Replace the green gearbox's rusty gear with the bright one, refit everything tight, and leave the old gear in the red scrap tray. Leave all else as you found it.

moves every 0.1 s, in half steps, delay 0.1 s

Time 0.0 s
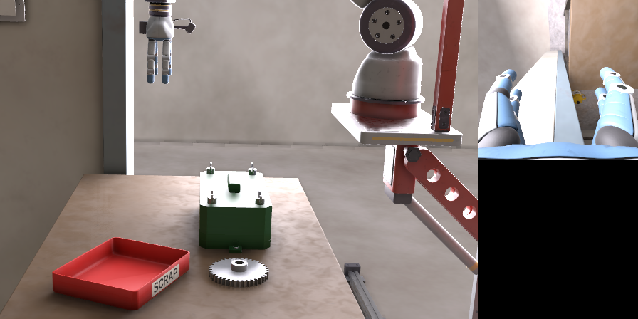C514 R451562713500600500504500400126t518426647i518574647m482574647r482426647e520442683

hold
R505502490500502500500t500504500i500496500m500496500r500504500
R510508475500508500500t500507500i500493500m500493500r500507500
R521514456500516500500t500510500i500490500m500490500r500510500
R528518440500524500500t500510500i500490500m500490500r500510500
R533520427500530500500t500509500i500489500m500489500r500511500
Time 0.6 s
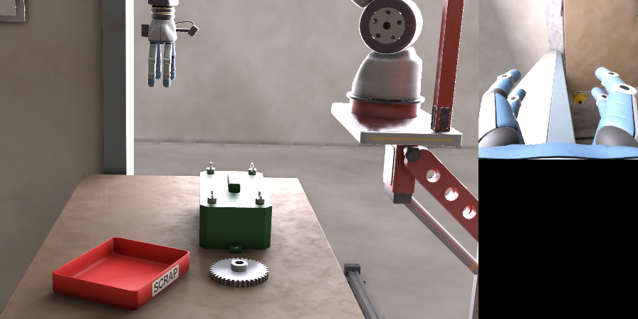C514 R454564705500600500494500400111t518436647i518563647m482563647r482437647e522440680

R533522425500534500500t500507500i500489500m500489500r500511500
R534524426500538500500t500505500i500489500m500489500r500511500
R534524426500542500500t500505500i500489500m500489500r500511500
R534522426500546500500t500506500i500489500m500489500r500511500
R535522423498548501500t500507500i500489500m500489500r500511500
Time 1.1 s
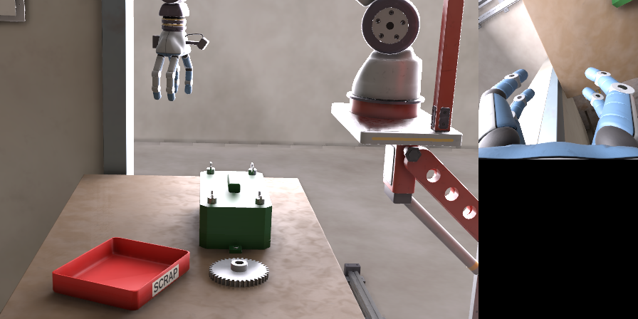C514 R463570686500600501461501408085t518446647i518547647m482547647r482453647e524437671

R536524425497548500500t500508500i500489500m500489500r500511500
R534522426499550498500t500509500i500489500m500489500r500511500
R534522426499550498500t500509500i500488500m500488500r500512500
R533522425500550500500t500509500i500488500m500488500r500512500
R534524426500550500500t500509500i500488500m500488500r500512500
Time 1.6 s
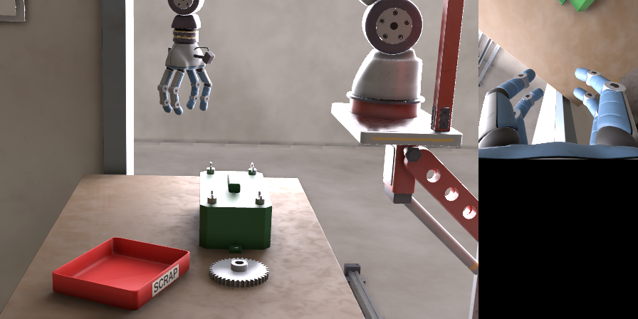C514 R472576667500600500426500433056t518459647i518531647m482531647r482469647e525435662

R533524425500550500500t500510500i500494500m500494500r500506500
R536522425498548501500t500510500i500495500m500495500r500505500
R536522425498546501500t500511500
R534522426500544500500t500506498i500490497m500490497r500510497
R533524425499542498500t500521493i500470487m500470487r500530487
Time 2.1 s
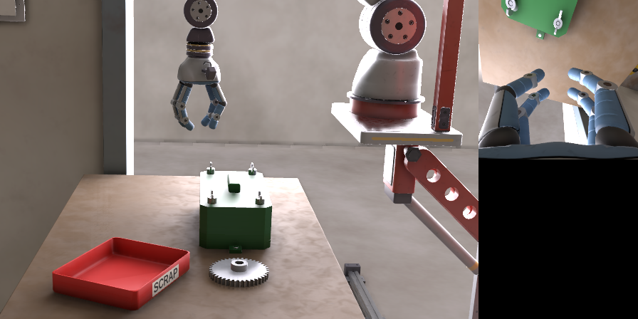C514 R480582649500600501405500468032t518474647i518522647m482522647r482478647e524435651

R533524425499538498500t500502500i500501500m500501500r500499500
R534522426498534501500t500499502
R531520434500526500500
R524514448500518500500t500497501
R512510468499510498500
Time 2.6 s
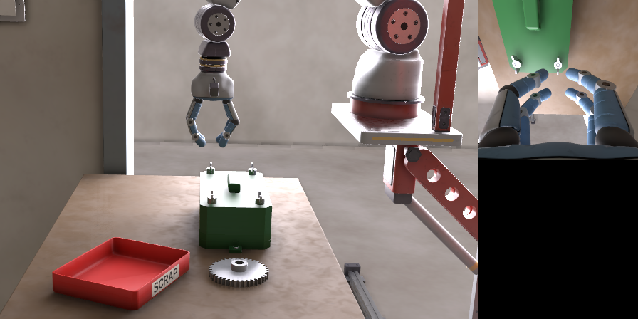C514 R487586633500600501400500492028t518477647i518521646m482521646r482479646e524437642

R507504486
hold
hold
R495512504t500502500i500498500m500498500r500502500
R491528505t500501500i500499500m500499500r500501500
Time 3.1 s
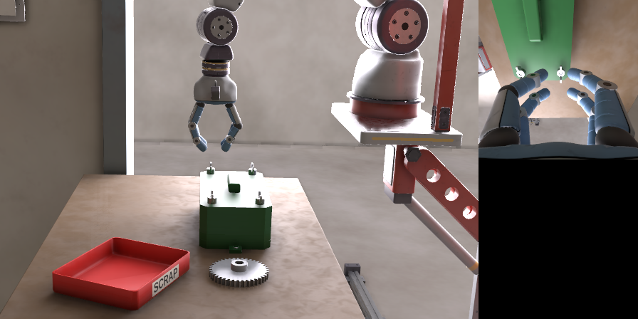C514 R489587630500600500400500495030t518477647i518523647m482523647r482477647e524437639

R490546506t500512496i500482494m500482494r500518494
R493554504498502501500t500501500i500499500m500499500r500501500
R496548501t500504499i500494498m500494498r500506498
R500534500t500517493i500477489m500477489r500523489
R500516500t500499501i500503502m500503502r500497502
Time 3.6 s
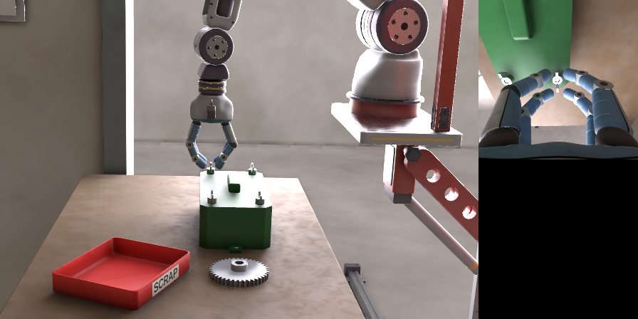C514 R487599631500600500400500496009t518486644i518511643m482511643r482489643e514446638

hold
Rt500490504i500514506m500513505r500488505
Ri500508502m500507502r500493502
Rt500499500i500502500m500502500r500498500
R500500500500498500500t500504500i500495500m500495500r500505500
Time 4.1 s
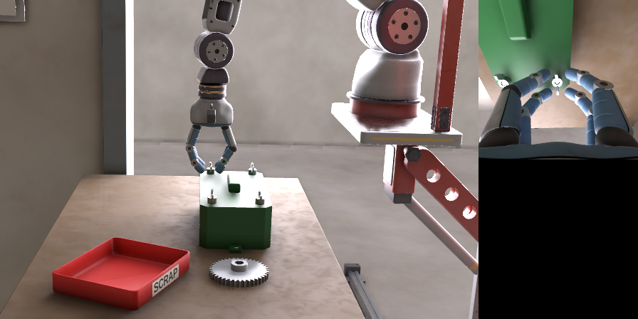C514 R487600631500600500400500496022t518481647i518519647m482519647r482481647e513446638

Rt500506500i500494500
R500500500500496500500i500494500m500495500r500506500
Rt500505500i500494500m500494500r500506500
R500500500500496500500t500505500i500494500m500495500r500506500
R500500500500496500500t500505500i500494500m500495500r500506500
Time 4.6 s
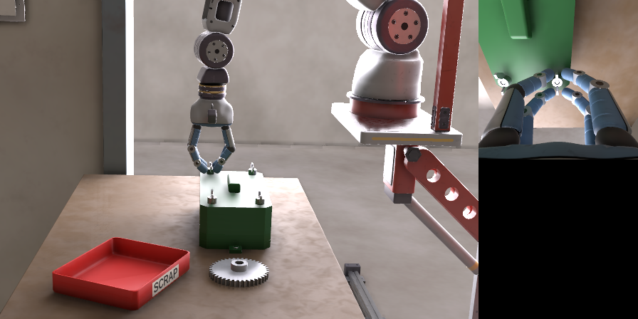C514 R487600631500600500400500493007t518488647i518511647m482511647r482489647e513446638

R500500500500492500500t500505500i500494500m500494500r500506500
R500500500500488500500t500500499i500495500m500494500r500501500
R499500498500478500500t500506497i500490495m500491496r500511495
R499500498500468500500t500518490i500473483m500476485r500529483
R500500500500450500500t500529482i500461470m500464472r500542469
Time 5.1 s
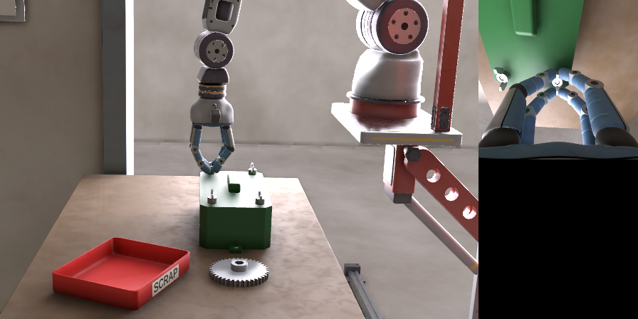C514 R487600631500600500402500482000t518491646i518507647m482506647r482490648e513446638

R500498500500432500500t500531479i500459466m500461468r500545464
R500498500500410500500t500530480i500459467m500462469r500544465
R500498500501392502500r500543466
R500496500501378502500t500529481m500462470
R500496500500372500500
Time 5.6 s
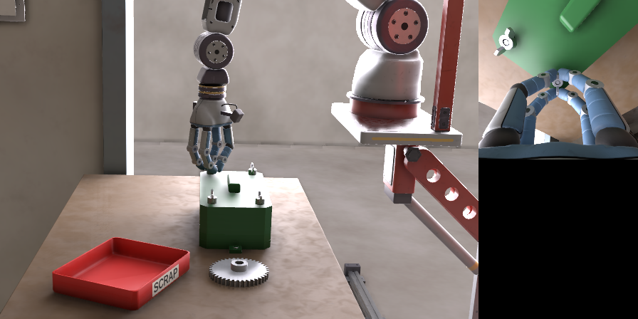C514 R487600631500600500438500422000t519493645i518506646m482505645r482492646e513447637

R500498503500372500500
R500496503500372500500
R500496503500372500500
R500498503500372500500
R500496503501372502500
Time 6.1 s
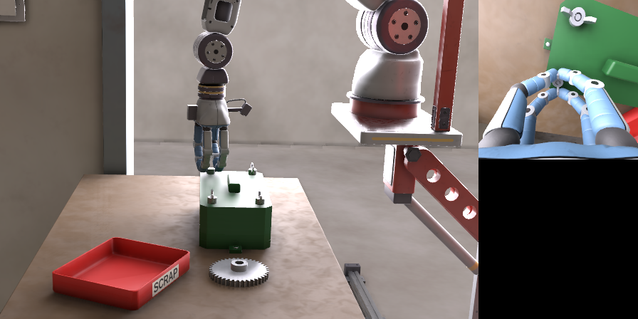C514 R487600630501600499542499409000t519494645i518507646m482506646r482493646e513447637

R500496503501372502500
R498498504501372502500
R498496504500372500500
R498496504500398500500
R495498504500444500500
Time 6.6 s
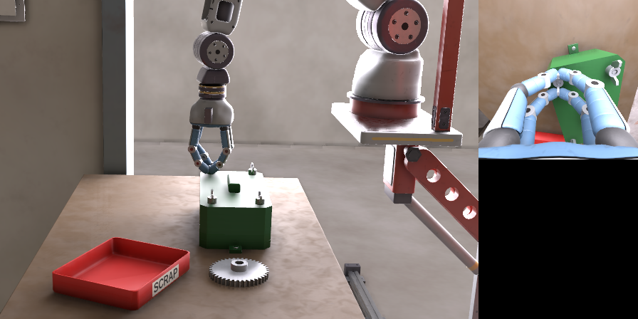C514 R487600630501600500600499496000t518494645i518507646m482506646r482493646e513447637

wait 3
R500500500500500500500
hold
Rt500528482i500458466m500461469
hold
R500500500500500500500
hold
hold
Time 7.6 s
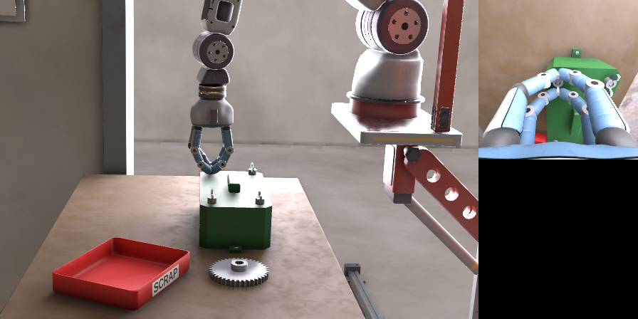C514 R487600630501600501599499511000t518493645i518506646m482506645r482493646e513447637

hold
R497498503498502501500t500520488i500467478m500470480r500532479
R495496504498504501500t500506497i500489495m500490495r500511495
R495498504498504501500t500499500i500500501m500499500r500500501
R497498503500504500500i500501500m500500499r500499500
R497498503500504500500t500499500m500499500r500499500
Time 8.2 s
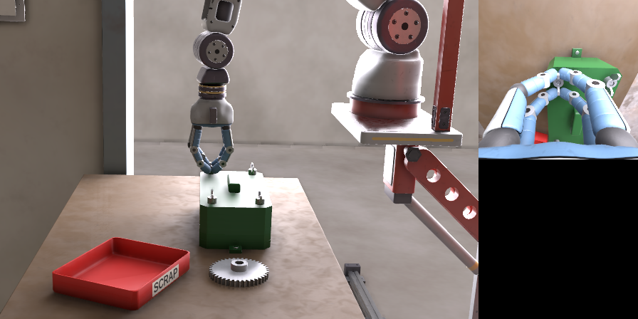C514 R487600630501600500600499509001t518492646i518508647m482508646r482492647e513446637

R498500501500506500500i500500499m500499499r500499499
R498500501500508503500t500497500i500502499m500501499r500497500
R498500501501510502500t500492500i500508499m500506499r500492500
R500500500500518500500t500487500i500513499m500511499r500489500
R500500500500532500500t500487501i500513500m500516499r500487500
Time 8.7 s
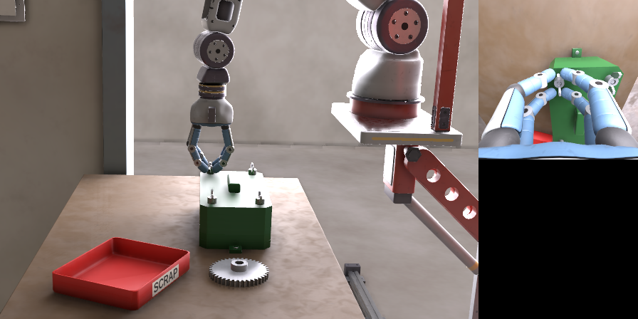C514 R487600631500600500600500502010t518486646i518513646m482513646r482487647e513446637

R500500500500566500500t500490501i500510500m500512500r500489500
R500500500500600500500t500495501m500507501
R500500500500622500500t500498500m500502501
R500500500500628500500m500500501
R500500500500630500500
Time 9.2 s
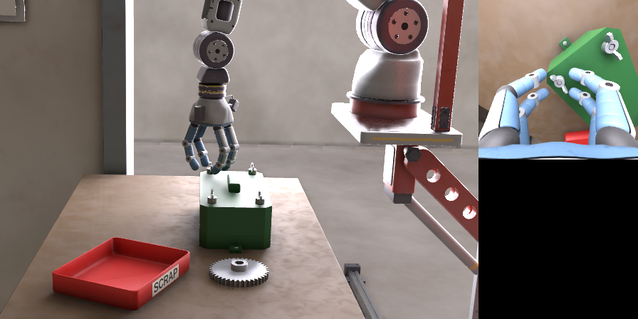C514 R487600631500600500575500434034t518475647i518525646m482526646r482475647e513446637

R500500500500630500500
R500500500500630500500
R500500500500630500500
R500500500498630501500
R500500500498628501500
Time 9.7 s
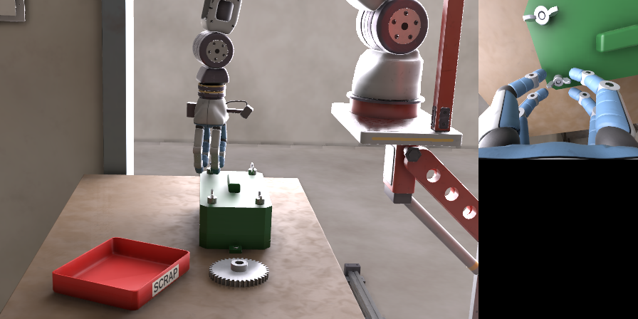C514 R487600631500600500474500404034t518475646i518525646m482526647r482475647e513446637

R500500500500628500500
R500500500499630498500
R502500499500630500500
R500500500500630500500
R500500500500630500500
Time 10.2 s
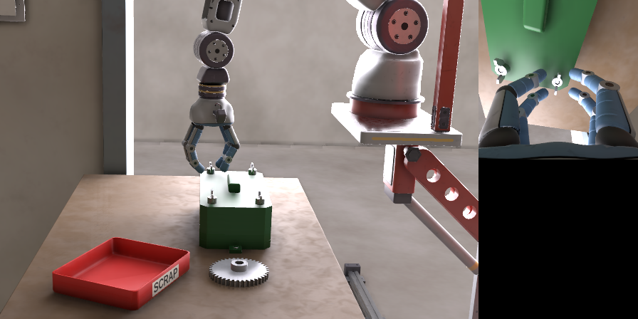C514 R487600631500600500400500492034t518475646i518525646m482526647r482475647e513446637

R500500500500630500500
R502500499500630500500
R500500500500630500500
R498500501500630500500
R500500500500628500500
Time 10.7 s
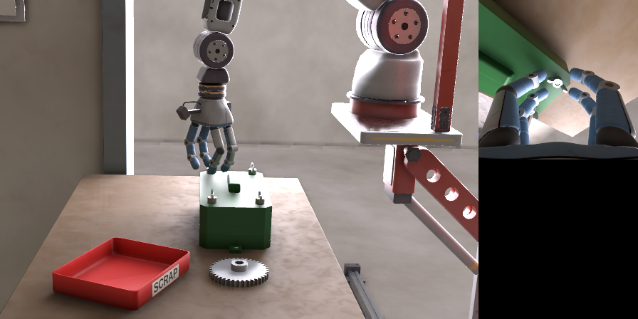C514 R487600631500600500440500580034t518475646i518525646m482526647r482475647e513446637

R500500500500628500500
R500500500500630500500
R500500500500630500500
R500500500500630500500
R500500500500630500500
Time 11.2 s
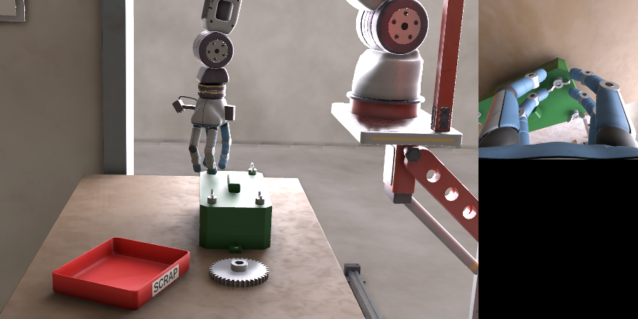C514 R487600631500600500546500589034t518475646i518525646m482526647r482475647e513446637

R500500500500622500500
R500500500500580500500
hold
R500500500500506500500
hold
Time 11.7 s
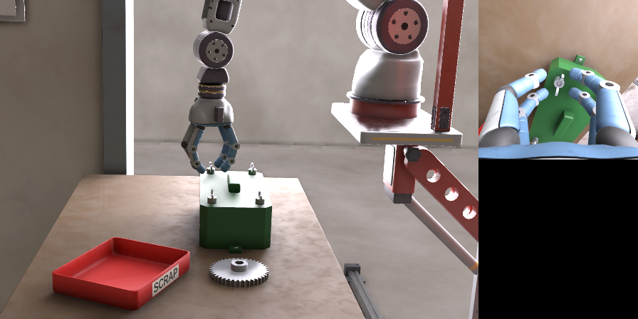C514 R487600631500600500592500539034t518475646i518525646m482526647r482475647e513446637

hold
R502496499500498500500t500503500i500497500m500496500r500504500
R504492499500496500500t500507500i500494500m500493500r500507500
R504494499500496500500t500510500i500491500m500490500r500510500
R502498499500492500500t500511500i500489500m500488500r500512500
R499500498500482500500t500501500i500498500m500497499r500503499
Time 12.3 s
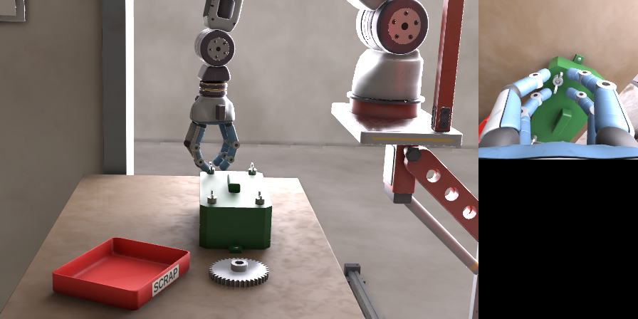C514 R487599630500600500591500542017t518484646i518517646m482517647r482483647e514445637

R500500500500466500500t500505498i500492498m500491497r500509497
R500500500500430500500t500508496i500486494m500487494r500515493
R500500500500394500500t500513495i500481492m500482492r500520491
R500500500501374502500
R500500500501370502500t500507498i500487495m500488495r500515494
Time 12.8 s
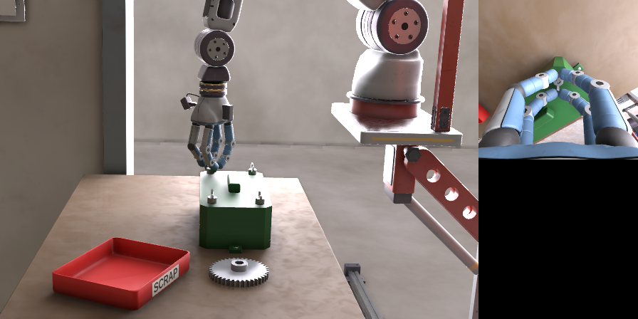C514 R487599630500600500545500589000t518493643i518509644m482506643r482491644e514445637

R500498500500370500500t500506498
R500498500500370500500r500514494
R500500500500370500500i500487494
R500500500500370500500m500488494
R500500500500370500500
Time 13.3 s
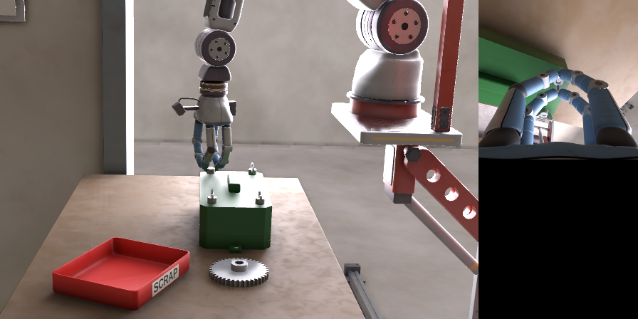C514 R487598631500600500440500580000t518493644i518509644m482507644r482492644e514445637

R500500500500370500500
R502500499500370500500
R500500497500370500500
R502500499500370500500
R502500499500370500500
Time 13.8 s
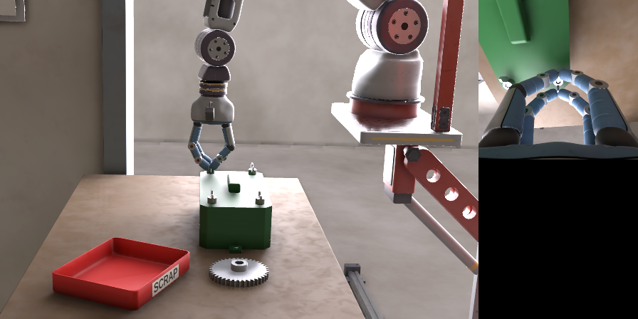C514 R487598631500600500400500492000t518493644i518509644m482507644r482492644e514445638

R502500499500370500500
R502500499500370500500
R502500499500370500500
R502500499502370499500
R502500499502370499500
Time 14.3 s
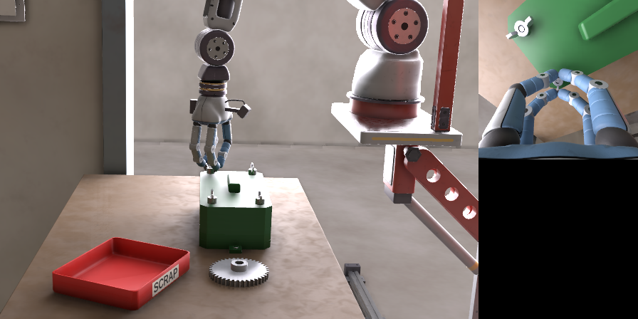C514 R487598630500600500474500403000t518493644i518508644m482506643r482491644e514445638

R502500499500370500500
R503500500500370500500
R503500500500370500500
R503500500500368500500
R503500500500370500500
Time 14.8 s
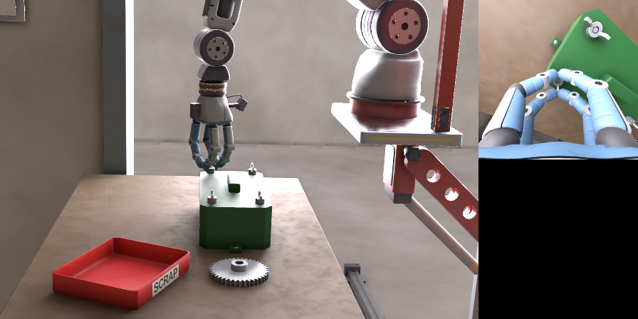C514 R487598630500600500568500427000t518493644i518508644m482506643r482491644e514445637

R503500500500370500500
R503500500500378500500
R501500502500420500500
R500500500500466500500
hold
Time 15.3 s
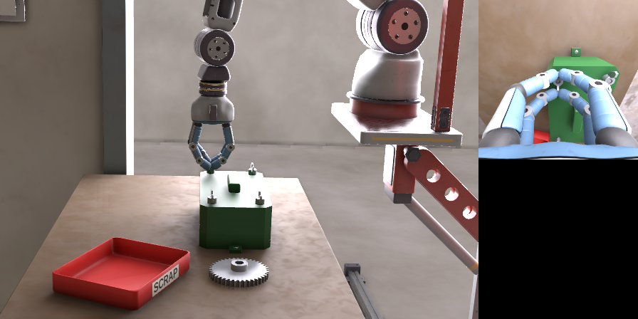C514 R487598630500600500600500510000t518493644i518508644m482506643r482491644e515445637

hold
Rt500505498i500491496m500491496r500511495
R501500502500502500500t500502500i500497499m500497499r500504499
R501500502500504500500t500499500i500501500m500501500r500499500
R500500500500506500500
R500500500500506500500i500501500m500501500
R500500500500508500500t500499500i500501500r500499500
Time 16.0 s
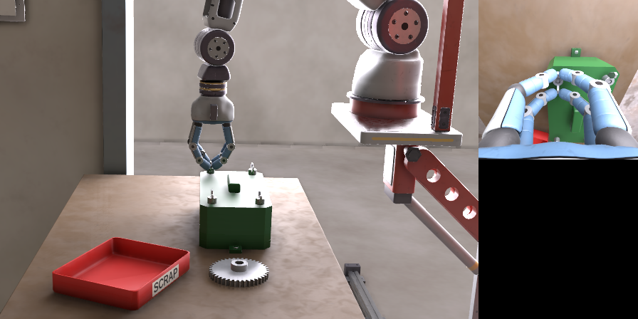C514 R487598630500600500600500508002t518491645i518509645m482508644r482490645e515445637

R500500500500518500500t500497500i500503500m500503500r500497500
R500500500500534500500t500491501i500508501m500509501r500492501
R500500500500568500500t500485501i500512501m500516501r500488501
R500500500500600500500t500486502i500512502m500515502r500488502
R500500500500622500500t500492501i500509501m500510502
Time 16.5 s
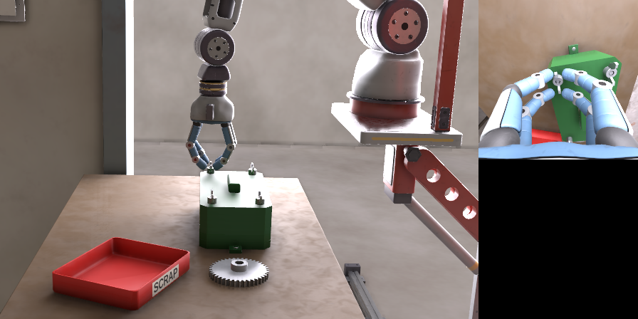C514 R487598630500600500598500482017t518482645i518516645m482516645r482484646e515445637

R500500500500628500500m500504501
R500500500500630500500r500498500
R500500500500630500500
R500500500500630500500i500501500r500499500
R500500500500630500500
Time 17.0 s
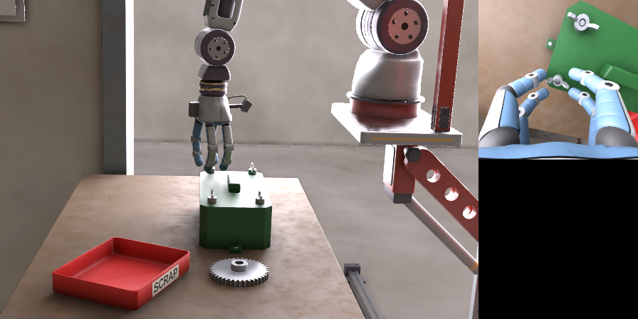C514 R487598630500600500519500402034t518474646i518525646m482525646r482475647e515445637

R500500500500630500500
R500500500500628500500
R500500500500628500500
R500500500500630500500
R500500500500630500500
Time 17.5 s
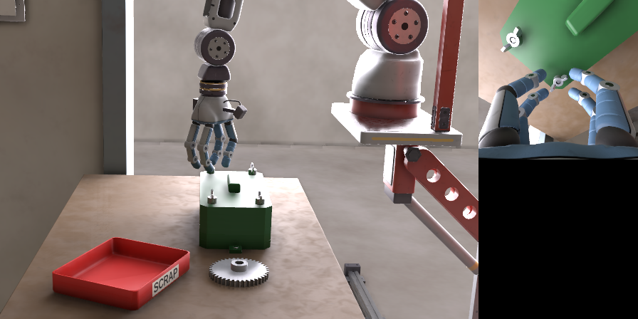C514 R487598630500600500428500431035t518474646i518525646m482525646r482475647e515445637

R500500500498630501500
R500500500498630501500
R500500500500630500500
R500500500500630500500
R500500500500630500500
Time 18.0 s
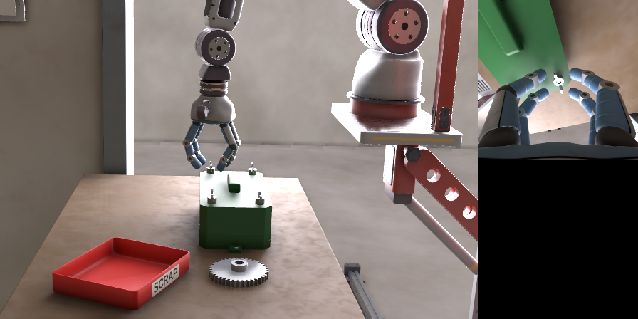C514 R487598630500600500411500546035t518474646i518525646m482525646r482475647e515445637

R500500500500630500500
R500500500500630500500
R500500500500630500500
R500500500500630500500
R500500500500630500500
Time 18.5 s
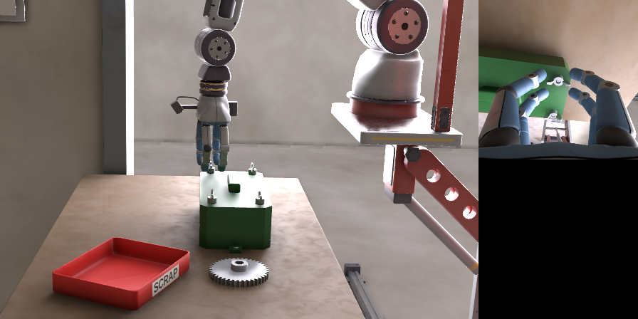C514 R487598630500600500491500600035t518474646i518525646m482525646r482475647e515445637

R500500500500630500500
R500500500500630500500
R500500500500620500500
R500500500500580500500
hold
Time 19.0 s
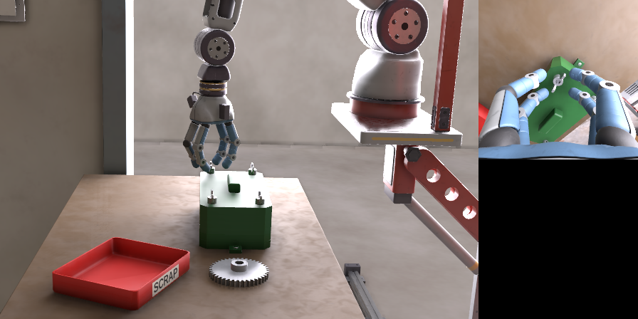C514 R487598630500600500589500546035t518474646i518525646m482525646r482475647e515445637

R500500500500506500500
hold
hold
R500500500500498500500t500503500i500497500m500497500r500504500
Rt500507500i500494500m500494500r500507500
R500500500500496500500t500510500i500490500m500490500r500511500
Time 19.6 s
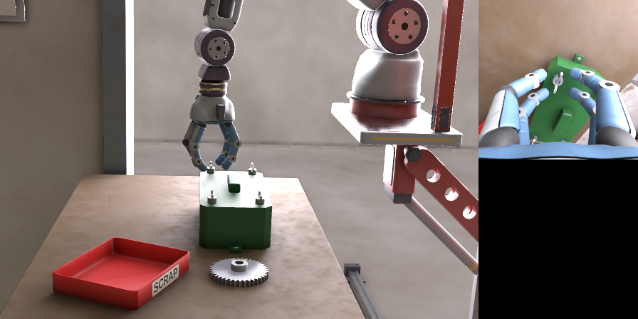C514 R487598630500600500592500540032t518476646i518524646m482524646r482476647e515445637

R500500500500492500500t500511500i500489500m500489500r500512500
R500500500500482500500t500505500i500490500m500490500r500506500
R500500500500466500500t500505500i500495500m500495500r500501499
R500500500500430500500t500501500i500498500m500499500r500504499
R500500500500394500500t500504499i500494497m500496498r500510497
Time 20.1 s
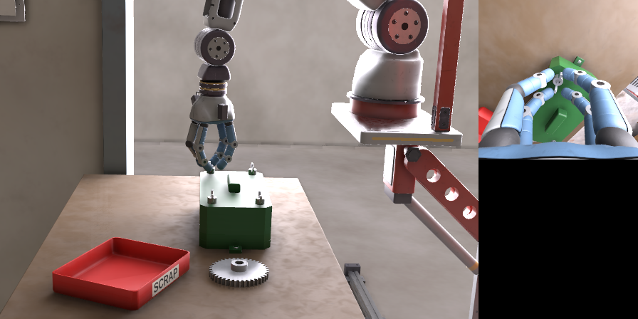C514 R487598630500600500583500556011t518487646i518514647m482512646r482484647e515445637

R500500500500374500500t500508497i500487494m500489495r500517494
R500500500500370500500t500512494i500480491m500483492r500522490
R500500500500370500500
R500500500500370500500t500507496i500487494
R500498500500370500500
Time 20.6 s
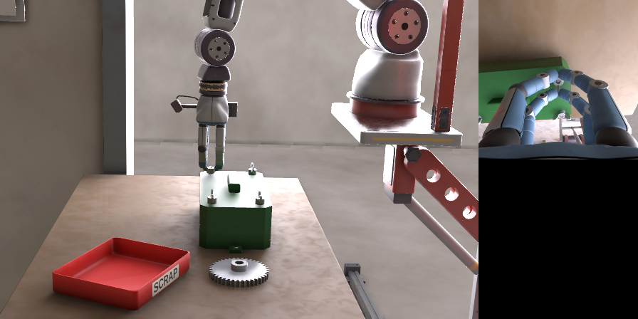C514 R487598630500600500491500600000t518493644i518508644m482507644r482492645e515445637

R500498500500370500500
R500498500500370500500
R500498500500370500500t500506497
R500498497500370500500
R500498497500370500500
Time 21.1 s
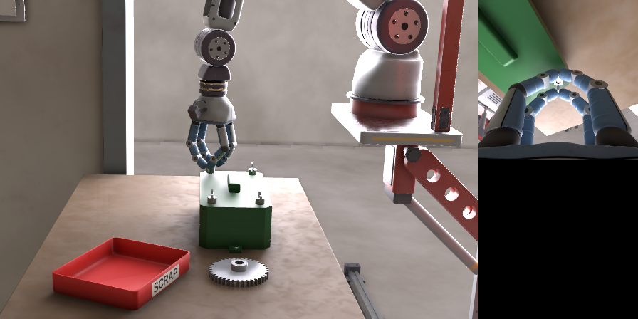C514 R487598631500600500406500535000t518493644i518508644m482507644r482492645e515445637

R502498499500370500500m500488494
R502498499500370500500
R502498499500370500500
R502498499500370500500
R502498499502370499500
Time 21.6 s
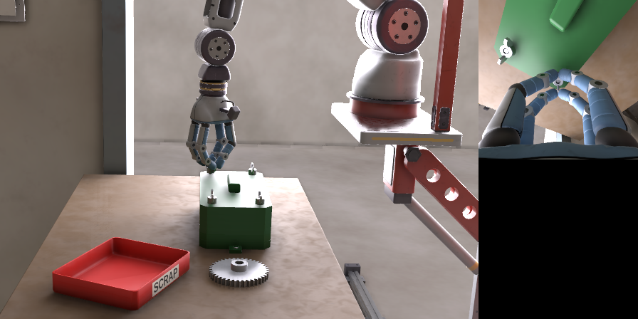C514 R487598631499600500427499431000t518493644i518508644m482507644r482492645e515445638

R502498499502370499500r500515493
R502498499500370500500
R503498500500370500500
R503498500500370500500
R503498500502368499500
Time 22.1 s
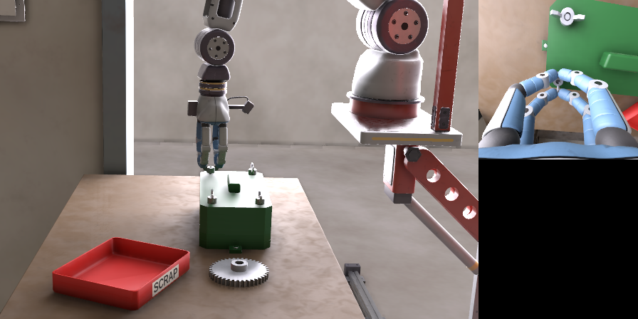C514 R487598630500600500541500409000t518493644i518508644m482507644r482492645e515445637

R503498500502370499500
R503498500500370500500
R503498500500370500500
R501498502500378500500
R501498502500420500500
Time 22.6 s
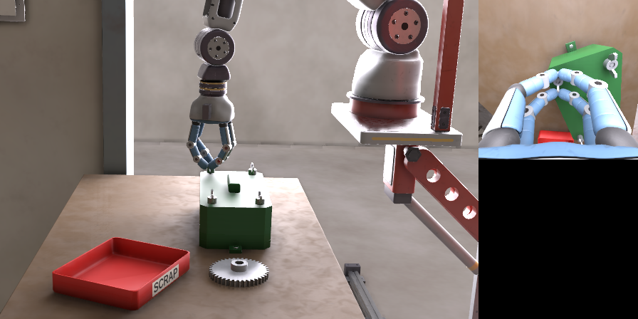C514 R487598630500600500600500495000t518492644i518508644m482507644r482492645e515445637

R500498500500466500500
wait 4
R501498502
hold
hold
Rt500503498i500494497m500494497r500508496
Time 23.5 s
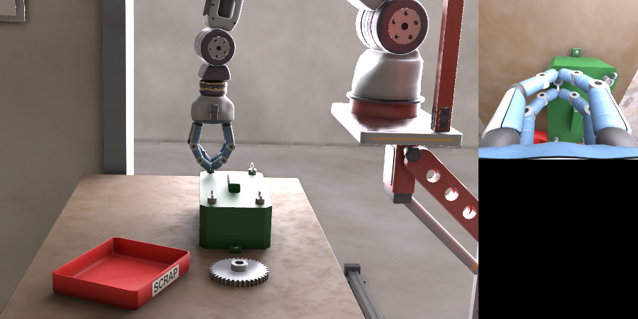C514 R487598630500600500599500510000t518492644i518508644m482507644r482492645e515445637

R501498502500502500500t500501500i500500501m500499500r500501500
R501498502500504500500t500499500i500501500m500501500r500499500
R500498500500504500500
R500498500500506500500t500499499i500501499m500501499r500499499
R500498500500510500500i500502500m500501500
R500500500500518500500t500495500i500505500m500505500r500495500
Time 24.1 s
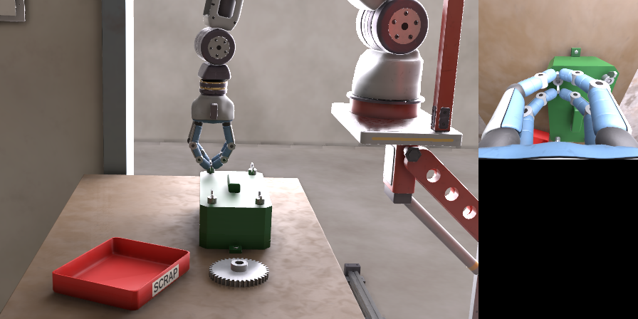C514 R487598630500600500600500506003t518490645i518509644m482509644r482490645e515445637

R500500500500534500500t500489501i500510501m500511501r500490501
R500500500500568500500t500484502i500514502m500514502r500486502
R500500500500600500500t500489502m500512502r500489501
R500500500500620500500t500495501i500508501
R500500500500628500500m500504501r500497500
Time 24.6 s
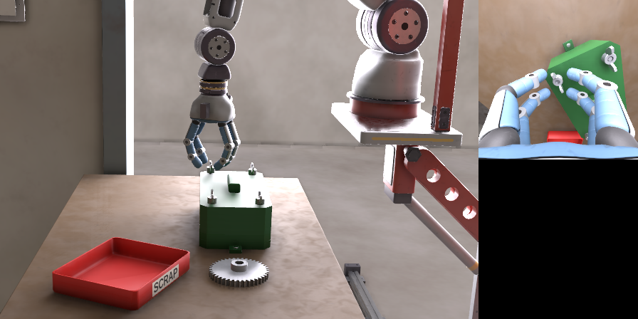C514 R487598630500600500589500454032t518475646i518523646m482523646r482477647e515445637

R500500500500630500500
R500500500499630498500r500499500
R500500500500630500500
R498500501500630500500
R500500500500630500500
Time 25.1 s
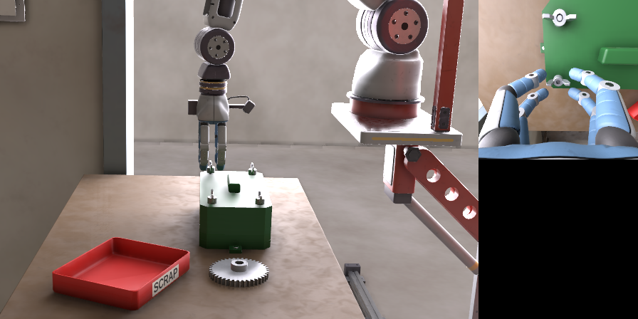C514 R487598630500600500486500401034t518475646i518525646m482525647r482475647e515445637

R500500500500630500500
R500500500500630500500
R500500500500630500500
R500500500498630501500
R500500500500630500500
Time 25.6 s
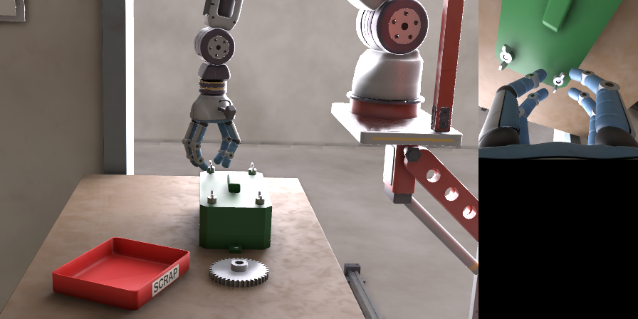C514 R487598631500600500409500459034t518475646i518525646m482525647r482475647e515445638

R500500500500630500500
R500500500500630500500
R502500499500630500500
R500500500500630500500
R500500500500630500500
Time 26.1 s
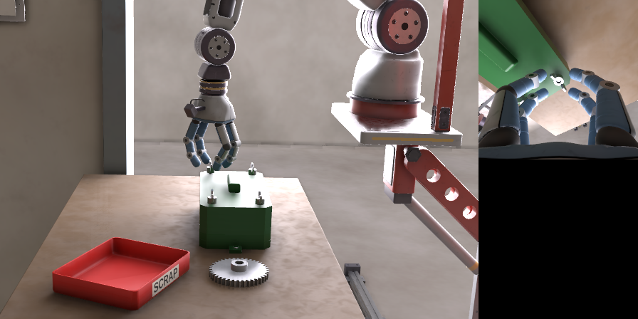C514 R487598630500600500424500564034t518475646i518525646m482525647r482475647e515445637

R500500500500630500500
R500500500500630500500
R500500500500630500500
R500500500500628500500
R500500500500628500500
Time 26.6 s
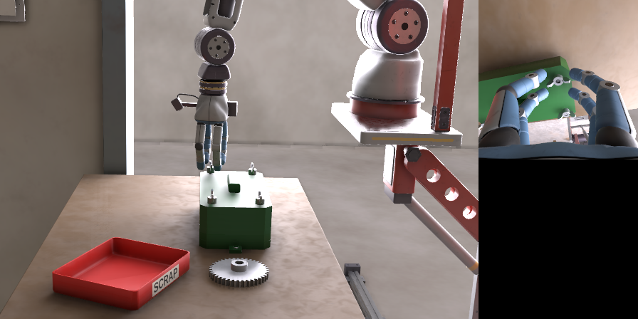C514 R487598630500600500525500597034t518475646i518525646m482525647r482475647e515445637

R500500500500630500500
R500500500500622500500
R500500500500580500500
R500500500500534500500
hold
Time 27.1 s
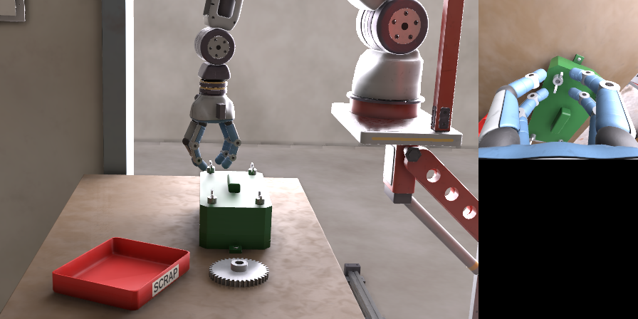C514 R487598630500600500592500540034t518475646i518525646m482525647r482475647e515445638

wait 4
R500502500
hold
hold
hold
Rt500503500i500497500m500497500r500503500
R500500500500498500500t500507500i500494500m500493500r500507500
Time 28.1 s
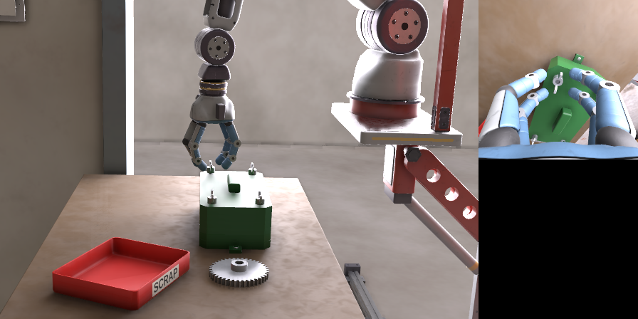C514 R487598630500600500592500540034t518475646i518525646m482525647r482475647e515445638

R500500500500496500500t500510500i500491500m500490500r500510500
R500500500500492500500t500511500i500489500m500488500r500512500
R500500500500482500500t500501500i500498500m500498500r500502500
R500500500500466500500t500505498i500492497m500492497r500508497
R500500500500430500500t500508496i500487494m500487494r500515493
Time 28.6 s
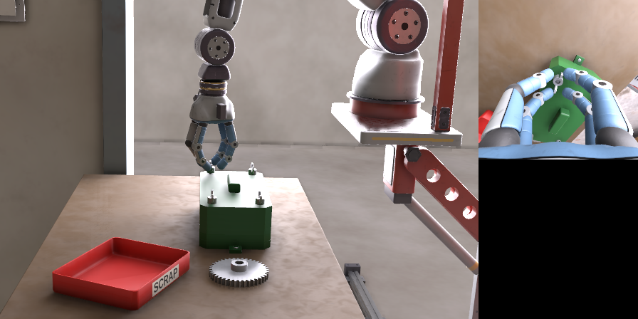C514 R487598630500600500588500548015t518485646i518517647m482515647r482483647e515445638

R500500500500394500500t500513495i500481492m500482492r500520491
R500500500500374500500t500509496i500485494
R500500500500370500500t500507497i500488495m500489495r500514494
R500498500501370502500
R500498500500370500500t500506498
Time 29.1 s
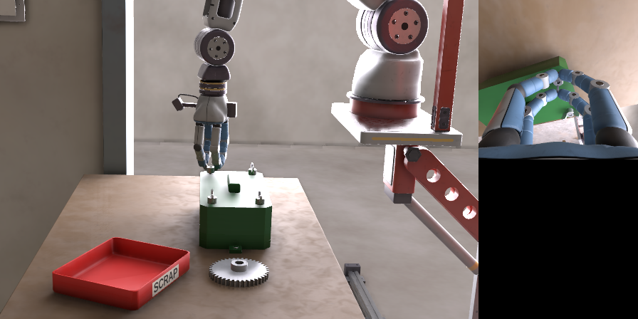C514 R487598631500600500513500599000t518493643i518508643m482506643r482491644e515445637

R500498500500370500500i500488495
R500500500500370500500
R502500499500370500500
R500500500500370500500
R500500500500370500500m500488495
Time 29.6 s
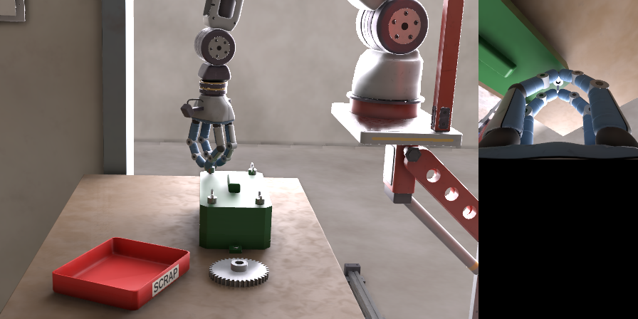C514 R487598631500600500411500546000t518493644i518509644m482506643r482491644e515445638

R502500499500370500500
R502500499500370500500
R502500499500370500500
R502500499500370500500
R502500499502370499500
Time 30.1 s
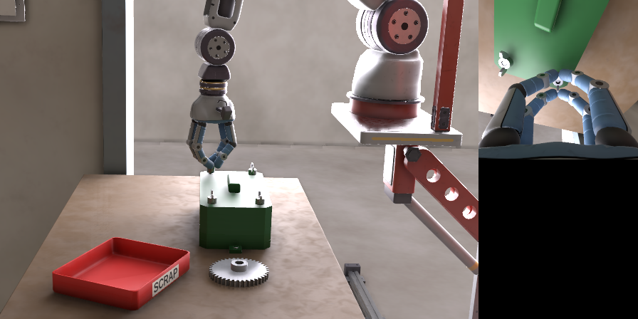C514 R487598631499600500420499440000t518493644i518509644m482506643r482491644e515445638

R503500500502370499500
R503500500500370500500
R503500500500370500500
R503500500500370500500
R503502500500368500500
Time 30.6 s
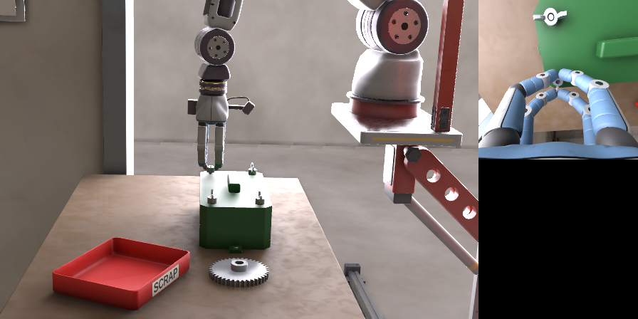C514 R487598630500600500519500402000t518493644i518508644m482506643r482491644e515445638

R501502502500368500500
R501500502502370499500
R501500502502370499500
R501502502500370500500
R501502502500378500500
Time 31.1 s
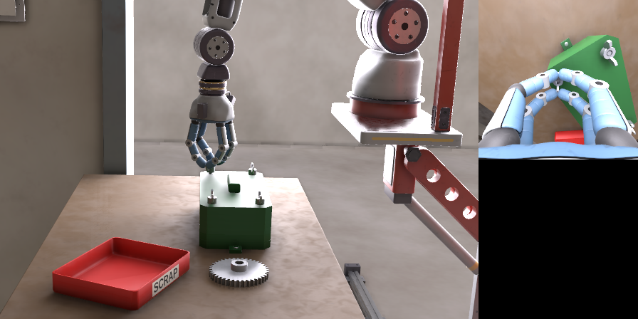C514 R487598630501600500593500464000t518493644i518508644m482506643r482491644e515445637

R500502500500420500500
R500502500500466500500
hold
hold
Rt500505498i500491496m500491496r500510496
R500502500500504500500t500502499i500497499m500497499r500504499
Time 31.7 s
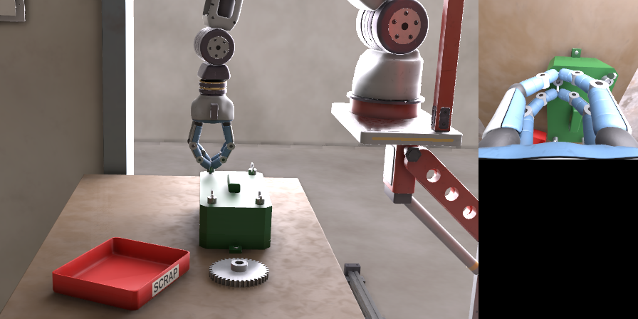C514 R487598630500600500599500511000t518493644i518508644m482506643r482491644e515445637

Rt500499500i500501500m500501500r500499500
R500502500500506500500
R501502502500508500500t500499500i500501500m500501500r500499500
R501502502500512500500t500499500i500501500r500499500
R500500500500520500500t500497500i500503500m500503500r500497500
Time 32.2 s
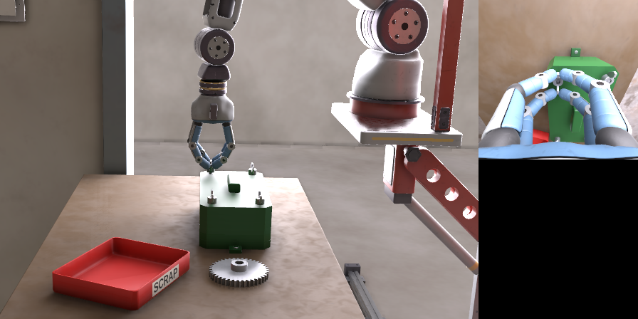C514 R487598631500600500600500505003t518490644i518510644m482508644r482489645e515445637

R500500500500534500500t500491501i500508501m500510501r500492501
R500500500500566500500t500485501i500513502m500517502r500488501
R500500500500600500500t500486501i500512502m500516502r500489501
R500500500500622500500t500492501m500510501r500492501
R500500500500628500500i500505501m500504501
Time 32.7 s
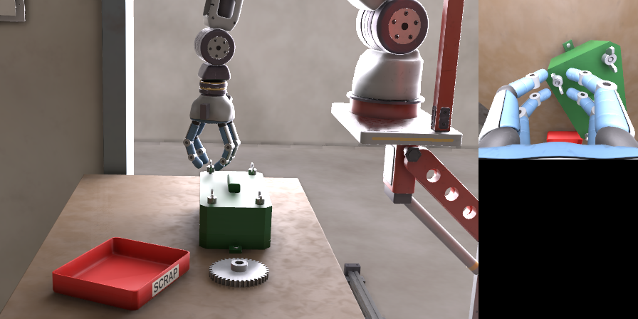C514 R488598631500600500589500454030t518475646i518522646m482524646r482478646e515445637

R500500500500630500500
R500500500500630500500
R500500500500630500500
R500500500500630500500
R500500500500630500500
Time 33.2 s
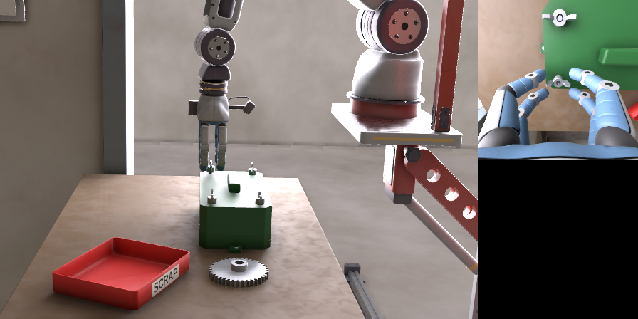C514 R488598631500600500497500400035t518474646i518525646m482526647r482475646e515445638

R500500500500630500500
R499500498500630500500
R499500498500630500500
R500500500500630500500
R501500502500630500500
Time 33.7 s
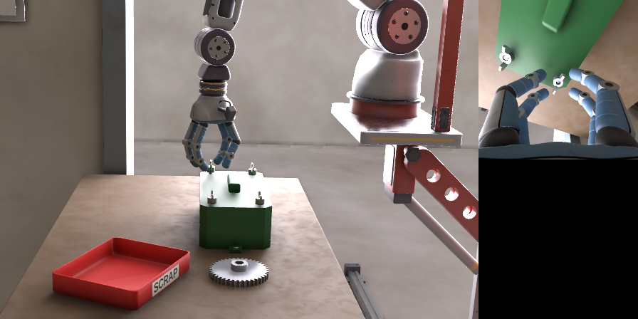C514 R487598630500600500405500470035t518474646i518525646m482526647r482475646e515445637

R500500500498630501500
R500500500498630501500
R500500500500630500500
R500500500500628500500
R500500500500628500500
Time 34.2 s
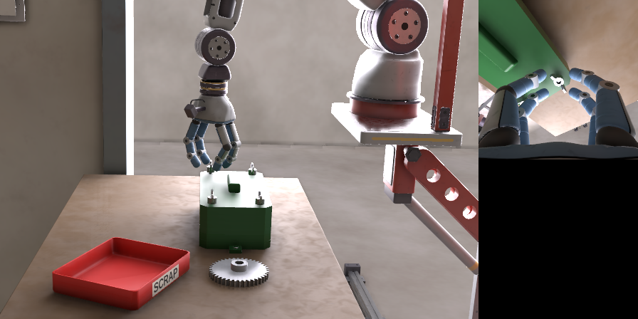C514 R487598630500600500431500572035t518474646i518525646m482526647r482475646e515445637

R500500500500630500500
R500500500500630500500
R500500500500630500500
R500500500500630500500
R500500500500630500500
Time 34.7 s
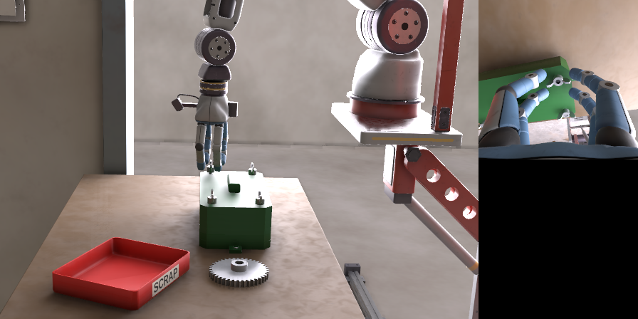C514 R488598631500600500524500597035t518474646i518525646m482526647r482475646e515445637

R500500500500630500500
R500500500500622500500
R500500500500580500500
R500500500500534500500
hold
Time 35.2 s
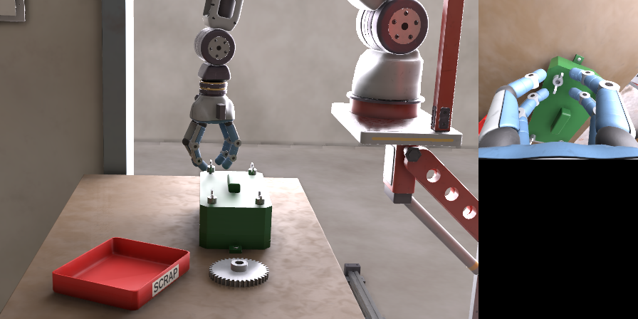C514 R488598630500600500592500540035t518474646i518525646m482526647r482475646e515445637

hold
R500500500500498500500t500501500i500499500m500498500r500501500
R500500500500496500500t500504500i500495500m500495500r500504500
R500500500500496500500t500508500i500492500m500492500r500508500
R500500500500492500500t500510500i500489500m500489500r500511500
R500500500500482500500t500511500i500489500m500489500r500511500
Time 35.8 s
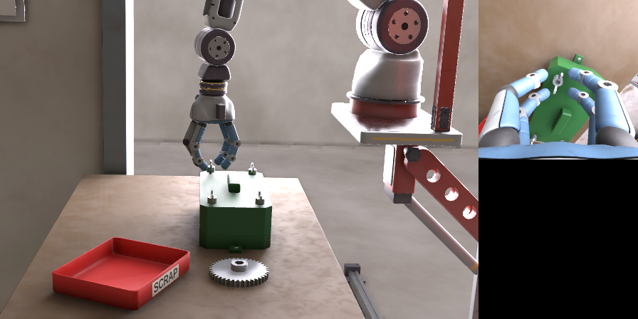C514 R487598631500600500591500541024t518480646i518520647m482521647r482480646e515445637

R500500500500466500500t500502500i500496499m500496499r500504499
R500500500500430500500t500503498i500492496m500493496r500508496
R500500500500396500500t500506496i500486493m500488493r500514493
R500500500500378500500t500509495i500483492m500486493r500517492
R500500500500374500500t500509496i500484493m500487495r500516493
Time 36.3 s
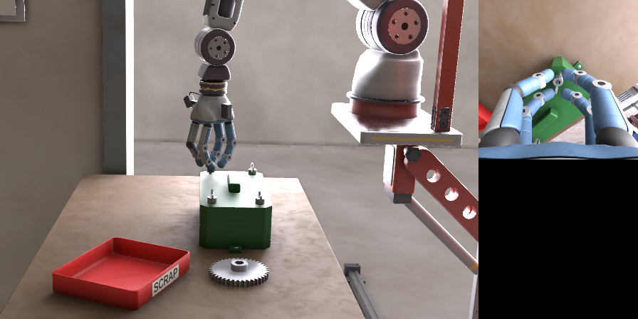C514 R487598630500600500555500583004t518490644i518509644m482507642r482490644e515445637

R500500500500376500500t500506498i500488495r500513495
R500498500500376500500
R500498500500376500500
R500500500500376500500m500489495
R500500500500376500500
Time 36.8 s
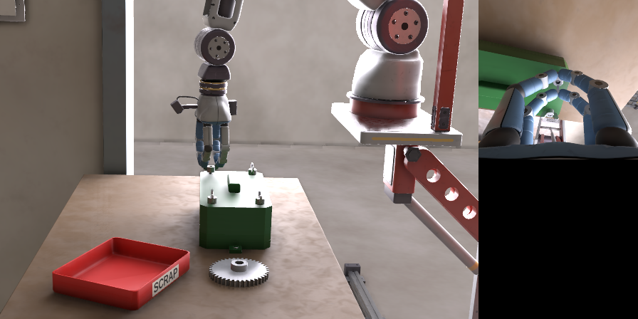C514 R487598631500600500463500593000t518492643i518508644m482507643r482491644e515445638

R502500499500376500500
R502500499500376500500
R502500499500376500500i500488494
R502500499500376500500
R502500499500376500500
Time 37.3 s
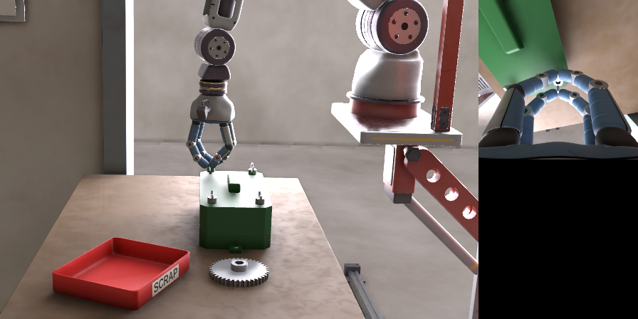C514 R487598631500600500400500502000t518492643i518508644m482507643r482492644e515445638

R502500499500378500500
R502502499500384500500i500488495
R503502500500424500500
R503500500500468500500i500489495
hold
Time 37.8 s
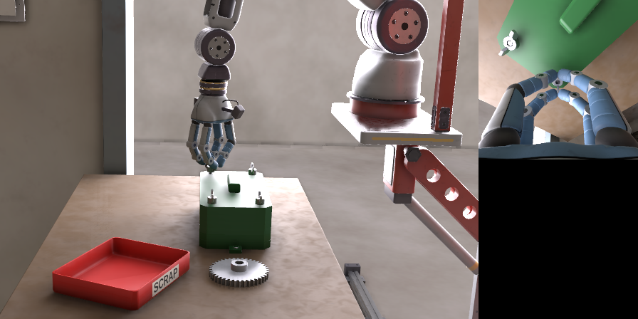C514 R487598630499600500432499426000t518492643i518507644m482507643r482492644e515445638

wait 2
R500500500
R500498500
R497486500
R486470499
R456464495
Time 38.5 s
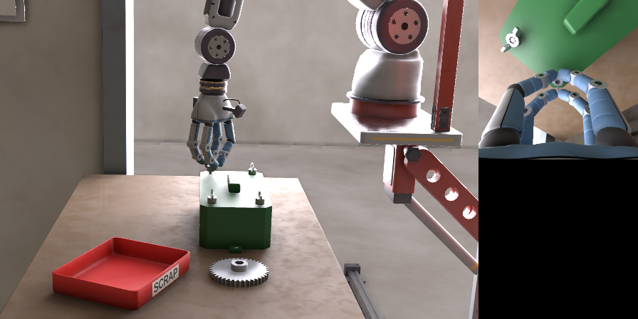C514 R487597630500600500434500425000t518492643i518507644m482507643r482491644e516444638

R425470493
R394482490500502497500
R380492489
R372502488500502500500
R373506487500504503500
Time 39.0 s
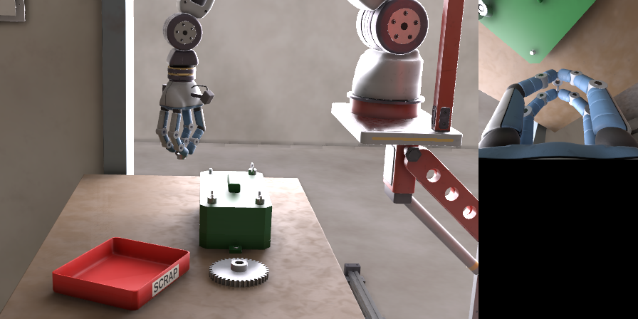C514 R467591629501600500433500425000t518492643i518507644m482507643r482491644e513446639

R380528489
R396556489500504500500
R430588494
R463608497
R490604501500502503500
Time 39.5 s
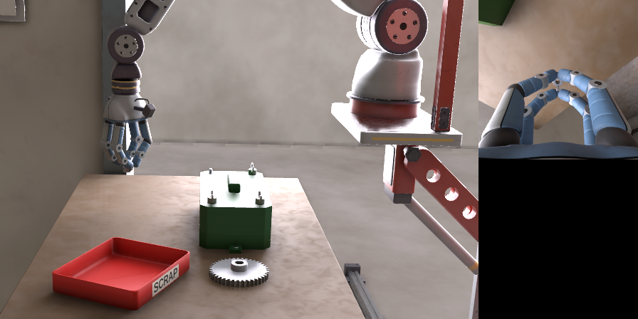C514 R440601626501600500431501427000t518492643i518507644m482507643r482491644e498464638

R499586498
R502558499
R500538500
R501516502
R500506500
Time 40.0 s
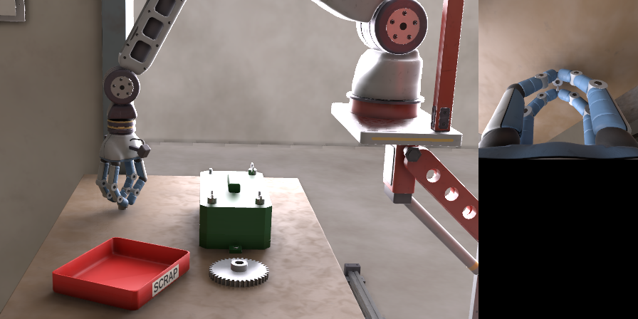C514 R439620626500600500431500428000t518492643i518507644m482507643r482491644e491479636

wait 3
Rt500503499i500495498m500494497r500507497
Rt500499500i500499500m500499500r500501500
Ri500501500m500501500r500499500
Rt500499500
Ri500501500m500501500r500499500
Rt500499500i500501500m500501500r500499500
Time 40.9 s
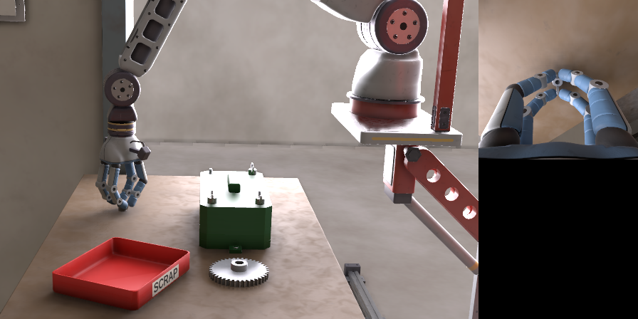C514 R439621626500600500431500428002t518490644i518508644m482508643r482490644e490479636

Rt500497500i500503500m500503500r500498500
Rm500502500
Ri500504500m500503500r500497500
Rt500497501i500505501m500505502r500496501
R500490500t500496502i500506502m500506503r500495502
R500474500t500496502i500505502m500506503
R500448500500504500500t500497502i500504502r500497502
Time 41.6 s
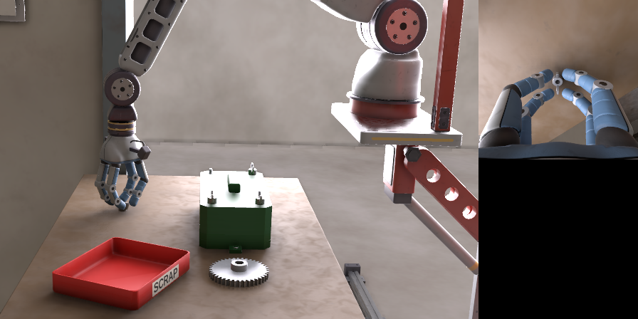C514 R439620626500600500431500428015t518484645i518515645m482515645r482484646e491479636

R500422500500508500500m500503501r500498501
R508398501500516500500
R525386502500526500500
R558402506500534500500
R593434507499538498500
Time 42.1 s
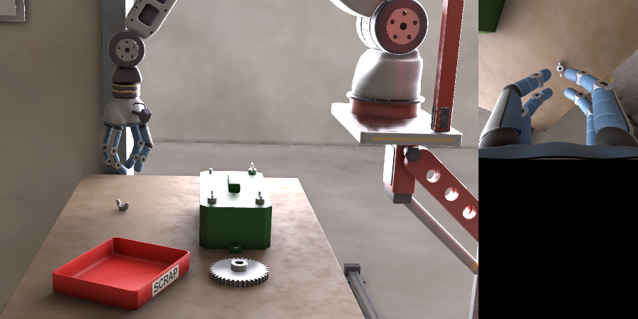C514 R444595626499600500419499441020t518482647i518518647m482518647r482482647e502458638

R618468510500540497500
R628488509500540497500
R630496510502538499500
R631500512500536500500
R631500512500534500500
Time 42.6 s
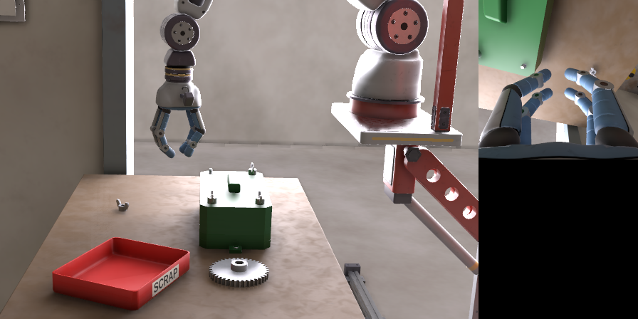C514 R475591629499600500404499471020t518482647i518518647m482518647r482482647e516443639

R631500512499532498500
R626500509500528497500
R616500509500524497500
R593502507500518500500
R568500505500512500500
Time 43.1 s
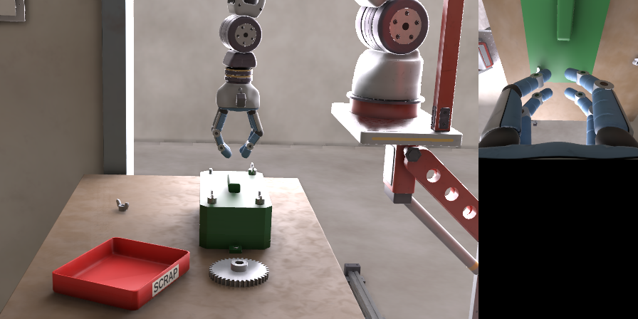C514 R503591631500600500400500492020t518482647i518518647m482518647r482482647e525437638

R539500503
R517500501
hold
hold
R500500500
R500502500
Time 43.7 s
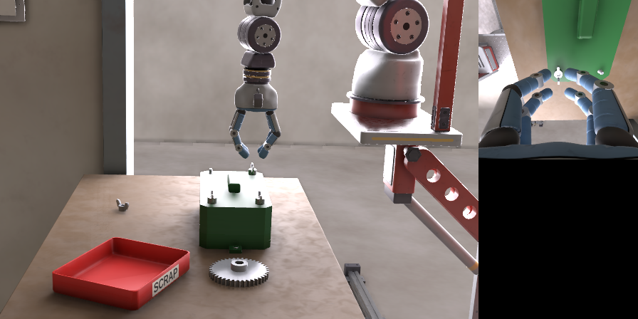C514 R510591632500600500400500496020t518482647i518518647m482518647r482482647e527435637

R500516500
R499532498
R499540498
R500534500
R501520502
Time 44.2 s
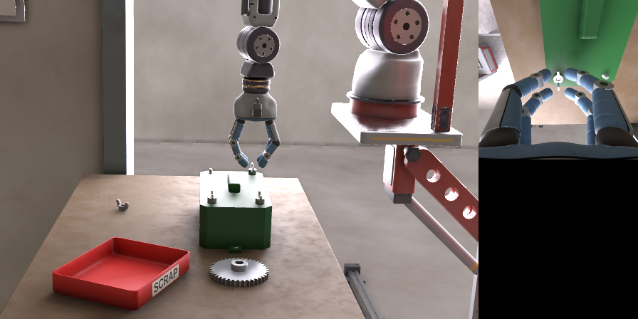C514 R510597631500600500400500496020t518482647i518518647m482518647r482482647e522439635

R500508500
hold
hold
Rt500504500i500497500m500497500r500504500
R500500500500498500500t500505500i500495500m500495500r500506500
R500500500500496500500t500505500
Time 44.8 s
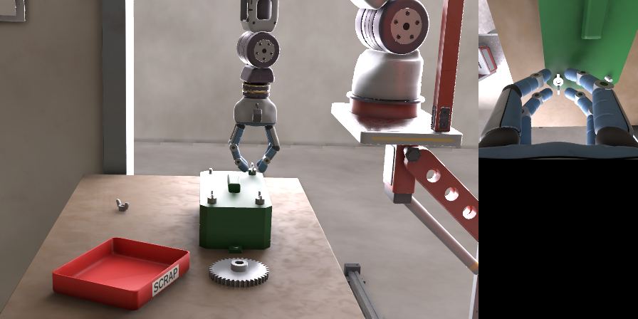C514 R510599632500600500400500496017t518484647i518517647m482517647r482483647e519442634

R500500500500496500500t500505500i500495500m500495500r500506500
R500500500500496500500t500505500i500495500m500495500r500506500
R500500500500494500500t500505500i500495500m500495500r500506500
R500500500500490500500t500505500i500495500m500495500r500506500
R500500500500484500500t500505500i500495500m500495500r500501499
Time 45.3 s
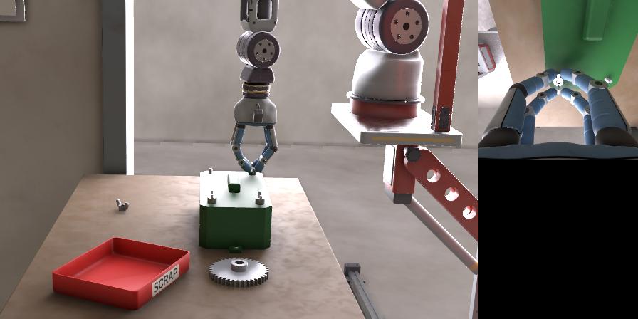C514 R510599632500600500400500492004t518491647i518511647m482511647r482491647e519442634

R500500500500472500500t500502500i500499500m500495500
R500500500500460500500t500511494i500482491m500483492r500520490
R500500500500442500500t500522486i500465477m500469479r500537477
R500500500500424500500t500530478i500455464m500460467r500547463
R500498500500406500500i500456466r500545465
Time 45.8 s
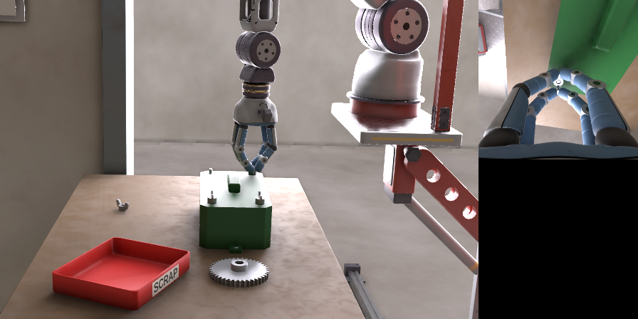C514 R510599632500600500407500464000t518495646i518509647m482506647r482492647e519442634

R500498500500394500500t500528480r500544466
R500498500500390500500
R500498500500388500500
R502498499500388500500
R502498499500388500500
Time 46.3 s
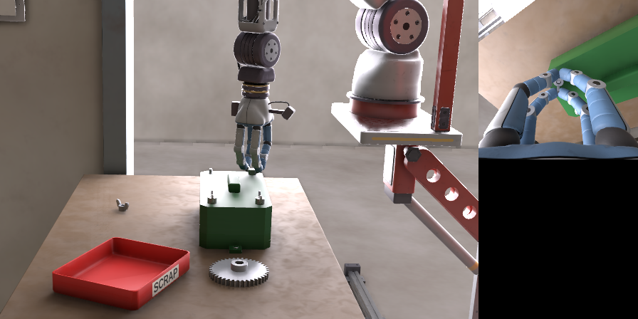C514 R510599632500600500469500405000t518495645i518509646m482506646r482493646e519442635

R502498499500390500500
R502498499500390500500
R502498499500388500500
R503498500500388500500
R503498500500388500500
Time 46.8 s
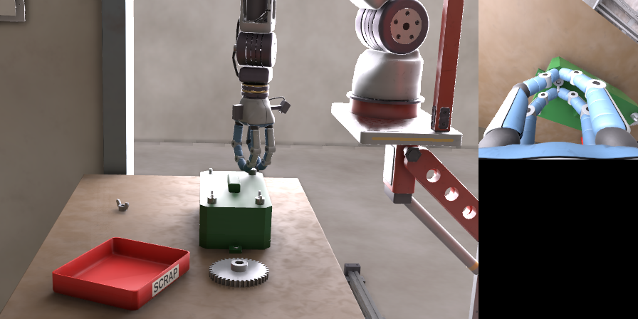C514 R510599632500600500561500421000t518495645i518508646m482506646r482493646e519442634

R503496500500390500500
R503496500500390500500
R503498500500396500500
R503498500500432500500
R503498500500472500500
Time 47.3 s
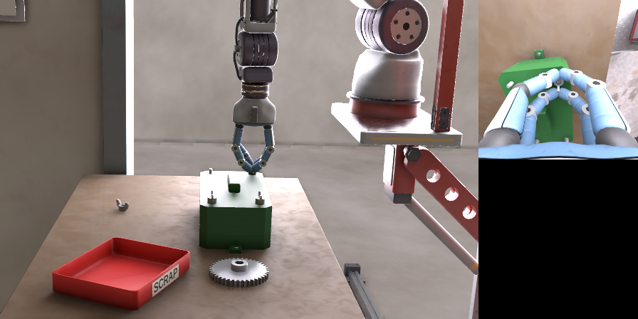C514 R510599631500600500599500511000t518495645i518508646m482506646r482493646e519442634

hold
hold
Rt500522486i500465477m500468478r500535477
R501496502500504500500t500508496i500487494m500488494r500513494
R501498502500506500500t500499500i500500501m500500501r500500501
R501498502i500501500m500501500r500499500
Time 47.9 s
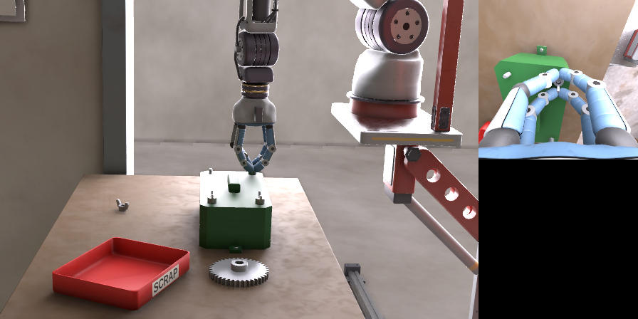C514 R510599631500600500599500516000t518495646i518509646m482506646r482493647e519442634

R503498500500504500500
R501500502500506500500t500500499i500501499m500500499r500500499
R500500500500508500500t500499499i500503499m500502499r500498499
R500500500500510500500t500494499i500506500m500507499r500494499
R500500500500518500500t500489499i500509500m500512499r500490499
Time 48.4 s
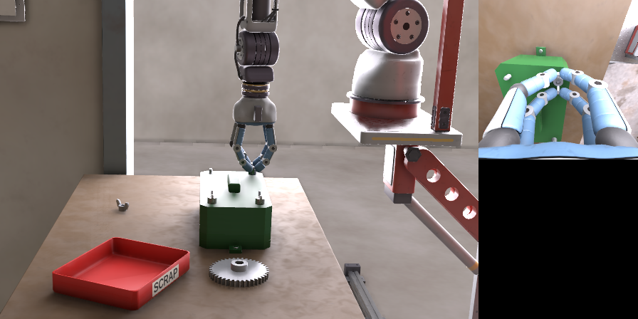C514 R510598632500600500599500512003t518491646i518511646m482509647r482490647e519442635

R500500500500532500500t500486500i500511500m500513500r500488500
R500500500500568500500t500488501i500512500m500512501r500489500
R500500500500600500500i500508500
R500500500500620500500
R500500500500626500500i500501500
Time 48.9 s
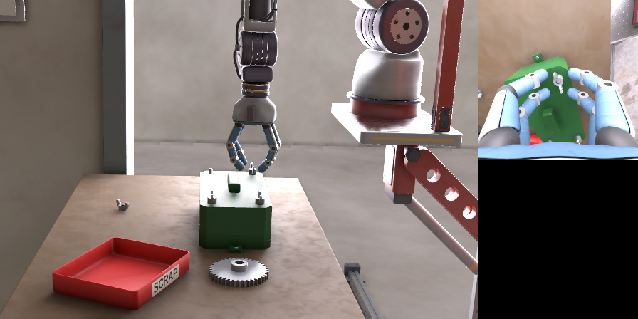C514 R510598631500600500595500468033t518476646i518524646m482524646r482476646e520442635

R500500500500628500500
R501500502500628500500
R503500500500628500500
R502502499500630500500
R500502500500630500500
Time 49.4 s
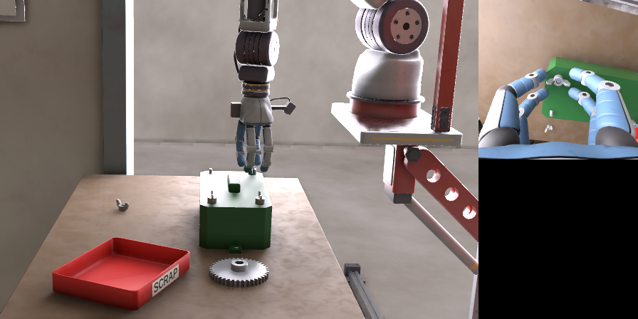C514 R510598632500600500514500401035t518475646i518526646m482525647r482475646e520441635

R500502500500628500500
R501500502500628500500
R500500500500628500500
R500500500500628500500
R500500500500628500500
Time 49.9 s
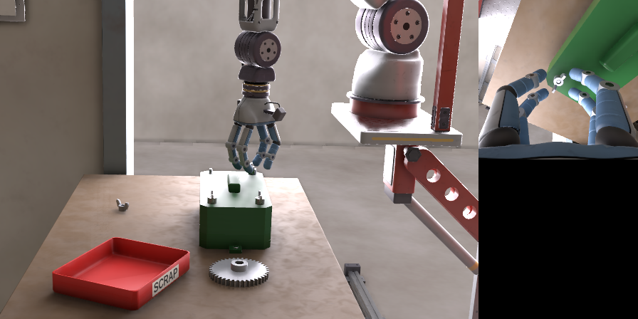C514 R510598632500600500416500445035t518475646i518526646m482525647r482475646e520442634

R500500500500628500500
R500500500500628500500
R500500500500628500500
R500500500500628500500
R500500500500628500500
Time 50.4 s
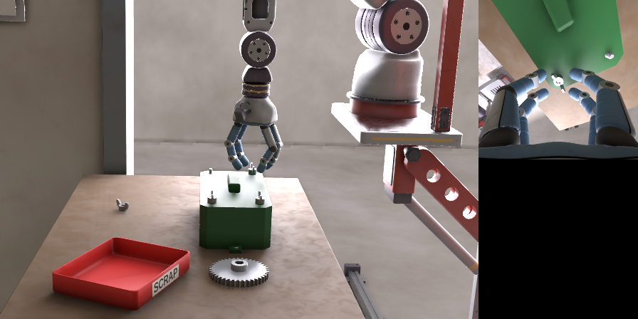C514 R510598632500600500414500551035t518475646i518526646m482525647r482475646e520442634

R500500500500628500500
R500500500500628500500
R500500500500628500500
R500500500500628500500
R500500500500628500500
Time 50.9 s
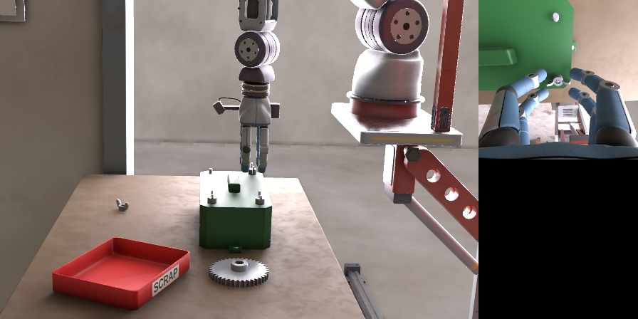C514 R510598632500600500508500600035t518475646i518526646m482525647r482475646e519442634

R500500500501628502500
R500500500501620502500
R500500500500578500500
R500500500500532500500
R500500500500506500500
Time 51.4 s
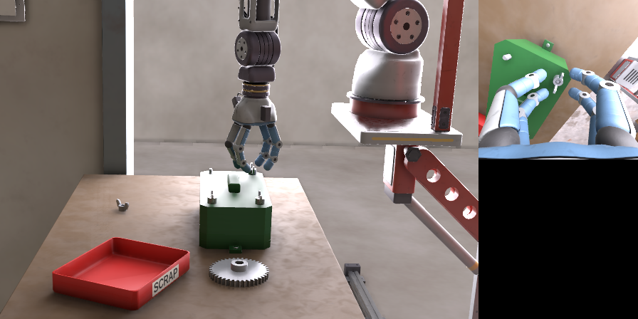C514 R510598632500600500588500547035t518475646i518526646m482525647r482475646e520442634

hold
hold
R500500500500498500500t500503500i500497500m500496500r500503500
R500500500500496500500t500507500i500493500m500493500r500506500
R500500500500494500500t500510500i500490500m500490500r500510500
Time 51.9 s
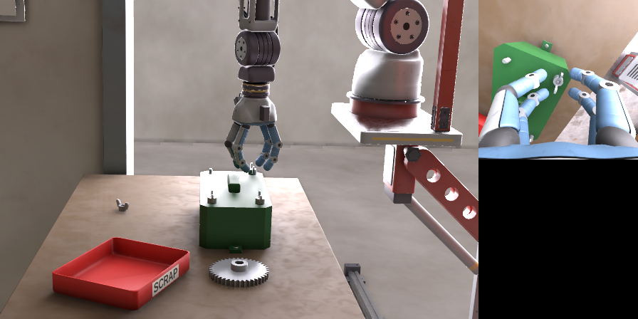C514 R510598632500600500589500545032t518476646i518524646m482524647r482476646e520442634

R500500500500492500500t500511500i500489500m500488500r500511500
R500500500500482500500t500501499i500498499m500497499r500502499
R500500500500466500500t500505498i500492497m500491497r500508497
R500500500500430500500t500508496i500485494m500486494r500515494
R500500500500394500500t500513495i500480492m500482492r500520492
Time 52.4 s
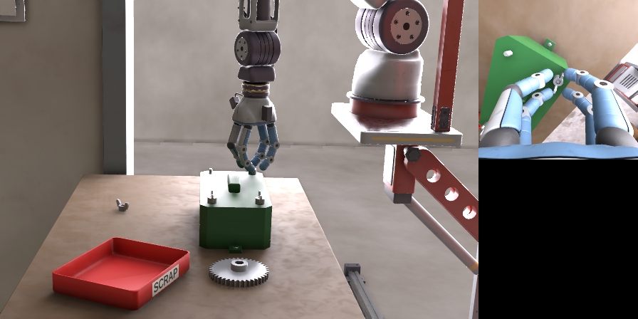C514 R510598632500600500580500561014t518486645i518516646m482512645r482484646e520442634

R500500500500374500500t500509496i500484493m500487494
R500500500500372500500t500506498i500487495m500489495r500514494
R502498499500372500500
R502498499500370500500i500488495
R502500499500370500500
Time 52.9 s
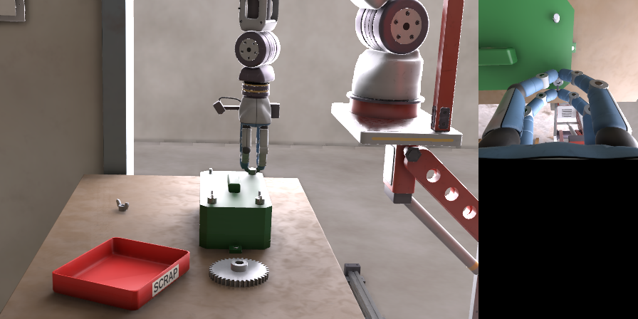C514 R510598632500600500484500599000t518493643i518508644m482506643r482491644e520442634

R503500500500372500500
R503500500500372500500
R501500502499372498500i500487494
R501500502499372498500m500488494
R501500502500372500500
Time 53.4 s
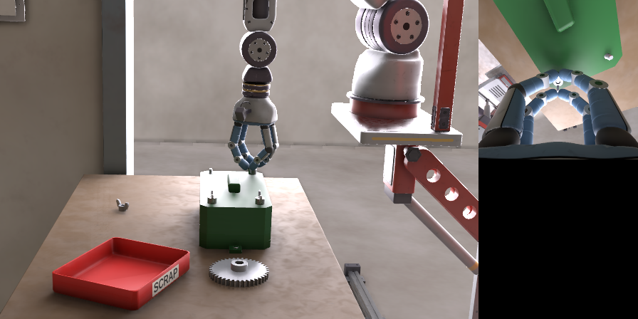C514 R510598631500600500402500518000t518493643i518508644m482506643r482491644e520441634

R503500500500370500500
R503500500500370500500
R501500502502372499500
R501500502502372499500
R501500502502372499500
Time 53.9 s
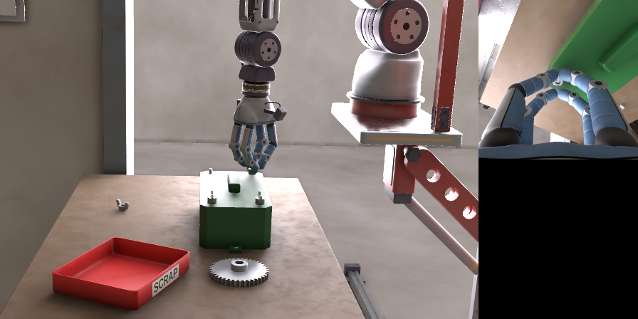C514 R510598631500600500432500427000t518493643i518508644m482506643r482491644e520441634

R501500502500370500500
R501500502500370500500
R501500502500372500500
R501500502500372500500
R500500500500372500500
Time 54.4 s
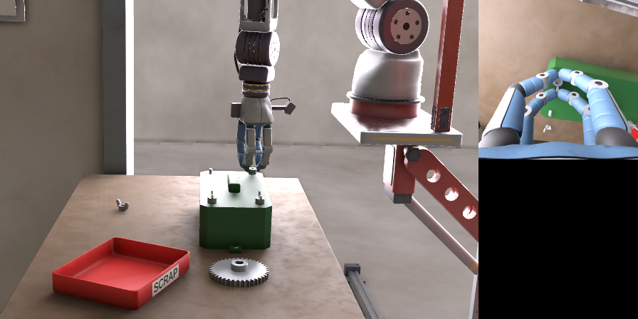C514 R510598631500600500547500412000t518493643i518508644m482506643r482491644e520441635

R500500500500372500500
R500500500501372502500t500506497i500488494m500489495
R498500501501370502500
R500500500500378500500
R500500500500420500500
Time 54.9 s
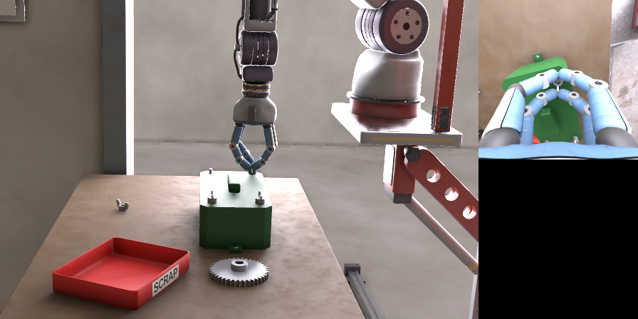C514 R510598632500600500600500493000t518493643i518508644m482506643r482491644e520441634

hold
hold
hold
Rt500503498i500494497m500494497r500507497
R500500500500502500500t500501500i500499500m500499500r500501500
R500500500500504500500t500499500i500501500m500501500r500499500
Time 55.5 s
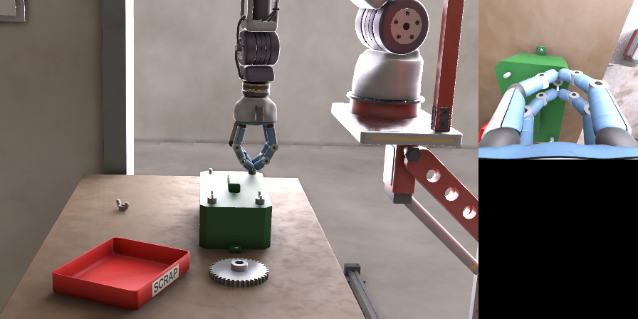C514 R510598632500600500599500516000t518492643i518508644m482506643r482491644e520441634

R500500500500506500500
R500500500500506500500t500499500i500501500m500501500r500499500
R500500500500510500500t500499500i500501500m500501500r500499500
R500500500500518500500t500495500i500505500m500505500r500495500
R500500500500534500500t500488501i500511501m500514501r500490501
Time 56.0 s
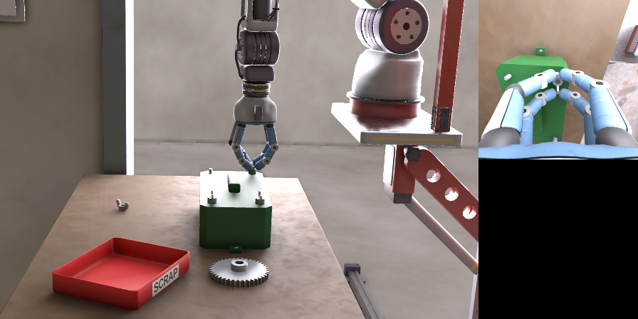C514 R510598632500600500600500508005t518489644i518510644m482509644r482488645e520441634

R500500500500568500500t500483502i500514502m500519502r500488501
R500500500500600500500t500489502m500513502r500490501
R500500500500620500500i500507501m500507502r500494501
R500500500500626500500i500504501r500497501
R500500500500628500500r500498501
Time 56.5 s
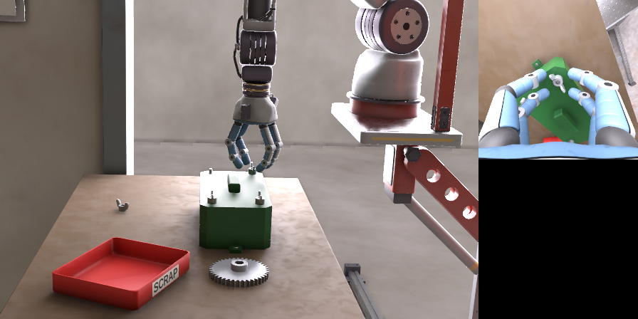C514 R510598632500600500580500440033t518474646i518524646m482525646r482476646e520441634

R500500500500630500500
R500502500500630500500
R500502500500628500500
R500500500500628500500
R500500500500628500500
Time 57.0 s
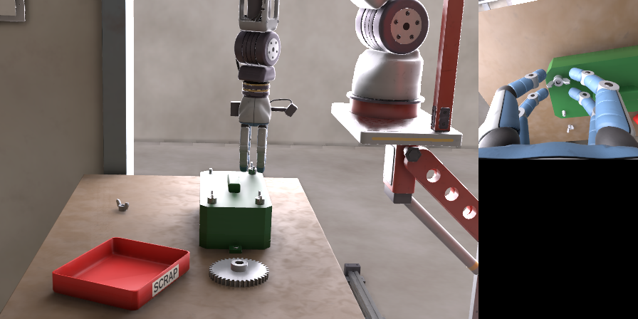C514 R510598632500600500481500402035t518474646i518525647m482526647r482475647e520441634

R500500500498628501500
R500502500498628501500
R501500502500628500500
R500500500500628500500
R500500500500628500500
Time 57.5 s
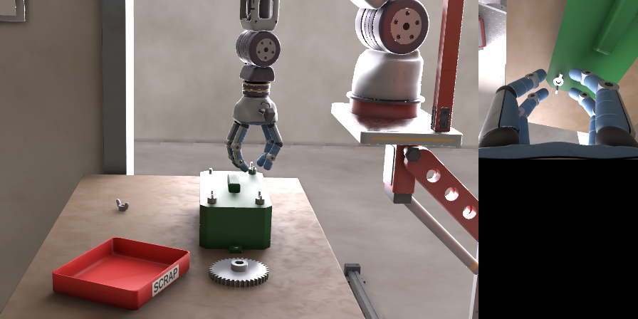C514 R510598632500600500403500474035t518474646i518525647m482526647r482475647e520441634

R500500500500628500500
R500500500500630500500
R500500500500630500500
R500500500500628500500
R500500500500628500500
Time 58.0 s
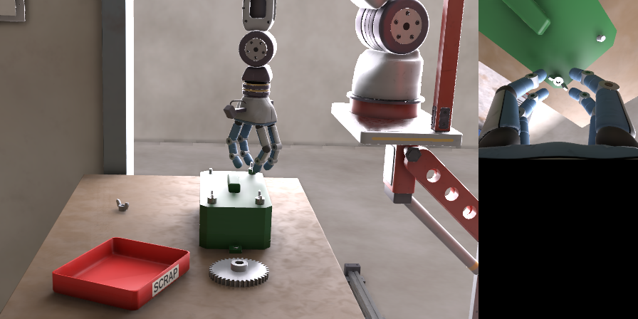C514 R510598632500600500435500576035t518474646i518525647m482526647r482475647e520441634

R500500500500628500500
R500500500500628500500
R500500500500628500500
R500500500500628500500
R500500500500628500500
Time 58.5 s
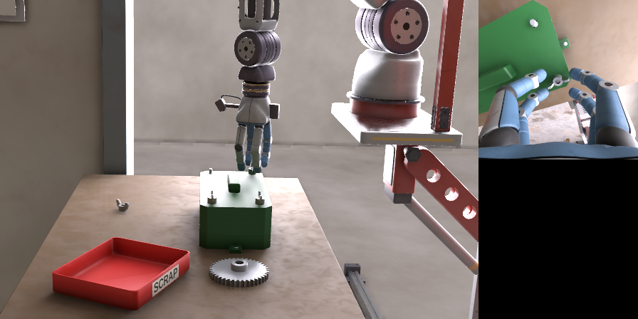C514 R510598632500600500540500592035t518474646i518525647m482526647r482475647e520441634

R500500500500620500500
R500500500500580500500
hold
hold
hold
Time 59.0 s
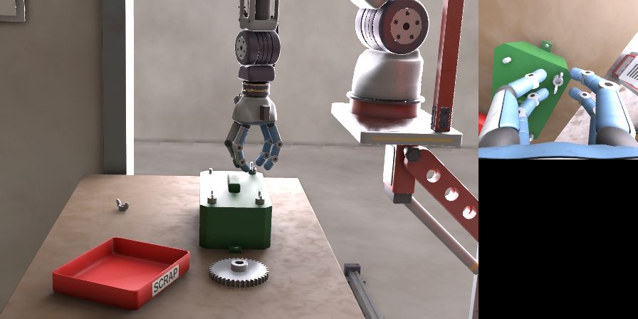C514 R510598632500600500589500545035t518474646i518525647m482526647r482475647e520441634

Rt500503500i500496500m500496500r500504500
R500500500500498500500t500506500i500493500m500493500r500507500
R500500500500496500500t500509500i500489500m500490500r500511500
R500500500500492500500t500511500i500488500m500489500r500512500
R500500500500482500500t500501500i500497499m500498499r500503499
R500500500500466500500t500504499i500492497m500492497r500508497
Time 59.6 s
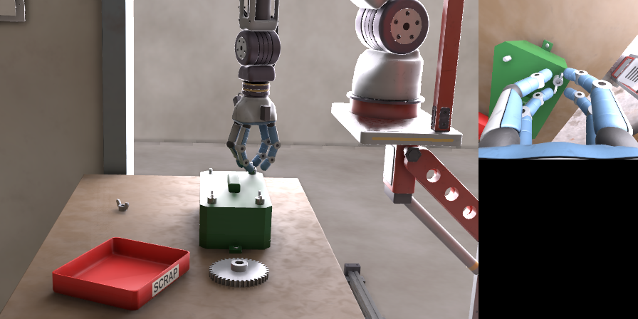C514 R510598632500600500586500551014t518485646i518515647m482515647r482484647e520441634

R500500500500428500500t500507496i500486493m500487494r500514493
R500500500500394500500t500512495i500481491m500483492r500520491
R502500499500374500500i500484493m500487494
R500500500500372500500t500507498i500487495m500489496r500514494
R500498500500372500500
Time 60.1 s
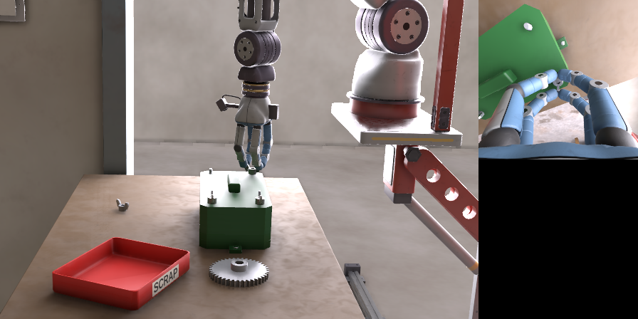C514 R510598632500600500528500596000t518491643i518507643m482507642r482492644e520441634

R502498499500372500500
R502500499500370500500m500489495
R502500499500370500500i500487494r500514494
R503500500500372500500
R503500500500372500500
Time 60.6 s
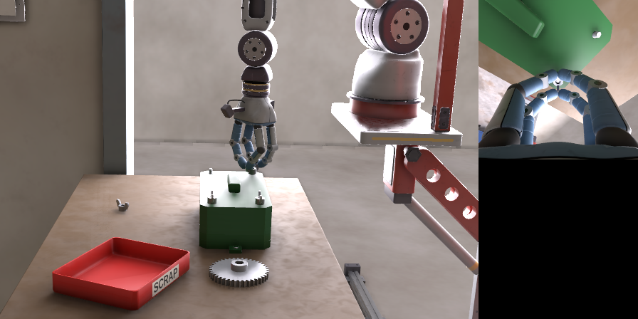C514 R510598632499600500419499559000t518492644i518507644m482507643r482492644e520441634

R503500500500372500500
R503500500502370499500
R501502502502370499500
R501502502502372499500
R503500500500372500500i500487493
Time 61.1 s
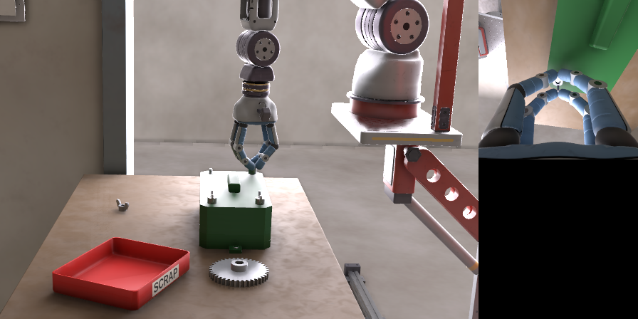C514 R510598631500600500412500453000t518492644i518507644m482507643r482492644e520441634

R503500500500372500500
R501502502500372500500
R501502502502372499500
R501502502502370499500
R501500502500370500500
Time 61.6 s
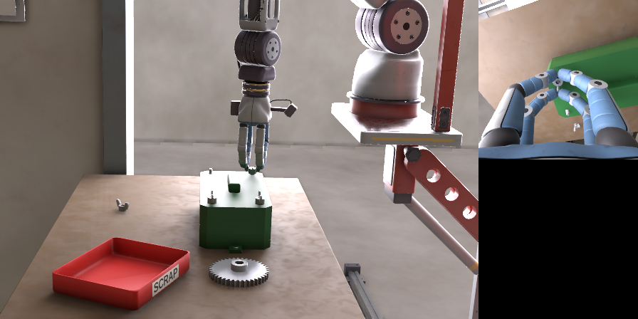C514 R510598631500600500504500400000t518492644i518507644m482507643r482492644e520441634

R501500502500372500500i500487494
R501502502500372500500
R500502500502372499500
R500502500500372500500
R500502500500370500500
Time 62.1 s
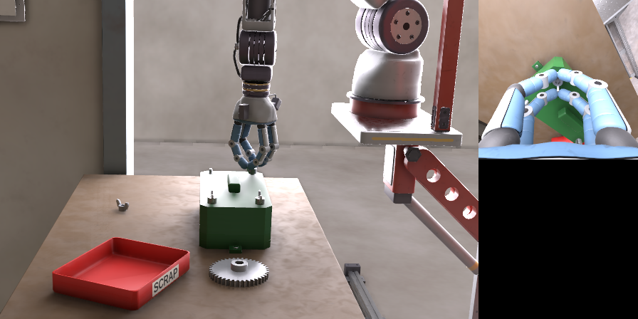C514 R510598631500600500587500450000t518492644i518507644m482507643r482492644e520441635

R498502501500378500500
R500502500500420500500
hold
hold
hold
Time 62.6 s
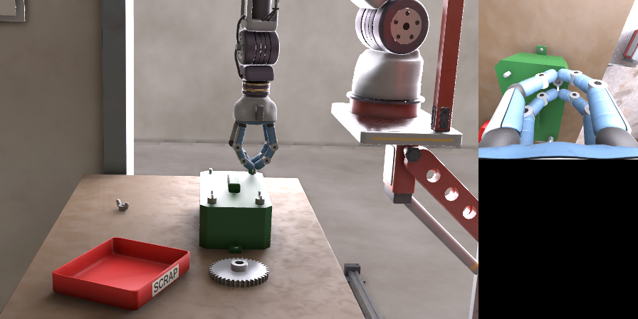C514 R510598631500600500598500517000t518492644i518507644m482507643r482492644e520441635

R500500500500500500500
hold
hold
hold
R500500500500500500500
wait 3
R500502500500502500500t500504498i500492496m500492496r500510495
R500502500500506500500t500501499i500498499m500498499r500503499
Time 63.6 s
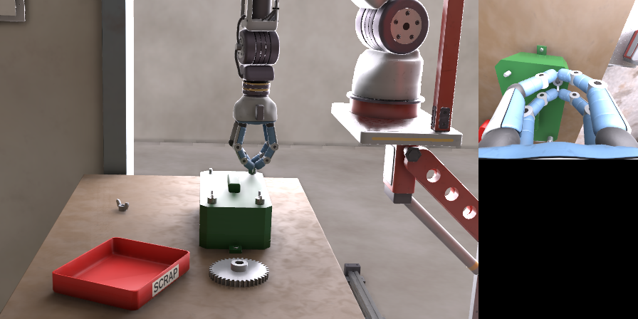C514 R510598632500600500598500518000t518491644i518507644m482507643r482492645e520441635

R500502500500506500500t500499500i500501500m500501500r500499500
R498502501500506500500
R498502501500506500500i500501500r500499500
R500500500500510500500t500499500i500501500m500501500r500499500
R500500500500520500500t500497500i500504500m500503500r500497500
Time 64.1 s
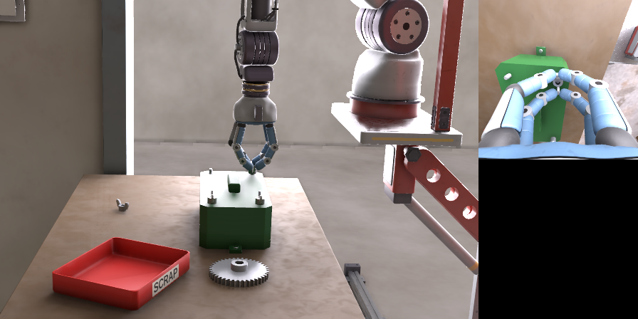C514 R510598632500600500599500513002t518490644i518508644m482509644r482490645e520441635

R500500500500534500500t500491501i500510501m500509501r500491501
R500500500500568500500t500485501i500514502m500516502r500487501
R500500500500600500500t500487501i500513502m500516502r500488501
R500500500500620500500t500493501i500509502m500509502r500491501
R500502500500626500500t500499501i500505501
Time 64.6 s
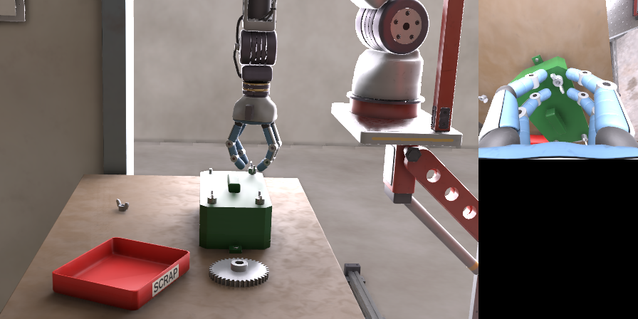C514 R510598632500600500586500449033t518474646i518523646m482526646r482477646e520441635

R500500500500628500500
R500500500500630500500
R500500500500630500500i500501500
R500502500500628500500
R500502500500628500500
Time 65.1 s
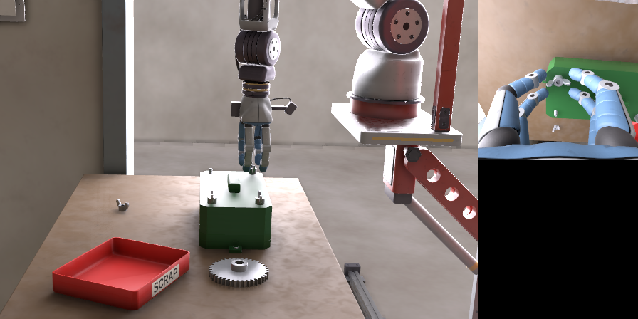C514 R510598632500600500503500400034t518475646i518525646m482526647r482475646e520441635

R500500500500628500500
R500500500500628500500
R500500500500628500500
R501500502500628500500
R501500502500628500500
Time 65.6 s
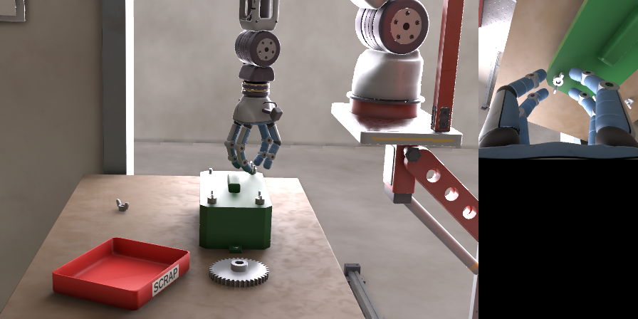C514 R510598632500600500411500454034t518475646i518525646m482526647r482475646e520441635

R500500500500628500500
R500500500500628500500
R500500500500630500500
R500500500500630500500
R499500498500628500500
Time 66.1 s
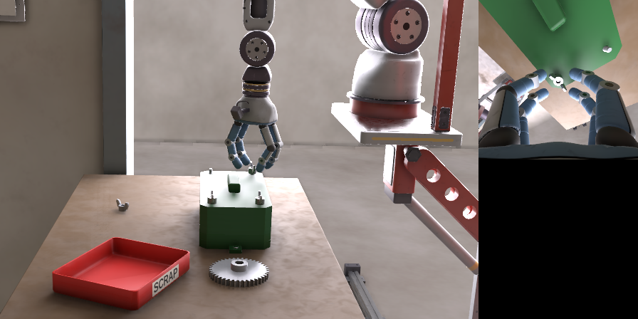C514 R510598632500600500420500560034t518475646i518525646m482526647r482475646e520441635

R500500500500628500500
R500500500500628500500
R500500500500628500500
R500500500500628500500
R500500500500628500500
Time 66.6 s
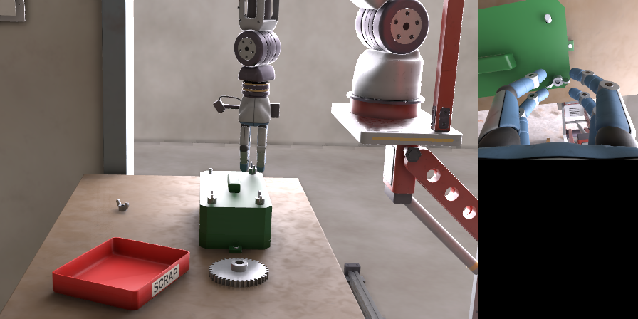C514 R510598632500600500530500596034t518475646i518525646m482526647r482475646e520441635

R500500500500628500500
R500500500500620500500
R500500500500580500500
hold
hold
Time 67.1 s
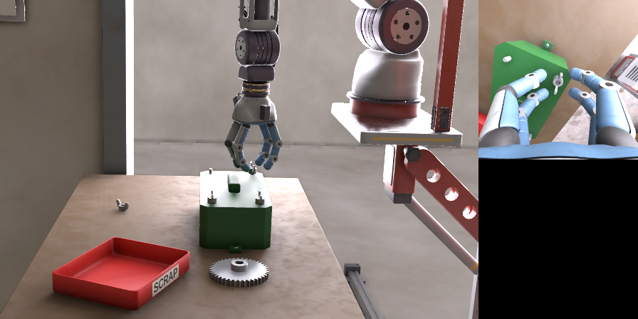C514 R510598632500600500589500545034t518475646i518525646m482526647r482475646e520441635

hold
Rt500503500i500497500m500497500r500503500
R500500500500498500500t500507500i500493500m500493500r500507500
R500500500500496500500t500510500i500490500m500490500r500510500
R500500500500492500500t500511500i500489500m500488500r500511500
R500500500500482500500t500502499i500497499m500497499r500502499
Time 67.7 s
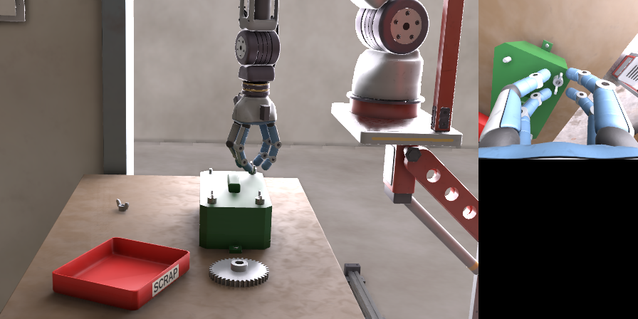C514 R510598632500600500588500547020t518482647i518518647m482519647r482482647e520441635

R500500500500466500500t500506498i500491497m500491497r500509497
R500500500500428500500t500509496i500485494m500486494r500516494
R500500500500394500500t500513495i500480492m500482492r500521492
R502500499500374500500i500484493
R502500499500372500500t500508497i500487494m500488495r500515493
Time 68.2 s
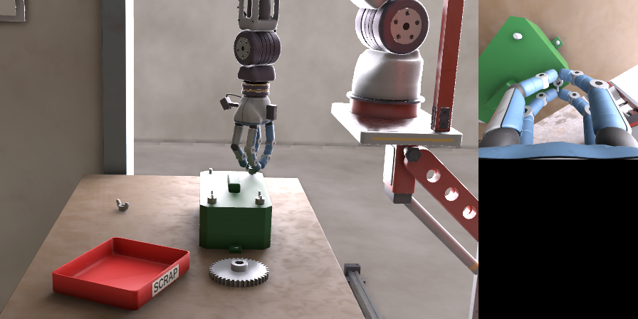C514 R510598632500600500549500587000t518492644i518508644m482506643r482491644e520441635

R500498500500372500500
R501498502500372500500
R503498500500370500500
R503500500500370500500
R503500500500372500500
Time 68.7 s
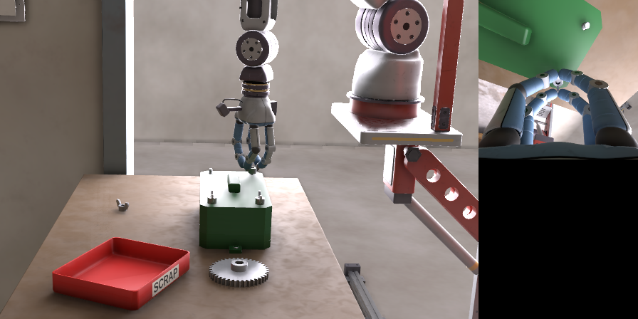C514 R510598631500600500443500582000t518493644i518508644m482506643r482491644e520441634

R501500502500372500500
R501498502500372500500
R501500502500372500500
R501500502500370500500
R501500502500370500500
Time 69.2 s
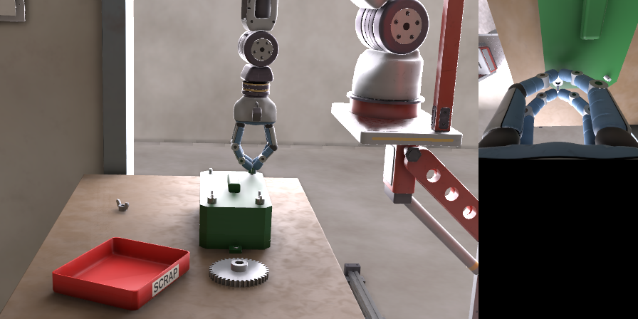C514 R510598631500600500401500485000t518493644i518508644m482506643r482491644e520441634

R501500502500372500500
R501500502500372500500
R501500502502372499500
R501500502502372499500
R501500502500372500500
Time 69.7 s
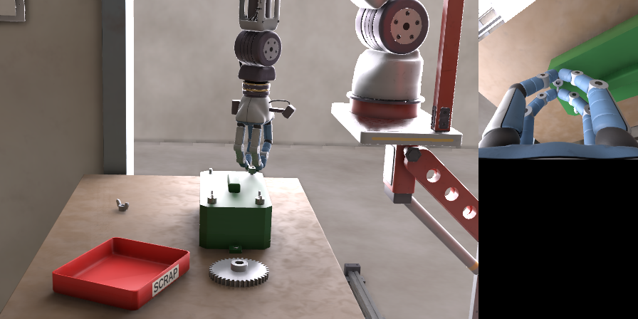C514 R510598631500600500471500404000t518493644i518508644m482506643r482491644e520441634

R500500503500370500500
R500500503500370500500
R501500502500372500500
R501500502500372500500
R500500500501372502500
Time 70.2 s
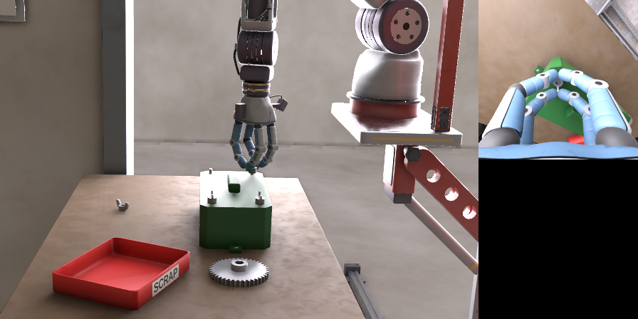C514 R510598631500600499573500432000t518493644i518508644m482506643r482491644e520441635

R500500500501372502500
R500500500501380502500
R501500502500420500500
R501500502500466500500
hold
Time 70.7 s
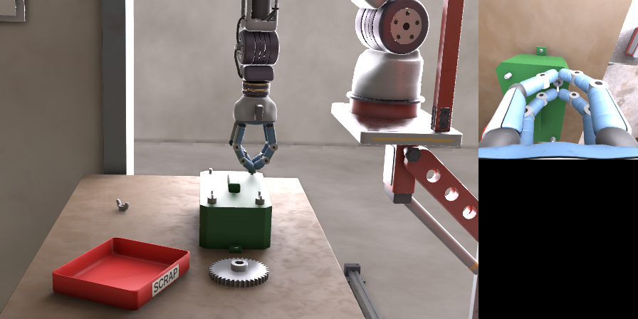C514 R510598632500600500599500516000t518493644i518508644m482506643r482491644e520441635

R500500500
hold
Rt500504498i500493497m500494497r500507497
R500500500500504500500t500499500i500499500m500499500r500500501
R500500500500504500500i500501500m500501500r500499500
R500500500500504500500
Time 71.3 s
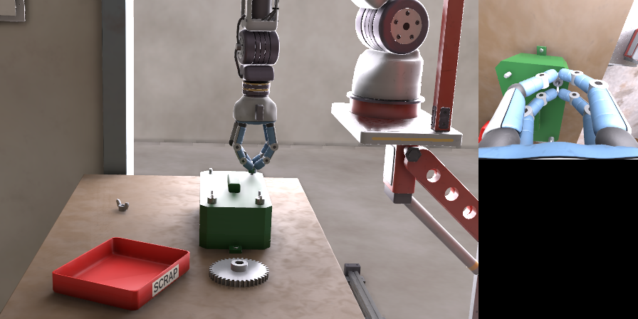C514 R510598632500600500599500516001t518491644i518508644m482507644r482490645e520441635

R500500500500506500500t500499500i500501500m500501500r500499500
R500500500500508500500i500501500m500501500r500499500
R500500500500514500500t500495500i500505500m500505500r500495500
R500500500500524500500t500488501i500511501m500513501r500490501
R500500500500550500500t500484501i500514502m500517502r500487501
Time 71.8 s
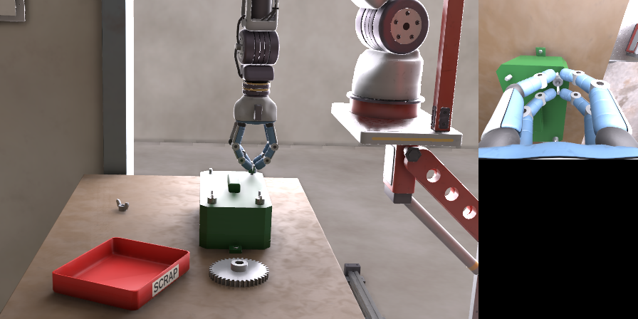C514 R510598632500600500600500508007t518488645i518511644m482510644r482487645e520441635

R500500500500586500500t500489502m500513502
R500500500500612500500i500507501
R500500500500624500500
R500500500500628500500i500502500r500498500
R500502500500628500500m500501501
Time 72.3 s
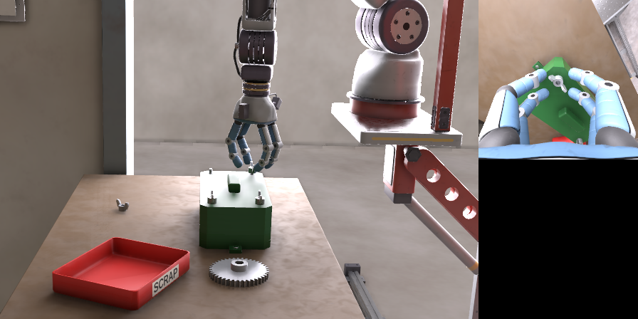C514 R510598632500600500573500431034t518475647i518524646m482525646r482476646e520441635

R500502500500628500500
R500500500500628500500
R500500500500628500500
R500500500500628500500
R500500500498630501500
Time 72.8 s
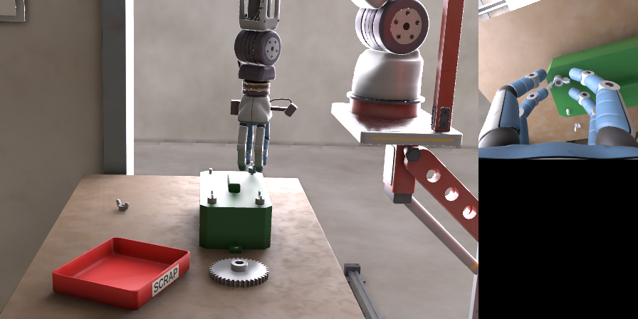C514 R510598632500600500460500408034t518475647i518525646m482526647r482474646e520441634

R501500502498630501500
R501500502500628500500
R500502500500628500500
R500500500500628500500
R500500500500628500500
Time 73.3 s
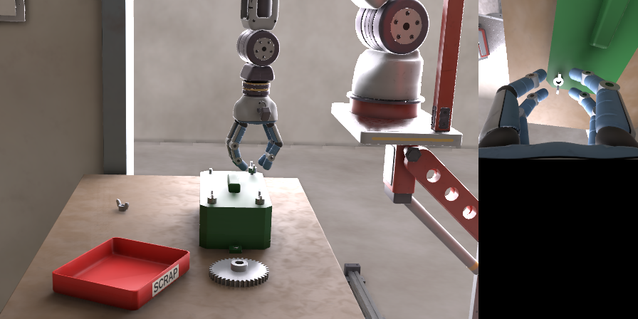C514 R510598632500600500400500497034t518475647i518525646m482526647r482474646e520441635

R500500500500628500500
R499500498500628500500
R500500500500628500500
R500500500500628500500
R500500500500630500500
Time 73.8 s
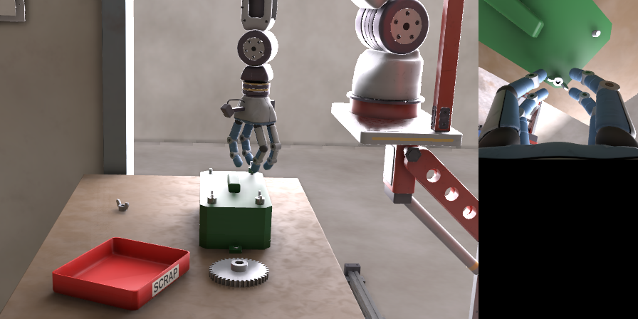C514 R510598632500600500444500583034t518475647i518525646m482526647r482474646e520441635

R500500500500630500500
R500500500500628500500
R500500500500628500500
R500500500500628500500
R500500500500628500500
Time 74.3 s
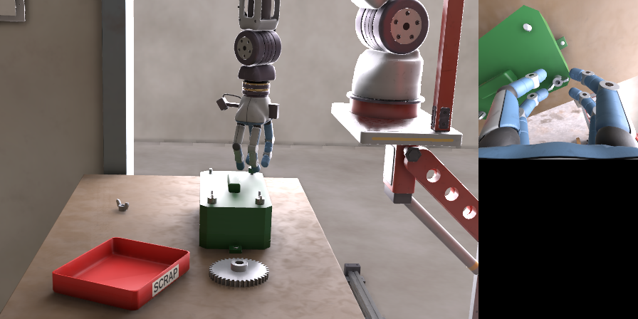C514 R510598632500600500550500586034t518475647i518525646m482526647r482474646e520441635

R500500500500602500500
R500500500500554500500
hold
hold
Rt500502500i500499501m500498500r500501501
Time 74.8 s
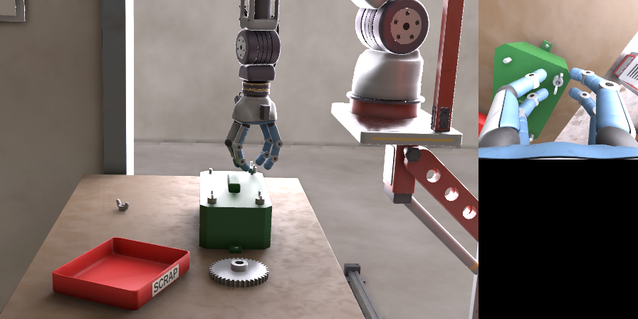C514 R510598632500600500589500545034t518475647i518525646m482526647r482474646e520441635

R500500500500496500500t500506500i500496501m500494500r500504501
Rt500509500i500492500m500491500r500508500
R500500500500492500500t500511500i500489500m500489500r500511500
R500500500500482500500t500505500i500488500m500489500r500512500
R500500500500466500500t500505500i500494500m500494500r500505500
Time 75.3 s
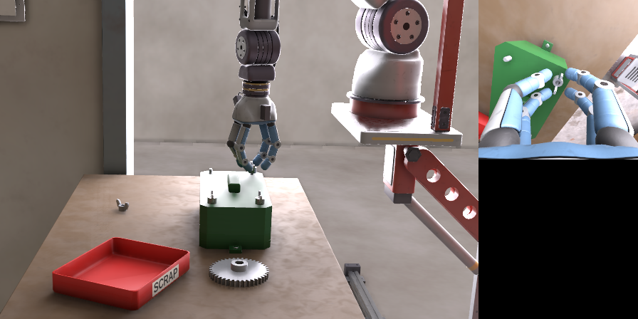C514 R510598632500600500586500551014t518486647i518516647m482515647r482483647e520441635

R502500499500430500500t500501500i500498499m500498499r500503499
R502500499500394500500t500505498i500494496m500495497r500507496
R500500500500378500500t500509496i500487494m500489494r500514494
R500500500500378500500t500513494i500481491m500483492r500520491
R500500500500380500500
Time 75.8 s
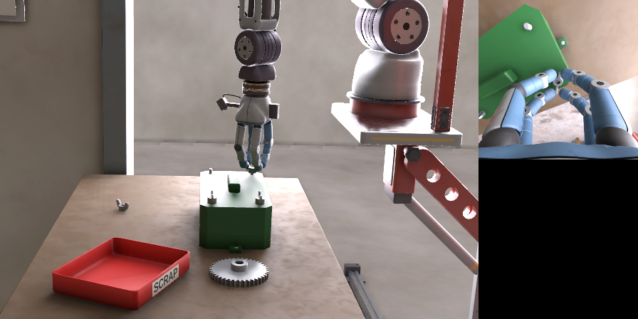C514 R510598632500600500530500595001t518492644i518509644m482506643r482489645e520441634

R500500500500380500500t500509496i500485493m500488495r500515493
R500498500500380500500t500508497
R500498500500380500500
R500498500500380500500
R500500500500380500500
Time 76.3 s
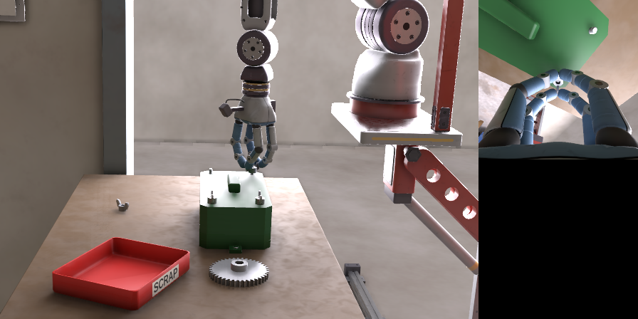C514 R510598632500600500432500574000t518494644i518509644m482506644r482491645e520441635

R500500500500380500500
R501500502500380500500
R501500502500380500500
R503500500500380500500
R503500500500380500500
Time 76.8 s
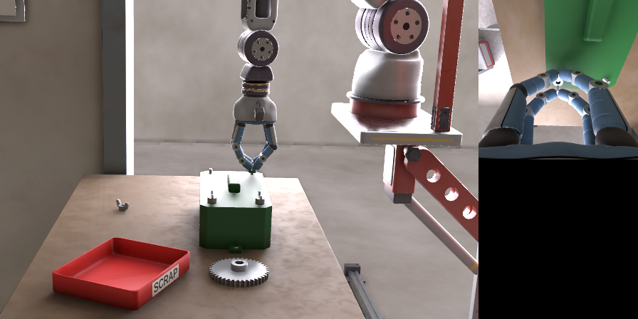C514 R510598632500600500402500479000t518494644i518509644m482506644r482491645e520441635

R500500500500388500500
R500500500500428500500
R500500500500470500500
hold
hold
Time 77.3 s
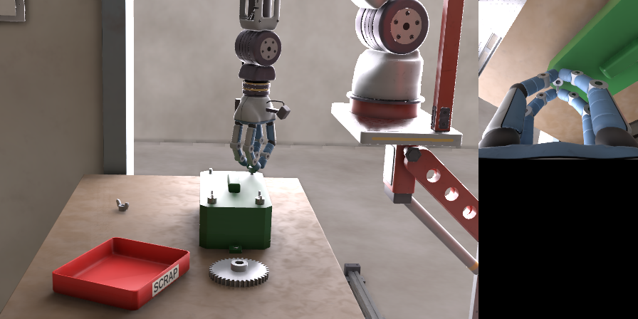C514 R510598632500600500435500424000t518493645i518508644m482506644r482491645e520441635

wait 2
R500498500
R497488503
R494476502
R480470504
R448470513499502498500
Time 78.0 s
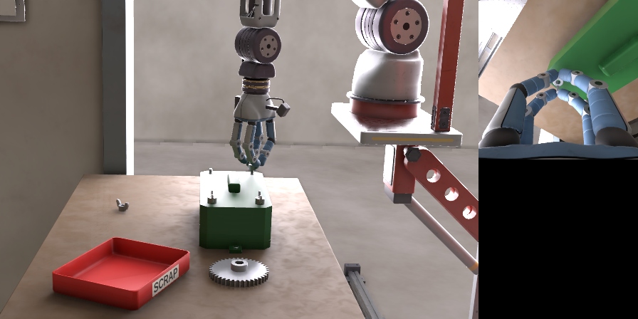C514 R510596632499600500434500425000t518493645i518508644m482506644r482491645e522439635

R413476524499504498500
R389486534500508500500
R378496536500508500500
R372500538500510500500
R372500538500510500500
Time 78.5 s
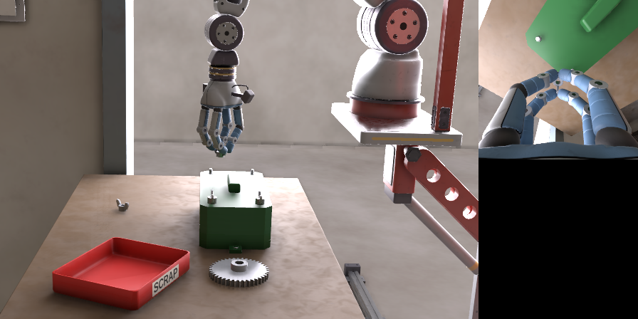C514 R489591638500600500431500427000t518493645i518508644m482506644r482491645e520439644

R374500537501510502500
R376510537501510502500
R382530535501512502500
R403560528500512500500t500509495i500486494m500487494r500513494
R438594516501512502500
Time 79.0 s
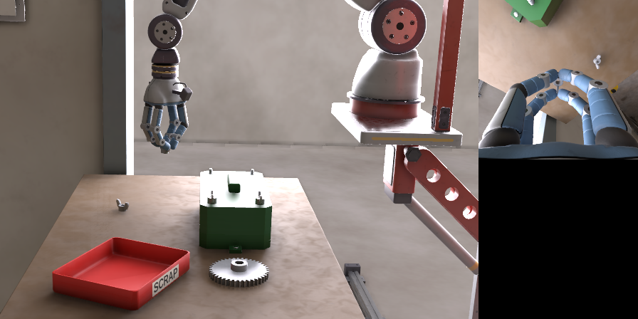C514 R458593647501600500425500434000t518493645i518508644m482506644r482491645e507450651

R471610509501508502500
R493604504500506503500
R500580500
R502554499
R500532500
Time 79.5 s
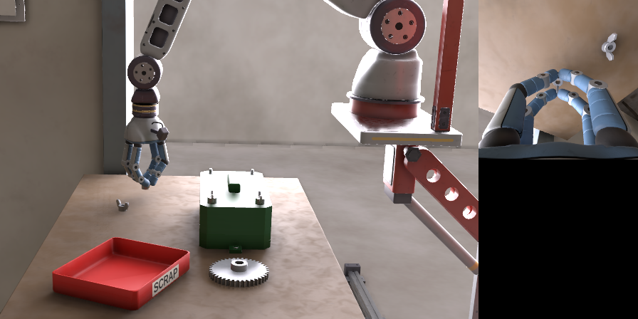C514 R449616650500600500421500439000t518493644i518508645m482505644r482491645e493470652

R500514500
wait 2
Rt500508496i500488495m500489495r500512495
Rt500503498i500495498m500495498r500505498
Rt500499500i500501500m500500501r500499500
Rm500501500
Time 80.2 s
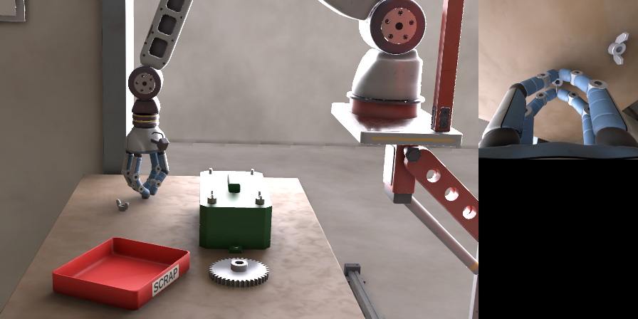C514 R449620650500600500421500439000t518493644i518508645m482506644r482490645e491473651

Ri500501500
Rt500499500i500501500m500501500r500500499
Rt500498500i500502500m500502500r500498500
Rt500493500i500506500m500507500r500494500
Rt500492501i500507501m500510501r500493501
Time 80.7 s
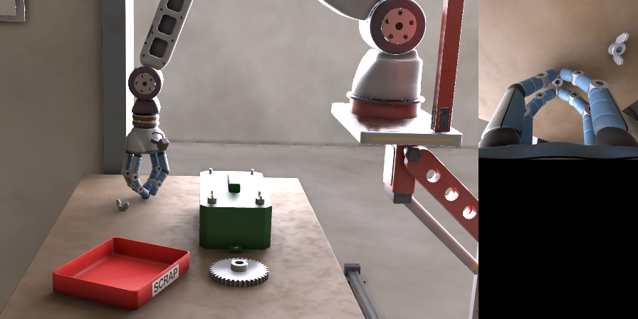C514 R449621649500600500421500439004t518491645i518511645m482508644r482488645e491473651

Rt500493502m500509502
R500498500r500497501
R500486500i500502501r500499501
R500470500t500499500
R500442500500502500500
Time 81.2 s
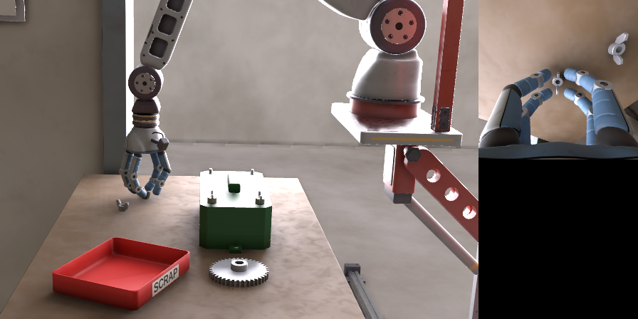C514 R449620650500600500421500439019t518482646i518517646m482517646r482482646e492472651

R502418499500506500500
R508396491500512500500
R519388479502516499500
R542408454500520497500
R565440429499522498500
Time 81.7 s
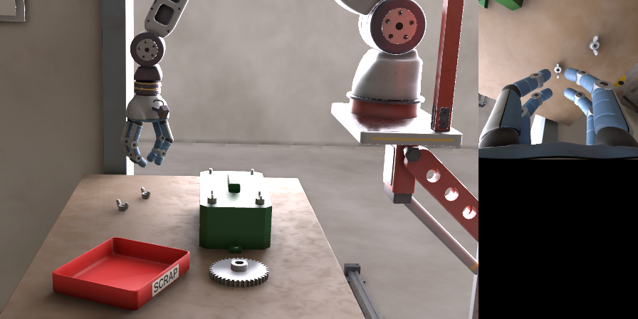C514 R451596647499600500416500447020t518482646i518518646m482518646r482482646e505453649

R581474410499524498500
R584490405500524500500
R586500403500524500500
R586500403500524500500
R587500405499524498500
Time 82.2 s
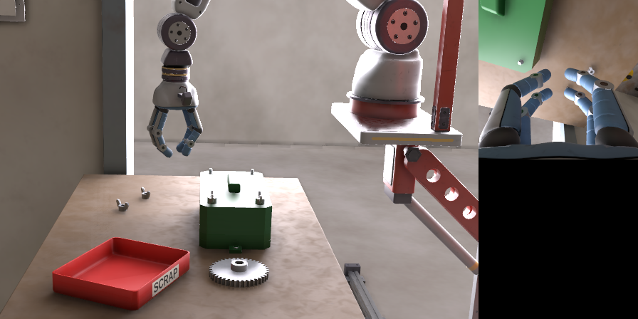C514 R469591627499600500407499463020t518482646i518518646m482518646r482482646e514445638

R584500405499522498500
R586500403499522498500
R586500403499522498500
R587500405500520500500
R586500406500518500500
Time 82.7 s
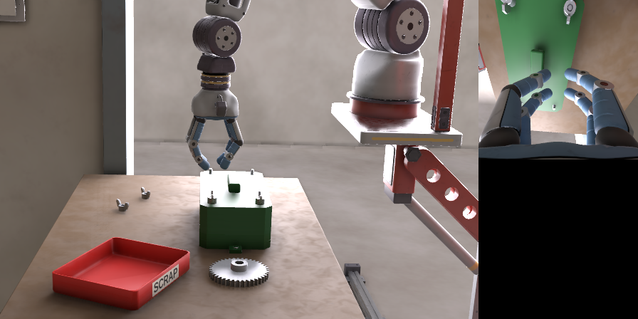C514 R491591602500600500402500482020t518482646i518518646m482518646r482482646e525442621

R581500410499516498500
R570500419499514498500
R555500438499510498500
R539500456
R520500478
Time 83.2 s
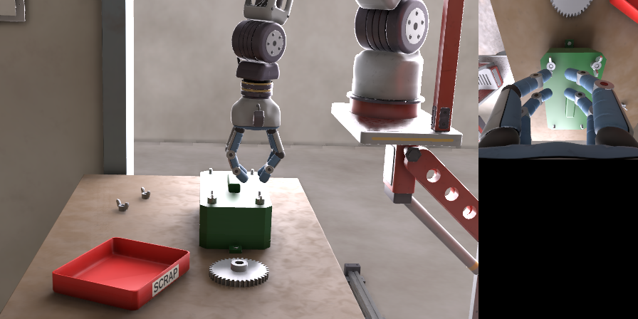C514 R510591582500600501400500495020t518482646i518518646m482518646r482482646e537441607

hold
hold
R502518499
R502534499
R502542499
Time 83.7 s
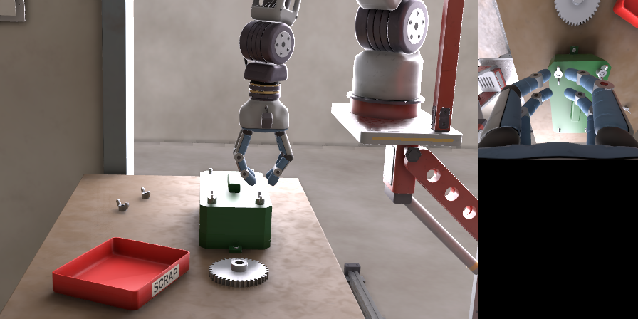C514 R513592579500600500400500495020t518482646i518518646m482518646r482482646e538442605

R500534500
R500520500498502501500
R500508500
hold
hold
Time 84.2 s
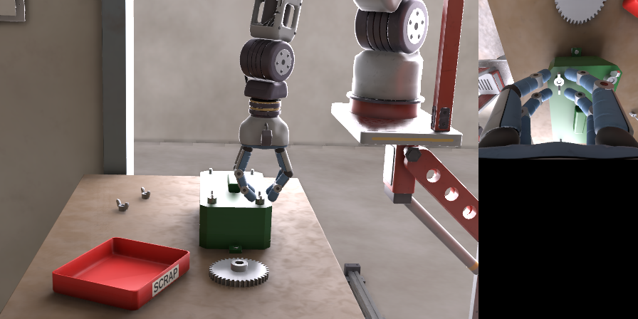C514 R513599579500600500400500496020t518482646i518518646m482518646r482482646e534447601

hold
R500500500500498500500t500503500i500497500m500498500r500503500
R500500500500496500500t500504500i500495500m500496500r500504500
R500500500500496500500t500504500r500504500
R500500500500496500500t500504500i500495500m500496500r500504500
R500500500500496500500t500504500i500495500m500496500r500504500
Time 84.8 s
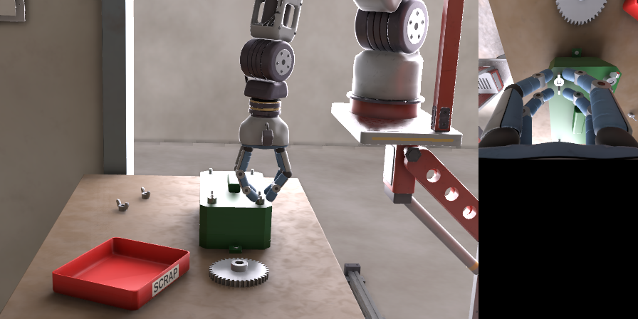C514 R513599578500600500400500494012t518485646i518514646m482514646r482485646e534447601

R500500500500494500500t500504500i500495500r500504500
R500500500500490500500t500504500i500495500m500496500r500504500
R500500500500484500500t500504500i500500499m500496500r500504500
R500500500500474500500t500504500i500500499m500496500r500505500
R500500500500460500500t500504500i500500499m500496500r500505500
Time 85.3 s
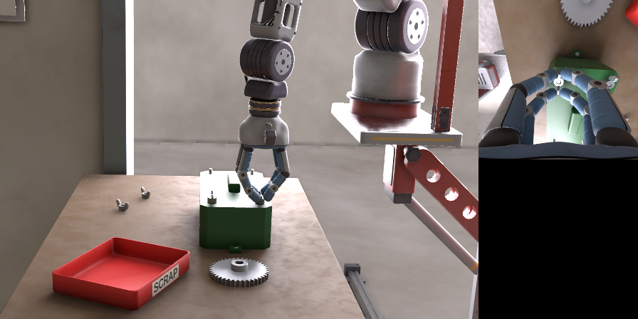C514 R513599578500600500401500485004t518492646i518512647m482509646r482490647e534447601

R500500500500440500500t500504501m500496501r500500499
R500500500500422500500t500502499i500494498m500496498r500506497
R500500500500404500500t500513493i500477489m500480489r500523488
R500500500500392500500t500523484i500462476m500466476r500539475
R500500500500386500500t500528480i500457469m500460468r500544467
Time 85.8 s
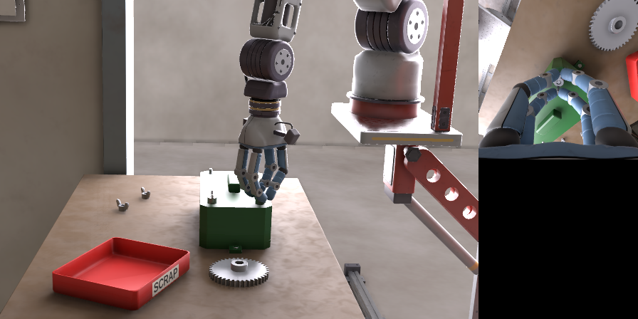C514 R513599579500600500436500423000t518496646i518510646m482506646r482492646e534447601

R500498500500384500500i500459469r500542468
R500498497500384500500i500459470
R500498497500384500500
R500498497500384500500
R500498497500382500500
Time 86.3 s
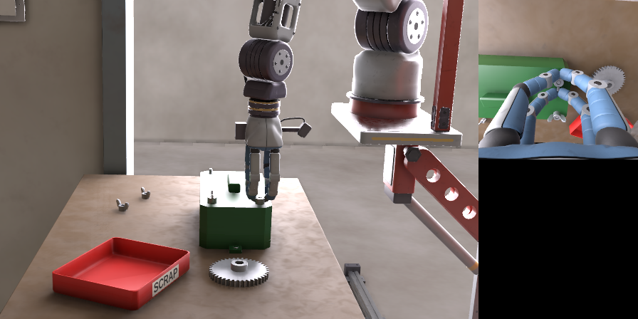C514 R513599579501600500520500402000t518496645i518509646m482506645r482493646e534447601

R500498497500382500500
R502498496500384500500
R503498497500384500500
R503498497498382501500
R503498497500382500500
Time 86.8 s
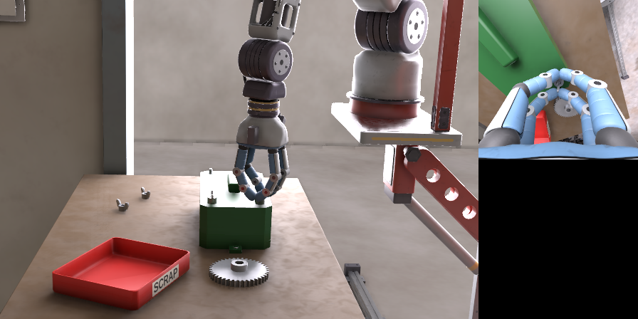C514 R512599579500600500594500465000t518496645i518509646m482506645r482493646e534447601

R503498497500384500500
R503498497500384500500
R504498499500390500500
R504498499500428500500
R504498499500470500500
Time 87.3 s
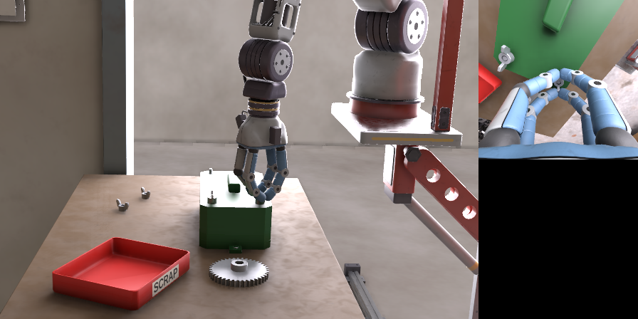C514 R512599579500600500582500557000t518496645i518509646m482506645r482493646e534447601

hold
hold
R500500500
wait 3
R503498500t500517490i500473485m500474484r500527484
R504498499500502500500t500503498i500495498m500495498r500505498
R504498499500504500500t500499500i500501500m500501500r500500501
Rr500500499
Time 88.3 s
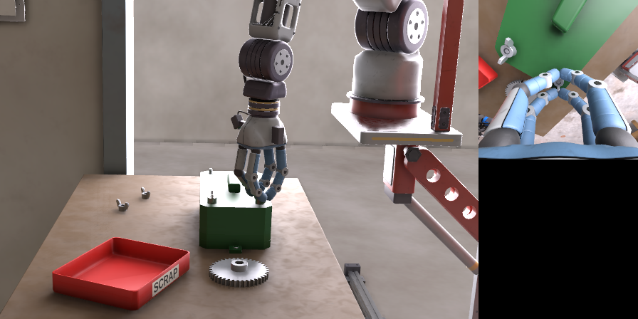C514 R512599579500600500579500561000t518495645i518509646m482506646r482492646e534447601

R503500500500504500500i500501500r500500499
R503500500500504500500t500500499m500500499r500500499
R503500500500506500500t500497499i500504499m500503499r500497499
R502500499500510500500t500491500i500508500m500509500r500493500
R500500500500520500500t500486500i500511501m500512501r500488500
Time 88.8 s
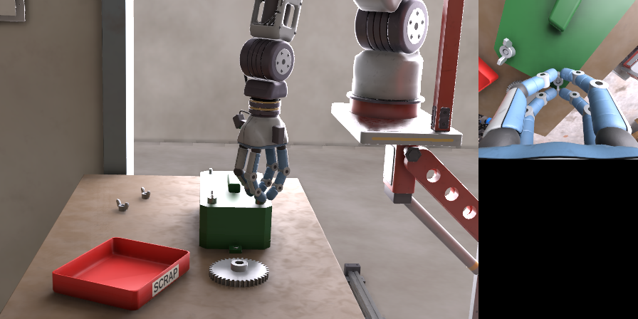C514 R513598578500600500581500558004t518491646i518511646m482508645r482489646e535447601

R500500500500534500500t500485500i500513501m500514501r500487500
R500500500500568500500t500490501m500511501
R500500500500600500500r500495500
R500500500500620500500i500501500
R500500500499626498500
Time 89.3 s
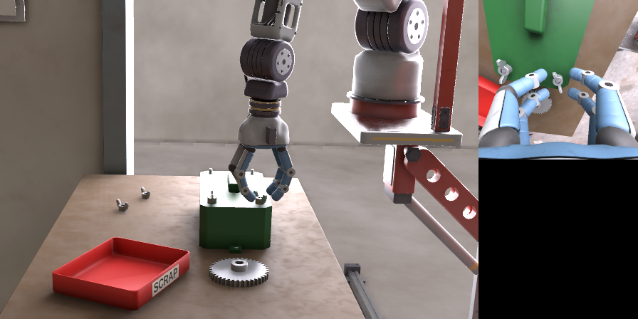C514 R513599578500600500600500507035t518475647i518526647m482525647r482475646e535447601

R500500500499630498500
R500500500500630500500
R500500500500630500500
R500500500500630500500
R500500500500630500500
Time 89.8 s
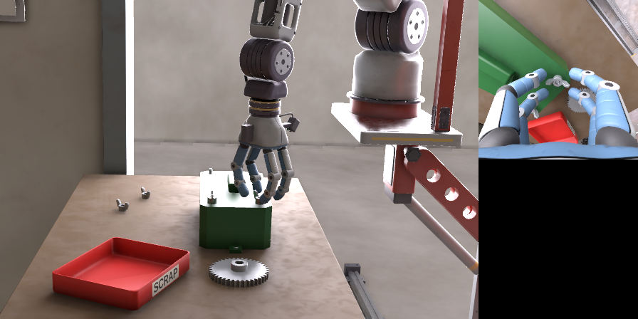C514 R513599578500600500560500420035t518475647i518525647m482525647r482475646e535447601

R500500500500628500500
R500500500500630500500
R500500500500630500500
R500500500500630500500
R500500500500630500500
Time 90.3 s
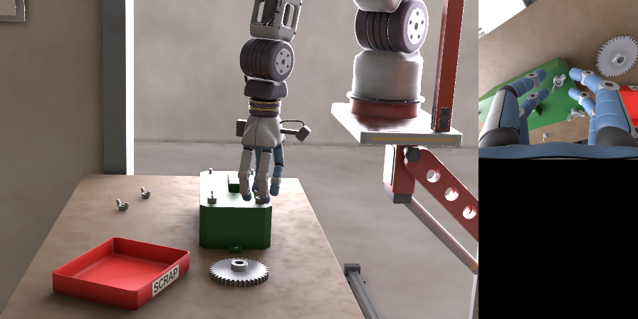C514 R513599578500600500444500417035t518475647i518525647m482525647r482475646e535447601

R500500500500630500500
R500500500500628500500
R500500500500628500500
R500500500498630501500
R500500500498630501500
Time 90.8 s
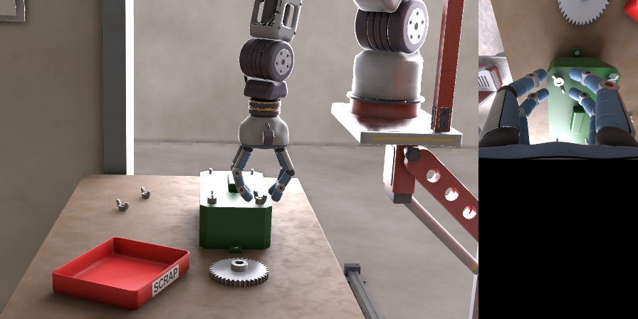C514 R513599578500600500401500514035t518475647i518525647m482525647r482475646e535447601

R500500500500630500500
R500500500500630500500
R500500500500630500500
R500498500500630500500
R500500500500630500500
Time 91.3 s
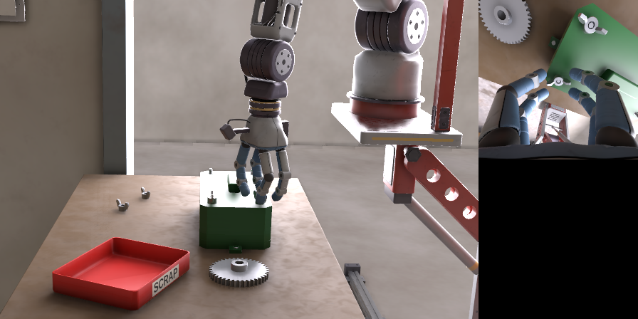C514 R513599578500600500459500591035t518475647i518525647m482525647r482475646e535447601

R500500500500628500500
R500500500500620500500
R500500500500580500500
R500500500500534500500
hold
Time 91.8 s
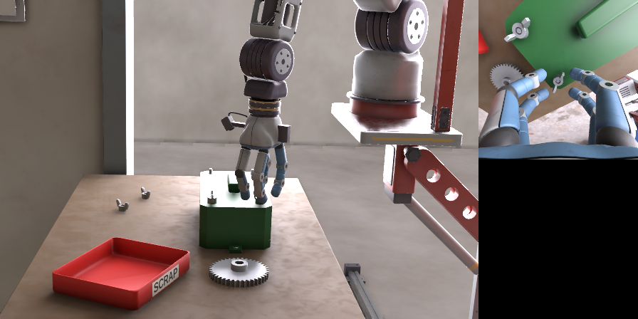C514 R513598578500600500554500584035t518475647i518525647m482525647r482475646e535447601

R500500500500500500500
hold
Rt500504500i500497500m500496500r500502501
R500500500500498500500t500508500i500493500m500493500r500506501
R500500500500496500500t500510500i500490500m500490500r500509500
R500500500500494500500t500511500i500488500m500489500r500512500
R500500500500488500500t500506500i500495500m500495500r500506500
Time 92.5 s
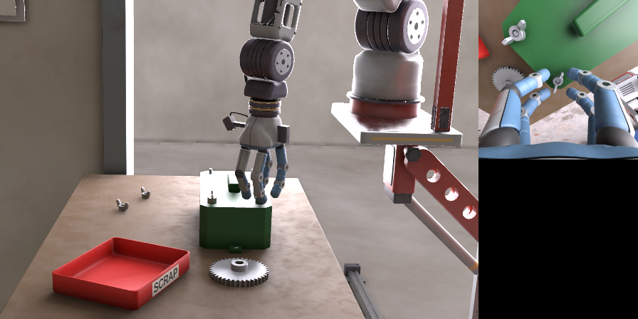C514 R513599578500600500556500583022t518481647i518520647m482520647r482480647e535447601

R500500500500478500500t500505500i500499500m500495500r500501500
R500500500500448500500t500502499i500496498m500497499r500504498
R500500500500410500500t500506497i500489495m500491496r500511495
R500500500500382500500t500509495i500481492m500485493r500518492
R500500500500372500500t500511495i500479491m500484492r500520491
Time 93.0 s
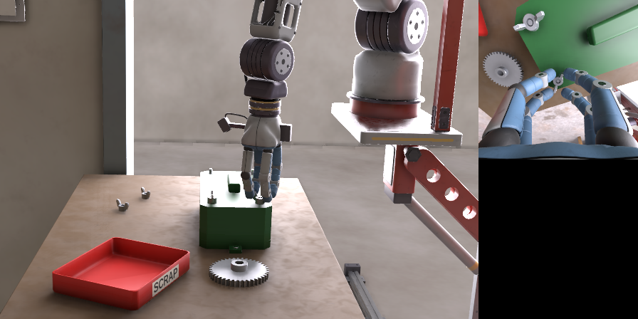C514 R513599578500600500513500599005t518491645i518513646m482509645r482487646e535447601

R500500500500370500500i500485493
R500498500500370500500i500485494m500488495r500514494
R502498499500370500500
R500498497500370500500
R500498497500370500500m500487494
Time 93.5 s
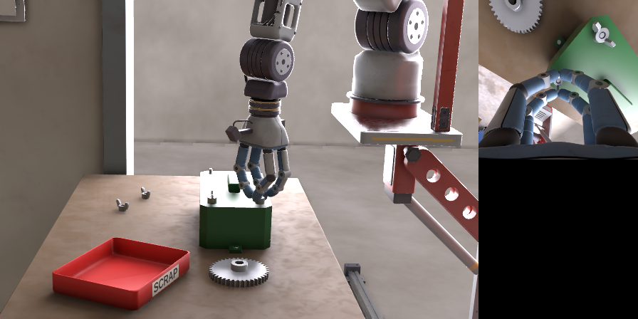C514 R513598579500600500417500555000t518494644i518510645m482506644r482491644e535447601

R500500497500370500500i500484492
R502500499500370500500
R502498499500370500500
R502498499500370500500
R502500499500370500500
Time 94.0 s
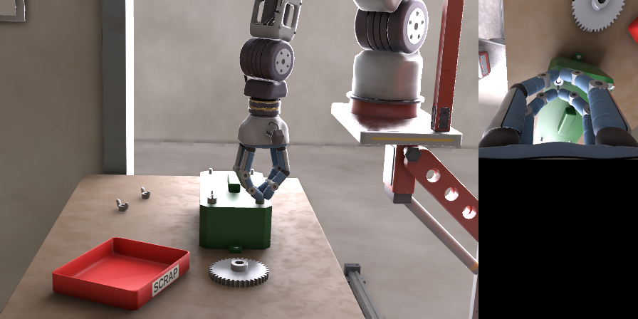C514 R512598579500600500409500459000t518494644i518509645m482506644r482491644e535446602

R503500497500370500500
R503498497502370499500
R504498499502370499500
R504500499500370500500
R503500500500370500500t500508496i500486494m500488494
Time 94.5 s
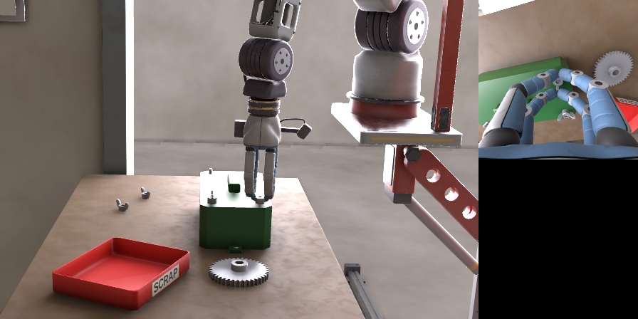C514 R512598578500600500497500400000t518493644i518509645m482506644r482491645e534447602

R503500500500370500500
R503500500502370499500
R503498500502370499500
R503500500500368500500
R503500500500370500500
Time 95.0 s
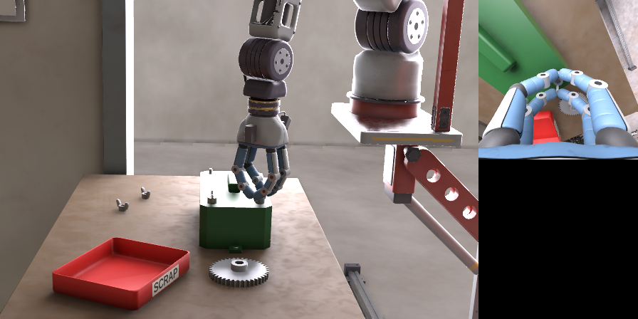C514 R512598578500600500593500464000t518493645i518508645m482505644r482491645e535447601

R501500502500370500500
R501500502500370500500
R501500502500396500500
R501500502500444500500
hold
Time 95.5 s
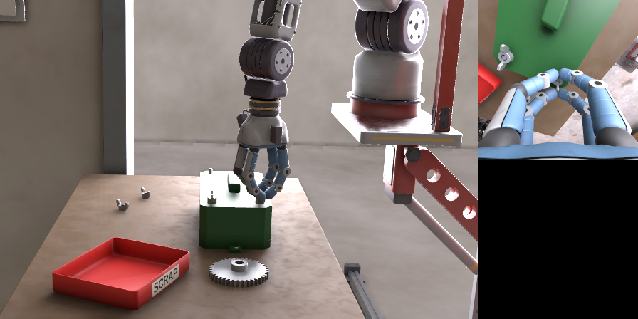C514 R513598578500600500583500556000t518493644i518508645m482506644r482491645e535446601

R500500500
hold
Rt500507497i500489495m500491496r500511495
Rt500502499i500496499m500497499r500504499
R500500500500502500500t500499500i500501500m500501500r500499500
R500500500500504500500
R500500500500504500500t500499500i500501500r500499500
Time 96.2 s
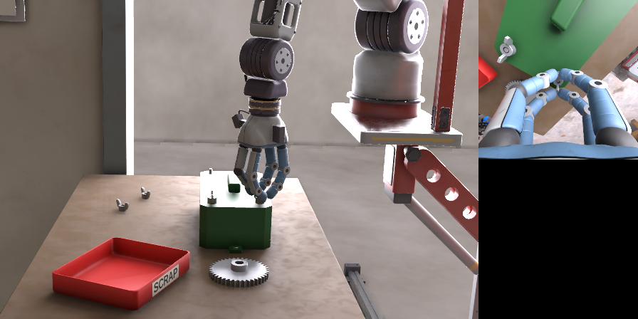C514 R513598578500600500579500561001t518492645i518509645m482507644r482489645e535446602

R500500500500506500500i500501500m500501500r500499500
R500500500500510500500t500497500i500503500m500503500r500497500
R500500500500520500500t500491500i500507500m500509500r500492500
R500500500500534500500t500485501i500511501m500515501r500488501
R500500500500566500500t500486501i500512501m500515502r500488501
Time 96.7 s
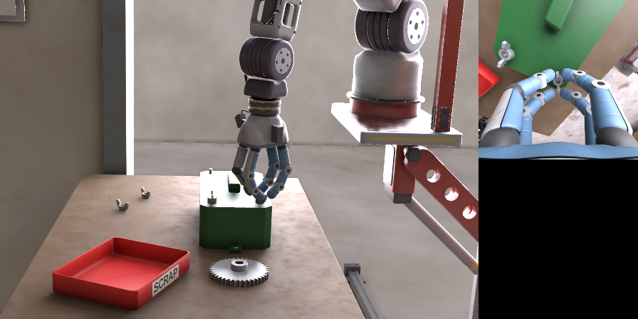C514 R513598578500600500585500552012t518486645i518514645m482512644r482485645e535446602

R500500500500600500500t500492501i500510501r500492501
R500500500500620500500
R500500500500628500500
R500500500500630500500
R500500500500630500500
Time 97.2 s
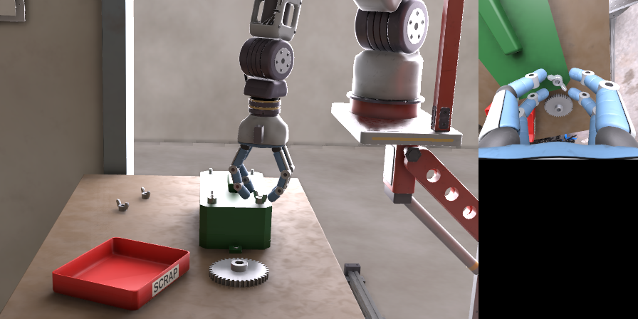C514 R513598578500600500589500454034t518475646i518525646m482525646r482475646e535446602

R500500500500630500500
R500500500500630500500
R500500500500630500500
R500500500500630500500
R500500500500630500500
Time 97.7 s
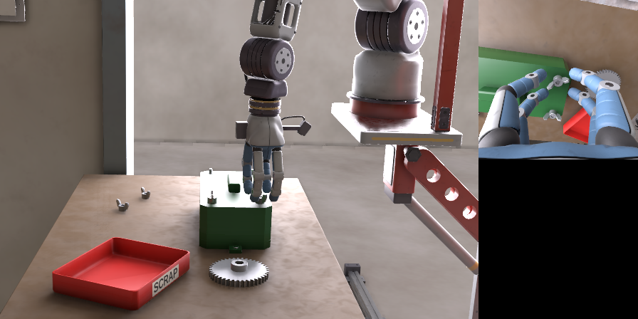C514 R513598578500600500508500400034t518475646i518525646m482525646r482475646e535446602

R500500500500630500500
R500500500500630500500
R500500500500630500500
R500500500500630500500
R500500500498630501500
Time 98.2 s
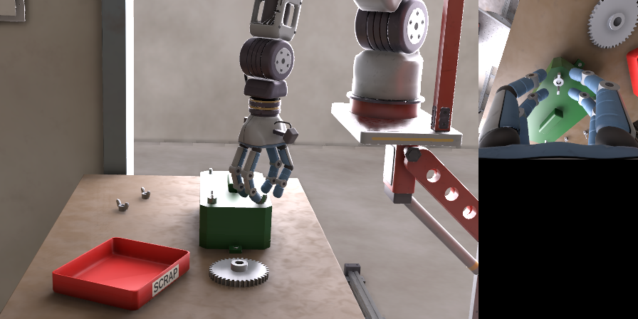C514 R513598578500600500409500459034t518475646i518525646m482525646r482475646e535446602

R500500500498630501500
R500500500500630500500
R500500500500630500500
R500500500500630500500
R500500500500628500500
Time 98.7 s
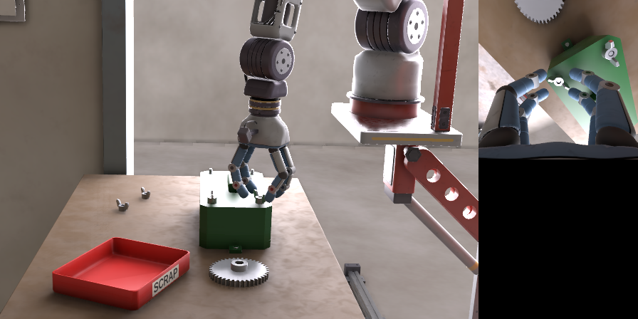C514 R513598579500600500417500556034t518475646i518525646m482525646r482475646e535446602

R500500500500628500500
R500500500500630500500
R500500500500630500500
R500500500500630500500
R500500500500622500500
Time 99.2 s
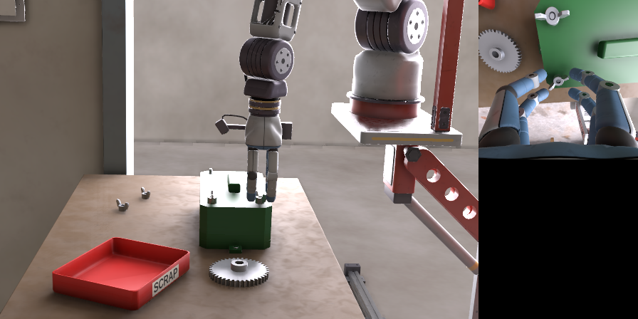C514 R513598578500600500524500597034t518475646i518525646m482525646r482475646e535446602

R500500500500580500500
R500500500500534500500
hold
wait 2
Rt500503500i500497500m500498500r500503500
R500500500500498500500t500506500i500493500m500494500r500506500
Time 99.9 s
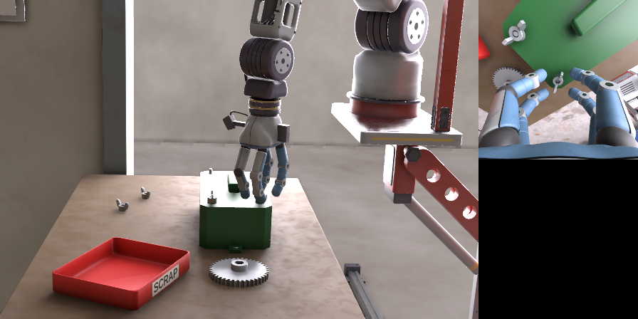C514 R513598579500600500557500582034t518475646i518525646m482525646r482475646e535446602

R500500500500496500500t500509500i500490500m500491500r500509500
R500500500500492500500t500511500i500489500m500489500r500511500
R500500500500482500500t500503500i500498500m500498500r500502500
R500500500500466500500t500503499i500494498m500494498r500506498
R500500500500430500500t500506497i500488495m500489496r500512495
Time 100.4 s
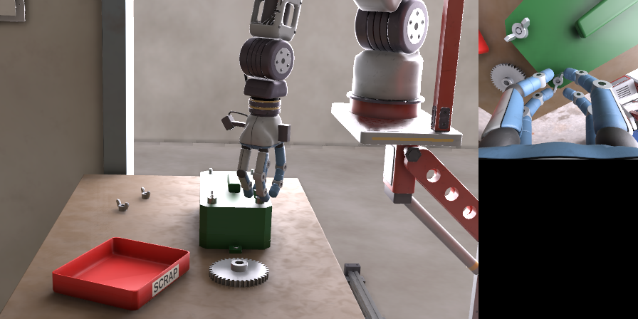C514 R513598578500600500546500589016t518485646i518517647m482516646r482482647e535446602

R500500500500394500500t500511495i500480492m500483493r500520492
R500500500500374500500m500486494
R500500500500370500500t500508497i500485494m500489495r500514494
R499498498500370500500
R499498498500370500500
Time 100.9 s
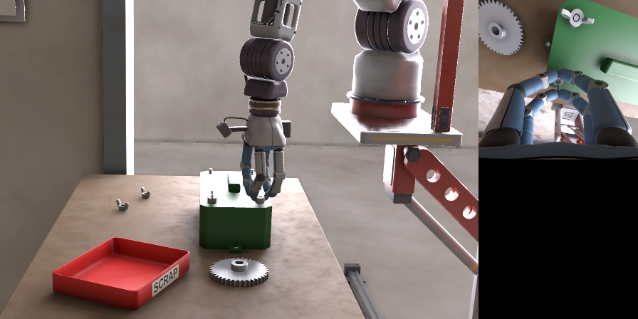C514 R513598579500600500449500586000t518493643i518508644m482507643r482492644e535446602

R500498497498370501500m500489495
R500500497498370501500
R500500497500370500500i500486493m500488495r500512495
R500500497500370500500
R500498497500370500500t500505498
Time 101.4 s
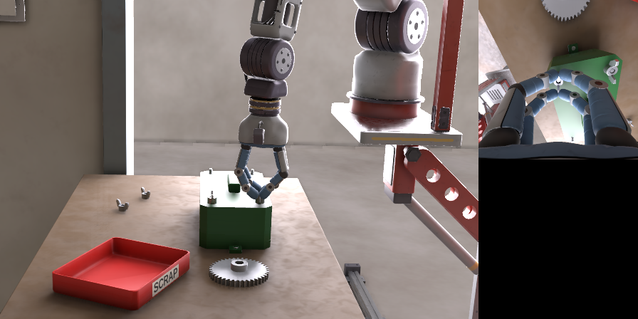C514 R512598579500600500400500503000t518493643i518509644m482507643r482492644e535446602

R502500499500370500500
R503500497500370500500
R503500497500370500500
R503500497500370500500
R504500499502368499500r500513494
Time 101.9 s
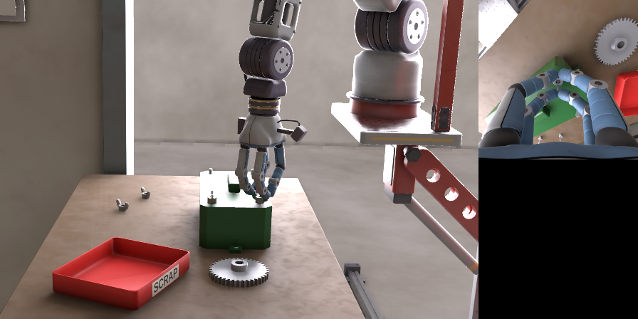C514 R512598579500600499454499411000t518493644i518508644m482506643r482491644e535446602

R504500499502368499500m500489495
R504500499500370500500t500506497
R503500500500370500500
R504500502500370500500
R504500502502370499500
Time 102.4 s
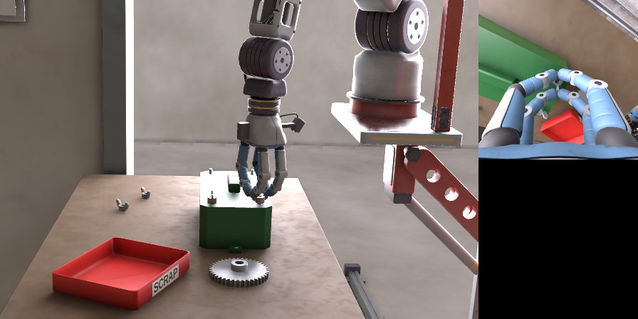C514 R512598578500600500569500427000t518492644i518507644m482506643r482491644e535446602

R504500502500370500500i500488494m500490495
R503500500500370500500
R501500502500370500500
R501500502501370502500
R501500502501378502500
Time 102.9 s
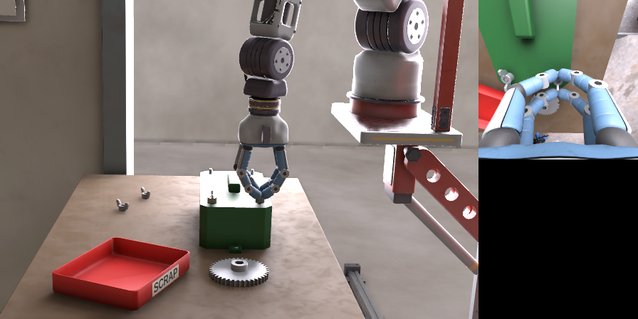C514 R513598578500600500598500519000t518492644i518508644m482506643r482491644e535446602

R501500502500420500500
R500500500502466499500
hold
R500500500500500500500
hold
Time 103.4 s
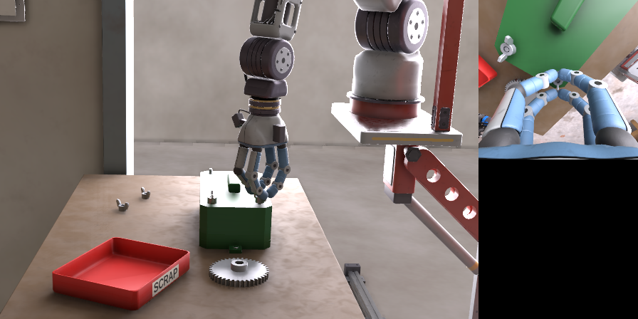C514 R513598578500600500579500562000t518492644i518507644m482506643r482491644e535446602

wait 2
Rt500504499i500494498m500495498r500507497
R500500500500502500500t500501500i500499500m500499500r500501500
R500500500500504500500t500499500i500501500m500501500r500499500
R500500500500504500500
R500500500500506500500t500499499i500501499m500501499r500499499
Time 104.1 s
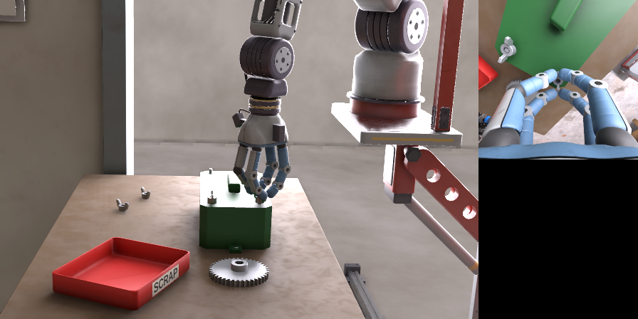C514 R513598578500600500580500560002t518491645i518509645m482508644r482490645e535446602

R500500500500510500500t500499500r500499500
R500500500500520500500t500495500i500505500m500505500r500495500
R500500500500534500500t500488502i500511502m500513502r500490502
R500500500500566500500t500483502i500514502m500518503r500487502
R500500500500600500500t500489502i500512502m500513503r500489502
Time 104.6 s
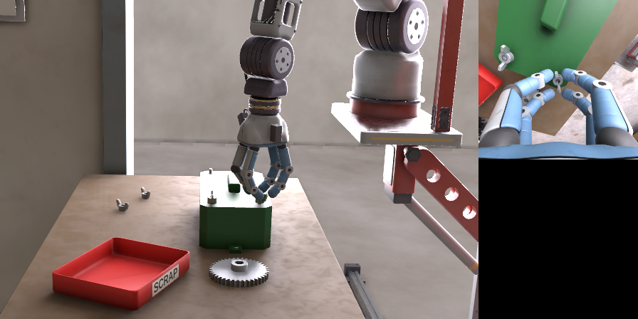C514 R513598578500600500590500544016t518483645i518515645m482516644r482484645e535446602

R500500500500620500500
R500500500500628500500
R500500500500630500500
R500500500500630500500i500501500r500499500
R500500500500630500500
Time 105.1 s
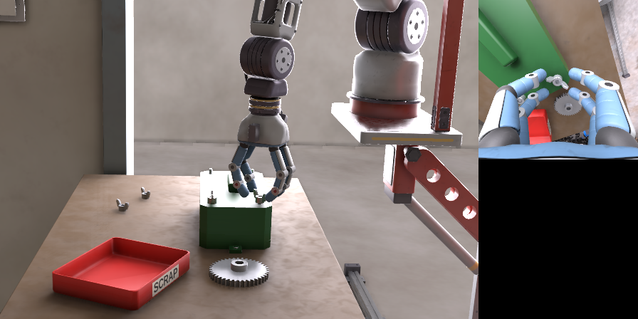C514 R513598578500600500576500435034t518474647i518525646m482526647r482475647e535446602

R500500500500630500500
R500500500499630498500
R500500500499630498500
R500500500500630500500
R500500500500630500500
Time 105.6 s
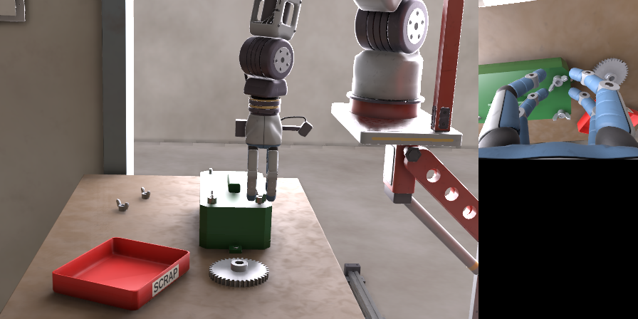C514 R513598578500600500475500403035t518474647i518525646m482526647r482475647e535446602

R500500500500630500500
R500500500500630500500
R500500500500628500500
R500500500500630500500
R500500500500630500500
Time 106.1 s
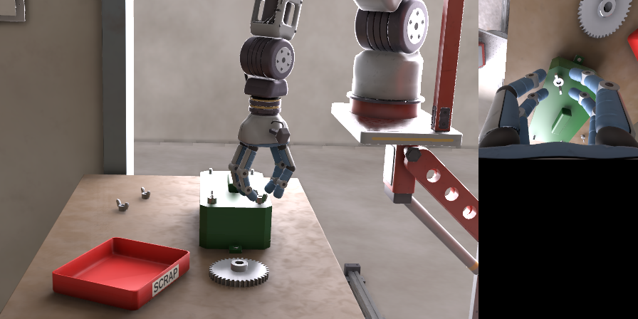C514 R513598578500600500405500469035t518474647i518525646m482526647r482475647e535446602

R500500500500630500500
R500500500500630500500
R500500500500630500500
R500500500500630500500
R500500500500630500500
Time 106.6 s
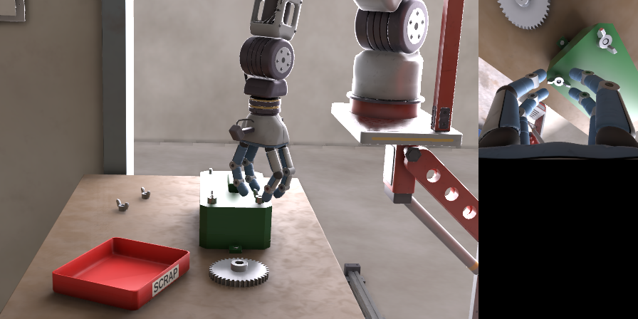C514 R513598578500600500431500572035t518474647i518525646m482526647r482475647e535446602

R500500500500630500500
R500500500500630500500
R500500500500630500500
R500500500500622500500
R500500500500580500500
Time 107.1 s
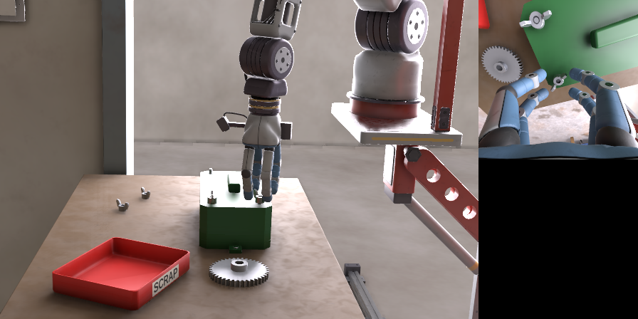C514 R513598578500600500535500594035t518474647i518525646m482526647r482475647e535446602

hold
R500500500500506500500
hold
hold
R500500500500498500500t500504500i500497500m500496500r500504500
R500500500500496500500t500507500i500493500m500493500r500507500
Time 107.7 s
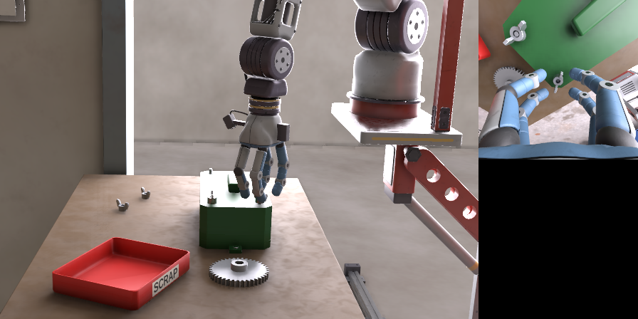C514 R513598578500600500557500582035t518474647i518525646m482526647r482475647e535446602

R500500500500496500500t500510500i500490500m500489500r500510500
R500500500500492500500t500511500i500489500m500488500r500512500
R500500500500482500500t500503499i500497499m500496499r500504499
R500500500500466500500t500507497i500491496m500490496r500510496
R500500500500430500500t500509495i500485493m500486493r500516492
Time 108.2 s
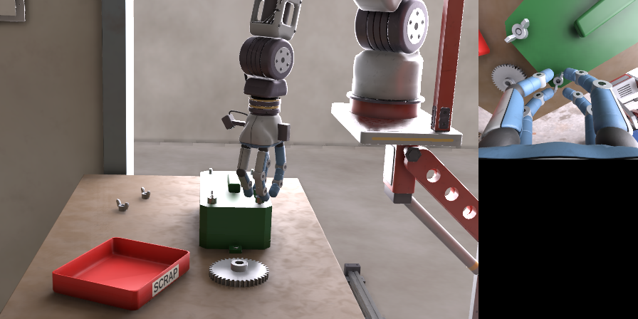C514 R513598578500600500551500586013t518486647i518516647m482514647r482484647e535446602

R500500500500394500500t500512495i500481492m500483492r500520491
R500500500500374500500r500516493
R500500500500370500500m500489495r500514494
R500500500500370500500
R500500500498370501500
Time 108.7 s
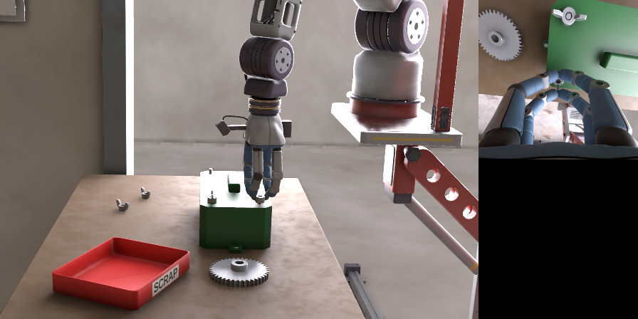C514 R513598579500600500458500591000t518493643i518509643m482507643r482492644e535446602

R499500498498370501500
R500500497500370500500i500487495m500488495
R500500497500370500500
R500500497500370500500
R502500499500370500500i500487494
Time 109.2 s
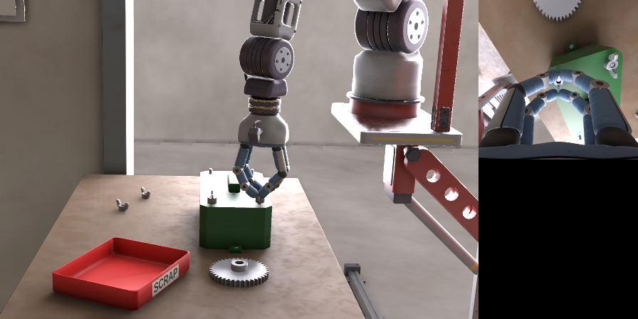C514 R513598579500600500401500513000t518494643i518509644m482507643r482492644e535446602

R502500499500370500500
R502500499500370500500
R503502497500370500500
R503502497500370500500
R504502499500370500500
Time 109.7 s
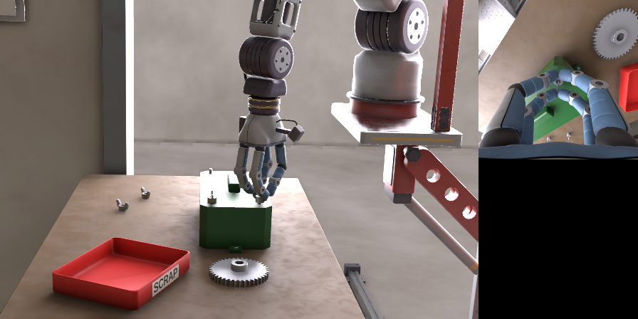C514 R512598579500600500445500417000t518493643i518509644m482506643r482492644e535446602

R504500499500370500500
R504502499502370499500
R503502500502370499500i500489495
R504502502500370500500
R504502502500370500500
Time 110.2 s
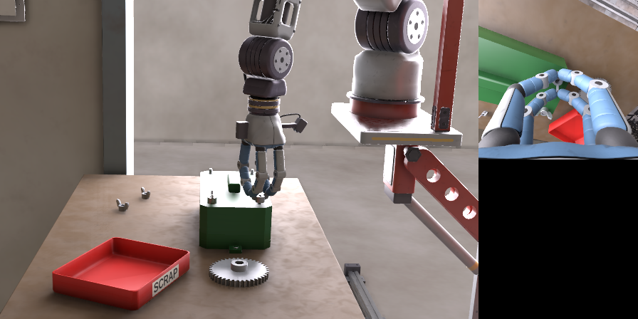C514 R512598578500600500551500414000t518492643i518508644m482506643r482491644e535446602

R504502502500370500500
R503502500502370499500
R501502502500370500500
R501502502501368502500
R501502502500378500500
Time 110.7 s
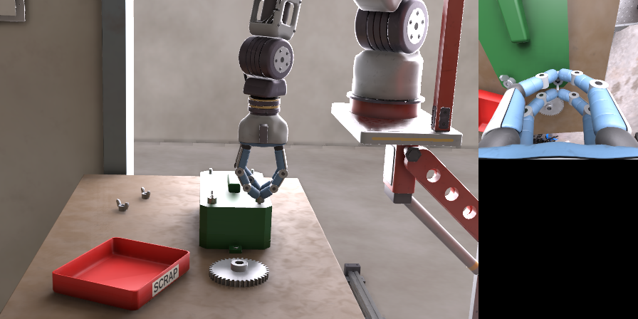C514 R513598578500600500598500519000t518493643i518508644m482506643r482491644e535446602

R501502502500420500500t500506498m500489495
R500502500500466500500
R500502500
hold
hold
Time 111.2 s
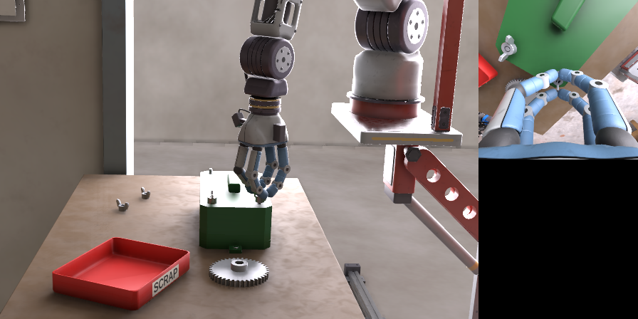C514 R513598578500600500578500562000t518493644i518508644m482506643r482491644e535446602

R500502500500502500500t500503499i500494498m500494498r500507497
R500502500500504500500t500500499i500499500m500499500r500501500
Rt500499500i500501500m500501500r500499500
R500502500500506500500
R500502500500508500500t500499500i500501499m500501499r500499499
R501502502500510500500t500499500i500501500r500499500
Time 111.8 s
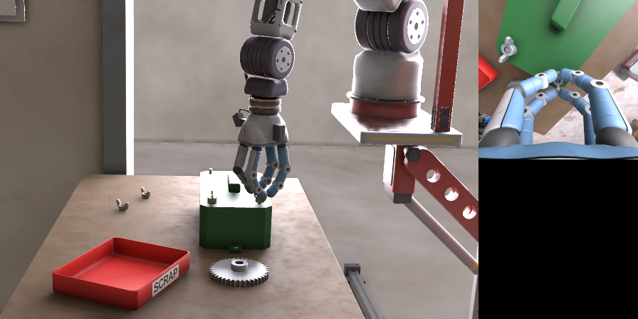C514 R513598578500600500581500559002t518491644i518510644m482508644r482490644e535446602

R501502502500520500500t500495500i500505500m500505500r500495500
R500502500500534500500t500488502i500511502m500513502r500490502
R500500500500568500500t500482502i500513502m500517503r500487502
R500500500500600500500t500487502i500511502m500513503
R500500500500622500500t500495501i500507501r500493501
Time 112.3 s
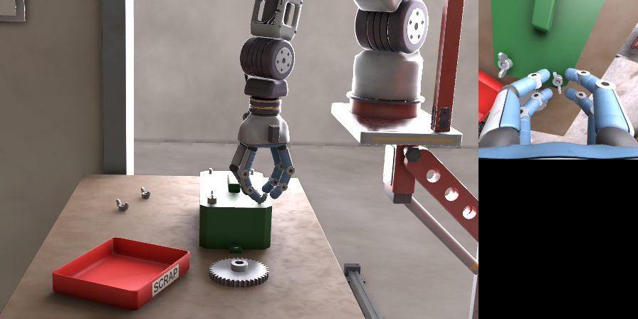C514 R513598578500600500596500528027t518477646i518520646m482521646r482480646e535446602

R499500498500628500500
R500500500500630500500
R500500500500630500500
R500500500499630498500
R500500500499630498500
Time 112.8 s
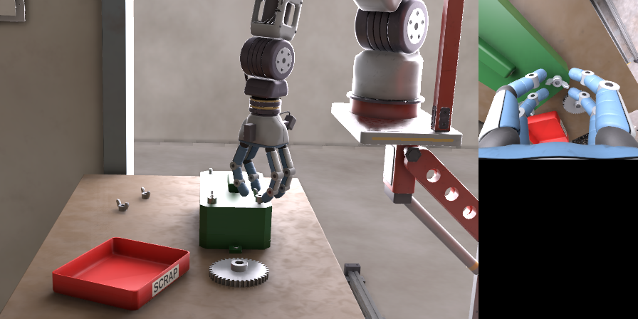C514 R513598578500600500560500420034t518475646i518525646m482525647r482475647e535446602

R500500500500630500500
R500500500500628500500
R500500500500628500500
R498500501500630500500
R500500500500630500500
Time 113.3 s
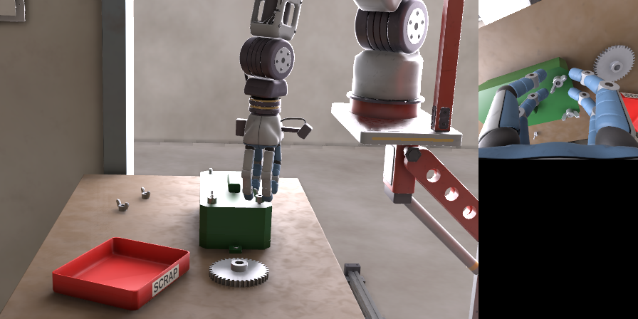C514 R513598578500600500465500406034t518475646i518525646m482525647r482475647e535446602

R500500500500630500500
R500500500500630500500
R500500500500630500500
R500500500500630500500
R500500500500630500500
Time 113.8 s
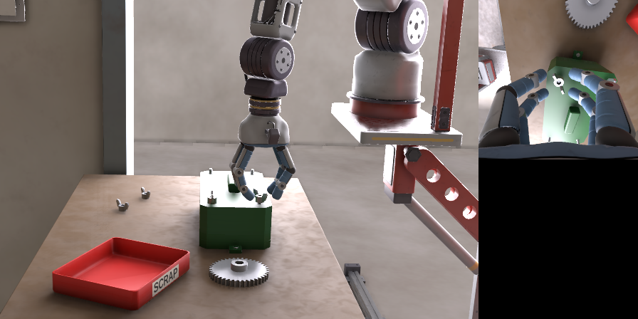C514 R513598578500600500400500491034t518475646i518525646m482525647r482475647e535446602

R500500500500630500500
R500500500500630500500
R500500500500630500500
R500500500500630500500
R500500500500630500500
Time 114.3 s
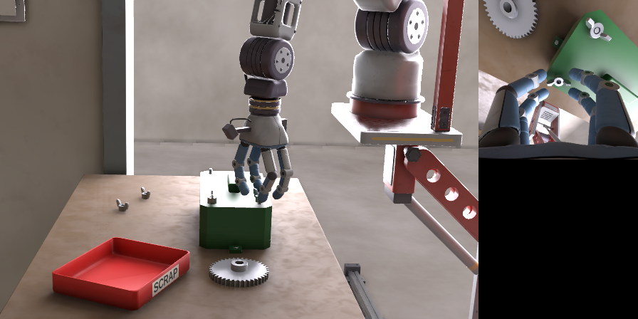C514 R513598578500600500459500591034t518475646i518525646m482525647r482475647e535446602

R500500500500630500500
R500500500500630500500
R500500500500622500500
R500500500500580500500
R500500500500534500500
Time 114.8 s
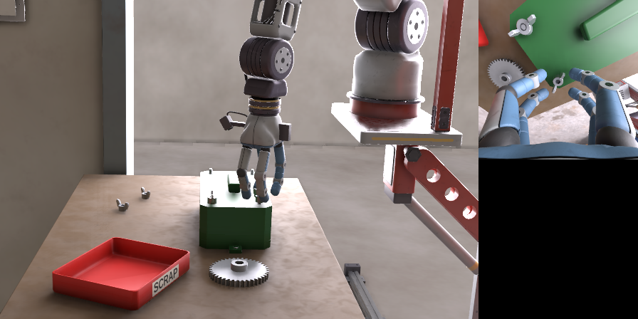C514 R513598578500600500551500586034t518475646i518525646m482525647r482475647e535446602

hold
hold
Rt500501500i500499500m500498500r500502500
R500500500500496500500t500505500i500496500m500494500r500505500
R500500500500494500500t500508500i500492500m500491500r500508500
R500500500500492500500t500511500i500490500m500489500r500511500
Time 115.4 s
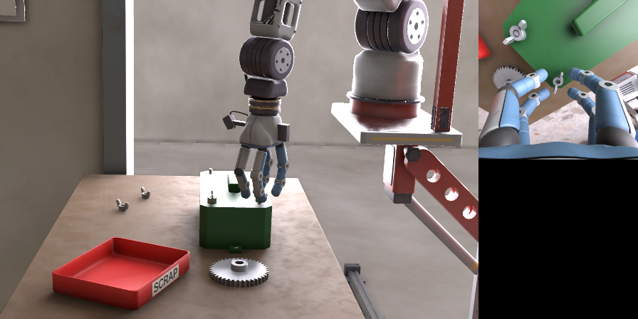C514 R513598578500600500556500583029t518477646i518523646m482522647r482478647e535446602

R500500500500484500500t500510500i500489500m500494500r500511500
R500500500500466500500t500505500i500496500m500494500r500505500
R500500500501428502500t501500500i500499500m500498499r500502499
R500500500501394502500t500502499i500495498m500493498r500507497
R500500500500380500500t500507497i500488495m500488495r500514494
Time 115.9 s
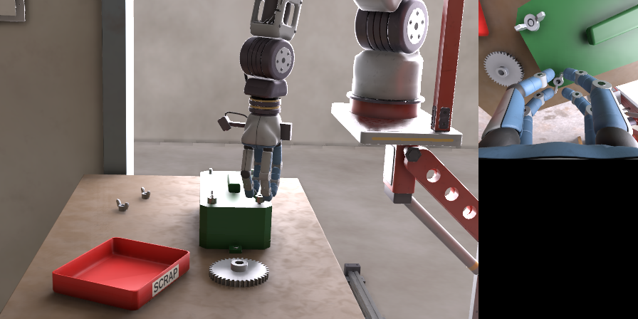C514 R513598578500600500523500597013t519487647i518516647m482513646r482484647e535446602

R500500500500382500500t500512494i500480491m500482491r500520491
R500500500500382500500t500510495r500518492
R500498500500382500500t500508496i500485493m500486493r500517492
R499498498500382500500t500507498r500516493
R500498497500384500500
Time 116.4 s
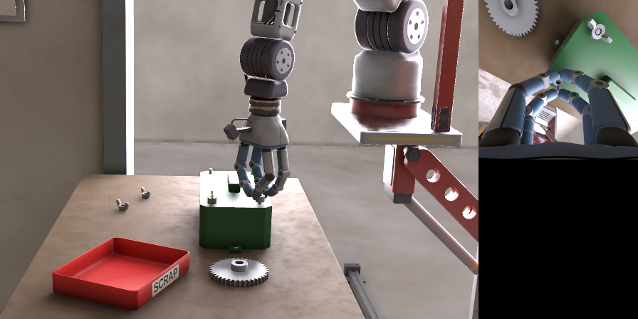C514 R513598579500600500422500563000t518494644i518509644m482506644r482491645e535446602

R500498497500384500500
R500498497500382500500i500485493m500485493
R500498497500382500500t500506497
R502500499500382500500
R502500499500384500500
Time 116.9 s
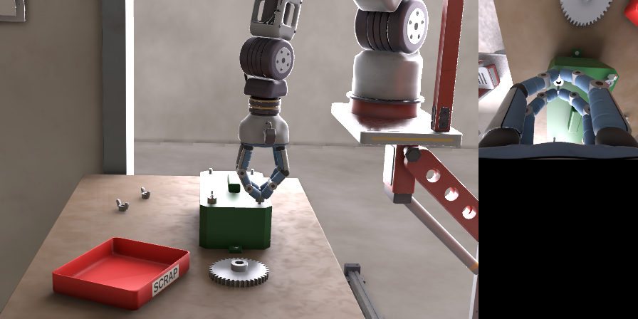C514 R513598579500600500405500468000t518494644i518509645m482506644r482492645e535446602

R502500499500390500500
R502500499500428500500
hold
R502500499499494498500
hold
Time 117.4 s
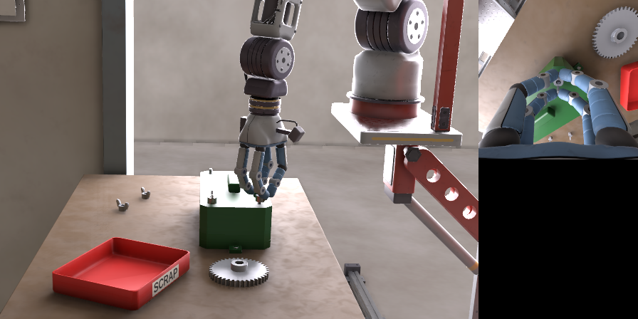C514 R512598579499600500434500425000t518494644i518509644m482506644r482492645e535446602

hold
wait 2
R502496499
R502482496
R510468487500500500500
R529464460500488500500
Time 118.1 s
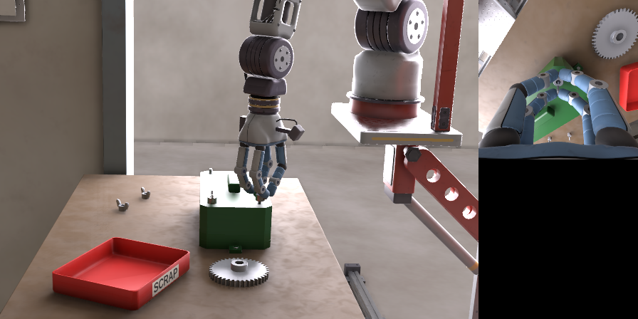C514 R513596578500600499435500424000t518493644i518509644m482506644r482492645e537444603

R548474430500468500500
R561502408502442499500
R563536407500424500500t500508496i500487494
R547580431500418500500
R527608461500426500500
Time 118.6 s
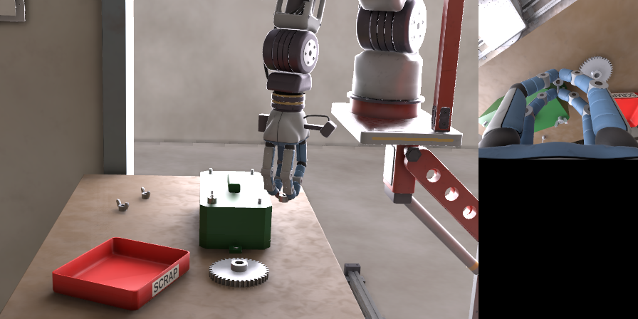C514 R524595562500600500465500406000t518493644i518509644m482506644r482492645e545446594

R508612485499446498500
R505594496499466498500
R500566500
R500542500498494501500
R498518501
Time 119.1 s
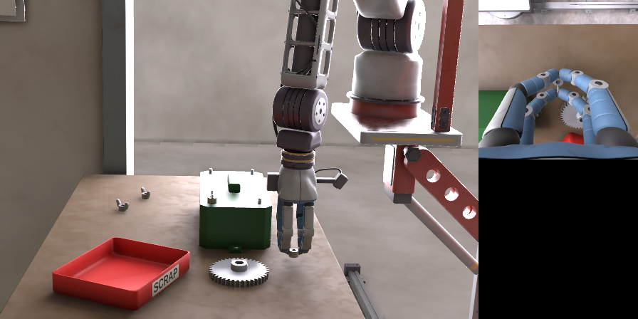C514 R527619556501600500507500400000t518494644i518509644m482506644r482492645e540466578

R501506502500500500500
hold
hold
hold
Rt500504498i500493497m500492497r500508497
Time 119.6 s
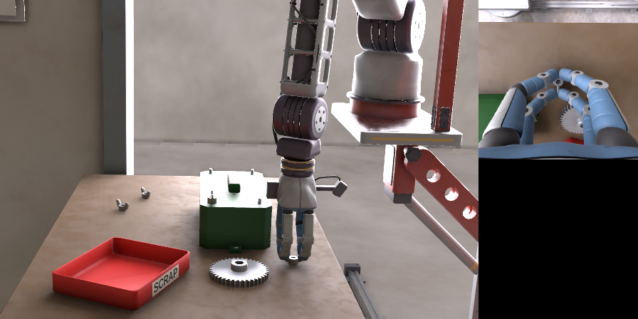C514 R527620557500600500507500400000t518494644i518509644m482506644r482492645e540466578

Rt500501500i500499500m500499500r500501500
Rt500499500i500501500m500501500r500499500
hold
Rt500499499i500501499m500501499r500499499
Rt500499500
Rt500494500i500505500m500505500r500495500
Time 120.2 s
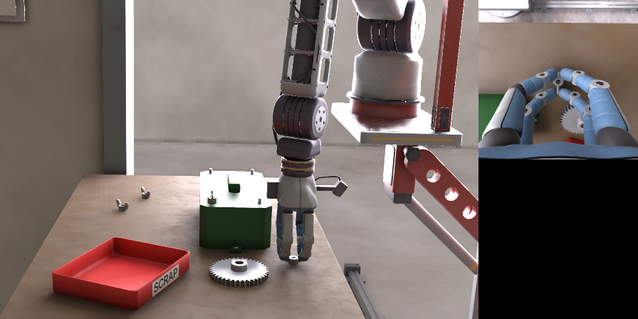C514 R527621557500600500507500400003t518492644i518511644m482509644r482489645e540466578

Rt500492501i500507501m500508501r500493501
Rt500492502i500507502m500508502
Rt500495502i500504502m500506502r500496501
R500490500r500498501
R500474500m500502501
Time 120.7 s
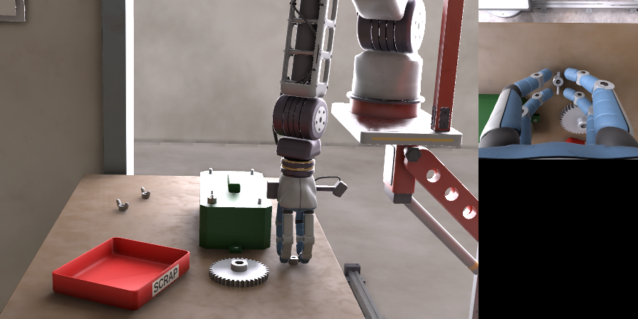C514 R527621557500600500507500400019t518483646i518518646m482517646r482483646e540466578

R499448498500510500500t500499500
R499418498500526500500r500499500
R491398505500552500500
R479390513500580500500
R457408524500602500500
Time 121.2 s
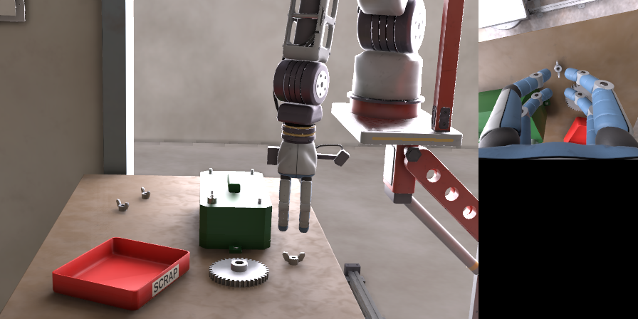C514 R525600557500600500474500403020t518482646i518518647m482518647r482482646e545450589

R435434537500614500500
R411466550502614499500
R395486558502612499500
R389498561500600500500
R395500558500582500500
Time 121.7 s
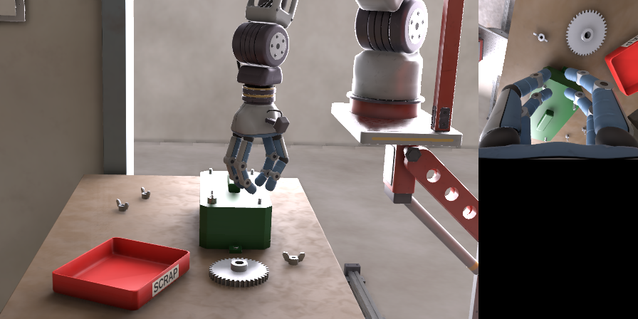C514 R506591568501600500409500458020t518482646i518518647m482518647r482481646e538445601

R415500549501560502500
R439500533501538502500
R464500520501520502500
hold
hold
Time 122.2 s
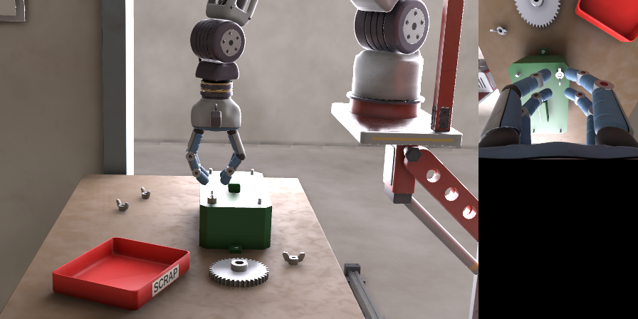C514 R490591578500600500400500496020t518482646i518518647m482518647r482481646e527447608

hold
R499500498
R499504498
R500518500
R498532501
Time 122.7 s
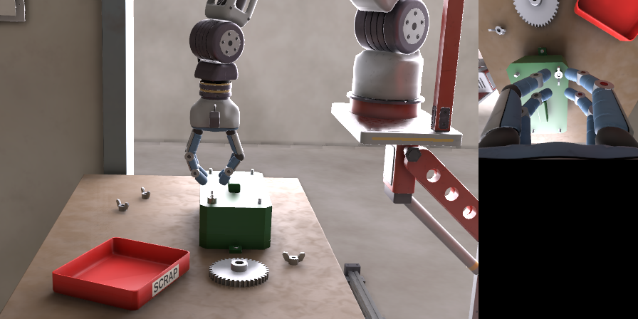C514 R490591577500600500400500496020t518482646i518518647m482518647r482481646e527447608

R498540501
R500536500
R500522500
hold
R500500500
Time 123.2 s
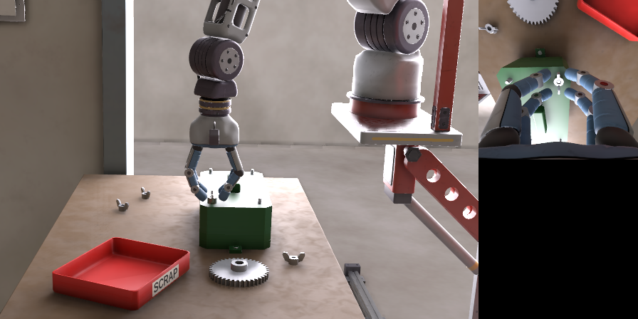C514 R489599578500600500400500496020t518482646i518518647m482518647r482481646e524452605

hold
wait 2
R500500500500498500500t500501500i500498500m500498500r500501500
R500500500500496500500t500505500i500495500m500495500r500504500
R500500500500496500500i500495500
R500500500500496500500t500505500i500495500m500495500r500505500
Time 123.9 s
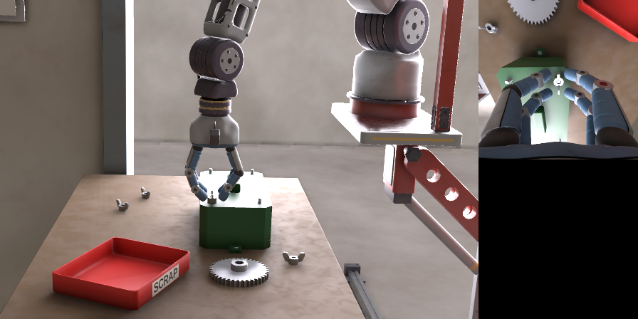C514 R490599578500600500400500494015t518484646i518516647m482515647r482483646e524452605

R500500500500496500500t500505500i500495500m500495500r500505500
R500500500500494500500t500504500i500495500m500495500r500505500
R500500500500490500500t500505500i500495500m500495500r500505500
R500500500500484500500t500505500i500497500m500495500r500505500
R500500500500474500500i500499499m500495500r500505500
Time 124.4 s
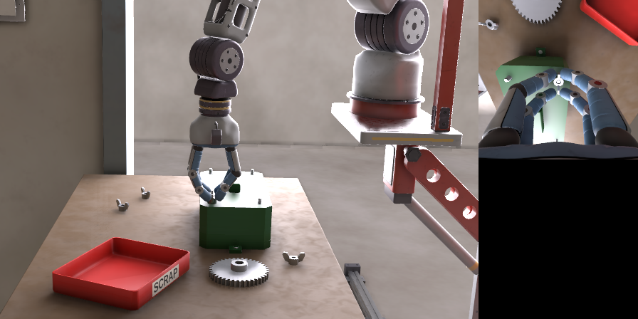C514 R490599578500600500401500490004t518491646i518511647m482509647r482489646e524452605

R500500500500460500500t500502499i500493497m500496498r500504498
R500500500500440500500t500513492i500476487m500479488r500521488
R500500500500422500500t500523484i500461474m500465475r500536475
R500500500500400500500t500529480i500456466m500459467r500542467
R500498500500384500500t500528481i500457468m500460468r500541469
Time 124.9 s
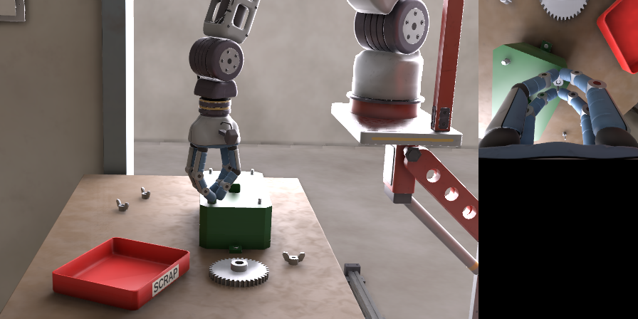C514 R489599578500600500417500444000t519495645i518508646m482506646r482492646e524452605

R500498500500376500500
R500496500500374500500
R500496500500372500500
R500498500500372500500
R500498500500372500500
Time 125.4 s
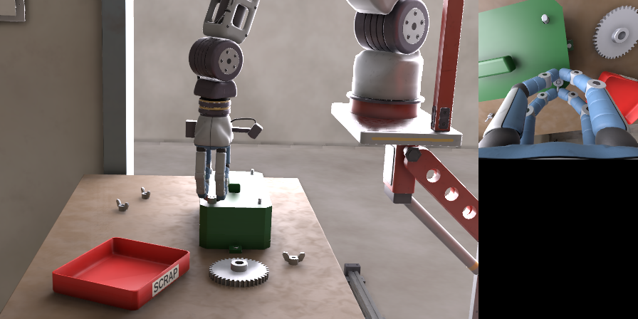C514 R489599578500600500499500400000t519495645i518508646m482505645r482492645e523452605

R502496499500372500500
R502496499501372502500
R502498499501372502500
R500498500500372500500
R500496500500372500500
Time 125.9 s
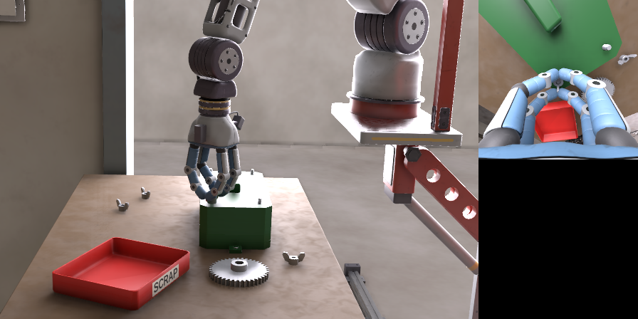C514 R489599578500600500593500464000t519495645i518508646m482505645r482492645e523452605

R502496499500372500500
R502498499500380500500
R502498499500420500500
hold
hold
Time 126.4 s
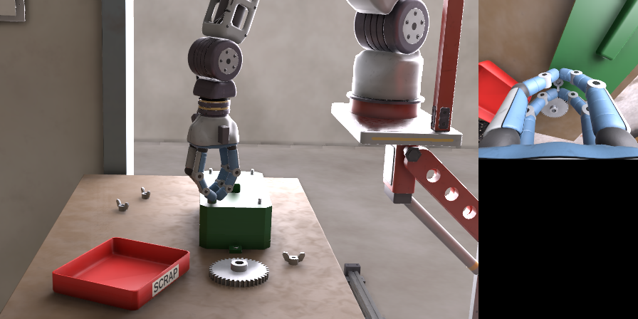C514 R489599578500600501587499548000t519495645i518508646m482505645r482492645e524453605

hold
Rt500515492i500476487m500477487r500523488
R501498502498502501500t500501500i500499500m500499500r500501500
R501498502500504500500t500499500i500501500m500501500r500499500
R500498500500506500500
Rt500500499i500500499m500500499r500500499
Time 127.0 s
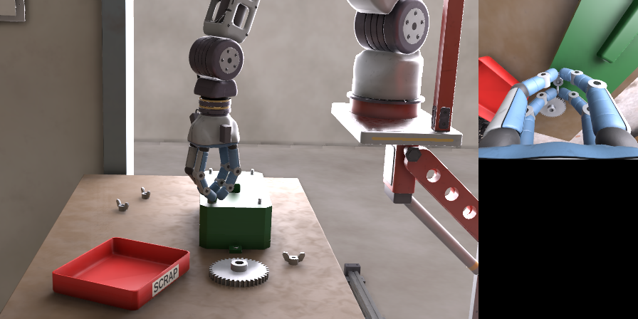C514 R489599578500600501587500550001t519492646i518510647m482507646r482490646e524452605

R502500499500504500500t500500499i500500499m500500499
R500500500500506500500t500496499i500504499m500504499r500496499
R500500500500510500500t500490500i500509500m500511500r500490500
R500498500500520500500t500485501i500512501m500515501r500487501
R500500500500534500500t500486501i500512501m500515501r500487501
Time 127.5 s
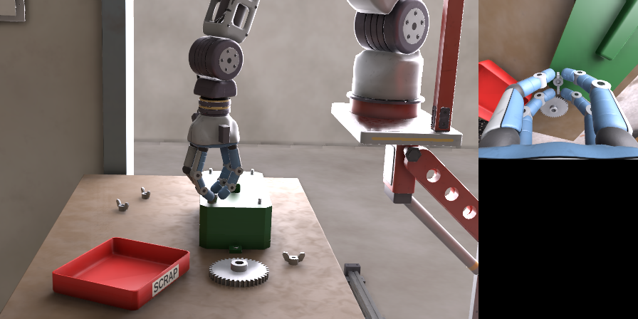C514 R489599578500600500590500544013t519486645i518515646m482514646r482485646e524452605

R500500500500568500500t500492501m500509501r500492501
R500500500500600500500i500505500
R500500500500620500500
R500500500500626500500
R500500500500630500500
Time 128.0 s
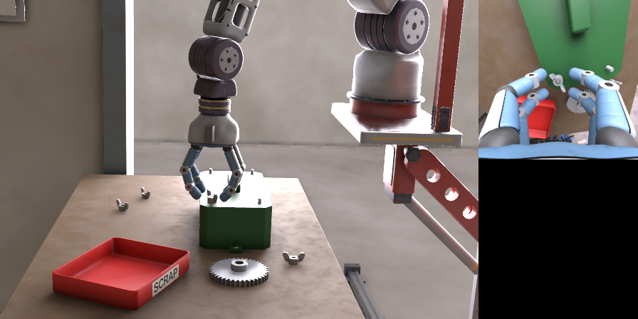C514 R489599578500600500592500462034t519475647i518525647m482525647r482475647e524452605

R500500500500630500500
R500500500500630500500
R500500500500630500500
R500500500500630500500
R500500500500630500500
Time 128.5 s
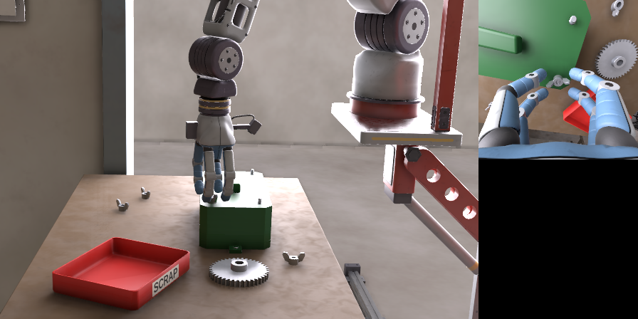C514 R489599578500600500517500401034t519475647i518525647m482525647r482475647e524452605

R500500500500630500500
R500500500500628500500
R500500500500628500500
R500500500500630500500
R500500500500630500500
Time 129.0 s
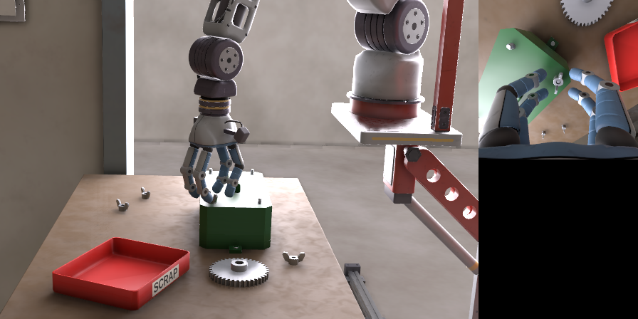C514 R489599578500600500419500441034t519475647i518525647m482525647r482475647e524452605

R500500500500630500500
R500500500500630500500
R500500500500630500500
R500500500500630500500
R500500500500630500500
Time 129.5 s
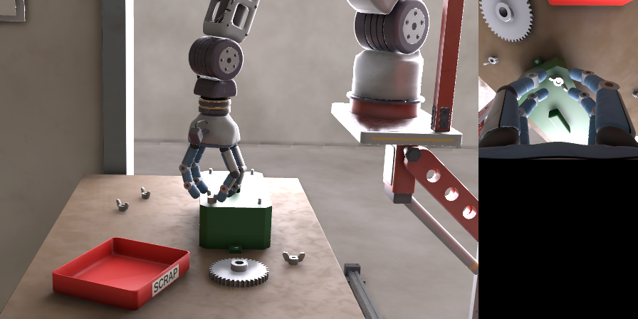C514 R489599578500600500418500557034t519475647i518525647m482525647r482475647e524452605

R500500500500628500500
R500500500500628500500
R500500500500630500500
R500500500500630500500
R500500500500630500500
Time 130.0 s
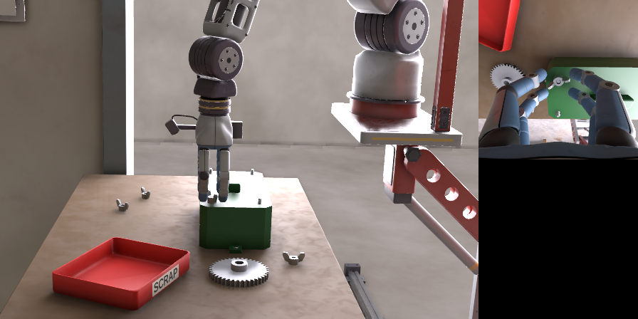C514 R489599578500600500515500599034t519475647i518525647m482525647r482475647e524452605

R500500500500622500500
R500500500500580500500
hold
R500500500502506499500
hold
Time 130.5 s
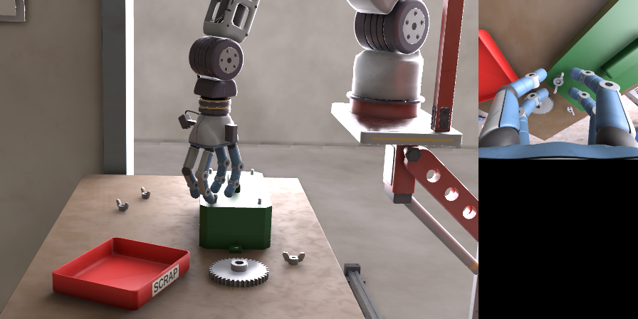C514 R489599578500600500567500574034t519475647i518525647m482525647r482475647e524452605

hold
hold
R500500500500498500500t500504500i500497500m500496500r500504500
R500500500500496500500t500507500i500493500m500493500r500507500
R500500500500496500500t500510500i500490500m500489500r500510500
R500500500500494500500t500511500i500488500m500488500r500512500
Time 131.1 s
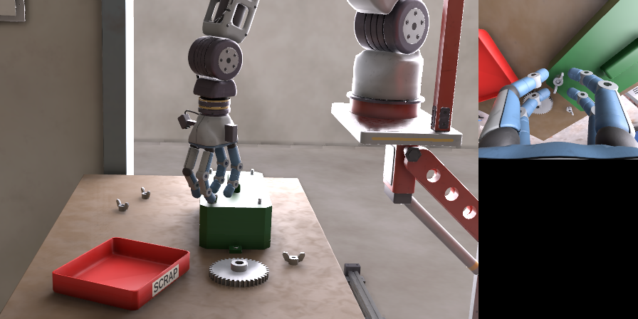C514 R489599578501600500566499575026t519480647i518522647m482521647r482479647e524452605

R500500500500482500500t500502499i500497499m500496499r500504499
R500500500500466500500t500506497i500491496m500491496r500510496
R500500500498430501500t500509496i500485493m500486493r500516493
R500500500498394501500t500512495i500481492m500483492r500520491
R500498500500374500500m500488495
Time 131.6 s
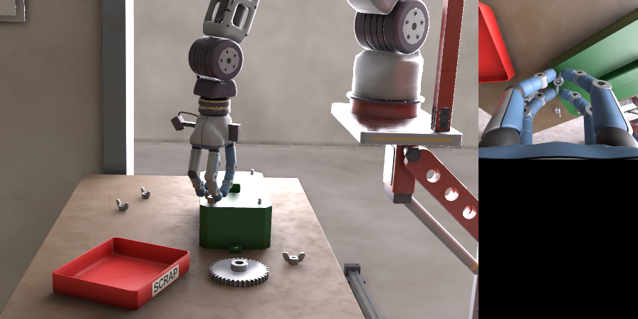C514 R489599578500600500536500593002t519492644i518510644m482507643r482490644e524452605

R500498500500370500500t500506498i500487495m500488495r500514494
R500498500500370500500
R500498500500370500500
R502498499500370500500t500506497
R502498499500370500500r500514493
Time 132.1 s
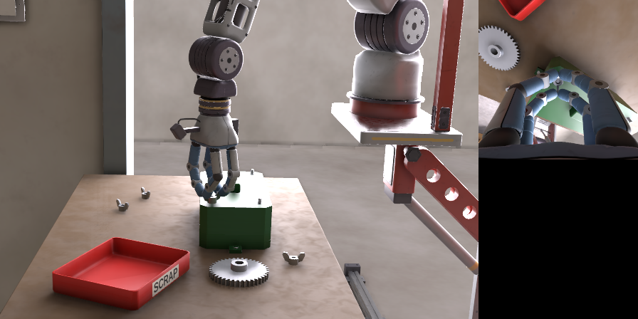C514 R489599578500600500432500573000t519493644i518508644m482506643r482491645e524452605

R502498499500370500500
R500500500500370500500i500487494
R500500500500370500500m500488494
R502498499500370500500
R502498499500370500500
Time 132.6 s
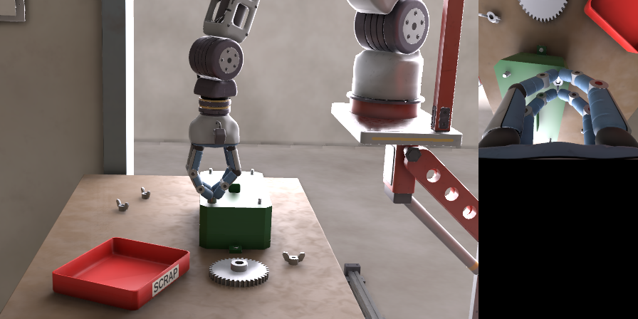C514 R489599578500600500404500471000t519493644i518508644m482506643r482491644e524452605

R502498499500370500500
R501500502500370500500
R501498502500370500500
R503498500500370500500
R503498500500370500500
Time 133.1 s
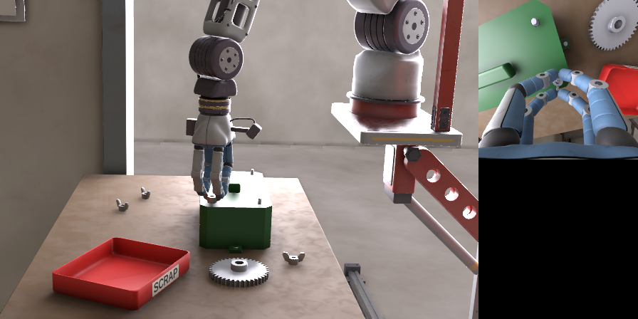C514 R489598578500600499484499401000t519493644i518508644m482506643r482491644e524452606

R501500502500368500500
R501498502503368500500i500488494
R501498502501370502500
R500498500500370500500
R500498500500370500500
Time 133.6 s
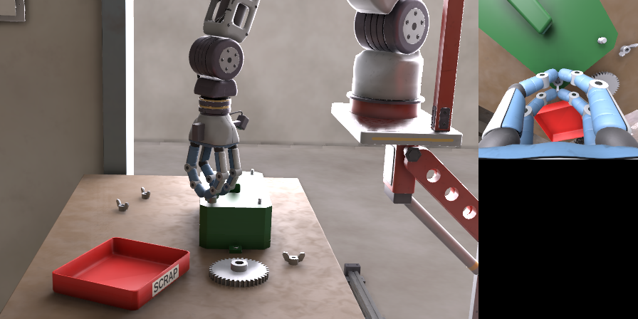C514 R489598577500600500582500443000t519493644i518508644m482506643r482491645e524452605

R500500500500370500500
R500498500500370500500
R500498500500378500500
R500498500500420500500
R500498500500466500500
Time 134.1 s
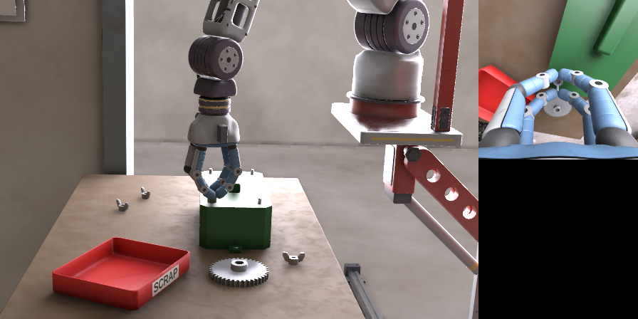C514 R490598578500600500589500545000t519493644i518508644m482506643r482491644e524452605

hold
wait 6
Rt500503498i500494497m500494497r500507497
R500498500500502500500t500501500i500499500m500499500r500501500
R500498500500504500500t500499500i500501500m500501500r500499500
R500498500500504500500
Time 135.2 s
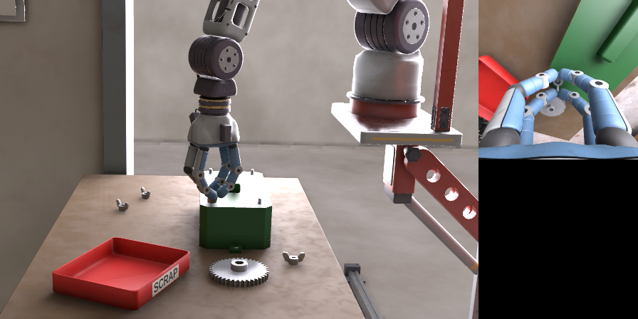C514 R490598578500600500587499550001t519492644i518509644m482507644r482490645e524452605

R500498500500506500500t500499500i500501500m500501500r500499500
R500500500500510500500t500499500i500501500r500499500
R500500500500518500500t500495500i500505500m500505500r500495500
R500500500500534500500t500488501i500511501m500513501r500490501
R500500500500568500500t500484501i500513501m500519501r500487501
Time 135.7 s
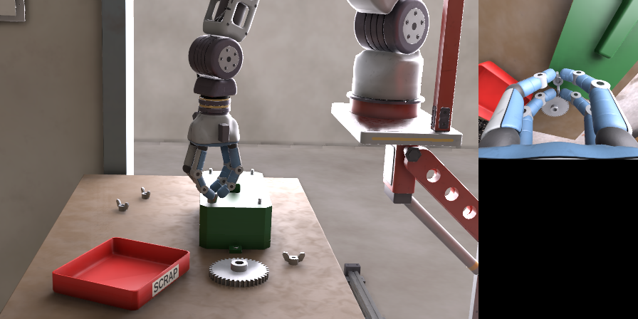C514 R489598578500600500591500541008t519488644i518512644m482511644r482487645e524452605

R500500500500600500500t500489502i500511502m500514502
R500500500500620500500i500507501m500507501
R500500500500628500500m500501501r500497501
R500500500500630500500
R500500500500630500500
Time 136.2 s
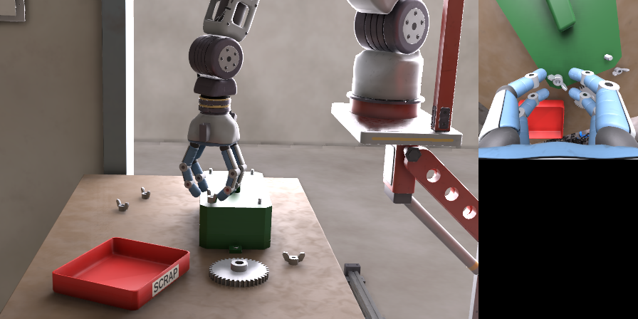C514 R489598578500600500582500443034t519475647i518525646m482526646r482475647e524452606

R500500500500630500500
R500500500500630500500
R500500500500630500500
R500500500500630500500
R500500500500630500500
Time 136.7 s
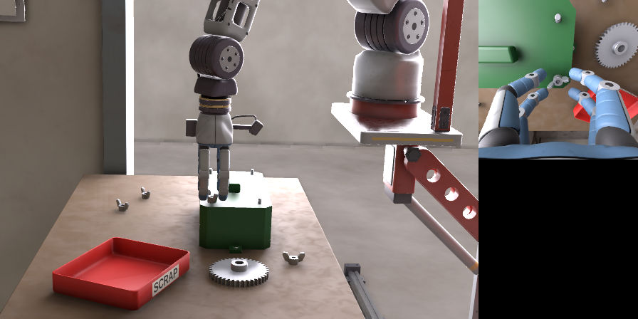C514 R489598578500600500484500401034t519475647i518525646m482525646r482475647e524452606

R502500499500630500500
R502500499499630498500
R500500500499630498500
R498500501500630500500
R500500500500628500500
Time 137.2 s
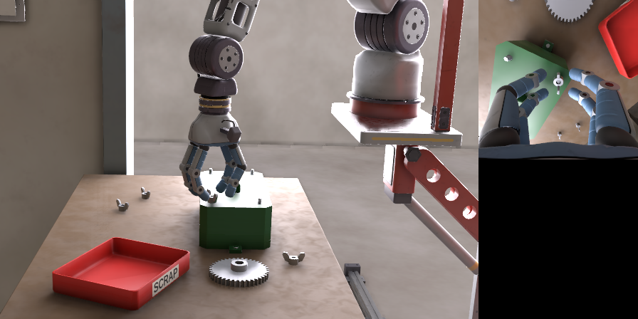C514 R490598577500600500404500471034t519475647i518525646m482525646r482475647e524452606

R500500500500630500500
R500500500500630500500
R500500500500630500500
R500500500500630500500
R500500500500630500500
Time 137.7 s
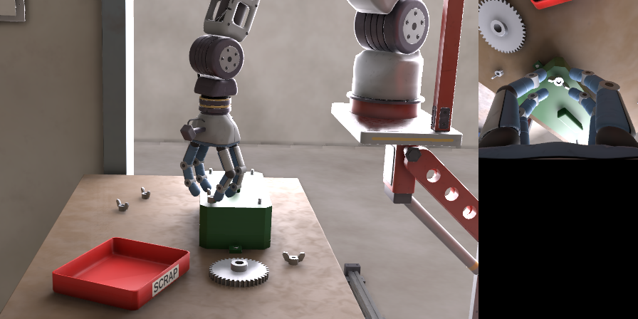C514 R490598577500600500424500565034t519475647i518525646m482525646r482475647e524452605

R500500500500630500500
R500500500500630500500
R500500500500630500500
R500500500500630500500
R500500500500622500500
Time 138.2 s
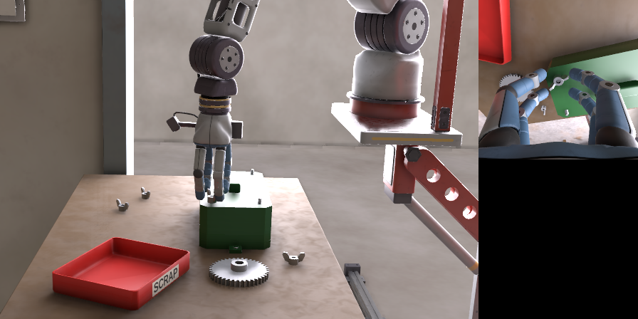C514 R489598577500600500537500593034t519475647i518525646m482525646r482475647e524452605

R500500500500580500500
hold
R500500500500506500500
hold
hold
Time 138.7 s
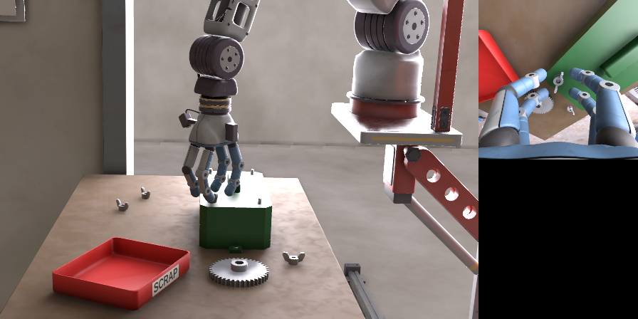C514 R489598577500600500567500574034t519475647i518525646m482525646r482475647e524452605

R500500500500498500500t500503500i500497500m500497500r500504500
R500500500500496500500t500507500i500494500m500494500r500508500
R500500500500494500500t500510500i500491500m500490500r500511500
R500500500500492500500t500511500i500489500m500489500r500512500
R500500500500484500500t500505500i500490500m500490500r500506500
R500500500500466500500t500505500i500496500m500495500r500501499
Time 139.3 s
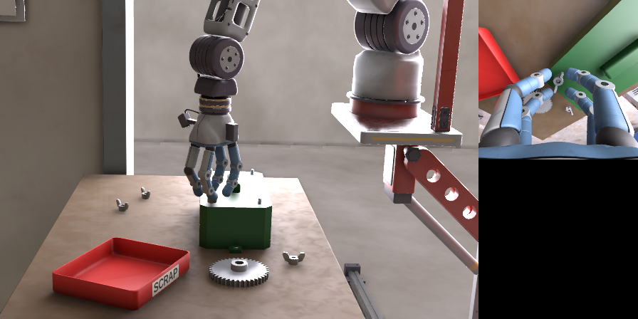C514 R489598577500600500564500577017t519484647i518517646m482517647r482484647e524452605

R500500500500430500500t500501499i500498499m500499499r500504498
R500500500500394500500t500505498i500492497m500494497r500511496
R500500500500374500500t500509496i500485493m500488494r500518493
R500500500500370500500t500512495i500480491m500483492r500522490
R500500500500370500500m500488494
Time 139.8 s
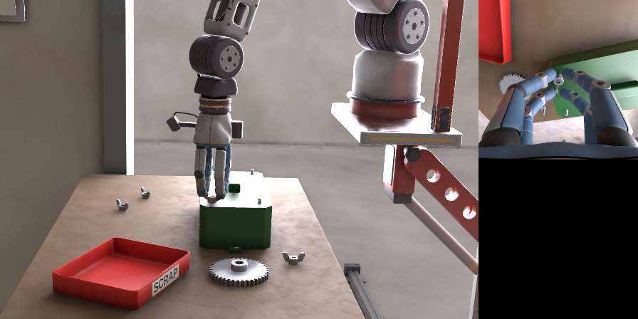C514 R490598577500600500503500600004t519491645i518511645m482508644r482490646e524452605

R499498498500370500500t500507497i500487494
R499498498500370500500r500515493
R499498498500370500500
R499498498498370501500
R499498498498370501500
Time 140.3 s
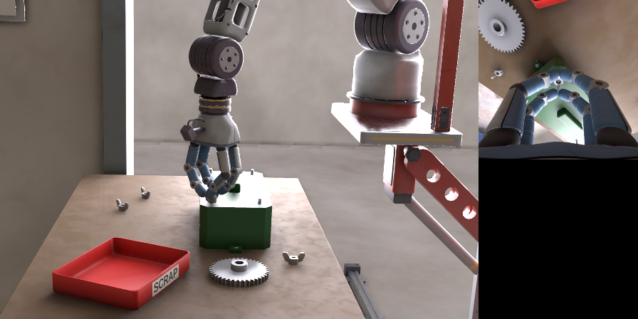C514 R490598578500600500412500547000t519494644i518509644m482507643r482492645e524452605

R500500497500370500500
R500500497500370500500
R500498497500370500500
R502498499500370500500
R502500499500370500500
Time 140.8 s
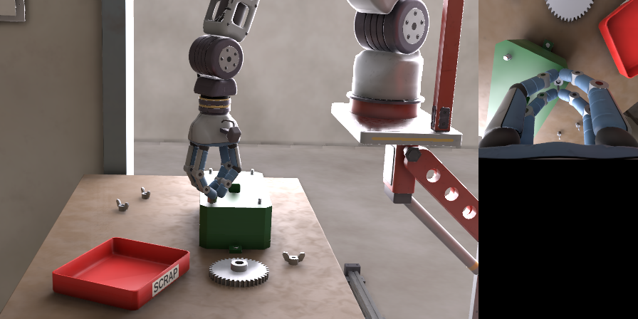C514 R489598578500600500419500441000t519494644i518509644m482507643r482492645e524452606

R502500499500370500500
R502500499500370500500
R502500499500370500500
R502500499500370500500
R502500499500370500500
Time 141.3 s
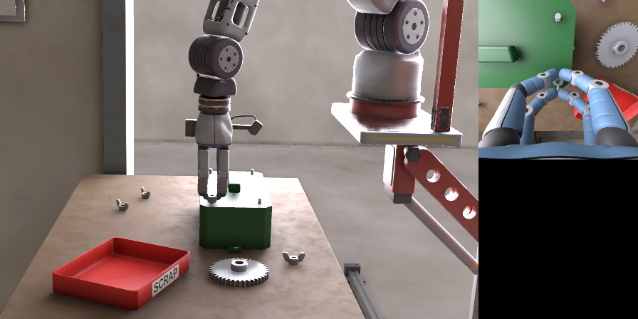C514 R489598578500600500528500404000t519494644i518509644m482507643r482492645e524452606

R502500499500368500500
R502500499500368500500
R503500500500370500500
R503500500500370500500
R503500500500370500500
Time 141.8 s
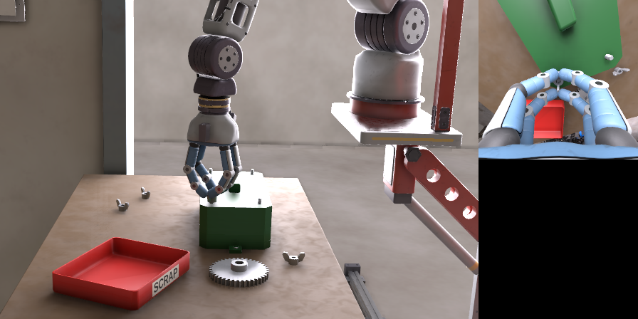C514 R489598577500600500599500484000t519494644i518509644m482507643r482492645e524452606

R502500499500378500500
R502500499500420500500
R501500502500466500500
hold
hold
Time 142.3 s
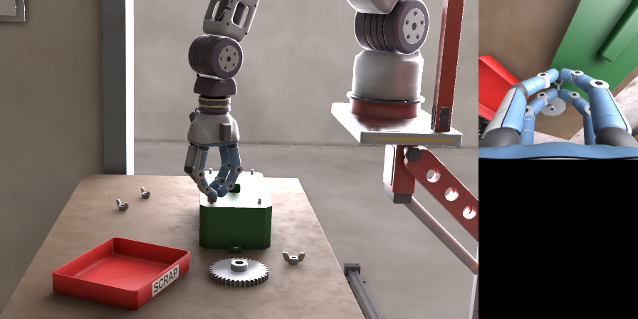C514 R489598577500600500586500551000t519494644i518509644m482507643r482492645e524452606

Rt500505497i500491496m500491496r500512495
R500500500500502500500t500502499i500497499m500497499r500504498
R500500500500504500500t500499500i500501500m500501500r500499500
R500500500500506500500
R500500500500506500500t500499500i500501500m500501500r500499500
R500502500500508500500i500501500r500499500
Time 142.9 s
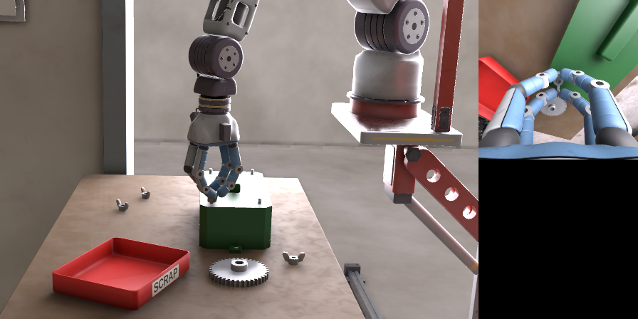C514 R489598577500600500587500548002t519492645i518510645m482508644r482490645e524452606

R500502500500518500500t500497500i500503500m500503500r500497500
R500500500500534500500t500491501i500508501m500509501r500492501
R500500500500568500500t500485501i500512501m500516502r500488501
R500500500500600500500t500485501i500513501m500516502r500488501
R500500500500620500500t500491501i500509501m500509502
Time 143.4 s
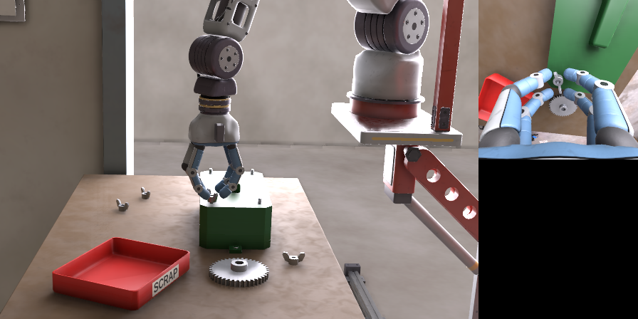C514 R489598577500600500600500506027t519478646i518521646m482522646r482480646e524452606

R500500500500628500500t500497501r500495500
R500500500500630500500
R500500500500630500500
R500500500500630500500
R500500500500630500500
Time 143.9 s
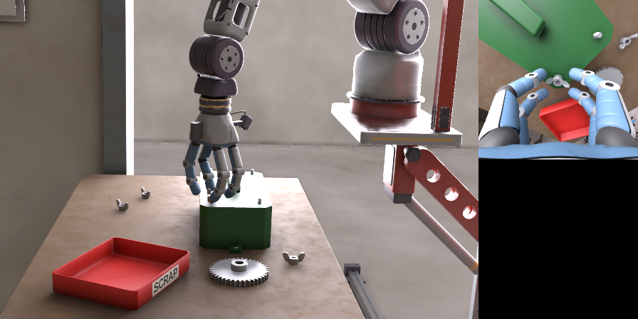C514 R489598577500600500550500413035t519474647i518525646m482525647r482475646e524452605

R500500500499630498500
R500500500499630498500
R500500500500630500500
R500500500500630500500
R500500500500630500500
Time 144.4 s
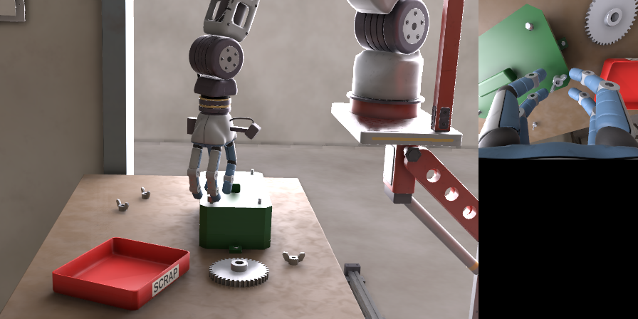C514 R489598577500600500453500412035t519475647i518525646m482525647r482475646e524452606

R500500500500630500500
R500500500500630500500
R500500500500630500500
R500500500500630500500
R500500500500630500500
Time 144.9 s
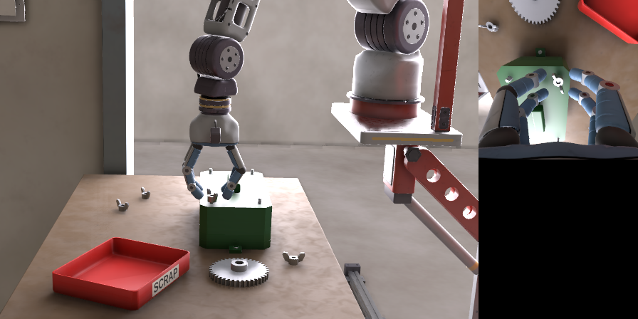C514 R489598578500600500400500504035t519475647i518525646m482525647r482475646e524452605

R500500500500630500500
R500500500500630500500
R500500500500630500500
R500500500500630500500
R500500500500630500500
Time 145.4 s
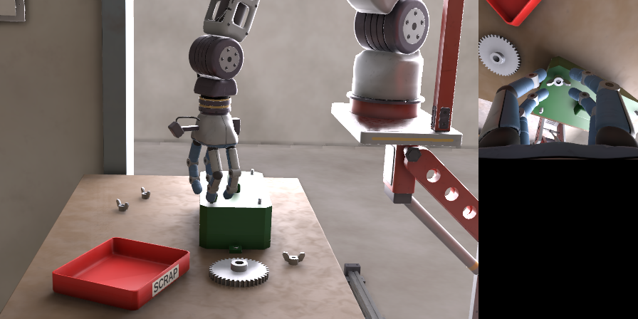C514 R489598578500600500471500596035t519475647i518525646m482525647r482475646e524452605

R500500500500630500500
R500500500500630500500
R500500500500622500500
R500500500500580500500
hold
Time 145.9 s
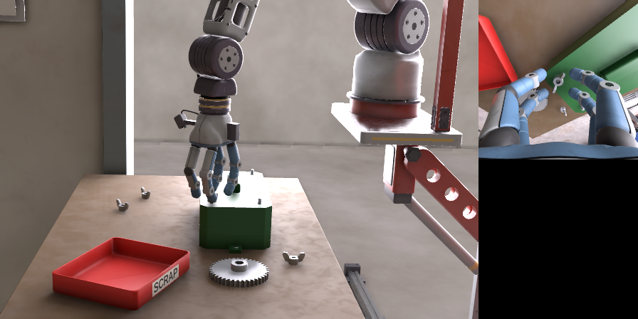C514 R490598577500600500562500578035t519475647i518525646m482525647r482475646e524452606

R500500500500506500500
hold
hold
R500500500500498500500t500504500i500497500m500496500r500503500
R500500500500496500500t500507500i500494500m500493500r500506500
R500500500500496500500t500510500i500491500m500490500r500510500
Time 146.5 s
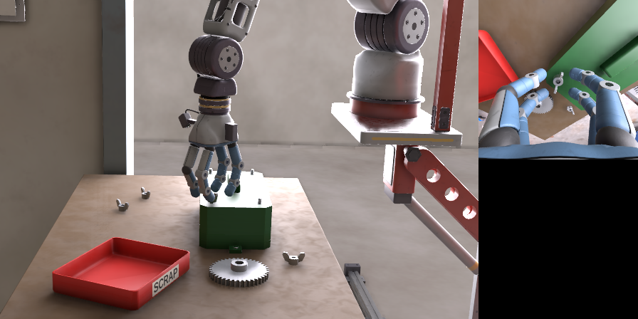C514 R490598577500600500567500575032t519476647i518524646m482524647r482476646e524452606

R500500500500492500500t500511500i500489500m500488500r500511500
R500500500501482502500t500505500i500490500m500494500r500510500
R500500500501466502500t500505500i500495500m500494500r500501500
R500500500500430500500t500502498i500497498m500497498r500504498
R500500500500394500500t500506497i500492496m500491496r500509496
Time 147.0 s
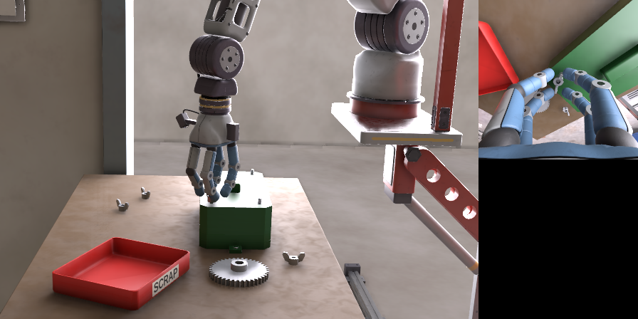C514 R490598577500600500557500582012t519487647i518515647m482513647r482485647e524452605

R500500500500374500500t500510495i500485493m500485493r500517493
R502498499500370500500t500510496i500482492m500485493r500519492
R500498500500370500500t500509497i500484493m500487494r500516493
R499498498500370500500
R499498498500370500500m500487494
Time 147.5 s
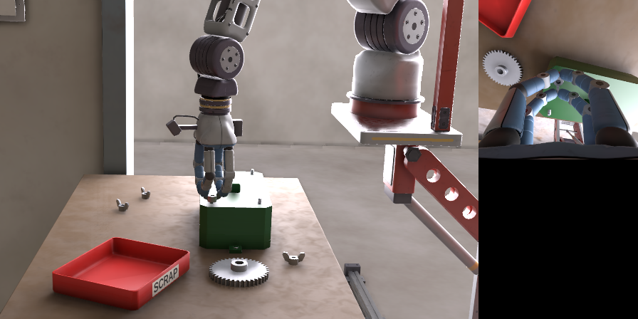C514 R490598578500600500460500592000t519494644i518510644m482506644r482491645e524452605

R499498498500370500500
R499498498500370500500
R499498498500370500500
R500498497500370500500
R500498497500370500500
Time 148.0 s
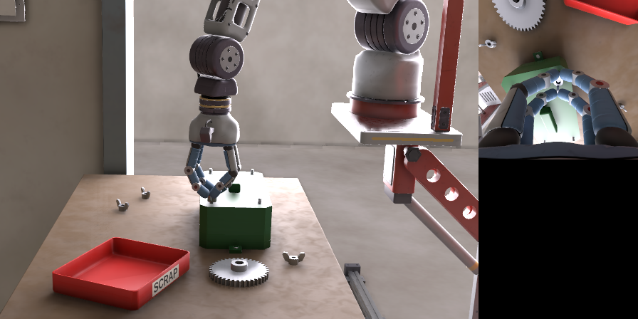C514 R489598578500600500400500504000t519495644i518510645m482506644r482491645e524452606

R500498497500370500500
R502498499500370500500
R502498499500370500500
R502498499500370500500
R502498499500370500500
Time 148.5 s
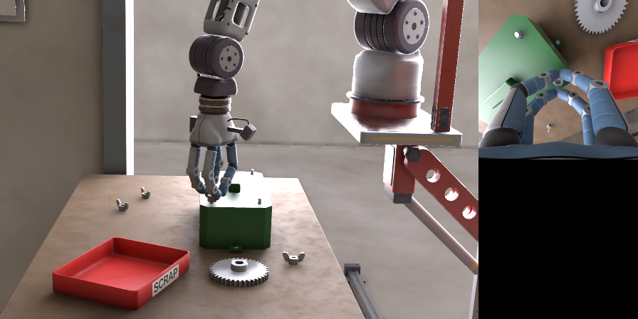C514 R489598578500600500453500412000t519495644i518510645m482505644r482490645e524452606

R502498499500370500500
R502498499500370500500
R502498499500370500500
R502498499501370502500
R503498500501370502500
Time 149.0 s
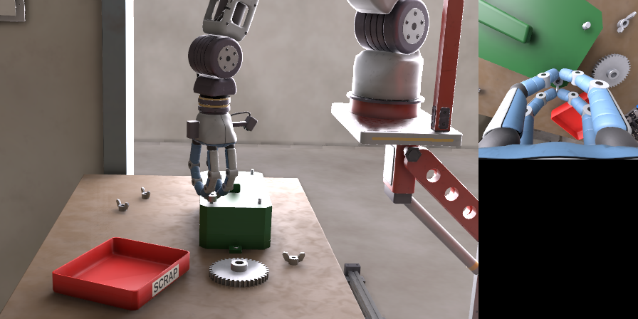C514 R489598577500600499559499419000t519494644i518509645m482505644r482490645e524452606

R503498500500370500500
R502498499500370500500
R500498500500370500500
R500498500500378500500
R500498500500420500500
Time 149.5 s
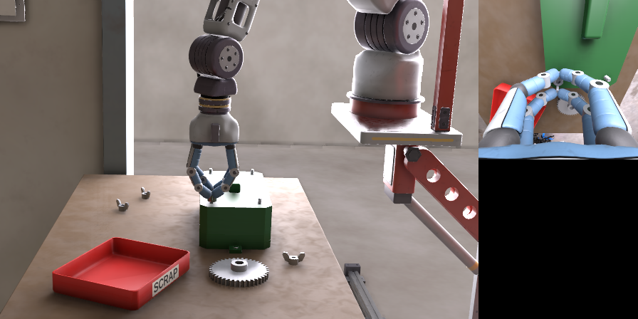C514 R489598577500600500598500518000t519494644i518509645m482505644r482490645e524452605

R500498500500466500500
hold
hold
Rt500506497i500490496m500490496r500512495
R500500500500502500500t500502499i500496499m500497499r500504499
R500500500500504500500t500499500i500501500m500501500r500499500
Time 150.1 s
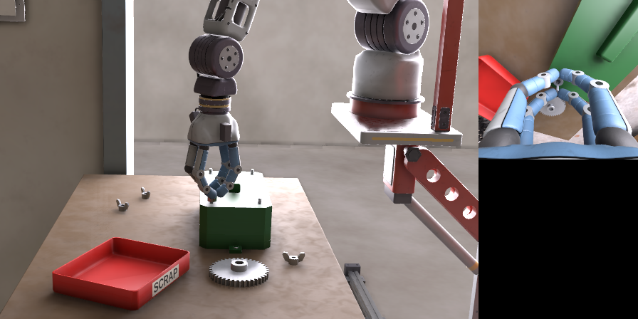C514 R489598577500600500586500551000t519494644i518510645m482505644r482490645e524452605

R500500500500504500500
R500500500500506500500t500499500r500499500
R500500500500510500500t500499500i500501500m500500499r500499500
R500500500500518500500t500497500i500503500m500502500r500497500
R500500500500534500500t500491500i500508500m500509500r500493500
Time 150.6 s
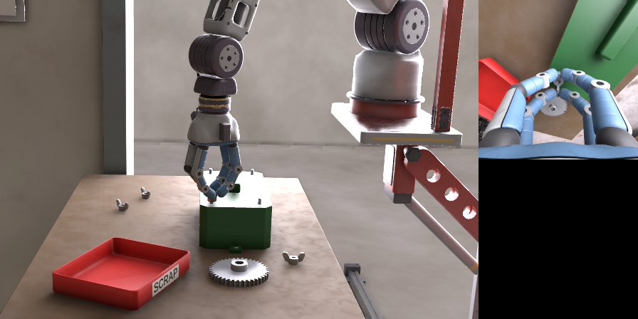C514 R489598577500600500589500545003t519492645i518511645m482508644r482489645e524452606

R500500500500568500500t500484501i500512501m500515501r500489501
R500500500500600500500t500485501i500513501m500518501r500488501
R500500500500620500500t500491501i500509501m500511502
R500500500500628500500i500504501
R500500500500630500500t500499501
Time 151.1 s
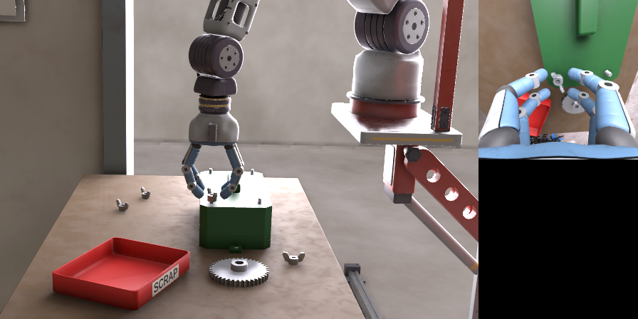C514 R489598577500600500599500484033t519475646i518524646m482525646r482477646e524452606

R500500500500630500500
R500500500500630500500
R500500500500630500500
R500500500500630500500
R500500500500630500500
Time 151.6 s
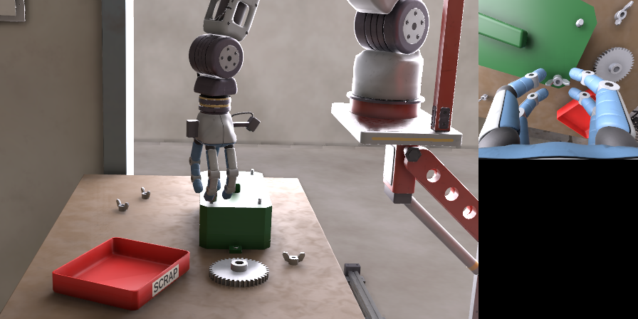C514 R489598577500600500518500402035t519474647i518526647m482526647r482475646e524452606

R500500500500630500500
R500500500500630500500
R500500500500630500500
R500500500498630501500
R500500500498630501500
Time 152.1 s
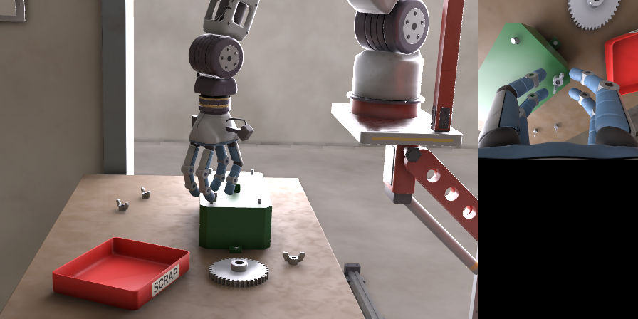C514 R489598577500600500419500441035t519474647i518526647m482526647r482475646e524452606

R500500500500630500500
R500500500500630500500
R500500500500630500500
R501500502500630500500
R500500500500630500500
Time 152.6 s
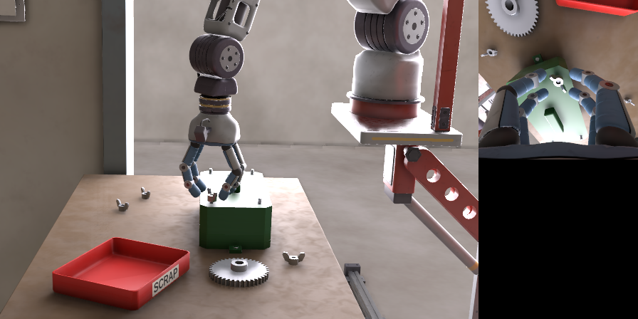C514 R489598577500600500412500547035t519474647i518526647m482526647r482475646e524452605

R500500500500630500500
R500500500500628500500
R500500500500628500500
R500500500500630500500
R500500500500630500500
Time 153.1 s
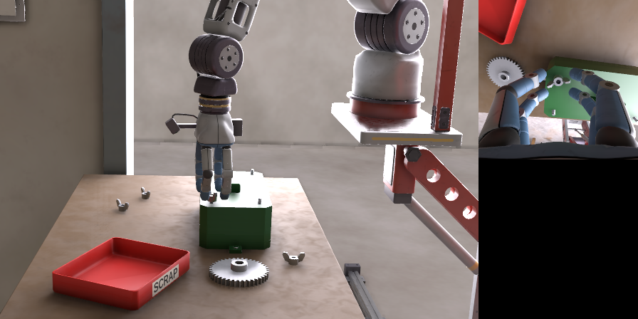C514 R489598578500600500492500600035t519474647i518526647m482526647r482475646e524452606

R500500500500622500500
R500500500500580500500
R500500500500534500500
hold
hold
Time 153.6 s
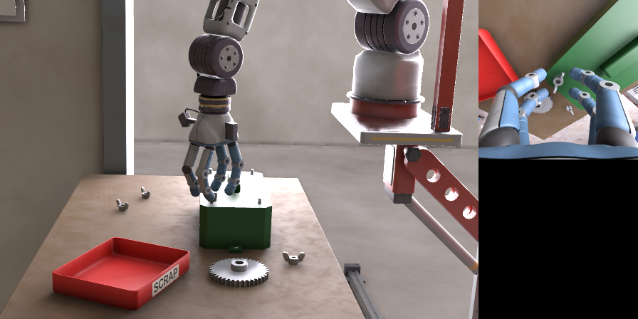C514 R489598577500600500567500574035t519474647i518526647m482526647r482475646e524452606

hold
hold
hold
R500502500
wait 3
Rt500502500i500498500m500498500r500501500
R500500500500498500500t500506500i500495500m500495500r500505500
R500500500500496500500t500509500i500491500m500491500r500508500
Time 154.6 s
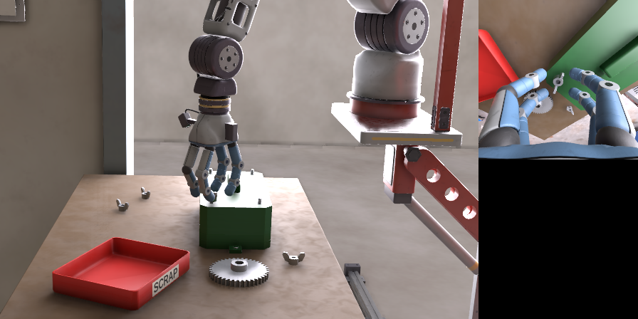C514 R490598578500600500567500575033t519475647i518525647m482525647r482475646e524452606

R500500500500492500500t500511500i500489500m500489500r500511500
R500500500500482500500t500505500
R500500500500466500500t500504498i500494498m500494498r500506498
R500500500500430500500t500507496i500488494m500490495r500511495
R500500500500396500500t500511495i500482491m500485492r500518492
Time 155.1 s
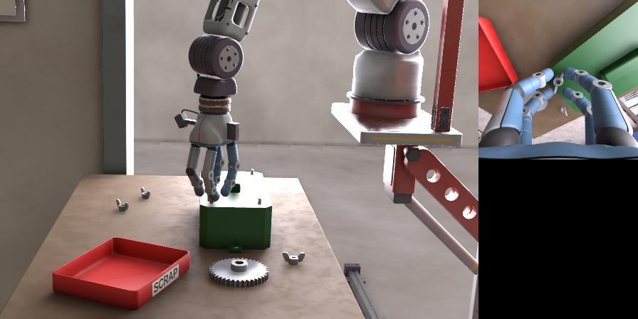C514 R490598578500600500552500585013t519486646i518516647m482513646r482484646e524452606

R500500500500378500500t500510496m500486494
R500500500500374500500t500507498i500486495m500490496r500513495
R500498500498376501500m500490496
R499498498498376501500r500512495
R499500498500376500500
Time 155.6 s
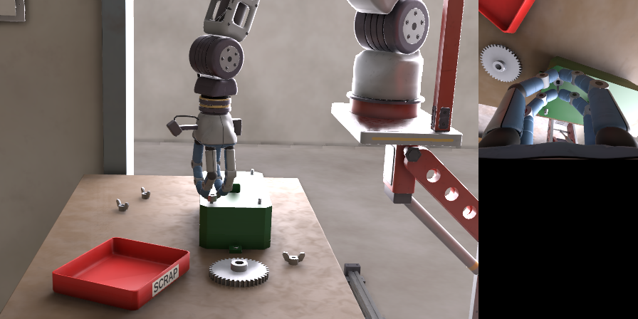C514 R489598578500600500453500588000t519493644i518508644m482507643r482491644e524452606

R500500497500376500500t500506497i500488494
R502500499500376500500
R502500499500378500500
R502500499500376500500
R502500499500376500500i500487494m500489495
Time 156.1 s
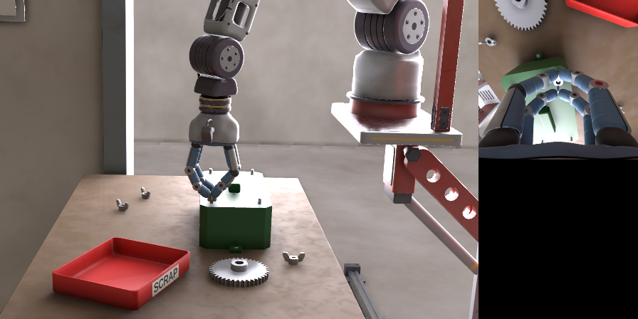C514 R489598578500600500400500491000t519493644i518508644m482507643r482491644e524452606

R502500499500376500500
R502500499500384500500i500488494
R502500499500424500500r500511495
R502500499500468500500
hold
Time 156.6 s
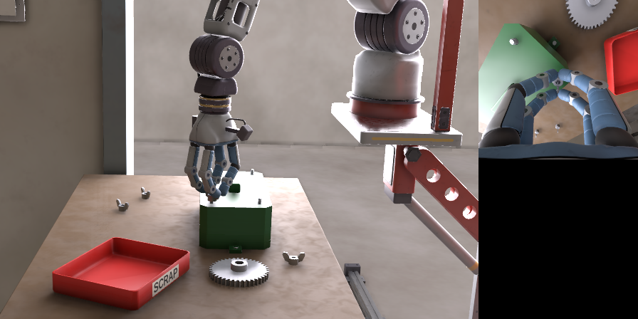C514 R489598577500600500434499425000t519493644i518508644m482507643r482491644e524451606

hold
R500500500
R498498501
R496484501
R486468499500500500500
R454464495500494500500
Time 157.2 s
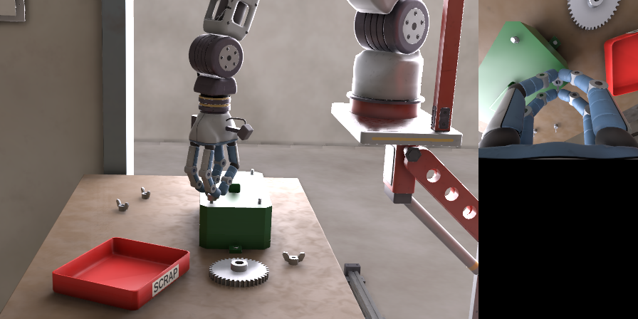C514 R489597578500600500435500424000t519493644i518508644m482507643r482491644e524451606

R418474491502486499500
R396504489502476499500
R395538487500468500500
R421584491500464500500
R456610495498468501500
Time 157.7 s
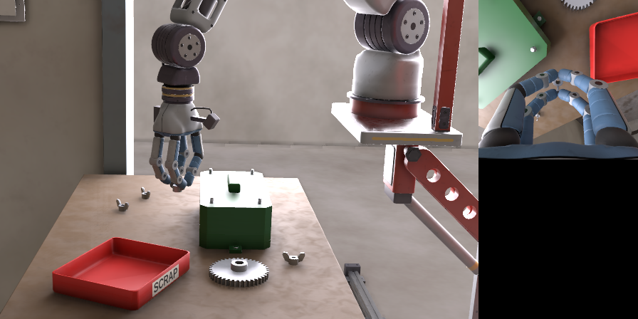C514 R468597575501600500449500414000t519493644i518508644m482507643r482491644e514461607

R486612499498476501500
R497592500500486503500
R500564500
R503540500
R500518500500500500500
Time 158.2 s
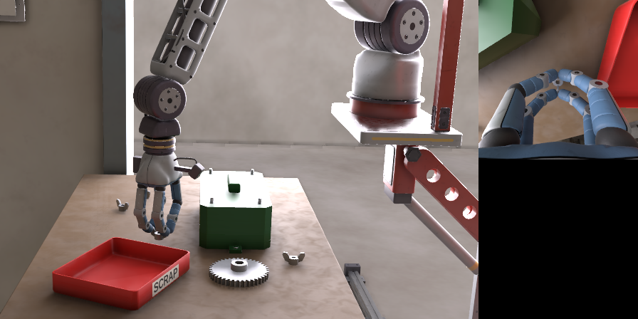C514 R464619575500600500463500407000t519493644i518508644m482507643r482491644e506477602

R500506500
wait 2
Rt500504499i500494498m500495498r500506498
R500502500500498500500t500499500i500499500m500499500r500501500
Ri500501500m500501500r500499500
R500502500500502500500
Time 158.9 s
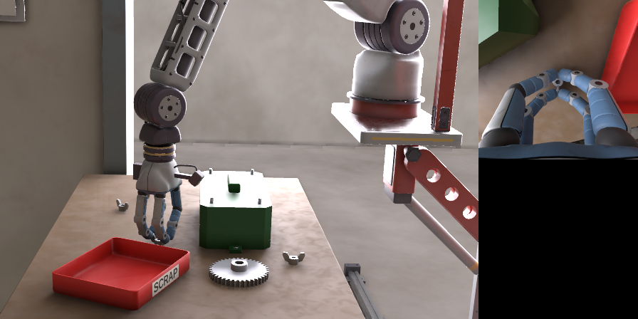C514 R464620575500600500464500407001t519492644i518508644m482507643r482490644e506477602

R500500500t500499500i500501500m500501500r500499500
R500494500i500501500m500501500
R500480500t500494500i500505500m500505500r500495500
R500462500t500489501i500511501m500512502r500489501
R500434500t500486502i500514502m500515503r500487502
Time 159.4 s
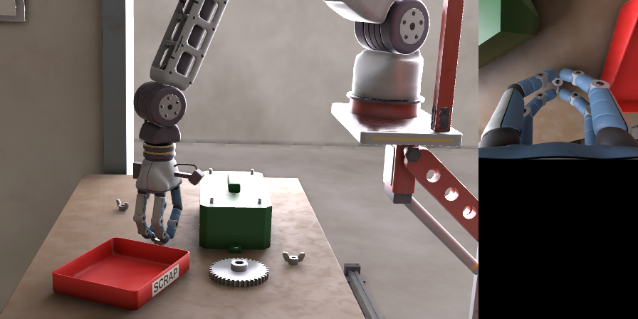C514 R464619575500600500463500407005t519489644i518510644m482509643r482489644e506476603

R504412502i500512502m500513503r500489502
R515394511500502500500t500494501
R531392524500510500500t500497501i500504501m500504501
R559416544500546500500r500498500
R582450562499582498500
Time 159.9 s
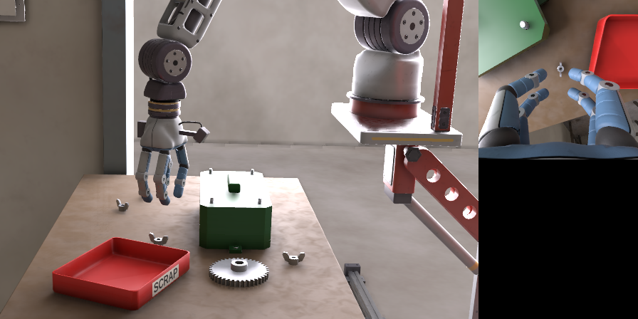C514 R467597577499600500461499408034t519475646i518525646m482525646r482475646e515459608

R596482573500606497500m500501500
R599494576500610497500
R598504575502606499500
R592510571500594500500
R570528551500562500500
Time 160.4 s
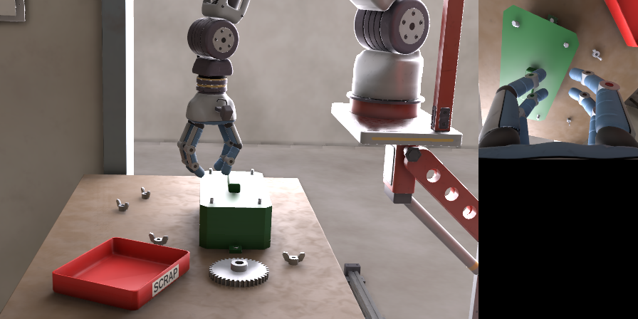C514 R490591594500600499406500467035t519474647i518526647m482526647r482474646e525444617

R543542532502532499500
R519544513
R508532506
R500516500
hold
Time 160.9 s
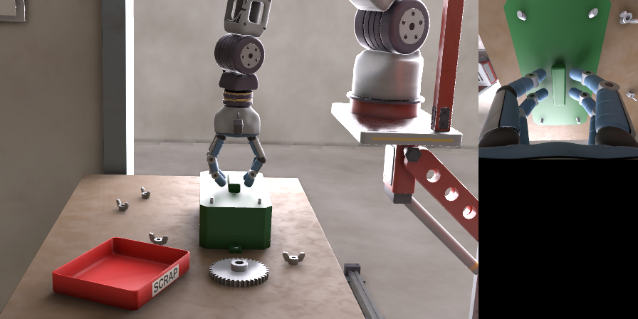C514 R500599602500600500400500496035t519474647i518526647m482526647r482474646e523446616

hold
hold
Rt500504500i500496500m500496500r500503500
Rt500507500i500493500m500493500r500507500
Rt500510500i500490500m500490500r500510500
Rt500505500i500495500m500495500r500510500
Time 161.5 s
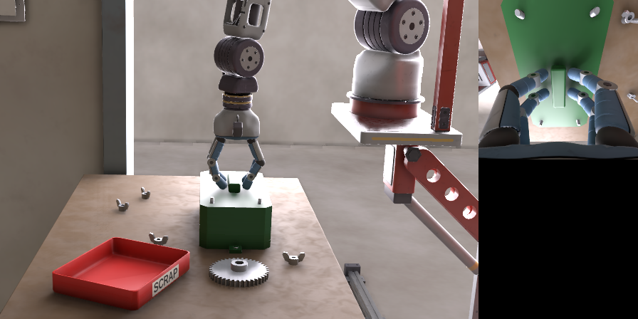C514 R500600602500600500400500496026t519479647i518522647m482522647r482478646e523446616

Rt500505500i500498500m500495500r500505500
Rt500508497i500488496m500489496r500510497
Rt500524488i500465482m500466482r500532483
Rt500537476i500450463m500450463r500548464
R500492500t499540473i500447457m500447457r500551458
R500474500
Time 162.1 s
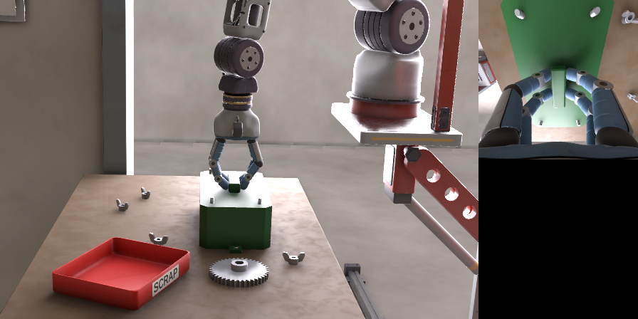C514 R500600602500600500400500496017t519485646i518517646m482517646r482484646e523446616

R500446500i500447457
R500418500
R500394506t500539473
R500386518500496500500
R500408547500484500500
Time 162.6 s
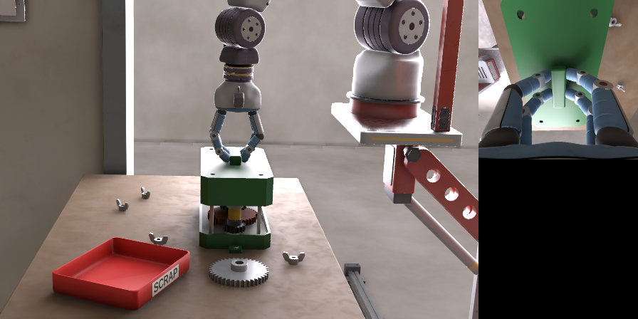C514 R500580603500600500400500495016t518485646i518517646m482517646r482485646e536433626

R502446582500464500500
R503478608500448500500
R503492618500436500500
R502498616503430500500
R500498618503426500500
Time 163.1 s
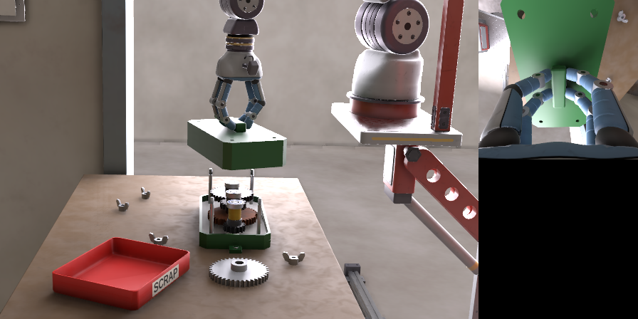C514 R501574628500600499412500453016t519485646i518517646m482517646r482485646e541426642

R500498618503424500500
R502498619501426502500
R502502616501428502500
R504510615501434502500
R502534601503448500500
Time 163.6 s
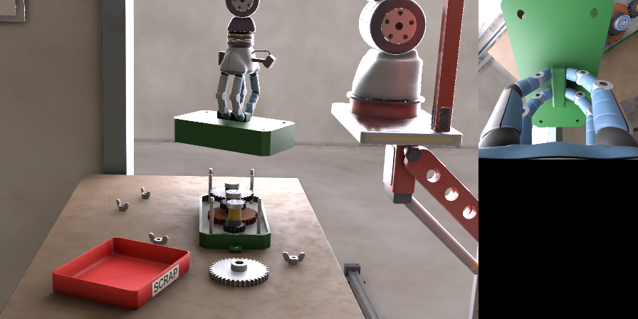C514 R501575657500600499456499410016t519485646i518517646m482517646r482485646e540426657

R501566578503468500500
R499594548503486500500
R498608523
R500604506
R499590498
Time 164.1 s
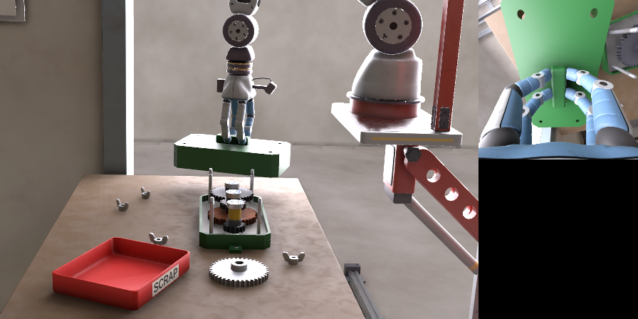C514 R502597669500600500470500405016t519485646i518517646m482517646r482485646e517441666

R500564500
R500540500500500500500
R500520500
R500506497
hold
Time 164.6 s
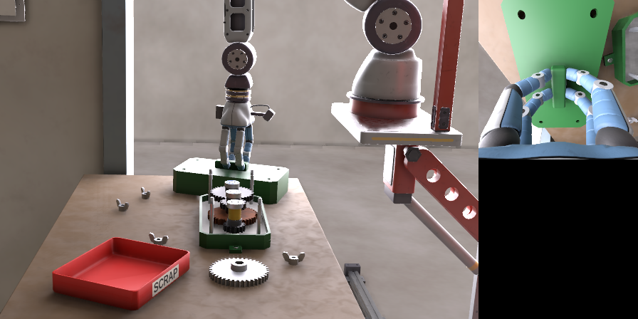C514 R502608669500600500470500405016t519485646i518517646m482517646r482485645e508450668

hold
R500498500
R500502500t500531482i500456471m500456471r500542472
R500502500500498500500t500511495i500482493m500483493r500516493
Rt500499500i500500501m500500501r500500501
hold
Ri500501500m500501500r500501500
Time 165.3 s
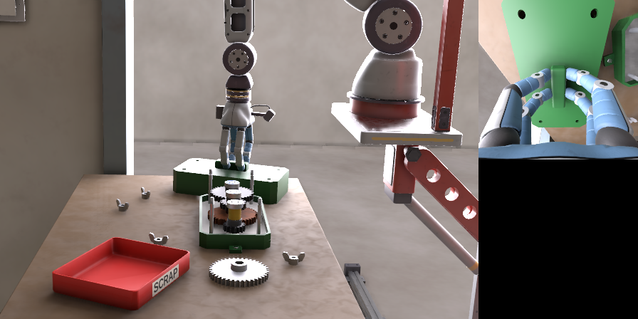C514 R502608669500600500470500404019t519483646i518518646m482518646r482483646e508450667

R500502500500502500500t500500499r500501499
R500496500t500498500i500502499m500502499r500499499
R500482500t500493500i500506499m500506499r500493499
R500464497t500488500i500511499m500511499r500488499
R499438483500496500500t500487500i500512500m500512500r500486500
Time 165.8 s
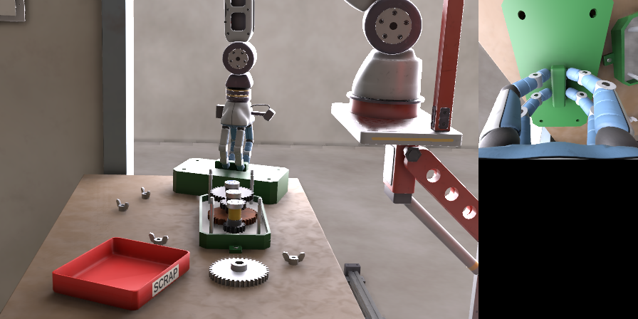C514 R502606669500600500470500405028t519478646i518523646m482523646r482479646e510447667

R499424464500486500500t500488501i500512501m500512501r500487501
R499432443500450500500t500489501i500511501m500511501r500488501
R497458429500414500500t500489500i500511500m500511500r500489500
R496480422499390498500t500489500i500511500m500512500r500488500
R496492422499386498500t500489500i500512500m500512500r500488500
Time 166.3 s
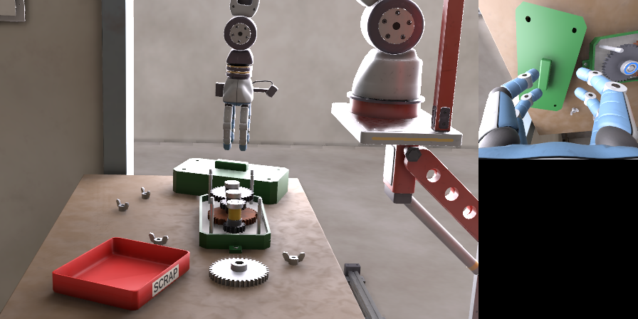C514 R501591656500600500510500401064t519460647i518540647m482540647r482460647e523436655

R496498422500386500500t500491500i500510500m500510500r500490500
R495500420500386500500
R495500420500386500500
R495502417500388500500
R497504413500398500500
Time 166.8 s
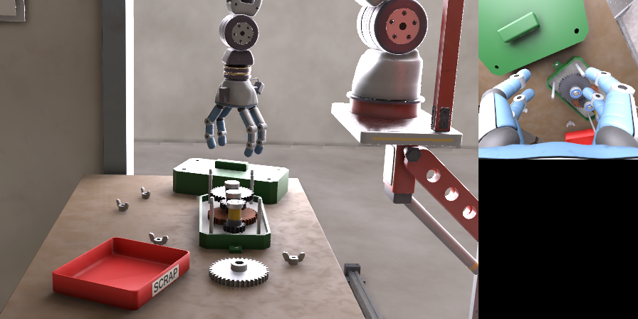C514 R500591637500600501589500454086t519449647i518551647m482551647r482449646e524437640

R497510413499412498500
R498520433499444498500
R499526462
R498520486
R499508496498502501500
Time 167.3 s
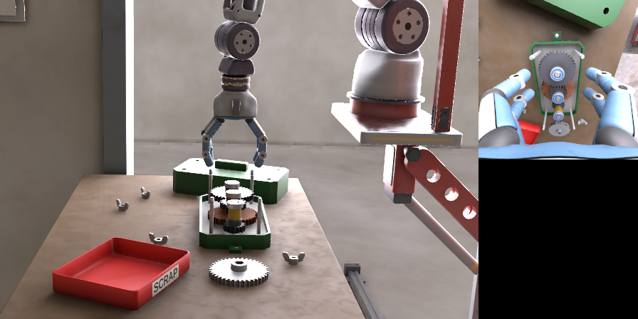C514 R499595621501600501600499505086t519449647i518551647m482551647r482449646e522441630

hold
hold
hold
R500516500
R500536500
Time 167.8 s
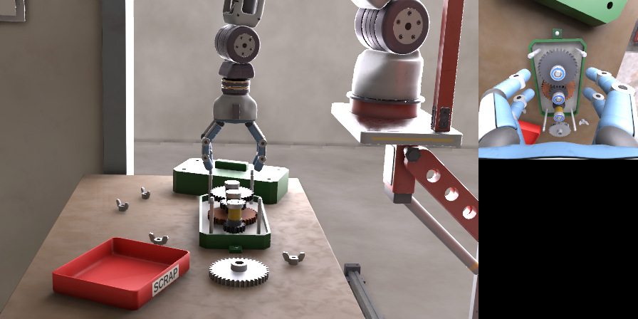C514 R499595620500600500600500504086t519449647i518551647m482551647r482449646e522441630

R500558500
R501566502
R500560500
R500542500
R500520500
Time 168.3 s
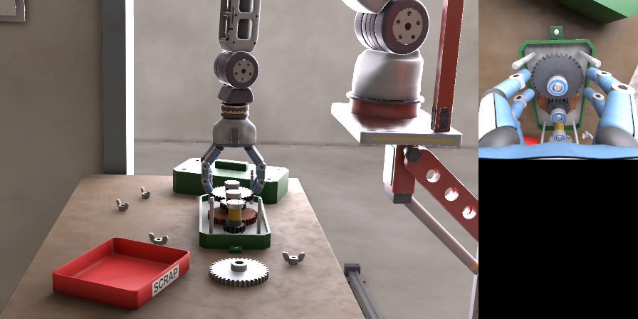C514 R499609621500600500600500504086t519449647i518551647m482551647r482449646e512452625

R500508500
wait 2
Rt500505500i500497500m500497500r500504500
Rt500507500i500494500m500493500r500507500
Ri500490500m500490500r500505500
Rt500498500i500495500m500495500r500505500
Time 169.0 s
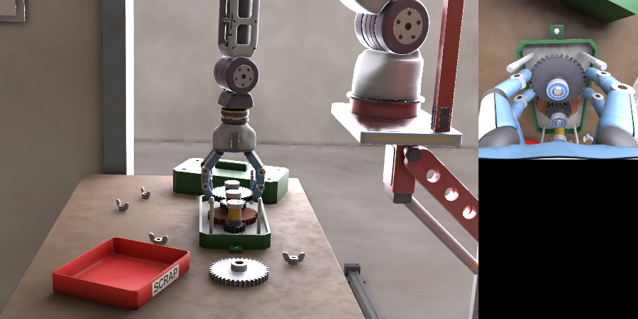C514 R499611620500600500600500504079t519453647i518548647m482547647r482453646e510454625

Rt500498500i500499500m500499500r500502500
Rt500507499i500489499m500489499r500514499
Rt500516499i500477497m500476497r500525497
Rt500521498i500469495m500469495r500533495
R500490500
R500476500
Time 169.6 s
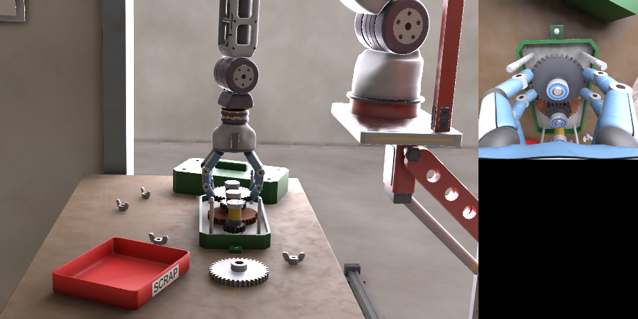C514 R499611620500600500600500504074t519454646i518544647m482544646r482455646e510454625

R500450500
R498422501
R479406491
R446416477
R412442462
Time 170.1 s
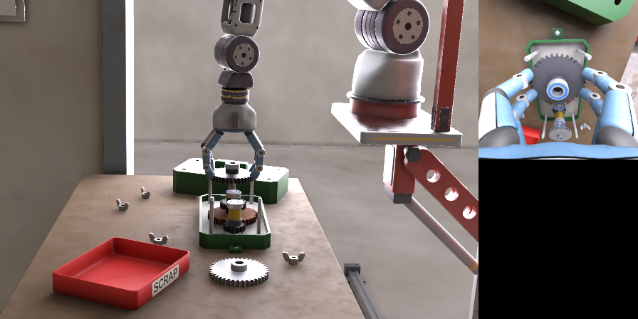C514 R498598620500600500600500504074t519454647i518544647m482544647r482455647e520443629

R393472455
R386492450
R382502448
R390520451
R404548458
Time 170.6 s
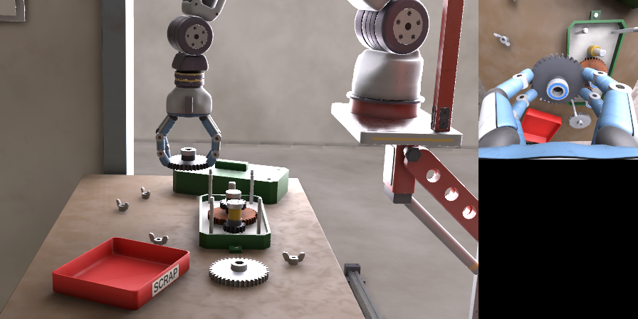C514 R473591609501600500600499504074t519454647i518544647m482544647r482455647e517447627

R433580470
R463604484
R488606495
R499592498
R501564502
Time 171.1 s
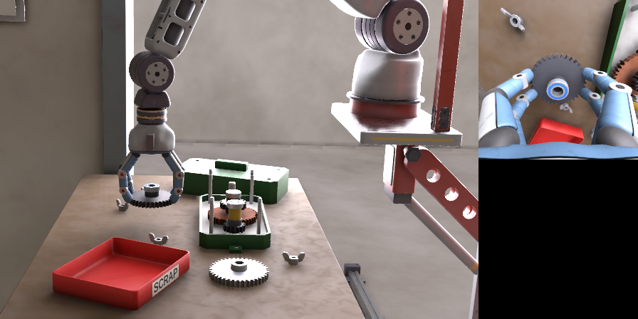C514 R458612603501600500600499504074t519454647i518544647m482544647r482455647e502467621

R501542502
R501522502
hold
hold
hold
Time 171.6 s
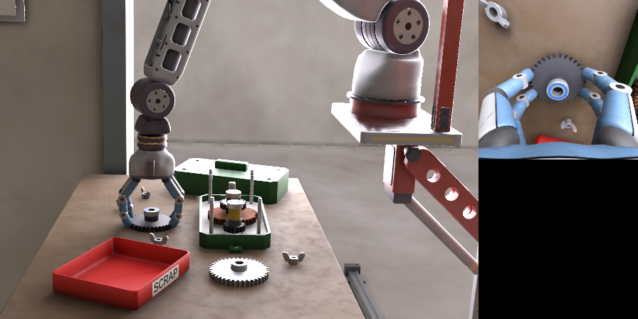C514 R458622603500600500600500504074t519454647i518544647m482544647r482455647e498475619

R500504500t500510500i500485499m500485499r500516499
Rt500501500i500500501m500500501r500501500
Rt500499500i500501500m500501500r500499500
Rt500499500
Rt500499500i500500499m500500499r500499500
Rt500499500r500499500
Rt500496500i500504500m500504500r500496500
Rt500495500i500505500m500506500r500495500
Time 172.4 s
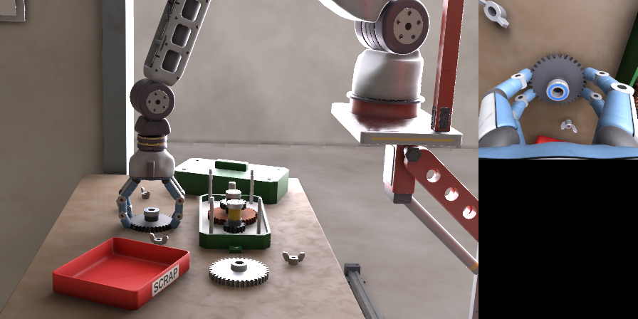C514 R458622603500600500600500504080t519451647i518547646m482546646r482452647e498475619

Rt499497500r500497500
Rt499500500i500502500m500502500r500499500
R500490500
R500474500t500501500
R500448500
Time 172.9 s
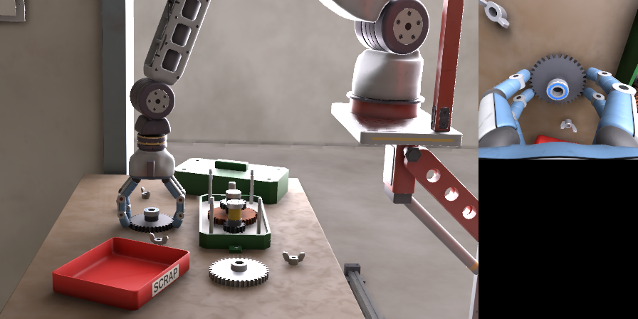C514 R458621603500600500600500504086t518449647i518551646m482551646r482449647e498475619

R500420500
R508396501
R521382500
R551396501
R587426500
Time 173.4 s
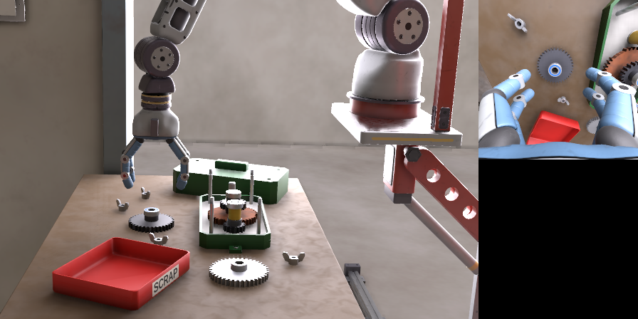C514 R461598603500600500600500504086t518449647i518551646m482551646r482449647e507459623

R616460501
R629484500
R626498503
R616508504
R591514502
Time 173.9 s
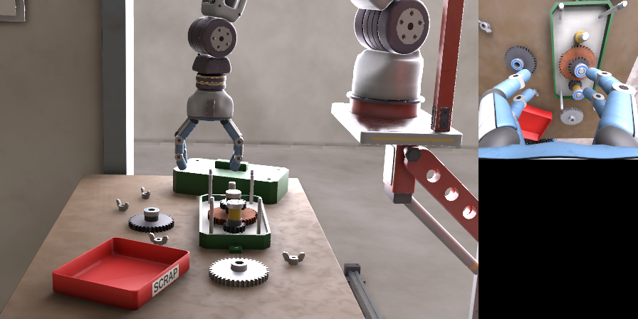C514 R489591603500600500600500504086t518449647i518551646m482551646r482449647e523443622

R557524499
R526524499
R508516501
hold
hold
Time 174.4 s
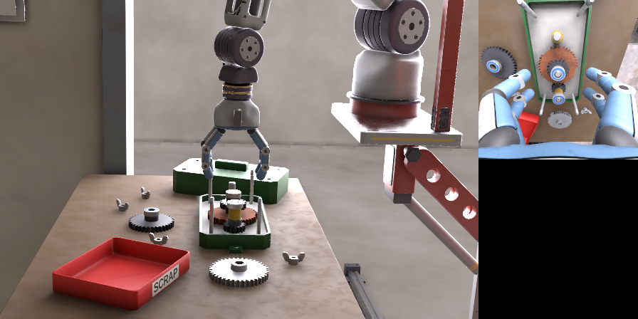C514 R500595603500600500600500504086t518449647i518551646m482551646r482449647e525443619

hold
R500512500t500503500i500496500m500496500r500504500
R500522500t500507500i500493500m500493500r500507500
R500530500t500510500i500489500m500490500r500510500
R499530498t500510500i500488500m500488500r500511500
R499534498i500488500m500488500r500512500
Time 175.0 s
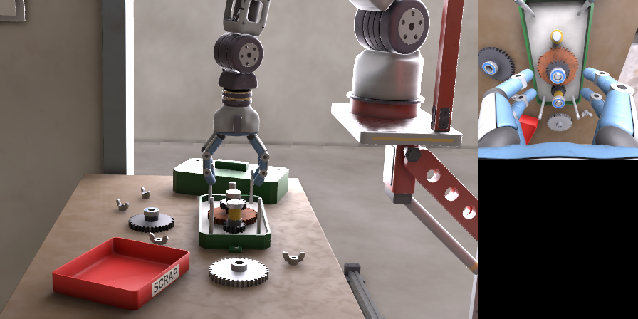C514 R500599603500600500600500504074t518455647i518545646m482545646r482455647e523446617

R500532500t500504500i500489500m500489500r500512500
R501532502t500504500i500495500m500495500r500505500
R500532500t500505500i500495500m500496500r500505500
R500532500t500505500
R500526500t500505500i500498500m500498500
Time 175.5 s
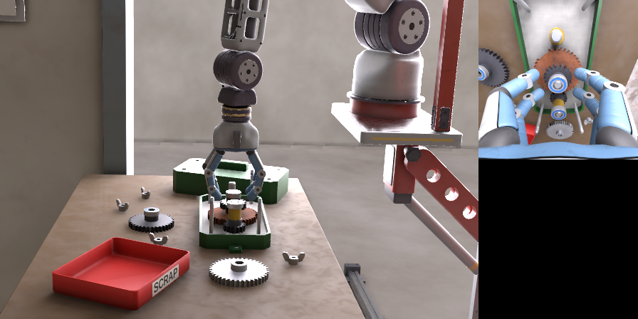C514 R500607603500600500600500504052t518464647i518533646m482533646r482467647e518452614

R500516500i500496499m500495499r500505499
Rt500509498i500486497m500486497r500514497
Rt500502500i500498500m500498500r500502500
Rt500499500i500503501m500503501r500496501
Ri500507502m500508502
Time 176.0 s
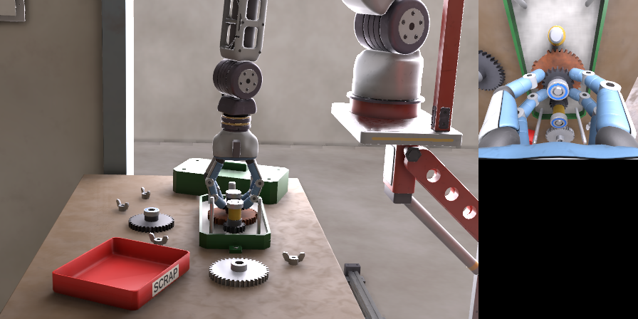C514 R500611603500600500600500504037t518472646i518525646m482525645r482475646e515455612

Rt500503501i500501501m500501501r500499501
Rt500508500i500500501m500500501r500501500
Rt500508500i500499500m500499500r500501500
Rt500508497i500485496m500485496r500515496
Rt500515494i500473490m500473490r500527491
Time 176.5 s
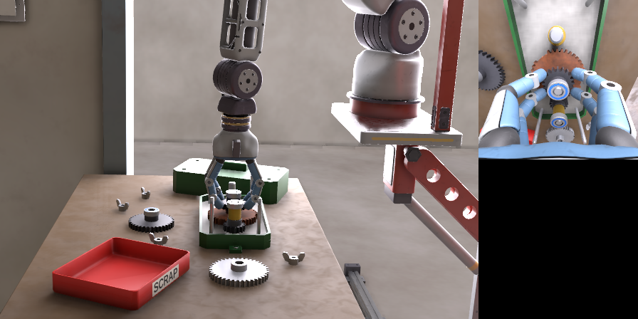C514 R500611603500600500600500504037t518475647i518529647m482529647r482472647e515455612

Rt500520491i500466486m500466486r500534486
Rt500513495i500479493m500480493r500520493
Ri500481494m500482494r500519493
R500492500i500482494
R500476500
R500450500
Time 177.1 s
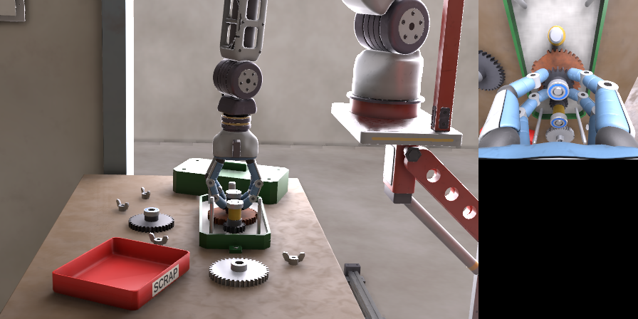C514 R500610603500600500600500504023t519482644i518521645m482520645r482479645e517454613

R498424501i500481492m500482493r500519493
R480412514500502500500i500480492r500520493
R450420537500508500500t499510497i500478491m500480492r500522492
R420448557500514500500t499511496i500477490m500479491r500523490
R406476569500520500500t499513495i500476489m500479490r500525489
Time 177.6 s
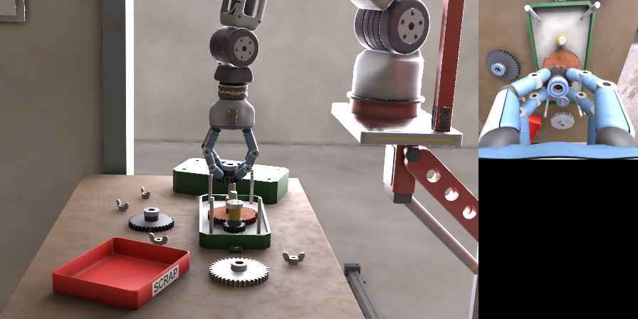C514 R496594606500600500600500502023t520481644i518520645m482518645r482479646e524442622

R399496576500524500500t499514494i500476489m500478490r500526488
R396502578500526500500t498515493i500474488m500477489r500527487
R402518573500522500500
R414548563501516502500
R438582548501510502500
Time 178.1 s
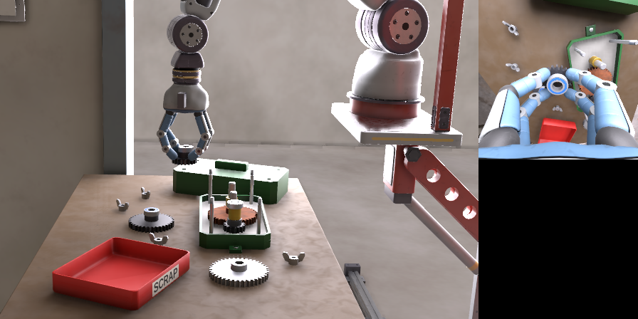C514 R471592624501600499598499483023t520481645i518520645m482517645r482479646e514446636

R467606526
R489610509
R498596501
R500570500
R502546499
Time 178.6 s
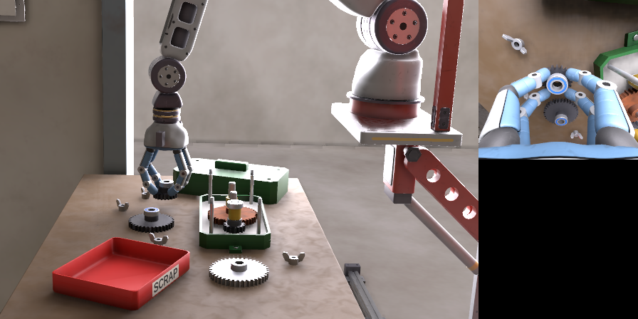C514 R463618631500600500598500478023t520481645i518520645m482517645r482479646e496468638

R500524497
hold
hold
R502508499t499514494i500474488r500527488
R502504499t499503499i500487495m500490496r500514495
R502502499t499481503i500514502m500516503r500487502
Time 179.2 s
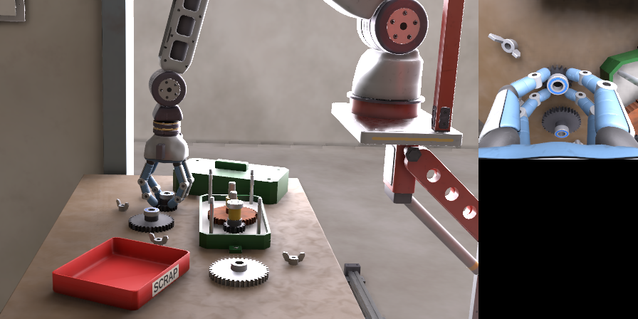C514 R463621631500600500598500478023t520481644i518520645m482518645r482479645e495469638

Rt499466502i500533501m500536502r500468501
Rt499462501i500538501m500541501r500463501
R500500500t499477499i500528499m500528499r500473499
R500496500t499492500i500512499m500511499r500489499
R500492500i500503500
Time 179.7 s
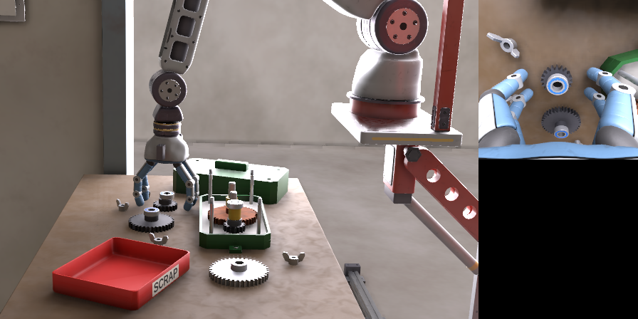C514 R463621631500600500598500478095t519444646i518555647m482555647r482445647e495469637

R500480500t500501500
R500462500t500501500i500499500
R500432500
R503406497
R515390487500502500500
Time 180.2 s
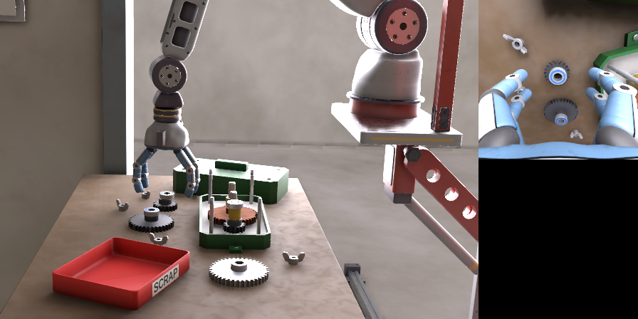C514 R463608631500600500598500478095t518444647i518555647m482555647r482444647e502459639

R535392473500508500500
R566420451500522497500
R590456433500538497500
R604484422500548497500
R606496421500550500500
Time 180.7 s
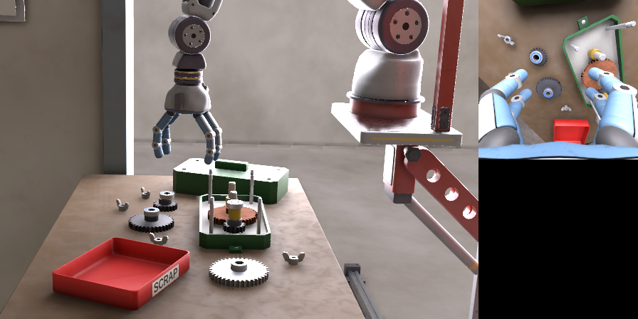C514 R477591620500600500592500461095t518444647i518555647m482555647r482444647e516445635

R604510422500548500500
R598524427500540500500
R569560449499526498500
R535592473
R509598492
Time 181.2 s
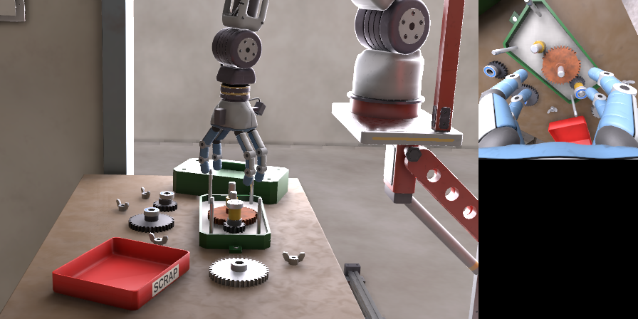C514 R500602603500600500574500433095t518444647i518555647m482555647r482444647e521448616

R503576497
R500550500
R498536501
R498526501
R500524500
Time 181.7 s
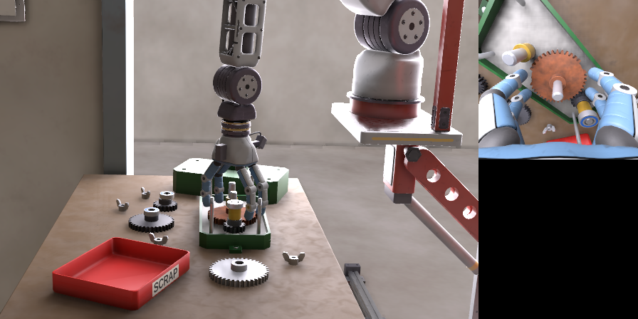C514 R500614603500600500575500433095t518444647i518555647m482555647r482444647e514458611

R500514500
R500506500
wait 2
Rt500503500i500496500m500497500r500504500
Rt500507500i500495500m500494500r500507500
Rt500510500i500495500m500491500r500505500
Rt500498500i500495500m500496500r500505500
Rt500503500i500490500m500491500r500510500
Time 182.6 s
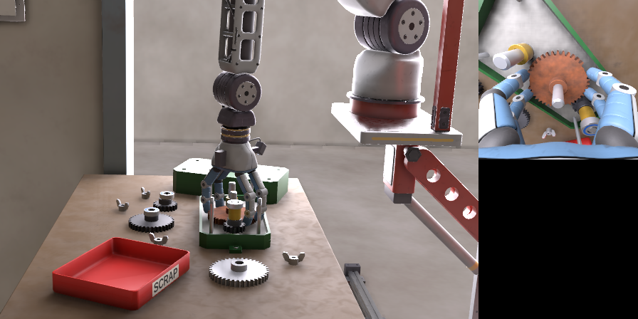C514 R500617603500600500575500433088t519447647i518551646m482552647r482448646e512461610

Rt500516499i500472498m500474498r500527498
Rt500530497i500458493m500458493r500543493
Rt500531496i500455491m500455491r500546491
R500490500r500546491
R500472500
R500440500
R500406500
R491384487
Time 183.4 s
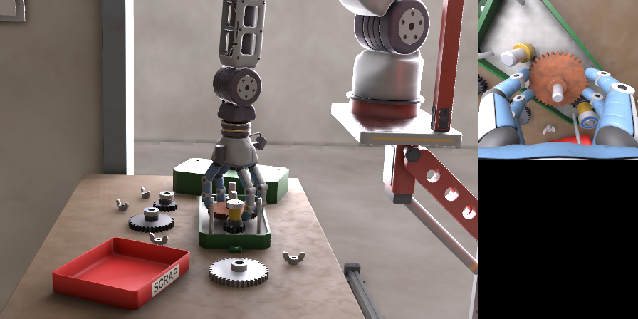C514 R500612603500600500575500434083t519450646i518549646m482549647r482450647e515456612

R476386463500498500500
R454416431500494500500
R438456403500490500500
R427486386500488500500
R424496380500488500500
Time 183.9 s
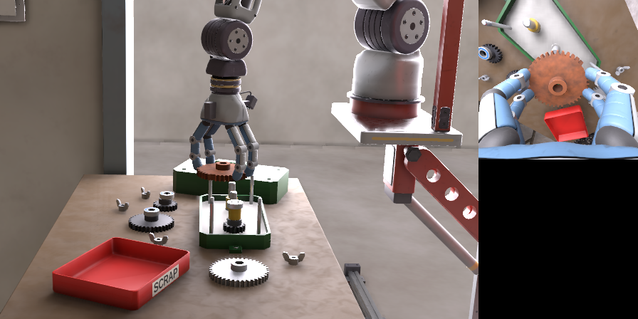C514 R492591591500600500577500436083t520450646i518549646m482549647r482450646e527443615

R426498382500486500500
R426496382498486501500
R426496382498484501500
R423494382498484501500
R424500380498484501500
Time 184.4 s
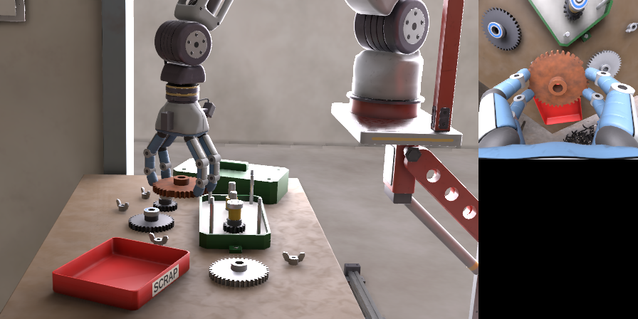C514 R474591562500600500584500446083t520450646i518549646m482549647r482450646e521457602

R424504383498486501500
R435526395498486501500
R447554419498486501500
R467570449498490501500
R482562476498494501500
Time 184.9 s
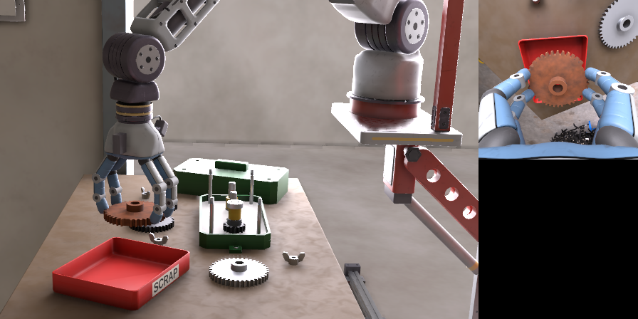C514 R457597535501600501590500457083t520450646i518549646m482549647r482450646e514482589

R495536491
Ri501456491m501457492r501545491
R500500500i501456491m501457492r501545491
R498494501498500501500i501456491m501457492r501545491
Ri501456491m501457492r501545491
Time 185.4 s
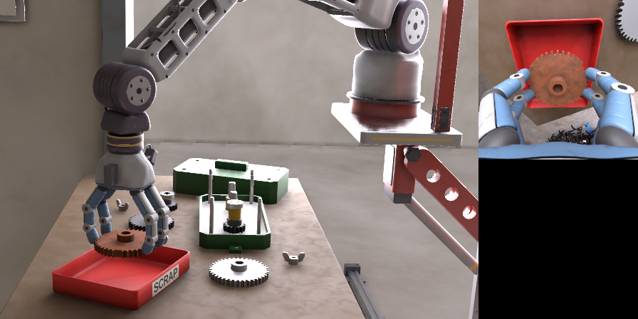C514 R455606532500600500592500460083t520450646i518549646m482549647r482450646e512491586

R500494500i501456491m501457492r501545491
R500498500i501456491m501457492r501545491
R497512500500498500500i501456491m501457492r501545491
R493530501i502456491m502457492r502545491
R494550500i502456491m502457492r502545491
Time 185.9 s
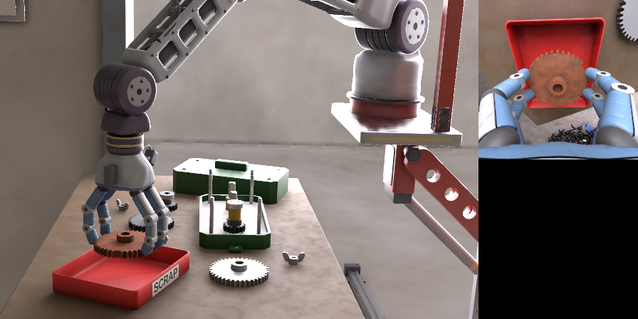C514 R454607532500600500592500460083t520450646i518549646m482549647r482450646e512492586

R497560500i502456491m502457492r502545491
R500552500i502456491m502457492r502545491
R500534500i502456491m502457492r502545491
R500512500i502456491m502457492r502545491
Ri502456491m502457492r502545491
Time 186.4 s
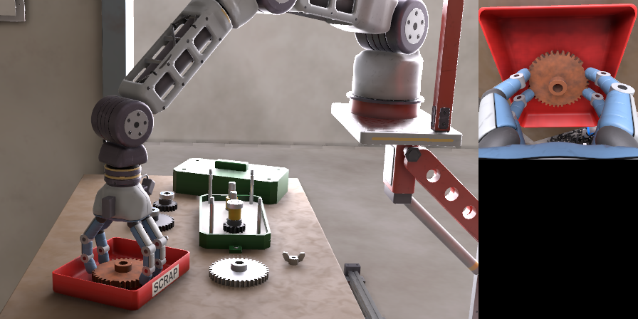C514 R454621532500600500592500461083t520450646i518549646m482549647r482450646e510503584

Rt498530497i502456491m502457492r502545491
Ri502456491m502457492r502545491
Ri502456491m502457492r502545491
R500500500t499515499i501477498m501477498r501524498
Rt501500500i500499500m500499500r500500501
Rt501500500i500501500m500501500r500499500
Rt500499500
Ri500500501r500500499
Rt500499500i500500501m500500501r500499500
Rt500496500i500504500m500504500r500496500
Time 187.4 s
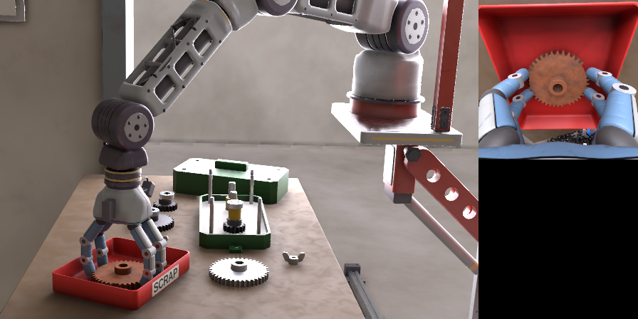C514 R454621532500600500592500461089t519447646i518552647m482552647r482447646e510503584

Rt499495500i500505500m500505500r500495501
Rt499497500r500497500
Rt499500500i500501500m500501500r500499500
R501492502r500502500
R503474500
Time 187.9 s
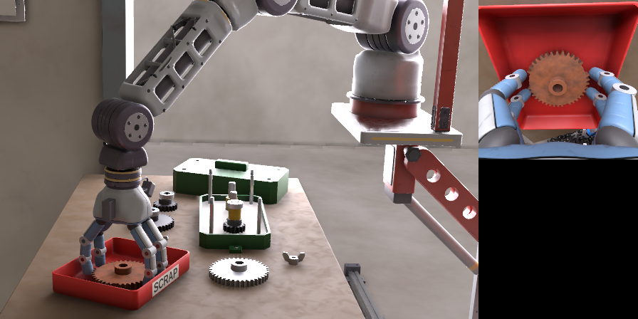C514 R454621532500600500592500461097t519443646i518557647m482556647r482443647e510503584

R515448503
R536424506500502500500
R569426513500510500500
R602450518500520500500
R629480525502526499500
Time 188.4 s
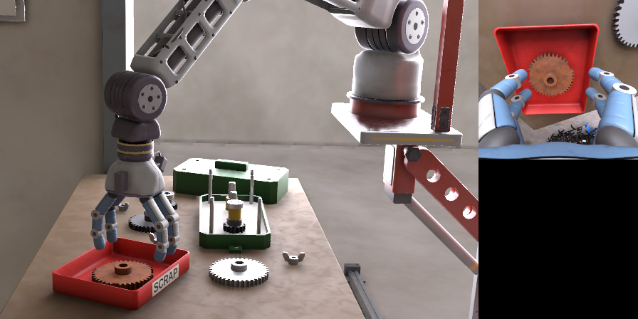C514 R461608533500600499591500458096t518444646i518556647m482556647r482444647e514487586

R637494525502530499500
R631500525502528499500
R623500524500522500500
R603500520499516498500
R575502515500514497500
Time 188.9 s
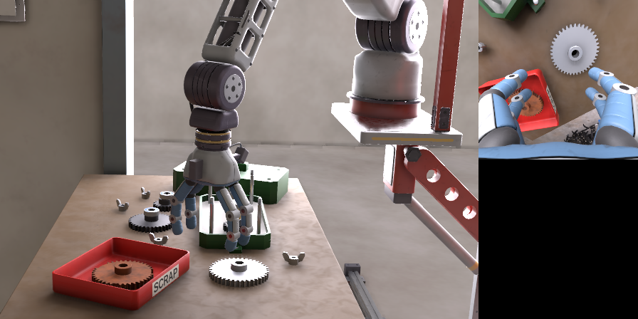C514 R493606539499600500579500439096t518444646i518556647m482556647r482444647e529468584

R543504508502510499500
R518502503
hold
hold
R497518500499494498500
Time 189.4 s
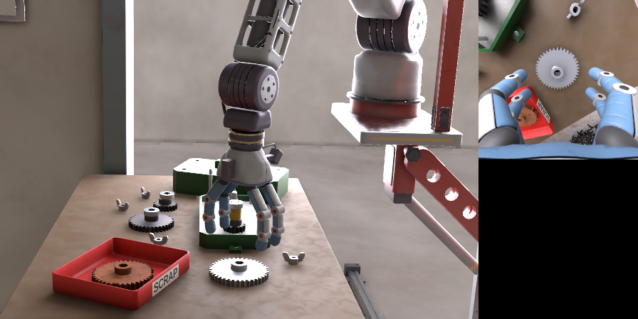C514 R503606541499600500575500433096t518444646i518556647m482556647r482444647e534464584

R497538500499488498500
R497562500502488499500
R497570500500492500500
R497562500500496500500
R500544500
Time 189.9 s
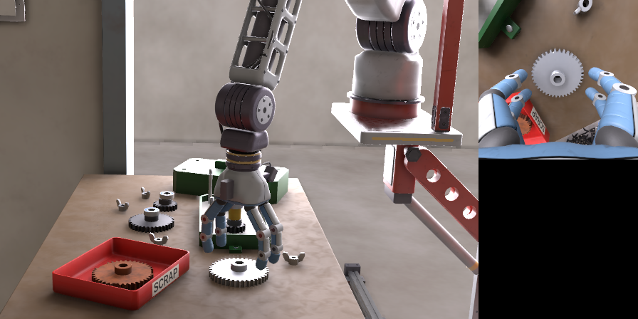C514 R503618541501600500579500439096t518444646i518556647m482556647r482444647e530474579

R500522497
hold
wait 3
Rt500503500i500497500m500497500r500503500
Rt500507500i500494500m500494500r500506500
Rt500510500i500491500m500491500r500510500
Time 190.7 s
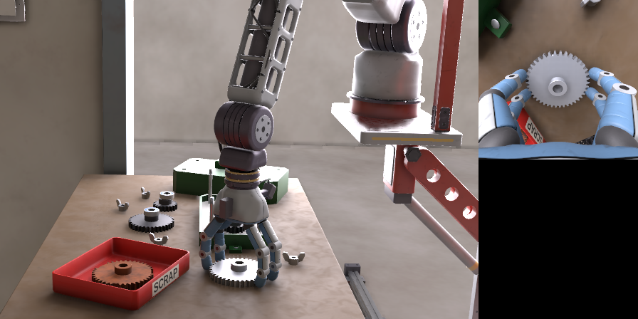C514 R503622541500600500579500439093t518445646i518555647m482555647r482446647e530477578

Rt500498500i500496500m500496500r500505500
Rt500499500i500499500m500499500r500501500
Rt500511501i500483500m500482500r500517500
Rt500524499i500465496m500465496r500535496
Rt500532496i500454490m500453490r500547490
R500490500
R500476500m500455491r500546490
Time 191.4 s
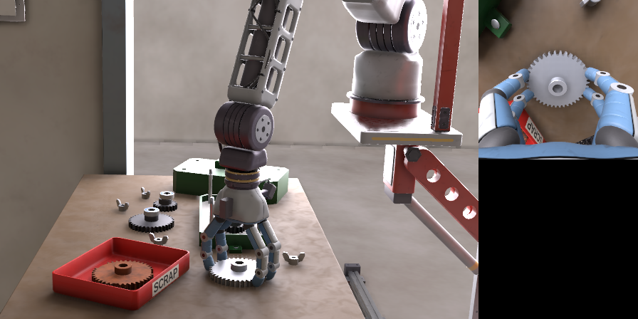C514 R503622541500600500579500439084t519449647i518549647m482550647r482450647e530477578

R500448500
R500416500
R498388507
R497374518
R496388545
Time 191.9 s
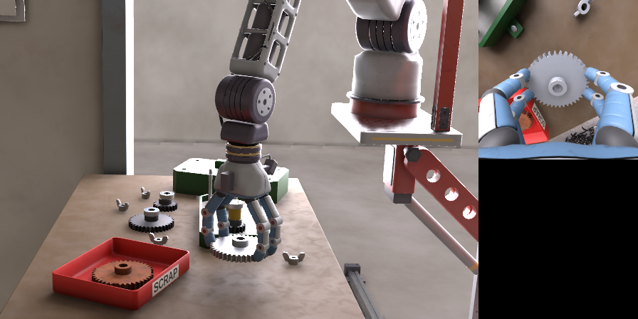C514 R503608542500600500579500439083t519449647i518549647m482550647r482450647e533466583

R496418582500502500500
R495454615500504500500
R494478626500506500500
R494494629
R494498629502504499500
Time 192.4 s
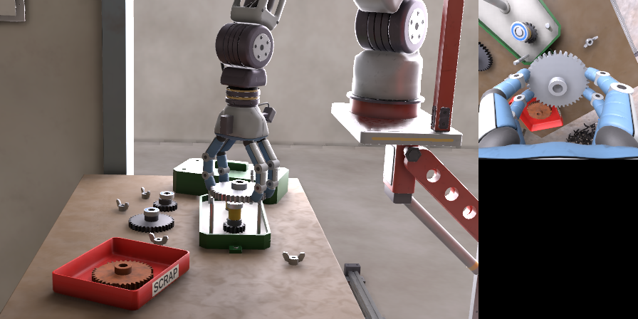C514 R502591563500600499578499437083t519449647i518549647m482550647r482450647e535447600

R495496630502506499500
R495496630
R495508617501504502500
R494530597
R498544565
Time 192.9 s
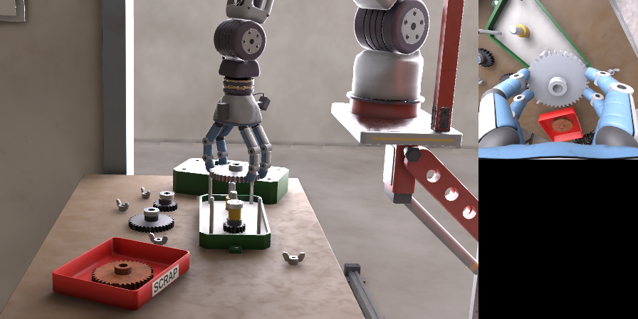C514 R500592597500600499575499434083t519449647i518549647m482550647r482450647e527442617

R499544533502502499500
R501530507
R499514498
hold
hold
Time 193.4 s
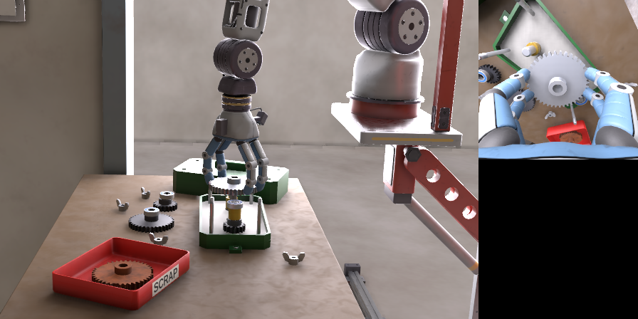C514 R500601603501600500575499434083t520449647i518549647m482550647r482450647e521447616

hold
R500504500
R498514501
R498526501
R500532500
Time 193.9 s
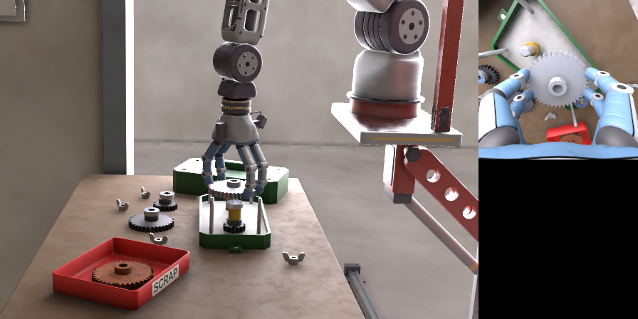C514 R500604603501600500575499434083t520449647i518549647m482550647r482450647e519450615

R500544500501500502500i501456490m501455490r501546490
R500552500i501456490m501455490r501546490
R500550500i501456490m501455490r501546490
R500538500i501455490m501455491r501546491
R501518502i501455490m502455491r501546491
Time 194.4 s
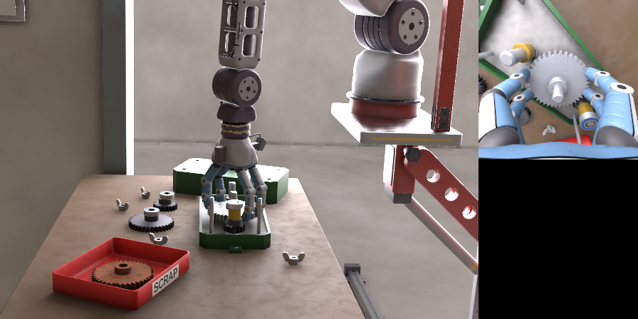C514 R500616603500600500575500434083t520450646i518549647m482550647r482450647e513459611

Ri502456490m502455490r502546490
Ri502456490m502455490r502546490
R500498500i502456490m502455490r502546490
Ri502456490m502455490r502546490
R500502500t499515499i501477498m501476498r501524498
Rt500501500i500500501m500500501r500500501
Rt500499500i500501500m500501500r500499500
hold
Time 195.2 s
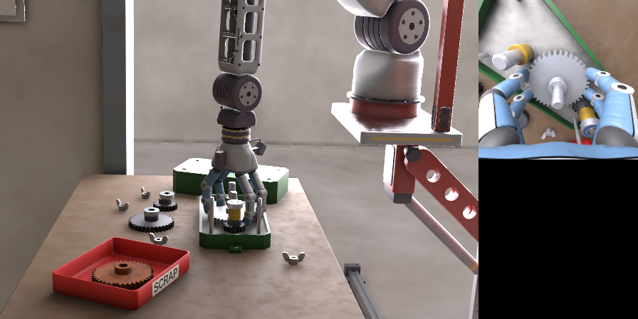C514 R500617603500600500575500434087t520448646i518551647m482552647r482448647e512461610

Rt500499500i500500499m500500499r500500499
Ri500501500m500500501r500499500
Rt500497500i500503500m500503500r500497500
Rt500496500i500503501r500497501
Rt500497500m500502500
Rt499499500m500501500r500501500
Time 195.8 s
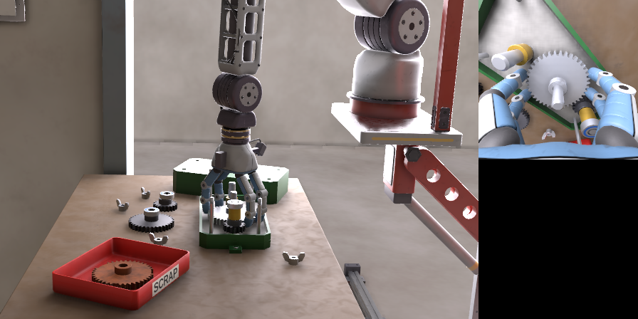C514 R500617603500600500575500434095t520443646i518555647m482555647r482444647e512461610

R500492500t499501500m500499500
R500476500t499502500i500500499m500499500
R500450500
R500424500
R494404505500498500500r500499500
R485392513
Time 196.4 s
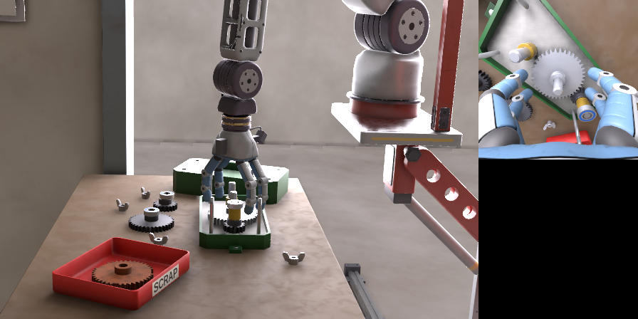C514 R500606603500600500575500434093t519445646i518555646m482555647r482446647e520449615

R459410532500492500500
R429448552500482500500
R405484570500474500500
R399498578500468500500
R399504578500464500500
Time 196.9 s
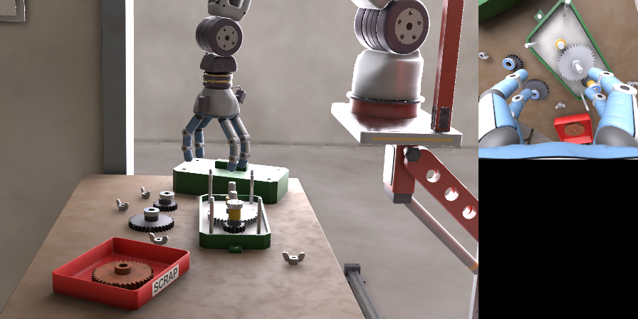C514 R487591613500600500582500442093t519445646i518555646m482555647r482446647e522442628

R400514577500460500500
R415536567501462502500
R438560550501466502500
R464568528501474502500
R482558513501484502500
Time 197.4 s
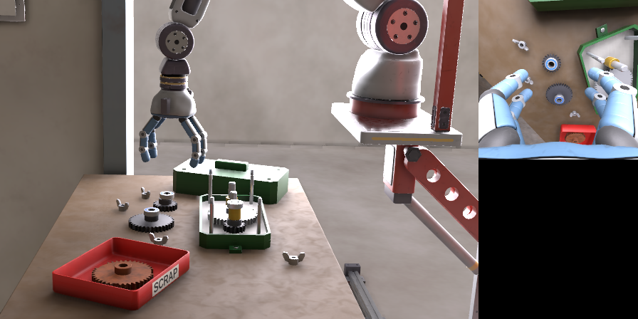C514 R464599631500600500596500473093t519445646i518555646m482555647r482445647e506454640

R494536502501492502500
R500518500
hold
R500500500500500500500
hold
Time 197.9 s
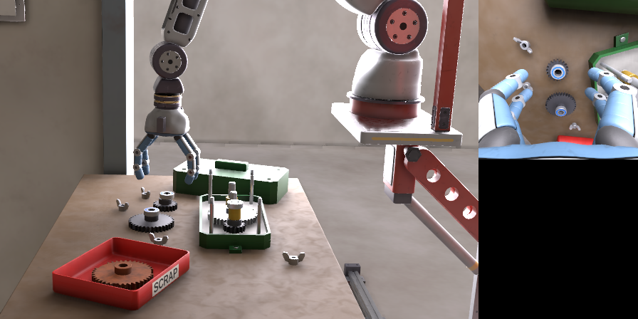C514 R463606632500600500598500478093t519445646i518555646m482555647r482445647e503458640

hold
R501504502t500502500i500498500m500499500r500501500
R501510502t500505500i500494500m500495500r500505500
R501512502t500509500i500491500m500492500r500508500
R500512500t500511500i500489500m500489500r500511500
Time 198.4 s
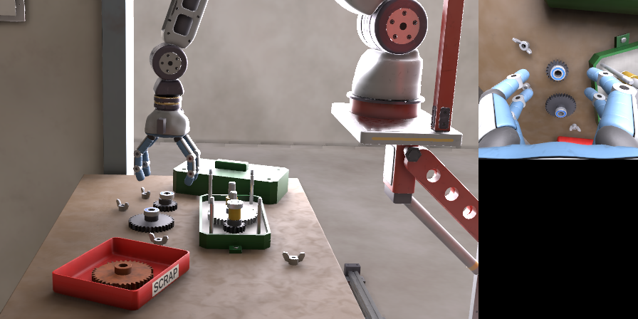C514 R463608632500600500598500478084t519450646i518550646m482551647r482449647e502459639

R500512503i500488500m500488500r500512500
R500512503t500506500i500488500m500488500r500512500
R500512503t500504500i500488500m500488500r500512500
R500512500t500505500i500488500m500488500r500512500
R500512500t500507500i500488500m500488500r500512500
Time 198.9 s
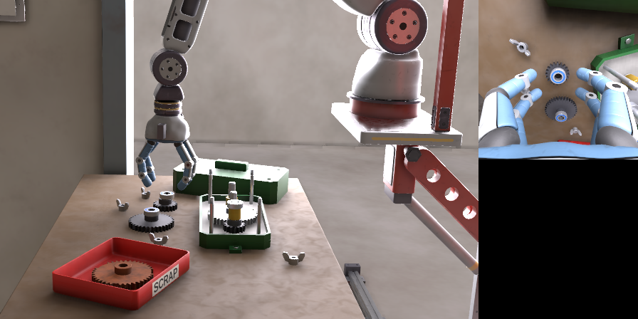C514 R463611633500600500598500478057t519460646i518533646m482534647r482466647e500461639

R500510500t500509500i500488500m500488500r500512500
R500512500t500510500i500495500m500495500r500505500
R500512500t500511500i500495500m500495500r500505500
R500512500i500499500m500499500r500501500
R500512500t500506499i500488497m500487497r500513497
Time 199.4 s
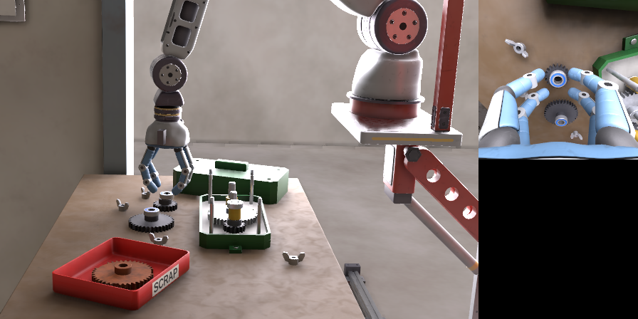C514 R463613633500600500598500478034t519473646i518523646m482524647r482476647e499463639

R500514500t500501500i500499500m500498500r500502500
R500514500t500503500m500499500
R500510500t500508498i500492498m500492497r500508497
Rt500518494i500477490m500477490r500523490
Rt500500501i500502501m500502501r500498501
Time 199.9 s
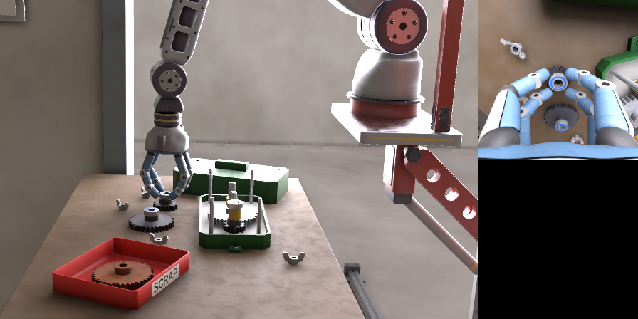C514 R463616633500600500598500478019t519481645i518516645m482516645r482484645e497465639

Rr500490503
Ri500516505m500516505r500484505
Ri500509502m500508502r500491502
Rt500504500i500496501m500496501r500503501
Rt500506500i500493500m500495500r500509500
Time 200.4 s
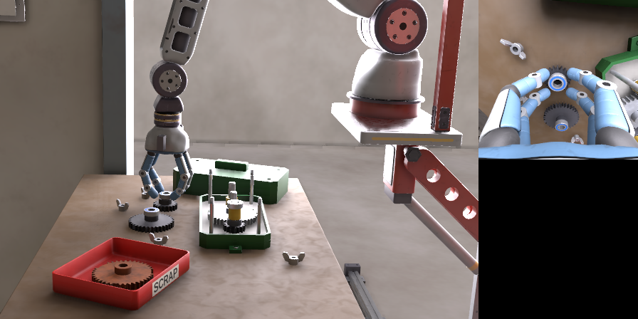C514 R463616633500600500598500478027t519479647i518522647m482521647r482477647e497465639

Rm500494500r500511500
Rt500505500i500494499m500494499r500506499
Rt500502499m500497499
Rt500506498i500491497m500492497r500507497
Rt500508496i500488495m500489495r500511495
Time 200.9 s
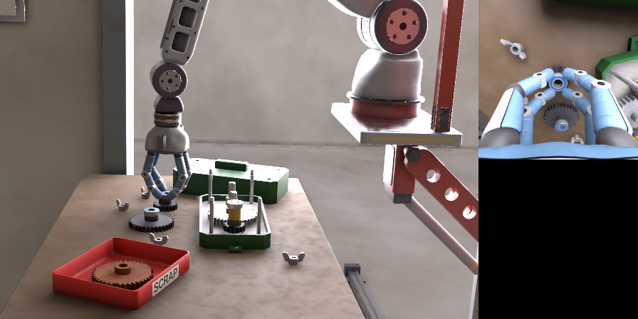C514 R463616633500600500598500478011t519487646i518514647m482513646r482487647e497465639

Rt500506498i500491496m500492497r500509496
R499500498i500493498
R497500497t500502499i500494498m500495498r500506498
R498500494t500503499i500492498m500494498r500507498
R498504494t500504499i500491497m500493498r500509497
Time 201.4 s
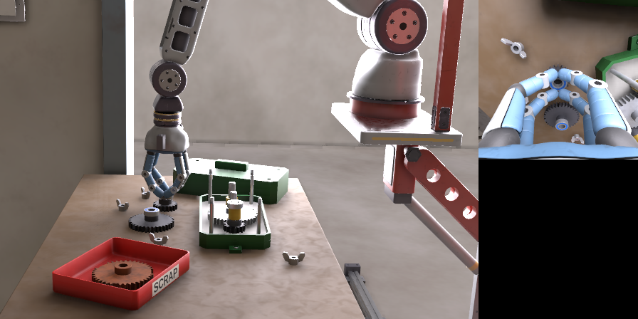C514 R463616632500600500598500478000t519493644i518507645m482507644r482492644e498465639

R498506494
Rt500504499i500491496m500492497r500510496
hold
hold
R500500500i500492497m500494498r500508497
hold
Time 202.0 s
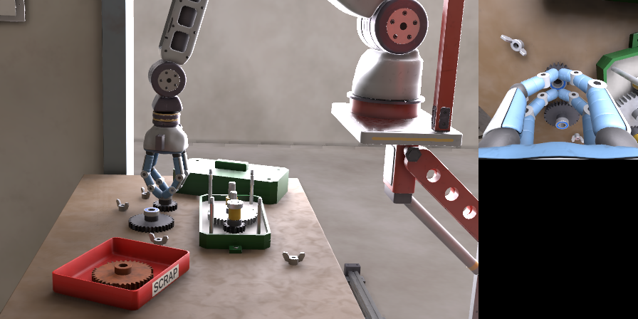C514 R462616631500600500598500478000t519494644i518507645m482506644r482492645e497465638

hold
hold
R500500500
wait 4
Rt499500500i500496498m500497499r500505498
Rt499489501i500508500m500509501r500493500
Rt499479502i500520501m500521502r500481501
Rt500477502i500523502m500524502r500478502
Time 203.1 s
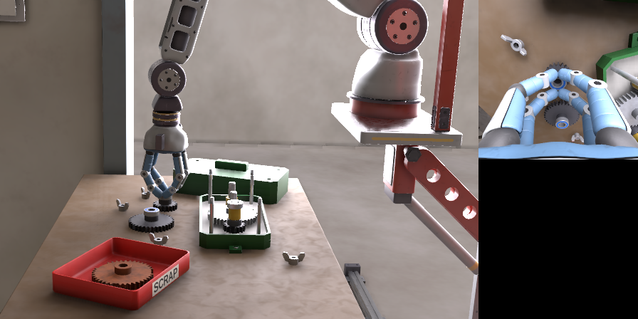C514 R462615631500600500598500478004t518489645i518509645m482508645r482491645e498465638

hold
hold
Rr500496500
hold
hold
R500516500
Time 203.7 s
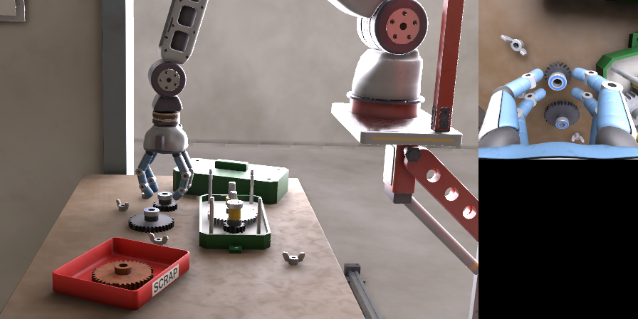C514 R462615631500600500598500478045t518469647i518530647m482530647r482470647e498465638

R500532500
R500536500
R500528500
hold
hold
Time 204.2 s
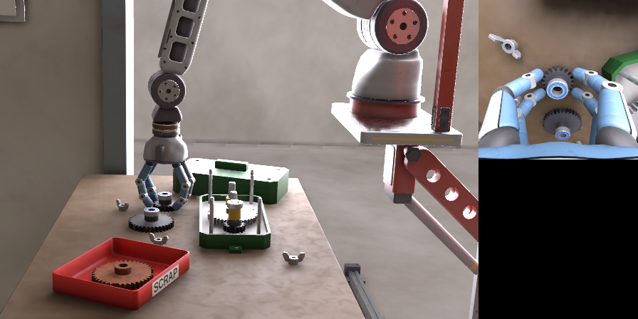C514 R462622631500600500598500478045t518469647i518530647m482530647r482469647e495470638

R500500500
hold
hold
Rt500503500i500496500m500497500r500503500
Rt500507500i500493500m500493500r500507500
Rt500510500i500490500m500490500r500510500
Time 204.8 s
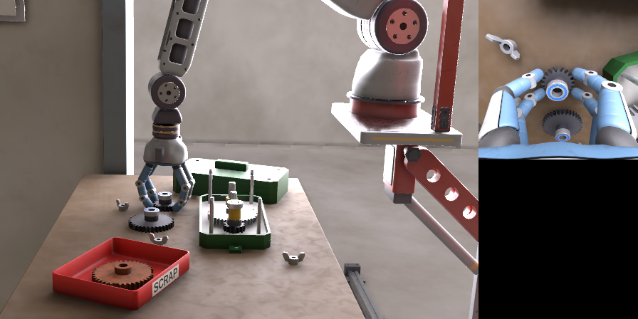C514 R462622631500600500598500478039t518472647i518528647m482528647r482472647e494471638

Rt500505500i500495500m500495500r500505500
Rt500499500i500499500m500499500r500505500
Rt500508497i500488496m500488496r500511496
Rt500517494i500475491m500476491r500523491
Rt500518493i500474489m500475490r500524490
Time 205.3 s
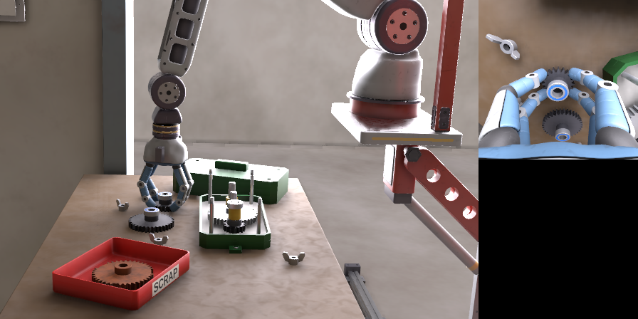C514 R462622631500600500598500478031t519476646i518523647m482523646r482477646e494471638

R500490500t500516495i500477491m500478492r500522492
R500474500t499515495
R498450501
R498422501
R503398497t499517493i500475489m500476490r500525489
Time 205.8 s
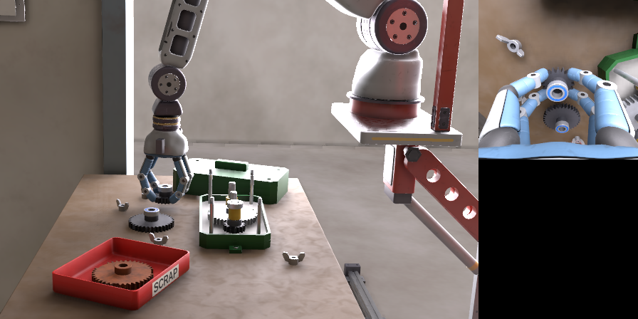C514 R462614632500600500598500478028t519478646i518522646m482522646r482478646e499464639

R514384488t499519492i500472487m500473488r500528487
R535396473500496500500t499521491i500469485m500470486r500531485
R563420454500488500500r500531486
R587454436500482497500
R598480427500478497500
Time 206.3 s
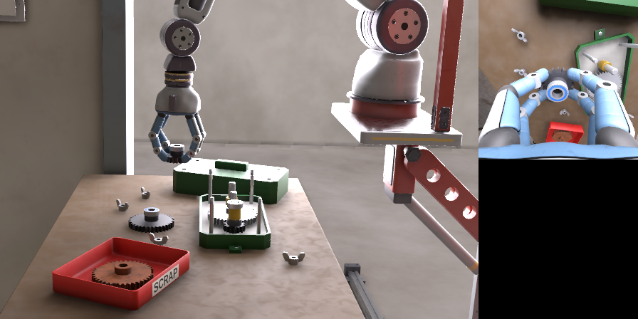C514 R471592625499600500599501483027t519479646i518521646m482521646r482478646e513447637

R601496424499476498500
R603498423500476500500
R592510429500480500500
R574532442500486500500
R548550464499492498500
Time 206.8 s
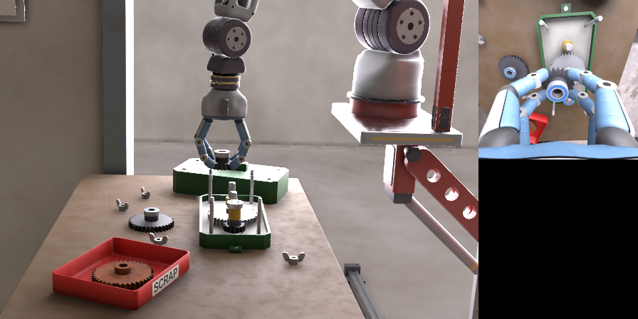C514 R495592607499600500600501502027t519479646i518521646m482521646r482478646e525441624

R525548484
R507534496
hold
hold
hold
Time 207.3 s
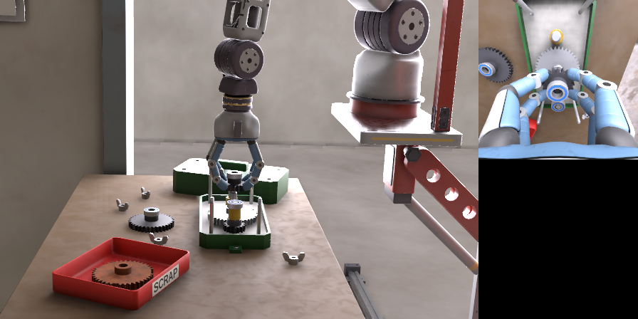C514 R500601603500600500600500504027t519479646i518521646m482521646r482478646e522447616

hold
R499506498
R499512498
R500518500
R501520502
R500528500
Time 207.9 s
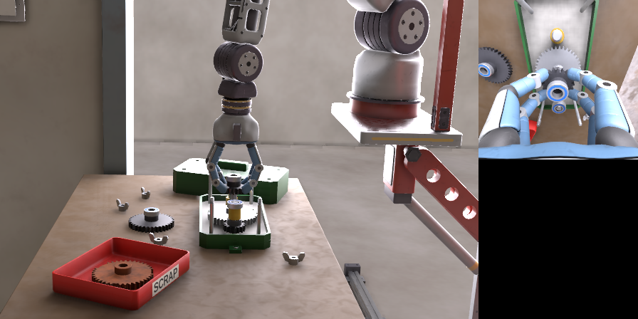C514 R500603603500600500600500504027t519479646i518521646m482521646r482478646e520449615

R500536500
R500536500
R500526500
R500512500
hold
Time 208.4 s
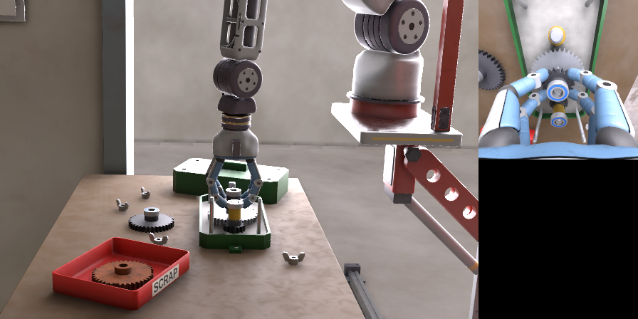C514 R500611603500600500600500504027t519479646i518521646m482521646r482478646e515455612

hold
R500500500
hold
R500502500t499511497i501483495m501484495r501516495
R500502500500498500500t500500501i500499500m500499500r500501500
Rt500499500i500501500m500501500r500499500
R500502500500500500500
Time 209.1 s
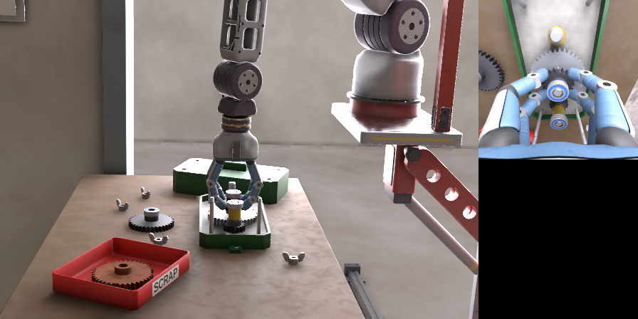C514 R500611603500600500600500504028t519478646i518522646m482522646r482477646e515456612

R500500500t500500499i500500499
Rt500499500i500500499m500501500r500499500
R500488500t500495500i500504500m500505500r500496500
R500474500t499490500i500510500m500510500r500490500
R500448500t499485500i500515500m500514500r500486500
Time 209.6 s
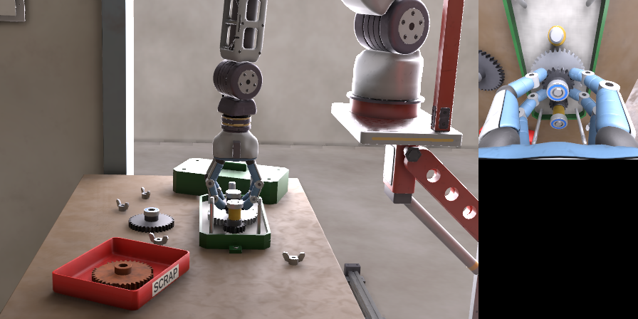C514 R500611603500600500600500504034t520475646i518525646m482525646r482475646e515455612

R498422501t499487500i500514500m500513500r500487500
R477412501t500489500i500512500m500512500r500488500
R439426499t500490500i500510500m500511500r500489500
R401454498t500489500i500511500m500511500r500489500
R381478499t500492500m500509500r500491500
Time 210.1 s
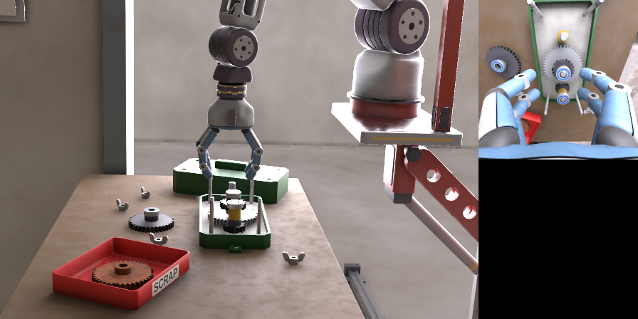C514 R492593603500600500600500504073t519455646i518544646m482544646r482456646e524443622

R371498500
R371514500
R388534498
R418560499
R449570499
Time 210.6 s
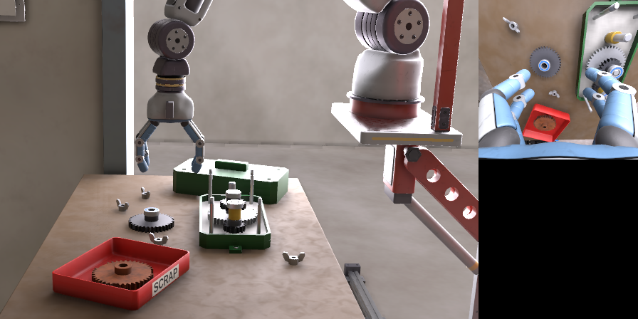C514 R463595603501600500600499504086t519449646i518551646m482551646r482449646e509456623

R476560499
R493538501
R500518500
hold
hold
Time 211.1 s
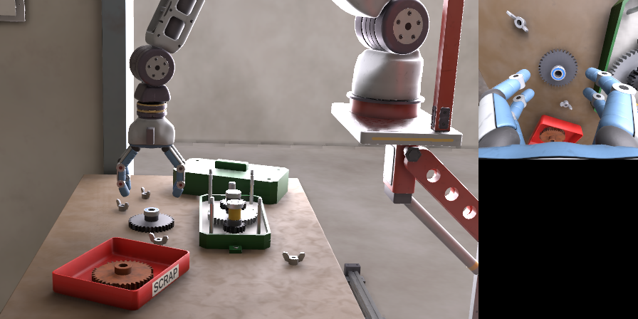C514 R458606603500600500600500504086t519449646i518551646m482551646r482449646e504463622

hold
R500518500
R501538502
R501560502
R500566500
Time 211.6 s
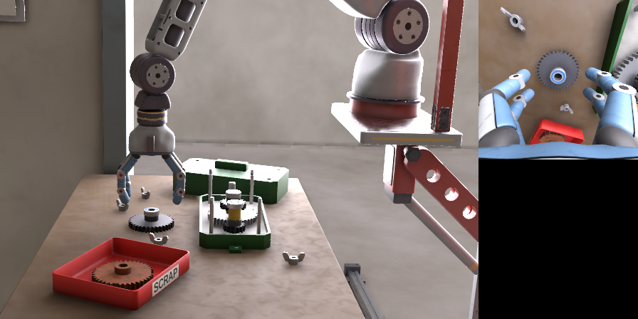C514 R458611603500600500600500504086t519449646i518551646m482551646r482449646e503466621

R500562500
R500544500
R500522500
R500508500
hold
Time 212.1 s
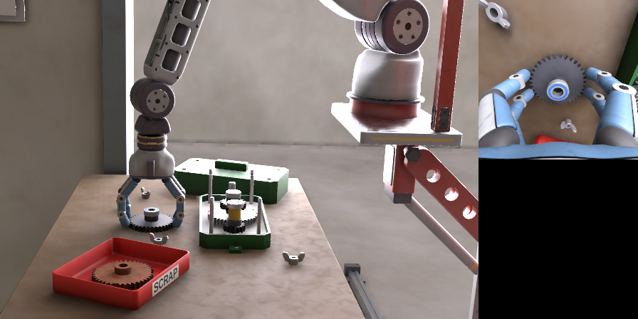C514 R458622603500600500600500504086t519449646i518551646m482551646r482449646e498475619

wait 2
Rt500507500i500496500m500496500r500504500
Rt500508500i500494500m500494500r500506500
hold
Rt500498500i500494500m500494500r500506500
Ri500499500m500494500r500501500
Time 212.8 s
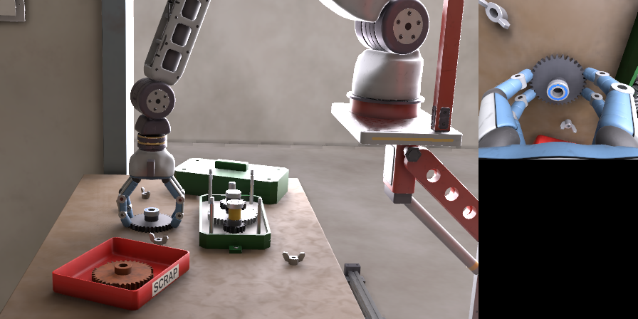C514 R458622603500600500600500504077t519453646i518547646m482547646r482453646e498475619

Rt500502500i500493500m500493500r500507500
Rt500512500i500482499m500482499r500519499
Rt500520499i500471496m500471496r500531496
R500492500t500520498i500469495m500469495r500533495
R500478500
R499452498m500470494
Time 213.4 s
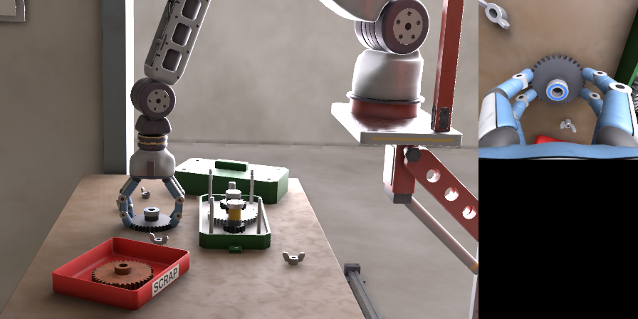C514 R458622603500600500600500504073t519454647i518543646m482543647r482454646e498475619

R499422498
R504394502
R512380505
R534388516
R566414528
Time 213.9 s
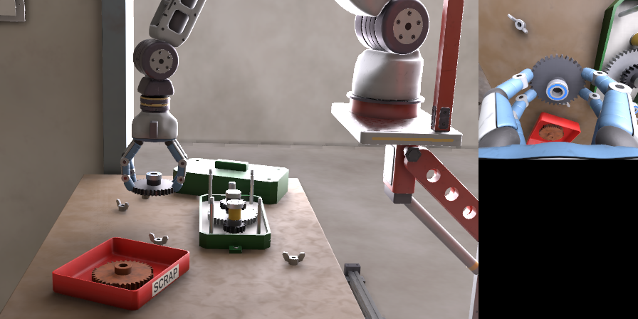C514 R460600604500600500600500504073t519454647i518543647m482543647r482454646e506460623

R595446540
R608474547
R612492549
R617498551
R604510545
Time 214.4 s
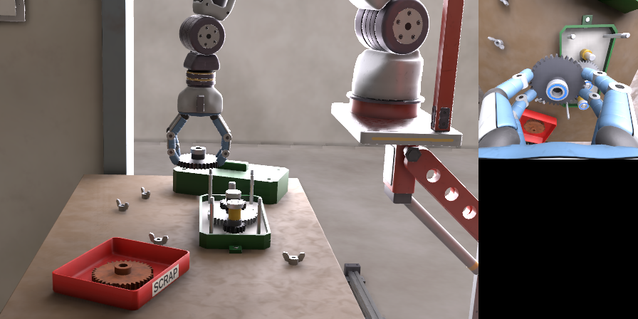C514 R484591614500600500600500504073t519454647i518543647m482543647r482454646e520443629

R584532537
R551546523
R525544510
R507530502
hold
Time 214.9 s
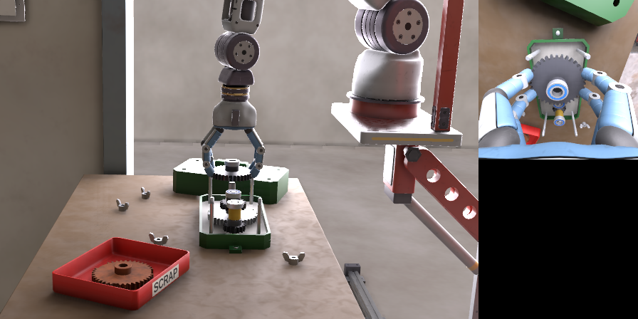C514 R499600621500600500600500504073t519454647i518543647m482543647r482454646e519444629

R500500500
hold
hold
R500504500500504500500
R501514502500508500500
R501526502500512500500
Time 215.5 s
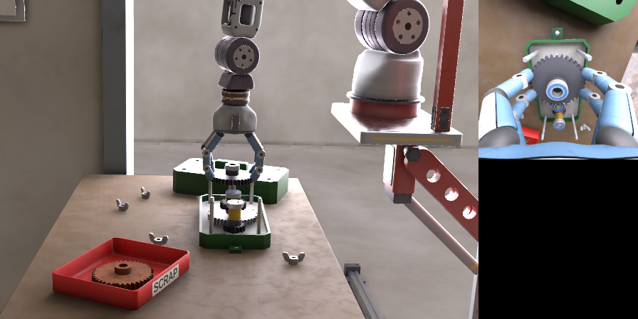C514 R499602621500600500600500503073t519454647i518543647m482543647r482454646e516447627

R500534500501512502500
R500536500
R500532500
R500518500500500500500
hold
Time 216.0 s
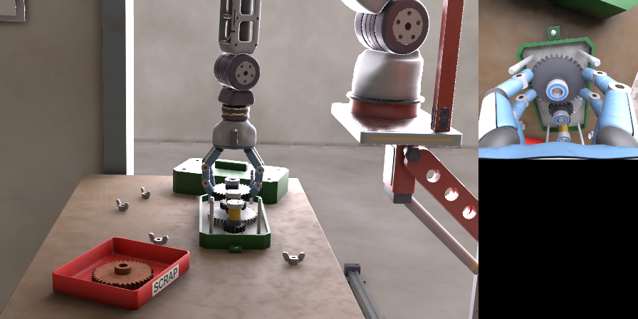C514 R499611621500600500600500497073t519454647i518543647m482543647r482454646e510454625

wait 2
R500500500t500510500i500485499m500485499r500517499
Rt500499500i500500501m500500501r500500501
Ri500501500m500501500r500499500
hold
Rt500499500i500500499m500500499r500500499
Ri500501500m500501500r500499500
Rt500496500i500504500m500504500r500496500
Rt500496500i500504500m500504500r500496500
Rt500497500i500504500m500504500r500497500
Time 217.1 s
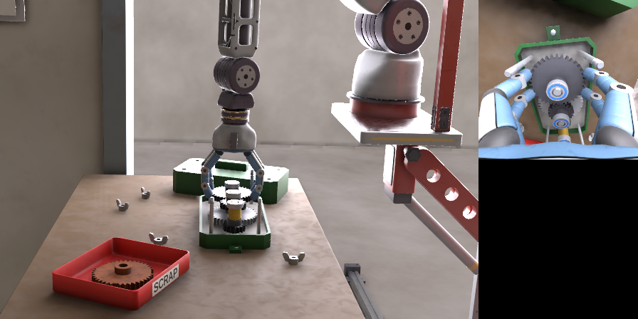C514 R499611621500600500600500497080t519451647i518547647m482546647r482451646e510454625

Rt499500500m500503500r500500501
R500492500r500501500
R500476500
R500450500
R500424500
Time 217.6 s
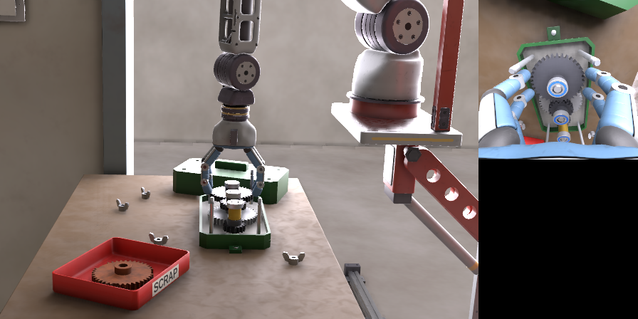C514 R499608621500600500600500497085t518449647i518550647m482551647r482449647e511453625

R501414523500516500500
R502424558500542500500
R503450590500572500500
R504476604500596500500
R504494604500608497500
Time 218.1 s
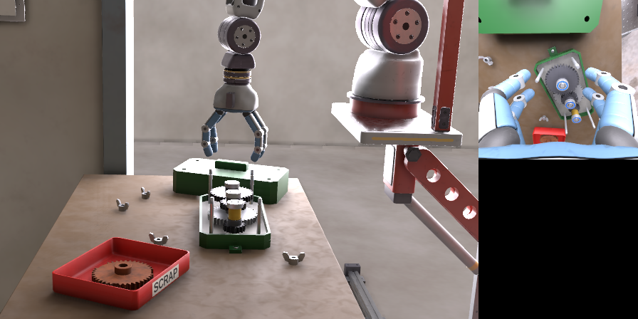C514 R500591633499600500593501463085t518449647i518550647m482551647r482449646e524438637

R505502598500612497500
R504502597500610500500
R505504601501610502500
R504512597501606502500
R504522578502598499500
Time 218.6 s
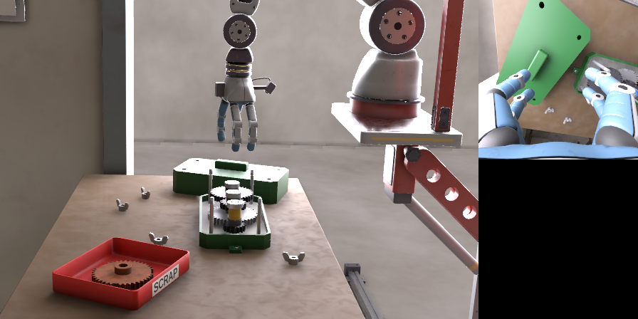C514 R501591658500600500522500403085t518449647i518550647m482551647r482449646e523436656

R501530554502580499500
R499530530500558500500
R500524513500534500500
R501512504
hold
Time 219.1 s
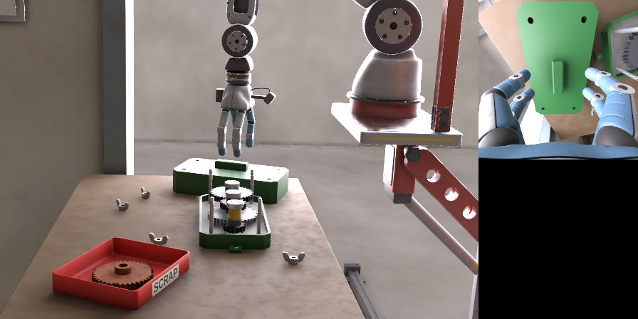C514 R501598668500600500469500405085t518449647i518550647m482551647r482449646e517441666

R500500500500500500500
hold
hold
R500506500t500502500i500498500m500498500r500502500
R500512500t500506500i500495500m500495500r500506500
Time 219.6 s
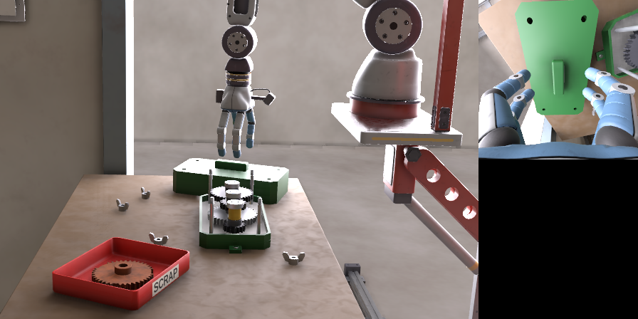C514 R501598668500600500469500405085t518449647i518550647m482551647r482450646e516442666

R500516500t500509500i500491500m500491500r500509500
R500514500t500511500i500489500m500489500r500511500
R500516500i500488500m500488500r500512500
R500516500t500505500i500488500m500488500r500512500
R500516500t500505500i500488500m500488500r500512500
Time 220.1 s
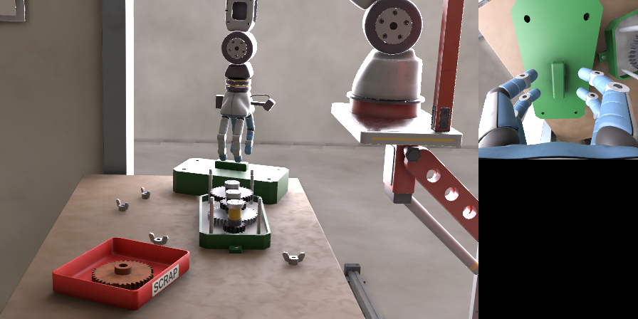C514 R501602669500600500469500405061t518461647i518538647m482538647r482462646e513445667

R499514498t500508500i500494500m500490500r500510500
R499514498t500510500i500495500m500495500r500505500
R500516500t500502500i500497500m500497500r500503500
R501518502t500507498i500485497m500487497r500512497
R500518500t500502500i500497500m500498500r500501500
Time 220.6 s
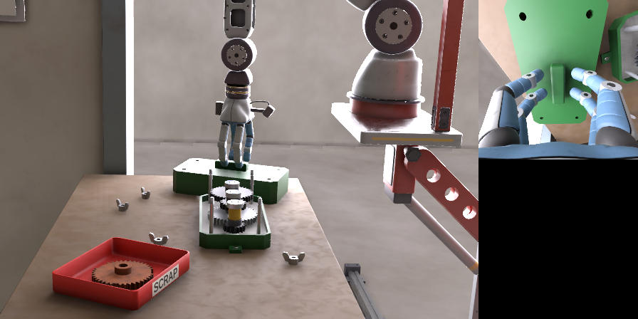C514 R501606668500600500469500405042t518469647i518528647m482528647r482473647e510448667

Rt500504499i500496499m500496499r500504499
R500504500t500511498i500489497m500489497r500511497
Rt500501501i500503501m500503501r500497501
Rt500499501i500505501
R500500500i500509502m500508502r500491502
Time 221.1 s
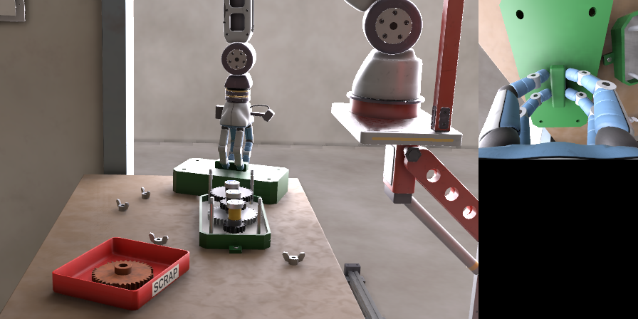C514 R501608668500600500469500405026t518478646i518520646m482520646r482480645e508450667

Ri500505501r500496501
Ri500502500m500502500
Rt500503500i500496500m500495500r500504500
Rt500507500i500492500m500491500r500508500
Rt500510500i500489500m500488500r500511500
Rt500504499i500493498m500493498r500507498
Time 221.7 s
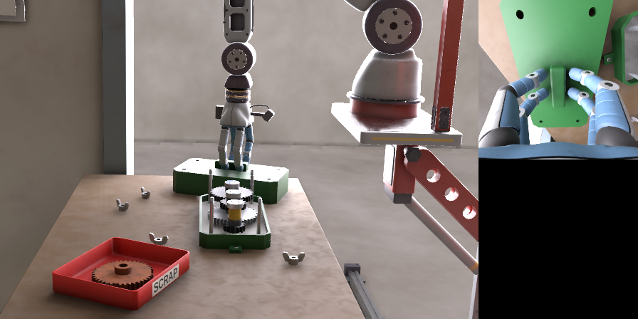C514 R501608668500600500469500405031t518477646i518524647m482523647r482477647e508450667

Rt500517493i500475489m500475489r500525489
Rt500531482i500458472m500457471r500543472
Rt500539474i500449459m500448457r500552458
Ri500450460m500449458r500551459
R500488500i500450461r500550460
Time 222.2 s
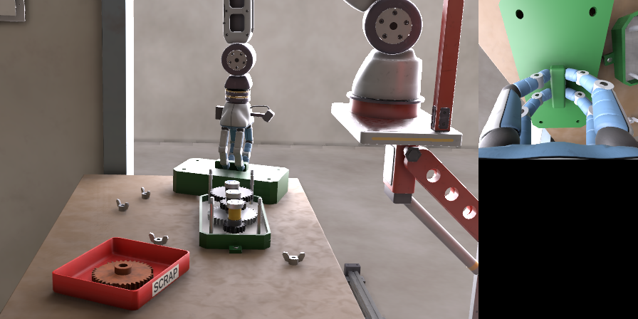C514 R501608668500600500469500405017t518484645i518516645m482517645r482484645e507451667

R500472500t500537476m500449459
R500446500
R500418500
R500392497
R499380493
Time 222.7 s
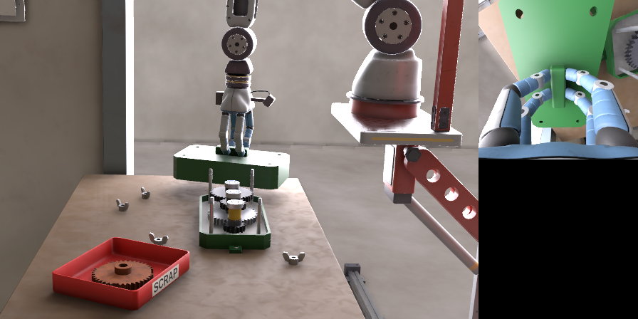C514 R501596668500600500469500405016t518484645i518517645m482517646r482484645e515443666

R498388473501506502500
R499406443501520502500
R499436412500538500500
R497464395500554500500
R496488385500564500500
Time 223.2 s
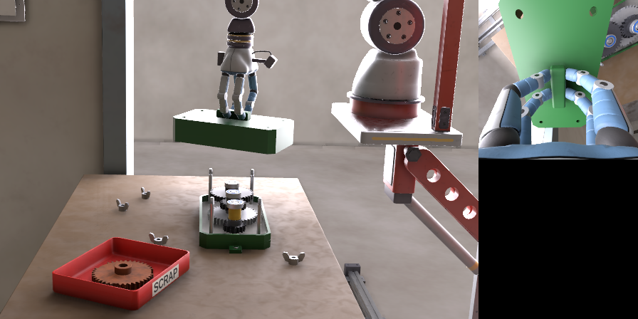C514 R501574653500600501448501415016t518484645i518517645m482517646r482484645e541425654

R497496382498572501500
R498498381497576500500
R498498381498576501500
R498498381498574501500
R498498381498570501500
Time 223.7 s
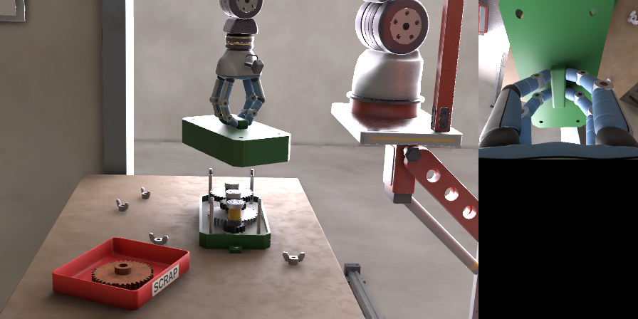C514 R501574626500600501410500456016t518484645i518517645m482517646r482484645e541426642

R496510388497560500500
R496532396500546500500
R497560426500530500500
R499582459
R499584490497504500500
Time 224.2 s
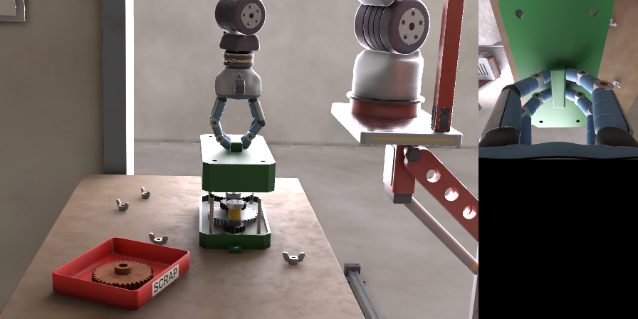C514 R500582602500600501400500495016t518484645i518517645m482517646r482484645e537433626

R499566498
R498538501
R500514500
hold
hold
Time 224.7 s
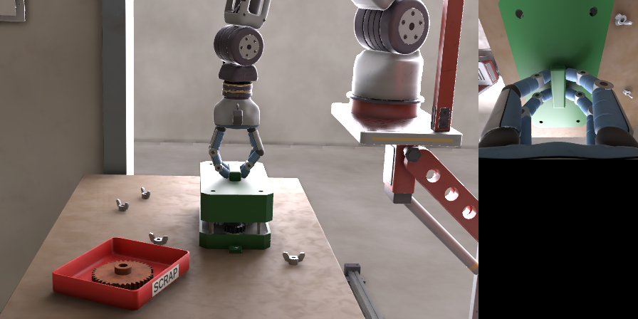C514 R500594602500600500400500496016t518484645i518517645m482517646r482484645e526442619

hold
R498504501503502500500
R498512501
R497518500
R500518500
R500518500
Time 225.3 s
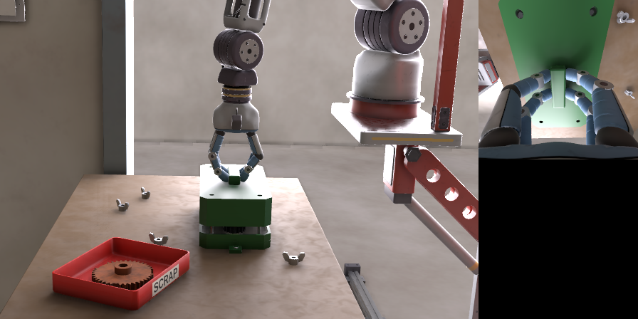C514 R500597602500600501400500497016t518484645i518517645m482517646r482484645e525444617

R501516502
R500508500
hold
hold
hold
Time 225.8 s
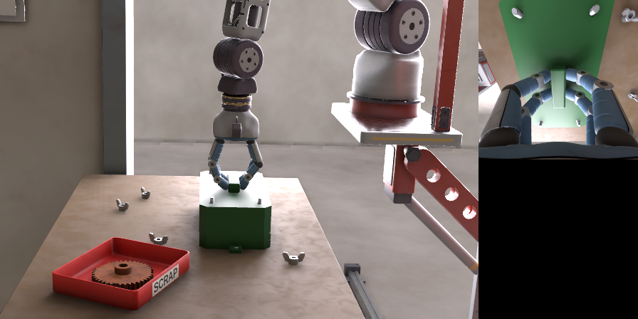C514 R500601602500600500400500497016t518484645i518517645m482517645r482484645e522447616

R500502500t500520491i500470485m500469484r500530485
Rt500499500i500499500m500499500r500501500
Ri500500501m500500501r500500501
Rm500501500r500500499
Rt500500499i500500499r500501500
Ri500500499m500500499r500500499
Rt500498500i500502499m500502500r500498500
Rt500498500m500502499
R500492500r500499499
R498474501i500502500m500502500r500498500
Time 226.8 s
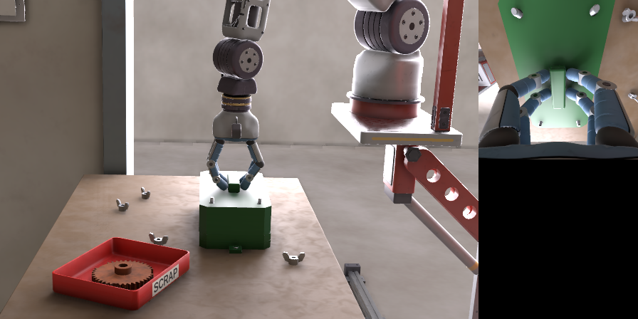C514 R500601602500600501400500496025t518480645i518520645m482520646r482480646e522447616

R482458507500498500500t500499501i500502501m500503501r500497500
R453450519498492501500t500498501i500502501r500497501
R419458532500482500500t500498502i500502501
R394476543500474500500
R377494547500468500500
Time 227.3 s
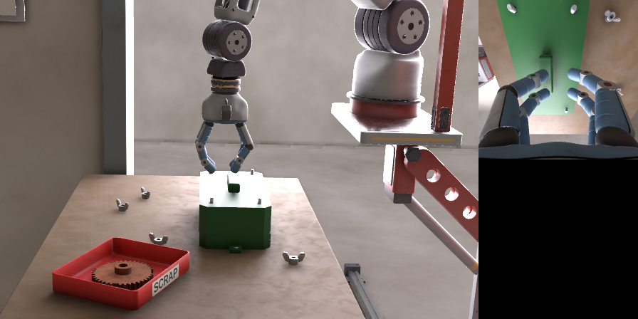C514 R491592605500600500400500491029t518477646i518523646m482523646r482477646e524442623

R372502551500462500500t501499500i500501500r500499500
R374502549500458500500
R374500549501456502500
R377508547501456502500
R381526546501452502500
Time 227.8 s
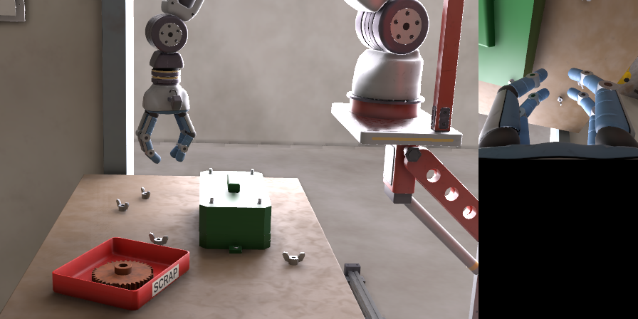C514 R460591618500600500409500459031t519476647i518524646m482523646r482476646e511450633

R403554538500454500500
R435580526500462500500
R469586513500474503500
R490570503500484503500
R500542500500492503500
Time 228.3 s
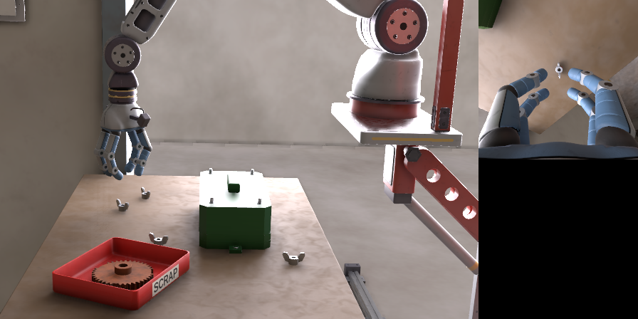C514 R439607626500600500429500430032t519476647i518524646m482523646r482476646e495470637

hold
hold
R500498500500500500500
hold
hold
R500512500t500502500i500499500m500499500r500501500
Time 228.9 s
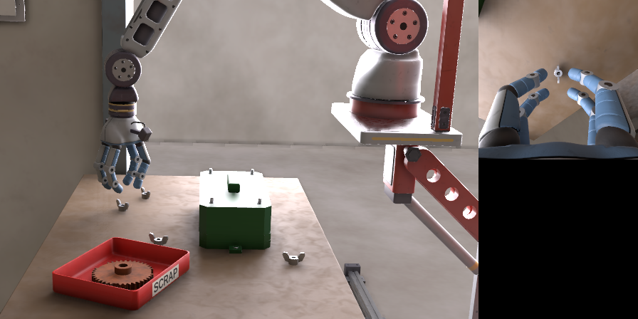C514 R440610626500600500430500428032t519476647i518524646m482523646r482476646e494471637

R500524500t500505500i500496500m500495500r500504500
R500538500500502500500
R498540501t500504500i500496500r500504500
R498536501t500505498i500493498m500493498r500507498
R500526500t500516494i500478491m500479491r500522491
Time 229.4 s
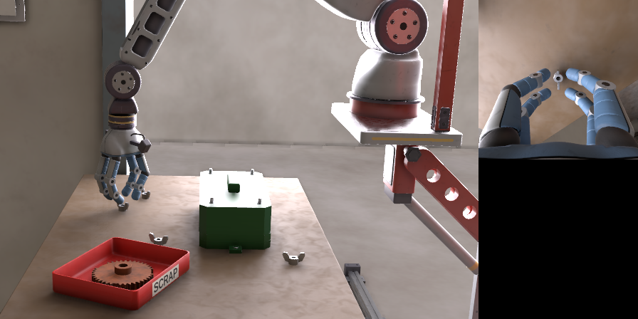C514 R439618626500600500430500429022t519481647i518520646m482519646r482480646e492476636

Rt499500500i500499500m500499500r500501500
R500504500t500496502i500505502m500506502
Rt500490504i500512505m500512505r500489505
R500502500t500496501i500506502m500507502r500494502
Rm500502501r500498501
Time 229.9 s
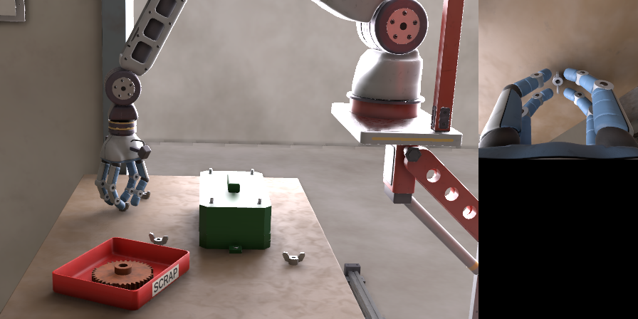C514 R439620626500600500430500429021t519481647i518519647m482519647r482481647e491478636

Rt500504500i500497500m500496500r500503500
Rt500505500i500495500m500495500r500505500
Rm500494500r500505500
Rt500505500i500495500m500495500r500505500
Rt500505500i500495500m500495500r500505500
Rt500505500i500495500m500494500r500505500
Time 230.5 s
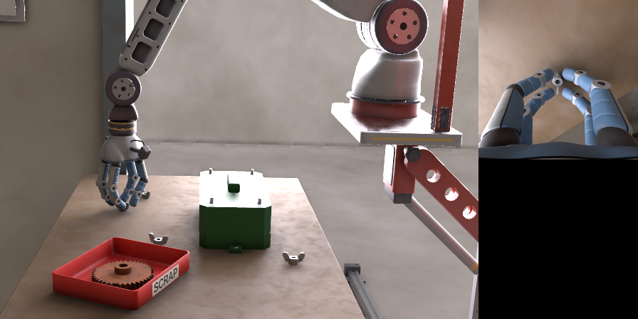C514 R439620626500600500430500429010t518487647i518513647m482513647r482487647e491478636

Rt500505500i500495500m500494500r500505500
Rt500505500i500495500m500494500r500505500
Rt500505500i500495500m500498500r500506500
Rt500504498i500493497m500492497r500508497
Rt500509495i500485492m500485492r500515492
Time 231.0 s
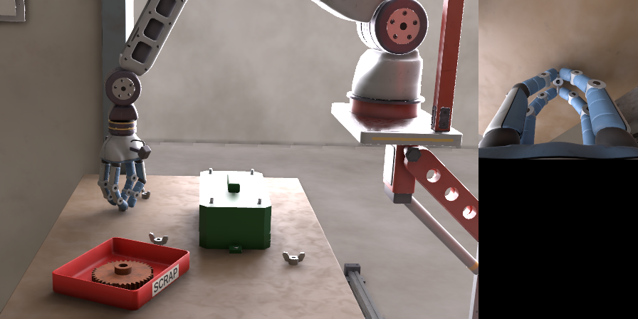C514 R439620626500600500430500429001t518493647i518510648m482508648r482491648e491478636

Rt500513492i500479488m500478487r500520488
R500492500i500481490r500519490
R500476500m500480489r500518490
R500450500500490500500m500481490
R500424500500470500500t500512494
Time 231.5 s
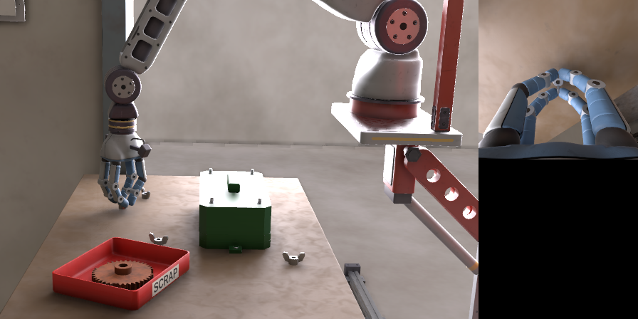C514 R439618626500600500430500429000t518493646i518508646m482507646r482492646e491477636

R504406502500444500500
R513402502500416500500
R528416502502398499500
R542436503502390499500
R556460505502388499500
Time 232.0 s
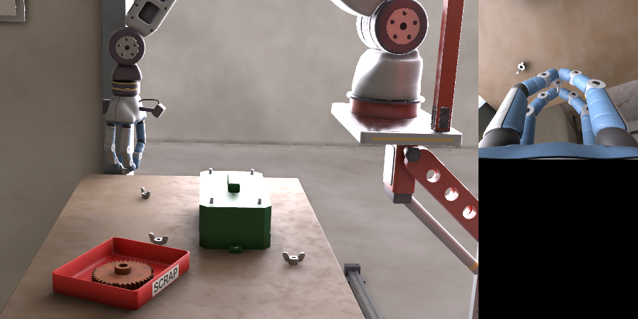C514 R442597626499600500476500403000t518493646i518508646m482507646r482492646e501461638

R569476507500388500500
R582488507500390500500
R589494509500390500500
R596498508502388499500
R603500510500388497500
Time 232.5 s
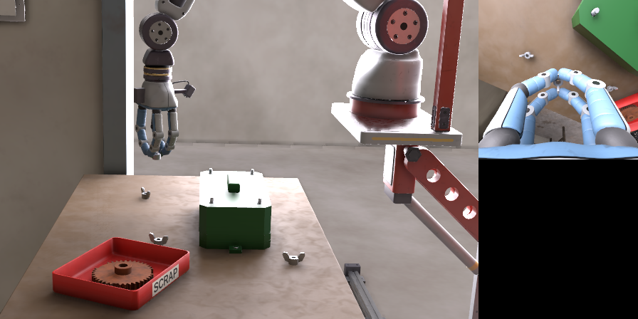C514 R462591628499600500573500432000t518493646i518508646m482507646r482492646e512447639

R603504510500396497500
R600506509500410500500
R580514508500428500500
R553522507500450500500
R524524503500472497500
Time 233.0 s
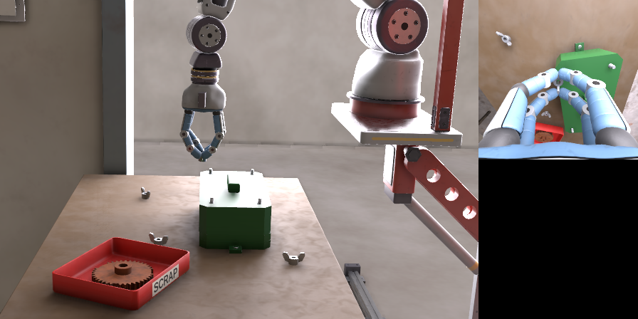C514 R485593630500600500600500503000t518493646i518508646m482507646r482492646e518442639

R510512499
R502502499500498500500
hold
hold
hold
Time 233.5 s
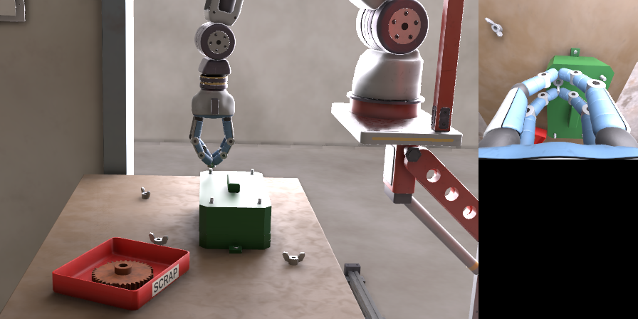C514 R488595630500600500599500511000t518493646i518508646m482507646r482492646e517443638

R497502500
R497504500
R497508500
R498510501
R500512500
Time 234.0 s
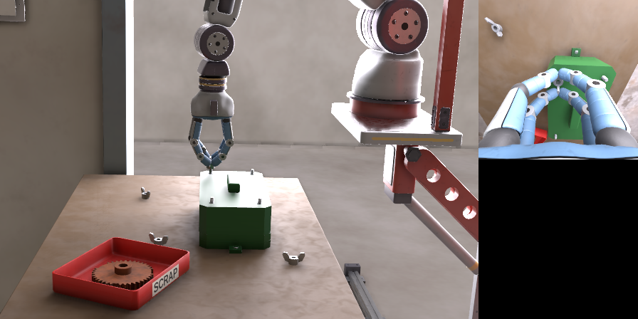C514 R487596630500600500599500510000t518493646i518508646m482507646r482492646e516443638

R500510500
R500510500
R500510500
R500500500
hold
hold
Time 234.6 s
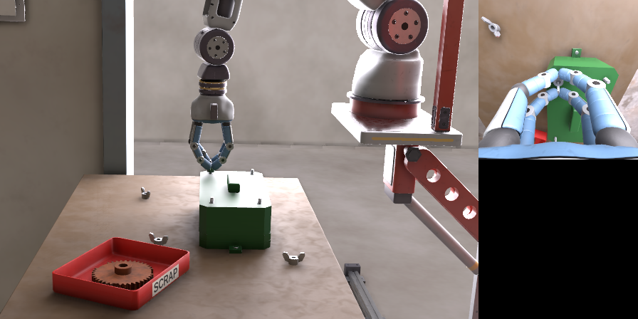C514 R487598630500600500599500510000t518493646i518508646m482507646r482492646e515445638

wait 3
R498500501500522500500
R498500501500548500500
R498500501500584500500
R500500500500610500500
R500500500500626500500
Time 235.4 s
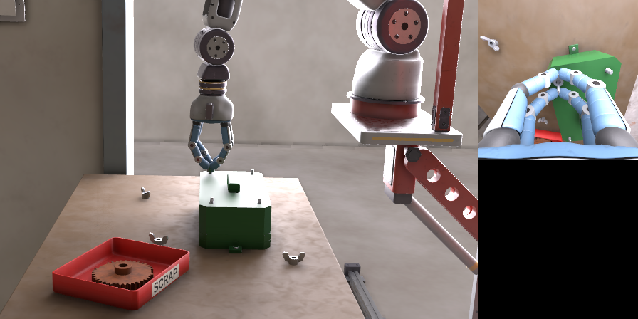C514 R487598630500600500598500481000t518493646i518508646m482507646r482493646e515445638

R500500500500630500500
R500500500500630500500
R500500500500630500500
R500500500500630500500
R500500500500628500500
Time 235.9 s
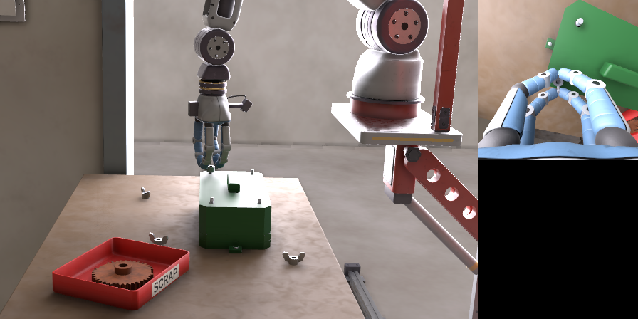C514 R487598630500600500527500404000t518493646i518508646m482507646r482492646e515445638

R500500500500628500500
R500500500500630500500
R500500500500630500500
R500500500500628500500
R500500500500628500500
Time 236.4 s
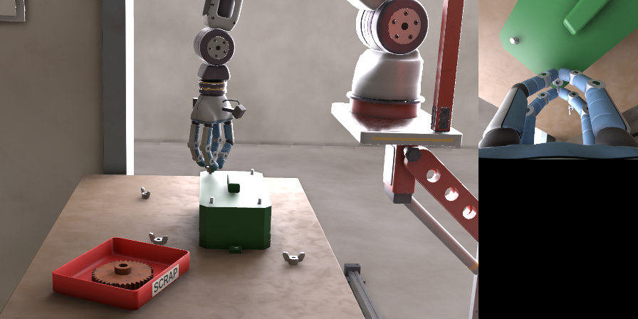C514 R487598631500600500419500441000t518493646i518507646m482507646r482492646e515445637

R500500500500630500500
R500500500500630500500
R500500500500630500500
R500500500500628500500
R500500500500628500500
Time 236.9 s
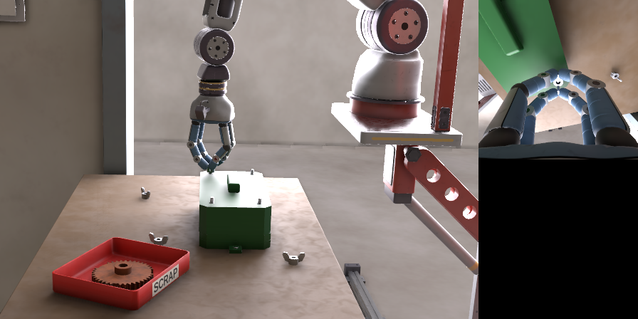C514 R487598631500600500412500547000t518493646i518507646m482507646r482492646e515445638

R500500500500630500500
R500500500500630500500
R500500500500628500500
R500500500500628500500
R500500500500630500500
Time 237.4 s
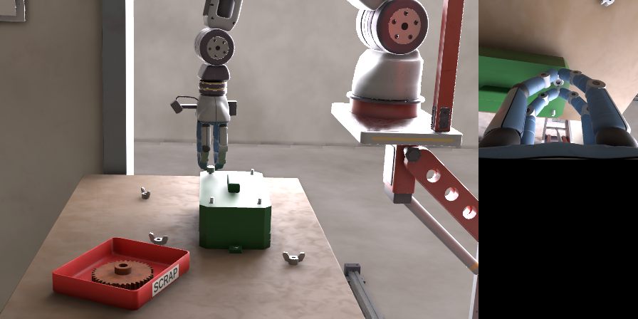C514 R487598631500600500502500600000t518493646i518507646m482507646r482492646e515445638

R500500500500630500500
R500500500500630500500
R500500500500620500500t500513493r500517491
R500500500500580500500
hold
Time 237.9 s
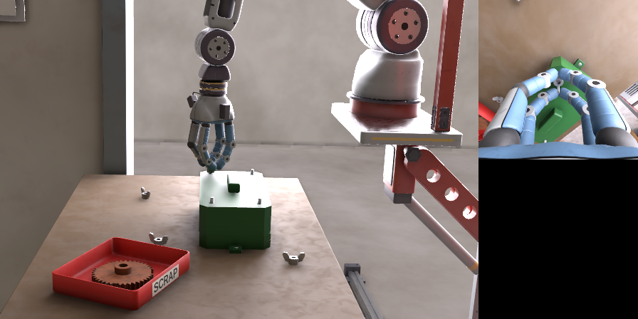C514 R487598630500600500585501553000t518493646i518507646m482507646r482492646e515445638

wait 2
Rt500507497i500490496m500490496r500509496
R500500500500498500500t500500501i500499500m500499500r500501500
Rt500499500i500501500m500501500r500499500
R500502500500496500500
R500502500500494500500t500499499i500501499m500501499r500500499
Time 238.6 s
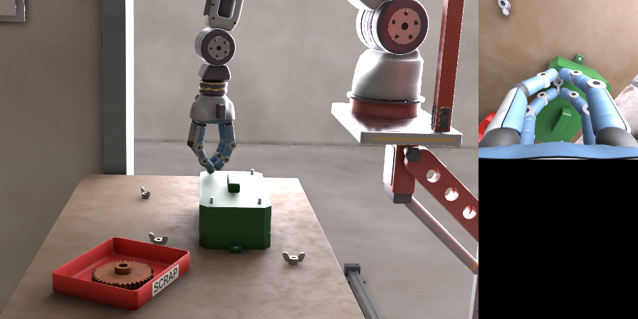C514 R487598630500600500591500541001t518492647i518509647m482508647r482491647e515445638

R500502500500490500500r500499499
R500500500500482500500t500495500i500505500m500505500r500496500
R500500500500466500500t500491500i500509500m500509500r500491500
R500500500500432500500t500488500i500514500m500512500r500486500
R500500500500400500500t500488500i500513500m500513500r500487500
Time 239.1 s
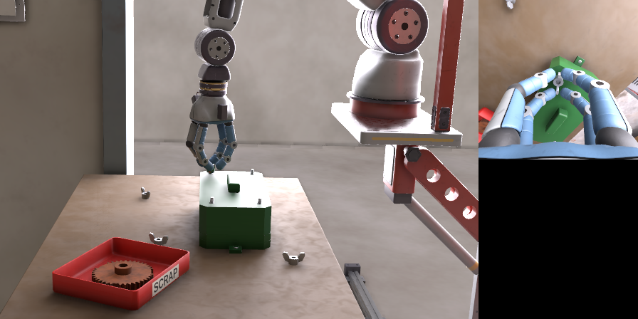C514 R487598630500600500585500553010t518487646i518514646m482512646r482487646e515445637

R500500500500380500500i500508500r500492500
R500500500500372500500
R500500500500370500500
R500498500500370500500
R500498500500370500500
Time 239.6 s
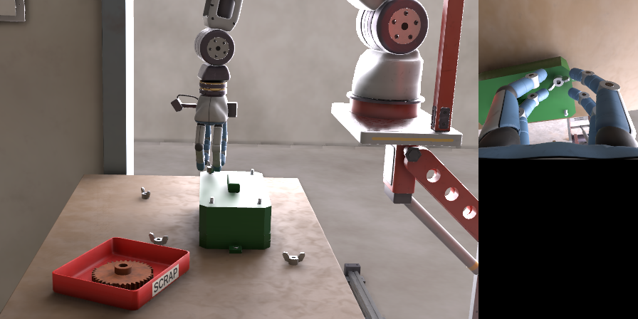C514 R487598630500600500491500600034t518475646i518525646m482525646r482475646e515445638

R500500500500370500500
R500500500500370500500
R500500500500370500500
R500500500500370500500
R500500500500370500500
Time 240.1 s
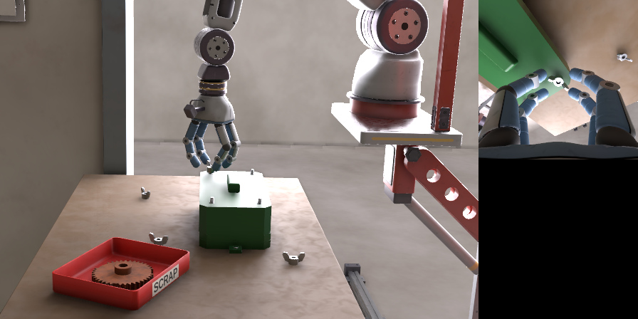C514 R487598630500600500411500545034t518475646i518525646m482525646r482475646e515445637

R500500500500370500500
R500498500500370500500
R500500500500370500500
R500500500500370500500
R500500500500370500500
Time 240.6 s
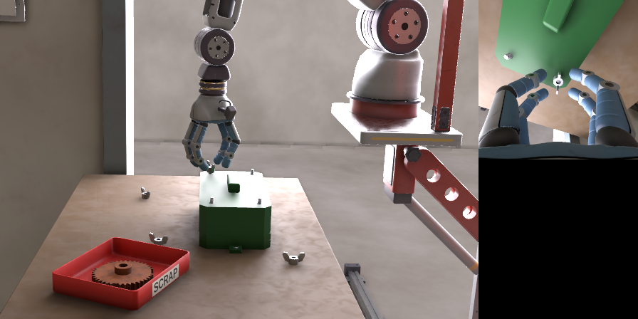C514 R487598630500600500421500439034t518475646i518525646m482525646r482475646e515445637

R500498500500370500500
R500498500500370500500
R500500500500370500500
R500500500500370500500
R500500500500370500500
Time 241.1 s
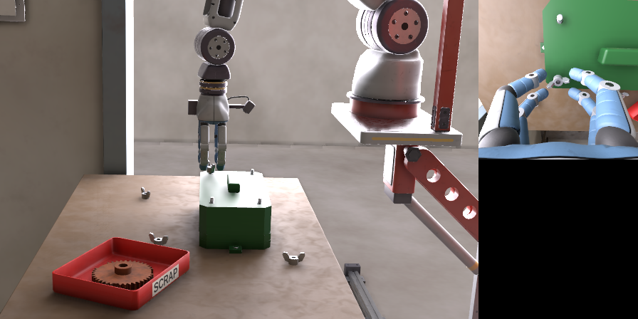C514 R487598630500600500520500402034t518475646i518525646m482525646r482475646e515445637

R500500500500370500500
R500500500500370500500
R500500500500370500500
R500498500500378500500
R500498500500420500500
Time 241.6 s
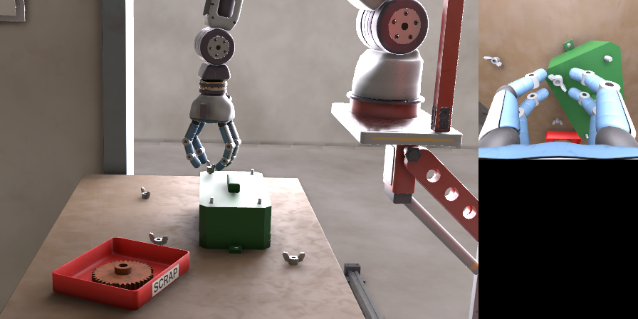C514 R487598630500600500597500476034t518475646i518525646m482525646r482475646e515445638

hold
hold
R500500500500500500500
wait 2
Rt500502500i500497500m500497500r500503500
R500500500500502500500t500506500i500494500m500494500r500506500
R500500500500504500500t500509500i500491500m500490500r500509500
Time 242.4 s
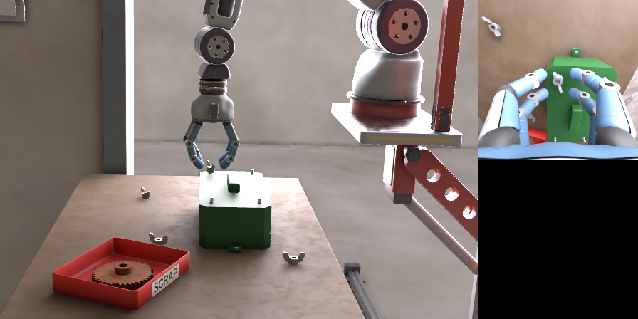C514 R487597630500600500599500511034t518475646i518525646m482525646r482475646e515445638

R500500500500508500500t500511500i500489500m500489500r500511500
R500500500500518500500t500503500i500498500m500498500r500502500
R500500500500534500500t500504499i500493498m500493498r500507498
R500500500500570500500t500508496i500488495m500488495r500511495
R500502500500606500500t500513494i500482492m500481491r500518492
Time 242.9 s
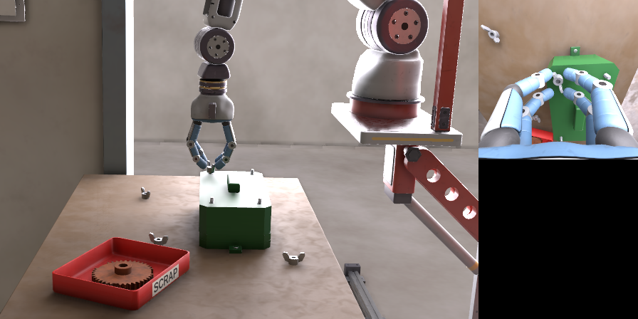C514 R487597630500600500600500493014t518484646i518514646m482515646r482486645e515445638

R500502500500626500500m500484493
R500500500500630500500t500509497i500490496m500487495r500510496
R500500500500630500500i500492497
R500500500500630500500
R500500500500630500500i500491496r500510496
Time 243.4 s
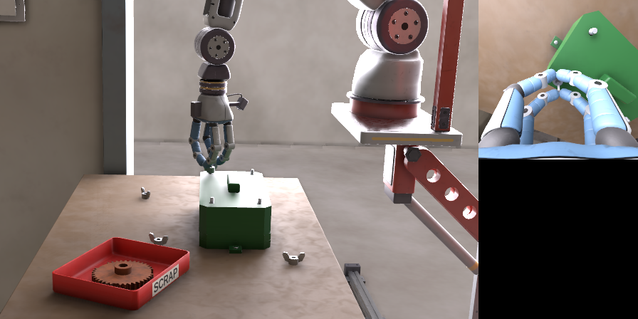C514 R487598630500600500551500414000t518490644i518505642m482509644r482494642e515445638

R500500500500630500500
R501500502500630500500
R501502502500630500500
R500502500500630500500
R500502500500630500500
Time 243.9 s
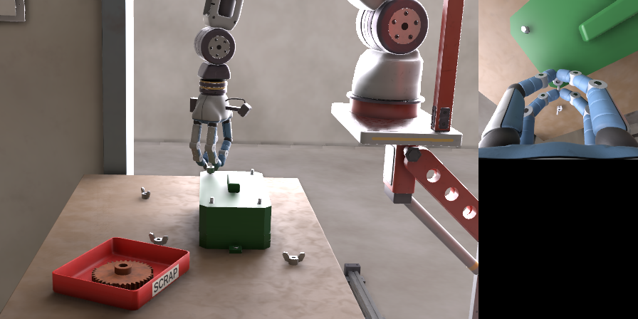C514 R487598630500600500445500416000t518491644i518505642m482509645r482494643e515445637

R500502500500630500500
R500502500499632498500
R500502500499632498500
R501502502500630500500
R502502499500630500500
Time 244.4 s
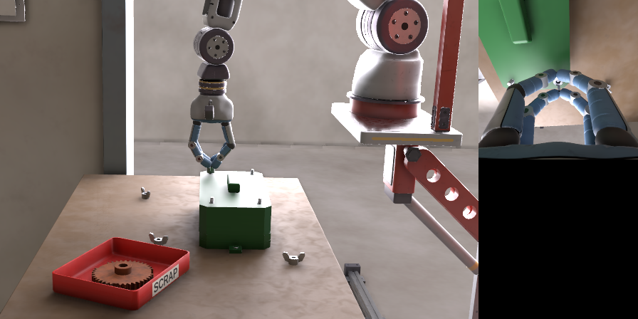C514 R487598631501600500403501525000t518491645i518505642m482509645r482494643e515445638

R502502499500630500500
R500502500500630500500
R500502500500630500500t500507497i500490495m500488495r500510495
R500502500500630500500
R500502500500630500500
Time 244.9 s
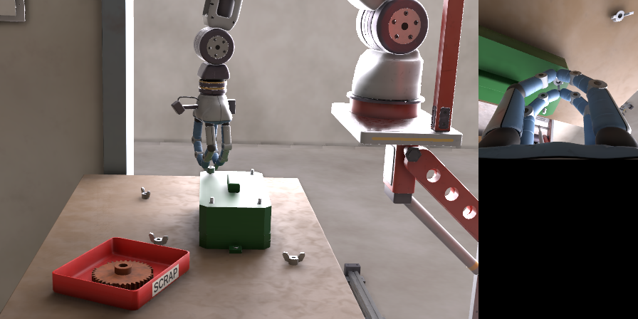C514 R487598631500600500469500595000t518491645i518505642m482509645r482495643e515445638

R502502499500630500500
R500502500500630500500
R500502500500630500500
R500502500500622500500
R500502500500580500500
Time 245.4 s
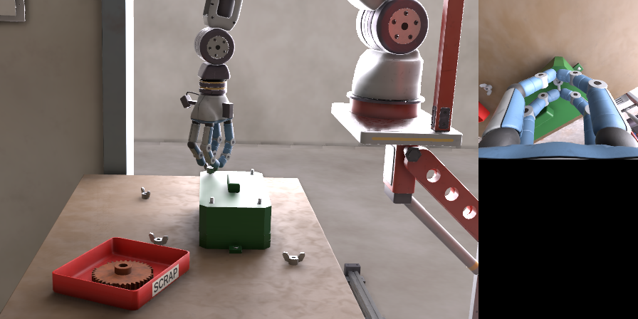C514 R487598631500600500579500561000t518490645i518505642m482509645r482495643e515445638

R500502500500534500500
hold
hold
Rt500505498i500492496m500491496r500508496
R500500500500496500500t500502500i500497499m500497499r500503499
Rt500499500i500501500m500501500r500499500
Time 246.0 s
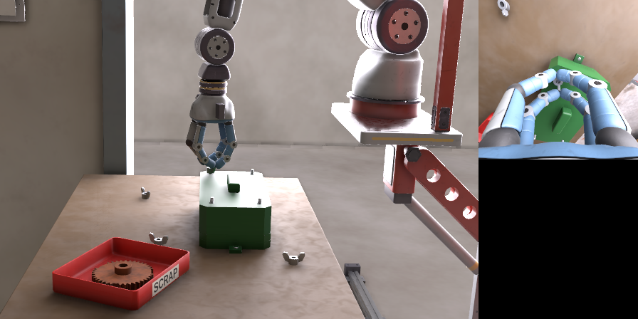C514 R487598631500600500592500540000t518490645i518505642m482509645r482495643e515445638

R500502500500494500500
R500502500500494500500i500501500m500501500
R500502500500490500500t500499500i500501500m500501500r500499500
R500500500500480500500t500497500i500503500m500503500r500497500
R500502500500466500500t500492500i500510501m500508500r500491501
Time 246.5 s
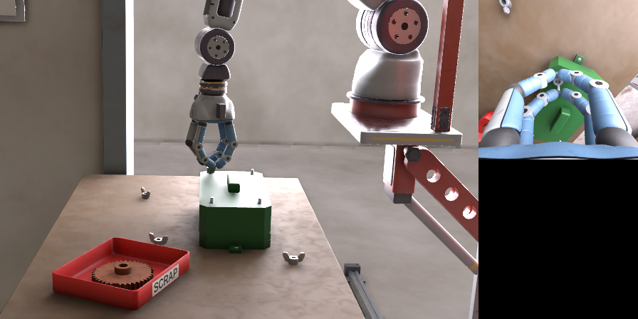C514 R487598631500600500589500546003t518489645i518507643m482511645r482492643e515445638

R500500500500432500500t500488501i500518503m500512501r500483502
R500502500500400500500i500518503m500512501r500481503
R500500500500380500500t500493501i500511502m500508501r500489502
R500500500500372500500i500504501m500505501r500496501
R500500500500370500500i500500501r500501501
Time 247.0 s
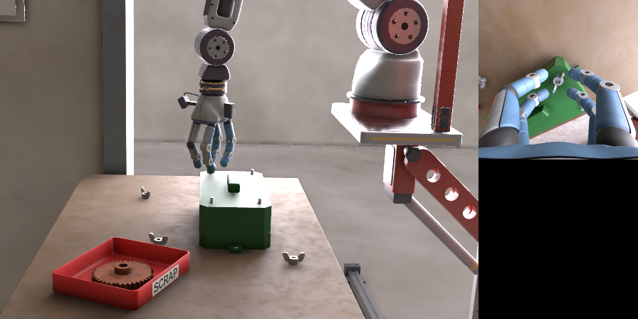C514 R487598631500600500545500589033t518476646i518525646m482523646r482474646e515445638

R500500500500370500500
R500500500500370500500
R500500500500370500500
R500500500500370500500
R500500500500370500500
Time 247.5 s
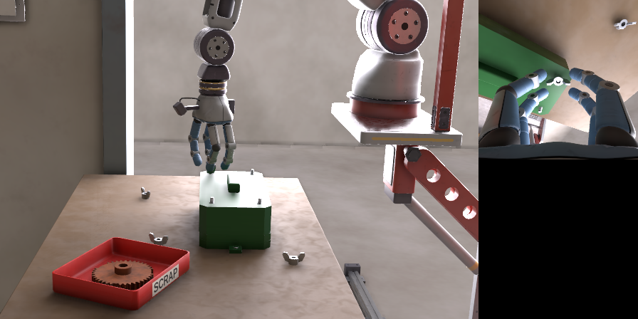C514 R487598631500600500439500579034t518475646i518525647m482525647r482475647e515445637

R500500500500370500500
R500500500500370500500
R500500500500370500500
R500500500500370500500
R500500500500370500500
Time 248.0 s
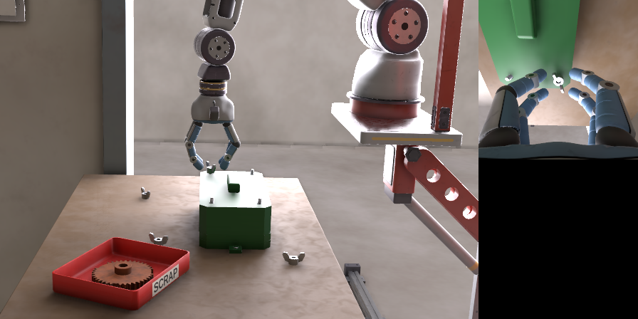C514 R487598631500600500405500469034t518475646i518525647m482525647r482475647e515445637

R500500500500372500500
R500500500500372500500
R500500500500370500500
R500500500500370500500
R500500500500370500500
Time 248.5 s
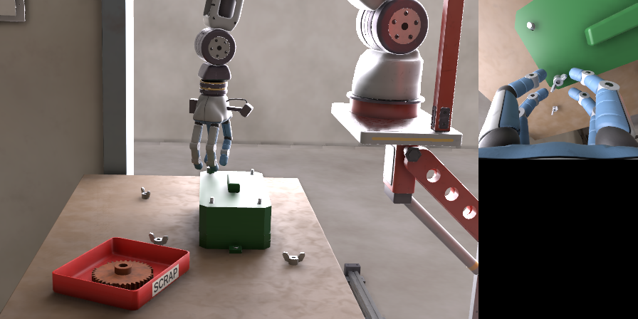C514 R487598631500600500475500403034t518475646i518525647m482525647r482475647e515445637

R500500500500370500500
R500500500500370500500
R500500500500370500500
R500500500501370502500
R500500500501370502500
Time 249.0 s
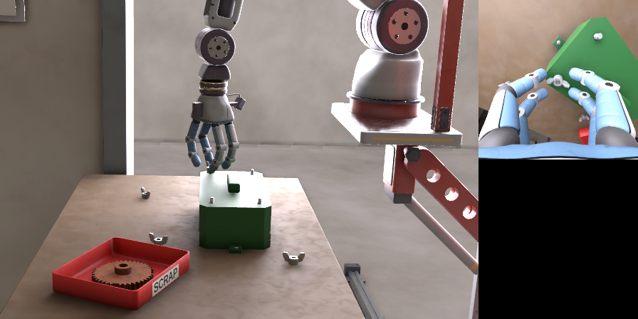C514 R487598631500600500583500445034t518475646i518525647m482525647r482475647e515445638

R500500500500378500500
R500500500502420499500
R500500500500466500500
hold
R500500500500500500500
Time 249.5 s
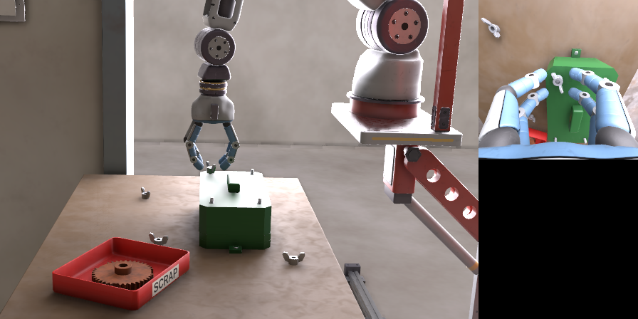C514 R487598630500600500599500511034t518475646i518525647m482525647r482475647e515445638

hold
hold
hold
R500500500500502500500t500503500i500496500m500497500r500504500
Rt500506500i500493500m500493500r500507500
R500500500500504500500t500509500i500490500m500490500r500510500
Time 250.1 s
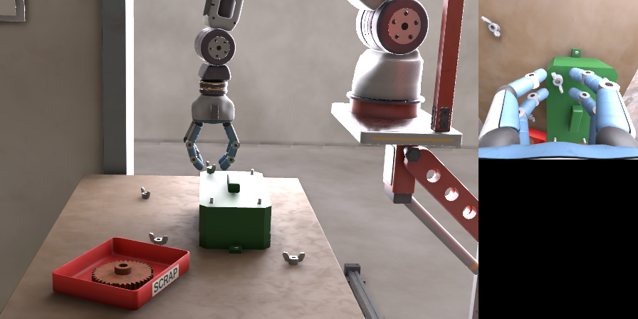C514 R487598630500600500599500510033t518475646i518525647m482525647r482475647e515445637

R500500500500508500500t500511500i500489500m500488500r500512500
R500500500500518500500t500501500i500497499m500497499r500503499
R500500500500534500500t500504498i500493497m500493497r500508497
R500500500500570500500t500509496i500488494m500487494r500512494
R500500500500606500500t500513494i500484492m500482492r500517492
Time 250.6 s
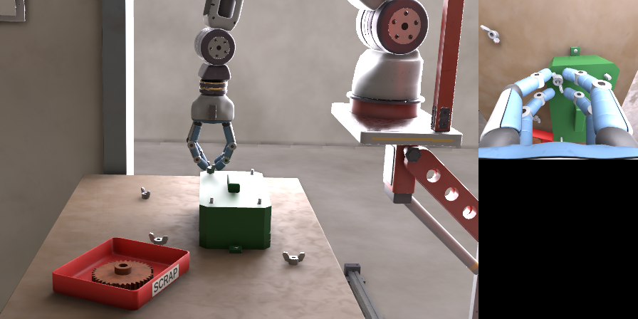C514 R487598630500600500600500498016t518482646i518514646m482516646r482486646e515445637

R500500500500626500500i500487494m500485493r500512494
R500500500500630500500t500509497i500491497m500487495r500511496
R500500500500630500500i500493498
R500500500500630500500
R500500500500630500500r500510495
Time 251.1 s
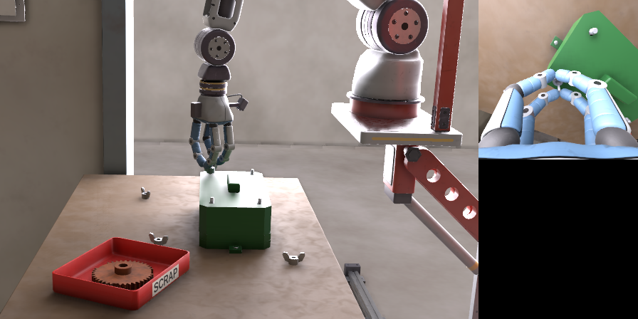C514 R487598630500600500551500414000t518489644i518504642m482510644r482495643e515445637

R500500500500630500500i500492497
R500502500500630500500
R500502500500630500500
R501502502500630500500
R501502502500630500500
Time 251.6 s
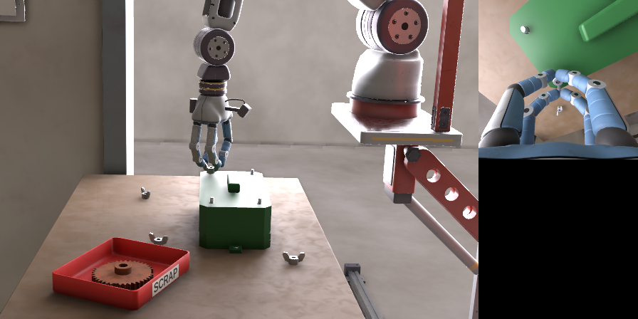C514 R487598630500600500445501417000t518489645i518504642m482510645r482495643e515445637

R501502502500630500500
R500502500500630500500
R502502499500630500500
R503502500500630500500
R501502502500630500500
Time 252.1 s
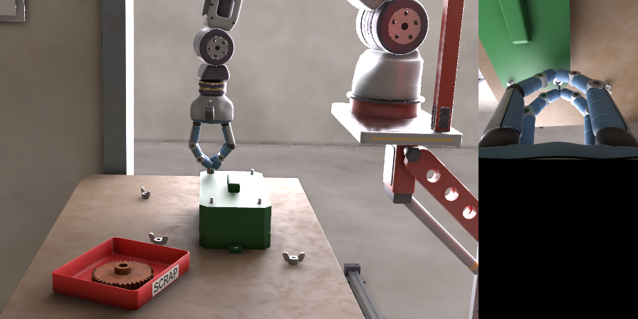C514 R487598630500600500403500524000t518489645i518504642m482510645r482495643e515445638

R501502502500630500500
R502502499500630500500
R502502499500630500500i500491496r500511495
R502502499500630500500
R500502500500632500500
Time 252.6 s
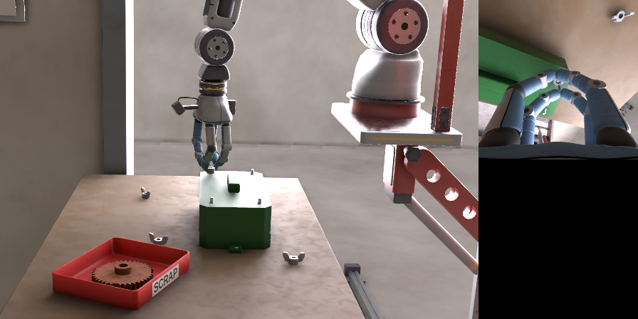C514 R487598631500600499479501598000t519489645i518504642m482510645r482496643e515445638

R500502500500630500500
R500502500500630500500
R502502499500630500500
R500502500500622500500t500508497i500491495m500488495r500511494
R500502500500580500500
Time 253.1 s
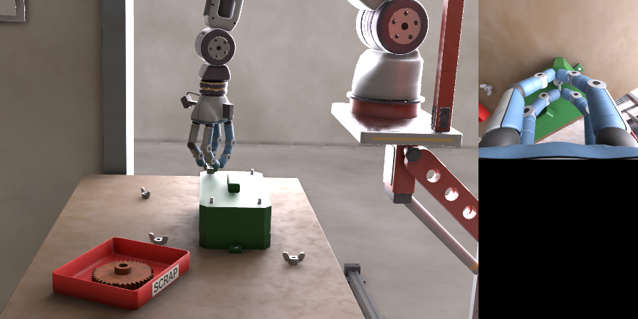C514 R487598631499600500572501570000t519489645i518503642m482510645r482496643e515445638

R500502500499534498500
hold
hold
hold
Rt500504498i500496498m500494498r500506497
R500502500500496500500t500499500i500499500m500499500r500501500
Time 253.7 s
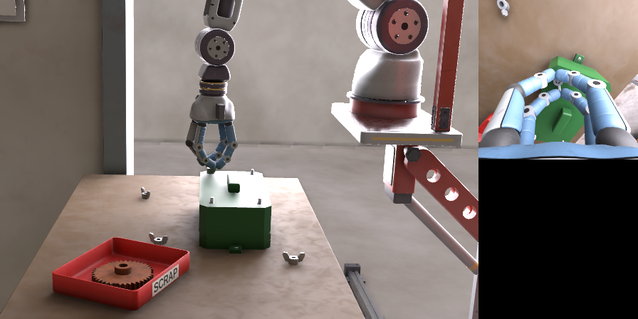C514 R487598631500600499592500540000t519489645i518503642m482510645r482496643e515445638

Ri500501500m500501500r500499500
R500502500500494500500
R500502500500492500500t500499500i500501500m500501500r500499500
R500502500500488500500i500501500m500501500
R500502500500480500500t500495500i500506501m500505500r500495500
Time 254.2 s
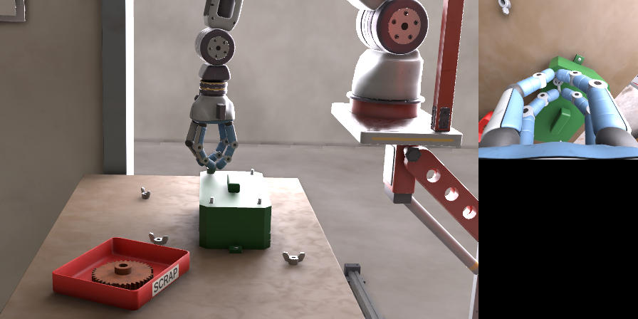C514 R487598631500600499590500544002t519487645i518505642m482512645r482493643e515445638

R499500498500466500500t500491501i500516503m500510501r500486502
R499500498500432500500t500489501i500523504m500512501r500480502
R500500500500400500500i500517503r500483502
R500500500500380500500i500508502r500492501
R500500500500372500500m500503500r500498501
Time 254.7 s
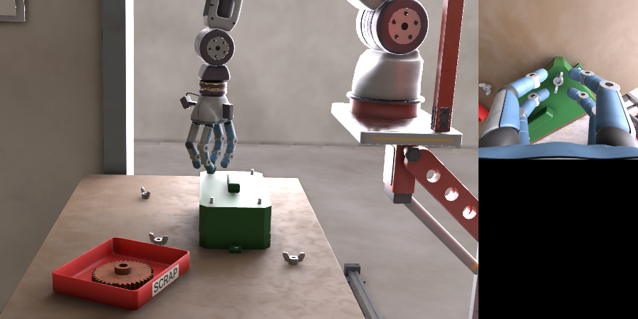C514 R487598631500600500555500584033t519476646i518525646m482523646r482475646e515445638

R500500500500370500500r500501501
R500500500500370500500
R500500500500370500500
R500500500500370500500
R500500500500370500500
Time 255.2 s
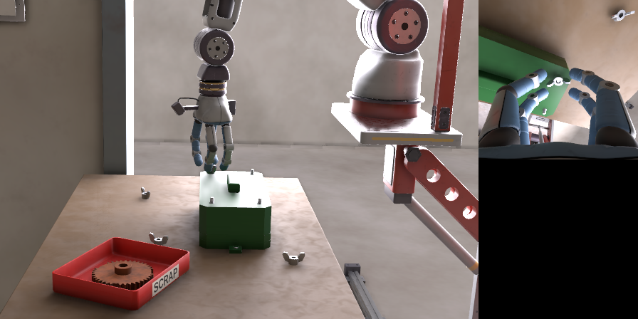C514 R487598631501600500439500579034t519475647i518525646m482525646r482475647e515445637

R500500500500370500500
R500500500500370500500
R500500500500370500500
R500500500500370500500
R500500500500370500500
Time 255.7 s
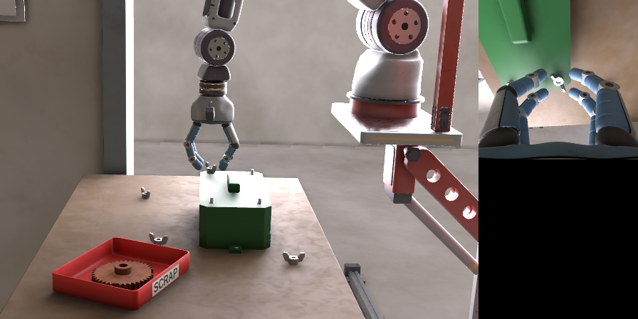C514 R487598630500600501400500491034t519475647i518525646m482526646r482475647e515445637

R500500500500370500500
R500500500500370500500
R500500500500370500500
R500500500500370500500
R500500500500370500500
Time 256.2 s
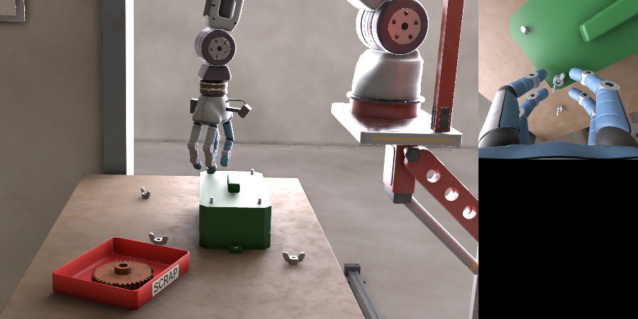C514 R487598630500600500465500406034t519475647i518525646m482526646r482475647e515445637

R500500500500370500500
R500500500502372499500
R500500500502370499500
R500500500500370500500
R500500500500370500500
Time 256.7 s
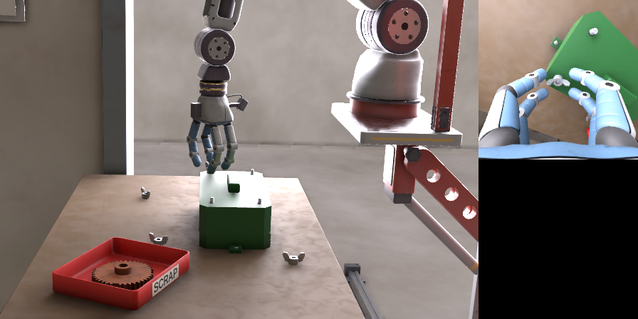C514 R487598630500600500569500428034t519475647i518525646m482526646r482475647e515445637

R500500500500370500500
R500500500500378500500
R500500500500420500500
R500500500500466500500
hold
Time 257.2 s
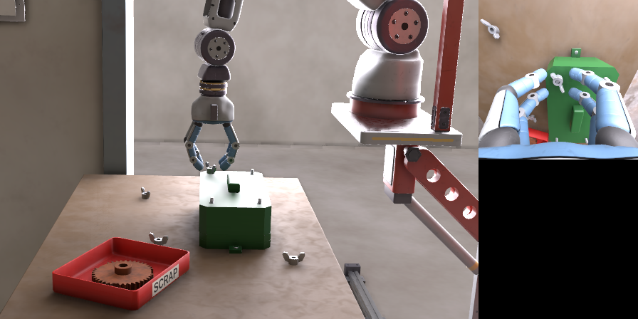C514 R487598630500600500599500510034t519475647i518525646m482526646r482475647e515445637

hold
hold
R500500500500502500500t500503500i500497500m500497500r500504500
R500500500500504500500t500507500i500494500m500494500r500507500
R500500500500504500500t500510500i500491500m500491500r500510500
R500500500500508500500t500511500i500489500m500489500r500511500
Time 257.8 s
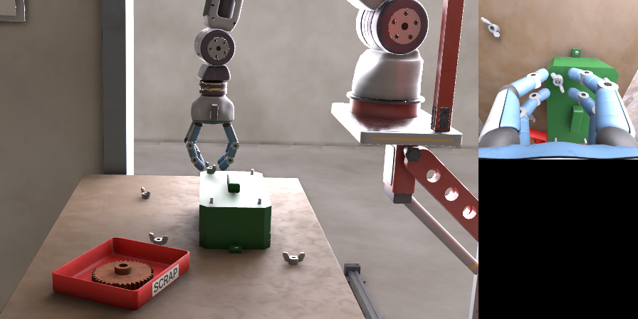C514 R487598631500600500600500509023t519481647i518520646m482521646r482480647e515445637

R500500500500518500500t500502500i500490500m500490500r500505500
R500500500500534500500t500498500i500495500m500501500r500505500
R500502500500570500500t500503499i500499500m500499500r500501500
R500502500500606500500t500510497i500494497m500492497r500509497
R500502500500626500500t500515495i500487494m500482493r500515493
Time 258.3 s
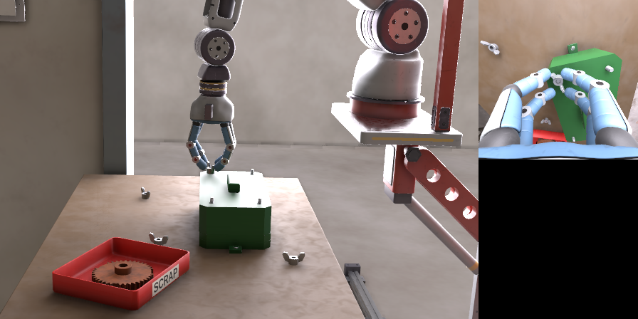C514 R487598631500600500597500474014t519482647i518512646m482518647r482487647e515445637

R502500499500630500500t500516494i500483492m500478491r500519491
R500500500500630500500m500483493r500513494
R500498500500630500500t500511496r500513494
R500500500500630500500
R500500500500630500500i500489495
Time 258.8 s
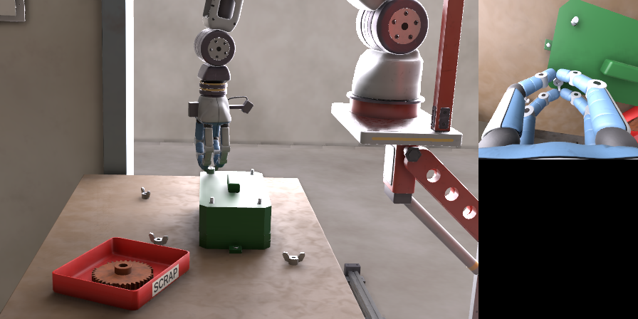C514 R487598631500600500520500402000t519490645i518505643m482510645r482495644e514445637

R500500500500630500500
R500500500500630500500
R500500500500630500500
R500500500500630500500
R500500500500630500500
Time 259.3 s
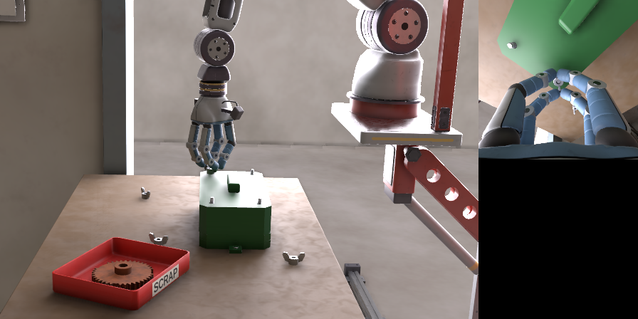C514 R487598630500600500420501439000t519491646i518506644m482510645r482495644e514445637

R500500500500630500500
R500500500500630500500i500488493
R500500500500630500500
R501500502500630500500
R501500502500630500500
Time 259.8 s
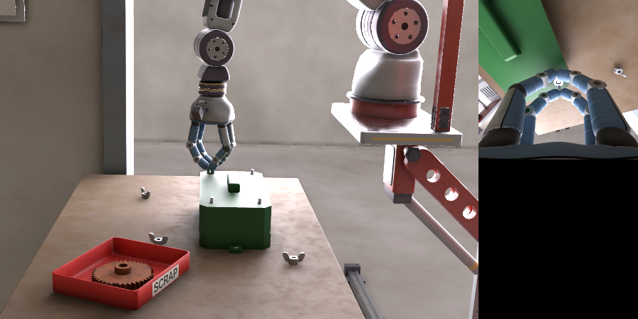C514 R487598630501600500411501545000t519491646i518505643m482510645r482495644e514445637

R501500502500630500500
R501500502500630500500
R501500502500630500500
R501500502500630500500
R503500500502630499500
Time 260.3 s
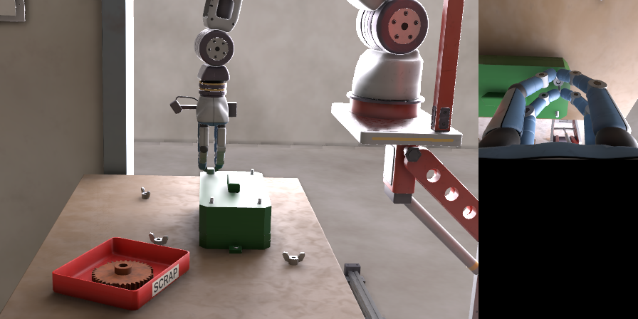C514 R487599630500600499502501600000t519490646i518505643m482510645r482495644e514445638

R503500500502630499500
R503500500500630500500
R503500500500622500500t499509495i500488494r500513493
R503500500500582500500
hold
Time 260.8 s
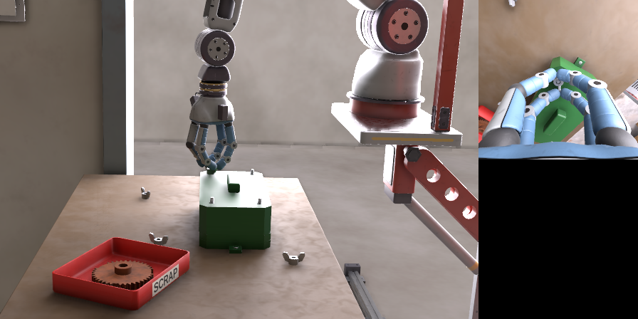C514 R487599631500600500589501546000t519490646i518505643m482510645r482495644e514445638

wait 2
Rt500505498i500494497m500493497r500507496
R502500499500496500500t501500500i500499500m500499500r500501500
Rt500499500i500501500m500501500r500499500
R502500499500494500500
R500500500502492499500t499499500i500501500m500501500r500499500
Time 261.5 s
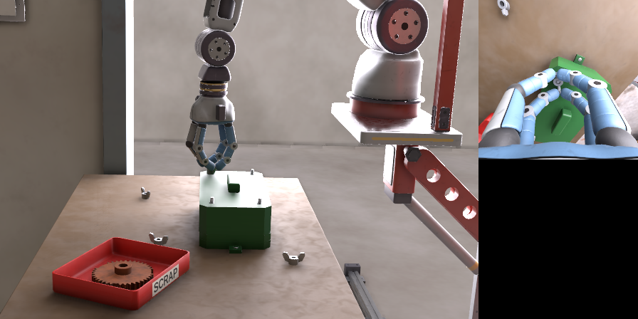C514 R487599631499600500591501541001t519488646i518506643m482511645r482493644e514445637

R500500500502490499500i500501500m500501500
R500500500500482500500t500495500i500506500m500505500r500495500
R500500500500466500500t500491500i500514502m500510501r500487501
R500500500500432500500t500488500i500518502m500513501r500480501
R500500500500400500500t500491501i500514503m500510501r500486502
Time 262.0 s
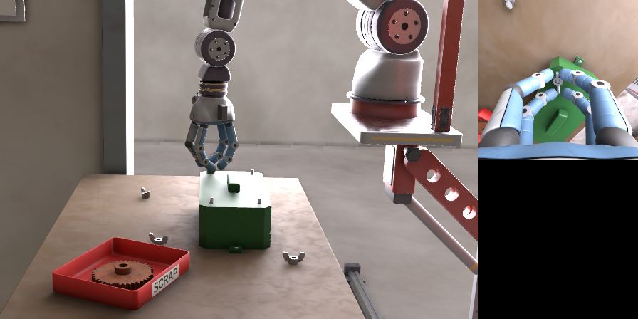C514 R487598631500600500582500557017t518482646i518515644m482517646r482485645e514445637

R500500500500380500500
R500500500500374500500
R500500500500372500500
R500500500500372500500
R500500500500372500500
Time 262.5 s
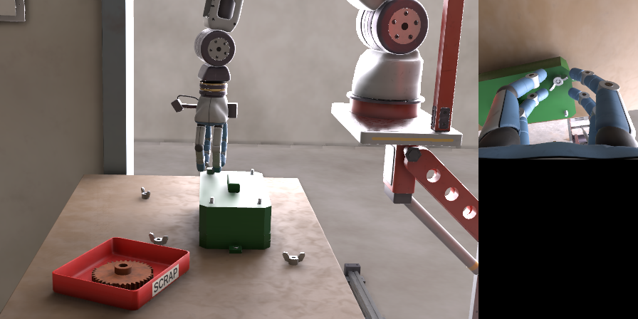C514 R487599631500600500503500600034t518475647i518525647m482525646r482474647e514445637

R500500500500372500500
R500500500500372500500
R500500500500372500500
R500500500500372500500
R500500500500372500500
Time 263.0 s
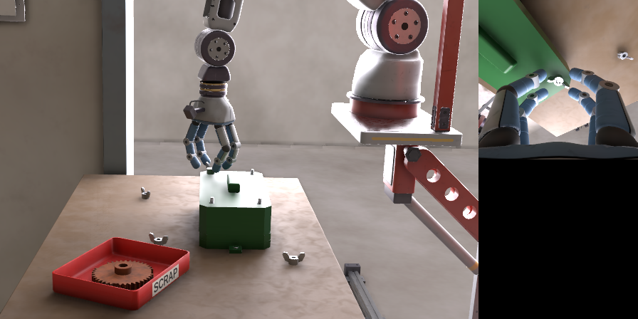C514 R487599631500600500412500548034t518475647i518525647m482525646r482474647e514445637

R500500500500372500500
R500500500500380500500
R500500500502420499500
hold
R499500498500494500500
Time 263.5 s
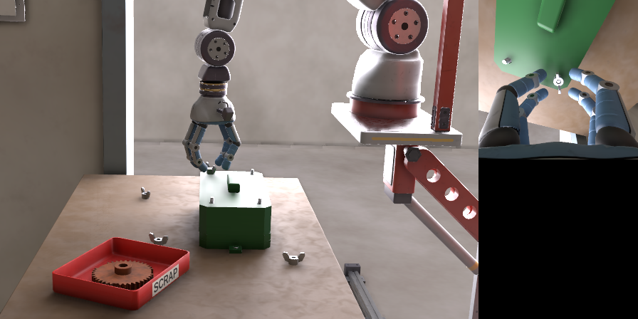C514 R487599631500600500412500453034t518475647i518525647m482525646r482474647e514445637

R500500500
hold
hold
R500500500500502500500t500504500i500496500m500497500r500503500
R500500500500504500500t500506500i500495500m500495500r500505500
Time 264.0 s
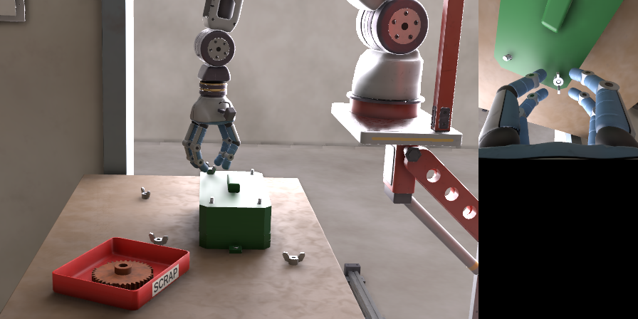C514 R487599631500600500413500450033t518475647i518525647m482525646r482474647e514445637

Ri500495500
R500500500500504500500t500506500i500495500m500495500r500505500
R500500500500504500500t500505500i500495500m500495500r500505500
R500500500500506500500t500505500i500495500r500505500
R500500500500510500500t500505500i500495500m500495500r500505500
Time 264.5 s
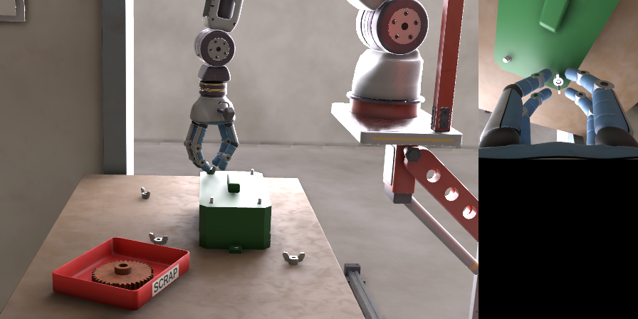C514 R487599631500600500412500453018t518484647i518518647m482518646r482481647e514445637

R500500500500516500500t500505500i500495500m500495500r500505500
R500500500500526500500t500505500i500495500m500495500r500505500
R500500500500540500500t500505500i500495500m500495500r500505500
R500500500500558500500t500501500i500495500m500495500r500505500
R500500500500576500500i500495500m500500499r500505500
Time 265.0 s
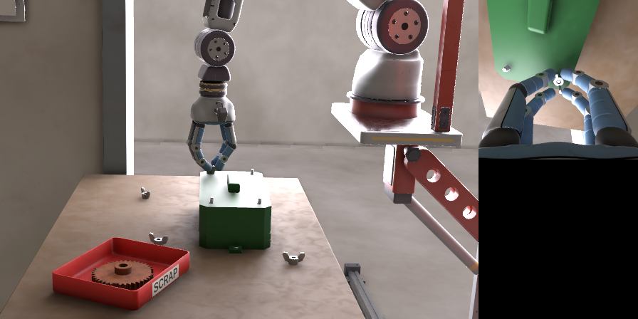C514 R487598631500600500403500475006t518489647i518511647m482513647r482488647e514445637

R500500500500588500500i500495500m500501500r500505500
R500500500500590500500i500495500r500505500
R500500500500576500500t500507497i500492497m500491497r500507497
R500500500500558500500t500520490i500477486m500472486r500523486
R500500500500546500500t500531481i500464472m500458472r500535473
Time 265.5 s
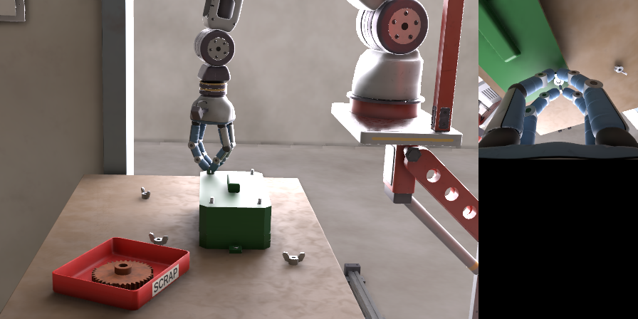C514 R487598630500600500409500542001t518488647i518505647m482513647r482496646e514445637

R500500500500542500500t500533479i500460467m500457469r500537470
R500498500500542500500
R500498500500544500500i500461468m500459470
R500498500500544500500
R500498500500542500500t501531480
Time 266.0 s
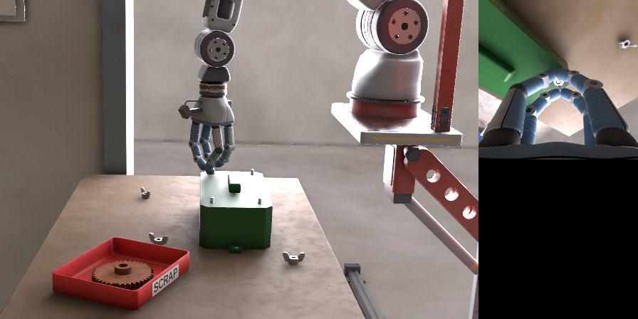C514 R487599630500600500434500575000t518491646i518504645m482510646r482497644e514446637

R500498500500542500500
R500498500500544500500
R500498500500544500500
R500498500500544500500
R500498500500544500500
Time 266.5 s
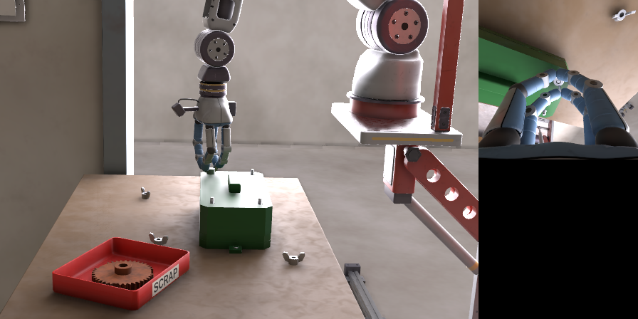C514 R487599630500600500462500592000t518491646i518504645m482511646r482497644e514446637

R500498500500542500500
R500498500500534500500
R500498500500524500500i500462469r500535472
R500498500500518500500
R500500500500498500500
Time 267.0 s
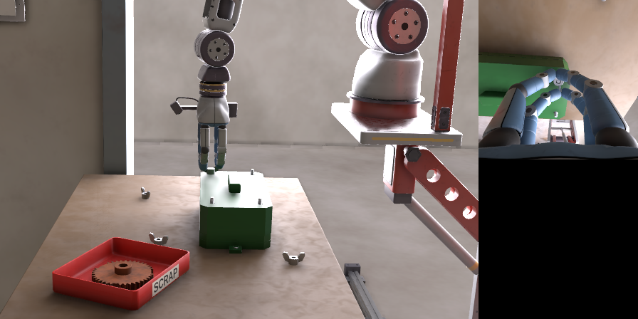C514 R487599630500600500488500599000t518490646i518504645m482511646r482498644e514446637

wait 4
Rt500526485i500467477m500465478r500530479
Rt500510495i500486493m500485493r500513493
Rt500499500i500500501m500499500r500501500
Ri500501500m500501500r500499500
hold
Rt500500499i500500499m500500499r500500499
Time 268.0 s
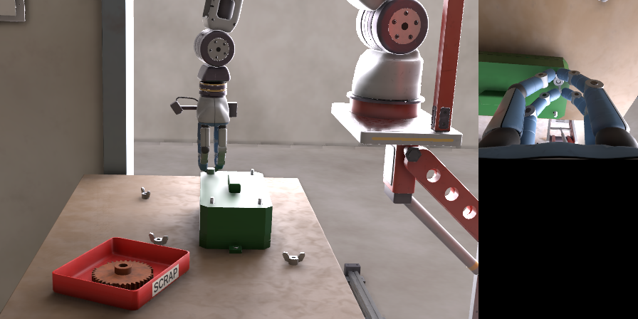C514 R487599630500600500486500599002t518488647i518506646m482513646r482495645e514445637

Rt500498499i500502499m500502499r500499499
Rt500494500i500508500m500506500r500491501
Rt500491500i500514500m500509500r500486501
Rt500494501i500511501m500506501r500488502
Rt500498500m500502500r500493501
Ri500501500m500499500
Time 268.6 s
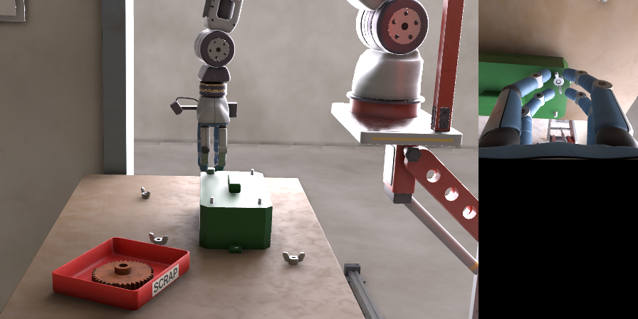C514 R487599630500600500486500599020t518481646i518517646m482520646r482484646e514446637

R500498500m500498500
R498486501
R493472504500498500500
R470462515500478500500
R444462527500454500500
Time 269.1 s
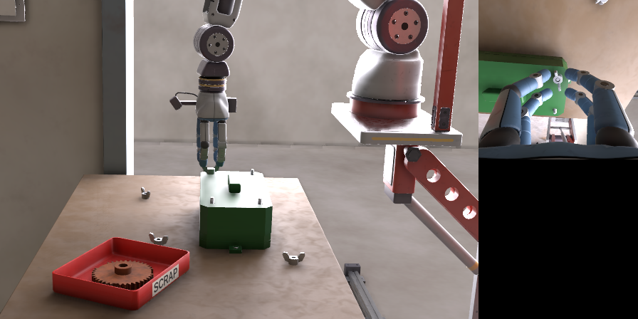C514 R486595631500600500485500599021t518481646i518518646m482519646r482482646e516444638

R422476541500426500500
R410490545500406500500
R408500547500394500500
R413502543500390500500
R423506539501390502500
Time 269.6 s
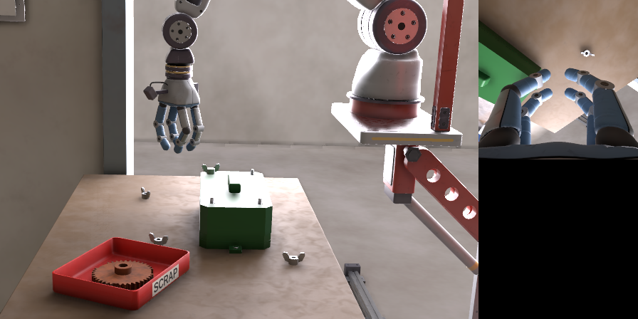C514 R466591641500600500423500564021t518481646i518518646m482518646r482482646e513445646

R430516536501390502500
R442530528500390500500
R451546523500392500500
R469562516500400500500
R481572511500414503500
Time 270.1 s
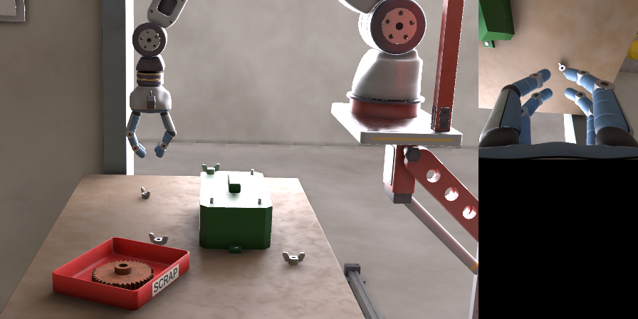C514 R451598649501600500403501476021t518481646i518518646m482518646r482482646e503455651

R491566505498438501500
R496548501500462500500
R500526500500482500500
hold
hold
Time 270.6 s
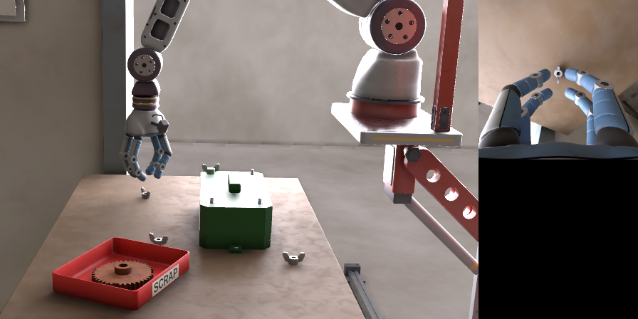C514 R449611650500600500420500440021t518481646i518518646m482518646r482482646e496465652

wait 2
R500520500501506502500
R500542500501512502500
R502552499500512500500
R500542500
R500526500
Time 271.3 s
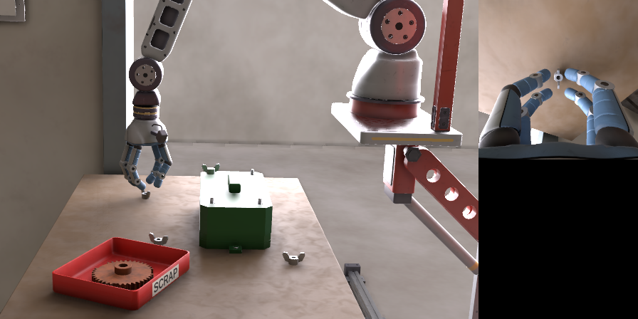C514 R449617649500600500417500445021t518481646i518518646m482518646r482482646e493470651

hold
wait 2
Rt500503500i500498500m500497500r500502500
Rt500504500i500496500m500496500r500504500
Rt500504500m500496500
Rt500504500i500496500m500496500r500504500
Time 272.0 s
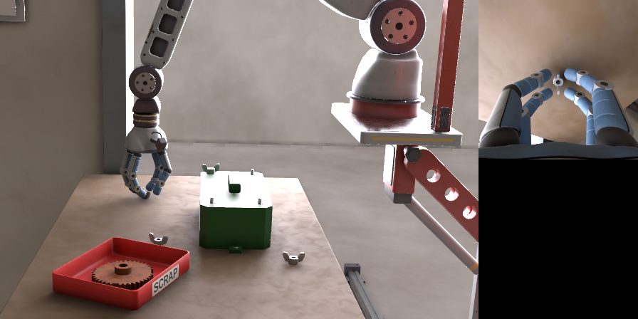C514 R449620649500600500416500445016t518484646i518516646m482516646r482484646e492473651

Rt500504500i500496500m500496500r500504500
Rt500504500m500496500r500504500
Rt500504500i500496500m500496500r500504500
Rt500504500i500496500m500496500r500504500
Rt500504500i500496500m500496500r500504500
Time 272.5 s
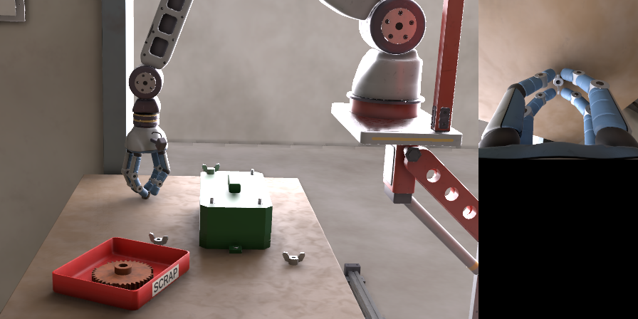C514 R449620649500600500416500445006t518489646i518512646m482511646r482489646e492473651

Rt500504500i500496500m500495500r500504500
Rt500499500i500501500m500498500r500502500
Rt500504498i500493497m500493497r500507497
Rt500509495i500486493m500486493r500514493
Rt500514493i500480490m500481489r500519489
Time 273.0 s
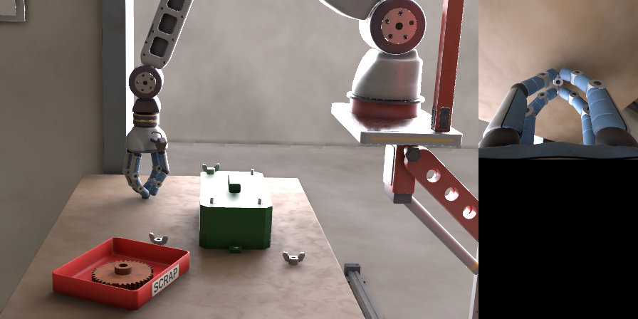C514 R449620649500600500416500445002t518491647i518509646m482508647r482491647e492473651

R500490500i500482491m500482490r500518490
R500472500t500512494r500518491
R500442500500486500500
R500410500500464500500
R510394497500432500500
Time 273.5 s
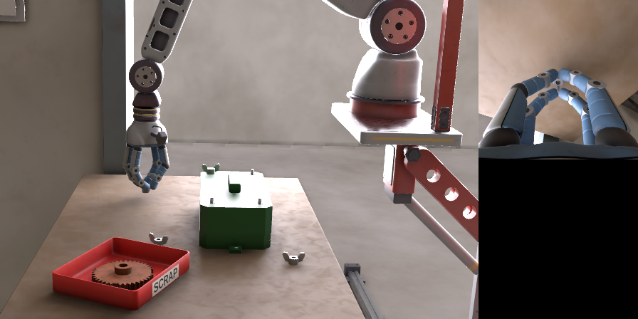C514 R449615649500600500418500443000t518493646i518508646m482507646r482493645e494468651

R528396492502404499500
R548416485502386499500
R567444480500380500500
R586470474500378500500
R599490471502376499500
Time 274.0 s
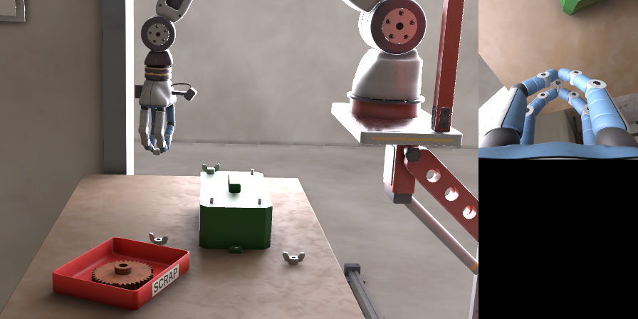C514 R458592647499600500484500401000t518493646i518508646m482507646r482493645e508449650

R605498469502376499500
R606502467499378498500
R612500468499378498500
R618500465500378500500
R619500464502386499500
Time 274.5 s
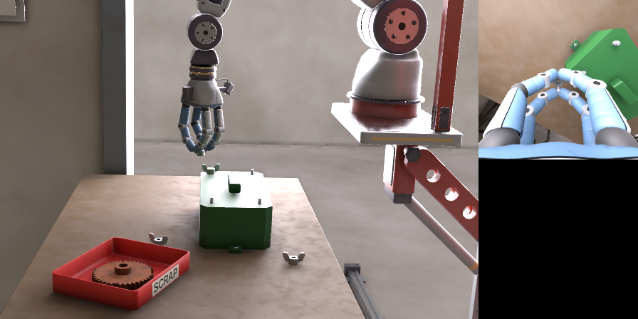C514 R484591639500600500578500438000t518493646i518508646m482507646r482493645e518440645

R616504467500400500500
R594512472500422500500
R564522482500448500500
R531524490500470497500
hold
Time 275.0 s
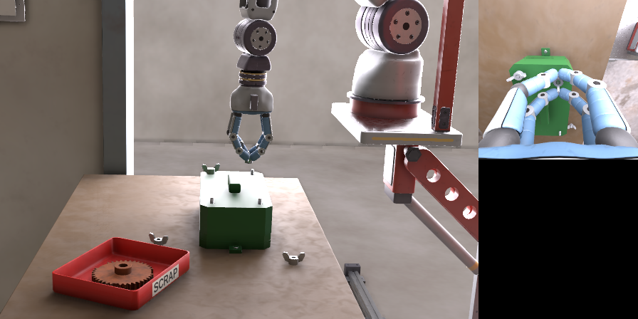C514 R510594632499600500599501514000t518493646i518508646m482507646r482493645e523438636

R502504499
hold
hold
hold
R497502500
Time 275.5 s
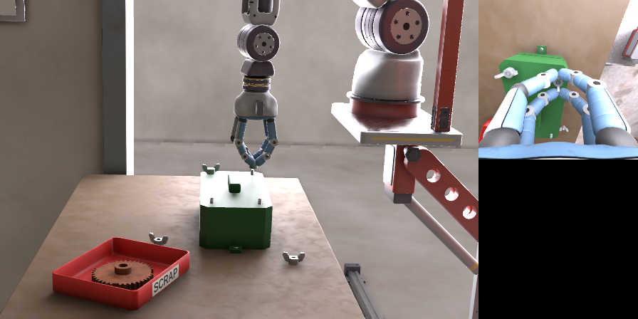C514 R511595631500600500599500516000t518493646i518508646m482507646r482493645e523439635

R497504500
R498508501
R498508501
R498510501
R500510500
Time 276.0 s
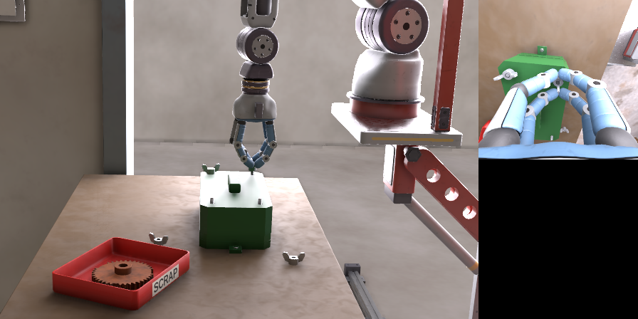C514 R510597632500600500599500516000t518493646i518508646m482507646r482493645e521440635

R500512500
R500510500
R500500500
hold
R500500500
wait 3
R500500500500522500500
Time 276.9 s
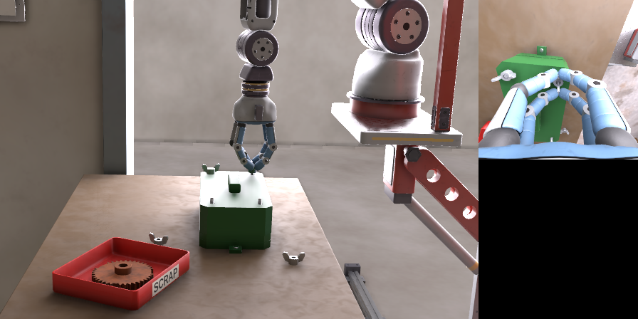C514 R510598631500600500599500516000t518493646i518508645m482507646r482493645e520441635

R500500500498544501500
R500500500498562501500
R500500500500570500500
R500500500500574500500
R500500500500576500500
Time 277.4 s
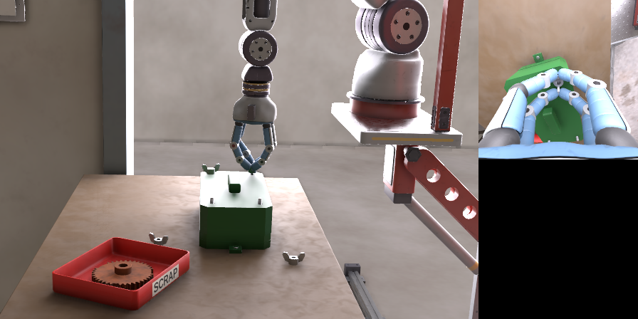C514 R510598632500600500596500472000t518493646i518508645m482507646r482493645e520441634

R500500500500578500500
R500500500500580500500
R500500500500582500500
R500500500500584500500
R500500500499584498500
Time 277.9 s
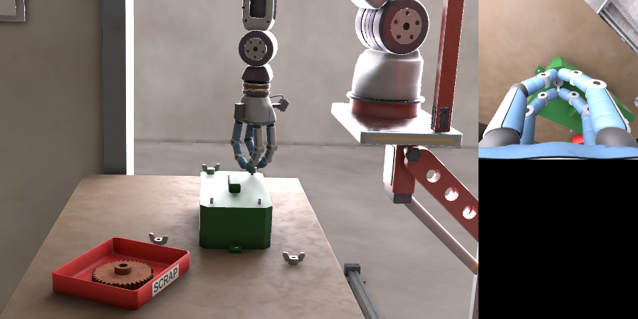C514 R510598632499600500556500417000t518493646i518508645m482507646r482493645e520441634

R500500500499584498500
R500500500500584500500
R500500500500582500500
R500500500500580500500
R500500500500580500500
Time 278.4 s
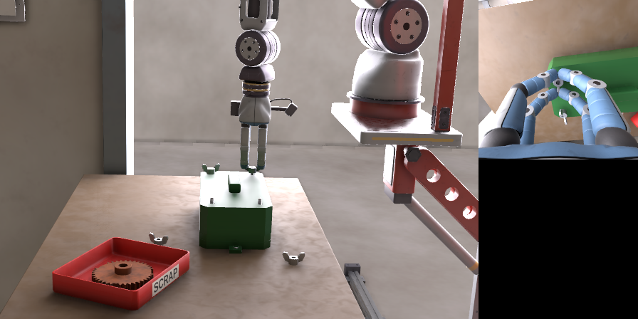C514 R510598631500600500480500402000t518493646i518508645m482507646r482493645e520441634

R500500500500580500500
R500500500500580500500
R500500500500578500500
R500500500500578500500
R500502500500578500500
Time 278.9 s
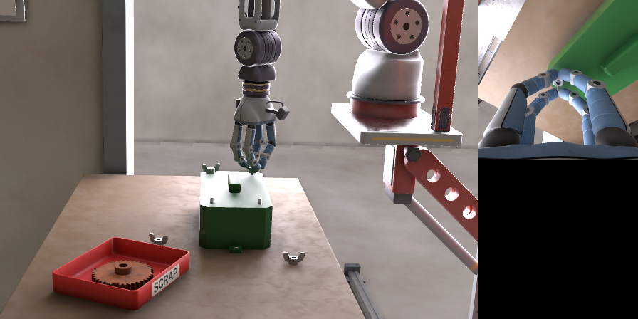C514 R510598631500600500422500437000t518493646i518508645m482507646r482493645e520441634

R500502500500592500500
R500500500500610500500
R500500500500624500500
R500500500500628500500
R501500502500628500500
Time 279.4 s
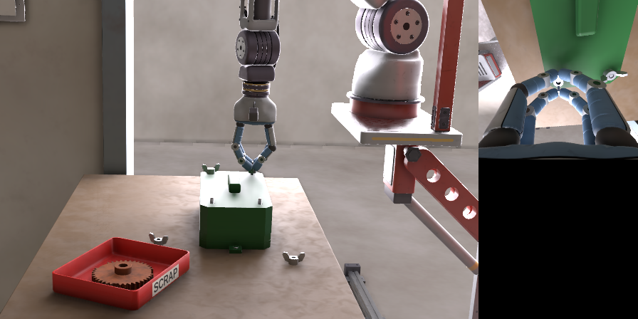C514 R510598631500600500401500516000t518493646i518508645m482508646r482493645e520441634

R501500502499628498500
R501500502499628498500
R501500502500628500500
R501500502502628499500
R501500502502628499500
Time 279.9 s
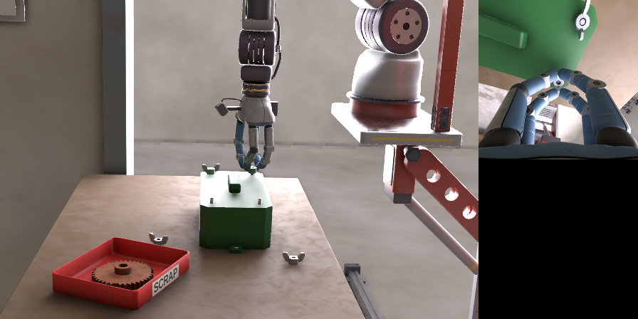C514 R510598631500600499471500596000t518493646i518507645m482508646r482493645e520441635

R501500502500628500500
R501500502500628500500
R501500502500628500500
R501500502500624500500
R503500500500588500500
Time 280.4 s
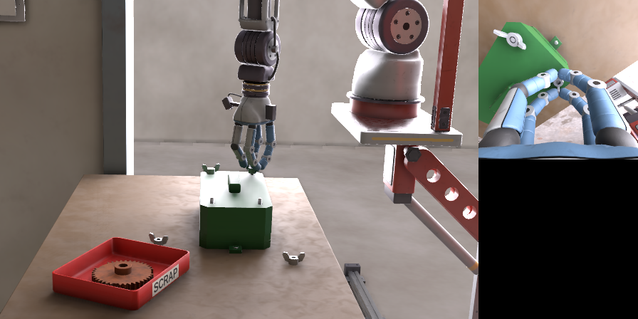C514 R510598631500600500573500569000t518493646i518507645m482507646r482493645e520441635

R502500499500542500500
hold
hold
R501500502500496500500t500511495i500486493m500485493r500514493
R501500502500494500500t500504498i500494497m500493497r500506497
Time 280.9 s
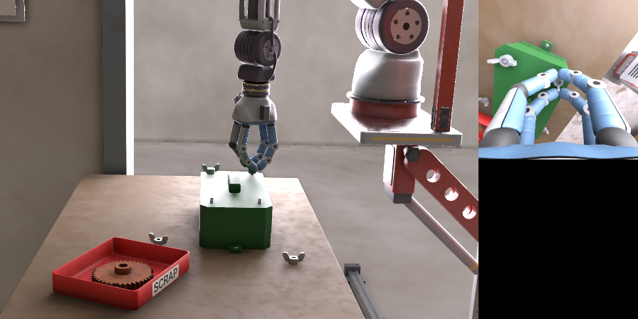C514 R510598631500600500590500544000t518493646i518507645m482507646r482493645e520441635

R503500500500494500500t500499500i500500501m500501500r500500501
R502500499500494500500i500501500r500499500
R500500500500492500500t500499500
R500502500500490500500i500501499m500501500r500500499
R500502500500480500500t500498500i500502500m500503500r500499499
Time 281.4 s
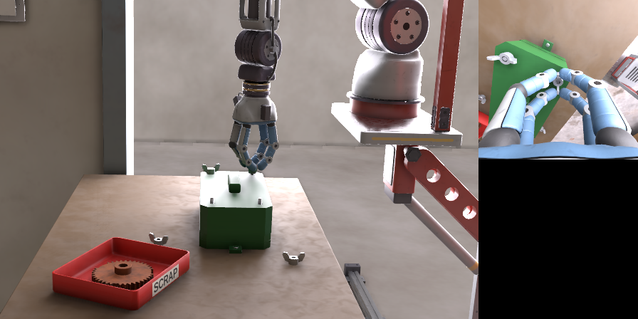C514 R510598632500600500587500549003t518491646i518509646m482509646r482490646e520441635

R500500500500468500500t500494500i500506500m500507500r500495499
R500500500500442500500t500490500i500512500m500510500r500490499
R500500500500418500500t500488501i500516500m500512501r500485500
R500500500500398500500t500489501i500512501m500511501r500484500
R500498500500384500500i500506501r500492501
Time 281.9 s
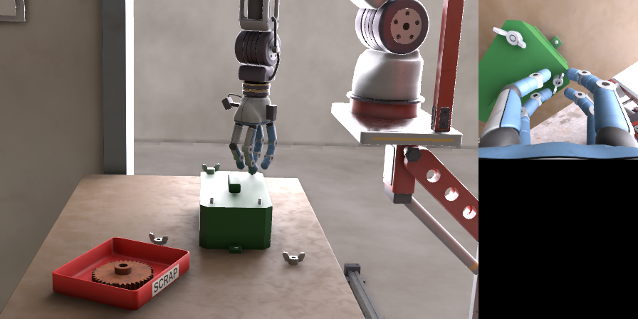C514 R510598632500600499556500583026t518480646i518522646m482519646r482478646e520441635

R500500500500374500500r500499501
R500500500500372500500m500502500
R500500500500372500500
R500500500500372500500m500501500
R500500500500372500500
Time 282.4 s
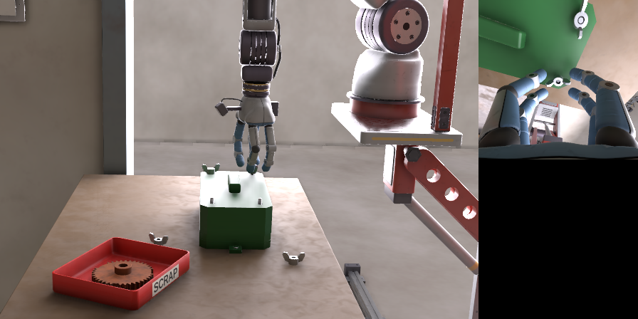C514 R510598632500600500452500588035t518475647i518526647m482525647r482474647e520441635

R500500500500372500500
R500498500500370500500
R500500500500370500500
R500500500500372500500
R500500500500372500500
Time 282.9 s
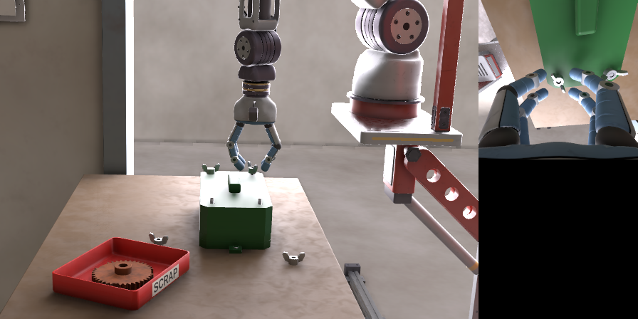C514 R510598632500600500400500495035t518475647i518526647m482525647r482474647e520441635

R500500500500372500500
R500500500500372500500
R500500500500372500500
R502500499500374500500
R503500500500386500500
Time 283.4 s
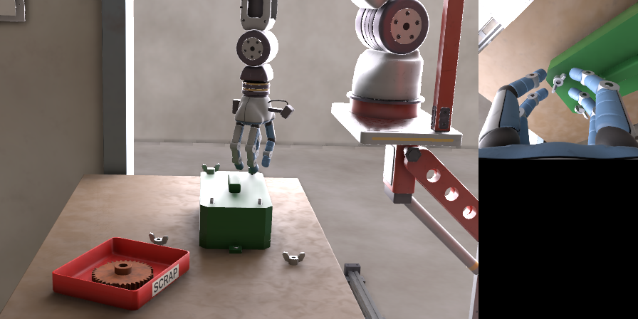C514 R510598631500600500471500404035t518475647i518526647m482525647r482474647e520441635

R501500502500408500500
R500500500500426500500
R499500498500432500500
R500500500500418500500
R500500500500396500500
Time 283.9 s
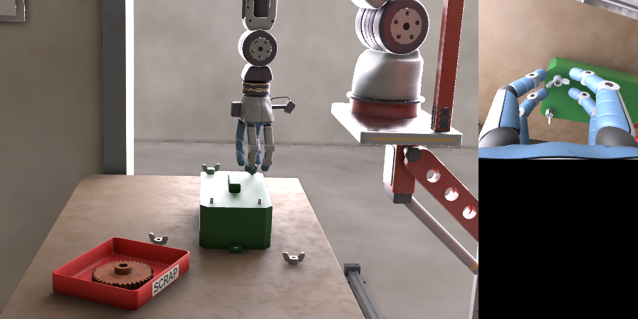C514 R510598631500600500535500406035t518475647i518526647m482525647r482474647e520441634

R500500500500378500500
R500500500500372500500
R500498500498372501500
R500498500498372501500
R500498500500402500500
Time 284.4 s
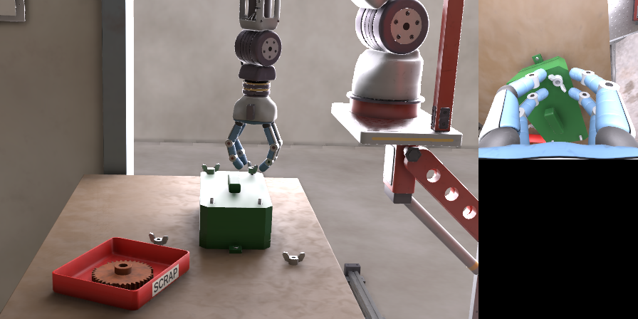C514 R511598631500600500600500495035t518475647i518526647m482525647r482474647e520441635

R498500501500450500500
hold
R500500500
hold
Rt500503500i500498500m500498500r500503500
R500500500500502500500t500507500i500494500m500494500r500506500
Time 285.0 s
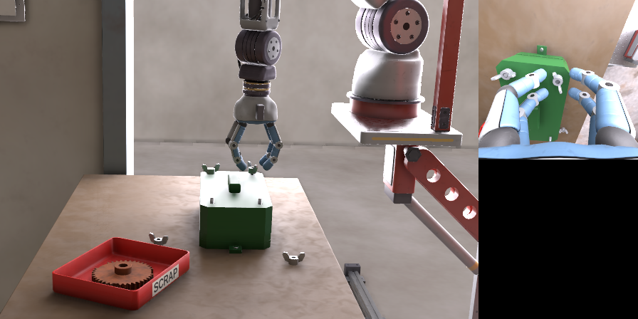C514 R510598631500600499598500518035t518475647i518526647m482525647r482474647e520441635

R500500500500504500500t500510500i500491500m500491500r500509500
R500500500500506500500t500511500i500489500m500489500r500511500
R500500500500508500500t500506500i500489500m500490500r500507500
R500500500500518500500t500501500i500494500m500495500r500506500
R500500500502538499500t500504498i500498499m500498499r500502499
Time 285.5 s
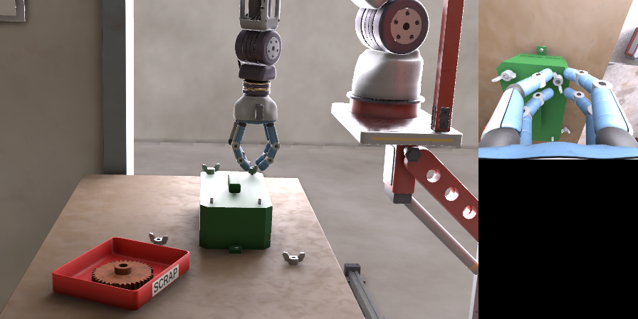C514 R510598631500600499599501514014t518485648i518515647m482515647r482485647e520441635

R500500500502574499500t500509496i500493496m500492496r500509496
R500500500500608500500t500515494i500486493m500484493r500515493
R501500502500626500500t500515494i500484492m500481491r500517492
R500500500500630500500m500486493
R500500500500628500500i500488494m500486493
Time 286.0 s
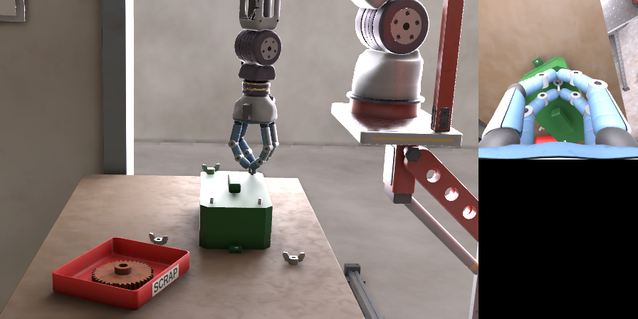C514 R510598632500600500585500448000t518491645i518506643m482509645r482493644e520441635

R500500500500628500500m500486494
R500500500500628500500
R500500500500630500500
R501500502500630500500
R501500502500630500500
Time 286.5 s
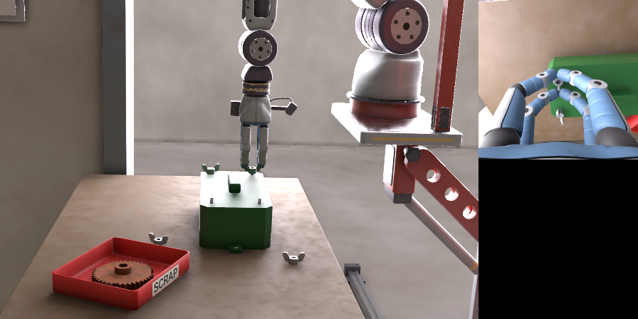C514 R510598631500600500490500400000t518491645i518506643m482509645r482494644e520441634

R500500500502628499500
R500500500502628499500
R500500500502628499500
R501500502500628500500
R501500502500630500500
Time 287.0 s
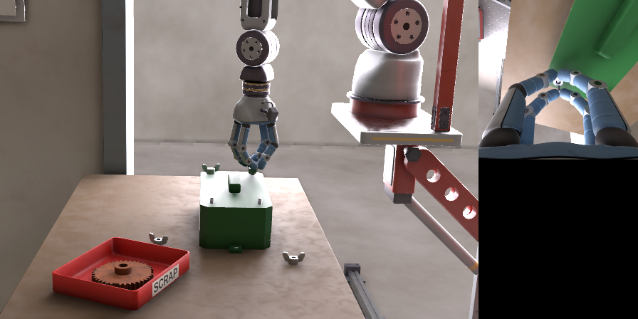C514 R510598631500600500406500466000t518491645i518506643m482509645r482494643e520441634

R501500502499630498500
R501500502499628498500
R501500502500628500500
R501500502502628499500t500509496i500487494r500512494
R501500502500630500500
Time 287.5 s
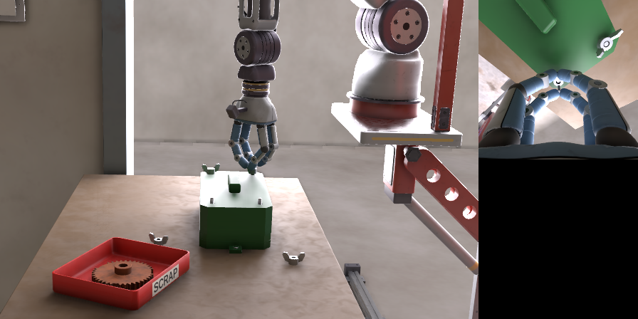C514 R510598631500600500436500577000t518491645i518506643m482509645r482494643e520441635

R501500502500630500500
R503500500500628500500
R503500500500628500500
R501500502500622500500
R500500500500600500500
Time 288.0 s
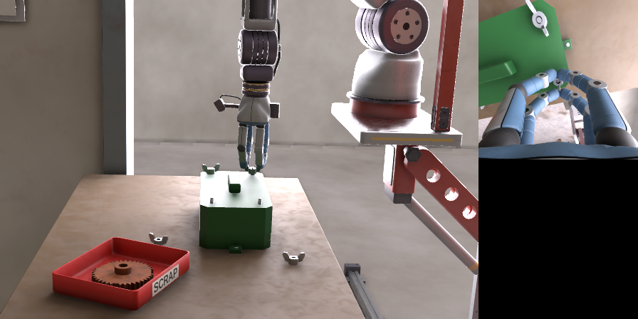C514 R510598632500600500541500591000t518491646i518506643m482509645r482494643e520441635

R500500500500578500500
R502500499500564500500
R502500499500558500500
R500500500500538500500
R500500500500516500500i500487493m500487494r500513493
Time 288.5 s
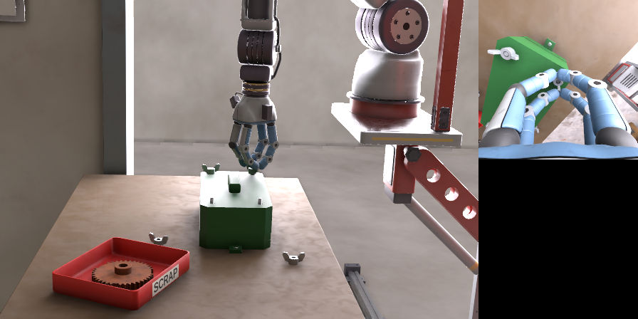C514 R510598631500600500585500552000t518491646i518506643m482509645r482494644e520441635

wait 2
Rt500505498i500493497m500493497r500508497
R502500499500498500500t500501500i500499500m500499500r500501500
R502500499500496500500t500499500i500501500m500501500r500499500
R500500500500494500500
R500500500500494500500t500499499i500501499m500501499r500500499
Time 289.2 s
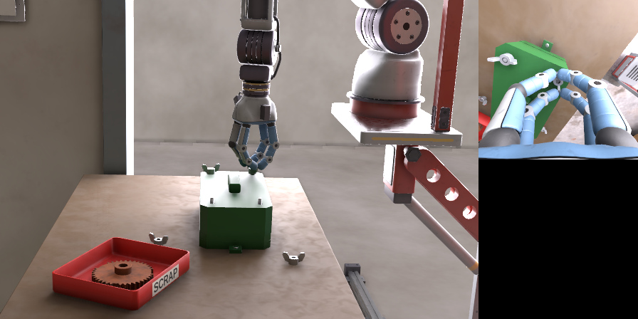C514 R510598631500600500588500547002t518489646i518507644m482510645r482492644e520441634

R500500500500490500500t500499500i500501500m500501500r500499500
R500500500500482500500t500496500i500504500m500504500r500496500
R500500500500466500500t500491500i500511501m500509501r500489501
R500500500500432500500t500488501i500518502m500513501r500482502
R500500500500400500500t500489501i500514502m500511501r500486502
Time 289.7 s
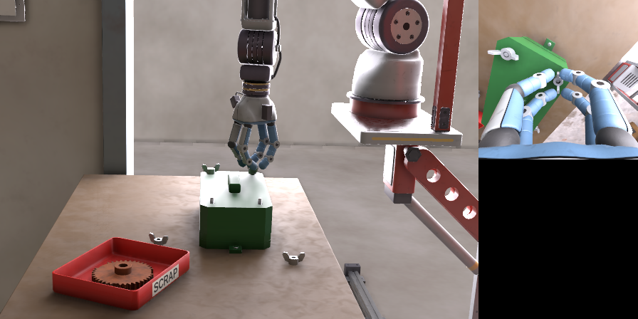C514 R510598631500600500581500559010t518485646i518512644m482514645r482488644e520441634

R501500502500380500500i500508502m500508501
R501500502500374500500r500498501
R500500500500372500500
R500500500500370500500
R500500500500370500500
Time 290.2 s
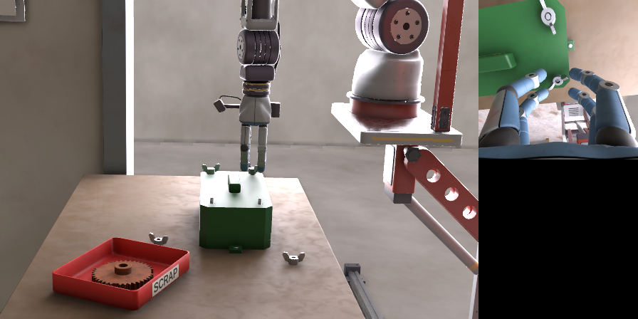C514 R510598632500600500495500600034t518475647i518525647m482525646r482475647e520441635

R500500500500372500500
R500500500500372500500
R500500500500372500500
R500502500500372500500
R500502500500372500500
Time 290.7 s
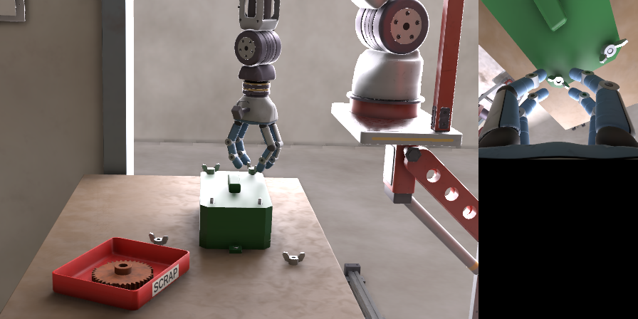C514 R511598632500600500408500539034t518475647i518525647m482525647r482475647e520441635

R500500500500370500500
R500498500500370500500
R500500500500372500500
R500500500500374500500
R500500500500384500500
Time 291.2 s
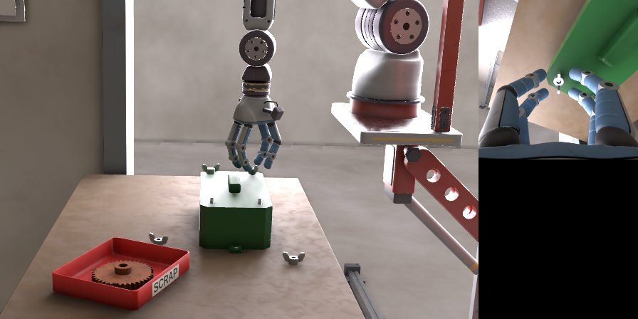C514 R510598632500600500425500434034t518475647i518525647m482525647r482475647e520441635

R500500500500396500500
R500502500500400500500
R500500500500390500500
R500500500500386500500
R500498500500398500500
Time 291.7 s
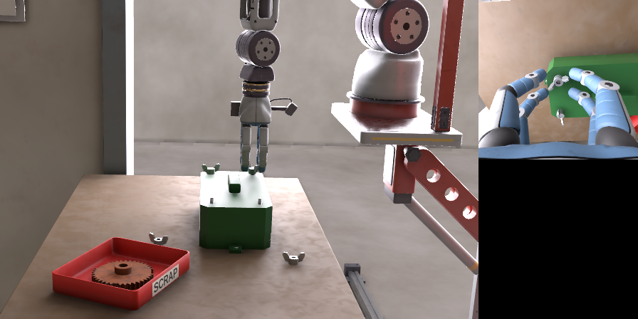C514 R510598632500600500522500402034t518475647i518525647m482525647r482475647e520441635

R500500500500414500500
R500500500500420500500
R500500500500410500500
R499498498500400500500
R500498500500390500500
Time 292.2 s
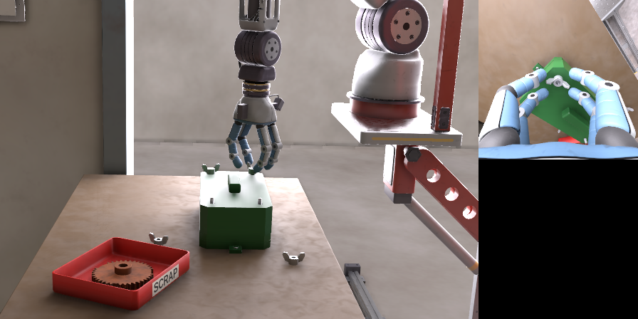C514 R510598632500600500586500448034t518475647i518525647m482525647r482475647e520441635

R500500500500382500500
R500500500500406500500
R499500498500450500500
hold
R500500500
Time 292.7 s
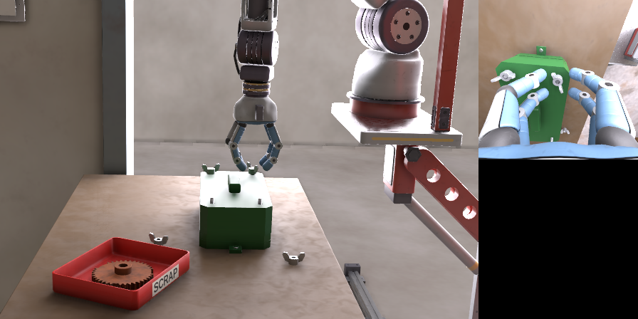C514 R510598631500600500599500517034t518475647i518525647m482525647r482475647e520441635

hold
Rt500503500i500498500m500498500r500502500
R500500500500502500500t500506500i500494500m500495500r500506500
R500500500500504500500t500509500i500491500m500491500r500509500
R500500500500506500500t500510500i500489500m500489500r500511500
R500500500500508500500t500503500i500495500m500494500r500505500
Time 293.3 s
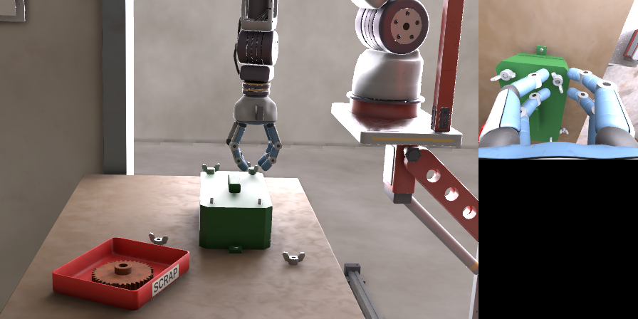C514 R510598631500600500599500516025t518480647i518521647m482521647r482479647e520441635

R500500500500518500500t500504498i500494498m500495498r500506498
R500500500500538500500t500509496i500490495m500489495r500511495
R500500500500574500500t500514494i500483492m500483492r500517492
R500500500500608500500i500486493
R500500500500626500500t500510496i500490496m500487495r500511495
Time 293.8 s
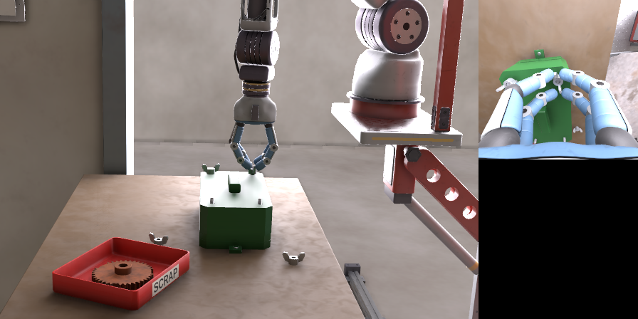C514 R510598631500600500599500488002t518489645i518507643m482510644r482493643e520441634

R500500500500628500500r500510496
R501500502500622500500t500509497
R501500502500616500500
R501502502500618500500r500510495
R503502500500622500500i500491496
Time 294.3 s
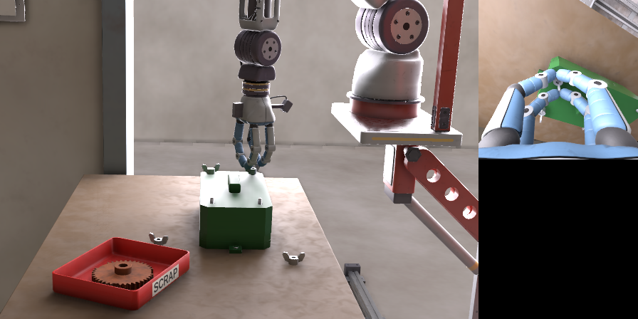C514 R510598631500600500538500408000t518490645i518505642m482510644r482495643e520441635

R503502500500614500500
R501502502500600500500
R501502502500590500500
R501502502500598500500
R503502500500614500500
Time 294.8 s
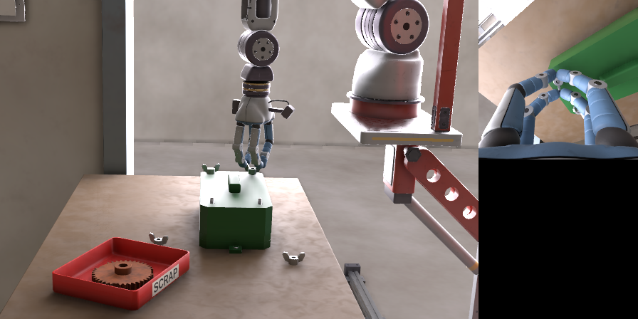C514 R510598631500600500448500415000t518491645i518505642m482510644r482495643e520441634

R503502500499626498500
R501502502499628498500
R501502502499628498500t500507497i500490495r500510495
R501502502500628500500
R501502502500630500500
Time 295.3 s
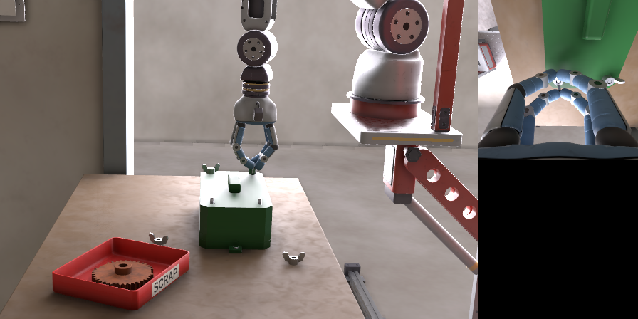C514 R510598631500600500400500503000t518491645i518505642m482510644r482495643e520441635

R501502502500630500500
R500502500500628500500
R500500500500628500500
R501500502500628500500
R501502502500630500500
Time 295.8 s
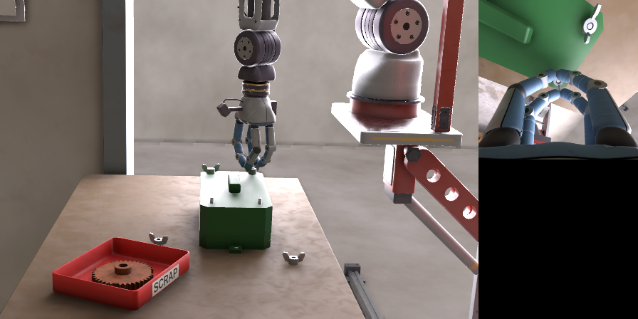C514 R510598631500600500470500595000t518490645i518505642m482510644r482495643e520441635

R501502502500630500500m500489495r500511494
R500500500500628500500
R500500500500628500500
R500502500500626500500
R500502500500588500500
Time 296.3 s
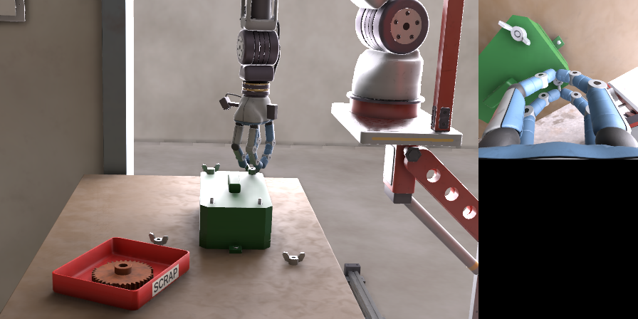C514 R510598631500600500564500577000t518490645i518504642m482510644r482496642e520441635

R500502500500540500500
hold
R500502500500500500500
hold
R500500500500500500500
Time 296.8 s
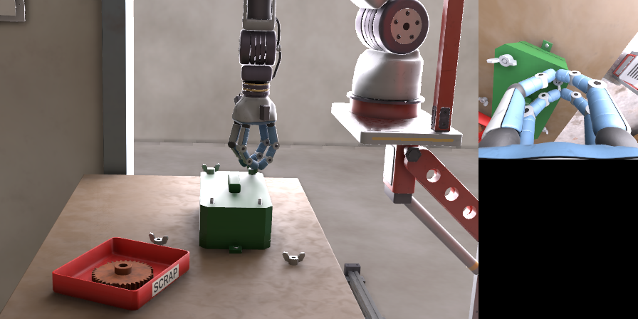C514 R510598631500600500589500545000t518490645i518504642m482510644r482496642e520441635

hold
hold
hold
R500500500500500500500
Rm500490496
hold
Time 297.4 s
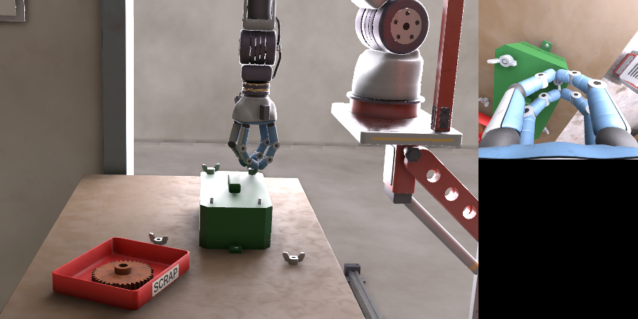C514 R510598631500600500590500544000t518490645i518504642m482510644r482496642e520441635

hold
R500502500500496500500t500506497i500493497m500491497r500507497
R500502500500492500500t500502499i500497499m500497499r500503499
R500502500500492500500t500499500i500501500m500501500r500499500
R500502500500494500500
R500502500500494500500t500499500i500501500m500501500r500499500
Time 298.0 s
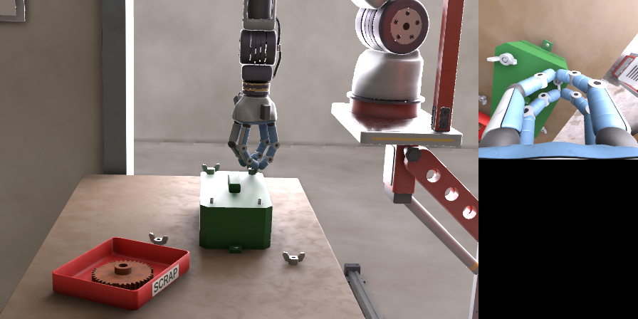C514 R510598631500600500588500547000t518488646i518504641m482511645r482495642e520441635

R500502500500490500500t500499500i500502500m500501500r500499500
R500502500500480500500t500497500i500503501m500503500r500497501
R500502500500468500500t500493500i500510502m500507500r500491502
R500502500500452500500t500489500i500519504m500512501r500482504
R500500500500438500500t500490501i500523505m500511502r500478505
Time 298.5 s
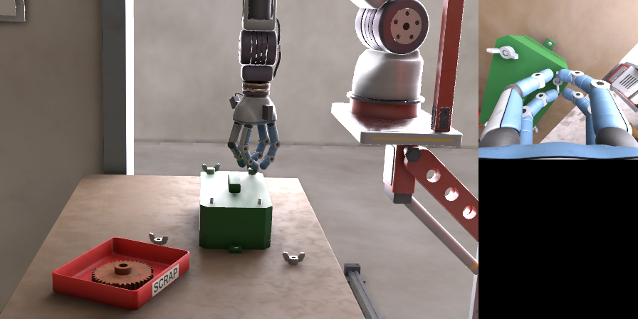C514 R511598632500600499580500560010t518483646i518510642m482515645r482489643e520441635

R499500498500432500500i500514503r500484503
R500500500500420500500i500505502m500504501r500494502
R500500500500400500500m500502500r500501500
R500500500500380500500t500499500
R500500500500372500500m500501500
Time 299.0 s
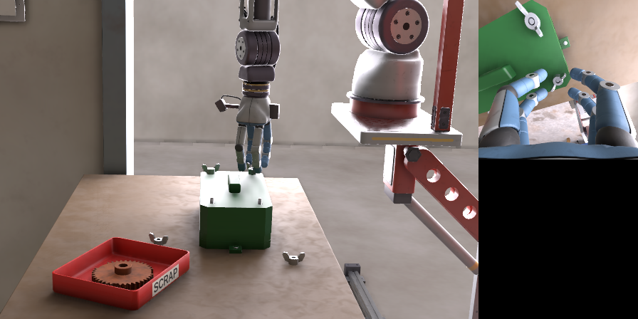C514 R511598631500600500508500600034t518475647i518526647m482525647r482474647e520441635

R498500501500372500500
R500498500500372500500
R500500500500372500500
R500500500500372500500
R500500500500372500500
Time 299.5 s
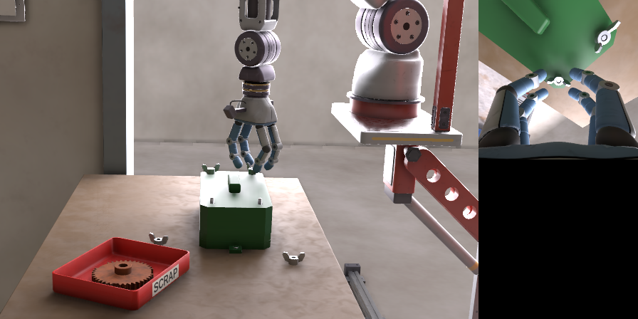C514 R511598632500600500414500551035t518475647i518526647m482525647r482474646e520441634

R500500500500370500500
R500500500500370500500
R500500500500372500500
R500500500500372500500
R500500500500372500500
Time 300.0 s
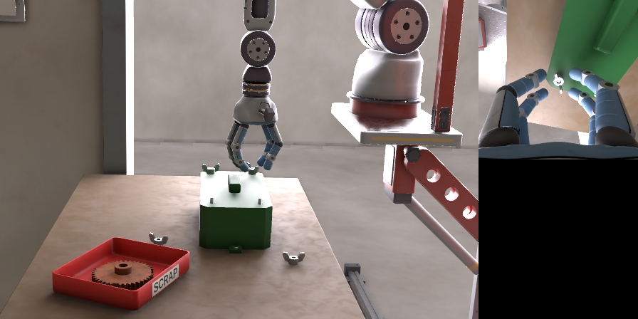C514 R510598632500600500411500454035t518475647i518526647m482525647r482474646e520441634

R500500500500380500500
R500500500500400500500
R500502500500418500500
R500500500500422500500
R500500500500404500500
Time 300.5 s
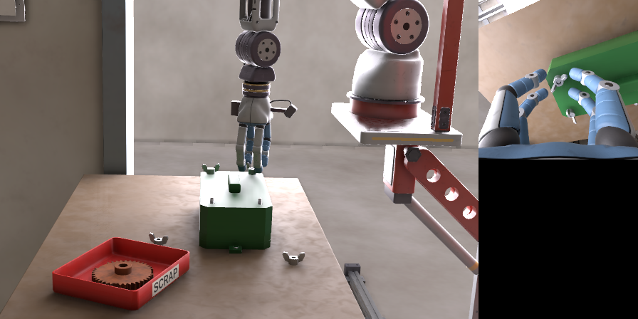C514 R510598632500600500488500401035t518475647i518526647m482525647r482474646e520441634

R500498500500386500500
R500500500500374500500
R500500500500374500500
R500500500500390500500
R499500498500408500500
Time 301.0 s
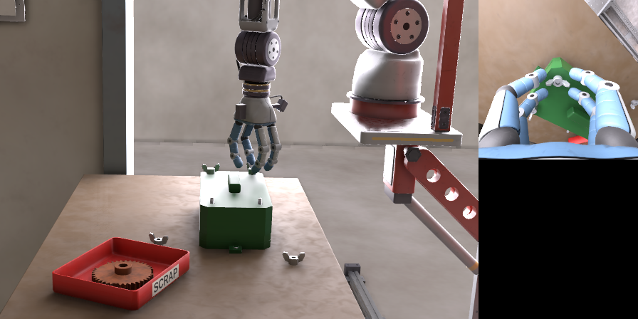C514 R511598632500600500578500438035t518475647i518526647m482525647r482474646e520441634

R499498498500418500500
R499500498500422500500
R500498500500422500500
R500500500500422500500
R500500500500440500500
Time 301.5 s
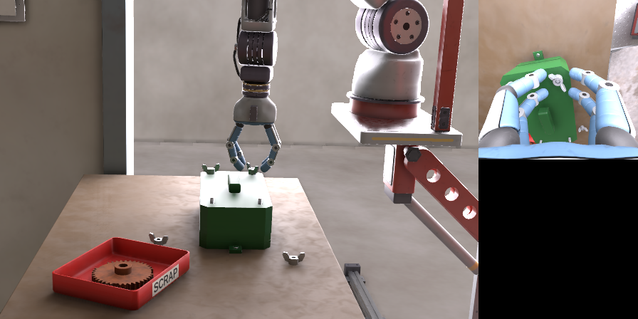C514 R510598631500600500600500503035t518475647i518526647m482525647r482474646e520441634

R500500500500468500500
hold
hold
hold
R498500501500502500500t500502500i500498500m500498500r500501500
R498500501500504500500t500505500i500494500m500495500r500505500
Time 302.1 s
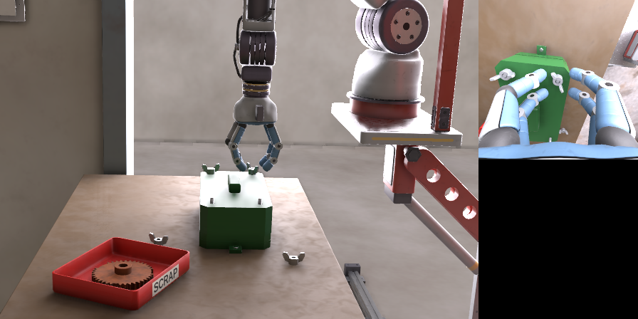C514 R510598631500600500598500518035t518475647i518526647m482525647r482474646e520441634

R500500500500506500500t500508500i500491500m500491500r500508500
R500500500500508500500t500510500i500489500m500489500r500511500
R500500500500518500500t500510500i500492500m500489500r500512500
R500500500500534500500t501500500i500494500m500495500r500505500
R500500500500570500500t500498500i500495500m500501500r500505500
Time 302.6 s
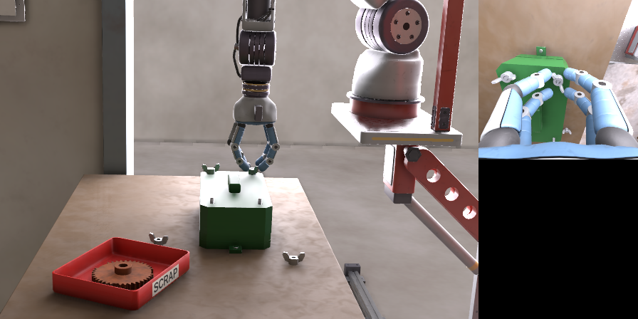C514 R510598632500600500599500511015t518484647i518515647m482516647r482484647e520441635

R500500500500604500500t500505498i500495498m500494497r500504498
R500500500500626500500t500513496i500488495m500486494r500511495
R500502500500630500500t500517493i500483491m500477490r500517491
R500502500500630500500t500514494i500485492
R500500500500628500500i500487494r500512495
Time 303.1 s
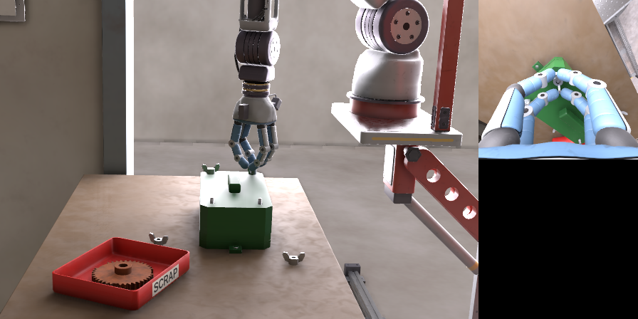C514 R510598632500600500573500431000t519490645i518505644m482510645r482494643e520441634

R500500500500628500500m500484493
R500500500500628500500
R500502500500628500500
R500502500500628500500
R501502502500630500500
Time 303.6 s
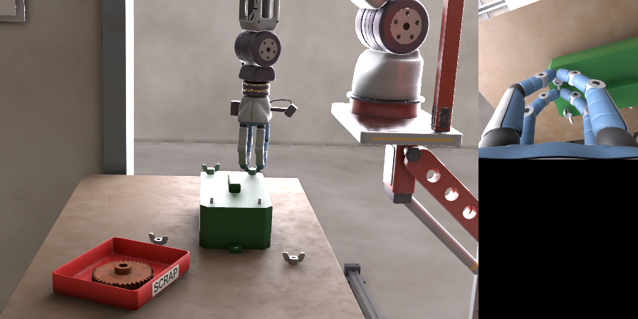C514 R510598631500600500471500404000t519490645i518505644m482509645r482495643e520441634

R501502502500630500500
R501502502500628500500
R501500502500628500500
R501500502500628500500
R501500502499630498500
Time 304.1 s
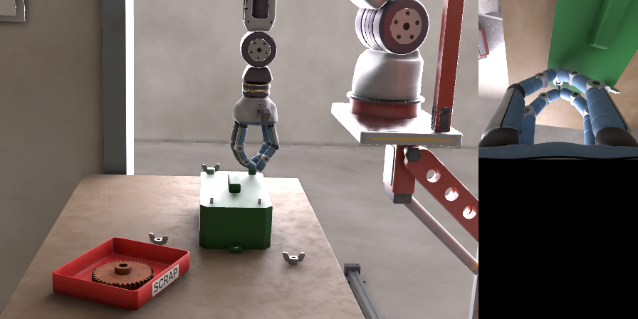C514 R510598631500600500401500485000t519490645i518505644m482510645r482495643e520441634

R501502502499630498500t499510496i500487493r500512494
R501500502499628498500
R501500502500628500500
R503500500500628500500
R503502500500630500500
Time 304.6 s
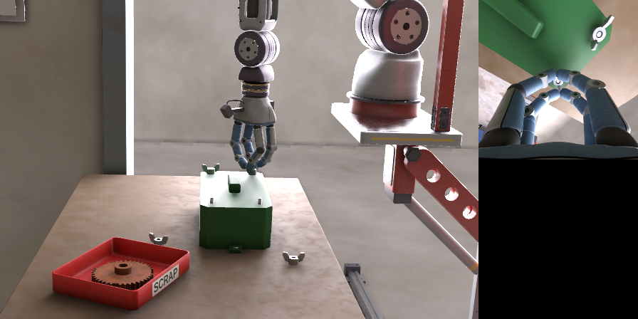C514 R510598631500600500443500582000t518490645i518505644m482510645r482495643e520441634

R503500500500630500500
R503500500500628500500
R503500500500628500500m501485493
R502502499499628498500
R502500499500620500500
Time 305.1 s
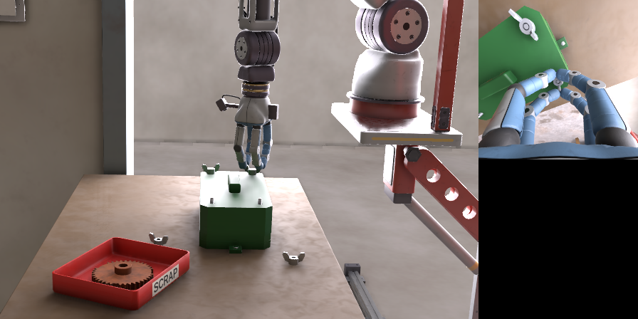C514 R510598632500600500559500581000t518490646i518505644m482510645r482495643e520441635

R502500499500580500500
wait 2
R502500499500498500500
hold
Rt500505498i500493497m500492497r500507497
R502500499500496500500t500501500i500499500m500499500r500501500
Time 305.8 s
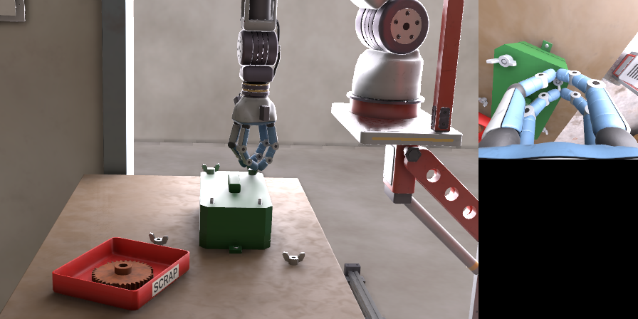C514 R510598632500600500589500545000t518490646i518505644m482510645r482495643e520441634

R502500499500494500500t500499500i500501500m500501500r500499500
hold
R500502500500492500500t500499499i500501499m500501499r500499499
R500502500500490500500t500499500m500501500r500499500
R500500500500484500500t500495500i500505500m500505500r500495500
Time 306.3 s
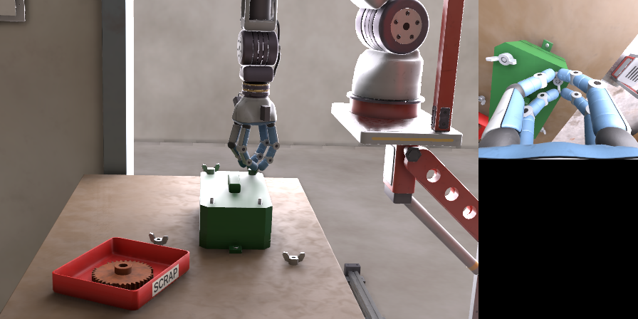C514 R510598632500600500588500548003t518488646i518507644m482511645r482493644e520441634

R500500500500476500500t500491501i500514502m500509501r500487502
R500500500500450500500t500488501i500520502m500513501r500480502
R500500500500414500500i500515502r500485502
R500500500500388500500i500508501r500492501
R500500500500376500500
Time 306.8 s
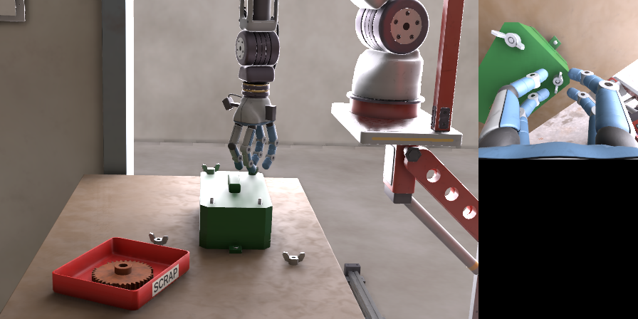C514 R510598632500600500548500587034t518475647i518525646m482524646r482474646e520442634

R500500500500374500500
R500500500500374500500
R500500500500374500500
R500500500500372500500
R500500500500372500500
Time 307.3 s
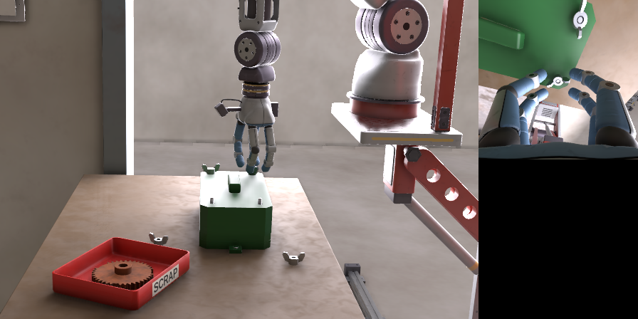C514 R510598632500600500453500588034t518475647i518525646m482525646r482474646e520442634

R500500500500374500500
R500500500500374500500
R500500500500374500500
R500500500500374500500
R500500500500374500500
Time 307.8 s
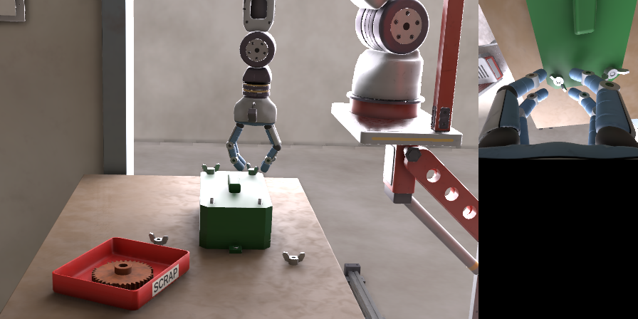C514 R510598632500600500401500487034t518475647i518525646m482525646r482474646e520442634

R500500500500400500500
R500500500500446500500
hold
hold
R500500500500504500500t500502500i500499501m500499500
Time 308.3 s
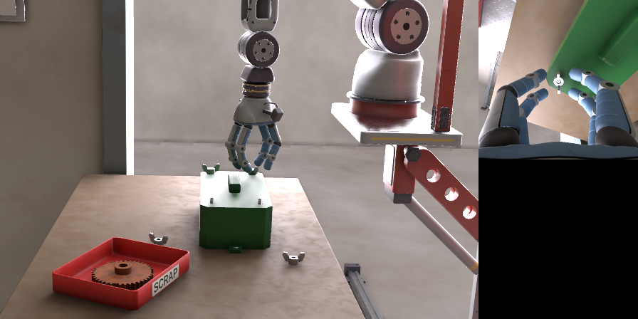C514 R510598632500600500417500444034t518475647i518525646m482525646r482474646e520442634

Rt500505500i500496501m500495500r500504501
R500500500500504500500t500505500
R500500500500504500500t500505500i500494500m500495500r500504500
R500500500500506500500t500505500i500494500m500495500r500505500
R500500500500506500500t500505500i500494500m500495500r500506500
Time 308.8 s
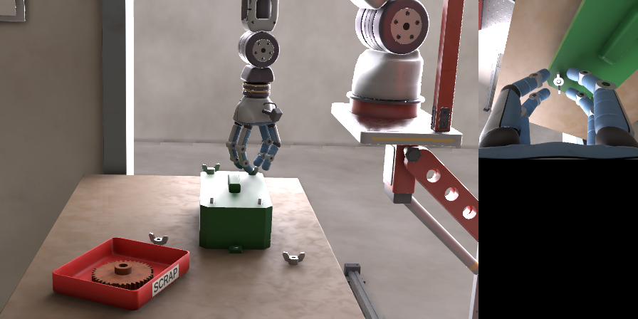C514 R510598632500600500415500447024t518481647i518521647m482520646r482478647e520442634

R500500500500510500500t500505500i500494500m500495500
R500500500500516500500t500505500i500494500m500495500r500505500
R500500500500528500500t500505500i500494500m500495500r500506500
R500500500500540500500t500505500i500494500m500495500r500506500
R500500500500558500500t500505500i500494500m500495500r500506500
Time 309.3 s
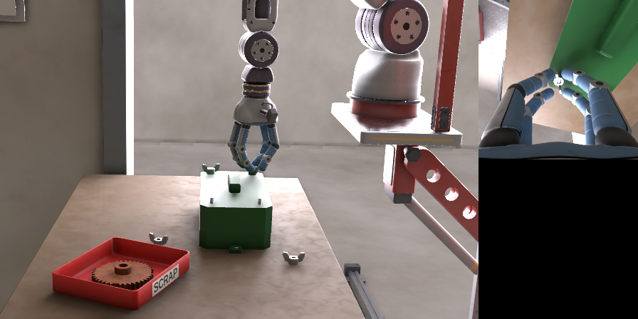C514 R510598632500600500408500461008t518488647i518512647m482514647r482486647e520442634

R500500500500574500500t500501500i500494500m500500499r500506500
R500500500500588500500i500494499r500506499
R500500500500594500500t500499499r500506499
R500500500500594500500t500509496i500491496m500488496r500509496
R500500500500590500500t500522489i500476486m500470486r500524486
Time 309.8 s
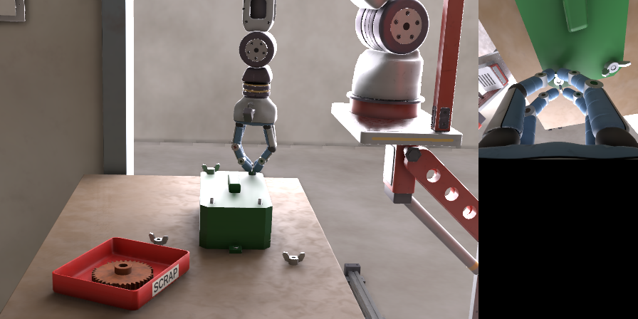C514 R511598632500600500404500529002t518488647i518506647m482515647r482494646e520442634

R500500500500574500500t500532482i500465474m500458474r500534475
R500500500500556500500i500464473m500462475
R500500500500546500500m500464476r500533475
R500498500500544500500t500530481i500462471m500462474r500535472
R500498500500542500500t500532479i500460468m500459471r500537470
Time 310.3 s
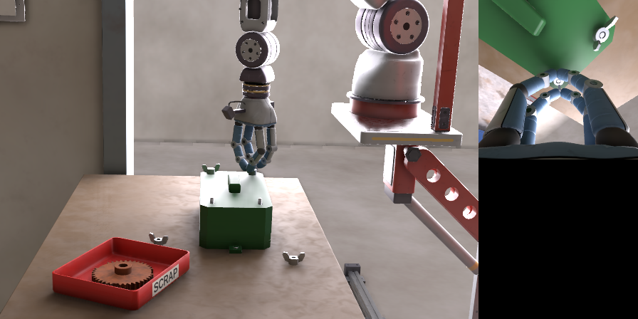C514 R510599632500600500434500575000t518491646i518505646m482510646r482497645e519442634

R500498500500542500500
R501498502500542500500
R501498502500544500500
R501498502500544500500
R501498502500542500500
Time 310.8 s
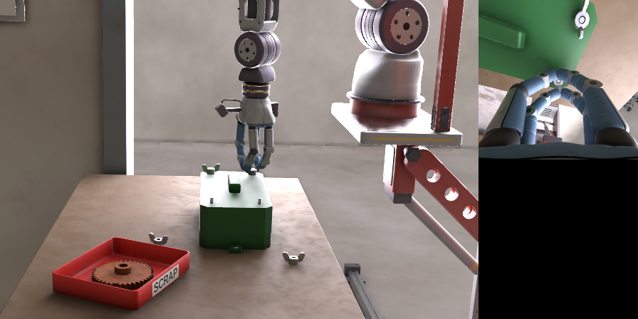C514 R511599631500600500466500594000t518491646i518504646m482510646r482497644e519442634

R501498502500532500500
R501498502500524500500
R501500502500518500500
R500500503500516500500
R500500500500498500500
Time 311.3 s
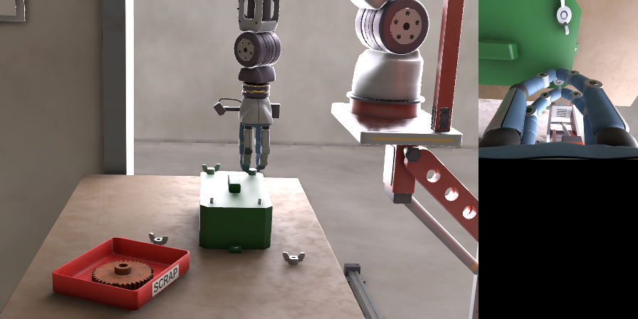C514 R511599631500600500488500599000t518491647i518504646m482511646r482498644e519442634

R500500500500494500500
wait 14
R500500500500500500500t501526485i500469479m500467480r500529480
Rt500509496i500488494m500487495r500511494
Rt500499500i500500501m500500501r500500501
Ri500501500m500501500r500499500
R500498500
R500494500t500500499i500500499m500500499r500500499
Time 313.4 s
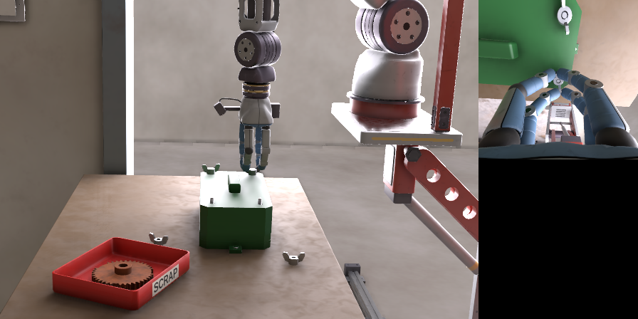C514 R511599631500600500485500599001t518489647i518506647m482512647r482495646e520442634

R502480496t500498499i500502499m500502499r500498499
R503466485500496500500t500494499i500508499m500506499r500491500
R511462454502476499500t500492500i500513500m500509500r500488501
R511470420503448497500t500495501i500511501m500506501r500489502
R520482391505418496500i500506501m500502501
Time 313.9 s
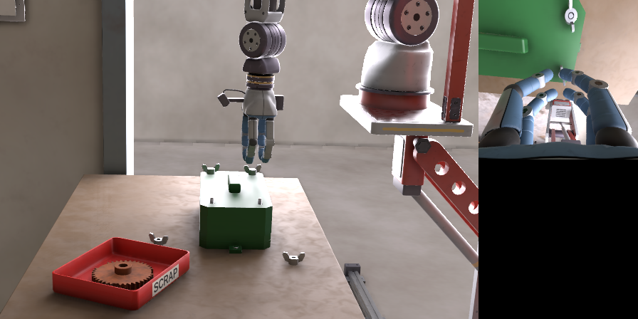C514 R512593628498600498480501598013t518483646i518512646m482517646r482489645e525437633

R523490378507398496500m500499501e558502427
R523498370509378498500e554512422
R528498358507358502500r500499500e563512420
R543486374503364503500e566504441
R526498401499380498500e543512458
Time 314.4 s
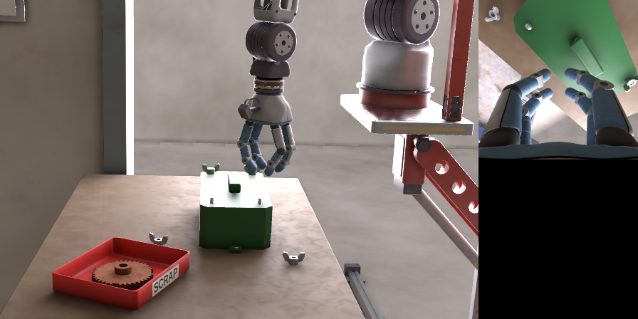C514 R518591599500600501413499550021t518482647i518518647m482519647r482482646e536437613

R527500399500380497500
R528496400499382498500
R522504400499384498500
R522508402499384498500
R520522409499382498500
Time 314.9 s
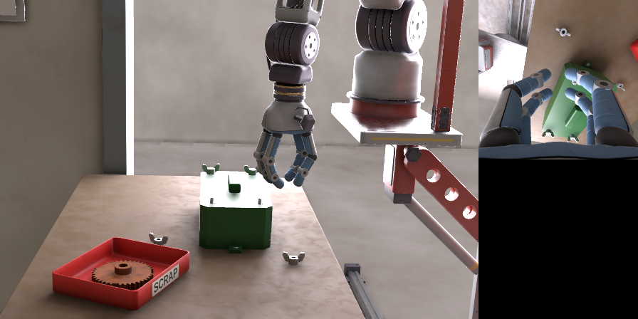C514 R525591572500600501418500443021t518482647i518518647m482519647r482482646e546441599

R517540425499382498500
R513566447500392500500
R508580467500408500500
R503576485500436500500
R500556494499460498500
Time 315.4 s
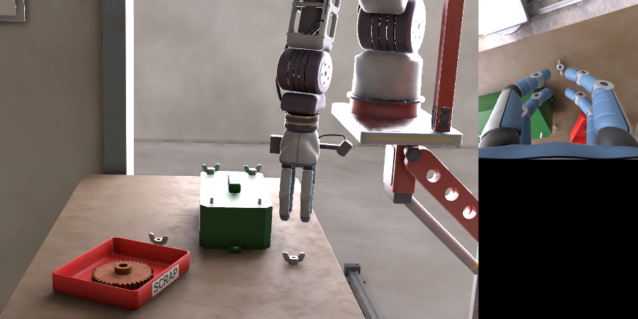C514 R528603557500600501489501401021t518482647i518518647m482519647r482482646e546452587

R500528500497482500500
R498510501
hold
hold
hold
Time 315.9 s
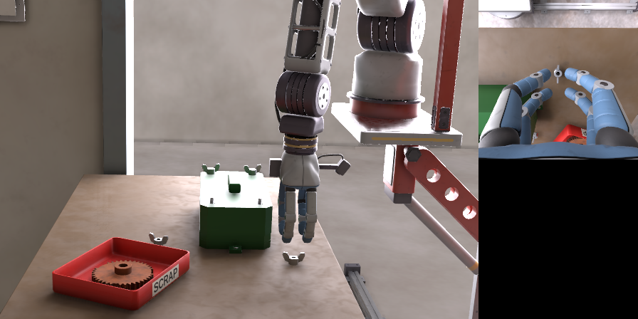C514 R528610557500600500507500400021t518482647i518518647m482519647r482482646e543458583

R500520500500506500500
R500540500500512500500
R500550500
R500542500500504500500
R500526500
hold
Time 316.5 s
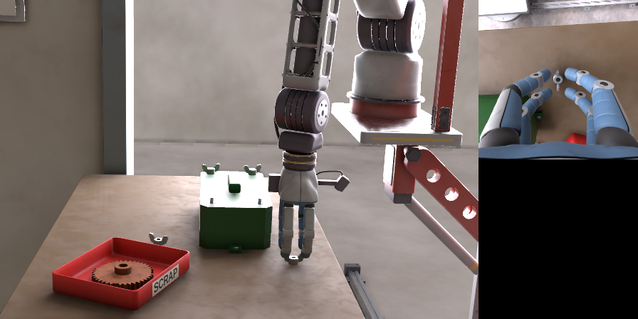C514 R528619557500600500501500400021t518482647i518518647m482519647r482482646e541466578

hold
Rt500503500i500498500m500497500r500501500
Rt500506500i500495500m500494500r500504500
Ri500495500
Rt500506500i500495500m500494500r500504501
Rt500506500i500494500m500494500r500505500
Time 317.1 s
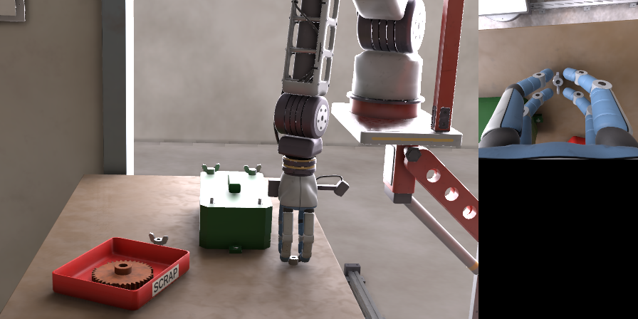C514 R528620557500600500501500400012t518486647i518515647m482515647r482484646e541466578

Rt500506500i500495500m500494500r500505500
Rt500506500i500494500m500494500r500506500
Ri500494500m500494500r500505500
Rt500501499i500499499r500505500
R500502500t500505497i500494497m500494497r500505497
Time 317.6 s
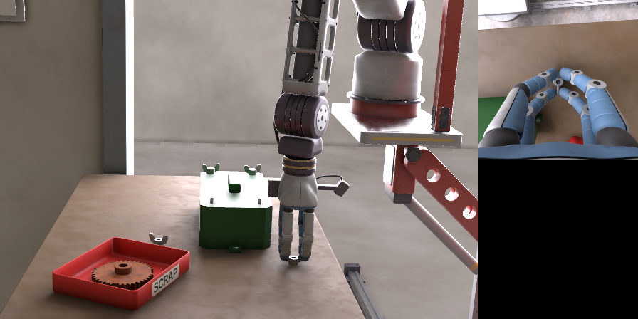C514 R528620557500600500501500400001t518493648i518510648m482508648r482490647e541466578

Rt500511495i500486493m500487493r500512494
Rt500515493i500479490m500480489r500519490
R500498500t500515493i500478489m500480489r500520490
R500484500
R500464500500496500500
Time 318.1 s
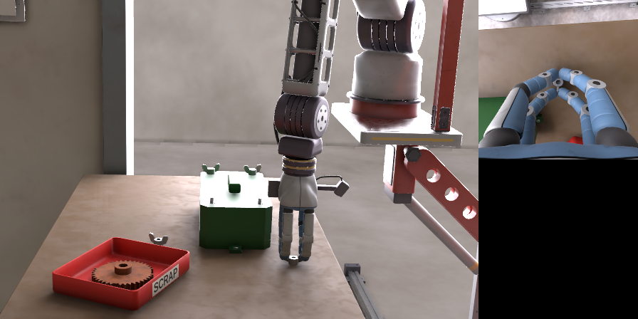C514 R528620557500600500501500400000t518494647i518509647m482506647r482492646e541465578

R500436500500474500500
R498416501500446500500
R497410505500416500500
R494418508500398500500
R490434516500388500500
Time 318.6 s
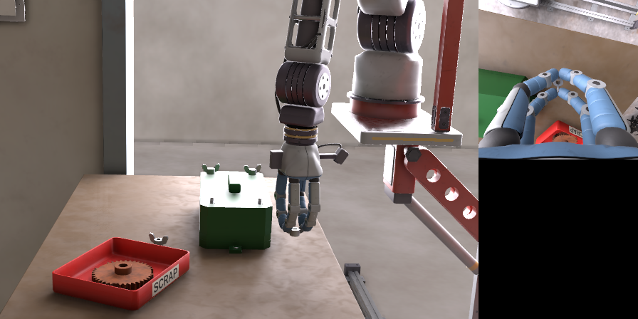C514 R528604557500600500533500406000t518494647i518509647m482506647r482492646e545453586

R484450524501386502500
R478464532501386502500
R473474539501386502500
R465484548502386499500
R459494556502388499500
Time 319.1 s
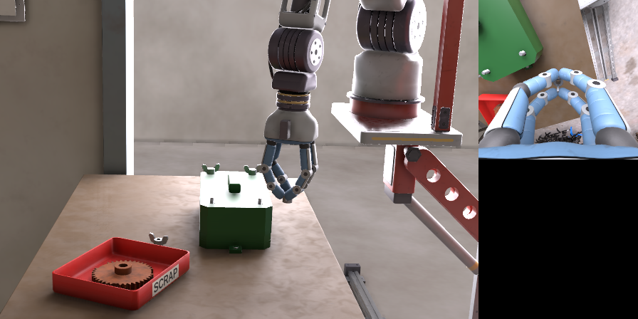C514 R523592563500600500597500475000t518494647i518509647m482506647r482492646e546443597

R457504563500396500500
R458510562498406501500
R469518544501432502500
R481522524501456502500
R494518508500478500500
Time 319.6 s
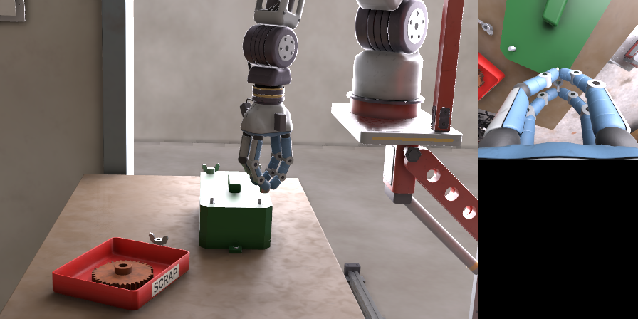C514 R513593578500600500584500554000t518494647i518509647m482506647r482492646e538443604

R498508504500492500500
hold
hold
hold
hold
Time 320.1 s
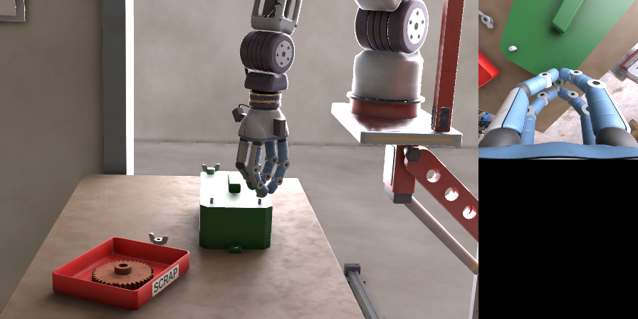C514 R513595579500600500579500562000t518494647i518509647m482506647r482492646e536444603

R499502498
R499506498
R499510498
R500510500
R500510500
R500500500
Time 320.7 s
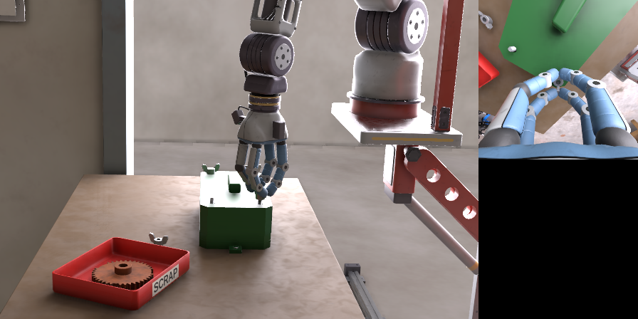C514 R512596578500600500579500562000t518494647i518509647m482506647r482492646e536445603

hold
hold
hold
hold
hold
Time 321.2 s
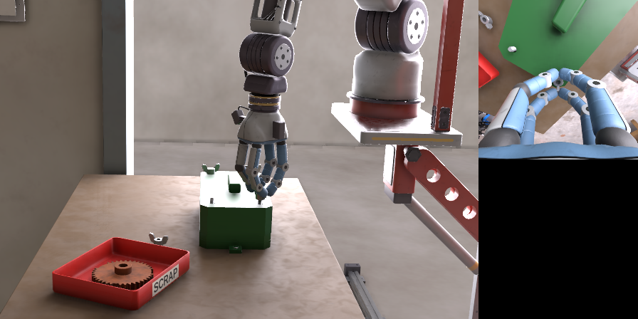C514 R512596578500600500579500562000t518494647i518509647m482506647r482492646e536445603

hold
R500502500
R500504500
R500506500
R500506500
R500508500
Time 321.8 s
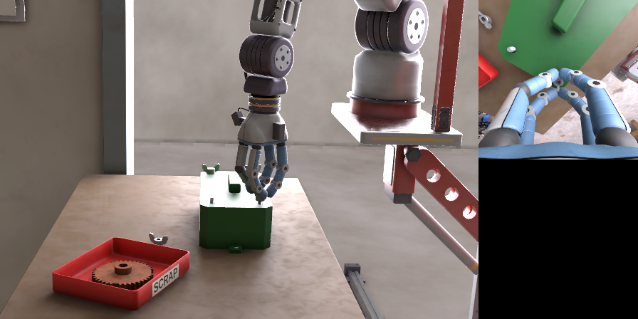C514 R512597578500600500579500562000t518494647i518509647m482506647r482492646e535445602

R500508500
R500498500
hold
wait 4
R502500499500522500500
R502500499500550500500
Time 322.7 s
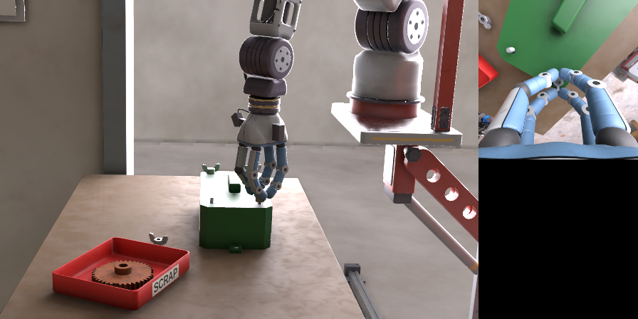C514 R512598579500600500581500558000t518494647i518508647m482506647r482492646e535446602

R502500499500584500500
R502500499500610500500
R502500499500626500500
R502500499500630500500
R502500499499630498500
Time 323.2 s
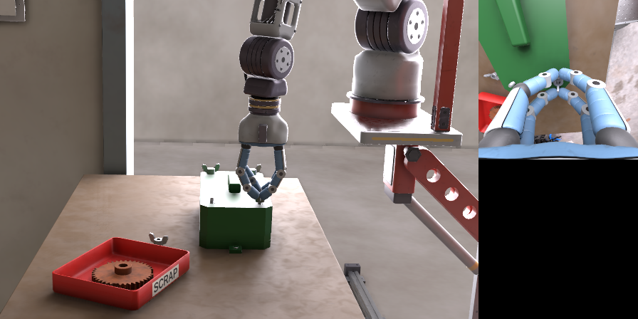C514 R512598579500600500598500482000t518494647i518508647m482506647r482492646e535446602

R500500500499630498500i500480490
R500500500500630500500
R502500499500630500500
R502500499500630500500
R500500500500630500500
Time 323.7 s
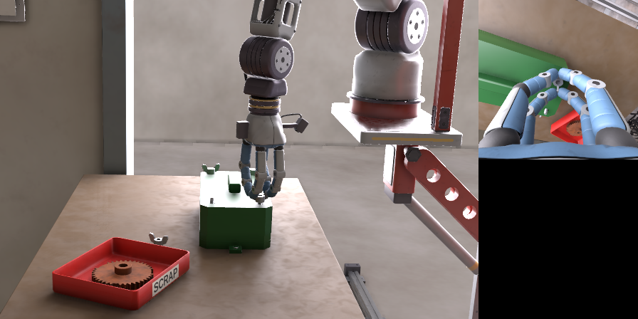C514 R512598579500600500527500404000t518494647i518508647m482506647r482492646e535446602

R500500500500628500500
R500500500500628500500
R500500500500630500500
R502500499500630500500
R502500499500630500500
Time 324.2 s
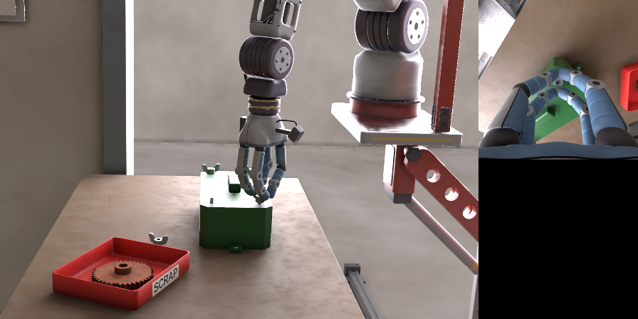C514 R512598578500600500419500442000t518494647i518508647m482506647r482492646e535446602

R501500502500628500500
R501500502500628500500
R503500500500630500500
R503500500500630500500
R503500500500630500500
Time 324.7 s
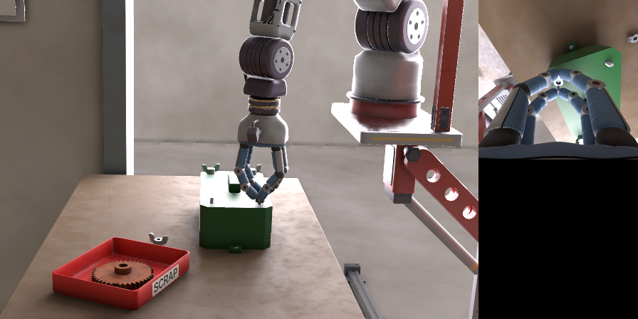C514 R512598578500600500412500547000t518494647i518508647m482507647r482492646e535446602

R503500500500628500500
R503500500500628500500
R503500500500628500500
R503500500500630500500
R503500500500630500500
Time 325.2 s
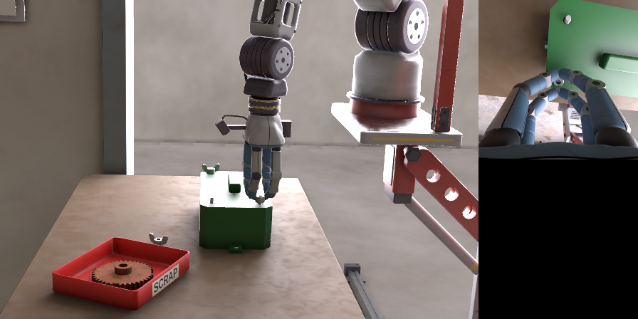C514 R512598578500600500503500600000t518494647i518508647m482507647r482492646e535446602

R503500500500622500500
R503500500500580500500
hold
hold
hold
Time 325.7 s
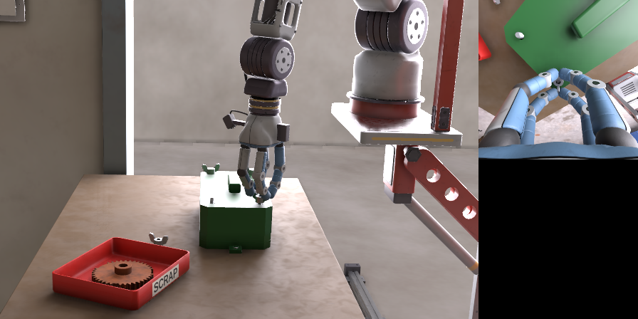C514 R512598579499600500557500582000t518494647i518508647m482507647r482492646e535446602

R500500500500500500500
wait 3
R503500500500498500500t500509496i500488495m500487494r500511495
R504500499499496498500t500502499i500498499m500498499r500502499
Rt500499500i500501500m500501500r500499500
R503500500502496499500
R503500500502494499500t500499500m500501500
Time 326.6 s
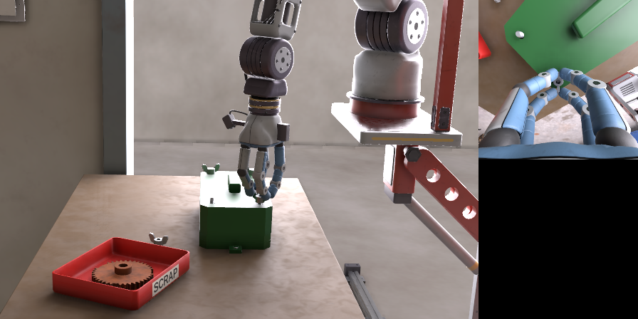C514 R513598578500600500556500583001t518492647i518510647m482508647r482490647e535446602

R500500500500490500500i500501500m500501500r500500499
R500500500500482500500t500496499i500504499m500504499r500497499
R500500500500466500500t500492499i500508499m500508500r500493499
R500500500500432500500t500489499i500512499m500510500r500488499
R500500500500400500500t500489500i500511500m500512500r500486500
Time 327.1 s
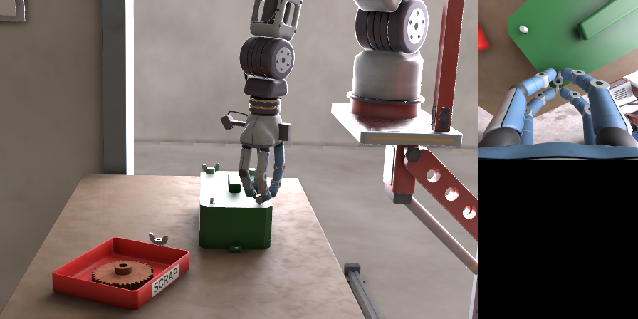C514 R513598578500600500544500590009t518488647i518513646m482511646r482486646e535446602

R500500500500380500500t500490500i500510500m500511500
R500500500500372500500i500505500r500494501
R500500500500370500500i500502500r500499500
R500500500500370500500
R500500500500370500500r500501500
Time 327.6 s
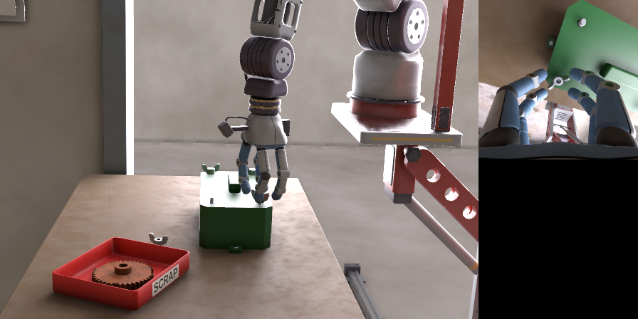C514 R513598578500600500449500586034t518475646i518526646m482525647r482473646e535446602

R500500500500370500500
R500500500500370500500
R500500500500370500500
R500498500500370500500
R500498500500370500500
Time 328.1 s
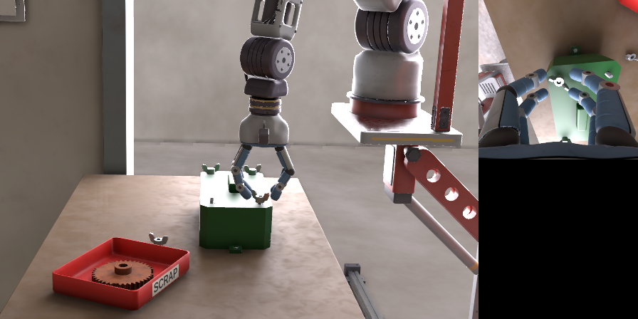C514 R513598578500600500402500480034t518475646i518525646m482525647r482474646e535446602

R500500500500370500500
R500500500500370500500
R500500500500370500500
R500500500500370500500
R500500500500370500500
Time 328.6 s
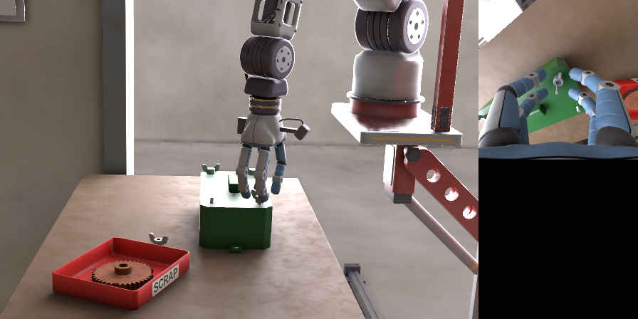C514 R513598578500600500464500407034t518475646i518525646m482525647r482474646e535446602

R500500500500370500500
R500500500500370500500
R500500500501370502500
R500500500501370502500
R500500500500370500500
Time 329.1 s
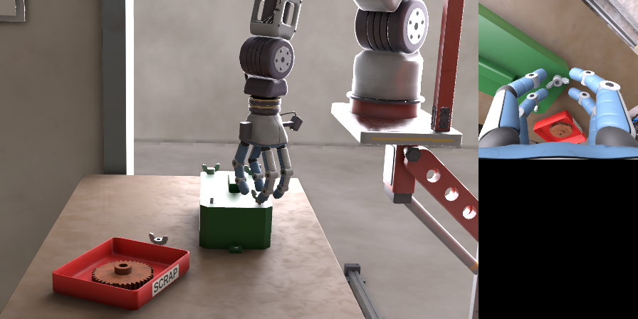C514 R513598578500600500569500427034t518475646i518525646m482525647r482474646e535446602

R500500500500370500500
R500500500500370500500
R500498500500370500500
R500500500500378500500
R500500500500420500500
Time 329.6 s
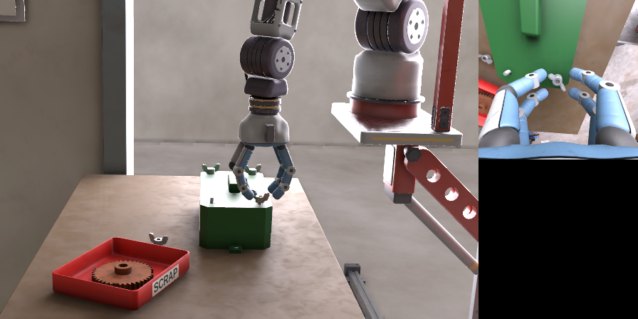C514 R513597578500600500591500540034t518475646i518525646m482525647r482474646e535446602

R500500500500466500500
hold
hold
hold
Rt500503500i500497500m500496500r500503500
R500500500500502500500t500507500i500494500m500493500r500506500
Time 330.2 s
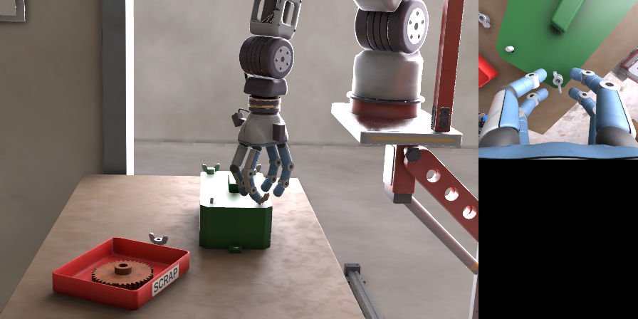C514 R513597578500600500579500562034t518475646i518525646m482525647r482474646e535446602

R500500500500504500500t500510500i500491500m500490500r500509500
R500500500500508500500t500511500i500489500m500489500r500511500
R500500500500518500500t500505500i500490500m500495500r500511500
R500500500500534500500t500505500i500495500m500495500r500505500
R500500500500570500500t500499500i500496500m500499500r500504500
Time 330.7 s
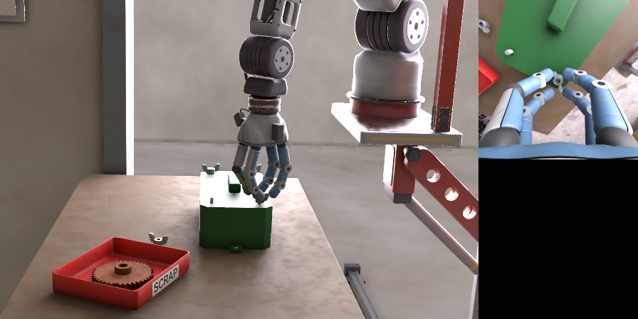C514 R513597578500600500584500554012t518485647i518513646m482515647r482487647e535446602

R501502502500606500500t500506498i500495498m500492497r500505498
R501502502500626500500t500511495i500488494m500485493r500512494
R500502500502630499500t500516493i500483491m500480490r500517491
R500500500500630500500i500487493m500485493r500513493
R502498499500630500500t500509496i500492496m500488495r500511495
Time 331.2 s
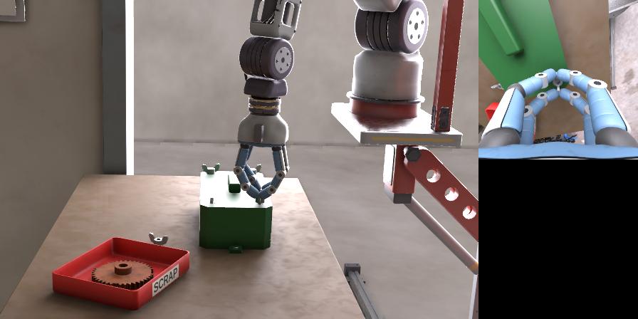C514 R513598578500600500589500454000t518490645i518505643m482508644r482493644e535446602

R502498499500630500500t500507497i500494498m500492497r500508497
R500498500500630500500t500508497i500492497m500490496r500510496
R501498502500630500500t500510496i500490496m500488495r500512495
R501498502500630500500t500511495i500488494m500486494r500513494
R501500502499630498500t500510496i500490495m500487495r500511495
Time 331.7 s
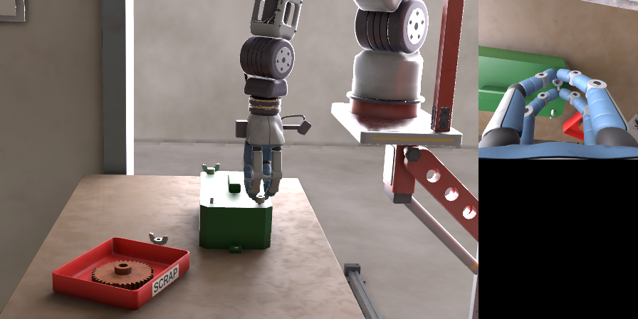C514 R513598578500600500509500400000t518490646i518506644m482509645r482493644e535446602

R503500500499630498500t500511495i500488494m500485493r500512494
R503500500500632500500
R503500500500632500500t500510495i500487494
R503500500500630500500
R501500502499630498500
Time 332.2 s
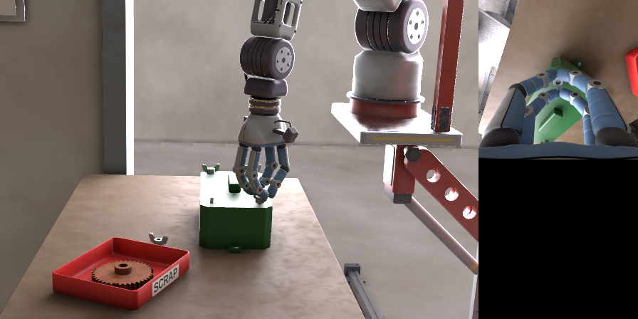C514 R512598578500600500414500449000t518491645i518506644m482509645r482494644e535446602

R503500500500630500500
R503500500500630500500
R503500500500630500500
R503500500499630498500i500486492m500484493
R503500500499630498500
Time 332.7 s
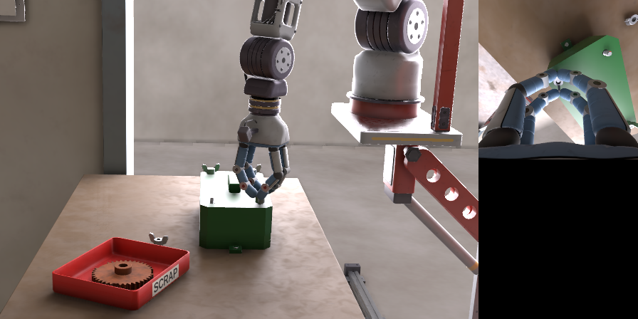C514 R512598578500600500417500555000t518491645i518506644m482509645r482494644e535446602

R503500500500630500500
R503500500500630500500
R503500500500630500500
R503500500500630500500
R502500499500622500500
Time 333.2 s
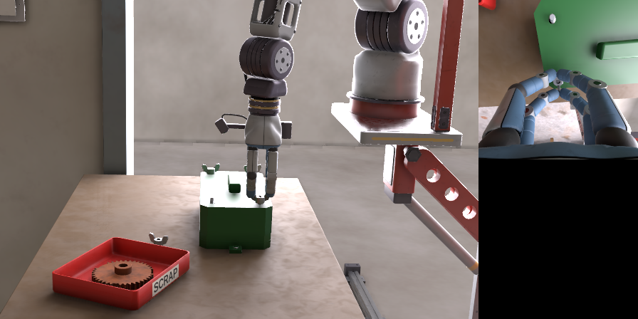C514 R512598579500600500524500597000t518491645i518505643m482509645r482494644e535446602

R502500499500582500500
hold
Rm500486494
R502498499500500500500
hold
R500500500
hold
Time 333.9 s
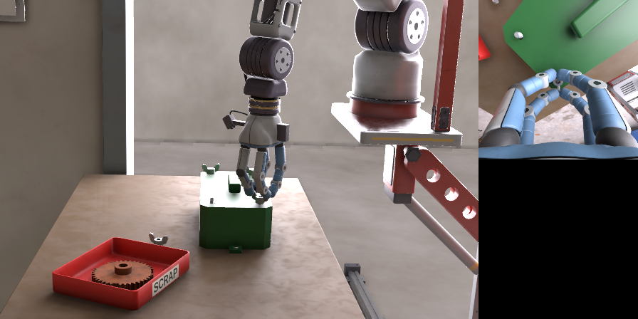C514 R512598579500600500557500582000t518491645i518505643m482508645r482493644e535446602

hold
hold
R500500500
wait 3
R502500499t500507497i500490496m500490496r500509496
R502498499500498500500t500502499i500497499m500497499r500503499
R502498499500496500500t500499500i500501500m500501500r500499500
R502500499500494500500
R502500499500494500500t500499500m500501500
R502500499500490500500t500499500i500500499m500501500r500499500
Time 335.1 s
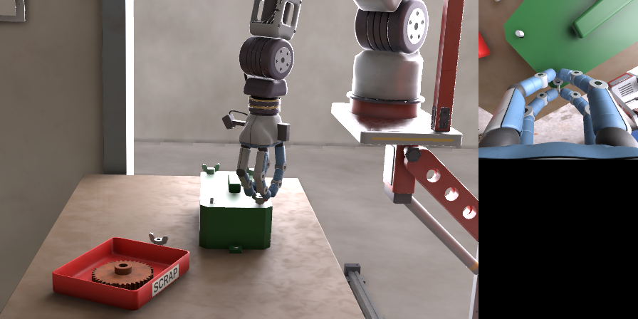C514 R513598579500600500554500584002t518489646i518507644m482510646r482491645e535446602

R500500500500482500500t500497500i500503500m500503500r500497500
R500500500500466500500t500493500i500509501m500508500r500491500
R500500500500434500500t500489501i500516502m500512501r500485501
R500500500500400500500t500489501i500518503m500513501r500485502
R500500500500378500500i500511502r500491502
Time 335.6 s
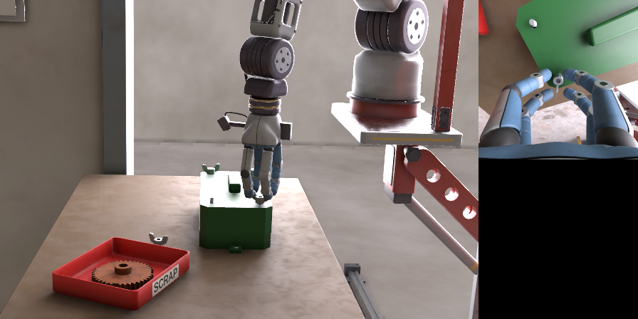C514 R513598578500600500513500599026t518479647i518521646m482520646r482479646e535446602

R500500500500372500500t500496500i500504501r500496501
R500500500500370500500
R500500500500370500500
R500500500500370500500
R500500500500370500500
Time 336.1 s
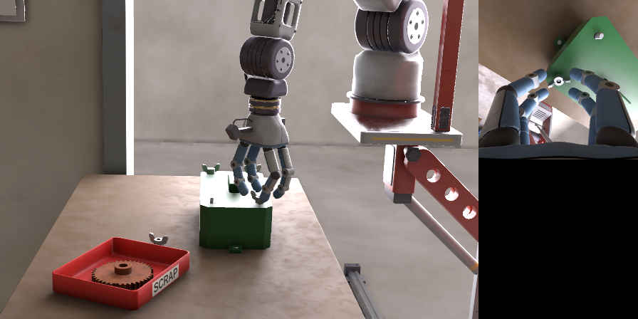C514 R513598578500600500423500564034t518475647i518525647m482525647r482475647e535446602

R500500500500370500500
R500500500500370500500
R500500500500370500500
R500500500500370500500
R500500500500370500500
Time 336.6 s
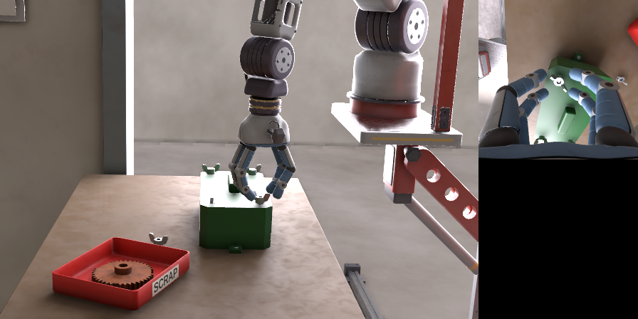C514 R513598578500600500409500459034t518475647i518525647m482525647r482475647e535446602

R500500500500372500500
R500500500500372500500
R500500500500370500500
R500500500500370500500
R500500500500370500500
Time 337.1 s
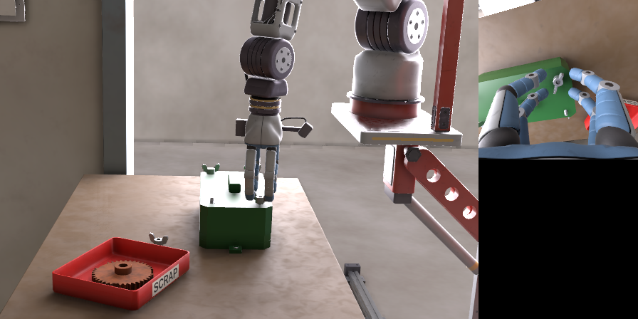C514 R513598578500600500508500400034t518475647i518525647m482525647r482475647e535446602

R500500500500370500500
R500500500500370500500
R500500500500370500500
R500500500501370502500
R500500500501370502500
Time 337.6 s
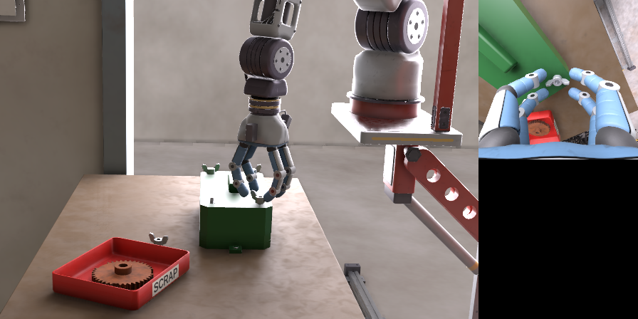C514 R513598578500600500593500464034t518475647i518525647m482525647r482475647e535446602

R500500500500370500500
R500500500500370500500
R500500500500378500500
R500500500500420500500
R500500500500466500500
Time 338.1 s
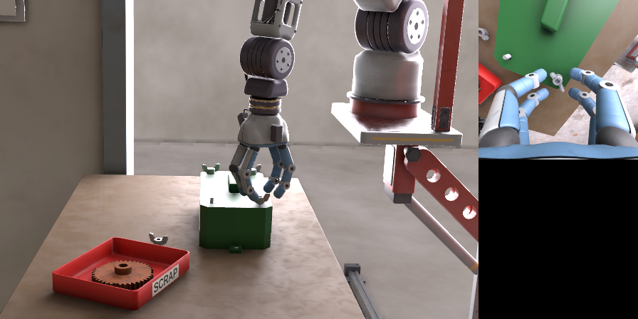C514 R513598578500600500583500556034t518475647i518525647m482525647r482475647e535446602

hold
hold
hold
R500500500500502500500t500503500i500497500m500496500r500503500
Rt500507500i500493500m500493500r500507500
R500500500500504500500t500510500i500490500m500490500r500510500
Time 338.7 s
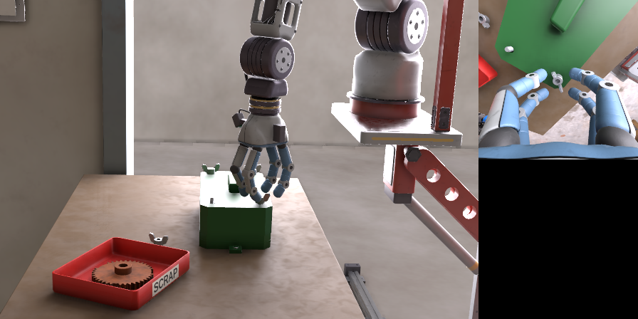C514 R513598578500600500579500561029t518477647i518523647m482523647r482477647e535446602

R500500500500508500500t500511500i500488500m500489500r500512500
R500500500500518500500t500502499i500497499m500496499r500503499
R500500500500534500500t500505498i500493497m500492497r500507497
R500500500500570500500t500509495i500488494m500487493r500512494
R500500500500606500500t500513494i500485493m500483492r500516493
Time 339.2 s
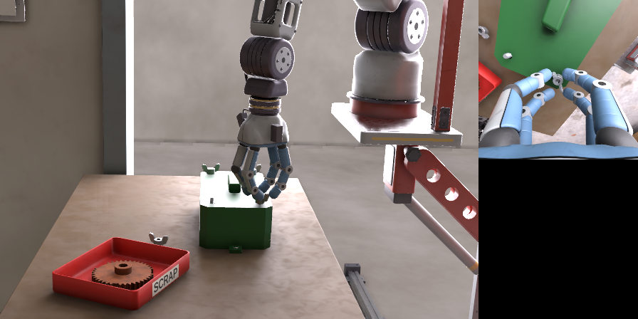C514 R513598578500600500592500539010t518485646i518511644m482513645r482489644e535446602

R500500500500626500500t500511495m500486494r500512495
R500500500500630500500t500509497i500492497m500489496r500510496
R501500502500630500500
R501500502500630500500i500494498
R501502502500630500500r500510495
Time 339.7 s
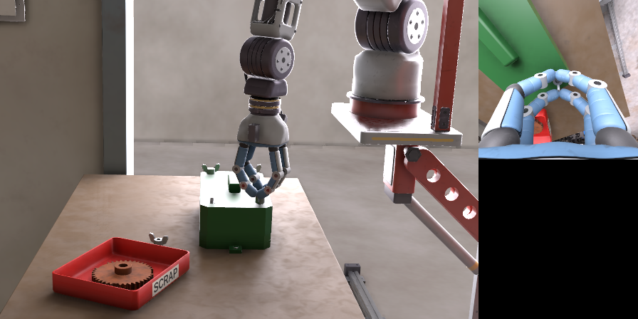C514 R512598578500600500583500444000t518490644i518504641m482508644r482494643e535446602

R501502502499630498500
R501502502499630498500r500510495
R503502500500630500500
R503502500502630499500t500504498i500498499m500494498r500505498
R503502500500630500500t500500501i500504502m500501501r500499501
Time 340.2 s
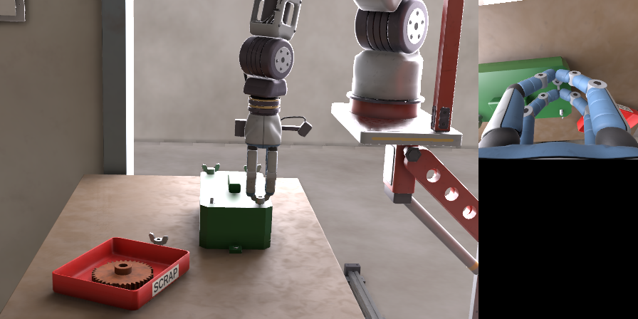C514 R512598578500600500486500401000t518490644i518504642m482509644r482495642e535446602

R503502500499630498500
R503502500500630500500r500498501
R501504502500630500500t500503499i500499501m500495499r500502500
R501502502500630500500t500504499i500496500m500493498r500504499
R500502500499630498500t500505498i500494498m500491497
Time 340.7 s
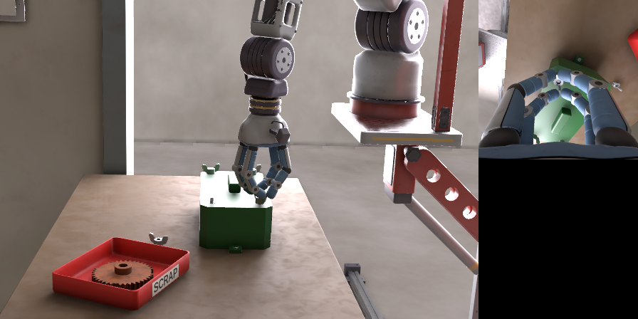C514 R513598578500600500405500469001t518490645i518507644m482511645r482494643e535446602

R500502500500632500500t500505498i500492497m500489496r500506498
R501502502500632500500t500506498i500492496m500488496r500507497
R501502502500630500500i500491496r500508497
R501502502500630500500t500507497i500490495m500487495r500509496
R503502500500630500500t500508496i500489494m500486494r500510495
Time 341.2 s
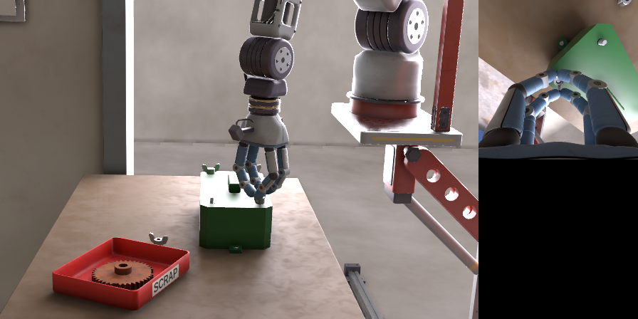C514 R512598578500600500439500580000t518491646i518506644m482510646r482495643e535446602

R503502500500630500500t500509496i500488494m500485493r500511494
R504502502500630500500i500487493m500484493r500511494
R503502500500630500500
R503502500500622500500
R503504500500580500500i500489495
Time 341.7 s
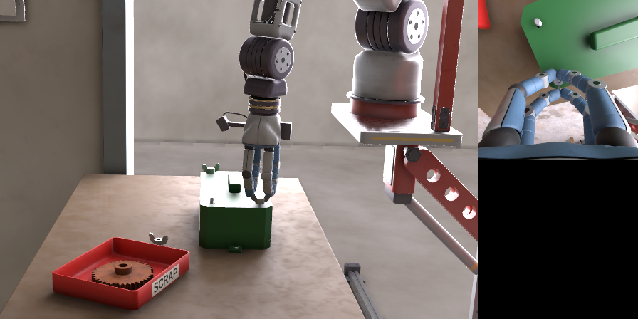C514 R512598578500600500535500594000t518491646i518504642m482509646r482496642e535446602

R503504500500534500500t500507497i500493498m500488495r500507497
Rt500503499i500499500m500494498r500501500
Rt500502499i500501501m500496499r500500501
hold
R500500500500500500500
hold
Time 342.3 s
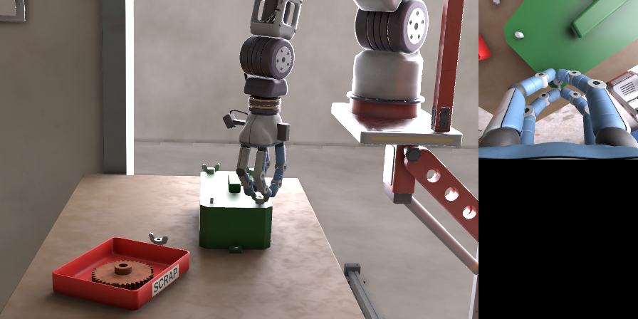C514 R512598579500600500557500582000t519489646i518504643m482510646r482496643e535446602

Rr500501500
Rt500502499
R500500500r500501499
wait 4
R502504499t500501500m500498499r500501500
R502506499500496500500t500501500m500501500r500501500
Rt500499500i500501500r500499500
R503506500500494500500m500501500
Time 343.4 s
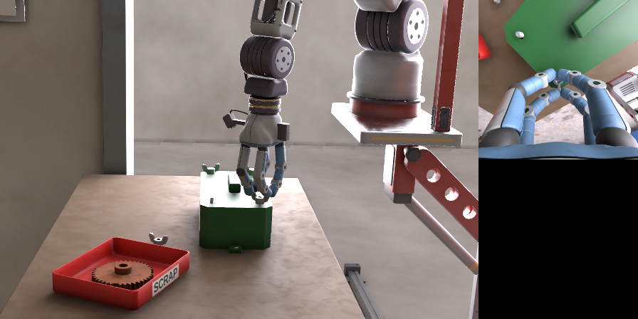C514 R512597578500600500556500583000t518490646i518505643m482511646r482495643e535446602

R503506500500494500500t500498500i500502500m500501500r500498500
R500504500500490500500t500498500m500502500r500498501
R500502500500482500500t500495500i500507501m500505500r500494501
R500502500500466500500t500491500i500514502m500510500r500486502
R500502500500432500500t500488500i500521503m500512500r500479503
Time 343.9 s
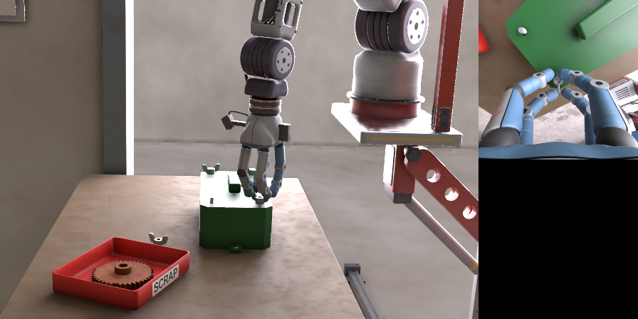C514 R513598578500600500544500590011t518484646i518511644m482515646r482489644e535446602

R500500500500398500500i500515503m500510501r500483503
R500500500500378500500i500508502r500492502
R500500500500372500500
R500500500500372500500t500499501
R500500500500370500500r500501500
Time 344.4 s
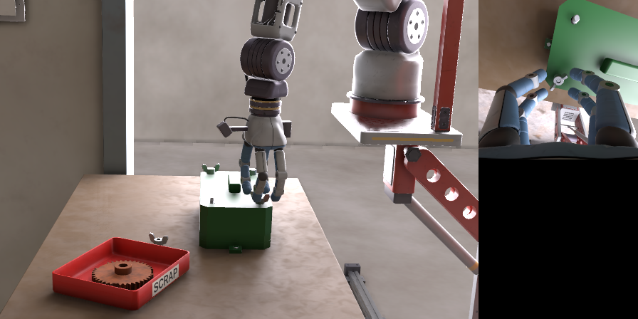C514 R513598579500600500449500586035t518475646i518526647m482525647r482474647e535446602

R500500500500370500500
R500500500500370500500
R500500500500370500500
R500500500500370500500
R499500498500370500500
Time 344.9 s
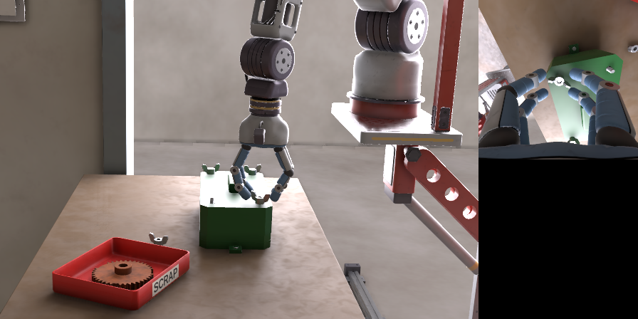C514 R513598579500600500400500491035t518474647i518526647m482525647r482474647e535446602

R499500498500370500500
R500500500500370500500
R501500502500370500500
R500500500500370500500
R500500500500370500500
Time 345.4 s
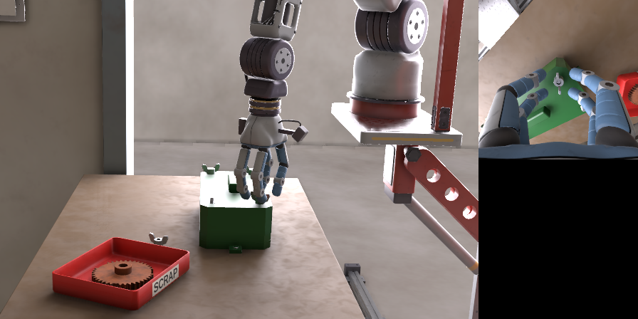C514 R513598578500600500465500406035t518474647i518526647m482525647r482474647e535446602

R500500500500370500500
R500500500500370500500
R500500500500370500500
R500500500500370500500
R500500500500370500500
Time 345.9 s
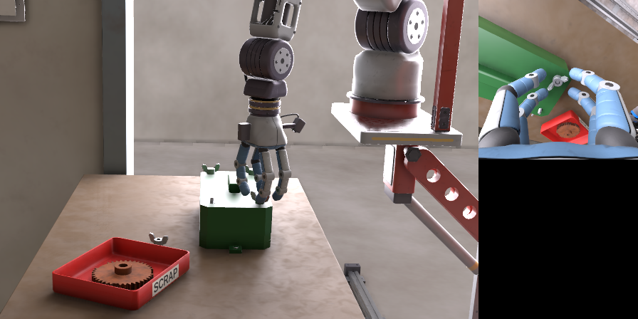C514 R513598578500600500560500420035t518474647i518526647m482525647r482474647e535446602

R500500500500370500500
R500500500500370500500
R500500500500370500500
R500500500498370501500
R500500500498380501500
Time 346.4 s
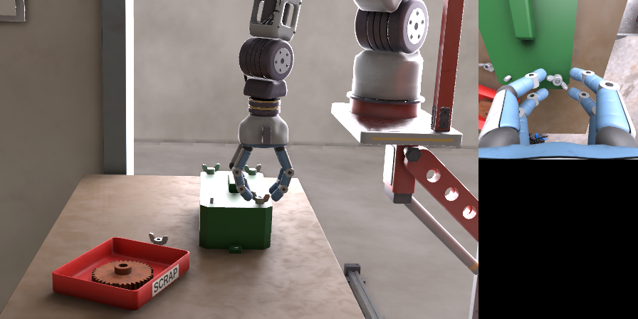C514 R513598578500600500598499520035t518474647i518526647m482525647r482474647e535446602

R500500500500420500500
hold
R500500500500494500500
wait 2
Rt500504500i500496500m500495500r500503500
R500500500500502500500t500508500i500493500m500492500r500507500
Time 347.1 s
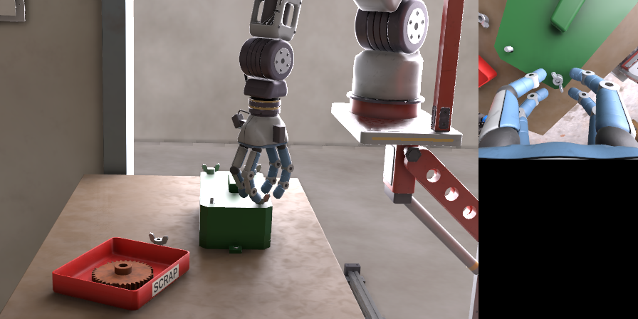C514 R513598578500600500579500562035t518474647i518526647m482525647r482474647e535446602

R500500500500504500500t500511500i500490500m500489500r500510500
R500500500500508500500t500511500i500489500m500494500r500512500
R500500500500518500500t500506500i500495500m500493500r500507500
R501500502500534500500t500500499i500494500m500498499r500505500
R501500502500570500500t500505498i500496499m500494498r500503499
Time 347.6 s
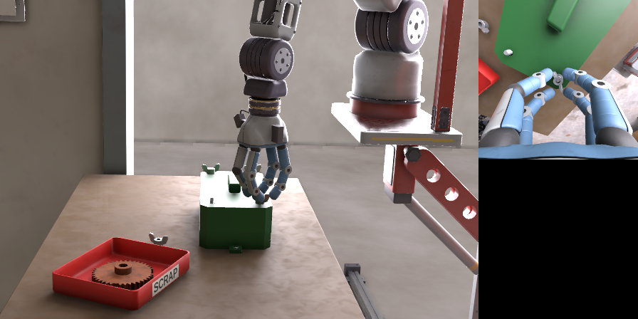C514 R513598578500600500584500554014t519485648i518514647m482515648r482486647e535446602

R500500500500606500500t500511496i500489496m500488495r500510496
R500500500500626500500t500517493i500484492m500482492r500516492
R500500500500630500500t500516493i500484492m500482492r500516492
R500500500500630500500t500513494i500488494r500514493
R500498500500630500500t500512495
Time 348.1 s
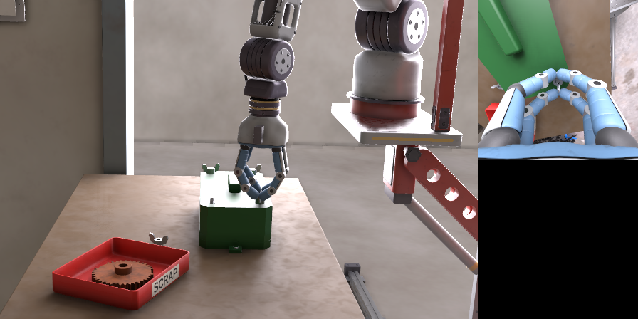C514 R513598578500600500589500454000t519491645i518506643m482508645r482493644e535446601

R501498502500630500500
R503498500500630500500
R503500500499630498500i500488494
R503500500499630498500
R501500502500630500500
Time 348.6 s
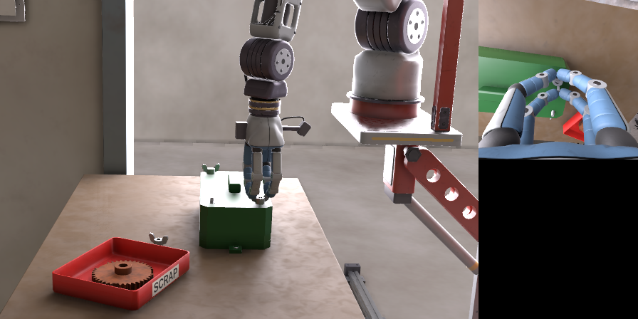C514 R512598578500600500497500400000t518491646i518506644m482508645r482493644e534446602

R503498500502630499500
R503500500500630500500
R503500500500630500500
R503498500500630500500
R503500500499630498500i500486494
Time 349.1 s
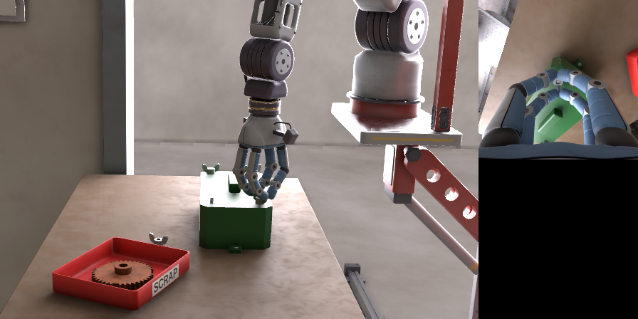C514 R512598579500600500414500449000t518491645i518506644m482509645r482494644e535447601

R503500500500632500500
R503500500500632500500
R502500499500630500500t500510496i500485493
R502500499500630500500
R503500500500630500500
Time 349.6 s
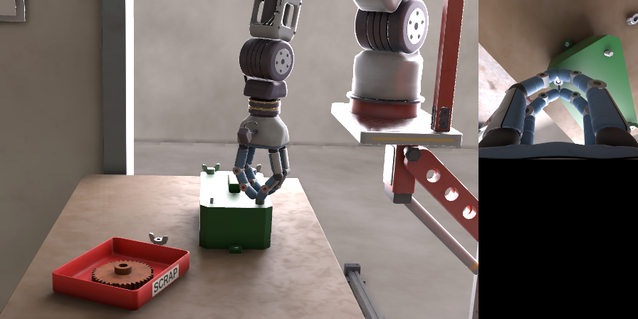C514 R512598578500600500416500555000t518492646i518506644m482509645r482494644e534447601

R503500500500630500500
R503500500500630500500t500508496i500488494m500488495r500510495
R502500499500630500500t500507496i500489494m500489496r500509496
R503500500500630500500t500506497i500491495m500491497r500508497
R503500500500622500500r500507497
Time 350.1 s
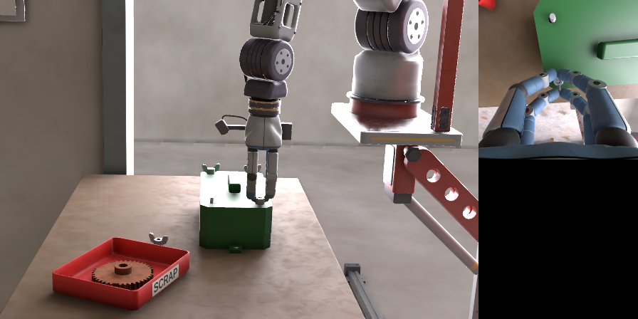C514 R512598578500600500513500599000t519491646i518506644m482509645r482494644e535447601

R502500499500580500500t500510496i500488494m500487495r500511495
R502500499500534500500t500511495i500487493m500486494r500513493
Rr500514493
Rm500488494r500513493
Rt500510496i500488494m500489495r500512494
R500500500500500500500t500509496
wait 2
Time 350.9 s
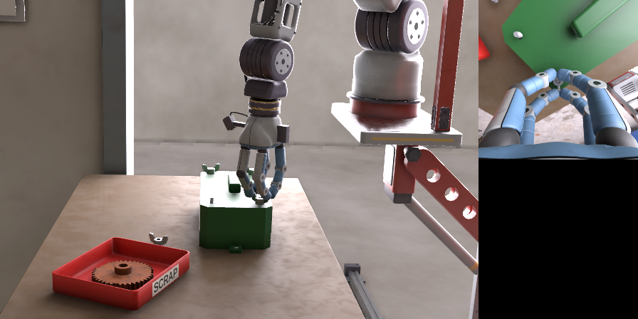C514 R512598579500600500557500582000t519491646i518506643m482509645r482494644e534447601

hold
R502500499500498500500t500506498i500493497m500493498r500507497
R502500499500496500500t500501500i500499500m500499500r500501500
R502500499500496500500t500499500i500501500m500501500r500499500
R502500499500496500500
R502500499500494500500t500499499i500500499m500501499r500500499
R500500500500490500500t500499500i500501500m500501500r500499500
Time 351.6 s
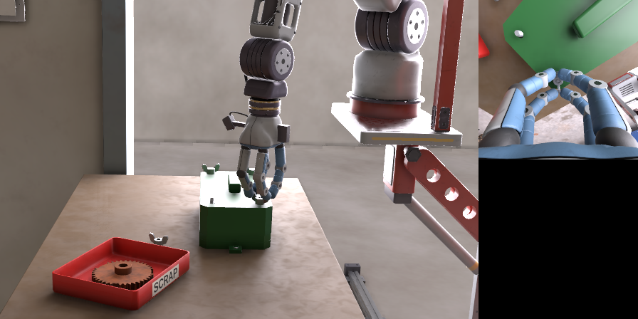C514 R513598578500600500555500584002t519489646i518507644m482510646r482492645e535446601

R500500500500480500500t500496500i500504500m500504500r500496500
R500500500500466500500t500492500i500511501m500508501r500490501
R500500500500434500500t500489500i500517502m500512501r500483501
R500500500500400500500t500489501m500512501r500486502
R500500500500380500500t500493500i500509501r500492501
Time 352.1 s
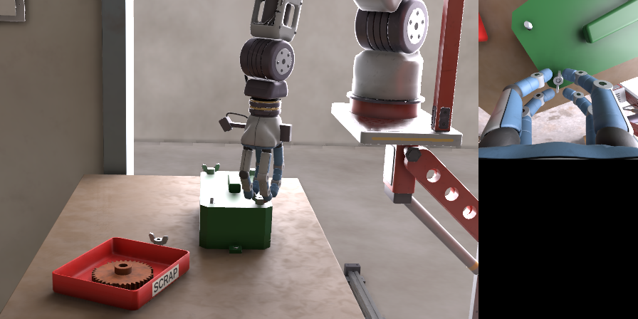C514 R513598578500600500531500595019t519482646i518517645m482517646r482483645e535446601

R500500500500374500500i500503501r500497501
R500500500500372500500t500499500
R500500500500372500500
R500500500500372500500
R500500500500372500500
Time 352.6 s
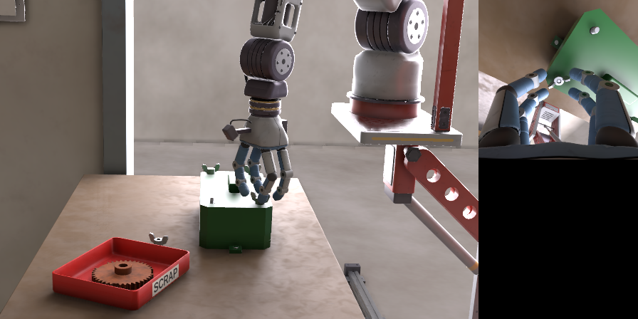C514 R513598578500600500432500573034t519475647i518525647m482525647r482475647e535446601

R500500500500372500500
R500500500500372500500
R500500500500372500500
R500500500500372500500
R500500500500372500500
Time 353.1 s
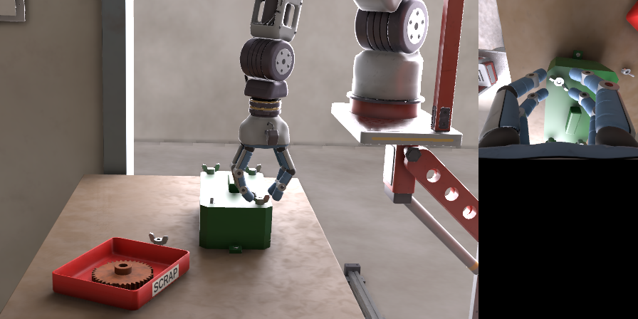C514 R513598578500600500408500461034t519475647i518525647m482525647r482475647e535446601

R500500500500380500500
R500500500500422500500
R500500500500466500500
hold
hold
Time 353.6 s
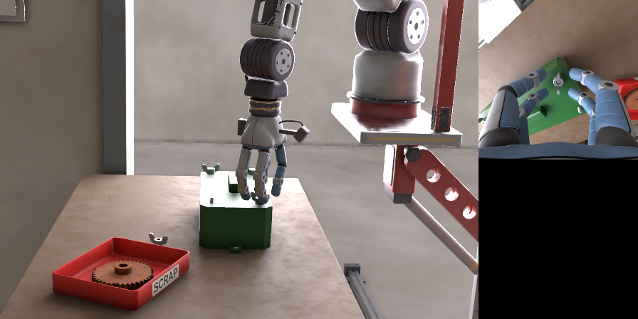C514 R513598578500600500453500412034t519475647i518525647m482525647r482475647e535446601

R500500500500502500500t500502500i500498500m500498500r500502500
R500500500500504500500t500505500i500495500m500495500r500505500
R500500500500504500500t500505500i500495500r500505500
R500500500500504500500t500505500i500495500m500495500r500505500
R500500500500504500500t500505500i500495500m500495500r500505500
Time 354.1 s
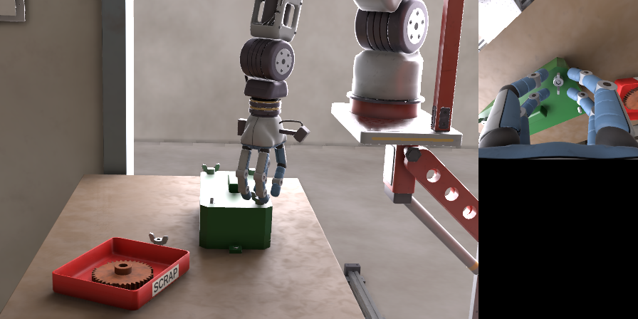C514 R513598578500600500452500412027t519479647i518522647m482522647r482478647e535446601

R500500500500506500500t500505500i500495500m500495500r500505500
R500500500500510500500t500505500i500495500m500495500r500505500
R500500500500516500500t500505500i500495500m500495500r500505500
R500500500500528500500t500505500i500495500m500495500r500505500
R500500500500540500500t500505500i500495500m500495500r500505500
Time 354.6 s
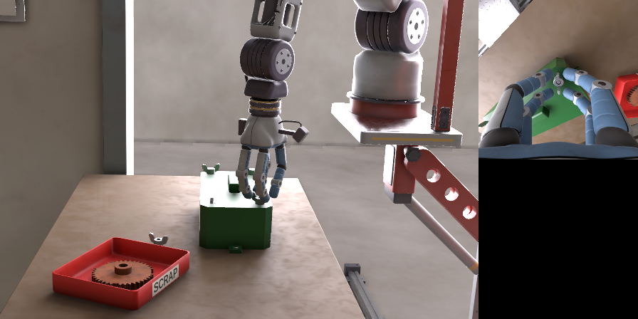C514 R513598578500600500445500416013t519486647i518515647m482515647r482485647e535446601

R500500500500558500500t500505500i500495500m500495500r500505500
R500500500500574500500t500501500i500495500m500499500r500505500
R500500500500588500500i500494500r500505500
R500500500500590500500i500494500m500500499r500506500
R500500500500576500500t500514494i500484492m500480491r500516492
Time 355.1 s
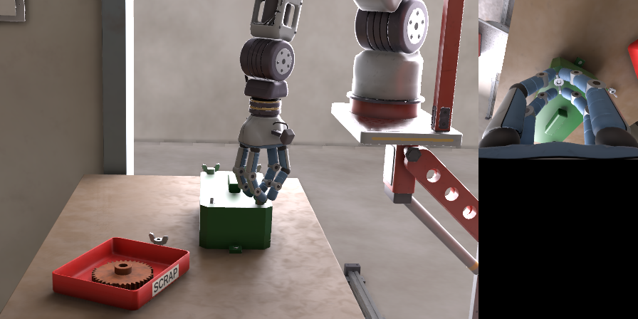C514 R513598578500600500407500463002t519489647i518507647m482513648r482492647e535446601

R500502500500558500500t500526486i500470480m500464479r500530480
R500500500500546500500t500534478i500461467m500454466r500538468
R501500502500542500500m500456467
R501498502500542500500m500457468
R501498502500544500500t499530480i500461468
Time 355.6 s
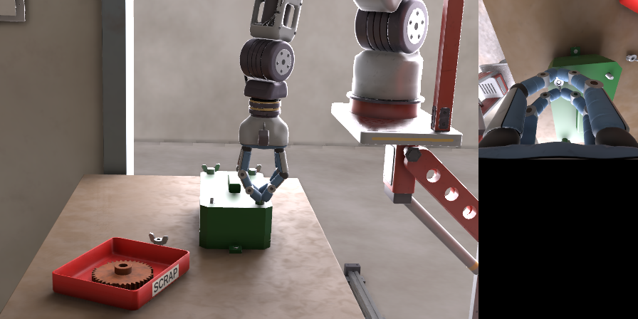C514 R513599578500600500400500510000t519492646i518505646m482510646r482497645e535447601

R501498502500544500500r500536470
R501498502500544500500
R501498502500542500500
R501498502502542499500
R503498503502544499500
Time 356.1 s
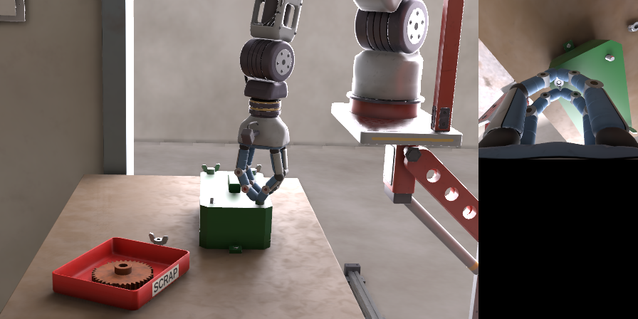C514 R512599578499600500411500545000t519492646i518505646m482510646r482497645e535447601

R503498503500544500500
R503498503500544500500
R503498503500542500500
R503498503502534499500r500535472
R503498503502522499500
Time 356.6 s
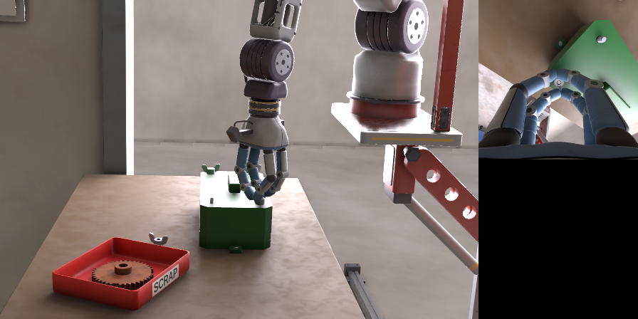C514 R512599578499600500430500572000t519492646i518505646m482511646r482497644e535447601

R503498503502516499500
R503498503500516500500
R500500500500496500500
hold
hold
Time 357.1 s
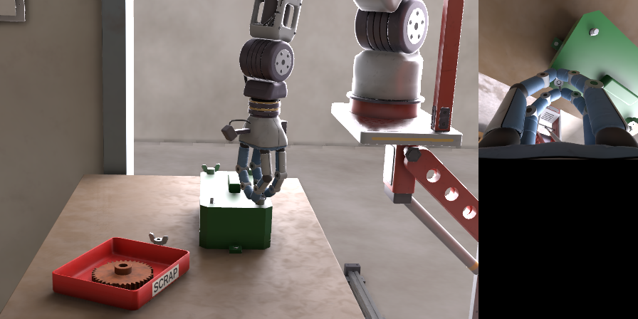C514 R512599578499600500439500579000t519492646i518505645m482510646r482497645e534447601

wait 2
Rt499518490i500476485m500473485r500522486
R500500500500498500500t500502499i500497499m500497499r500502499
Rt500499500i500501500m500500501r500499500
R500500500500500500500m500501500
R500498500500502500500t500500499
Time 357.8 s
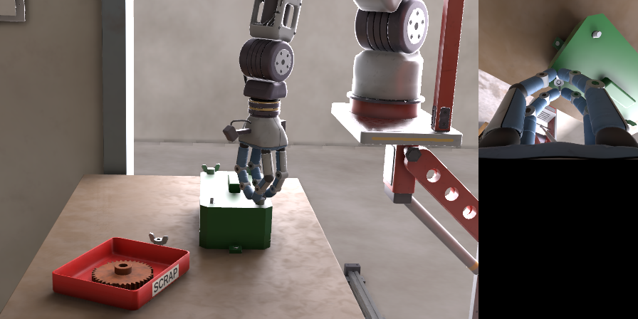C514 R512599578500600500436500577001t519490646i518507646m482512647r482495645e534447601

R500494500t500500499i500500499m500500499r500500499
R497482500t500496499i500503499m500503499r500497499
R489470499500496500500t500491500i500511499m500508499r500488500
R461464497500478500500i500512501r500487502
R430468494500456500500t499495501i500509501m500504500r500490502
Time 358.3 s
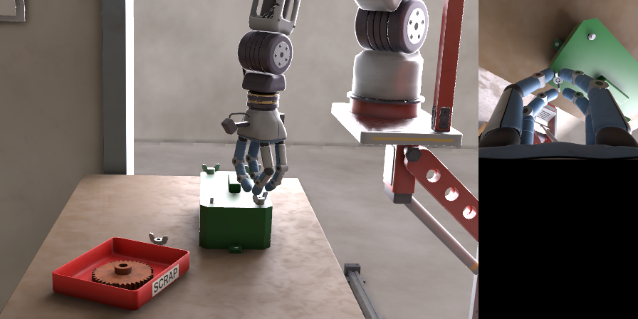C514 R511594578500600500435500576012t519484646i518512645m482516646r482489645e536445603

R403480494500426500500t499499501
R391492493500404500500
R389500492500392500500
R394502493500390500500
R404506492501390502500
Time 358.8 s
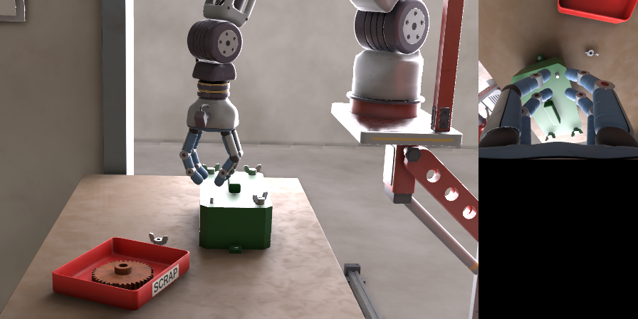C514 R486591576500600500401500514021t518481647i518519646m482519646r482482646e527448608

R414512495501388502500
R428528496500388500500
R439546497500390500500
R458566497498402501500
R475576498498416501500
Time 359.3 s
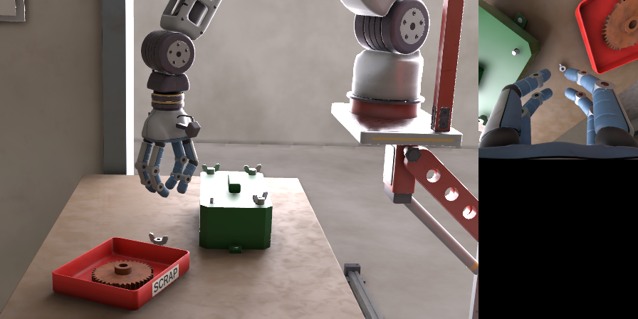C514 R466600575500600500437500422021t518481647i518519646m482519646r482482646e513462607

R492568499500440500500
R497550500501464502500
R500526500500484503500
hold
hold
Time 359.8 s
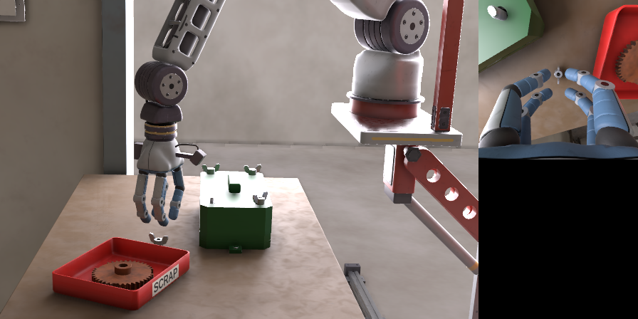C514 R465611575500600500463500407021t518481647i518519646m482519646r482482646e509469604

hold
hold
R498520501500504500500
R497540500500506500500
R497550500
R500542500500502500500
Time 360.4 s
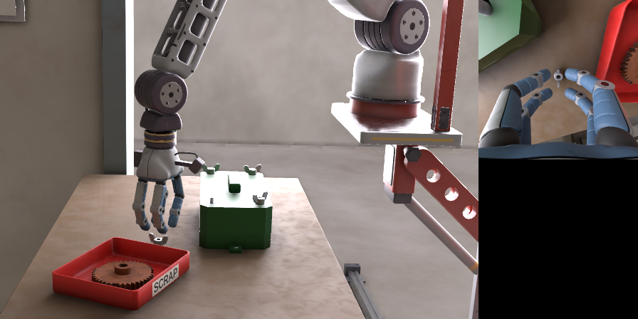C514 R464617575500600500460500408021t518481647i518519646m482519646r482482646e507474603

R500526500
hold
hold
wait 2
Rt500504500i500497500m500498500r500503500
Rt500505500i500496500m500496500r500505500
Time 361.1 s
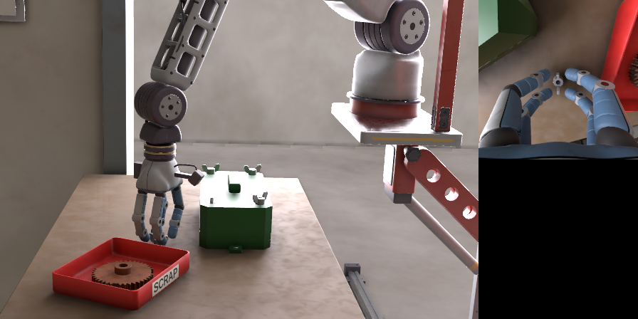C514 R464620575500600500460500408021t518481647i518519646m482519646r482482646e506477602

Rt500505500
Rt500505500i500496500m500496500r500505500
Rt500505500i500496500m500496500r500505500
Rt500505500i500496500r500505500
Rt500505500i500496500m500496500r500505500
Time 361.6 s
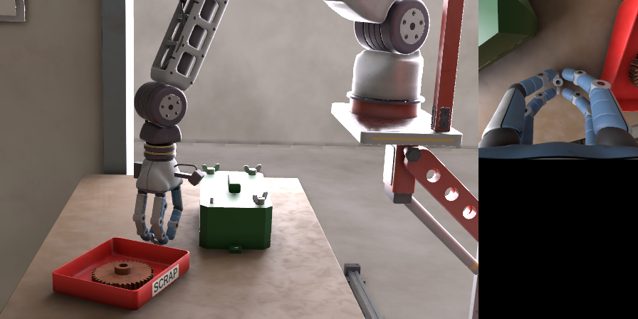C514 R464620575500600500460500408008t518489647i518513646m482513646r482489647e506477602

Rt500505500i500496500m500496500r500505500
Rt500504500i500496500r500505500
Rt500501500i500501500m500496501
Rt500504498i500495498m500496499r500505498
Rt500509495i500487494m500488494r500512493
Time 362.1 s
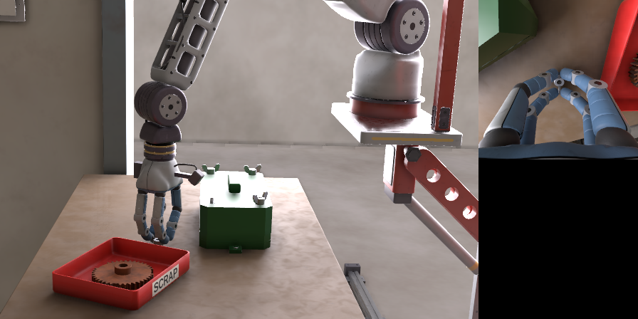C514 R464620575500600500460500408002t518494647i518511647m482510647r482493647e506477602

Rt500514493i500480490m500482490r500519489
Rt500513493i500480490m500481490
R500492500m500482491
R500476500
R500454500500486500500
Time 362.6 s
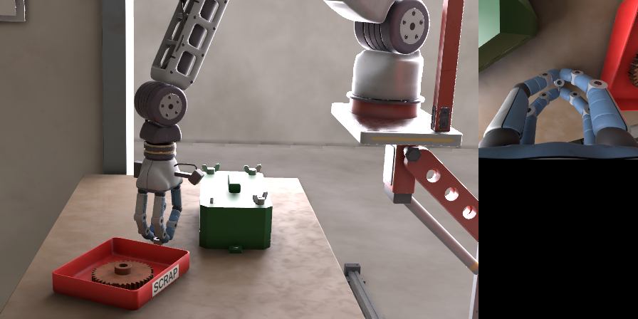C514 R464618575500600500460500408000t518495646i518510646m482509646r482494646e507475603

R500432500500462500500
R501420502500434500500
R504420502502410499500
R510432502502396499500
R516444500502390499500
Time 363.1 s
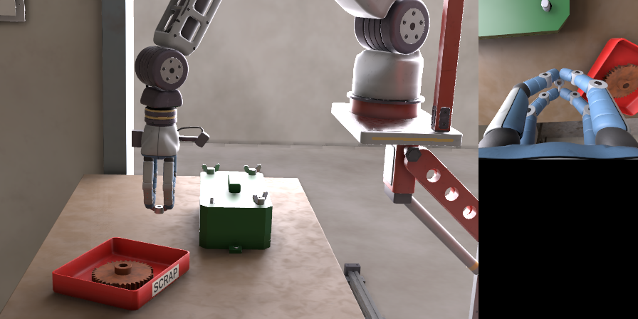C514 R465602575500600500509500400000t518495646i518510646m482509646r482494646e512465606

R523454502500390500500
R528464502500390500500
R535474504500390500500
R539482503502390499500
R549488505502390499500
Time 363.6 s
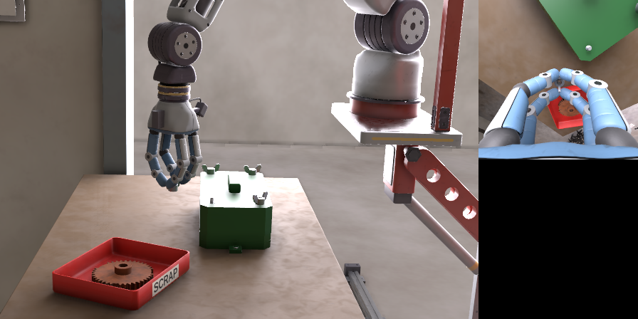C514 R472592576500600500586500449000t518495646i518510646m482509646r482494646e518455609

R561494506500390500500
R567502508500396500500
R566508507500406500500
R552516506500424500500
R534522503500448500500
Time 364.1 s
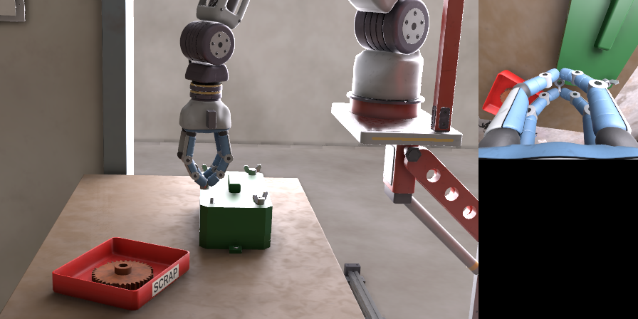C514 R488593577500600500592500539000t518495646i518510646m482509646r482495646e526449608

R514520501502472499500
hold
R500502500
R500500500499500498500
hold
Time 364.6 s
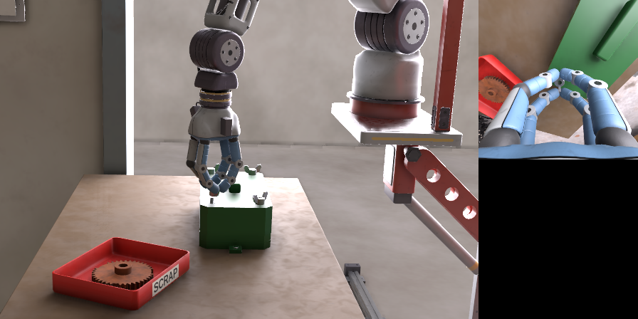C514 R490595577500600500586499551000t518495646i518510646m482509646r482494646e525450606

hold
R498500501
R496502501
R493504501
R494508500
R497510500
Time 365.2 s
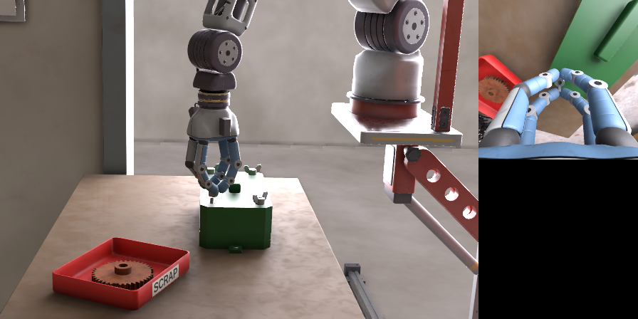C514 R489596578501600500586499551000t518495646i518510646m482509646r482494646e525451606

R500512500
R500510500t500512494m500481490r500517491
R500510500
R500510500
R500500500
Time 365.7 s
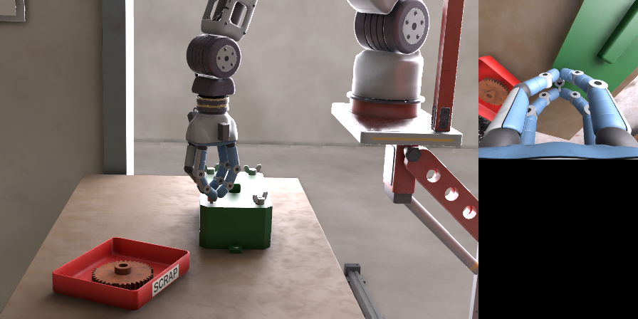C514 R489598578501600500586499551000t518495646i518510646m482509646r482495646e524452606

hold
hold
hold
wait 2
R500500500500522503500
R500500500500548503500
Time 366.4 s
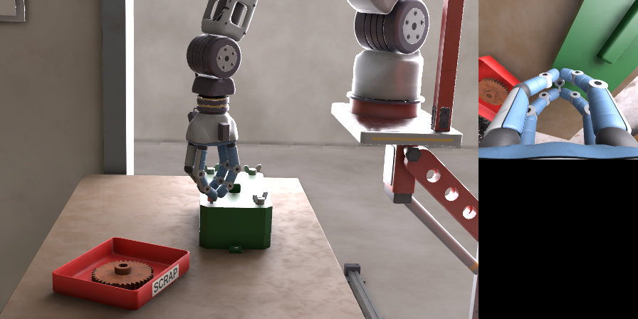C514 R489598578500600500588500547000t518495646i518509646m482509646r482495646e524452606

R500500500500584503500
R500500500500610500500
R500500500500624500500
R499500498500628500500
R500500497500630500500
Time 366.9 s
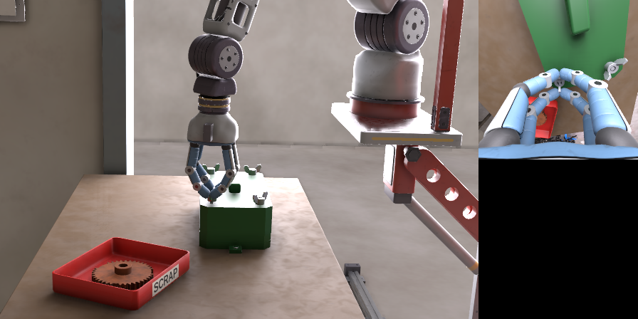C514 R489598578500600501591501459000t518495646i518509646m482509646r482495646e524452606

R500500497498630501500
R497500497498630501500
R497500497500628500500
R497500497500630500500
R497500497500630500500
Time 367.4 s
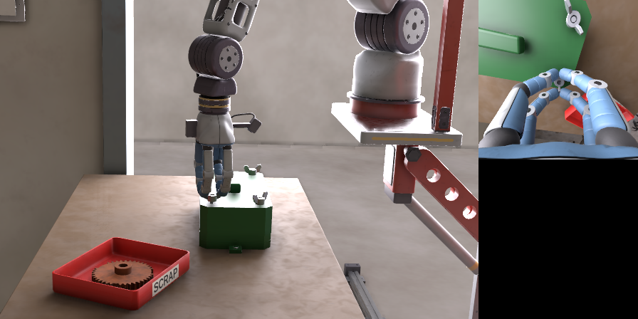C514 R489598578501600501515501401000t518495646i518509646m482509646r482494646e524452605

R497500497498630501500
R496500498498628501500
R496500498498628501500
R496500498500630500500
R496500498500630500500
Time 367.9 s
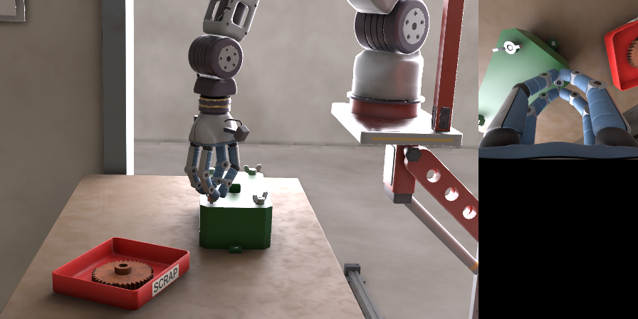C514 R490598578501600500418501443000t518494646i518509646m482509645r482494646e524452606

R496500498500630500500i500483492
R496500501500630500500
R496500501500630500500
R497500503500628500500
R498500501501628502500
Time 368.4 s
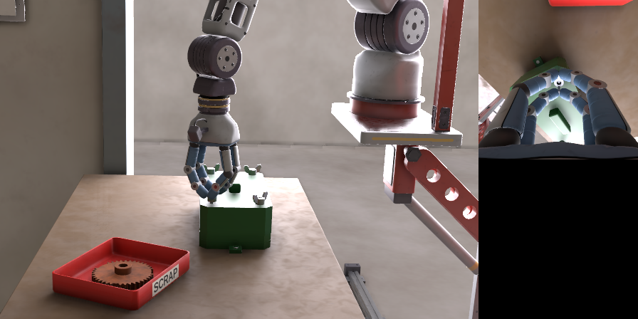C514 R489598577501600499412501548000t518494646i518508646m482508645r482494646e524452606

R500500503501630502500
R500500503500630500500
R500500503500630500500
R500500503500630500500
R503500503500628500500
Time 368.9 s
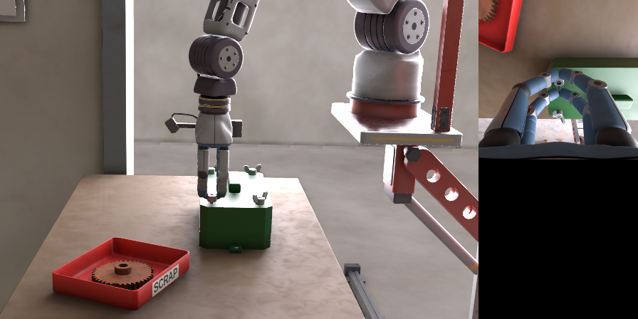C514 R489598577500600499505501600000t518494646i518509646m482508645r482494646e524452606

R503500503500620500500
R501500502502580499500
hold
R503500500
R503500500500500500500
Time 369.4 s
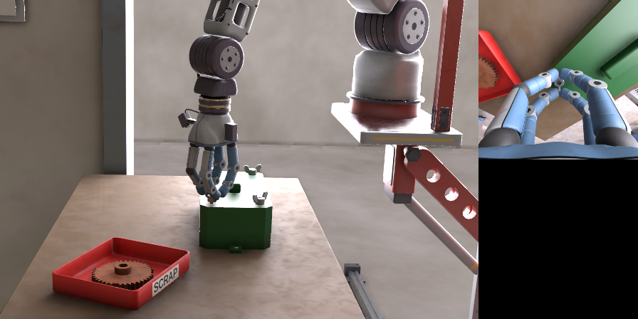C514 R489598577499600500567501574000t518494646i518509646m482508645r482494646e524452606

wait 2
Rt500507497i500491496m500491496r500509496
R503500500500498500500t500499500i500499500m500499500r500501500
R503500500500496500500i500501500m500501500r500499500
R503502500500494500500
R503502500502492499500t500500499i500501499m500501499r500500499
R501502502502490499500t500499500m500501500r500500499
R501500502500482500500t500495500i500505500m500505500r500496499
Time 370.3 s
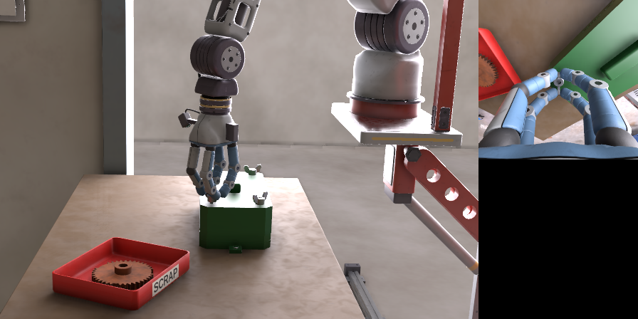C514 R489598577499600500565501576002t518492647i518510646m482510646r482491647e524452605

R500500500500466500500t500489500i500509501m500509501r500491500
R500500500500432500500t500487500i500512501m500513501r500486500
R500500500500398500500t500488500i500513501m500514501r500484500
R500500500500378500500t500492500r500490500
R500500500500372500500i500505500m500505500r500496500
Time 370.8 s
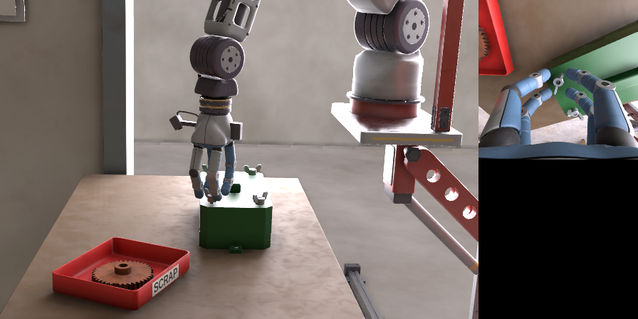C514 R489598578499600499514501599030t518478647i518523647m482524647r482476646e524452606

R500500500500372500500i500501500m500501500
R500498500500370500500i500499500m500499500
R500498500500370500500
R500500500500370500500
R500500500500370500500
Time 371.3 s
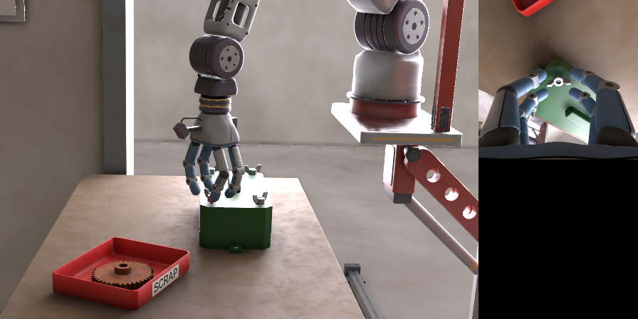C514 R490598578500600499418500557035t518475647i518526647m482526647r482474646e524452606

R499500498500370500500
R497500500500370500500
R500500500500370500500
R500500500500370500500
R500500500500370500500
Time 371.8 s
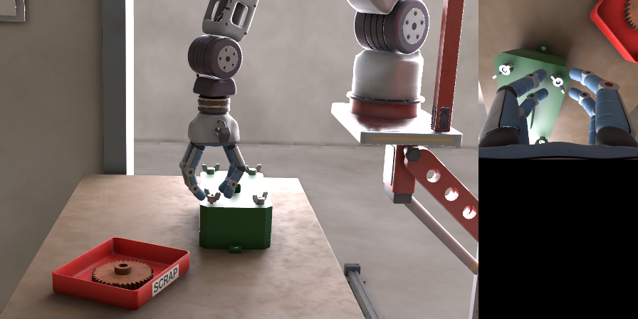C514 R490598578501600500413501450035t518475647i518525647m482526647r482474646e524452606

R500500500500370500500
R500500500500370500500
R500500500500370500500
R500500500501370502500
R500500500501370502500
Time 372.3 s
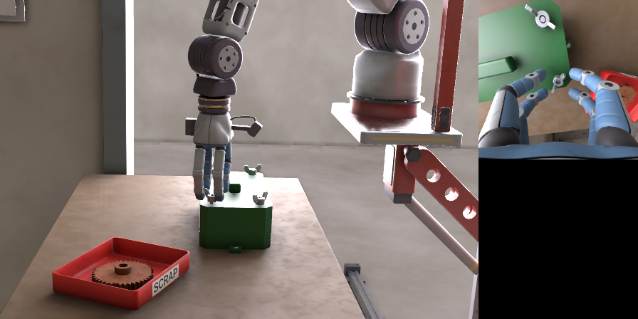C514 R489598578500600500507500400035t518475647i518525647m482526647r482474646e524452605

R500498500500370500500
R500500500500370500500
R500500500500370500500
R500500500500370500500
R500500500500370500500
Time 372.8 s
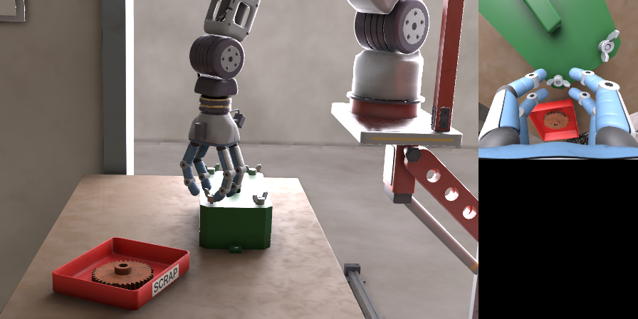C514 R489598578499600500588501453035t518475647i518525647m482526647r482474646e524452605

R500500500500370500500
R500500500500378500500
R500500500500420500500
hold
hold
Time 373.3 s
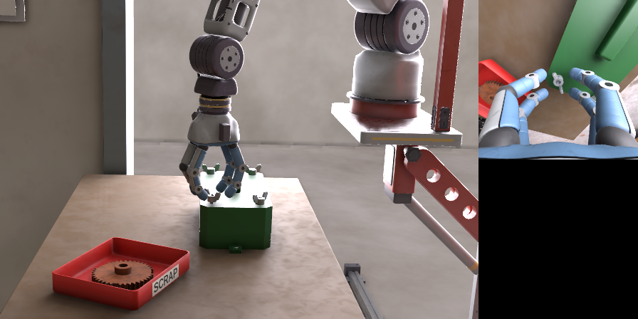C514 R489598578500600500587501549035t518475647i518525647m482526647r482474646e524452606

R500500500500500500500
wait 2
R500500500500502500500t500504500i500496500m500497500r500503500
R500500500500504500500t500507500i500493500m500493500r500506500
R500500500500504500500t500510500i500490500m500490500r500509500
R500500500500506500500t500511500i500488500m500488500r500511500
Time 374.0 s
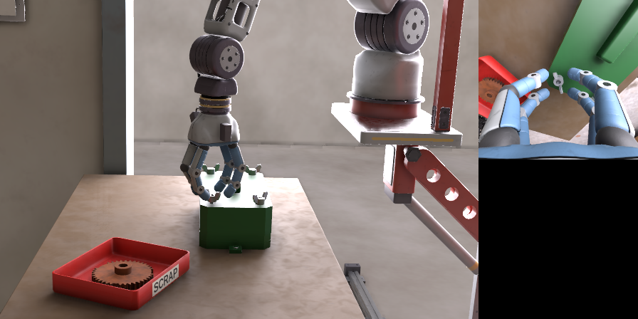C514 R489598578499600500587501550026t518479647i518521647m482522647r482478646e524452606

R500500500500518500500t500505500i500494500m500493500r500511500
R500500500500534500500t500502500i500494500m500495500r500504500
R500500500500570500500t500499499m500500499r500504500
R500500500500606500500t500507498i500492497m500491497r500505498
R500500500500626500500t500512495i500486493m500484493r500512494
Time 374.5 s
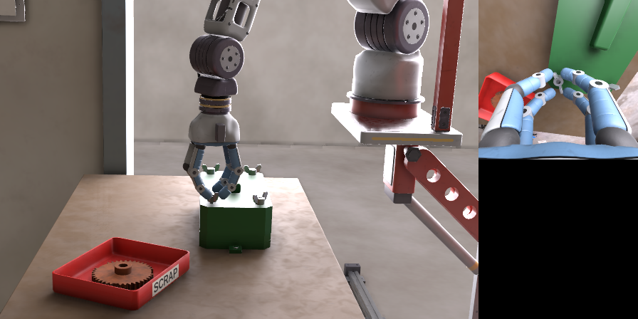C514 R489598578499600500600501506009t518485647i518510647m482515647r482489646e524452606

R500500500500630500500t500516493i500482490m500478490r500517491
R500500500500630500500t500512494i500486493m500483492r500513493
R500498500500630500500m500486494r500511495
R500498500500630500500t500510496
R500498500500630500500
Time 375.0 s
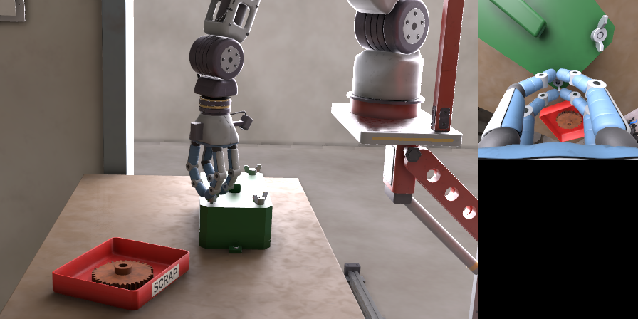C514 R489598578500600501549501413000t518490645i518505644m482509645r482494643e524452605

R500498500500630500500
R500498500500630500500
R500498500500630500500
R500498500500630500500
R500498500500630500500
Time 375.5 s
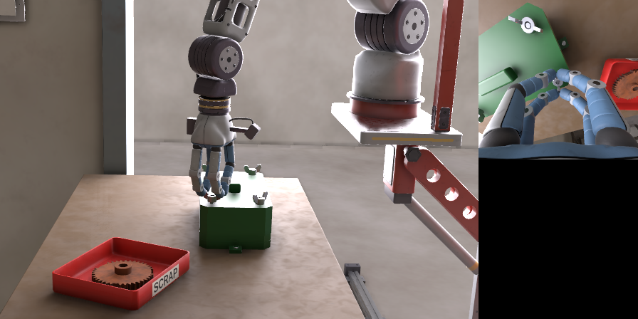C514 R489598577500600501453501412000t518490645i518505644m482509645r482494643e524452605

R501498502500630500500
R501498502500630500500
R501498502500630500500
R500498500498630501500
R500498500498632501500
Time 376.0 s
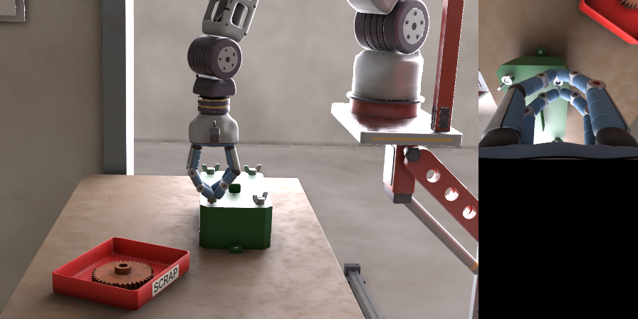C514 R489598578501600500401501515000t518490645i518506644m482509645r482494643e524452606

R500498500500632500500
R500498500500630500500
R500498500500630500500
R500498500500630500500
R500498500500630500500
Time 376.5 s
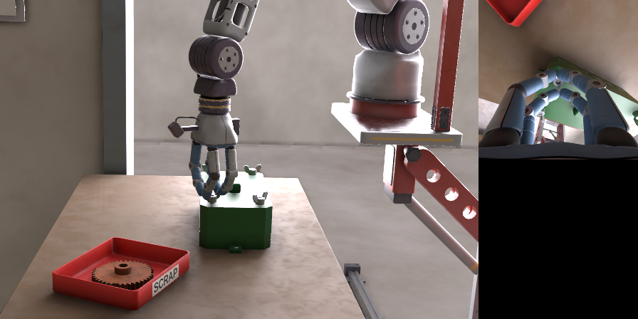C514 R489598578500600499460501592000t518490645i518505644m482509645r482494643e524452606

R500498500500630500500
R502498499500630500500i500487493m500487494r500512494
R500498500500622500500
R500498500500580500500
R500498500500534500500
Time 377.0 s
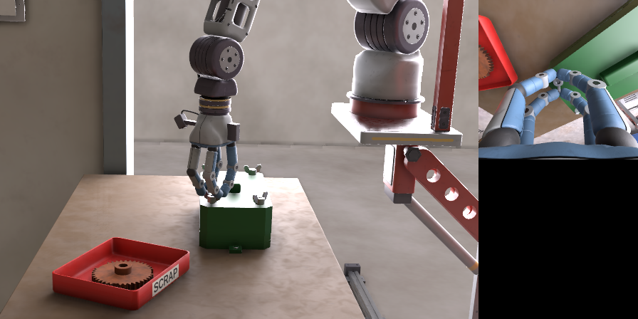C514 R489598578500600500562501579000t518490645i518505644m482509645r482494643e524452606

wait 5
R500496500
hold
hold
Rt500507497i500489495m500490496r500509495
R500496500500498500500t500502499i500496499m500497499r500503499
R500496500500496500500t500499500i500501500m500501500r500499500
R500498500500496500500
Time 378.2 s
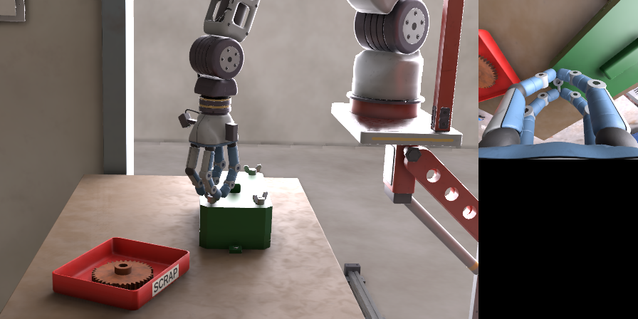C514 R489598578500600500566500575000t518490646i518506645m482510646r482493644e524452606

R500498500500494500500t500499500m500501500
R500500500500490500500t500499500i500500499m500501500r500499500
R500500500500482500500t500497500i500502500m500503500r500497500
R500500500500468500500t500493500i500509500m500507500r500491500
R500500500500432500500t500489501i500516501m500511501r500485502
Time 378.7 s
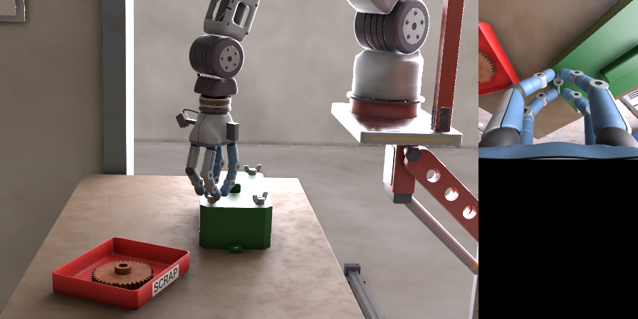C514 R489598578500600500558500581006t518487646i518509645m482512646r482490644e524452606

R500500500500400500500t500489501i500517501m500512501r500486502
R500500500500378500500i500511502
R500500500500372500500
R500500500500370500500i500501501
R500500500500370500500
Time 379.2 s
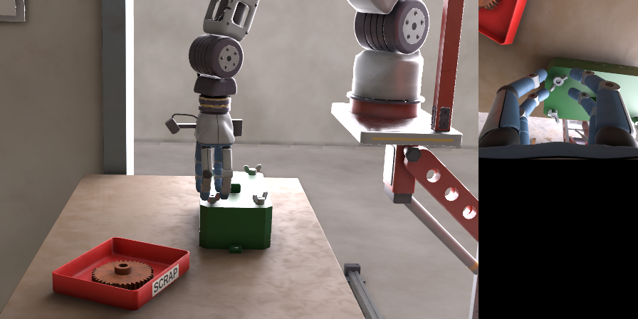C514 R489598578500600500471500596035t518475647i518526647m482525647r482476646e524452606

R500500500500370500500
R500500500500370500500
R500500500500370500500
R500500500500370500500
R500500500499370498500
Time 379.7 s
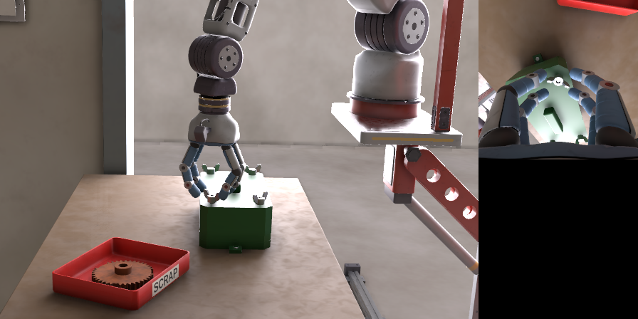C514 R489598578500600500401500515035t518475647i518526647m482525647r482475646e524452606

R500500500499370498500
R500500500500370500500
R500500500500370500500
R500500500500370500500
R500500500500372500500
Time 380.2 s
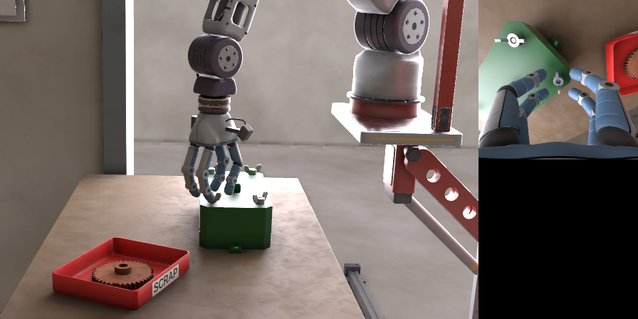C514 R489598578501600500453501412035t518475647i518526647m482525647r482475646e524452606

R500500500500370500500
R500500500500370500500
R500500500500370500500
R502500499500370500500
R500500500500370500500
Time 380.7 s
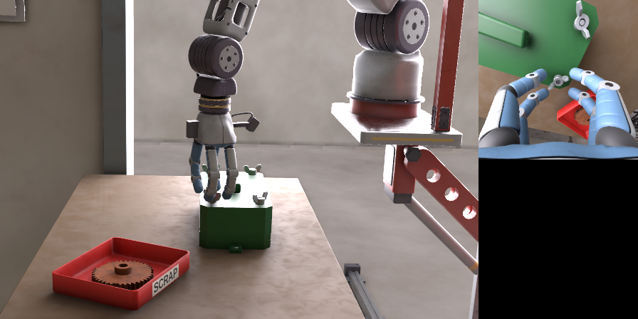C514 R489598578500600501550501413035t518475647i518526647m482525647r482475646e524452605

R500500500500370500500
R500500500500370500500
R500500500500370500500
R500500500498370501500
R500500500498378501500
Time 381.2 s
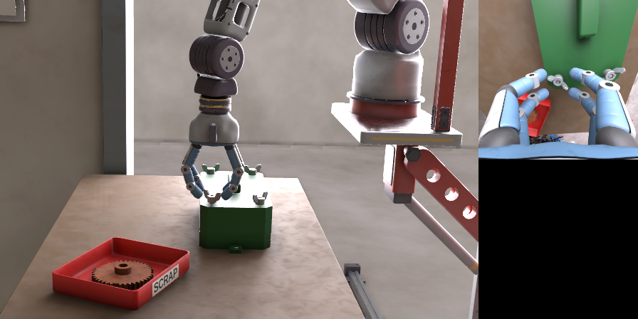C514 R489598578500600500600500507035t518475647i518526647m482525647r482475646e524452605

R500500500500420500500
hold
R500500500500494500500
hold
hold
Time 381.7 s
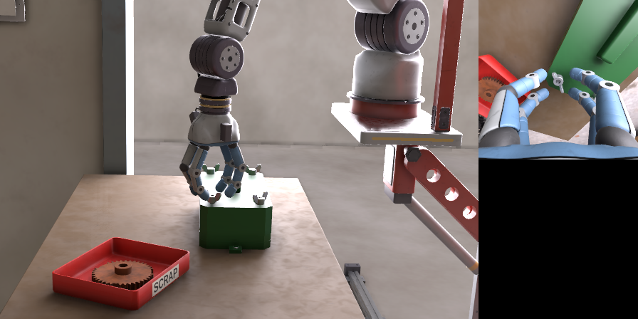C514 R489598578499600500586501552035t518475647i518526647m482525647r482475646e524452606

hold
hold
hold
R500502500
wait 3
R500500500500502500500t500502500i500498500m500498500r500500501
Rt500506500i500494500m500495500r500504501
R500500500500504500500t500509500i500491500m500491500r500508501
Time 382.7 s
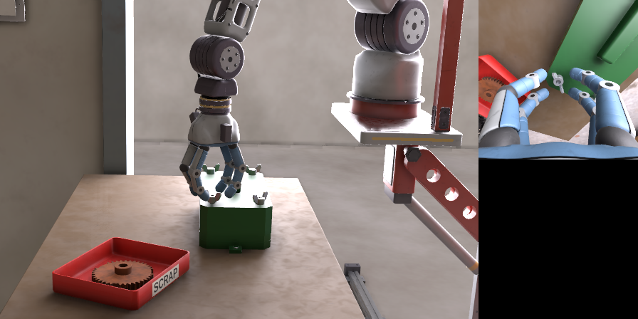C514 R489598578499600500586501551033t518476647i518525647m482524647r482475647e524452606

R500500500500508500500t500511500i500489500m500489500r500511500
R500500500500518500500t500506500i500489500m500489500r500512500
R501500502500534500500t500500499i500494500m500498500r500506500
R501500502500570500500t500504498i500497498m500496498r500503498
R500500500500606500500t500510496i500492495m500490495r500508495
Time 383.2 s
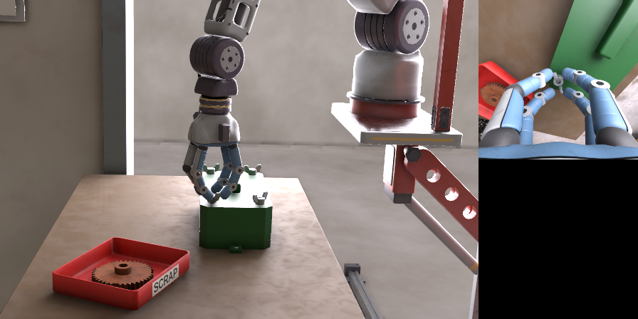C514 R489598578499600500592501539012t518484647i518513647m482515648r482487647e524452606

R500500500500626500500t500516494i500485492m500482492r500515492
R500500500500630500500t500515494i500484493m500481492r500516493
R500500500500630500500
R500500500500630500500
R500500500500630500500
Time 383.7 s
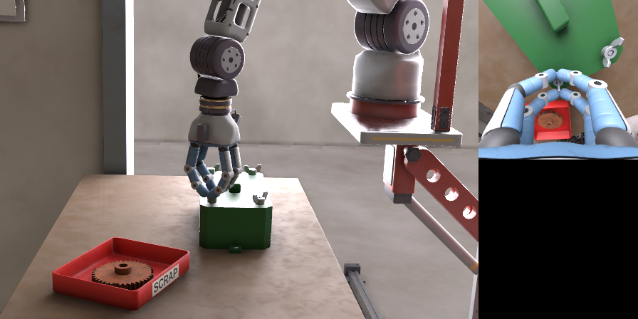C514 R489598578499600500582501443000t518491645i518506643m482509644r482494643e524452605

R500500500500630500500
R500500500499630498500t500509496m500487494
R500500500499630498500
R500500500500630500500
R500500500500630500500
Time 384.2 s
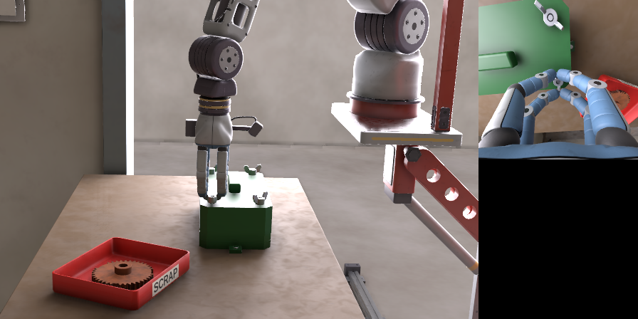C514 R489598578500600500485501401000t518490645i518506643m482509645r482494643e524452605

R500500500500630500500
R500500500500630500500
R500500500500630500500
R501500502500630500500
R501500502500630500500i500488494m500487495r500512494
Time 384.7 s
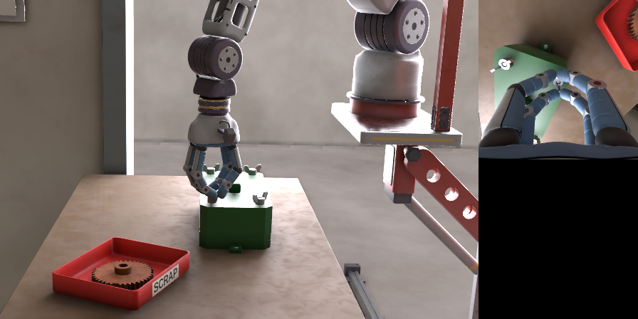C514 R489598577501600500402501482000t518490645i518506643m482509645r482494643e524452605

R501500502500630500500
R501500502500630500500
R501500502500630500500
R501500502500630500500
R501500502500630500500
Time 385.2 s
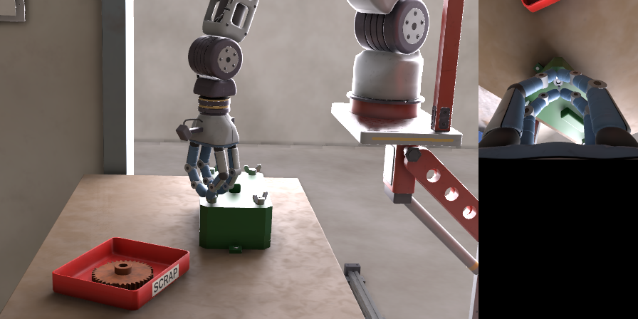C514 R489598578500600500432501573000t518490645i518506643m482510645r482495643e524452606

R501500502500630500500
R501500502500630500500
R500500500500630500500
R500500500500622500500
R502500499500582500500
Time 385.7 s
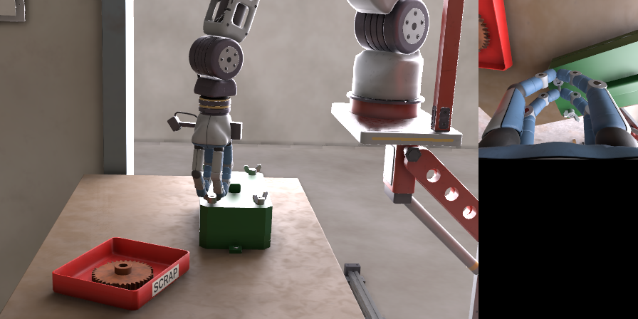C514 R489598578500600499536501593000t518490645i518505643m482510645r482495643e524452606

hold
Rt500508497i500488493m500488495r500512493
R500500500
hold
Rt500504498i500494497m500494498r500506497
R500500500500498500500t500500499i500500501m500499500r500500501
R500500500500496500500t500499500i500501500m500501500
Rr500499500
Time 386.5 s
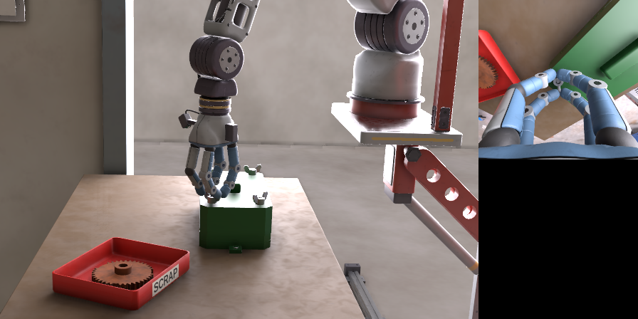C514 R489598578500600499566501575000t518490645i518506643m482510645r482494643e524452606

R500502500500494500500t500499500i500501500m500501500
R500502500500492500500t500499500i500501500m500501500r500499499
R500500500500486500500t500495500i500505500m500505500r500495500
R500500500500478500500t500491501i500513502m500510501r500487502
R500500500500450500500t500488501i500518502m500513501r500482502
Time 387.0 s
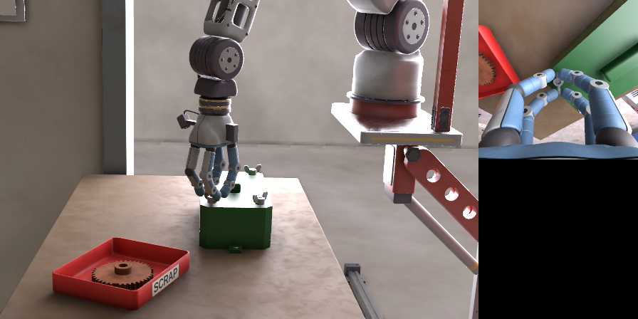C514 R489598578500600499562501579005t518487646i518509644m482512645r482491644e524452606

R500500500500414500500i500514502r500487502
R500500500500388500500
R500500500500376500500t500498500i500503501
R500500500500372500500i500501501r500499501
R500500500498370501500
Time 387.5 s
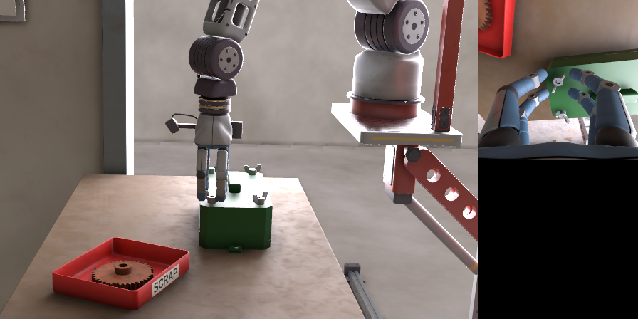C514 R489598578500600499493501600034t518475647i518525646m482525646r482476646e524452606

R500500500498370501500
R500500500500370500500
R500500500500370500500
R500500500500370500500
R500500500500370500500
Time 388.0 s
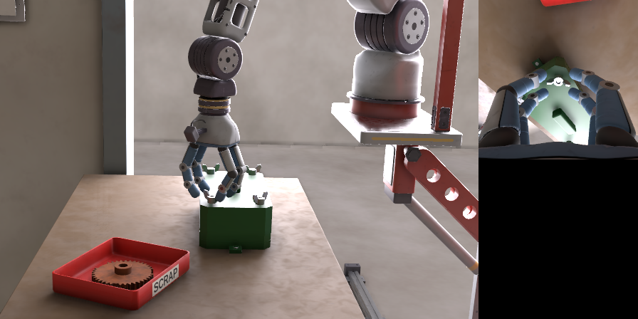C514 R489598578501600499404501526035t518475647i518526647m482525646r482475647e524452606

R500500500500370500500
R500500500500370500500
R500500500500370500500
R499500498500370500500
R500500500500370500500
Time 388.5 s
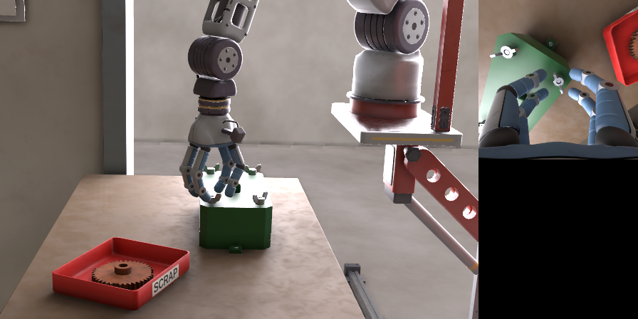C514 R489598578501600500426501432035t518475647i518526647m482525646r482475647e524452605

R500500500500370500500
R500500500500370500500
R500500500500370500500
R500500500500370500500
R500500500500370500500
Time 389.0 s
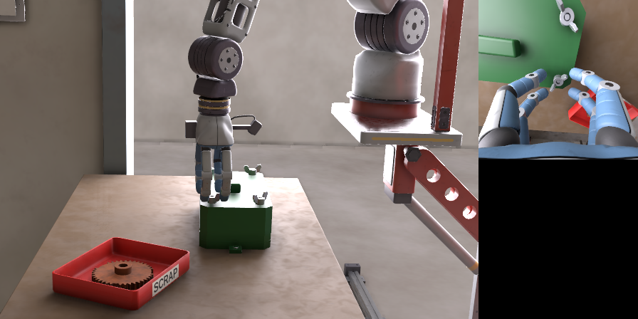C514 R489598578500600501529501404035t518475647i518526647m482525646r482475647e524452605

R500500500500370500500
R500500500500370500500
R500500500500370500500
R500500500500370500500
R500500500500370500500
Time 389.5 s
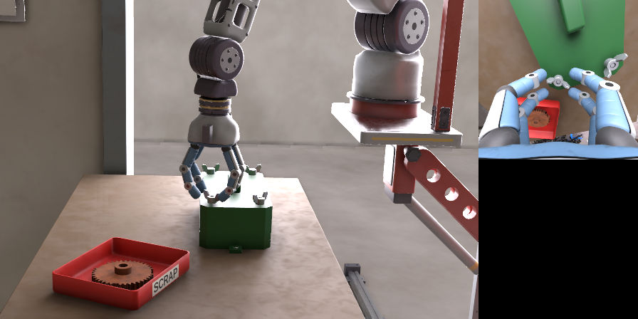C514 R489598578500600500599500484035t518475647i518526647m482525646r482475647e524452605

R500500500500398500500
R500500500500444500500
hold
hold
hold
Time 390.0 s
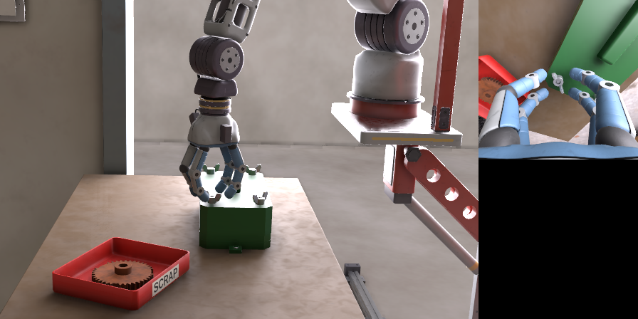C514 R489598578500600500586500552035t518475647i518526647m482525646r482475647e524452605

R500500500500502500500t500503500i500496500m500497500r500504500
R500500500500504500500t500507500i500493500m500493500r500507500
R500500500500504500500t500510500i500490500m500490500r500510500
R500500500500508500500t500511500i500489500m500488500r500512500
R500500500500518500500t500502499i500496499m500497499r500504499
R500500500500534500500t500505497i500492496m500492496r500508496
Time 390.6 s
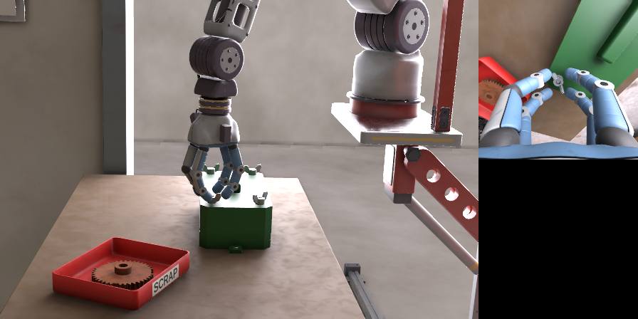C514 R489598578500600500587500549018t518483647i518517647m482517647r482483647e524452605

R500500500500570500500t500509495i500487493m500486493r500513493
R500500500500606500500t500513495i500484493m500482492r500516493
R500500500500626500500t500510496i500489495r500511495
R500500500500630500500t500508497i500492497m500488495r500509496
R500500500500630500500r500509496
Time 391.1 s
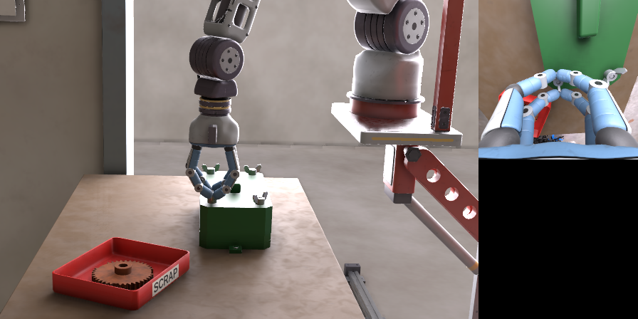C514 R489599578500600500599500484000t518490644i518505642m482510644r482495642e524452605

R500500500500630500500
R500500500500630500500m500488496
R500500500500630500500i500492497r500509496
R500500500500630500500
R500500500500630500500
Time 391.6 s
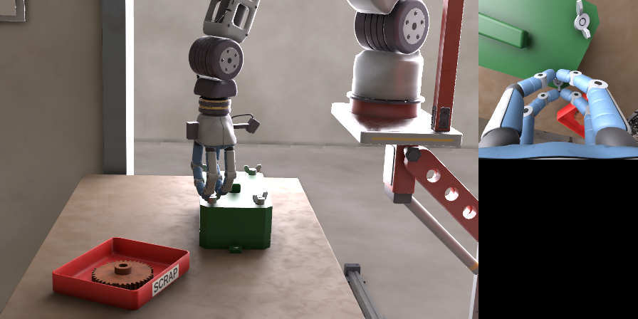C514 R489598578500600501529501404000t518490644i518505642m482510644r482495642e524452605

R500500500500630500500
R500500500500630500500
R500502500500630500500t500507498i500491496r500510495
R500502500500630500500
R501500502500630500500
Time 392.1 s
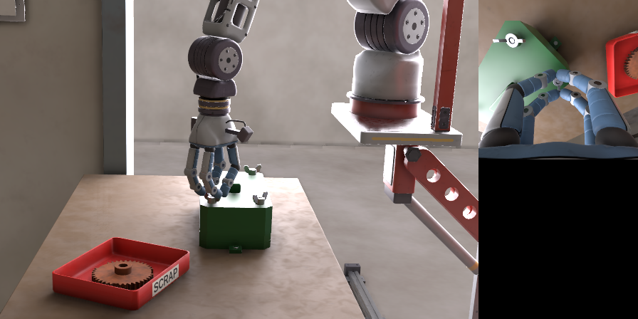C514 R489599577501600500419501441000t518490645i518505642m482510645r482495642e524452605

R501500502500630500500
R501502502500630500500
R501502502500630500500
R501502502500630500500
R501502502500630500500
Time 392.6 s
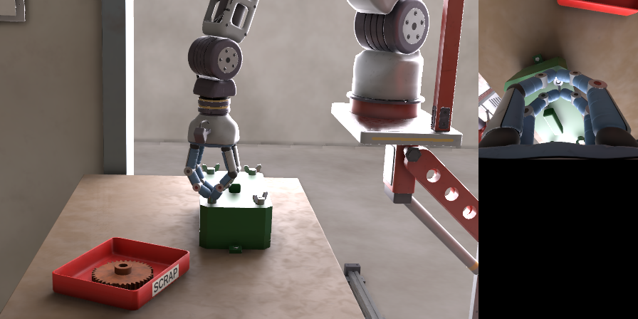C514 R489598578501600500407501536000t518490645i518505642m482510645r482495642e524452606

R501502502500630500500i500490495m500489495r500510495
R501502502500630500500
R500502500500630500500
R500502500500630500500
R500502500500630500500
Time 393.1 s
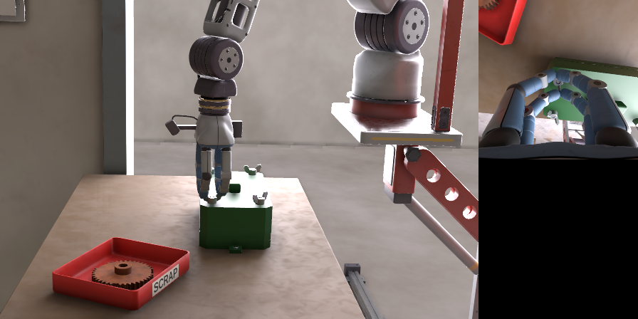C514 R489599578500600499503501600000t518490645i518505642m482510645r482495642e524452606

R502502499500622500500
R502502499500582500500
hold
hold
hold
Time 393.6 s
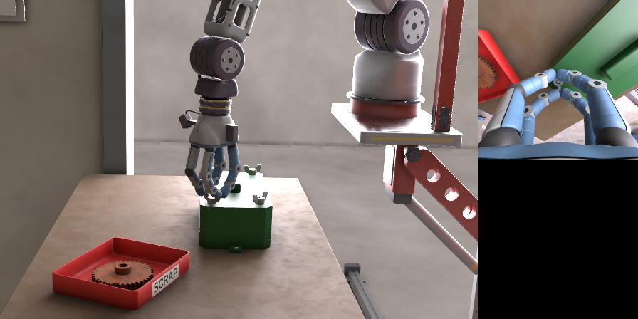C514 R489599578499600500567501574000t518490645i518505642m482510645r482495642e524452605

Rt500503498i500495497m500495498r500505497
R500502500500496500500t500499500i500499500m500499500r500501500
Ri500501500m500501500r500499500
R500502500500494500500
R500502500500492500500t500499500i500501500m500501500r500499500
R500502500500490500500i500501500m500501500r500499500
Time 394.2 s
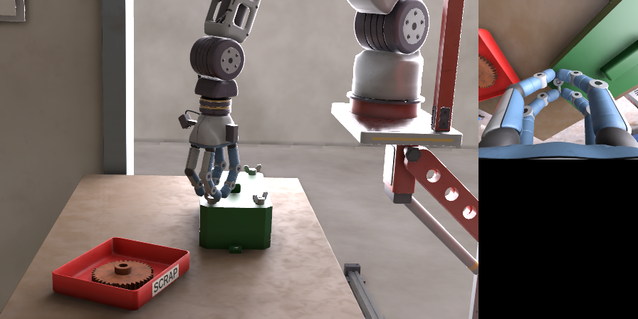C514 R489599578499600500565501576002t518488645i518506643m482511645r482493643e524452605

R500500500500480500500t500495500i500506500m500505500r500495500
R500500500500466500500t500490501i500514502m500510501r500486502
R500500500500432500500t500489501i500520503m500512501r500480503
R500500500500400500500t500491501i500514503r500485503
R500500500500380500500m500506501r500493502
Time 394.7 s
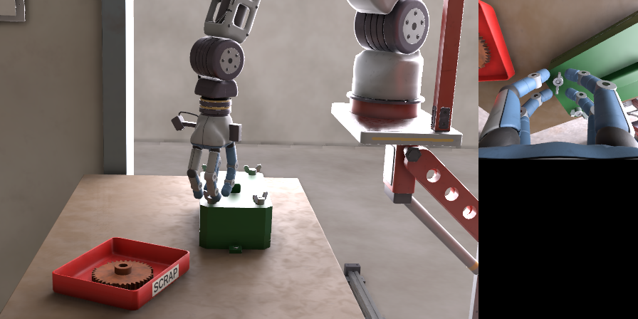C514 R489599578499600499535501594027t518478646i518521645m482521646r482479645e524452605

R500500500500374500500i500502501
R500500500500372500500
R500500500500372500500
R500500500500372500500
R500500500500372500500
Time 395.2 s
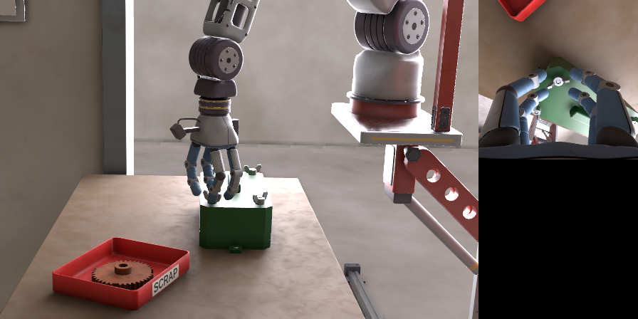C514 R489599578500600499433501574035t518475646i518526646m482525647r482475646e524452606

R500500500500372500500
R500500500500372500500
R500500500500372500500
R499500498500372500500
R499500498500372500500
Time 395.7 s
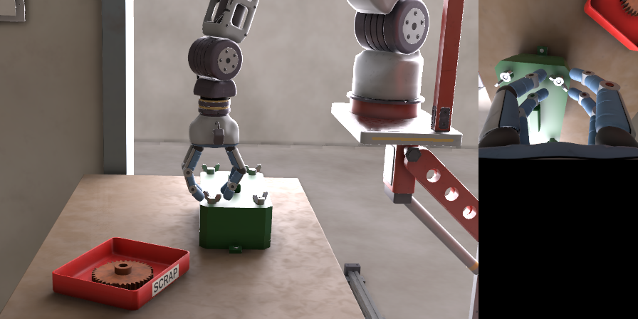C514 R490599578501600500403501474035t518475646i518526646m482525647r482475646e523452605

R500500500500380500500
R501500502500420500500
R500500500
hold
hold
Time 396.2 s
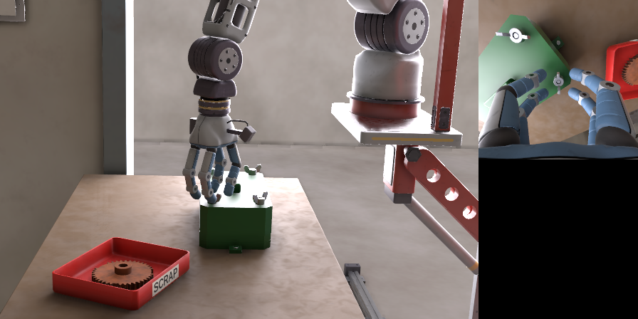C514 R489599578501600500442501419035t518475646i518526646m482525647r482475646e524452605

hold
Rt500503500i500497500m500496500r500503500
R500500500500502500500t500505500i500496500m500495500r500504500
R500500500500504500500i500496500m500495500r500504500
R500500500500504500500t500505500i500496500m500495500r500504500
R500500500500504500500t500505500i500496500m500495500r500504500
R500500500500506500500t500505500i500496500m500495500r500504500
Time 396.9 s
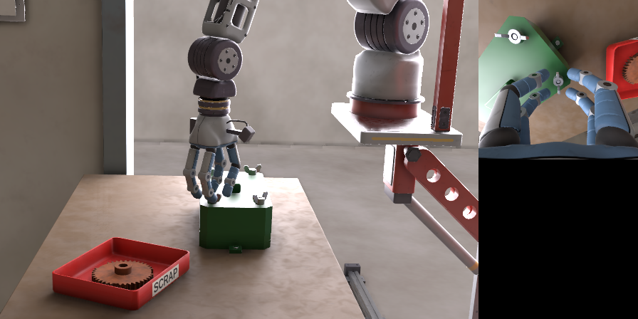C514 R489599578501600500440501420026t518480646i518522646m482520647r482479646e524452605

R500500500500510500500t500505500i500496500m500495500r500504500
R500500500500516500500t500505500i500496500m500495500r500504500
R500500500500526500500t500505500i500496500m500495500r500504500
R500500500500540500500t500505500i500496500m500495500r500504500
R500500500500560500500t500502500i500496500m500495500r500504500
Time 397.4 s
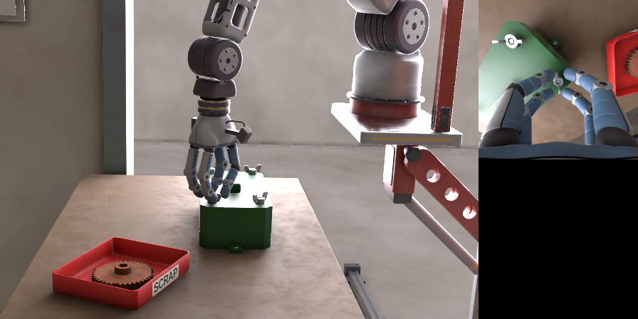C514 R489599578501600500429501430012t518488647i518515646m482513647r482485646e524452605

R500500500500576500500t500500499i500496500m500500499r500504500
R500500500500588500500i500496500r500504500
R500500500500590500500t500499500i500496500r500504500
R500500500500574500500i500496500r500504500
R500500500500556500500i500496500m500499500r500505500
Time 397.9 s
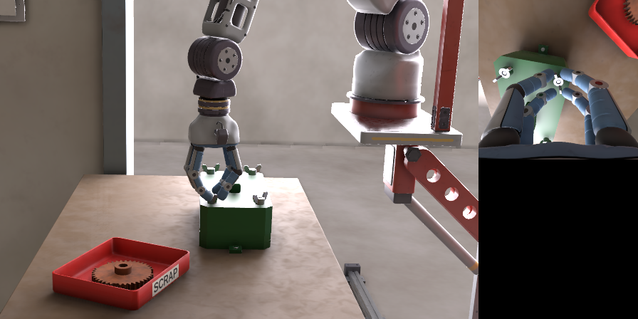C514 R489599578501600500401501483008t518487647i518511646m482514647r482490646e523452605

R500500500500546500500i500496500m500499500r500505500
R500500500500544500500i500498500r500502500
R500500500500542500500t500514494i500484492m500481492r500515492
R500500500500542500500t500525486i500470479m500465479r500530479
R500500500500544500500t500532479i500461468m500456468r500538468
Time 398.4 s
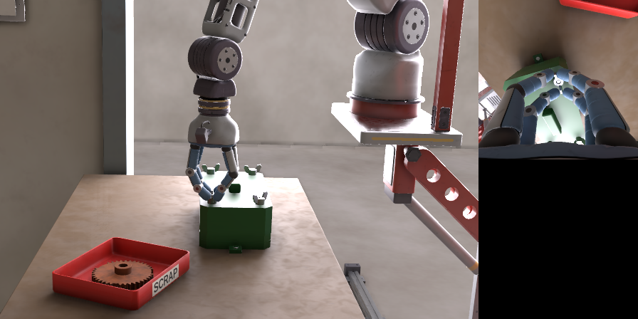C514 R489599578501600500404501526001t518488647i518505646m482514647r482496646e523452605

R500500500500544500500t500530481i500462469m500459470
R500498500500544500500i500463470r500537470
R500498500500542500500m500460471
R500498500500542500500t501528482
R500498500500544500500
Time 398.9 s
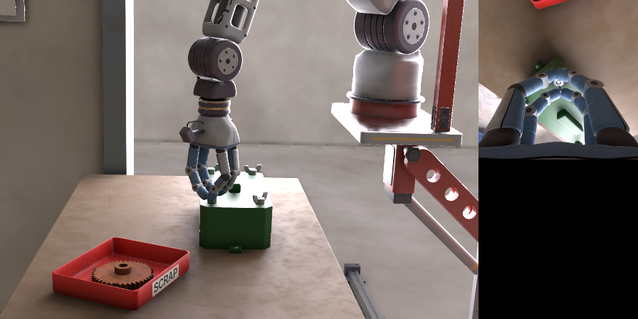C514 R489599577501600499422501563000t518490645i518504644m482511645r482497644e523452605

R501498502500544500500
R501498502500542500500
R500498500500532500500
R500498500500522500500
R501498502500518500500
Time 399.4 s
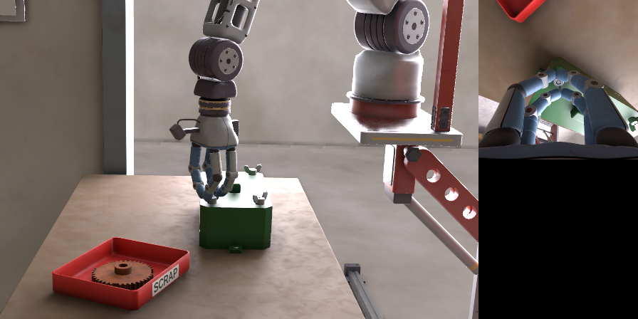C514 R489599577500600499446501584000t518490645i518503644m482511645r482498644e523452605

R501498502500516500500
R501498502500516500500
R500500500500500500500
hold
hold
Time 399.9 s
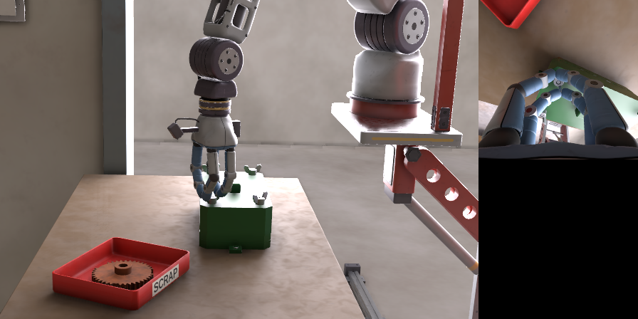C514 R489599577500600499453501588000t518490645i518503644m482511645r482498644e523452605

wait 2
Rt500527484i500465473m500461473r500535473
R500500500500500500500t500514493i500481489m500479489r500519489
Rt500499500i500499500m500499500r500501500
Ri500501500m500501500r500499500
R500500500
R500498500t500500499i500500499r500500499
R500494500t500499499i500501499m500500499r500500499
R500482500t500495500i500505500m500504500r500495500
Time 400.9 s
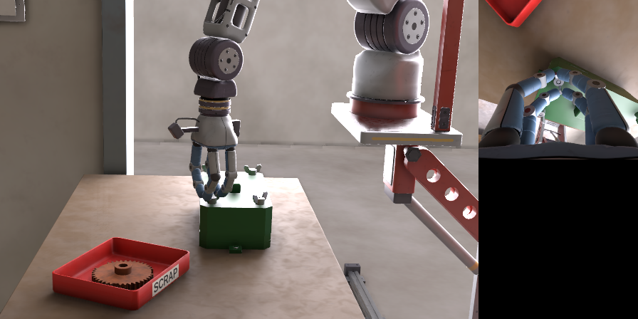C514 R489599577500600499451501587002t518487645i518506645m482513646r482495645e524452606

R500468500t500489501i500515501m500510500r500484501
R501444502t500487502i500518502m500514501r500480502
R503426503t500487501i500518502m500514501r500481502
R509412508t500488500i500515501m500512500r500485501
R517412514t500488500i500513500m500511500r500487500
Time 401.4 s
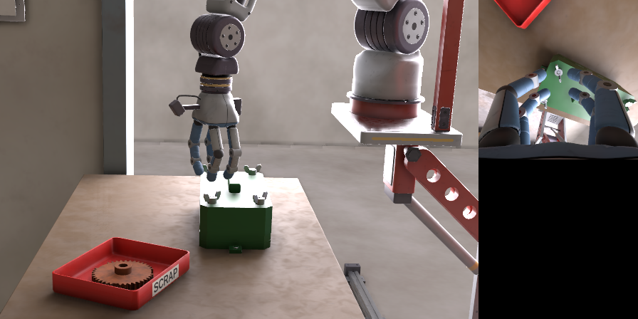C514 R490586578500600499451501587036t518473647i518524646m482527647r482476647e529445610

R531414524502500499500t500488500i500513500m500512500r500488500
R540422532t500489500i500512500m500512500r500488500
R544430536i500509500r500490500
R544438536i500506500m500504500r500494500
R536452530t500499500
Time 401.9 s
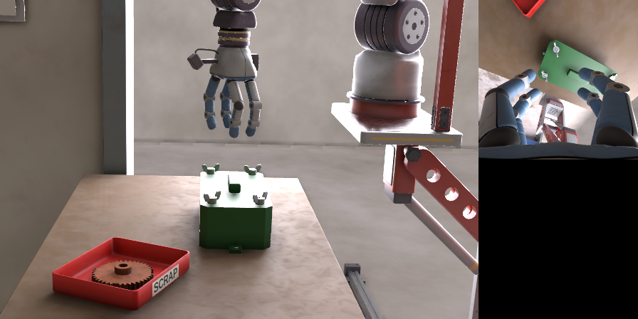C514 R498566585500600499451501587068t518457647i518541647m482542647r482459647e543431621

R527468522
R513484512t500501500
hold
hold
hold
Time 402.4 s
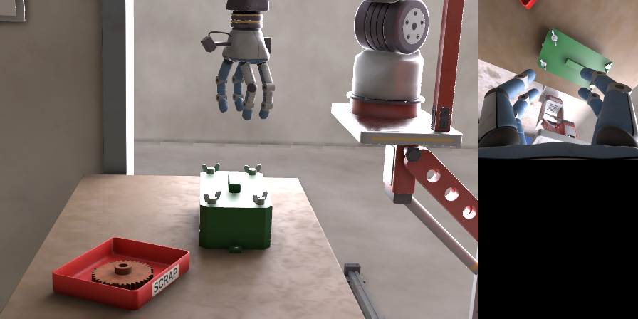C514 R503560589500600499451501587070t518457647i518543647m482543647r482458647e551426628

hold
hold
hold
hold
hold
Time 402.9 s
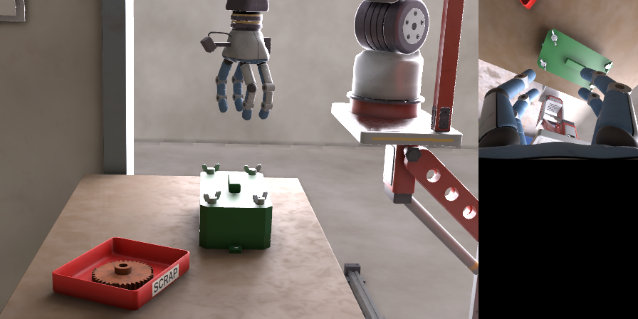C514 R503560589500600499451501587069t518457647i518543647m482543647r482458647e551426628

hold
hold
hold
hold
hold
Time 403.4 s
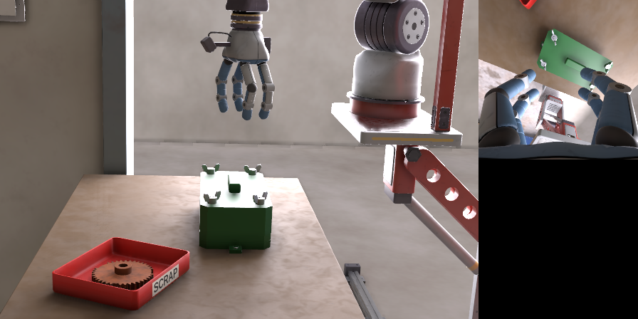C514 R503560589500600499451501587069t518457647i518543647m482543647r482458647e551426628

done
